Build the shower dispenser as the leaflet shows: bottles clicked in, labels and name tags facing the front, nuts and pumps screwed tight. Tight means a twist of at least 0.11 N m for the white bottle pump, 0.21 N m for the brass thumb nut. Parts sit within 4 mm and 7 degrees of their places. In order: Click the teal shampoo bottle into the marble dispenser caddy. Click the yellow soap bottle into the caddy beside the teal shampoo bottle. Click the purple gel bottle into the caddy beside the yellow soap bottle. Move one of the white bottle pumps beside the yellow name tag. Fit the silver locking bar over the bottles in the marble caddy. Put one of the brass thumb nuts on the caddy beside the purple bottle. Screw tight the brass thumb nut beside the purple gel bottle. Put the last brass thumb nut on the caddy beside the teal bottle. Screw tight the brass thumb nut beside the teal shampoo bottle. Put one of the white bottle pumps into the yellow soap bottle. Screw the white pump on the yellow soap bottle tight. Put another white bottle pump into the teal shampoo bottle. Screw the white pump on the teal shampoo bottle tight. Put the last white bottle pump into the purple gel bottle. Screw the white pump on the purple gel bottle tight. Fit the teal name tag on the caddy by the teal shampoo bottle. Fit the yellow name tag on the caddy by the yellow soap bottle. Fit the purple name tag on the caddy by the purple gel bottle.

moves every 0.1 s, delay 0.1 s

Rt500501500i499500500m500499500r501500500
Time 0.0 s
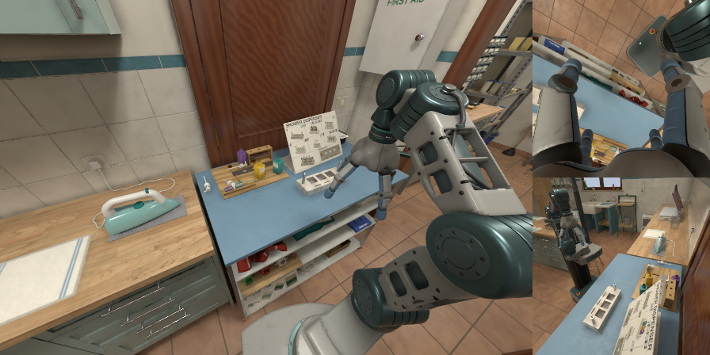C538 R568584346500600500402500479160t500407658i593500658m500593658r407500658e573549281

R494500501500498500500t500512500i488500500m500488500r512500500
R485500502500496500500
R474500505500492500500t500511499i489500499m500489499r511500499
R465500507500489500500t500511499i490500499m500490499r510500499
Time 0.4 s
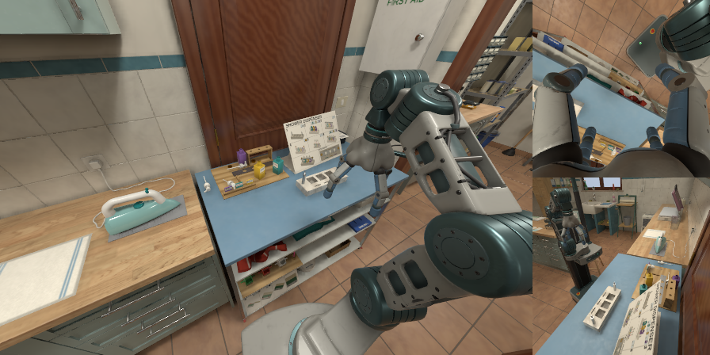C538 R563584347500600500404500474143t500419658i581500658m500581658r419500658e572549283

R460500507500488500500t500512500i489500500m500489500r511500500
R459500507500488500500t500513500i488500500m500488500r512500500
R466500506500490501500t500513500i488500500m500488500r512500500
R475500505500492501500t500512500i488500500m500488500r512500500
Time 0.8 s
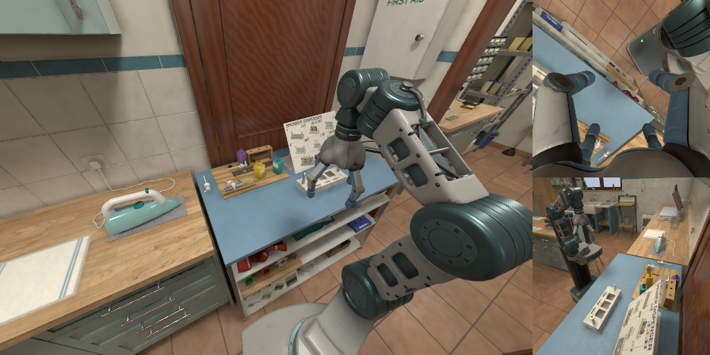C538 R547584350501600500409501458113t500436657i568500658m500568658r432500658e570549289

R485500502500495501500t500512500i488500500m500488500r512500500
Rt500512500i488500500m500488500r512500500
R499500500t500512500i488500500m500488500r512500500
Rt500512500i488500500m500488500r512500500
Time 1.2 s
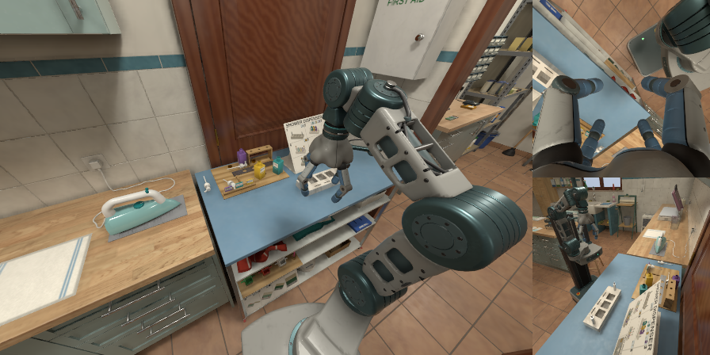C538 R543584351500600500411500454083t500451657i553500658m500553658r447500658e569549291

Rt500512500i488500500m500488500r512500500
Rt500512500i488500500m500488500r512500500
Rt500512500i487500500m500487500r513500500
R500495500t500511500i487500500m500487500r513500500e501495501
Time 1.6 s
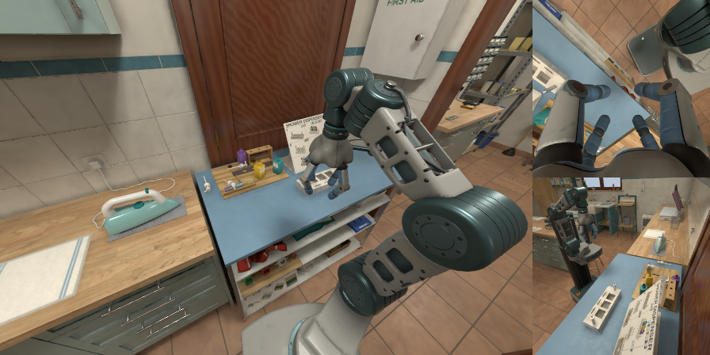C538 R543584351500600500411500454053t500467658i539500658m500539658r461500658e569549291

R500487500t500505500i488500500m500488500r512500500e501487501
R500480500t500503500i494500500m500494500r506500500e500481501
R500478500t500502499i497500499m500497499r503500499e499479500
R500481500t500507497i491500496m500491496r509500496e500479499
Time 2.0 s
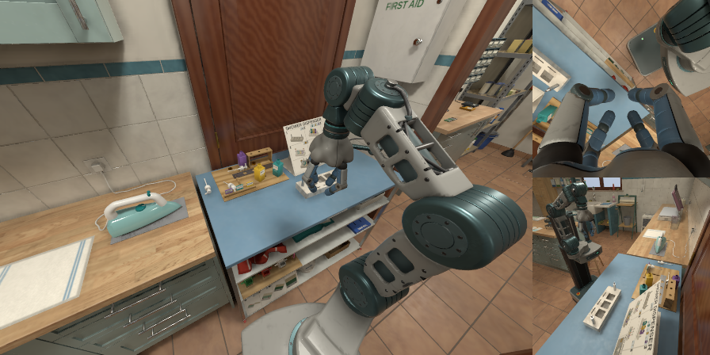C538 R543583351500600500411500454036t500473657i528500658m500528658r472500658e569549291

R500488500t500502500i496500499m500496499r504500499e501485499
R500496500t500504499i491500497m500491497r509500497
Rt500507497i488500495m500488495r512500495
Rt500497501i504500502m500504502r496500502
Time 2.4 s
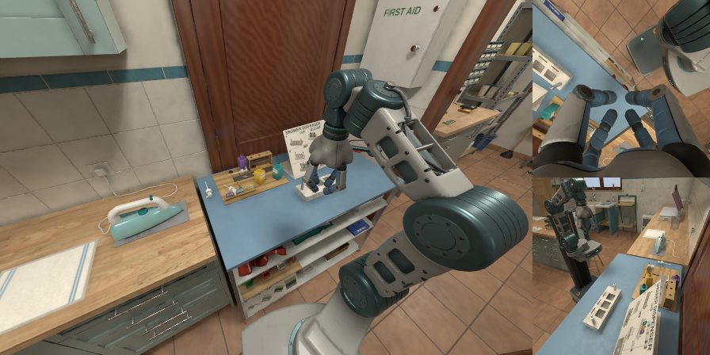C538 R543584351500600500411500454020t500480655i518500654m500518654r482500654e570549291

hold
hold
B500500498
B500500491
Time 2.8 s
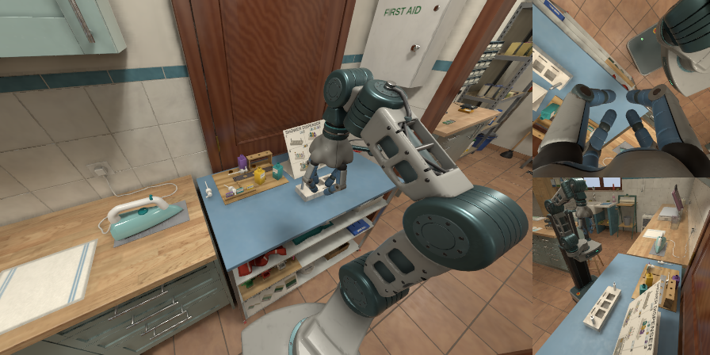C538 R543584351500600500411500454033t500474657i526500657m500526657r474500657e570549291

B500500481
B500500471
R501500500 B500500462
B500500453
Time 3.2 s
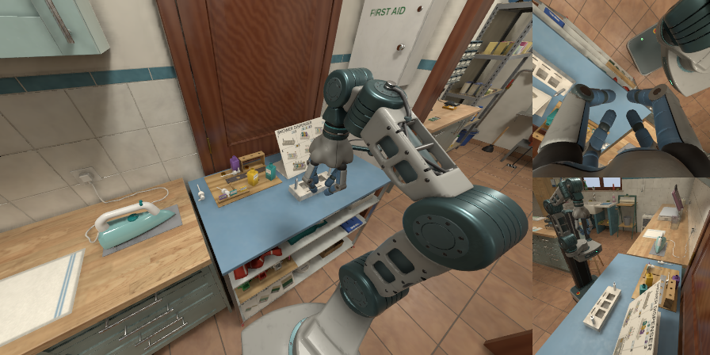C538 R543584351500600500411500454033t500474657i526500657m500526657r474500657e570549291

B500500445
B500500439
B500500434
B500500429
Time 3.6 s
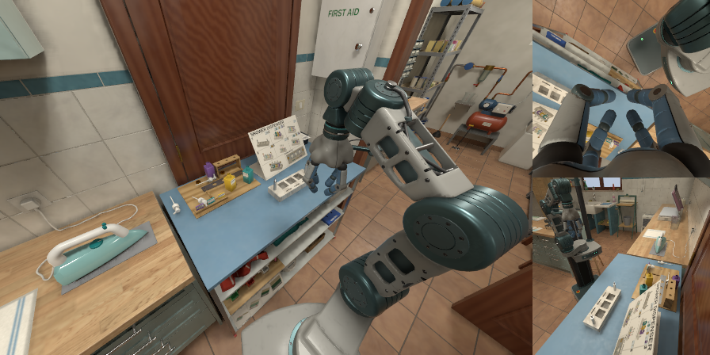C538 R543584351500600500411500454033t500474657i526500657m500526657r474500657e569549292

R501500500 B500500424
B500500421
B500500420
B500500419
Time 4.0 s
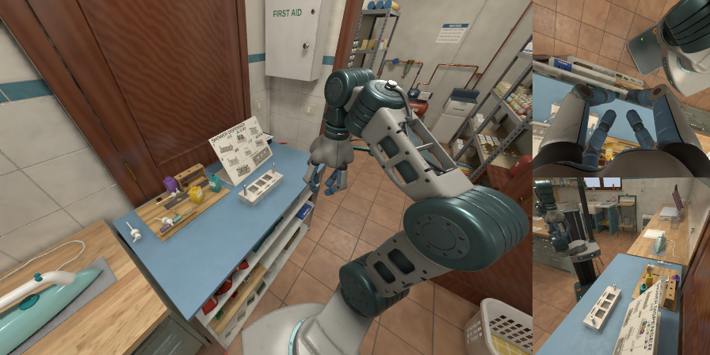C538 R543584351500600500411500454033t500474657i526500657m500526657r474500657e568549292

B500500420
B500500422
B500500426
B500500431
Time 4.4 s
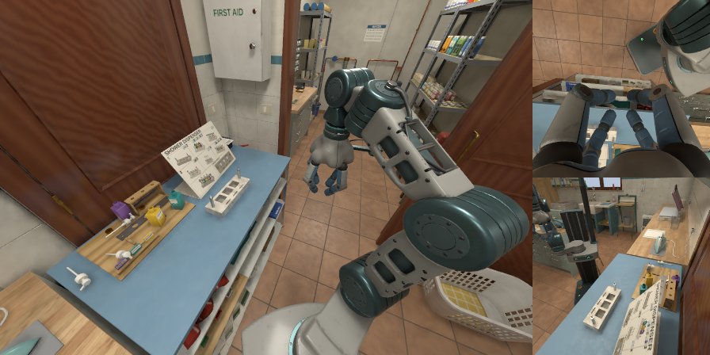C538 R543584351500600500411500454033t500474657i526500657m500526657r474500657e569549292

B500500436
B500500443
B500500450
R499499500 B500500459
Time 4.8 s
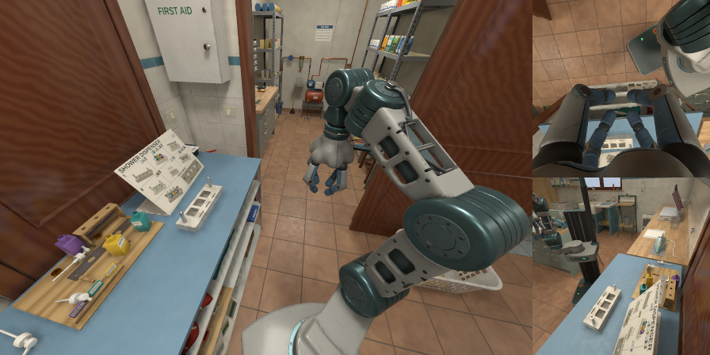C538 R543584351500600500411500454033t500474657i526500657m500526657r474500657e569549291

B500500467
R499500500 B500500477
B500500486
R499500500 B502500495
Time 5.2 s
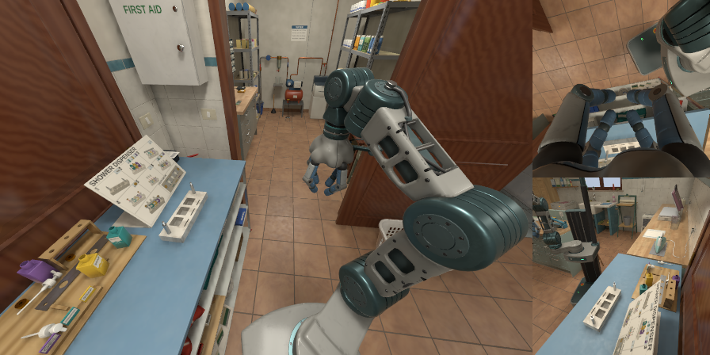C538 R543584351500600500411500454033t500474657i526500657m500526657r474500657e569549291

B511500500
B525500501
B539500501
B549500501
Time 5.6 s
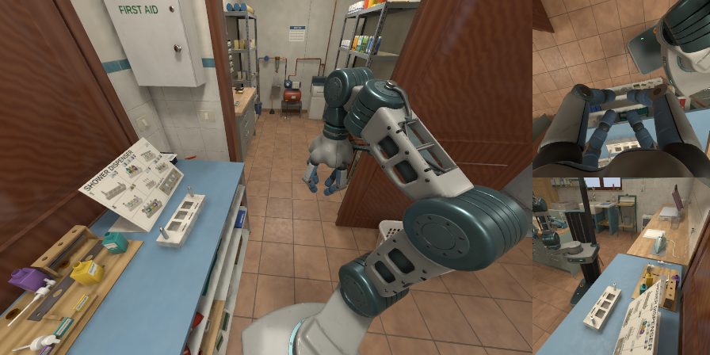C538 R543584351500600500411500454033t500474657i526500657m500526657r474500657e569549291

B555500501
B556500500
B552500500
B542500500
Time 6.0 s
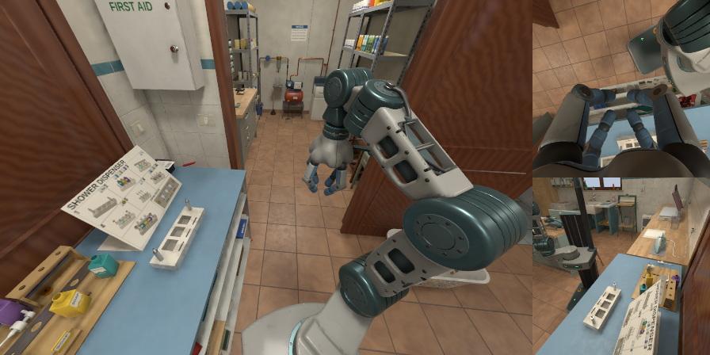C538 R543584351500600500411500454033t500474657i526500657m500526657r474500657e570549290

B529500500
B514500500
B504500503
B500500510
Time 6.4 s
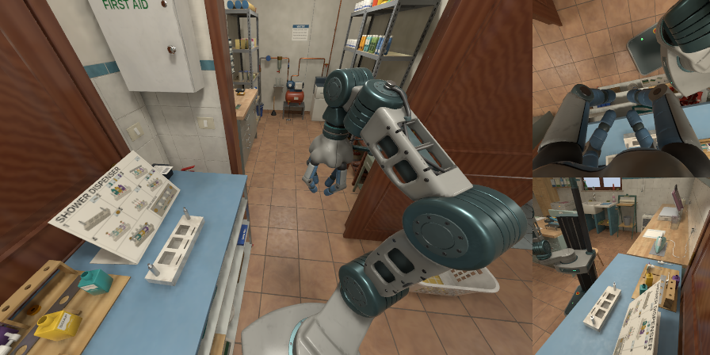C538 R543584351500600500411500454033t500474657i526500657m500526657r474500657e569549291

B499500518
B499500527
B500500534
B500500542
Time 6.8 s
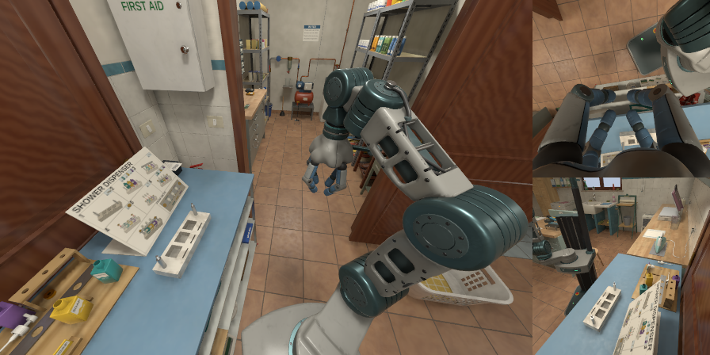C538 R543584351500600500411500454033t500474657i526500657m500526657r474500657e569549291

R499500500 B500500548
B500500554
R499500500 B500500560
B500500566
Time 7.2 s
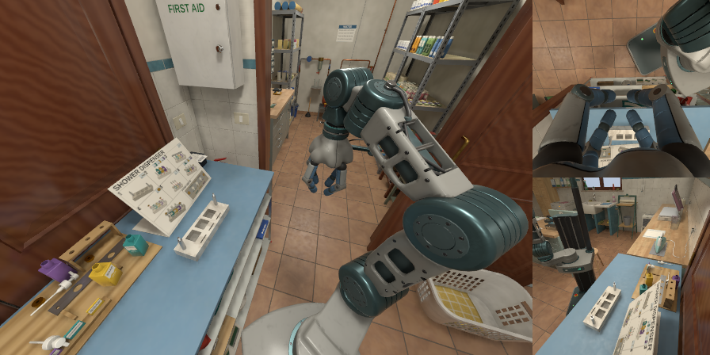C538 R542584351500600500411500454033t500474657i526500657m500526657r474500657e570549290

B500500570
B500500574
B500500577
B500500580
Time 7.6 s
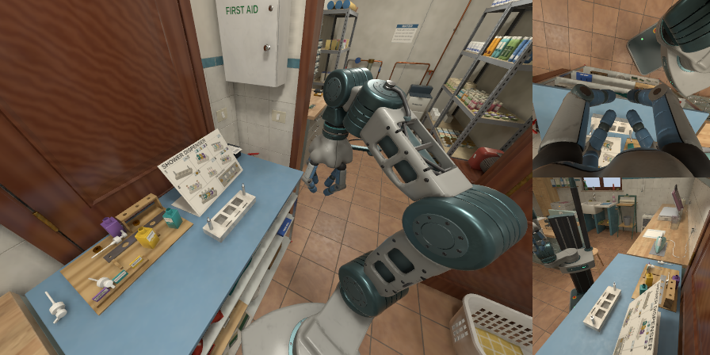C538 R542584351500600500411500454033t500474657i526500657m500526657r474500657e570549290

B500500582
B500500583
B500500583
B500500582
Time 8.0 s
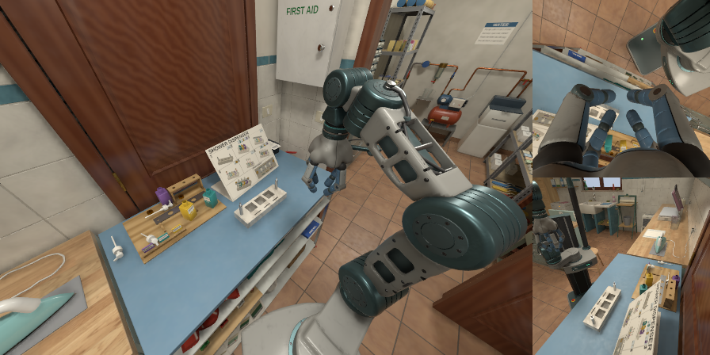C538 R542584351500600500411500454033t500474657i526500657m500526657r474500657e569549291

B500500581
B500500579
B500500575
B500500571
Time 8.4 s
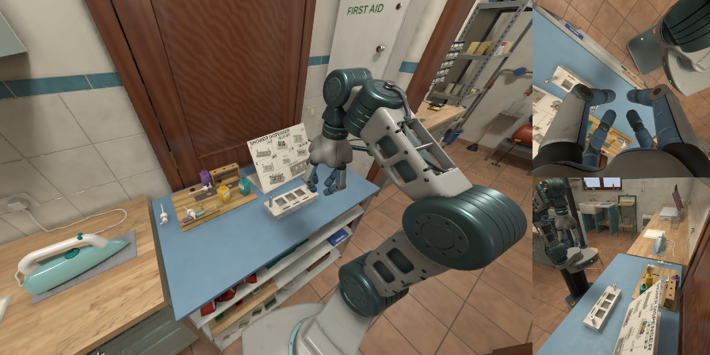C538 R542584351500600500411500454033t500474657i526500657m500526657r474500657e569549291

B500500567
B500500562
B500500555
B500500548
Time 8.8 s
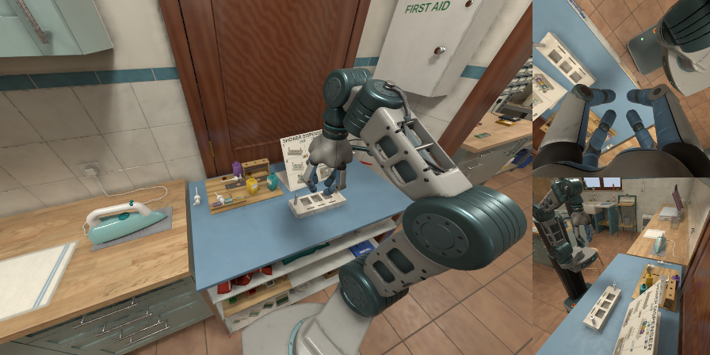C538 R542584351500600500411500454033t500474657i526500657m500526657r474500657e569549291

B500500542
B500500535
B500500527
R501500500 B500500519
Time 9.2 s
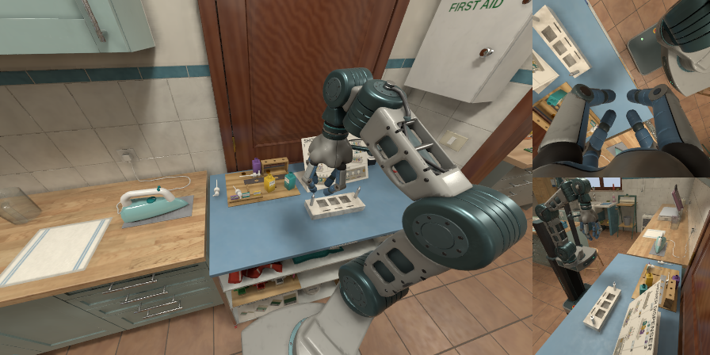C538 R542584351500600500411500454033t500474657i526500657m500526657r474500657e569549291

B500500511
R501500500 B502500504
B512500500
B527500499
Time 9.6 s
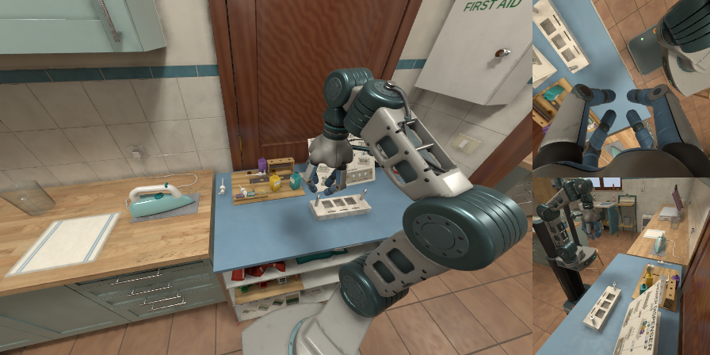C538 R543584351500600501411500454033t500474657i526500657m500526657r474500657e569549292

B539500499
B542500500
B536500500
B521500500
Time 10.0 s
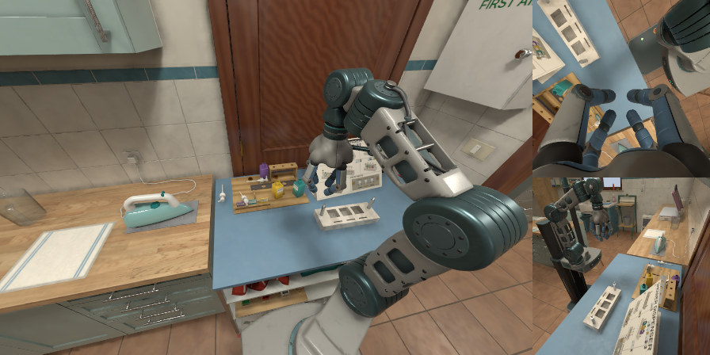C538 R543584351500600500411500454033t500474657i526500657m500526657r474500657e570549290

hold
hold
hold
hold
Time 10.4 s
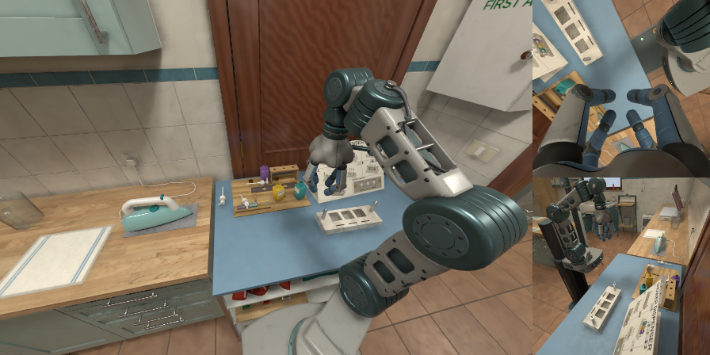C538 R543584351500600500411500454033t500474657i526500657m500526657r474500657e569549291

hold
hold
hold
hold
R500507508
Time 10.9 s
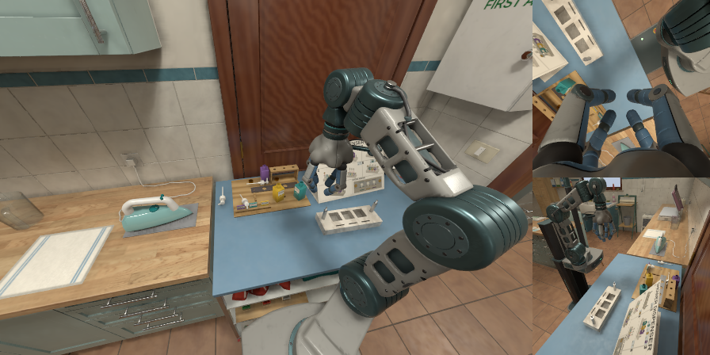C538 R543584351500600500411500454033t500474657i526500657m500526657r474500657e569549291

R501516517
R502526528
R502533536
R502540544
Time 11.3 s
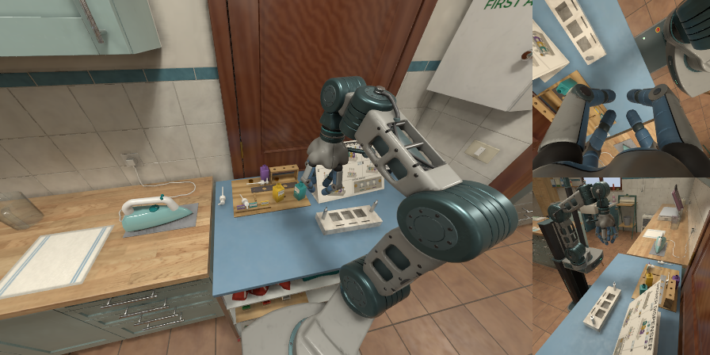C538 R543592359500600500411500454033t500474657i526500657m500526657r474500657e567549297

R502546549
R503548553501503500500
R503546555502508500500
R503540554503517501500
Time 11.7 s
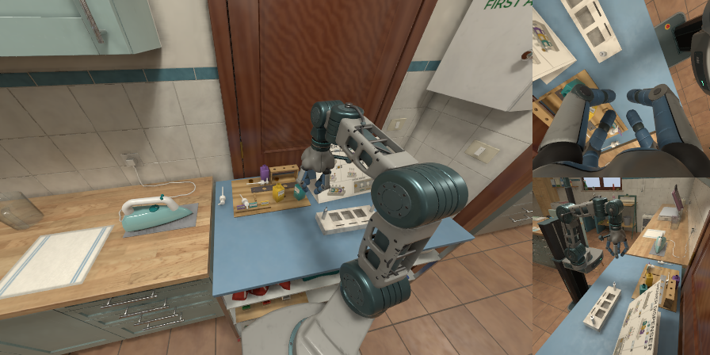C538 R544611380500600499410500457033t500474657i526500657m500526657r474500657e562551314

R502532552504525501500
R502525549505533501500
R502521548506538501500e493514532
R502518545506539502500
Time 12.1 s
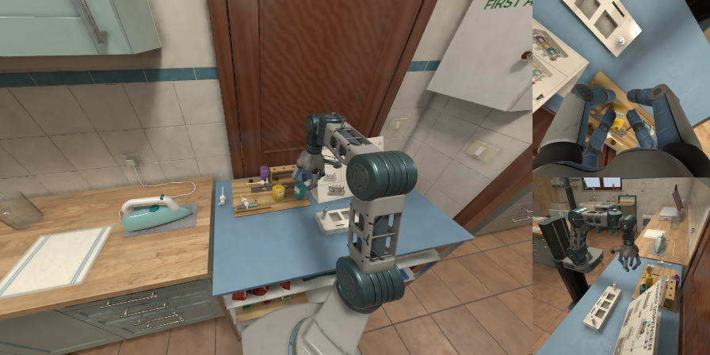C538 R546625404499600504400499501033t500474657i526500657m500526657r474500657e559556330

R502516542505537503500
R501513536504531503500
R500511530504525502500
R501511522501519501500
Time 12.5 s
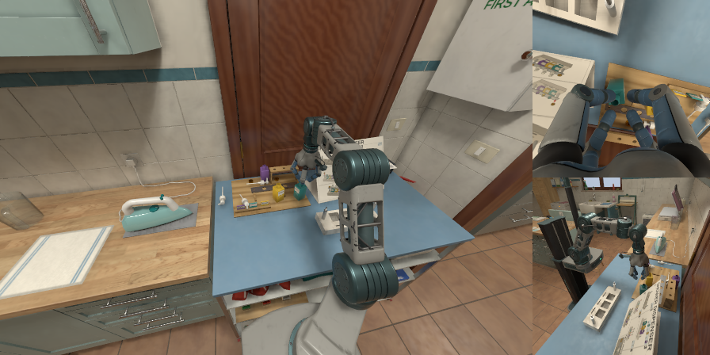C538 R546630418499600509409495542033t500474657i526500657m500526657r474500657e556562341

R501513516497514501500
R500514511494508500500
R500513506493504499500
R499508502495502499500
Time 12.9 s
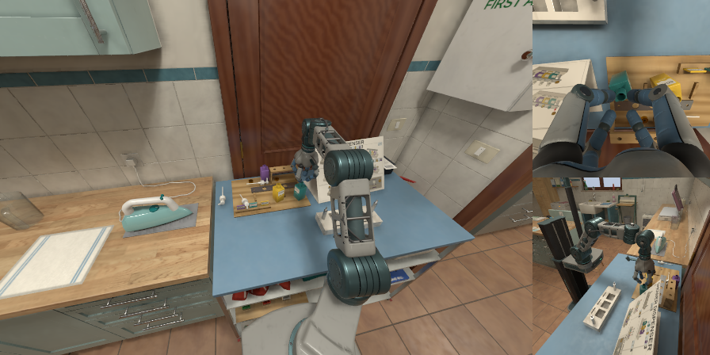C538 R546636424500600503418498557033t500474657i526500657m500526657r474500657e553568351

hold
R500500499
hold
hold
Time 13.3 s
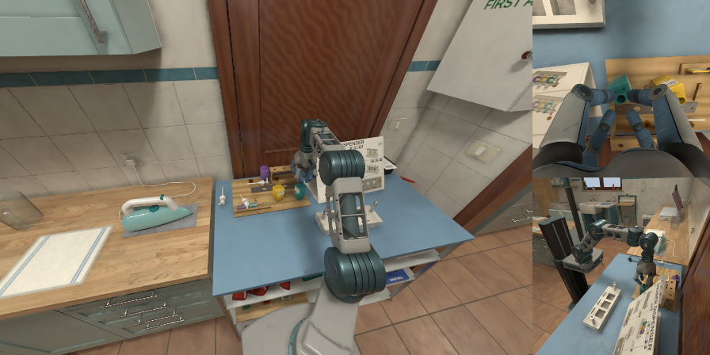C538 R546637424500600500419500559033t500474657i526500657m500526657r474500657e553569352

hold
R501508500
R501516501
R500519501
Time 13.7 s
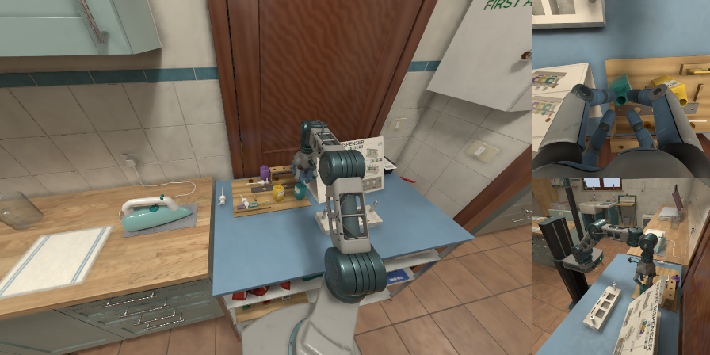C538 R547640424500600500419500559033t500474657i526500657m500526657r474500657e553570352

R499515500
R499508499
R500503500
hold
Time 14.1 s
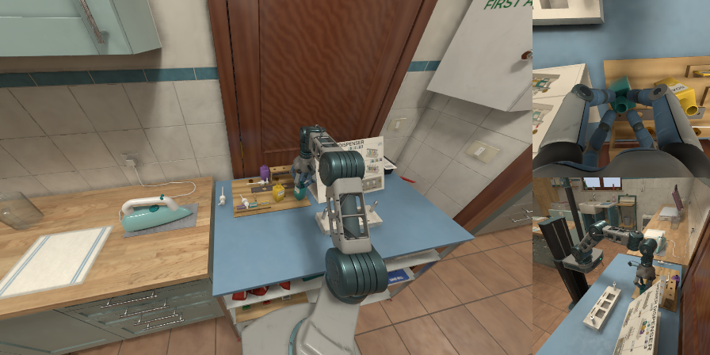C538 R546644424500600500419500559033t500474657i526500657m500526657r474500657e553570353

Rt500505500i495500500m500495500r505500500
hold
Rt500505500i495500500m500495500r505500500
Rt500505500i495500500m500495500r505500500
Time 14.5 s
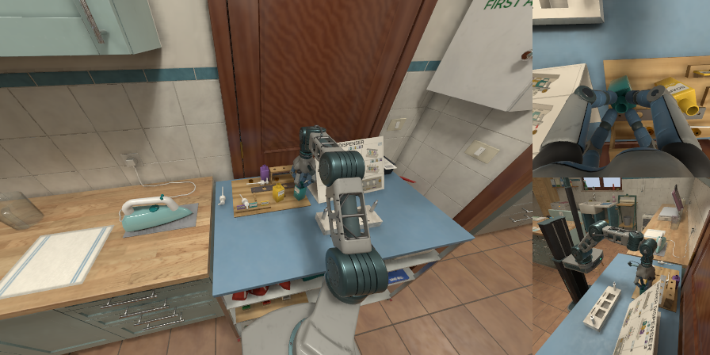C538 R546645424500600500419500559024t500479657i522500657m500522657r478500657e553570353

Rt500505500i495500500m500495500r505500500
Rt500505500i495500500m500495500r505500500
Rt500499500i500500499m500500499r503500500
Rt500504498i493500497m500493497r506500497
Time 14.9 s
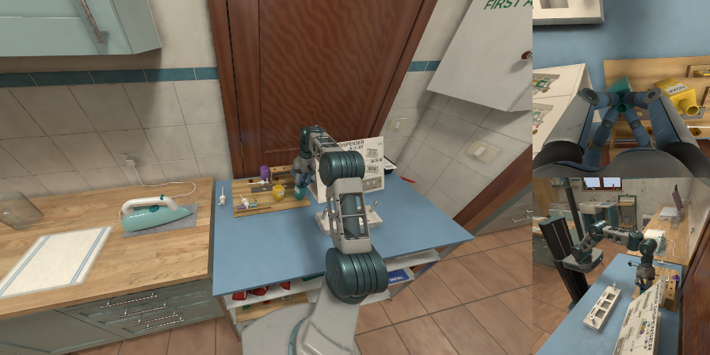C538 R546644424500600500419500559019t500481658i520500658m500520658r482500658e553570353

Rt500509495i487500493m500487493r512500493
Rt500510494i484500492m500485492r514500492
Rt500508496i488500494m500488494r511500494
Rt500507497
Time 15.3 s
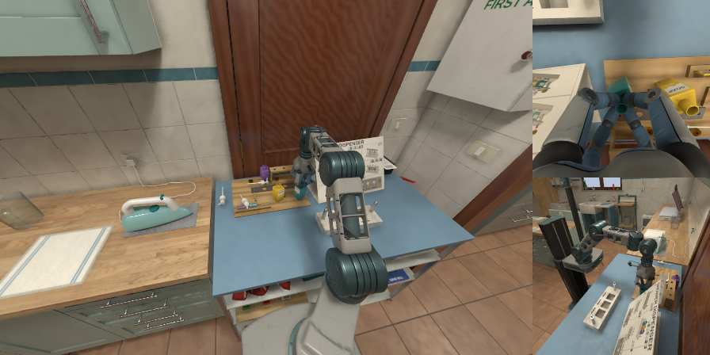C538 R546645424500600500419500559016t500483657i518500657m500518657r483500657e553570353

hold
hold
R500491500
R501482499502499501500
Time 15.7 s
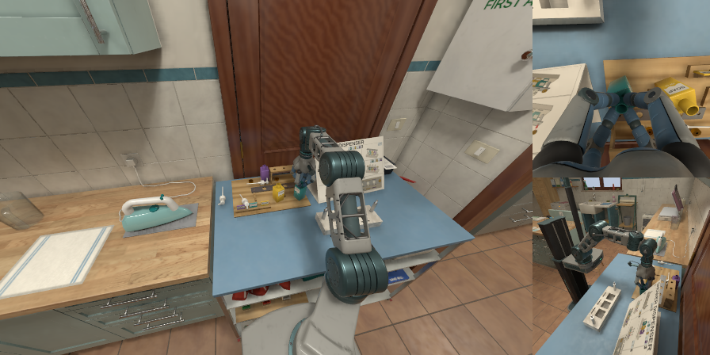C538 R546643424500600500419500559016t500482657i518500657m500518657r483500657e553570352

R503478496505497501500
R506481493506495500500
R509487489504492500500
R512493486501488499500
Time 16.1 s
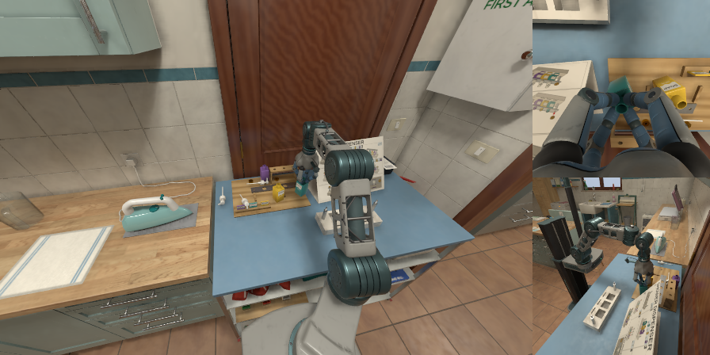C538 R549636421499600507414496550016t500482657i518500657m500518657r483500657e556565345

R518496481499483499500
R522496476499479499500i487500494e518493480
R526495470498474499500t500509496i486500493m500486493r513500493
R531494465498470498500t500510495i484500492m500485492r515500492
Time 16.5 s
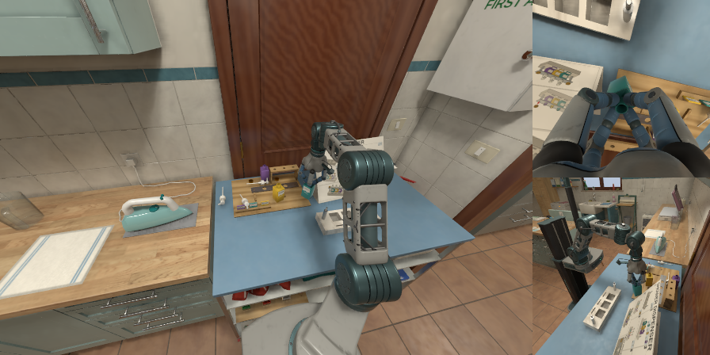C538 R557634412499600506403498525016t500483657i518500657m500518657r483500657e563561336

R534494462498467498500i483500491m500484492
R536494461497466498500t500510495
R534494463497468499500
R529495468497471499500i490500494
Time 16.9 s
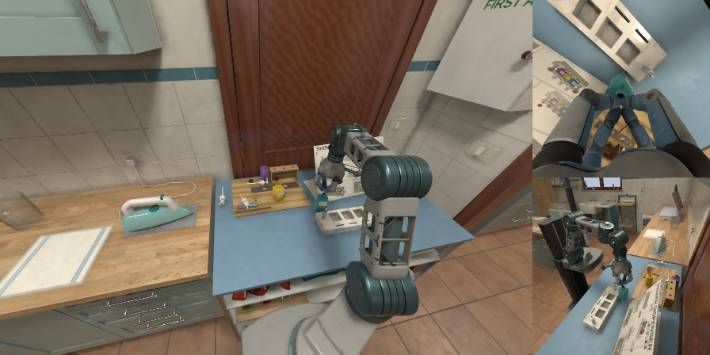C538 R572632396500600503403500477003t500489654i510500653m500511654r490500654e571556323

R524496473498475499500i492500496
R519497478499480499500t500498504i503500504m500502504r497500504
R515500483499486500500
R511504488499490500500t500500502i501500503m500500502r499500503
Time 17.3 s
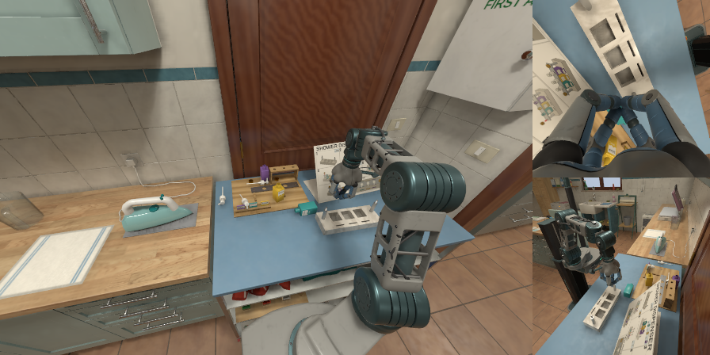C538 R581630386500600501414501449007t500487657i513500657m500513657r487500657e575554314

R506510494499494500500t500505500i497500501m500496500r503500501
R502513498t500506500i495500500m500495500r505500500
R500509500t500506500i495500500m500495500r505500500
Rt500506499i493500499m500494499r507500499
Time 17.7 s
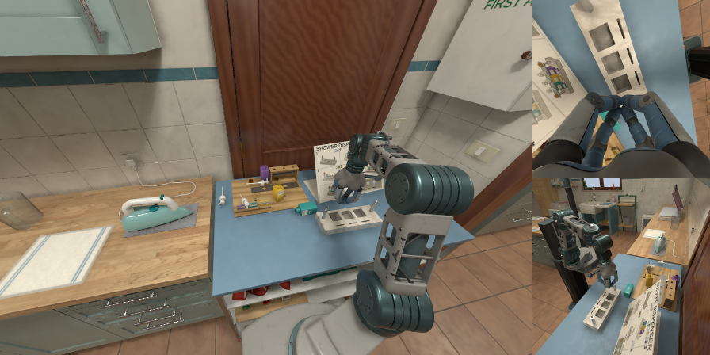C538 R582635384500600500417500445003t500489659i512500659m500512659r488500659e576554314

Rt500507496i492500496m500492496r508500496
R500499500i492500496m500492496r508500496
R499492500502500500500t500497499i502500498m500502498r498500498
R499482500505501499500t500480501i523500501m500523501r477500501
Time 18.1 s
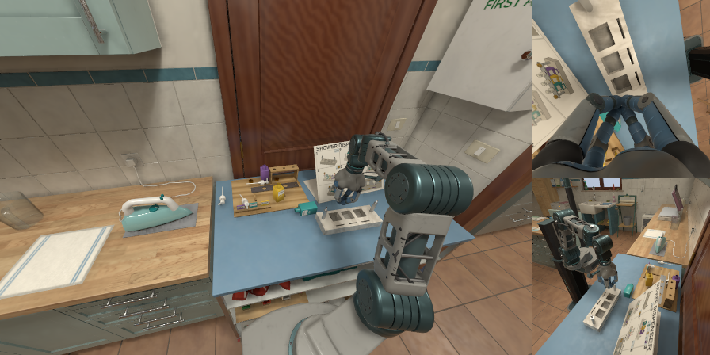C538 R582633384500600502417501445006t500487659i513500658m500513658r487500658e575554313

R498469499509502498500t500464501i534500499m500538499r466500499
R497459500511502498500t500466499i535500499m500536499r465500499
R497449500514503498500t500478498i523500498m500522498r477500498
R496443500516504497500t500491498
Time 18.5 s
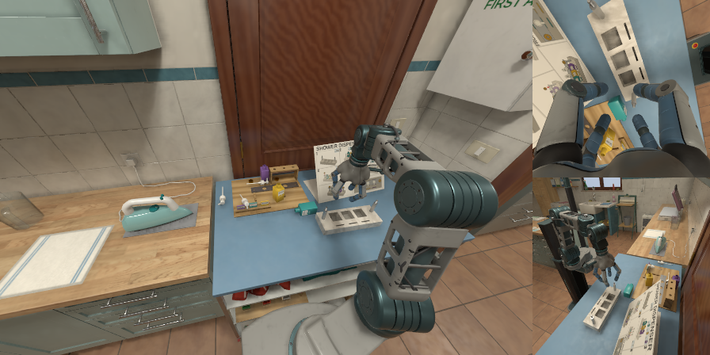C538 R581617385503598517415512448078t500451658i548500658m500549658r452500658e574550302

R495442500517504497500
R493447501517505498500
R488460504518510501500
R482473506519515503500
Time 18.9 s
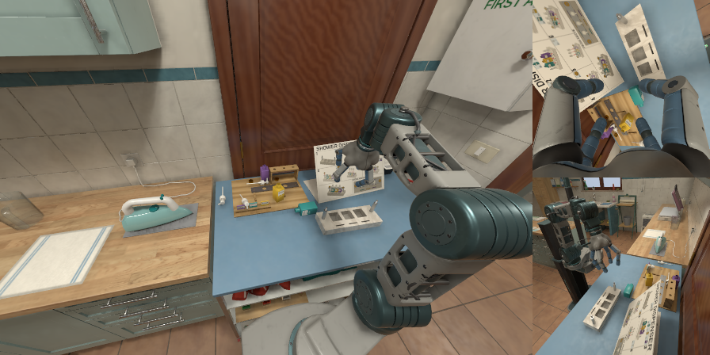C538 R578595386508591541411525462084t500448658i552500658m500552658r448500658e572549289

R477491508518519506500
R474508510517522509500
R471520512518524512500
R468524513520525514500
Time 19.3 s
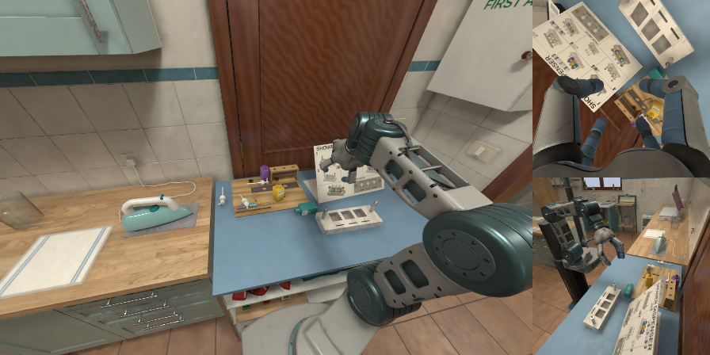C538 R566597392514576563401516503084t500448658i552500658m500552658r448500658e573550283

R467525512520523516500
R469525512518521516500
R473530511512519515500
R475536510505517513500
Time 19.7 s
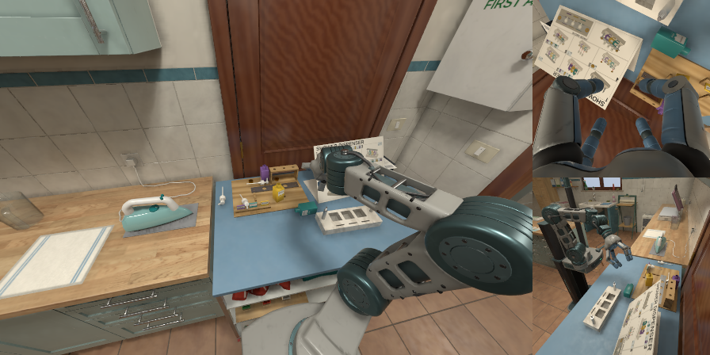C538 R554609397519565573406490533084t500448658i552500658m500552658r448500658e573550288

R482541508495514509500
R489544506486511505500
R494549504478508502500
R495552504474507500500e470504549
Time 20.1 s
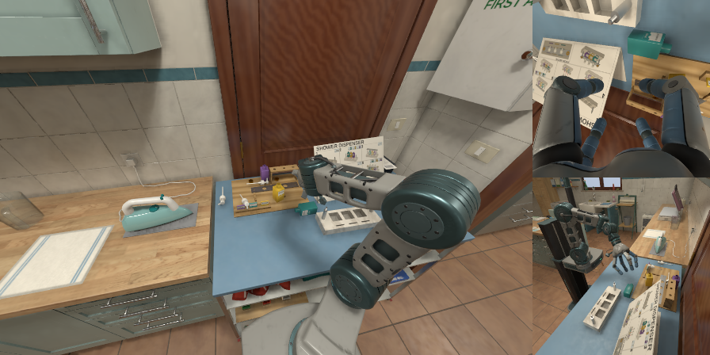C538 R550626399525578557413492548084t500448658i552500658m500552658r448500658e561549303

R496552504473507499500
R497551503473507499500
R497545504477506499500
R497537503481505499500
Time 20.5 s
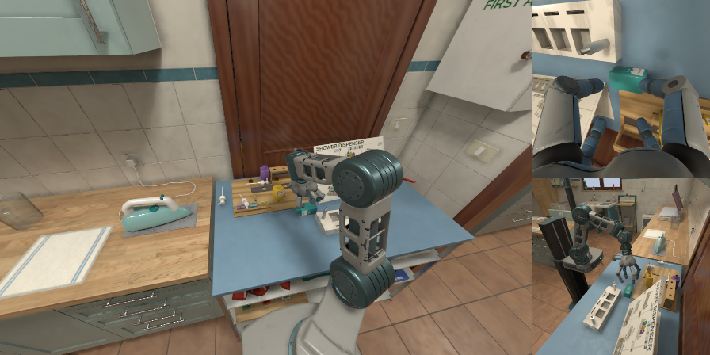C538 R549648399531593522418514556084t500448658i552500658m500552658r448500658e548554326

R499526501487504500500
R499518501491502500500
R499510501495501500500
hold
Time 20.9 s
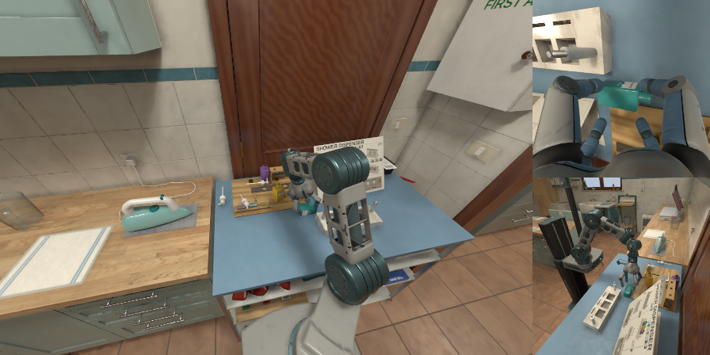C538 R548656399532595506421523556084t500448658i552500658m500552658r448500658e544560337

R500500500
hold
hold
hold
R504509501
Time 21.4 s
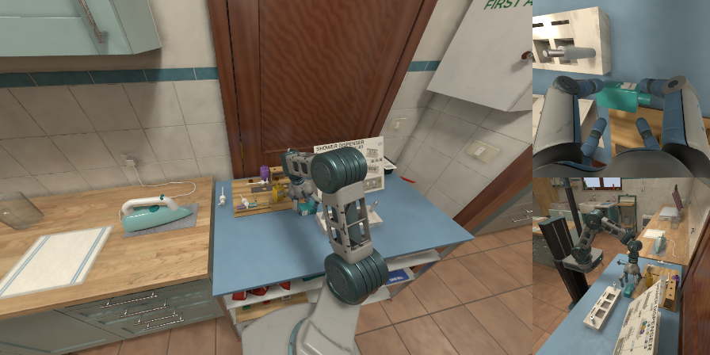C538 R548656399532595506421523557084t500448658i552500658m500552658r448500658e544560337

R508517501500499500500
R509520501
R507517501
R504510501
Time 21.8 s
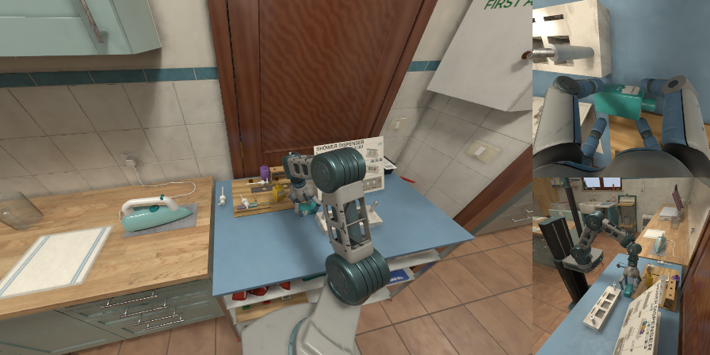C538 R551664400532595506420523556084t500448658i552500658m500552658r448500658e544562340

hold
Rt500505500i495500500m500496500r505500500
hold
Rt500505500i495500500m500496501r505500500
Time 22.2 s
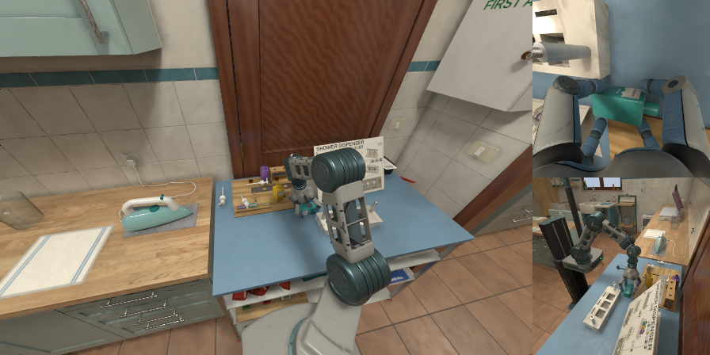C538 R551664400531595507420522556080t500451658i550500658m500550657r450500658e545562340

Rt500505500i495500500m500496501r505500500
Rt500505500i495500500m500496501r505500500
Rt500505500i495500500m500495500r505500500
Rt500500499i495500500m500495500r501500500
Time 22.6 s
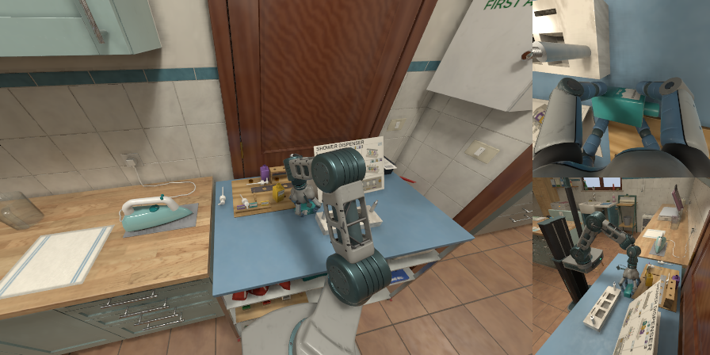C538 R551664400531595507420522556069t500457658i544500658m500545658r455500658e545562340

Rt500502499i498500499m500498499r502500499
Rt500505498i493500498m500493498r508500498
Rt500509498i488500497m500488497r514500497
Rt500510498i486500496m500486497r516500496
Rm500486497
hold
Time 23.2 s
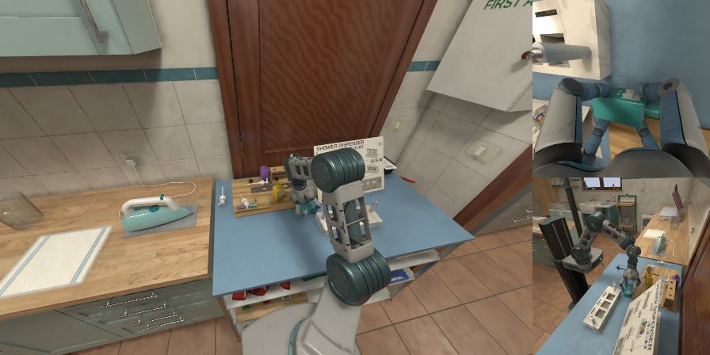C538 R551664400531595507420523556066t500458657i542500657m500543657r457500657e545562340

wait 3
R500490500
R500479500500501500500
R499472500503503501500
R499473501507505503500
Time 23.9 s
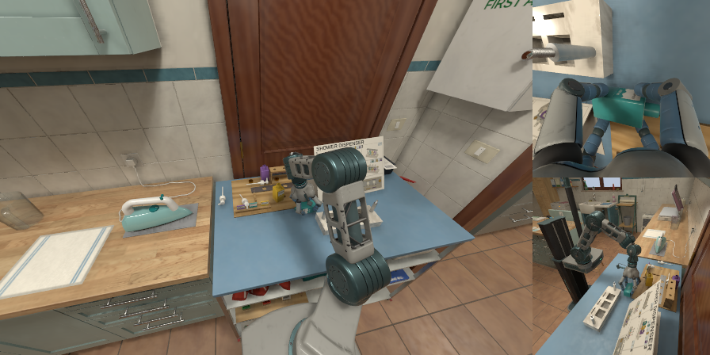C538 R551657400531595508421521558066t500458657i542500657m500543657r457500657e546559336

R499480502512509507500
R498488504516514510500
R498492505519517513500
R497493505520518515500
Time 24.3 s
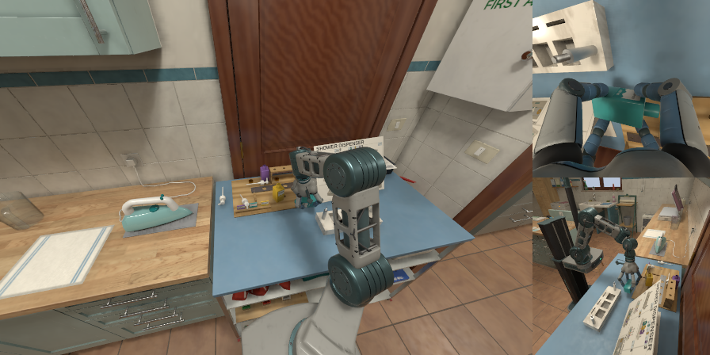C538 R550651402523595521430502571066t500458657i542500657m500543657r457500657e552555327

R497493504520517517500
R497493505520517518500
R498494505519517520500
R497495505518517521500
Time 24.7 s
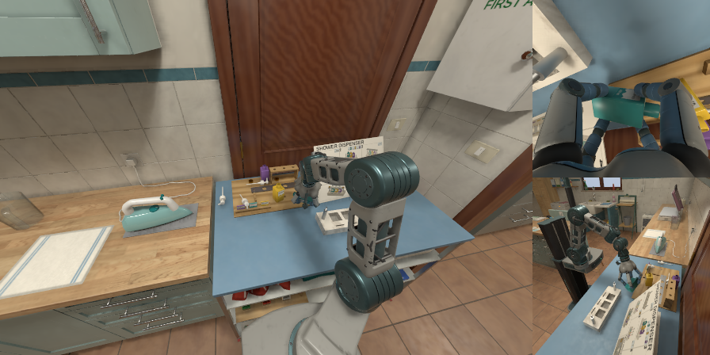C538 R548648405507588546458460582066t500458657i542500657m500543657r457500657e560552316

R497496505517516521500
R497497505517515522500e513501487
R497498505517515522500
R498499505516515523500
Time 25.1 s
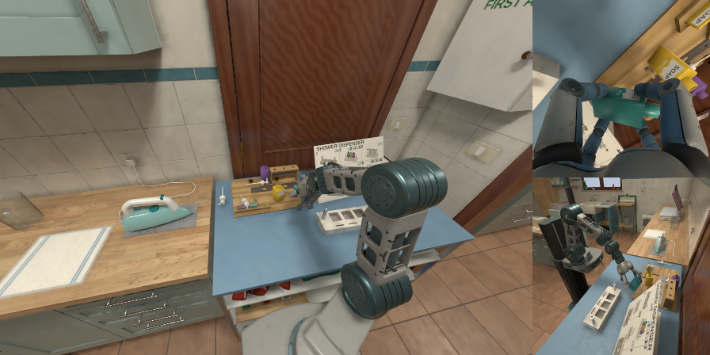C538 R547647407496576564489436576066t500458657i542500657m500543657r457500657e564551311

R496501506516513524500
R496502506515512524500
R498502505515512525500
R497502506514511525500e499513516
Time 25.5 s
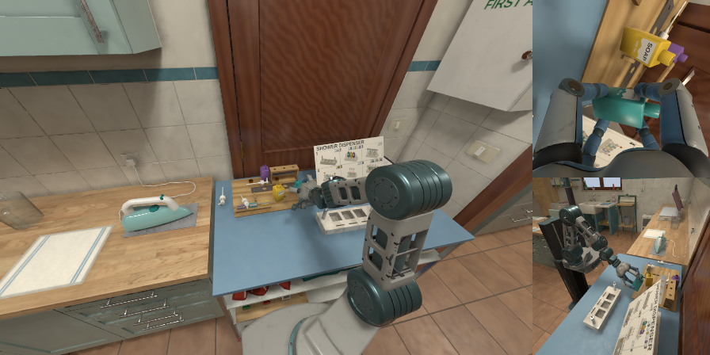C538 R545646410487557581528424558066t500458657i542500657m500543657r457500657e564553315

R497503506513508524500e500516518
R498504504512506522500e499519519
R498512504509505516500e494521523
R498519503506503511500e490521527
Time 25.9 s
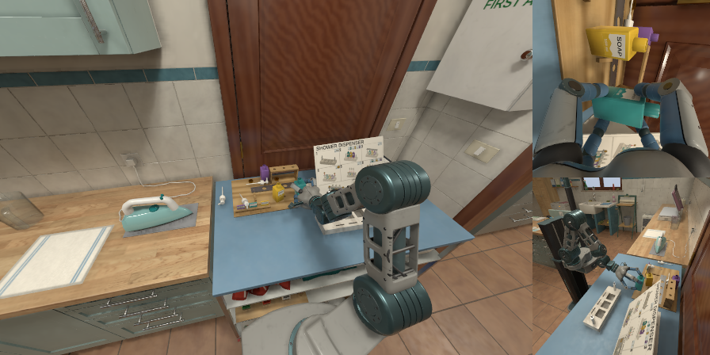C538 R544647413481536591559430540066t500458657i542500657m500543657r457500657e563560323

R498522501e491520524
R500521501e493516519
R500512500i487499497m499487497r515499496
Ri487499497m499487497r515499496
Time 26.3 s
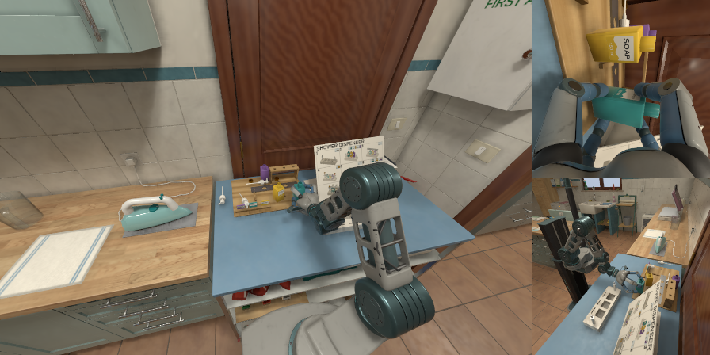C538 R544655413480532593564433537066t500458657i542500657m500543657r457500657e560567331

Ri487499497m499487497r515499496
Ri487499497m499487497r515499496
Ri487499497m499487497r515499496
Ri487499496m499487496r515499496
Ri487499496m498487496r515499496
Ri487499496m498487497r515499496
Ri487499497m498487497r515499496
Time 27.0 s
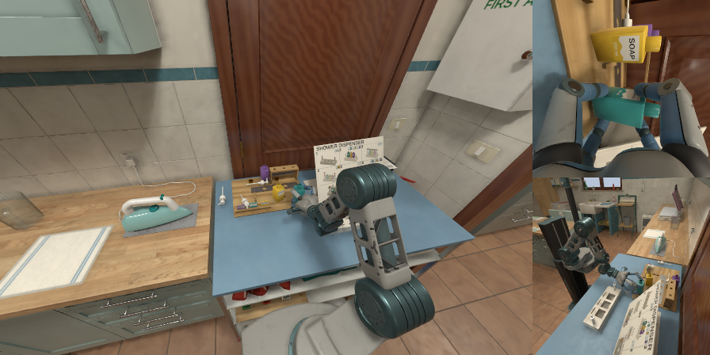C538 R544656413480532593564433537066t500458657i542500657m500543657r457500657e560567331

R500502500i487499497m498487497r515499496
R500505500i487499497m498487497r515499496
R500507500i487499496m498487497r515499496
R500507500i487499496m498487497r515499496
R500505500i487499496m498487497r515499496
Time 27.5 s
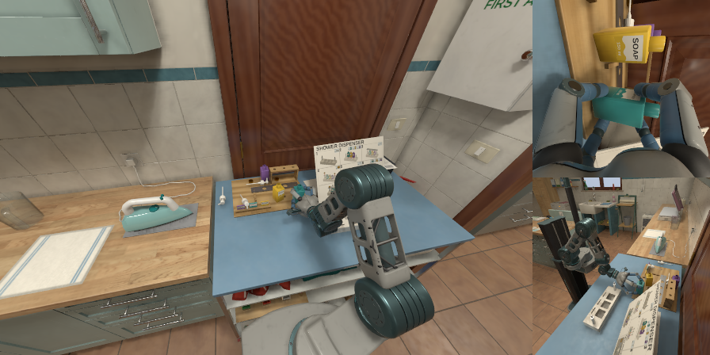C538 R544658413480532593564432537066t500458657i542500657m500543657r457500657e559569333

Ri487499497m498487497r515499496
Ri487499497m498487497r515499496
R500501500i487499497m498487497r515499496
Ri487499497m498487497r515499496
Ri487499497m498486497r515499496
Ri487499497m498486497r515499496
Rt500506499i490499498m499490498r511499498
Rt500502499i497500499m500497499r504500499
Rt500499500i501500500m500501500r499500500
Rt500497500i503500500m500503500r497500500
Rt500495500i505500500m500505500r495500500
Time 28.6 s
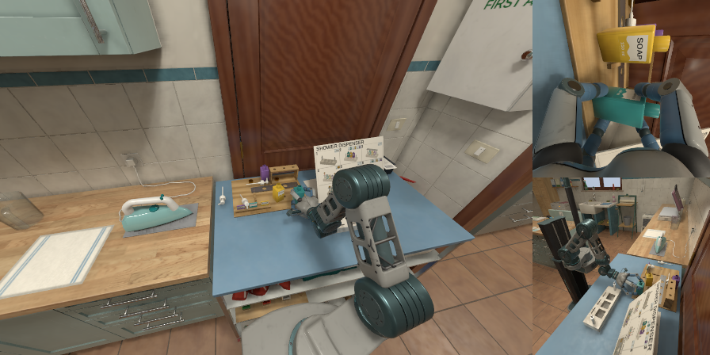C538 R544659413480532593564433537070t500457657i544500657m500545657r455500657e558569333

Rt500490500i510500500m500509500r491500500
R500500500t500491500m500508500r492500500
Rt500495500i505500500m500503500r496500500
hold
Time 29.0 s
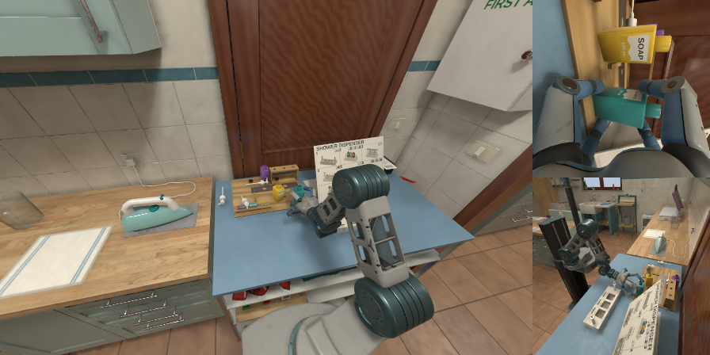C538 R544659413480532593564432537086t500448657i552500657m500553657r447500657e558569333

Rt500500501
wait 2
R501492500495500499500
R501484499490500498500t500499500
R500475498483500497500
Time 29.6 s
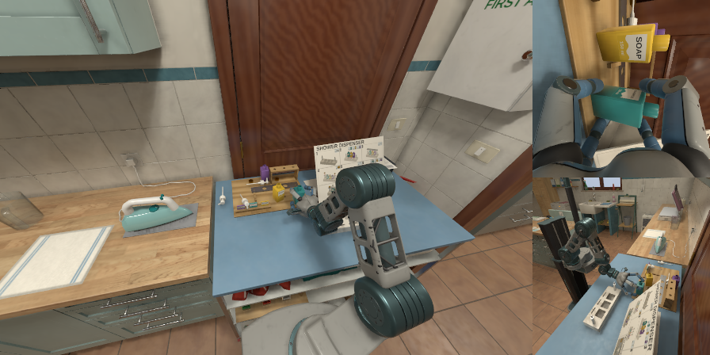C538 R544656413481538590563434541086t500448658i552500657m500553657r447500657e561564329

R499472498478500496500
R498471500474500495500
R500474501471500494500
R499476503469501495500
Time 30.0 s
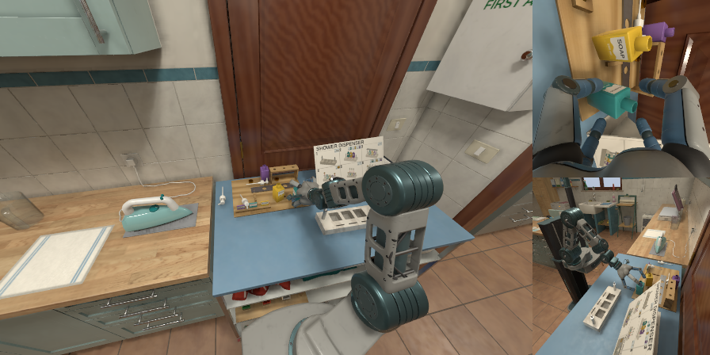C538 R544645412486572568558451565086t500447658i553500657m500552657r447500657e566553314

R499478505467503496500t500506500i494500500m500494500r506500500
R498482508465508498500t500512500i488500500m500488500r512500500
R498487512465513499500t500512500i488500500m500488500r512500500
R498492513468515498500t500513500i488500500m500488500r512500500
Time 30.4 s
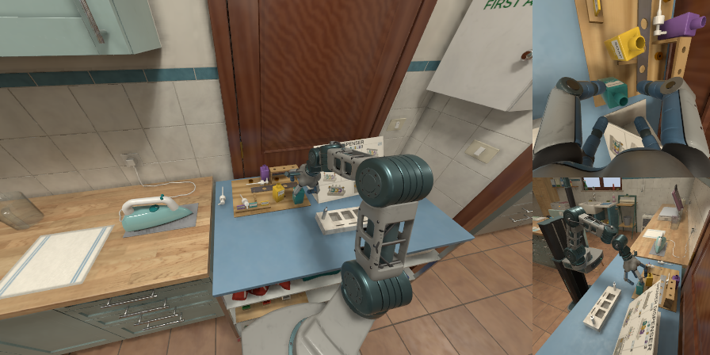C538 R543638414494596527566484573063t500459658i542500657m500542657r458500657e561555325

R498495511472514497500t500513500i488500500m500488500r512500500
R498497508479512497500t500513500i488500500m500488500r512500500
R499498506486509497500t500506500i490500500m500493500r510500500
R500500504493505498500t500504500i495500500m500495500r505500500
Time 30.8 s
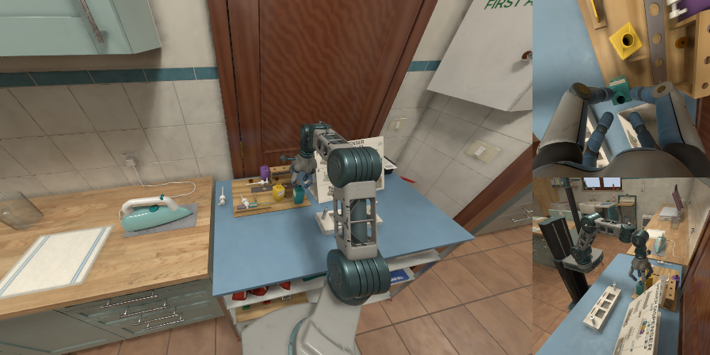C538 R543636416499600501576500565039t500472658i529500657m500530657r471500658e553562344

Rt500503499i498500499m500498499r502500499
Rt500506498i494500498m500493498r506500498
R499500500t500500499i499500500m500498500r501500500
Rt500498501r500500501
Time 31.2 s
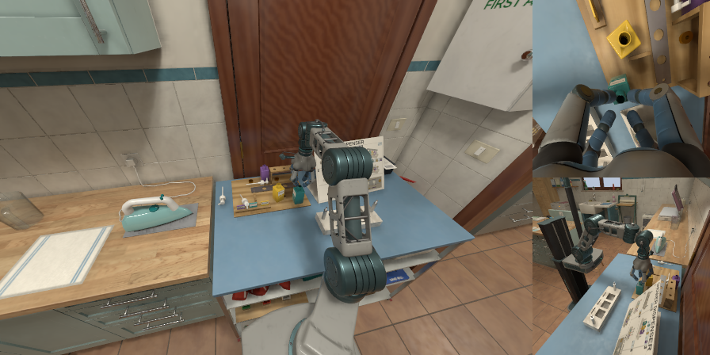C538 R543637417500600500577500564030t500476656i525500656m500525656r475500656e552563345

hold
hold
hold
R501508500
R502516499
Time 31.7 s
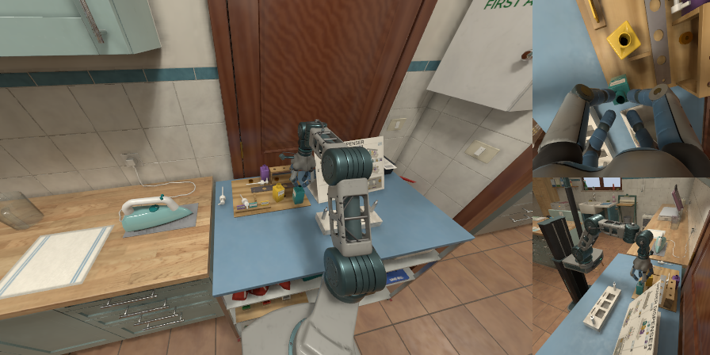C538 R543637417500600501577500564034t500473658i526500657m500526657r473500658e552563346

R502519499
R501515499e503505502
R499509500
hold
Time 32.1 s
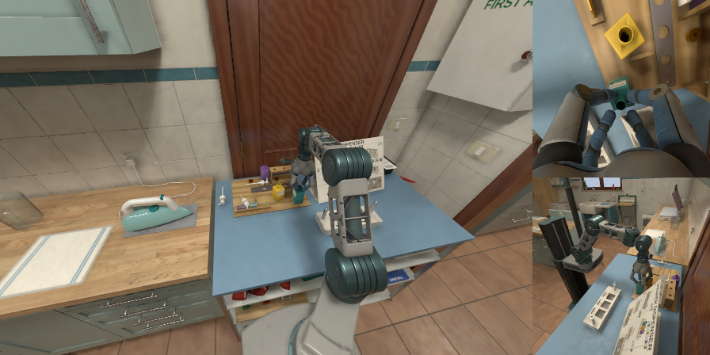C538 R543644416500600500577500564034t500473658i526500657m500526657r473500658e553565346

hold
Rt500506499i496500500m500496500r506500499
Rr506500499
Rt500506500i496500500m500496500r505500500
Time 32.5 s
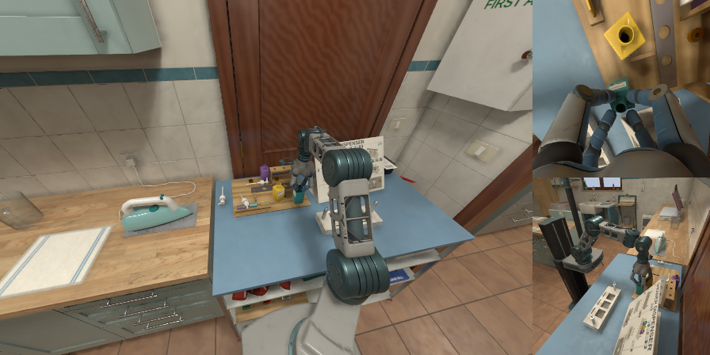C538 R543644417500600500577500564026t500478657i523500657m500523657r478500657e553565346

Rt500504500i496500500m500496500r504500500
Rt500504500i496500500m500496500r504500500
Rt500505500i496500500m500496500r504500500
Rt500499500i496500500m500495500r504500500
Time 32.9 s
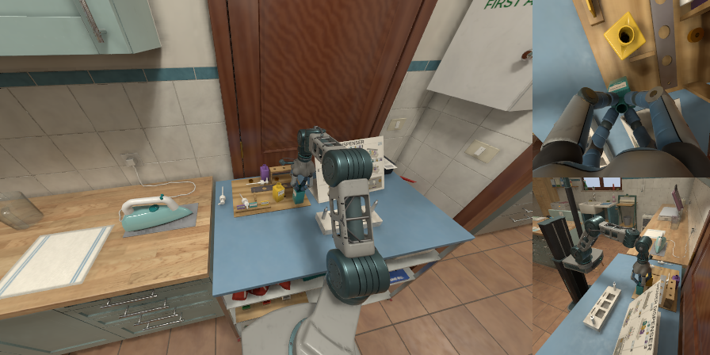C538 R543644417500600500577500564019t500482658i520500657m500520658r481500657e553565346

Rt500501499i499500499m500498499r501500499
Rt500506497i493500496m500492496r507500496
Rt500511495i487500493m500487493r513500493
Rt500512494i484500492m500484491r516500491
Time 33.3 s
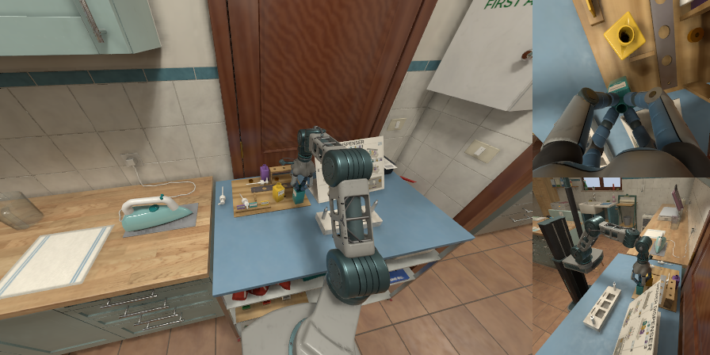C538 R543644417500600500577500564017t500483657i518500657m500519657r482500657e553565346

Rr516500492
Rt500510495
hold
hold
R501491499
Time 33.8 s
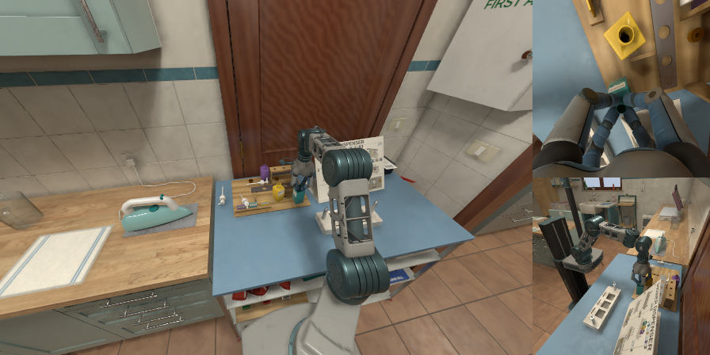C538 R543644417500600500577500564016t500483657i518500656m500519657r483500656e553565346

R502482498501499500500
R504478496504496500500
R506480494505493500500
R510485491503489500500
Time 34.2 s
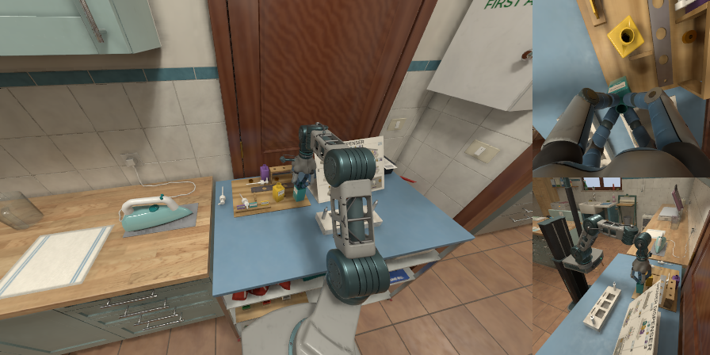C538 R544637415500600504574497567016t500483657i518500656m500519657r483500657e555561341

R514491489501485499500
R518494485500479499500
R523493481500474498500
R528491477501469498500
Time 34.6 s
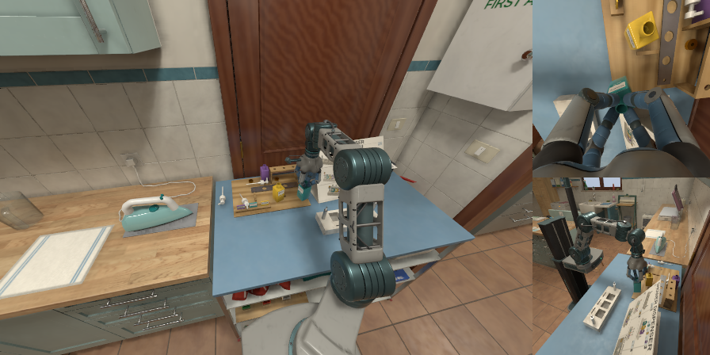C538 R552633409500600506550495586016t500483657i518500656m500519657r483500657e559558334

R532490473500464497500
R535489470500460497500
R537489469500458497500
R535490471500461497500
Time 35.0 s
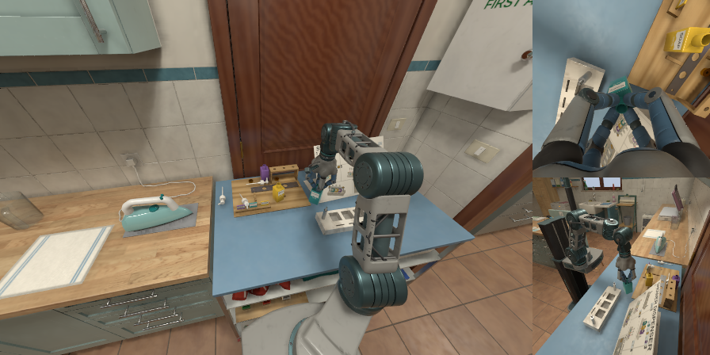C538 R565629399500600507504493600016t500483657i518500656m500518657r483500657e567554321

R531491474499465497500
R525492479499470497500
R521494483499476497500e512499483
R517497486499481498500e510500488
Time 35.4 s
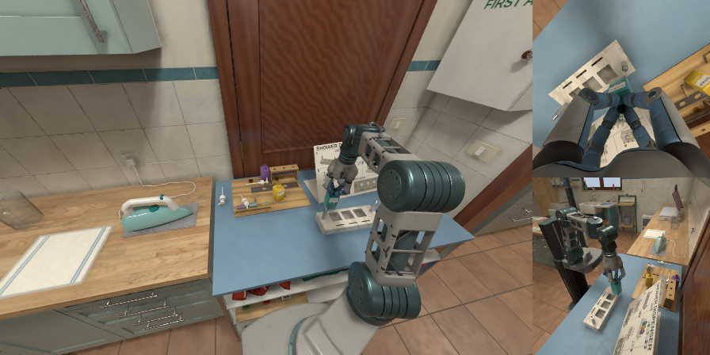C538 R577625389501600508457493590016t500483657i518500656m500518657r483500657e573552311

R513501489498486499500
R508510494495490500500
R505518497493494501500
R503521498495497501500
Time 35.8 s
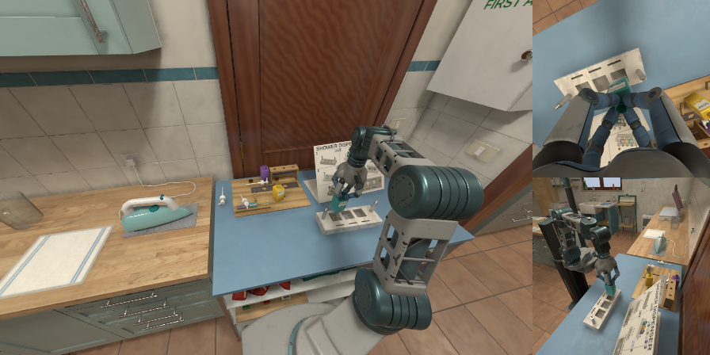C538 R582628385500600503440498580016t500483657i518500656m500518657r483500657e575553313

R501519499
R500511499
hold
hold
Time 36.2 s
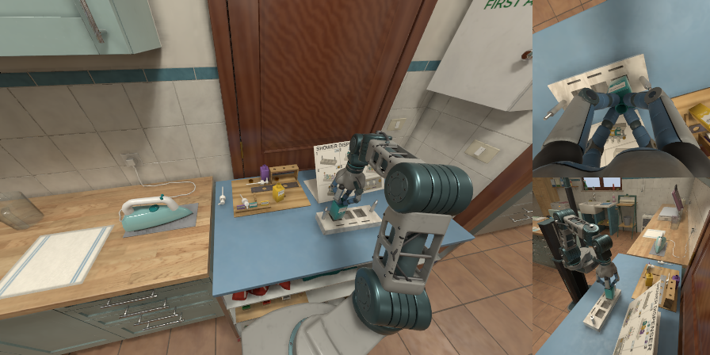C538 R582634384500600500439500579016t500483657i518500656m500518657r483500656e575554314

hold
hold
R500501501500504500500
R500503500500508500500
R500505500500507500500
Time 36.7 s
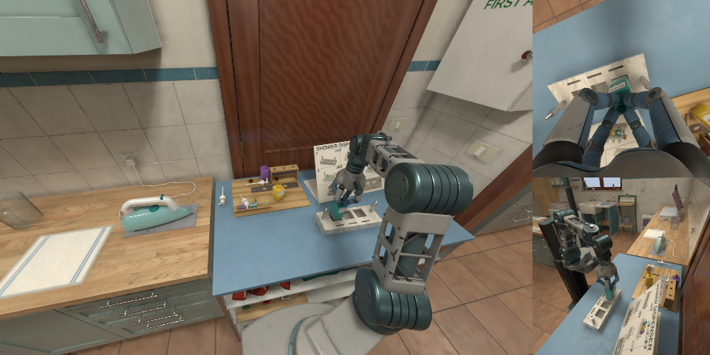C538 R582635384500600500442500581016t500483657i518500656m500518657r483500656e575554314

R500507500500505500500
R499509500
R499510500
hold
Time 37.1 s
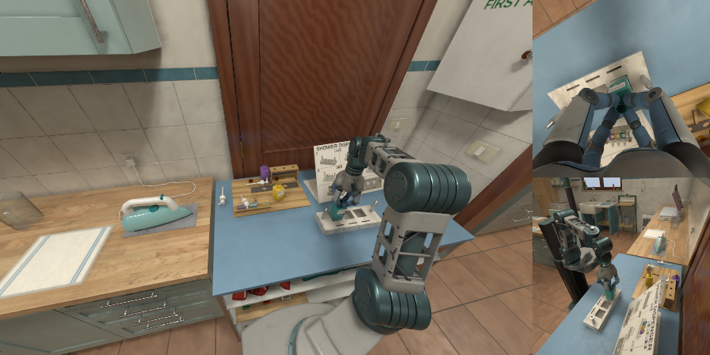C538 R582638384500600500447500585016t500483657i518500656m500518657r483500657e575554315

hold
hold
R500507500
R500515500
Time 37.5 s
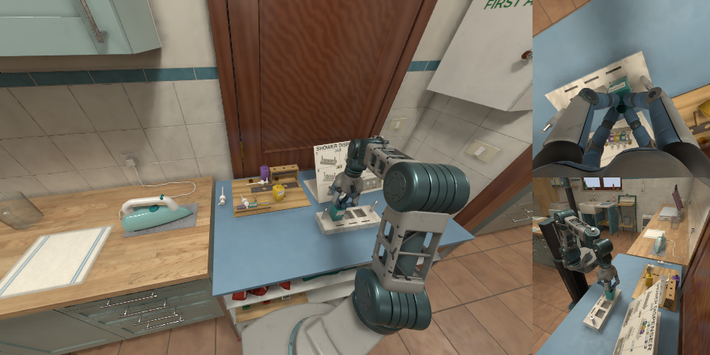C538 R582639384500600500447500585016t500483657i518500656m500518657r483500657e575554315

R500518500
R500515500
R500511499
hold
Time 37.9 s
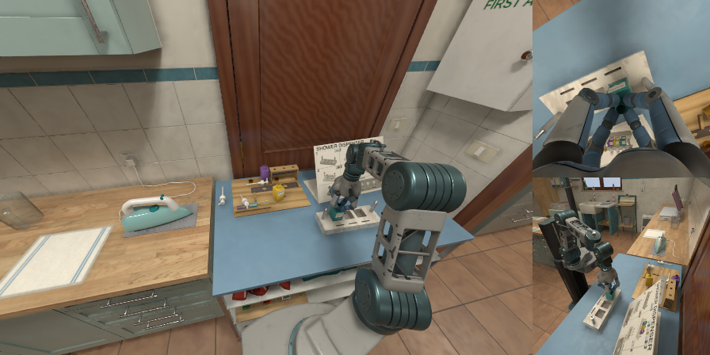C538 R582644385500600501447499585016t500484656i517500656m500518656r483500656e576555317

hold
R500502500
R500497500
R500496500
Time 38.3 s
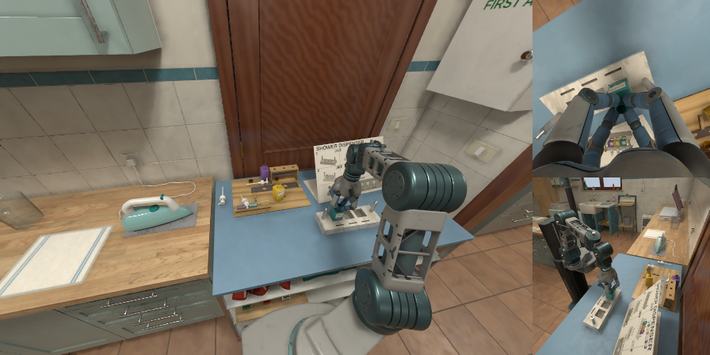C538 R582643384500600500447500585016t500483657i518500656m500518656r483500657e575555316

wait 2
R500499500t500508496i489500494m500488494r512500494
R500501500t500503499i496500498m500496498r504500498
Rt500499500i501500500m500501500r499500500
Rt500497500i503500500m500503500r497500500
Rt500495500i505500500m500505500r495500500
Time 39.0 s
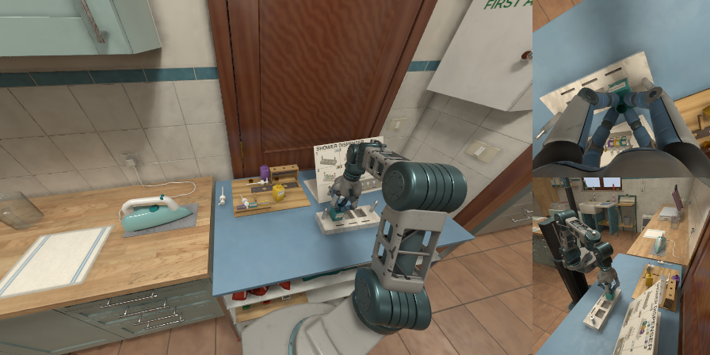C538 R582643384500600500447500585021t500481657i520500657m500521657r480500657e575555316

Rt500492500i507500500m500507500r493500500
Rm500504500
Ri503500501m500502501
hold
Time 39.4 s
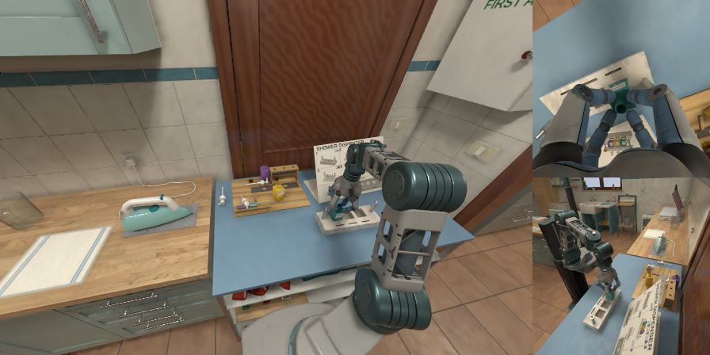C538 R582643384500600500447500585033t500474657i526500657m500526657r474500657e575555316

R499494500
R499484501
R496477502
R490477505
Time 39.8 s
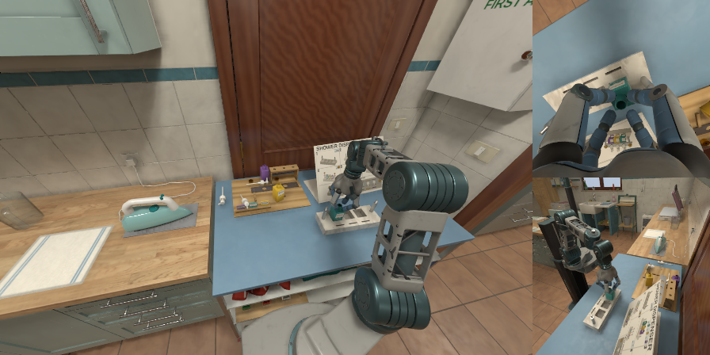C538 R582638385500600500447500585034t500473657i526500658m500526658r474500657e575554315

R482483510
R474491516
R464497521
R453499526
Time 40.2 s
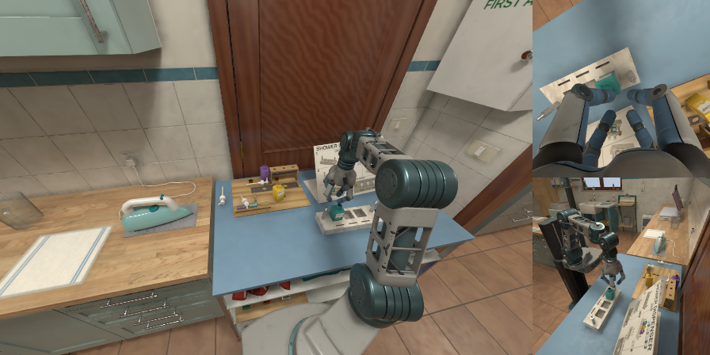C538 R571633391500600500447500585034t500473657i526500658m500526658r474500657e570554320

R445499531
R440498534501500500500
R439498534
R438498534e469515534
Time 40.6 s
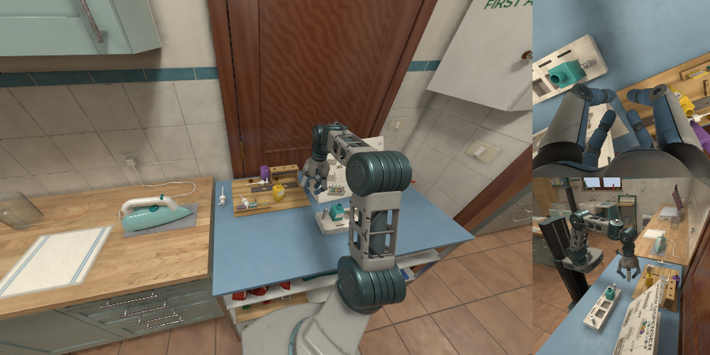C538 R547632404500600500447500585034t500473657i526500658m500526658r474500657e558558333

R441498533
R448499530502500501500
R457500524
R467502518
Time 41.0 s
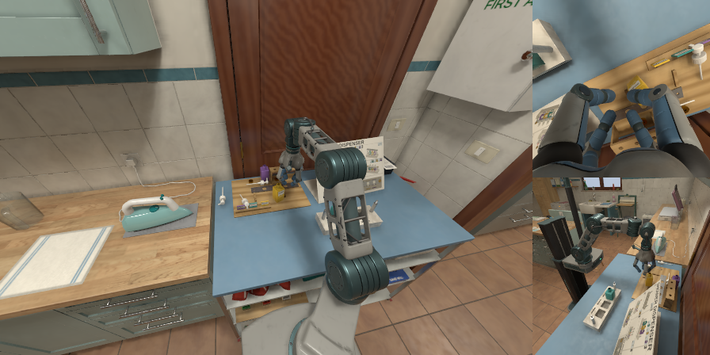C538 R525632416499600501447499585034t500473657i526500658m500526658r474500657e545565346

R477506513500500500500
R486513509499499499500
R493513505
R498508501500500500500
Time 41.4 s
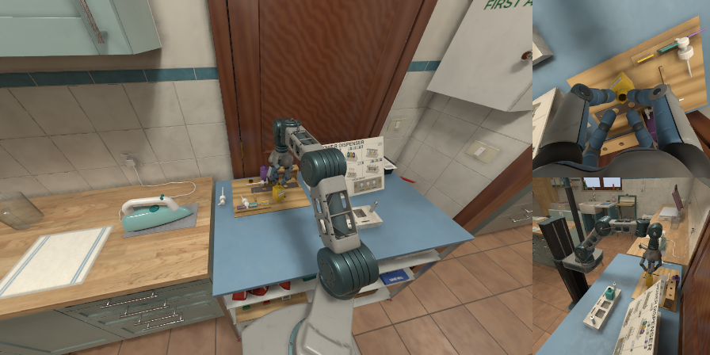C538 R518636420500600500447500585034t500473657i526500658m500526658r474500657e539569351

hold
hold
hold
hold
R500507500
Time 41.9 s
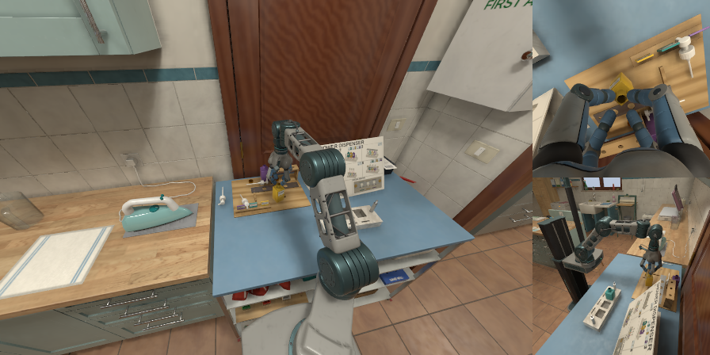C538 R517637420500600500447500585034t500473657i526500658m500526658r474500657e539569351

R500515500
R500519501
R501516500
R500509500
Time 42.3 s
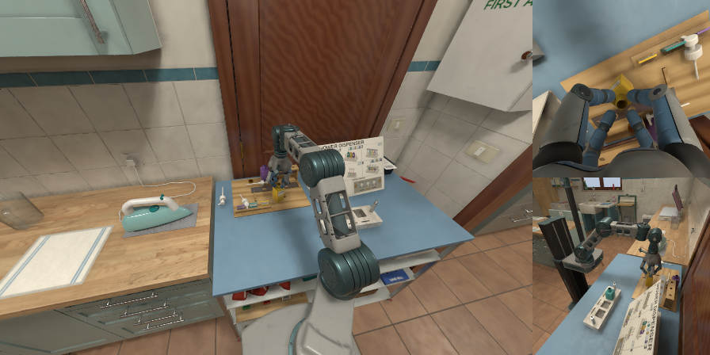C538 R518643420500600500447500585034t500473657i526500658m500526658r474500657e540570352

R500503500
hold
Rt500504501i495500500m500495500r504500501
hold
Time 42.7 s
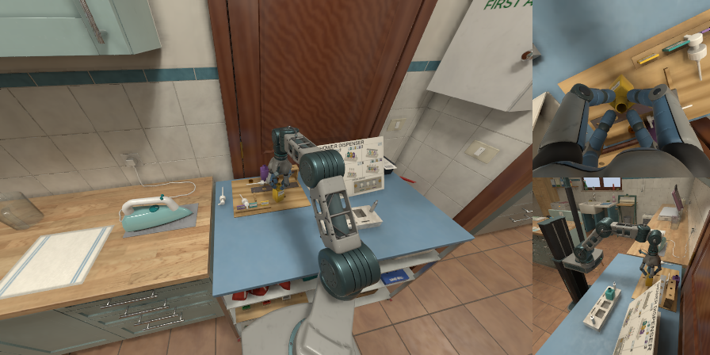C538 R518644420500600500447500585032t500474657i525500658m500525658r474500657e540570352

Rt500505500i494500500m500495500r504500500
Rt500506500i494500500m500495500r506500500
Rt500506500i494500500m500495500r506500500
Rt500505500i494500500m500494500r505500500
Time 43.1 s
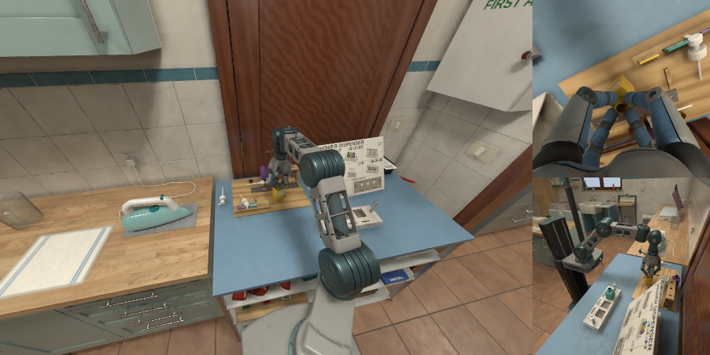C538 R518644420500600500447500585020t500481658i519500658m500520658r480500658e540570352

Rt500502498i496500498m500496498r503500498
R500500500t500506497i490500495m500490495r509500495
Rt500510494i484500491m500484491r516500491
Rt500512494i483500490m500483490r517500491
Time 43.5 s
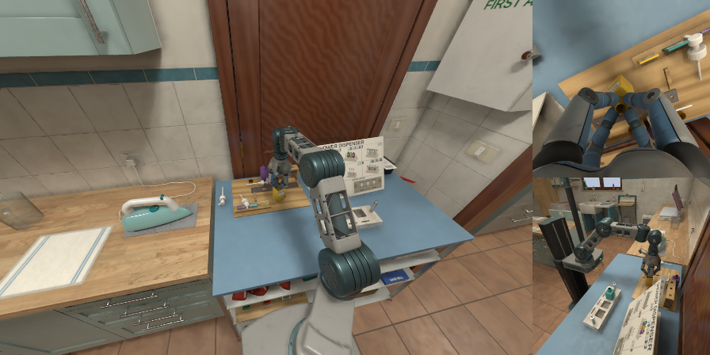C538 R518644420500600500447500585017t500482657i518500658m500518658r481500657e540570352

Rm500483491
Rt500510495i484500491
hold
hold
R502492499
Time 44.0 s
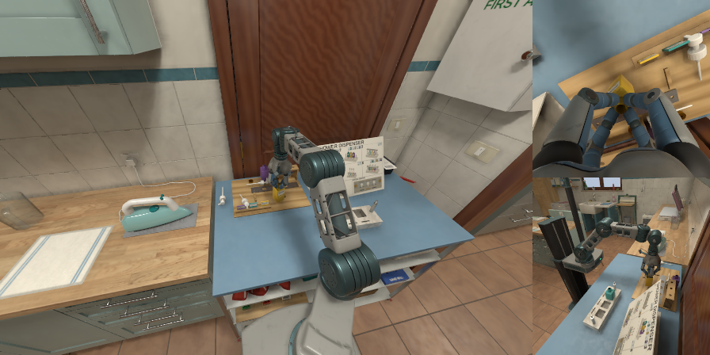C538 R518644420500600500447500585016t500483657i517500657m500518657r482500657e540570352

R504485498
R512484495501502500500
R520488491501503500500
R531487487501504500500
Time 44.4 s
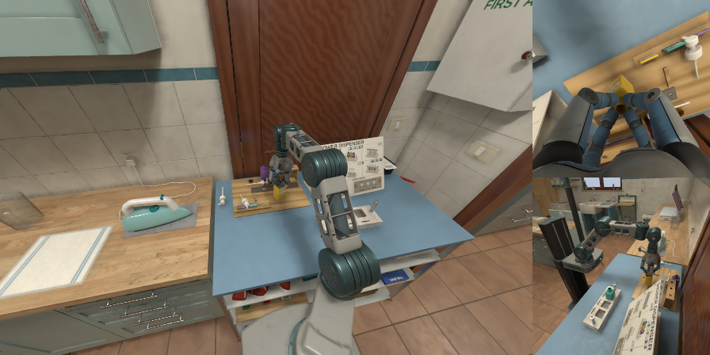C538 R521639419500600501448499586016t500483657i517500657m500518657r482500657e543567348

R539484484501505499500
R548480480502507499500
R554478477502508499500e531485467
R557477475502508500500
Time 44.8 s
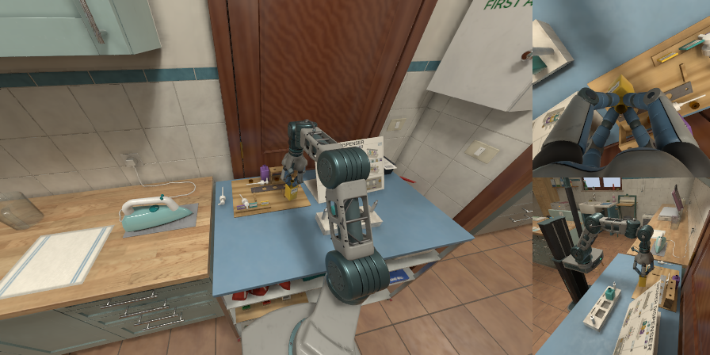C538 R539632412501600504456497590016t500483657i517500657m500518657r482500657e554560337

R557477475502507500500
R557477476503508499500
R557477476503508499500
R558478476502508500500
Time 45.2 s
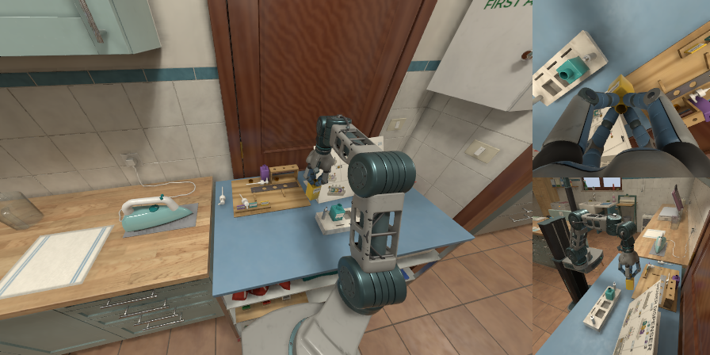C538 R563622402502600508466493594016t500483657i517500657m500518657r482500657e566554323

R556478476502507500500
R551480479502507500500
R544482481502506500500
R536487485500505500500
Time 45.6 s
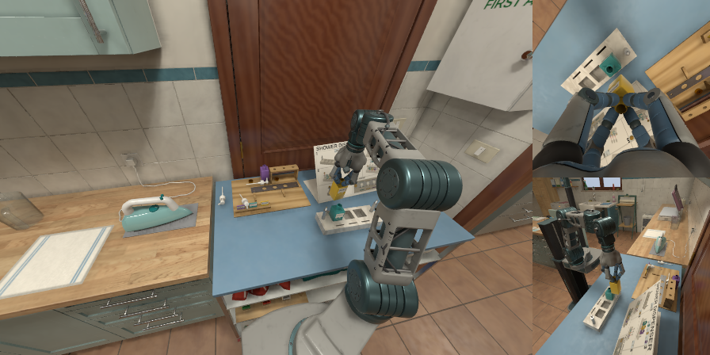C538 R585613393503599512476489596016t500483657i517500657m500518657r482500657e573552313

R528493488498504500500
R520503493494503501500
R513513496491502502500
R507524499492501502500e510508516
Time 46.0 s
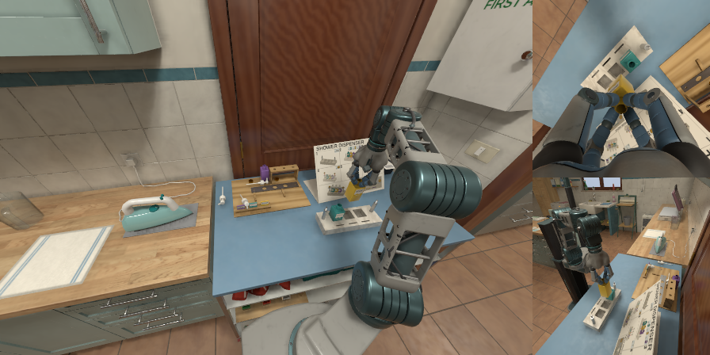C538 R596612388502600507481494598016t500483657i517500657m500518657r482500657e577553315

R503532500495501502500e509507510
R501537498497500501500e505505505
R500539500499500500500
R499532500
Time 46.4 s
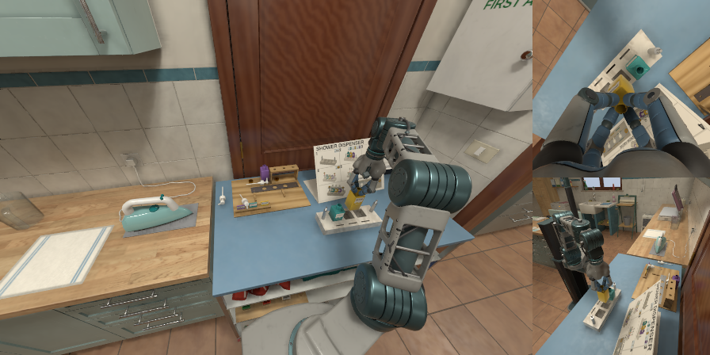C538 R597626387500600499482501598016t500483657i517500657m500518657r482500657e580556318

R500523499
R500511500
R500504500
R500500500
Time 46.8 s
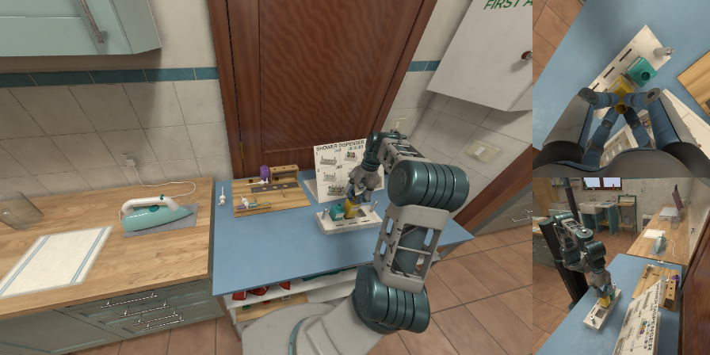C538 R598634387500600499482501598016t500483657i517500657m500518657r482500657e580556319

hold
hold
R499503499502500499500
R498507498
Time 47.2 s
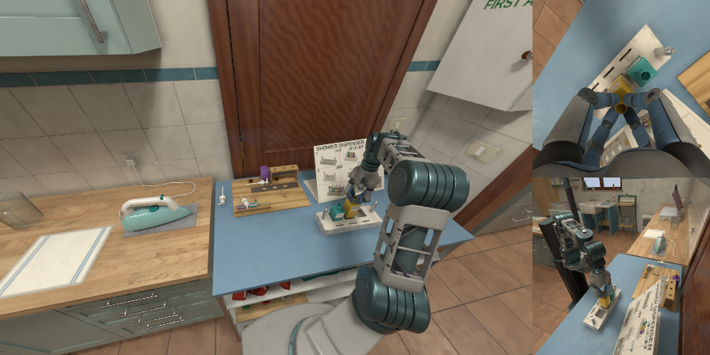C538 R598635387500600500482500598016t500483657i517500657m500518657r482500657e580556318

R498509498502500499500
R499510499
R500507500
hold
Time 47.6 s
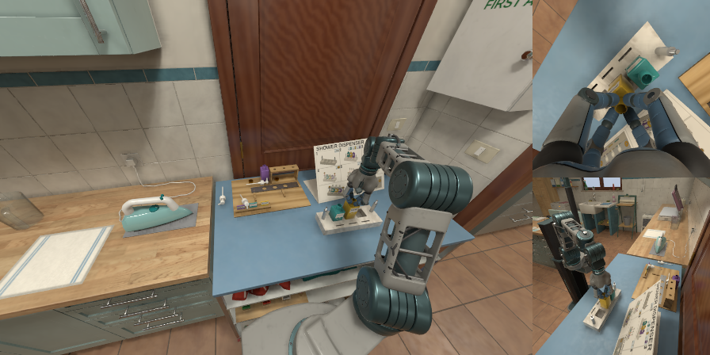C538 R597639387501600502482498598016t500483657i517500657m500518657r482500657e580556317

hold
Rm499483491r517500491
hold
R500504500
R500510500
R500515500
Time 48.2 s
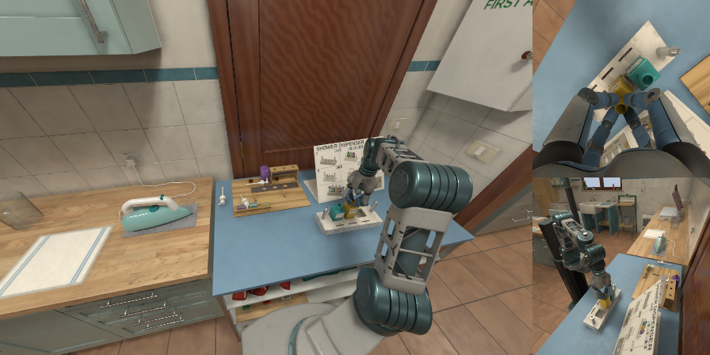C538 R597640387501600502482498598016t500483657i517500657m500518657r482500657e580556318

R500516500
R500513499
hold
R500509500
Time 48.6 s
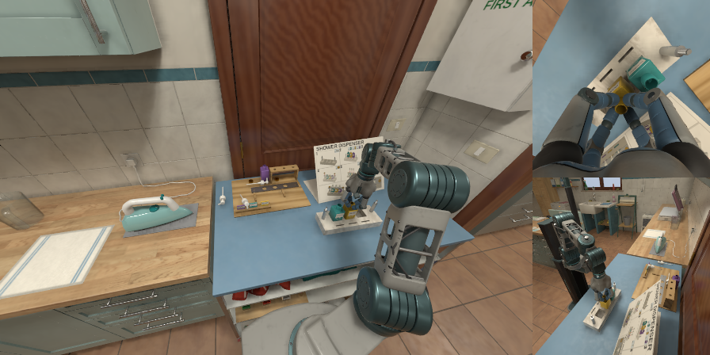C538 R597644387502600503482497598016t500483657i517500657m500518657r482500657e580556319

hold
hold
R500502500
R499496499
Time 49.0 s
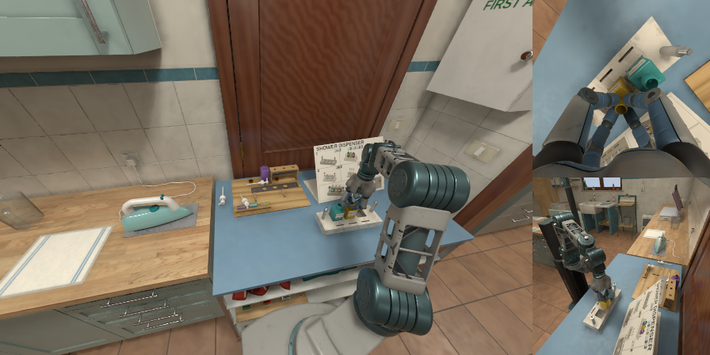C538 R597643387501600503482498598016t500483657i517500657m500518657r482500657e580556319

R499496500
hold
hold
R500499499t500505498i492500496m500491496r509500496
R500500499t500501500i499500500m500501500r500500499
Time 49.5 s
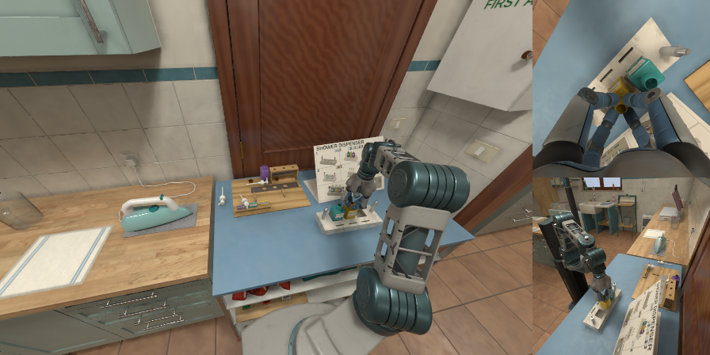C538 R597643387501600502482498598017t500482657i517500657m500518657r481500657e580556318

Rt500498500i502500500m500502500r498500500
Rt500496500i504500500m500504500r496500500
R500501500t500493500i508500500m500506500r494500500
Rt500493500m500506500
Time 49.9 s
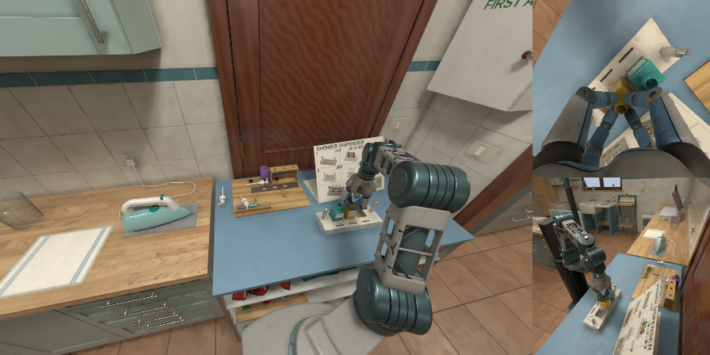C538 R597643387501600502482498598026t500478657i522500657m500523658r477500657e580556318

Rt500496500m500504500
hold
hold
R499489500
R497478501500499500500t500498500i502500500m500502500r498500500
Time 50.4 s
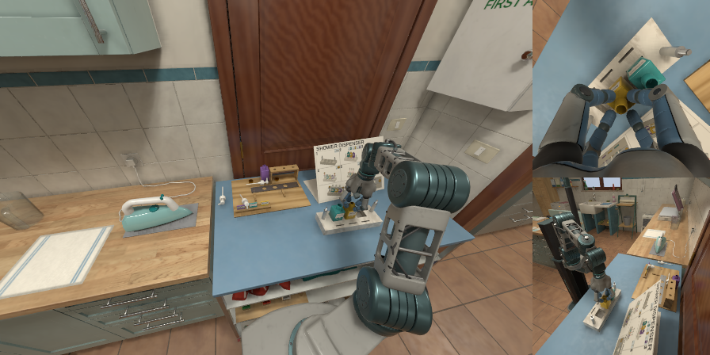C538 R597643387501600502482498598034t500474657i526500657m500527658r474500657e580556318

R491471503500498500500
R484472505501497500500
R477479508501495499500
R470490509500494499500
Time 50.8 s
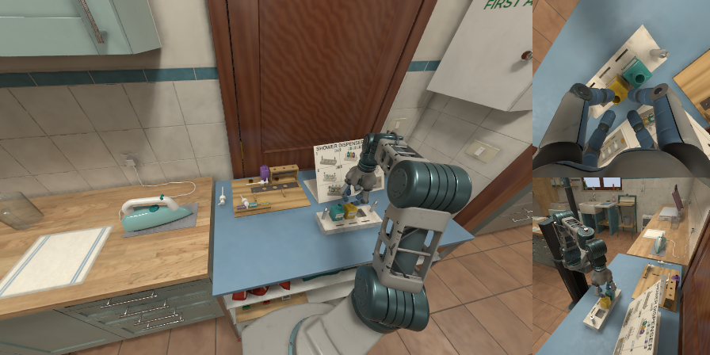C538 R592632388501600504479497598037t500472657i528500657m500528658r472500657e576554316

R463502512499492500500
R457510515499491500500
R449515518499489500500
R442517520500488500500e481507521
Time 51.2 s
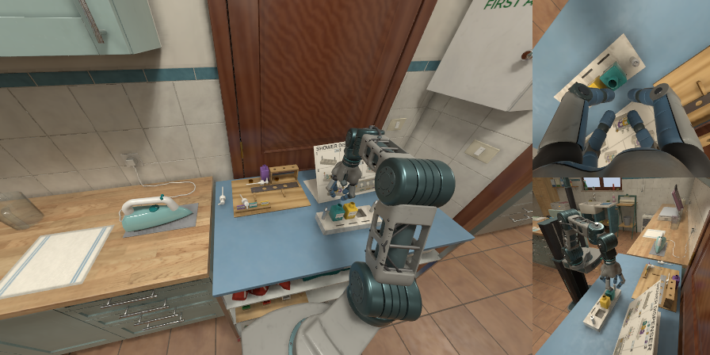C538 R576633394502600503467498594037t500472657i528500657m500528658r472500657e569555322

R438518521500487500500
R438518520499487500500
R437519521499487500500
R436519521500487501500
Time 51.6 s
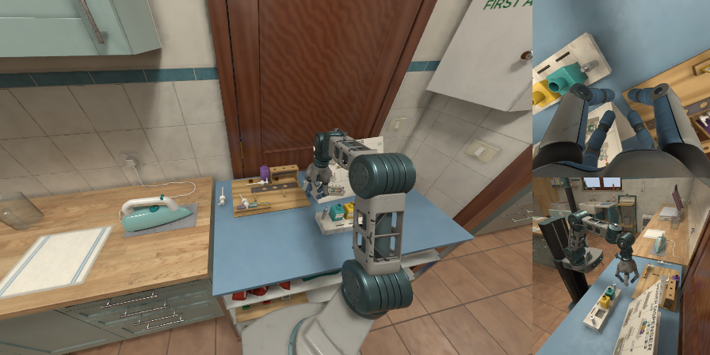C538 R550641402502600502450499587037t500472657i528500657m500529658r472500657e558559334

R437518521500487501500
R438518521500487501500
R438519522500487500500
R438518521500487500500
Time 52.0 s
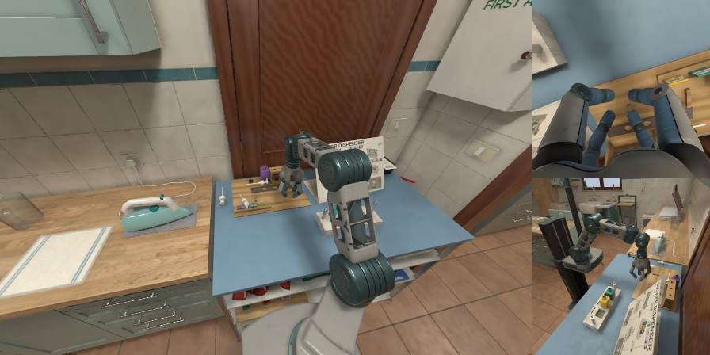C538 R524649411501600501434500576037t500472657i528500657m500529658r472500657e543566346

R439518520500487500500e461528527
R441518520500488501500e462529525
R449515517500490501500
R458512514500491501500
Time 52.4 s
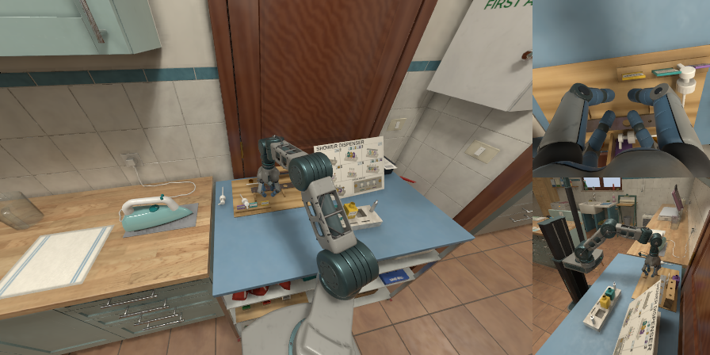C538 R498656419500600500422500562037t500472657i528500657m500529658r472500657e526577357

R469509510501493500500
R479506508501496500500
R489503504
R496501502500499501500
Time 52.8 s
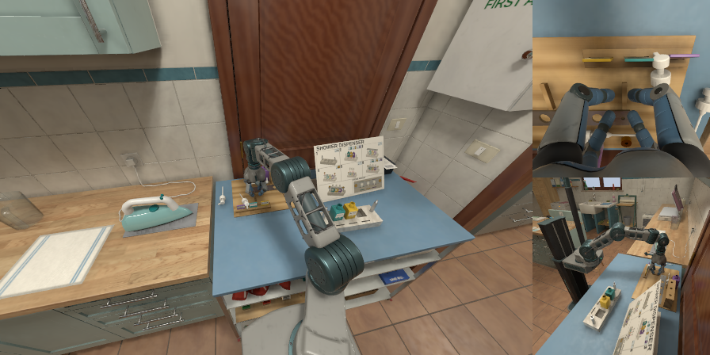C538 R486659423501600500417501555037t500472657i528500657m500529658r472500657e519582360

hold
hold
hold
R501508499
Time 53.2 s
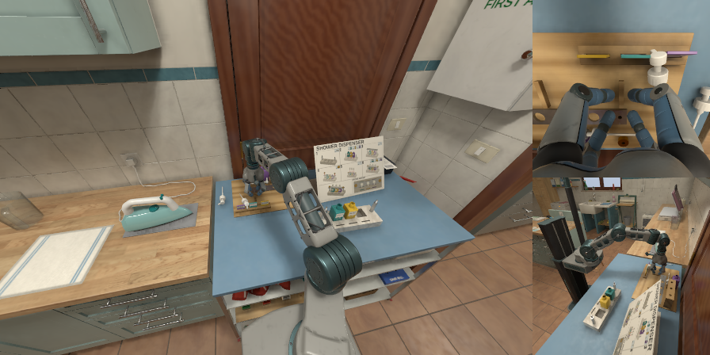C538 R486659424500600499416500555037t500472657i528500657m500529658r472500657e519583361

R501516500
R501519500
R500515500
R500509500
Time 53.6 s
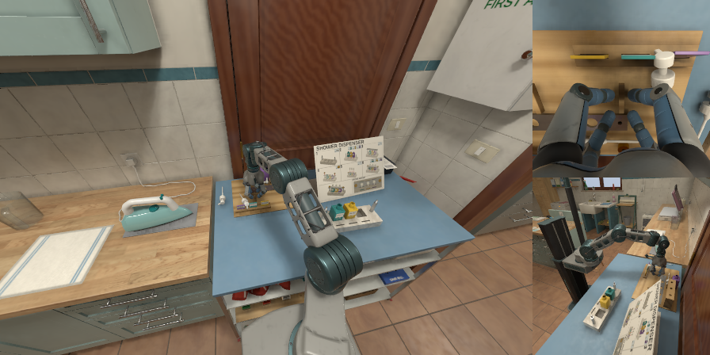C538 R486666423500600499416500555037t500472657i528500657m500529658r472500657e519585361

R500503500
hold
Rt500504500i495500500m500495500r504500500
hold
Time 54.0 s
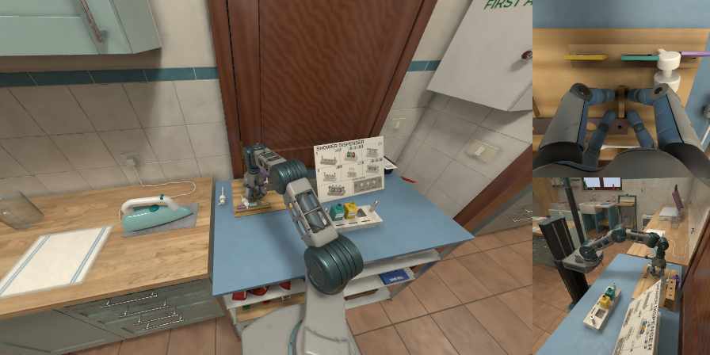C538 R486666424500600500416500555036t500473657i527500657m500528658r472500657e519585362

Rt500504500i495500500m500495500r505500500
Rt500504500i495500500m500495500r505500500
Rt500504500i495500500m500495500r504500500
Rt500504500i495500500m500495500r505500500
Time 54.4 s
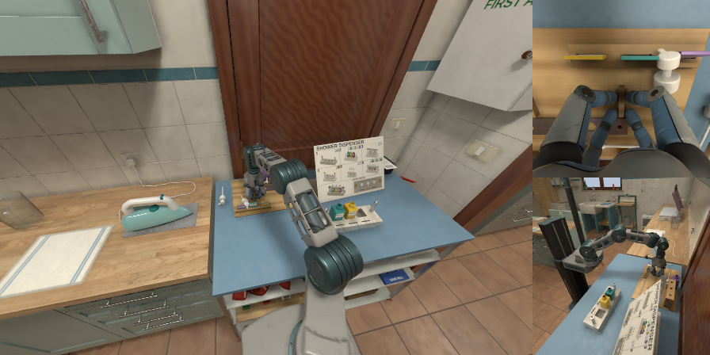C538 R486666424499600500416500555024t500479657i521500657m500522658r478500657e519585362

Rt500504500i495500500m500495500r505500500
Rt500504500i495500500m500495500r505500500
Rt500501500i498500499m500498499r501500499
Rt500506496i489500494m500489494r511500494
Rt500512493i479500488m500479488r520500488
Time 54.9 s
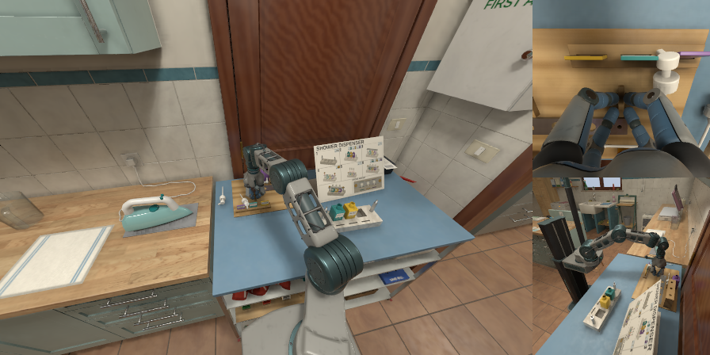C538 R486666424499600500416500555018t500482658i518500658m500518658r481500658e519585362

Rt500516491i474500484m500474484r525500485
Rt500514492
Rt500513493m500476485
Rt500509496i478500487m500478487r519500489
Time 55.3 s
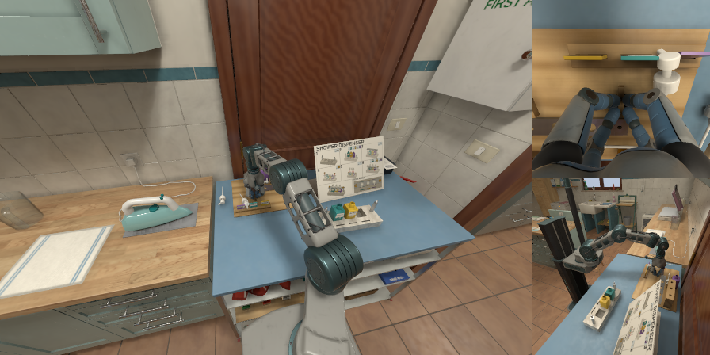C538 R486666424500600500417500555007t500487654i513500655m500513655r487500654e519585362

Rt500510495r519500489
Ri479500487m500480487r520500488
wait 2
R502504494
R503504488
R504504483
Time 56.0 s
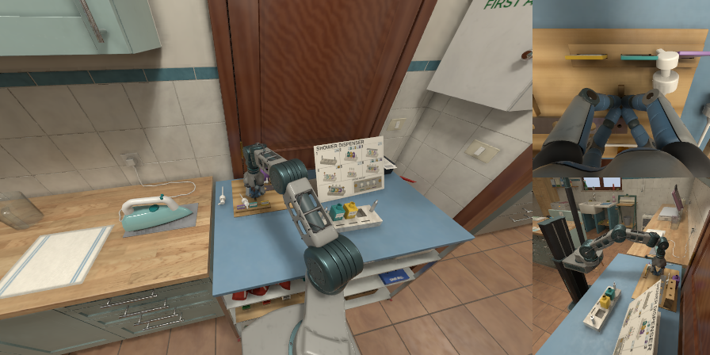C538 R486666423499600500416499555007t500487654i513500655m500513655r487500655e520583360

R504504483
R504504484
R504504485
R503504489
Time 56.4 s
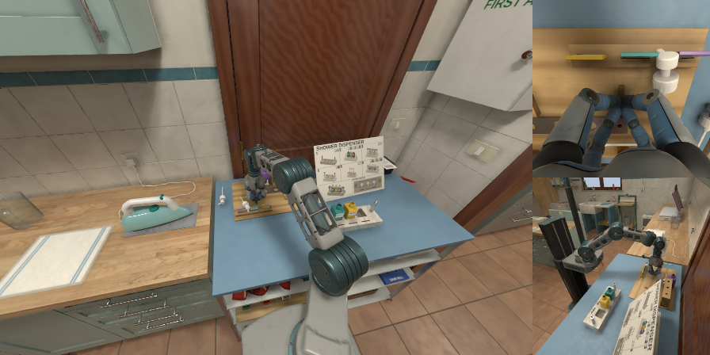C538 R488666416499600500416499554007t500487654i513500655m500513655r487500655e522579356

R501504494
hold
hold
hold
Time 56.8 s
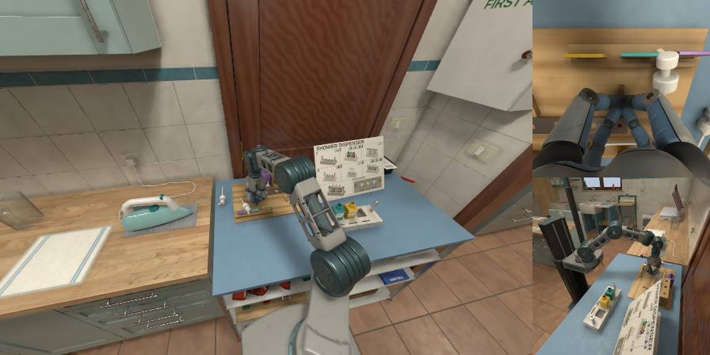C538 R488666415499600500416499555007t500487654i513500655m500513655r487500655e523578356

Rt500508495i482500489m500483489r517500489
Rt500499499i495500496m500495496r505500496
Rt500489502i510500501m500510501r490500501
Rt500485504i516500503m500516503r485500503
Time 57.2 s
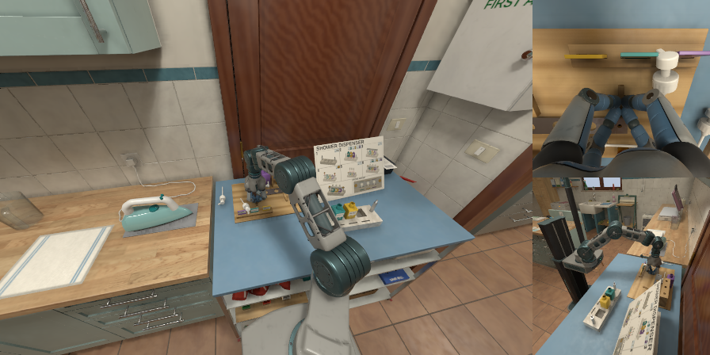C538 R488666415499600500416499555008t500486653i513500654m500513654r486500654e523578356

Rt500485504i518500504m500518504r483500504
Rt500493502r487500503
Rt500496501i505500501m500505501r496500501
Rr501500500
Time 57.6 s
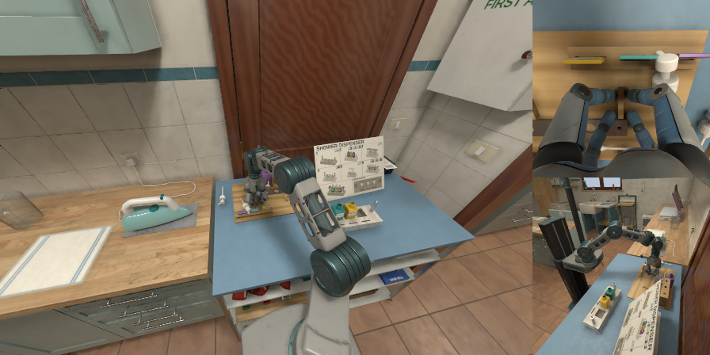C538 R488666415500600500416500555038t500472657i529500657m500529657r470500658e522578356

R500497500t500498501
R500489500
R500483500t500500501i499500500m500499500
R500482500t500501500
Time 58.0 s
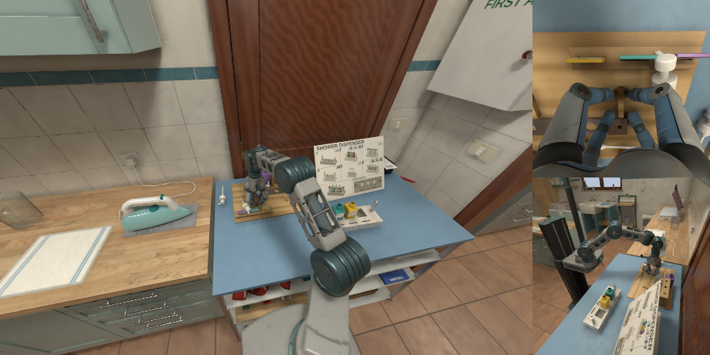C538 R488664415500600500416500555041t500470658i530500658m500530658r471500657e523577355

R500487500
Rt500501499
hold
hold
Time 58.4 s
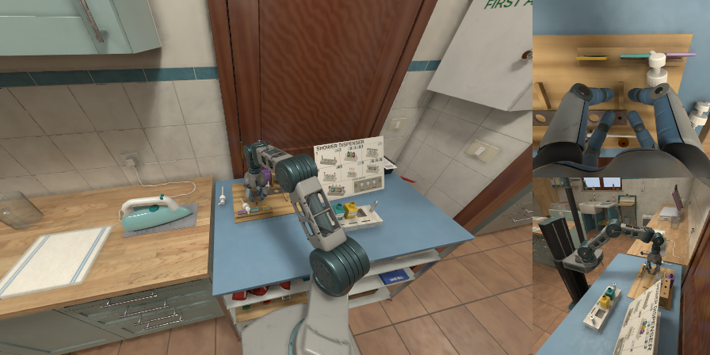C538 R488659415500600500416500555038t500471657i529500657m500529657r471500657e523576354

hold
hold
R502496504502495500500t500502499i497500499m500497499r503500499
R504492509503490501500t500507497i489500496m500489496r511500496e506501499
R506488514505484501500t500503499i496500498m500496498r504500498e507501499
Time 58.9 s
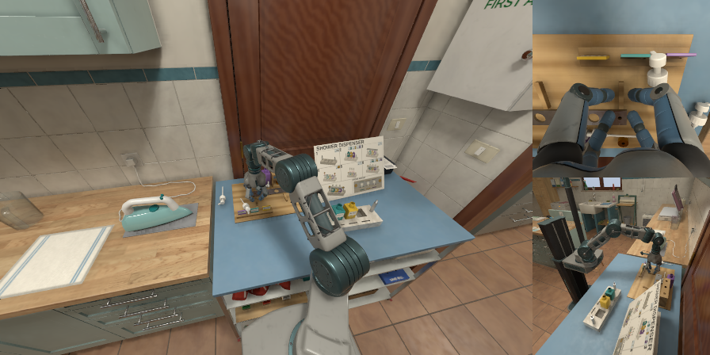C538 R489658416500600501414499551035t500473657i527500657m500527657r473500657e524576354

R509485519507479501500t500507498i489500496m500489496r511500496e508498499
R510480524509473500500t500499501i500500501m500500501r500500501e508497499
R513477528510468499500t500504499i493500498m500493498r507500498
R514474532512464498500t500495502i508500503m500507503r492500503
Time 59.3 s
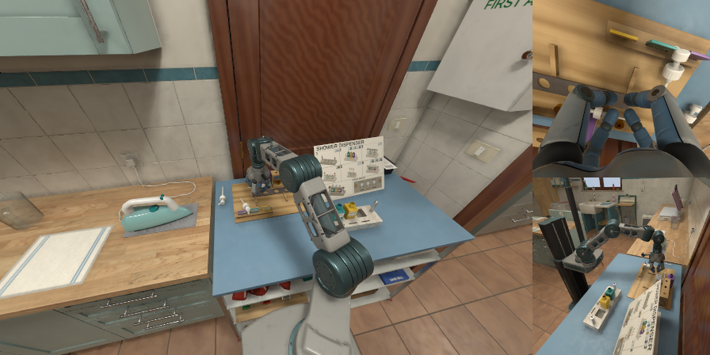C538 R492651425497599511402494519023t500478656i519500655m500520655r481500655e528575354

R515472535514462497500
R514473533514464496500m500508503r492500503
R513476529513468495500
R510480524511473495500i501500501
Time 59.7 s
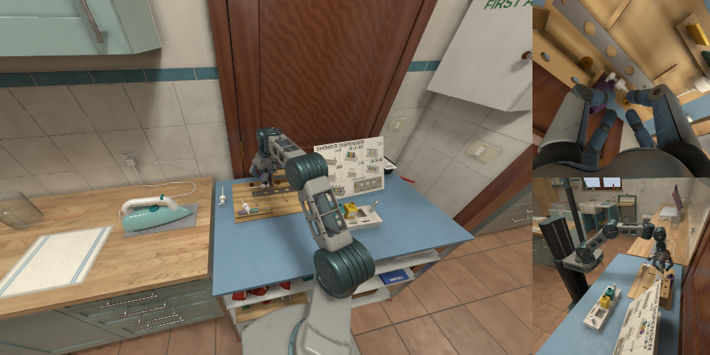C538 R498640439491596526406500467033t500474657i526500657m500525657r474500657e532575356

R508484519510479495500
R507491515508484496500
R506497512506488497500
R503506508504492498500
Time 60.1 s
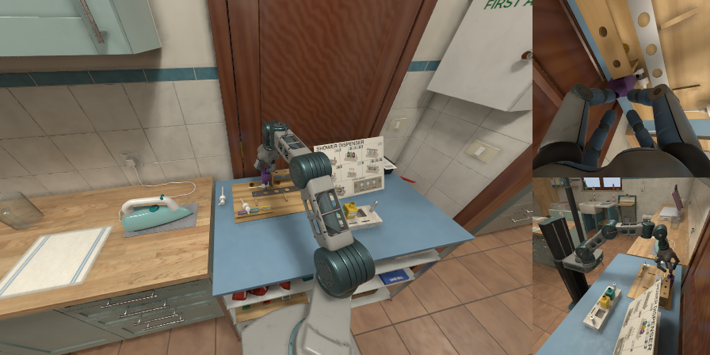C538 R502635447488593535421513440034t500474657i527500658m500526657r474500657e534575357

R501512504502496498500
R500510501501498499500
hold
hold
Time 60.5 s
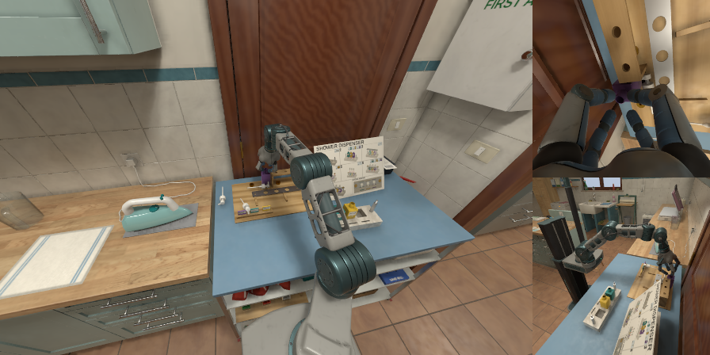C538 R502638449488592537424515437034t500473657i527500658m500526657r474500657e534576357

hold
hold
R499508504
R498515507
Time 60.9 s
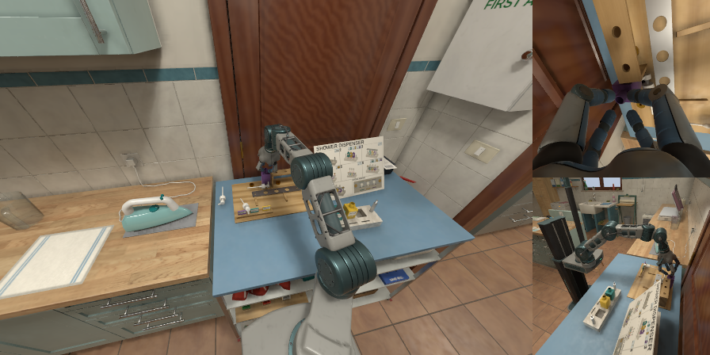C538 R502639449488592537424515437034t500473657i527500658m500526657r474500657e534576357

R497517508e497513508
R497514506
R499508504
hold
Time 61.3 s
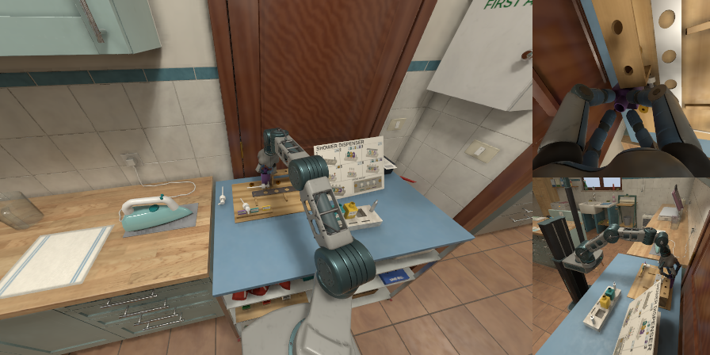C538 R501644452488592537424515437034t500473657i523500656m500526657r474500657e533580360

R499504501i504500502
Rt500504500i500500502m500495500r505500500
Ri499500502
Rt500504500i499500502m500495500r501500500
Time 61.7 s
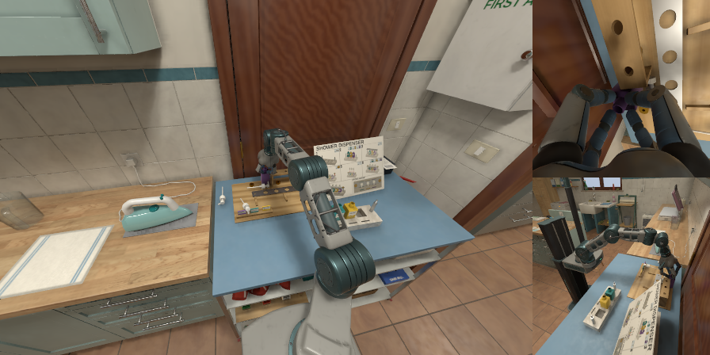C538 R501644452488592537424515437028t500476657i520500656m500523657r475500658e533580360

Rt500504500i498500501m500495500r499500499
Rt500504500i497500501m500495500
Rt500504500i497500501m500495500
Rt500504500i497500501m500495500
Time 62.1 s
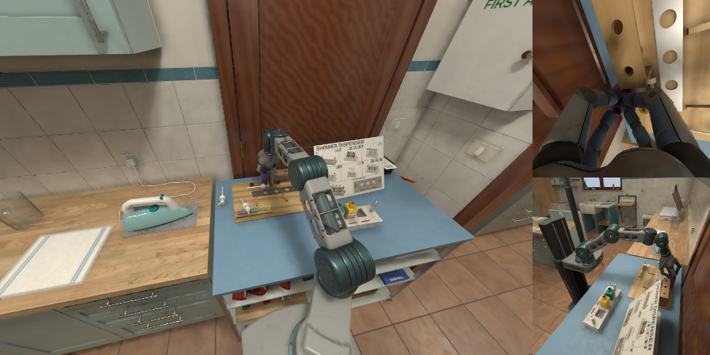C538 R501644452488592537424515437018t500481657i517500657m500518658r472500658e533580360

Rt500504500i497500501m500495500r502500499
Rt500505500i496500500m500500499r502500499
Rt500499500i496500500m500501499
Rt500499500i495500500r502500499
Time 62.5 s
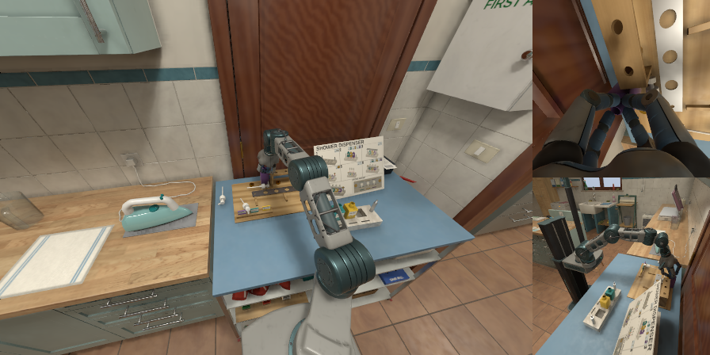C538 R501644452488592537424515437013t500485658i513500657m500517658r470500658e533580360

Ri495500500
Ri495500500
Ri495500500
Rt500504498i495500497m500494498r508500498
Rt500509496i489500493m500488495r514500495
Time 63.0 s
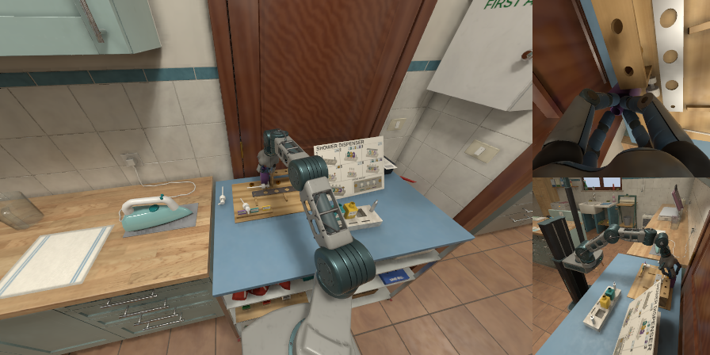C538 R501644452488592537424515437014t500484657i508500658m500517657r470500658e533580360

Rt500511494i485500489m500484491r519500492
Rm500486492r519500492
Ri486500491
Rt500505498i491500495m500493497r513500495
Ri492500495
hold
R500495500r514500494
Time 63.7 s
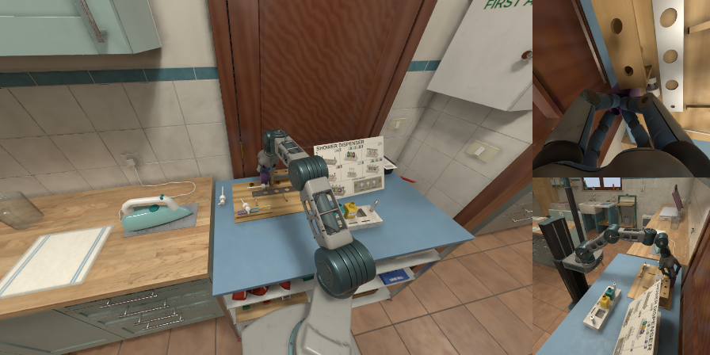C538 R501644452488592537424515437009t500486657i508500656m500514656r471500658e533580360

R499485499t500507496i490500494m500491495r516500493
R497471496t500506497i492500495m500492496r514500494
R494460491501500500500
R492455488502500501500t500505498
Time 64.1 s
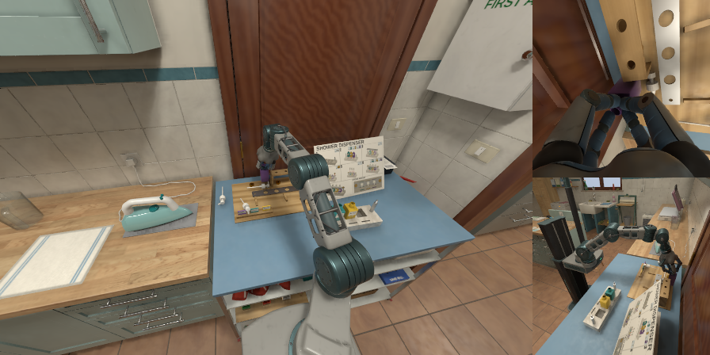C538 R499631449487592538424516437009t500486656i508500656m500514656r471500658e532576358

R491453486
R494456486501501500500
R498461487501502500500t500506497i490500495r515500494
R507471487500505500500t500507496i488500493m500490494r517500493
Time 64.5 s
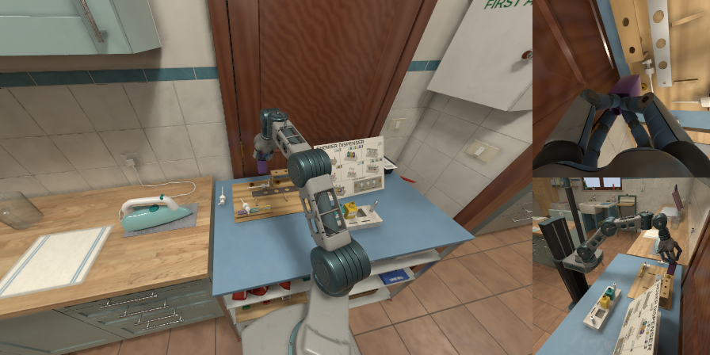C538 R497616444487591540423516438009t500486657i508500656m500514656r471500658e531569352

R519483486499509501500t500506497i490500494m500492495r515500494
R531493485498513501500t500505498i491500495m500493496r514500494
R541497483498516500500t500506497i489500494m500491496r516499493
R548499480497520500500t500507497i488500493m500489495r518499493e520488480
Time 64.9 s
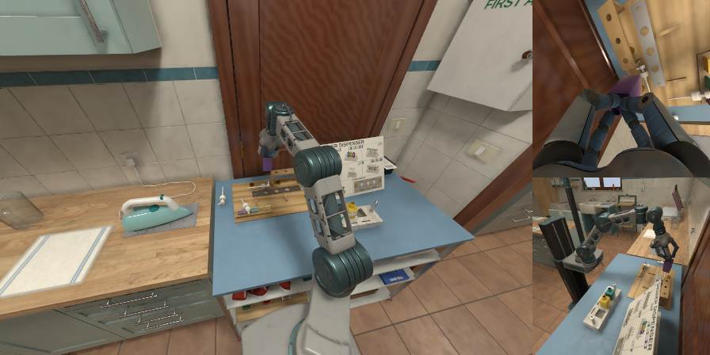C538 R509611438493591540413514452009t500486656i507500656m500514656r471500657e536563345

R556501477497523500500t500509496i486500492m500488494r519499492e523488478
R562501475498525500500i486500491e524487476
R564501474499526500500r519499491e523487475
R563501473500526500500t500508496m499489494e523489475
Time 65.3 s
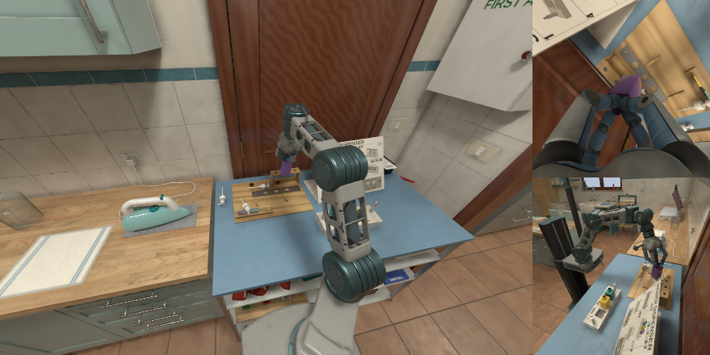C538 R534612428506592538402513485008t500486656i507500656m500513656r471500657e547558335

R564501474501526499500
R565501474502526499500
R564501474503526499500
R564501474504526499500
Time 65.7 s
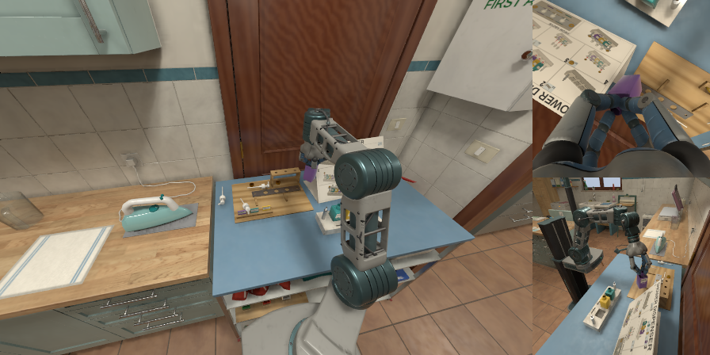C538 R562612417520591537403512523008t500486656i507500656m500513656r471500657e556554324

R564501474504526499500
R563501474505525499500
R561501475506524499500
R555500477506521499500
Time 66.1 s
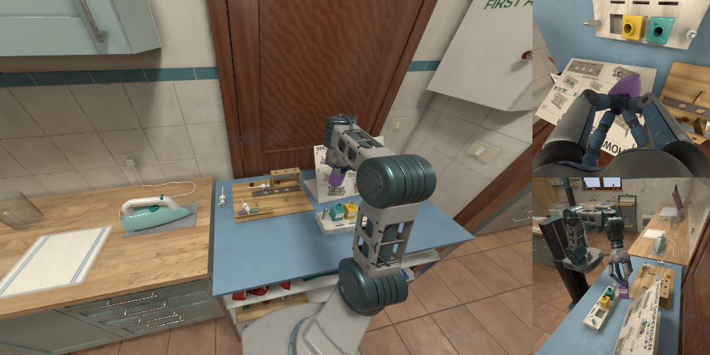C538 R591612405535587533420509560008t500486656i507500656m500513656r471500657e564552316

R547501481506518499500t500506497i488499493m499491496r516499494
R538504483504515499500t500505497i490499493m499493496r515499494
R531511483500512500500i490499494m498494497r515499494
R524520483496508502500t500505498i490499494m498494497r515499494e511503500
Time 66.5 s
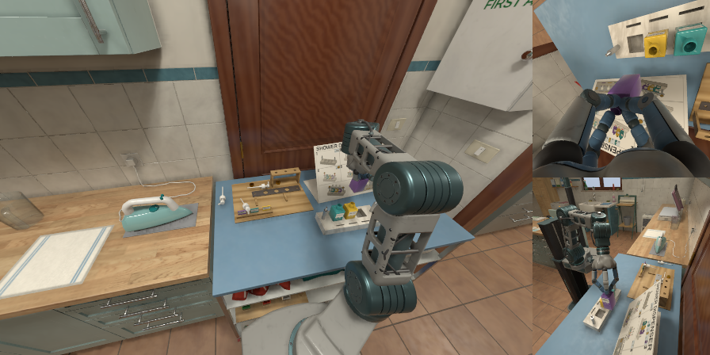C538 R606614399542586530433507574009t500486656i507500656m500514656r471500658e568551312

R516529482492505503500i490499494m498494497r515499494e511505505
R511532483490503504500i490499494m498494497r515499494
R507532486490502504500i490499494m498494497r515499494
R505530489492501503500i490499494m498494497r515499494
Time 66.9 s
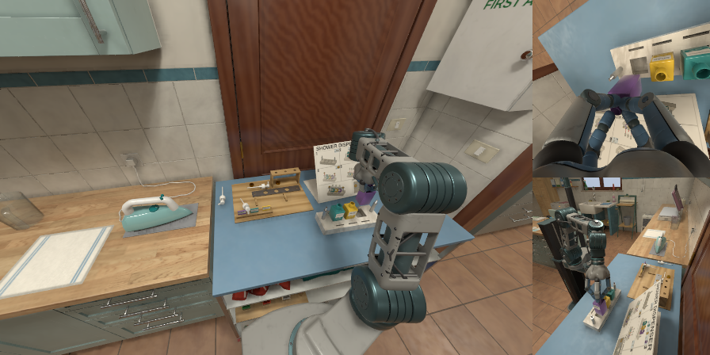C538 R611627391538591516437513576009t500486657i507500656m500514656r471500658e572553315

R503525494i490499494m498494497r515499494
R501517498499500500500i489499493m498493496r516499493
Rt500506496i487499492m498491495r517499492
Rt500505497i489499493m498493496r516499493
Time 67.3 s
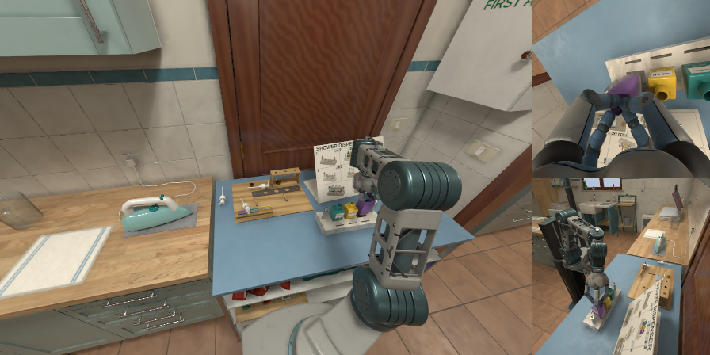C538 R612635390538592513437515576009t500486656i507500656m500514656r471500657e573554317

Ri490499494m498494497r515499494
Ri490499494m498494497r515499494
R500500500i490499494m498494497r515499494
Ri490499494m498494497r515499494
Ri490499494m498494497r515499494
Ri490499494m498494497r515499493
R500499499i490499494m498494497r515499493
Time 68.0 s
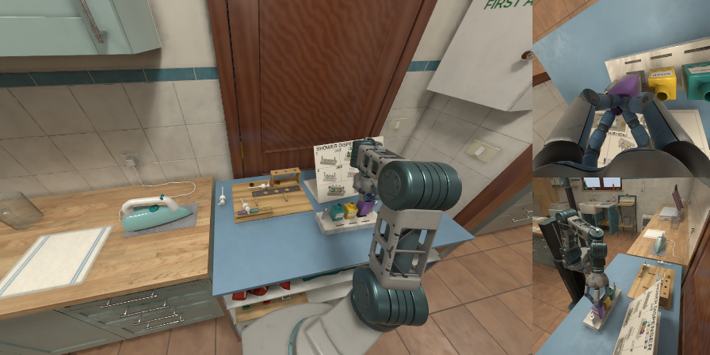C538 R612635390538592513437515576009t500486656i507500656m500514656r471500657e573554317

R500497496i490499494m498494497r515499493
R501495492i490499494m498494497r515499494
R502495484t499504498i490499494m498494497r515499494
R503497474i490499494m498494497r516499494
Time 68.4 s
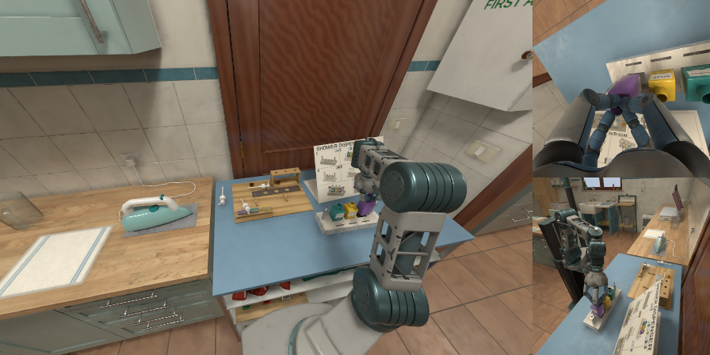C538 R613633385538592513437515576009t500486656i507500656m500514656r471500657e574553313

R505498461501500501500i490499494m498494498r516499494
R506498454i490499494m497495498r516499494
R506498453501500501500t499505498i489499493m497493497r516499493
R505500458501500501500t500507496i487499492m497492495r517499492
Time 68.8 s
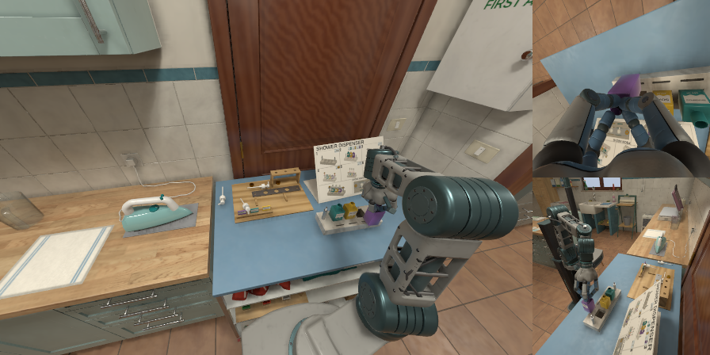C538 R615633367537592515436513576009t500486656i507500656m500514656r471500657e575549295

R504507466t500509496i485499491m497490495r519498492
R503516474i484499490m497489494r520498491
R502524485t500505498i490499494m497495498r515499494
R501528492i490499494m497495498r514498494
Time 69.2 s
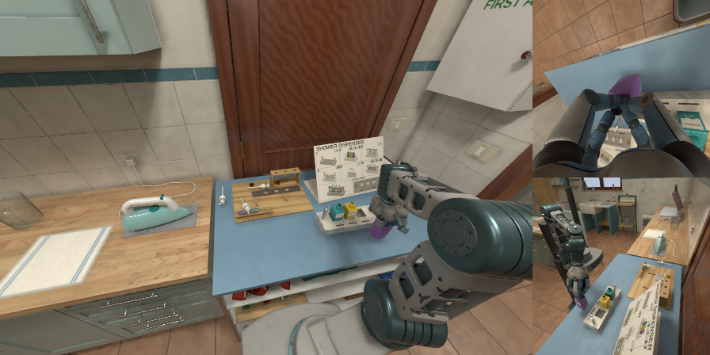C538 R616639358537592515437513576008t500486656i507500655m500514656r471500657e576549286

R500525497500500500500t500507497i488499493m497494497r517498493
R500519499t500508496m496491495r518498492
R499510500t500509495i487500492m496489494r520498491
Rm496490494r520498491
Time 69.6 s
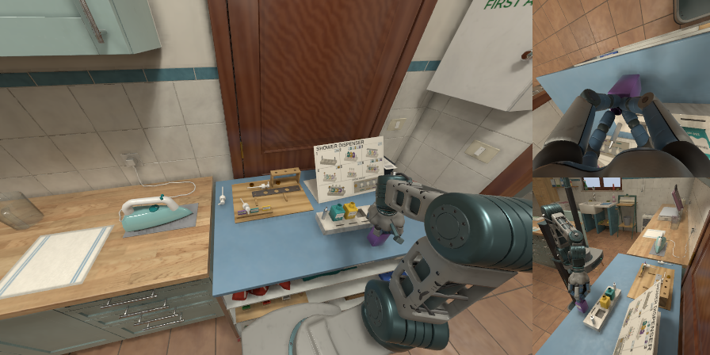C538 R616647357537592515437513576008t500487656i507500656m500514656r471500657e577549289

Rm496490495r519498491
Rt500505497i492500495m496496498r514498494
Rm496496498r514498494
Rm496496498r515498494
Rm496495498r516498494
Rt500503499i496500498m498497499r508499497
Rt500500501i499500500m500499500r499500500
Rt500498500i502500500m500502500r498500500
Rt500496500i504500500m500504500r496500500
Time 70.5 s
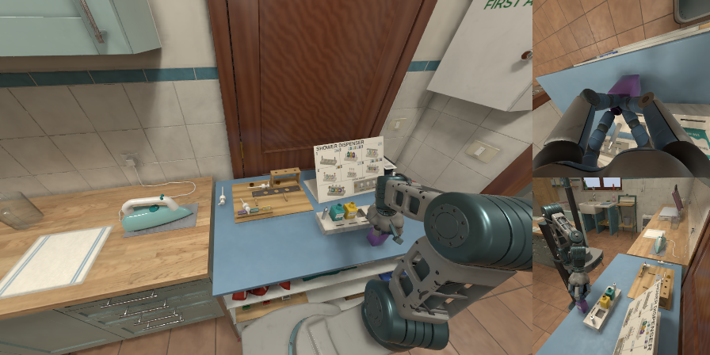C538 R616647357537592515437513576011t500485657i508500656m500515657r469500658e577549289

Rt500489500i517500501m500512500r490500500
Rt500485501i522500501m500515501r487500500
Rt500488501i521500501m500513501r493500500
Rt500493501i520500503m500508501r501500500
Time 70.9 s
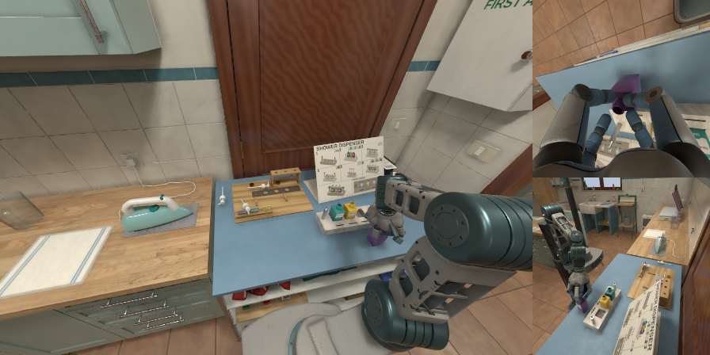C538 R616646357537592516437512576038t500470657i521500654m500528657r458500658e577549289

R501502499t500497500i519500503m500507501r507500500
Ri518500504m500506501r508500500
Ri518500505m500502501
Ri518500505m500499500
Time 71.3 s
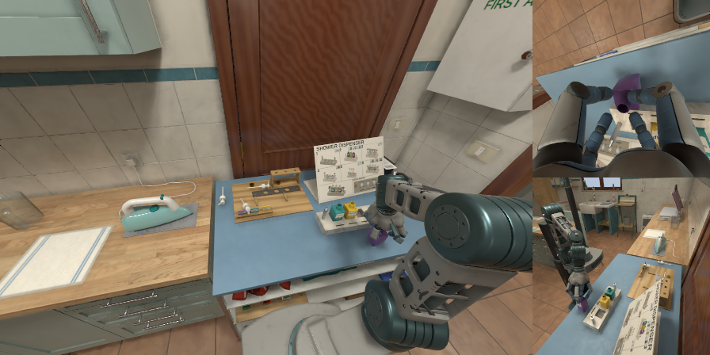C538 R616646357536592516437512576048t500467657i528500654m500534658r466500658e577549289

Ri518500506m500499500
Ri518500506
Ri519500506
Ri519500507
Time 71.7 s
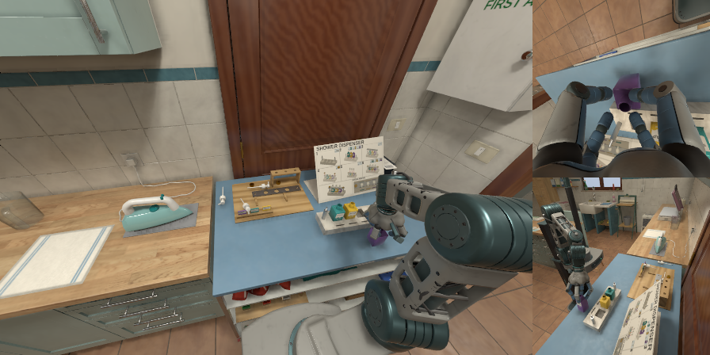C538 R616645357536592515436512576047t500467657i531500655m500533658r467500658e577549289

hold
R502505499500500500500i519500507
R503503500498500503500i520500506
R505500501496500507500
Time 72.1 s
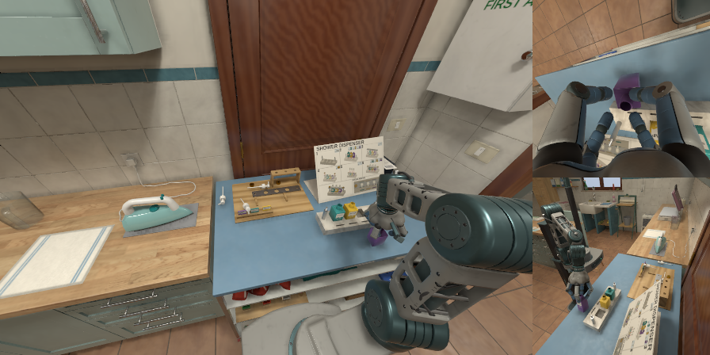C538 R616645357534593515436511576047t500467657i534500658m500533658r467500658e577549289

R507499503495500511500
R507498504494500514500
R507497505494500516500i501500500
R506496504494500516500i488500497
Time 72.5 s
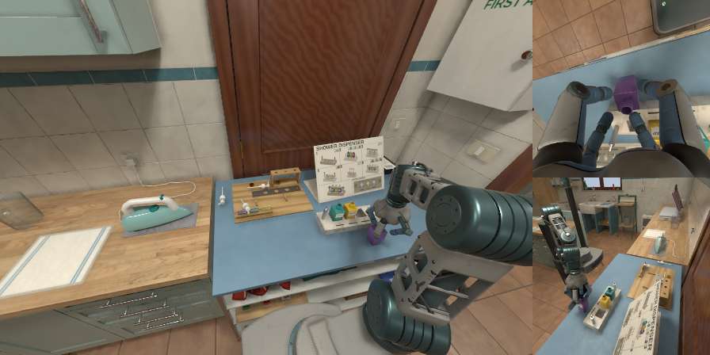C538 R618644358515599506435505576047t500467657i549500662m500533658r467500658e581550294

R506497503495500514500i485500496e519507514
R505497502496500510500i488500497e516507510
R503498501498500505500
Ri497500499
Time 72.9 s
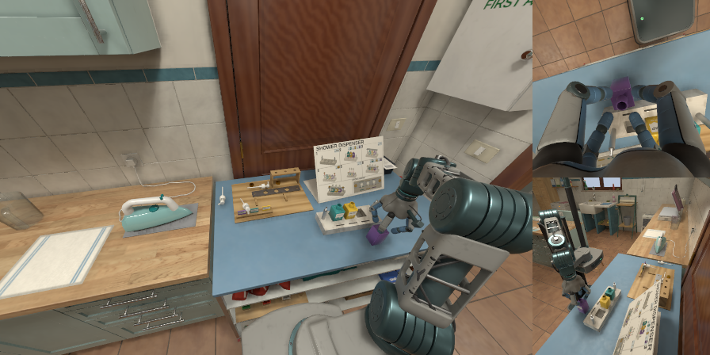C538 R619643359500600500434500575047t500467657i534500658m500533658r467500658e587553299

R499500500
Ri498500500m500498500r501500500
Rt500504499i494500498m500493498r506500498
Rt500501500i499500500m500499500r501500500
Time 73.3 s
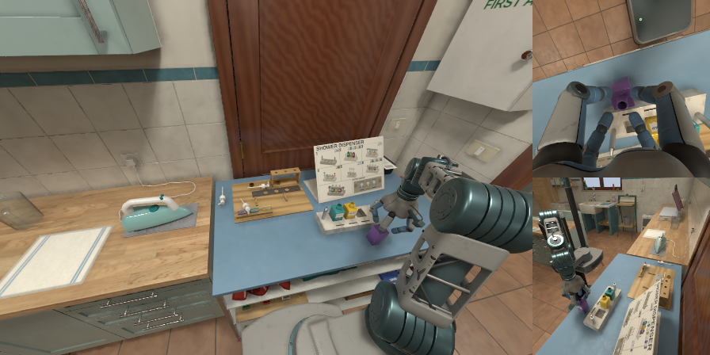C538 R619643359500600500434500575044t500468657i532500657m500531657r468500657e587553299

Rt500504499i494500498m500494498r506500498
Rt500499501i501500501m500502501r499500501
hold
Rm500503501
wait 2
R499506502t500502499i497500499m500497499r503500499
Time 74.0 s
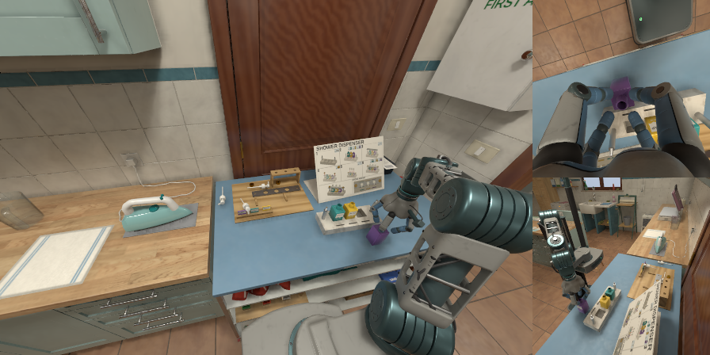C538 R619643359500600500434500575043t500469658i531500658m500531658r469500658e587553299

R499511503t500506498i492500497m500492497r508500497
R499509502t500505500i495500500m500495500r505500500
Ri497500501m500497501r503500501
Rt500503501i498500502m500498502r502500502
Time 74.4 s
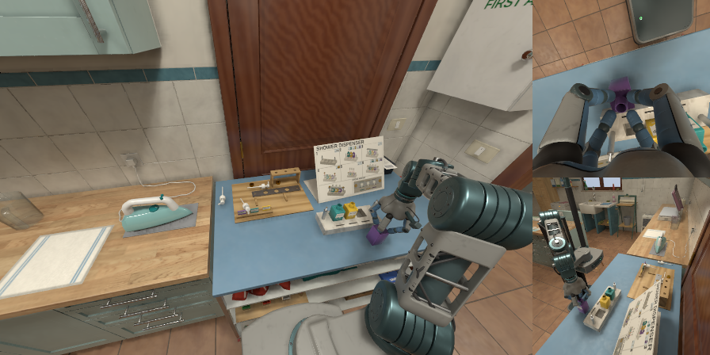C538 R619646360500600500434500575033t500474657i526500657m500526657r474500657e588553301

Rt500505500i496500500m500496500r504500500
Rt500505500i495500500m500495500r505500500
Rt500505500i495500500m500494500r505500500
Rt500505500i495500500m500495500r505500500
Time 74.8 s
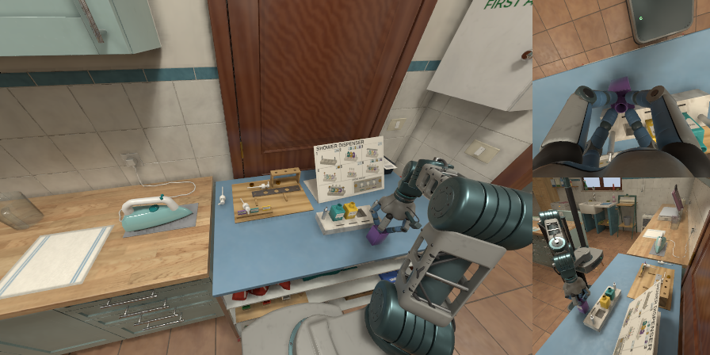C538 R619646360500600500434500575022t500479658i521500657m500521658r479500658e588553300

Rt500505500i495500500m500495500r505500500
Rt500501500i495500500m500499500r501500500
Rt500503498i495500498m500494497r506500497
Rt500507496i490500494m500487494r512500494
Rt500508496i489500493m500486493r514500493
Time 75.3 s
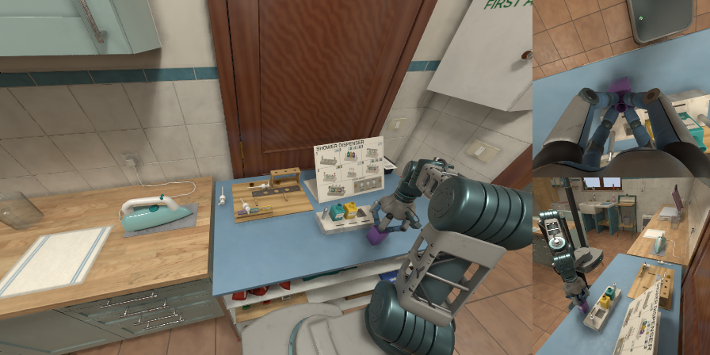C538 R619646360500600500434500575018t500482658i518500658m500519658r481500658e588553300

Rr513500494
hold
Rm500488494r512500494
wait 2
R500490500
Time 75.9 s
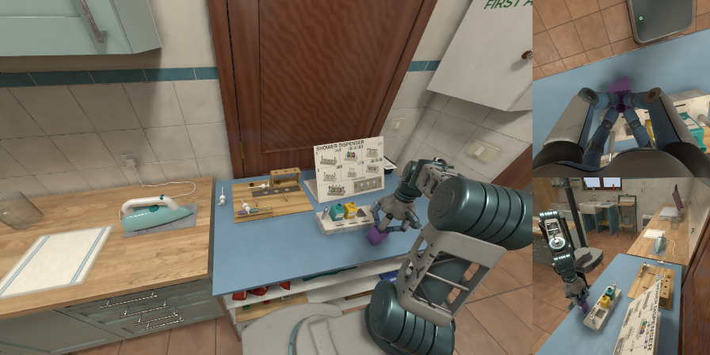C538 R619646360500600500434500575017t500482657i518500657m500518658r481500657e588553300

R500480501500502500500
R499472503500505500500
R499471506500508501500
R499477509500513501500t500508496i488500494m500486493r514500493
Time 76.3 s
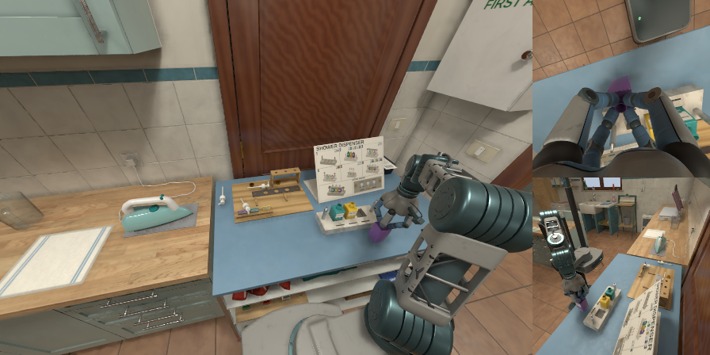C538 R619635361500600500439500580017t500482657i518500657m500518658r481500657e586552299

R498486512499517500500t500509495i486500493m500484492r516500492
R496493515499522500500t500510495i485500493m500483491r517500491
R496497519500527500500
R496498522500534500500
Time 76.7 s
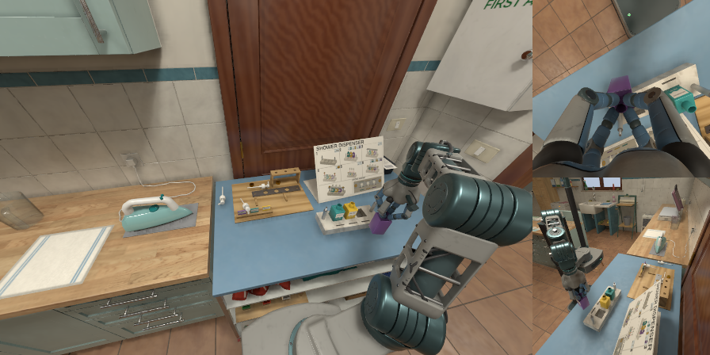C538 R617631367500600500467500594016t500483657i517500657m500518658r482500657e585553304

R495497526500539500500i485500492
R494497529500542500500
R494497529500543500500
R495498527500541500500
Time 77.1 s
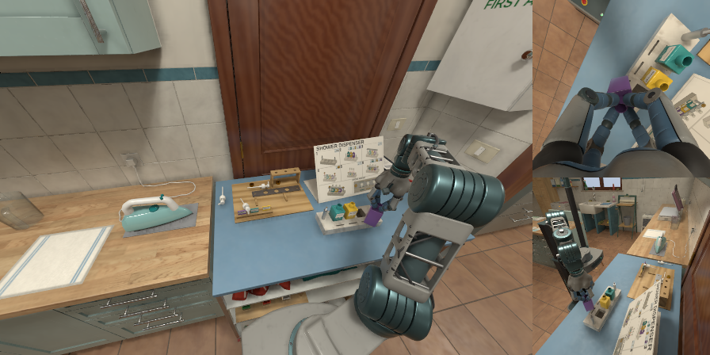C538 R615630379499600500526501597016t500483657i517500657m500518658r482500657e584555315

R495498524500537500500e501507520
R496498520500531500500
R497498516500525500500
R497501513500519500500
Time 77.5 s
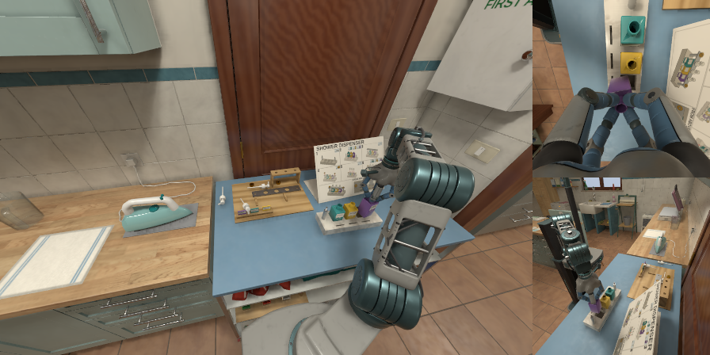C538 R613629387499600499564501577016t500483657i517500657m500518658r482500657e584557323

R497505510500513500500
R499510505501507500500
R500513501501503500500
R500510499m499482491
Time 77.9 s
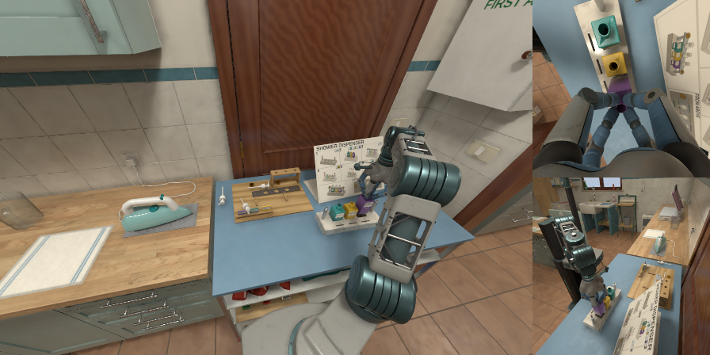C538 R613632390499600500576501565016t500483657i517500657m500518658r482500657e584558325

hold
hold
hold
hold
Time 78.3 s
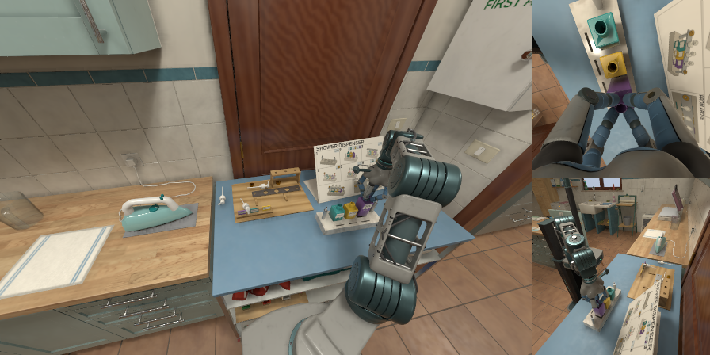C538 R613634390499600500576501565016t500483657i517500657m500518658r482500657e584558325

R499500500500498498500
R498501500501495495500
R498504499
R499506499500498497500t500509496m499482491
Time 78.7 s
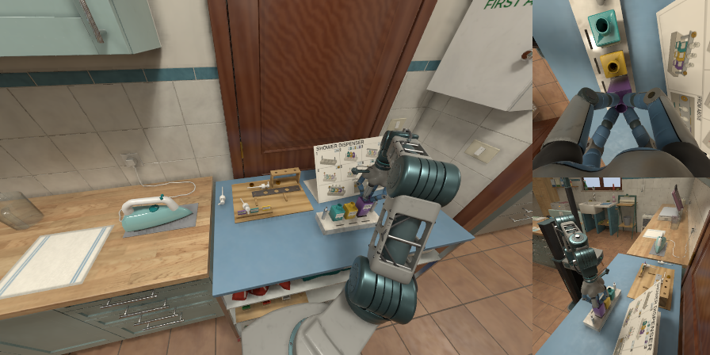C538 R613635390503600501573497568016t500483657i517500657m500518658r482500657e582557324

R500509499m499482490
R499509501
R499506500
Rm499482491
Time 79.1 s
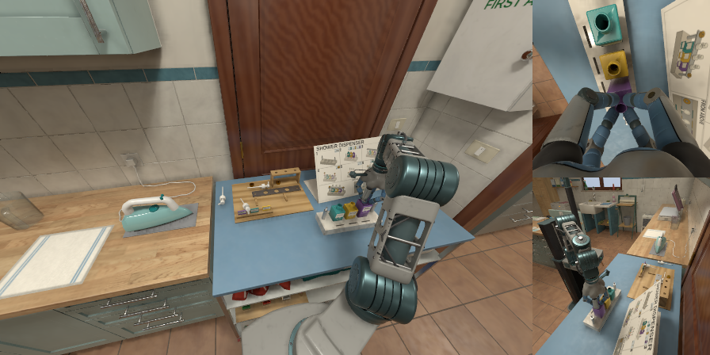C538 R612638390504600501572497569016t500483657i517500657m500518657r482500657e582558325

Rt500506498i491500496m499487494r513500494
Rm499487494
Rm499487493
R500504500t500507497i490500495m499487493
R500510500m499487494
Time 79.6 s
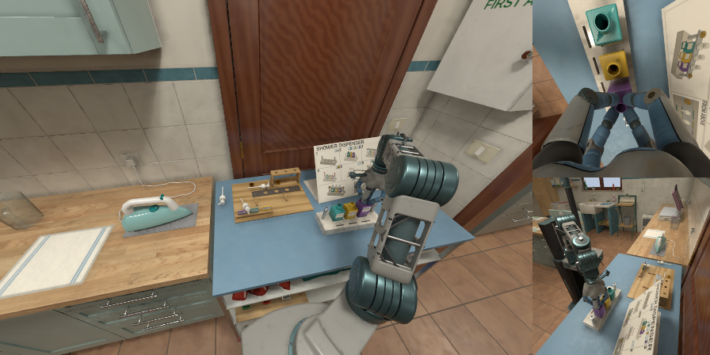C538 R612639390504600501572496569017t500482657i518500657m500518657r482500657e582558325

R500515500m499487494
R500517500m499487494
R500513500m499487493
R500510499i490500495m498486493r514500493
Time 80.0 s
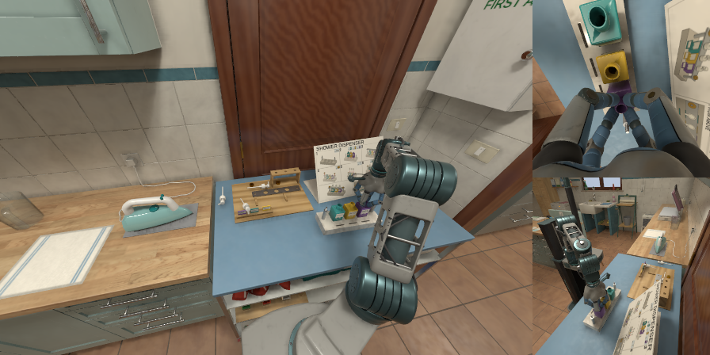C538 R612643390505600501572496569016t500483657i517500657m500518658r482500657e582558326

Rt500507496i488500494m498484491r515500492
Rt500510495i485500493r516500492
Ri485500492m500483491
R500507499
R500502499
R500496499
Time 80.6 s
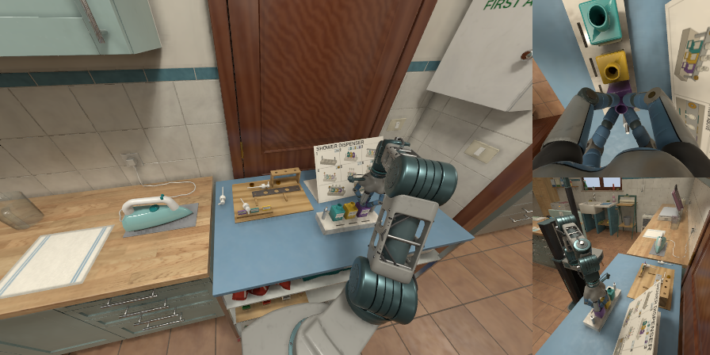C538 R612643390505600501572496569016t500483656i517500656m500518657r482500657e582558326

R500496500
Rt500508496i487500494m500485493r514500493
Rt500510496i486500493m500483492r516500492
R499497499t500510495i485500492r517500491
hold
Rm500482491
R500498500t500505498i492500496m500491496r509500496
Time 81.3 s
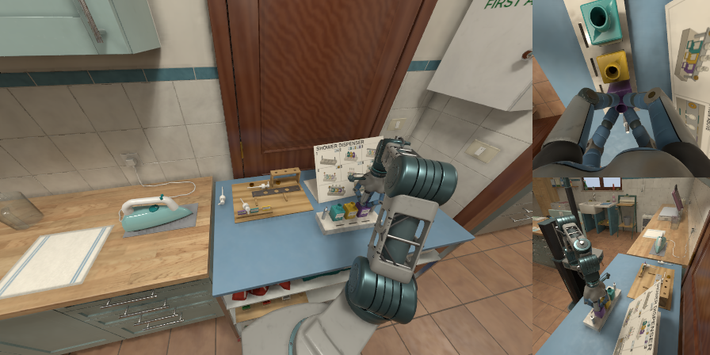C538 R612643390504600501572497569017t500483657i518500657m500519658r481500657e582558325

R500500500t500500501i501500500m500499500r499500500
Rt500498500i502500500m500502500r498500500
R499501499t500496500i504500500m500504500r496500500
Rt500492499i507500500m500507499r493500500
Rt500493500m500507499r494500500
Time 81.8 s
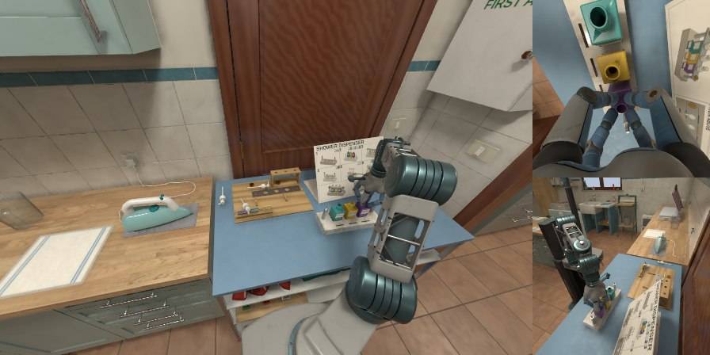C538 R612643390504600501572496569029t500476657i523500657m500525658r476500658e582558326

Rm500504500
Rm500501500r499500500
hold
R500498500
R500490501
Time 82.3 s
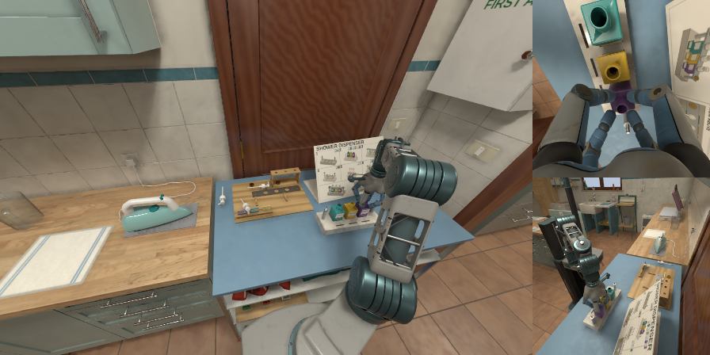C538 R612643390504600501572496569034t500474657i526500657m500527657r473500658e582558325

R498480501t500498500i502500500m500501500r499500500
R491476504501499500500
R483478507501498501500
R474484511501498501500r499500500
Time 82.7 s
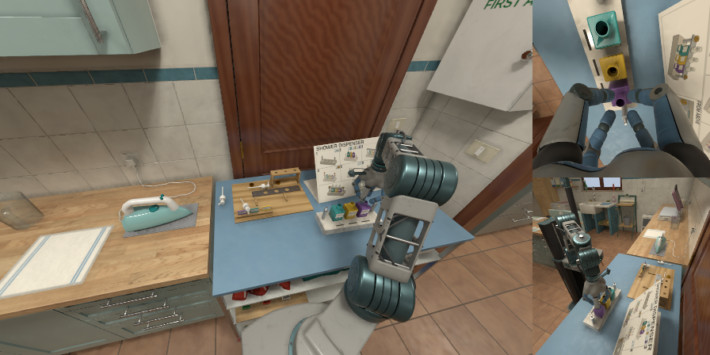C538 R607633392504600502571496570037t500472657i528500657m500528657r473500658e580557324

R466491514501497501500
R456494519502496501500
R448494523503496501500
R442493525504496501500e482500507
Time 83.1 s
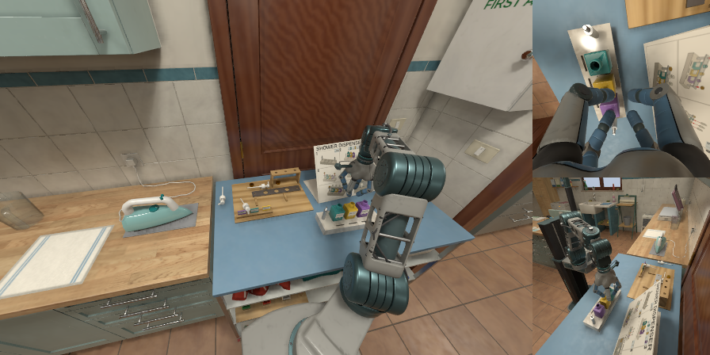C538 R591631399503600505568495573037t500472657i528500657m500528657r472500658e572555326

R438492526504495502500
R439491525504495502500
R438492527504495502500
R437492527504495501500
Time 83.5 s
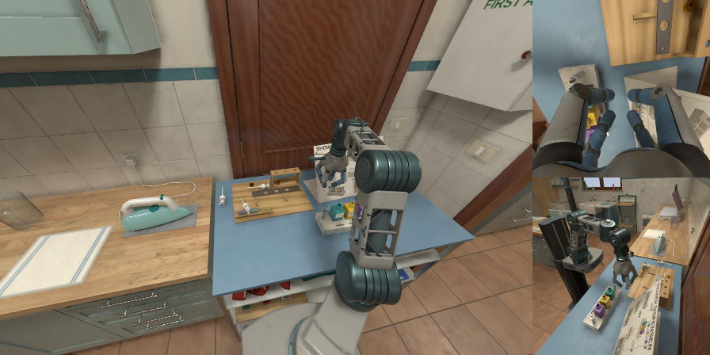C538 R565627410500599511563492577037t500472657i528500657m500528657r472500658e563556331

R438492526504495501500
R438492526504495501500
R438492527504495501500
R438492527505495501500
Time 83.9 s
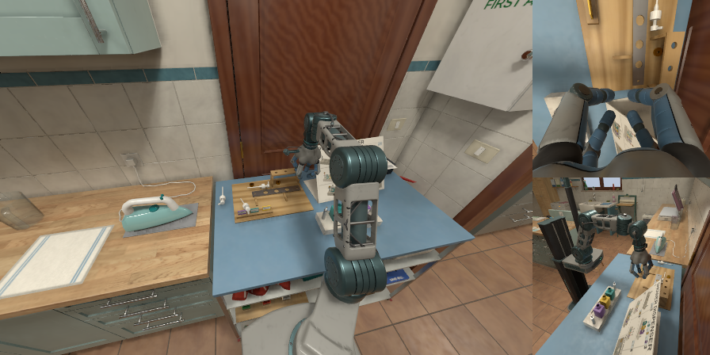C538 R535623422498599516557488582037t500472657i528500657m500528657r472500658e551558340

R439492526505495501500
R441496525504495501500
R445504524503495501500
R451519522502496500500
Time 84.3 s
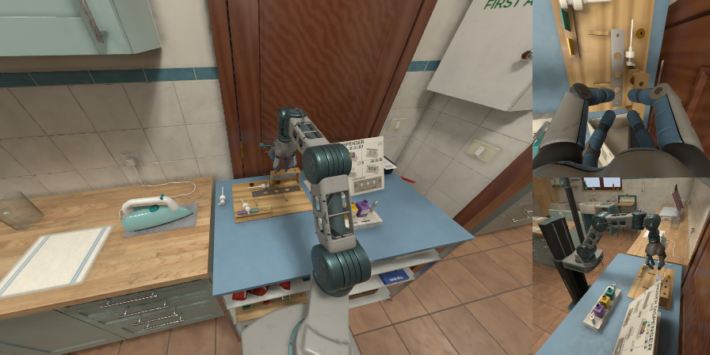C538 R514622432495598520551485584037t500472657i528500657m500528657r472500658e536564349

R459534518500497499500
R470548513498498499500
R480555510497498499500e486525520
R487552507497499499500e490525517
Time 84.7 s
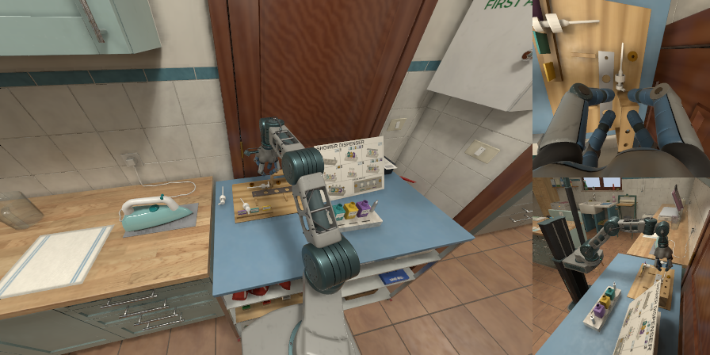C538 R500640437496598517548487587037t500472657i528500657m500528657r472500658e526574358

R489545505497499499500
R492534503498499499500
R494524503
R498512502500500500500
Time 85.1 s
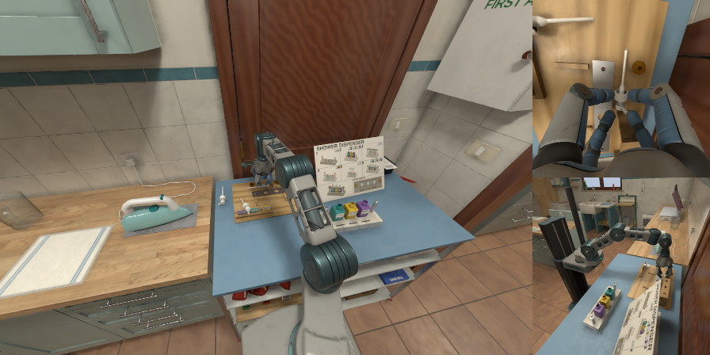C538 R496656439498599513547489588037t500472657i528500657m500528657r472500658e522582363

hold
hold
hold
hold
R501509501500500499500
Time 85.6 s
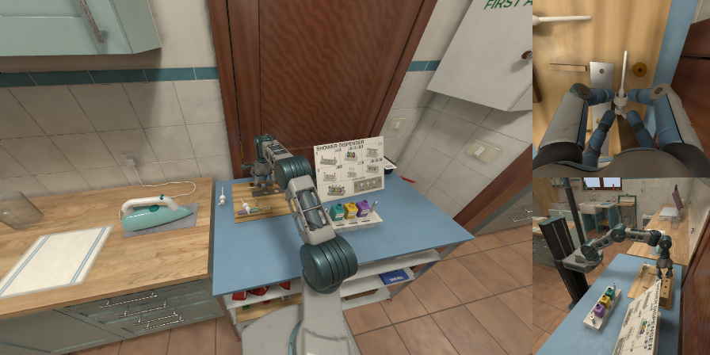C538 R496657439498599514547489588037t500472657i528500657m500528657r472500658e522582363

R501518503500501497500
R500521503
R499517503
R501510501
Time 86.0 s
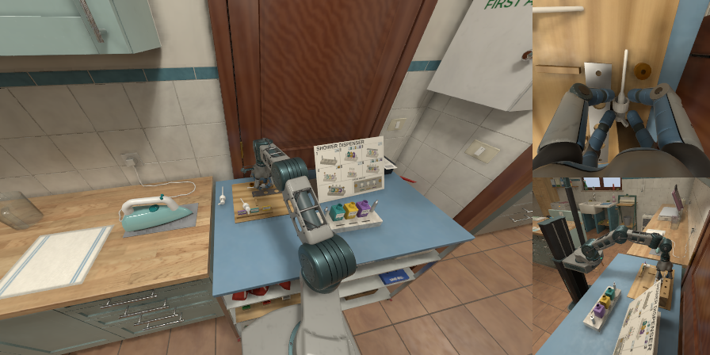C538 R496664441500599513548488587037t500472657i528500657m500528657r472500658e520586365

hold
R500502500
Rt500503501i496500500m500495500r505500500
hold
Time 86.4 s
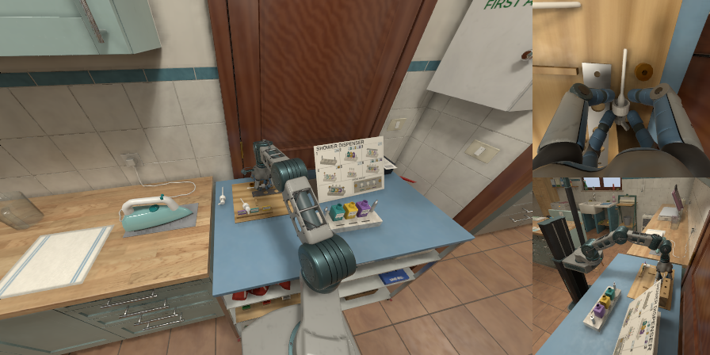C538 R496665441500599513548488587035t500473657i527500657m500527657r473500658e520586366

Rt500504501i496500501m500495500r505500500
Rt500505500i496500500m500495500r506500500
Rt500505500i495500500m500500499r501500500
Rt500499500i495500500m500500499r501500499
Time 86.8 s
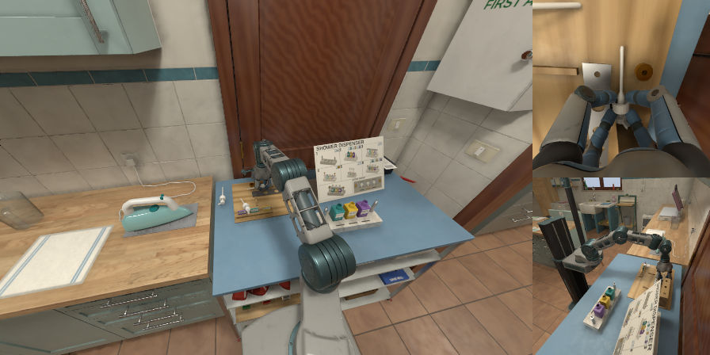C538 R496664441500599513548488587028t500478658i522500658m500525658r476500659e520586366

Rt500502499i497500499m500494498r506500498
Rt500504498i495500497m500490497r511500496
Rr510500496
Rm500492497
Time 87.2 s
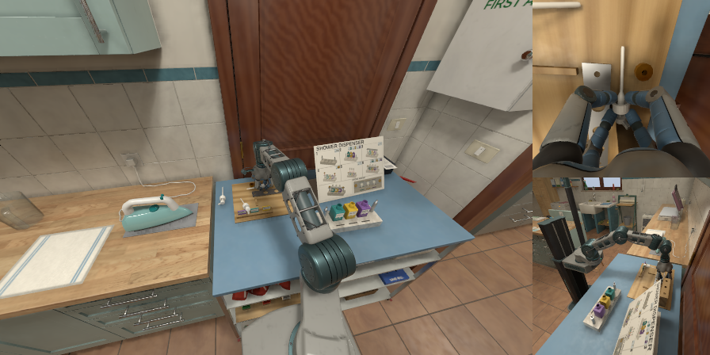C538 R496665441500599514548488587026t500478657i522500657m500523658r477500658e520586366

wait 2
R500493500
R500485500
R500478500
R501478499
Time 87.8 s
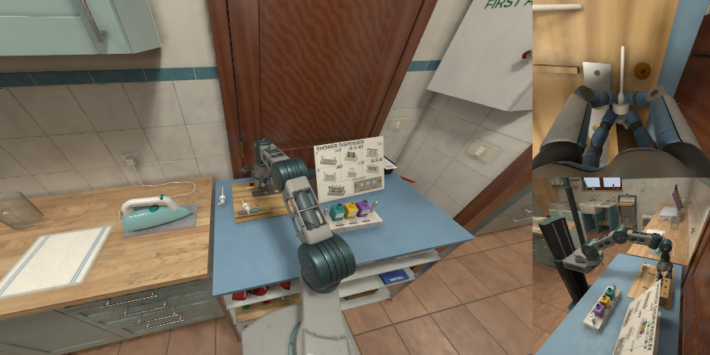C538 R496661441500599513548488587026t500478657i522500657m500523658r477500658e520584365

R504482495500502500500
R508487490500504500500
R515493483499506500500
R520498477499508500500
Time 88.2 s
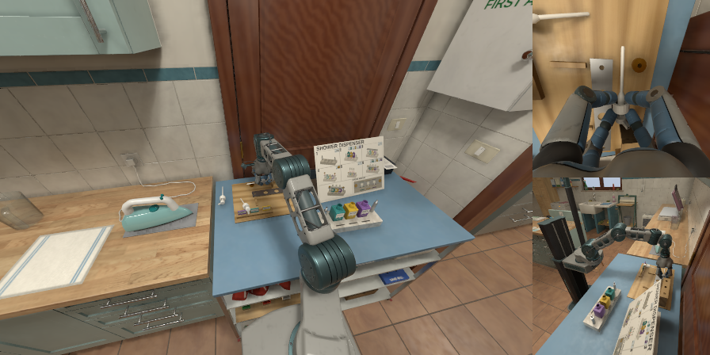C538 R499654438501599514551488585026t500478657i522500657m500523658r477500658e523578361

R523500473499510500500e522479480
R526500470500511500500e524480478
R527500470500512500500
R526499469499512500500
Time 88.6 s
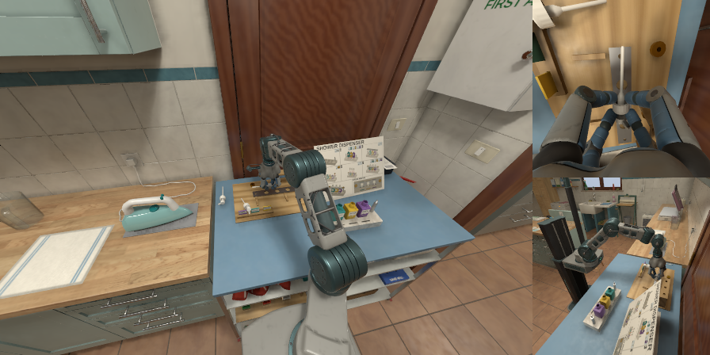C538 R509654426503599514563488577026t500478657i522500657m500523658r477500658e532569351

R525499469499512500500
R526500470499511500500
R526500470499511500500
R525500471499511500500
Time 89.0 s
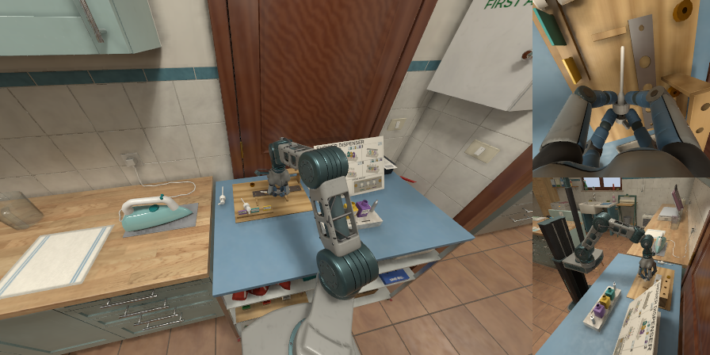C538 R520654414505599513575488565026t500478657i522500657m500523658r477500658e540561342

R522500475500510500500
R517502480500508500500
R510508487
R505515494499502499500
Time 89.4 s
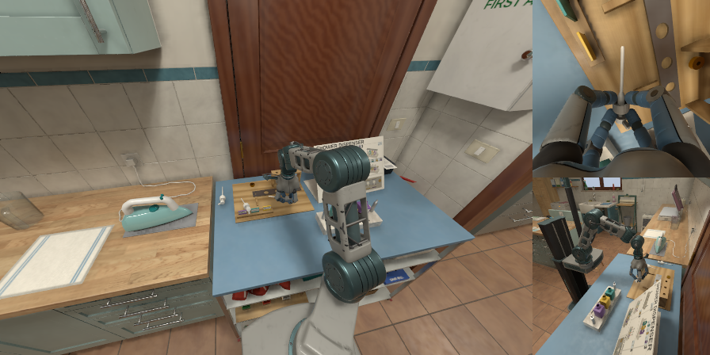C538 R528654404506599513583488555026t500478657i522500657m500523658r477500658e545558335

R502518498
R500518500
R500517500
R500515500
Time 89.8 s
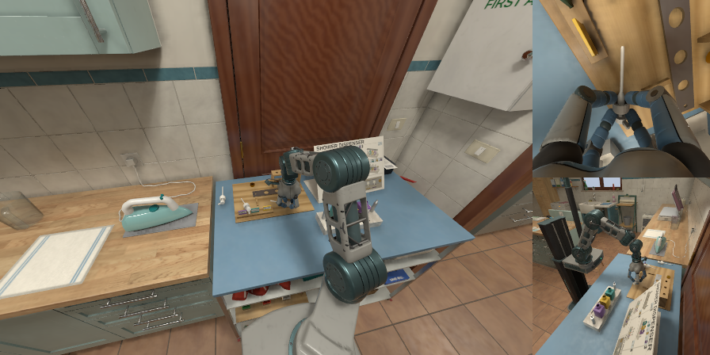C538 R529662403507599511583488554026t500478657i522500657m500523658r477500658e544560338

R500509500
hold
hold
hold
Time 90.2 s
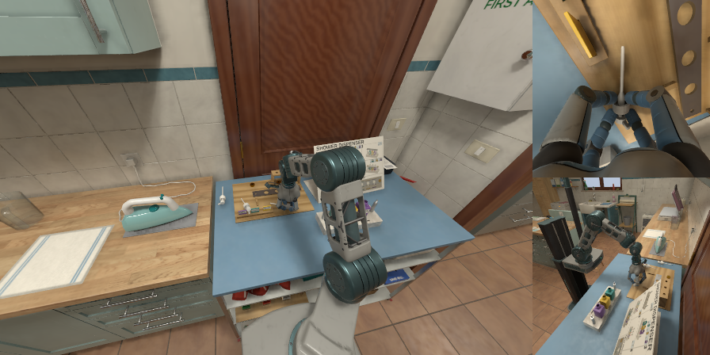C538 R529665403507599512583488554026t500478657i522500657m500523658r477500658e544560339

Rt500502499i498500499m499496498r504500498
Rt500499500i501500500m500501500r500500501
Rt500498500i502500500m500502500r498500500
Rt500496500i504500500m500504500r496500500
Rt500494500i506500500m500505500r494500499
hold
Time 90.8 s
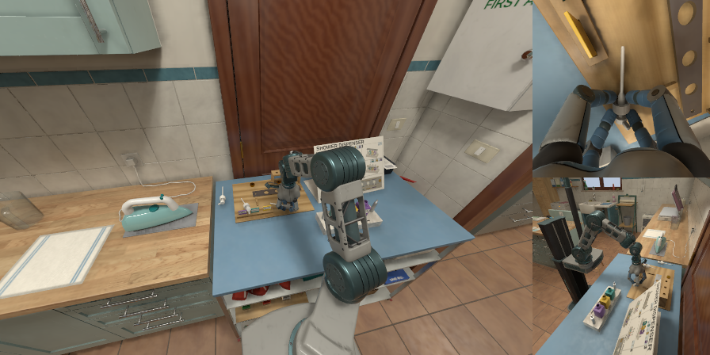C538 R529665403507599511583488554033t500474657i525500657m500526658r474500658e544560339

Rt500498500
Rr499500500
R500495499
R499486498r501500500
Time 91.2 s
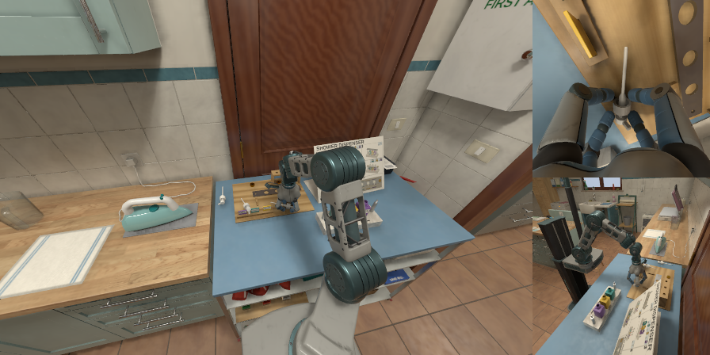C538 R529665403507599511583488554039t500471657i529500657m500529658r470500658e544560338

R498480498m500499500
R498480498
R499486498
R500493499
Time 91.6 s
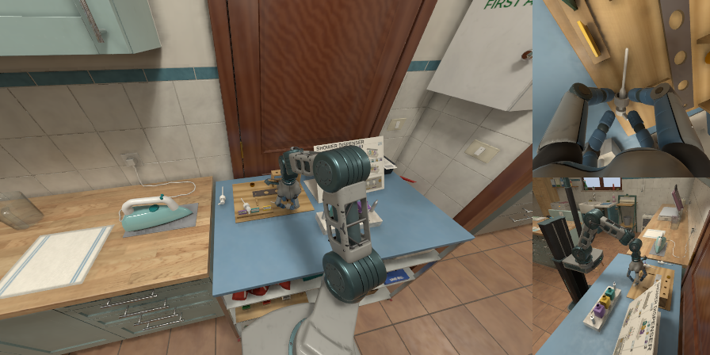C538 R528657402507599512583488554039t500471657i529500657m500529658r471500658e545557335

R500498500
hold
hold
hold
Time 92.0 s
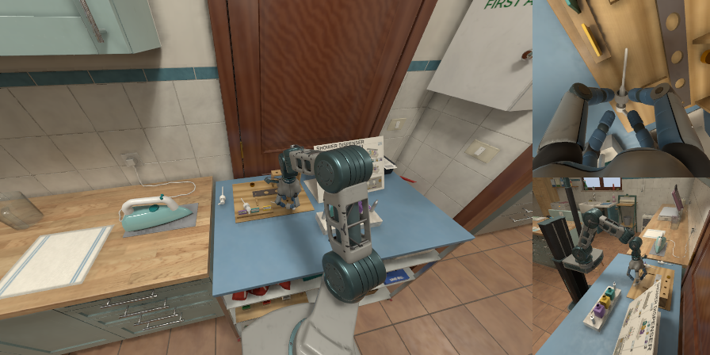C538 R528656402507599512583488554038t500471657i529500657m500529658r471500658e545557335

R495497507502504501500t500502499i497500499m500496498r504500499
R489494515503508502500t500504499i494500498m500493498r507500498
R482490523505511503500t500501500i498500499m500497499r502500499
R477487529506515504500t500503499i496500498m500495498r504500498
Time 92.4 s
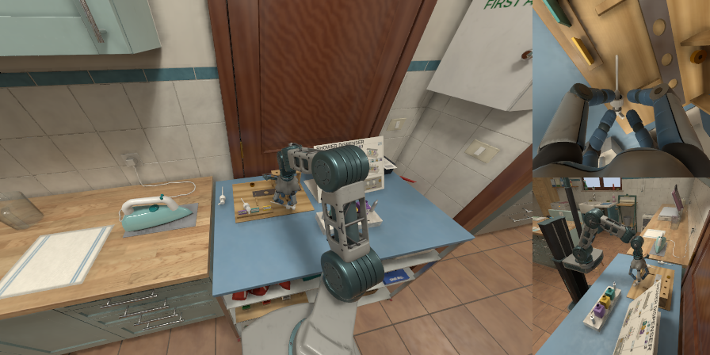C538 R523653409506599516590488542031t500474657i525500656m500524656r475500656e542558337

R473484537508519505500t500499501i502500501m500503501r497500501
R469482542508521505500i502500502e480512519
R469482541508520506500
R473485536508518506500r499500501
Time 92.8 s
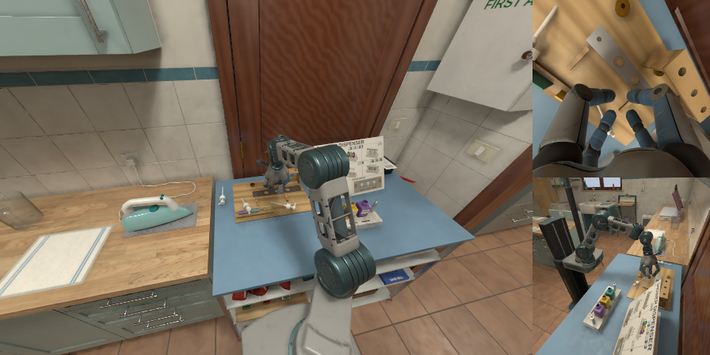C538 R512647424504597523598492517034t500473658i527500657m500526657r473500657e535563344

R477494531507516505500
R480505526506513505500
R486520519505509504500
R491530512503506502500
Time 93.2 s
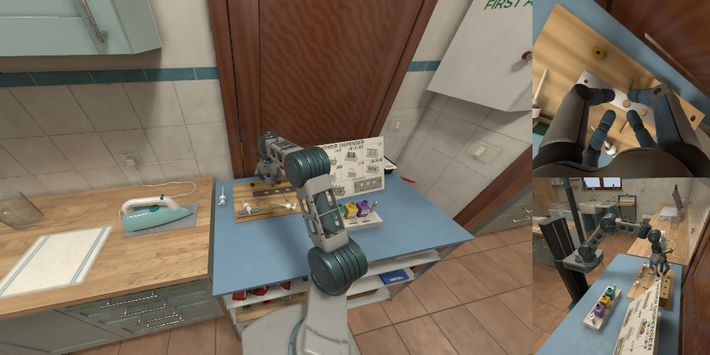C538 R503649435502595530600498497035t500473658i527500658m500527657r473500658e528568351

R495530507502504501500
R497524504502502501500
R499513501
hold
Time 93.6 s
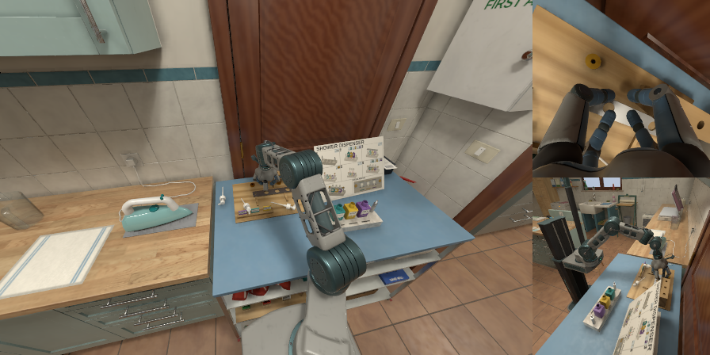C538 R502659438502595532600500493035t500473658i527500658m500527657r473500658e526572354

hold
hold
hold
R500509500
R500517500
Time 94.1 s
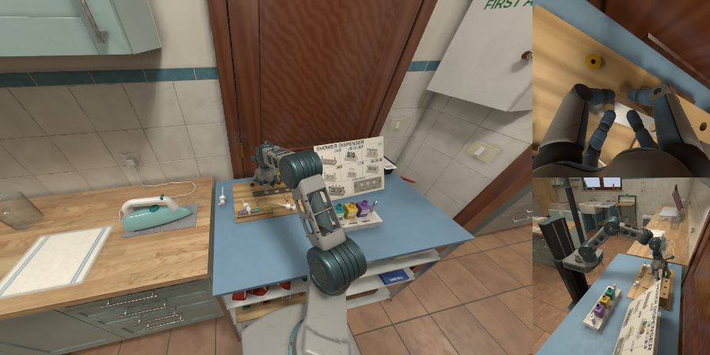C538 R502660438502594533600500493035t500473658i527500658m500527657r473500658e526572354

R499517499
R495510499
R489504498
R482501497
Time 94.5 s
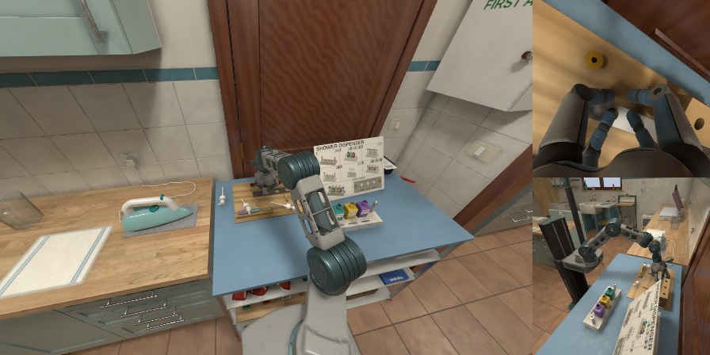C538 R500665437502595532600500493035t500473658i527500658m500527657r474500657e524574355

R479500496
R478500495r499500500
R479500496
R480500496r498500500
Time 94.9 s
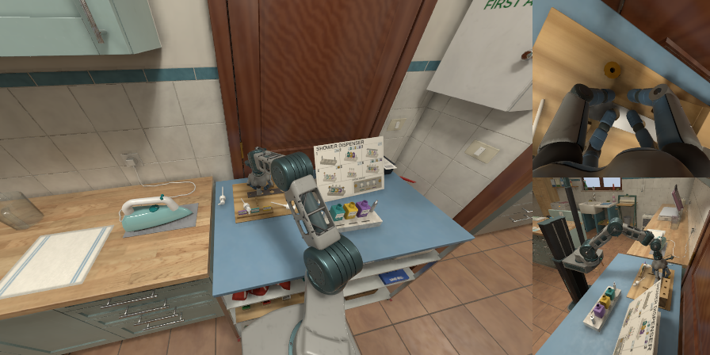C538 R491665435502595533600500493035t500473658i527500658m500527657r474500657e518575355

R486497497
R493492498
R498486500r499500501e502498497
R500483500e504499497
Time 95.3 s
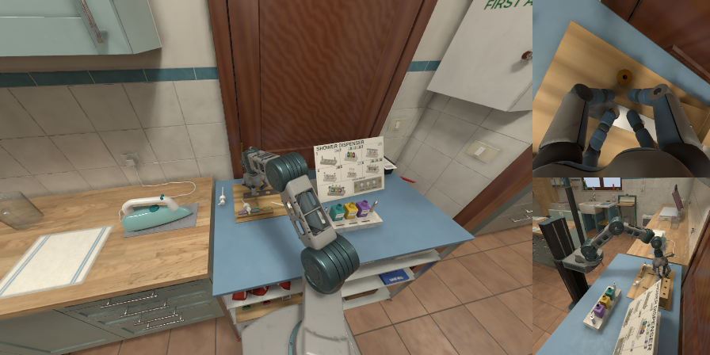C538 R487661434502595533600500493035t500473658i527500658m500527657r472500658e517574354

R501488500e502498498
R500495500r501500500
hold
hold
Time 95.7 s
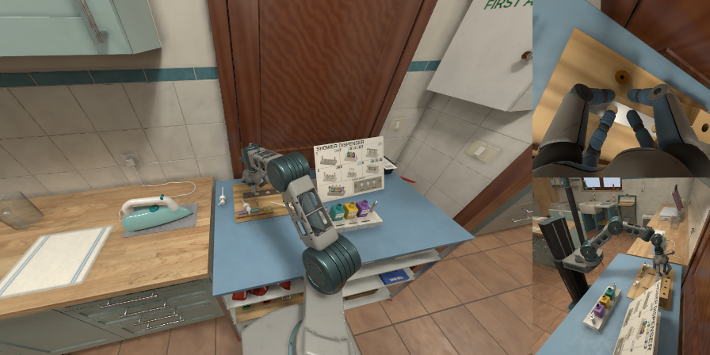C538 R487659434502595533600500493035t500473658i527500658m500527657r473500658e517574353

hold
R500500499498495499500t500488500i512500500m500512501r489500500
R501500498496489497500t500478500i522500500m500523501r478500500
R502500498494483495500m500520500
R501501497493477494500
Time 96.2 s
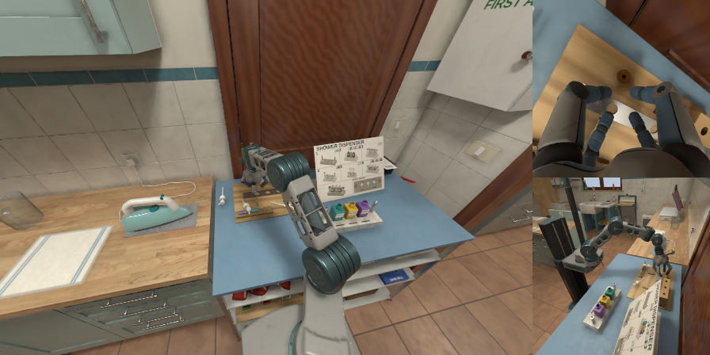C538 R487659434502596529600497504066t500457658i541500658m500541658r459500658e517574354

R501501495491471494500
R502500495489467494500
R503501495489465495500m500501500
R502501495490466496500
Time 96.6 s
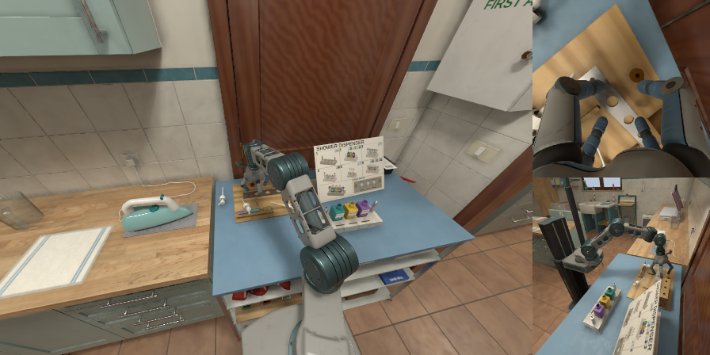C538 R488659432501599516588492546079t500451658i549500658m500549658r451500658e517577358

R502501495491470498500
R502500496492475499500
R502501498494482500500
R501501498496488500500
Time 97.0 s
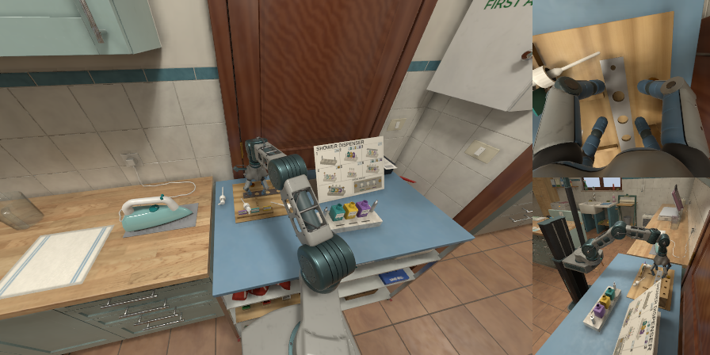C538 R489659429499600504560498580079t500451658i549500658m500549658r451500658e518581362

R500501499498494500500
R500500500
R500499500500500500500
hold
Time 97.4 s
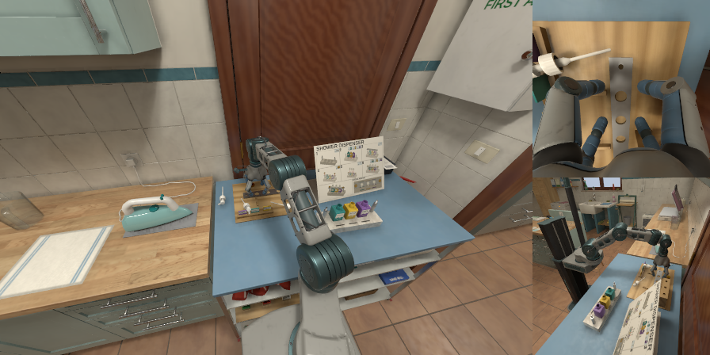C538 R489659429499600502555499584079t500451658i549500658m500549658r451500658e518582363

R500500500
hold
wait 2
R501508500
R501516500
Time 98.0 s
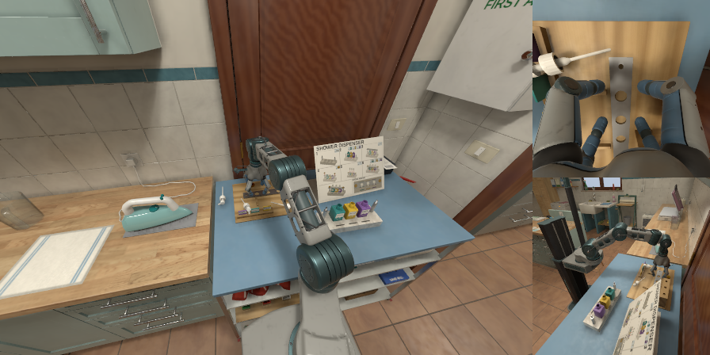C538 R489660429499600502555499583079t500451658i549500658m500549658r451500658e518582363

R501519500
R500516500
R500509500
hold
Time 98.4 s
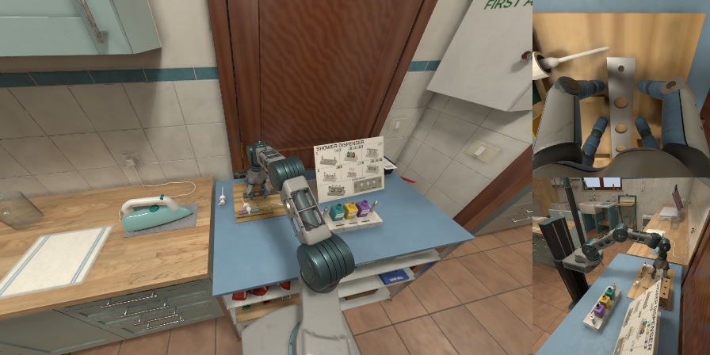C538 R489667429499600502555499583079t500451658i549500658m500549658r451500658e517584364

R500502500r499500500
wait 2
Rt500505500i494500500m500495500r505500500
hold
Rt500505500i494500500m500495500
Rt500505500i494500500m500495500r505500500
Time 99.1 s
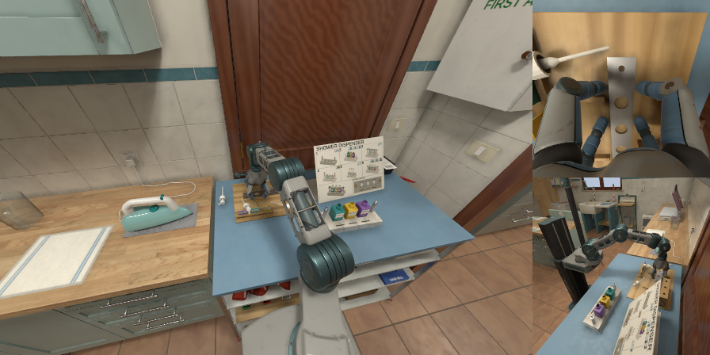C538 R489667429499600501555499583072t500455658i544500658m500545658r453500658e517584364

Rt500505500i494500500m500495500r505500500
Rt500505500i494500500m500495500r505500500
Rt500505500i494500500m500495500r505500500
Rt500505500i494500500m500495500r505500500
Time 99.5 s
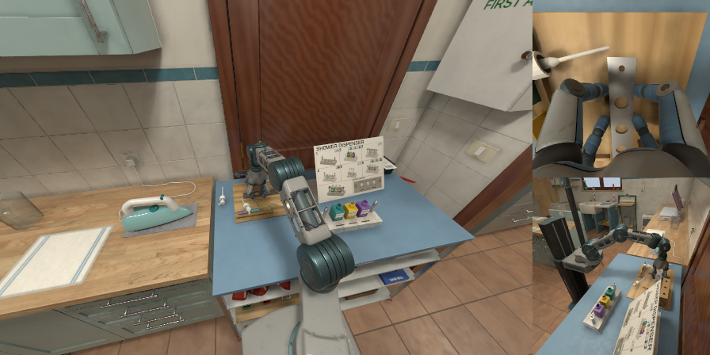C538 R489667429499600501555499583059t500461658i537500658m500539658r457500658e517584364

Rt500505500i494500500m500495500r505500500
Rt500500499i493500499m500494500r505500500
Rt500499500i493500499m500494500r505500500
Ri493500499m500494500r500500499
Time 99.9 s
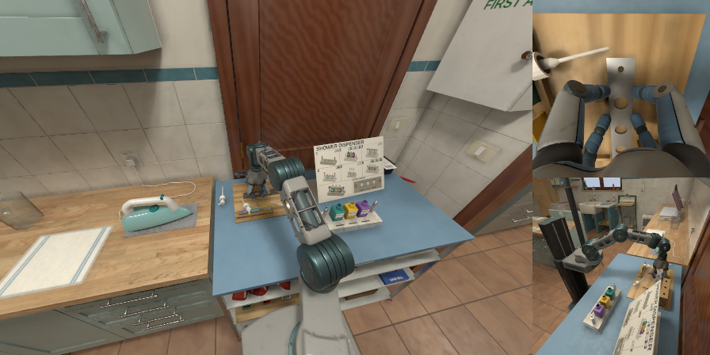C538 R489666429499600502555499583054t500462657i534500658m500535658r462500658e517584364

Ri493500499m500493499r499500500
Ri493500499m500493499
Ri498500499m500493499
Rm500493499
Rt500505498i493500497m500493497r506500498
Rt500509498i487500496m500488495r512500497
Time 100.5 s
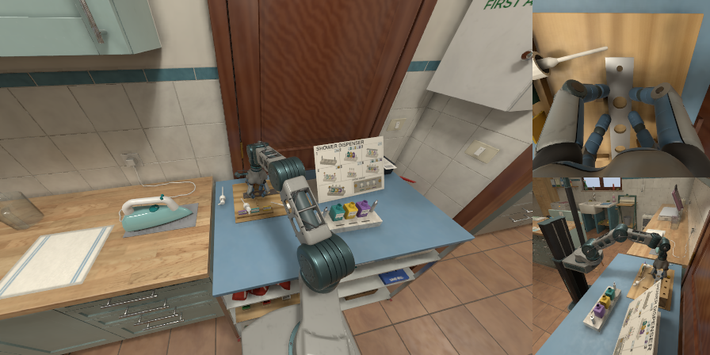C538 R489666429499600502555499583049t500462658i530500657m500530658r461500657e517584364

Rt500512497i482500494m500483493r517500495
Ri483500493
Rt500511496
hold
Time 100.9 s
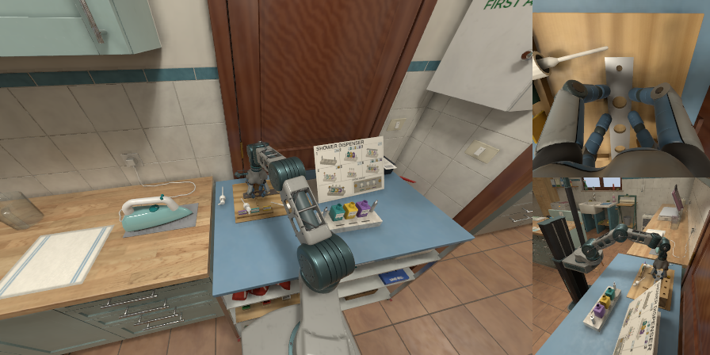C538 R489666429499600502555499583049t500462657i530500658m500530658r462500657e518584364

hold
hold
R500495499
R500485499
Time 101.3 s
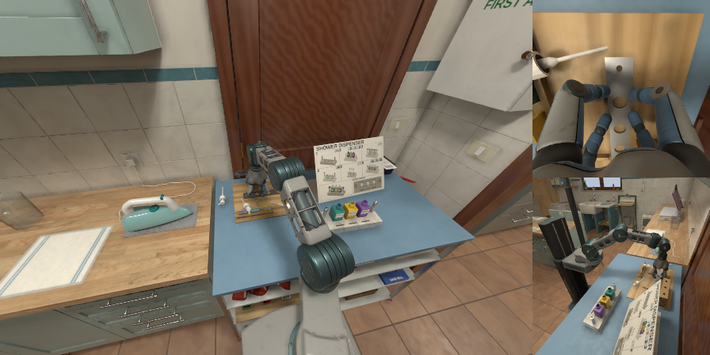C538 R489666429499600502555499584049t500462657i530500658m500530658r462500657e517584363

R501474499501500501500e506492495
R504466498502500501500
R508457496503500501500
R510449494504500502500
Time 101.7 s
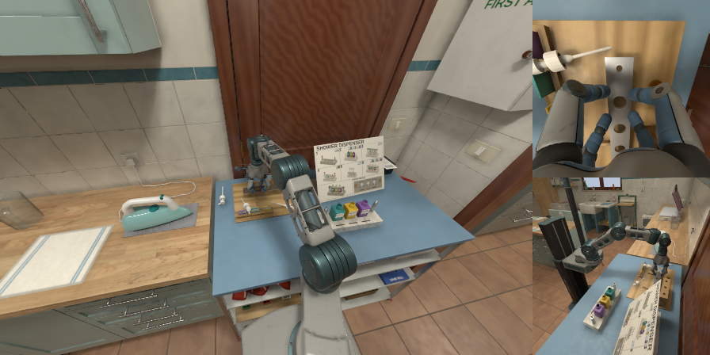C538 R491652428498600505555497583048t500462657i530500658m500530658r462500657e521577360

R513443492505500502500
R519442491505500502500
R528450486504500501500
R538462481503500501500
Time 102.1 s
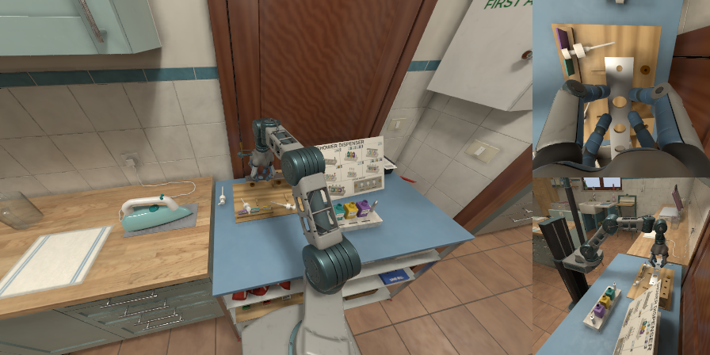C538 R499629424495599512555493583048t500462657i530500658m500530658r462500657e529565350

R549479477500500500500
R555493474
R559503472497501499500e539486472
R561505470497501498500e538489473
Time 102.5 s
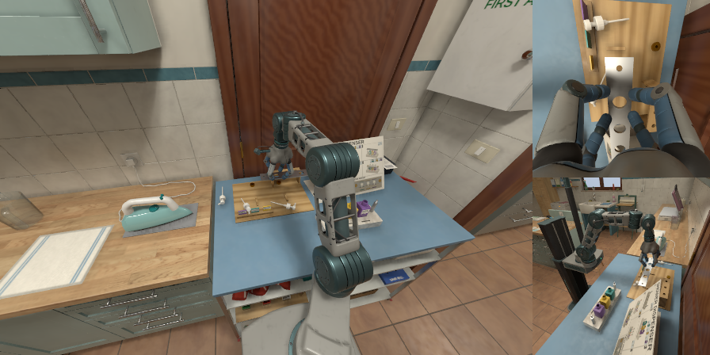C538 R520625414495599512556493583048t500462657i530500658m500530658r462500657e545557337

R563506470497501498500e535490473
R561507471497500499500
R561507470496500499500
R562506470
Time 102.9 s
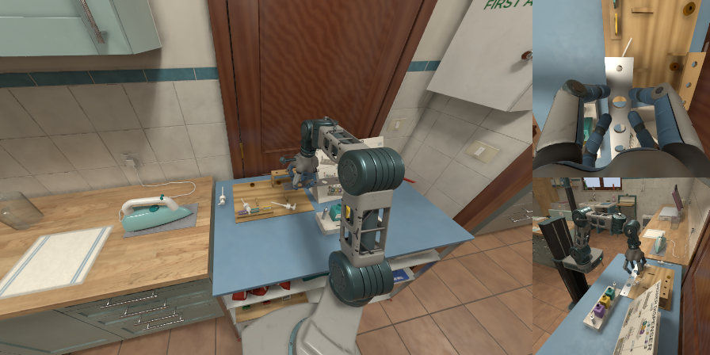C538 R547628402496600508556495583048t500462657i530500658m500530658r462500657e559553325

R562506470497501498500
R559506471497501498500
R553506475497500498500
R546505479497500499500
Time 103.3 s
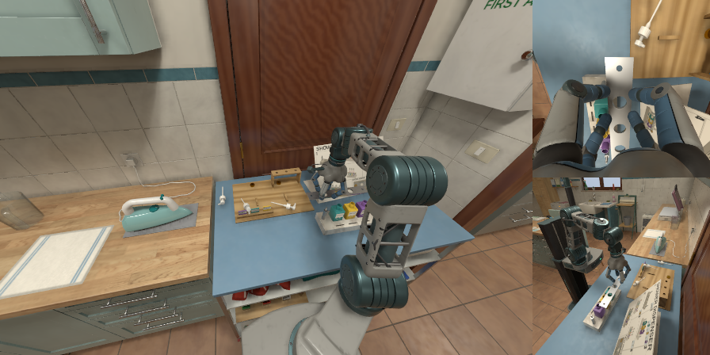C538 R574631389498600504556497583048t500462657i530500658m500530658r462500657e568552316

R535505484
R524507488498501499500
R513511493
R505515497
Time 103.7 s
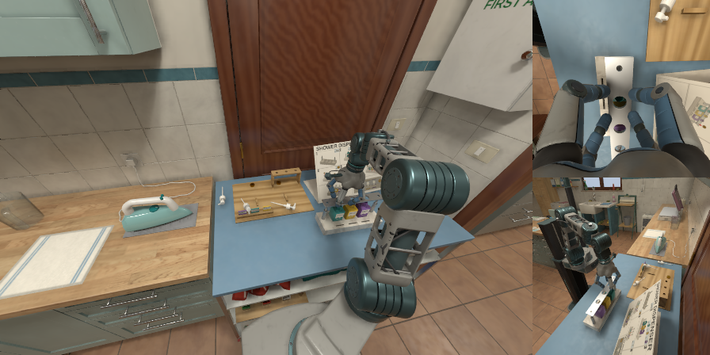C538 R582634384498600502557499582048t500462657i530500658m500530658r462500657e572552314

R501511499500500499500
hold
R500499500
hold
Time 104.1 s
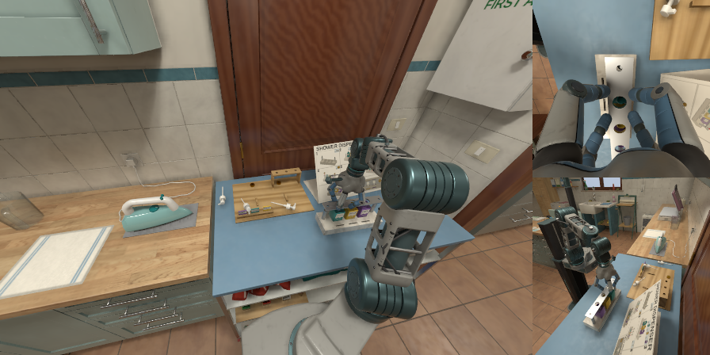C538 R583637384499600502557499582048t500462657i530500658m500530658r462500657e572552314

hold
hold
R499503501500500499500
R499507503
R499510502
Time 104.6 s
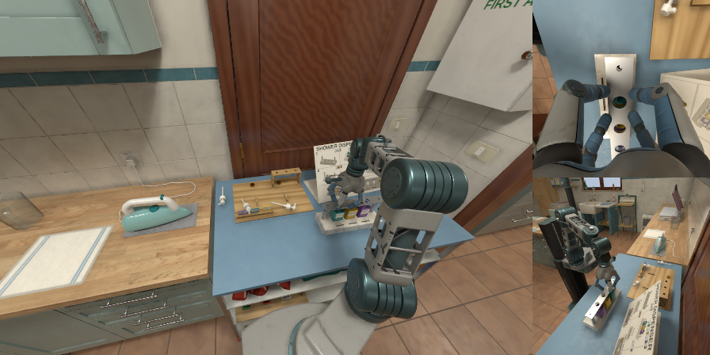C538 R583638385500600502557498582048t500462657i530500658m500530658r462500657e572552315

R499509501
R500506500
hold
hold
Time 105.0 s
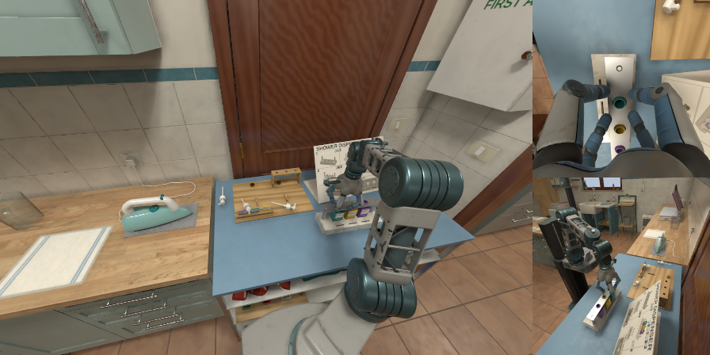C538 R583641385500600502557498582048t500462657i530500658m500530658r462500657e572552316

hold
R499504499
R499509500i483500493m500484493r515500495
R500508500t500506498i491500496m500492496r509500497
Rt500496500i507500499m500507499r498500499
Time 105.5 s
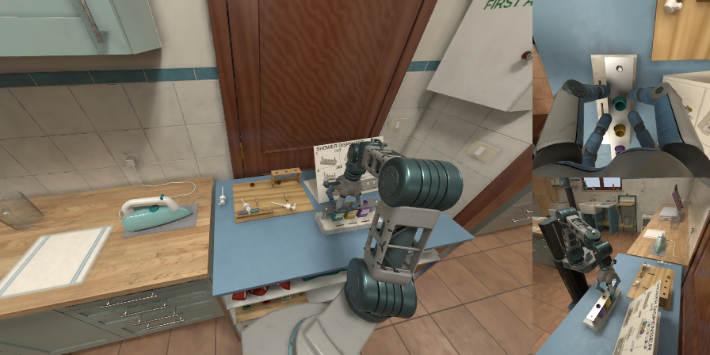C538 R583644385500600502557498582048t500462657i530500658m500530658r462500657e573553317

Rt500490500i517500500m500517500r490500500
Rt500489501i519500501m500519501r488500501
hold
Ri506500500m500506500r496500500
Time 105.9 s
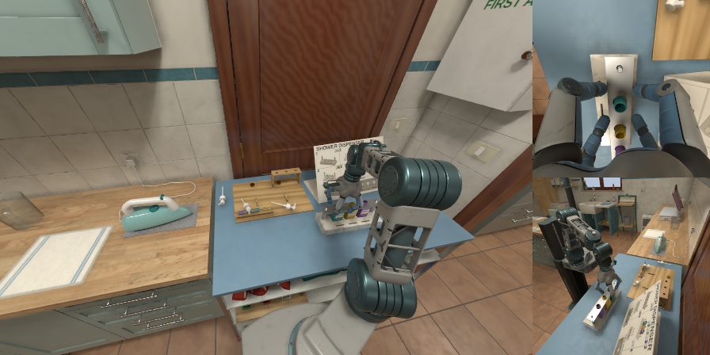C538 R583644385500600502557498582074t500453658i545500658m500545658r453500657e572553317

hold
hold
hold
R500491500
R500482500t500494500i506500500m500505500r494500500
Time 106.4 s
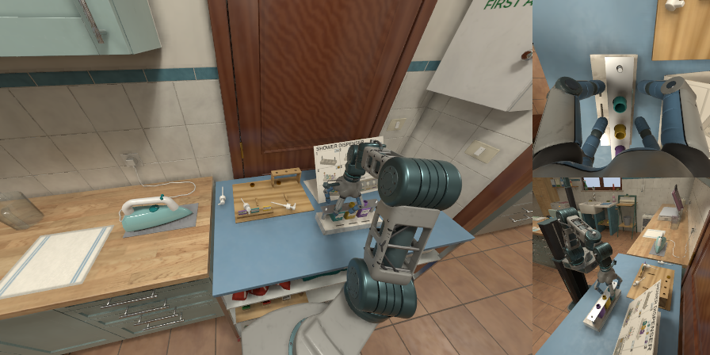C538 R583643385500600502557498582078t500451658i549500658m500549658r451500657e572553316

R498475501501501500500t500482500i517500500m500517500r482500500
R496475503502502501500t500472500i528500500m500528500r472500500
R492480507504503501500t500467500i535500500m500536500r465500500
R487487511507505502500t500473499i526500500m500526500r475500500
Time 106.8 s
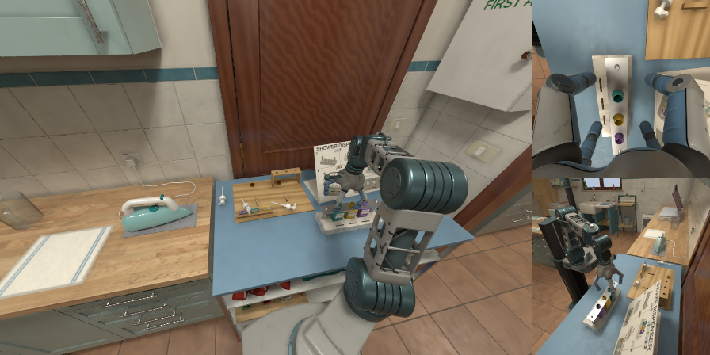C538 R581633386499600506559496581135t500422659i576500659m500576659r424500658e571551313

R480494516510507503500i518500499m500518499r482500499e499499492
R476499520513509504500m500508499
R471501524516510506500
R465501528518512507500
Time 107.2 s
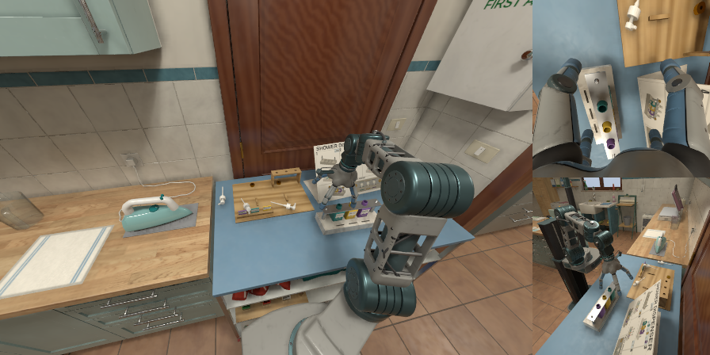C538 R571632395496597524569486571160t500406657i593500658m500593658r407500657e570550310

R463501529519512509500
R463501530519512510500
R463501530519512511500
R463502530520511511500
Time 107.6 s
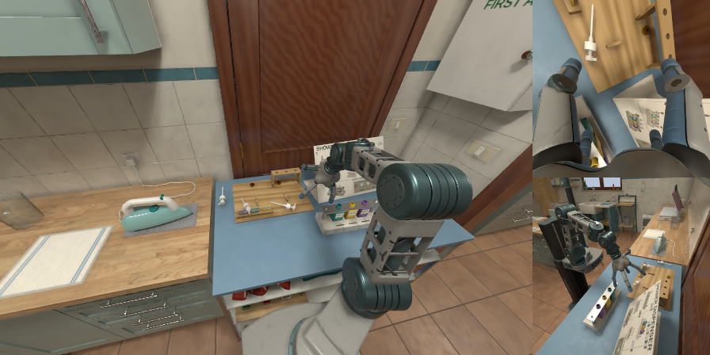C538 R555632408490586549583480553160t500406657i594500658m500594658r406500657e566550309

R463502530520511512500
R463502530519510513500
R463502531519510513500
R463502530518509514500
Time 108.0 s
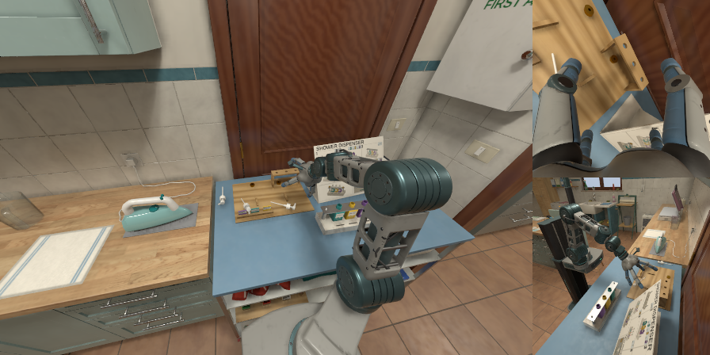C538 R538632423485565574594486532160t500406657i594500658m500594658r406500657e561550314

R466502527517507514500
R470503525516506512500
R475504521513505510500
R480507516510503508500
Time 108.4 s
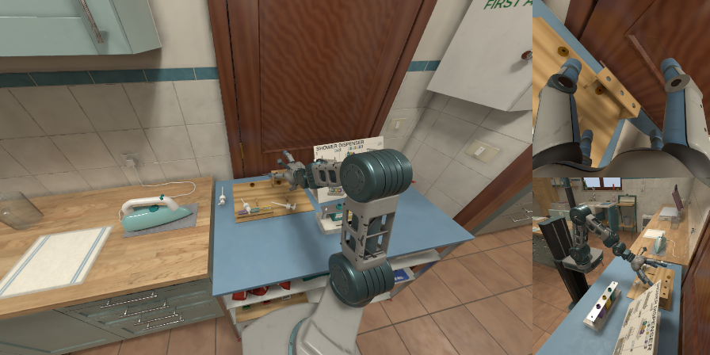C538 R527633432482548586597496523160t500406657i594500658m500594658r406500657e553553325

R488512510507502505500
R493515506504501503500
R496511503
hold
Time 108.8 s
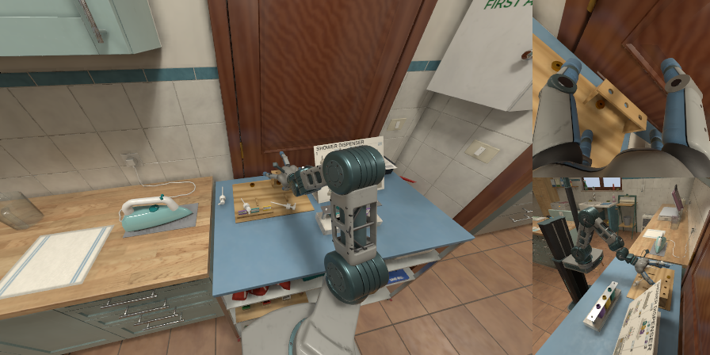C538 R523637436481541589598500521160t500406657i594500658m500594658r406500657e549556332

hold
hold
hold
R498503509
R496507519e497511516
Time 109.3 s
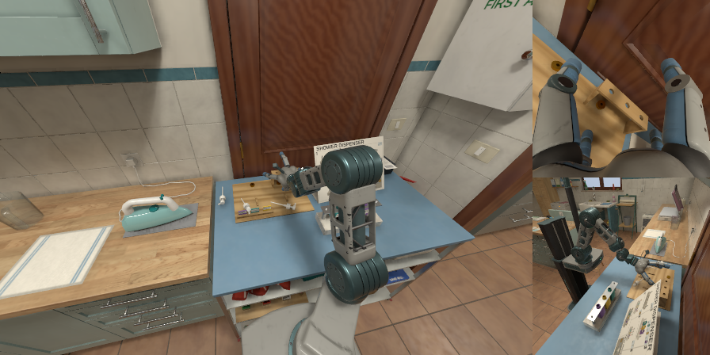C538 R523637436481541589598500521160t500406657i594500658m500594658r406500657e548557334

R495511526e495514522
R495510528e494515523
R494507526e494514521
R495504523e496512516
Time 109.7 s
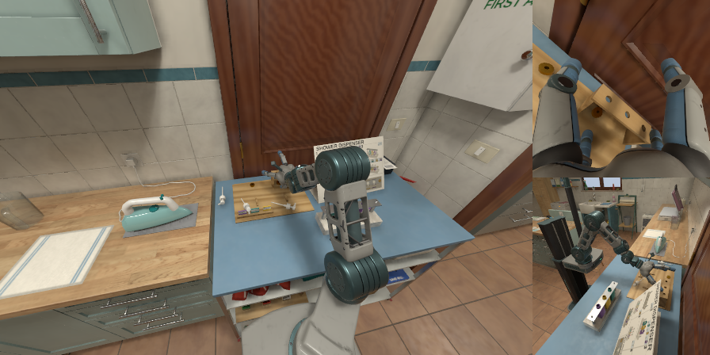C538 R520642448481541589598500521160t500406657i594500658m500594658r406500657e546562342

R496501520
R496500519
R496500518
R498501516
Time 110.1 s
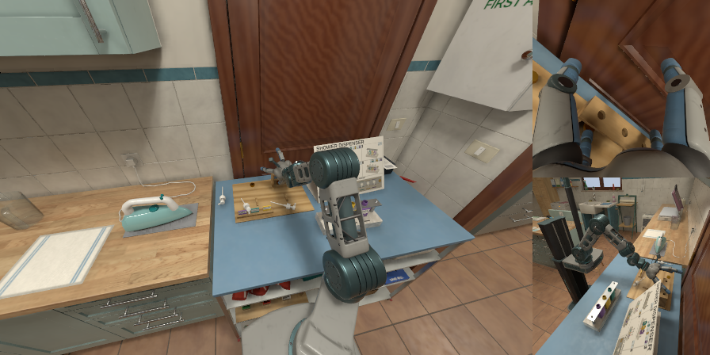C538 R519642456481541589598500521160t500406657i594500658m500594658r406500657e544566347

R498500509
hold
hold
hold
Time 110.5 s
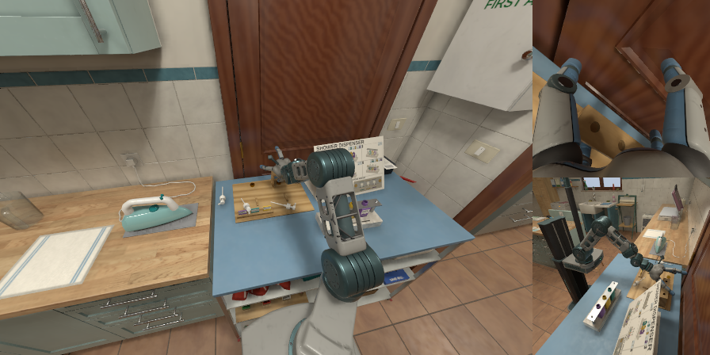C538 R518642459481541589598500521160t500406657i594500658m500594658r406500657e544567349

hold
R500501501
R500502502
R500504502
R500505501
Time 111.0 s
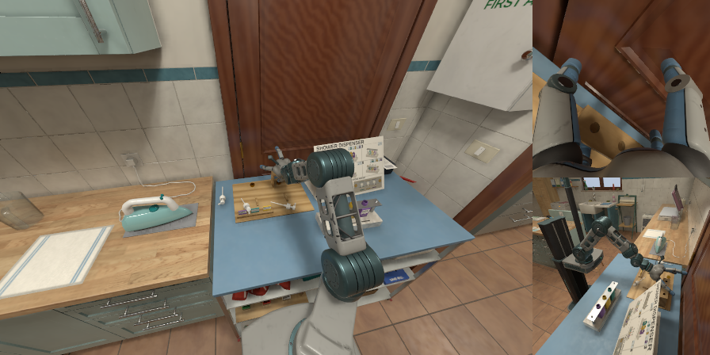C538 R518643460481541589598500521160t500406657i594500658m500594658r407500657e544568350

R500504500
hold
R500503500
Rr496500499
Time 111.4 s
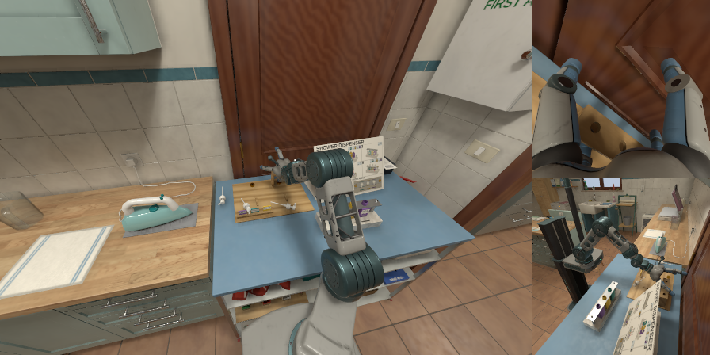C538 R518643460481541589598500521160t500406657i594500658m500594658r409500658e544568350

hold
Rr495500498
R499503497
R498503490r494500497
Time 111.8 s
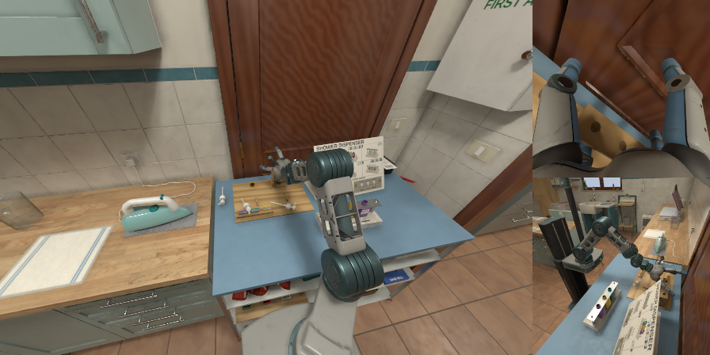C538 R518643459481541589598500521160t500406657i594500658m500594658r410500659e544568350

R496502483
R495501480r492500496
R496502480r491500496
R495502480
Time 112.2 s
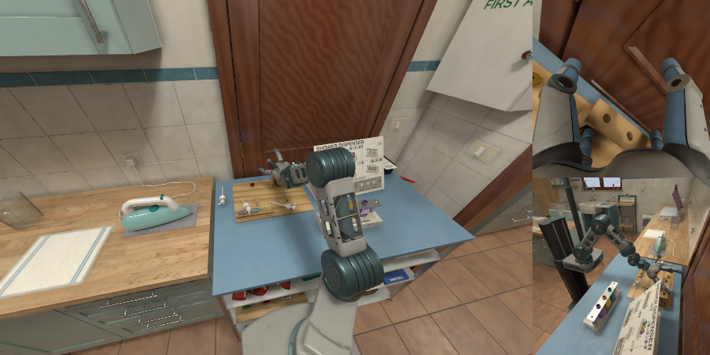C538 R516643452481541589598500521160t500406657i594500658m500594658r409500658e543565346

R496503480r491500497
R495502480500500500500r491500496
R495503480r490500496
R495503479
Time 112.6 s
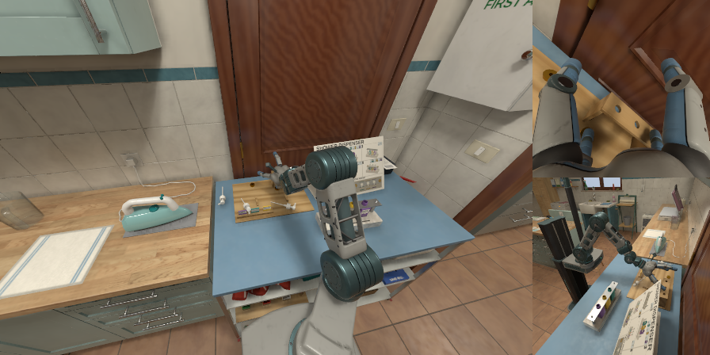C538 R515643444481540590598500521160t500406657i594500658m500594658r409500658e541562342

R495503479
R495503480r489500495
R495503482r488500495
R497502485r488500494
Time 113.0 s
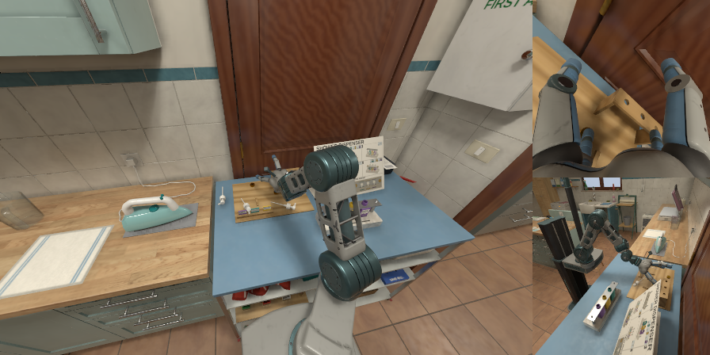C538 R513643436481540590598500521160t500406657i594500658m500594658r409500659e539559338

R498498489
R499491493r488500494
R500485494r490500495
R501481493r499500499
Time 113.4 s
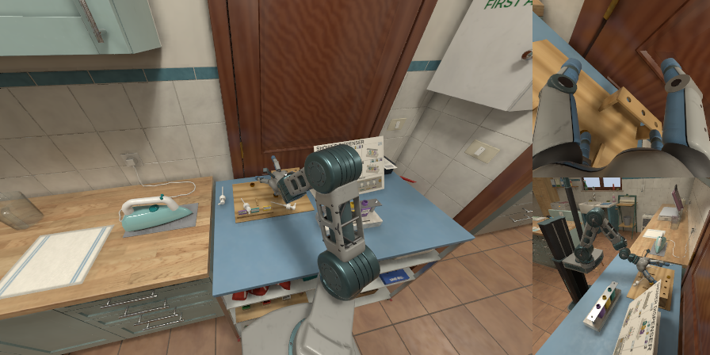C538 R513640432481541589598500521160t500406657i594500658m500594658r398500654e540556333

R502486494r507500503
R501493497r508500504
Rr506500503
hold
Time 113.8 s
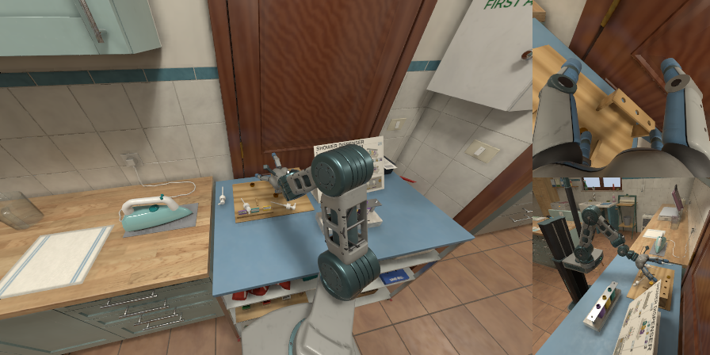C538 R513636431481541589598500521160t500406657i594500658m500594658r405500657e542554330

Rr502500501
R500499500499500500500t500506500i494500500m500494500r507500501
R500497500496500498500t500512500i488500500m500488500r513500500
R501495499492499496500t500512500i489500500m500489500r512500500
R501493498489498495500t500511499i489500499m500489499r511500499
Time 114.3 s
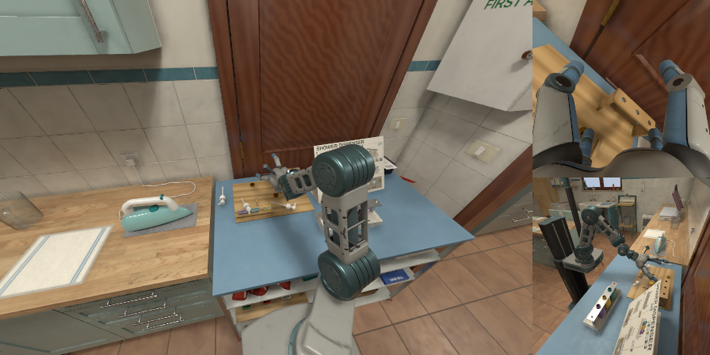C538 R513635431482544588598499521150t500416658i585500658m500585658r415500658e544553328

R501493498488498495500t500511500i489500500m500489500r511500500
R500493498488498495500t500512500i489500500m500489500r511500500
R500493499488498495500t500513500i489500500m500489500r512500500
R500492499488498495500t500512500i489500500m500489500r511500500
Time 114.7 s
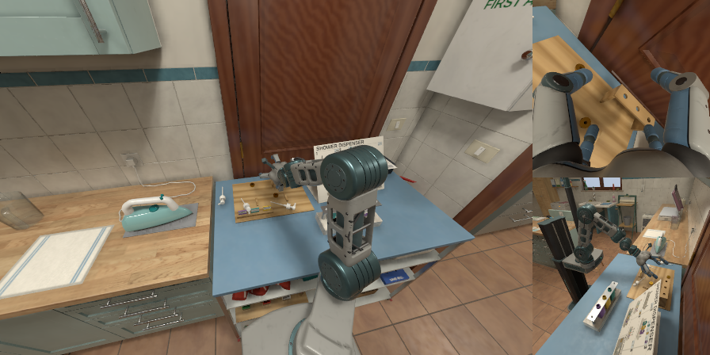C538 R513632430484562577597495525119t500433657i570500658m500570658r430500658e546552324

R500493499488498495500t500512500i489500500m500489500r511500500
R500493498488497495500t500512500i489500500m500489500r512500500
R501493498488497495500t500512500i489500500m500489500r512500500
R501493499488497495500t500512500i488500500m500488500r512500500
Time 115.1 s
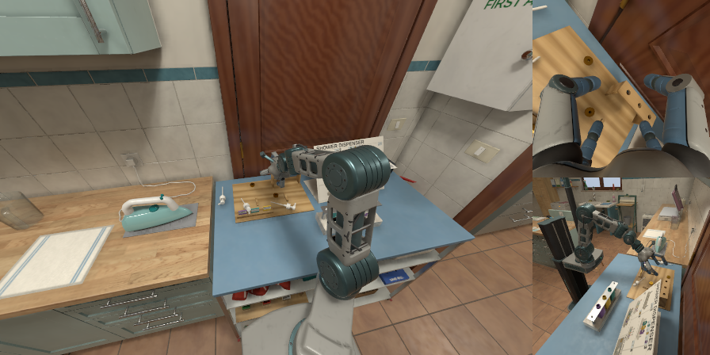C538 R514630429486575565595492530090t500448657i557500658m500557658r444500658e546552325

R500494499488497495500t500512500i488500500m500488500r512500500
R499494499488497496500t500512500i488500500m500488500r512500500
R501493499488498496500t500512500i487500500m500487500r513500500
R501493499488497496500t500512500i487500500m500487500r513500500
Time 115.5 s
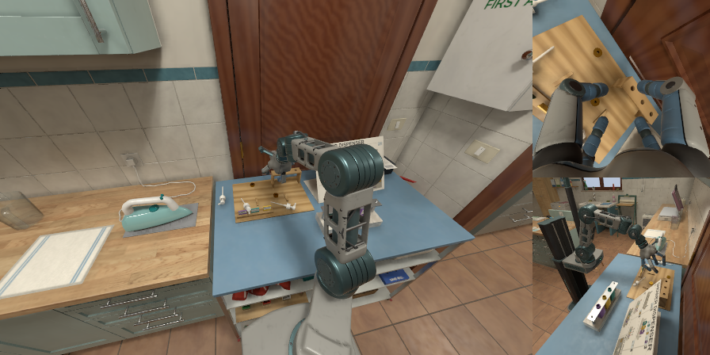C538 R514628428488585552593492535064t500462658i545500658m500545658r456500658e544553329

R500494499488497496500t500505500i487500500m500487500r513500500
R500496499488497496500t500505500i488500500m500488500r511500500
R500497499488497496500t500504500i494500500m500494500r506500500
R500500499488497496500t500502500i497500499m500497499r503500499
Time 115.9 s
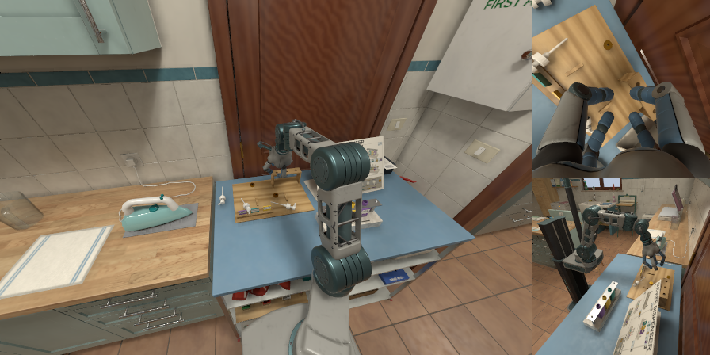C538 R514625427492593536591492540039t500471658i530500658m500530658r471500658e540555336

R500503499488497496500t500506498i492500497m500492497r508500497
R500507500489497497500t500501500i498500500m500498500r501500500
R500510500490497497500
R500513500491498498500t500498501i502500501m500502501
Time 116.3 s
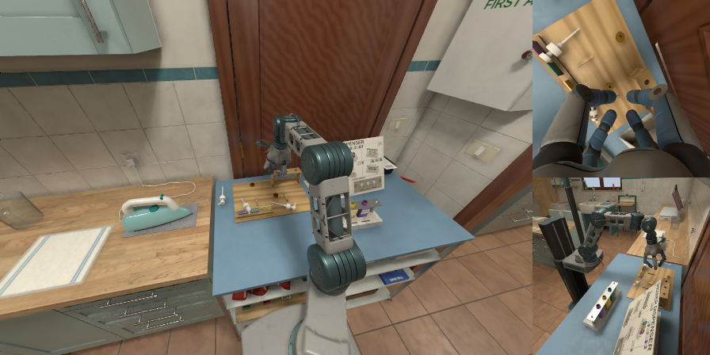C538 R514627426495598520589495545031t500475657i525500657m500525657r475500657e536560345

R500515500493498498500
R501517500494499498500
R500518499496499499500
R500519499497499499500
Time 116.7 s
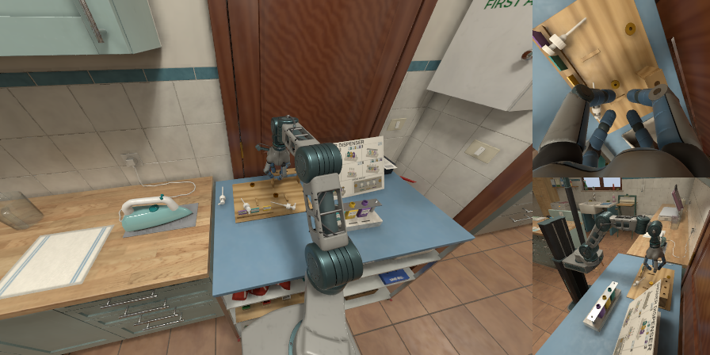C538 R514634425498600509588497548034t500474658i526500657m500527657r474500658e534564350

R501519500498499499500
R500519500498500500500e502508507
R500519500498500500500e503508507
R501518500498500500500
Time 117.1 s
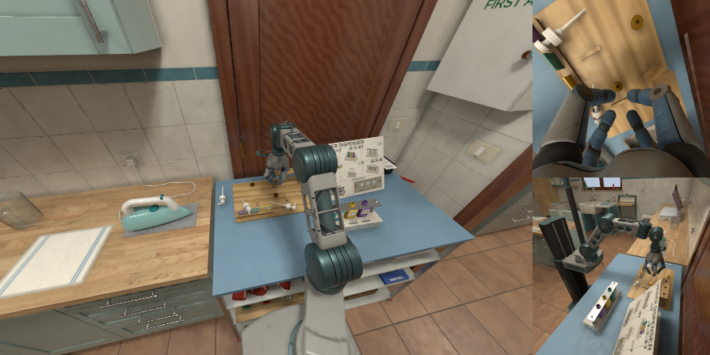C538 R515642425499600506587498549034t500474658i527500657m500527657r474500658e535567353

R500518500498499500500
R499519500
R500518500499500499500
R500518499498500499500
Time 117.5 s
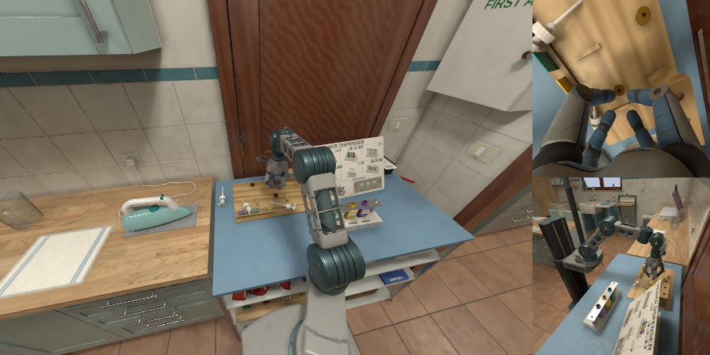C538 R515651425499600503587499549034t500474658i527500657m500527657r474500658e534570355

R500519499
R500518500498500500500
R501516500
R500509501
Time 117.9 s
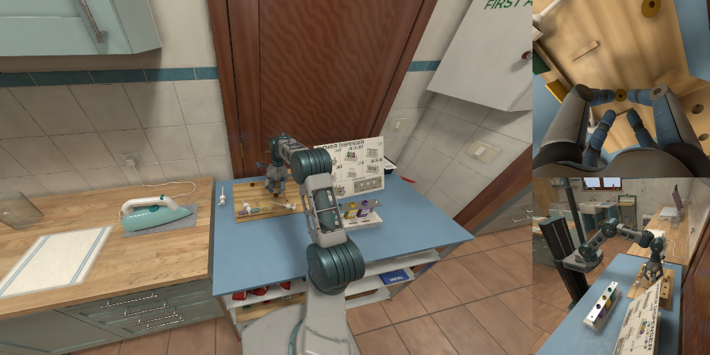C538 R514658425500600500587500550034t500474658i527500657m500527657r473500658e533573358

R500503500500499500500
hold
R500500500500500500500
hold
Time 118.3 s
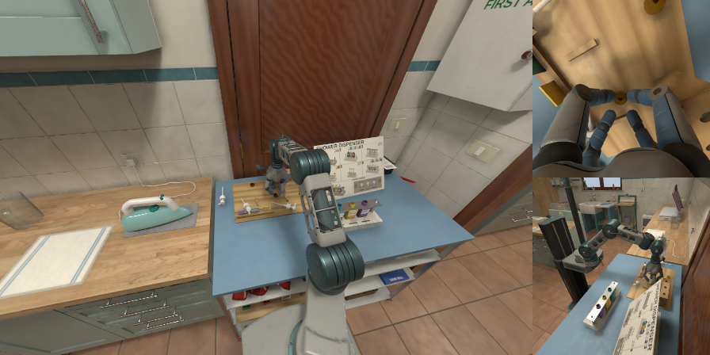C538 R515659425500600500587500550034t500474658i527500657m500527657r473500658e533573358

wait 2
R500507499
R501515498
R501519499
R500516499
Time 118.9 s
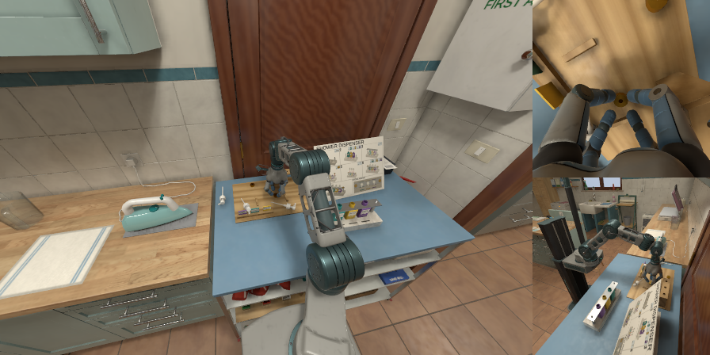C538 R515663425500600500587500550034t500474658i527500657m500527657r473500658e533574359

R500509500
R500503500
hold
Rt500505500i495500500m500495500r505500500
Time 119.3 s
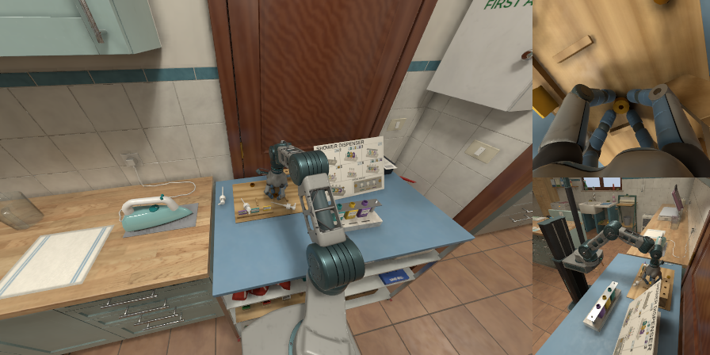C538 R515667425500600500587500550033t500474658i526500657m500526657r474500658e533575360

hold
Rt500505500i495500500m500495500r505500500
Rt500505500i495500500m500495500r505500500
Rt500501500i499500500m500499500r501500500
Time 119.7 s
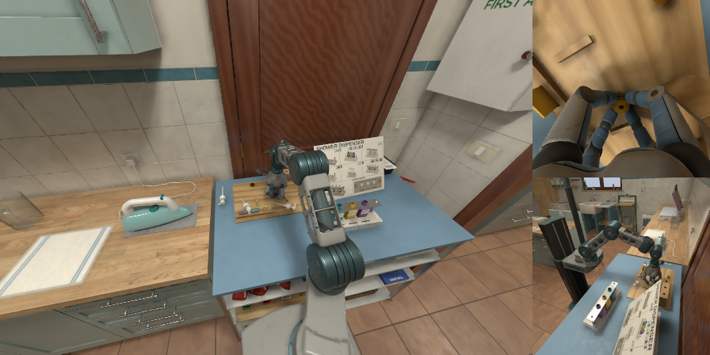C538 R515666425500600500587500550025t500479658i522500658m500522658r478500658e533575360

Rt500504498i494500497m500493497r506500497
Rt500508496i488500494m500488494r512500494
Rt500511494i484500492m500484492r516500492
Rt500510495r515500493
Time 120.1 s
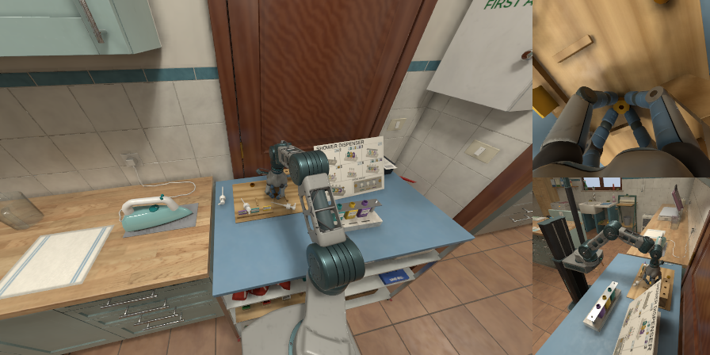C538 R515667425500600500587500550021t500480657i520500657m500521657r480500657e533575360

Ri486500493r514500493
Rt500509496
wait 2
R501491500500499500500
R502483499500498500500
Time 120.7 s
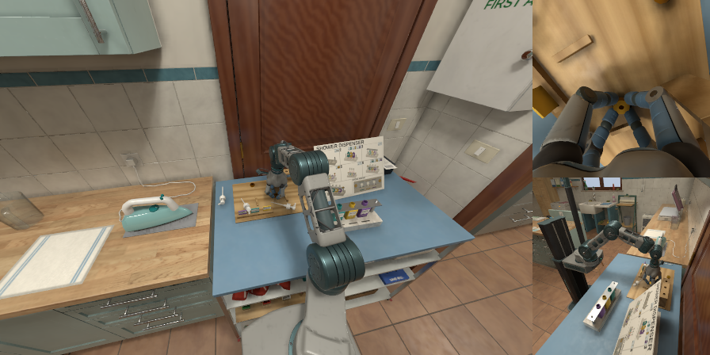C538 R515666424500600500586500551021t500480657i520500657m500521657r480500657e533574359

R507483498500494500500
R514489496500489500500
R521492494501483499500
R527491492501478499500
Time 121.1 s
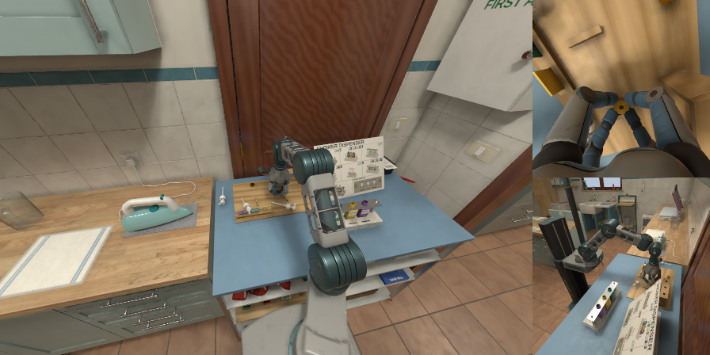C538 R520660423500600501578499563021t500480657i520500657m500521657r480500657e536571356

R535488490501471499500
R542487488500466499500
R549485485500460498500
R553483484501455498500e534488477
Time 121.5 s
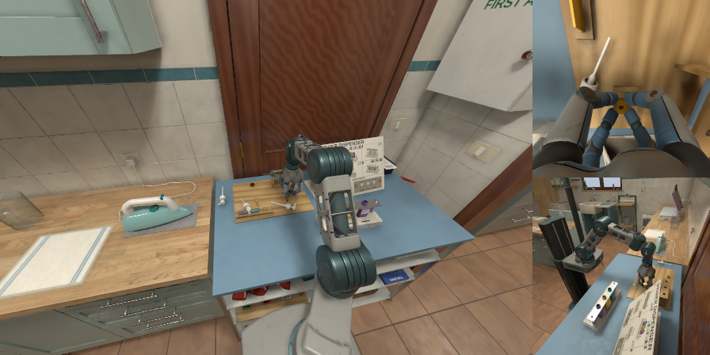C538 R540654417502600503531497595021t500480657i520500657m500521657r480500657e547565349

R556482484501453498500e536490476
R558482483500452497500
R557483483500452496500
R557483483500452496500
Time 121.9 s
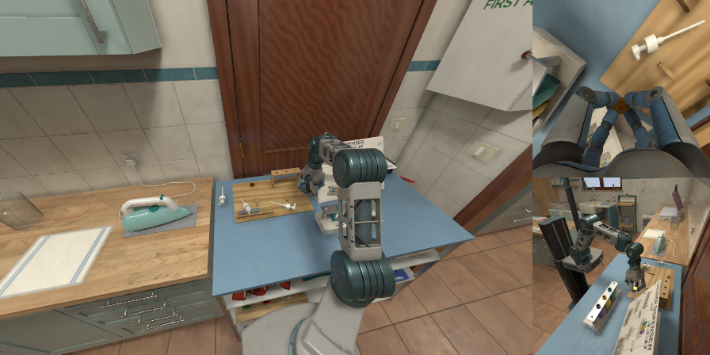C538 R564647411503600506463495593021t500480657i520500657m500521657r480500657e561561339

R558482483500452496500
R558482483500452495500
R557482483500452495500
R558482483499452495500
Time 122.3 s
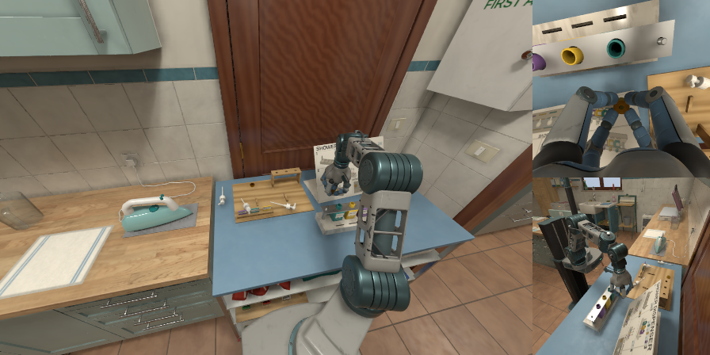C538 R586640404504600508416498555021t500480657i520500657m500521657r480500657e573558330

R558483484499452494500
R555483484500454494500
R550484485500458494500
R545486487499462495500
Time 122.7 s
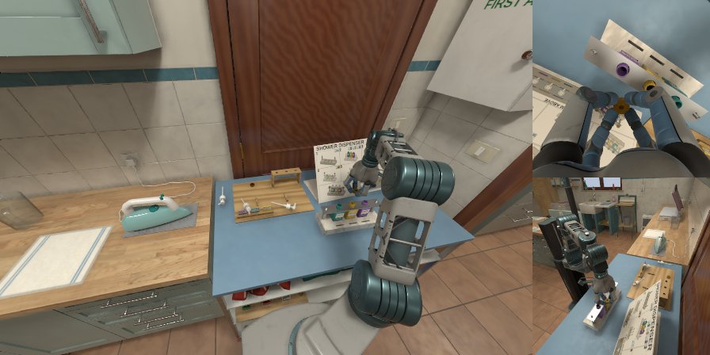C538 R611632397505599511401507485021t500480657i520500657m500521657r480500657e582558324

R537489489499468496500
R531491491499474496500
R525496492498479498500
R520502495495483500500
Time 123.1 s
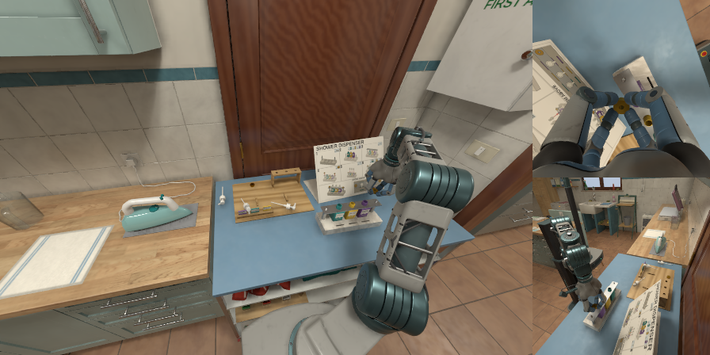C538 R623629394505599511412510453021t500480657i520500657m500521657r480500657e588560322

R515510498492488502500
R510515499491492504500e514519520
R505519500494496503500
R503519499497498501500
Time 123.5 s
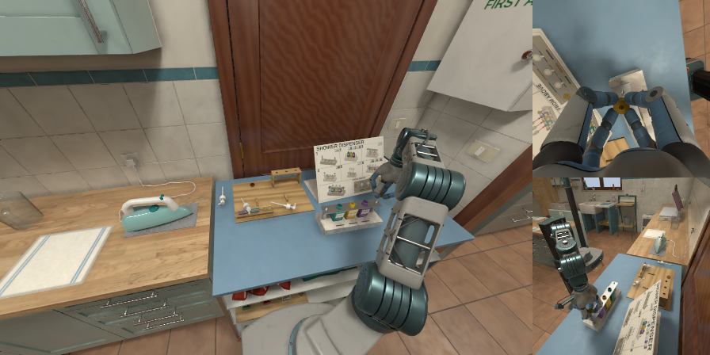C538 R627636393500600500419500441021t500480657i520500657m500521657r480500657e593566329

R500511500
R499504500
hold
hold
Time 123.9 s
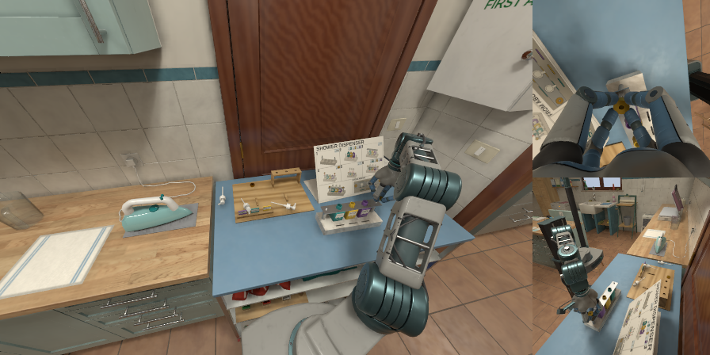C538 R628638393500600500420500441021t500480657i520500657m500521657r480500657e593567329

hold
R499503500
R499507499
R499509499
R500508500
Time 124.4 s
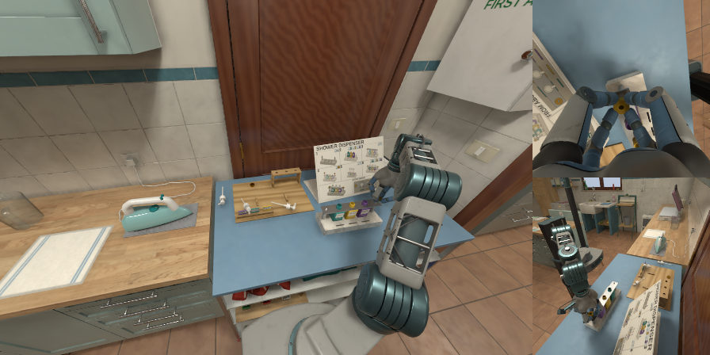C538 R627640393500600500420500441021t500480657i520500657m500521657r480500657e594567329

R500506500
hold
hold
R499500499500522500500t500508497r513501494
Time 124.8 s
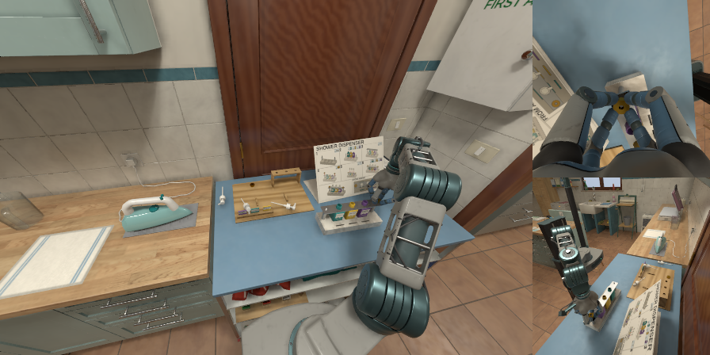C538 R627642393500600500420500441021t500480657i520500657m500521657r480500657e594567329

R499500499500544500500t500507497i488501494m500487493r512501494
R499500499500554500500m500488494r511501495
R500500499500555500500t500507497i489501495m500489495
R500500500500555500500
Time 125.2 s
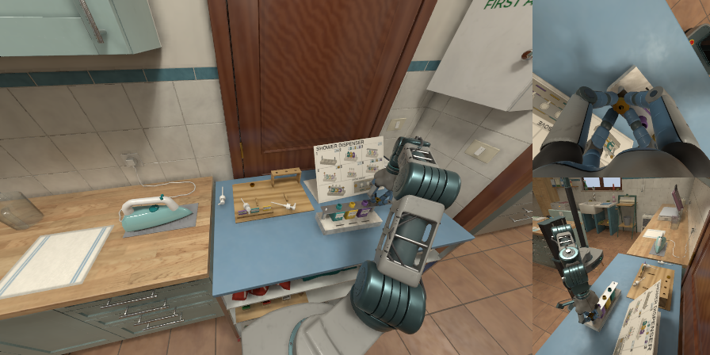C538 R627642392500600500400500496022t500480657i520500657m500520657r479500657e592566330

R499500500500555500500i490501495r510501495
R499500500500554500500t500506497m500489495e499499501
R500500500500554501500
R500500499500554501500
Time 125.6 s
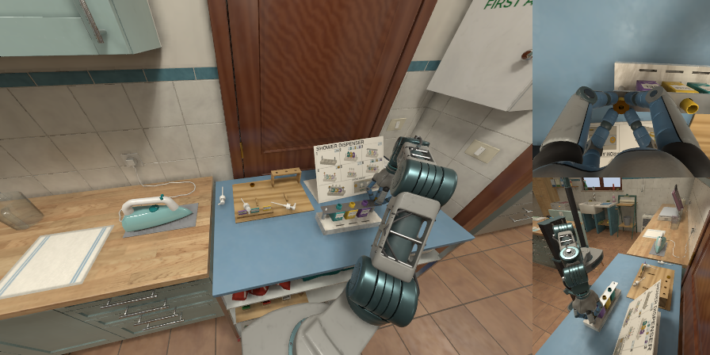C538 R627642393500600500427500569022t500480657i520500657m500521657r479500657e592565331

R500500500500555500500
R499500500500555500500
R500500500500554500500
R500500500500554500500i491500496m500490495
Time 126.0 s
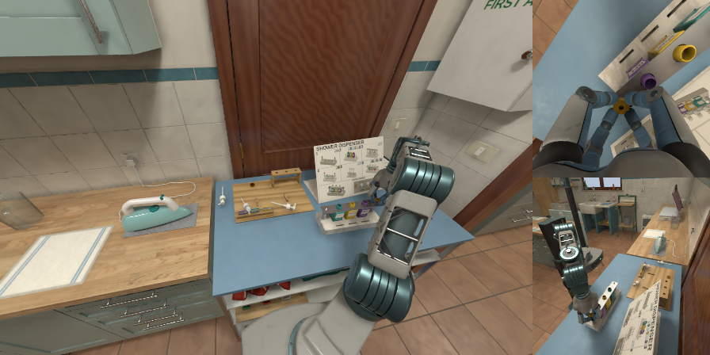C538 R627642393500600500498500600022t500480657i520500657m500521657r479500657e590564332

R500500500500554500500
R500500500500554500500r510500496
R500500500500554500500
R500500500500554500500
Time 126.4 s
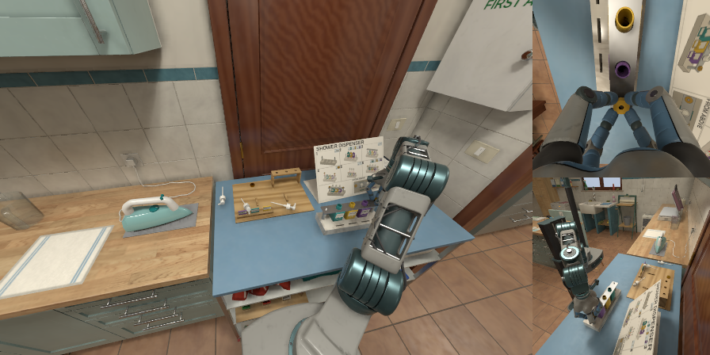C538 R627642393500600500569500572022t500480657i521500657m500521657r479500657e587563334

R500500500500554500500
R500500500500555500500e497500501
R500500500500555500500
R500500499500554500500
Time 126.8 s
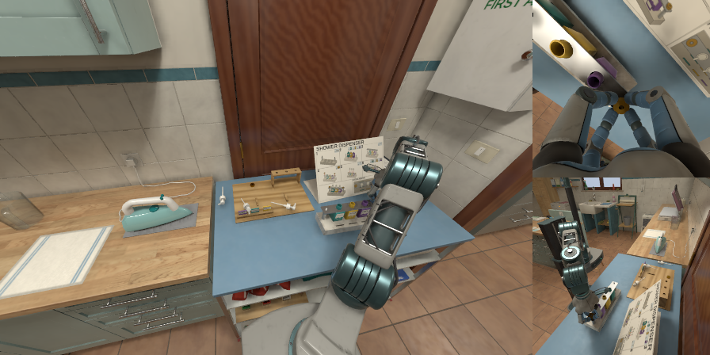C538 R627642393500600500600500501022t500480657i521500657m500521657r479500657e586563335

R500500500500554500500
R500500500500554500500
R500500500500554500500
R500500499500554499500
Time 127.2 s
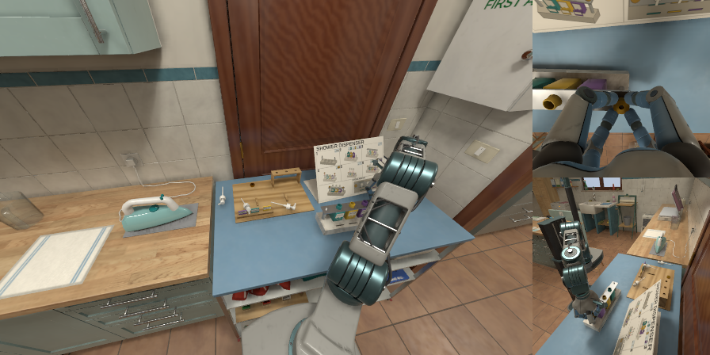C538 R627642393500600500571500430022t500480657i521500657m500521657r479500657e584563337

R500500499500555499500
R500500499500555500500
R500500500500551500500
R500500500500532500500
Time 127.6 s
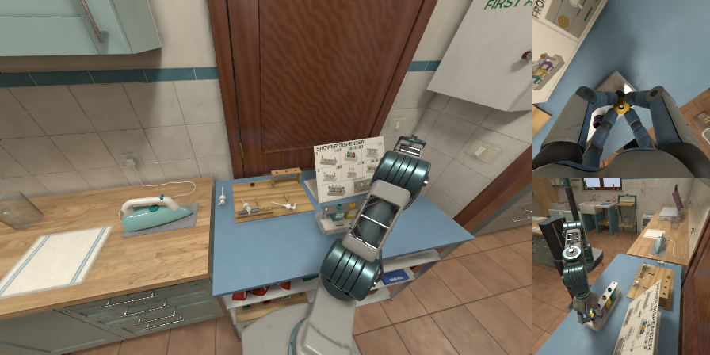C538 R627642392500600500500500400022t500479657i521500657m500521657r479500657e581564338

R499500499500512500500
hold
hold
R500500500500500500500t500505498i493500497m500492497r507500497
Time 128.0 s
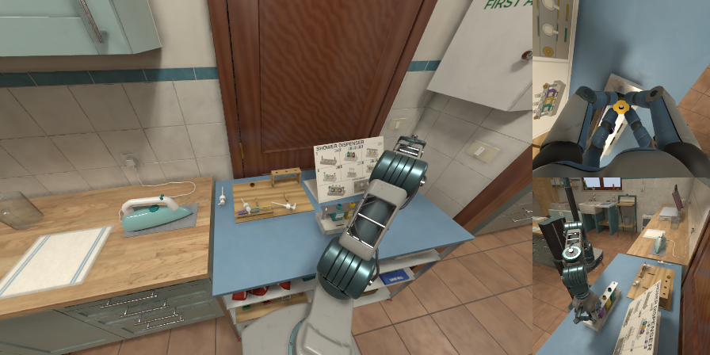C538 R627642393500600500481500402023t500479657i521500657m500521657r479500657e581564338

Rt500502499i498500499m500497499r502500499
Rt500499500i501500500m500501500r499500500
Rt500497500i503500500m500503500r497500500
Rt500496500i504500500m500504500r497500500
Ri503500500
Rr498500500
R499500500t500499500i501500500r498500500
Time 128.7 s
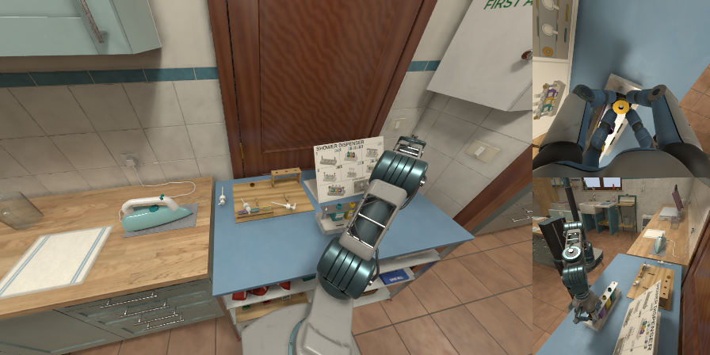C538 R627642393500600500481500402031t500475657i525500657m500525657r475500657e581564339

R499500500500496500500t500499500i501500500m500501500
R500500500500477500500
R500499500500456500500e506498496
R500499499500445500500
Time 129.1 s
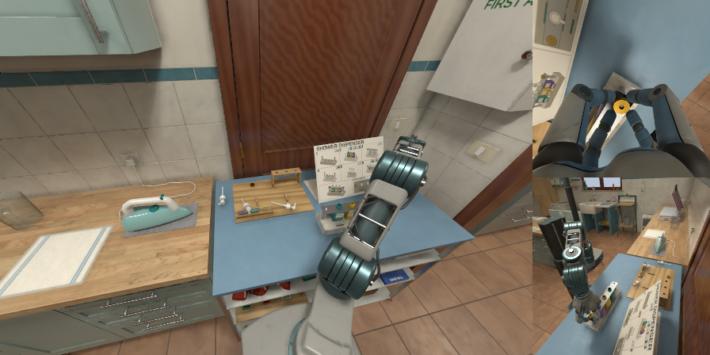C538 R627642392500600500523500403033t500474657i526500657m500526657r474500657e582564338

R500499499500443500500
R500500500500443500500
R500500500500443500500
R501500500500443500500
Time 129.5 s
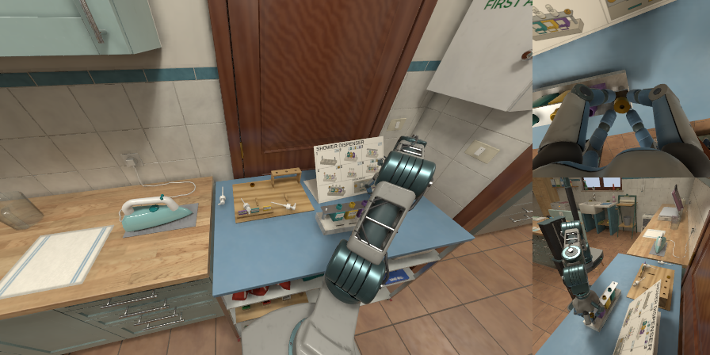C538 R627642392500600500582500443033t500474657i526500657m500526657r474500657e584563336

R500499500500443500500
R499499500500443500500
R500499500500443500500e508501494
R501499500500443500500
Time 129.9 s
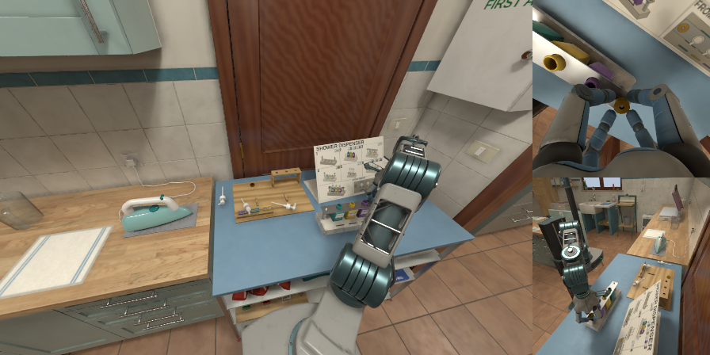C538 R627642392500600500598500522033t500474657i526500657m500526657r474500657e586563334

R501500500500443500500
R499500500500443500500
R499499500500444500500
R500499500500444500500
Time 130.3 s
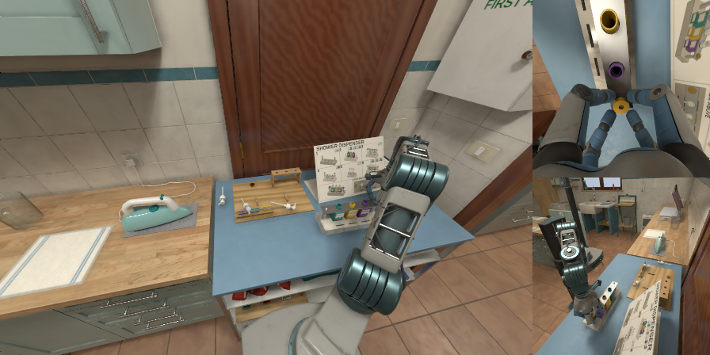C538 R627641392500600500550500587033t500474657i526500657m500526657r474500657e588563333

R500500500499443500500
R500500500499443500500
R500499500500443500500
R500499500500443500500
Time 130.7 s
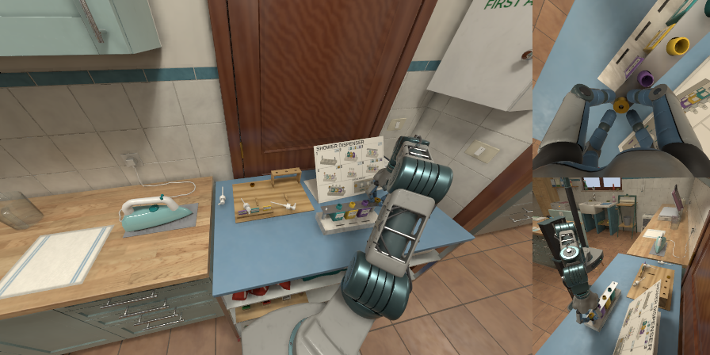C538 R627641392500600500470500595033t500474657i526500657m500526657r474500657e590564332

R500499500500443500500
R500500500500443500500e507504495
R500500500500443500500
R500499499500443500500
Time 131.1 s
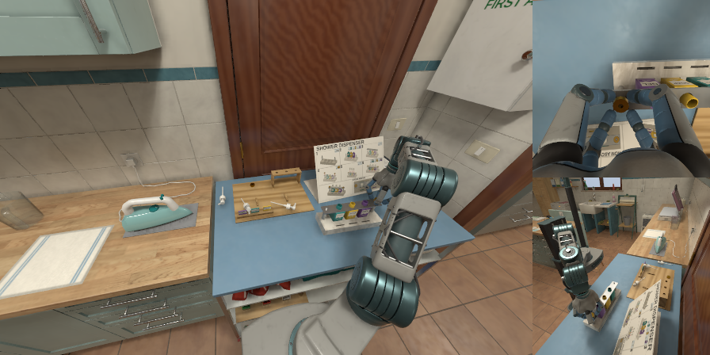C538 R627641392500600500409500542033t500474657i526500657m500526657r474500657e592566331

R499499501500443500500
R499499501500443500500
R501500499500447500500t500504500i496500500m500496500r505500500
R500500499500466500500
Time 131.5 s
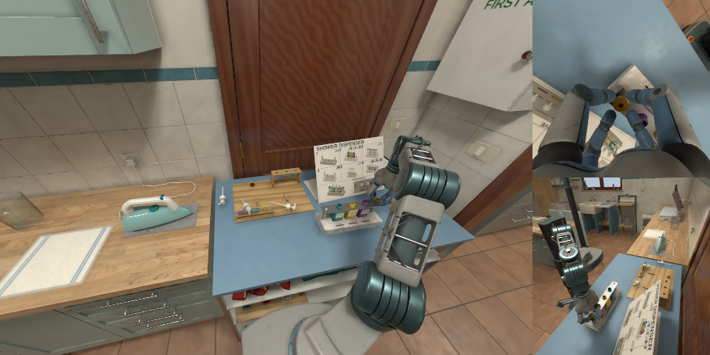C538 R627641392500600500407500463032t500475657i525500657m500525657r475500657e593566330

Rt500504500i496500500m500496500
Rt500499500i496500500m500496500r499500500
R500500500t500499500i496500500m500496500r499500500
R500500500500500500500t500501500i499500500m500500499r502500500
Rt500505499i495500498m500496498r507500498
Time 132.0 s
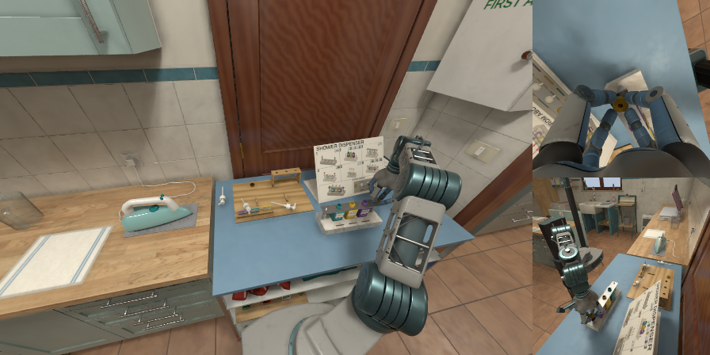C538 R627641392500600500412500452025t500477658i521500658m500521657r478500658e593566330

Rt500505498i495500497m500495497r508500497
R500500500500504500500m500495498r506500497
R500500500500522500500i494500497m500495498r506500497
R500500500500543500500t500504498i493500497m500494497r507500497
R500500500500553500500t500505498m500493497r508500497
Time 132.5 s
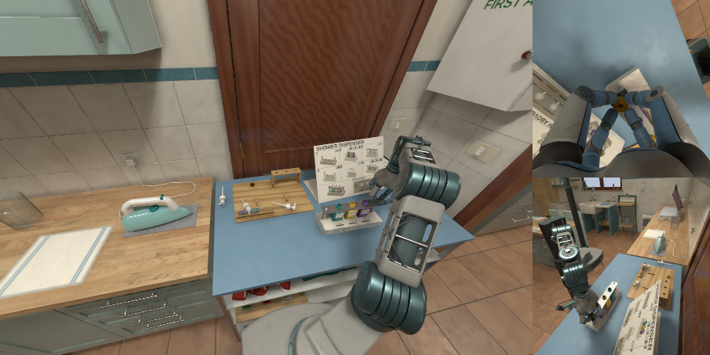C538 R627641392500600500402500481024t500478657i521500657m500521657r478500657e593566330

R500500500500555500500i492500496m500492497r509500496e499499501
R500500500500555500500t500506498i491500496m500491497r510500496
R500500500500555500500m500491496
R500500500500555500500r511500495
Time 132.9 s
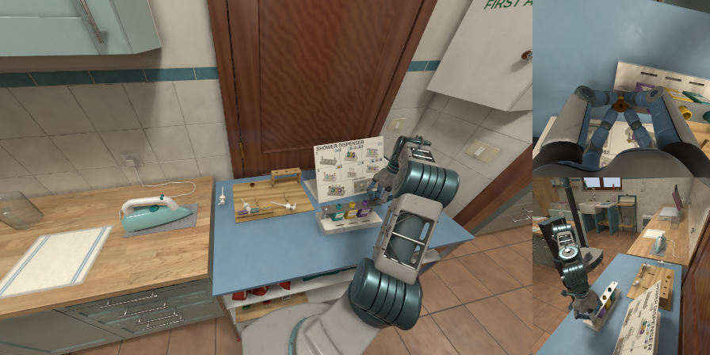C538 R627641393500600500424500565023t500478657i520500657m500520657r479500657e592565331

R500500500500555500500
R500500499500555500500
R500500499500555500500
R500500499499555500500
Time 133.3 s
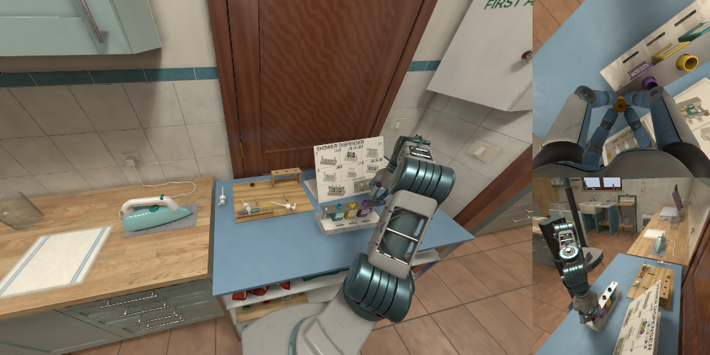C538 R627641393500600500484500599023t500478657i520500657m500520657r479500657e590564332

R500500499499555500500
R500500499500555500500e499499501
R500500499500555500500
R500500499500555500500
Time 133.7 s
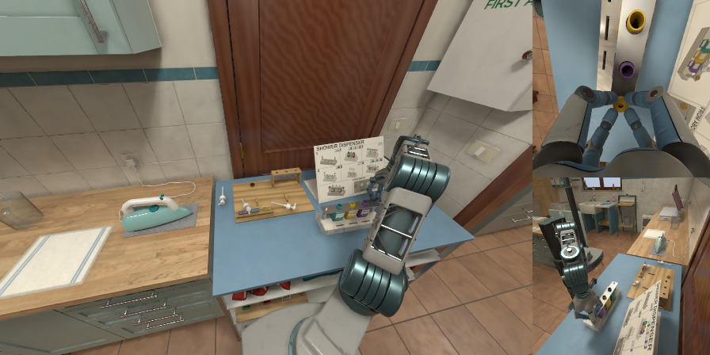C538 R627641393500600500568500574023t500479657i521500657m500520657r479500657e588564333

R499500499500555500500
R499500499500555500500
R499500499500555500500
R499500499500555500500
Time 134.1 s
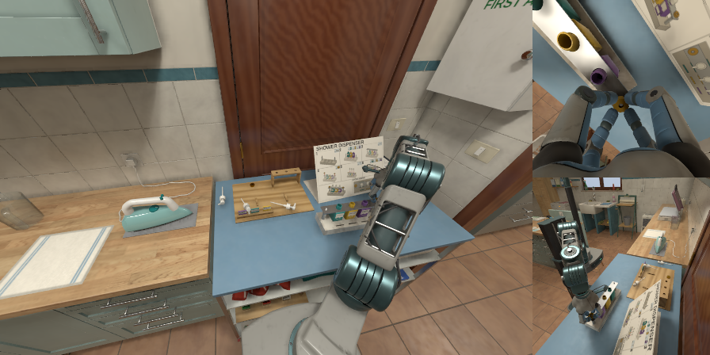C538 R627641393500600500599500512022t500479657i521500657m500520657r479500657e586563335

R499500499500555500500
R499500499500555500500
R499500499500555500500i491501496m501491496r510501496
R499500499500555500500
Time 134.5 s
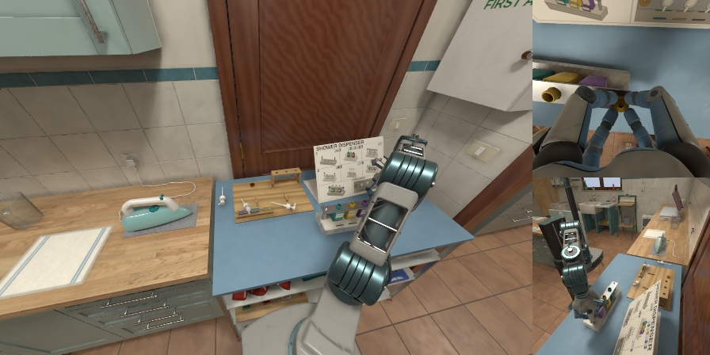C538 R627641392500600500571500430022t500479657i521500657m500520657r479500657e584563336

R499500500500555500500t500506497i490501496m501491496r509501496
R499500500500555500500i491501496m501491496r509501496
R499500500500555500500i491501496m501491496r510501495e497501502
R499500500500555500500i490501496m502491496r510501496
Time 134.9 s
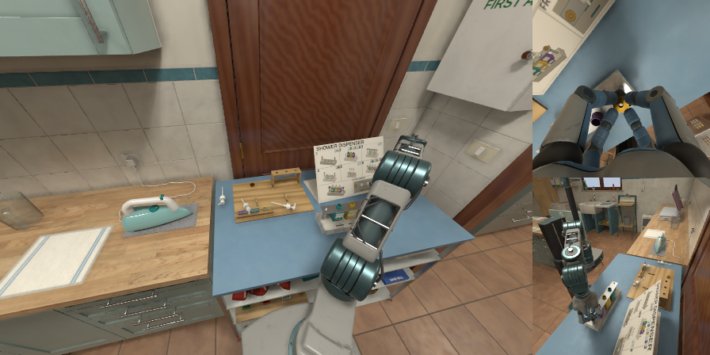C538 R627641392500600500509500400022t500479657i521500657m500520657r479500657e582563338

R500500500500551500500i490501496m502491496r509501496
R499500500500533500500i490501496m502491496r509501496
Ri491501496m502491496r510501496
Ri490501496m502491496r510501496
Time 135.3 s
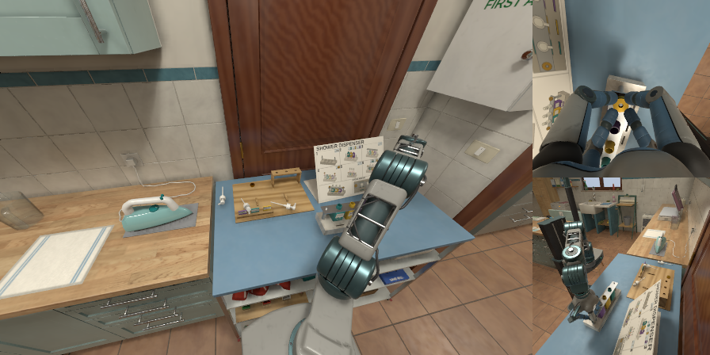C538 R627641392500600500461500408022t500479657i521500657m500520657r479500657e581564338

Rt500503499i493501497m502494497r506501497
Ri493501497m502494497r506501497
Rt500502500i497501499m501497499r503501499
Rt500501500i499500500m500499500r501500500
Rt500498500i502500500m500502500r498500500
Rt500497500i503500500m500503500r497500500
Rt500498499
Rm500502500
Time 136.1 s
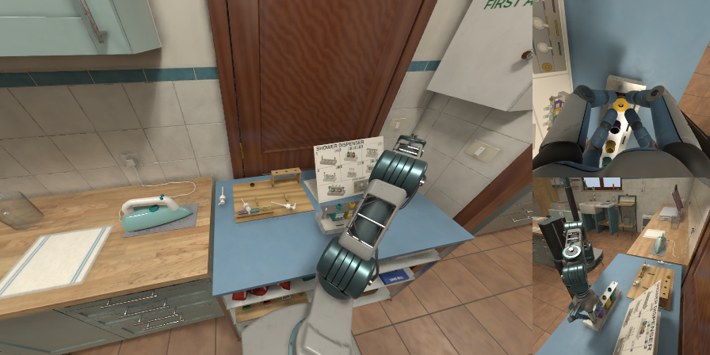C538 R627641392500600500461500408029t500475657i524500657m500523657r476500658e581564338

hold
Ri501500500m500502500r498500500
R501500500500489500500t500499501i502500500
R501500500500467500500m500502501
R500500500500451500500
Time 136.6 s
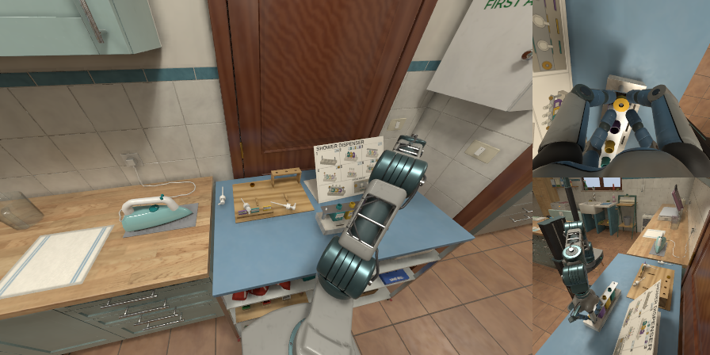C538 R627641393500600500473500404031t500474657i525500658m500525657r474500658e581564338

R500500499500446500500t500499500
R500500500500445500500
R500500500500445500500
R500500500500445500500
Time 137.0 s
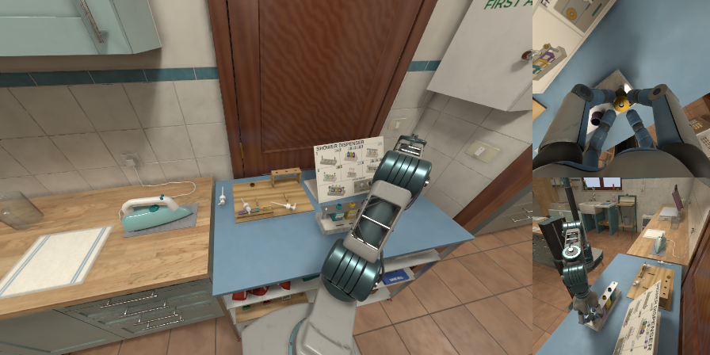C538 R627641392500600500557500418034t500473657i526500658m500526658r474500658e583563337

R500499500500445500500e508499494
R500499500500445500500
R501500499500445500500
R500500500500445501500
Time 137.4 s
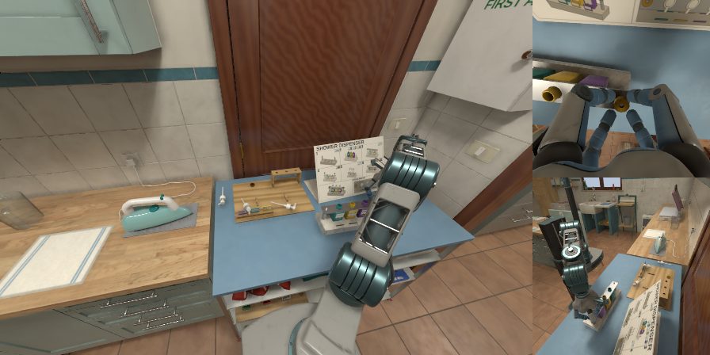C538 R627641392500600500597500474034t500473657i526500658m500526658r474500658e585563335

R499500500500445501500
R500500500500446500500
R500500500500446500500
R500500500500445500500
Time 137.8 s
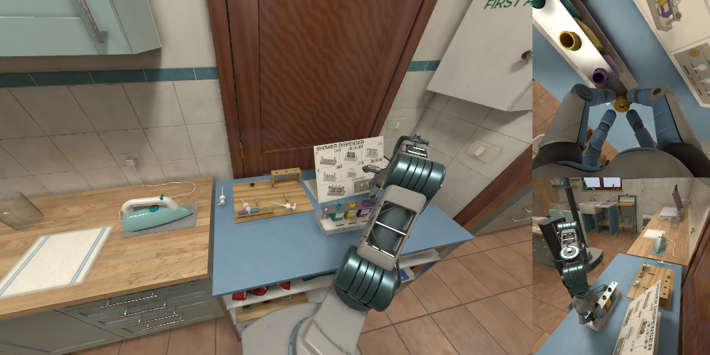C538 R627641393500600500586500551034t500473657i526500658m500526658r474500658e587563334

R501500500500445500500
R500500500500445500500
R499500500500445500500
R500500500500445500500
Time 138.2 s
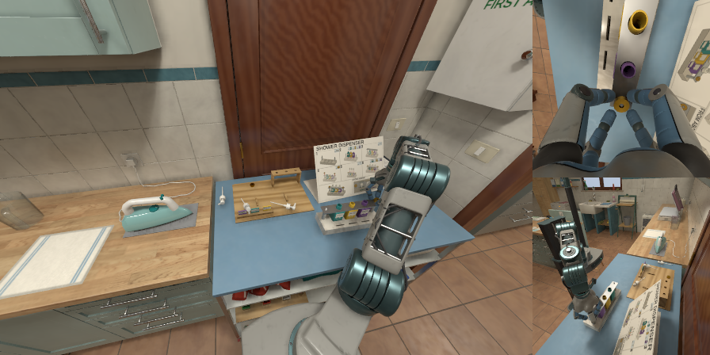C538 R627641392500600500523500597034t500473657i526500658m500526658r474500658e589564332

R500500500500445500500e507504496
R500500500500445500500
R500500500500446500500
R500500500500446500500
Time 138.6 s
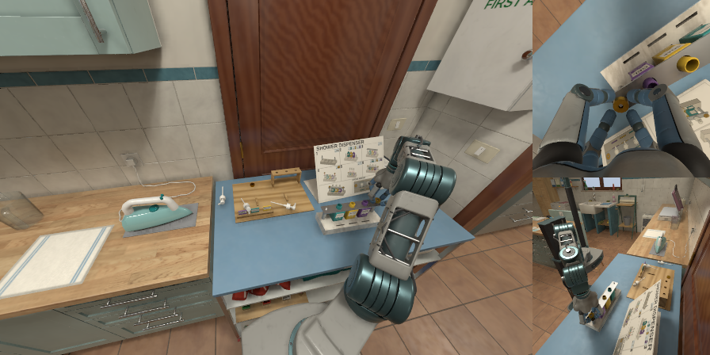C538 R627641392500600500446500584034t500473657i526500658m500526658r474500658e591565331

R499500500500445500500
R500500500500445500500
R500500500500445500500
R500500500500445500500
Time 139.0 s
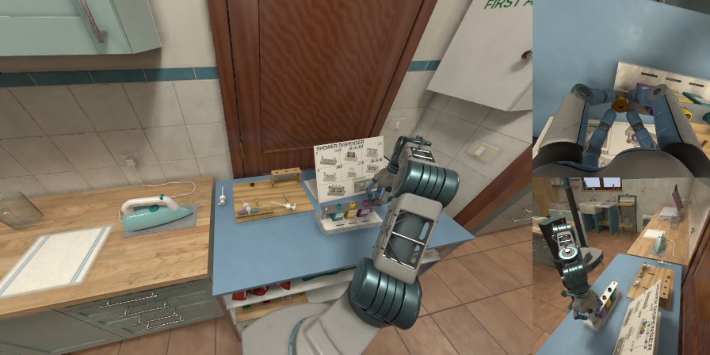C538 R627641392500600500400500510034t500473657i526500658m500526658r474500658e593566330

R500499500500445500500
R500499500500457500500t500505500i495500500m500494500r505500500
R500500500500478500500
Rt500505500i495500500m500494500r505500500
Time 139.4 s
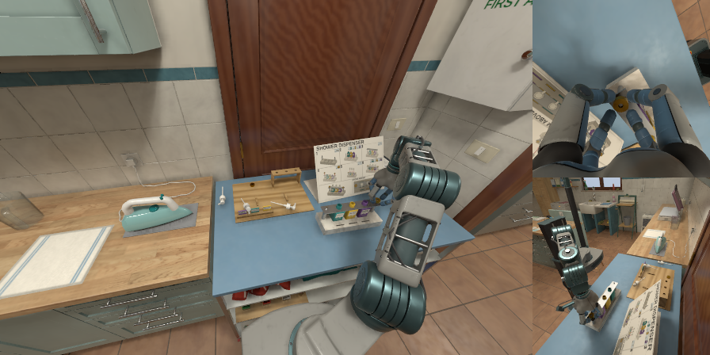C538 R627641393500600500411499454029t500476657i524500658m500523658r476500658e593567330

Rt500505500i495500500m500495500r505500500
Rt500502499i497500498m500496498r503500498
Rt500504497i493500496m500492495r508500496
Rt500506496i490500494m500488493r511500494
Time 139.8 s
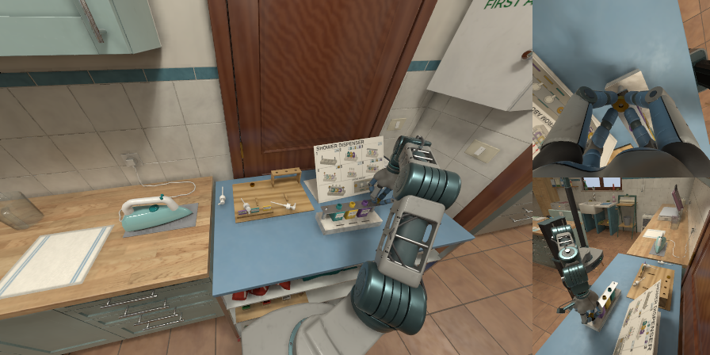C538 R627641392500600500412500452022t500479657i521500657m500520657r479500657e593567330

Ri490500496m500489495
R500499500500512500500i491500496
R500499500500534500500
R500499500500549499500e499499499
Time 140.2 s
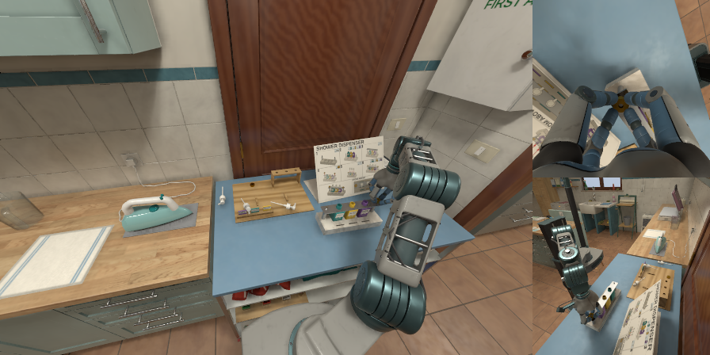C538 R627641392500600500404499472022t500479657i520500657m500520657r480500657e593566330

R500499500500554499500
R500499499500555500500
R500500500500556500500
R500500499500555500500
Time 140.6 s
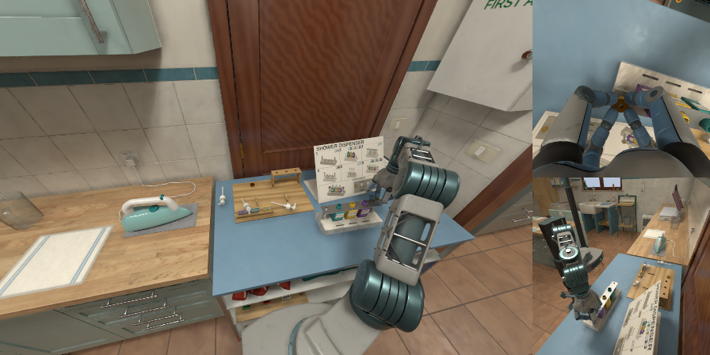C538 R627642392500600500413500549022t500479656i520500657m500520657r480500657e592566330

R500499499500555500500
R500499499500555500500
R500500499500555500500
R500500499500555500500
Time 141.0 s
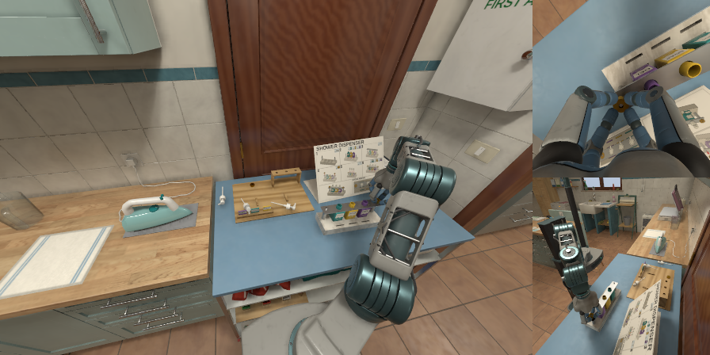C538 R627642393500600500484500599022t500479656i520500657m500520657r480500657e590564332

R500499499500555500500
R500499499500555500500
R500500499500555500500
R499500499500555500500
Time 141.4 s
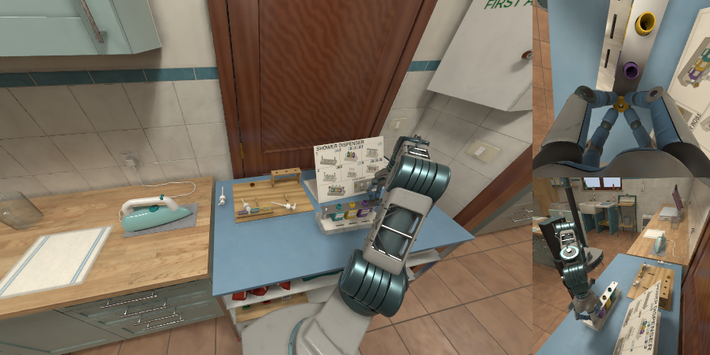C538 R627642393500600500552500585022t500479656i520500657m500520657r480500657e588563333

R499499499500555500500
R499499499500555501500e498500502
R499500499500555501500
R499500499500555500500
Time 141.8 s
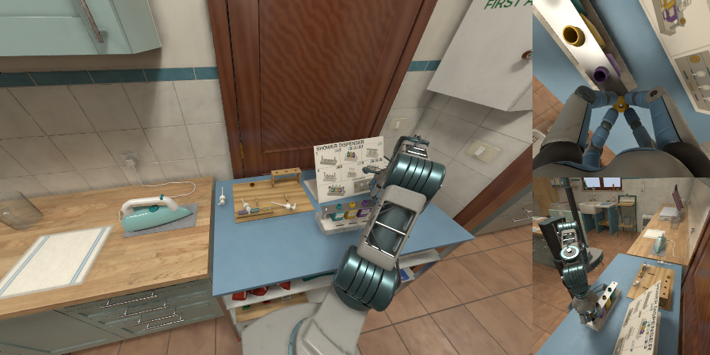C538 R627642393500600500599500512022t500479656i520500657m500520657r480500657e586563334

R499499499500555500500
R499499499500555500500
R499500500500555500500
R499500500500555500500
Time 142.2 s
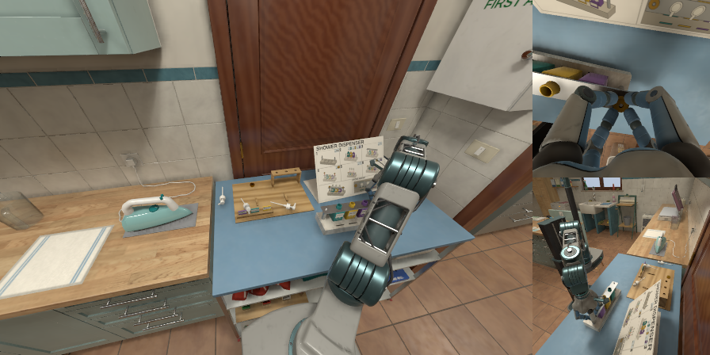C538 R627642392500600500584500445021t500479656i520500657m500520657r480500657e584563336

R499499500500555500500
R499499500500555500500e498500502
R499500500500555500500
R500500500500555500500
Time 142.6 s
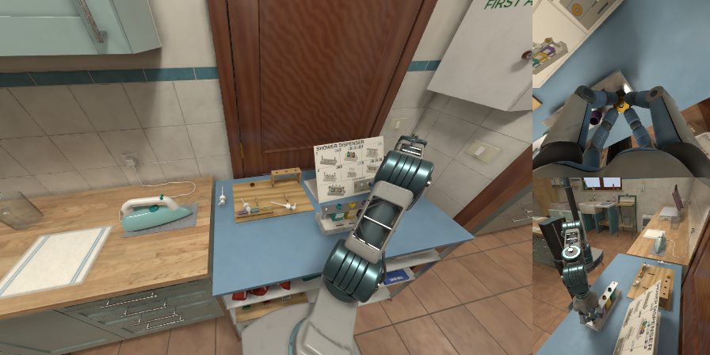C538 R627642392500600500519500402021t500479656i520500657m500520657r480500657e582563337

R499499500500555500500
R500500500500543500500
R500500500500521500500
hold
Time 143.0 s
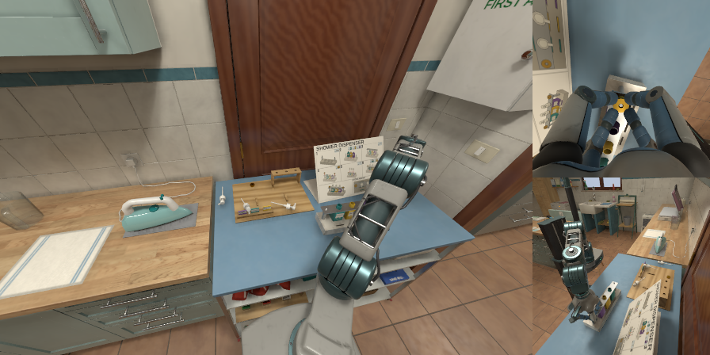C538 R627642392500600500461500408021t500479656i520500657m500520657r480500657e581564338

R500499500500500500500
R500499500500500500500
hold
Rt500504499i493500497m500492496r507500497
Rt500501500i498500499m500497499r502500499
Rt500499500i501500500m500501500r499500500
Rt500497500i503500500m500503500r497500500
Ri503500500m500503500r497500500
Rt500498500
Ri502500500m500504500r498500500
Rt500499500i502500500r498500500
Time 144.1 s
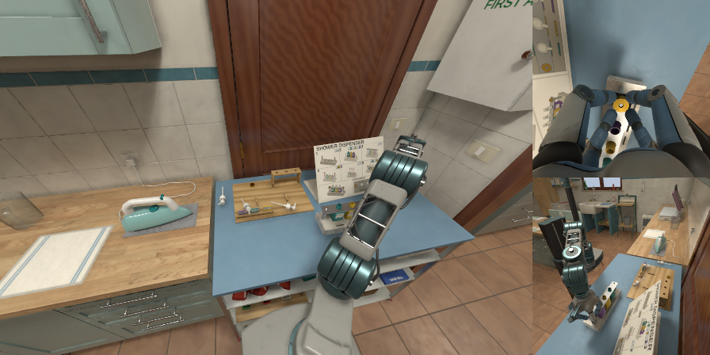C538 R627641392500600500461500408029t500475657i524500657m500524658r476500657e581564338

R500500500500496500500t500499500
R500500500500478500500t500499500
R500500500500458500500i501500500r499500500
R500500500500447500500
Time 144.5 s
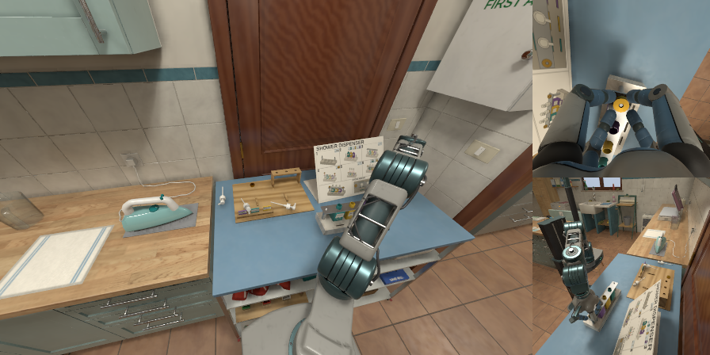C538 R627641392500600500481500402033t500474657i526500657m500526658r474500657e582564338

R499500500500445500500
R500500500500445500500
R500500500500445500500
R500500500500445500500
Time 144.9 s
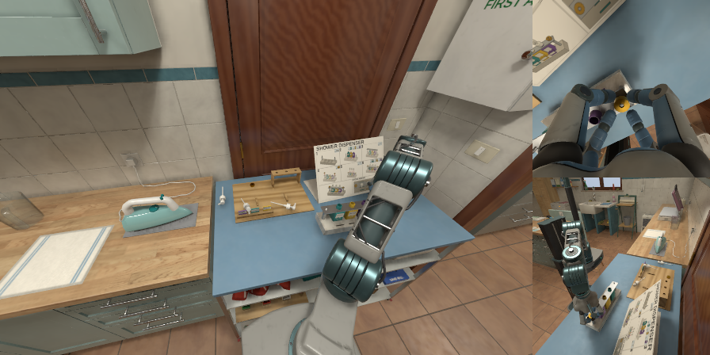C538 R627642393500600500557500418033t500474657i526500657m500526658r474500657e583563337

R500500500500445500500
R500500500500445500500e508500494
R500500500500445500500
R500500499500446501500
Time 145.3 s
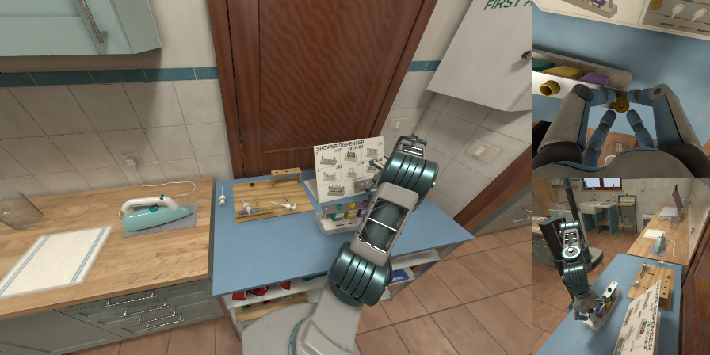C538 R627642393501600500599499484033t500474657i526500657m500526658r474500657e586563335

R499500500500445501500
R500500500500445500500
R500500500500445500500
R500499500500445500500
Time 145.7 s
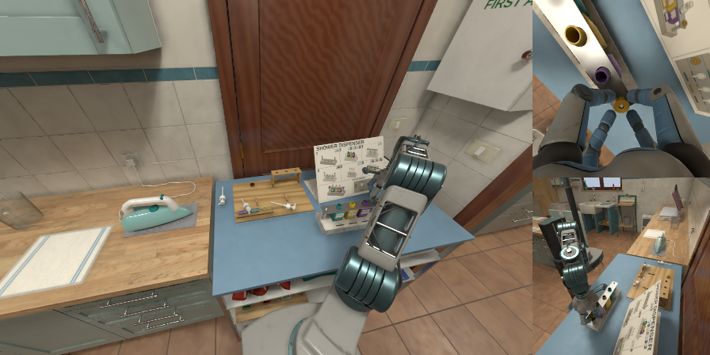C538 R627642392500600500580500560033t500474657i526500657m500526658r474500657e588563333

R500500500500445500500
R500500500500446500500
R500500500500446500500
R500500500500445500500
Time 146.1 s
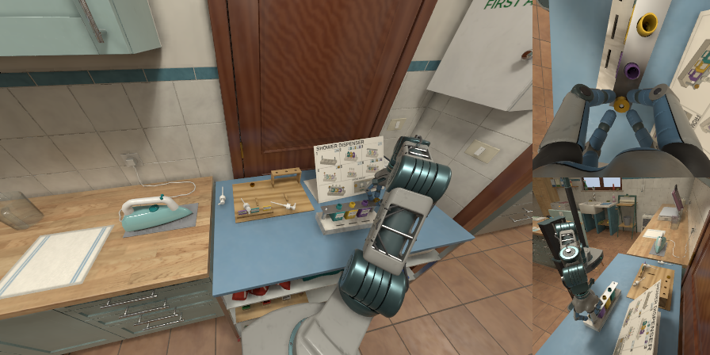C538 R627641393500600500513500599033t500474657i526500657m500526658r474500657e589564332

R500500500500445500500
R500500500500445500500e506503496
R499500500500445500500
R500500499500445500500
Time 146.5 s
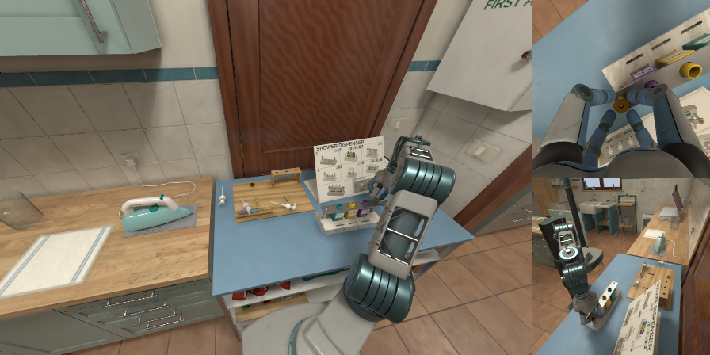C538 R627642392500600500430500572033t500474657i526500657m500526658r474500657e592565331

R500500500500445500500
R500500500500445500500
R500500500500445500500
R500499500501446500500
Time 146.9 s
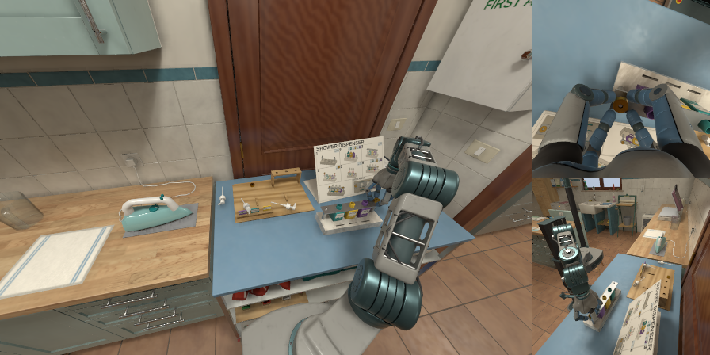C538 R627642392500600500400500510033t500474657i526500657m500526658r474500657e593566330

R500500500501449500500t500504501i496500501m500495500r504500501
R500500500500467500500
Rt500505500i495500500m500495500r505500500
Rt500505500i494500500m500495500r506500500
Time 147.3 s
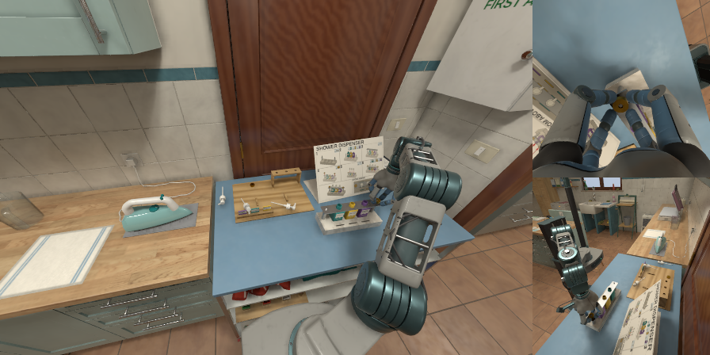C538 R627642393500600500412500452025t500478658i523500658m500522658r477500658e594567330

Rt500503498i496500498m500497498r504500498
Rt500505497i493500496m500493496r508500496
R500500500500504500500t500507496i490500494m500490494r511500494
R500499499500522499500i490500495m500490496r510500495
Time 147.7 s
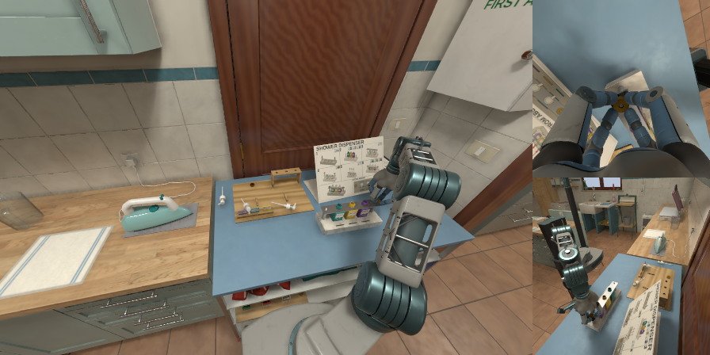C538 R627642393500600500411500455022t500479657i520500657m500520657r480500657e593567330

R500499499500542499500i491500496m500491496e499499499
R500499500500553500500
R500499500500555500500
R500499500500555500500
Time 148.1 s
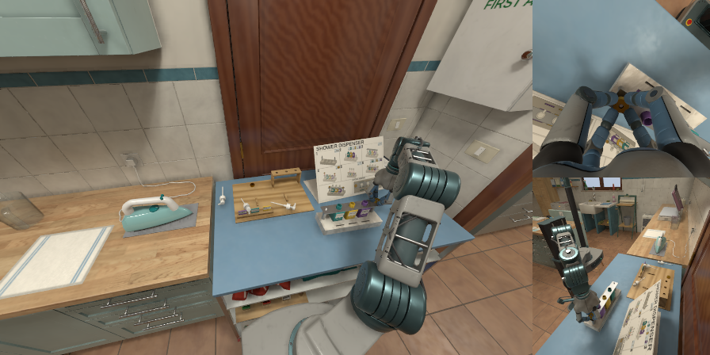C538 R627642392500600500405500531021t500480657i520500657m500520657r480500657e593566330

R500499499500555500500
R500499499500555500500
R500499499500555500500
R500499499500555500500
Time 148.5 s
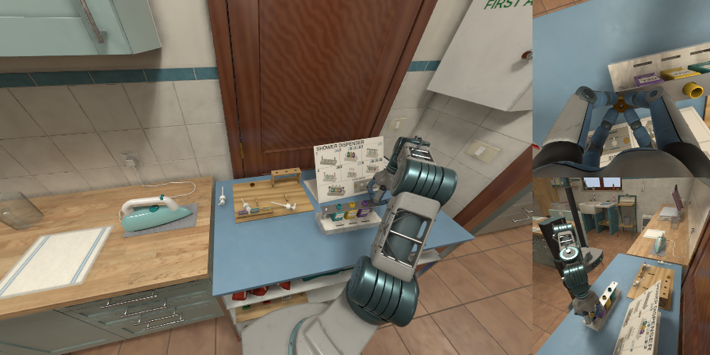C538 R627642392500600500447500585021t500480657i520500657m500520657r480500657e591565331

R500499499500555500500
R499499499500555500500
R499499499500555500500
R499499499500555500500e498500502
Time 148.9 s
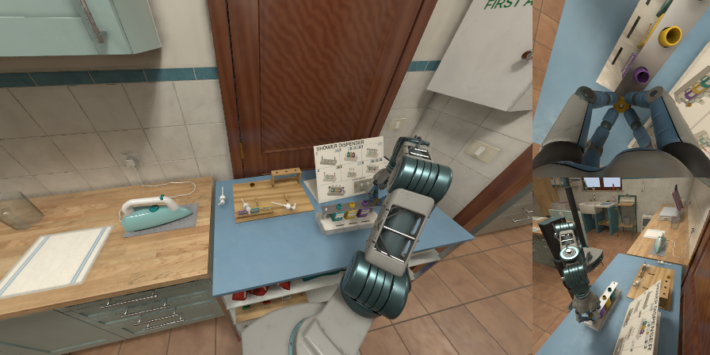C538 R627642392500600500524500597021t500480657i520500657m500520657r480500657e589564333

R500499499500555500500
R500499499500555500500
R499499500500555500500
R499499500500555500500
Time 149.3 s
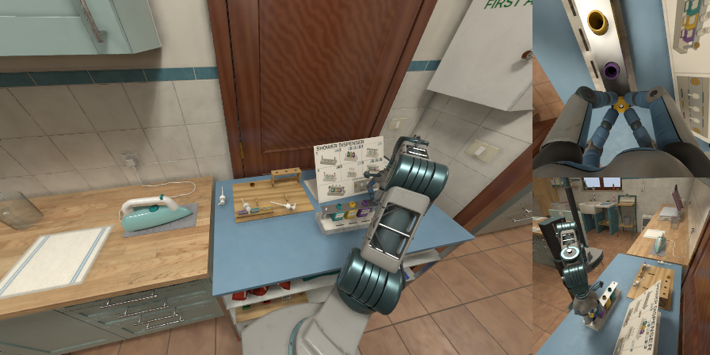C538 R627642393500600500591500541021t500480657i520500657m500520657r480500657e587563334

R499499499500555500500
R499499499500555500500
R500499499500555500500
R500499500500555500500
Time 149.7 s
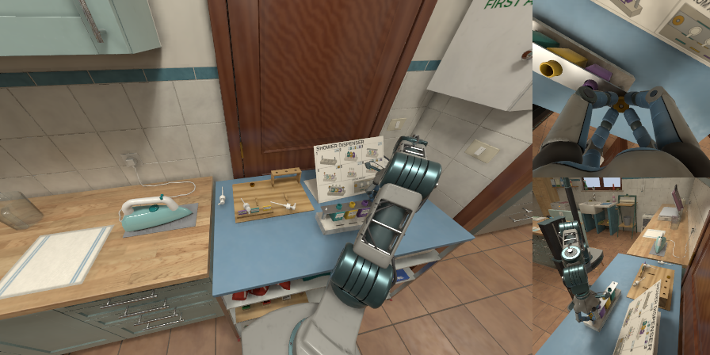C538 R627642392500600500596500472021t500480657i520500657m500520657r480500657e585563336

R499499500500555500500
R499499500500555500500
R500499500500555500500e497499501
R500499500500555500500
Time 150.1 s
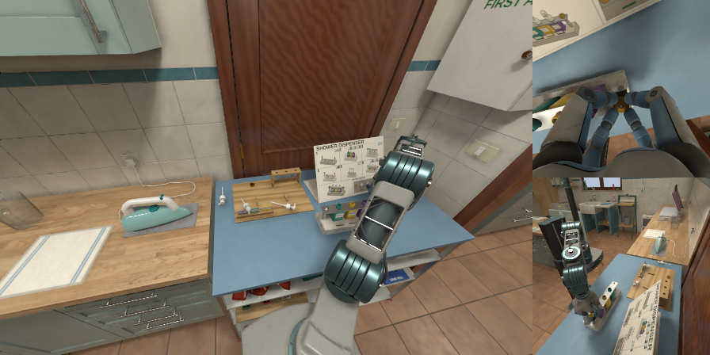C538 R627642392500600500547500412021t500480657i520500657m500520657r480500657e583563337

R500499499500555500500
R499499500500555499500
R499499500500551499500
R500499500500533500500
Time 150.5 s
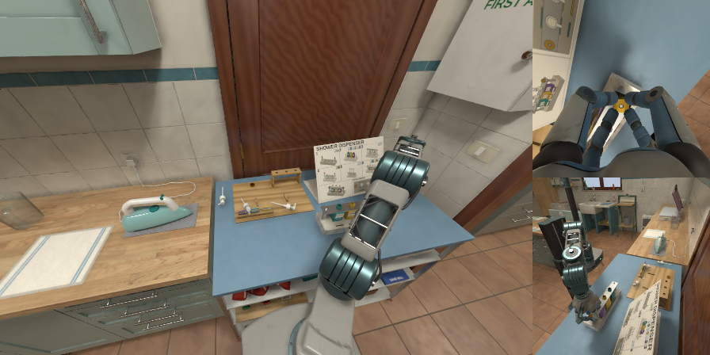C538 R627642392500600500471500404021t500480657i520500657m500520657r480500657e581564338

R500499500500513500500
hold
hold
hold
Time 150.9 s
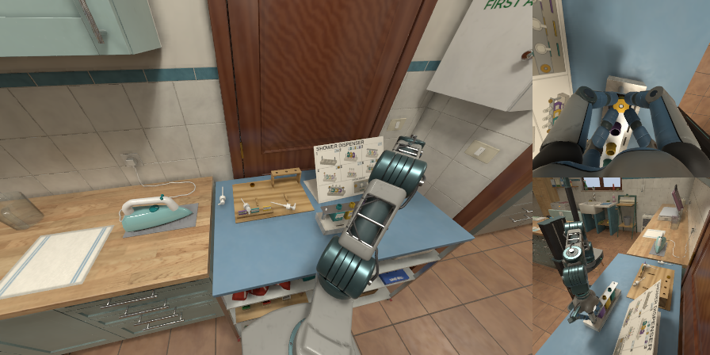C538 R627642393500600500460500408021t500480657i520500657m500520657r480500657e581564339

hold
hold
R500498500
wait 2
Rt500505498i493500497m500493497r507500497
Rt500502499i498500499m500498499r502500499
Rt500499500i501500500m500501500r499500500
Rt500497500i503500500m500503500r497500500
Rt500496500i504500500m500504500r496500500
R499500499
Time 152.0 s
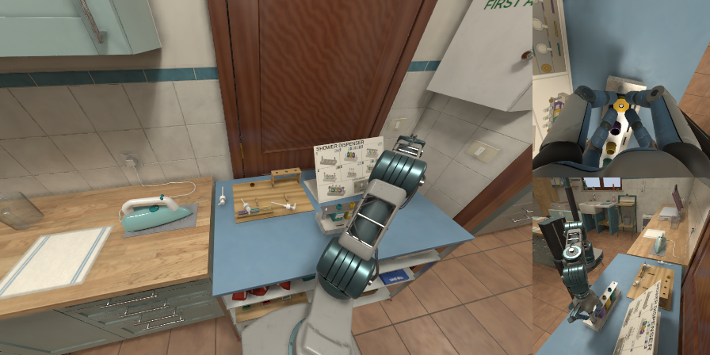C538 R627642393500600500460500408027t500477657i523500657m500523657r477500657e581564339

Rt500498500
Rt500499500i502500500m500502500r498500500
R500500500500496500500t500499500
R500500500500478500500
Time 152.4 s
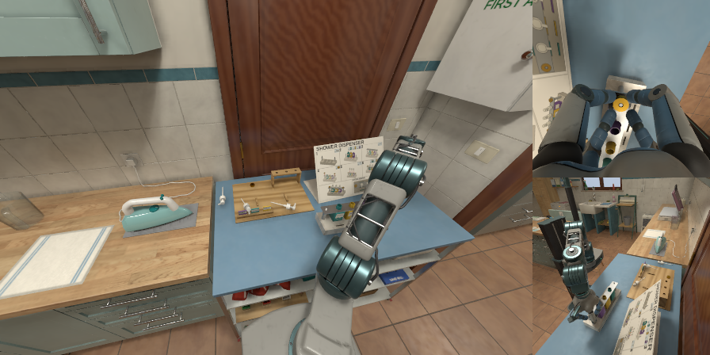C538 R627642392500600500462500407032t500474657i526500657m500526657r474500657e581564339

R500500500500458500500
R500500500500447500500
R500500500500445500500
R500500500500445500500
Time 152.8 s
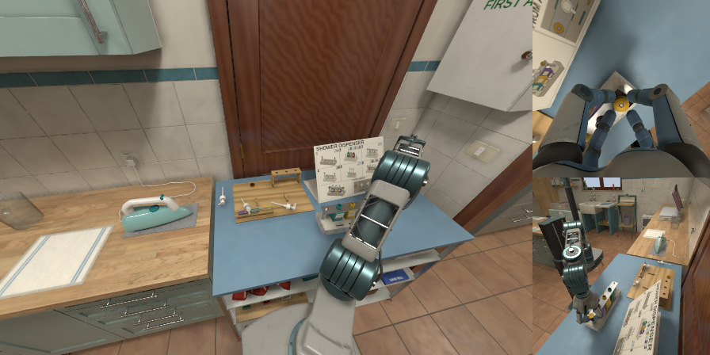C538 R627642393500600500539500408033t500474657i526500657m500526657r474500657e582563338

R500500500500445500500e508500494
R501500499500445500500
R501500499500446500500
R499499500500446501500
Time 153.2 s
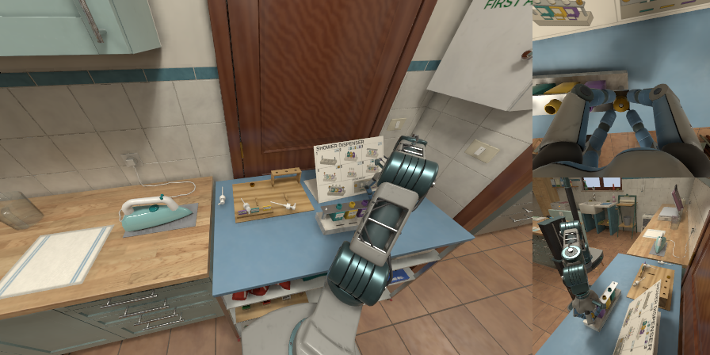C538 R627642392501600500589500455033t500474657i526500657m500526657r474500657e585563335

R499500501500445501500
R501500500500445500500
R500500500500445500500
R499500500500445500500
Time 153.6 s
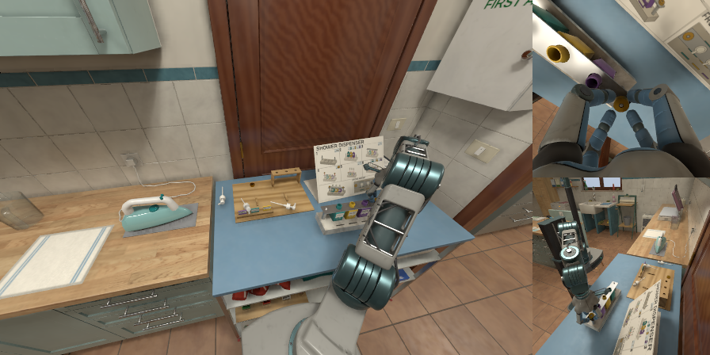C538 R627642393500600500594500533033t500474657i526500657m500526657r474500657e587563334

R500500500500445500500
R501500500500445500500
R500500500500445500500
R500500500500446500500
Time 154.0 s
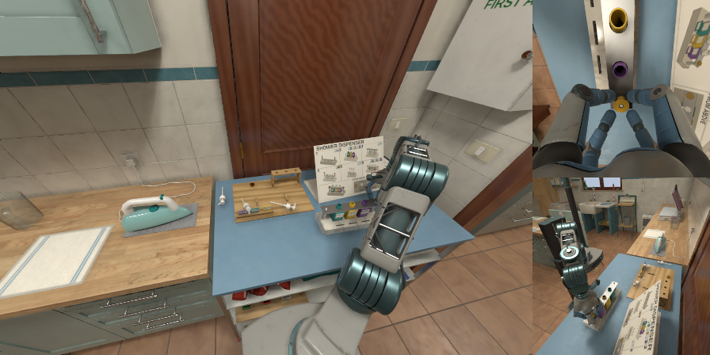C538 R627642392500600500542500591033t500474657i526500657m500526657r474500657e589563333

R500500500500446500500e507502495
R500500500500445500500
R500500499500445500500
R499499500500445500500
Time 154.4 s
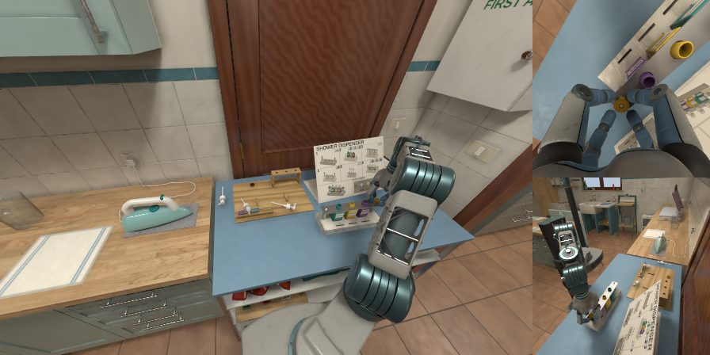C538 R627642392500600500464500593033t500474657i526500657m500526657r474500657e591565331

R499500500500445500500
R500500500500445500500
R500500500500445500500
R500500500500446500500
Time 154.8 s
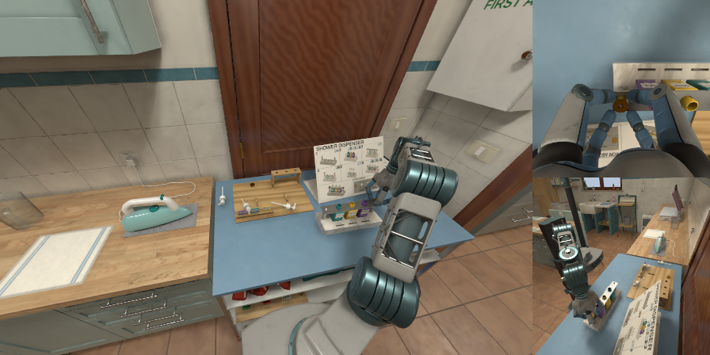C538 R627642392500600500408500539033t500474657i526500657m500526657r474500657e592565331

R500500500500446500500
R500499500500445500500
R500500500501448500500t500504500i496500500m500496500r505500500
R500500500501467500500
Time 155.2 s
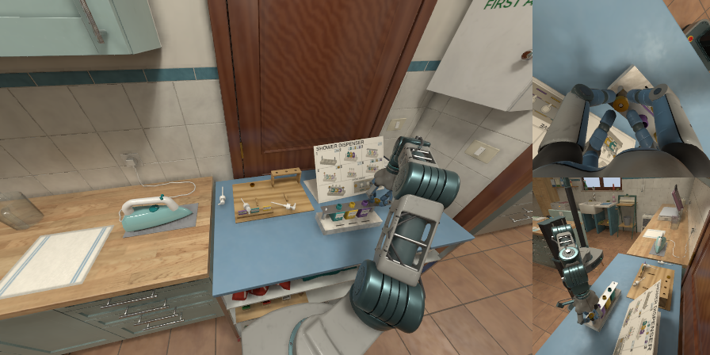C538 R627642392500600500407500463032t500475657i526500657m500526657r475500657e593566330

R500500500500488500500t500504500i496500500m500496500r505500500e502503498
Rt500504500i496500500m500496500r505500500
Rt500499500i496500500m500496500
Rt500499500i499500500m500496500r499500500
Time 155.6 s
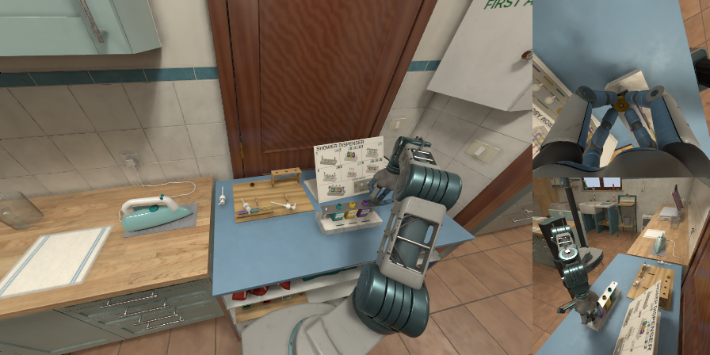C538 R627642393500600500412500453024t500478657i521500658m500521658r479500658e594567329

Rt500505498i494500497m500495497r507500496
Rt500510496i487500494m500488494r514500493
R500500500500504500500t500511495i485500492m500486492r516500492
R500500499500523500500t500508497i489500495m500489495r512500495
R500500499500544500500t500507497
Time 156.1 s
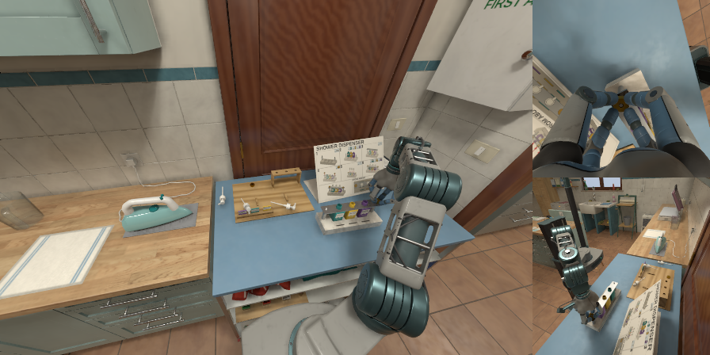C538 R627642393500600500406500465020t500480657i520500657m500519656r480500657e594567329

R500500500500555500500t500508497i488500495m500489495r513500494
R500500500500558500500t500509496i487500494m500487494r515500493
R500500499500558500500t500510495i485500492m500485492r517500491
R500500499499558500500t500511495i484500492m500484492r518500491
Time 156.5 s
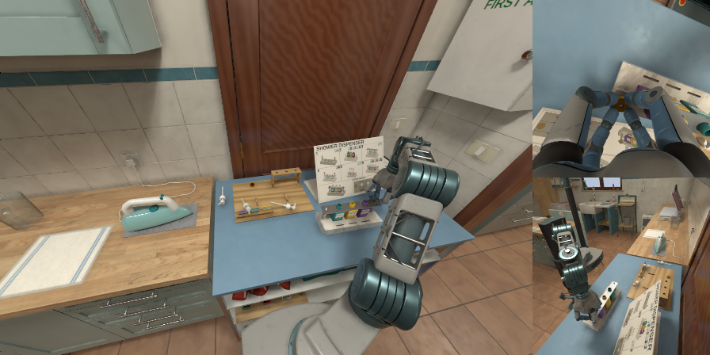C538 R627642393500600501416500554020t500480657i519500657m500519656r480500657e592565330

R500500499499558500500e498499502
R499500499500558500500t500510495
R500500499500557500500
R499500499500557501500
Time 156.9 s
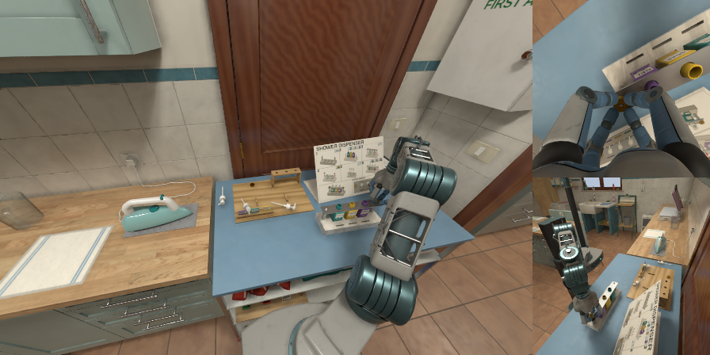C538 R627642393500600500474500596020t500481656i519500657m500519657r481500657e590564332

R499500499500558500500
R499500499500558500500
R499500499500558500500
R499500499500557501500
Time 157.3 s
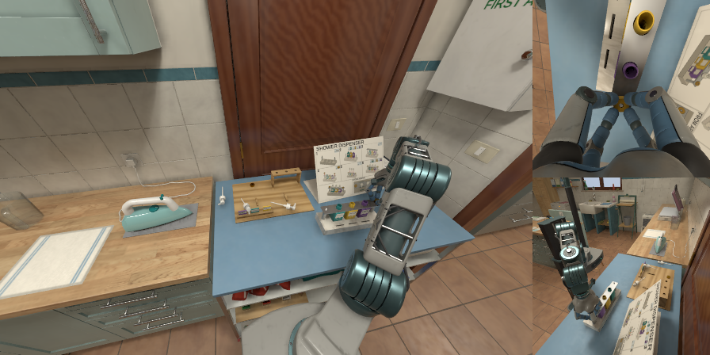C538 R627642393500600500563499578019t500481656i520500657m500519657r481500657e588563333

R499500499500557501500
R499500499500557500500i484501492r517501491
R499500500499558500500i484501491r517501491e497501503
R499500500500558500500i484502491r517502491
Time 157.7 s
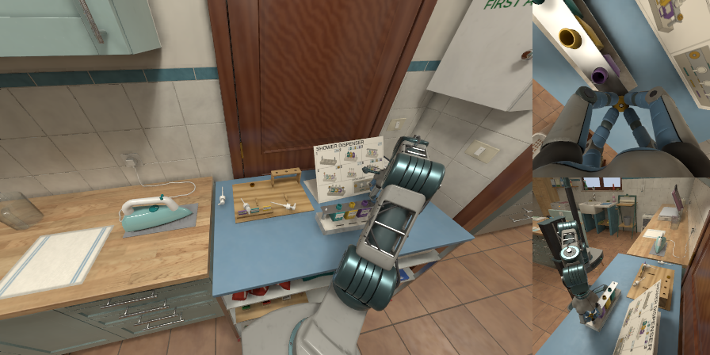C538 R627642393500600500600500505019t500481656i520500656m500519657r481500657e586563334

R499500499500558500500i484502492r517502491
R499500500500558500500i484502492r517502491
R499503500500558501500t500505498i490500496m500490495r511500495
R500504500500558500500t500503499i491500496m500492496r508500496
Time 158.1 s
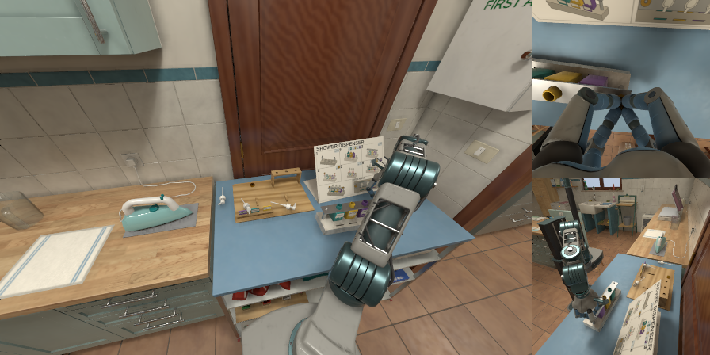C538 R627641393500600500578500437010t500485654i515500654m500514654r486500654e584563336

R500505500500558500500t500505498i490500495m500491495r510500495
R500505500500554500500i489500494m500490494r511500494
R500505500499535501500m500491495
hold
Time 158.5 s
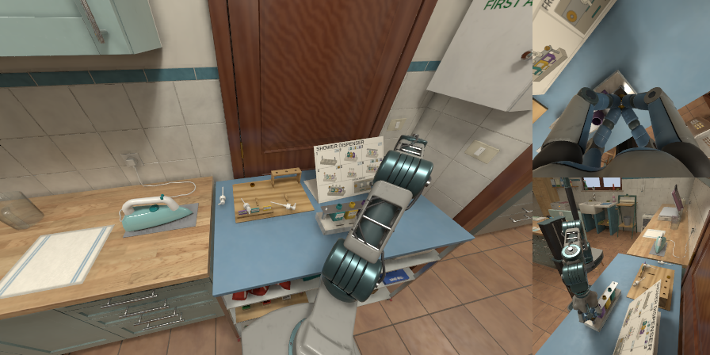C538 R627641393500600501519501402010t500485654i515500654m500514654r487500654e582563337

R500505500499503500500
R500505500
hold
hold
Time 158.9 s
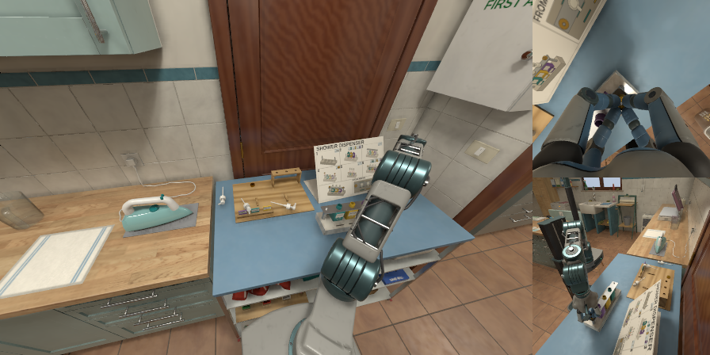C538 R627641393500600500517500401010t500485654i515500654m500514654r487500654e582563338

R500505500500516500500
R500505500500531500500
R500505500500539501500
R501505500499537501500
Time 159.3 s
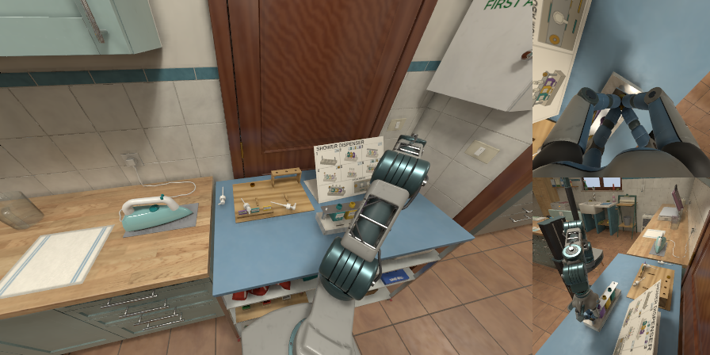C538 R627641393500600501482501402009t500486654i515500654m500513654r487500654e581563338

R501505500499523500500
R500505500499509500500
hold
hold
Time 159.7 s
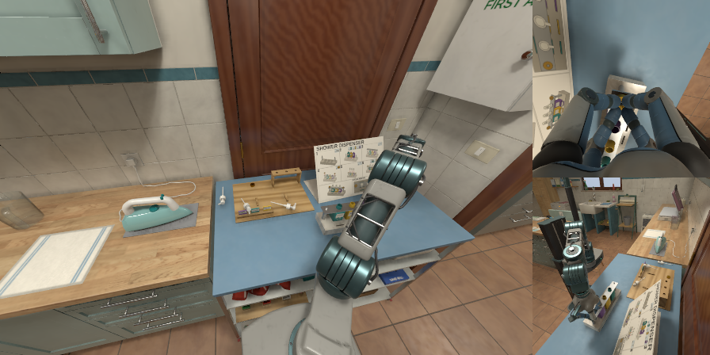C538 R627641393500600500463500407009t500486654i515500654m500513654r487500654e581564339

hold
Rt500503499i491500496m500493496r508500496
Rt500497500i500500499m500501499r499500499
Rt500489503i509500503m500511503r489500503
Rt500487504i513500504m500514504r485500504
Rt500487504i515500505m500515505r484500505
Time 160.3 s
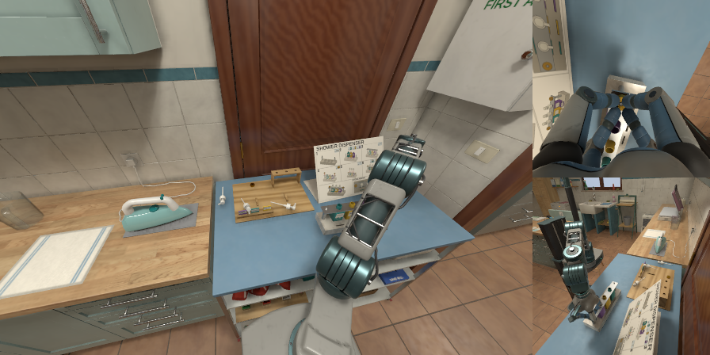C538 R627641393500600500462500408030t500475657i516500653m500523657r477500657e581564339

Rt500495501i517500505m500507502
Rt500499500i519500506r497500500
Ri515500505
Ri501500501r501500500
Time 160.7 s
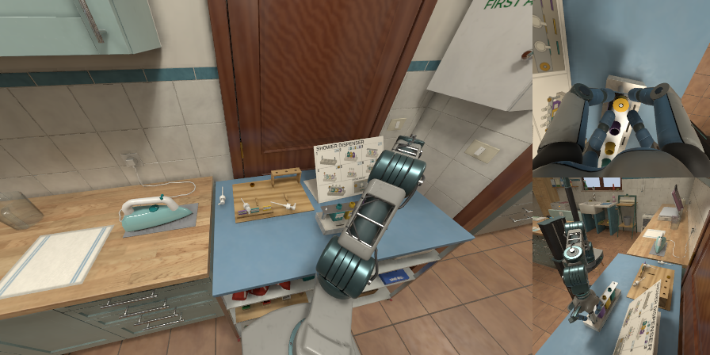C538 R627642392500600499462499408037t500472658i533500659m500528658r472500658e580564339

R500499500i495500499r501500500
Ri494500498
hold
hold
Ri499500500
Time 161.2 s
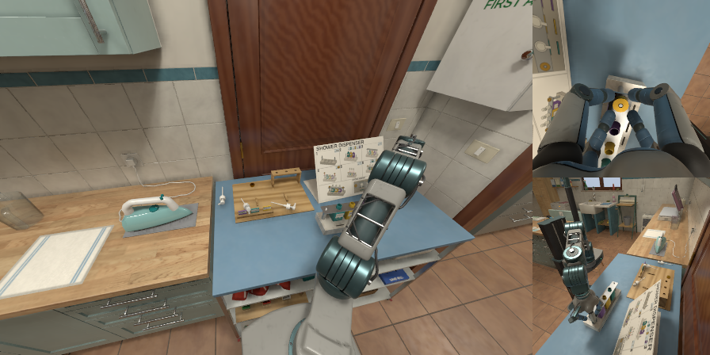C538 R627642392500600500462500408037t500472658i528500658m500528658r472500658e581564339

hold
hold
R500501500
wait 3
R500500500500478500500t500501500i499500500m500499500r501500500
R500500500500455500500
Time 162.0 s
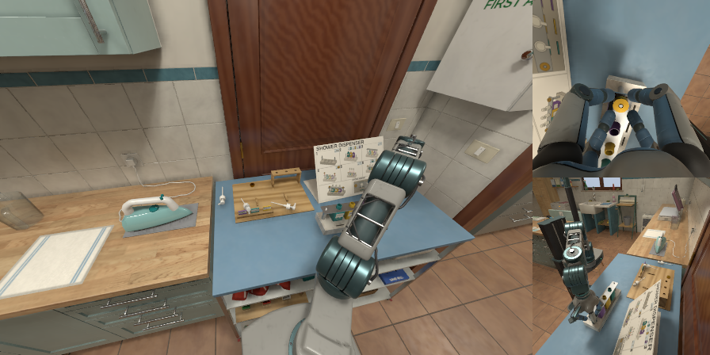C538 R627642392500600500473500404036t500472658i528500658m500528658r473500658e581564339

R500500500500445500500t500501500i499500500e507497494
R500500500500445500500
R500500500500445501500
R499500500500445501500
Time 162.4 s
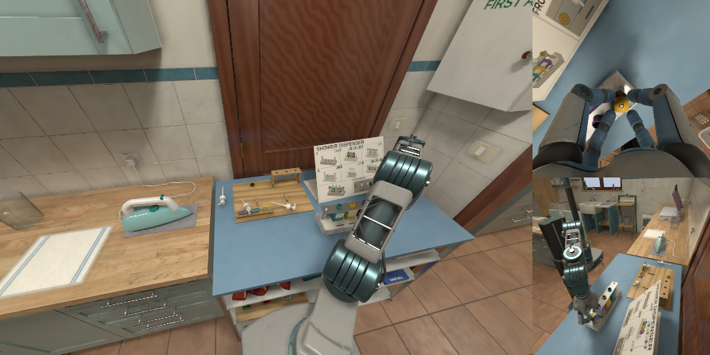C538 R627642393500600500550500413035t500473658i527500658m500527658r473500658e583563337

R500500500500444500500
R501500499501444500500
R500500500500445500500
R500500500500449500500t500505500i495500500m500494500r505500500
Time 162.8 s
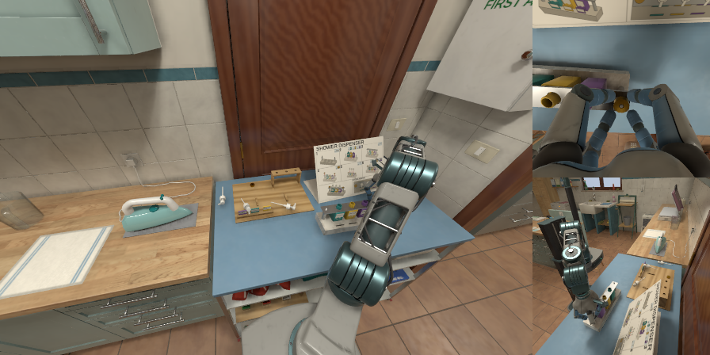C538 R627642392500600500594500467035t500473658i527500658m500527658r473500658e585563335

R500500500500467500500
R500500500500487501500t500506500i494500500m500494500r505500500
Rt500506500i494500500m500494500r505500500
Rt500503499i496500499m500495498r504500499
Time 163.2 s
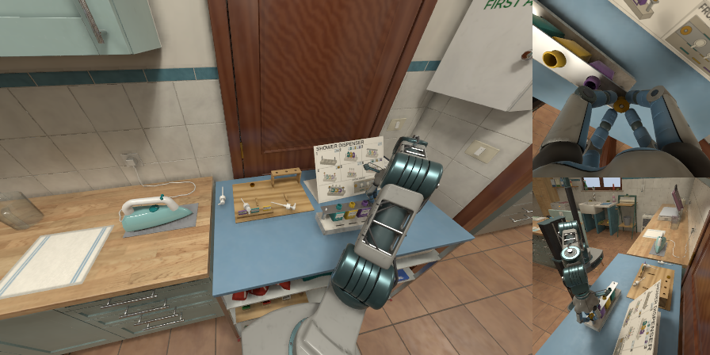C538 R627642393500600500600500506025t500478658i523500658m500522658r478500658e586563335

Rt500507496i490500495m500488494r510500495
Rt500511494i483500491m500482490r517500491
Rt500510494i484500491m500483491r515500492
R499500500500503500500t500508496i488500493m500487493r511500494
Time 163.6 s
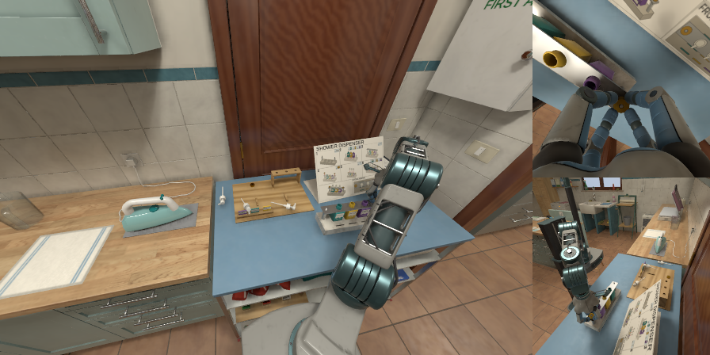C538 R627643392500600500600500506022t500479657i521500658m500521658r479500657e586563335

R499499500500518500500i487500493m500486493r512500494
R499499500500534500500t500509496i485500493m500484492r514500493
R500499500500543500500t500507497i488500495m500487494r511500495
R500499500500542500500t500508496i487500494m500486493r512500494
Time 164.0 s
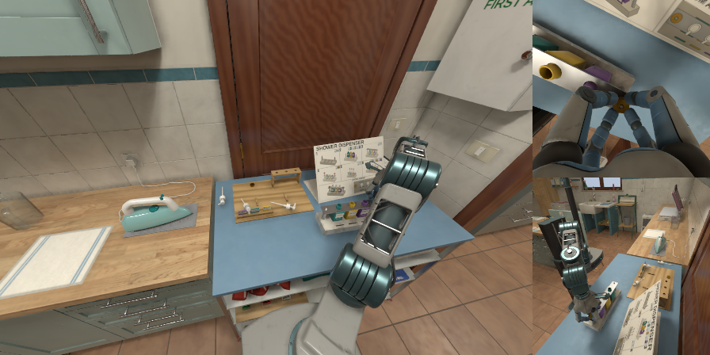C538 R627643393500600500596500473021t500480656i520500657m500520657r480500657e585563336

R499499500500527500500t500509496i486500493m500484492r514500493
Rt500510495i484500492m500482491r516500492
hold
hold
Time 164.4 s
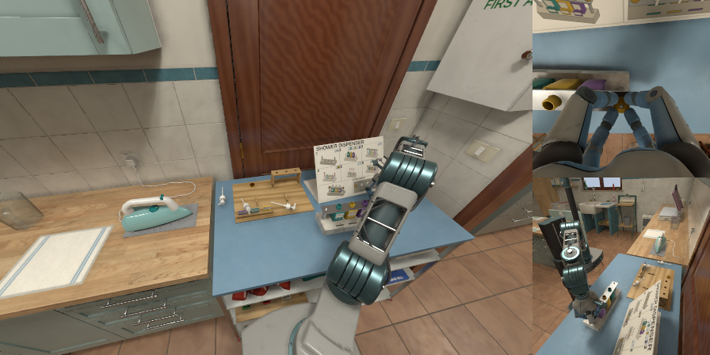C538 R627643393500600500584501445021t500480656i520500657m500520657r480500657e584563336

hold
Rt500505498i492500496m500491496r508500496
Rt500499500i501500500m500501500r499500500
Rt500498500i502500500m500502500r498500500
R500500500t500496500i504500500m500504500r496500500
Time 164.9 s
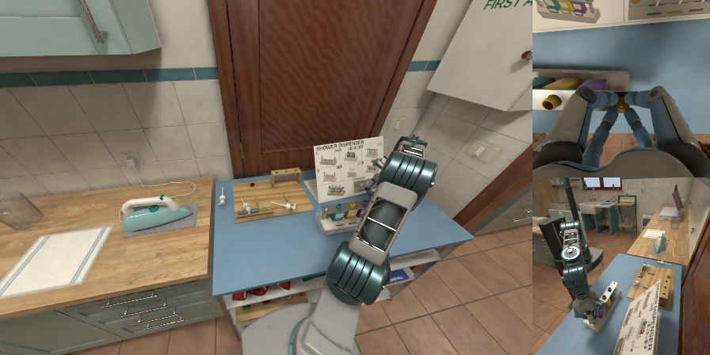C538 R627642393500600500584500445024t500479657i522500657m500522658r478500657e584563336

Rt500496500r496500500
Ri503500500r497500500
Rt500498500m500502500r498500500
Rt500498500i502500500r498500500
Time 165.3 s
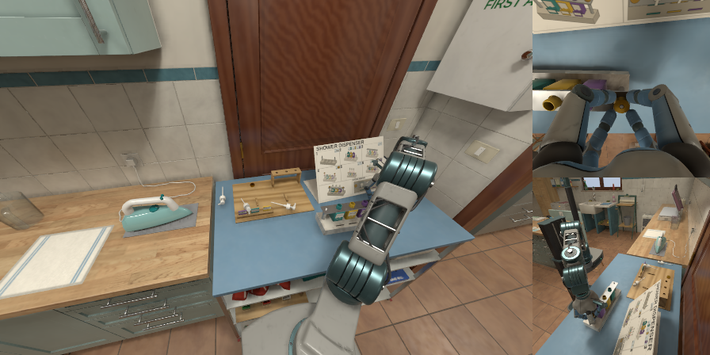C538 R627642393500600500583501445035t500473657i527500657m500527658r473500657e584563336

Rt500498501m500502500
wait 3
R500500499500480500500t500501500m500499500r501500501
R500500499500460500500e506500495
R500500500500451500500
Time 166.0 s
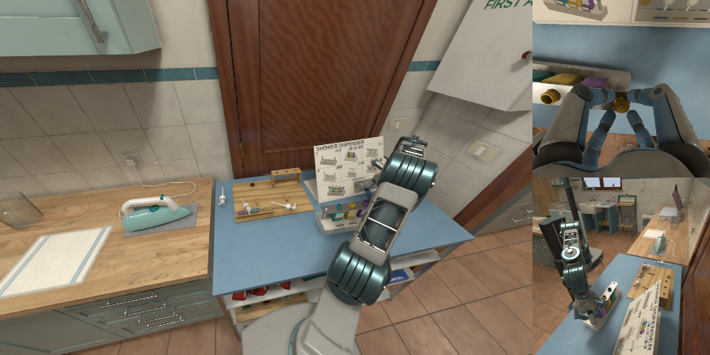C538 R627642392500600500598500478034t500473658i527500657m500527658r474500658e585563335

R500500500500454500500t500505500i495500501m500495500r506500500
R499500500500471500500t500505500i491500501m500495500
R500499500500489500500t500505500i495500500m500495500r506500500
Rt500505500i495500500m500499500r505500500
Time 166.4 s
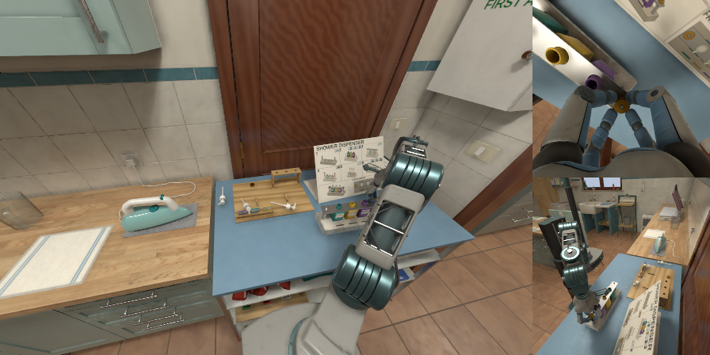C538 R627642393500600500599500513026t500478658i522500658m500523658r478500658e586563335

R500500500t500503498i494500497m500494497r506500497
Rt500506496i488500494m500488494r512500494
R500500500500503500500t500507495i486500492m500486493r514500492
R500499500500518500500t500507497i487500493m500487494r513500493
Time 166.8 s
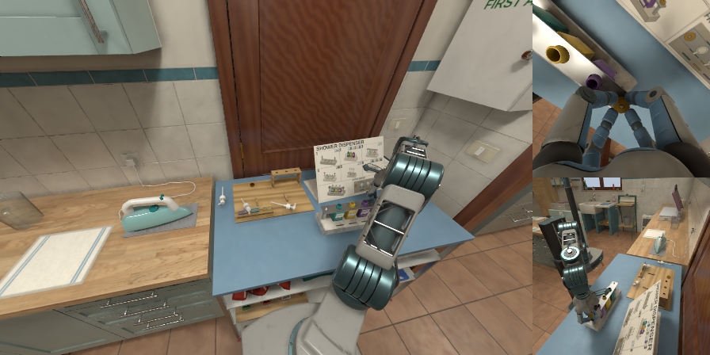C538 R627643392500600500600500509023t500480656i521500657m500522657r479500657e586563335

R500499500500535500500t500508497i485500493m500486494r515500493
R500499500500543500500t500509496i483500492m500484493r516500492
R500499500500542500500t500507497i485500493m500486494r514500493
R500499500500527499500t500506497i488500494m500490495r512500494
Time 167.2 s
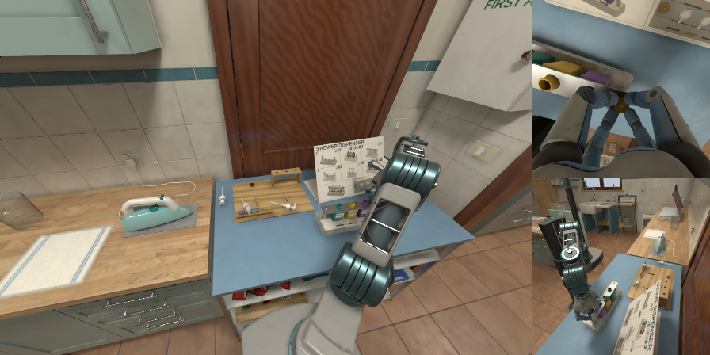C538 R627642393499600500591501459021t500480656i520500657m500520657r480500657e585563336

Rt500507497i487500493m500488494r513500493
R500500500500502500500t500508496i485500492m500486493r516500492
Rt500509496i483500491m500484492r517500491
hold
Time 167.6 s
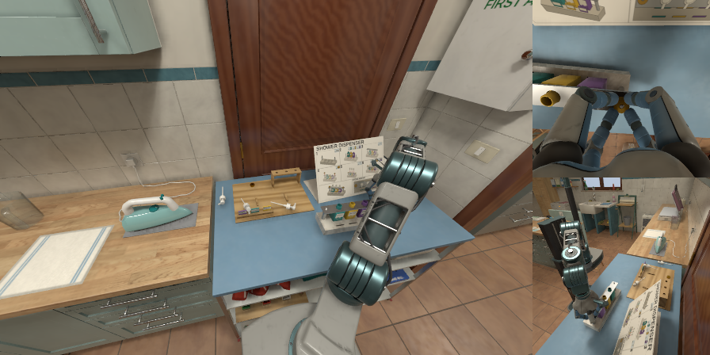C538 R627642393500600500587500451021t500480656i520500657m500520657r480500657e585563336

hold
Rt500505498i491500496m500492496r509500496
Rt500499500i501500500m500501500r500500501
Rt500498500i502500500m500502500r498500500
Rt500496500i504500500m500504500r496500500
Rt500496500i504500500m500504500r496500499
Rm500503500
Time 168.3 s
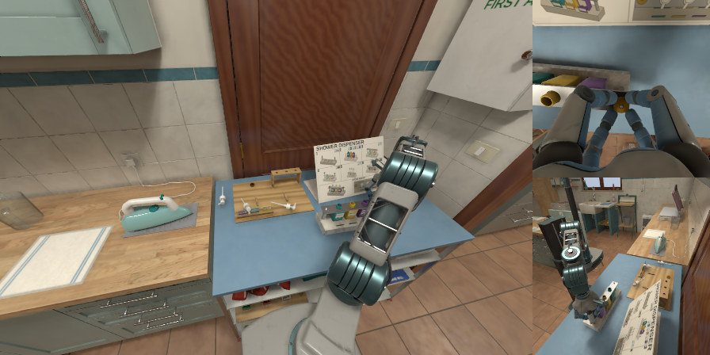C538 R627642393500600500587500451031t500475657i525500657m500526657r475500657e585563336

Rt500498500i503500500m500502500r497500500
Rt500498500
Rt500498501m500501500
Ri501500500r499500500
hold
Rm500501500
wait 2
R500500499500482500500t500501500i499500500m500499500r501500500
R500500499500464500500
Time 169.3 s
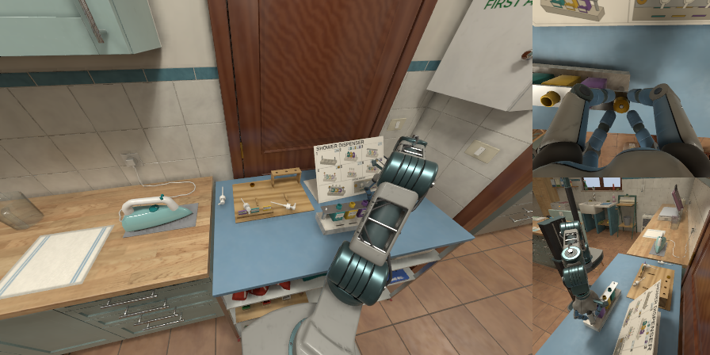C538 R627642393500600500588500453036t500473658i527500657m500527657r473500657e585563336

R500499500500456500500
R499499501500458500500t500505500i496500500m500495500r504500500
R499500500500473500500i496500500m500496500r504500500
Rt500505500i495500500m500496500r504500500
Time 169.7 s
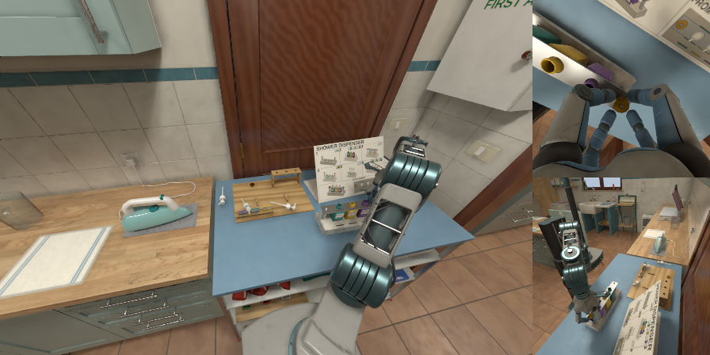C538 R627642393500600500600500510029t500476658i525500657m500524657r475500657e586563335

Rt500505500i495500500m500499500r504500500
Ri495500500m500501500r504500500
Rt500502499i497500499m500496499r503500499
R501500500t500506496i490500495m500488495r510500495
Rt500511494i484500491m500482491r516500491
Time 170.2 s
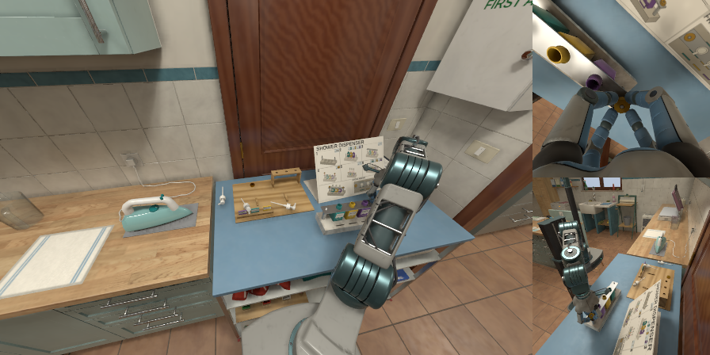C538 R627642393500600500599500513024t500480657i521500658m500523657r479500657e586563335

R500500500500503500500t500512494i482500491m500481491r518500491e503500498
R500499500500518500500i483500491m500482491r517500491
R500499500500534500500
R500499500500543500500
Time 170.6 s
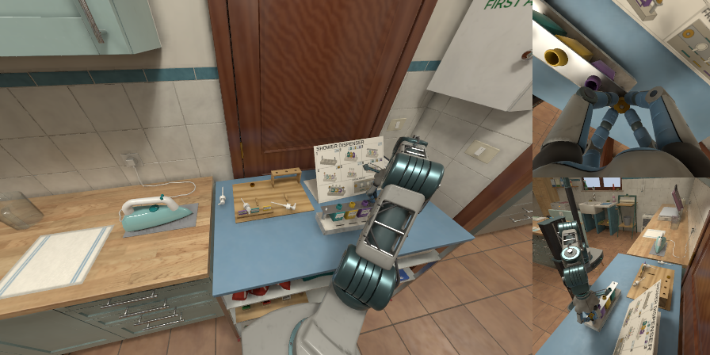C538 R627643393500600500600500497022t500481657i521500657m500522657r480500657e586563335

R501500499500542500500t500510495
R500500499500527500500
R500500500500511500500
R500500500500503500500
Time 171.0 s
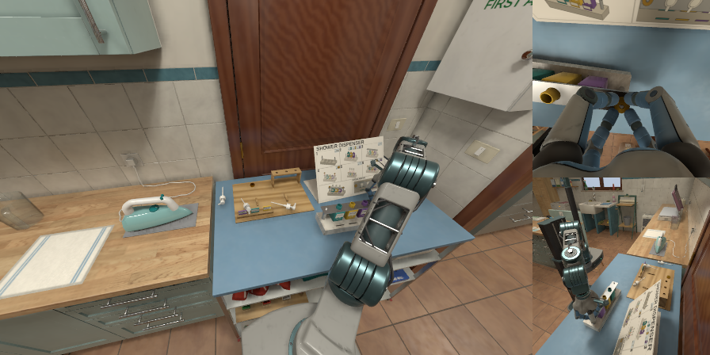C538 R627643392500600500588500452021t500481657i520500657m500521656r480500656e585563336

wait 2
Rt500505497i491500496m500492496r508500496
Rt500499500i501500500m500499500r501500500
Rt500498500i502500500m500502500r498500500
Rt500496500i504500500m500504500r496500500
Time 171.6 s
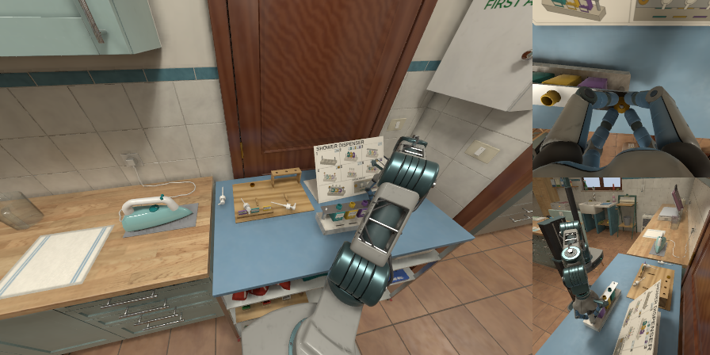C538 R627642393500600500587500451024t500479657i522500657m500522657r479500657e585563336

R500500500t500496500i504500500m500504500r496500500
Rm500503500
Rt500497500r498500500
Ri502500500m500501500r498500500
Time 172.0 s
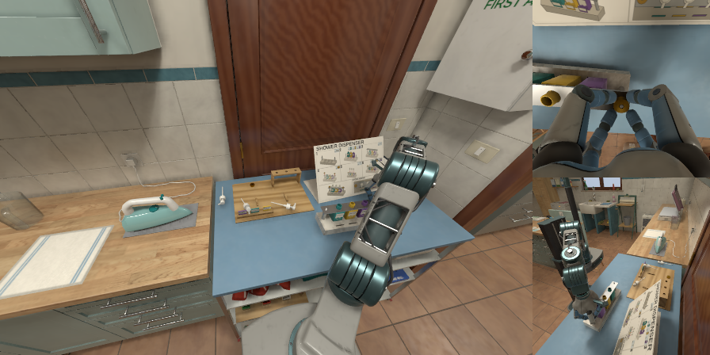C538 R627642393500600500587500451034t500474657i527500657m500526657r474500657e585563336

hold
Rt500499501m500501501r498500501
Rt500499501
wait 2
Rt500501500m500499500r501500500
R500501500t500505500i495500500m500494500r505500500
Rt500505500i490500500
Rt500505500i496500500m500494500r505500500
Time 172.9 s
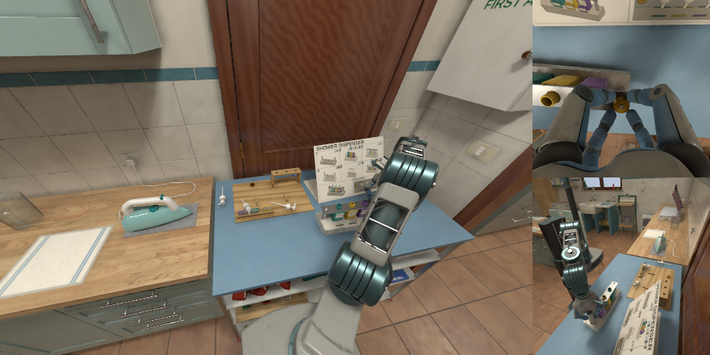C538 R627643393500600500587500451026t500477658i522500658m500523658r477500658e585563336

Rt500505500i495500500m500494500r505500500
Rt500503500i499500500m500498500r503500500
Rt500506497i489500496m500489495r509500496
Rt500510494i482500491m500482490r516500491
Rt500511494i481500490m500481490r517500491
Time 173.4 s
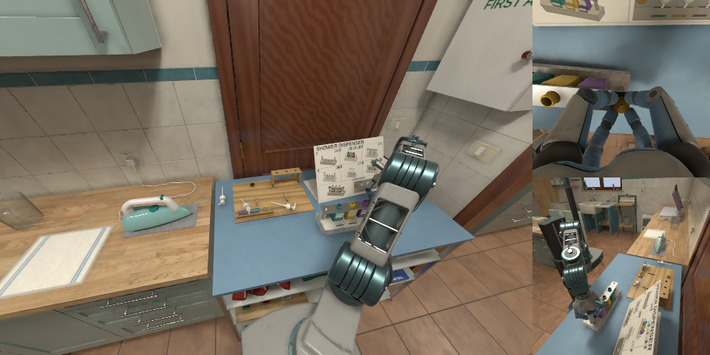C538 R627643393500600500587500451021t500480657i520500657m500520658r480500657e585563336

R499500500500503500500t500512494i480500489m500480489r518500490
R499499500500517500500t500513493i478500487m500477487r520500488
R500499500500532500500t500515492i475500486m500475485r523500487
R500499500500540500500t500516492i474500485m500473484r525500486
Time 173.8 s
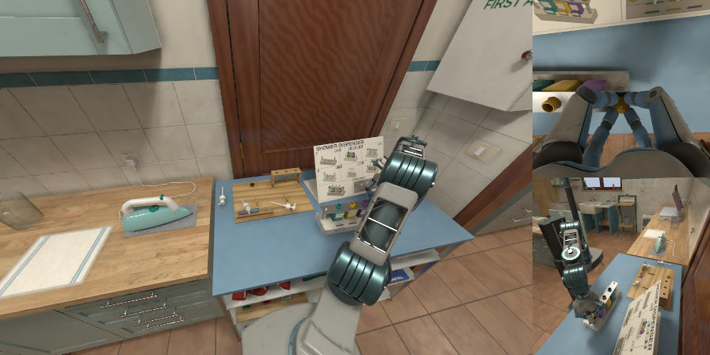C538 R627643393500600500574500433021t500480657i520500657m500520658r480500657e584563336

R500499499500540500500
R500499499500526500500r525500485
R499499499500511500500
hold
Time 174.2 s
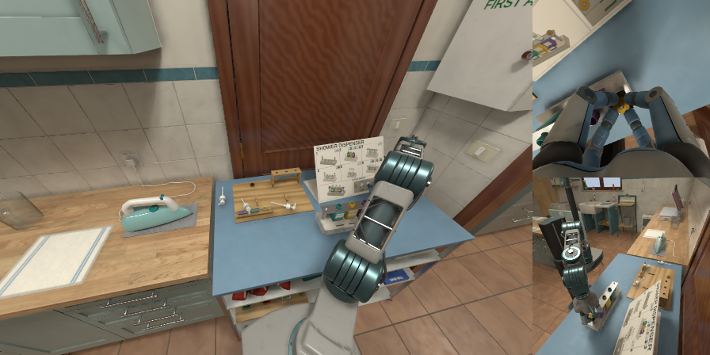C538 R627643393500600500544500410020t500480657i520500657m500520657r480500657e583563337

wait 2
Rt500508496i486500493m500486493r512500494
Rt500499500i499500500m500499500r499500500
Rt500498500i502500500m500502500r498500500
Rt500496500i504500500m500504500r496500500
Rt500495500i506500499m500506499r495500500
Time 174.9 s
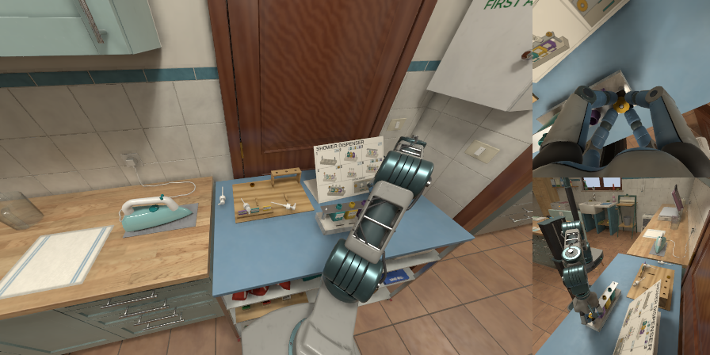C538 R627643392500600500544500410026t500477657i523500658m500522658r478500657e583563337

Rt500495500i506500499m500506499r495500500
Ri503500500m500504500
hold
hold
hold
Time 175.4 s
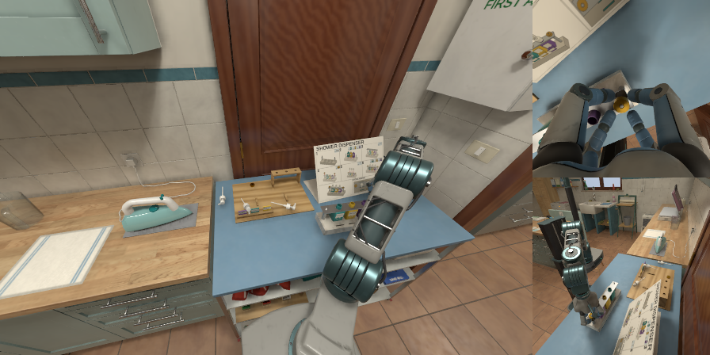C538 R627643392500600500544500410036t500472657i528500657m500528657r473500657e583563337

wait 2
Rt500510500i490500500m500490500r510500500
Rt500502499i495500498m500495498r504500499
Rt500502500i496500500m500496500r502500500
Rm500496500r504500500
R500500500t500498501i501500501m500497501r503500501
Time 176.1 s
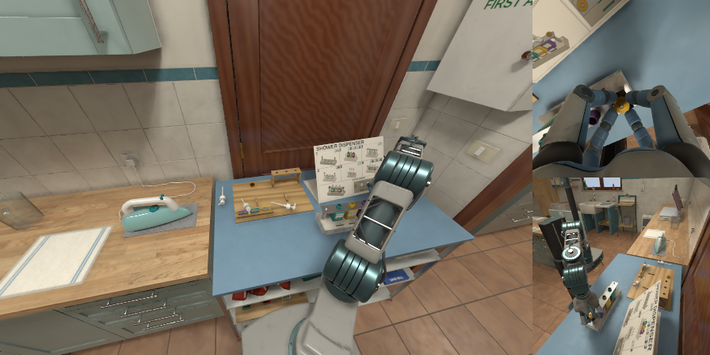C538 R627643392500600500544500410027t500476657i523500657m500522657r478500657e583563337

Ri501500500m500499500r504500500
Rt500503499i494500498m500495498r504500498
Rt500509496i485500493m500487493r512500493
Rt500514494i479500489m500480489r519500489
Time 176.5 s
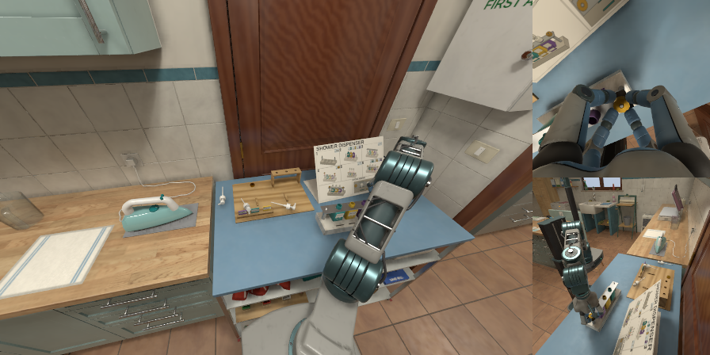C538 R627643392500600500544500410023t500478656i521500657m500520657r480500657e583563337

Rt500509496i482500491m500483491r516500491
R500499501500507500500t500510495i481500490m500482490r518500490
R500499500500521500500i480500490m500481490r519500490
R500499500500524500500
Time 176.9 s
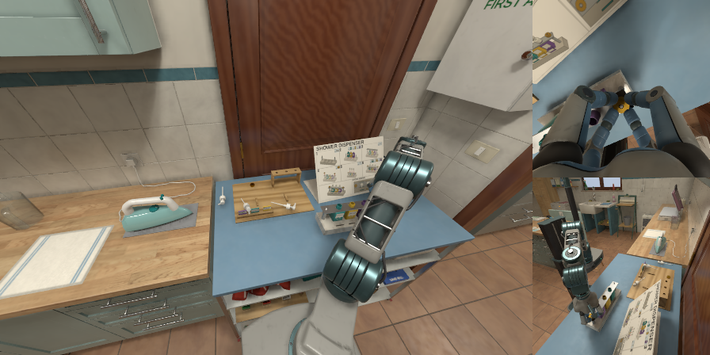C538 R627643392500600500537500407021t500480656i520500657m500519656r481500656e583564338

R500499500500514500500
hold
hold
hold
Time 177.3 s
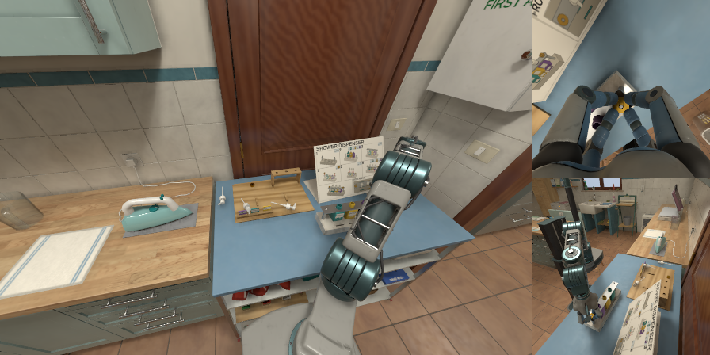C538 R627643392500600500521500402020t500480655i520500657m500519656r481500656e582564338

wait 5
Rt500505498i490500495m500490495r510500495
Rt500499500i501500500m500499500r501500500
Rt500498500i502500500m500502500r498500500
Rt500497500i503500500m500503500r497500500
hold
hold
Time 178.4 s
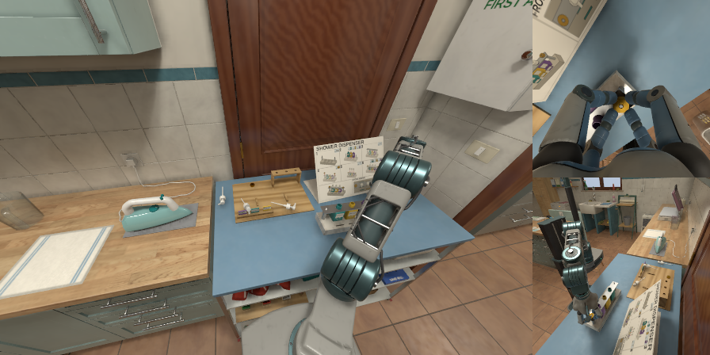C538 R627643392500600500520500402026t500477656i523500657m500522657r478500657e582564338

Ri503500500m500504500r497500500
Rt500499501r496500500
Rt500498501i503500500m500504500
Rt500498501
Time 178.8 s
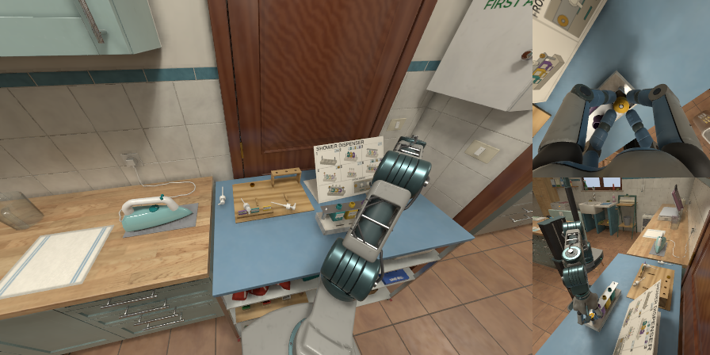C538 R627643392500600500520500402033t500475657i526500657m500526657r474500657e582564338

Rt500498501i501500501r499500501
Rm500501501
hold
R499498500
R499490500500500499500
R497481501501500498500i499500500m500499500
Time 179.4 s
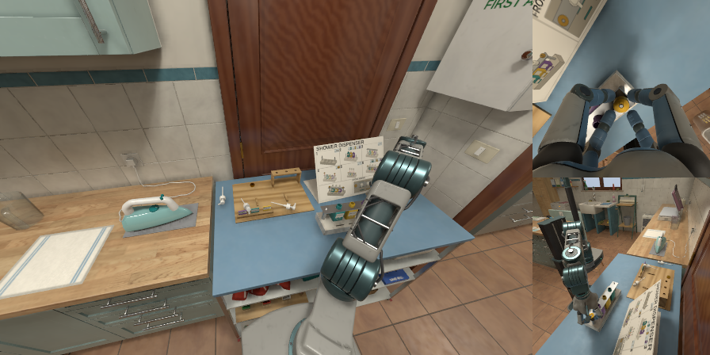C538 R627641392500600500520500402036t500473657i527500658m500528658r473500658e582563337

R492478502504499497500
R486480504506498495500
R479487507506498496500e481486487
R471495510504497498500e481490492
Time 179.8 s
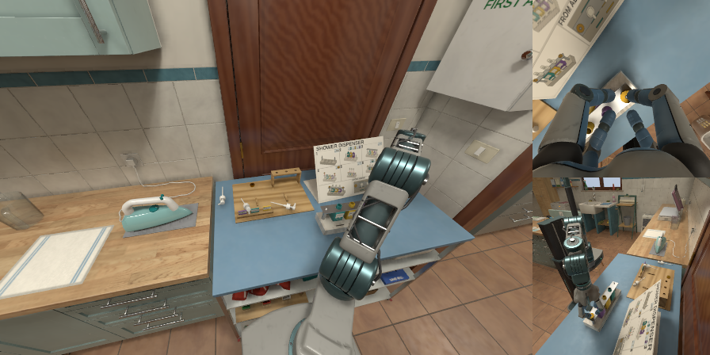C538 R622633395506600507522506403035t500473657i526500658m500527658r473500658e575558333

R462501513502495499500e479493497
R453503516501494500500
R444503519501493501500
R439504521501493501500
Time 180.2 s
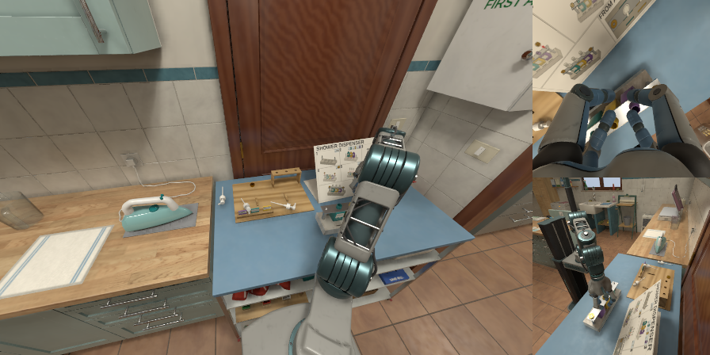C538 R603634401505599510530508405035t500473657i526500658m500527658r473500658e565555332

R436505523502492501500
R435505523502491501500
R436505522502492501500
R436505522502492500500
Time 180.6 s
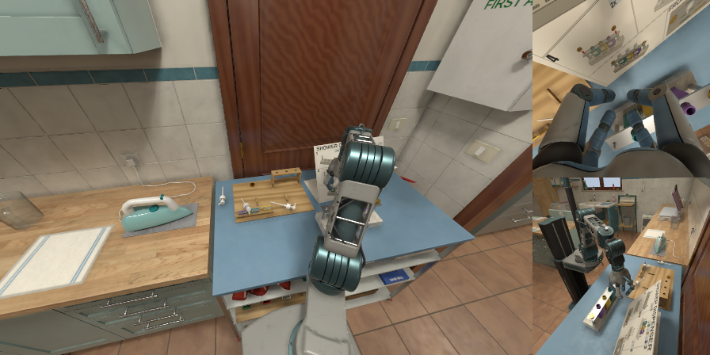C538 R576636410503599513541511409035t500473657i526500658m500527658r473500658e553554335

R436505523502492500500
R436505523502492501500
R436505523502492501500
R436505522502492501500
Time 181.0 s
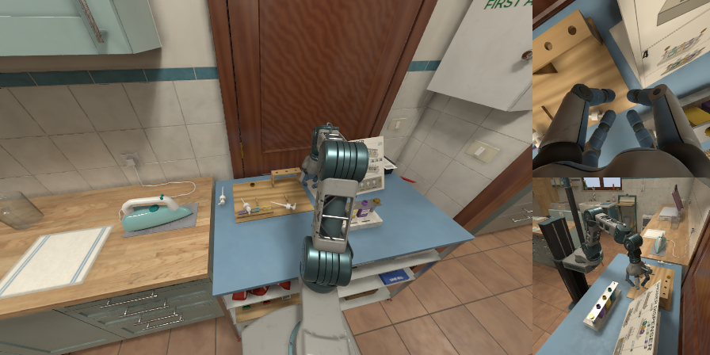C538 R549638420501599516551513415035t500473657i526500658m500527658r473500658e542556340

R436504522502492500500
R436504522503492500500
R436505523503492500500
R436505523503492500500
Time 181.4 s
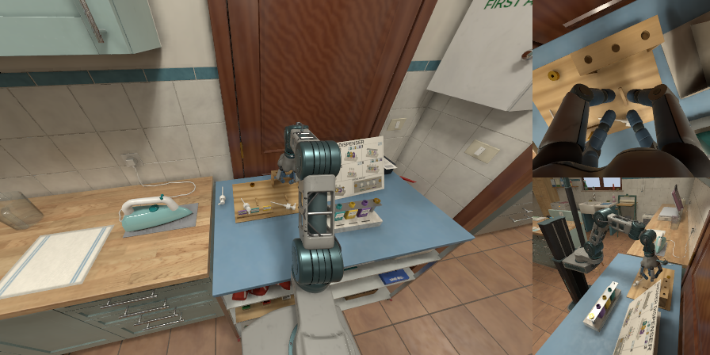C538 R518640431499598519561516423035t500473657i526500658m500527658r473500658e530560347

R437506522503492500500
R440507521503492500500
R445514519503493500500
R452522517503494500500
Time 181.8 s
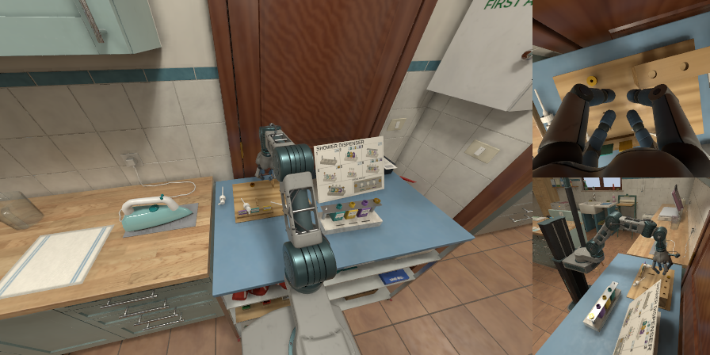C538 R496644438497598522569518430035t500473657i526500658m500527658r473500658e516568355

R461530514502495500500
R471532511502496500500
R480528508502498500500
R487519505502499500500
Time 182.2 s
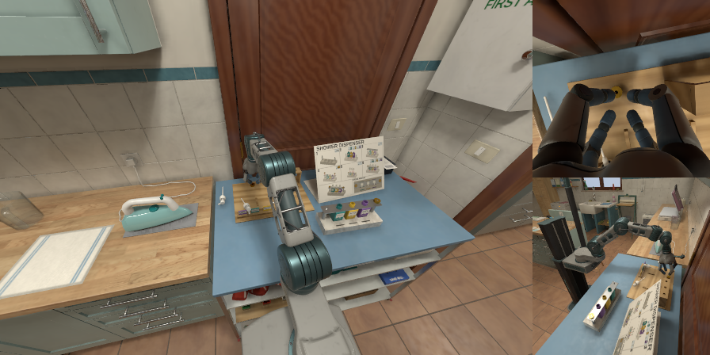C538 R482657443496597524573519434035t500473657i526500658m500527658r473500658e508578360

R494510502
hold
hold
hold
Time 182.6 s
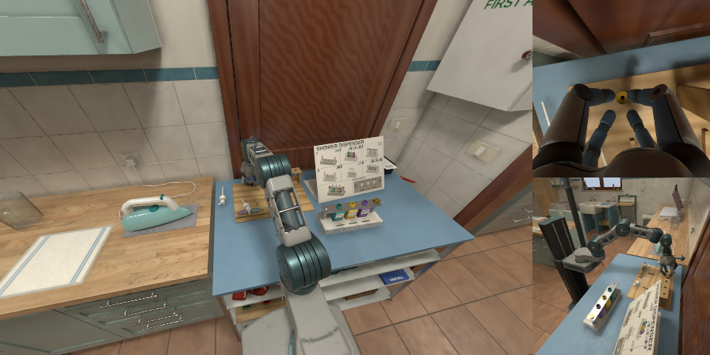C538 R481659443496597524573520434035t500473657i526500658m500527658r473500658e506579361

R500500500
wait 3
R501502501500493500500
R501505502500487500500
R503507503500483499500
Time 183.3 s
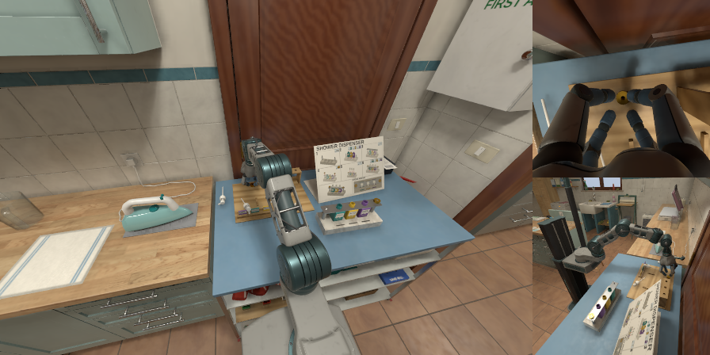C538 R481660444494597524579519441035t500473657i526500658m500527658r473500658e508580362

R502507503500481499500
R500509503500485500500
R500512503500491500500
R501512501500496500500
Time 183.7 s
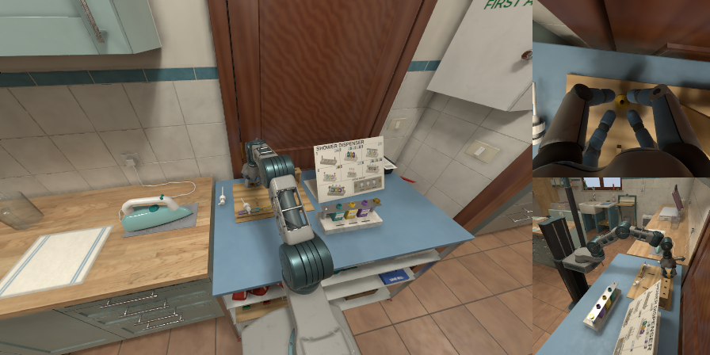C538 R481664445490597522589518459035t500473657i526500658m500527658r473500658e510582364

R502508497499498500500
R504504491498499499500
R506503487497500499500
R507502485496501498500
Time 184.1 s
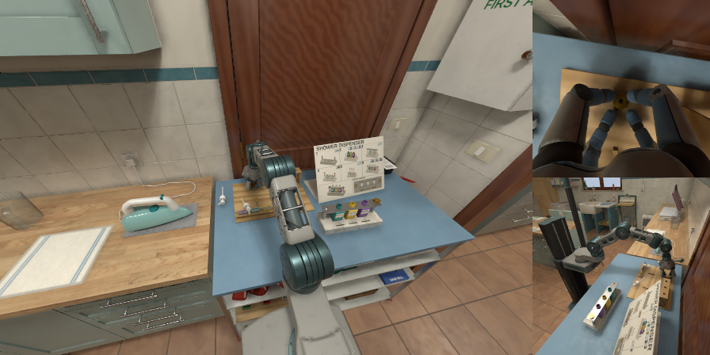C538 R483666442491598520590517460033t500473658i526500658m500524657r475500657e511581364

R507502484495501497500t500501500
R506503484494500497500m500503501
R506503485493500497500
R507503486493500497500m500503501
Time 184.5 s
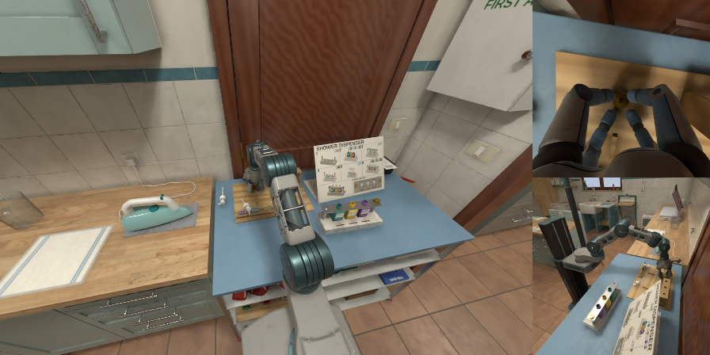C538 R486666435495599512591510459033t500473658i527500658m500525657r474500657e511579363

R506503487494500498500t500496500i504500499m500508501r494500500e504500501
R504502491i505500499m500509501r492500500
Rt500496500m500509501
Rt500499500i502500500m500508501r495500501
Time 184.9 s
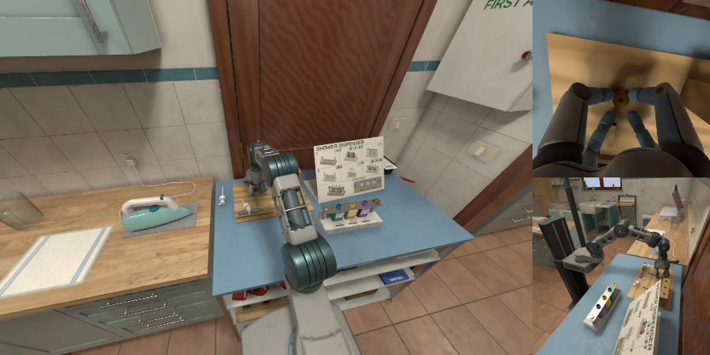C538 R487666432496600508591507459042t500469658i531500657m500530657r468500657e512579363

hold
hold
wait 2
R499502502r499500501
R498502505m500503502
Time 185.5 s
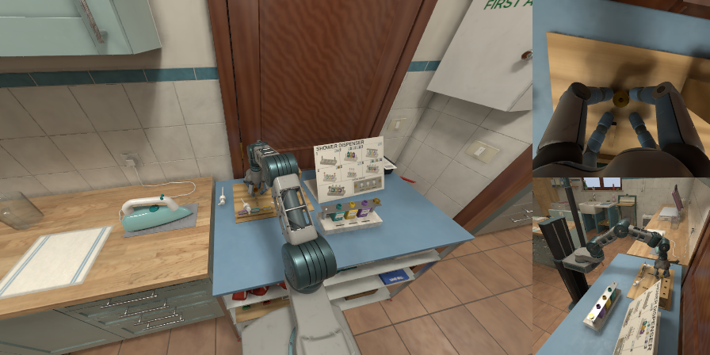C538 R487666433496600507591507459045t500469658i532500657m500533657r467500657e512579363

R497502508m500502502
R497502508
Rm500499501r502500500
R499503503t500505500i496500500m500494500r507500499
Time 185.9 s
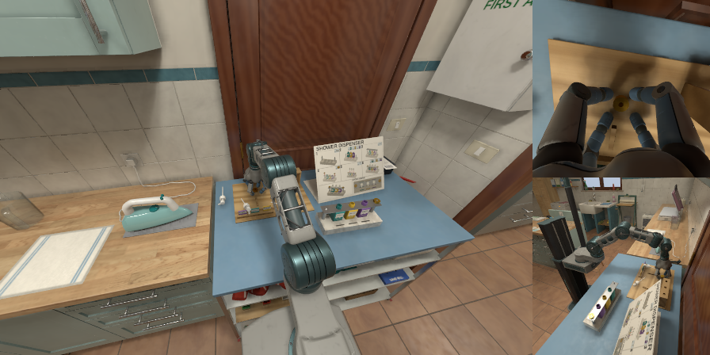C538 R486666435497600507591506459047t500469658i531500657m500535658r468500658e511582365

R499503502500500500500m500493499
Rt500506500i496500500m500493499r506500499
Rt500506500i496500500m500493499r505500500
Rt500506500i496500500r505500500
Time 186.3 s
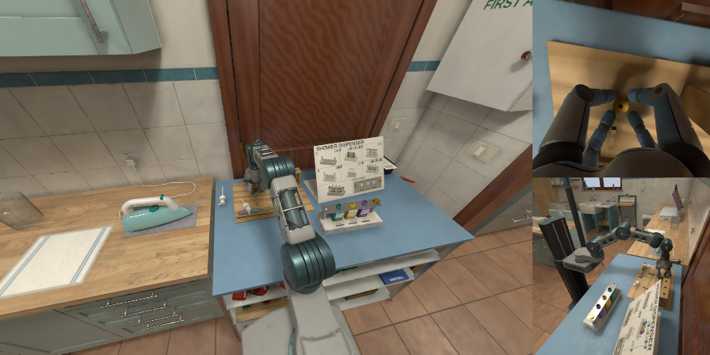C538 R486666435497600507591505459033t500476658i527500657m500528657r474500657e510583365

Rt500506500i496500500m500495500r504500500
Rt500506499i496500500m500496500r505500500
Rt500506499i496500500m500496500r505500500
Rt500500499i496500500m500501500r505500500
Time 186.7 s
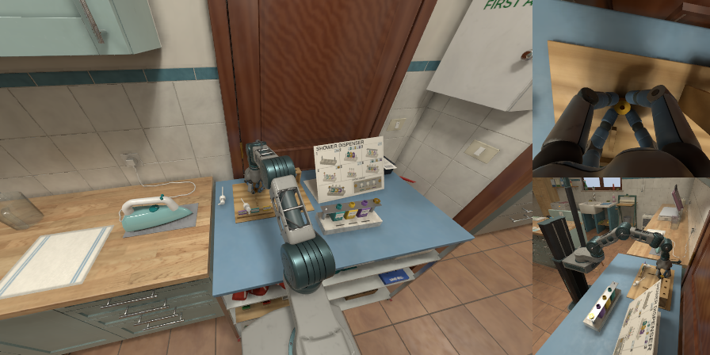C538 R486666435497600507591506459023t500482658i523500657m500524658r479500658e510583365

Rt500501500i499500500m500499500r501500500
Rt500505498i495500498m500493498r506500497
Rt500510496i489500495m500487495r511500494
Rt500511494i485500492m500484492r516500492
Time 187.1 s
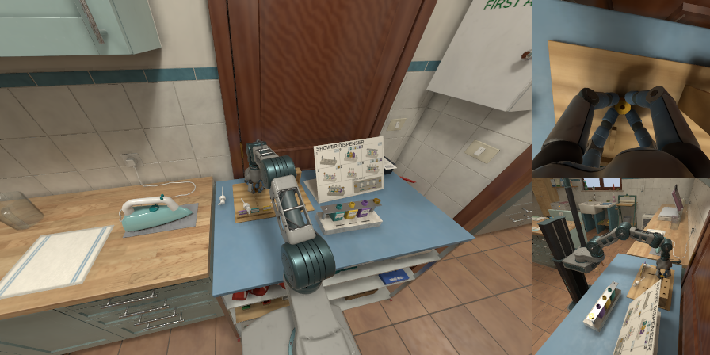C538 R486666435497600507591506459022t500483658i521500657m500524657r480500657e510583365

hold
Rt500510495i486500493m500485493
hold
hold
R500492500
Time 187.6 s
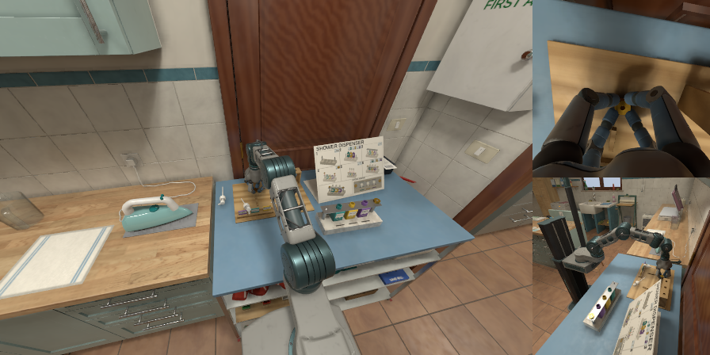C538 R486667435497600507591506459021t500483657i521500657m500523657r481500657e510583365

R502485498501498500500
R505484496501494499500
R508489494500488499500
R511493493500481498500
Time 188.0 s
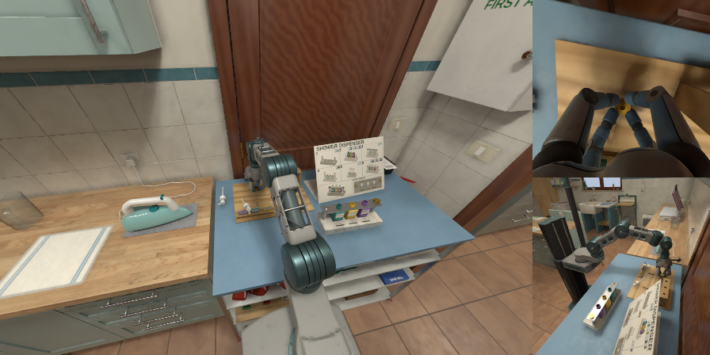C538 R488661434497600508594505467021t500483657i521500657m500523657r481500657e512579363

R515494490500476498500
R520493487500469497500
R523492485500463497500
R527490482500457496500
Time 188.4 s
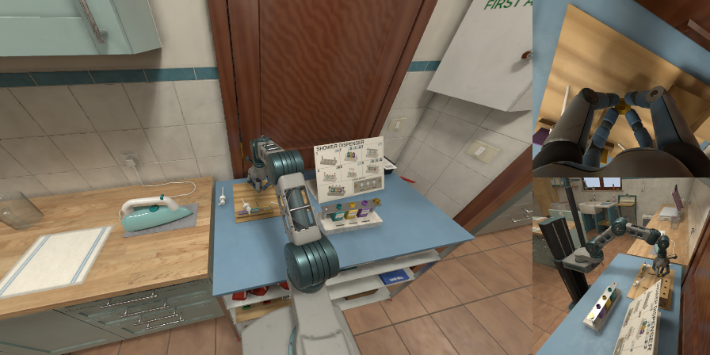C538 R494659430498600507600502503021t500483657i521500657m500523657r481500657e518572358

R530489480500452496500
R532489479500449495500
R532489479499448495500
R531488478498448495500e526487482
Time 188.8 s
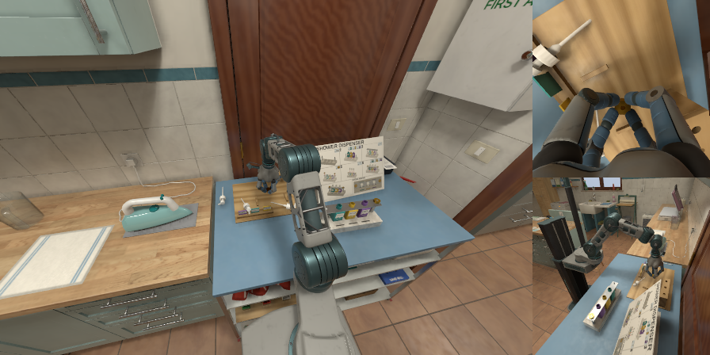C538 R507655421499600507574496567021t500483657i521500657m500523657r481500657e527564351

R531488479498448496500
R533489479498448496500
R532489479498448496500
R531489479498448496500
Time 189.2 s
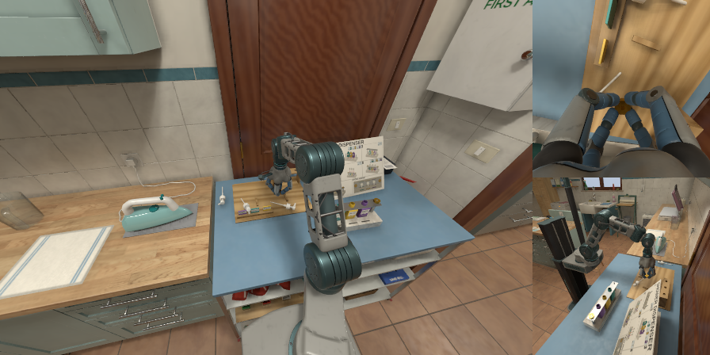C538 R520650412501600505507495600021t500483657i521500657m500523657r481500657e538559342

R532488479498448496500
R532489479498448496500
R531489479497448496500
R532489479497448496500
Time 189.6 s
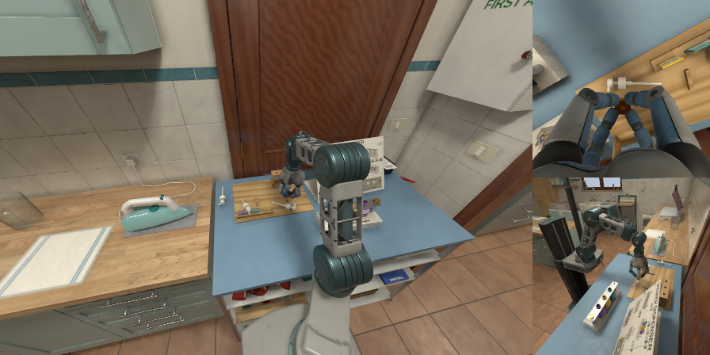C538 R536644402503600505430499571021t500483657i521500657m500523657r481500657e547555333

R532488479497448497500
R532488478497448497500
R531489479497448497500
R531489479496449497500
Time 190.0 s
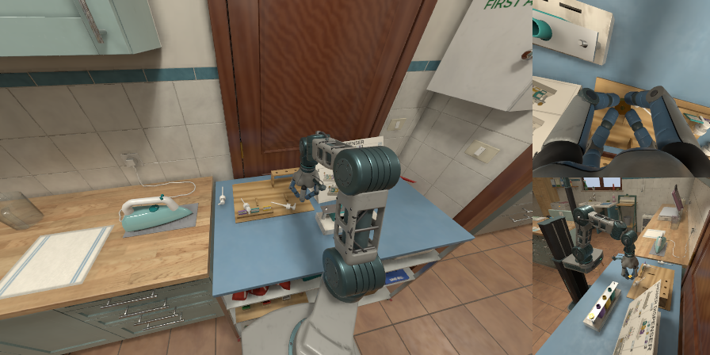C538 R547640395504600504401504512021t500483657i521500657m500523657r481500657e556552323

R530489480496450497500
R527490482497454497500
R524492484497460497500
R520493486497467498500
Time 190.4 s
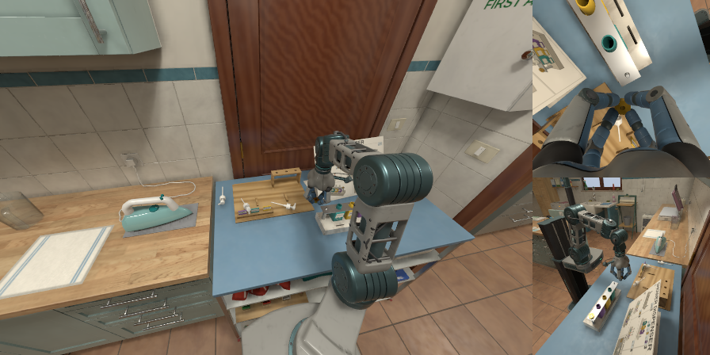C538 R561636386506600503420507441021t500483657i521500657m500523657r481500657e562550315

R516495489498473498500
R513497492498479499500
R509501494498485499500
R505508497499492499500
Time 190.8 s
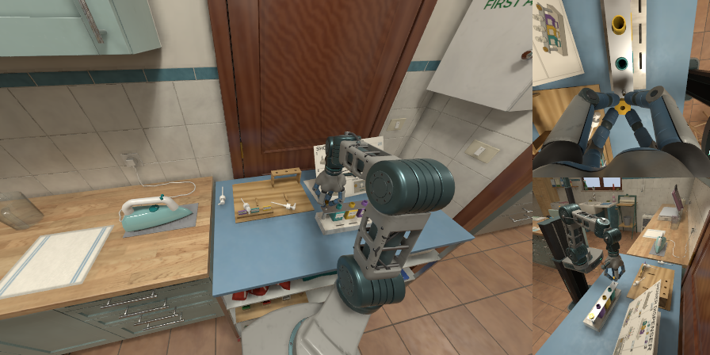C538 R566634382507600502441506419021t500483657i521500657m500523657r481500657e564550312

R501513499500497500500
R500510500
hold
hold
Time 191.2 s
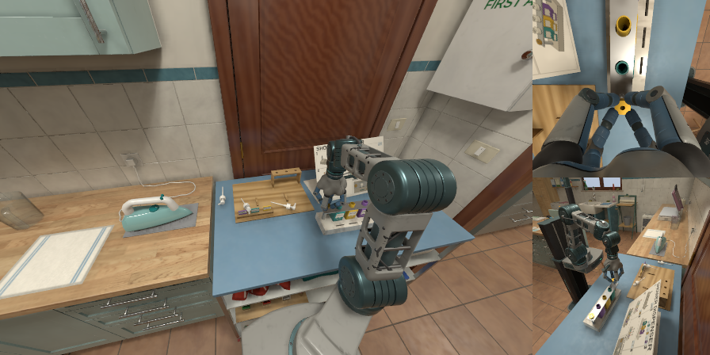C538 R567638382507600502446506416021t500483657i521500657m500523657r481500657e565550312

hold
hold
R501503501
R502506502
R502509502t500509496
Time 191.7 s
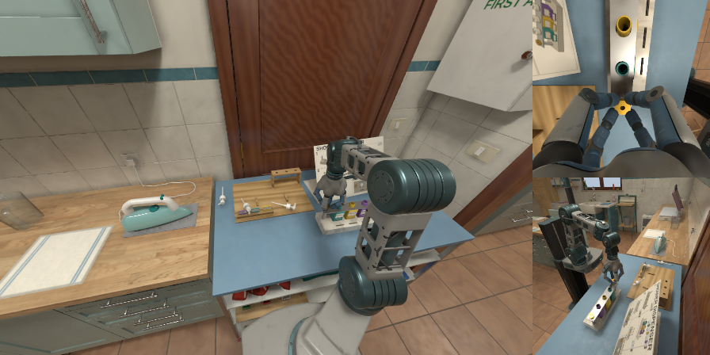C538 R567639382507600502445506416021t500483657i521500657m500523657r481500657e565550313

R501509501
hold
R500501500501500500500
R500501500
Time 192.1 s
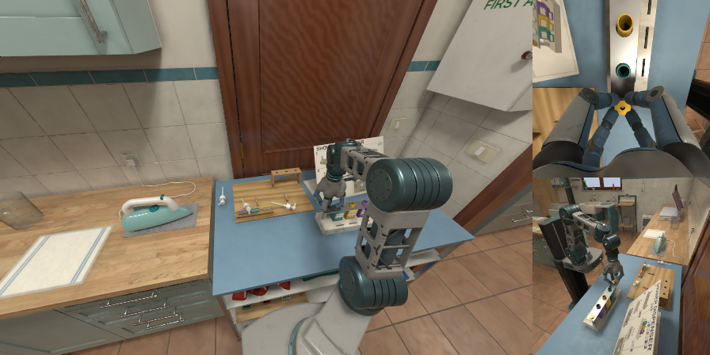C538 R568642382507600503445506417021t500483657i521500657m500523657r481500657e565551314

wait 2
Rt500505498i493500497m500492497r508500497
Rt500499500i499500500m500499500r499500500
Rt500498500i502500500m500502500r498500500
Rt500496500i504500500m500504500r496500500
Rt500492500i506500500m500506500r495500500
Rm500506500r495500500
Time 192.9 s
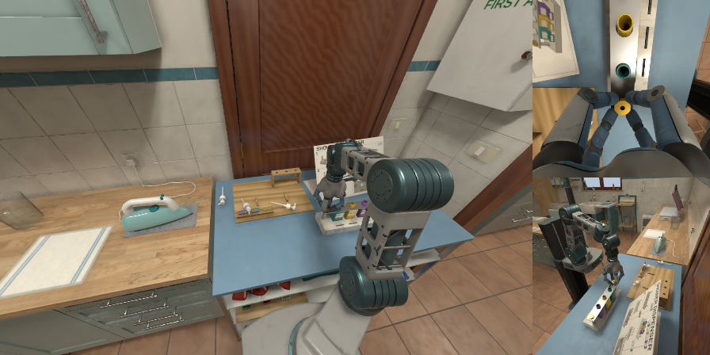C538 R568642382507600503445506417028t500479657i524500657m500526657r477500657e565551313

Ri501500500m500501500r497500500
Rt500499500m500497500
Ri499500500
hold
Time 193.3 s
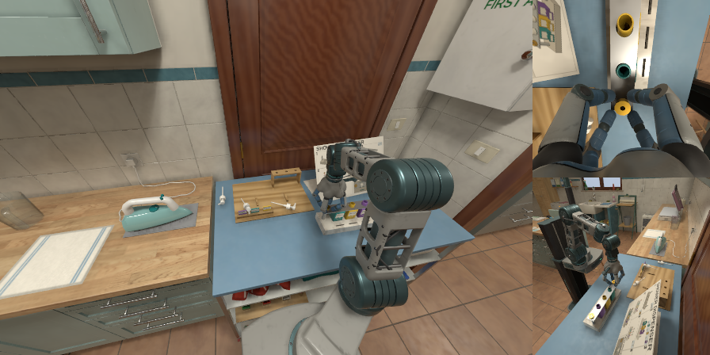C538 R568642382507600503445506417034t500473657i526500657m500527657r474500657e565551313

hold
R500499499499495502500
R500498499498491504500
R500498499498489505500
R500499499498490504500
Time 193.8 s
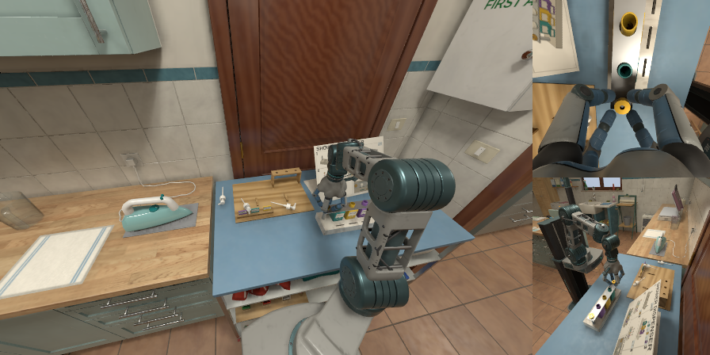C538 R568641382503600501452503412034t500474657i526500657m500526657r474500657e566551314

hold
hold
R500500500500500501500
Rt500505500i496500500m500496500r505500500
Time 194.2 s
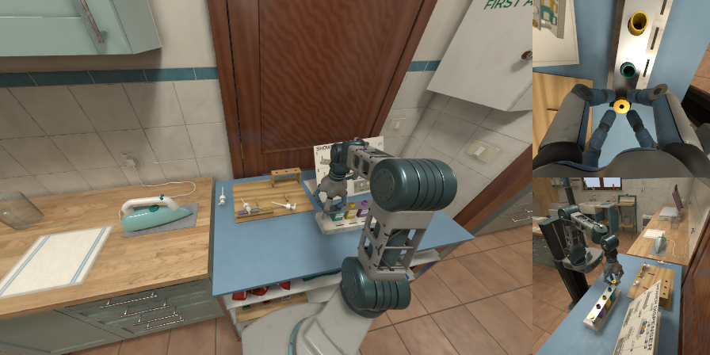C538 R567641382501600500459501409034t500474657i526500657m500526657r474500657e567551314

hold
Rt500505500i496500500m500496500r505500500
Rt500505500i496500500m500495500r505500500
Rt500501500i500500501m500499500r502500500
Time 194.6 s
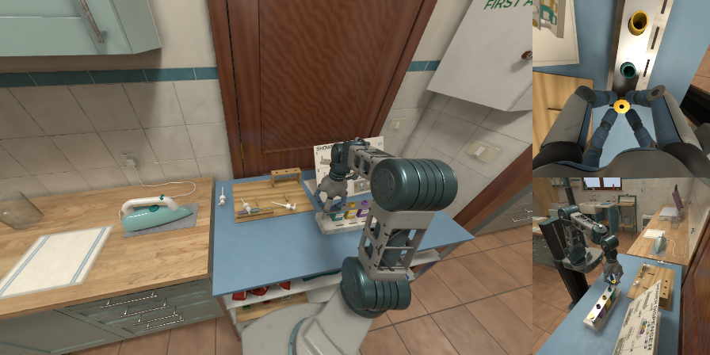C538 R567641382500600500458500409025t500479658i523500658m500523658r478500658e567551314

Rt500503498i496500498m500495498r505500498
Rt500506496i491500495m500490495r510500495
Rt500507497i489500495m500489495r511500495
Rt500506497r510500495
Ri491500496
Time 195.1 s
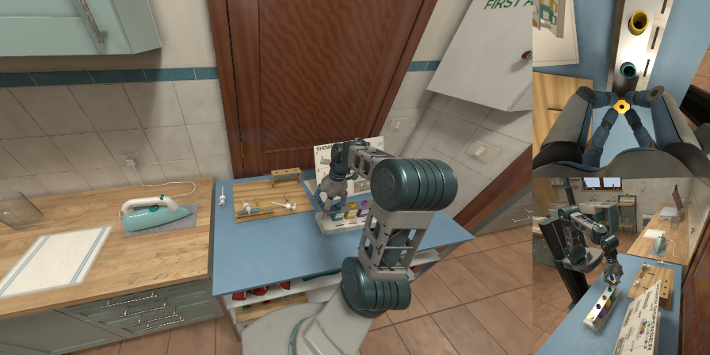C538 R567641382500600500458500409023t500480657i521500657m500522657r480500657e567551314

hold
hold
R500500500500522500500
R500500500500544500500e500500501
R500500500500553500500
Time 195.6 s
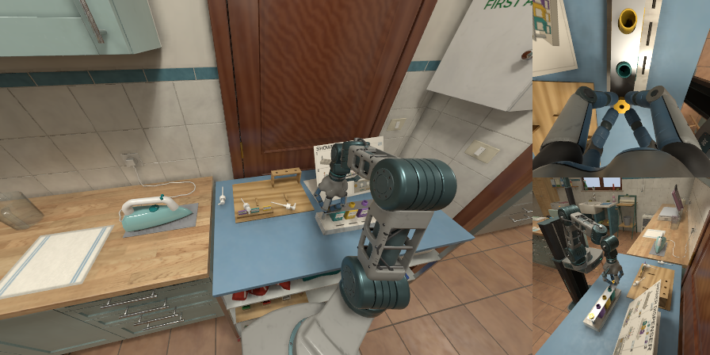C538 R568641382500600500426500433022t500480657i521500657m500522657r480500657e567551314

R500500500500554500500
R499500500500555500500
R499500500500555500500
R500500500500554500500
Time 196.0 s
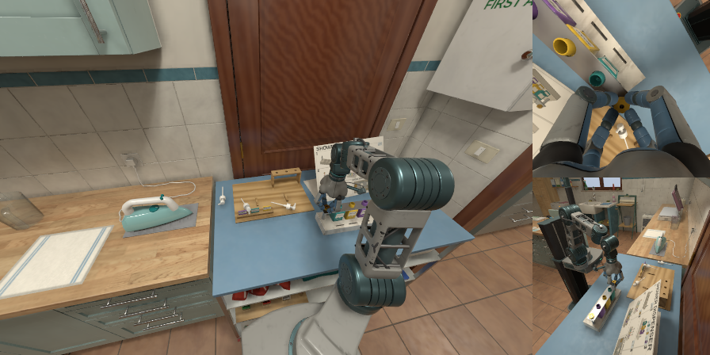C538 R567641382500600500400500496022t500480657i521500657m500521657r480500657e565550314

R500500500499554500500
R499500500500555500500
R499500500500555500500
R499500500500554500500
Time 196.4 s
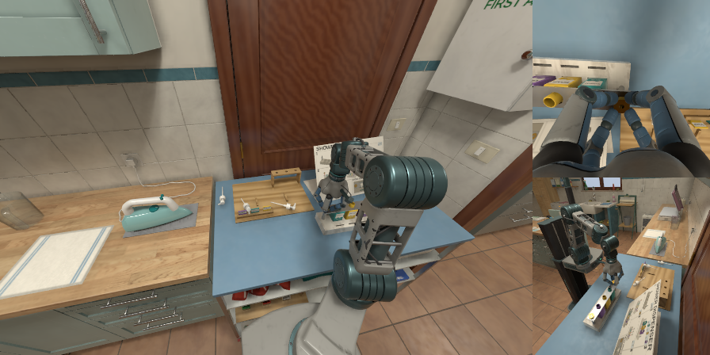C538 R567641382500600500427500568022t500480657i521500657m500521657r480500657e562550315

R499500500500554500500
R499500501500554500500
R499500501500554500500e496500502
R500500501500554500500
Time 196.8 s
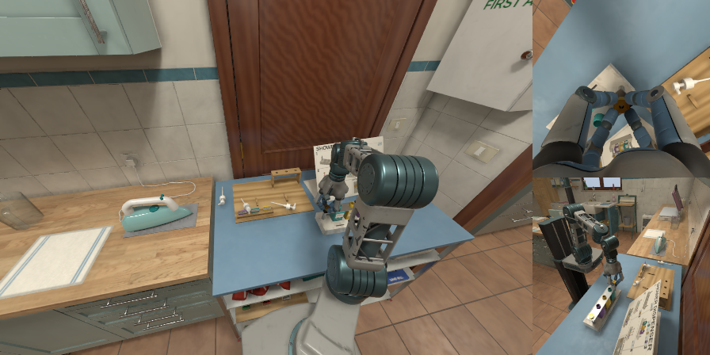C538 R567642382500600500497500600022t500479657i521500657m500521657r480500657e560550315

R500500501500555500500
R499500501500555500500
R500500501500554500500
R500500501501554500500
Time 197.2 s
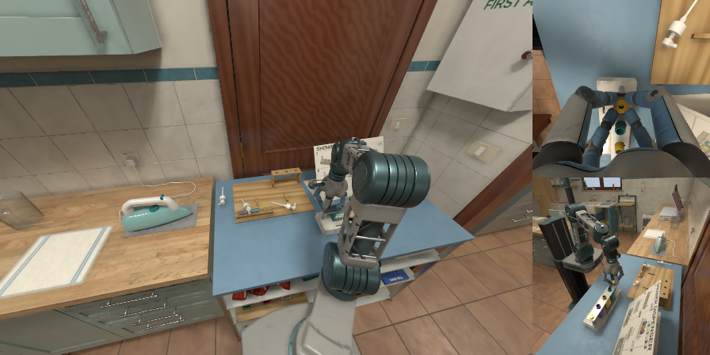C538 R567642382500600499569500572022t500480657i521500657m500521657r480500657e556549316

R500500501501555500500
R500500501500555500500
R500500501500554500500
R500500501500554500500
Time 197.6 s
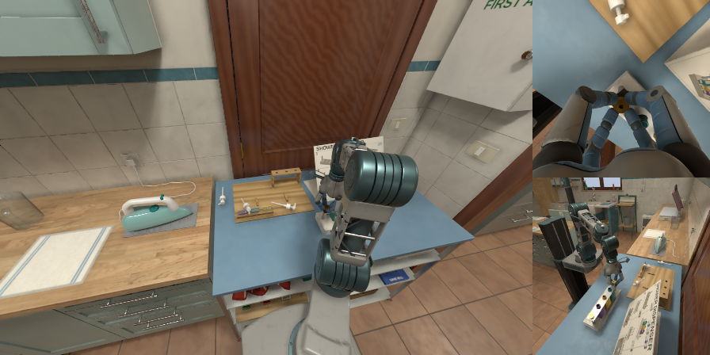C538 R567642382500600500600500501022t500480657i521500657m500521657r480500657e552549317

R500500501500554500500
R500500501500555500500
R500500501500555499500e492500501
R500500501500554499500
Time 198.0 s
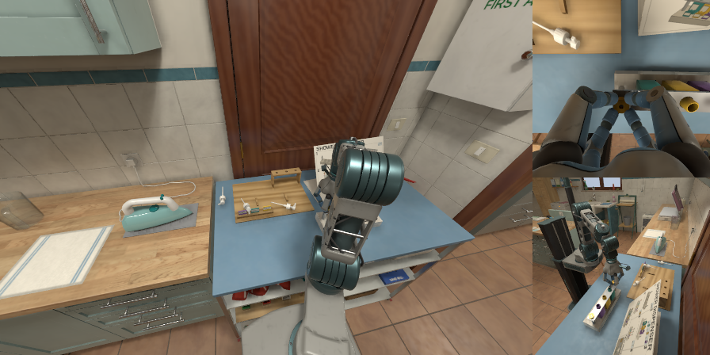C538 R567642382500600500571500429022t500480657i521500657m500521657r480500657e548549318

R500500500500550500500
R500500500500533500500
hold
hold
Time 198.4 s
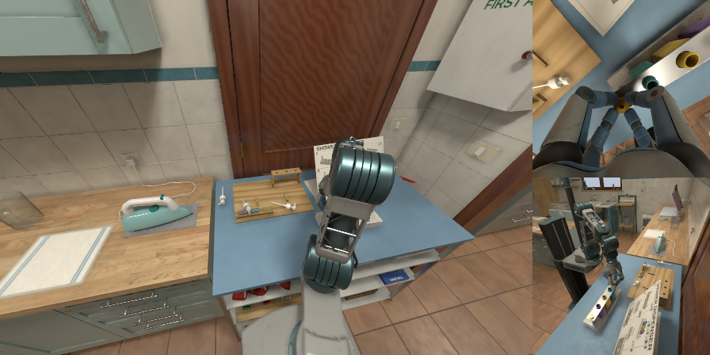C538 R567642382500600500530500404022t500480657i521500657m500521657r480500657e545549319

Rt500505498i491499496r509499496
Ri491499496r509499496
Ri491499496r509499496
Ri491499496r509499496
Ri491499496r509499496
R500501500i491498496r509498496
Ri491498496r509498496
Ri491498496r509498496
Ri491498496r509498496
Ri491498496r509498496
Rt500503499i496499498m500496498r505499498
Rt500501500i499500500m500501500r499500500
Rt500498500i502500500m500502500r498500500
Rt500496500i504500500m500503500r496500500
Ri503500500
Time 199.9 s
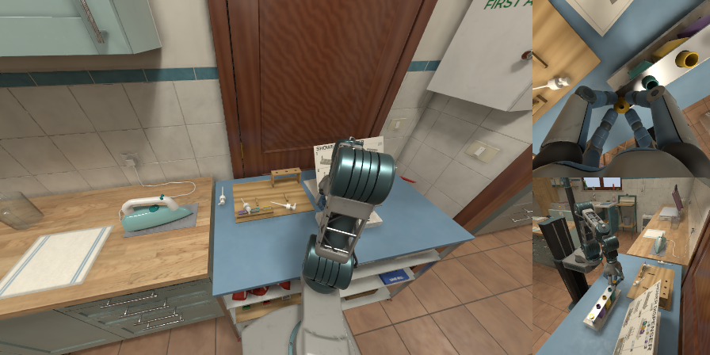C538 R567642382500600500530500405027t500477657i523500657m500523657r477500657e545549319

Rm500502500r497500500
Rt500498500m500502500
Ri501500500r498500500
R500500500500488500500
R500500500500467500500
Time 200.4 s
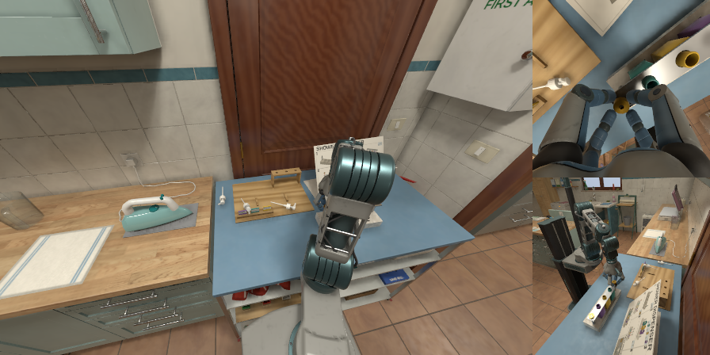C538 R567642382500600500531500405032t500474657i525500657m500526657r474500657e546549319

R501499500500451500500
R501499500500445500500
R500500500500444500500
R500500500500444500500e513500496
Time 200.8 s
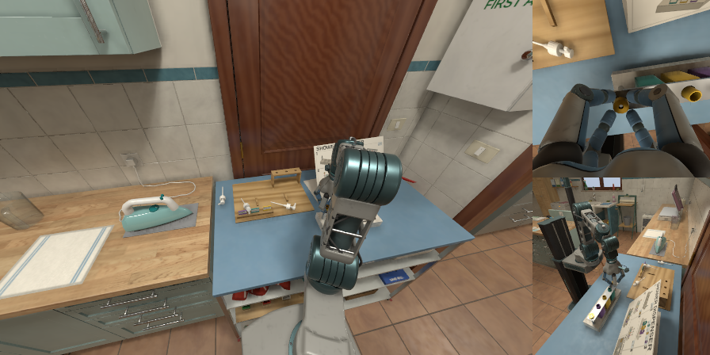C538 R567642382500600500590500456033t500474657i526500657m500526657r474500657e549549318

R500500500500444501500
R501500500500445501500
R500500500500445500500
R499500500500444500500
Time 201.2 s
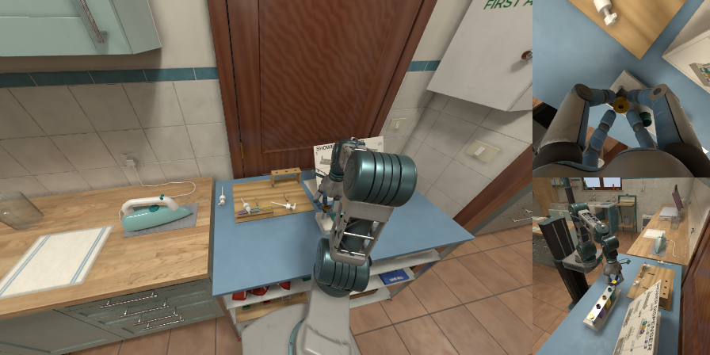C538 R567642382500600500597500526033t500474657i526500657m500526657r474500657e554549316

R500499500500444500500
R500500500500445501500
R500500500500445501500
R500500500500444500500
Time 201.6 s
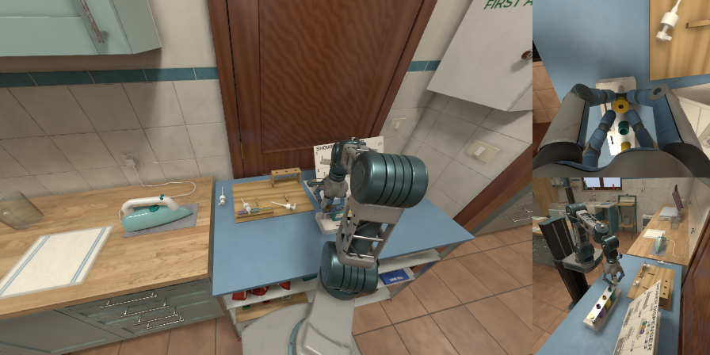C538 R567642382500600500548500588033t500474657i526500657m500526657r474500657e558550315

R500499500500444500500
R500500500500445500500
R500500500500445500500
R500500500500444500500
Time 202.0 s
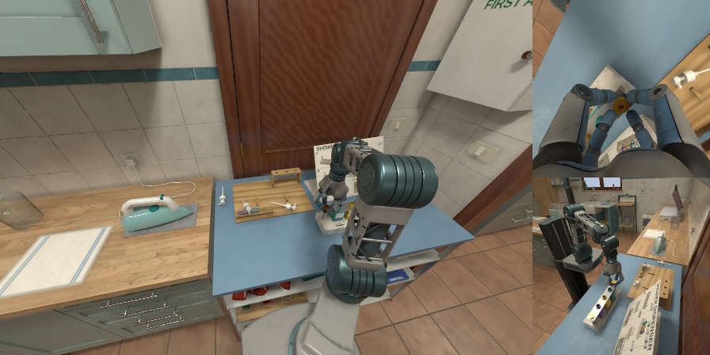C538 R567642382500600500469500595033t500474657i526500657m500526657r474500657e561550315

R500500500500444500500
R500500500500445500500
R500499500500445500500
R500499500500445500500
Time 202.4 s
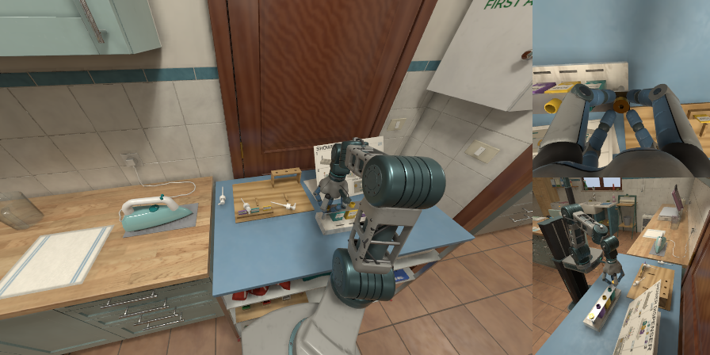C538 R567642382500600500410500543033t500474657i526500657m500526657r474500657e563550315

R500500500500444500500
R500500500500444500500
R500500500501445500500
R500500500501445500500
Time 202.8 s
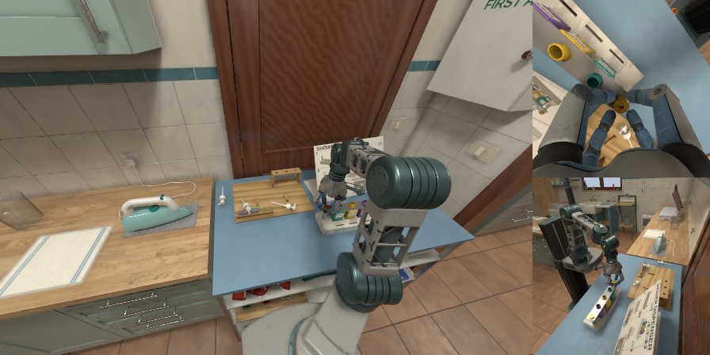C538 R567641382500600500407500464033t500474657i526500657m500526657r474500657e566551314

R500500500500456500500t500504500i496500500m500496500r504500500
R500500500500478500500
R500500500500494500500m500496500r504500500
Rt500504500i496500500m500496500r504500500
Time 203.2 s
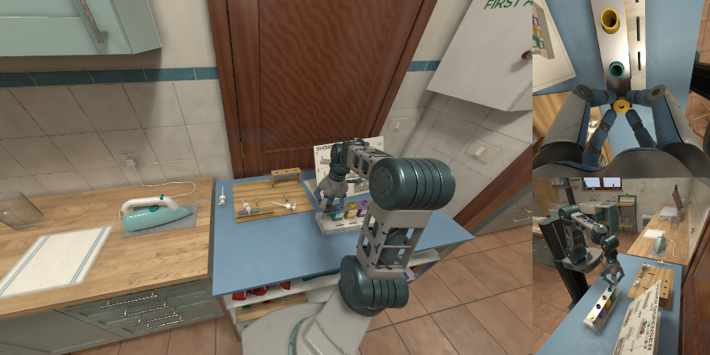C538 R567642382500600500435500424026t500477657i523500657m500523657r477500657e567551314

Rm500496500r504500500
Rt500499500i499500500m500501500r504500500
Rt500501499i497500498m500496498r503500498
Rt500505497i492500496m500491496r508500496
Rt500505498i493500497m500492497r507500496
Rm500494497
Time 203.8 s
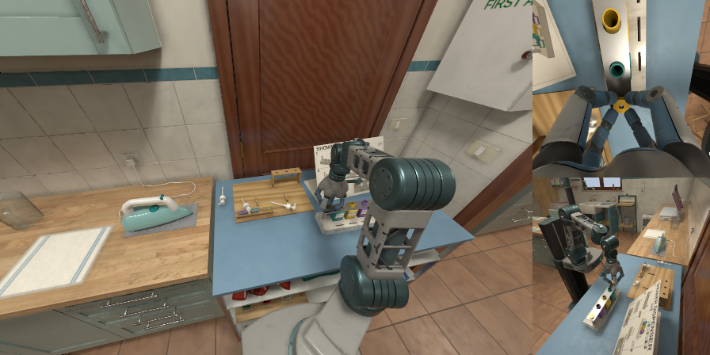C538 R567642382500600500435500424022t500479656i521500657m500520657r480500657e567551314

R500499500500512500500m500494497
R500499500500533500500m500493497e501500500
R500500500500549500500i493500497r507500497
R500500500500555500500t500505498i492500496m500491496r508500496
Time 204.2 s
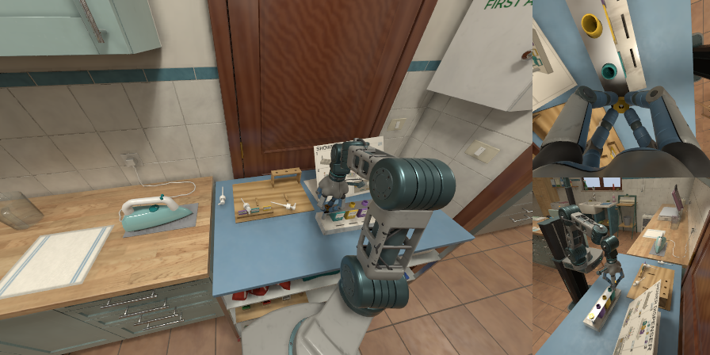C538 R567642382500600500410500456022t500480657i521500657m500520657r480500657e566551314

R500499501500555500500i491500496m500490496r509500496
R500499500500555500500
R500500500500555500500
R500500500500555500500
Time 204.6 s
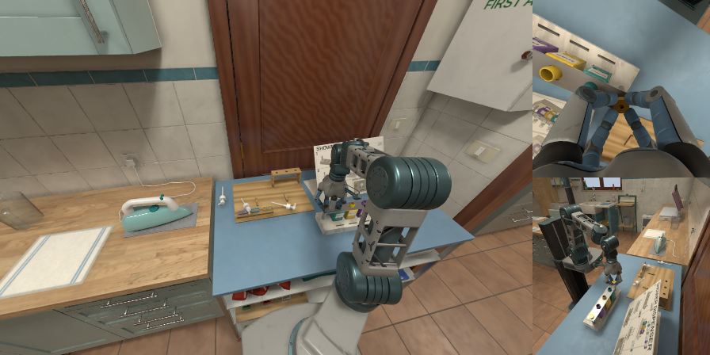C538 R567642382500600500410500543021t500480657i520500657m500520657r480500657e564550314

R500499500500555500500
R500499500500555500500
R500500500500555500500
R500500500500555500500
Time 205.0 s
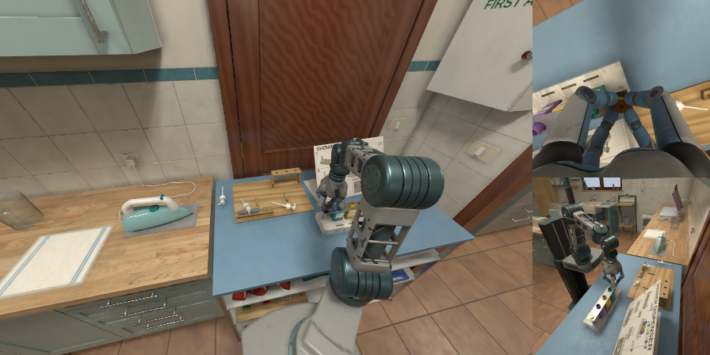C538 R567642382500600500459500591021t500480657i520500657m500520657r480500657e561550315

R500499500499555500500
R500500500499555500500e495500502
R500500500500555500500
R500499500501555500500
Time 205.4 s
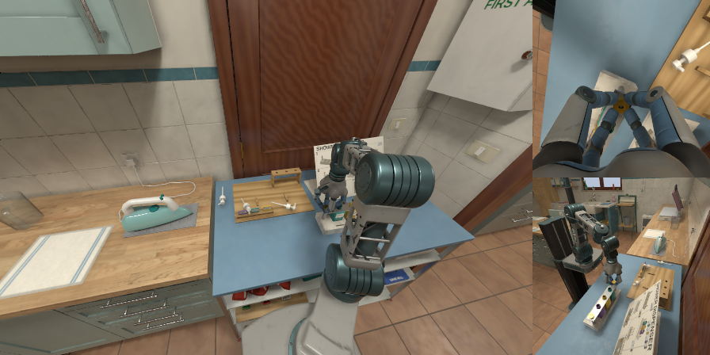C538 R567642382500600500537500593021t500480657i520500657m500520657r480500657e558550316

R500500500500555500500
R500500500500555500500
R500500500500555500500
R500500500500555500500
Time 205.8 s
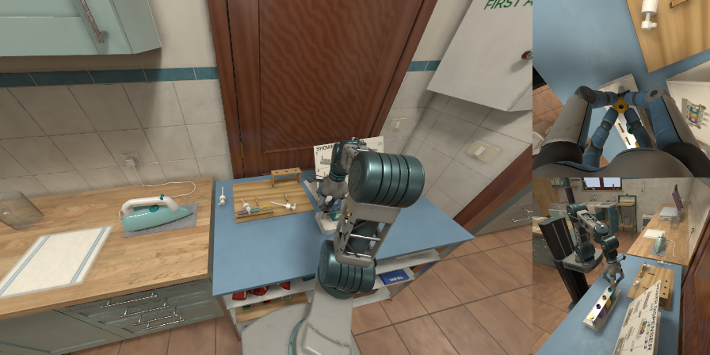C538 R567642382500600500592500538021t500480657i520500657m500520657r480500657e554549316

R500500500500555500500
R500500501500555500500
R500500501500555500500e493500502
R500500500500555500500
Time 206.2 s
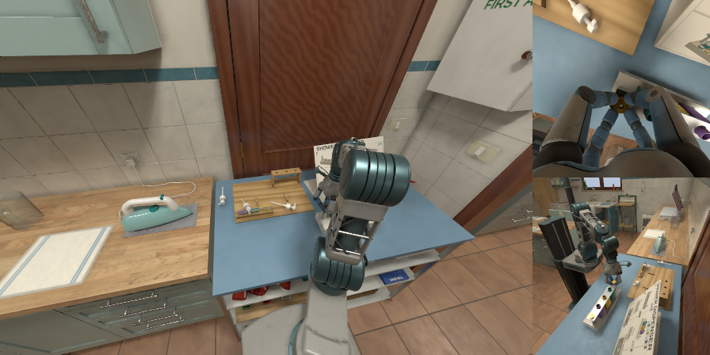C538 R568642382500600500592500460021t500480657i520500657m500520657r480500657e550549317

R500500500500555500500
R500500501500555499500
R500500501500555499500
R500500501500555500500
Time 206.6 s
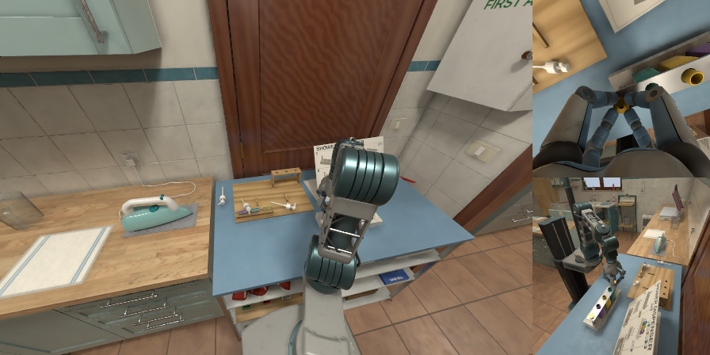C538 R567642382500600500535500406021t500480657i520500657m500520657r480500657e546549319

R500500500500543500500
R500500500500521500500
hold
R500500501500500500500
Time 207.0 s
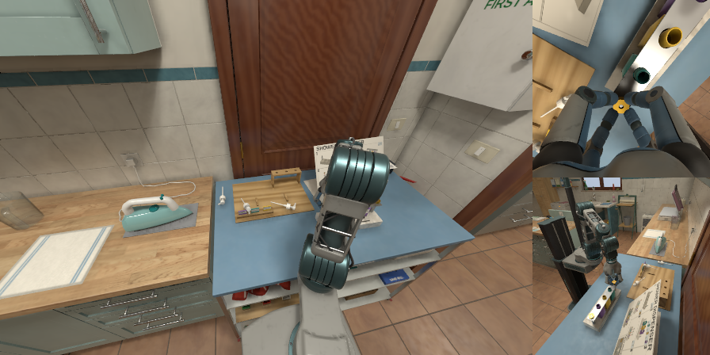C538 R567642382500600500497500400021t500480657i520500657m500520657r480500657e544549319

hold
Rt500504498i493500497m499492496r506500497
Rt500501499i498500499m500497499r502500499
Rt500499500i501500500m500501500r499500500
Rt500497500i503500500m500503500r497500500
Rt500496500i503500500m500503500r497500500
R500500500t500497500
Rt500499500
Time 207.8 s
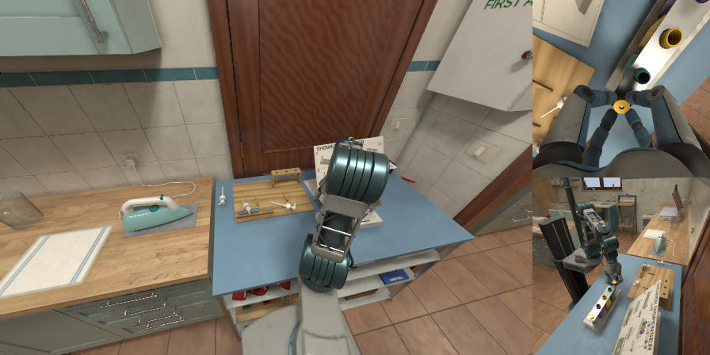C538 R567642382500600500497500400029t500476656i523500657m500524657r477500657e544549319

Rt500499500i502500500m500502500r498500500
R500500500500497500500t500499501m500502500
R500500500500478500500m500502500
R500500500500458500500e510499496
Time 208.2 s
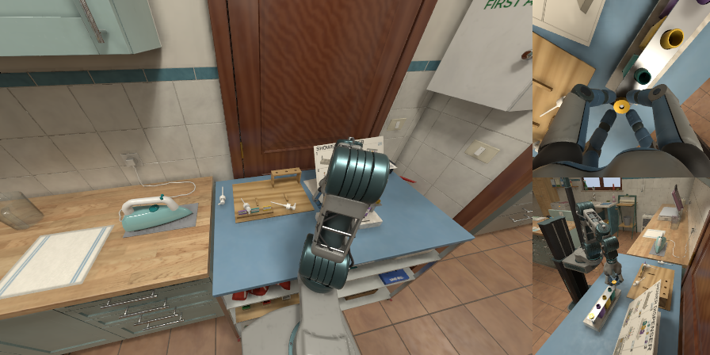C538 R567642382500600500518500402032t500474657i525500657m500526657r474500657e544549319

R500500499500447500500t500499500i501500500r499500500
R501500499500445500500
R500500500500445500500
R500500501500446500500
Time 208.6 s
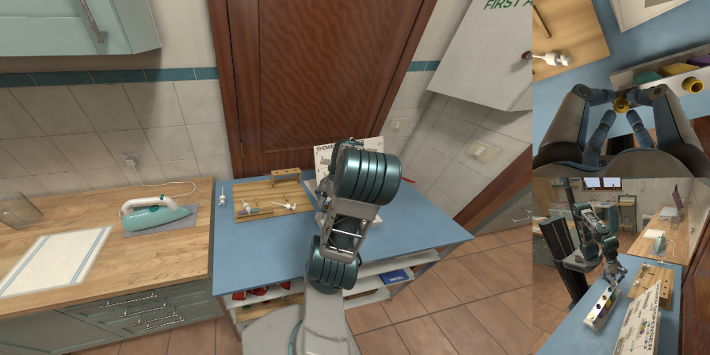C538 R567642382500600500583500444034t500473657i526500657m500526657r474500657e549549318

R500500500500446500500
R500499500500446500500
R500499500500445500500
R500500500500445501500
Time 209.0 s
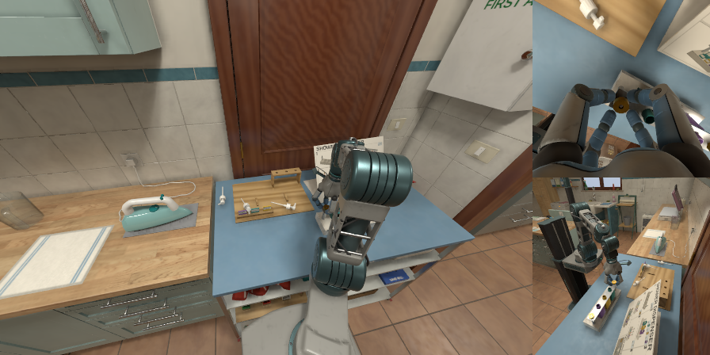C538 R567642382501600500600499510034t500473657i526500657m500526657r474500657e552549317

R500500500500445501500e513501498
R500500500500446500500
R500500500500446500500
R500500500500446500500
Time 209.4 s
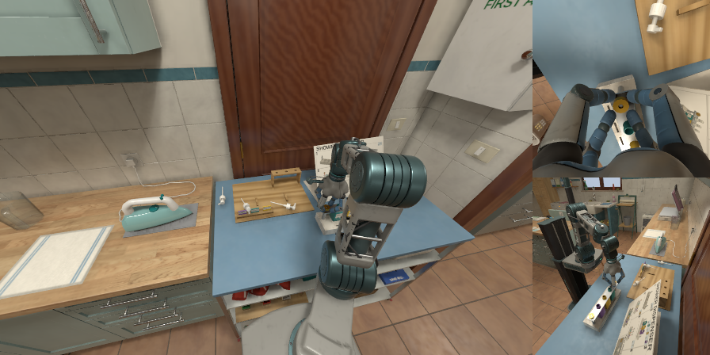C538 R567642382500600500555500584034t500473657i526500657m500526657r474500657e557549316

R500500500500445500500
R500500500500445500500
R500500500500446500500
R500500500500446500500
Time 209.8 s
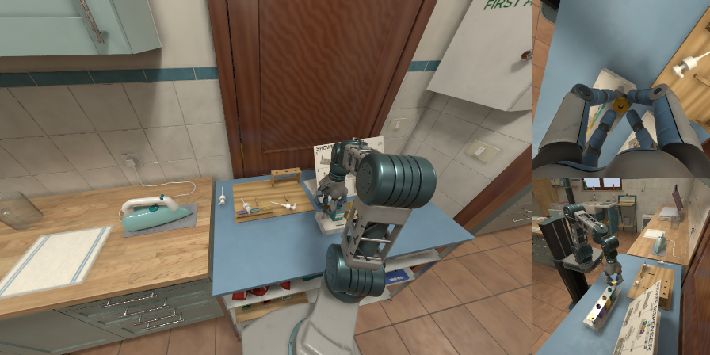C538 R567642382500600500478500598034t500473657i526500657m500526657r474500657e560550315

R500500500500445500500
R500500500500445500500
R500500500500446500500
R500500500500446500500
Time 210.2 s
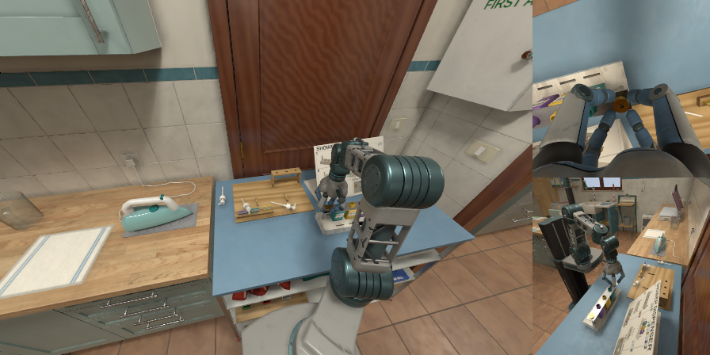C538 R567642382500600500415500553034t500473657i526500657m500526657r474500657e563550315

R500500500500445500500
R500500500500445500500
R500500500500445500500
R500500500500446500500
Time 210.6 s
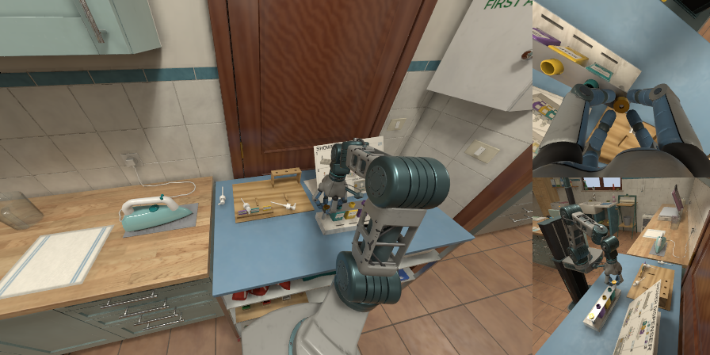C538 R567642382500600499401500485034t500473657i526500657m500526657r474500657e565551315

R500500500501446500500
R500500500501449500500t500505500i495500500m500495500r504500500
R500499500500467500500i491500500
Rt500505500i496500500m500495500r504500500
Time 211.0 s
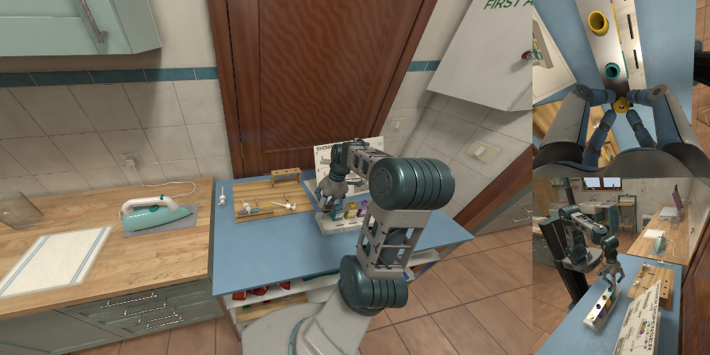C538 R567642382500600500432500427027t500477657i522500657m500523657r476500657e566551315

Rt500505500i496500500m500495500r504500500
Rt500504500i501500500m500499500r504500500
Rt500499500r504500501
Rt500503499i496500499m500495498r502500499
Rt500506497i490500496m500490496r506500497
R500501500500503500500r506500496
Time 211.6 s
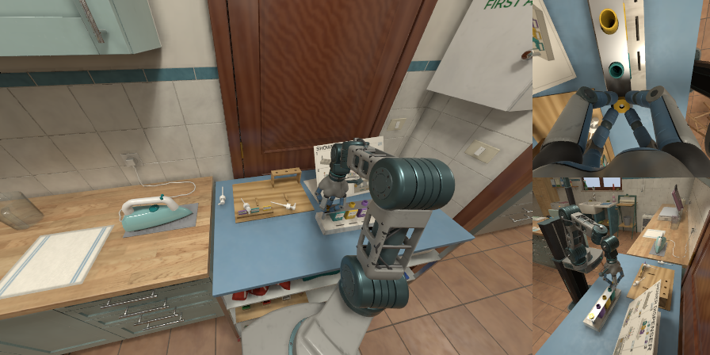C538 R567642382500600500433500426023t500480658i521500658m500522658r479500658e567551315

R500500500500522500500
R500500500500542500500e500500499
R499500500500553500500m500490496r507500497
R500500500500555500500t500506497i491500495m500489495r508500496
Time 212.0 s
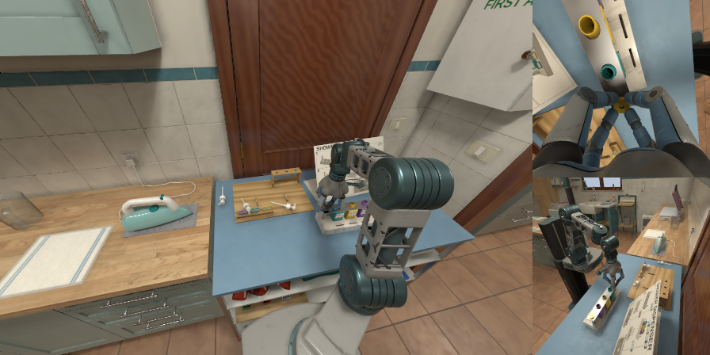C538 R568642382500600500409500458021t500480657i520500657m500521658r480500657e566551314

R499500500500555500500t500507497i490500495m500488495r509500496
R499500500500555500500i489500495
R500500500500555500500
R500500500500555500500
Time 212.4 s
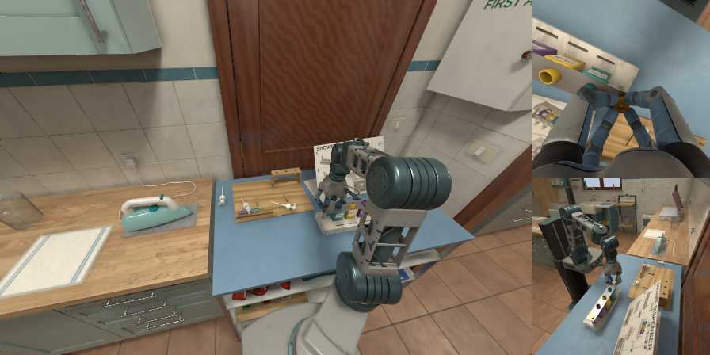C538 R567642382500600500407500537021t500480657i520500657m500520658r480500657e564550315

R500500501500555500500
R500500501499555500500
R500500501499555500500
R500500501500555500500e495499501
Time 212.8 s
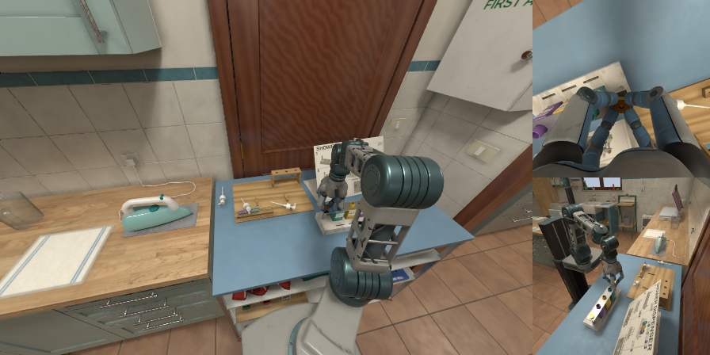C538 R567642382500600500471500596021t500480657i520500657m500520658r480500657e560550315

R500500501500555500500
R500500501500555500500
R500500501500555500500
R500500501500555500500
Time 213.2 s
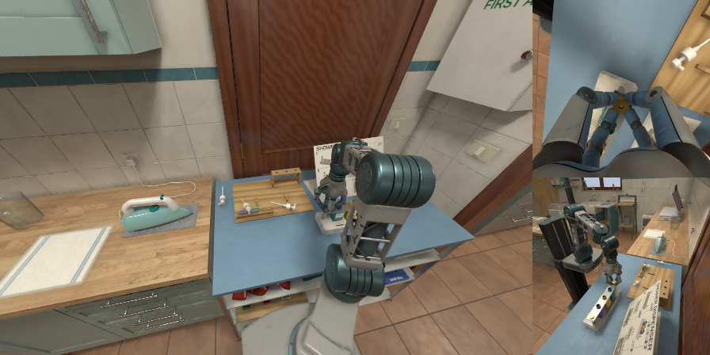C538 R567642382500600500548500587021t500480657i520500657m500520658r480500657e558550316

R500500501500555500500
R500500501500555499500
R500500501500555499500
R500500501500555500500e494500502
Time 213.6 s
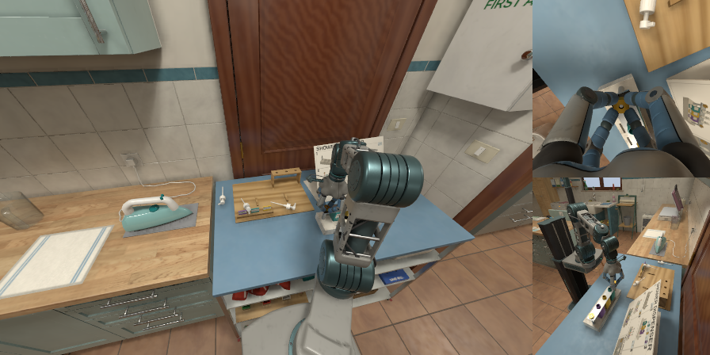C538 R567642382500600500593500536021t500480657i520500657m500520658r480500657e553549317

R500500500500555500500
R501500500500555500500
R500500500500555500500
R500500500500555500500
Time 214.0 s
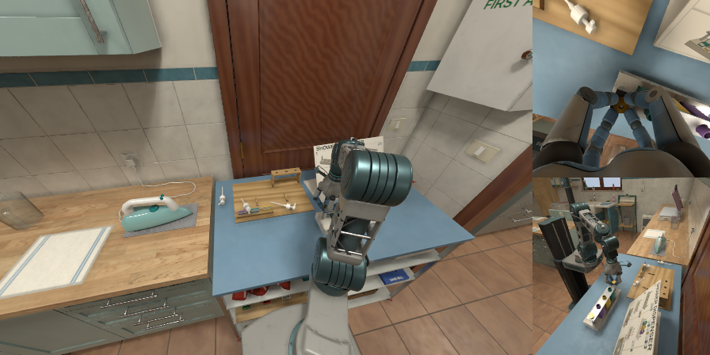C538 R567642382500600500586500449021t500480657i520500657m500520658r480500657e550549318

R500500500500555500500
R500500500500555499500
R500500500500555499500
R500500500500551500500i490500496
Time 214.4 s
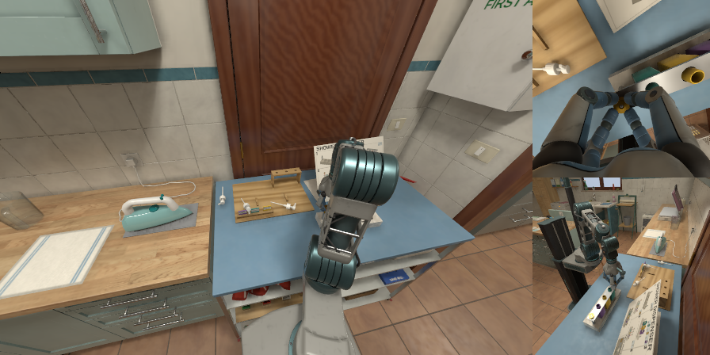C538 R567642382500600500523500403021t500480657i520500657m500520658r480500657e545549319

R500500500500533500500
hold
hold
R500500500500500500500
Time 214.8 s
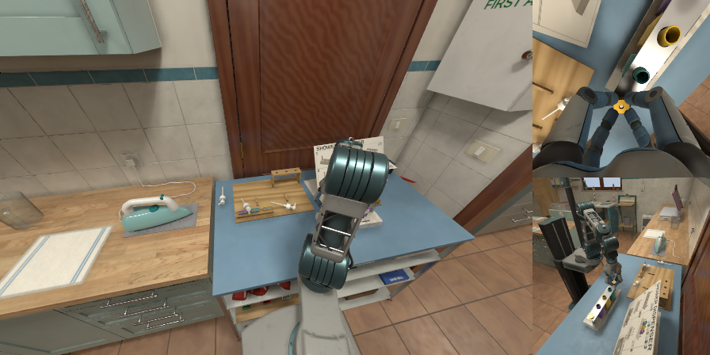C538 R567642382500600500494500400021t500480657i520500657m500520658r480500657e543549320

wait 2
Rt500504499i495500498m500494498r505500498
Rt500500499i501500500m500499500r501500500
Rt500498500i502500500m500502500r498500500
Rt500496500i504500500m500504500r496500500
Rt500495500i505500500m500506499r494500500
Ri504500500
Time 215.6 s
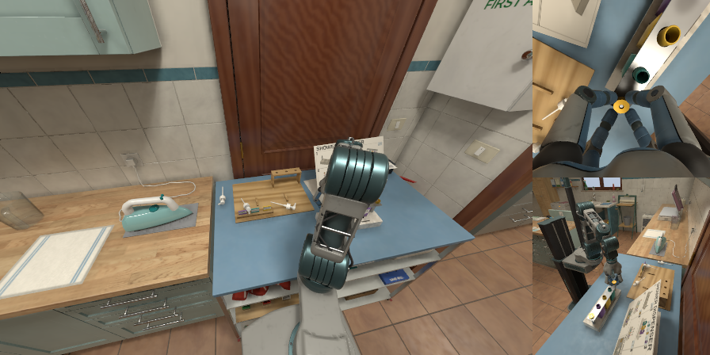C538 R567642382500600500493500400029t500476657i524500657m500525658r476500657e543549320

Rm500502499r498500500
Rt500499500
R500500500500488500500e505500498
R500500500500467500500
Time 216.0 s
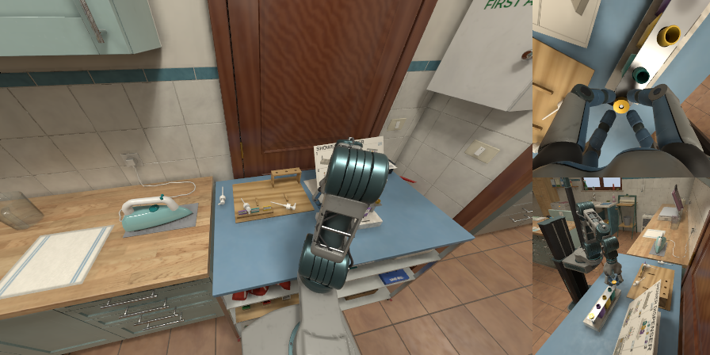C538 R567642382500600500506500400034t500474657i527500658m500527657r473500657e544549319

R501500500500451500500
R500500500500446500500
R500500500500445500500
R500500500500445500500
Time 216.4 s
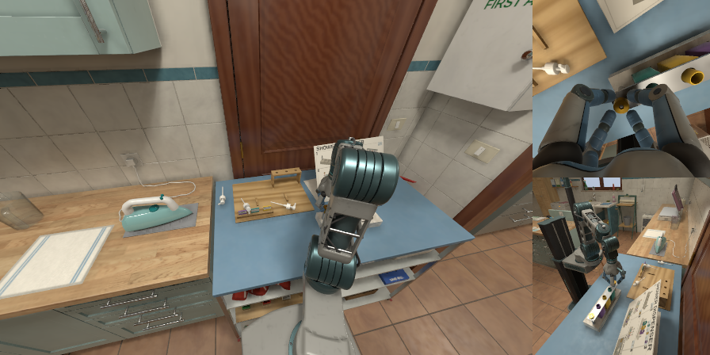C538 R567642382500600500575500434034t500474657i527500658m500527657r473500657e548549318

R500500500500445501500
R500500500500445501500e514500496
R501500500500445500500
R501500500500445500500
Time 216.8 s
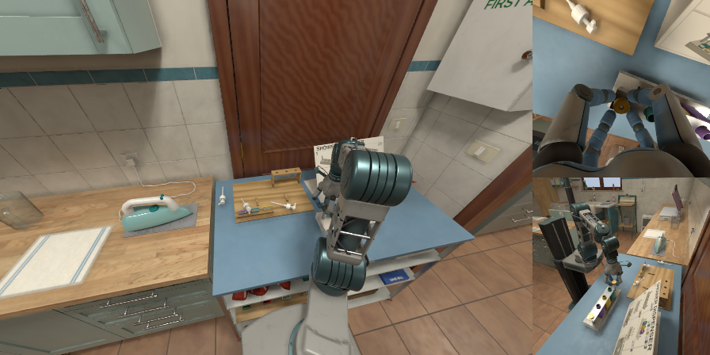C538 R567642382500600500600500498034t500474657i527500658m500527657r473500657e552549317

R499500500500445500500
R499500500500445500500
R500500500500446500500
R500500500500446501500
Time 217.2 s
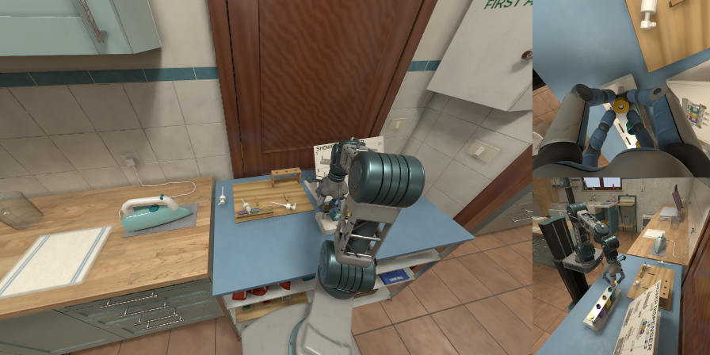C538 R567642382500600500571499570034t500474657i527500658m500527657r473500657e556549316

R500500500500445500500
R501500500500445500500
R500500500500445500500
R500500500500445500500
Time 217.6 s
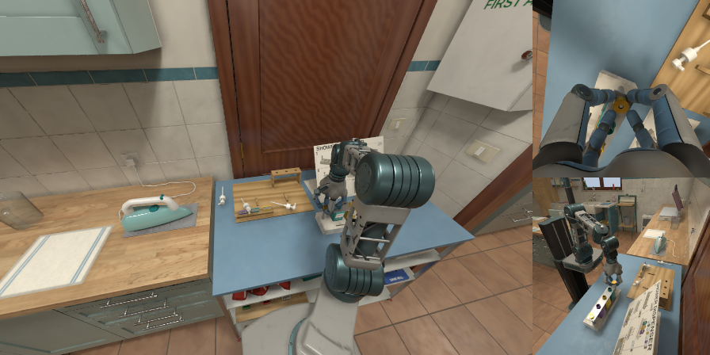C538 R567642382500600500489500599034t500474657i527500658m500527657r473500657e559550315

R500500500500445500500
R500500500499445500500
R500500500500445500500
R500499500500446500500
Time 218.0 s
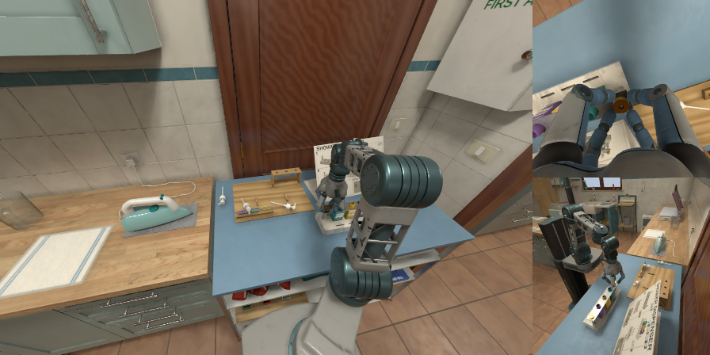C538 R567642382500600500421500561034t500474657i527500658m500527657r473500657e562550315

R500499499500446500500
R500500500500445500500
R500500500500445500500
R500500500500445500500
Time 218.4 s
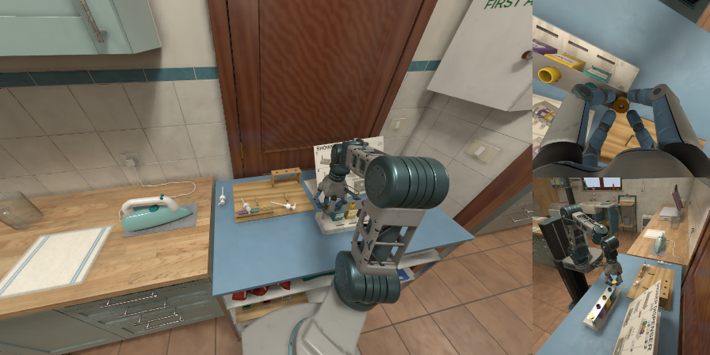C538 R567642382500600500400500496034t500474657i527500658m500527657r473500657e565551315

R500500500500445500500
R500500500501445500500
R500500500501457500500t500505500i495500500m500491500r505500500
R500500500500479500500
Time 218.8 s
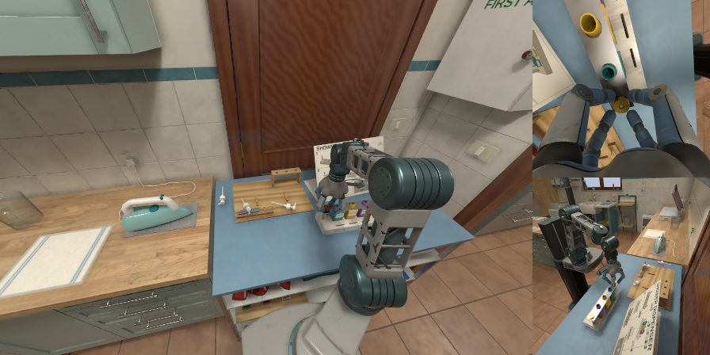C538 R567642382500600500429500429031t500475657i526500658m500525657r475500657e566551314

Rt500505500i495500500m500496500
R500500501500500500500t500505500i495500500m500501500r505500500
Rt500499500i498500500
R500500500t500502499i496500498m500493498r503500499
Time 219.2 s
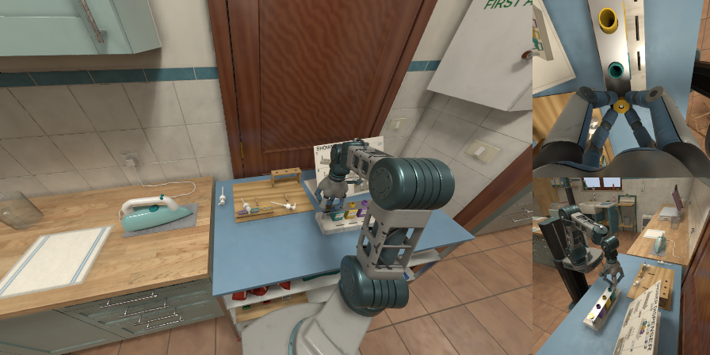C538 R567642382500600500433500426025t500478658i522500658m500522658r479500658e567551315

Rt500505497i491500495m500488495r507500496
Rt500507497i489500495m500487495r509500495
R500500500500512500500t500505498i493500497m500492497r506500497
R500499500500533500500t500504498e501500500
R500500500500549500500i493500497m500491496
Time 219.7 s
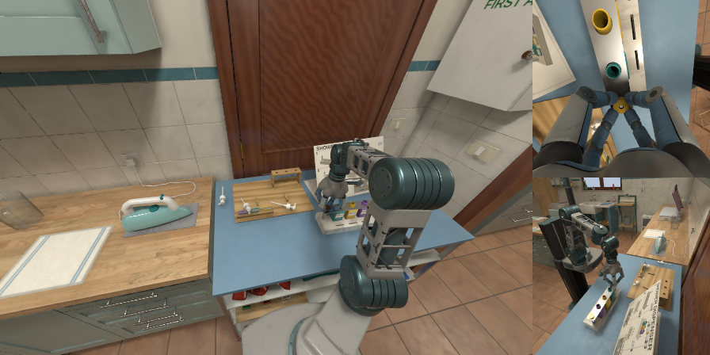C538 R567642382500600500418500442022t500479657i521500657m500520658r480500657e567551314

R500500500500554500500t500505498i492500496m500490496r507500497
R500500500500555500500t500506498i491500496m500489495r509500496
R500500500500555500500i490500496
R500500500500555500500m500489495
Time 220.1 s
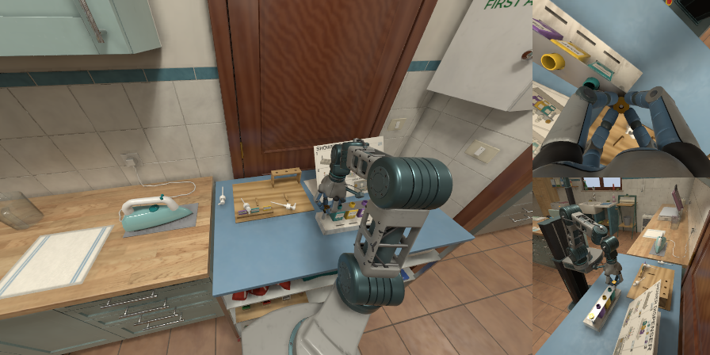C538 R567642382500600500402500517021t500480657i521500657m500520657r480500657e565550315

R500500500500555500500t500506497i490500495
R500500500500555500500
R500500500499555500500
R500500500499555500500
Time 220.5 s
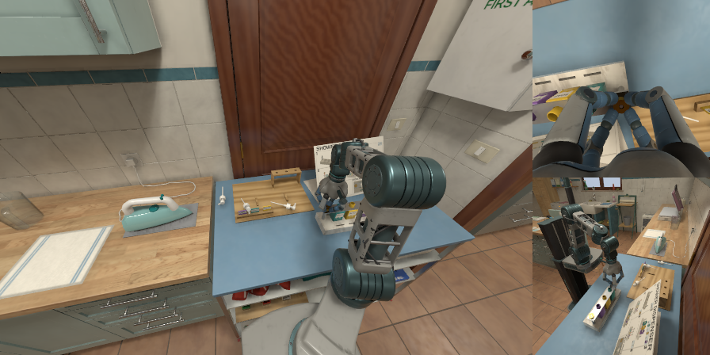C538 R567642382500600500444500583021t500480657i520500657m500520657r480500657e562550315

R500500500500555500500
R500499500500555500500e496499501
R500500500500555500500
R500500500500555500500
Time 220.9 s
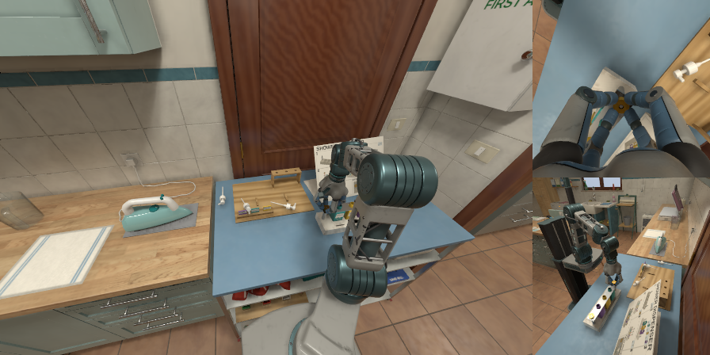C538 R567643382500600500521500598021t500480657i520500657m500520657r480500657e559550315

R500499500500555500500
R500500501500555500500
R500500501500555500500
R500499500500555500500
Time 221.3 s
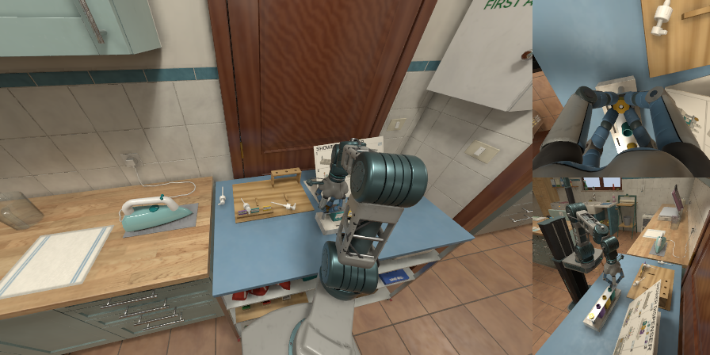C538 R567643382500600500590500544021t500480657i520500657m500520657r480500657e555549316

R500500500500555500500
R500500500500555500500
R500499501500555500500e493500502
R500500501500555500500
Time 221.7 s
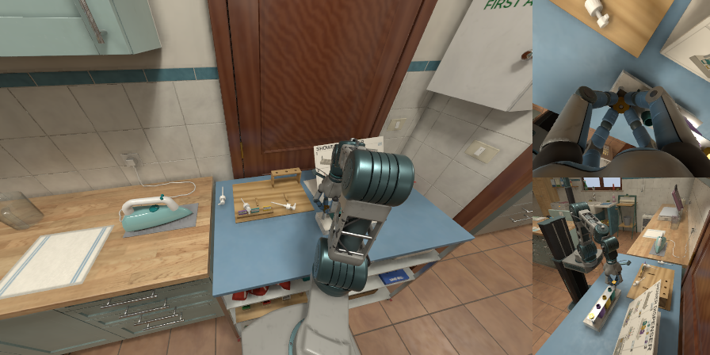C538 R568643382500600500594500466021t500480657i520500657m500520657r480500657e551549317

R500500500500555500500
R500500500500555499500i491501496r509501496
R500500501500555499500
R500499501500555500500
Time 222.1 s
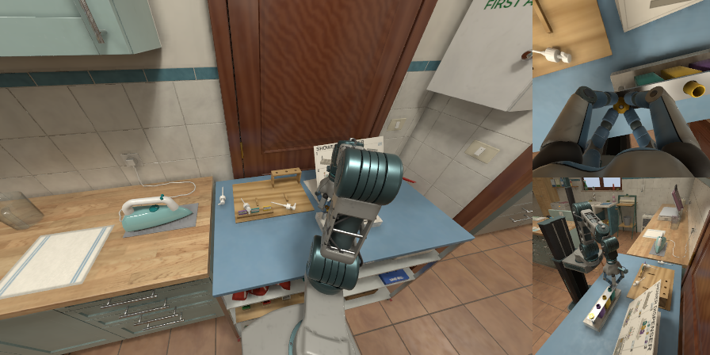C538 R567643382500600500550500414021t500480657i520500657m500520657r480500657e547549319

R500500501500555500500
R500500500500543500500
R500499500500522499500
hold
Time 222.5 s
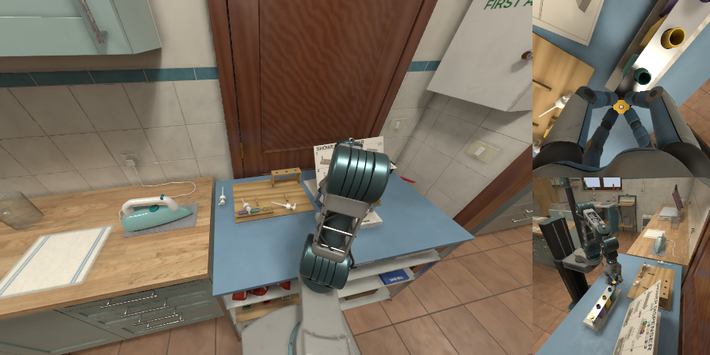C538 R567643382500600500493500400021t500480657i520500657m500520657r480500657e544550320

Rt500505498i493501497m500490496r508501496
Rt500503499i494501498m500492497r506501497
Ri496501498m500494497r505501498
Rt500501499i498500499m500498499r502500499
Rt500499500i501500500m500501500r499500500
Rt500497500i503500500m500503500r497500500
R500500500t500496500i504500500m500504500r496500500
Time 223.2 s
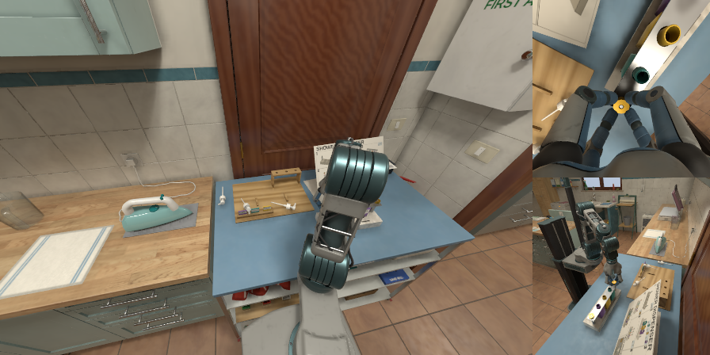C538 R567642382500600500493500400027t500477657i523500657m500523658r477500657e544550320

hold
Rm500503500
Rt500499500r498500500
R500500500500496500500i501500500
R500500500500476500500t500499500e508500497
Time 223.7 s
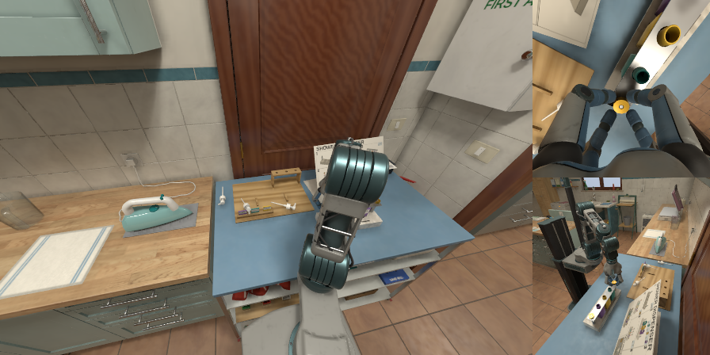C538 R567643382500600500494500400032t500475657i525500657m500526658r474500657e544549320

R500500500500455500500
R501500500500444501500
R500500500500442501500
R500500500500442500500
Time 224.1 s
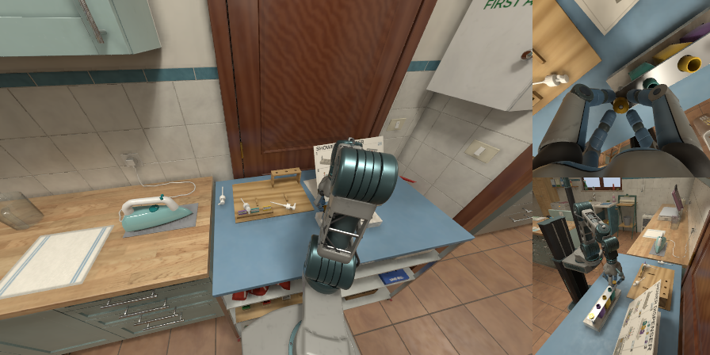C538 R567643382500600500555500416033t500474657i526500657m500526658r474500657e548549318

R500500500500442500500
R500500500500442500500
R500500500500442501500
R500500500500442501500
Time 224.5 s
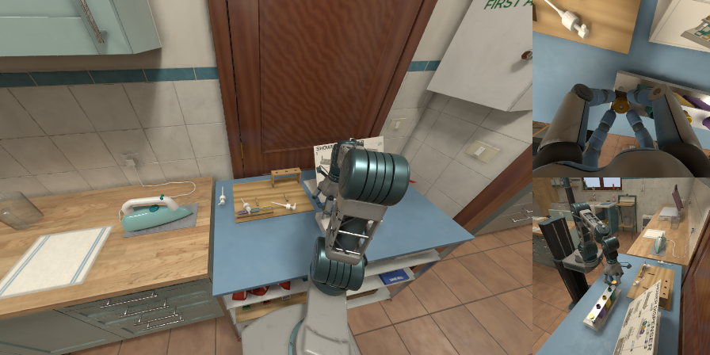C538 R567643382501600500599499486033t500474657i526500657m500526658r474500657e552549317

R500500500500441500500
R500500500500441500500e513501497
R500500500500442500500
R501500500500442500500
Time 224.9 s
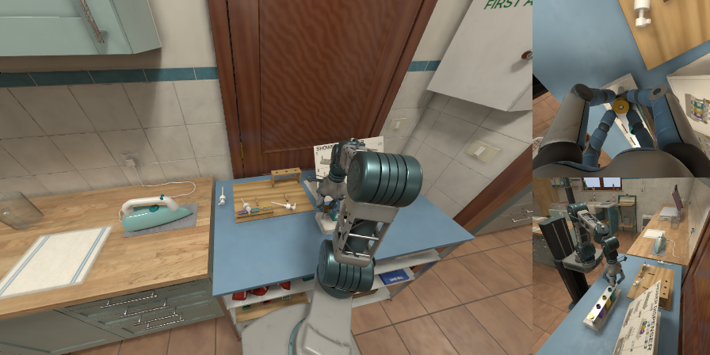C538 R567642382500600500576500565034t500474657i526500657m500526658r474500657e557550316

R500500500500442500500
R499499500500442500500
R500499500500442500500
R500500500499442500500
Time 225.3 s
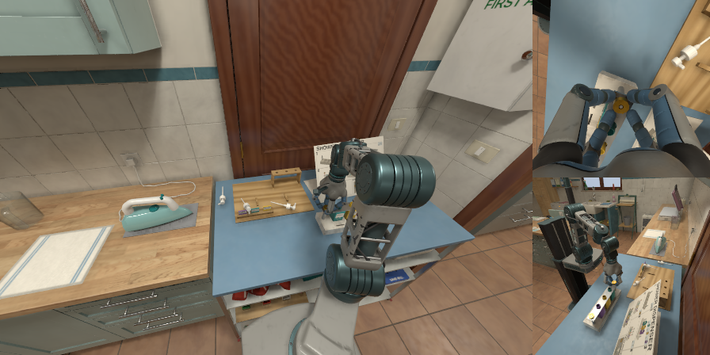C538 R567642382500600500501500600034t500474657i526500657m500526658r474500657e560550315

R500501500499442500500
R500500500500442500500
R500499500500442500500
R500500500500442500500
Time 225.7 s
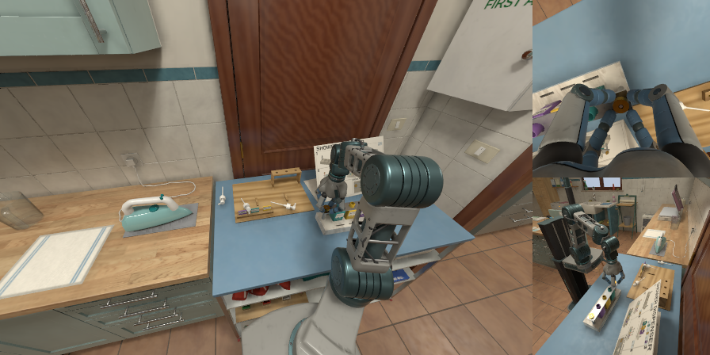C538 R567642382500600500419500559034t500474657i526500657m500526658r474500657e563550315

R500501500500442500500
R500500500500442500500
R500499500500442500500
R500500500500442500500
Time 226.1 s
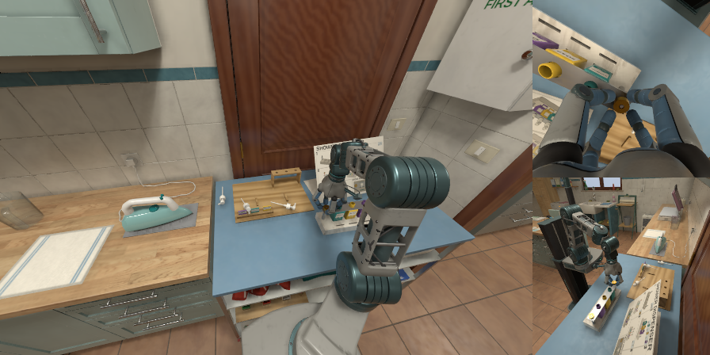C538 R567642382500600500401500489034t500474657i526500657m500526658r474500657e565551315

R500500500500446500500t500504500i495500500m500494500r504500500
R500500500500465500500
Rt500504500i495500500m500494499r504500500
R500500500500498500500t500504500i495500500m500495499r505500500
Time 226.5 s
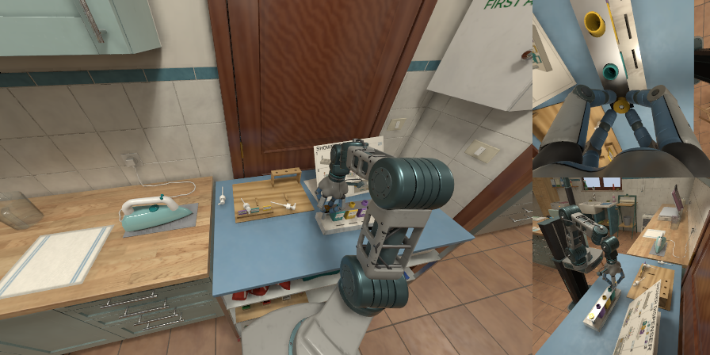C538 R567642382500600500426500432025t500478657i522500658m500522658r477500657e566551315

Rt500504500i500500499m500499499
Rt500499500i498500499m500498499r501500500
Rt500503498i492500496m500492496r506500497
Rt500506497i487500495m500487495r510500495
R500500500500504500500i488500495m500488495
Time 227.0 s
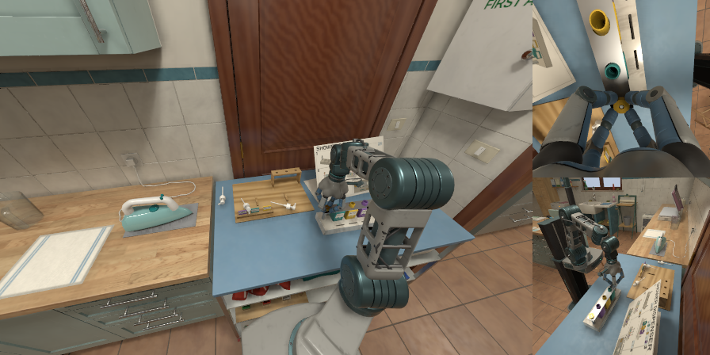C538 R567642382500600500426500432023t500479657i521500657m500521657r479500657e566551315

R500499500500523500500
R500499500500543500500e500499500
R500500500500554500500m500488494r510500495
R500500500501556500500t500507497i487500494m500487494r512500494
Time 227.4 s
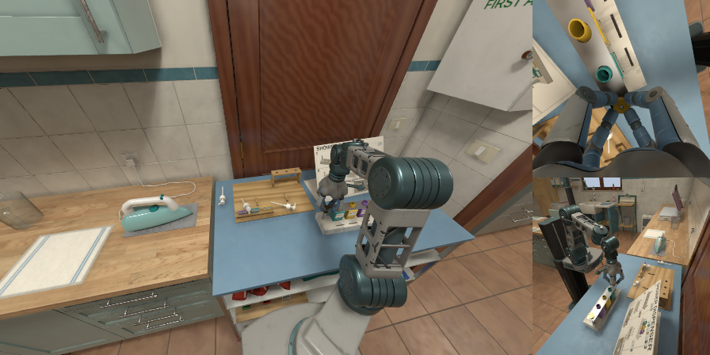C538 R568643382500600500405500468021t500480657i520500657m500520657r480500657e566551315

R500500500500557500500t500508496i486500493m500485493r513500493
R500499500500556500500i485500493m500484492r514500493
R500499501500556500500
R500499500500556500500
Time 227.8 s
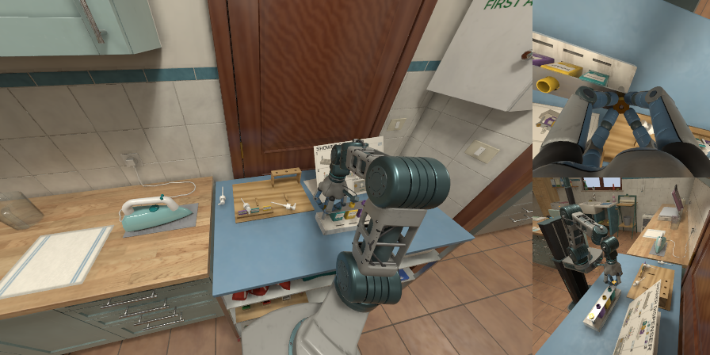C538 R567643382500600500417500556021t500480656i520500657m500520657r480500657e563550315

R500499500500557500500
R500500501500557500500
R500499501500556500500
R500499500500556500500
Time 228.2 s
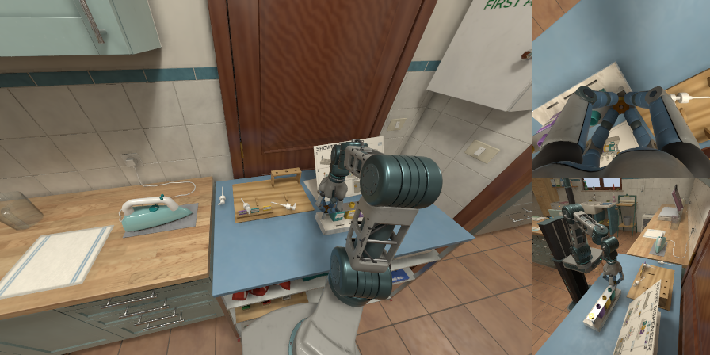C538 R567643382500600500475500597021t500480656i520500657m500520657r480500657e560550316

R500500500500556500500e495500501
R500499500500556500500
R500499500500556500500
R500500501500557500500
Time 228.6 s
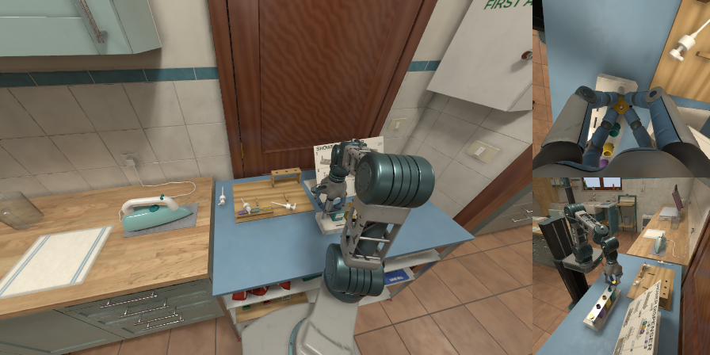C538 R567643382500600500562500579021t500480656i520500657m500520657r480500657e557550316

R500499501500557500500
R500499500500556500500
R500500500500556500500
R500500500500556500500
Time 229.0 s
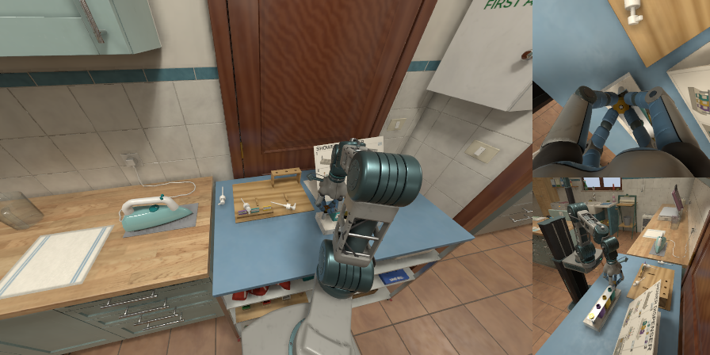C538 R567643382500600500600500508021t500480656i520500657m500520657r480500657e553549317

R500499500500557500500
R500499500500553500500t500507497i487500494m500487494r512500494e493500502
R500500500500534499500t500508496i486500493m500485493r514500493
hold
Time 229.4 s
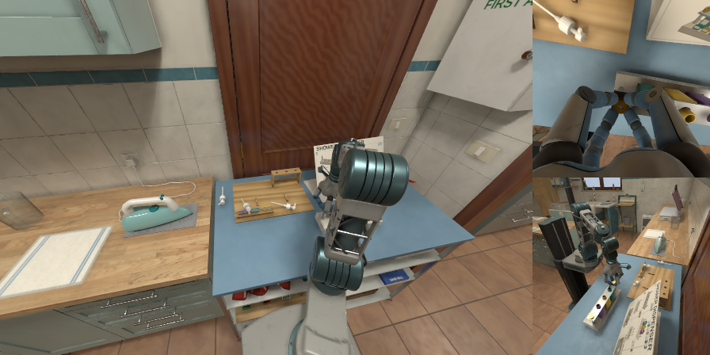C538 R567643382500600500582500443021t500479657i520500657m500520657r479500657e550549318

R499500500500503500500
hold
hold
hold
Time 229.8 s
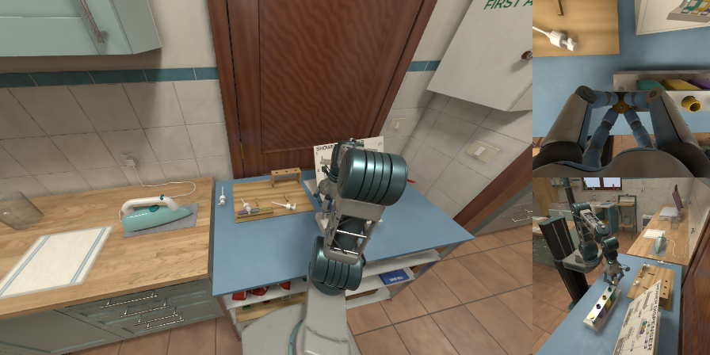C538 R567643382500600500582500442021t500480656i520500657m500520657r479500657e550549318

hold
Rt500504499i493500497m500492497r507500497
Rt500501500i501500500m500501500r499500500
R500500500t500498500i502500500m500502500r498500500
Rt500496500i504500500m500504500r496500500
Rt500496500r496500500
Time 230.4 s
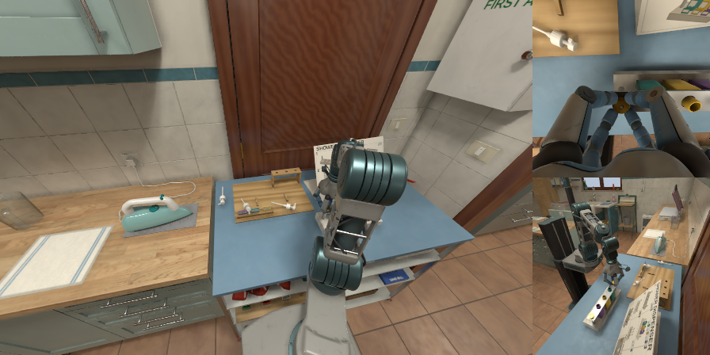C538 R567643382500600500581500442026t500478657i522500658m500523658r477500657e550549318

hold
Rt500500499m500502500
Ri501500500m500502500
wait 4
R500494500
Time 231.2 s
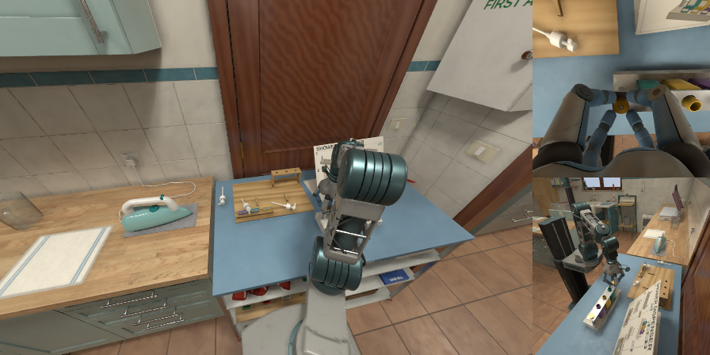C538 R567643382500600500581500441031t500476656i525500658m500526658r474500657e550549318

R500489500
R500487500t500498501i502500500m500502500
R500490500r499500500
R500494500t500498501m500501500
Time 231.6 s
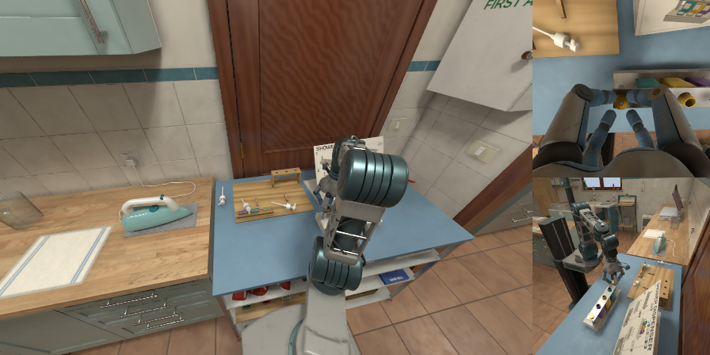C538 R567638382500600500581500441034t500474657i527500658m500527658r474500657e549549316

hold
Rt500499501
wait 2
Rt500496501i505500502m500503501r495500502
Rt500481505i520500505m500519505r479500505
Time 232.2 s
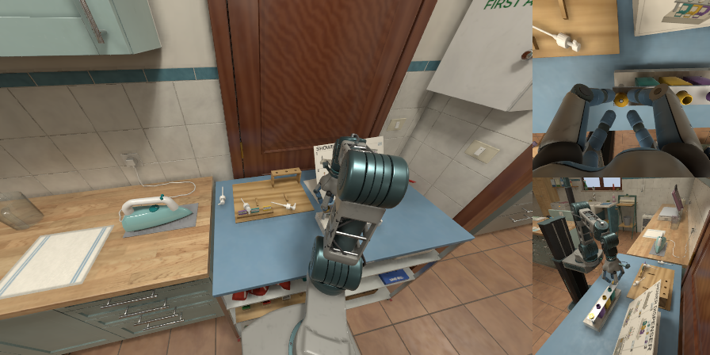C538 R567638382500600500581500441037t500472658i528500658m500528658r472500658e549549316

Rt500460505i565500499m500543505r435500500
Rt500447500i576500490m500553501r424500490
Rt500455495i564500482m500548495r436500482
Rt500474494m500529494
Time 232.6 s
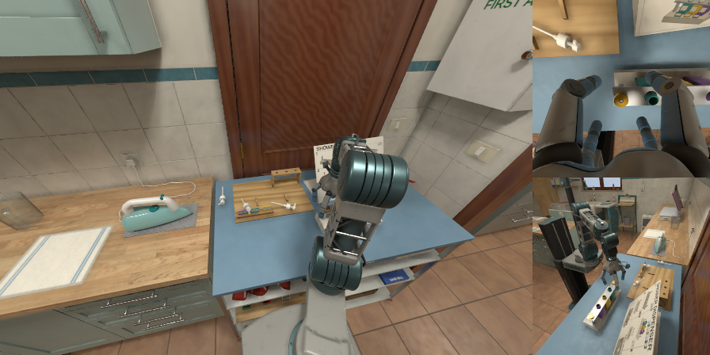C538 R567638382500600500581500441144t500417661i602500654m500580662r398500654e549549316

Ri517500489r483500488
Ri513500490
Ri510500492r494500495
R498495501t500512500m500489499r493500494
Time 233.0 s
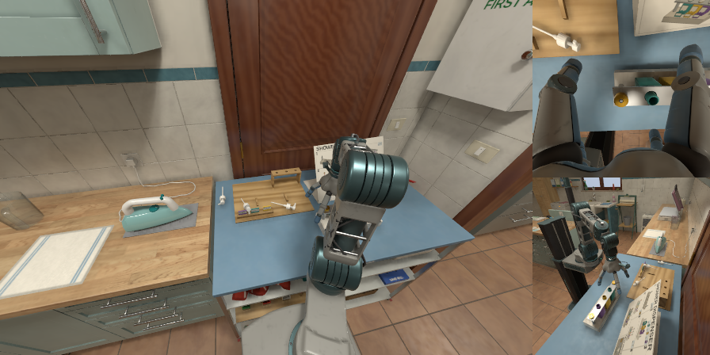C538 R567638382500600500581500441160t500407657i620500642m500593658r382500643e549549316

R494487501501498500500
R489481502501496500500t500511499m500490499
R486480503501495500500t500511500m500489500
R482485504501494500500t500512500m500488500
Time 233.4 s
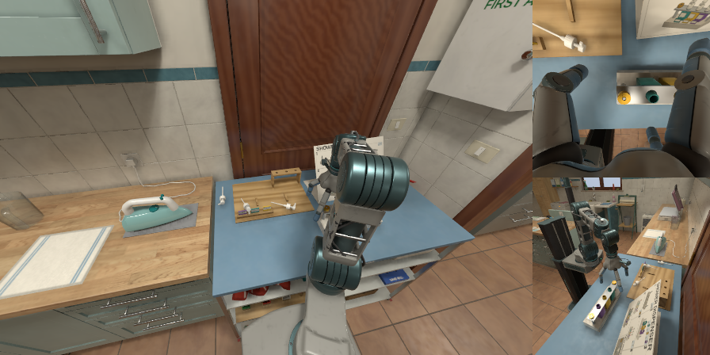C538 R564631383500600502584501445138t500422657i624500638m500580657r376500638e547549313

R477494505500493500500t500512500m500488500
R475502505500492500500t500511500m500489500
R474507506500491500500t500512500m500488500
R475508506500491500500t500512500m500488500
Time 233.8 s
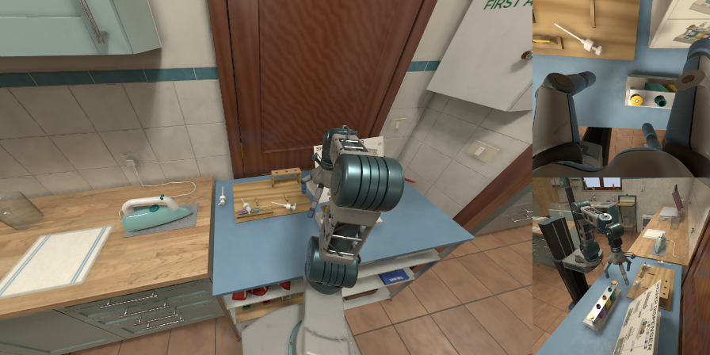C538 R555630384500600502588501453112t500436658i624500638m500567658r376500638e544549314

R474508505500491500500t500512500m500488500
R474508505500491500500t500512500m500488500
R474508505500491500500t500512500m500488500
R475508505499492500500t500512500m500488500
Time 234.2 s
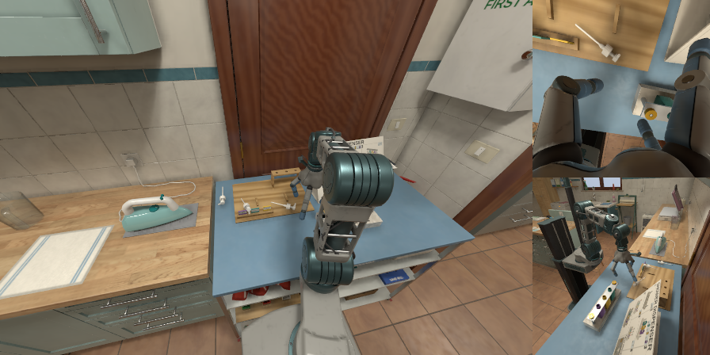C538 R544634387500600502594501466081t500452658i624500638m500552658r376500638e541549316

R475508505500492500500t500512500m500488500
R475508506500491500500t500512500m500487500
R474508505500491500500t500506500m500487500
R474507506500491500500t500506500m500493500
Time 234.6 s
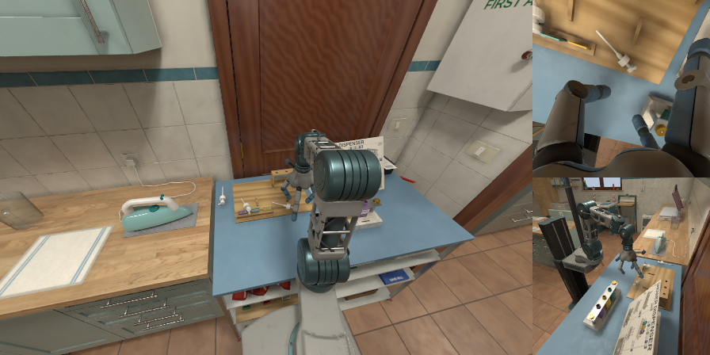C538 R533637389500600501598500478051t500467658i624500638m500537658r376500638e537549320

R474507506500491500500t500503500m500494500
R475507505500492501500t500503499m500496499
R475508505500492501500t500506498i498500502m500491497r502500502
R475508505500491500500t500501500i500500499m500499500r500500499
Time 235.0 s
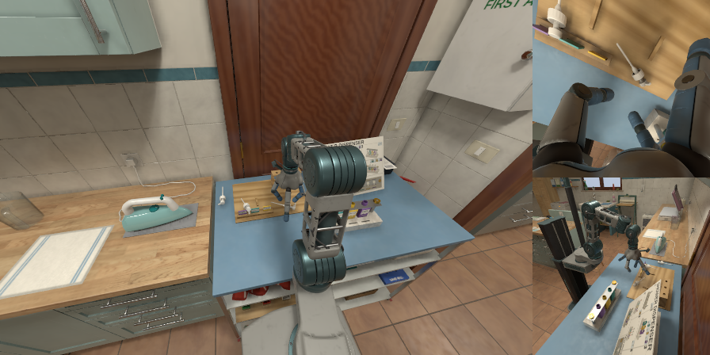C538 R523640391500600501599500490039t500471657i624500638m500530657r376500638e533550324

R474508506500491500500t500498501
R474508506500491500500t500497501i501500499r499500499e492503511
R475508505500491500500
R475508505500492500500
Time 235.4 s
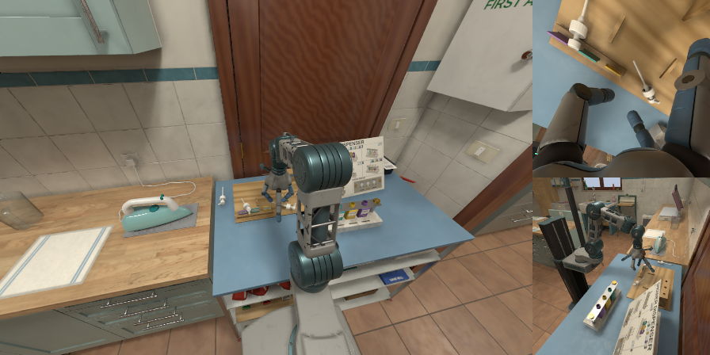C538 R510644394500600500600500505039t500471658i624500638m500529657r376500638e528552329

R474508505500492501500
R474507506501491501500
R475508505501491500500
R475508505500491500500
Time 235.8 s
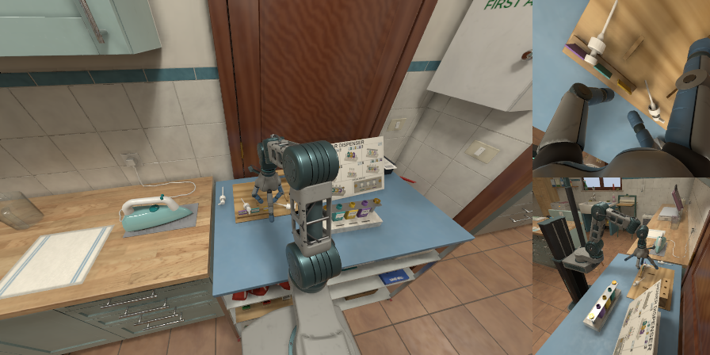C538 R499648396500600501598500517039t500471658i624500638m500529657r376500638e523554333

R474508505500491500500
R475507506500492500500
R475507505500492500500
R474508505500491500500
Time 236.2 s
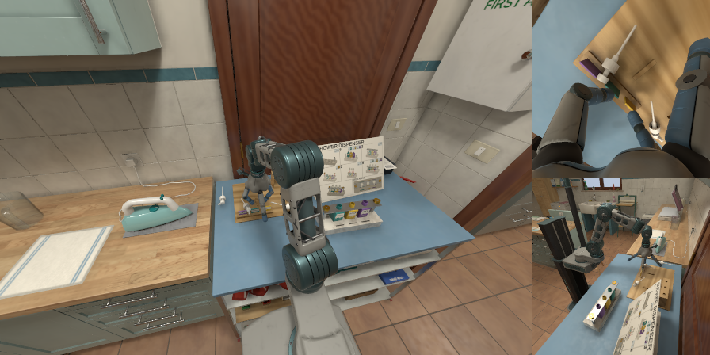C538 R490650398500600500596500528039t500471658i624500638m500529657r376500638e516557338

R474508505500491500500
R476507505500492501500
R479506505500493501500
R486505504501495500500
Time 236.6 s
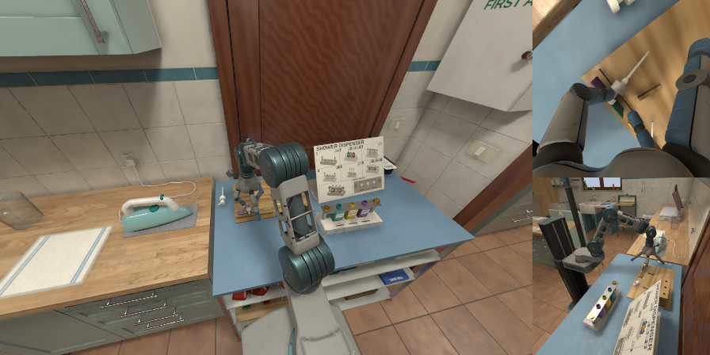C538 R480654400500600500592500540039t500471658i624500638m500529657r376500638e510560342

R493502501
R499500500
hold
hold
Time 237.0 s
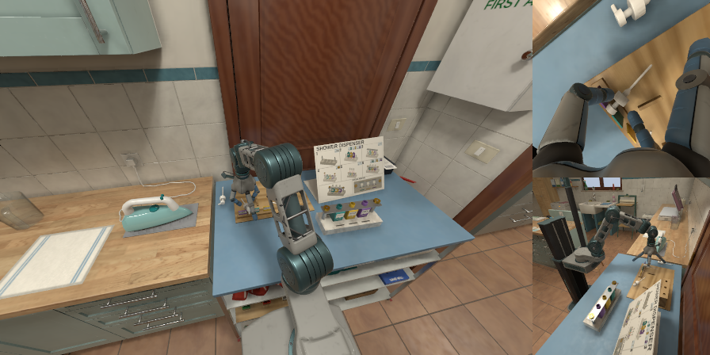C538 R477655400500600500590500543039t500471658i624500638m500529657r376500638e509561342

R500500500
hold
hold
R501508500
R501516499
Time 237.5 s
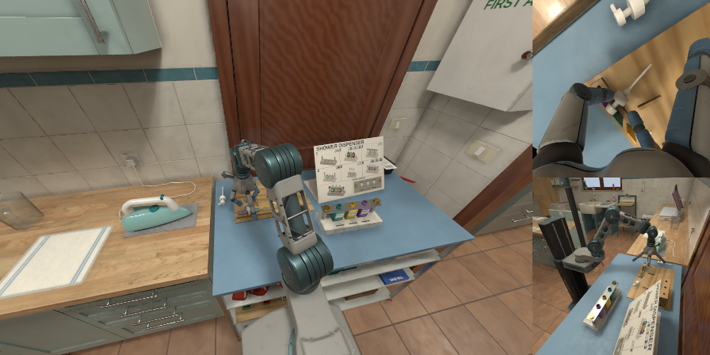C538 R477655401500600501590500543039t500471658i624500638m500529657r376500638e509561343

R501519499
R500516500
R500509500
hold
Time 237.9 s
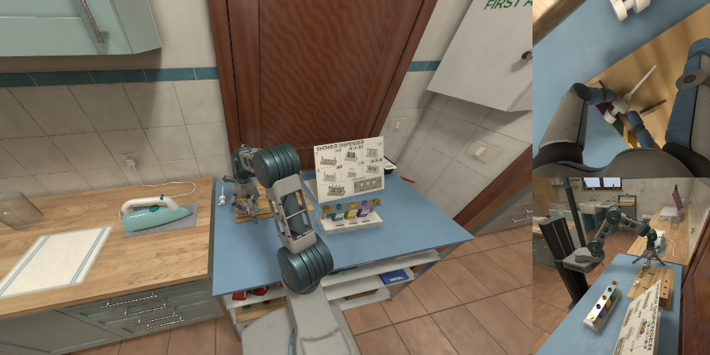C538 R477662400500600500590500543039t500471658i624500638m500529657r376500638e508562345

hold
R500500500t500505500m500495500
hold
Rt500505500m500495500
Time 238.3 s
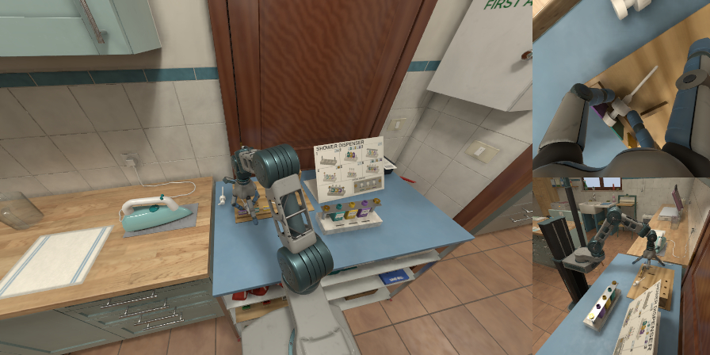C538 R477662400500600500590500543032t500475658i624500638m500526658r376500638e508562345

Rt500505500m500495500
Rt500505500m500495500
Rt500501499m500498499
Rt500501499i498500502m500497498r502500502
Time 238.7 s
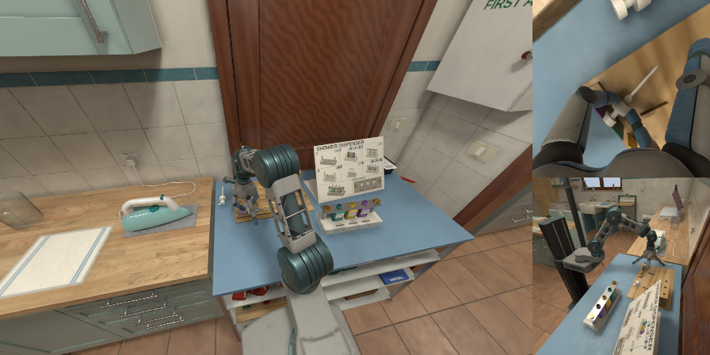C538 R477662400500600500590500543027t500478658i624500638m500524658r376500638e508562345

Ri497500503r503500503
hold
Rm500498499
hold
hold
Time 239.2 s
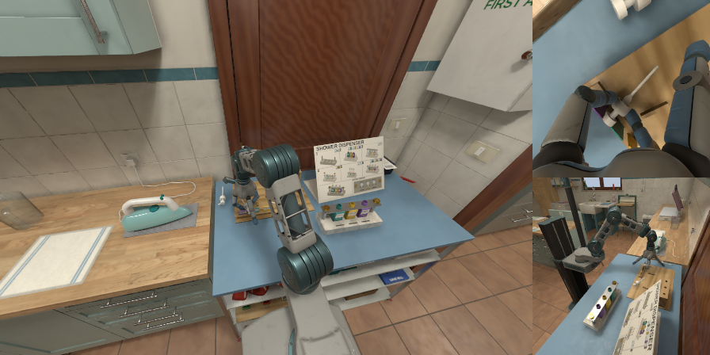C538 R477662400500600500590500543027t500477658i621500641m500524657r379500641e508562345

R501490500
R503482500500499500500
R509481499500497500500
R518485499500494499500
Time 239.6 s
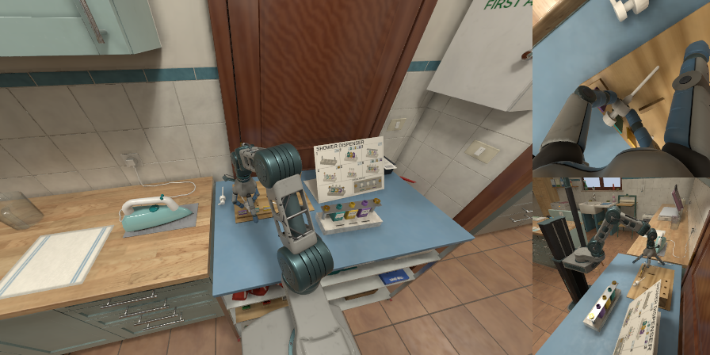C538 R479657400500600501590500544027t500477658i621500641m500524657r379500641e510560343

R528488499501490497500
R536489498501487496500
R547487497501484496500
R555485497501481495500
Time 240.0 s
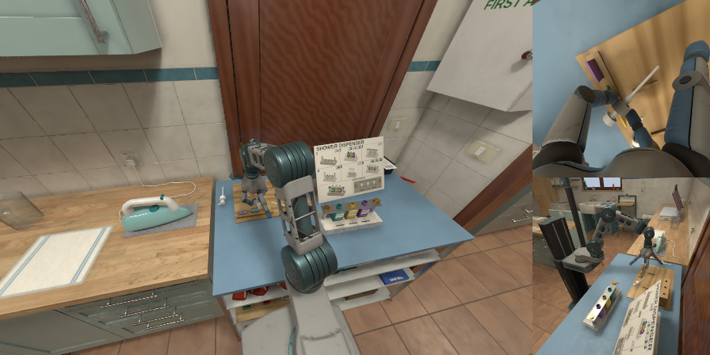C538 R497651399505600503578494563027t500477658i621500641m500524657r379500641e518556338

R562484497501479494500
R564483497501478493500
R565483497500478492500e532493484
R565483497499478492500
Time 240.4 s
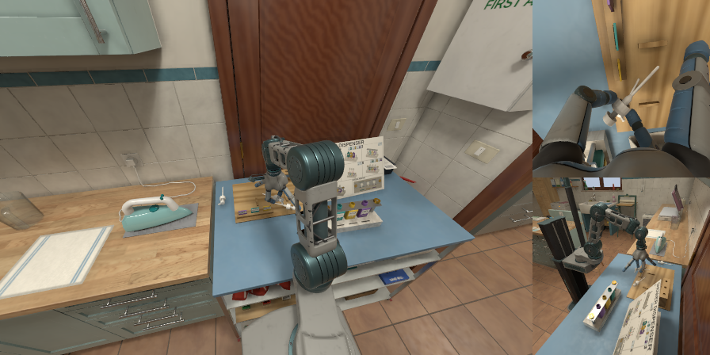C538 R520645399512599507556487582027t500477658i621500641m500524657r379500641e531552330

R566483497499478492500
R565482497499478492500
R565482497499479491500
R565483497498479491500
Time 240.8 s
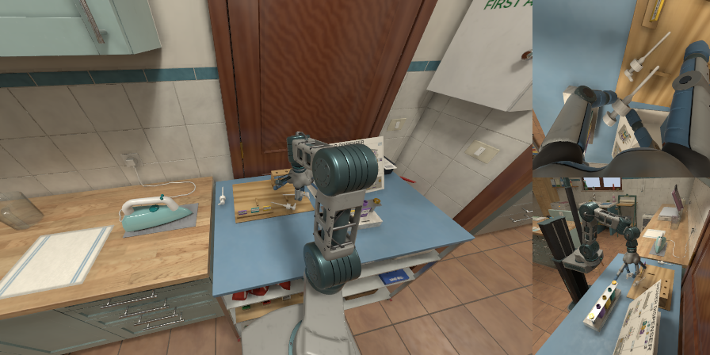C538 R551636397520597512522484596027t500477658i621500641m500524657r379500641e543550324

R565483497497478491500
R566483497497478491500
R566483497497479491500
R565483498497479490500
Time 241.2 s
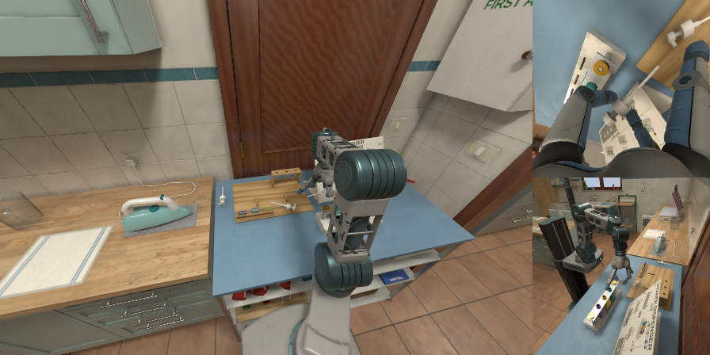C538 R579629396528595515488488599027t500477658i621500641m500524657r379500641e552550319

R563483498496480490500
R559484497496481491500
R552487497497484492500
R543489498497487493500
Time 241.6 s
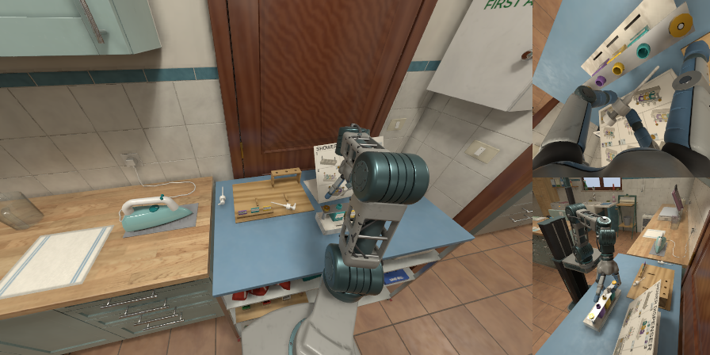C538 R603623395534592519462495592027t500477658i621500641m500524657r379500641e560550317

R532492499498490494500
R523496500498492496500
R514504499499495497500
R507510499
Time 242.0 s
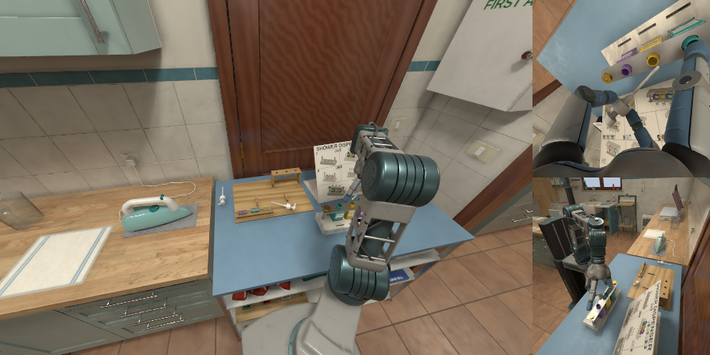C538 R612622395537591520453500588027t500477658i621500641m500524657r379500641e563550318

R501508500
hold
hold
hold
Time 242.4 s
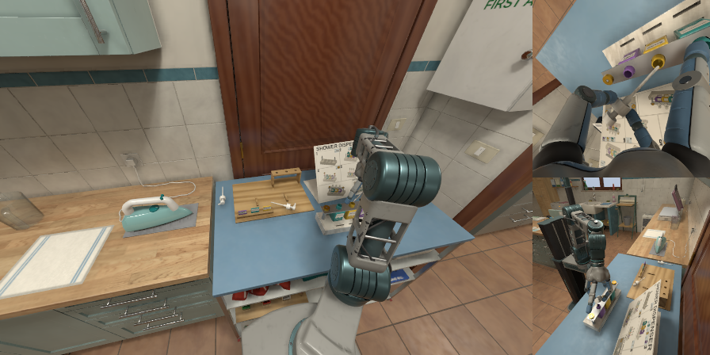C538 R612624395537591520453500588027t500477658i621500641m500524657r379500641e563550318

R500500500
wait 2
R501505500
R501509500
R499511499
R497510498
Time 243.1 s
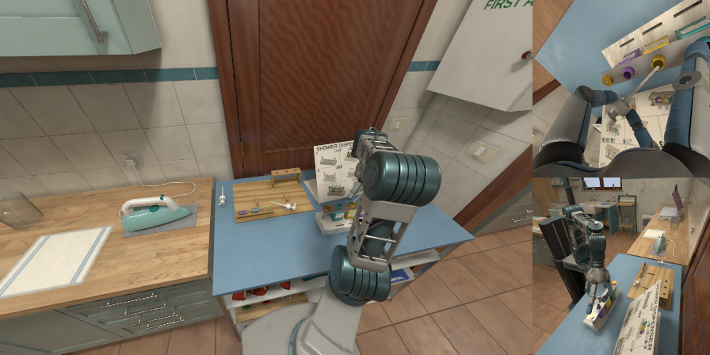C538 R612627395537591520453500588027t500477658i621500641m500524657r379500641e564551318

R497506499
hold
R500500500
hold
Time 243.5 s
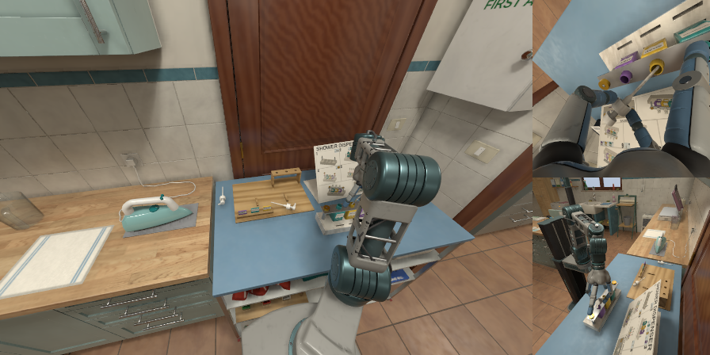C538 R611629395537591520453500588027t500477658i621500641m500524657r379500641e564551318

hold
R495496498498500504500
R490492495495500508500
R487490493494500512500
R485490492493500514500
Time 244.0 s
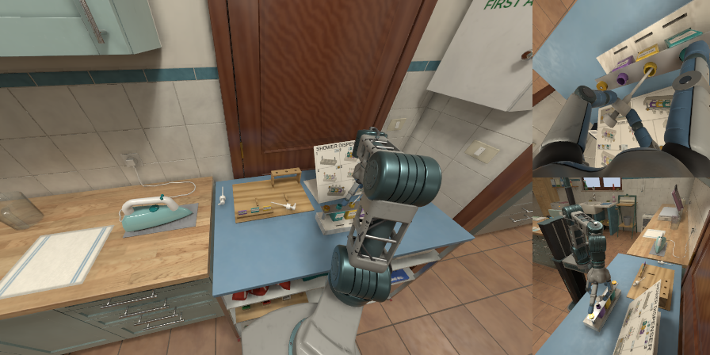C538 R608626393528595515453500588027t500477658i621500641m500524657r379500641e565551318

R483492491492500514500
R482494491492500514500
R482496491493500514500
R485499491494501513500e513503501
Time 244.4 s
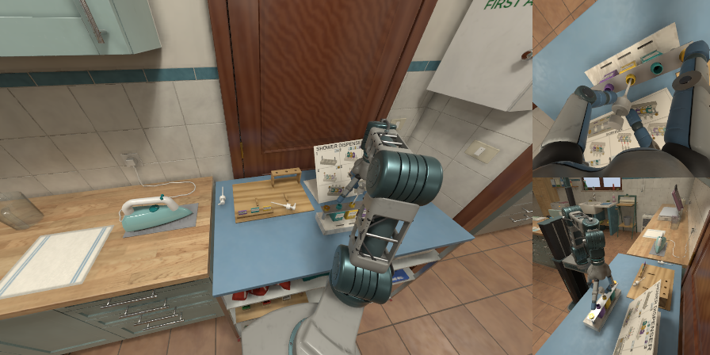C538 R600624389509599505453500588027t500477658i621500641m500524657r379500641e567551320

R490501493496506509500e511503501
R495503496498512505500
R498504499499520503500
R499506500500526502500
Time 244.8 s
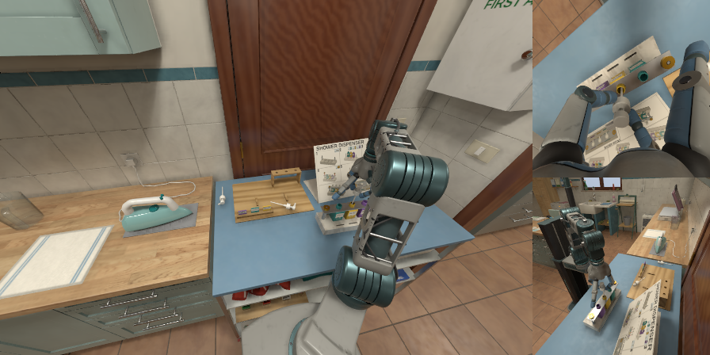C538 R597624387501600500468500595027t500477658i621500641m500523657r379500641e570552320

R501507500500534501500
R501508500500541500500
R501510501500547500500
R501511501500551500500
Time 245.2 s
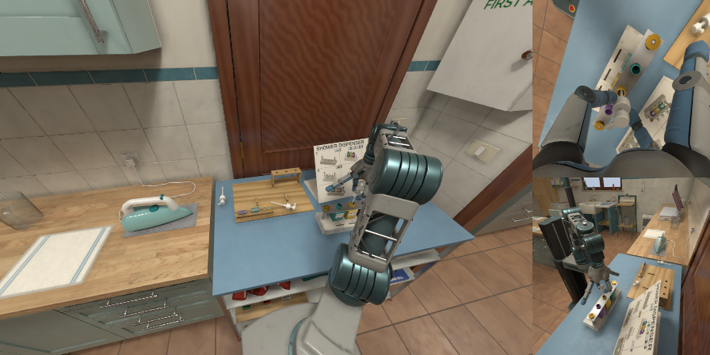C538 R597629387500600500534500594027t500477658i621500641m500523657r379500641e568552322

R501511500500551500500
R501510500500548500500
R501508501500542500500
R501507500500534500500
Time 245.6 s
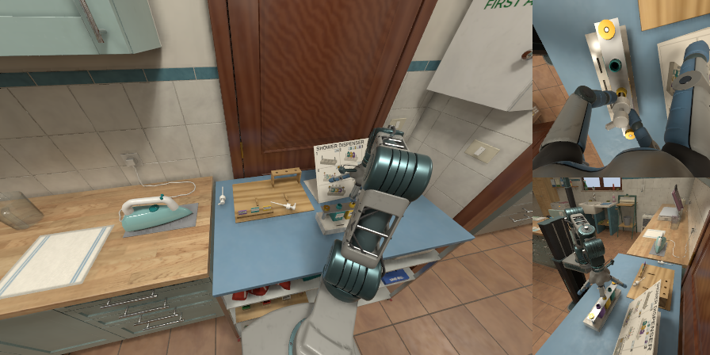C538 R597633387500600500585501553027t500478658i621500641m500523657r379500641e566552324

R501506500500526500500
R500507500500518499500
R500511500500510499500
R500515500500504500500
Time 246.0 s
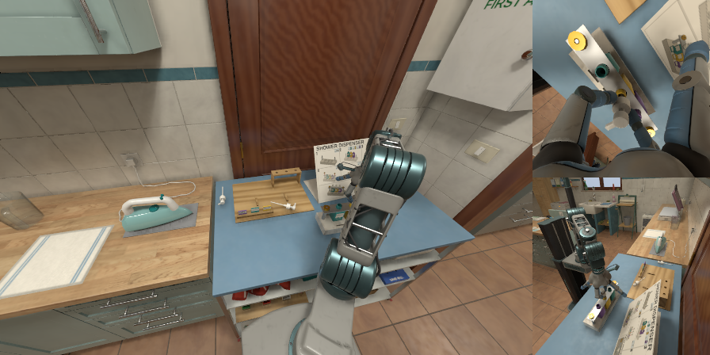C538 R598636387500600500595500532027t500477658i621500641m500523657r379500641e565553326

R500511500
R500504500501500500500
hold
hold
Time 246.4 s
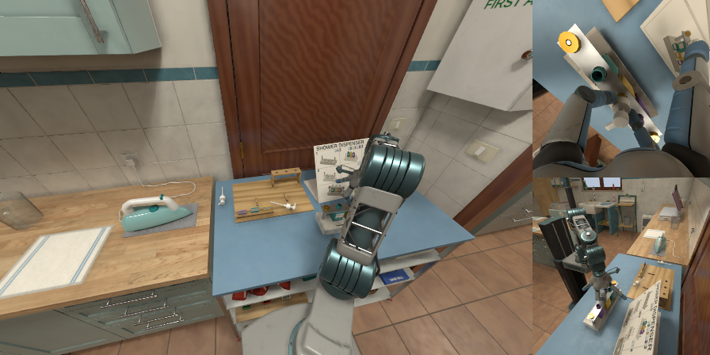C538 R598639387500600500595500531027t500477658i621500641m500523657r379500641e565553326

hold
R499500500498497498500
R498500500496494496500
R497502500496495496500
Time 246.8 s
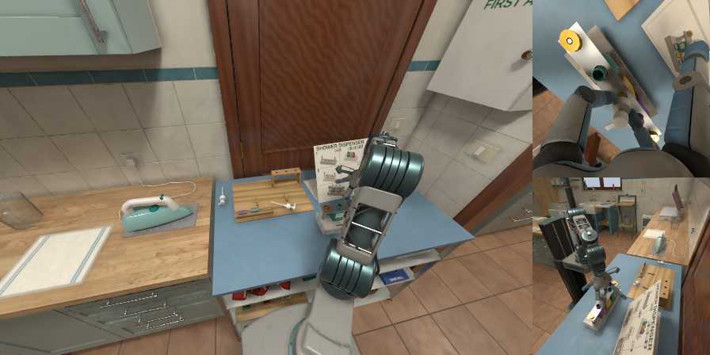C538 R597639387503600497593498536027t500478658i621500641m500523657r379500641e564553327

R498505500497497497500
Rt500501500m500499500
Rt500499500m500501500
Rt500496500m500503500
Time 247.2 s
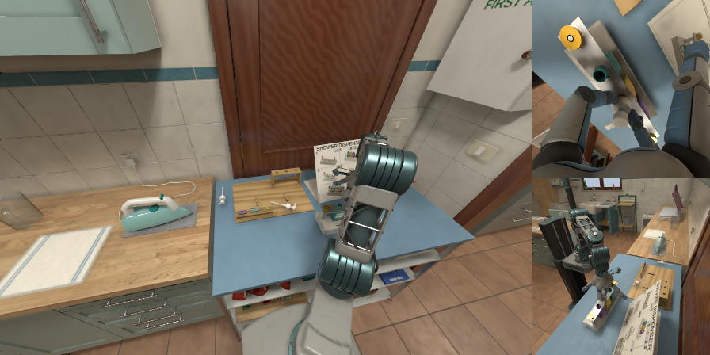C538 R597640387505600495593497538028t500477658i621500641m500524658r379500641e563553328

Rt500494500m500505500
hold
Rt500497500i501500499m500502500r499500499
Ri502500498r498500498
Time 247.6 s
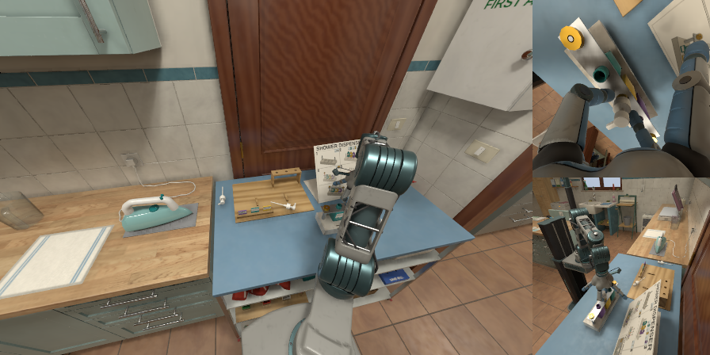C538 R597640387505600495593497538038t500471658i621500641m500529658r379500641e563553329

hold
R501498500502500503500i502500498r498500498
R502494500504500505500
R502489499504500504500
R501485499
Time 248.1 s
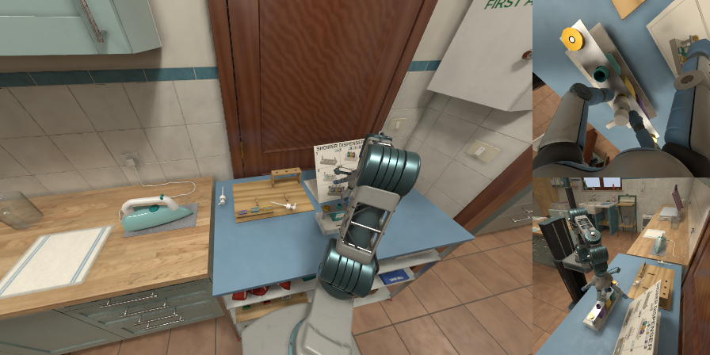C538 R597638387501600499593499538038t500471658i623500639m500529658r377500639e564553326

R500484500501500501500
R500486500
R501492500
hold
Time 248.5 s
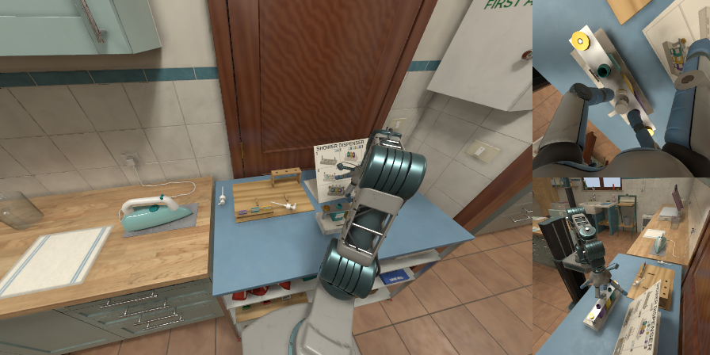C538 R597632387500600500593500538038t500471658i624500639m500529658r376500639e564552325

hold
Rt500504500m500496500
Rt500502499i499500500m500497499r501500500
Rt500504500i501500499m500497500r499500499
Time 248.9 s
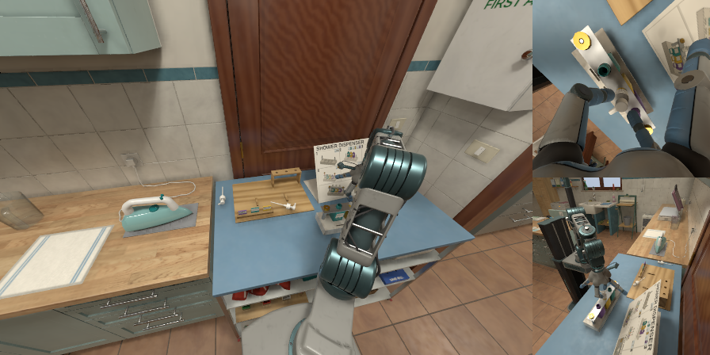C538 R597632387500600500593500538034t500473657i623500639m500526657r377500639e564552325

Rt500502499i499500501m500498499r501500501
Rt500502500i501500499m500499500r499500499
Ri498500501m500498500r501500501
Rt500499500i501500499m500501500r499500499
Rt500500501m500500501
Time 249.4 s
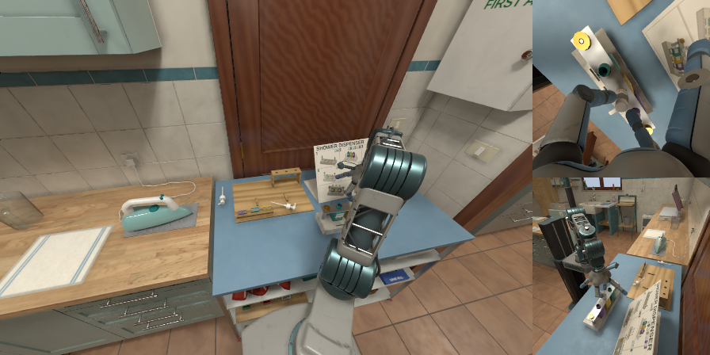C538 R597632387500600500593500538030t500475658i624500638m500525658r376500638e564552325

hold
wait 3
R500498493t500498499m500502499
R500496485
R498496481
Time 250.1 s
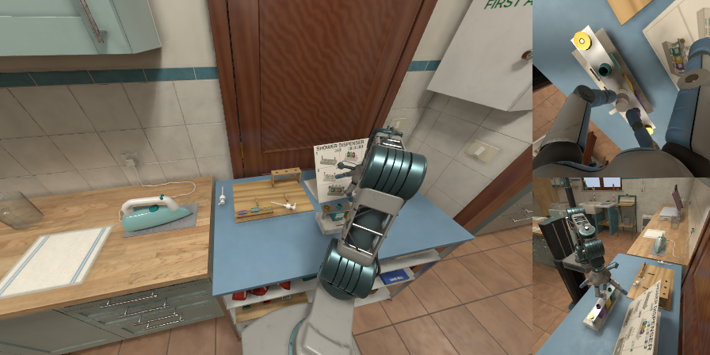C538 R597632384500600500593500538032t500474657i624500638m500526657r376500638e563551322

R494499483t500499500e496495483
R489500487
R486500489
R482500494m500499500
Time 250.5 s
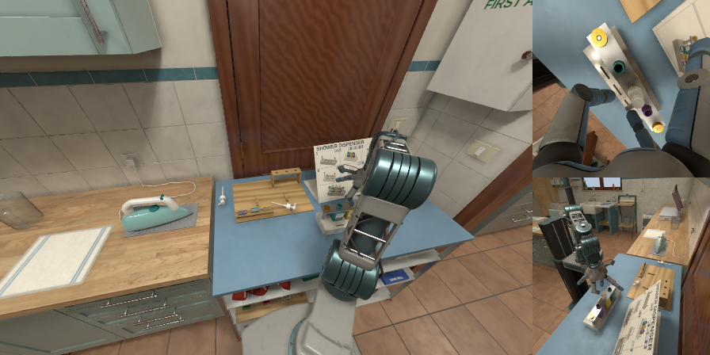C538 R593631378500600501593500538035t500474657i624500638m500528657r376500638e561550316

R481501499
R483501504
R484501509
R487500513m500497500
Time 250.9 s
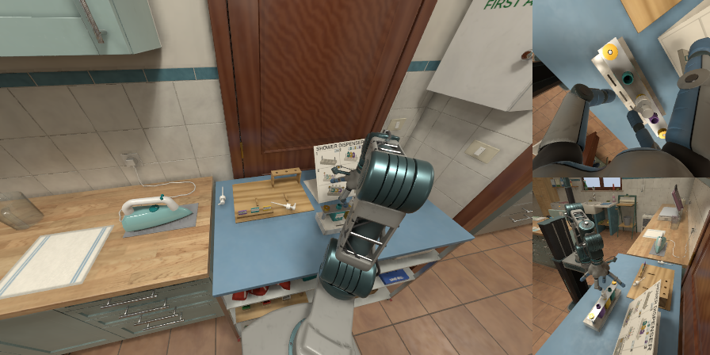C538 R587632379500600500593500538035t500474657i624500638m500528658r376500638e557549315

R491500516
R496501518
R501501518
R506500517
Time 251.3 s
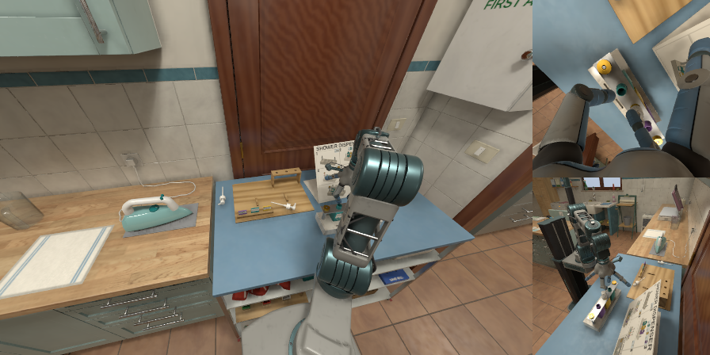C538 R584632385500600500593500538032t500474657i624500638m500524657r376500638e558550321

R511500515m500501500
R515501511m500502500
R517501507m500503500
R518501501m500504501
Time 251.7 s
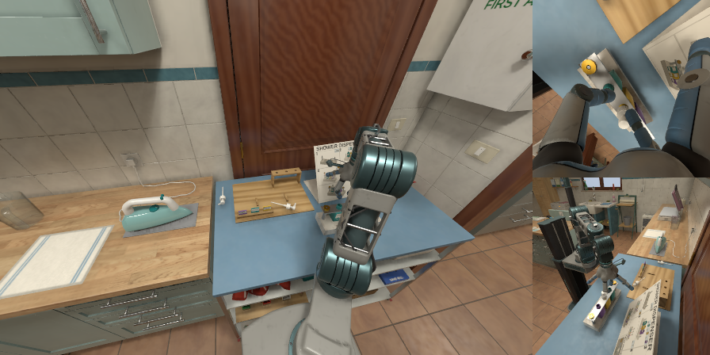C538 R589632391500600500593500538030t500474657i624500638m500523656r376500638e561552327

R518501497m500505501
R517500492
R514500488m500504501
R509500484m500503501
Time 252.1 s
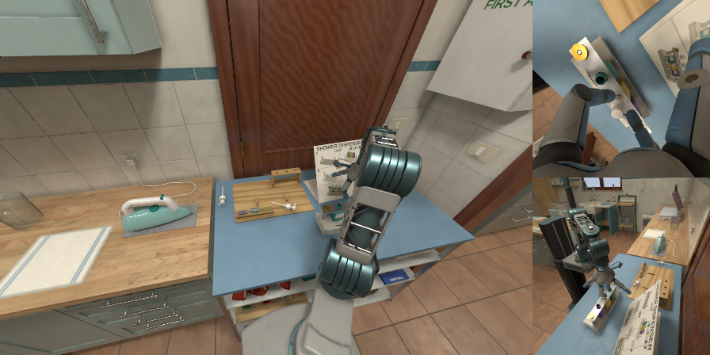C538 R596632389500600500593500538034t500474657i624500638m500526657r376500638e564552325

R505501482m500503501
R500500482m500502501
R495500482
R490500485m500499500
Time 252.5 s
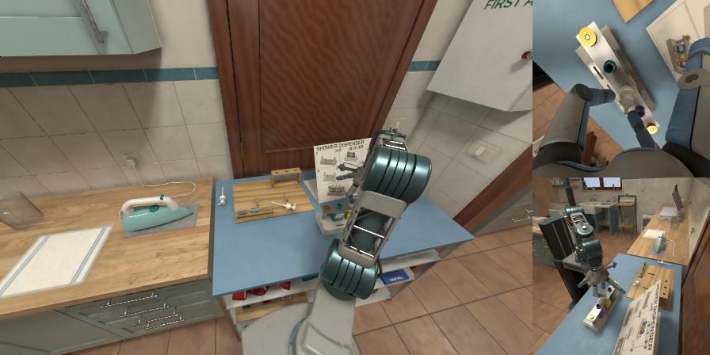C538 R597632382500600501593500538037t500474657i624500638m500530658r376500638e563551319

R486501488m500498500
R483501493m500497500
R482500497
R482500502m500496499
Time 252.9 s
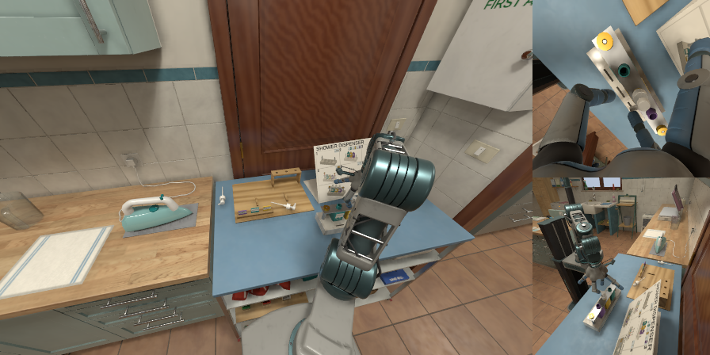C538 R590633378500600500593500538037t500474657i624500638m500530659r376500638e559549315

R483500507m500495498
R486501512
R489501515
R494500517m500497499
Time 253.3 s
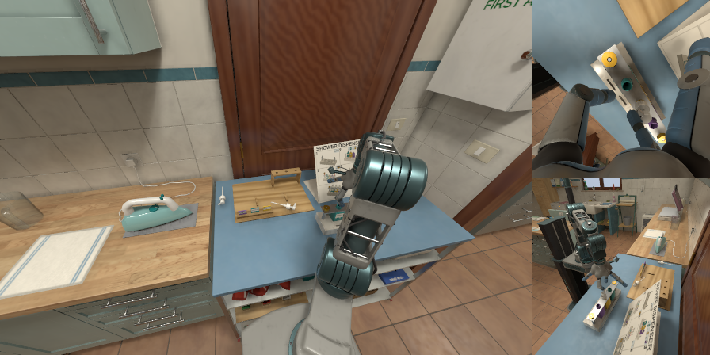C538 R585633382500600500593500538033t500474657i624500638m500526657r376500638e557550318

R499500518
R505501518
R510501516m500501500
R514501512m500503501
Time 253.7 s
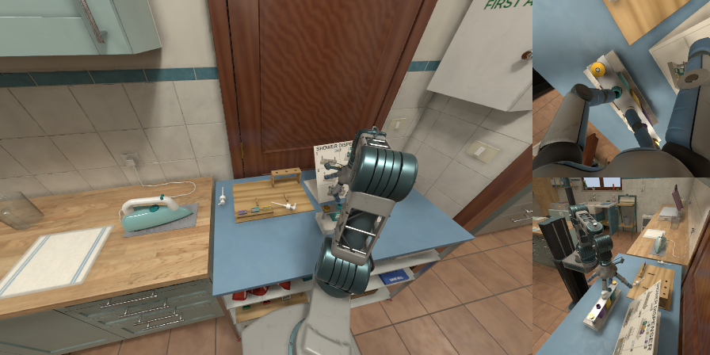C538 R586633389500600500593500538030t500474657i624500638m500522656r376500638e559551324

R516501508m500504501
R518501503m500505502
R518501499m500505502
R517500494m500505502
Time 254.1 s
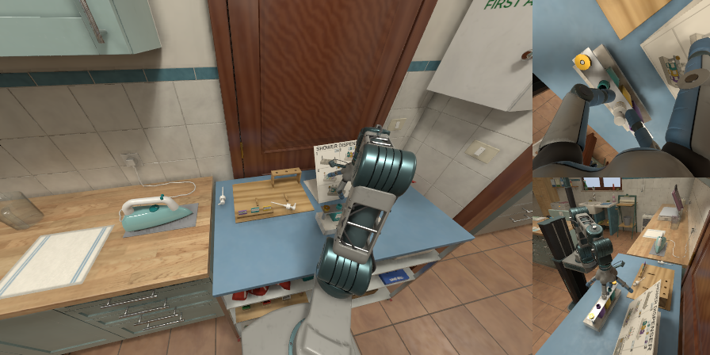C538 R593633391500600500593500538032t500474657i624500638m500524657r376500638e563553327

R515500489
R511500485m500504501
R506501483
R501501482
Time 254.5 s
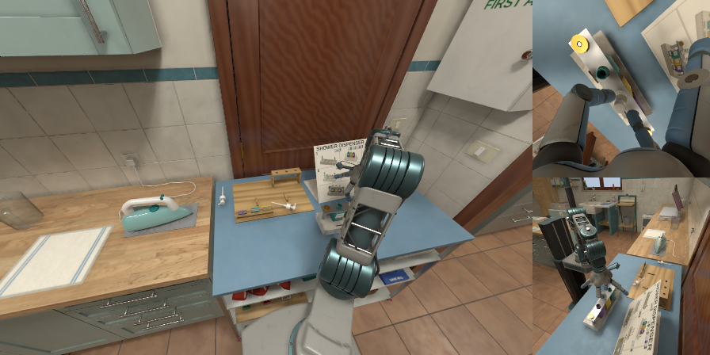C538 R597633386500600500593500538035t500474657i624500638m500528658r376500638e564552324

R498500483500499500500
R502499493500491500500
R507500504499483500500m500498499
R507501511499478500500
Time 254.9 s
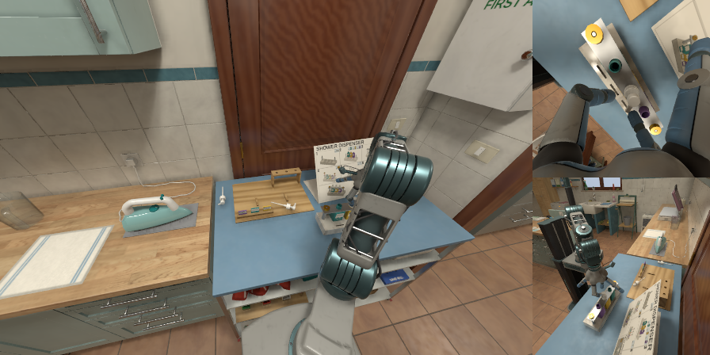C538 R598633382500600501589500546037t500473657i624500638m500530658r376500638e564551321

R503501513500478500500m500497499
R497501511500478500500
R493502508500479500500
R495502504500487500500
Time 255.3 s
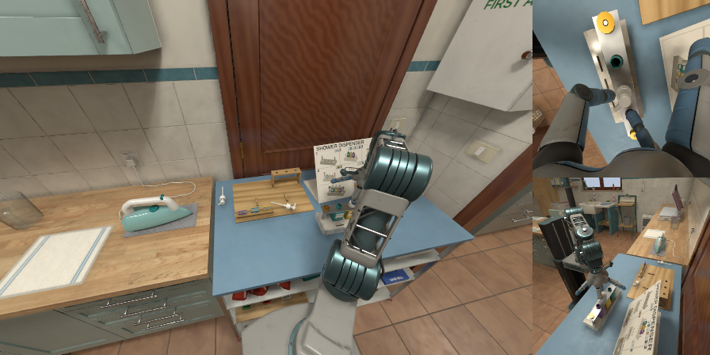C538 R598634386500600500570500572034t500473657i624500638m500527657r376500638e566552324

R498501501
hold
R500500500500500500500
hold
hold
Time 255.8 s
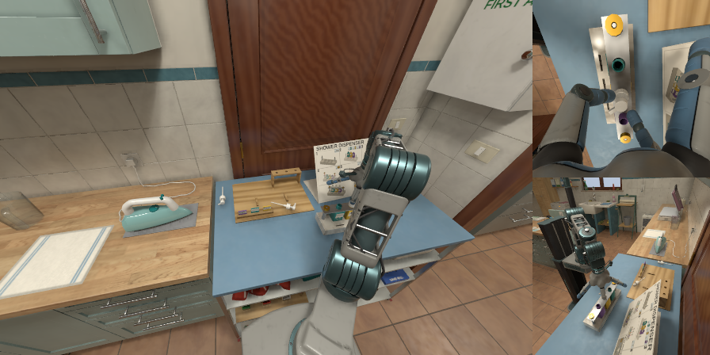C538 R598634387500600500564500577034t500473657i624500638m500527657r376500638e566552325

R500501500
R499502501t500505500m500494500
Rt500503500m500498500e503500498
Rt500503499i496500504m500495498r504500504
Rt500504500i499500500m500495500r501500500
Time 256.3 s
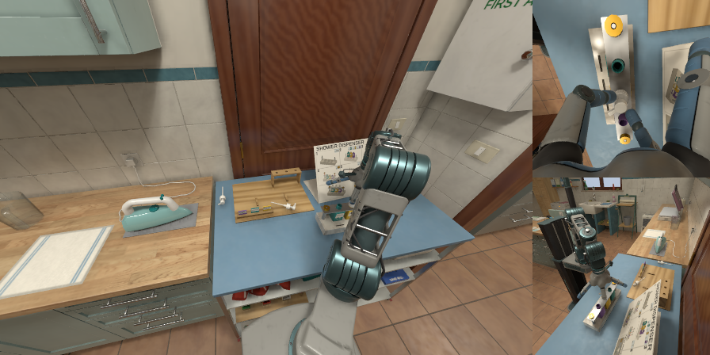C538 R597635387500600500564500577028t500477657i624500638m500524657r376500638e567552324

R500500500m500496501
R500500500t500503501m500497501
Rt500504500m500496500r499500499
Rt500502499m500496498
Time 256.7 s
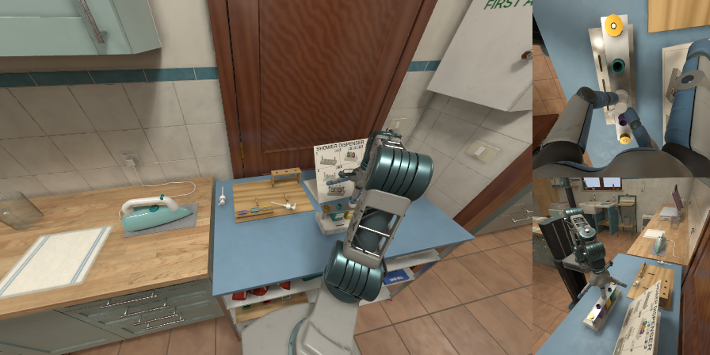C538 R597635387500600500564500577018t500481657i624500639m500519657r376500639e567553324

Rt500502498i497500502r503500502
Rt500504498i496500504m500494497r504500504
Ri494500505m500495498r506500505
Ri493500505r507500505
Rt500503499i495500504r505500504
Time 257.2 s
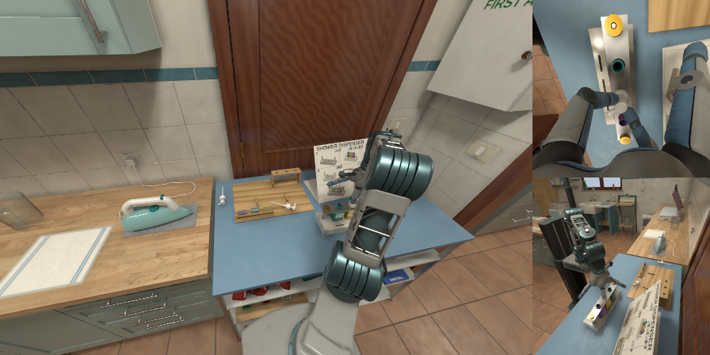C538 R597635387500600500564500577018t500482657i617500644m500518657r383500644e567553324

Ri495500504r505500504
hold
hold
Rt500507497m500489495
R500501500t500513494m500481490
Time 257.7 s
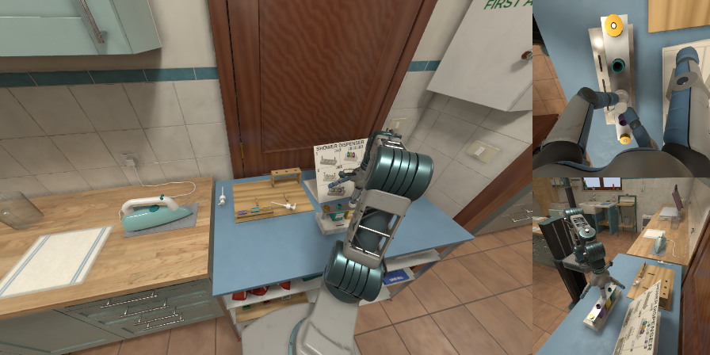C538 R597635387500600500564500577016t500482657i612500648m500517657r388500648e567553324

Rt500517491i497500502m500475485r503500502
R500501500i495500503r505500503
Ri495500504r505500504
R500501500500501500500i494500504r506500504
R500501500500506500500
R500501500500513500500i499500500r501500500
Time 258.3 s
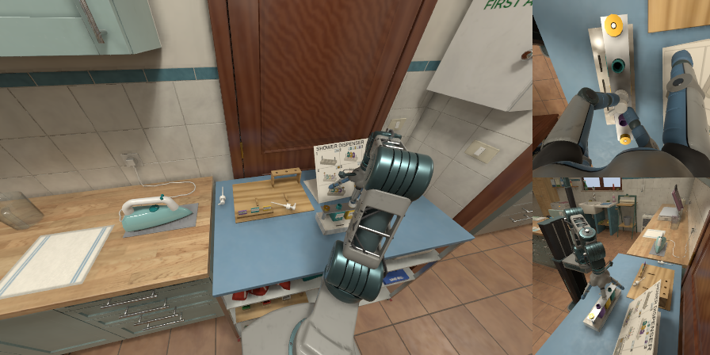C538 R597635387500600500566500575015t500483657i606500652m500517657r394500652e567552325

R500501500500520500500
R500501500500525500500i499500500r501500500
R500501500500527500500i495500502r505500502
R500501500500527500500i494500503r506500503
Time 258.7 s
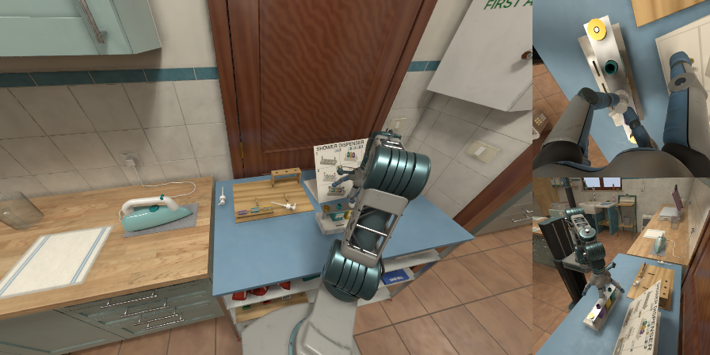C538 R597635387500600500584500554015t500483657i605500652m500517657r395500652e566552325

R500501500500526500500i494500503r506500503
R500501500500523500500
R500501500500520500500
R500501500500517500500
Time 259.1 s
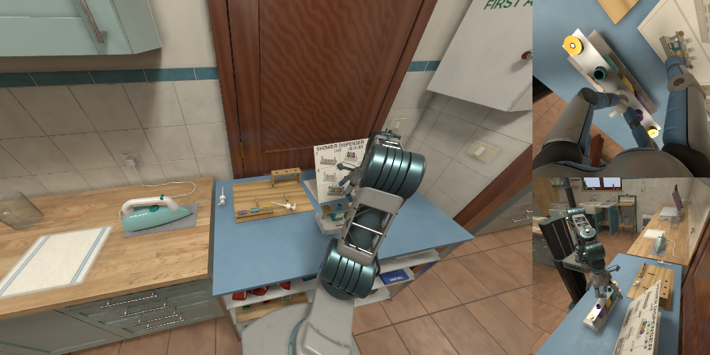C538 R597635387500600500598500519015t500483657i598500655m500517657r402500655e564552326

R500501499500511500500
hold
hold
hold
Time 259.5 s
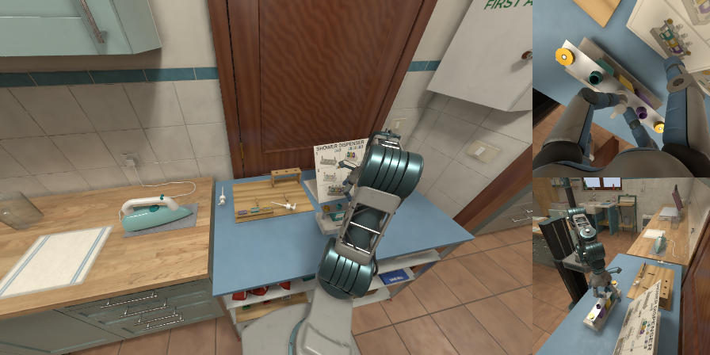C538 R597635387500600501600500510016t500482657i598500656m500517657r402500656e564552326

hold
Rt500508496m500487494
Rt500499500m500499500
Rt500498500m500502500
Rt500496500m500504500
Rt500494500i507500496m500507499r493500496
Rt500494500i515500491m500507500r485500491
Ri515500491m500504500r485500491
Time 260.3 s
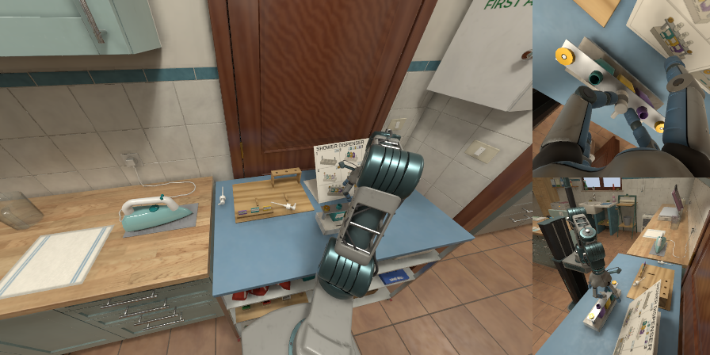C538 R597636387500600500600500509027t500477657i601500654m500523657r399500654e564552326

Ri514500491r486500491
Ri511500492r489500492
Rt500500501i510500492r490500492
hold
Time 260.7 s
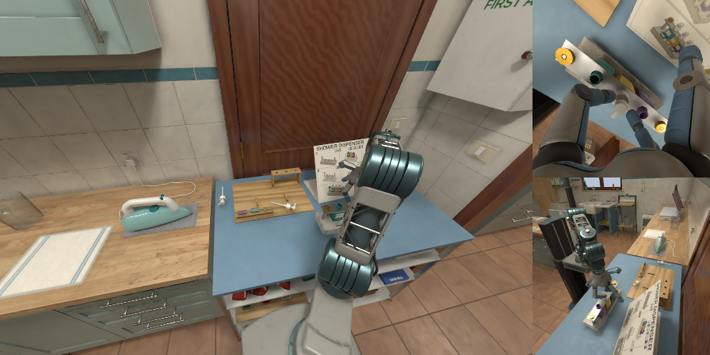C538 R597636387500600500600500509032t500474657i620500642m500526657r380500642e564552326

hold
hold
R499489500i501500499r499500499
R497478501t500497500m500503501
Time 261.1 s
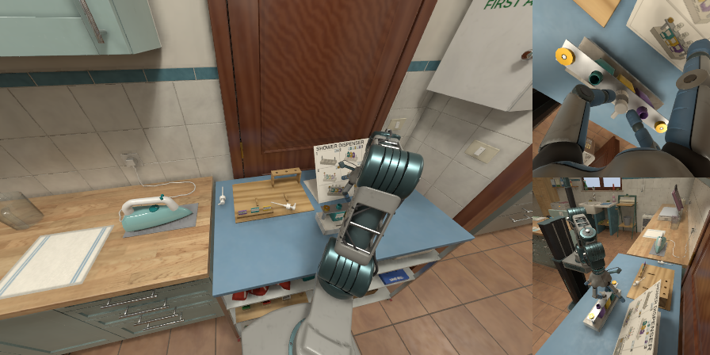C538 R597634387500600500600500509032t500474658i623500639m500526657r377500639e563552325

R490475502
R483479504m500503500
R474490506
R467500507501499501500
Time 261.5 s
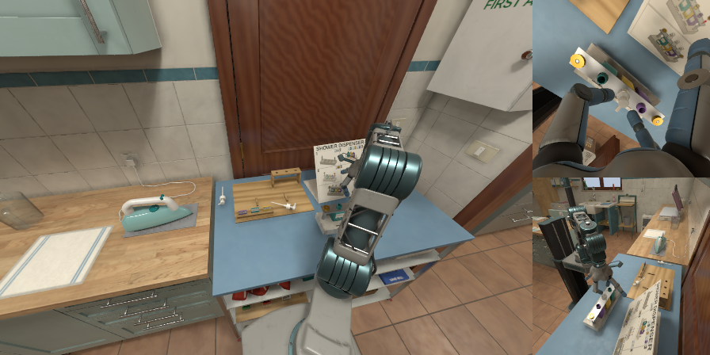C538 R592626388500600501600500509038t500471658i624500638m500528658r376500638e559551324

R456509509
R446512511501499501500
R438514512502499502500
R434515513502499502500
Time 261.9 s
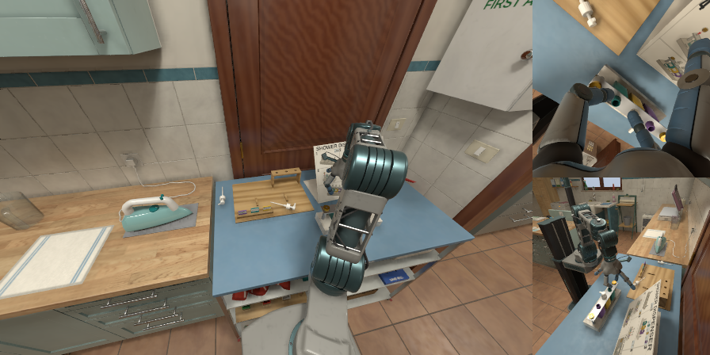C538 R572630392499600502599501510039t500471658i624500638m500529657r376500638e550550324

R433515513502499502500
R431516514502498502500
R432516514e478502510
R432516514502499502500
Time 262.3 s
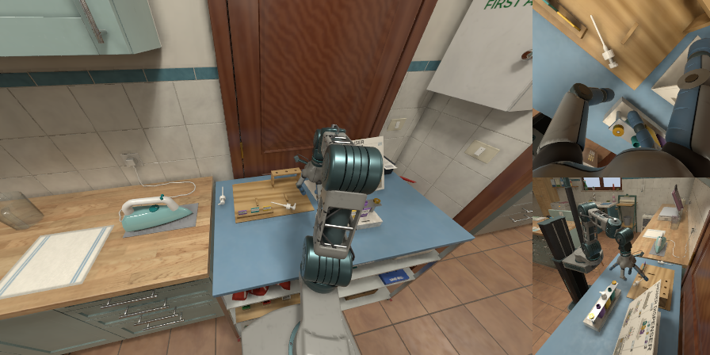C538 R544636398496600504599503512039t500471658i624500638m500529657r376500638e540551327

R433515514502498502500
R432515514502498502500
R432515514502499502500
R432516514503499502500
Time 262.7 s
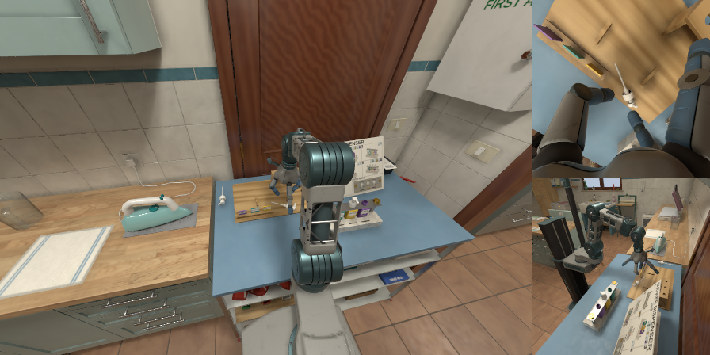C538 R512644404494600506599505514039t500471658i624500638m500529657r376500638e528553334

R433516514
R432515514502498501500
R432515514502498502500
R433516514503499502500
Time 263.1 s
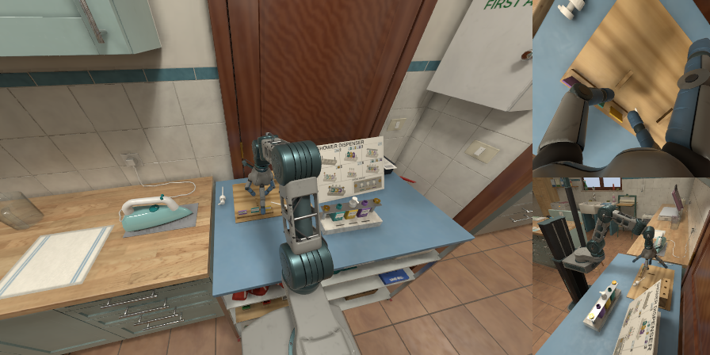C538 R486649409493599508599506516039t500471658i624500638m500529657r376500638e513559342

R433516514503499502500
R434515513503498502500
R442513512
R452511511502499501500
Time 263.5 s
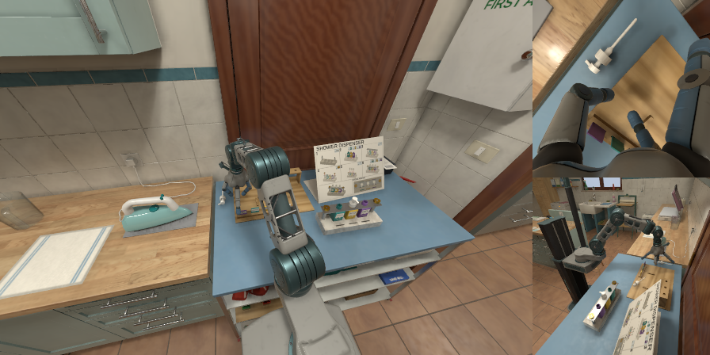C538 R458656415490599511598508518039t500471658i624500638m500529657r376500638e497569349

R465508509
R476505506502500501500
R488502504
hold
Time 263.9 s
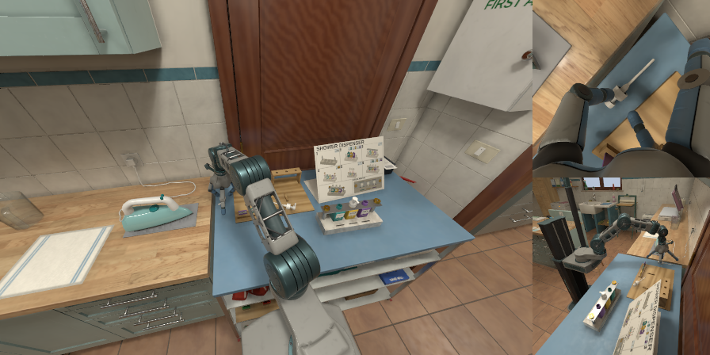C538 R444659418490599512598508518039t500471658i624500638m500529657r376500638e489576351

hold
hold
hold
hold
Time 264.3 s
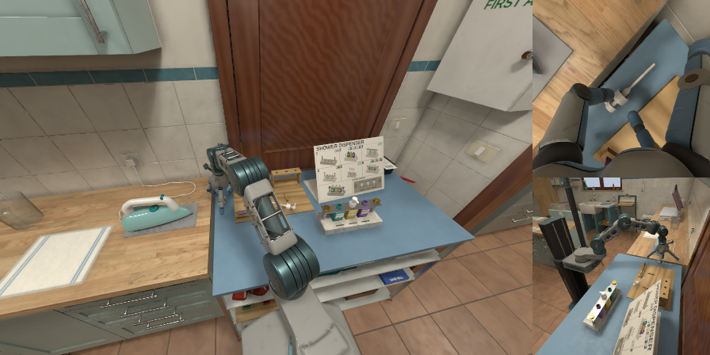C538 R444659418489599513598508518039t500471658i624500638m500529657r376500638e489576351

R500509501
R499518502
R499522502500499500500
R498518502
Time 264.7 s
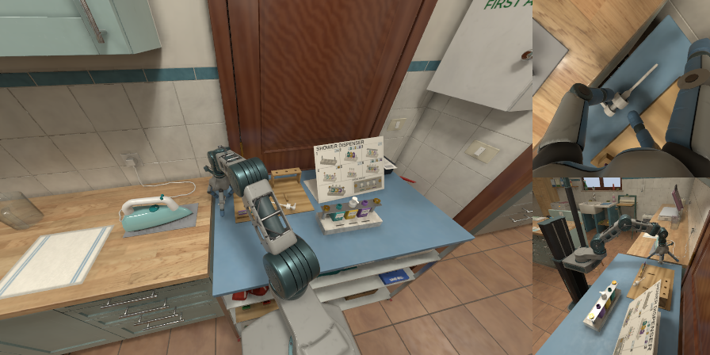C538 R444665418489599513598508519039t500471658i624500638m500529657r376500638e488579353

R499510501
hold
hold
Rt500506500m500496500
hold
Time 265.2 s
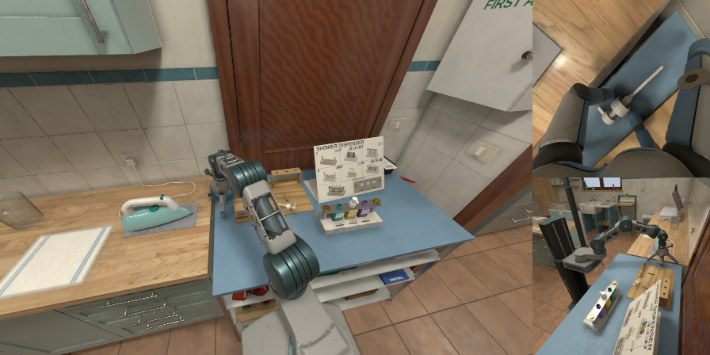C538 R443668419489599513598508519038t500471658i624500638m500529657r376500638e488580353

Rt500506499m500496500
Rt500506499m500495500
Rt500505500
Rt500501500m500499500
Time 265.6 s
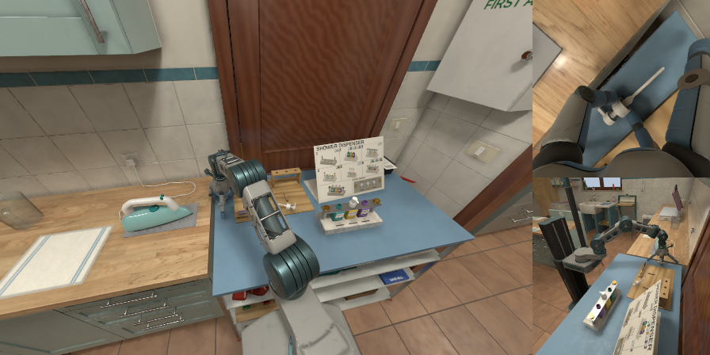C538 R443668419489599513598508519026t500479658i624500638m500525658r376500638e488580353

Ri498500502m500498498r502500502
Rt500500499i496500503r504500503
Rt500502499i496500504m500496499r504500504
Ri497500503r503500503
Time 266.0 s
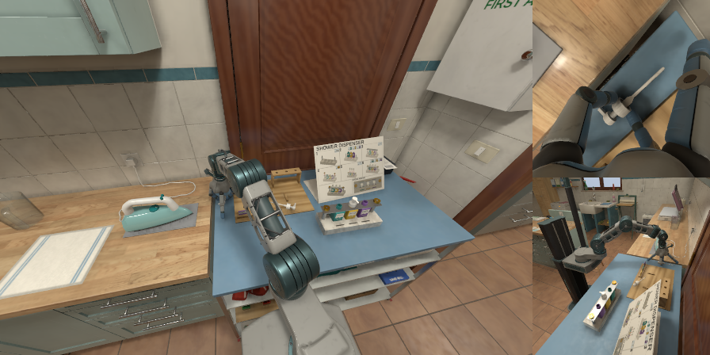C538 R444668419489599513598508519027t500479657i621500641m500524657r379500641e488580353

Ri498500502r502500502
Ri499500500r501500500
Ri501500499r499500499
hold
R500494500
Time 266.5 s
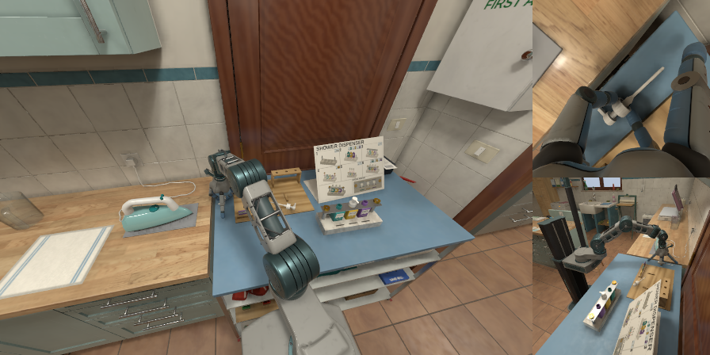C538 R444668419489599513598508519026t500479657i620500642m500524658r380500642e488580353

R501484500
R505475499501498500500
R511472498502494499500
R519468497503490498500
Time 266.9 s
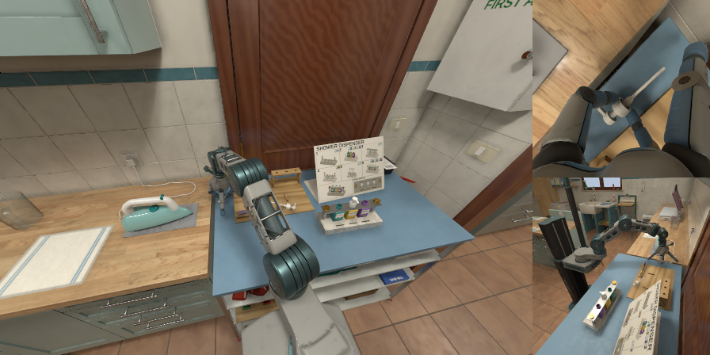C538 R445660419489598514597508521026t500479657i620500642m500524658r380500642e490575351

R526464496504486496500
R534466495505482495500
R542473494505477494500
R550480493506473492500
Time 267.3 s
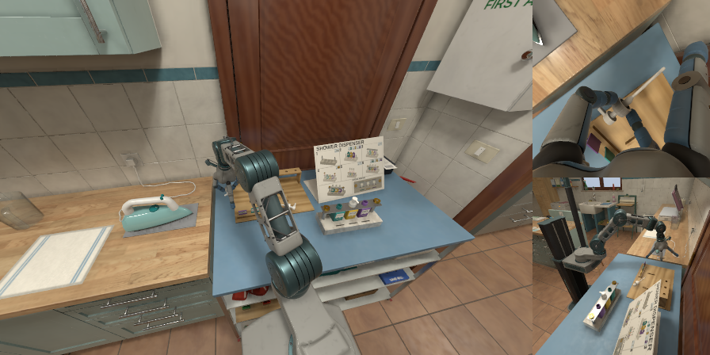C538 R457647417491598518590501543026t500479657i620500642m500524658r380500642e500564344

R556485492508470490500
R560487490508467489500e540479476
R565488490508465487500
R568488491508465486500
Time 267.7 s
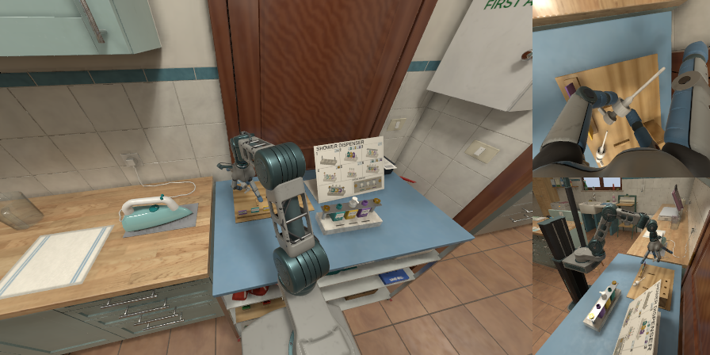C538 R481640414494596527561482578026t500479657i620500642m500524658r380500642e517554333

R567488490507465485500
R566487490507465484500
R567487491507465483500
R567488491506465482500
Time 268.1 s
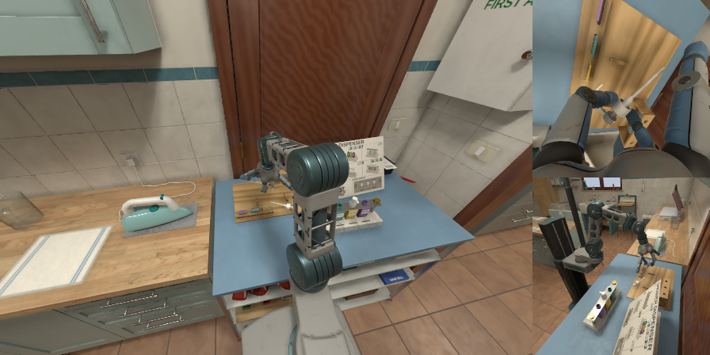C538 R509635410498593536509464593026t500479657i620500642m500524658r380500642e533550320

R567488490506466481500
R567488490505467480500
R567487490505467480500
R566488491505467479500
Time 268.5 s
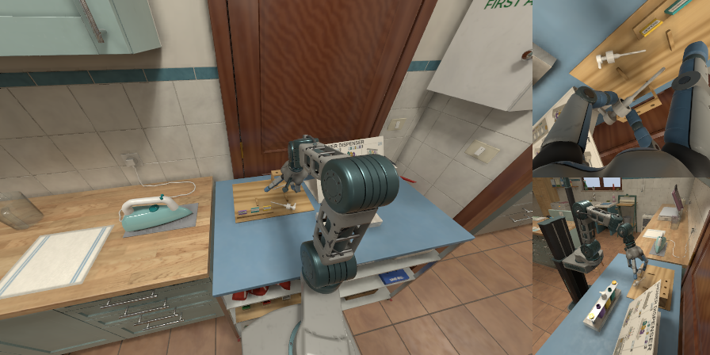C538 R541629406503589546448462577026t500479657i620500642m500524658r380500642e546549308

R567488491504468478500
R563488491504470479500
R558489491503473480500
R550491492503477482500
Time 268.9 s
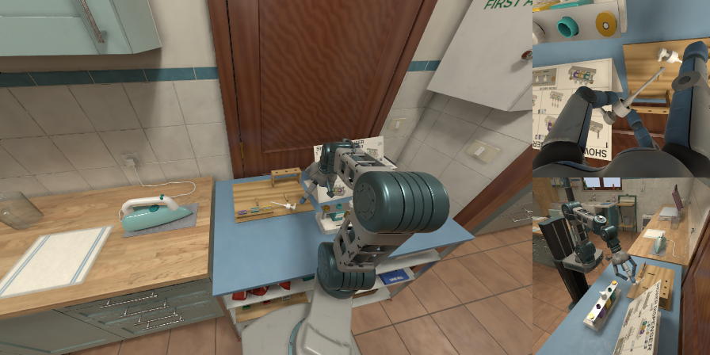C538 R565624403507584553415477547026t500479657i620500642m500524658r380500642e556549299

R542492494502481484500
R533494496502485487500
R525496497501489491500
R516502497501493494500
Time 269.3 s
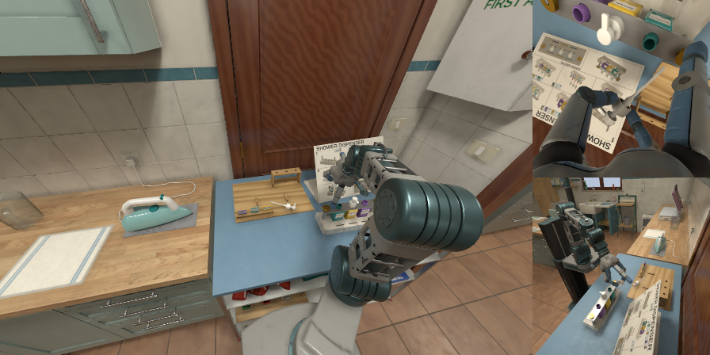C538 R583621401509581558402497520026t500479657i620500642m500524658r380500642e560549295

R509509499501497497500
R503511500500499498500
R501506500500500499500
hold
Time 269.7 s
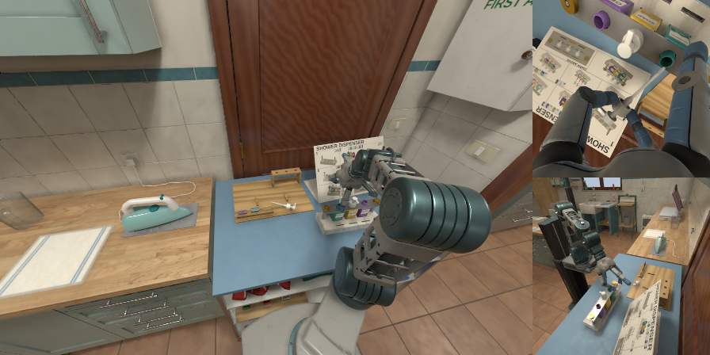C538 R585624401510580559401500517026t500479657i620500642m500524658r380500642e561549296

hold
hold
hold
R499503499500499500500
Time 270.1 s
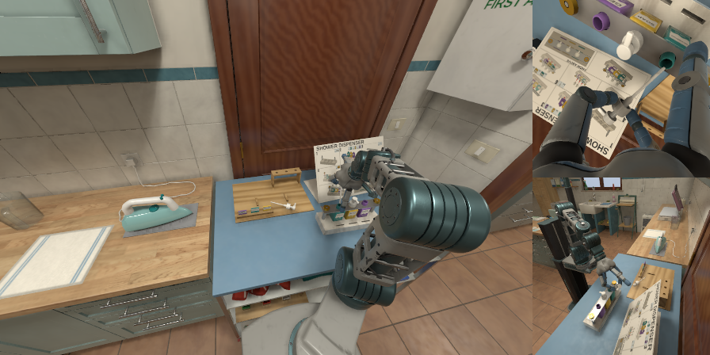C538 R585624400511580559401500517026t500479657i620500642m500524658r380500642e561549296

R498505497500498499500
R498508496
R499509496
R500507498
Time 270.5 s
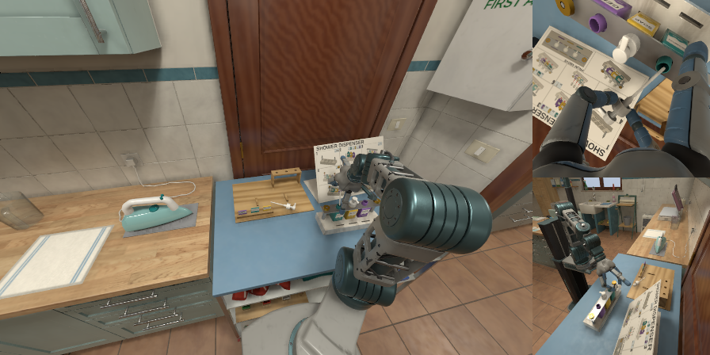C538 R584627399510580559401501515026t500479657i620500642m500524658r380500642e561549296

hold
hold
hold
hold
R499497496494500501500
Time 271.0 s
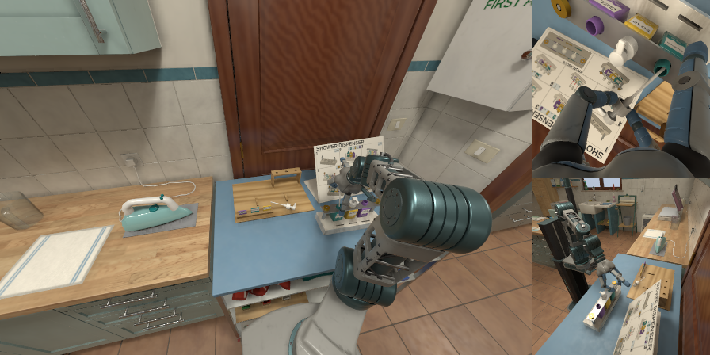C538 R584628399510580559401501515026t500479657i620500642m500524658r380500642e561549296

R499494491488500502500
R498491488483500503500
R498491486480500503500
R497492485479500504500
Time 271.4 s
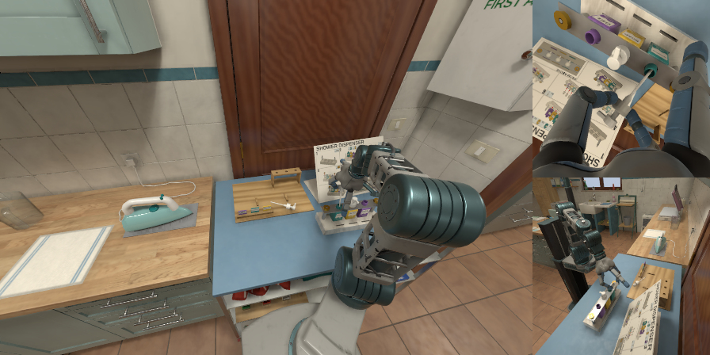C538 R584625394507591540401501515026t500479657i620500641m500524658r380500642e561549300

R497494484479500504500
R497496483478500504500
R497498484479500504500
R497500487483502503500
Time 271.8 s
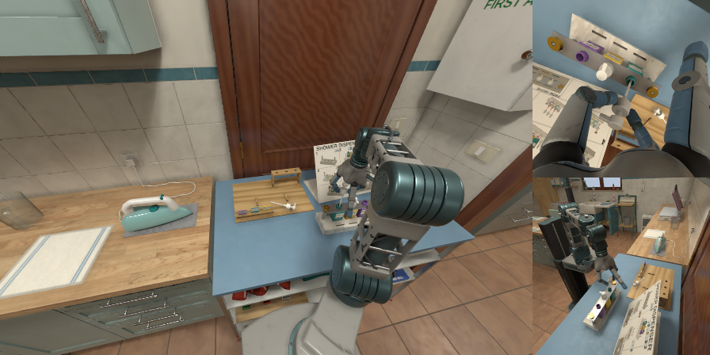C538 R582624386502599512401500515026t500479657i620500641m500524658r380500641e563549309

R498502490488505502500
R499503495493511501500
R499505499497517501500
R500507500499525500500
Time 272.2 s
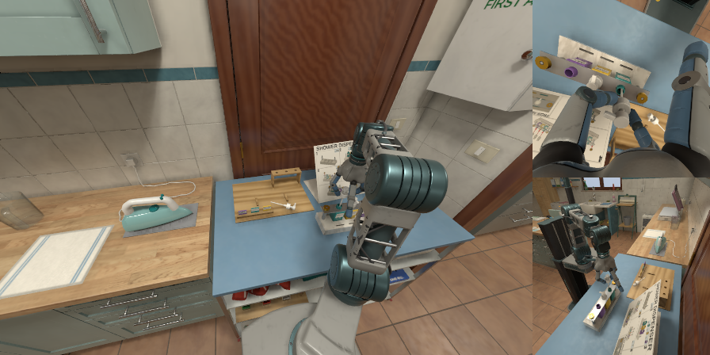C538 R582625383500600500406500534026t500479657i620500641m500524658r380500641e563550314

R500508500500532500500
R500510502500540500500
R500511502500546500500
R500512502500547500500
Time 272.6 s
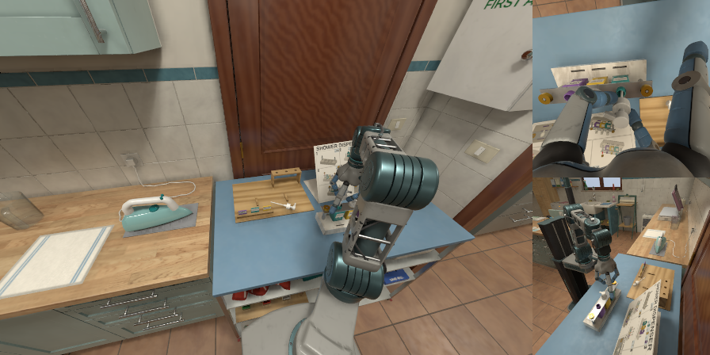C538 R582630384500600500442500582026t500479657i620500641m500524658r380500641e560550316

R500511501500546500500e497500505
R500509501500540500500
R501508501500533500500
R500507501500525500500
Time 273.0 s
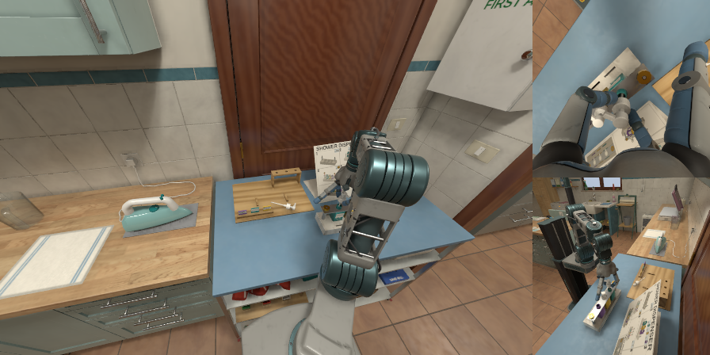C538 R582633384500600500489500599026t500479657i620500641m500524658r380500641e559550319

R499508501500518500500
R500511500500510500500
R500515500501504500500
R500510500
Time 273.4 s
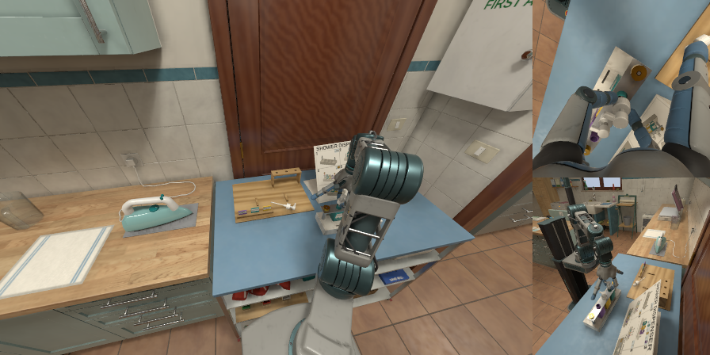C538 R582638384500600500507500600026t500479657i620500641m500524658r380500641e558550320

R500504500500500500500
R500500500
hold
hold
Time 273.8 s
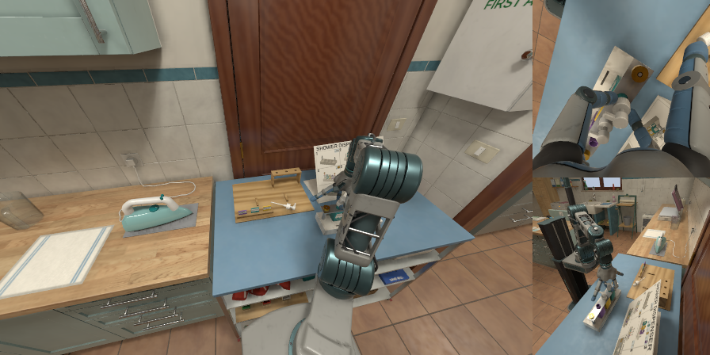C538 R582639384500600500507500600026t500479657i620500641m500524658r380500641e558550321

R499500499500501497500
R498501498501501493500
R498503498501501494500
R499505498500501497500t500501500m500497499
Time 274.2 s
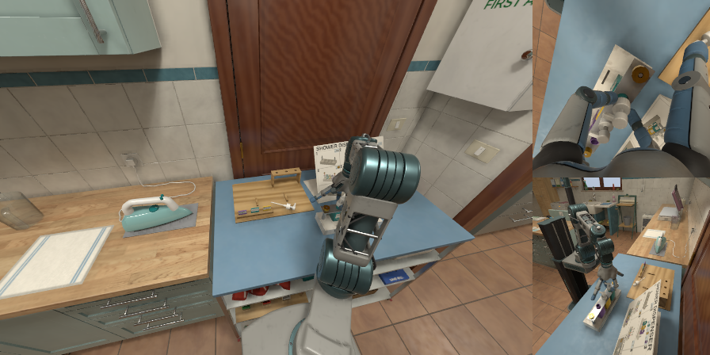C538 R582640384506600501508499600026t500479657i620500641m500524658r380500641e556550319

Rm500499500
Rt500499500m500501500
Rt500496500m500503500
Rt500494500m500505500
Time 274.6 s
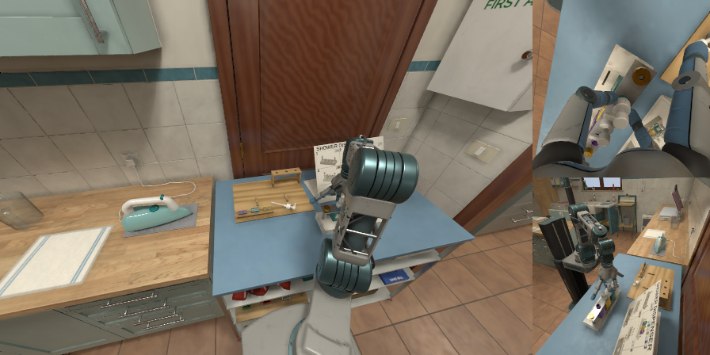C538 R582641384507600500509499600031t500476658i620500641m500527658r380500641e556550320

Rt500493500i502500498m500505499r498500498
Rm500502499
Rt500498500i503500497r497500497
R500500501500501500500
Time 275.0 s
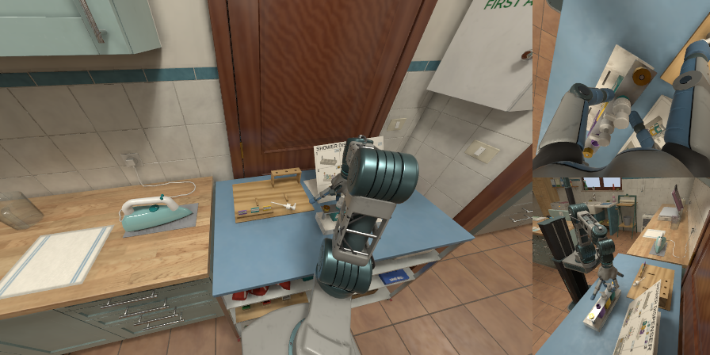C538 R582641384507600500509499600039t500471658i623500639m500529657r377500639e556550320

R500500501500506500500
R500499500501512501500
R501498500501519502500
R501498500501524503500
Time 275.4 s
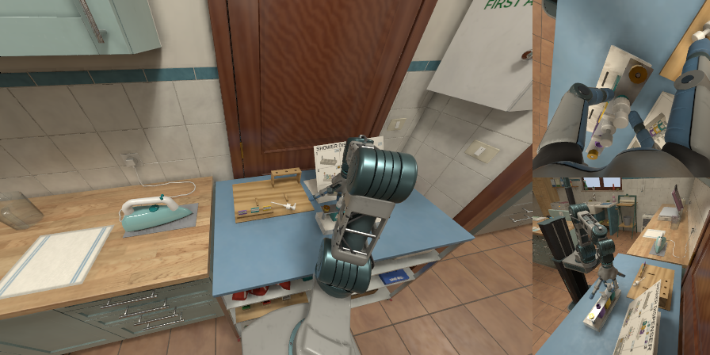C538 R582640384506600500525498597039t500471658i624500639m500529657r376500639e556550320

R501498501501528503500
R501498501501529503500t500504500m500495500
R501498501501525503500t500502499m500498499
R501497501500520502500t500504500m500496500
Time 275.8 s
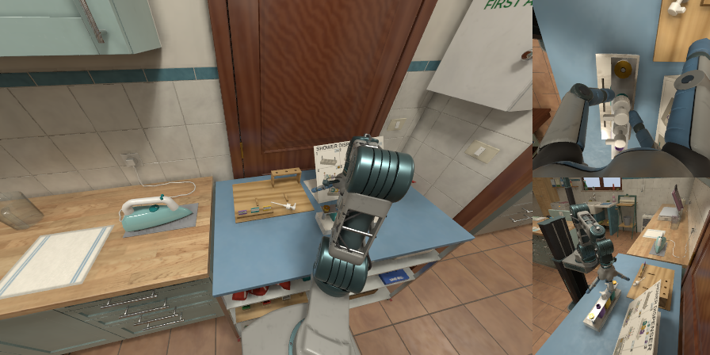C538 R582639384501600500564499577034t500474657i624500639m500527657r376500639e555550321

R501494500500513501500t500502499m500498499
R500490500500507501500t500502500m500498500
R500485500i499500500r501500500
R500484500500501500500t500499501i501500499m500501501r499500499
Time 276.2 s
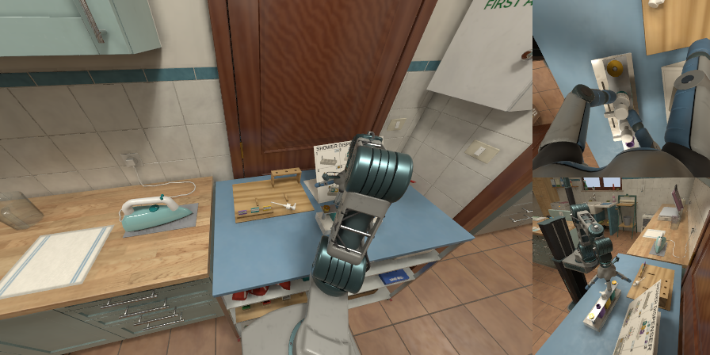C538 R582635384500600500571500571030t500476657i623500639m500525657r377500639e555550321

R500489500t500501500i499500501m500499500r501500501
Rt500499500i501500499m500501500r499500499
Rt500501500m500499500
Rt500499500
Rt500500501
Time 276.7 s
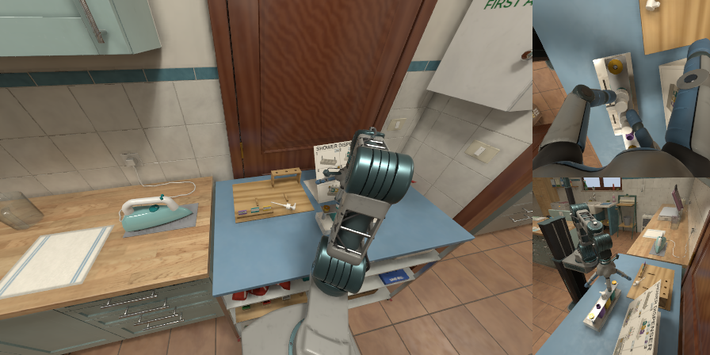C538 R582633384500600500571500571030t500475658i624500638m500524657r376500638e554550320

Rt500500501
Rt500501500
Rt500500499
hold
R501499496t500498500m500502500
R504497490
R505496484
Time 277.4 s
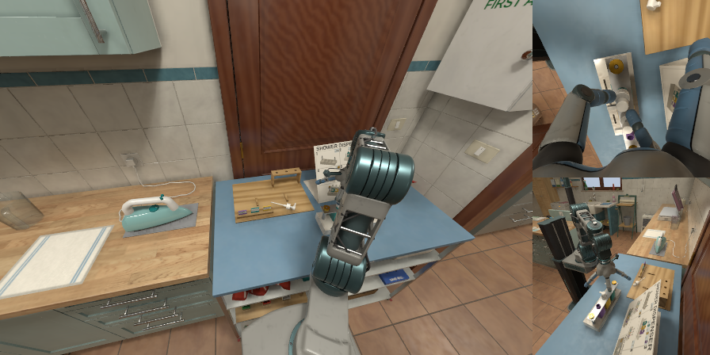C538 R583632382500600500571500571032t500474657i624500638m500525657r376500638e554550318

R503498482
R497499482
R492500484
R488500487
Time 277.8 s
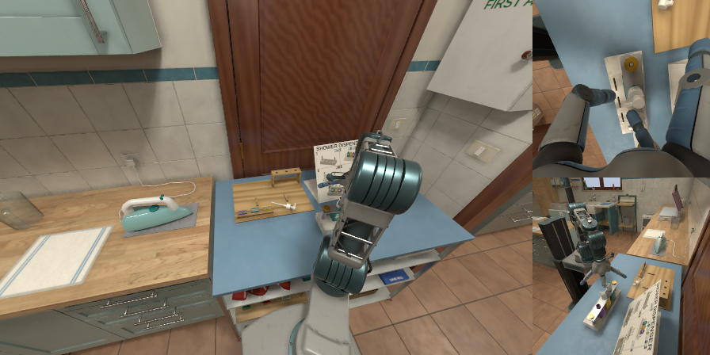C538 R582632375500600500571500571033t500474658i624500638m500526657r376500638e552549312

R484500491
R482500495
R481500500
R482500506
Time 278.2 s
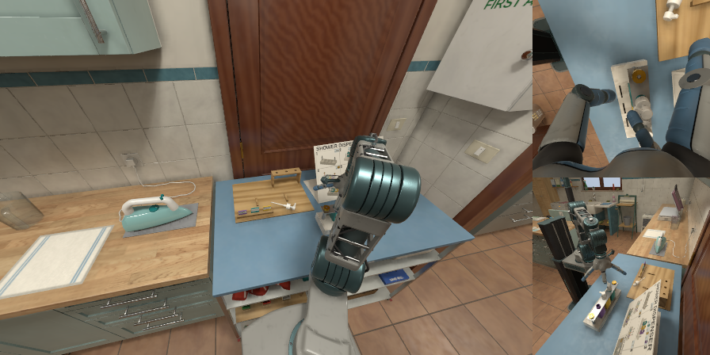C538 R575632373500600500571500570034t500474658i624500638m500528658r376500638e548549308

R484501511m500498500
R488501515
R493501517
R499501518
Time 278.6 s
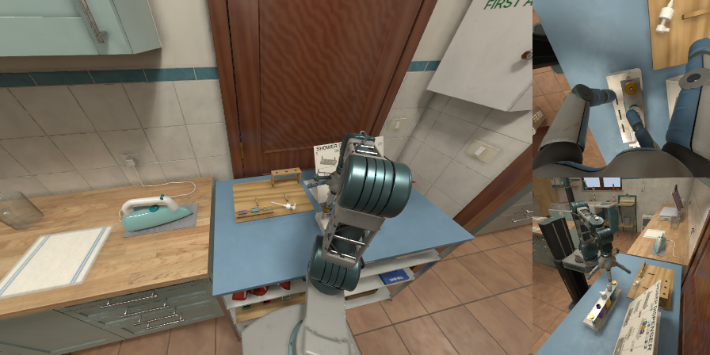C538 R570632378500600500571500570032t500474658i624500638m500525657r376500638e547549313

R504500519
R509500517
R513501513m500502501
R517501508m500503501
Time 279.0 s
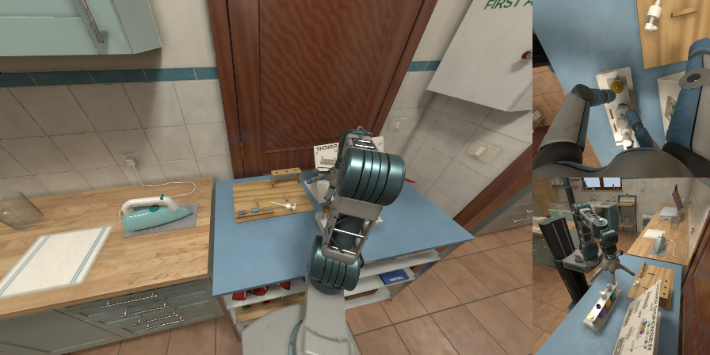C538 R573632385500600499571500571031t500474658i624500638m500524657r376500638e550550319

R519501504m500504501
R519501498
R517500493m500504501
R515500488
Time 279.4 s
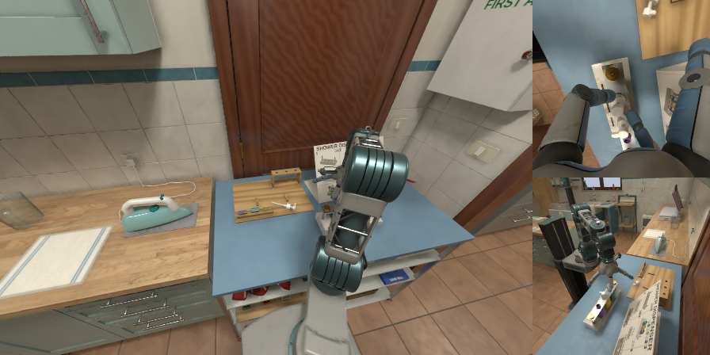C538 R581632385500600500571500571033t500474658i624500638m500526657r376500638e553550320

R511500485m500503501
R506500483m500502500
R501500481
R495501482m500499500
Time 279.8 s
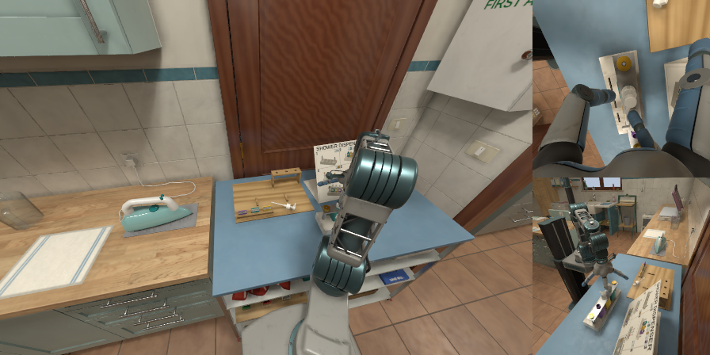C538 R584632378500600500571500571037t500474658i624500638m500530658r376500638e553549315

R490501484m500497499
R486500488e494499485
R483500491m500496499
R482500496m500495499
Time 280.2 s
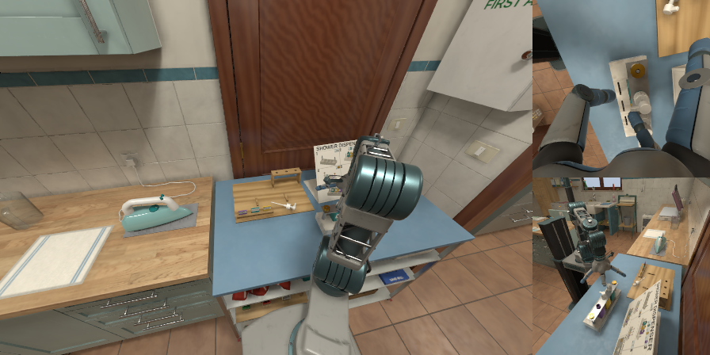C538 R579633373500600500571499570037t500474658i624500638m500530658r376500638e550549309

R481501503
R483500509m500496499
R486500512m500497499
R490500515
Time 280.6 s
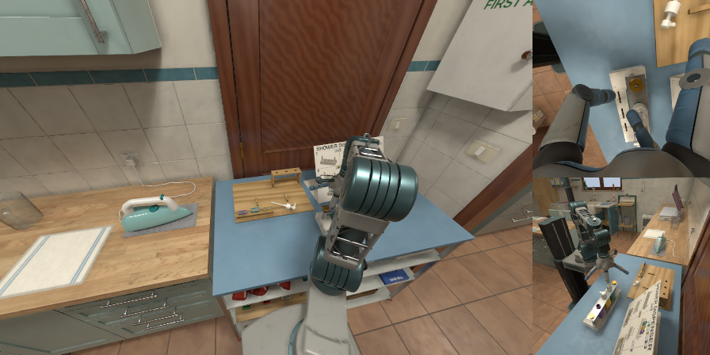C538 R572633375500600500571500570032t500474658i624500638m500525657r376500638e548549310

R494501518
R500501519
R506501518m500501500
R511501515m500503501
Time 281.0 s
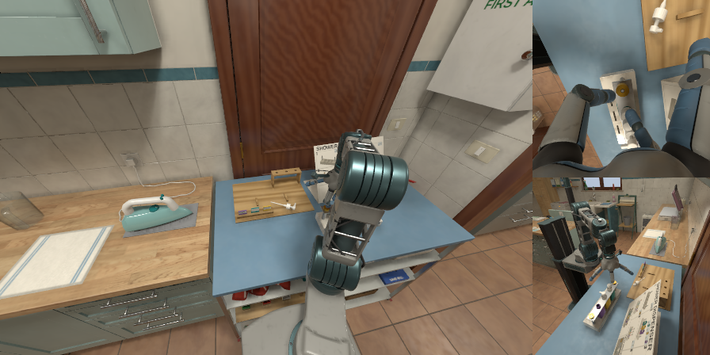C538 R571633383500600500571500571030t500474658i624500638m500523656r376500638e549549317

R515501512
R517501507m500504502
R519501502m500505502
R518500496m500505502
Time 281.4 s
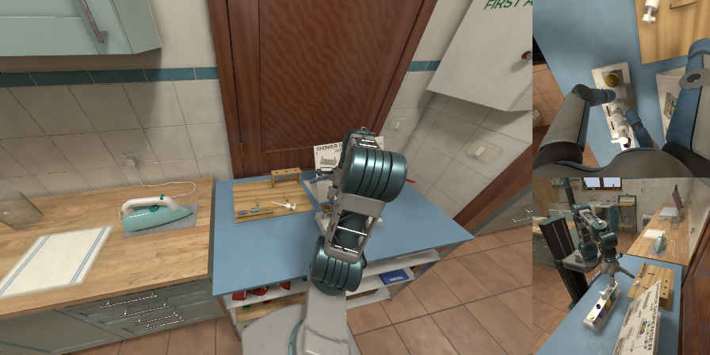C538 R579633386500600500571500571032t500474658i624500638m500525657r376500638e553550321

R517500491m500505501
R514500487
R510501484
R504500482
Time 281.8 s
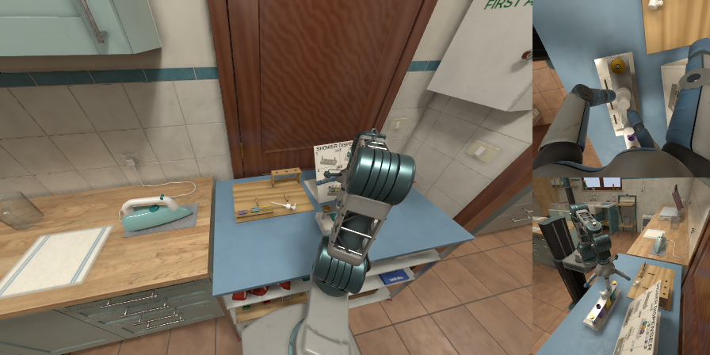C538 R584634381500600500571500571036t500474658i624500638m500529658r376500638e555550318

R498500481
R499500488500499500500m500499500
R504500501500498500500m500497499
R506500512500497500500
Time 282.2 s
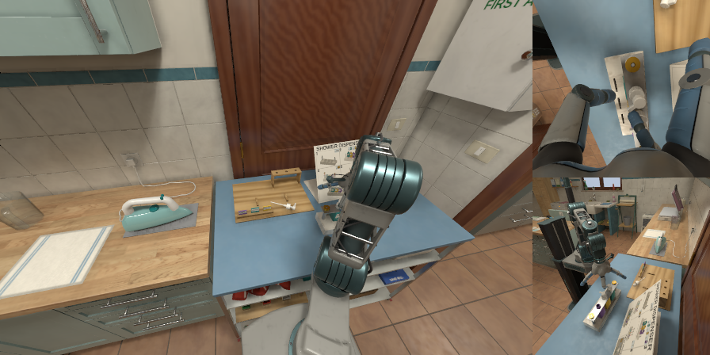C538 R584633377500600500570500572036t500474658i624500638m500529658r376500638e554549314

R503501517499497500500m500497499
R497501516500497500500
R492502513500497500500m500499500
R491503509500497500500
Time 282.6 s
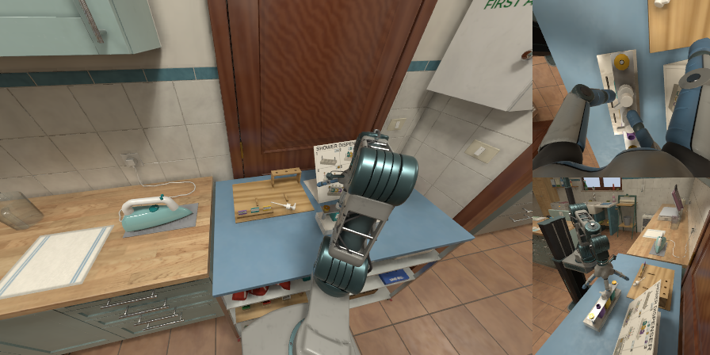C538 R584634383500600500566500575034t500474658i624500638m500527657r376500638e555550320

hold
hold
hold
hold
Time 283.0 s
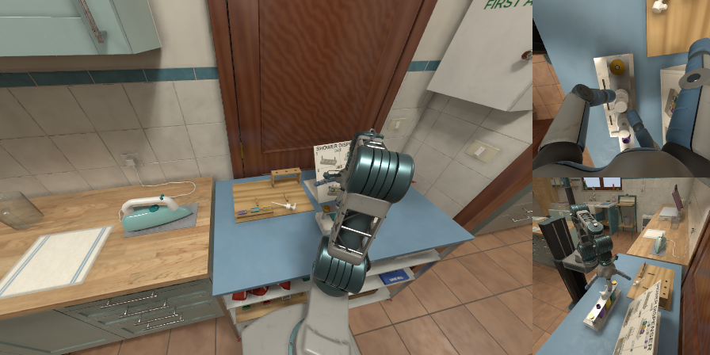C538 R582635384500600500565500576034t500474658i624500638m500527657r376500638e555550321

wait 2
R500501500t500506500m500494500
Rt500502499m500498499
Rt500504498i497500503m500495498r503500503
Rt500505500i500500501m500495500r500500501
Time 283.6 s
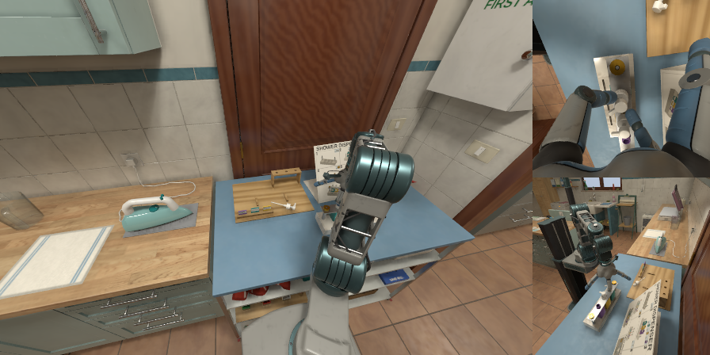C538 R582635384500600500565500576025t500478656i623500639m500522656r377500639e555550321

Rt500503501m500497501
Rt500503501i501500499m500497501r499500499
Rt500498500m500496500
Rt500502499m500498499
Rt500503498i497500503m500497498r503500502
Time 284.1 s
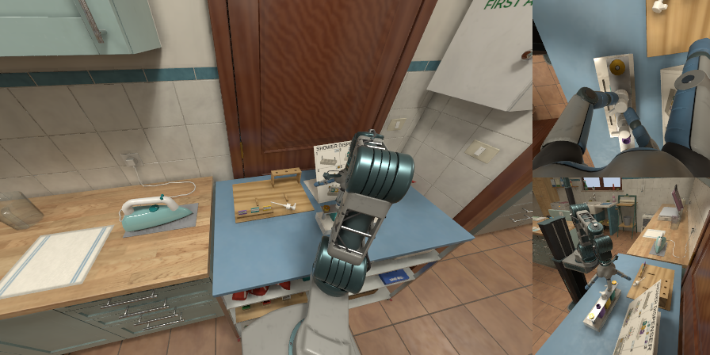C538 R582635384500600500565500576019t500480657i624500638m500519657r376500638e555550321

Rt500504499i495500504m500497498r505500504
Ri495500504r506500505
Ri496500504r506500505
Ri493500505r506500504
Rr506500504
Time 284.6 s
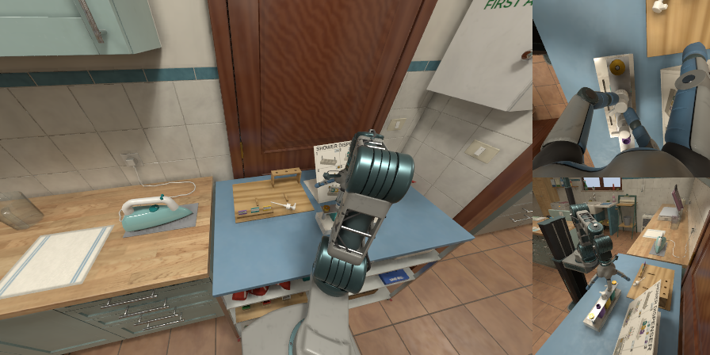C538 R582635384500600500565500576018t500481657i618500643m500519657r383500644e555550321

Ri497500502r504500503
Ri498500502
Rt500507497i499500501m500491496
R500501500t500512494i496500502m500482491r503500502
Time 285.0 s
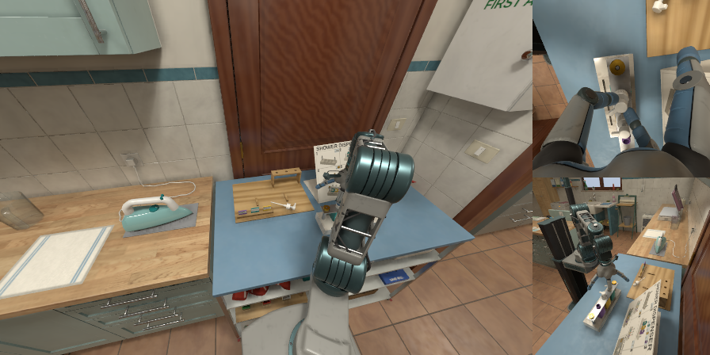C538 R582635384500600500565500576018t500481657i613500647m500518657r388500647e555550321

Rt500516491i497500502m500476486r507500504
R500501500i494500504r507500505
Ri493500504r507500504
R500501500i493500504r507500504
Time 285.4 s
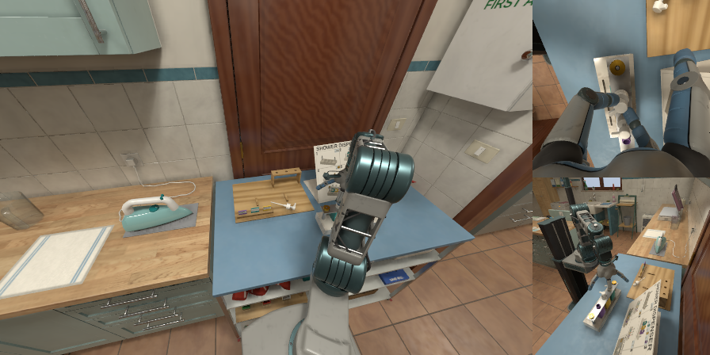C538 R582635384500600500565500576015t500483656i608500650m500517656r394500652e555550321

R500501500500504500500i495500503r504500502
R500501500500510500500i494500503r505500502
R500501500500517500500
R500501500500523500500
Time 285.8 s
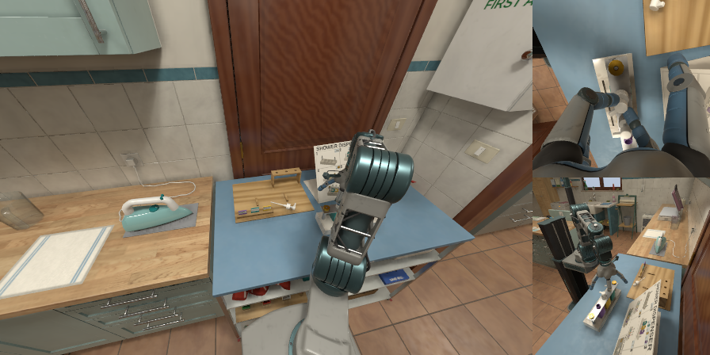C538 R582635384500600500575500566015t500483656i600500655m500517656r401500655e554550321

R500501500500526500500
R500501500500527500500
R500501500500527500500
R500501500500525500500
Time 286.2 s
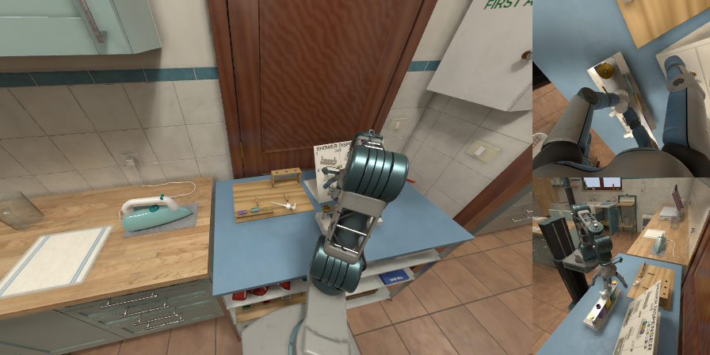C538 R582635384500600500594500534015t500483656i599500655m500517656r402500655e552550322

R500501500500522500500
R500501500500519500500i499500501r501500501
R500501500500514500500
hold
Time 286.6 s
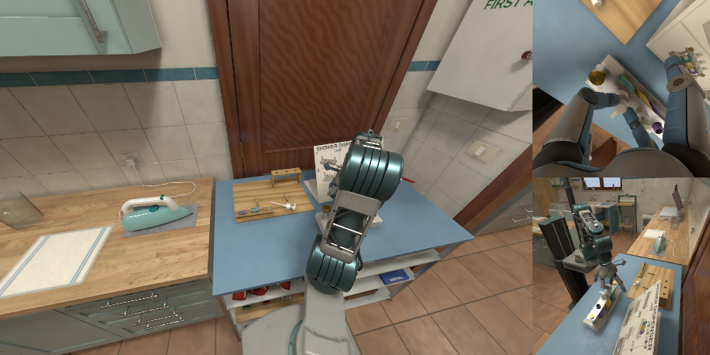C538 R582635385500600500600500508015t500483656i598500656m500517656r403500656e551550322

hold
R500501500500501500500
Ri501500499
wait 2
Rt500508496i499500500m500488494
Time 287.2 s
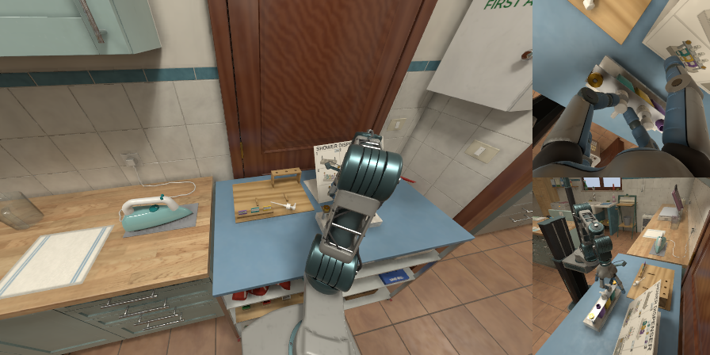C538 R582635385500600500600500506017t500482657i598500656m500518657r403500656e551550322

Rt500500501i499500501m500501500
Rt500498500m500502500
Rt500496500m500504500
Rt500494500i507500496m500505500r492500496
Rt500494500i514500492m500506500r485500492
Ri515500491m500504501r483500490
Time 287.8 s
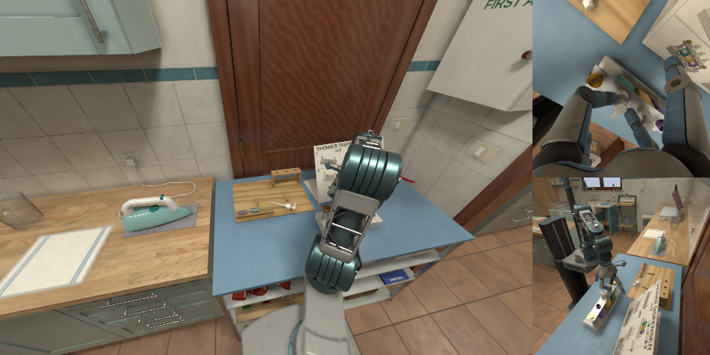C538 R582636385500600500600500506028t500476657i604500653m500523657r396500653e551550322

Ri514500490r486500491
Rt500499501i511500491r491500493
Ri510500492r493500494
Ri507500494r494500495
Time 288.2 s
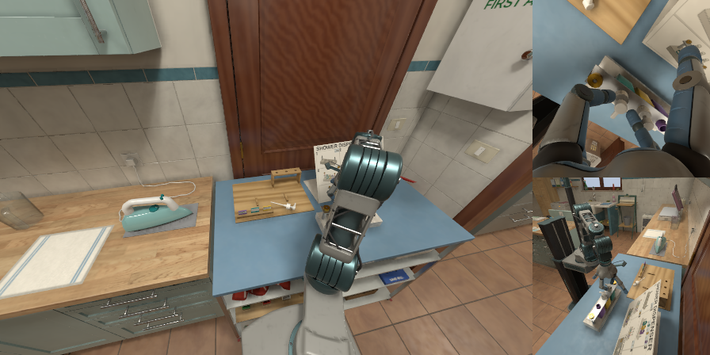C538 R582636385500600500600500506033t500474657i618500643m500526658r383500644e551550322

Rr495500495
Ri502500498r496500496
hold
hold
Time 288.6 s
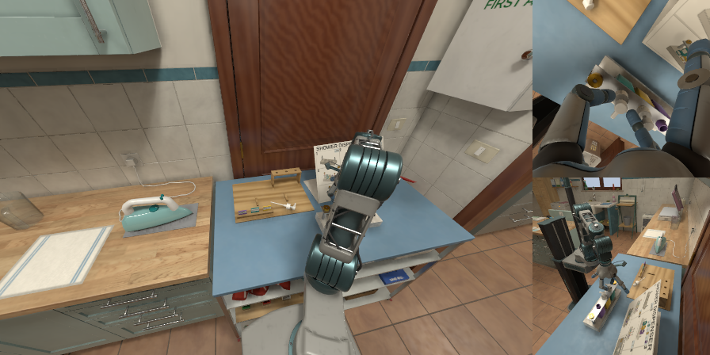C538 R582636385500600500600500506033t500474658i624500638m500526658r377500639e551550322

R500490500
R499481500t500497500m500503500
R497476500503498498500
R494478502505496497500m500503500
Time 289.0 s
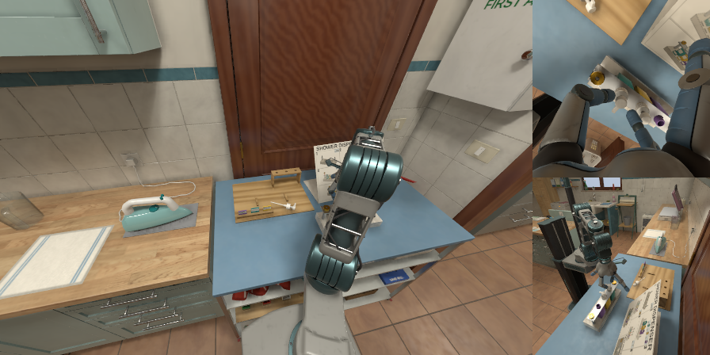C538 R582629385501600502600499507037t500472658i624500638m500528658r376500638e550550320

R489486503504493498500
R485495506502489500500
R480502509500485502500
R474505511499481503500
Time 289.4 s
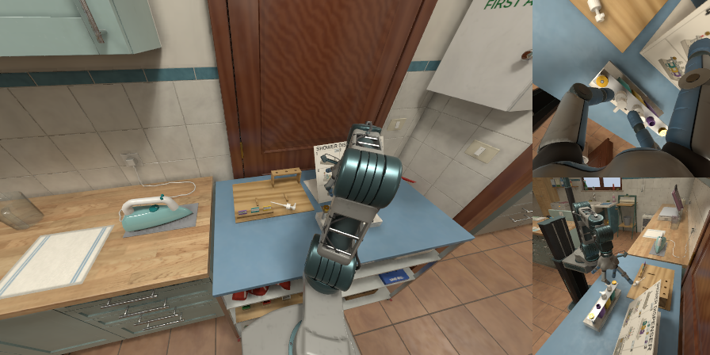C538 R576626387501600506598497522039t500471658i624500638m500529658r376500638e547549317

R467507513499476503500
R460508516500472504500
R454510518501468505500
R451511519501465506500
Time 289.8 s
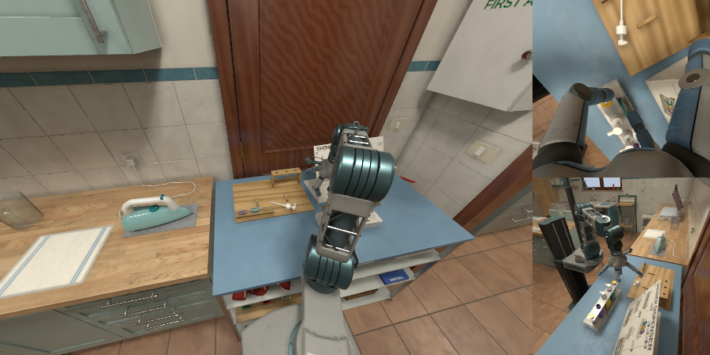C538 R559629393494600504581502558039t500471658i624500638m500529658r376500638e546550322

R452511519502466506500
R455510518503469506500
R462508515503474506500
R469507512503478505500
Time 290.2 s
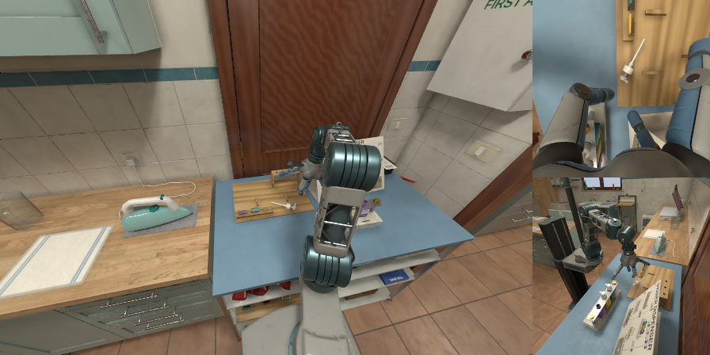C538 R540633400485599502547505588039t500471658i624500638m500529658r376500638e545552330

R476510510502483504500
R482514508502487503500
R490523504501492502500
R496531502501497501500
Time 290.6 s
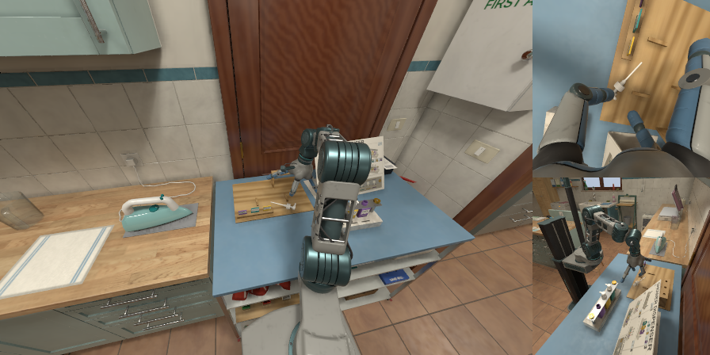C538 R532641404480598501528505596039t500471658i624500638m500529658r376500638e544554336

R499537500
R500538500
R500532500
R500522500
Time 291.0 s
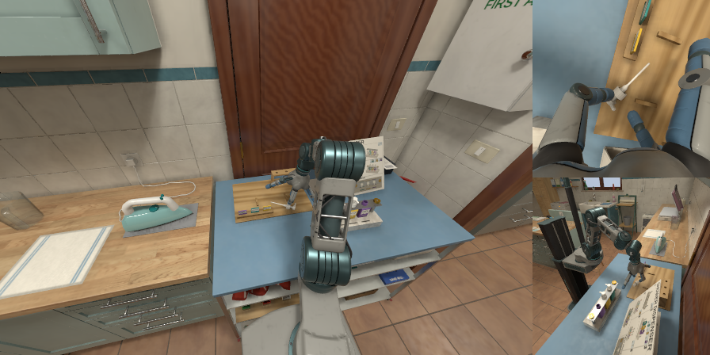C538 R532656404480598501528505596039t500471658i624500638m500529658r376500638e544556341

R500511499
hold
R501500500
hold
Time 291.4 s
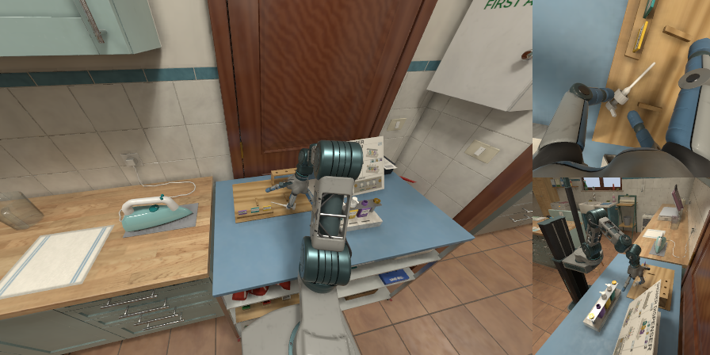C538 R532658404480598501528504596039t500471658i624500638m500529658r376500638e544557342

hold
hold
R498508500
R495517500
R494520500
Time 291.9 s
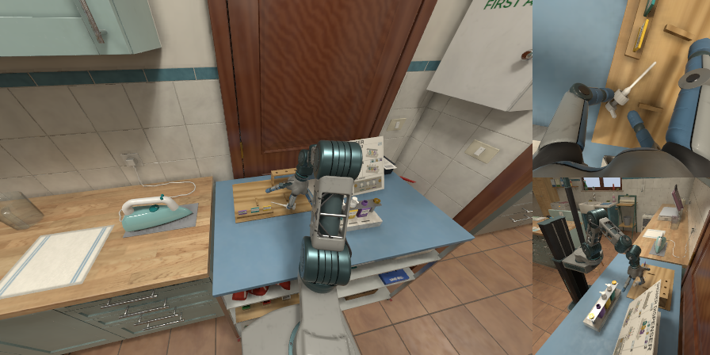C538 R531661404480598501528504596039t500471658i624500638m500529658r376500638e543558343

R496517500
R498510500
hold
hold
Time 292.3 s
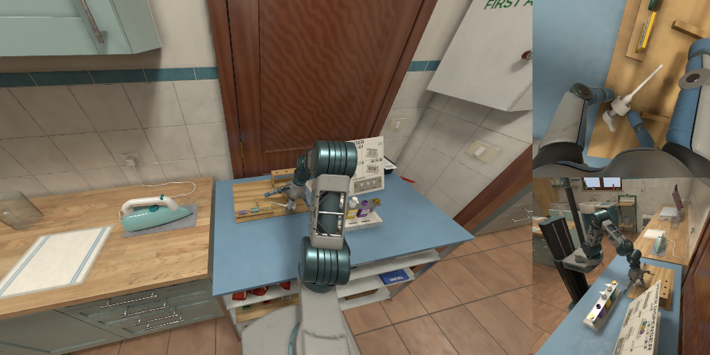C538 R530666404480598501528504596039t500471658i624500638m500529658r376500638e543559346

Rt500506500m500494500
hold
Rt500506500m500494500
Rt500506500m500494500
Rt500501499m500499499
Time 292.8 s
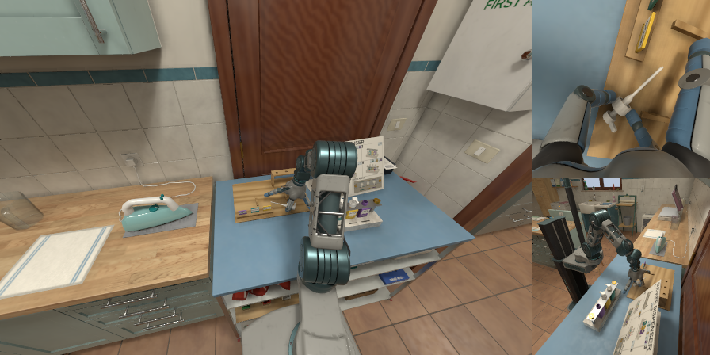C538 R530666404480598501528504596027t500477658i624500638m500524658r376500638e543559345

Rt500502498i498500502m500497498r501500501
Rt500501499i497500503r502500502
Ri496500504
Ri496500503r502500502
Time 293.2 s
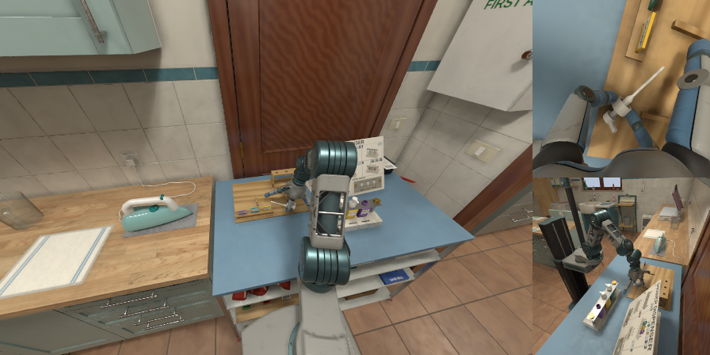C538 R530666404480598501528504596027t500477658i621500641m500523657r378500640e543559345

hold
hold
R501489500500499500500
R502479500501498500500
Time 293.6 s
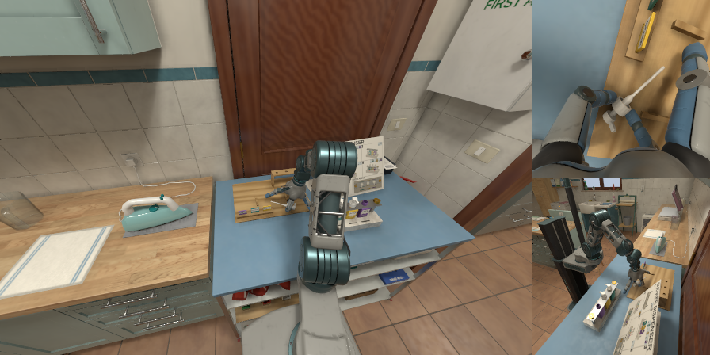C538 R530665404480598501528505596027t500477658i618500643m500523657r379500641e543559345

R509477500503496499500
R517479500504493497500
R527478500506488495500
R535475500509484494500
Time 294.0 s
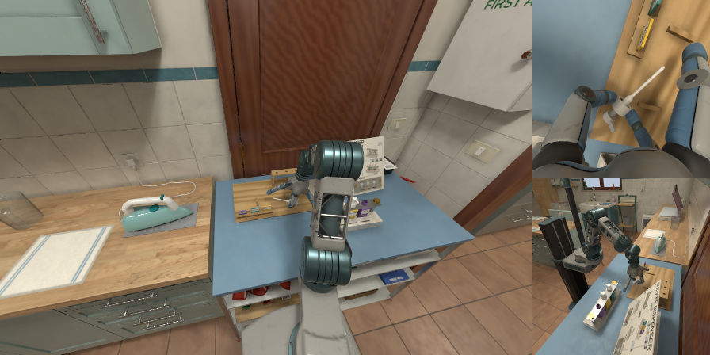C538 R537655404484599506517497598027t500477658i618500642m500523657r379500641e545555338

R544470499511480492500
R551466499511478490500e518491470
R555462500511476488500
R558461500512475486500
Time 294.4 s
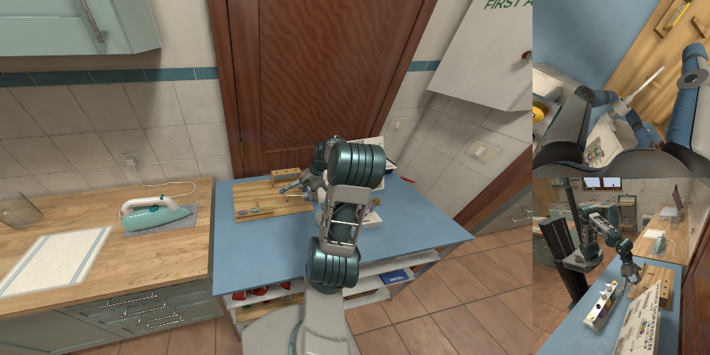C538 R558641404493598518484481597027t500477658i618500642m500523657r379500641e552551326

R558461499511474485500
R558461499510474484500
R559461500509475483500
R558461500508476482500
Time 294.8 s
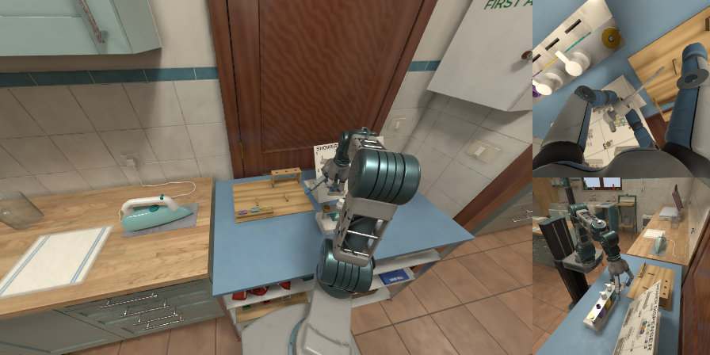C538 R579626404503595531449475582027t500477658i618500642m500523657r379500641e558549315

R554463500507478482500
R550467500506480483500
R543473501505483485500
R537481500505485487500
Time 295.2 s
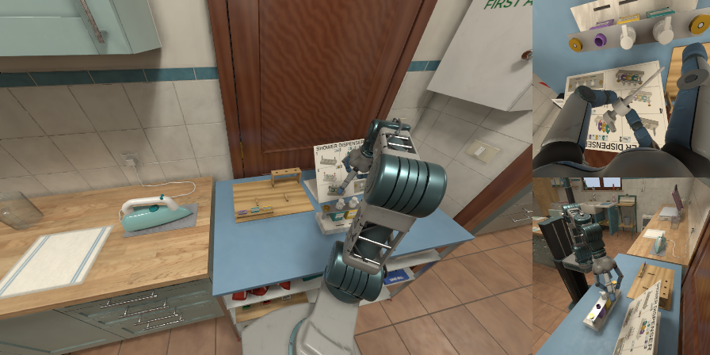C538 R602611405514589543421484559027t500477658i618500642m500523657r379500641e563549311

R531497500504488488500
R528514499503490489500
R523528500502492491500
R518534500502494494500
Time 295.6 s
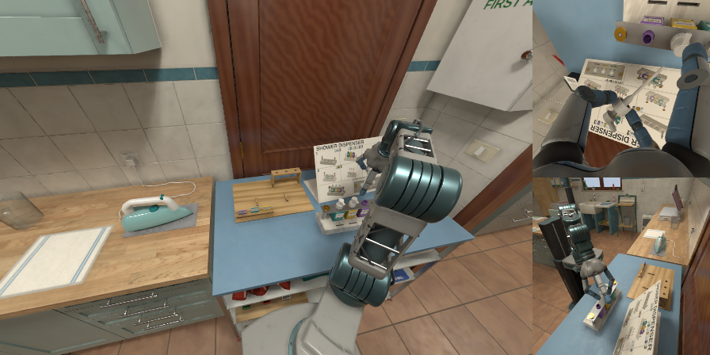C538 R616613405521583551410496542027t500477658i618500642m500523657r379500641e567549310

R510532500501496496500
R503525500
R499514500
R499505500
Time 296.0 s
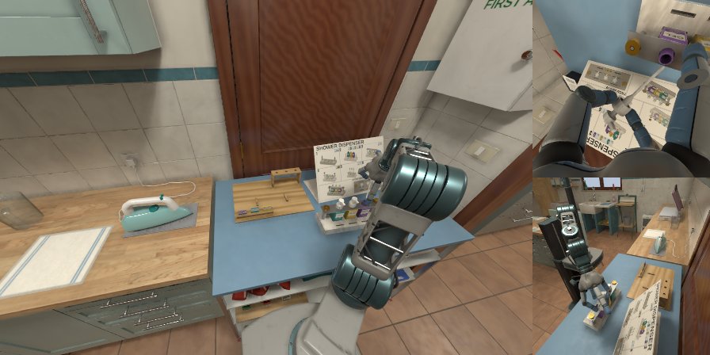C538 R619623405522582553408499539027t500477658i619500642m500523657r379500641e569550312

hold
hold
hold
R500503499500499499500
R499506497499498498500
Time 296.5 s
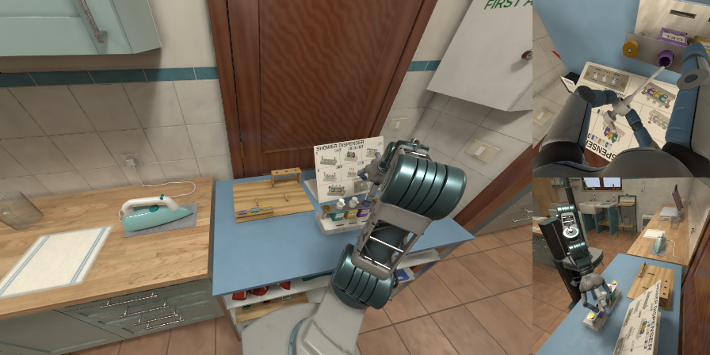C538 R619624405522582553408500539027t500477658i619500642m500523657r379500641e569550312

R499509496
R498509496
R499506498
hold
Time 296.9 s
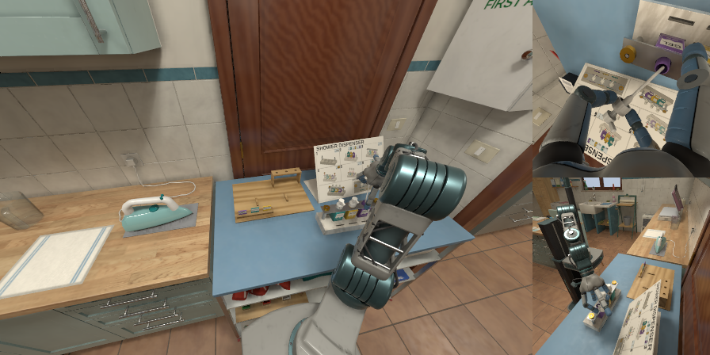C538 R619628404522582552407501538027t500477658i619500642m500523657r379500641e569550312

hold
hold
hold
R498496495496500502500
R495493490491500504500
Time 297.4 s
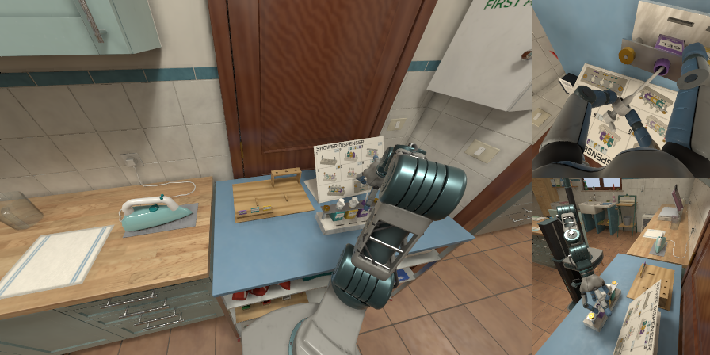C538 R618627403521584551407501538027t500477658i619500642m500523657r379500641e569550312

R494490486487500505500
R493491484485500506500
R493492483484500507500
R493494481484500507500
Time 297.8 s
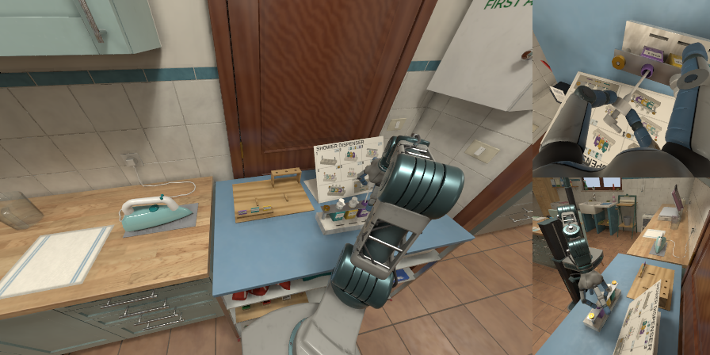C538 R615624396514593533407501537027t500477658i619500642m500523657r379500641e569550314

R493496482485501507500
R493499484486502506500
R495502489490506505500
R497503495494512504500
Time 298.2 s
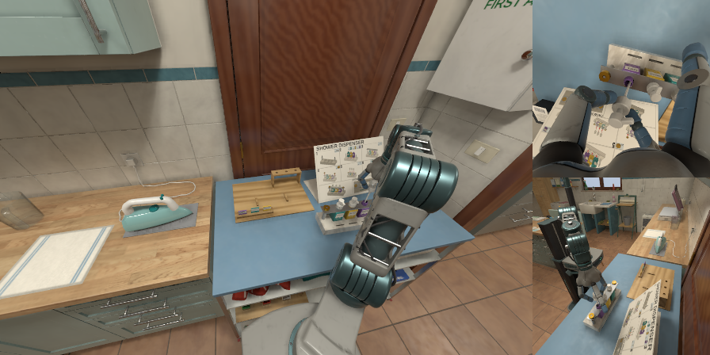C538 R612623389507599515409500541027t500477658i619500642m500523657r379500641e571551318

R499504499497520503500
R500506501498527502500
R500508502498535502500
R500509502498542501500
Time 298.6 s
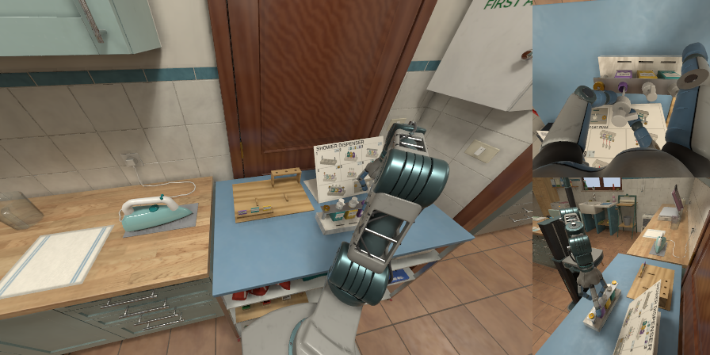C538 R612626389507599509431499572027t500477658i619500642m500523657r379500641e570552322

R500510502498548501500
R499511503498551500500
R500511503498550498500
R500510503498547497500
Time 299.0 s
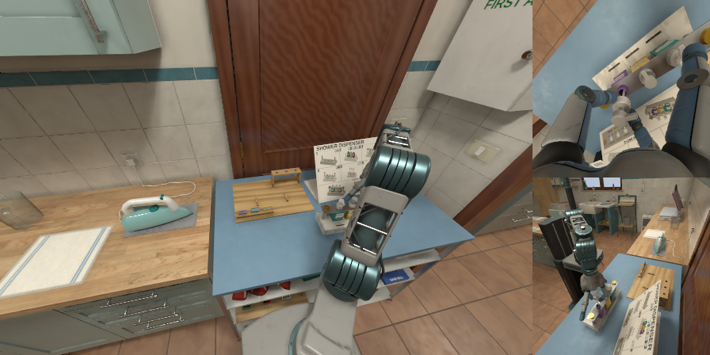C538 R612630390509600501487501599027t500477658i619500642m500523657r379500641e568555330

R500508502499540497500
R500507501500533497500
R500507501500525497500
R499507501500518498500
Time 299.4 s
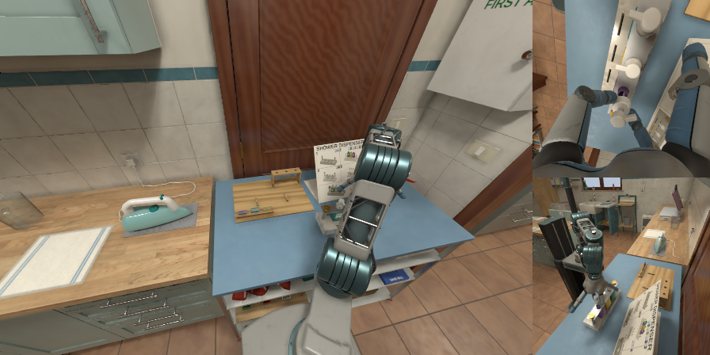C538 R612633390512599493541501591027t500477658i619500642m500523657r379500641e566557337

R500511501500510499500
R500515500500504499500
R500511500
hold
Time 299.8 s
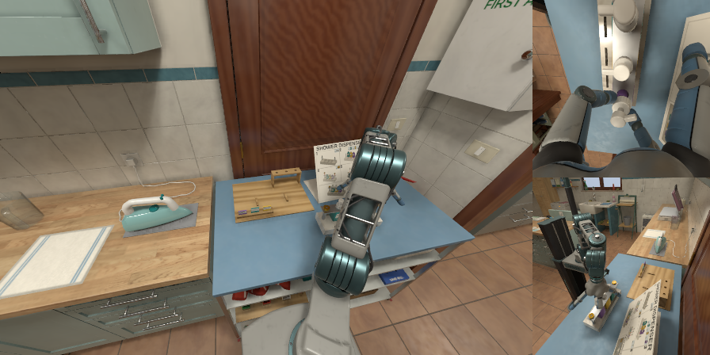C538 R612638390512599492553501585027t500477658i619500642m500523657r379500641e566558338

hold
hold
hold
R501501499501500504500
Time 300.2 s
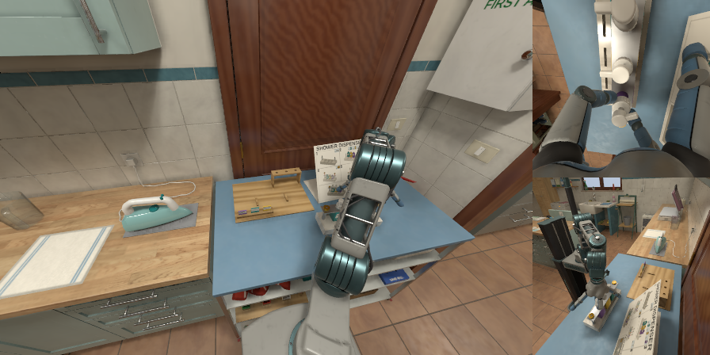C538 R612638390513599492553500585027t500477658i619500642m500523657r379500641e566558338

R502501498501500507500
R503503498501500506500
R501505499501500503500t500502499i500500501m500499500
R500504500t500501500
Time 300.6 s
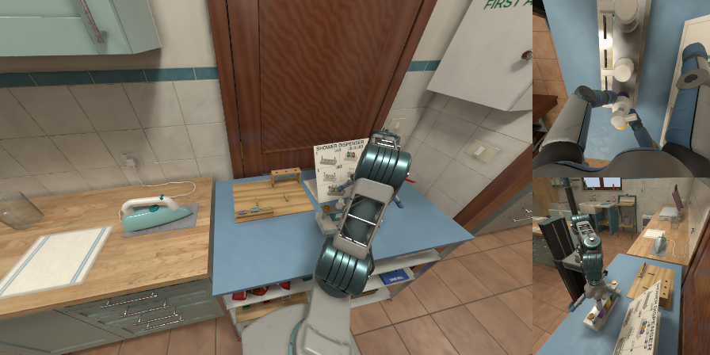C538 R613639390506600493553503585027t500477658i619500642m500523657r379500641e569558337

R500502500t500499500i499500500m500501500
Rt500496500i501500499m500503500
Rt500494500i503500497m500505500
Rt500495500i503500497r499500499
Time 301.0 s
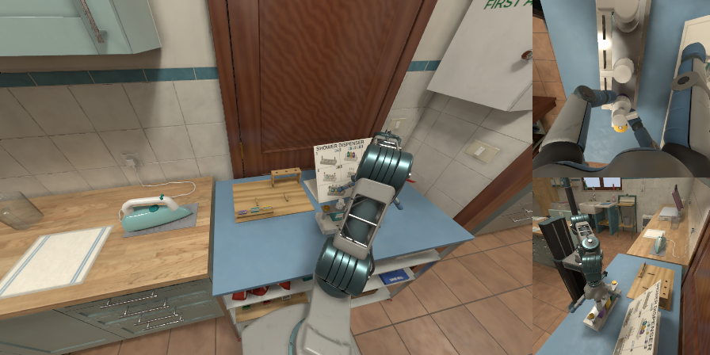C538 R613640390505600493553503585031t500475658i619500643m500525658r379500641e569558337

Ri503500497r498500498
hold
R500499500500500501500i502500498r498500498
R501497500503500503500
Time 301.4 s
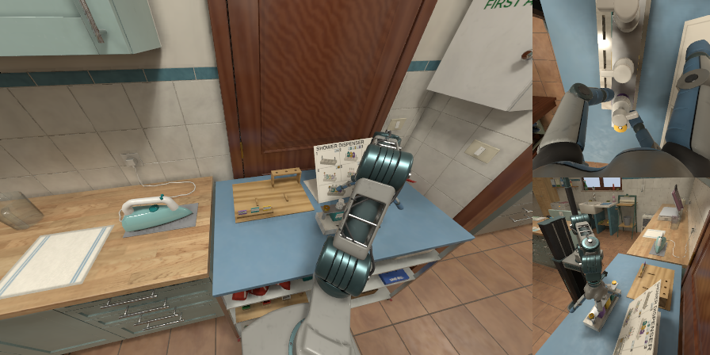C538 R613640390505600493553503585039t500471658i623500639m500529658r377500639e570558337

R501495500506500504500
R501490499505500503500
R500485499503500502500
R499484500i501500500
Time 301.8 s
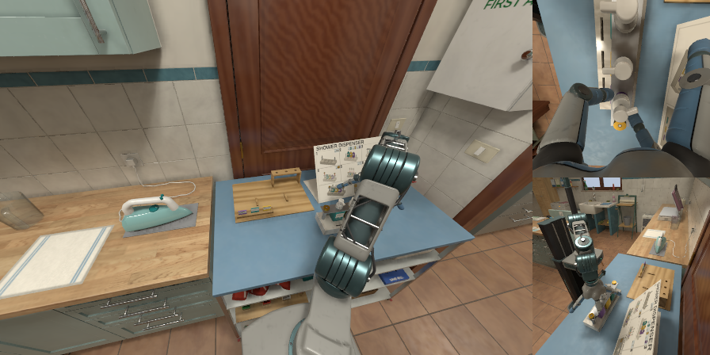C538 R613637390501600499553500585039t500471658i623500638m500529658r376500639e571557333

R500485500501500501500
R500491500
hold
hold
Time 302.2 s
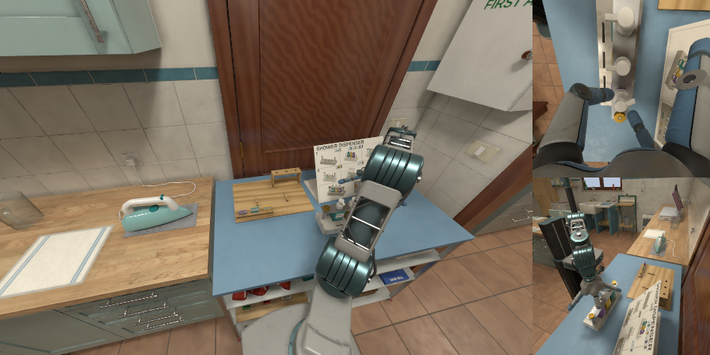C538 R613632390500600500553500585039t500471658i624500638m500529658r376500639e571556332

Rt500505500m500496500
Rt500503499i499500501m500497499r501500500
Rt500504500i499500500m500497500r499500499
Rt500502499i499500501m500497499r501500501
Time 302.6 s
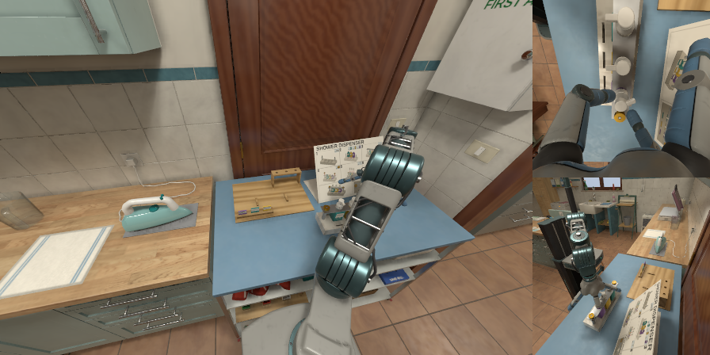C538 R613632390500600500553500585031t500475657i623500639m500525657r376500638e571556332

Rt500501500i501500499m500500501r499500499
Rm500499500
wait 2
R500502500t500499500m500501500
R500504500
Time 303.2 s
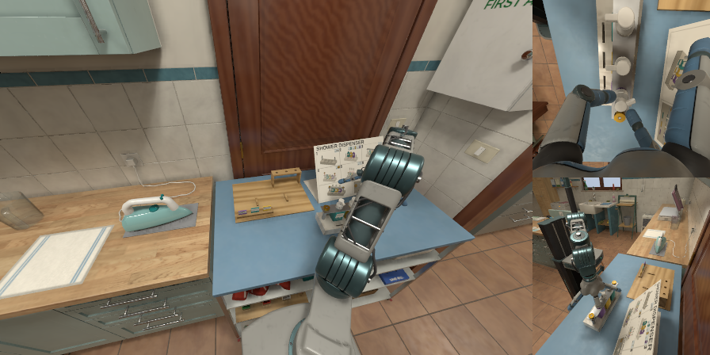C538 R613632390500600500553500585030t500475657i625500638m500524657r376500638e571556332

R500504500t500499500
hold
R500500500
Rt500506500m500495500
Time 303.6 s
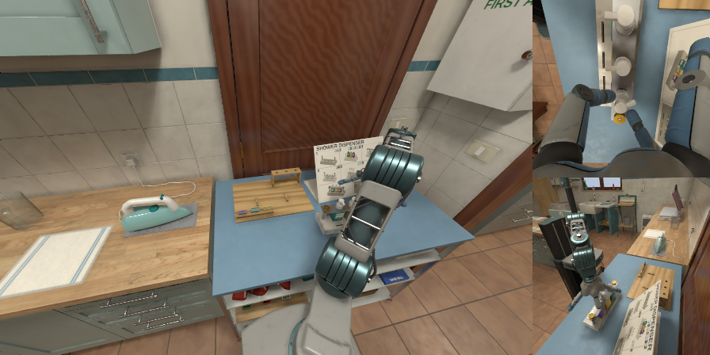C538 R613633390500600500553500585032t500474657i625500638m500525658r376500638e571557332

Rt500510500
Rt500505500m500495500
Rt500501500m500495500
Rt500499500m500495500
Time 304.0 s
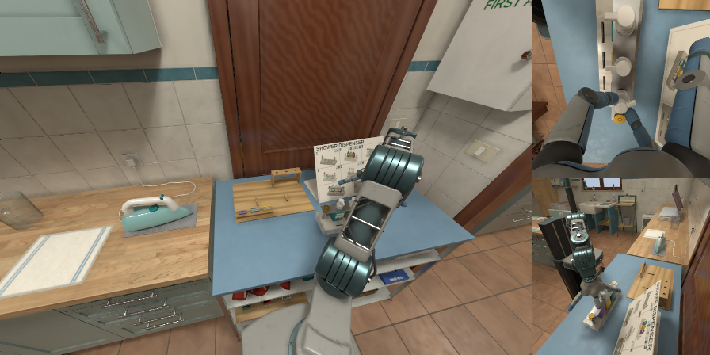C538 R613633390500600500553500585020t500480658i625500638m500519658r376500638e571557332

Rt500505498i498500501m500496498r502500502
Ri496500504r504500504
Rt500506498i494500505m500497498r506500505
Ri493500506m500496498r507500506
Ri494500505
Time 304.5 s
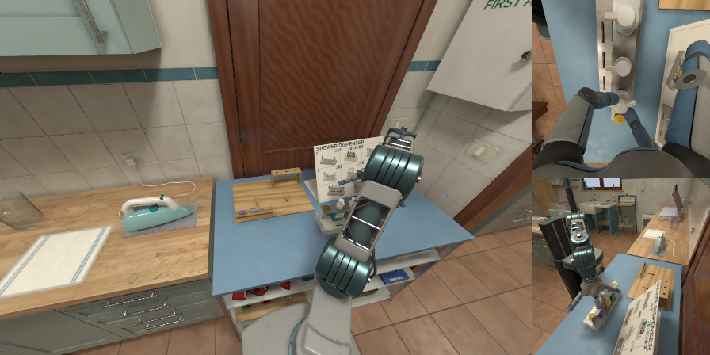C538 R613633390500600500553500585018t500482658i620500642m500519657r381500642e571557332

Ri494500504r506500504
hold
hold
Rt500507497i498500501m500491496r502500501
Rt500511495i496500503m500485493r504500503
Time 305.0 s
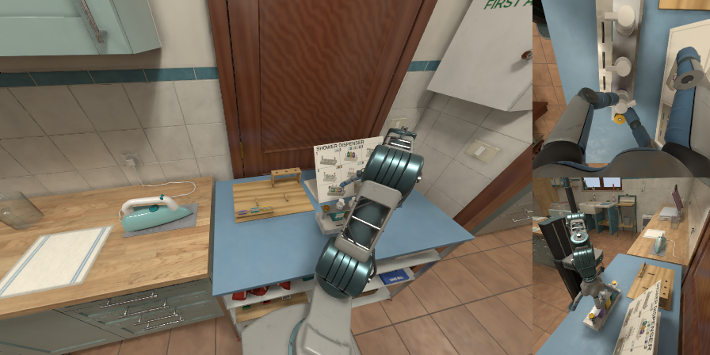C538 R613633390500600500553500585017t500482658i612500647m500518657r388500647e571557332

R500498500t500513494i495500503m500483491r505500504
R500496500i494500504r506500504
Ri493500504r507500504
Ri494500504m500483491r506500504
Ri493500504r506500503
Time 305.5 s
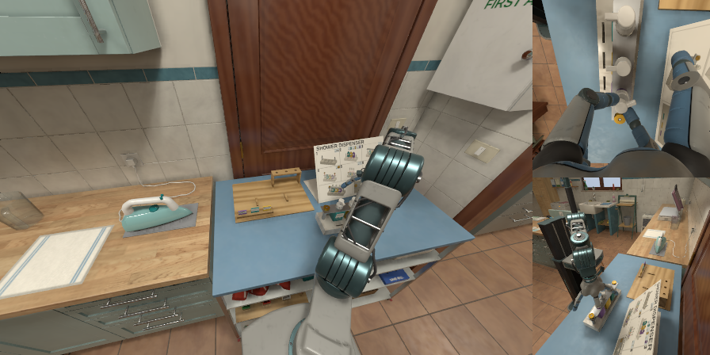C538 R613633390500600500553500585016t500483657i605500652m500518657r395500652e571556332

Ri494500503
hold
Ri497500501r503500501
hold
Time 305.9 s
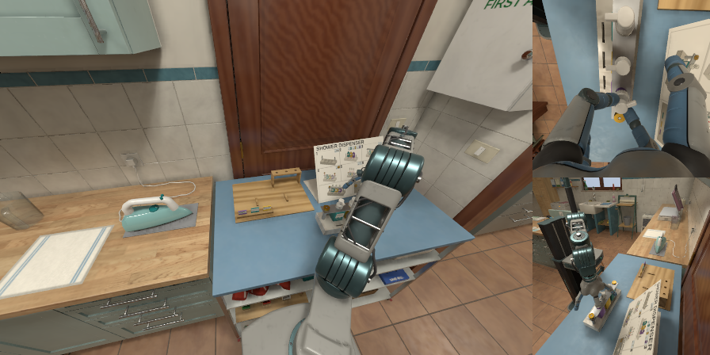C538 R613633390500600500553500585016t500483657i597500655m500518657r402500655e571556332

hold
R499495499
R499491499
R499493499
hold
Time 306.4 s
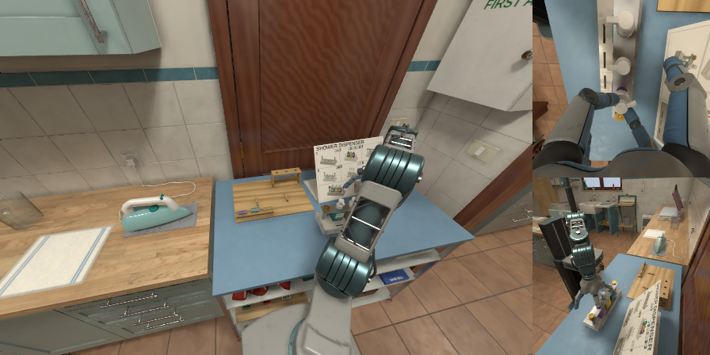C538 R613630390500600500553500585016t500483657i597500656m500518657r402500656e570556332

hold
R500504500
R500507500500497500500
R500506500500478500500
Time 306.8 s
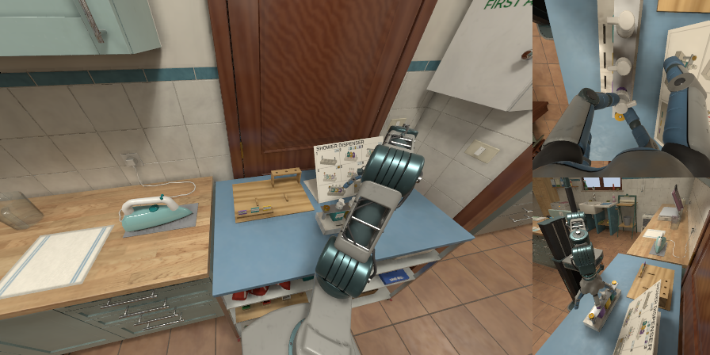C538 R612632390500600500548500588016t500483657i597500656m500518657r402500656e570556332

R500502500500457500500
R500500500500446500500
R500500500500444500500
R500500500500444500500
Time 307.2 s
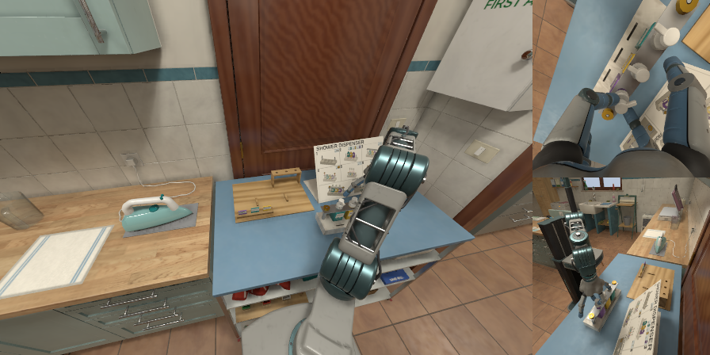C538 R612632390500600500484500599016t500483657i597500656m500518657r402500656e573556331

R500500500500444500500
R500500500500444500500
R500500500500445500500
R500500500500445500500
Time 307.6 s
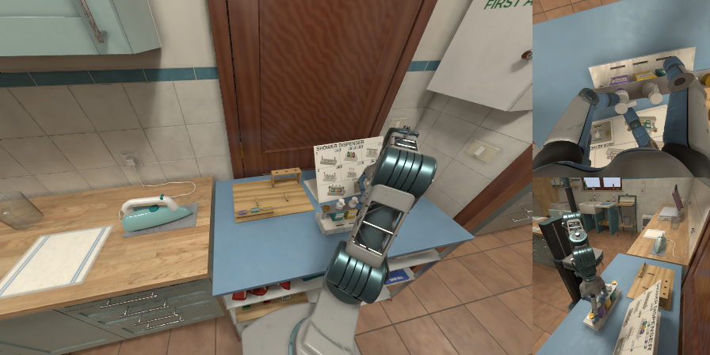C538 R612632390500600500412500547016t500483657i597500656m500518657r402500656e575556329

R500500500500444500500
R500500500500444500500
R500499500500448500500
R500499500501467500500
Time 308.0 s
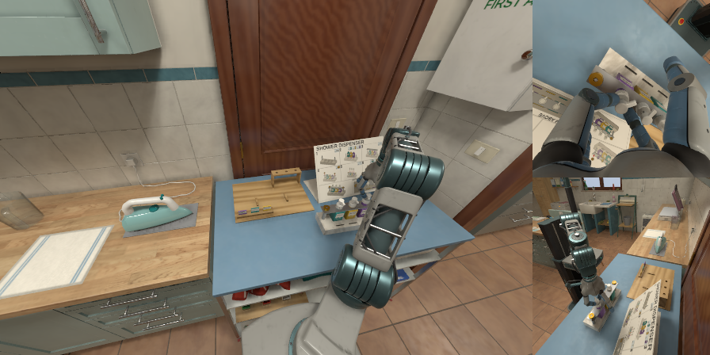C538 R612632390500600499402500479016t500483657i597500656m500518657r402500656e578556328

R499500500
R499502500
R500503500500499500500t500510495m500487494
R500503500t500503498m500496498
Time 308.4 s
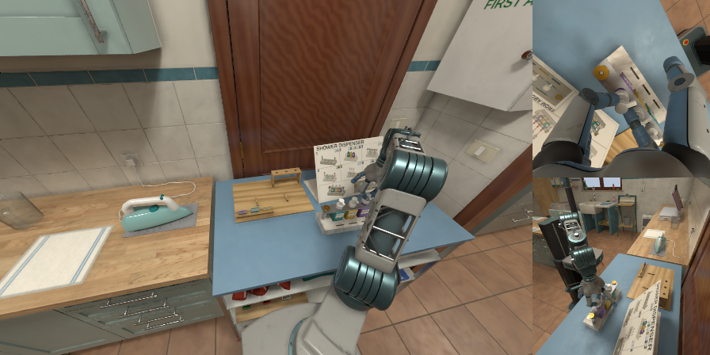C538 R613633390500600500405500468016t500483657i597500656m500518657r402500656e578556327

Rt500499500m500501500
Rt500496500m500503499
Rt500495500m500505500
Rt500494500i512500494m500505500r488500493
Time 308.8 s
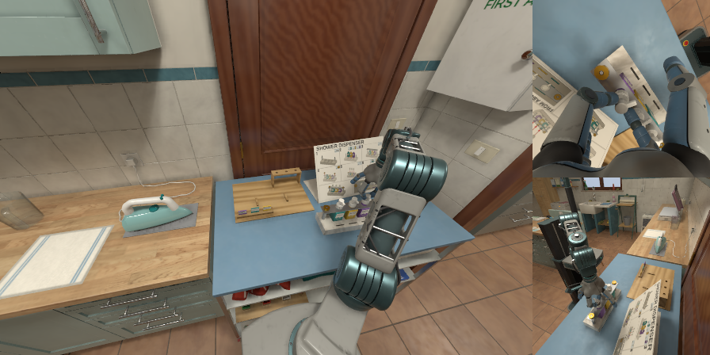C538 R612633390500600500405500468023t500479657i597500656m500521657r402500656e578556327

Rt500496500i518500490m500503500r485500492
Ri515500491r481500488
R500498500i514500490r485500489
R500489500i511500491r489500491
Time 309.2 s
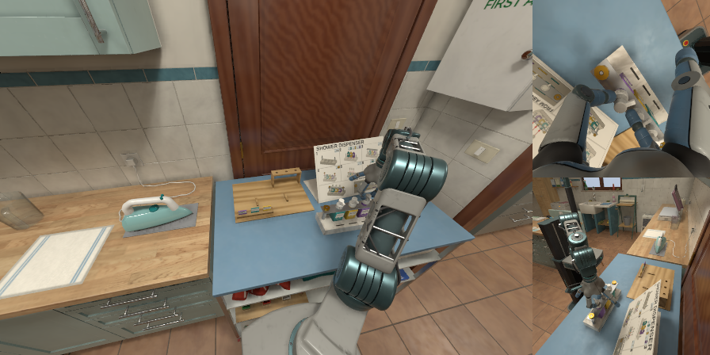C538 R612633390500600500405500468030t500475657i617500644m500524657r382500643e578556327

R500481500500504500500t500501500r493500494
R500484500500522500500i505500496
R500494500499542500500
R500500500499552500500r499500499
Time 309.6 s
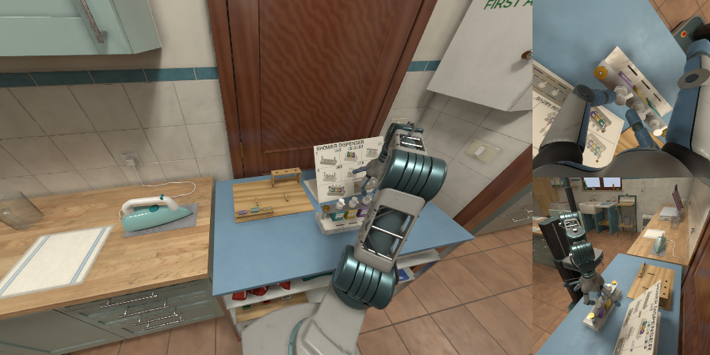C538 R612628390500600500400500498029t500476657i624500638m500524657r377500639e577556328

R500500500500553500500
R500500500500554500500
R500500500500554500500e497500502
R500500500500553500500
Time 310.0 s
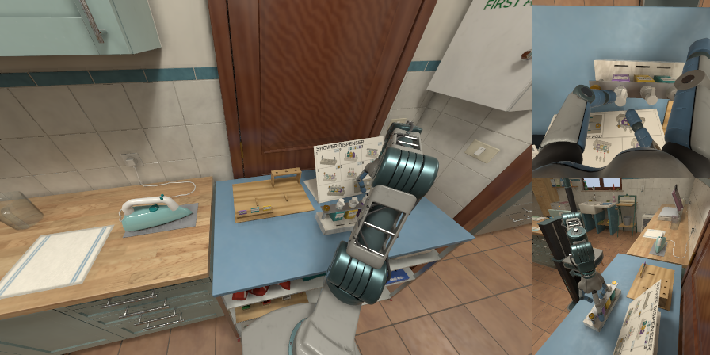C538 R612628390500600500428500570029t500476657i624500638m500524657r376500638e574556329

R501500499500553500500
R500500500500554500500
R499500501500554500500
R500500500500553500500
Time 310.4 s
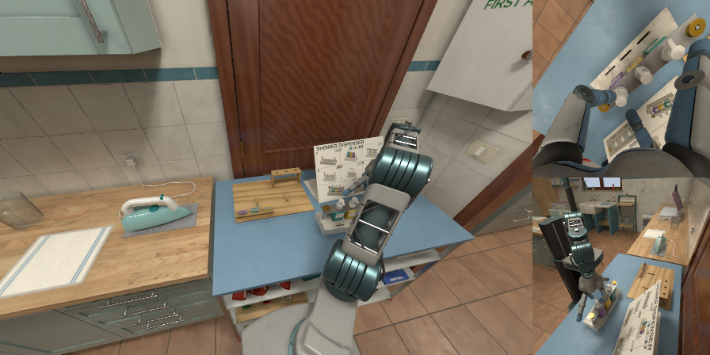C538 R612628390500600500499500600029t500476657i624500638m500524657r376500638e572556330

R500500500500553500500
R500500500500553500500
R500500500500554500500
R500500500500554500500
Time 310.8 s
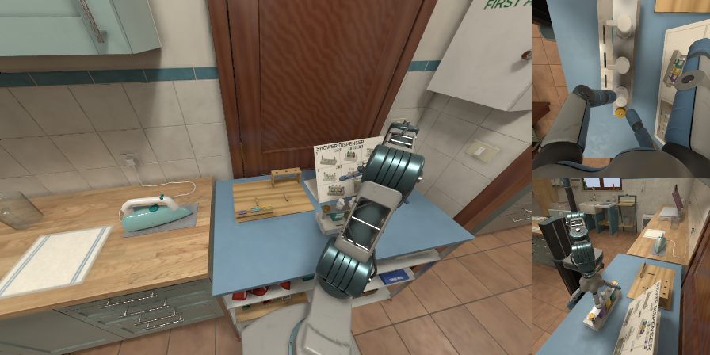C538 R612628390500600500576500564029t500476657i624500638m500524657r376500638e570556332

R500501500500550500500
R500509500500531500500
R500516500500512500500
R500513500
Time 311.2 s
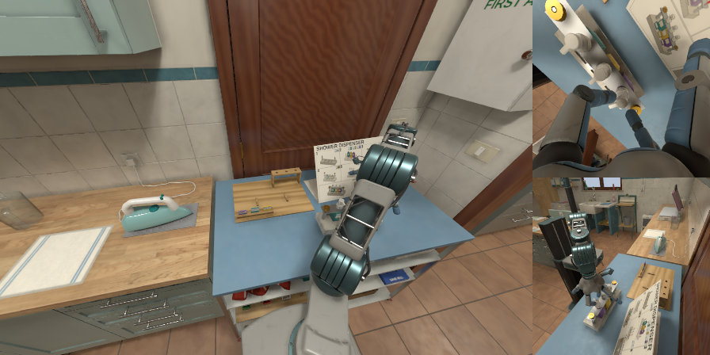C538 R612631390500600500595500531029t500476657i624500638m500524657r376500638e569557333

R500505500
hold
hold
R500500500
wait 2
R500501501t500498500m500502500
R501502501
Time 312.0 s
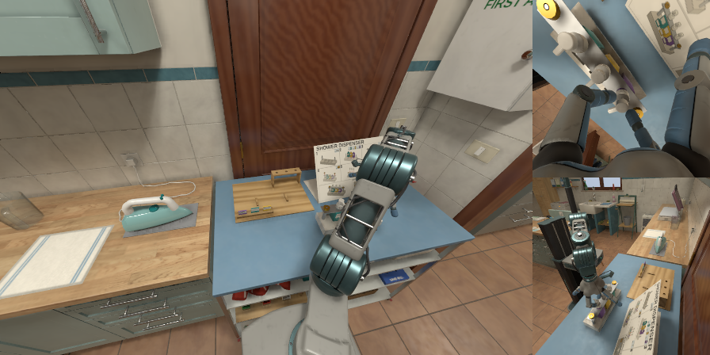C538 R612633390500600500595500531029t500476657i624500638m500524657r376500638e569557334

R501502501
hold
hold
Rt500506500m500495500
Rt500502500m500499500
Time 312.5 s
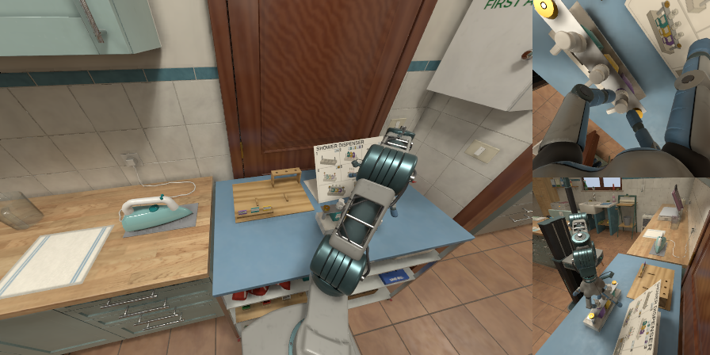C538 R613633390500600500595500531031t500475657i624500638m500525657r376500638e569557334

Rt500503499i498500502m500496499r502500502
Rt500505500i500500499m500496500r499500500
Rt500504500
Rt500504501i501500499m500497501
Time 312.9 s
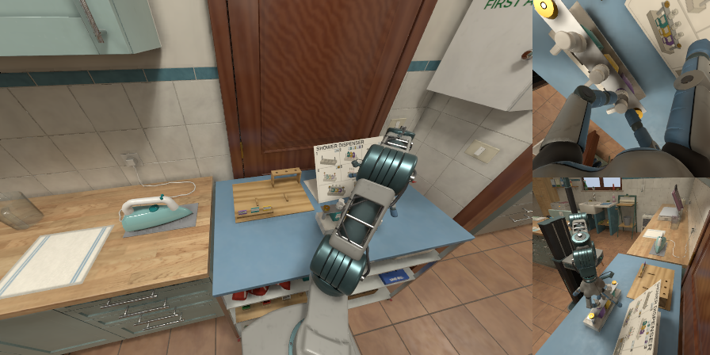C538 R613633390500600500595500531022t500480657i623500639m500521657r376500638e569557334

Rt500499500m500496501
Rt500499500m500496500
Rt500504498i499500501m500496498r502500502
Ri496500504r504500504
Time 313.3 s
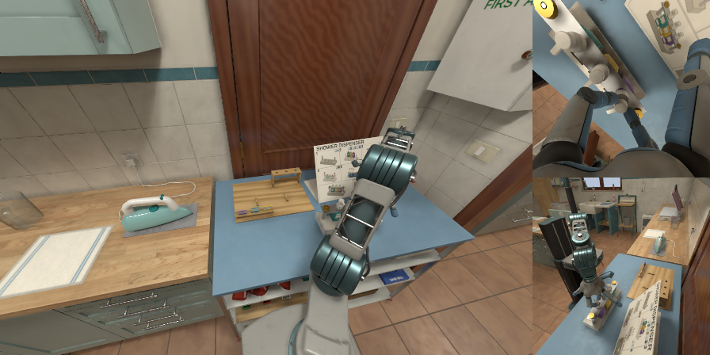C538 R613633390500600500595500531019t500480658i624500638m500518658r376500638e569557334

Rt500505499i495500505m500496498r505500505
Rr505500504
Ri497500503m500495498
Rr503500502
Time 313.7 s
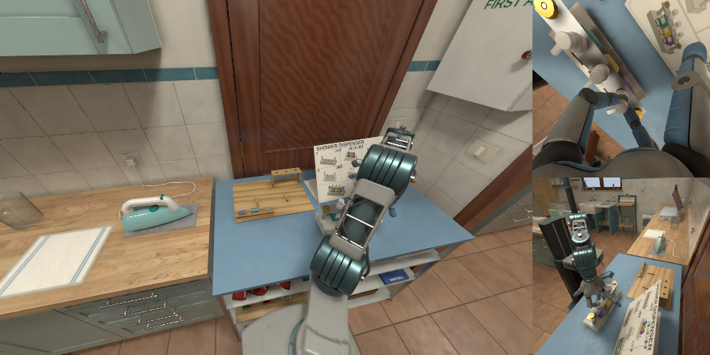C538 R613633390500600500595500531018t500482658i618500643m500519658r382500643e569557334

Rr505500504
Ri499500501r506500504
hold
hold
Rt500506497m500491496
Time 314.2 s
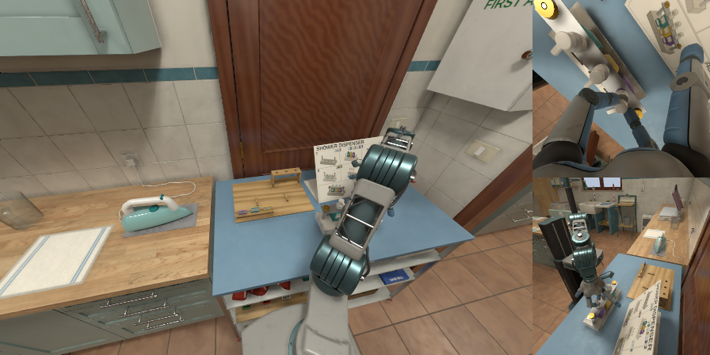C538 R613633390500600500595500531017t500482658i617500644m500519657r389500648e569557334

Rt500510495i498500501m500485492r503500502
R500498500t500512493i496500503m500482490r505500504
R500496500t500512494i494500504r506500504
Ri493500505r507500504
Ri493500505r506500503
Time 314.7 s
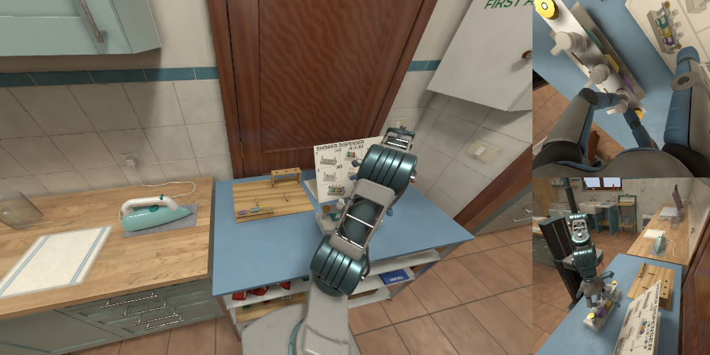C538 R613633390500600500595500531016t500483657i610500649m500518657r396500652e569557334

Ri493500505r506500503
Ri495500503r506500503
Ri499500500
hold
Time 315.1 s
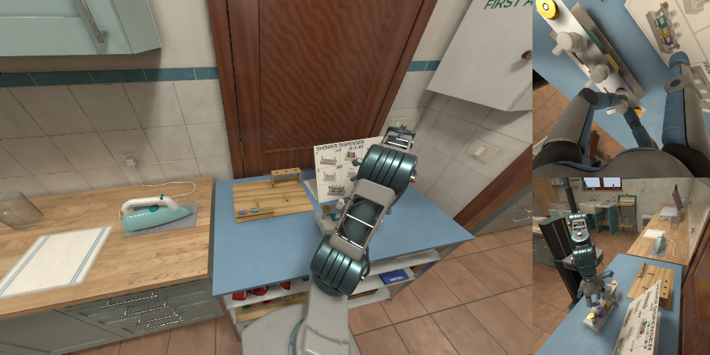C538 R613632390500600500595500531016t500483657i605500652m500518657r402500655e569557334

Ri499500501
Ri495500503
Ri496500502
R499497500i501500499
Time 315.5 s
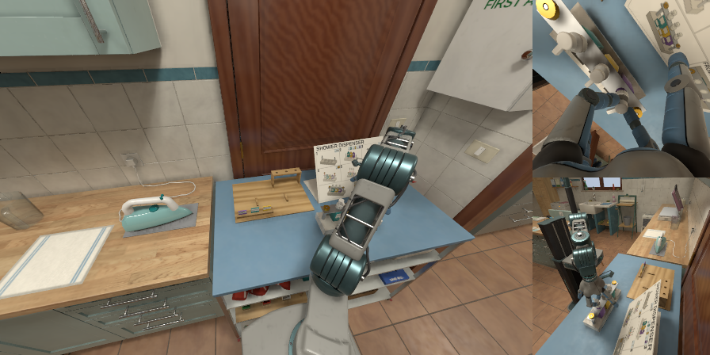C538 R613632390500600500595500531016t500483657i602500654m500518657r402500656e569557334

R499494499i500500499
R499493499i498500501
hold
R500499500i495500502
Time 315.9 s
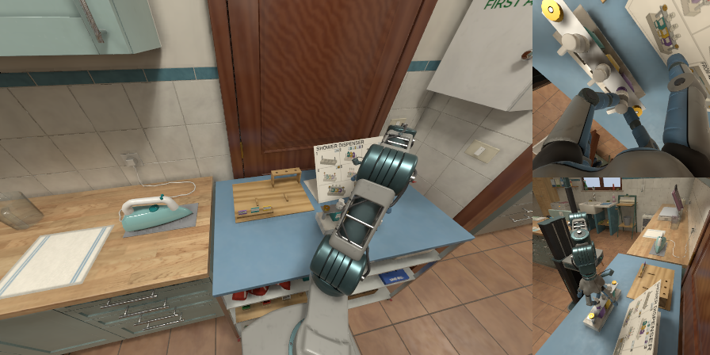C538 R612630390500600500595500531016t500483657i601500655m500518657r402500656e568557333

hold
hold
R500504500
R500508500500497500500
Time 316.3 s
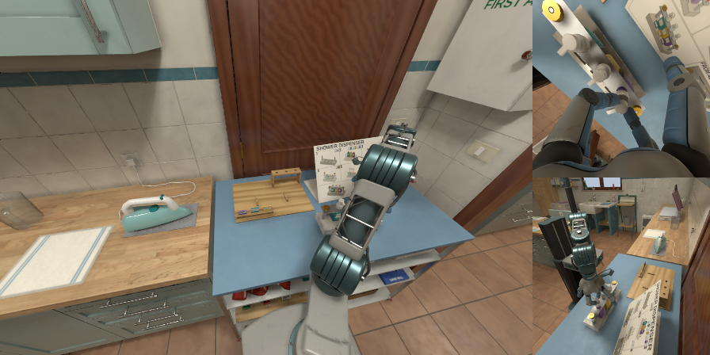C538 R612631390500600500595500532016t500483657i597500656m500518657r402500656e568557333

R500507500500483500500
R500502500500471500500
R500499500501477500500
hold
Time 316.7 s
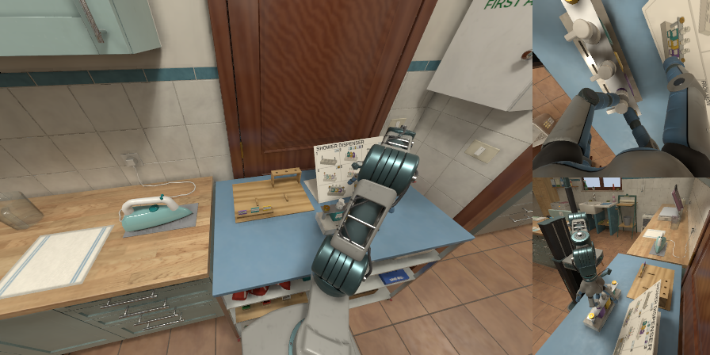C538 R612632390500600500582500557016t500483657i597500656m500518657r402500656e569557333

R500500500500499500500
hold
hold
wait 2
Rt500510495m500487494
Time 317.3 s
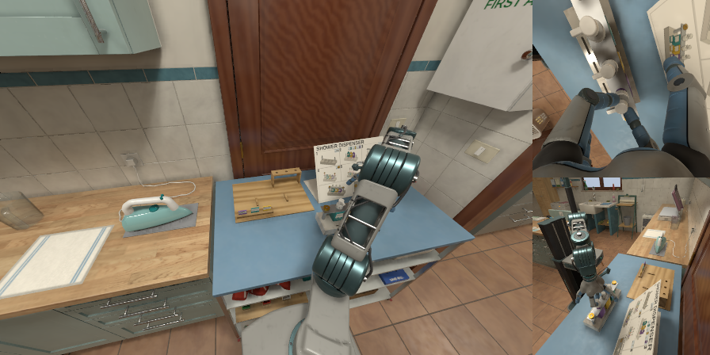C538 R612632390500600500581500558016t500483657i597500656m500518657r402500656e569557333

Rt500508496m500490495
Rt500507497m500492496
R500500500500501500500t500505498m500493497
Ri502500499m500494497r498500499
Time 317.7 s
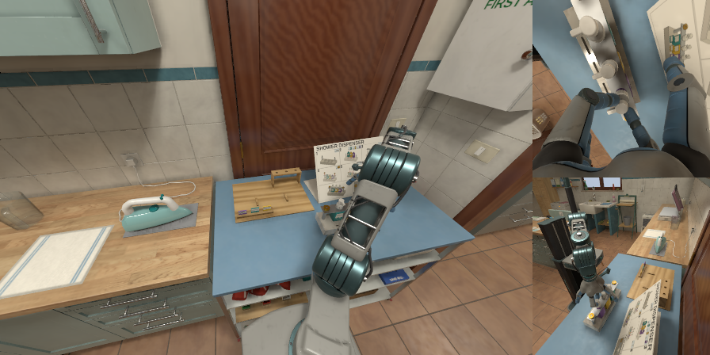C538 R612632390500600500582500557017t500483657i597500656m500519657r402500656e569557333

Rt500504499i505500498m500494498r496500498
R500502500i506500497m500495498r494500497
R500505499i507500497r494500497
Rt500503498i506500497r494500497
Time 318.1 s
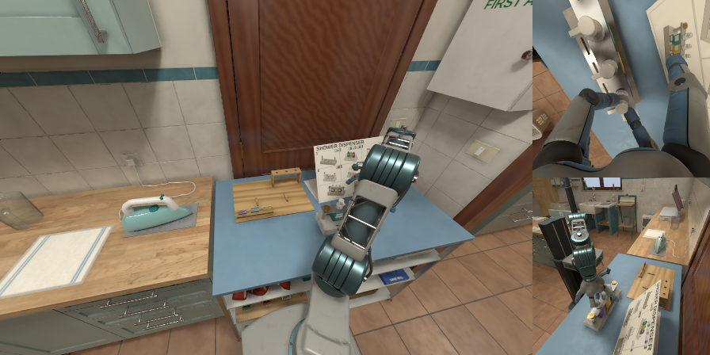C538 R612633390500600500582500557017t500483658i603500653m500520658r397500653e569557333

Ri505500497m500495498r495500497
Ri504500498r496500498
Rt500502499i502500499m500496499r498500499
Rt500501500i499500501m500499500r501500501
Rt500499500i497500501m500501500r503500501
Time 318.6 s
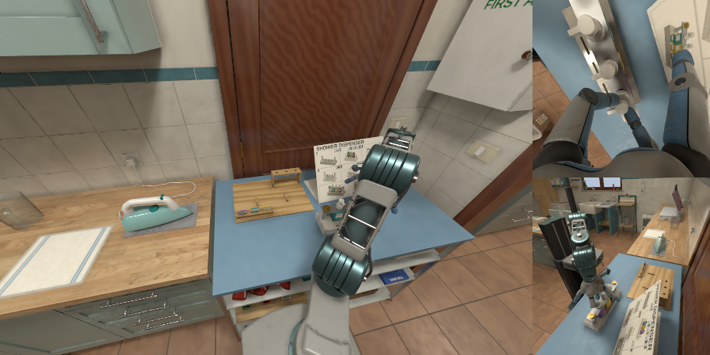C538 R612633390500600500582500557020t500482657i606500651m500521658r394500651e569557333

Rt500497500m500503500
R500501500t500495500m500505500
Rt500494500i509500494m500505499r491500494
Ri511500493m500502499r489500493
Ri511500492r489500493
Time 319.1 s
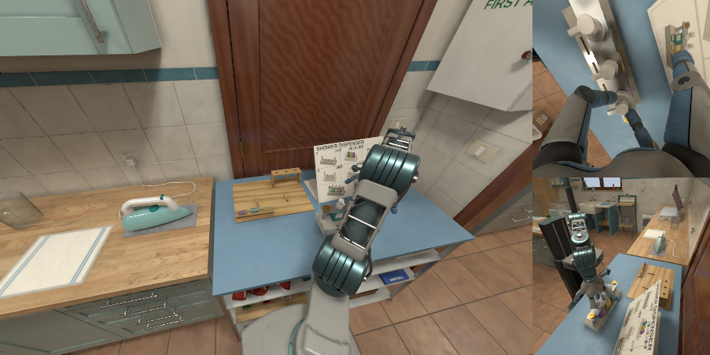C538 R612634390500600500582500557030t500476657i612500647m500525657r388500647e569557333

R501499498500496500500t500497500i510500492m500501500r491500493
R506495489500477500500i508500494r492500494
R512492479500456500500r494500495
R513493474500447500500i503500498
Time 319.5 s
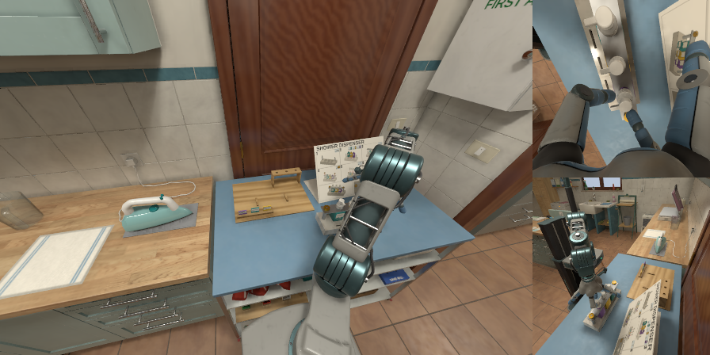C538 R615632385500600500559500580033t500473657i623500639m500526657r377500640e571555329

R509497476500450500500
R498500482499469500500
R490500486499488500500
R484500491
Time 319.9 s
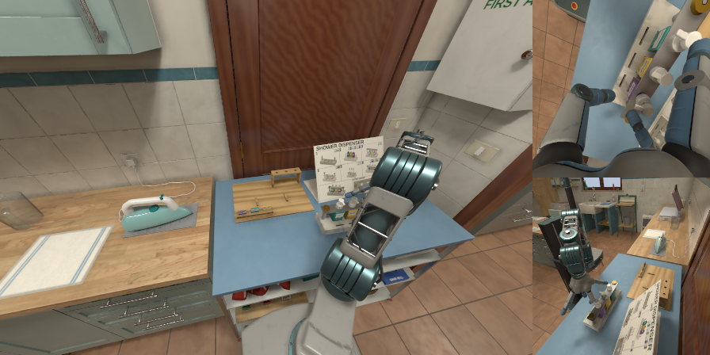C538 R615631377500600500515500599034t500473657i624500638m500527657r376500638e570553323

R482500495
R482501501
R482501506
R485500511
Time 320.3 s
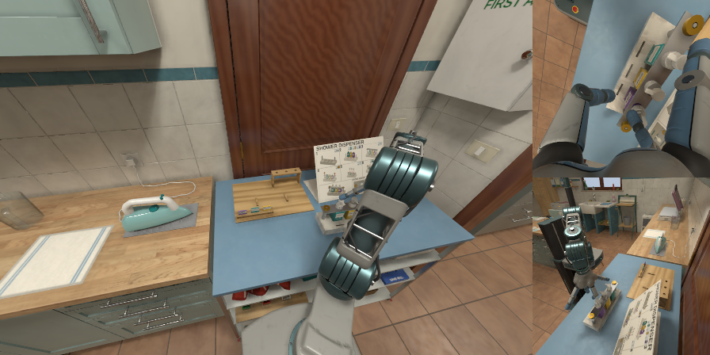C538 R608632377500600500516500599034t500473657i624500638m500526657r376500638e565551321

R488500514
R493501517
R498501519
R504501518m500502501
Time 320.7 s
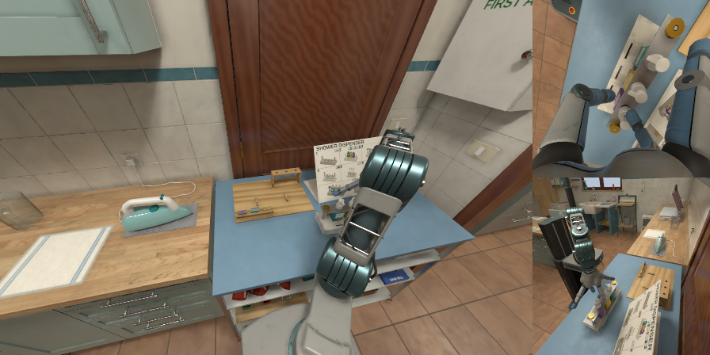C538 R605632384500600500516500599032t500473657i624500638m500525657r376500638e565552325

R508501516m500503501
R512501513
R516501510m500504501
R519501504
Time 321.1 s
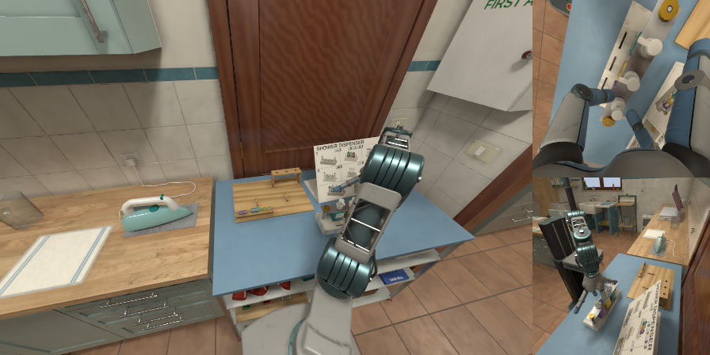C538 R609632389500600499516501599033t500473657i624500638m500526657r376500638e569555331

R519500499m500503501
R517500494
R515500489m500501501
R512501485
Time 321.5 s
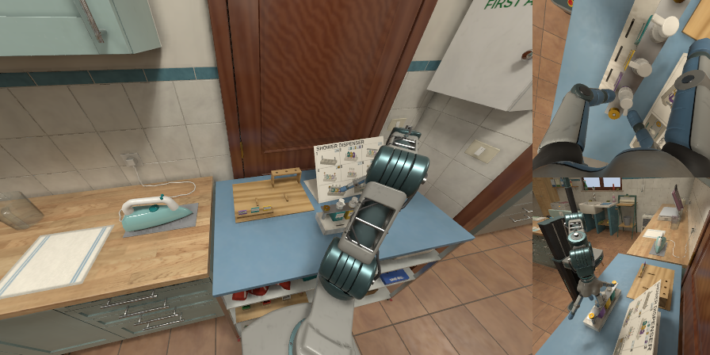C538 R616632387500600500516500599036t500473657i624500638m500529658r376500638e573556330

R508500483
R502500482m500498499
R496500482m500497499
R491500484m500496499
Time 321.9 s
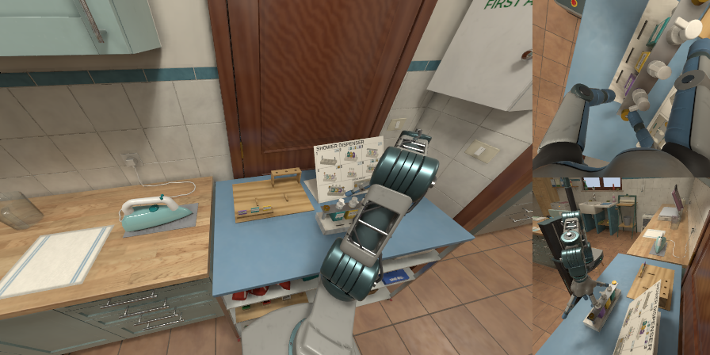C538 R618632380500600500516500599037t500473657i624500638m500530659r376500638e572554326

R487500486m500496499
R484500491
R482500496m500496498
R482501501
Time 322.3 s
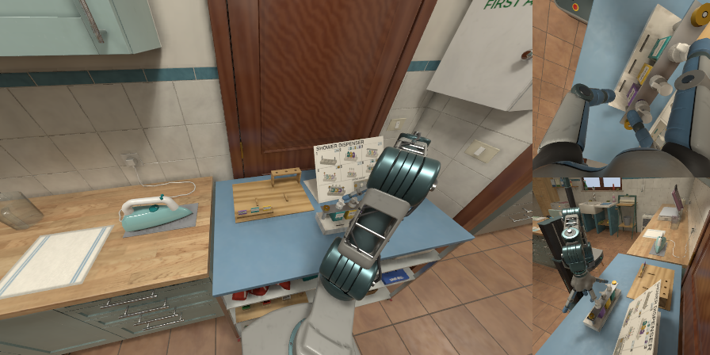C538 R611633376500600500516500599033t500473657i624500638m500526657r376500638e567552321

R482501506
R485500511m500499500
R488500515
R493501517m500501501
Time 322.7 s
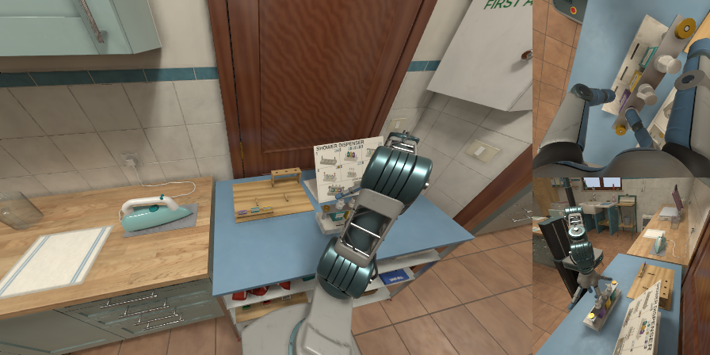C538 R605633381500600500516500599030t500473657i624500638m500523656r376500638e564552323

R498501518m500503501
R504501518
R508501517m500505502
R512501513m500505502
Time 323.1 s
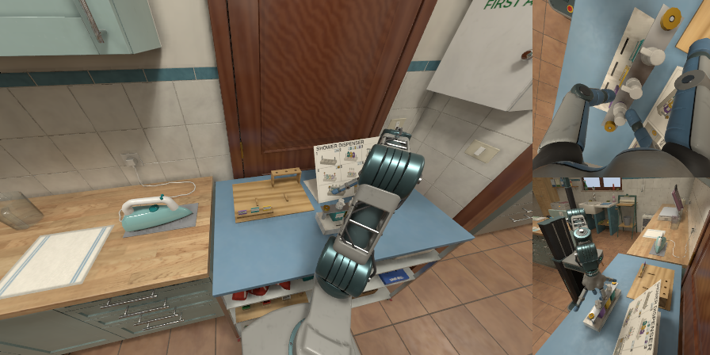C538 R606633387500600499516501599031t500473657i624500638m500523656r376500638e567554329

R516501509m500505502
R519501504m500505501
R519500499m500504501
R517500494
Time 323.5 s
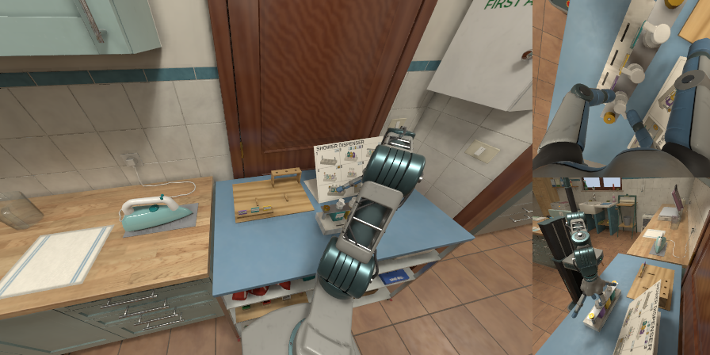C538 R613633389500600500516500599036t500473657i624500638m500528658r376500638e572556332

R515500489
R512501485
R507501483m500499500
R501500482m500497499
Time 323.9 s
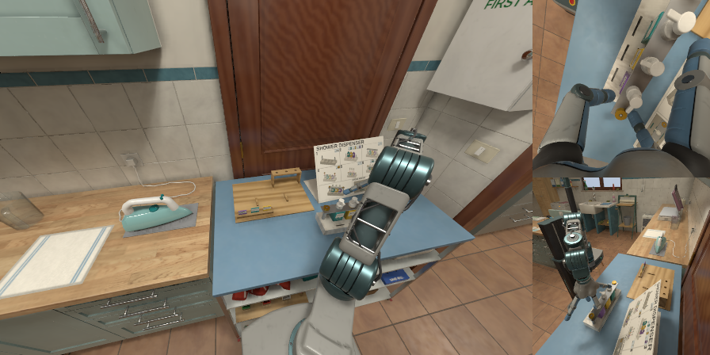C538 R618634384500600500516500599038t500473657i624500638m500530659r376500638e573556329

R498500483500503500500
R498500494500515500500m500495498
R498500507500528500500
R496500516500534500500m500496499
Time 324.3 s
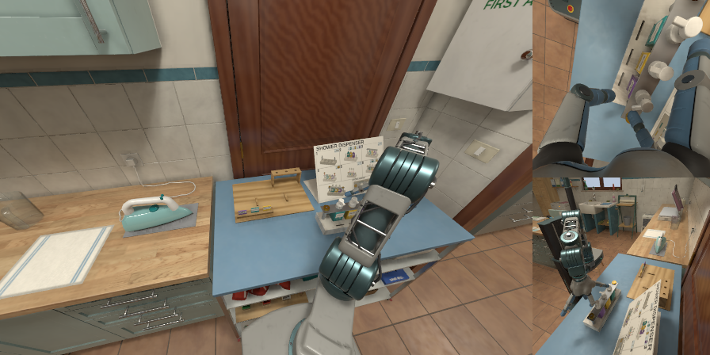C538 R618633381500600500536500593035t500473657i624500638m500527657r376500638e572555327

R492500519500536500500m500499500
R489501519500536500500
R487503518500533500500
R492503511500521500500
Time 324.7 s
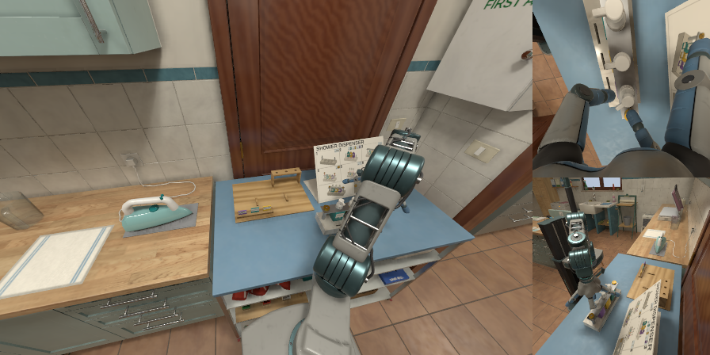C538 R614634389500600500577500564033t500473657i624500638m500526657r376500638e570557333

R497501503
hold
hold
R500500501500500500500
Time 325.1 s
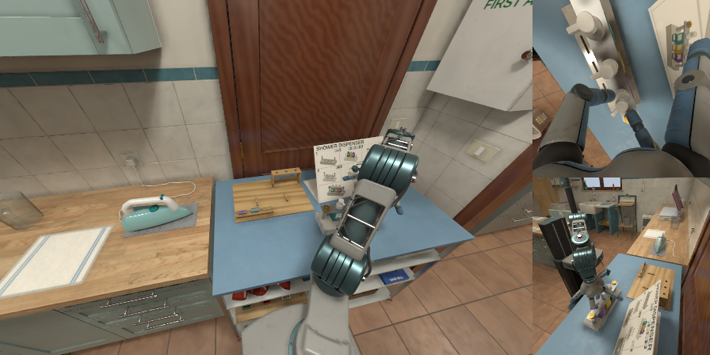C538 R613634390500600500581500558033t500473657i624500638m500526657r376500638e569557333

R500500500
hold
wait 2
R500501501
Rt500505500m500495500
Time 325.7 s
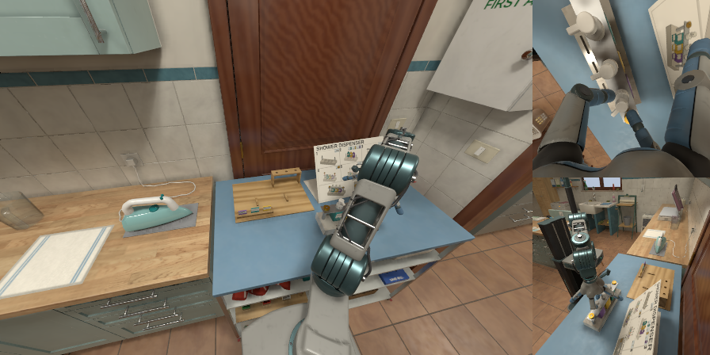C538 R613634390500600500581500558033t500473657i624500638m500526657r376500638e569557334

Rt500503500m500499500
Rt500503499i498500502m500495498r502500502
Rt500504500i500500499m500495500r500500499
Rm500496501
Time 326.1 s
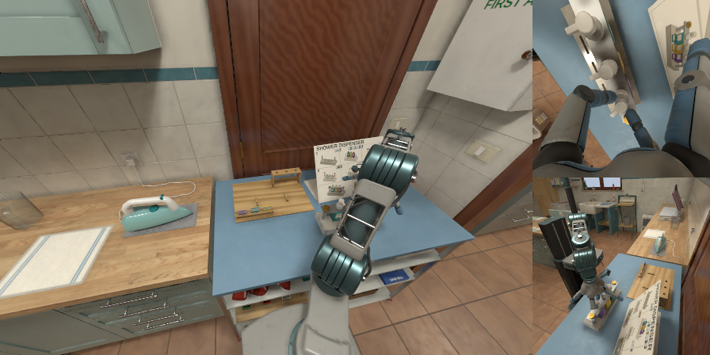C538 R613635390500600500581500558026t500477657i623500639m500522656r377500639e569557334

Rt500503501i501500499m500497501
Rt500504500m500496500
Rt500502499m500497498
Rt500502498i497500503m500495497r503500503
Rt500503499i495500505m500494498r505500504
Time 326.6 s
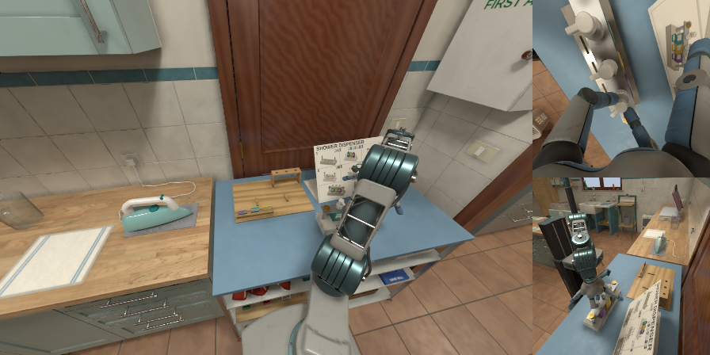C538 R613635390500600500581500558019t500481657i623500639m500519657r376500639e569557334

Ri494500505r505500504
Rr505500504
Ri497500502r507500505
Ri496500503r506500505
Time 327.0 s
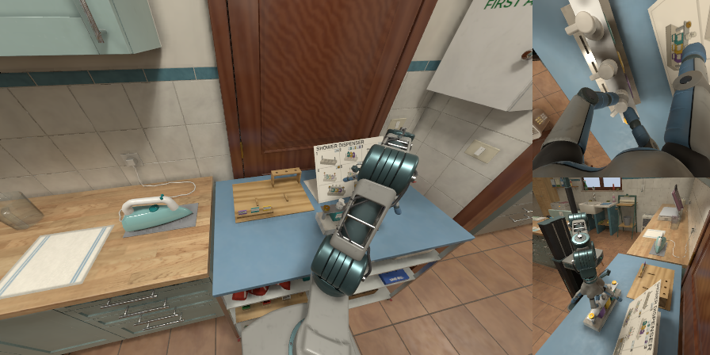C538 R613635390500600500581500558018t500481658i618500644m500518658r382500643e569557334

Rt500503498i494500504r505500504
hold
Rt500507497i497500502m500489495r501500500
R499501500t500512494i497500502m500481490r501500501
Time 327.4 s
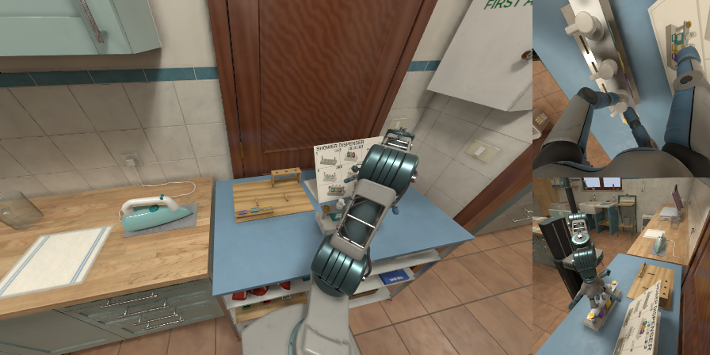C538 R613635390500600500581500558017t500482657i612500647m500518658r388500648e569557334

Rt500517491i494500504m500475485r504500503
R500502500i493500504m500475485r507500504
Ri493500504r503500502
Rt500515492i493500504r503500502
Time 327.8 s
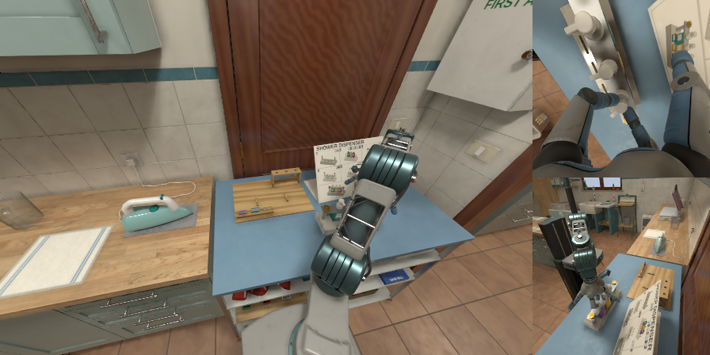C538 R613635390500600500581500558015t500483656i605500652m500517657r393500651e569557334

R500502500500503500500i494500503r505500503
R500502500500509500500i494500503r503500502
R500502500500516500500
R500502500500522500500
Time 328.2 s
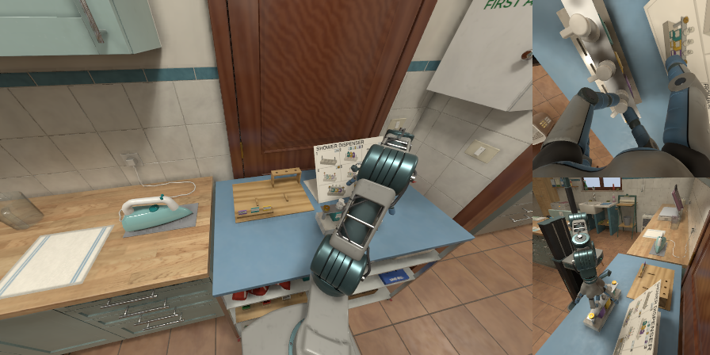C538 R613635390500600500588500548015t500483656i599500655m500517657r396500653e569557334

R500502500500525500500
R500502500500526500500
R500502500500526501500
R500502500500524501500
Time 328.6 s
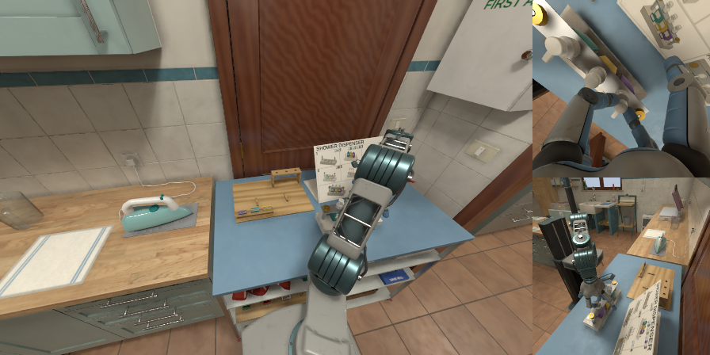C538 R613635390500600500600500510015t500483656i598500655m500517657r396500653e568558335

R499502500500521500500
R499502500500518500500
R500502500500513500500
R500502499499507500500
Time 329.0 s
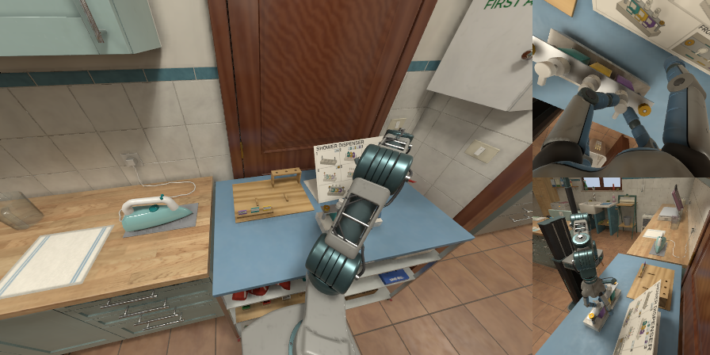C538 R613635390500600501599500489015t500483656i598500655m500517657r396500653e567558335

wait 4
Rt500508496m500487493
Rt500499500m500499500
Rt500498500m500502500
Rt500496500m500504500
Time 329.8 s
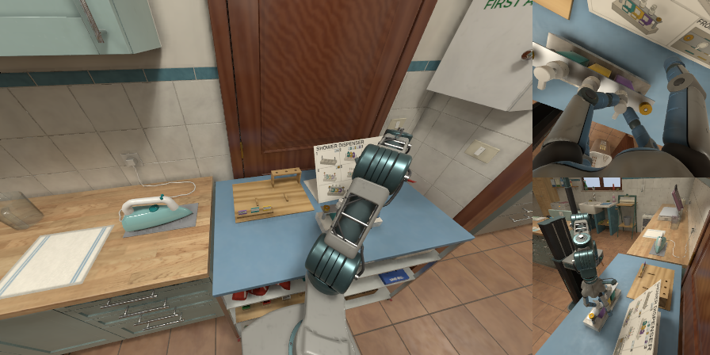C538 R613635390501600500599499487017t500481657i598500655m500518657r396500653e567558335

Rt500493500i507500496m500508500r494500496
Rt500493501i517500490m500508500r490500493
Rt500496501i518500489m500505500r486500490
Rm500501500r489500492
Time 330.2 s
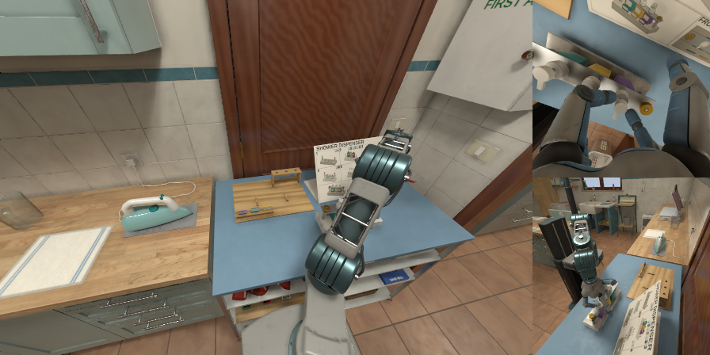C538 R613636390500600500599500487032t500474657i608500650m500526657r389500648e567558335

Ri510500493r490500492
Ri508500494
Ri506500495r496500496
hold
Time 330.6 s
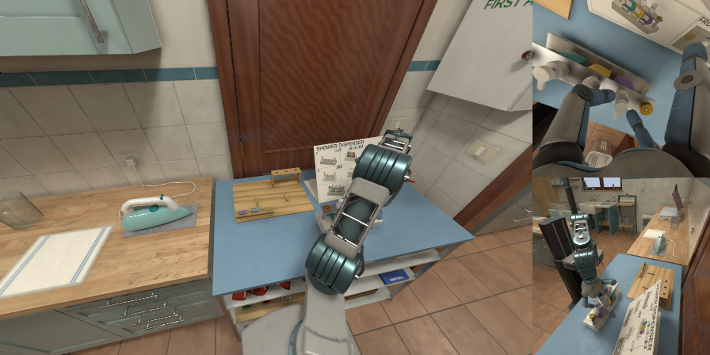C538 R613636390500600500599500487033t500474658i623500640m500526657r377500639e567558335

Ri502500498
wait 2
R500489500
R500479500
R499476500501500500500
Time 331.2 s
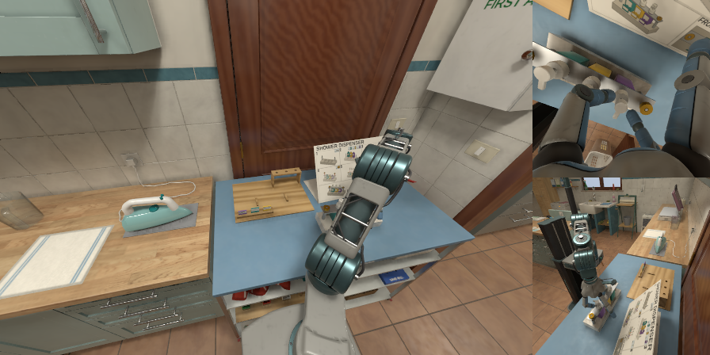C538 R613631390501600500599499487033t500474658i624500638m500526657r376500639e567557335

R499480500502500499500
R500488499
hold
R501500500
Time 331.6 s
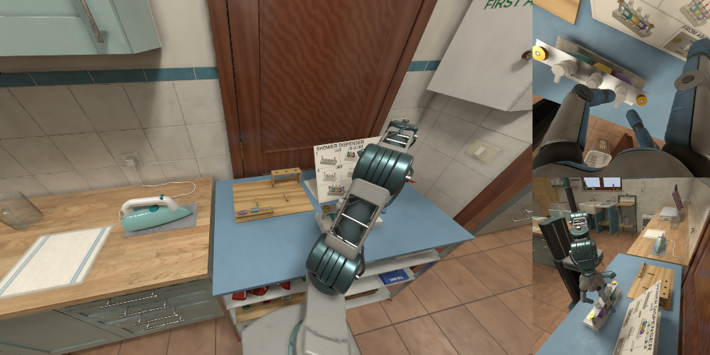C538 R613626390501600502599499487033t500474658i624500638m500526657r376500639e566556333

hold
hold
Rt500497501i499500501m500504501r501500501
Rt500481505i492500506m500520505r508500506
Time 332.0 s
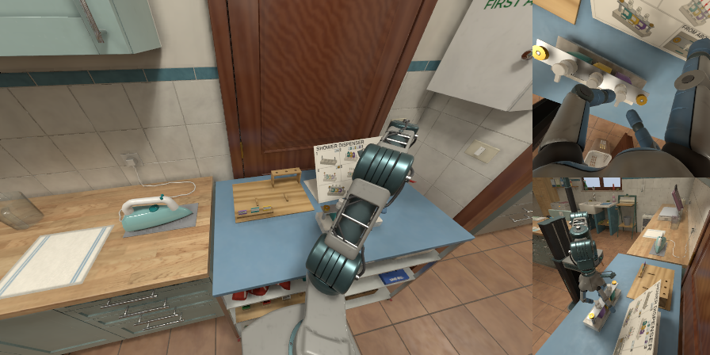C538 R613626390501600502599499487037t500471658i623500639m500528658r377500639e566556333

Rt500460506i481500514m500544506r519500514
Rt500446500i474500516m500553501r525500516
Rt500454495i478500513m500548495r522500513
Rt500473494i486500507r514500507
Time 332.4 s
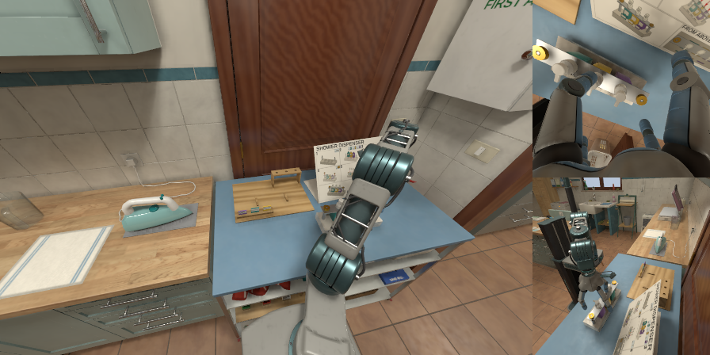C538 R613626390501600502599499487143t500417661i600500655m500579662r400500655e566556333

hold
hold
hold
R495493500503499497500t500511499i488500500m500489499r512500500
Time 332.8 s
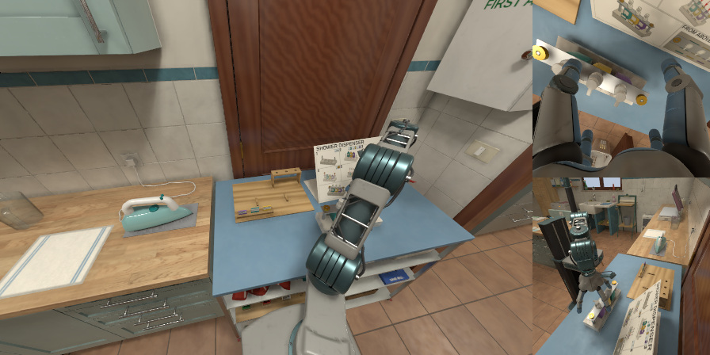C538 R613626390502600502599499487160t500407658i593500658m500592658r407500658e566556333

R490488500506498495500r512500500
R481488499507496494500t500510499i489500499m500490499r510500499
R476494500505494496500t500511500i489500500m500489500r510500500
R471500501503492498500t500513500i488500500m500488500r511500500
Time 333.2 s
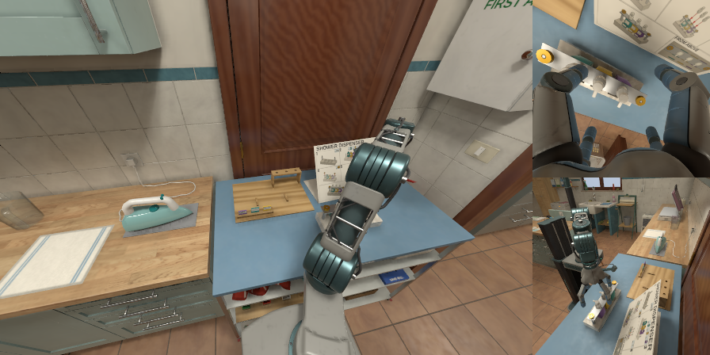C538 R606622390508599510599493492139t500421657i579500657m500579658r420500658e557552327

R469504501501492499500t500512500i488500500m500488500r511500500
R467506501500492500500t500512500i489500500m500489500r511500500
R467506501500492500500t500512500i489500500m500488500r511500500
R467506501500491500500t500512500i488500500m500488500r511500500
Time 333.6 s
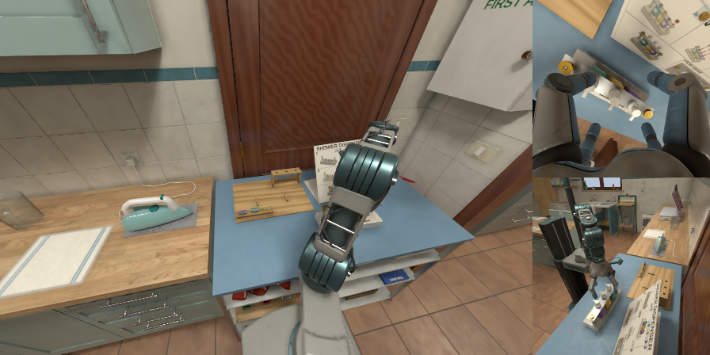C538 R593624391508599513600492504108t500438658i565500658m500565658r434500658e549550322

R467506501500491500500t500512500i488500500m500488500r511500500
R467506501499491501500t500512500i488500500m500488500r511500500
R468506501499492501500t500512500i488500500m500488500r511500500
R468506501500492500500t500512500i488500500m500488500r512500500
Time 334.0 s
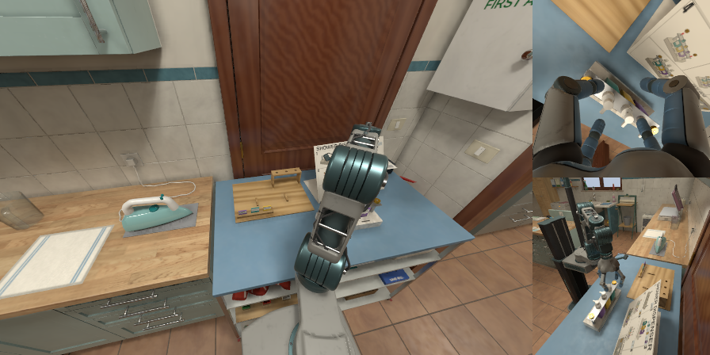C538 R577627391506599513598492518074t500455658i549500658m500548658r448500658e542550320

R467506501500492500500t500512500i488500500m500488500r512500500
R467506501500491500500t500512500i487500500m500487500r513500500
R468506501500491500500t500512500i487500500m500487500r513500500
R468506500500492500500t500512500i487500500m500487500r513500500
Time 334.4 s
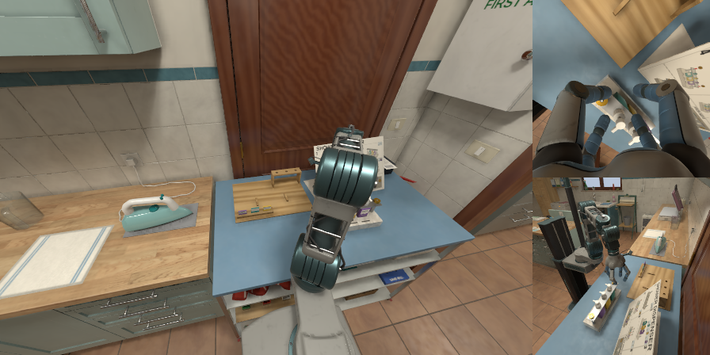C538 R565629391505599514595492529047t500469658i536500658m500535658r462500658e537549317

R467506501501492500500t500505500i487500500m500487500r513500500
R467506501501492500500t500505500i494500500m500494500r512500500
R467506501500491501500i494500500m500495500r507500500e494499495
R467506501500491500500t500503499i496500498m500496498r504500498
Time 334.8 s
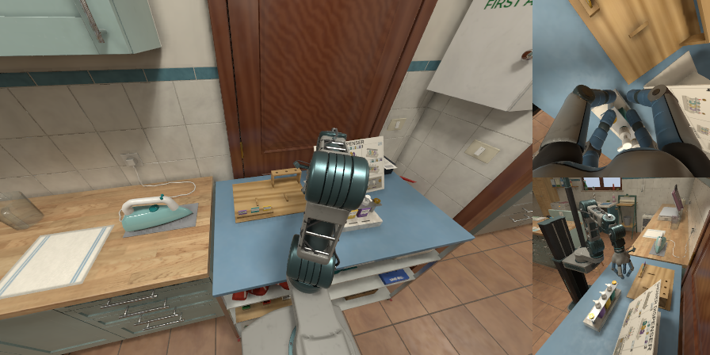C538 R549632392502599515591491542027t500477658i524500658m500524658r476500658e532549314

R469506501500492500500t500501500i498500500m500498500r502500500
R467506501501492500500i499500500r501500500
R467506501501491500500t500499500
R468506501500491500500
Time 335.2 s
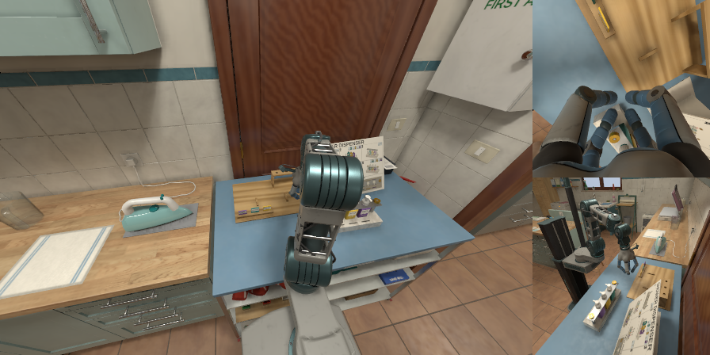C538 R536635392501599516585490552026t500478657i523500658m500523658r477500658e529549313

R468506501500492500500
R468507501501492500500
R467506501501491500500
R467506501501491500500
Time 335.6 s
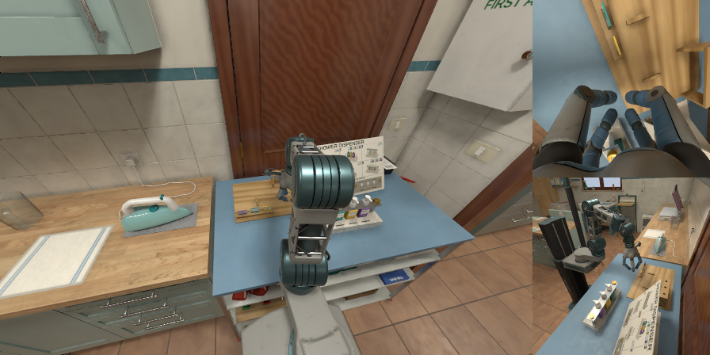C538 R522638393500599517577490562026t500477657i522500658m500523658r477500658e525549314

R468506501501492500500
R468506501501492500500
R468506501501492500500
R467506501501491500500
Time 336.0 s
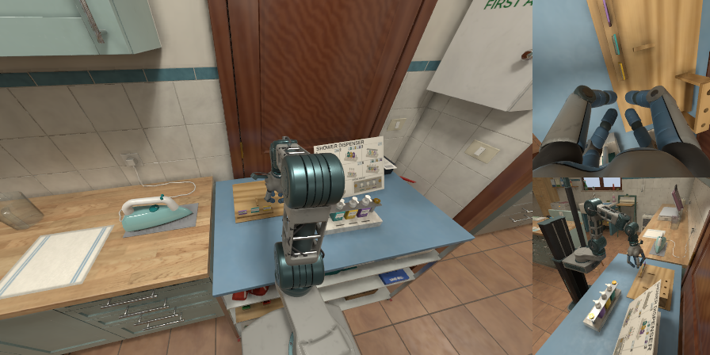C538 R510640393498598518571489570026t500477657i522500658m500523658r477500658e521549315

R467506501501491500500
R468508501501492500500
R469511501501492500500
R473516501501493499500
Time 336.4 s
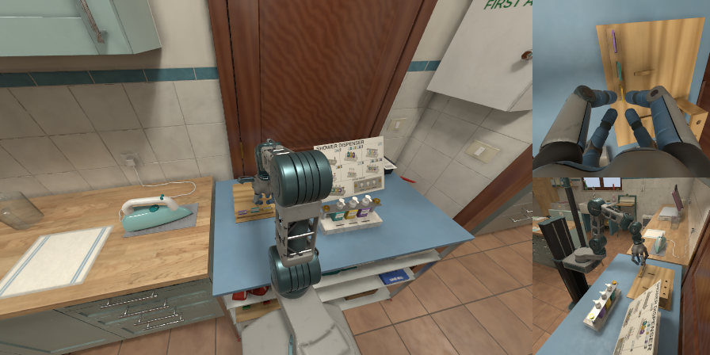C538 R495644393496598519560487579026t500477657i522500658m500523658r477500658e516550318

R478521500501494499500
R483522500501496500500
R488519500501497500500
R494511500
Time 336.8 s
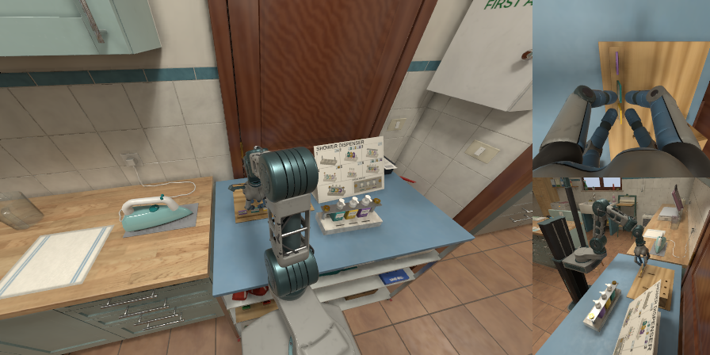C538 R489652393496598519556486582026t500477657i522500658m500523658r477500658e511551322

hold
hold
hold
hold
R500507503500499500500
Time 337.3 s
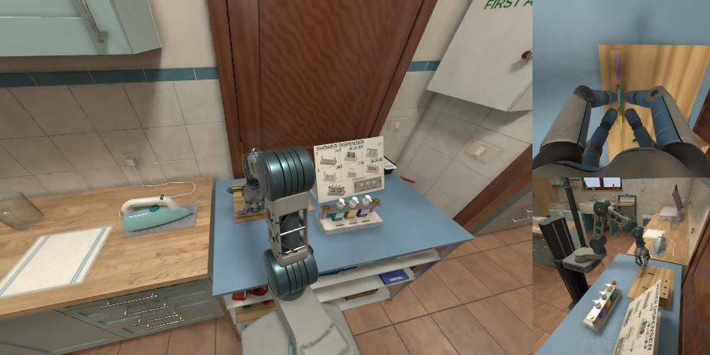C538 R488653393496598520556486582026t500477657i522500658m500523658r477500658e511551323

R501515505
R501518504
R500515501
R500509500
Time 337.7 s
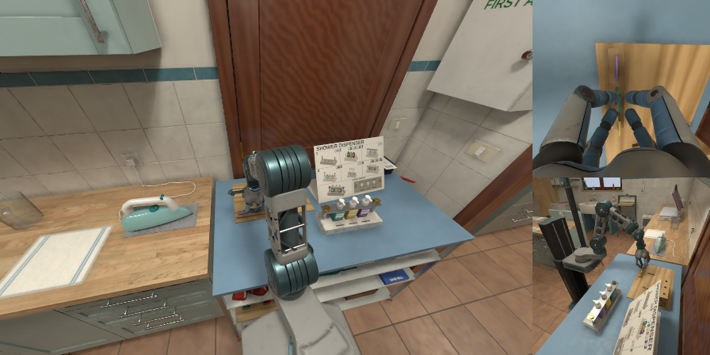C538 R488659395496598519555486582026t500477657i522500658m500523658r477500658e510553327

hold
hold
Rt500504500i495500500m500494500r506500500
hold
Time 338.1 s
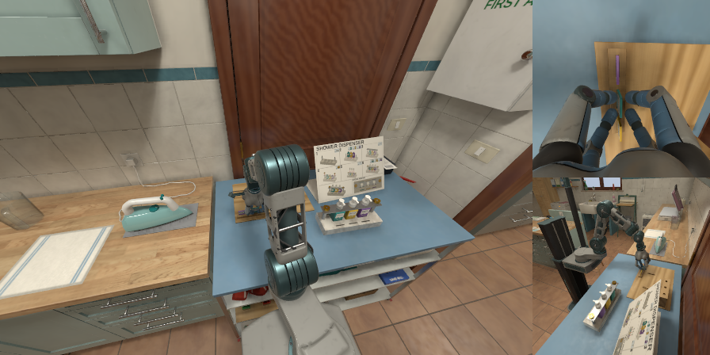C538 R488660395496598520555486582024t500478657i521500658m500521658r479500658e509553328

Rt500505500i495500500m500494500r506500500
Rt500505500i495500500m500494500r506500500
Rt500505500i495500500m500494500r506500500
Rt500505500i495500499m500494499r503500499
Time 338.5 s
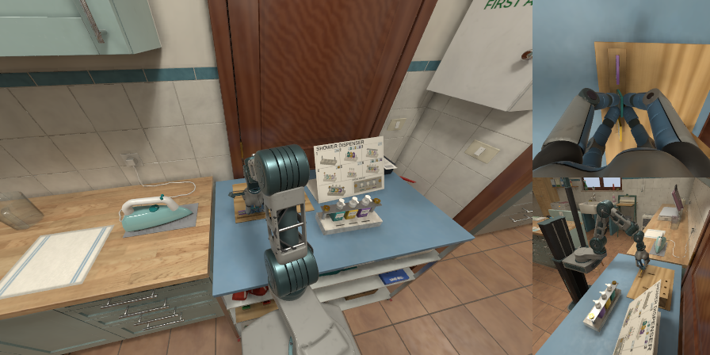C538 R488660395496598520555486582011t500485658i515500658m500514659r485500659e509553328

Rt500501500i499500500m500497499
Rt500503498i494500497m500493496r507500496
Rt500504497i491500496m500490495r511500495
hold
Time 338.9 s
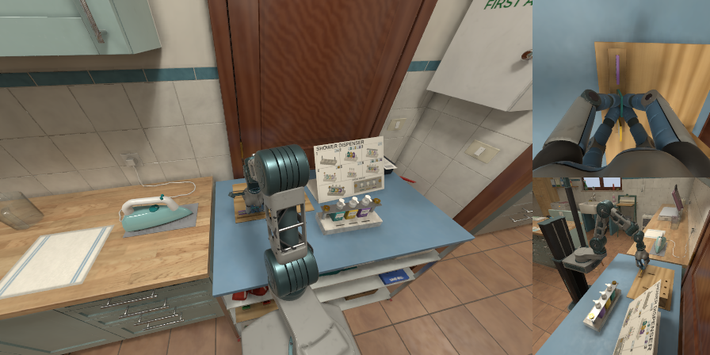C538 R488660395496598520555486582008t500486657i514500657m500513658r486500658e509553328

Ri493500496r509500496
hold
hold
R502491499
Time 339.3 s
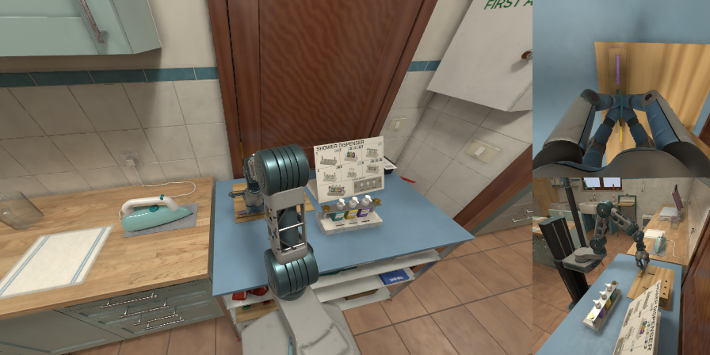C538 R488660395496598519555486582008t500486657i513500657m500513658r486500658e509553328

R505484497
R513483494
R523487491
R534487489
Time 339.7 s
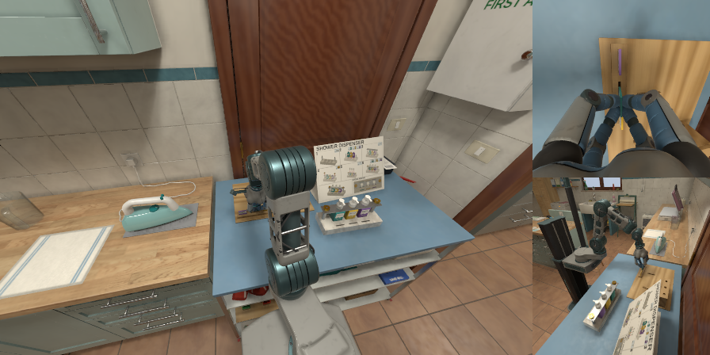C538 R493654393496598520555485582007t500486656i513500657m500513658r487500658e514551322

R544485486
R553483482501501500500
R559481480
R561480479
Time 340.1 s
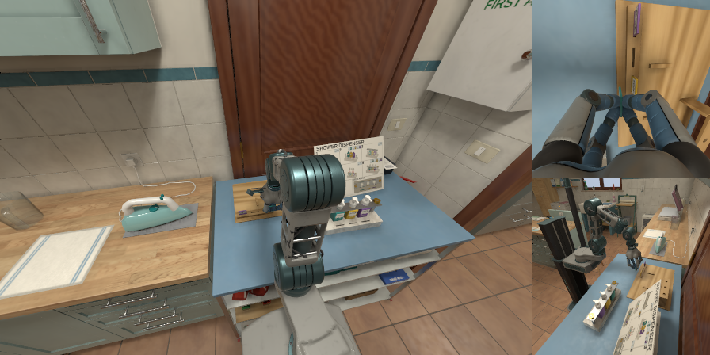C538 R518646385496598522555484582007t500486656i513500657m500513658r487500658e524549309

R562480479500501500500i495500498m499492496
R562480480
R562479480
R562479479500500500500
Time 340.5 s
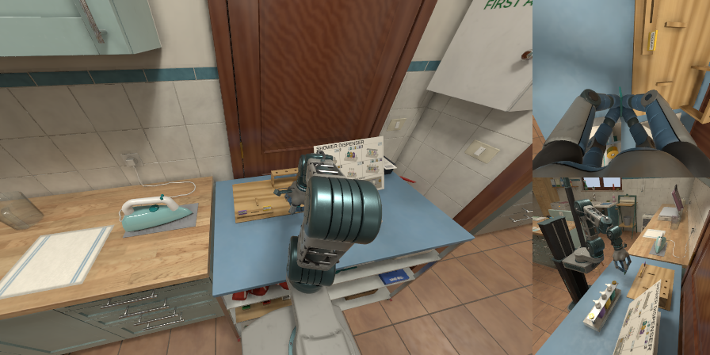C538 R543637376496597522556484581007t500486656i513500657m500513658r487500658e531550296

R562479479500501500500
R562480479500501500500m499492496
R561481481500501500500m499492496
R555482483m499492496
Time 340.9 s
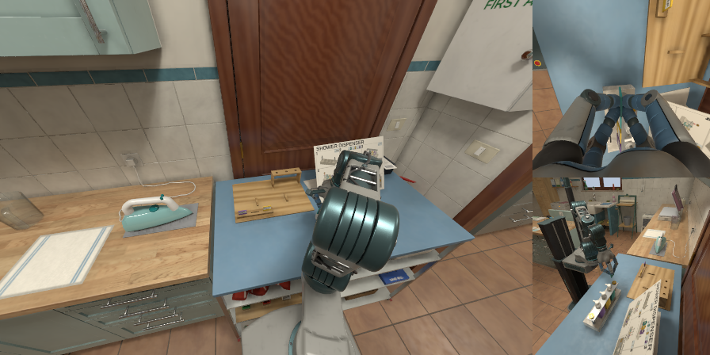C538 R569629368496597524557483580007t500486656i513500657m500513658r487500658e535552292

R547485484m499492496
R537490487500500500500m499492496
R528496491m499492496
R520508495m499492496
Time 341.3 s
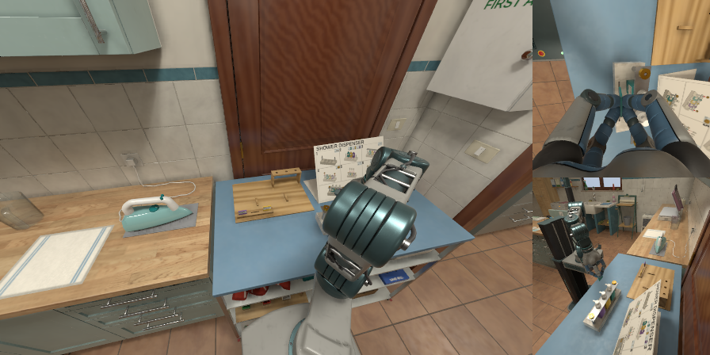C538 R583626363496597524557483580007t500486656i513500657m500513658r487500658e540551294

R512521500500501500500m499492496
R505531507m499492496
R500535513m499492496
R497538516m499491496
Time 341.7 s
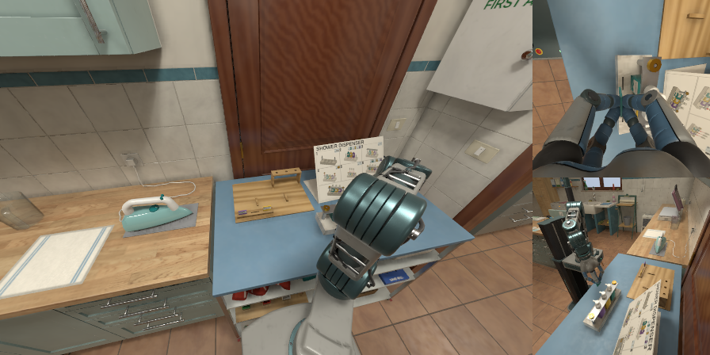C538 R586637365495597524558483580007t500486656i513500657m500513658r487500658e545550299

R496539517m499491496
R496533513m498492496
R497524508m498492496
R498512503501500499500m498492496
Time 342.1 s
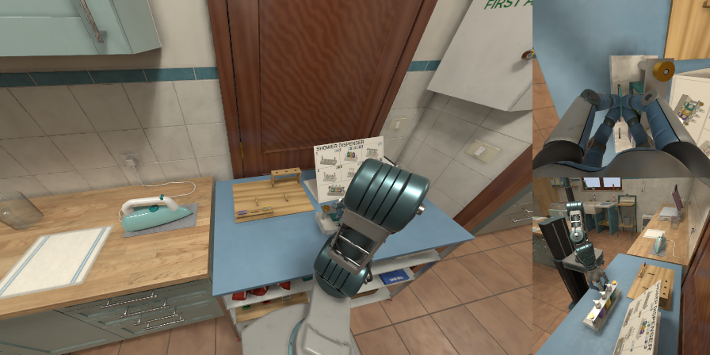C538 R584651371495597523558483580007t500486656i513500657m500513658r487500658e551549307

Rm498492496
R500500500m498491496
Rm498491495r509500495
Rm498491495
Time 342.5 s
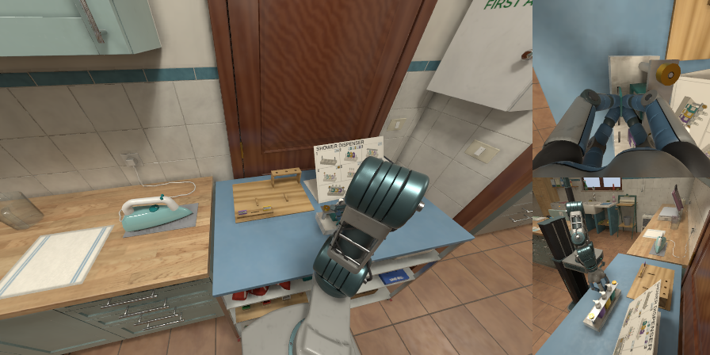C538 R585652371496597524557482580007t500486656i513500657m500512658r487500658e551549307

Ri495499498m498492495
Rm498492496
Rm498492496
Rm498492496
R500501500m498491496
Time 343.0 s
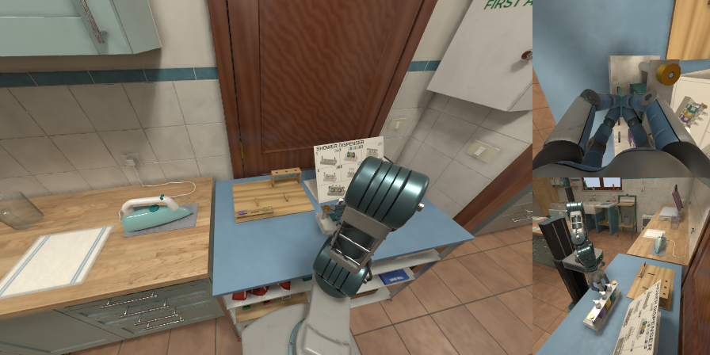C538 R584652371496597524558482580007t500486656i513500657m500513657r487500657e551549307

R500502499500501498500m498491496
R501504498501501498500m498491496
R500505499502500499500m498492496
R500505500502500500500m498492496r509499496
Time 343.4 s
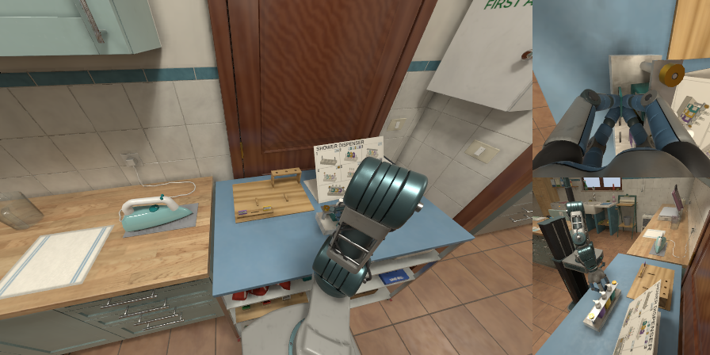C538 R585653371498597525558480579007t500486656i513500657m500513658r487500657e551549307

R500503500m498492496r509499496
Rm498492496r509499496
Rm498492496
Rm498492496
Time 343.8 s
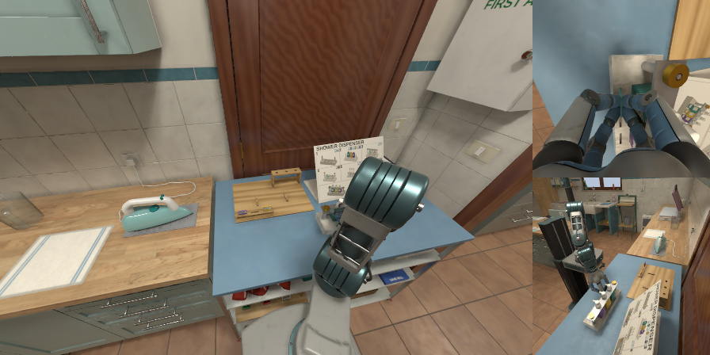C538 R585654371498596526558480579007t500486656i513500657m500513658r487500658e551549307

Ri496499498m498492496
Ri496499498m498492496
Ri496499498m498492496
Ri496499498m498492496
R500501500501500501500i496499498m498492496
R500505502504500501500i496499498m498492496
R500508502506500501500i496499498m498492496
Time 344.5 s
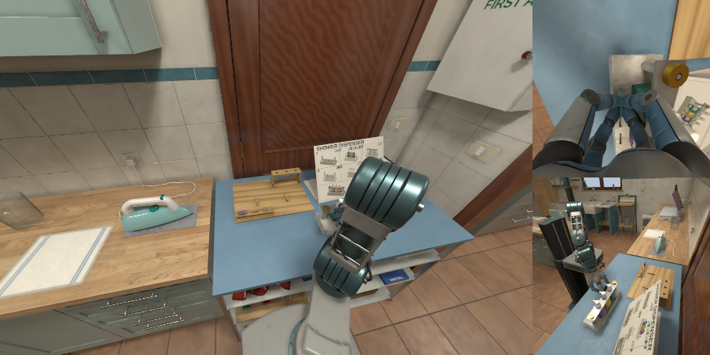C538 R585655371497596529558478579007t500486656i513500657m500513658r487500658e552549307

R499506501i496499498m498492496
R499502501i496499498m498491495r509499495
R499501501501500500500i495499498m498491495r509499495
Ri495499498m498491495r509499495
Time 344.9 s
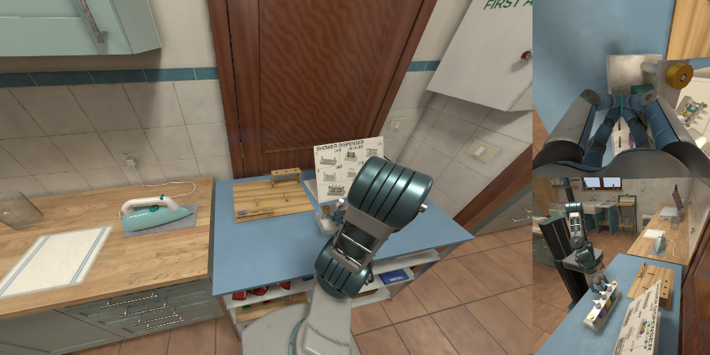C538 R585656371497595532558476578007t500486656i513500657m500513658r487500658e552549307

Ri495499498m498491496r509499496
Rt500501500i498500499m499496498r505500498
Rt500501500i500500499m500499500r500500501
Rt500498500i502500500m500502500r498500500
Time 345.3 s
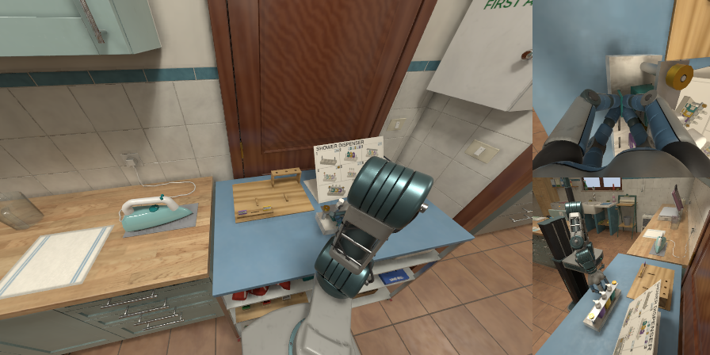C538 R584656371497595533558475578008t500486657i514500657m500513658r486500658e552549307

Rt500496500i504500500m500504500r496500500
Rt500496500m500503499
hold
Rt500499500i502500500m500503500r498500500
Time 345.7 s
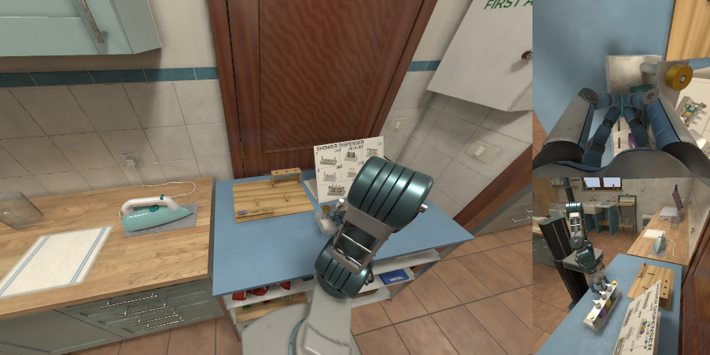C538 R584656372497594533558475578016t500482657i517500657m500517658r483500658e552549307

Rm500503500
R500500499501500500500t500497501i504500500m500504500r496500500
R501500498503500501500
R501500498503500501500
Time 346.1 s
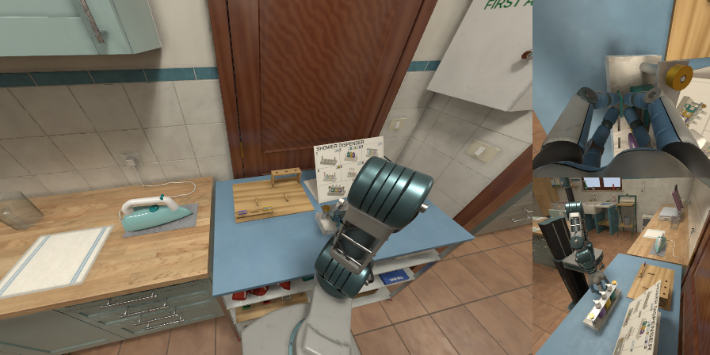C538 R584656371497594534558474577021t500480657i520500657m500520658r480500658e553549306

hold
Rt500499500
hold
hold
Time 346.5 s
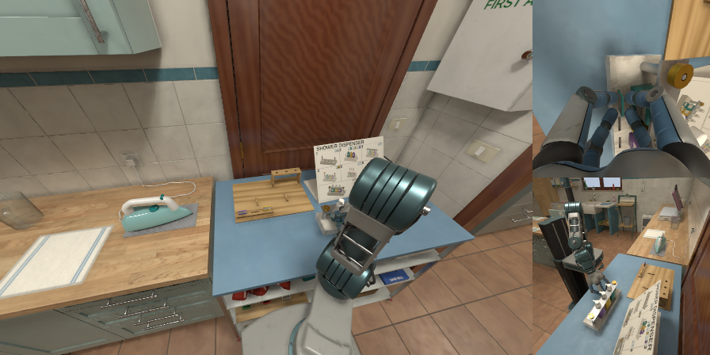C538 R585656371496593536558473577024t500478658i522500657m500522658r478500658e553549306

R500490499
R500479496
R501468491
R502461486
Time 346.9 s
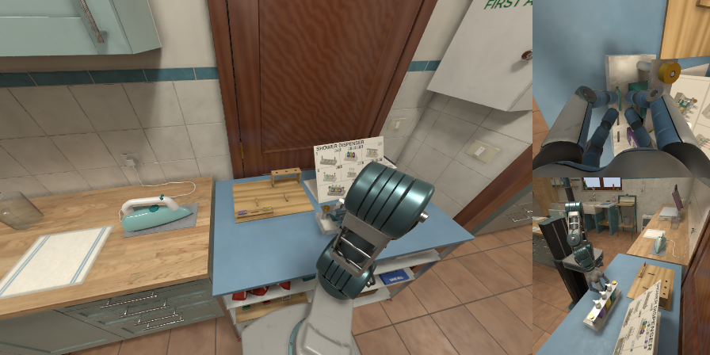C538 R585648369496593536558473577024t500478658i522500657m500522658r478500658e548549301

R501459485
R498462487t500499500i501500500m500501500
R487474495499500500500
R474488504498500500500
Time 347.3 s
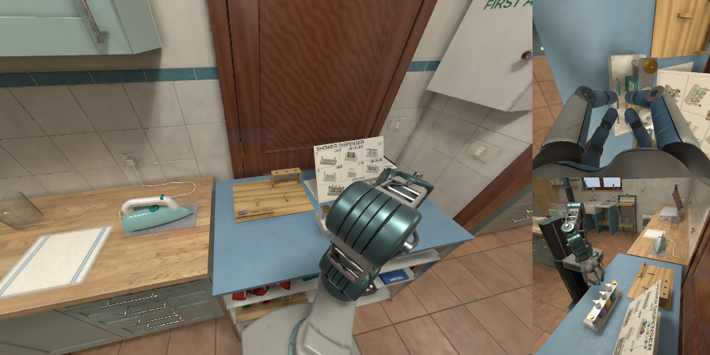C538 R583633365497593536558473577026t500477658i522500657m500522658r478500658e538552293

R461501513497499501500
R454509518497499501500
R446514522497499500500
R440516525496499499500
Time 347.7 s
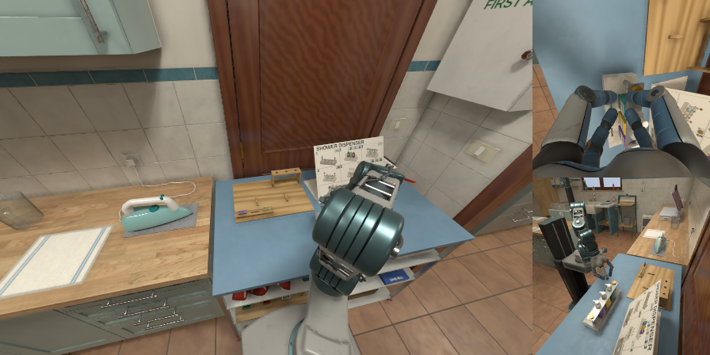C538 R564636371496595532558477578026t500477658i523500657m500522658r478500658e533552292

R437516527496499499500
R438516527497499500500
R438516526497499500500
R437517526497499500500
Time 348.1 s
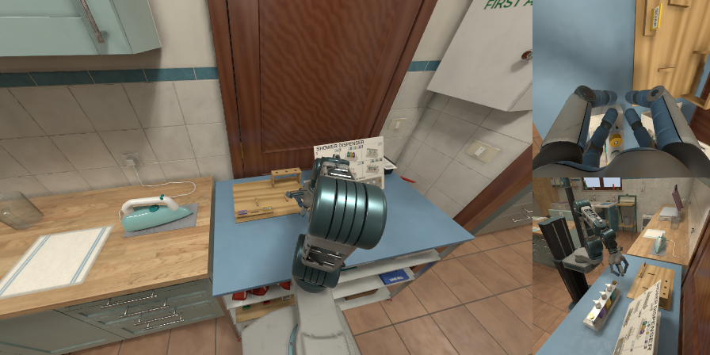C538 R538643382496597526556481580026t500477658i523500657m500523658r478500658e530549301

R437517526497499500500
R440516525498499500500
R447514522498500500500
R455512519498500500500
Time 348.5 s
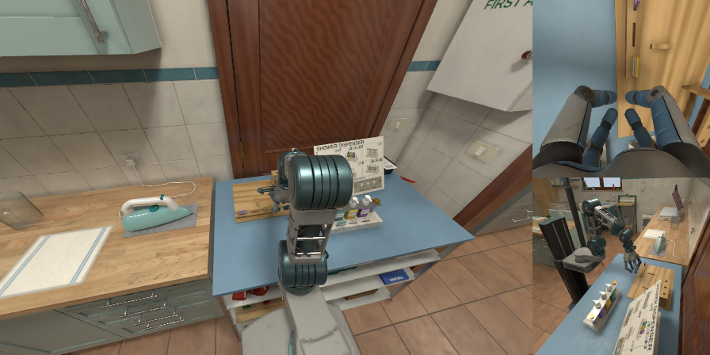C538 R513650392496598521556484582026t500477658i523500657m500523658r478500658e522549317

R467509514
R478506510500499501500
R489502505
R497500502500500500500
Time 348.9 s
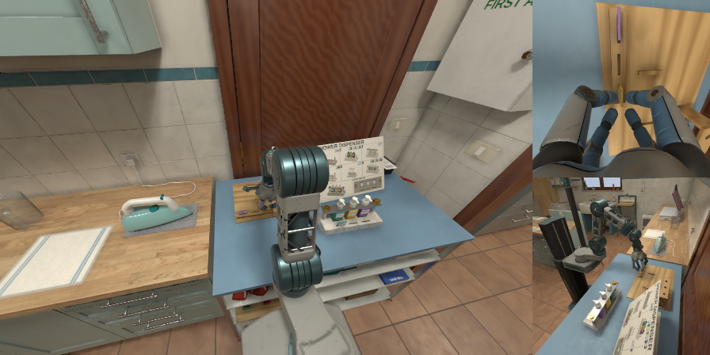C538 R503653396496598519555486582026t500477658i523500657m500523658r478500658e517551324

hold
hold
R500500500
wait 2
R500508502500499500500
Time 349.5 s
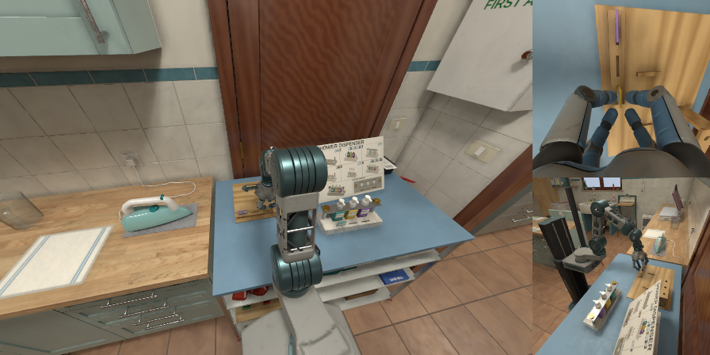C538 R502653396496598520555486582026t500477658i523500657m500523658r478500658e517551324

R500515505
R500518504500499500500
R500515502
R501509500
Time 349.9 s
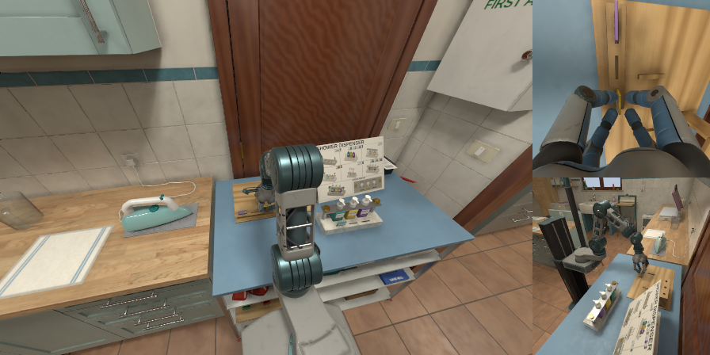C538 R502660398496598519554486583026t500477658i523500657m500523658r478500658e516552329

hold
hold
Rt500506500i495500500m500494500r506500500
hold
Rt500506500i495500500m500494500r506500500
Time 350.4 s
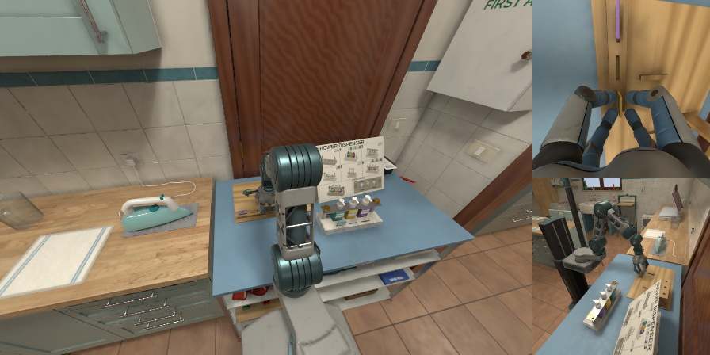C538 R503660398496598520554486583018t500482658i520500658m500519658r482500658e517552329

Rt500506500i495500500m500494500r506500500
Rt500506500i495500500m500494500r506500500
Rt500506499i495500500m500499499r501500499
Rt500503498i496500498m500495497r505500497
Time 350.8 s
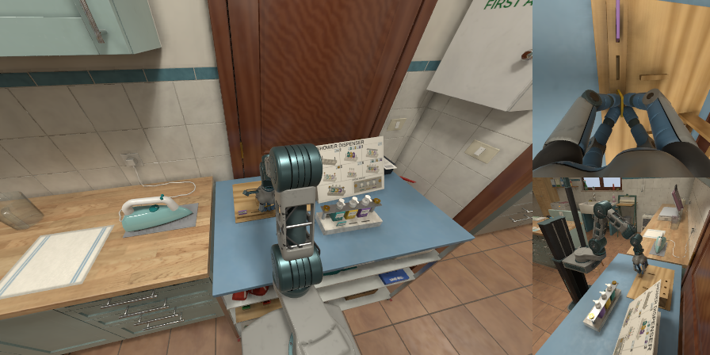C538 R503660398496598520554486583010t500487659i516500658m500515659r486500659e517552329

Rt500505496i492500495m500490494r510500494
hold
R500500500m500491496r509500496
hold
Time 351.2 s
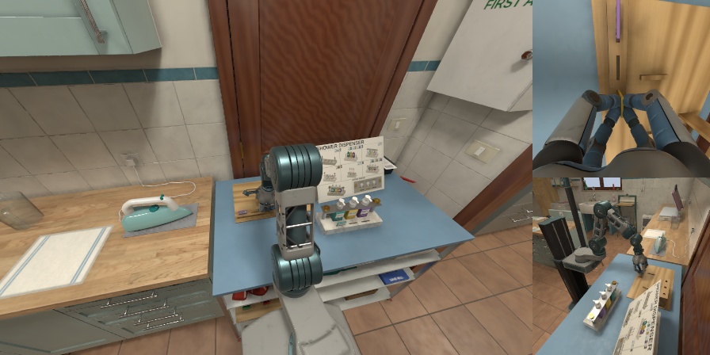C538 R503660398496598519554486583008t500487657i515500657m500514657r487500657e516552329

hold
R501492499
R504484497
R512481495
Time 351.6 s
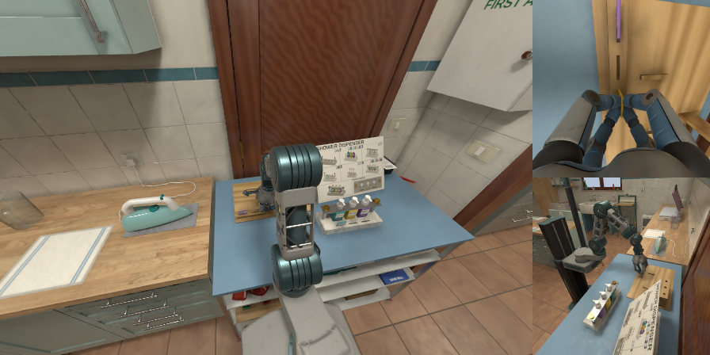C538 R503658397496598519554486583008t500487657i515500657m500514657r487500658e517552326

R522484492
R533483489501501500500
R542480486502501499500
R550476483
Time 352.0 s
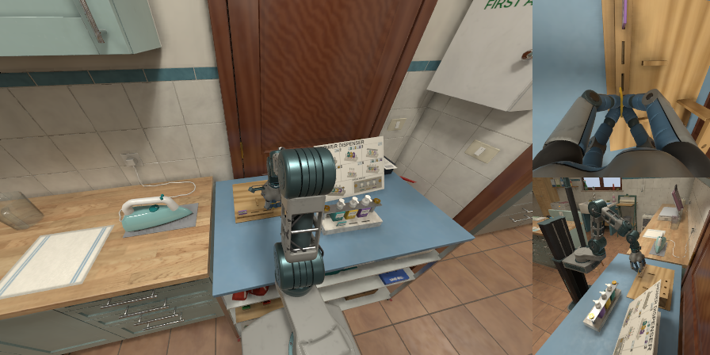C538 R514651394496598521555484582007t500487657i514500657m500514657r487500658e524549317

R555474481501501499500
R558473481502501498500
R559473480
R559473480501501498500
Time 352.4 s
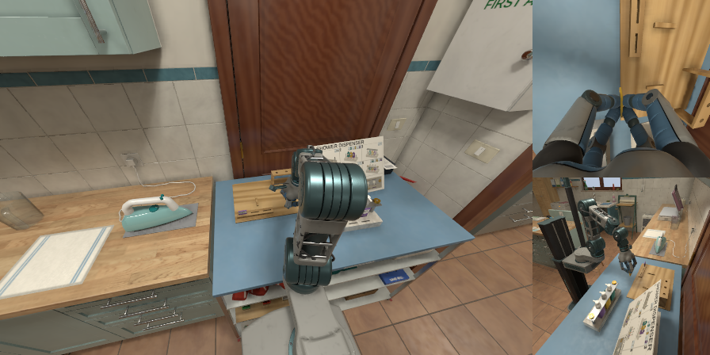C538 R536640386498597525555480581007t500487657i514500657m500514657r487500658e530549303

R559473481501501499500
R558472481501501499500
R559472481501501498500
R559473481502501498500
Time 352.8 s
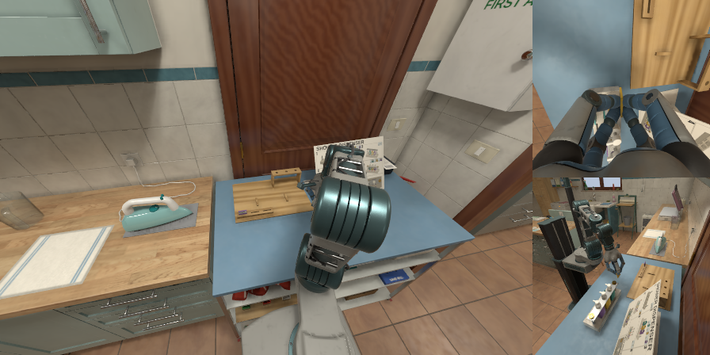C538 R561628378500596527556478580007t500487657i514500657m500514657r487500658e534551295

R557473481
R552476482501501499500
R546482485
R540494487500500501500
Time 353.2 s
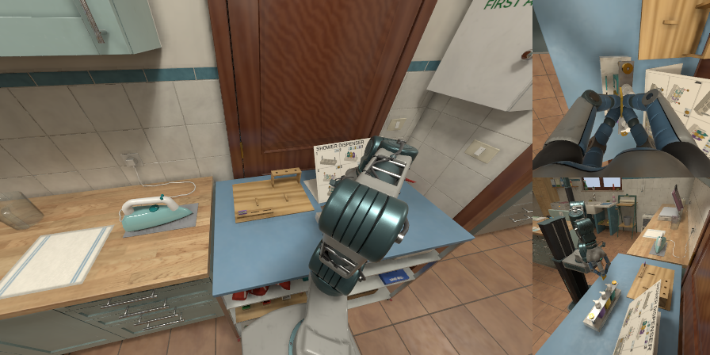C538 R584617370502596529556475579007t500487657i514500657m500514657r487500658e540551296

R537508488499500502500
R530524492497500503500
R521537497496500504500
R513547505497500503500
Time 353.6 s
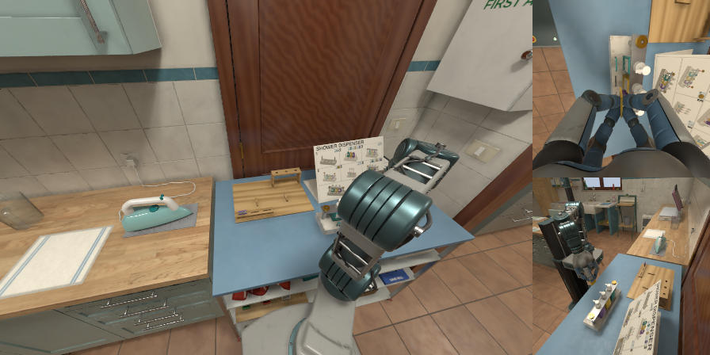C538 R598623366499596527557479580007t500487657i514500657m500514657r487500658e550549301

R507551512498500502500
R500549515
R497543516
R497533512
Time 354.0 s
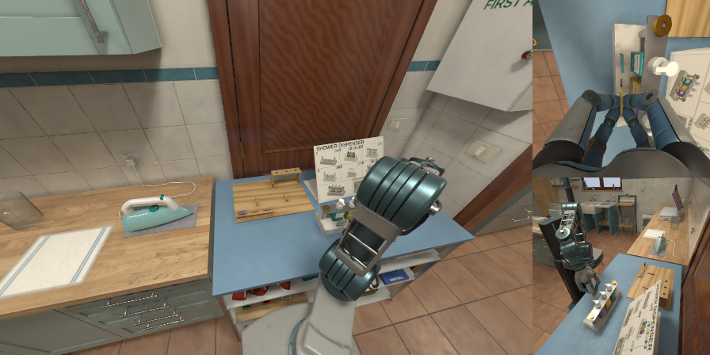C538 R600643371495597524557483580007t500487657i514500657m500514657r487500658e559549310

R497523508
R498512504
hold
hold
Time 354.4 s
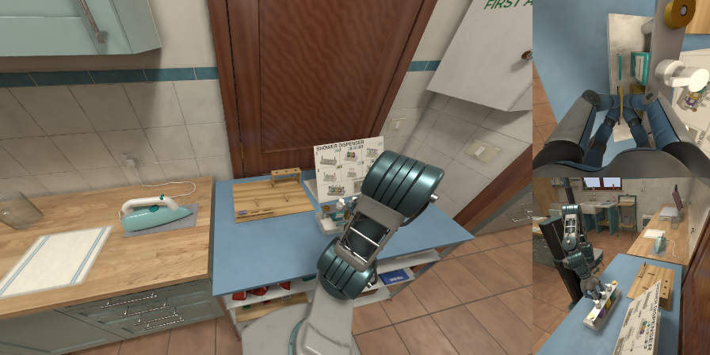C538 R600652374496597524557483580007t500487657i514500657m500514657r487500658e562550314

hold
Rt500503499i495500498m499492496
hold
hold
R500502499500500498500
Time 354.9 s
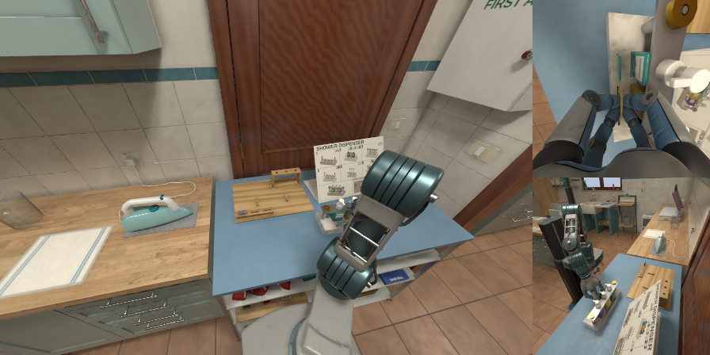C538 R600651374496597524557483580007t500487657i514500657m500513657r487500658e562550314

R500505498500500497500
R499506498501500498500
R499506499503500500500
hold
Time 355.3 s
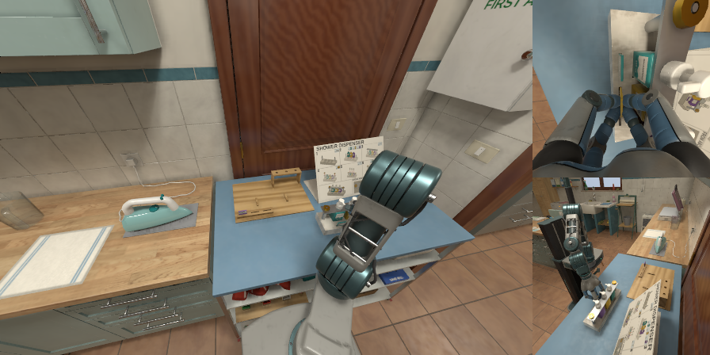C538 R600653373499597525557480580007t500487657i514500657m500513657r487500658e561549313

hold
hold
hold
hold
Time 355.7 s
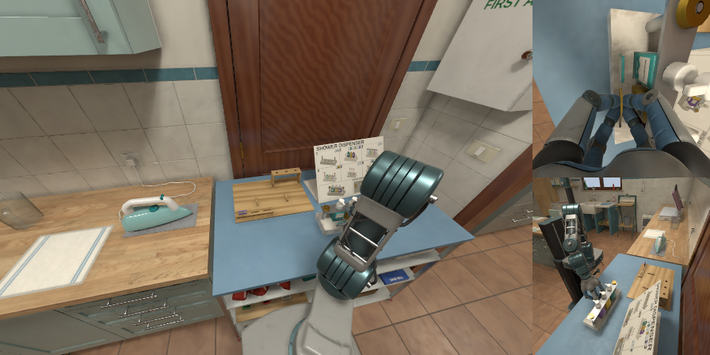C538 R600654373498596527557479580007t500487657i514500657m500513657r487500658e561549313

R500505502504500501500
R500509503506500501500
R500507501505500501500
R499503501
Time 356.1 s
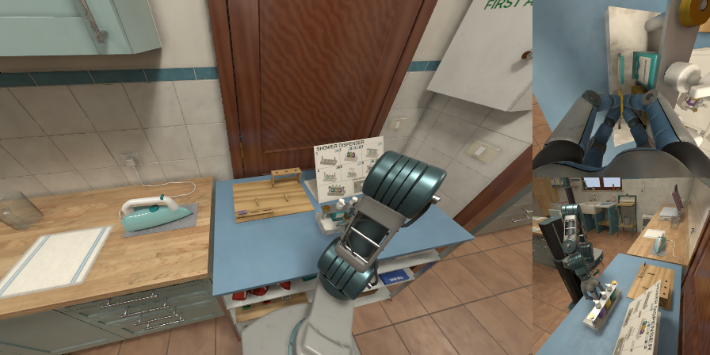C538 R600656374497595531557476578007t500487657i514500657m500514657r487500658e563550313

hold
hold
hold
Rt500502499i497500498m500496498r504500498
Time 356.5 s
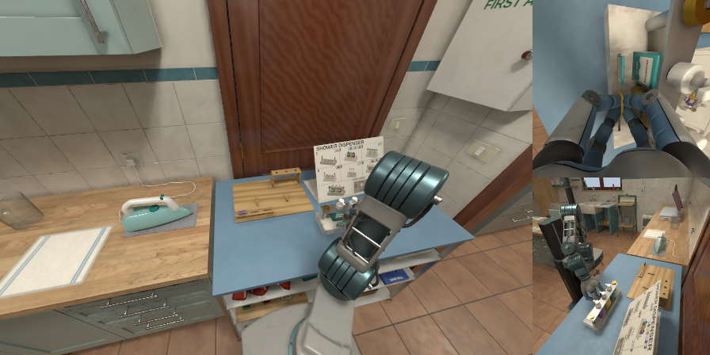C538 R600656374497595533557475578008t500487657i515500657m500514657r487500658e563550313

Rt500501500i499500500m500499500r501500500
Rt500498500i502500500m500502500r498500500
Rt500495500i504500500m500504500r496500500
Rt500495500i505500500m500504500r495500500
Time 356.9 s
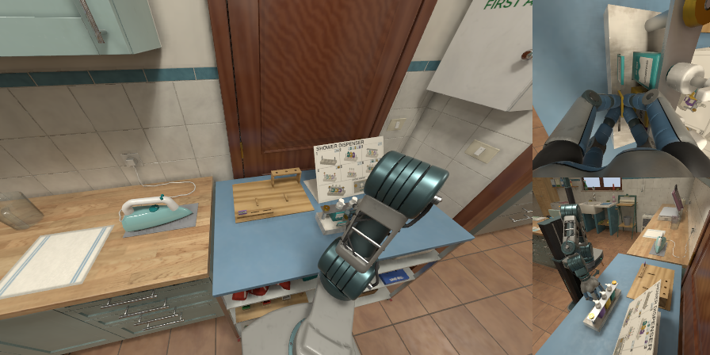C538 R600656374497594533557475578013t500485657i517500657m500517658r485500658e563550313

hold
Ri501500500m500502500r497500500
Rt500499500i499500500
R501500499501500500500t500497500i501500500m500503500r497500500
R501500499503500500500t500497500i502500500
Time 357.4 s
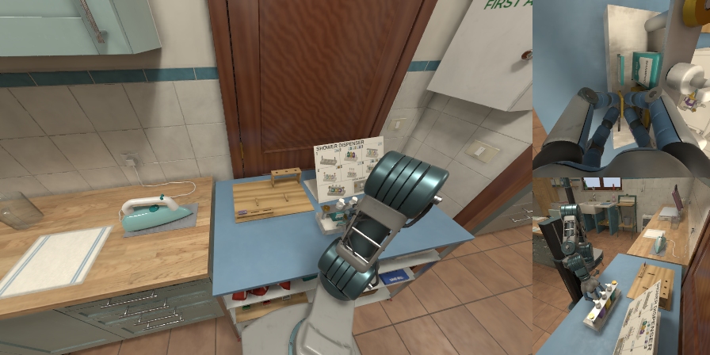C538 R600657374497594533557475578019t500481657i519500657m500519658r481500658e563550313

R500500498503500501500
hold
hold
hold
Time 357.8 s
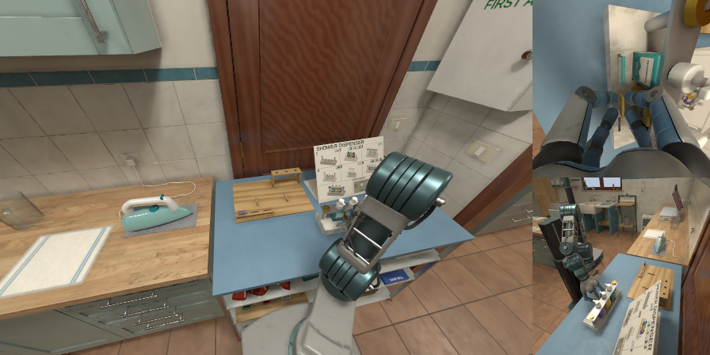C538 R600656374496593536557473577024t500479657i521500657m500522658r479500658e564550312

R500490499
R501479496
R501468491
R502461486
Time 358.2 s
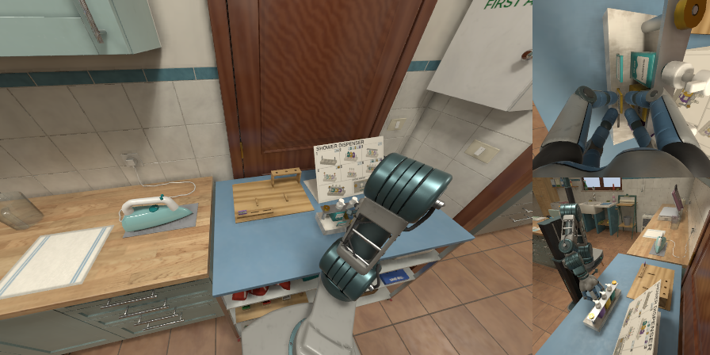C538 R600651372496593536557473577024t500479657i521500657m500522658r479500658e559549308

R503457484
R503457484t500499500i501500500r499500499
R498462489
R493470494m500501500r499500500
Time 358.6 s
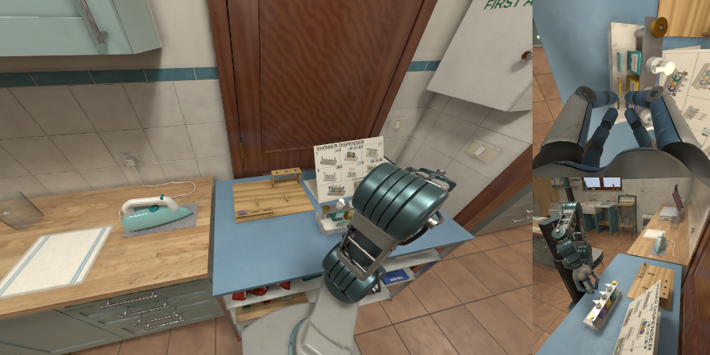C538 R600631366497593536557472577025t500478657i522500657m500522658r478500657e551549300

R484482500499499500500
R476493504
R465502508499499500500
R457507509498500501500
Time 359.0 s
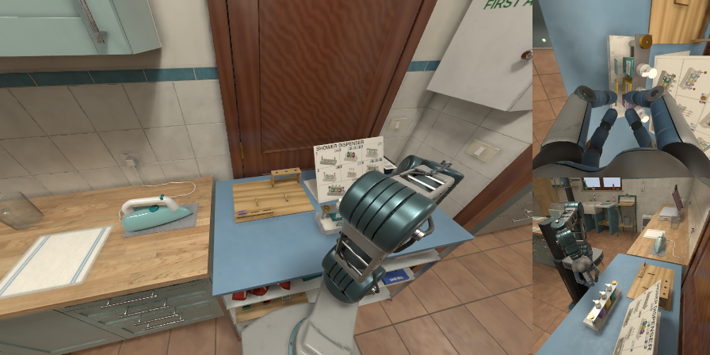C538 R593627366497594535557473578026t500478657i522500657m500523658r477500658e543550297

R447511511497500500500
R440513513
R435514514498499500500
R434514513497499500500
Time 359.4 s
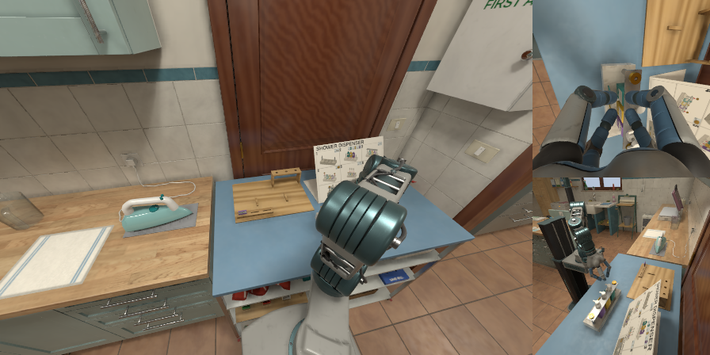C538 R570632371497595532557475579026t500478657i522500657m500523658r477500658e533552292

R434514513497500500500
R433514514498500500500
R433515514498499500500
R433515514497499500500
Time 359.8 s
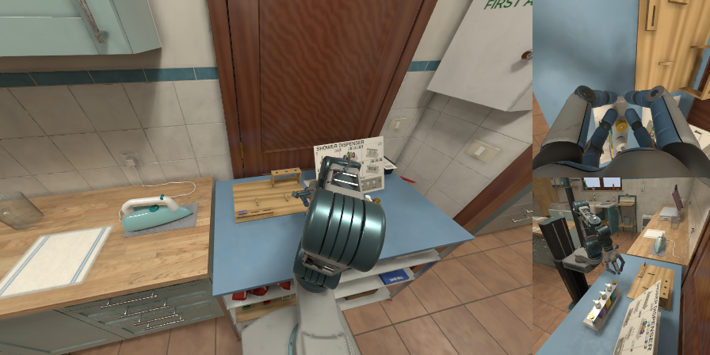C538 R539639377496596528556479580026t500478657i522500657m500523658r477500658e527551293

R434514514
R434514514498500501500
R434514513498500501500
R434514514498499500500
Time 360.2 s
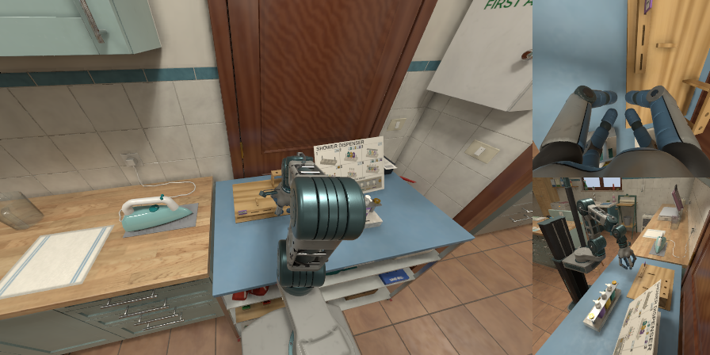C538 R511645383496597524556482581026t500478657i522500657m500523658r477500658e521549304

R434514513498499500500
R436513513
R444512512499499501500
R453510510499499501500
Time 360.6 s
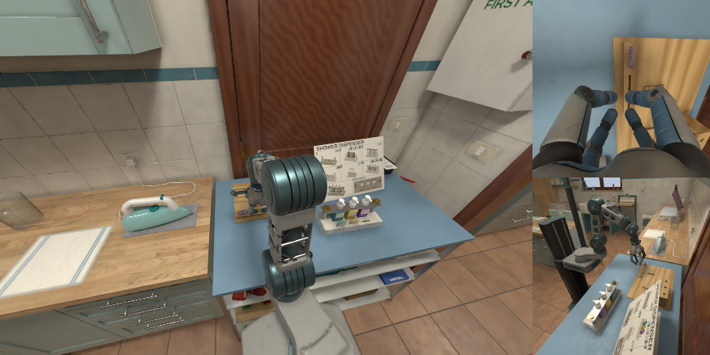C538 R487650387497598521556484582026t500478657i522500657m500523658r477500658e509550316

R466507508
R477505505500500501500
R488502502
R497500501500500500500
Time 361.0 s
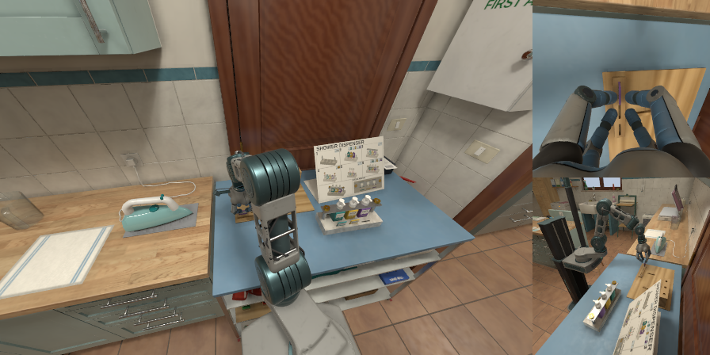C538 R473653390496598520555486582026t500478657i522500657m500523658r477500658e502552321

hold
hold
R500500500
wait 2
R500508502
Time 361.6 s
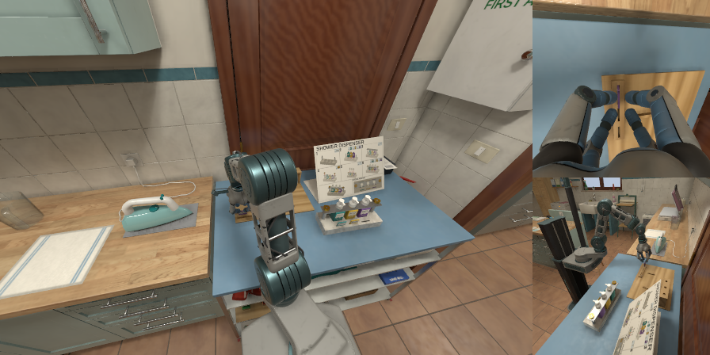C538 R473653390496598520555486582026t500478657i522500657m500523658r477500658e502552321

R500515504
R500518504
R500515502
R501508500
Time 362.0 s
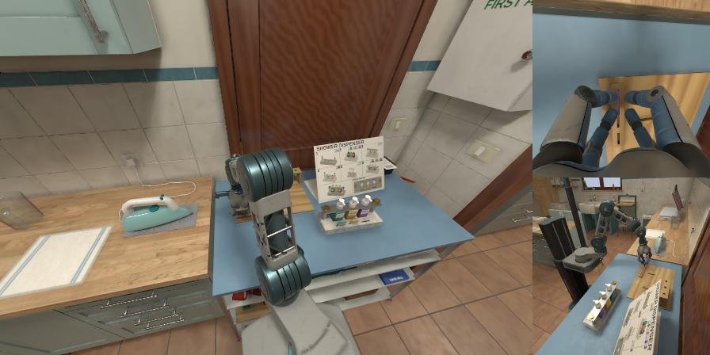C538 R473659391496598519555486582026t500478657i522500657m500523658r477500658e500554325

hold
hold
R500500500t500505500i495500500m500494499r505500500
hold
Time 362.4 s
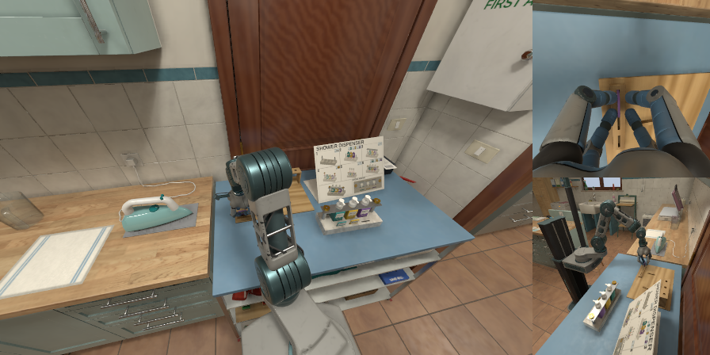C538 R473660391496598520555486582024t500479657i522500657m500522658r478500658e500554326

Rt500505500i495500500m500494500r506500500
Rt500505500i495500500m500495500r506500500
Rt500505500i495500500m500495500r506500500
Rt500505500i495500500m500495500r506500500
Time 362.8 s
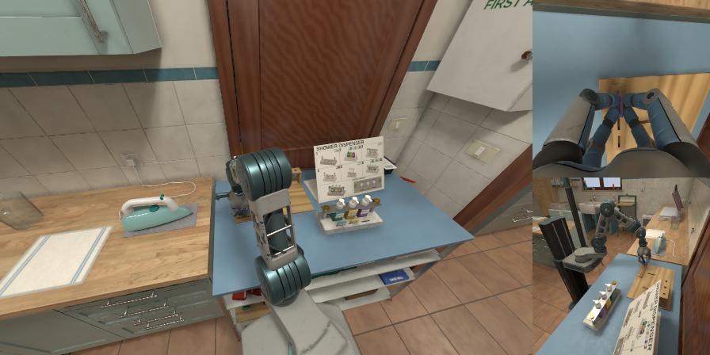C538 R473660391496598520555486582010t500486658i515500658m500515658r485500658e500554326

Rt500501500i498500499m500497499r503500499
Rt500504497i493500496m500493496r507500496
Rt500505497i492500495m500491495r508500495
Rm500492495
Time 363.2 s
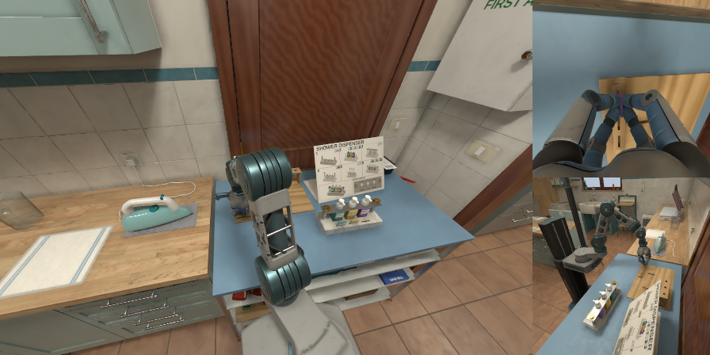C538 R473660391496598520555486582008t500486657i514500657m500514658r486500658e500554326

Rt500504498m500493496
Ri494500497
hold
hold
R502491499
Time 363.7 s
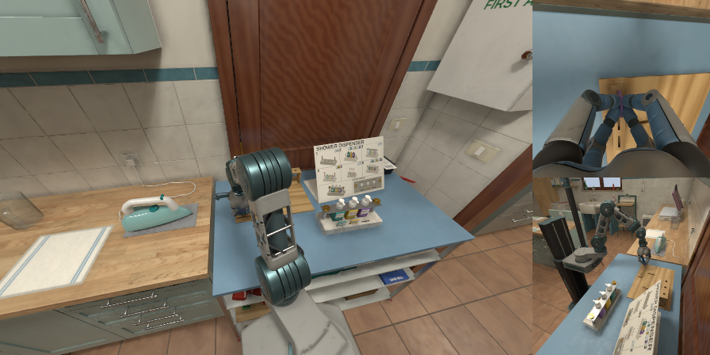C538 R473660391496598520555486582008t500487657i514500657m500514657r487500657e500554326

R505483497
R514483496
R525487495
R537487494501500499500
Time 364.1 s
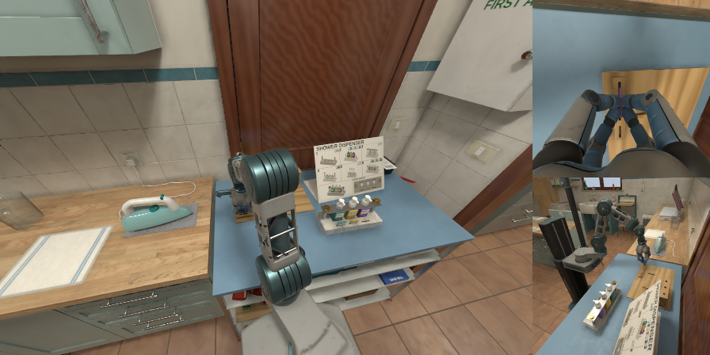C538 R479654390496598520555485582007t500487657i514500657m500513657r487500657e505552321

R547485492
R556482490501500499500
R563480490501501499500
R565479489502501499500
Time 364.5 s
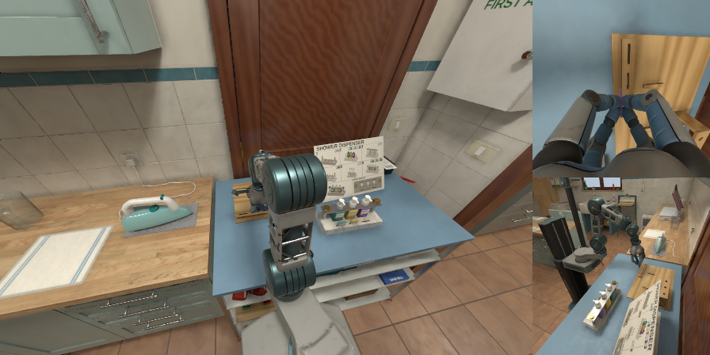C538 R501646386497597522555483581007t500487657i513500656m500513657r487500657e517549309

R565479489501501498500
R565479489501500498500
R566479489501500498500
R566479489501501498500
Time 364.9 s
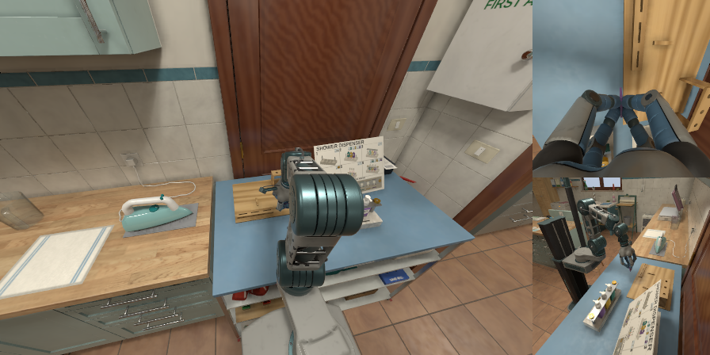C538 R532636381499597526555479581006t500488656i512500656m500513657r487500657e525550298

R566479489501501498500
R566479490501501499500i497500499
R566479490501501499500r508500496
R566479489501501498500m499494497
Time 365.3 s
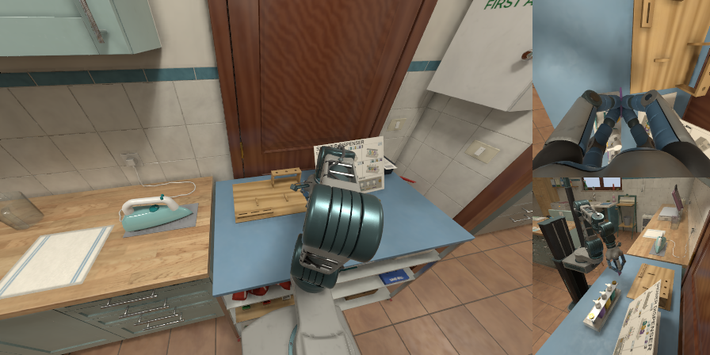C538 R556629378501596527556477579006t500488656i512500656m500513657r487500657e530551294

R565479489502500498500t500502499m499494497
R565479489m499494497
R566479489501501499500i496500498m499494497
R562481490501501499500m499494497
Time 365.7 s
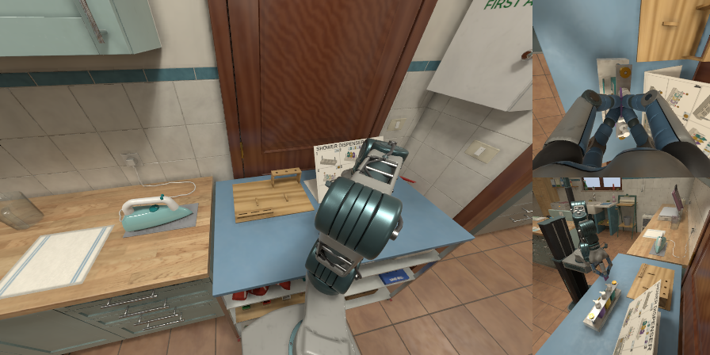C538 R584620373503595530556474579007t500487657i513500657m500513657r487500657e539550297

R555485491502501499500
R550496492500501500500
R547508492498500502500
R540524495497500504500
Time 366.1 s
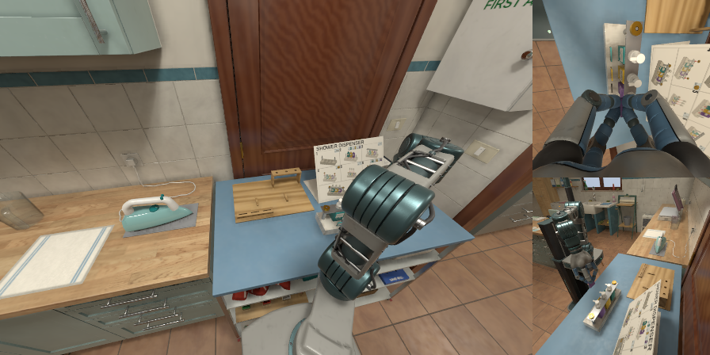C538 R608619369501596529557476579007t500487657i513500657m500513657r487500657e553549303

R532536498497500505500
R520546505497500504500
R511551512497500502500
R502549517
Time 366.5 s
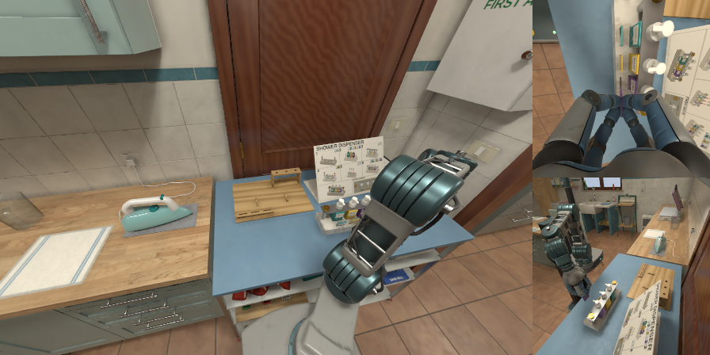C538 R616635371496597525558482580007t500487657i513500657m500513657r487500657e567550311

R497544518
R496534513
R497524508
R498513504
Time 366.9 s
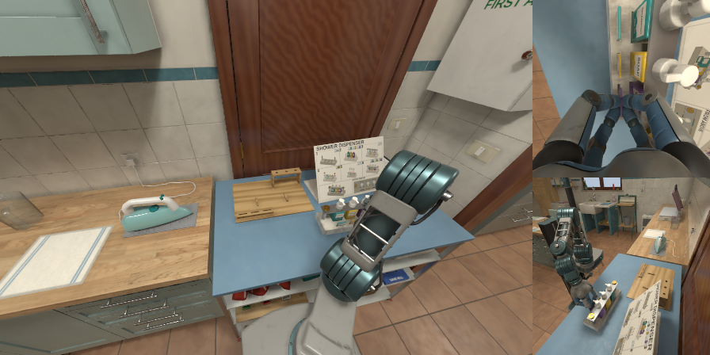C538 R615651376496597524558483580007t500487657i513500657m500513657r487500657e572552318

hold
hold
hold
hold
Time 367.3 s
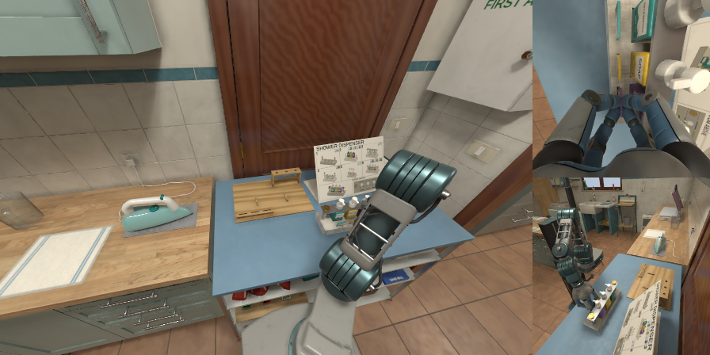C538 R615652377497597524558482580007t500487657i513500657m500513657r487500657e572552319

R499500499498500500500
R499501498496500500500
R500503498
R500505499500500500500
R500505499504500501500
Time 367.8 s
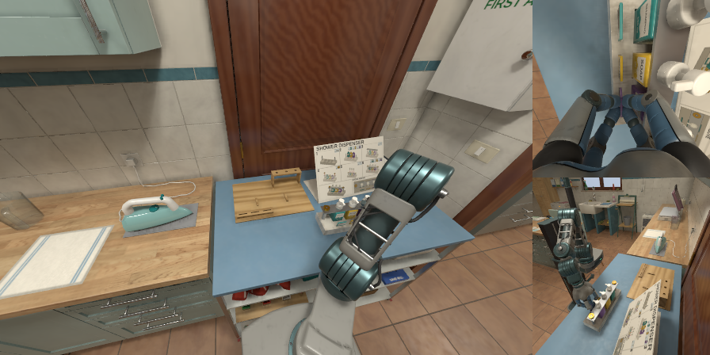C538 R615652376497598521557485580007t500487657i513500657m500513657r487500657e572552319

R500504499506500501500
Rm499495497
Rm499495497
Rm499495497
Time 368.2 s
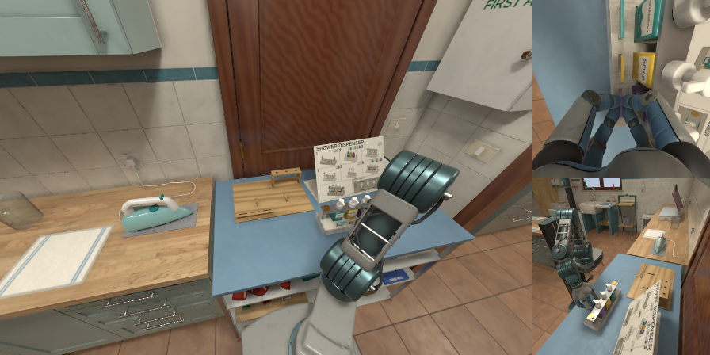C538 R615654376496596526558481579007t500487657i513500657m500513657r487500657e573552318

Rm499494498
hold
hold
R499505502504500501500
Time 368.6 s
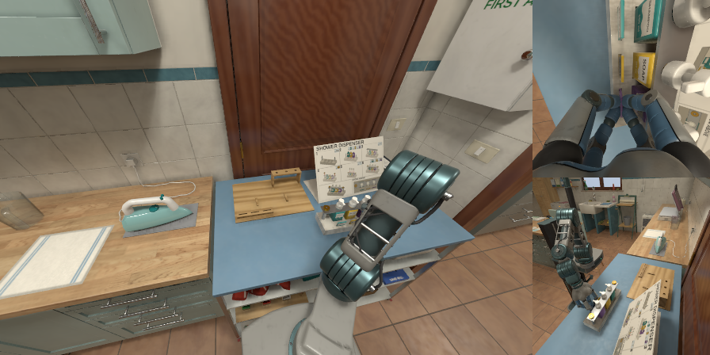C538 R615654376496596526558481579007t500487657i513500657m500513657r487500657e573552318

R499509503506500502500
R499507502505500501500
hold
hold
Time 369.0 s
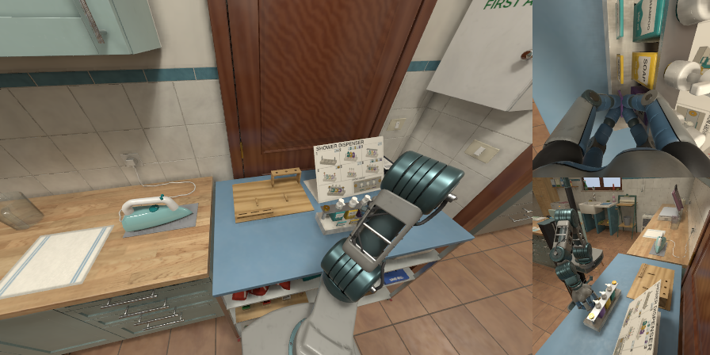C538 R615656377495595532558477578007t500487657i514500657m500514657r487500657e575553318

hold
Rt500502499i496500498m499495498r506500497
Rt500501500i499500499m500498499r502500499
Rt500499500i501500500m500501500r499500500
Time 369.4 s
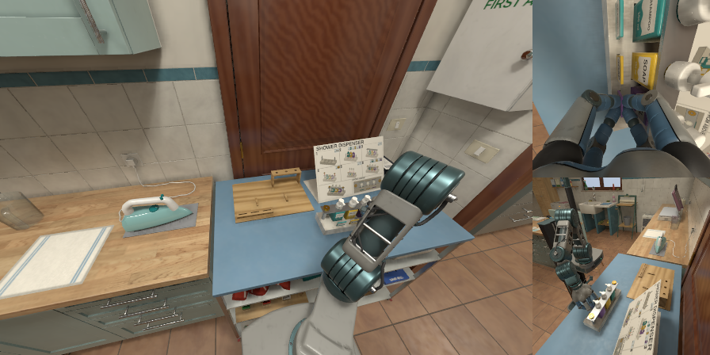C538 R615656377495595532558477578008t500487657i514500657m500514657r487500657e575553318

Rt500497500i503500500m500503500r497500500
Rt500495500i504500500m500504500r496500500
hold
hold
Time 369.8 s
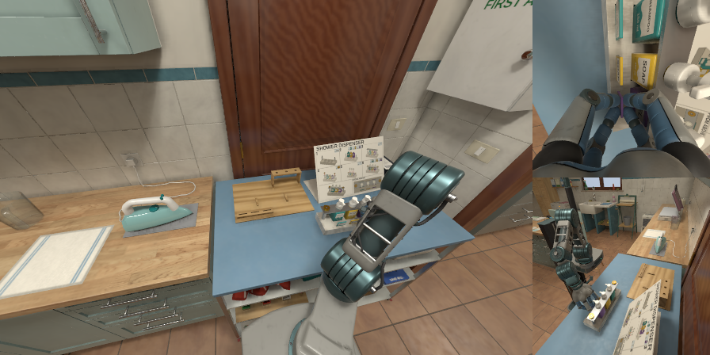C538 R614656377495594532558477578015t500483657i517500657m500517658r484500657e575553318

Rm500502500
Rt500498500i503500500m500505500r496500500
R501500499502500501500t500497500m500505500
R501500498504500501500m500505500
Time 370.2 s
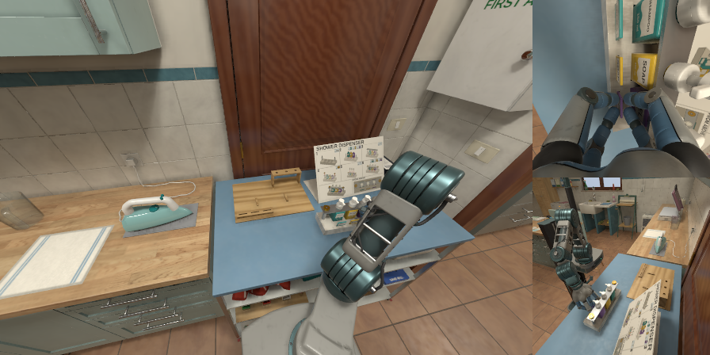C538 R614656377494594533558477578019t500481657i520500657m500519657r481500657e575553317

hold
Ri501500500m500501500r499500500
Rt500499501m500499500
hold
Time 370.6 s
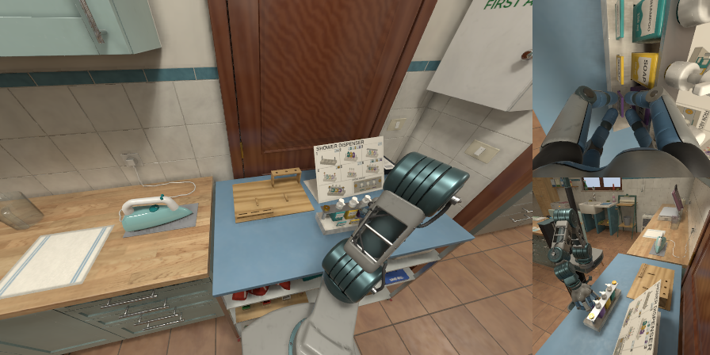C538 R615656376494593536558474577025t500478657i522500657m500523657r478500657e576552316

hold
R500491499
R500481497
R501469491
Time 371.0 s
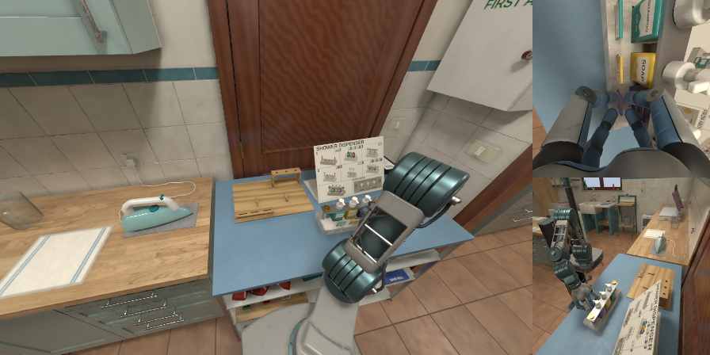C538 R615652376494593536558474577025t500478658i522500657m500522657r478500657e574552315

R502462487
R503458484500500499500
R503456484502500498500t500494500i506500500m500505500r494500500
R501460486506501494500t500483500i518500500m500517500r482500500
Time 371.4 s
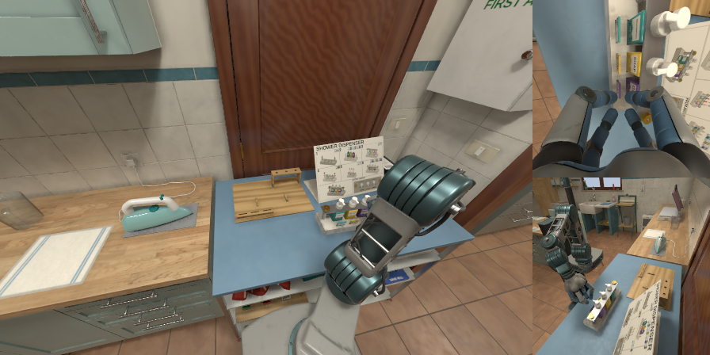C538 R616635370496593537558472577027t500477658i523500657m500523657r477500657e566549307

R500465490510502489500
R498470495514503483500
R498472498517504479500m500505500
R498472498520505477500
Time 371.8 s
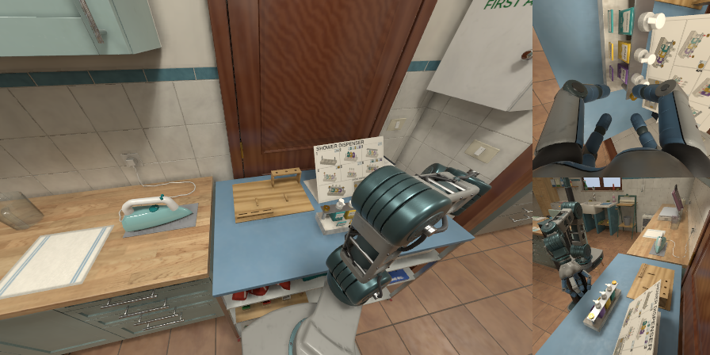C538 R616622368518582554552446566058t500461658i539500657m500539657r461500658e547550298

R498473498521505476500
R499481499515504482500e456514510
R499489500509502490500e472502534
R499494502506501494500e485494539
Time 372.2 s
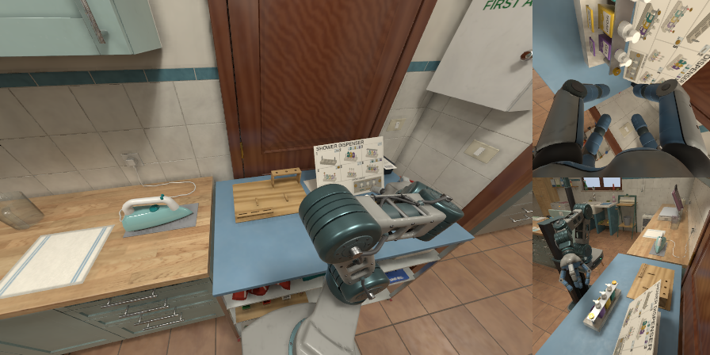C538 R616612368540561569537421548059t500461658i540500657m500539657r460500657e528555301

R500494500505501494500e491493530
R500493498505501494500e494493521
R500493499505501494500e496494515
R500493499506502494500e497493512
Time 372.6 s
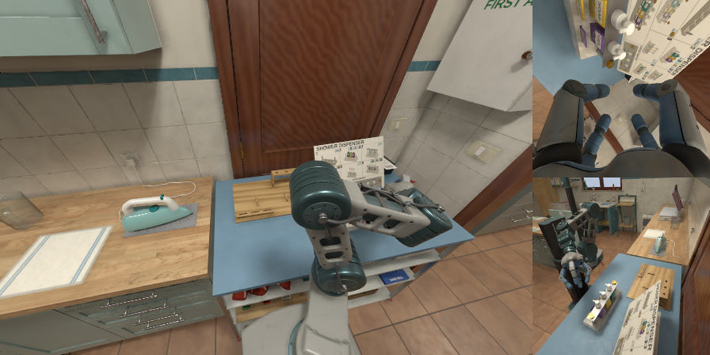C538 R616609368546551573530414541059t500461658i540500657m500539657r460500657e524553311

R500493499506502494500e498495508
R499496499504501496500
hold
R501500500
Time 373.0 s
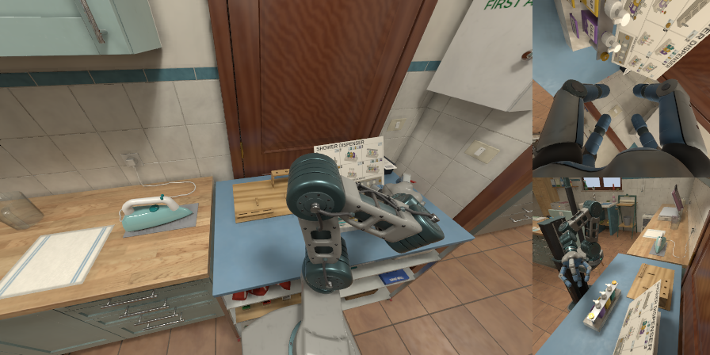C538 R616608367550545574526411536059t500461658i540500657m500539657r460500657e524552313

hold
hold
hold
hold
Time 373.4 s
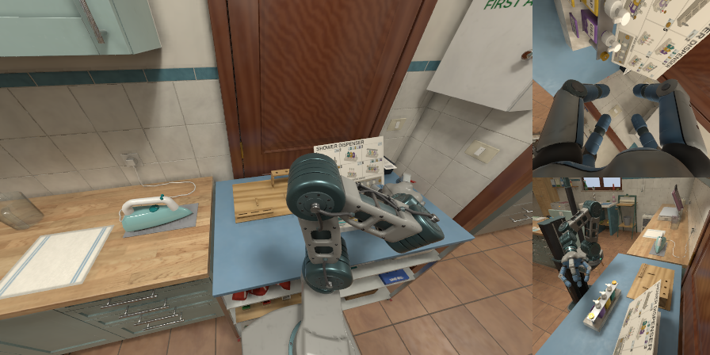C538 R616607368550545574526411536059t500461658i540500657m500539657r460500657e524552313

hold
hold
hold
hold
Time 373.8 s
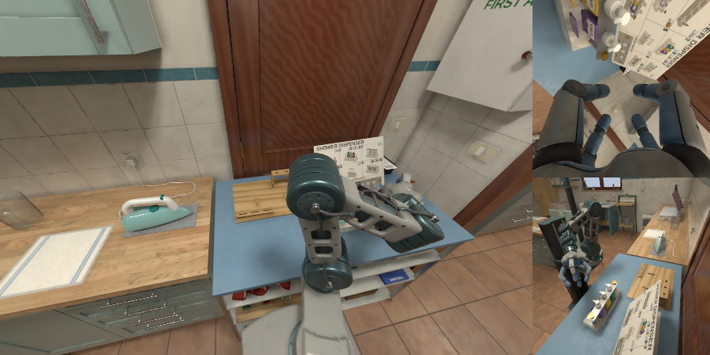C538 R616607367550545574526411536059t500461658i540500657m500539657r460500657e524552313

hold
hold
hold
hold
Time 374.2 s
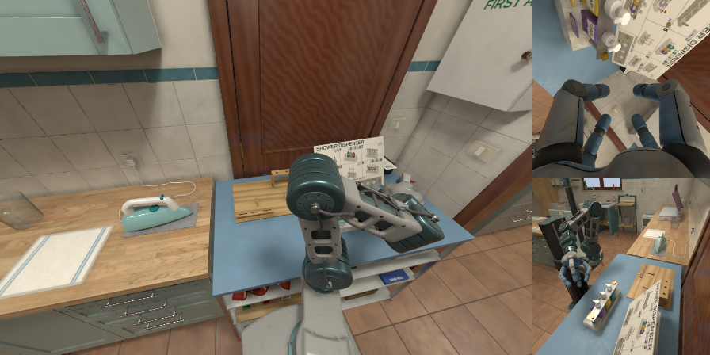C538 R616607367550545574526411536059t500461658i540500657m500539657r460500657e524552313

done
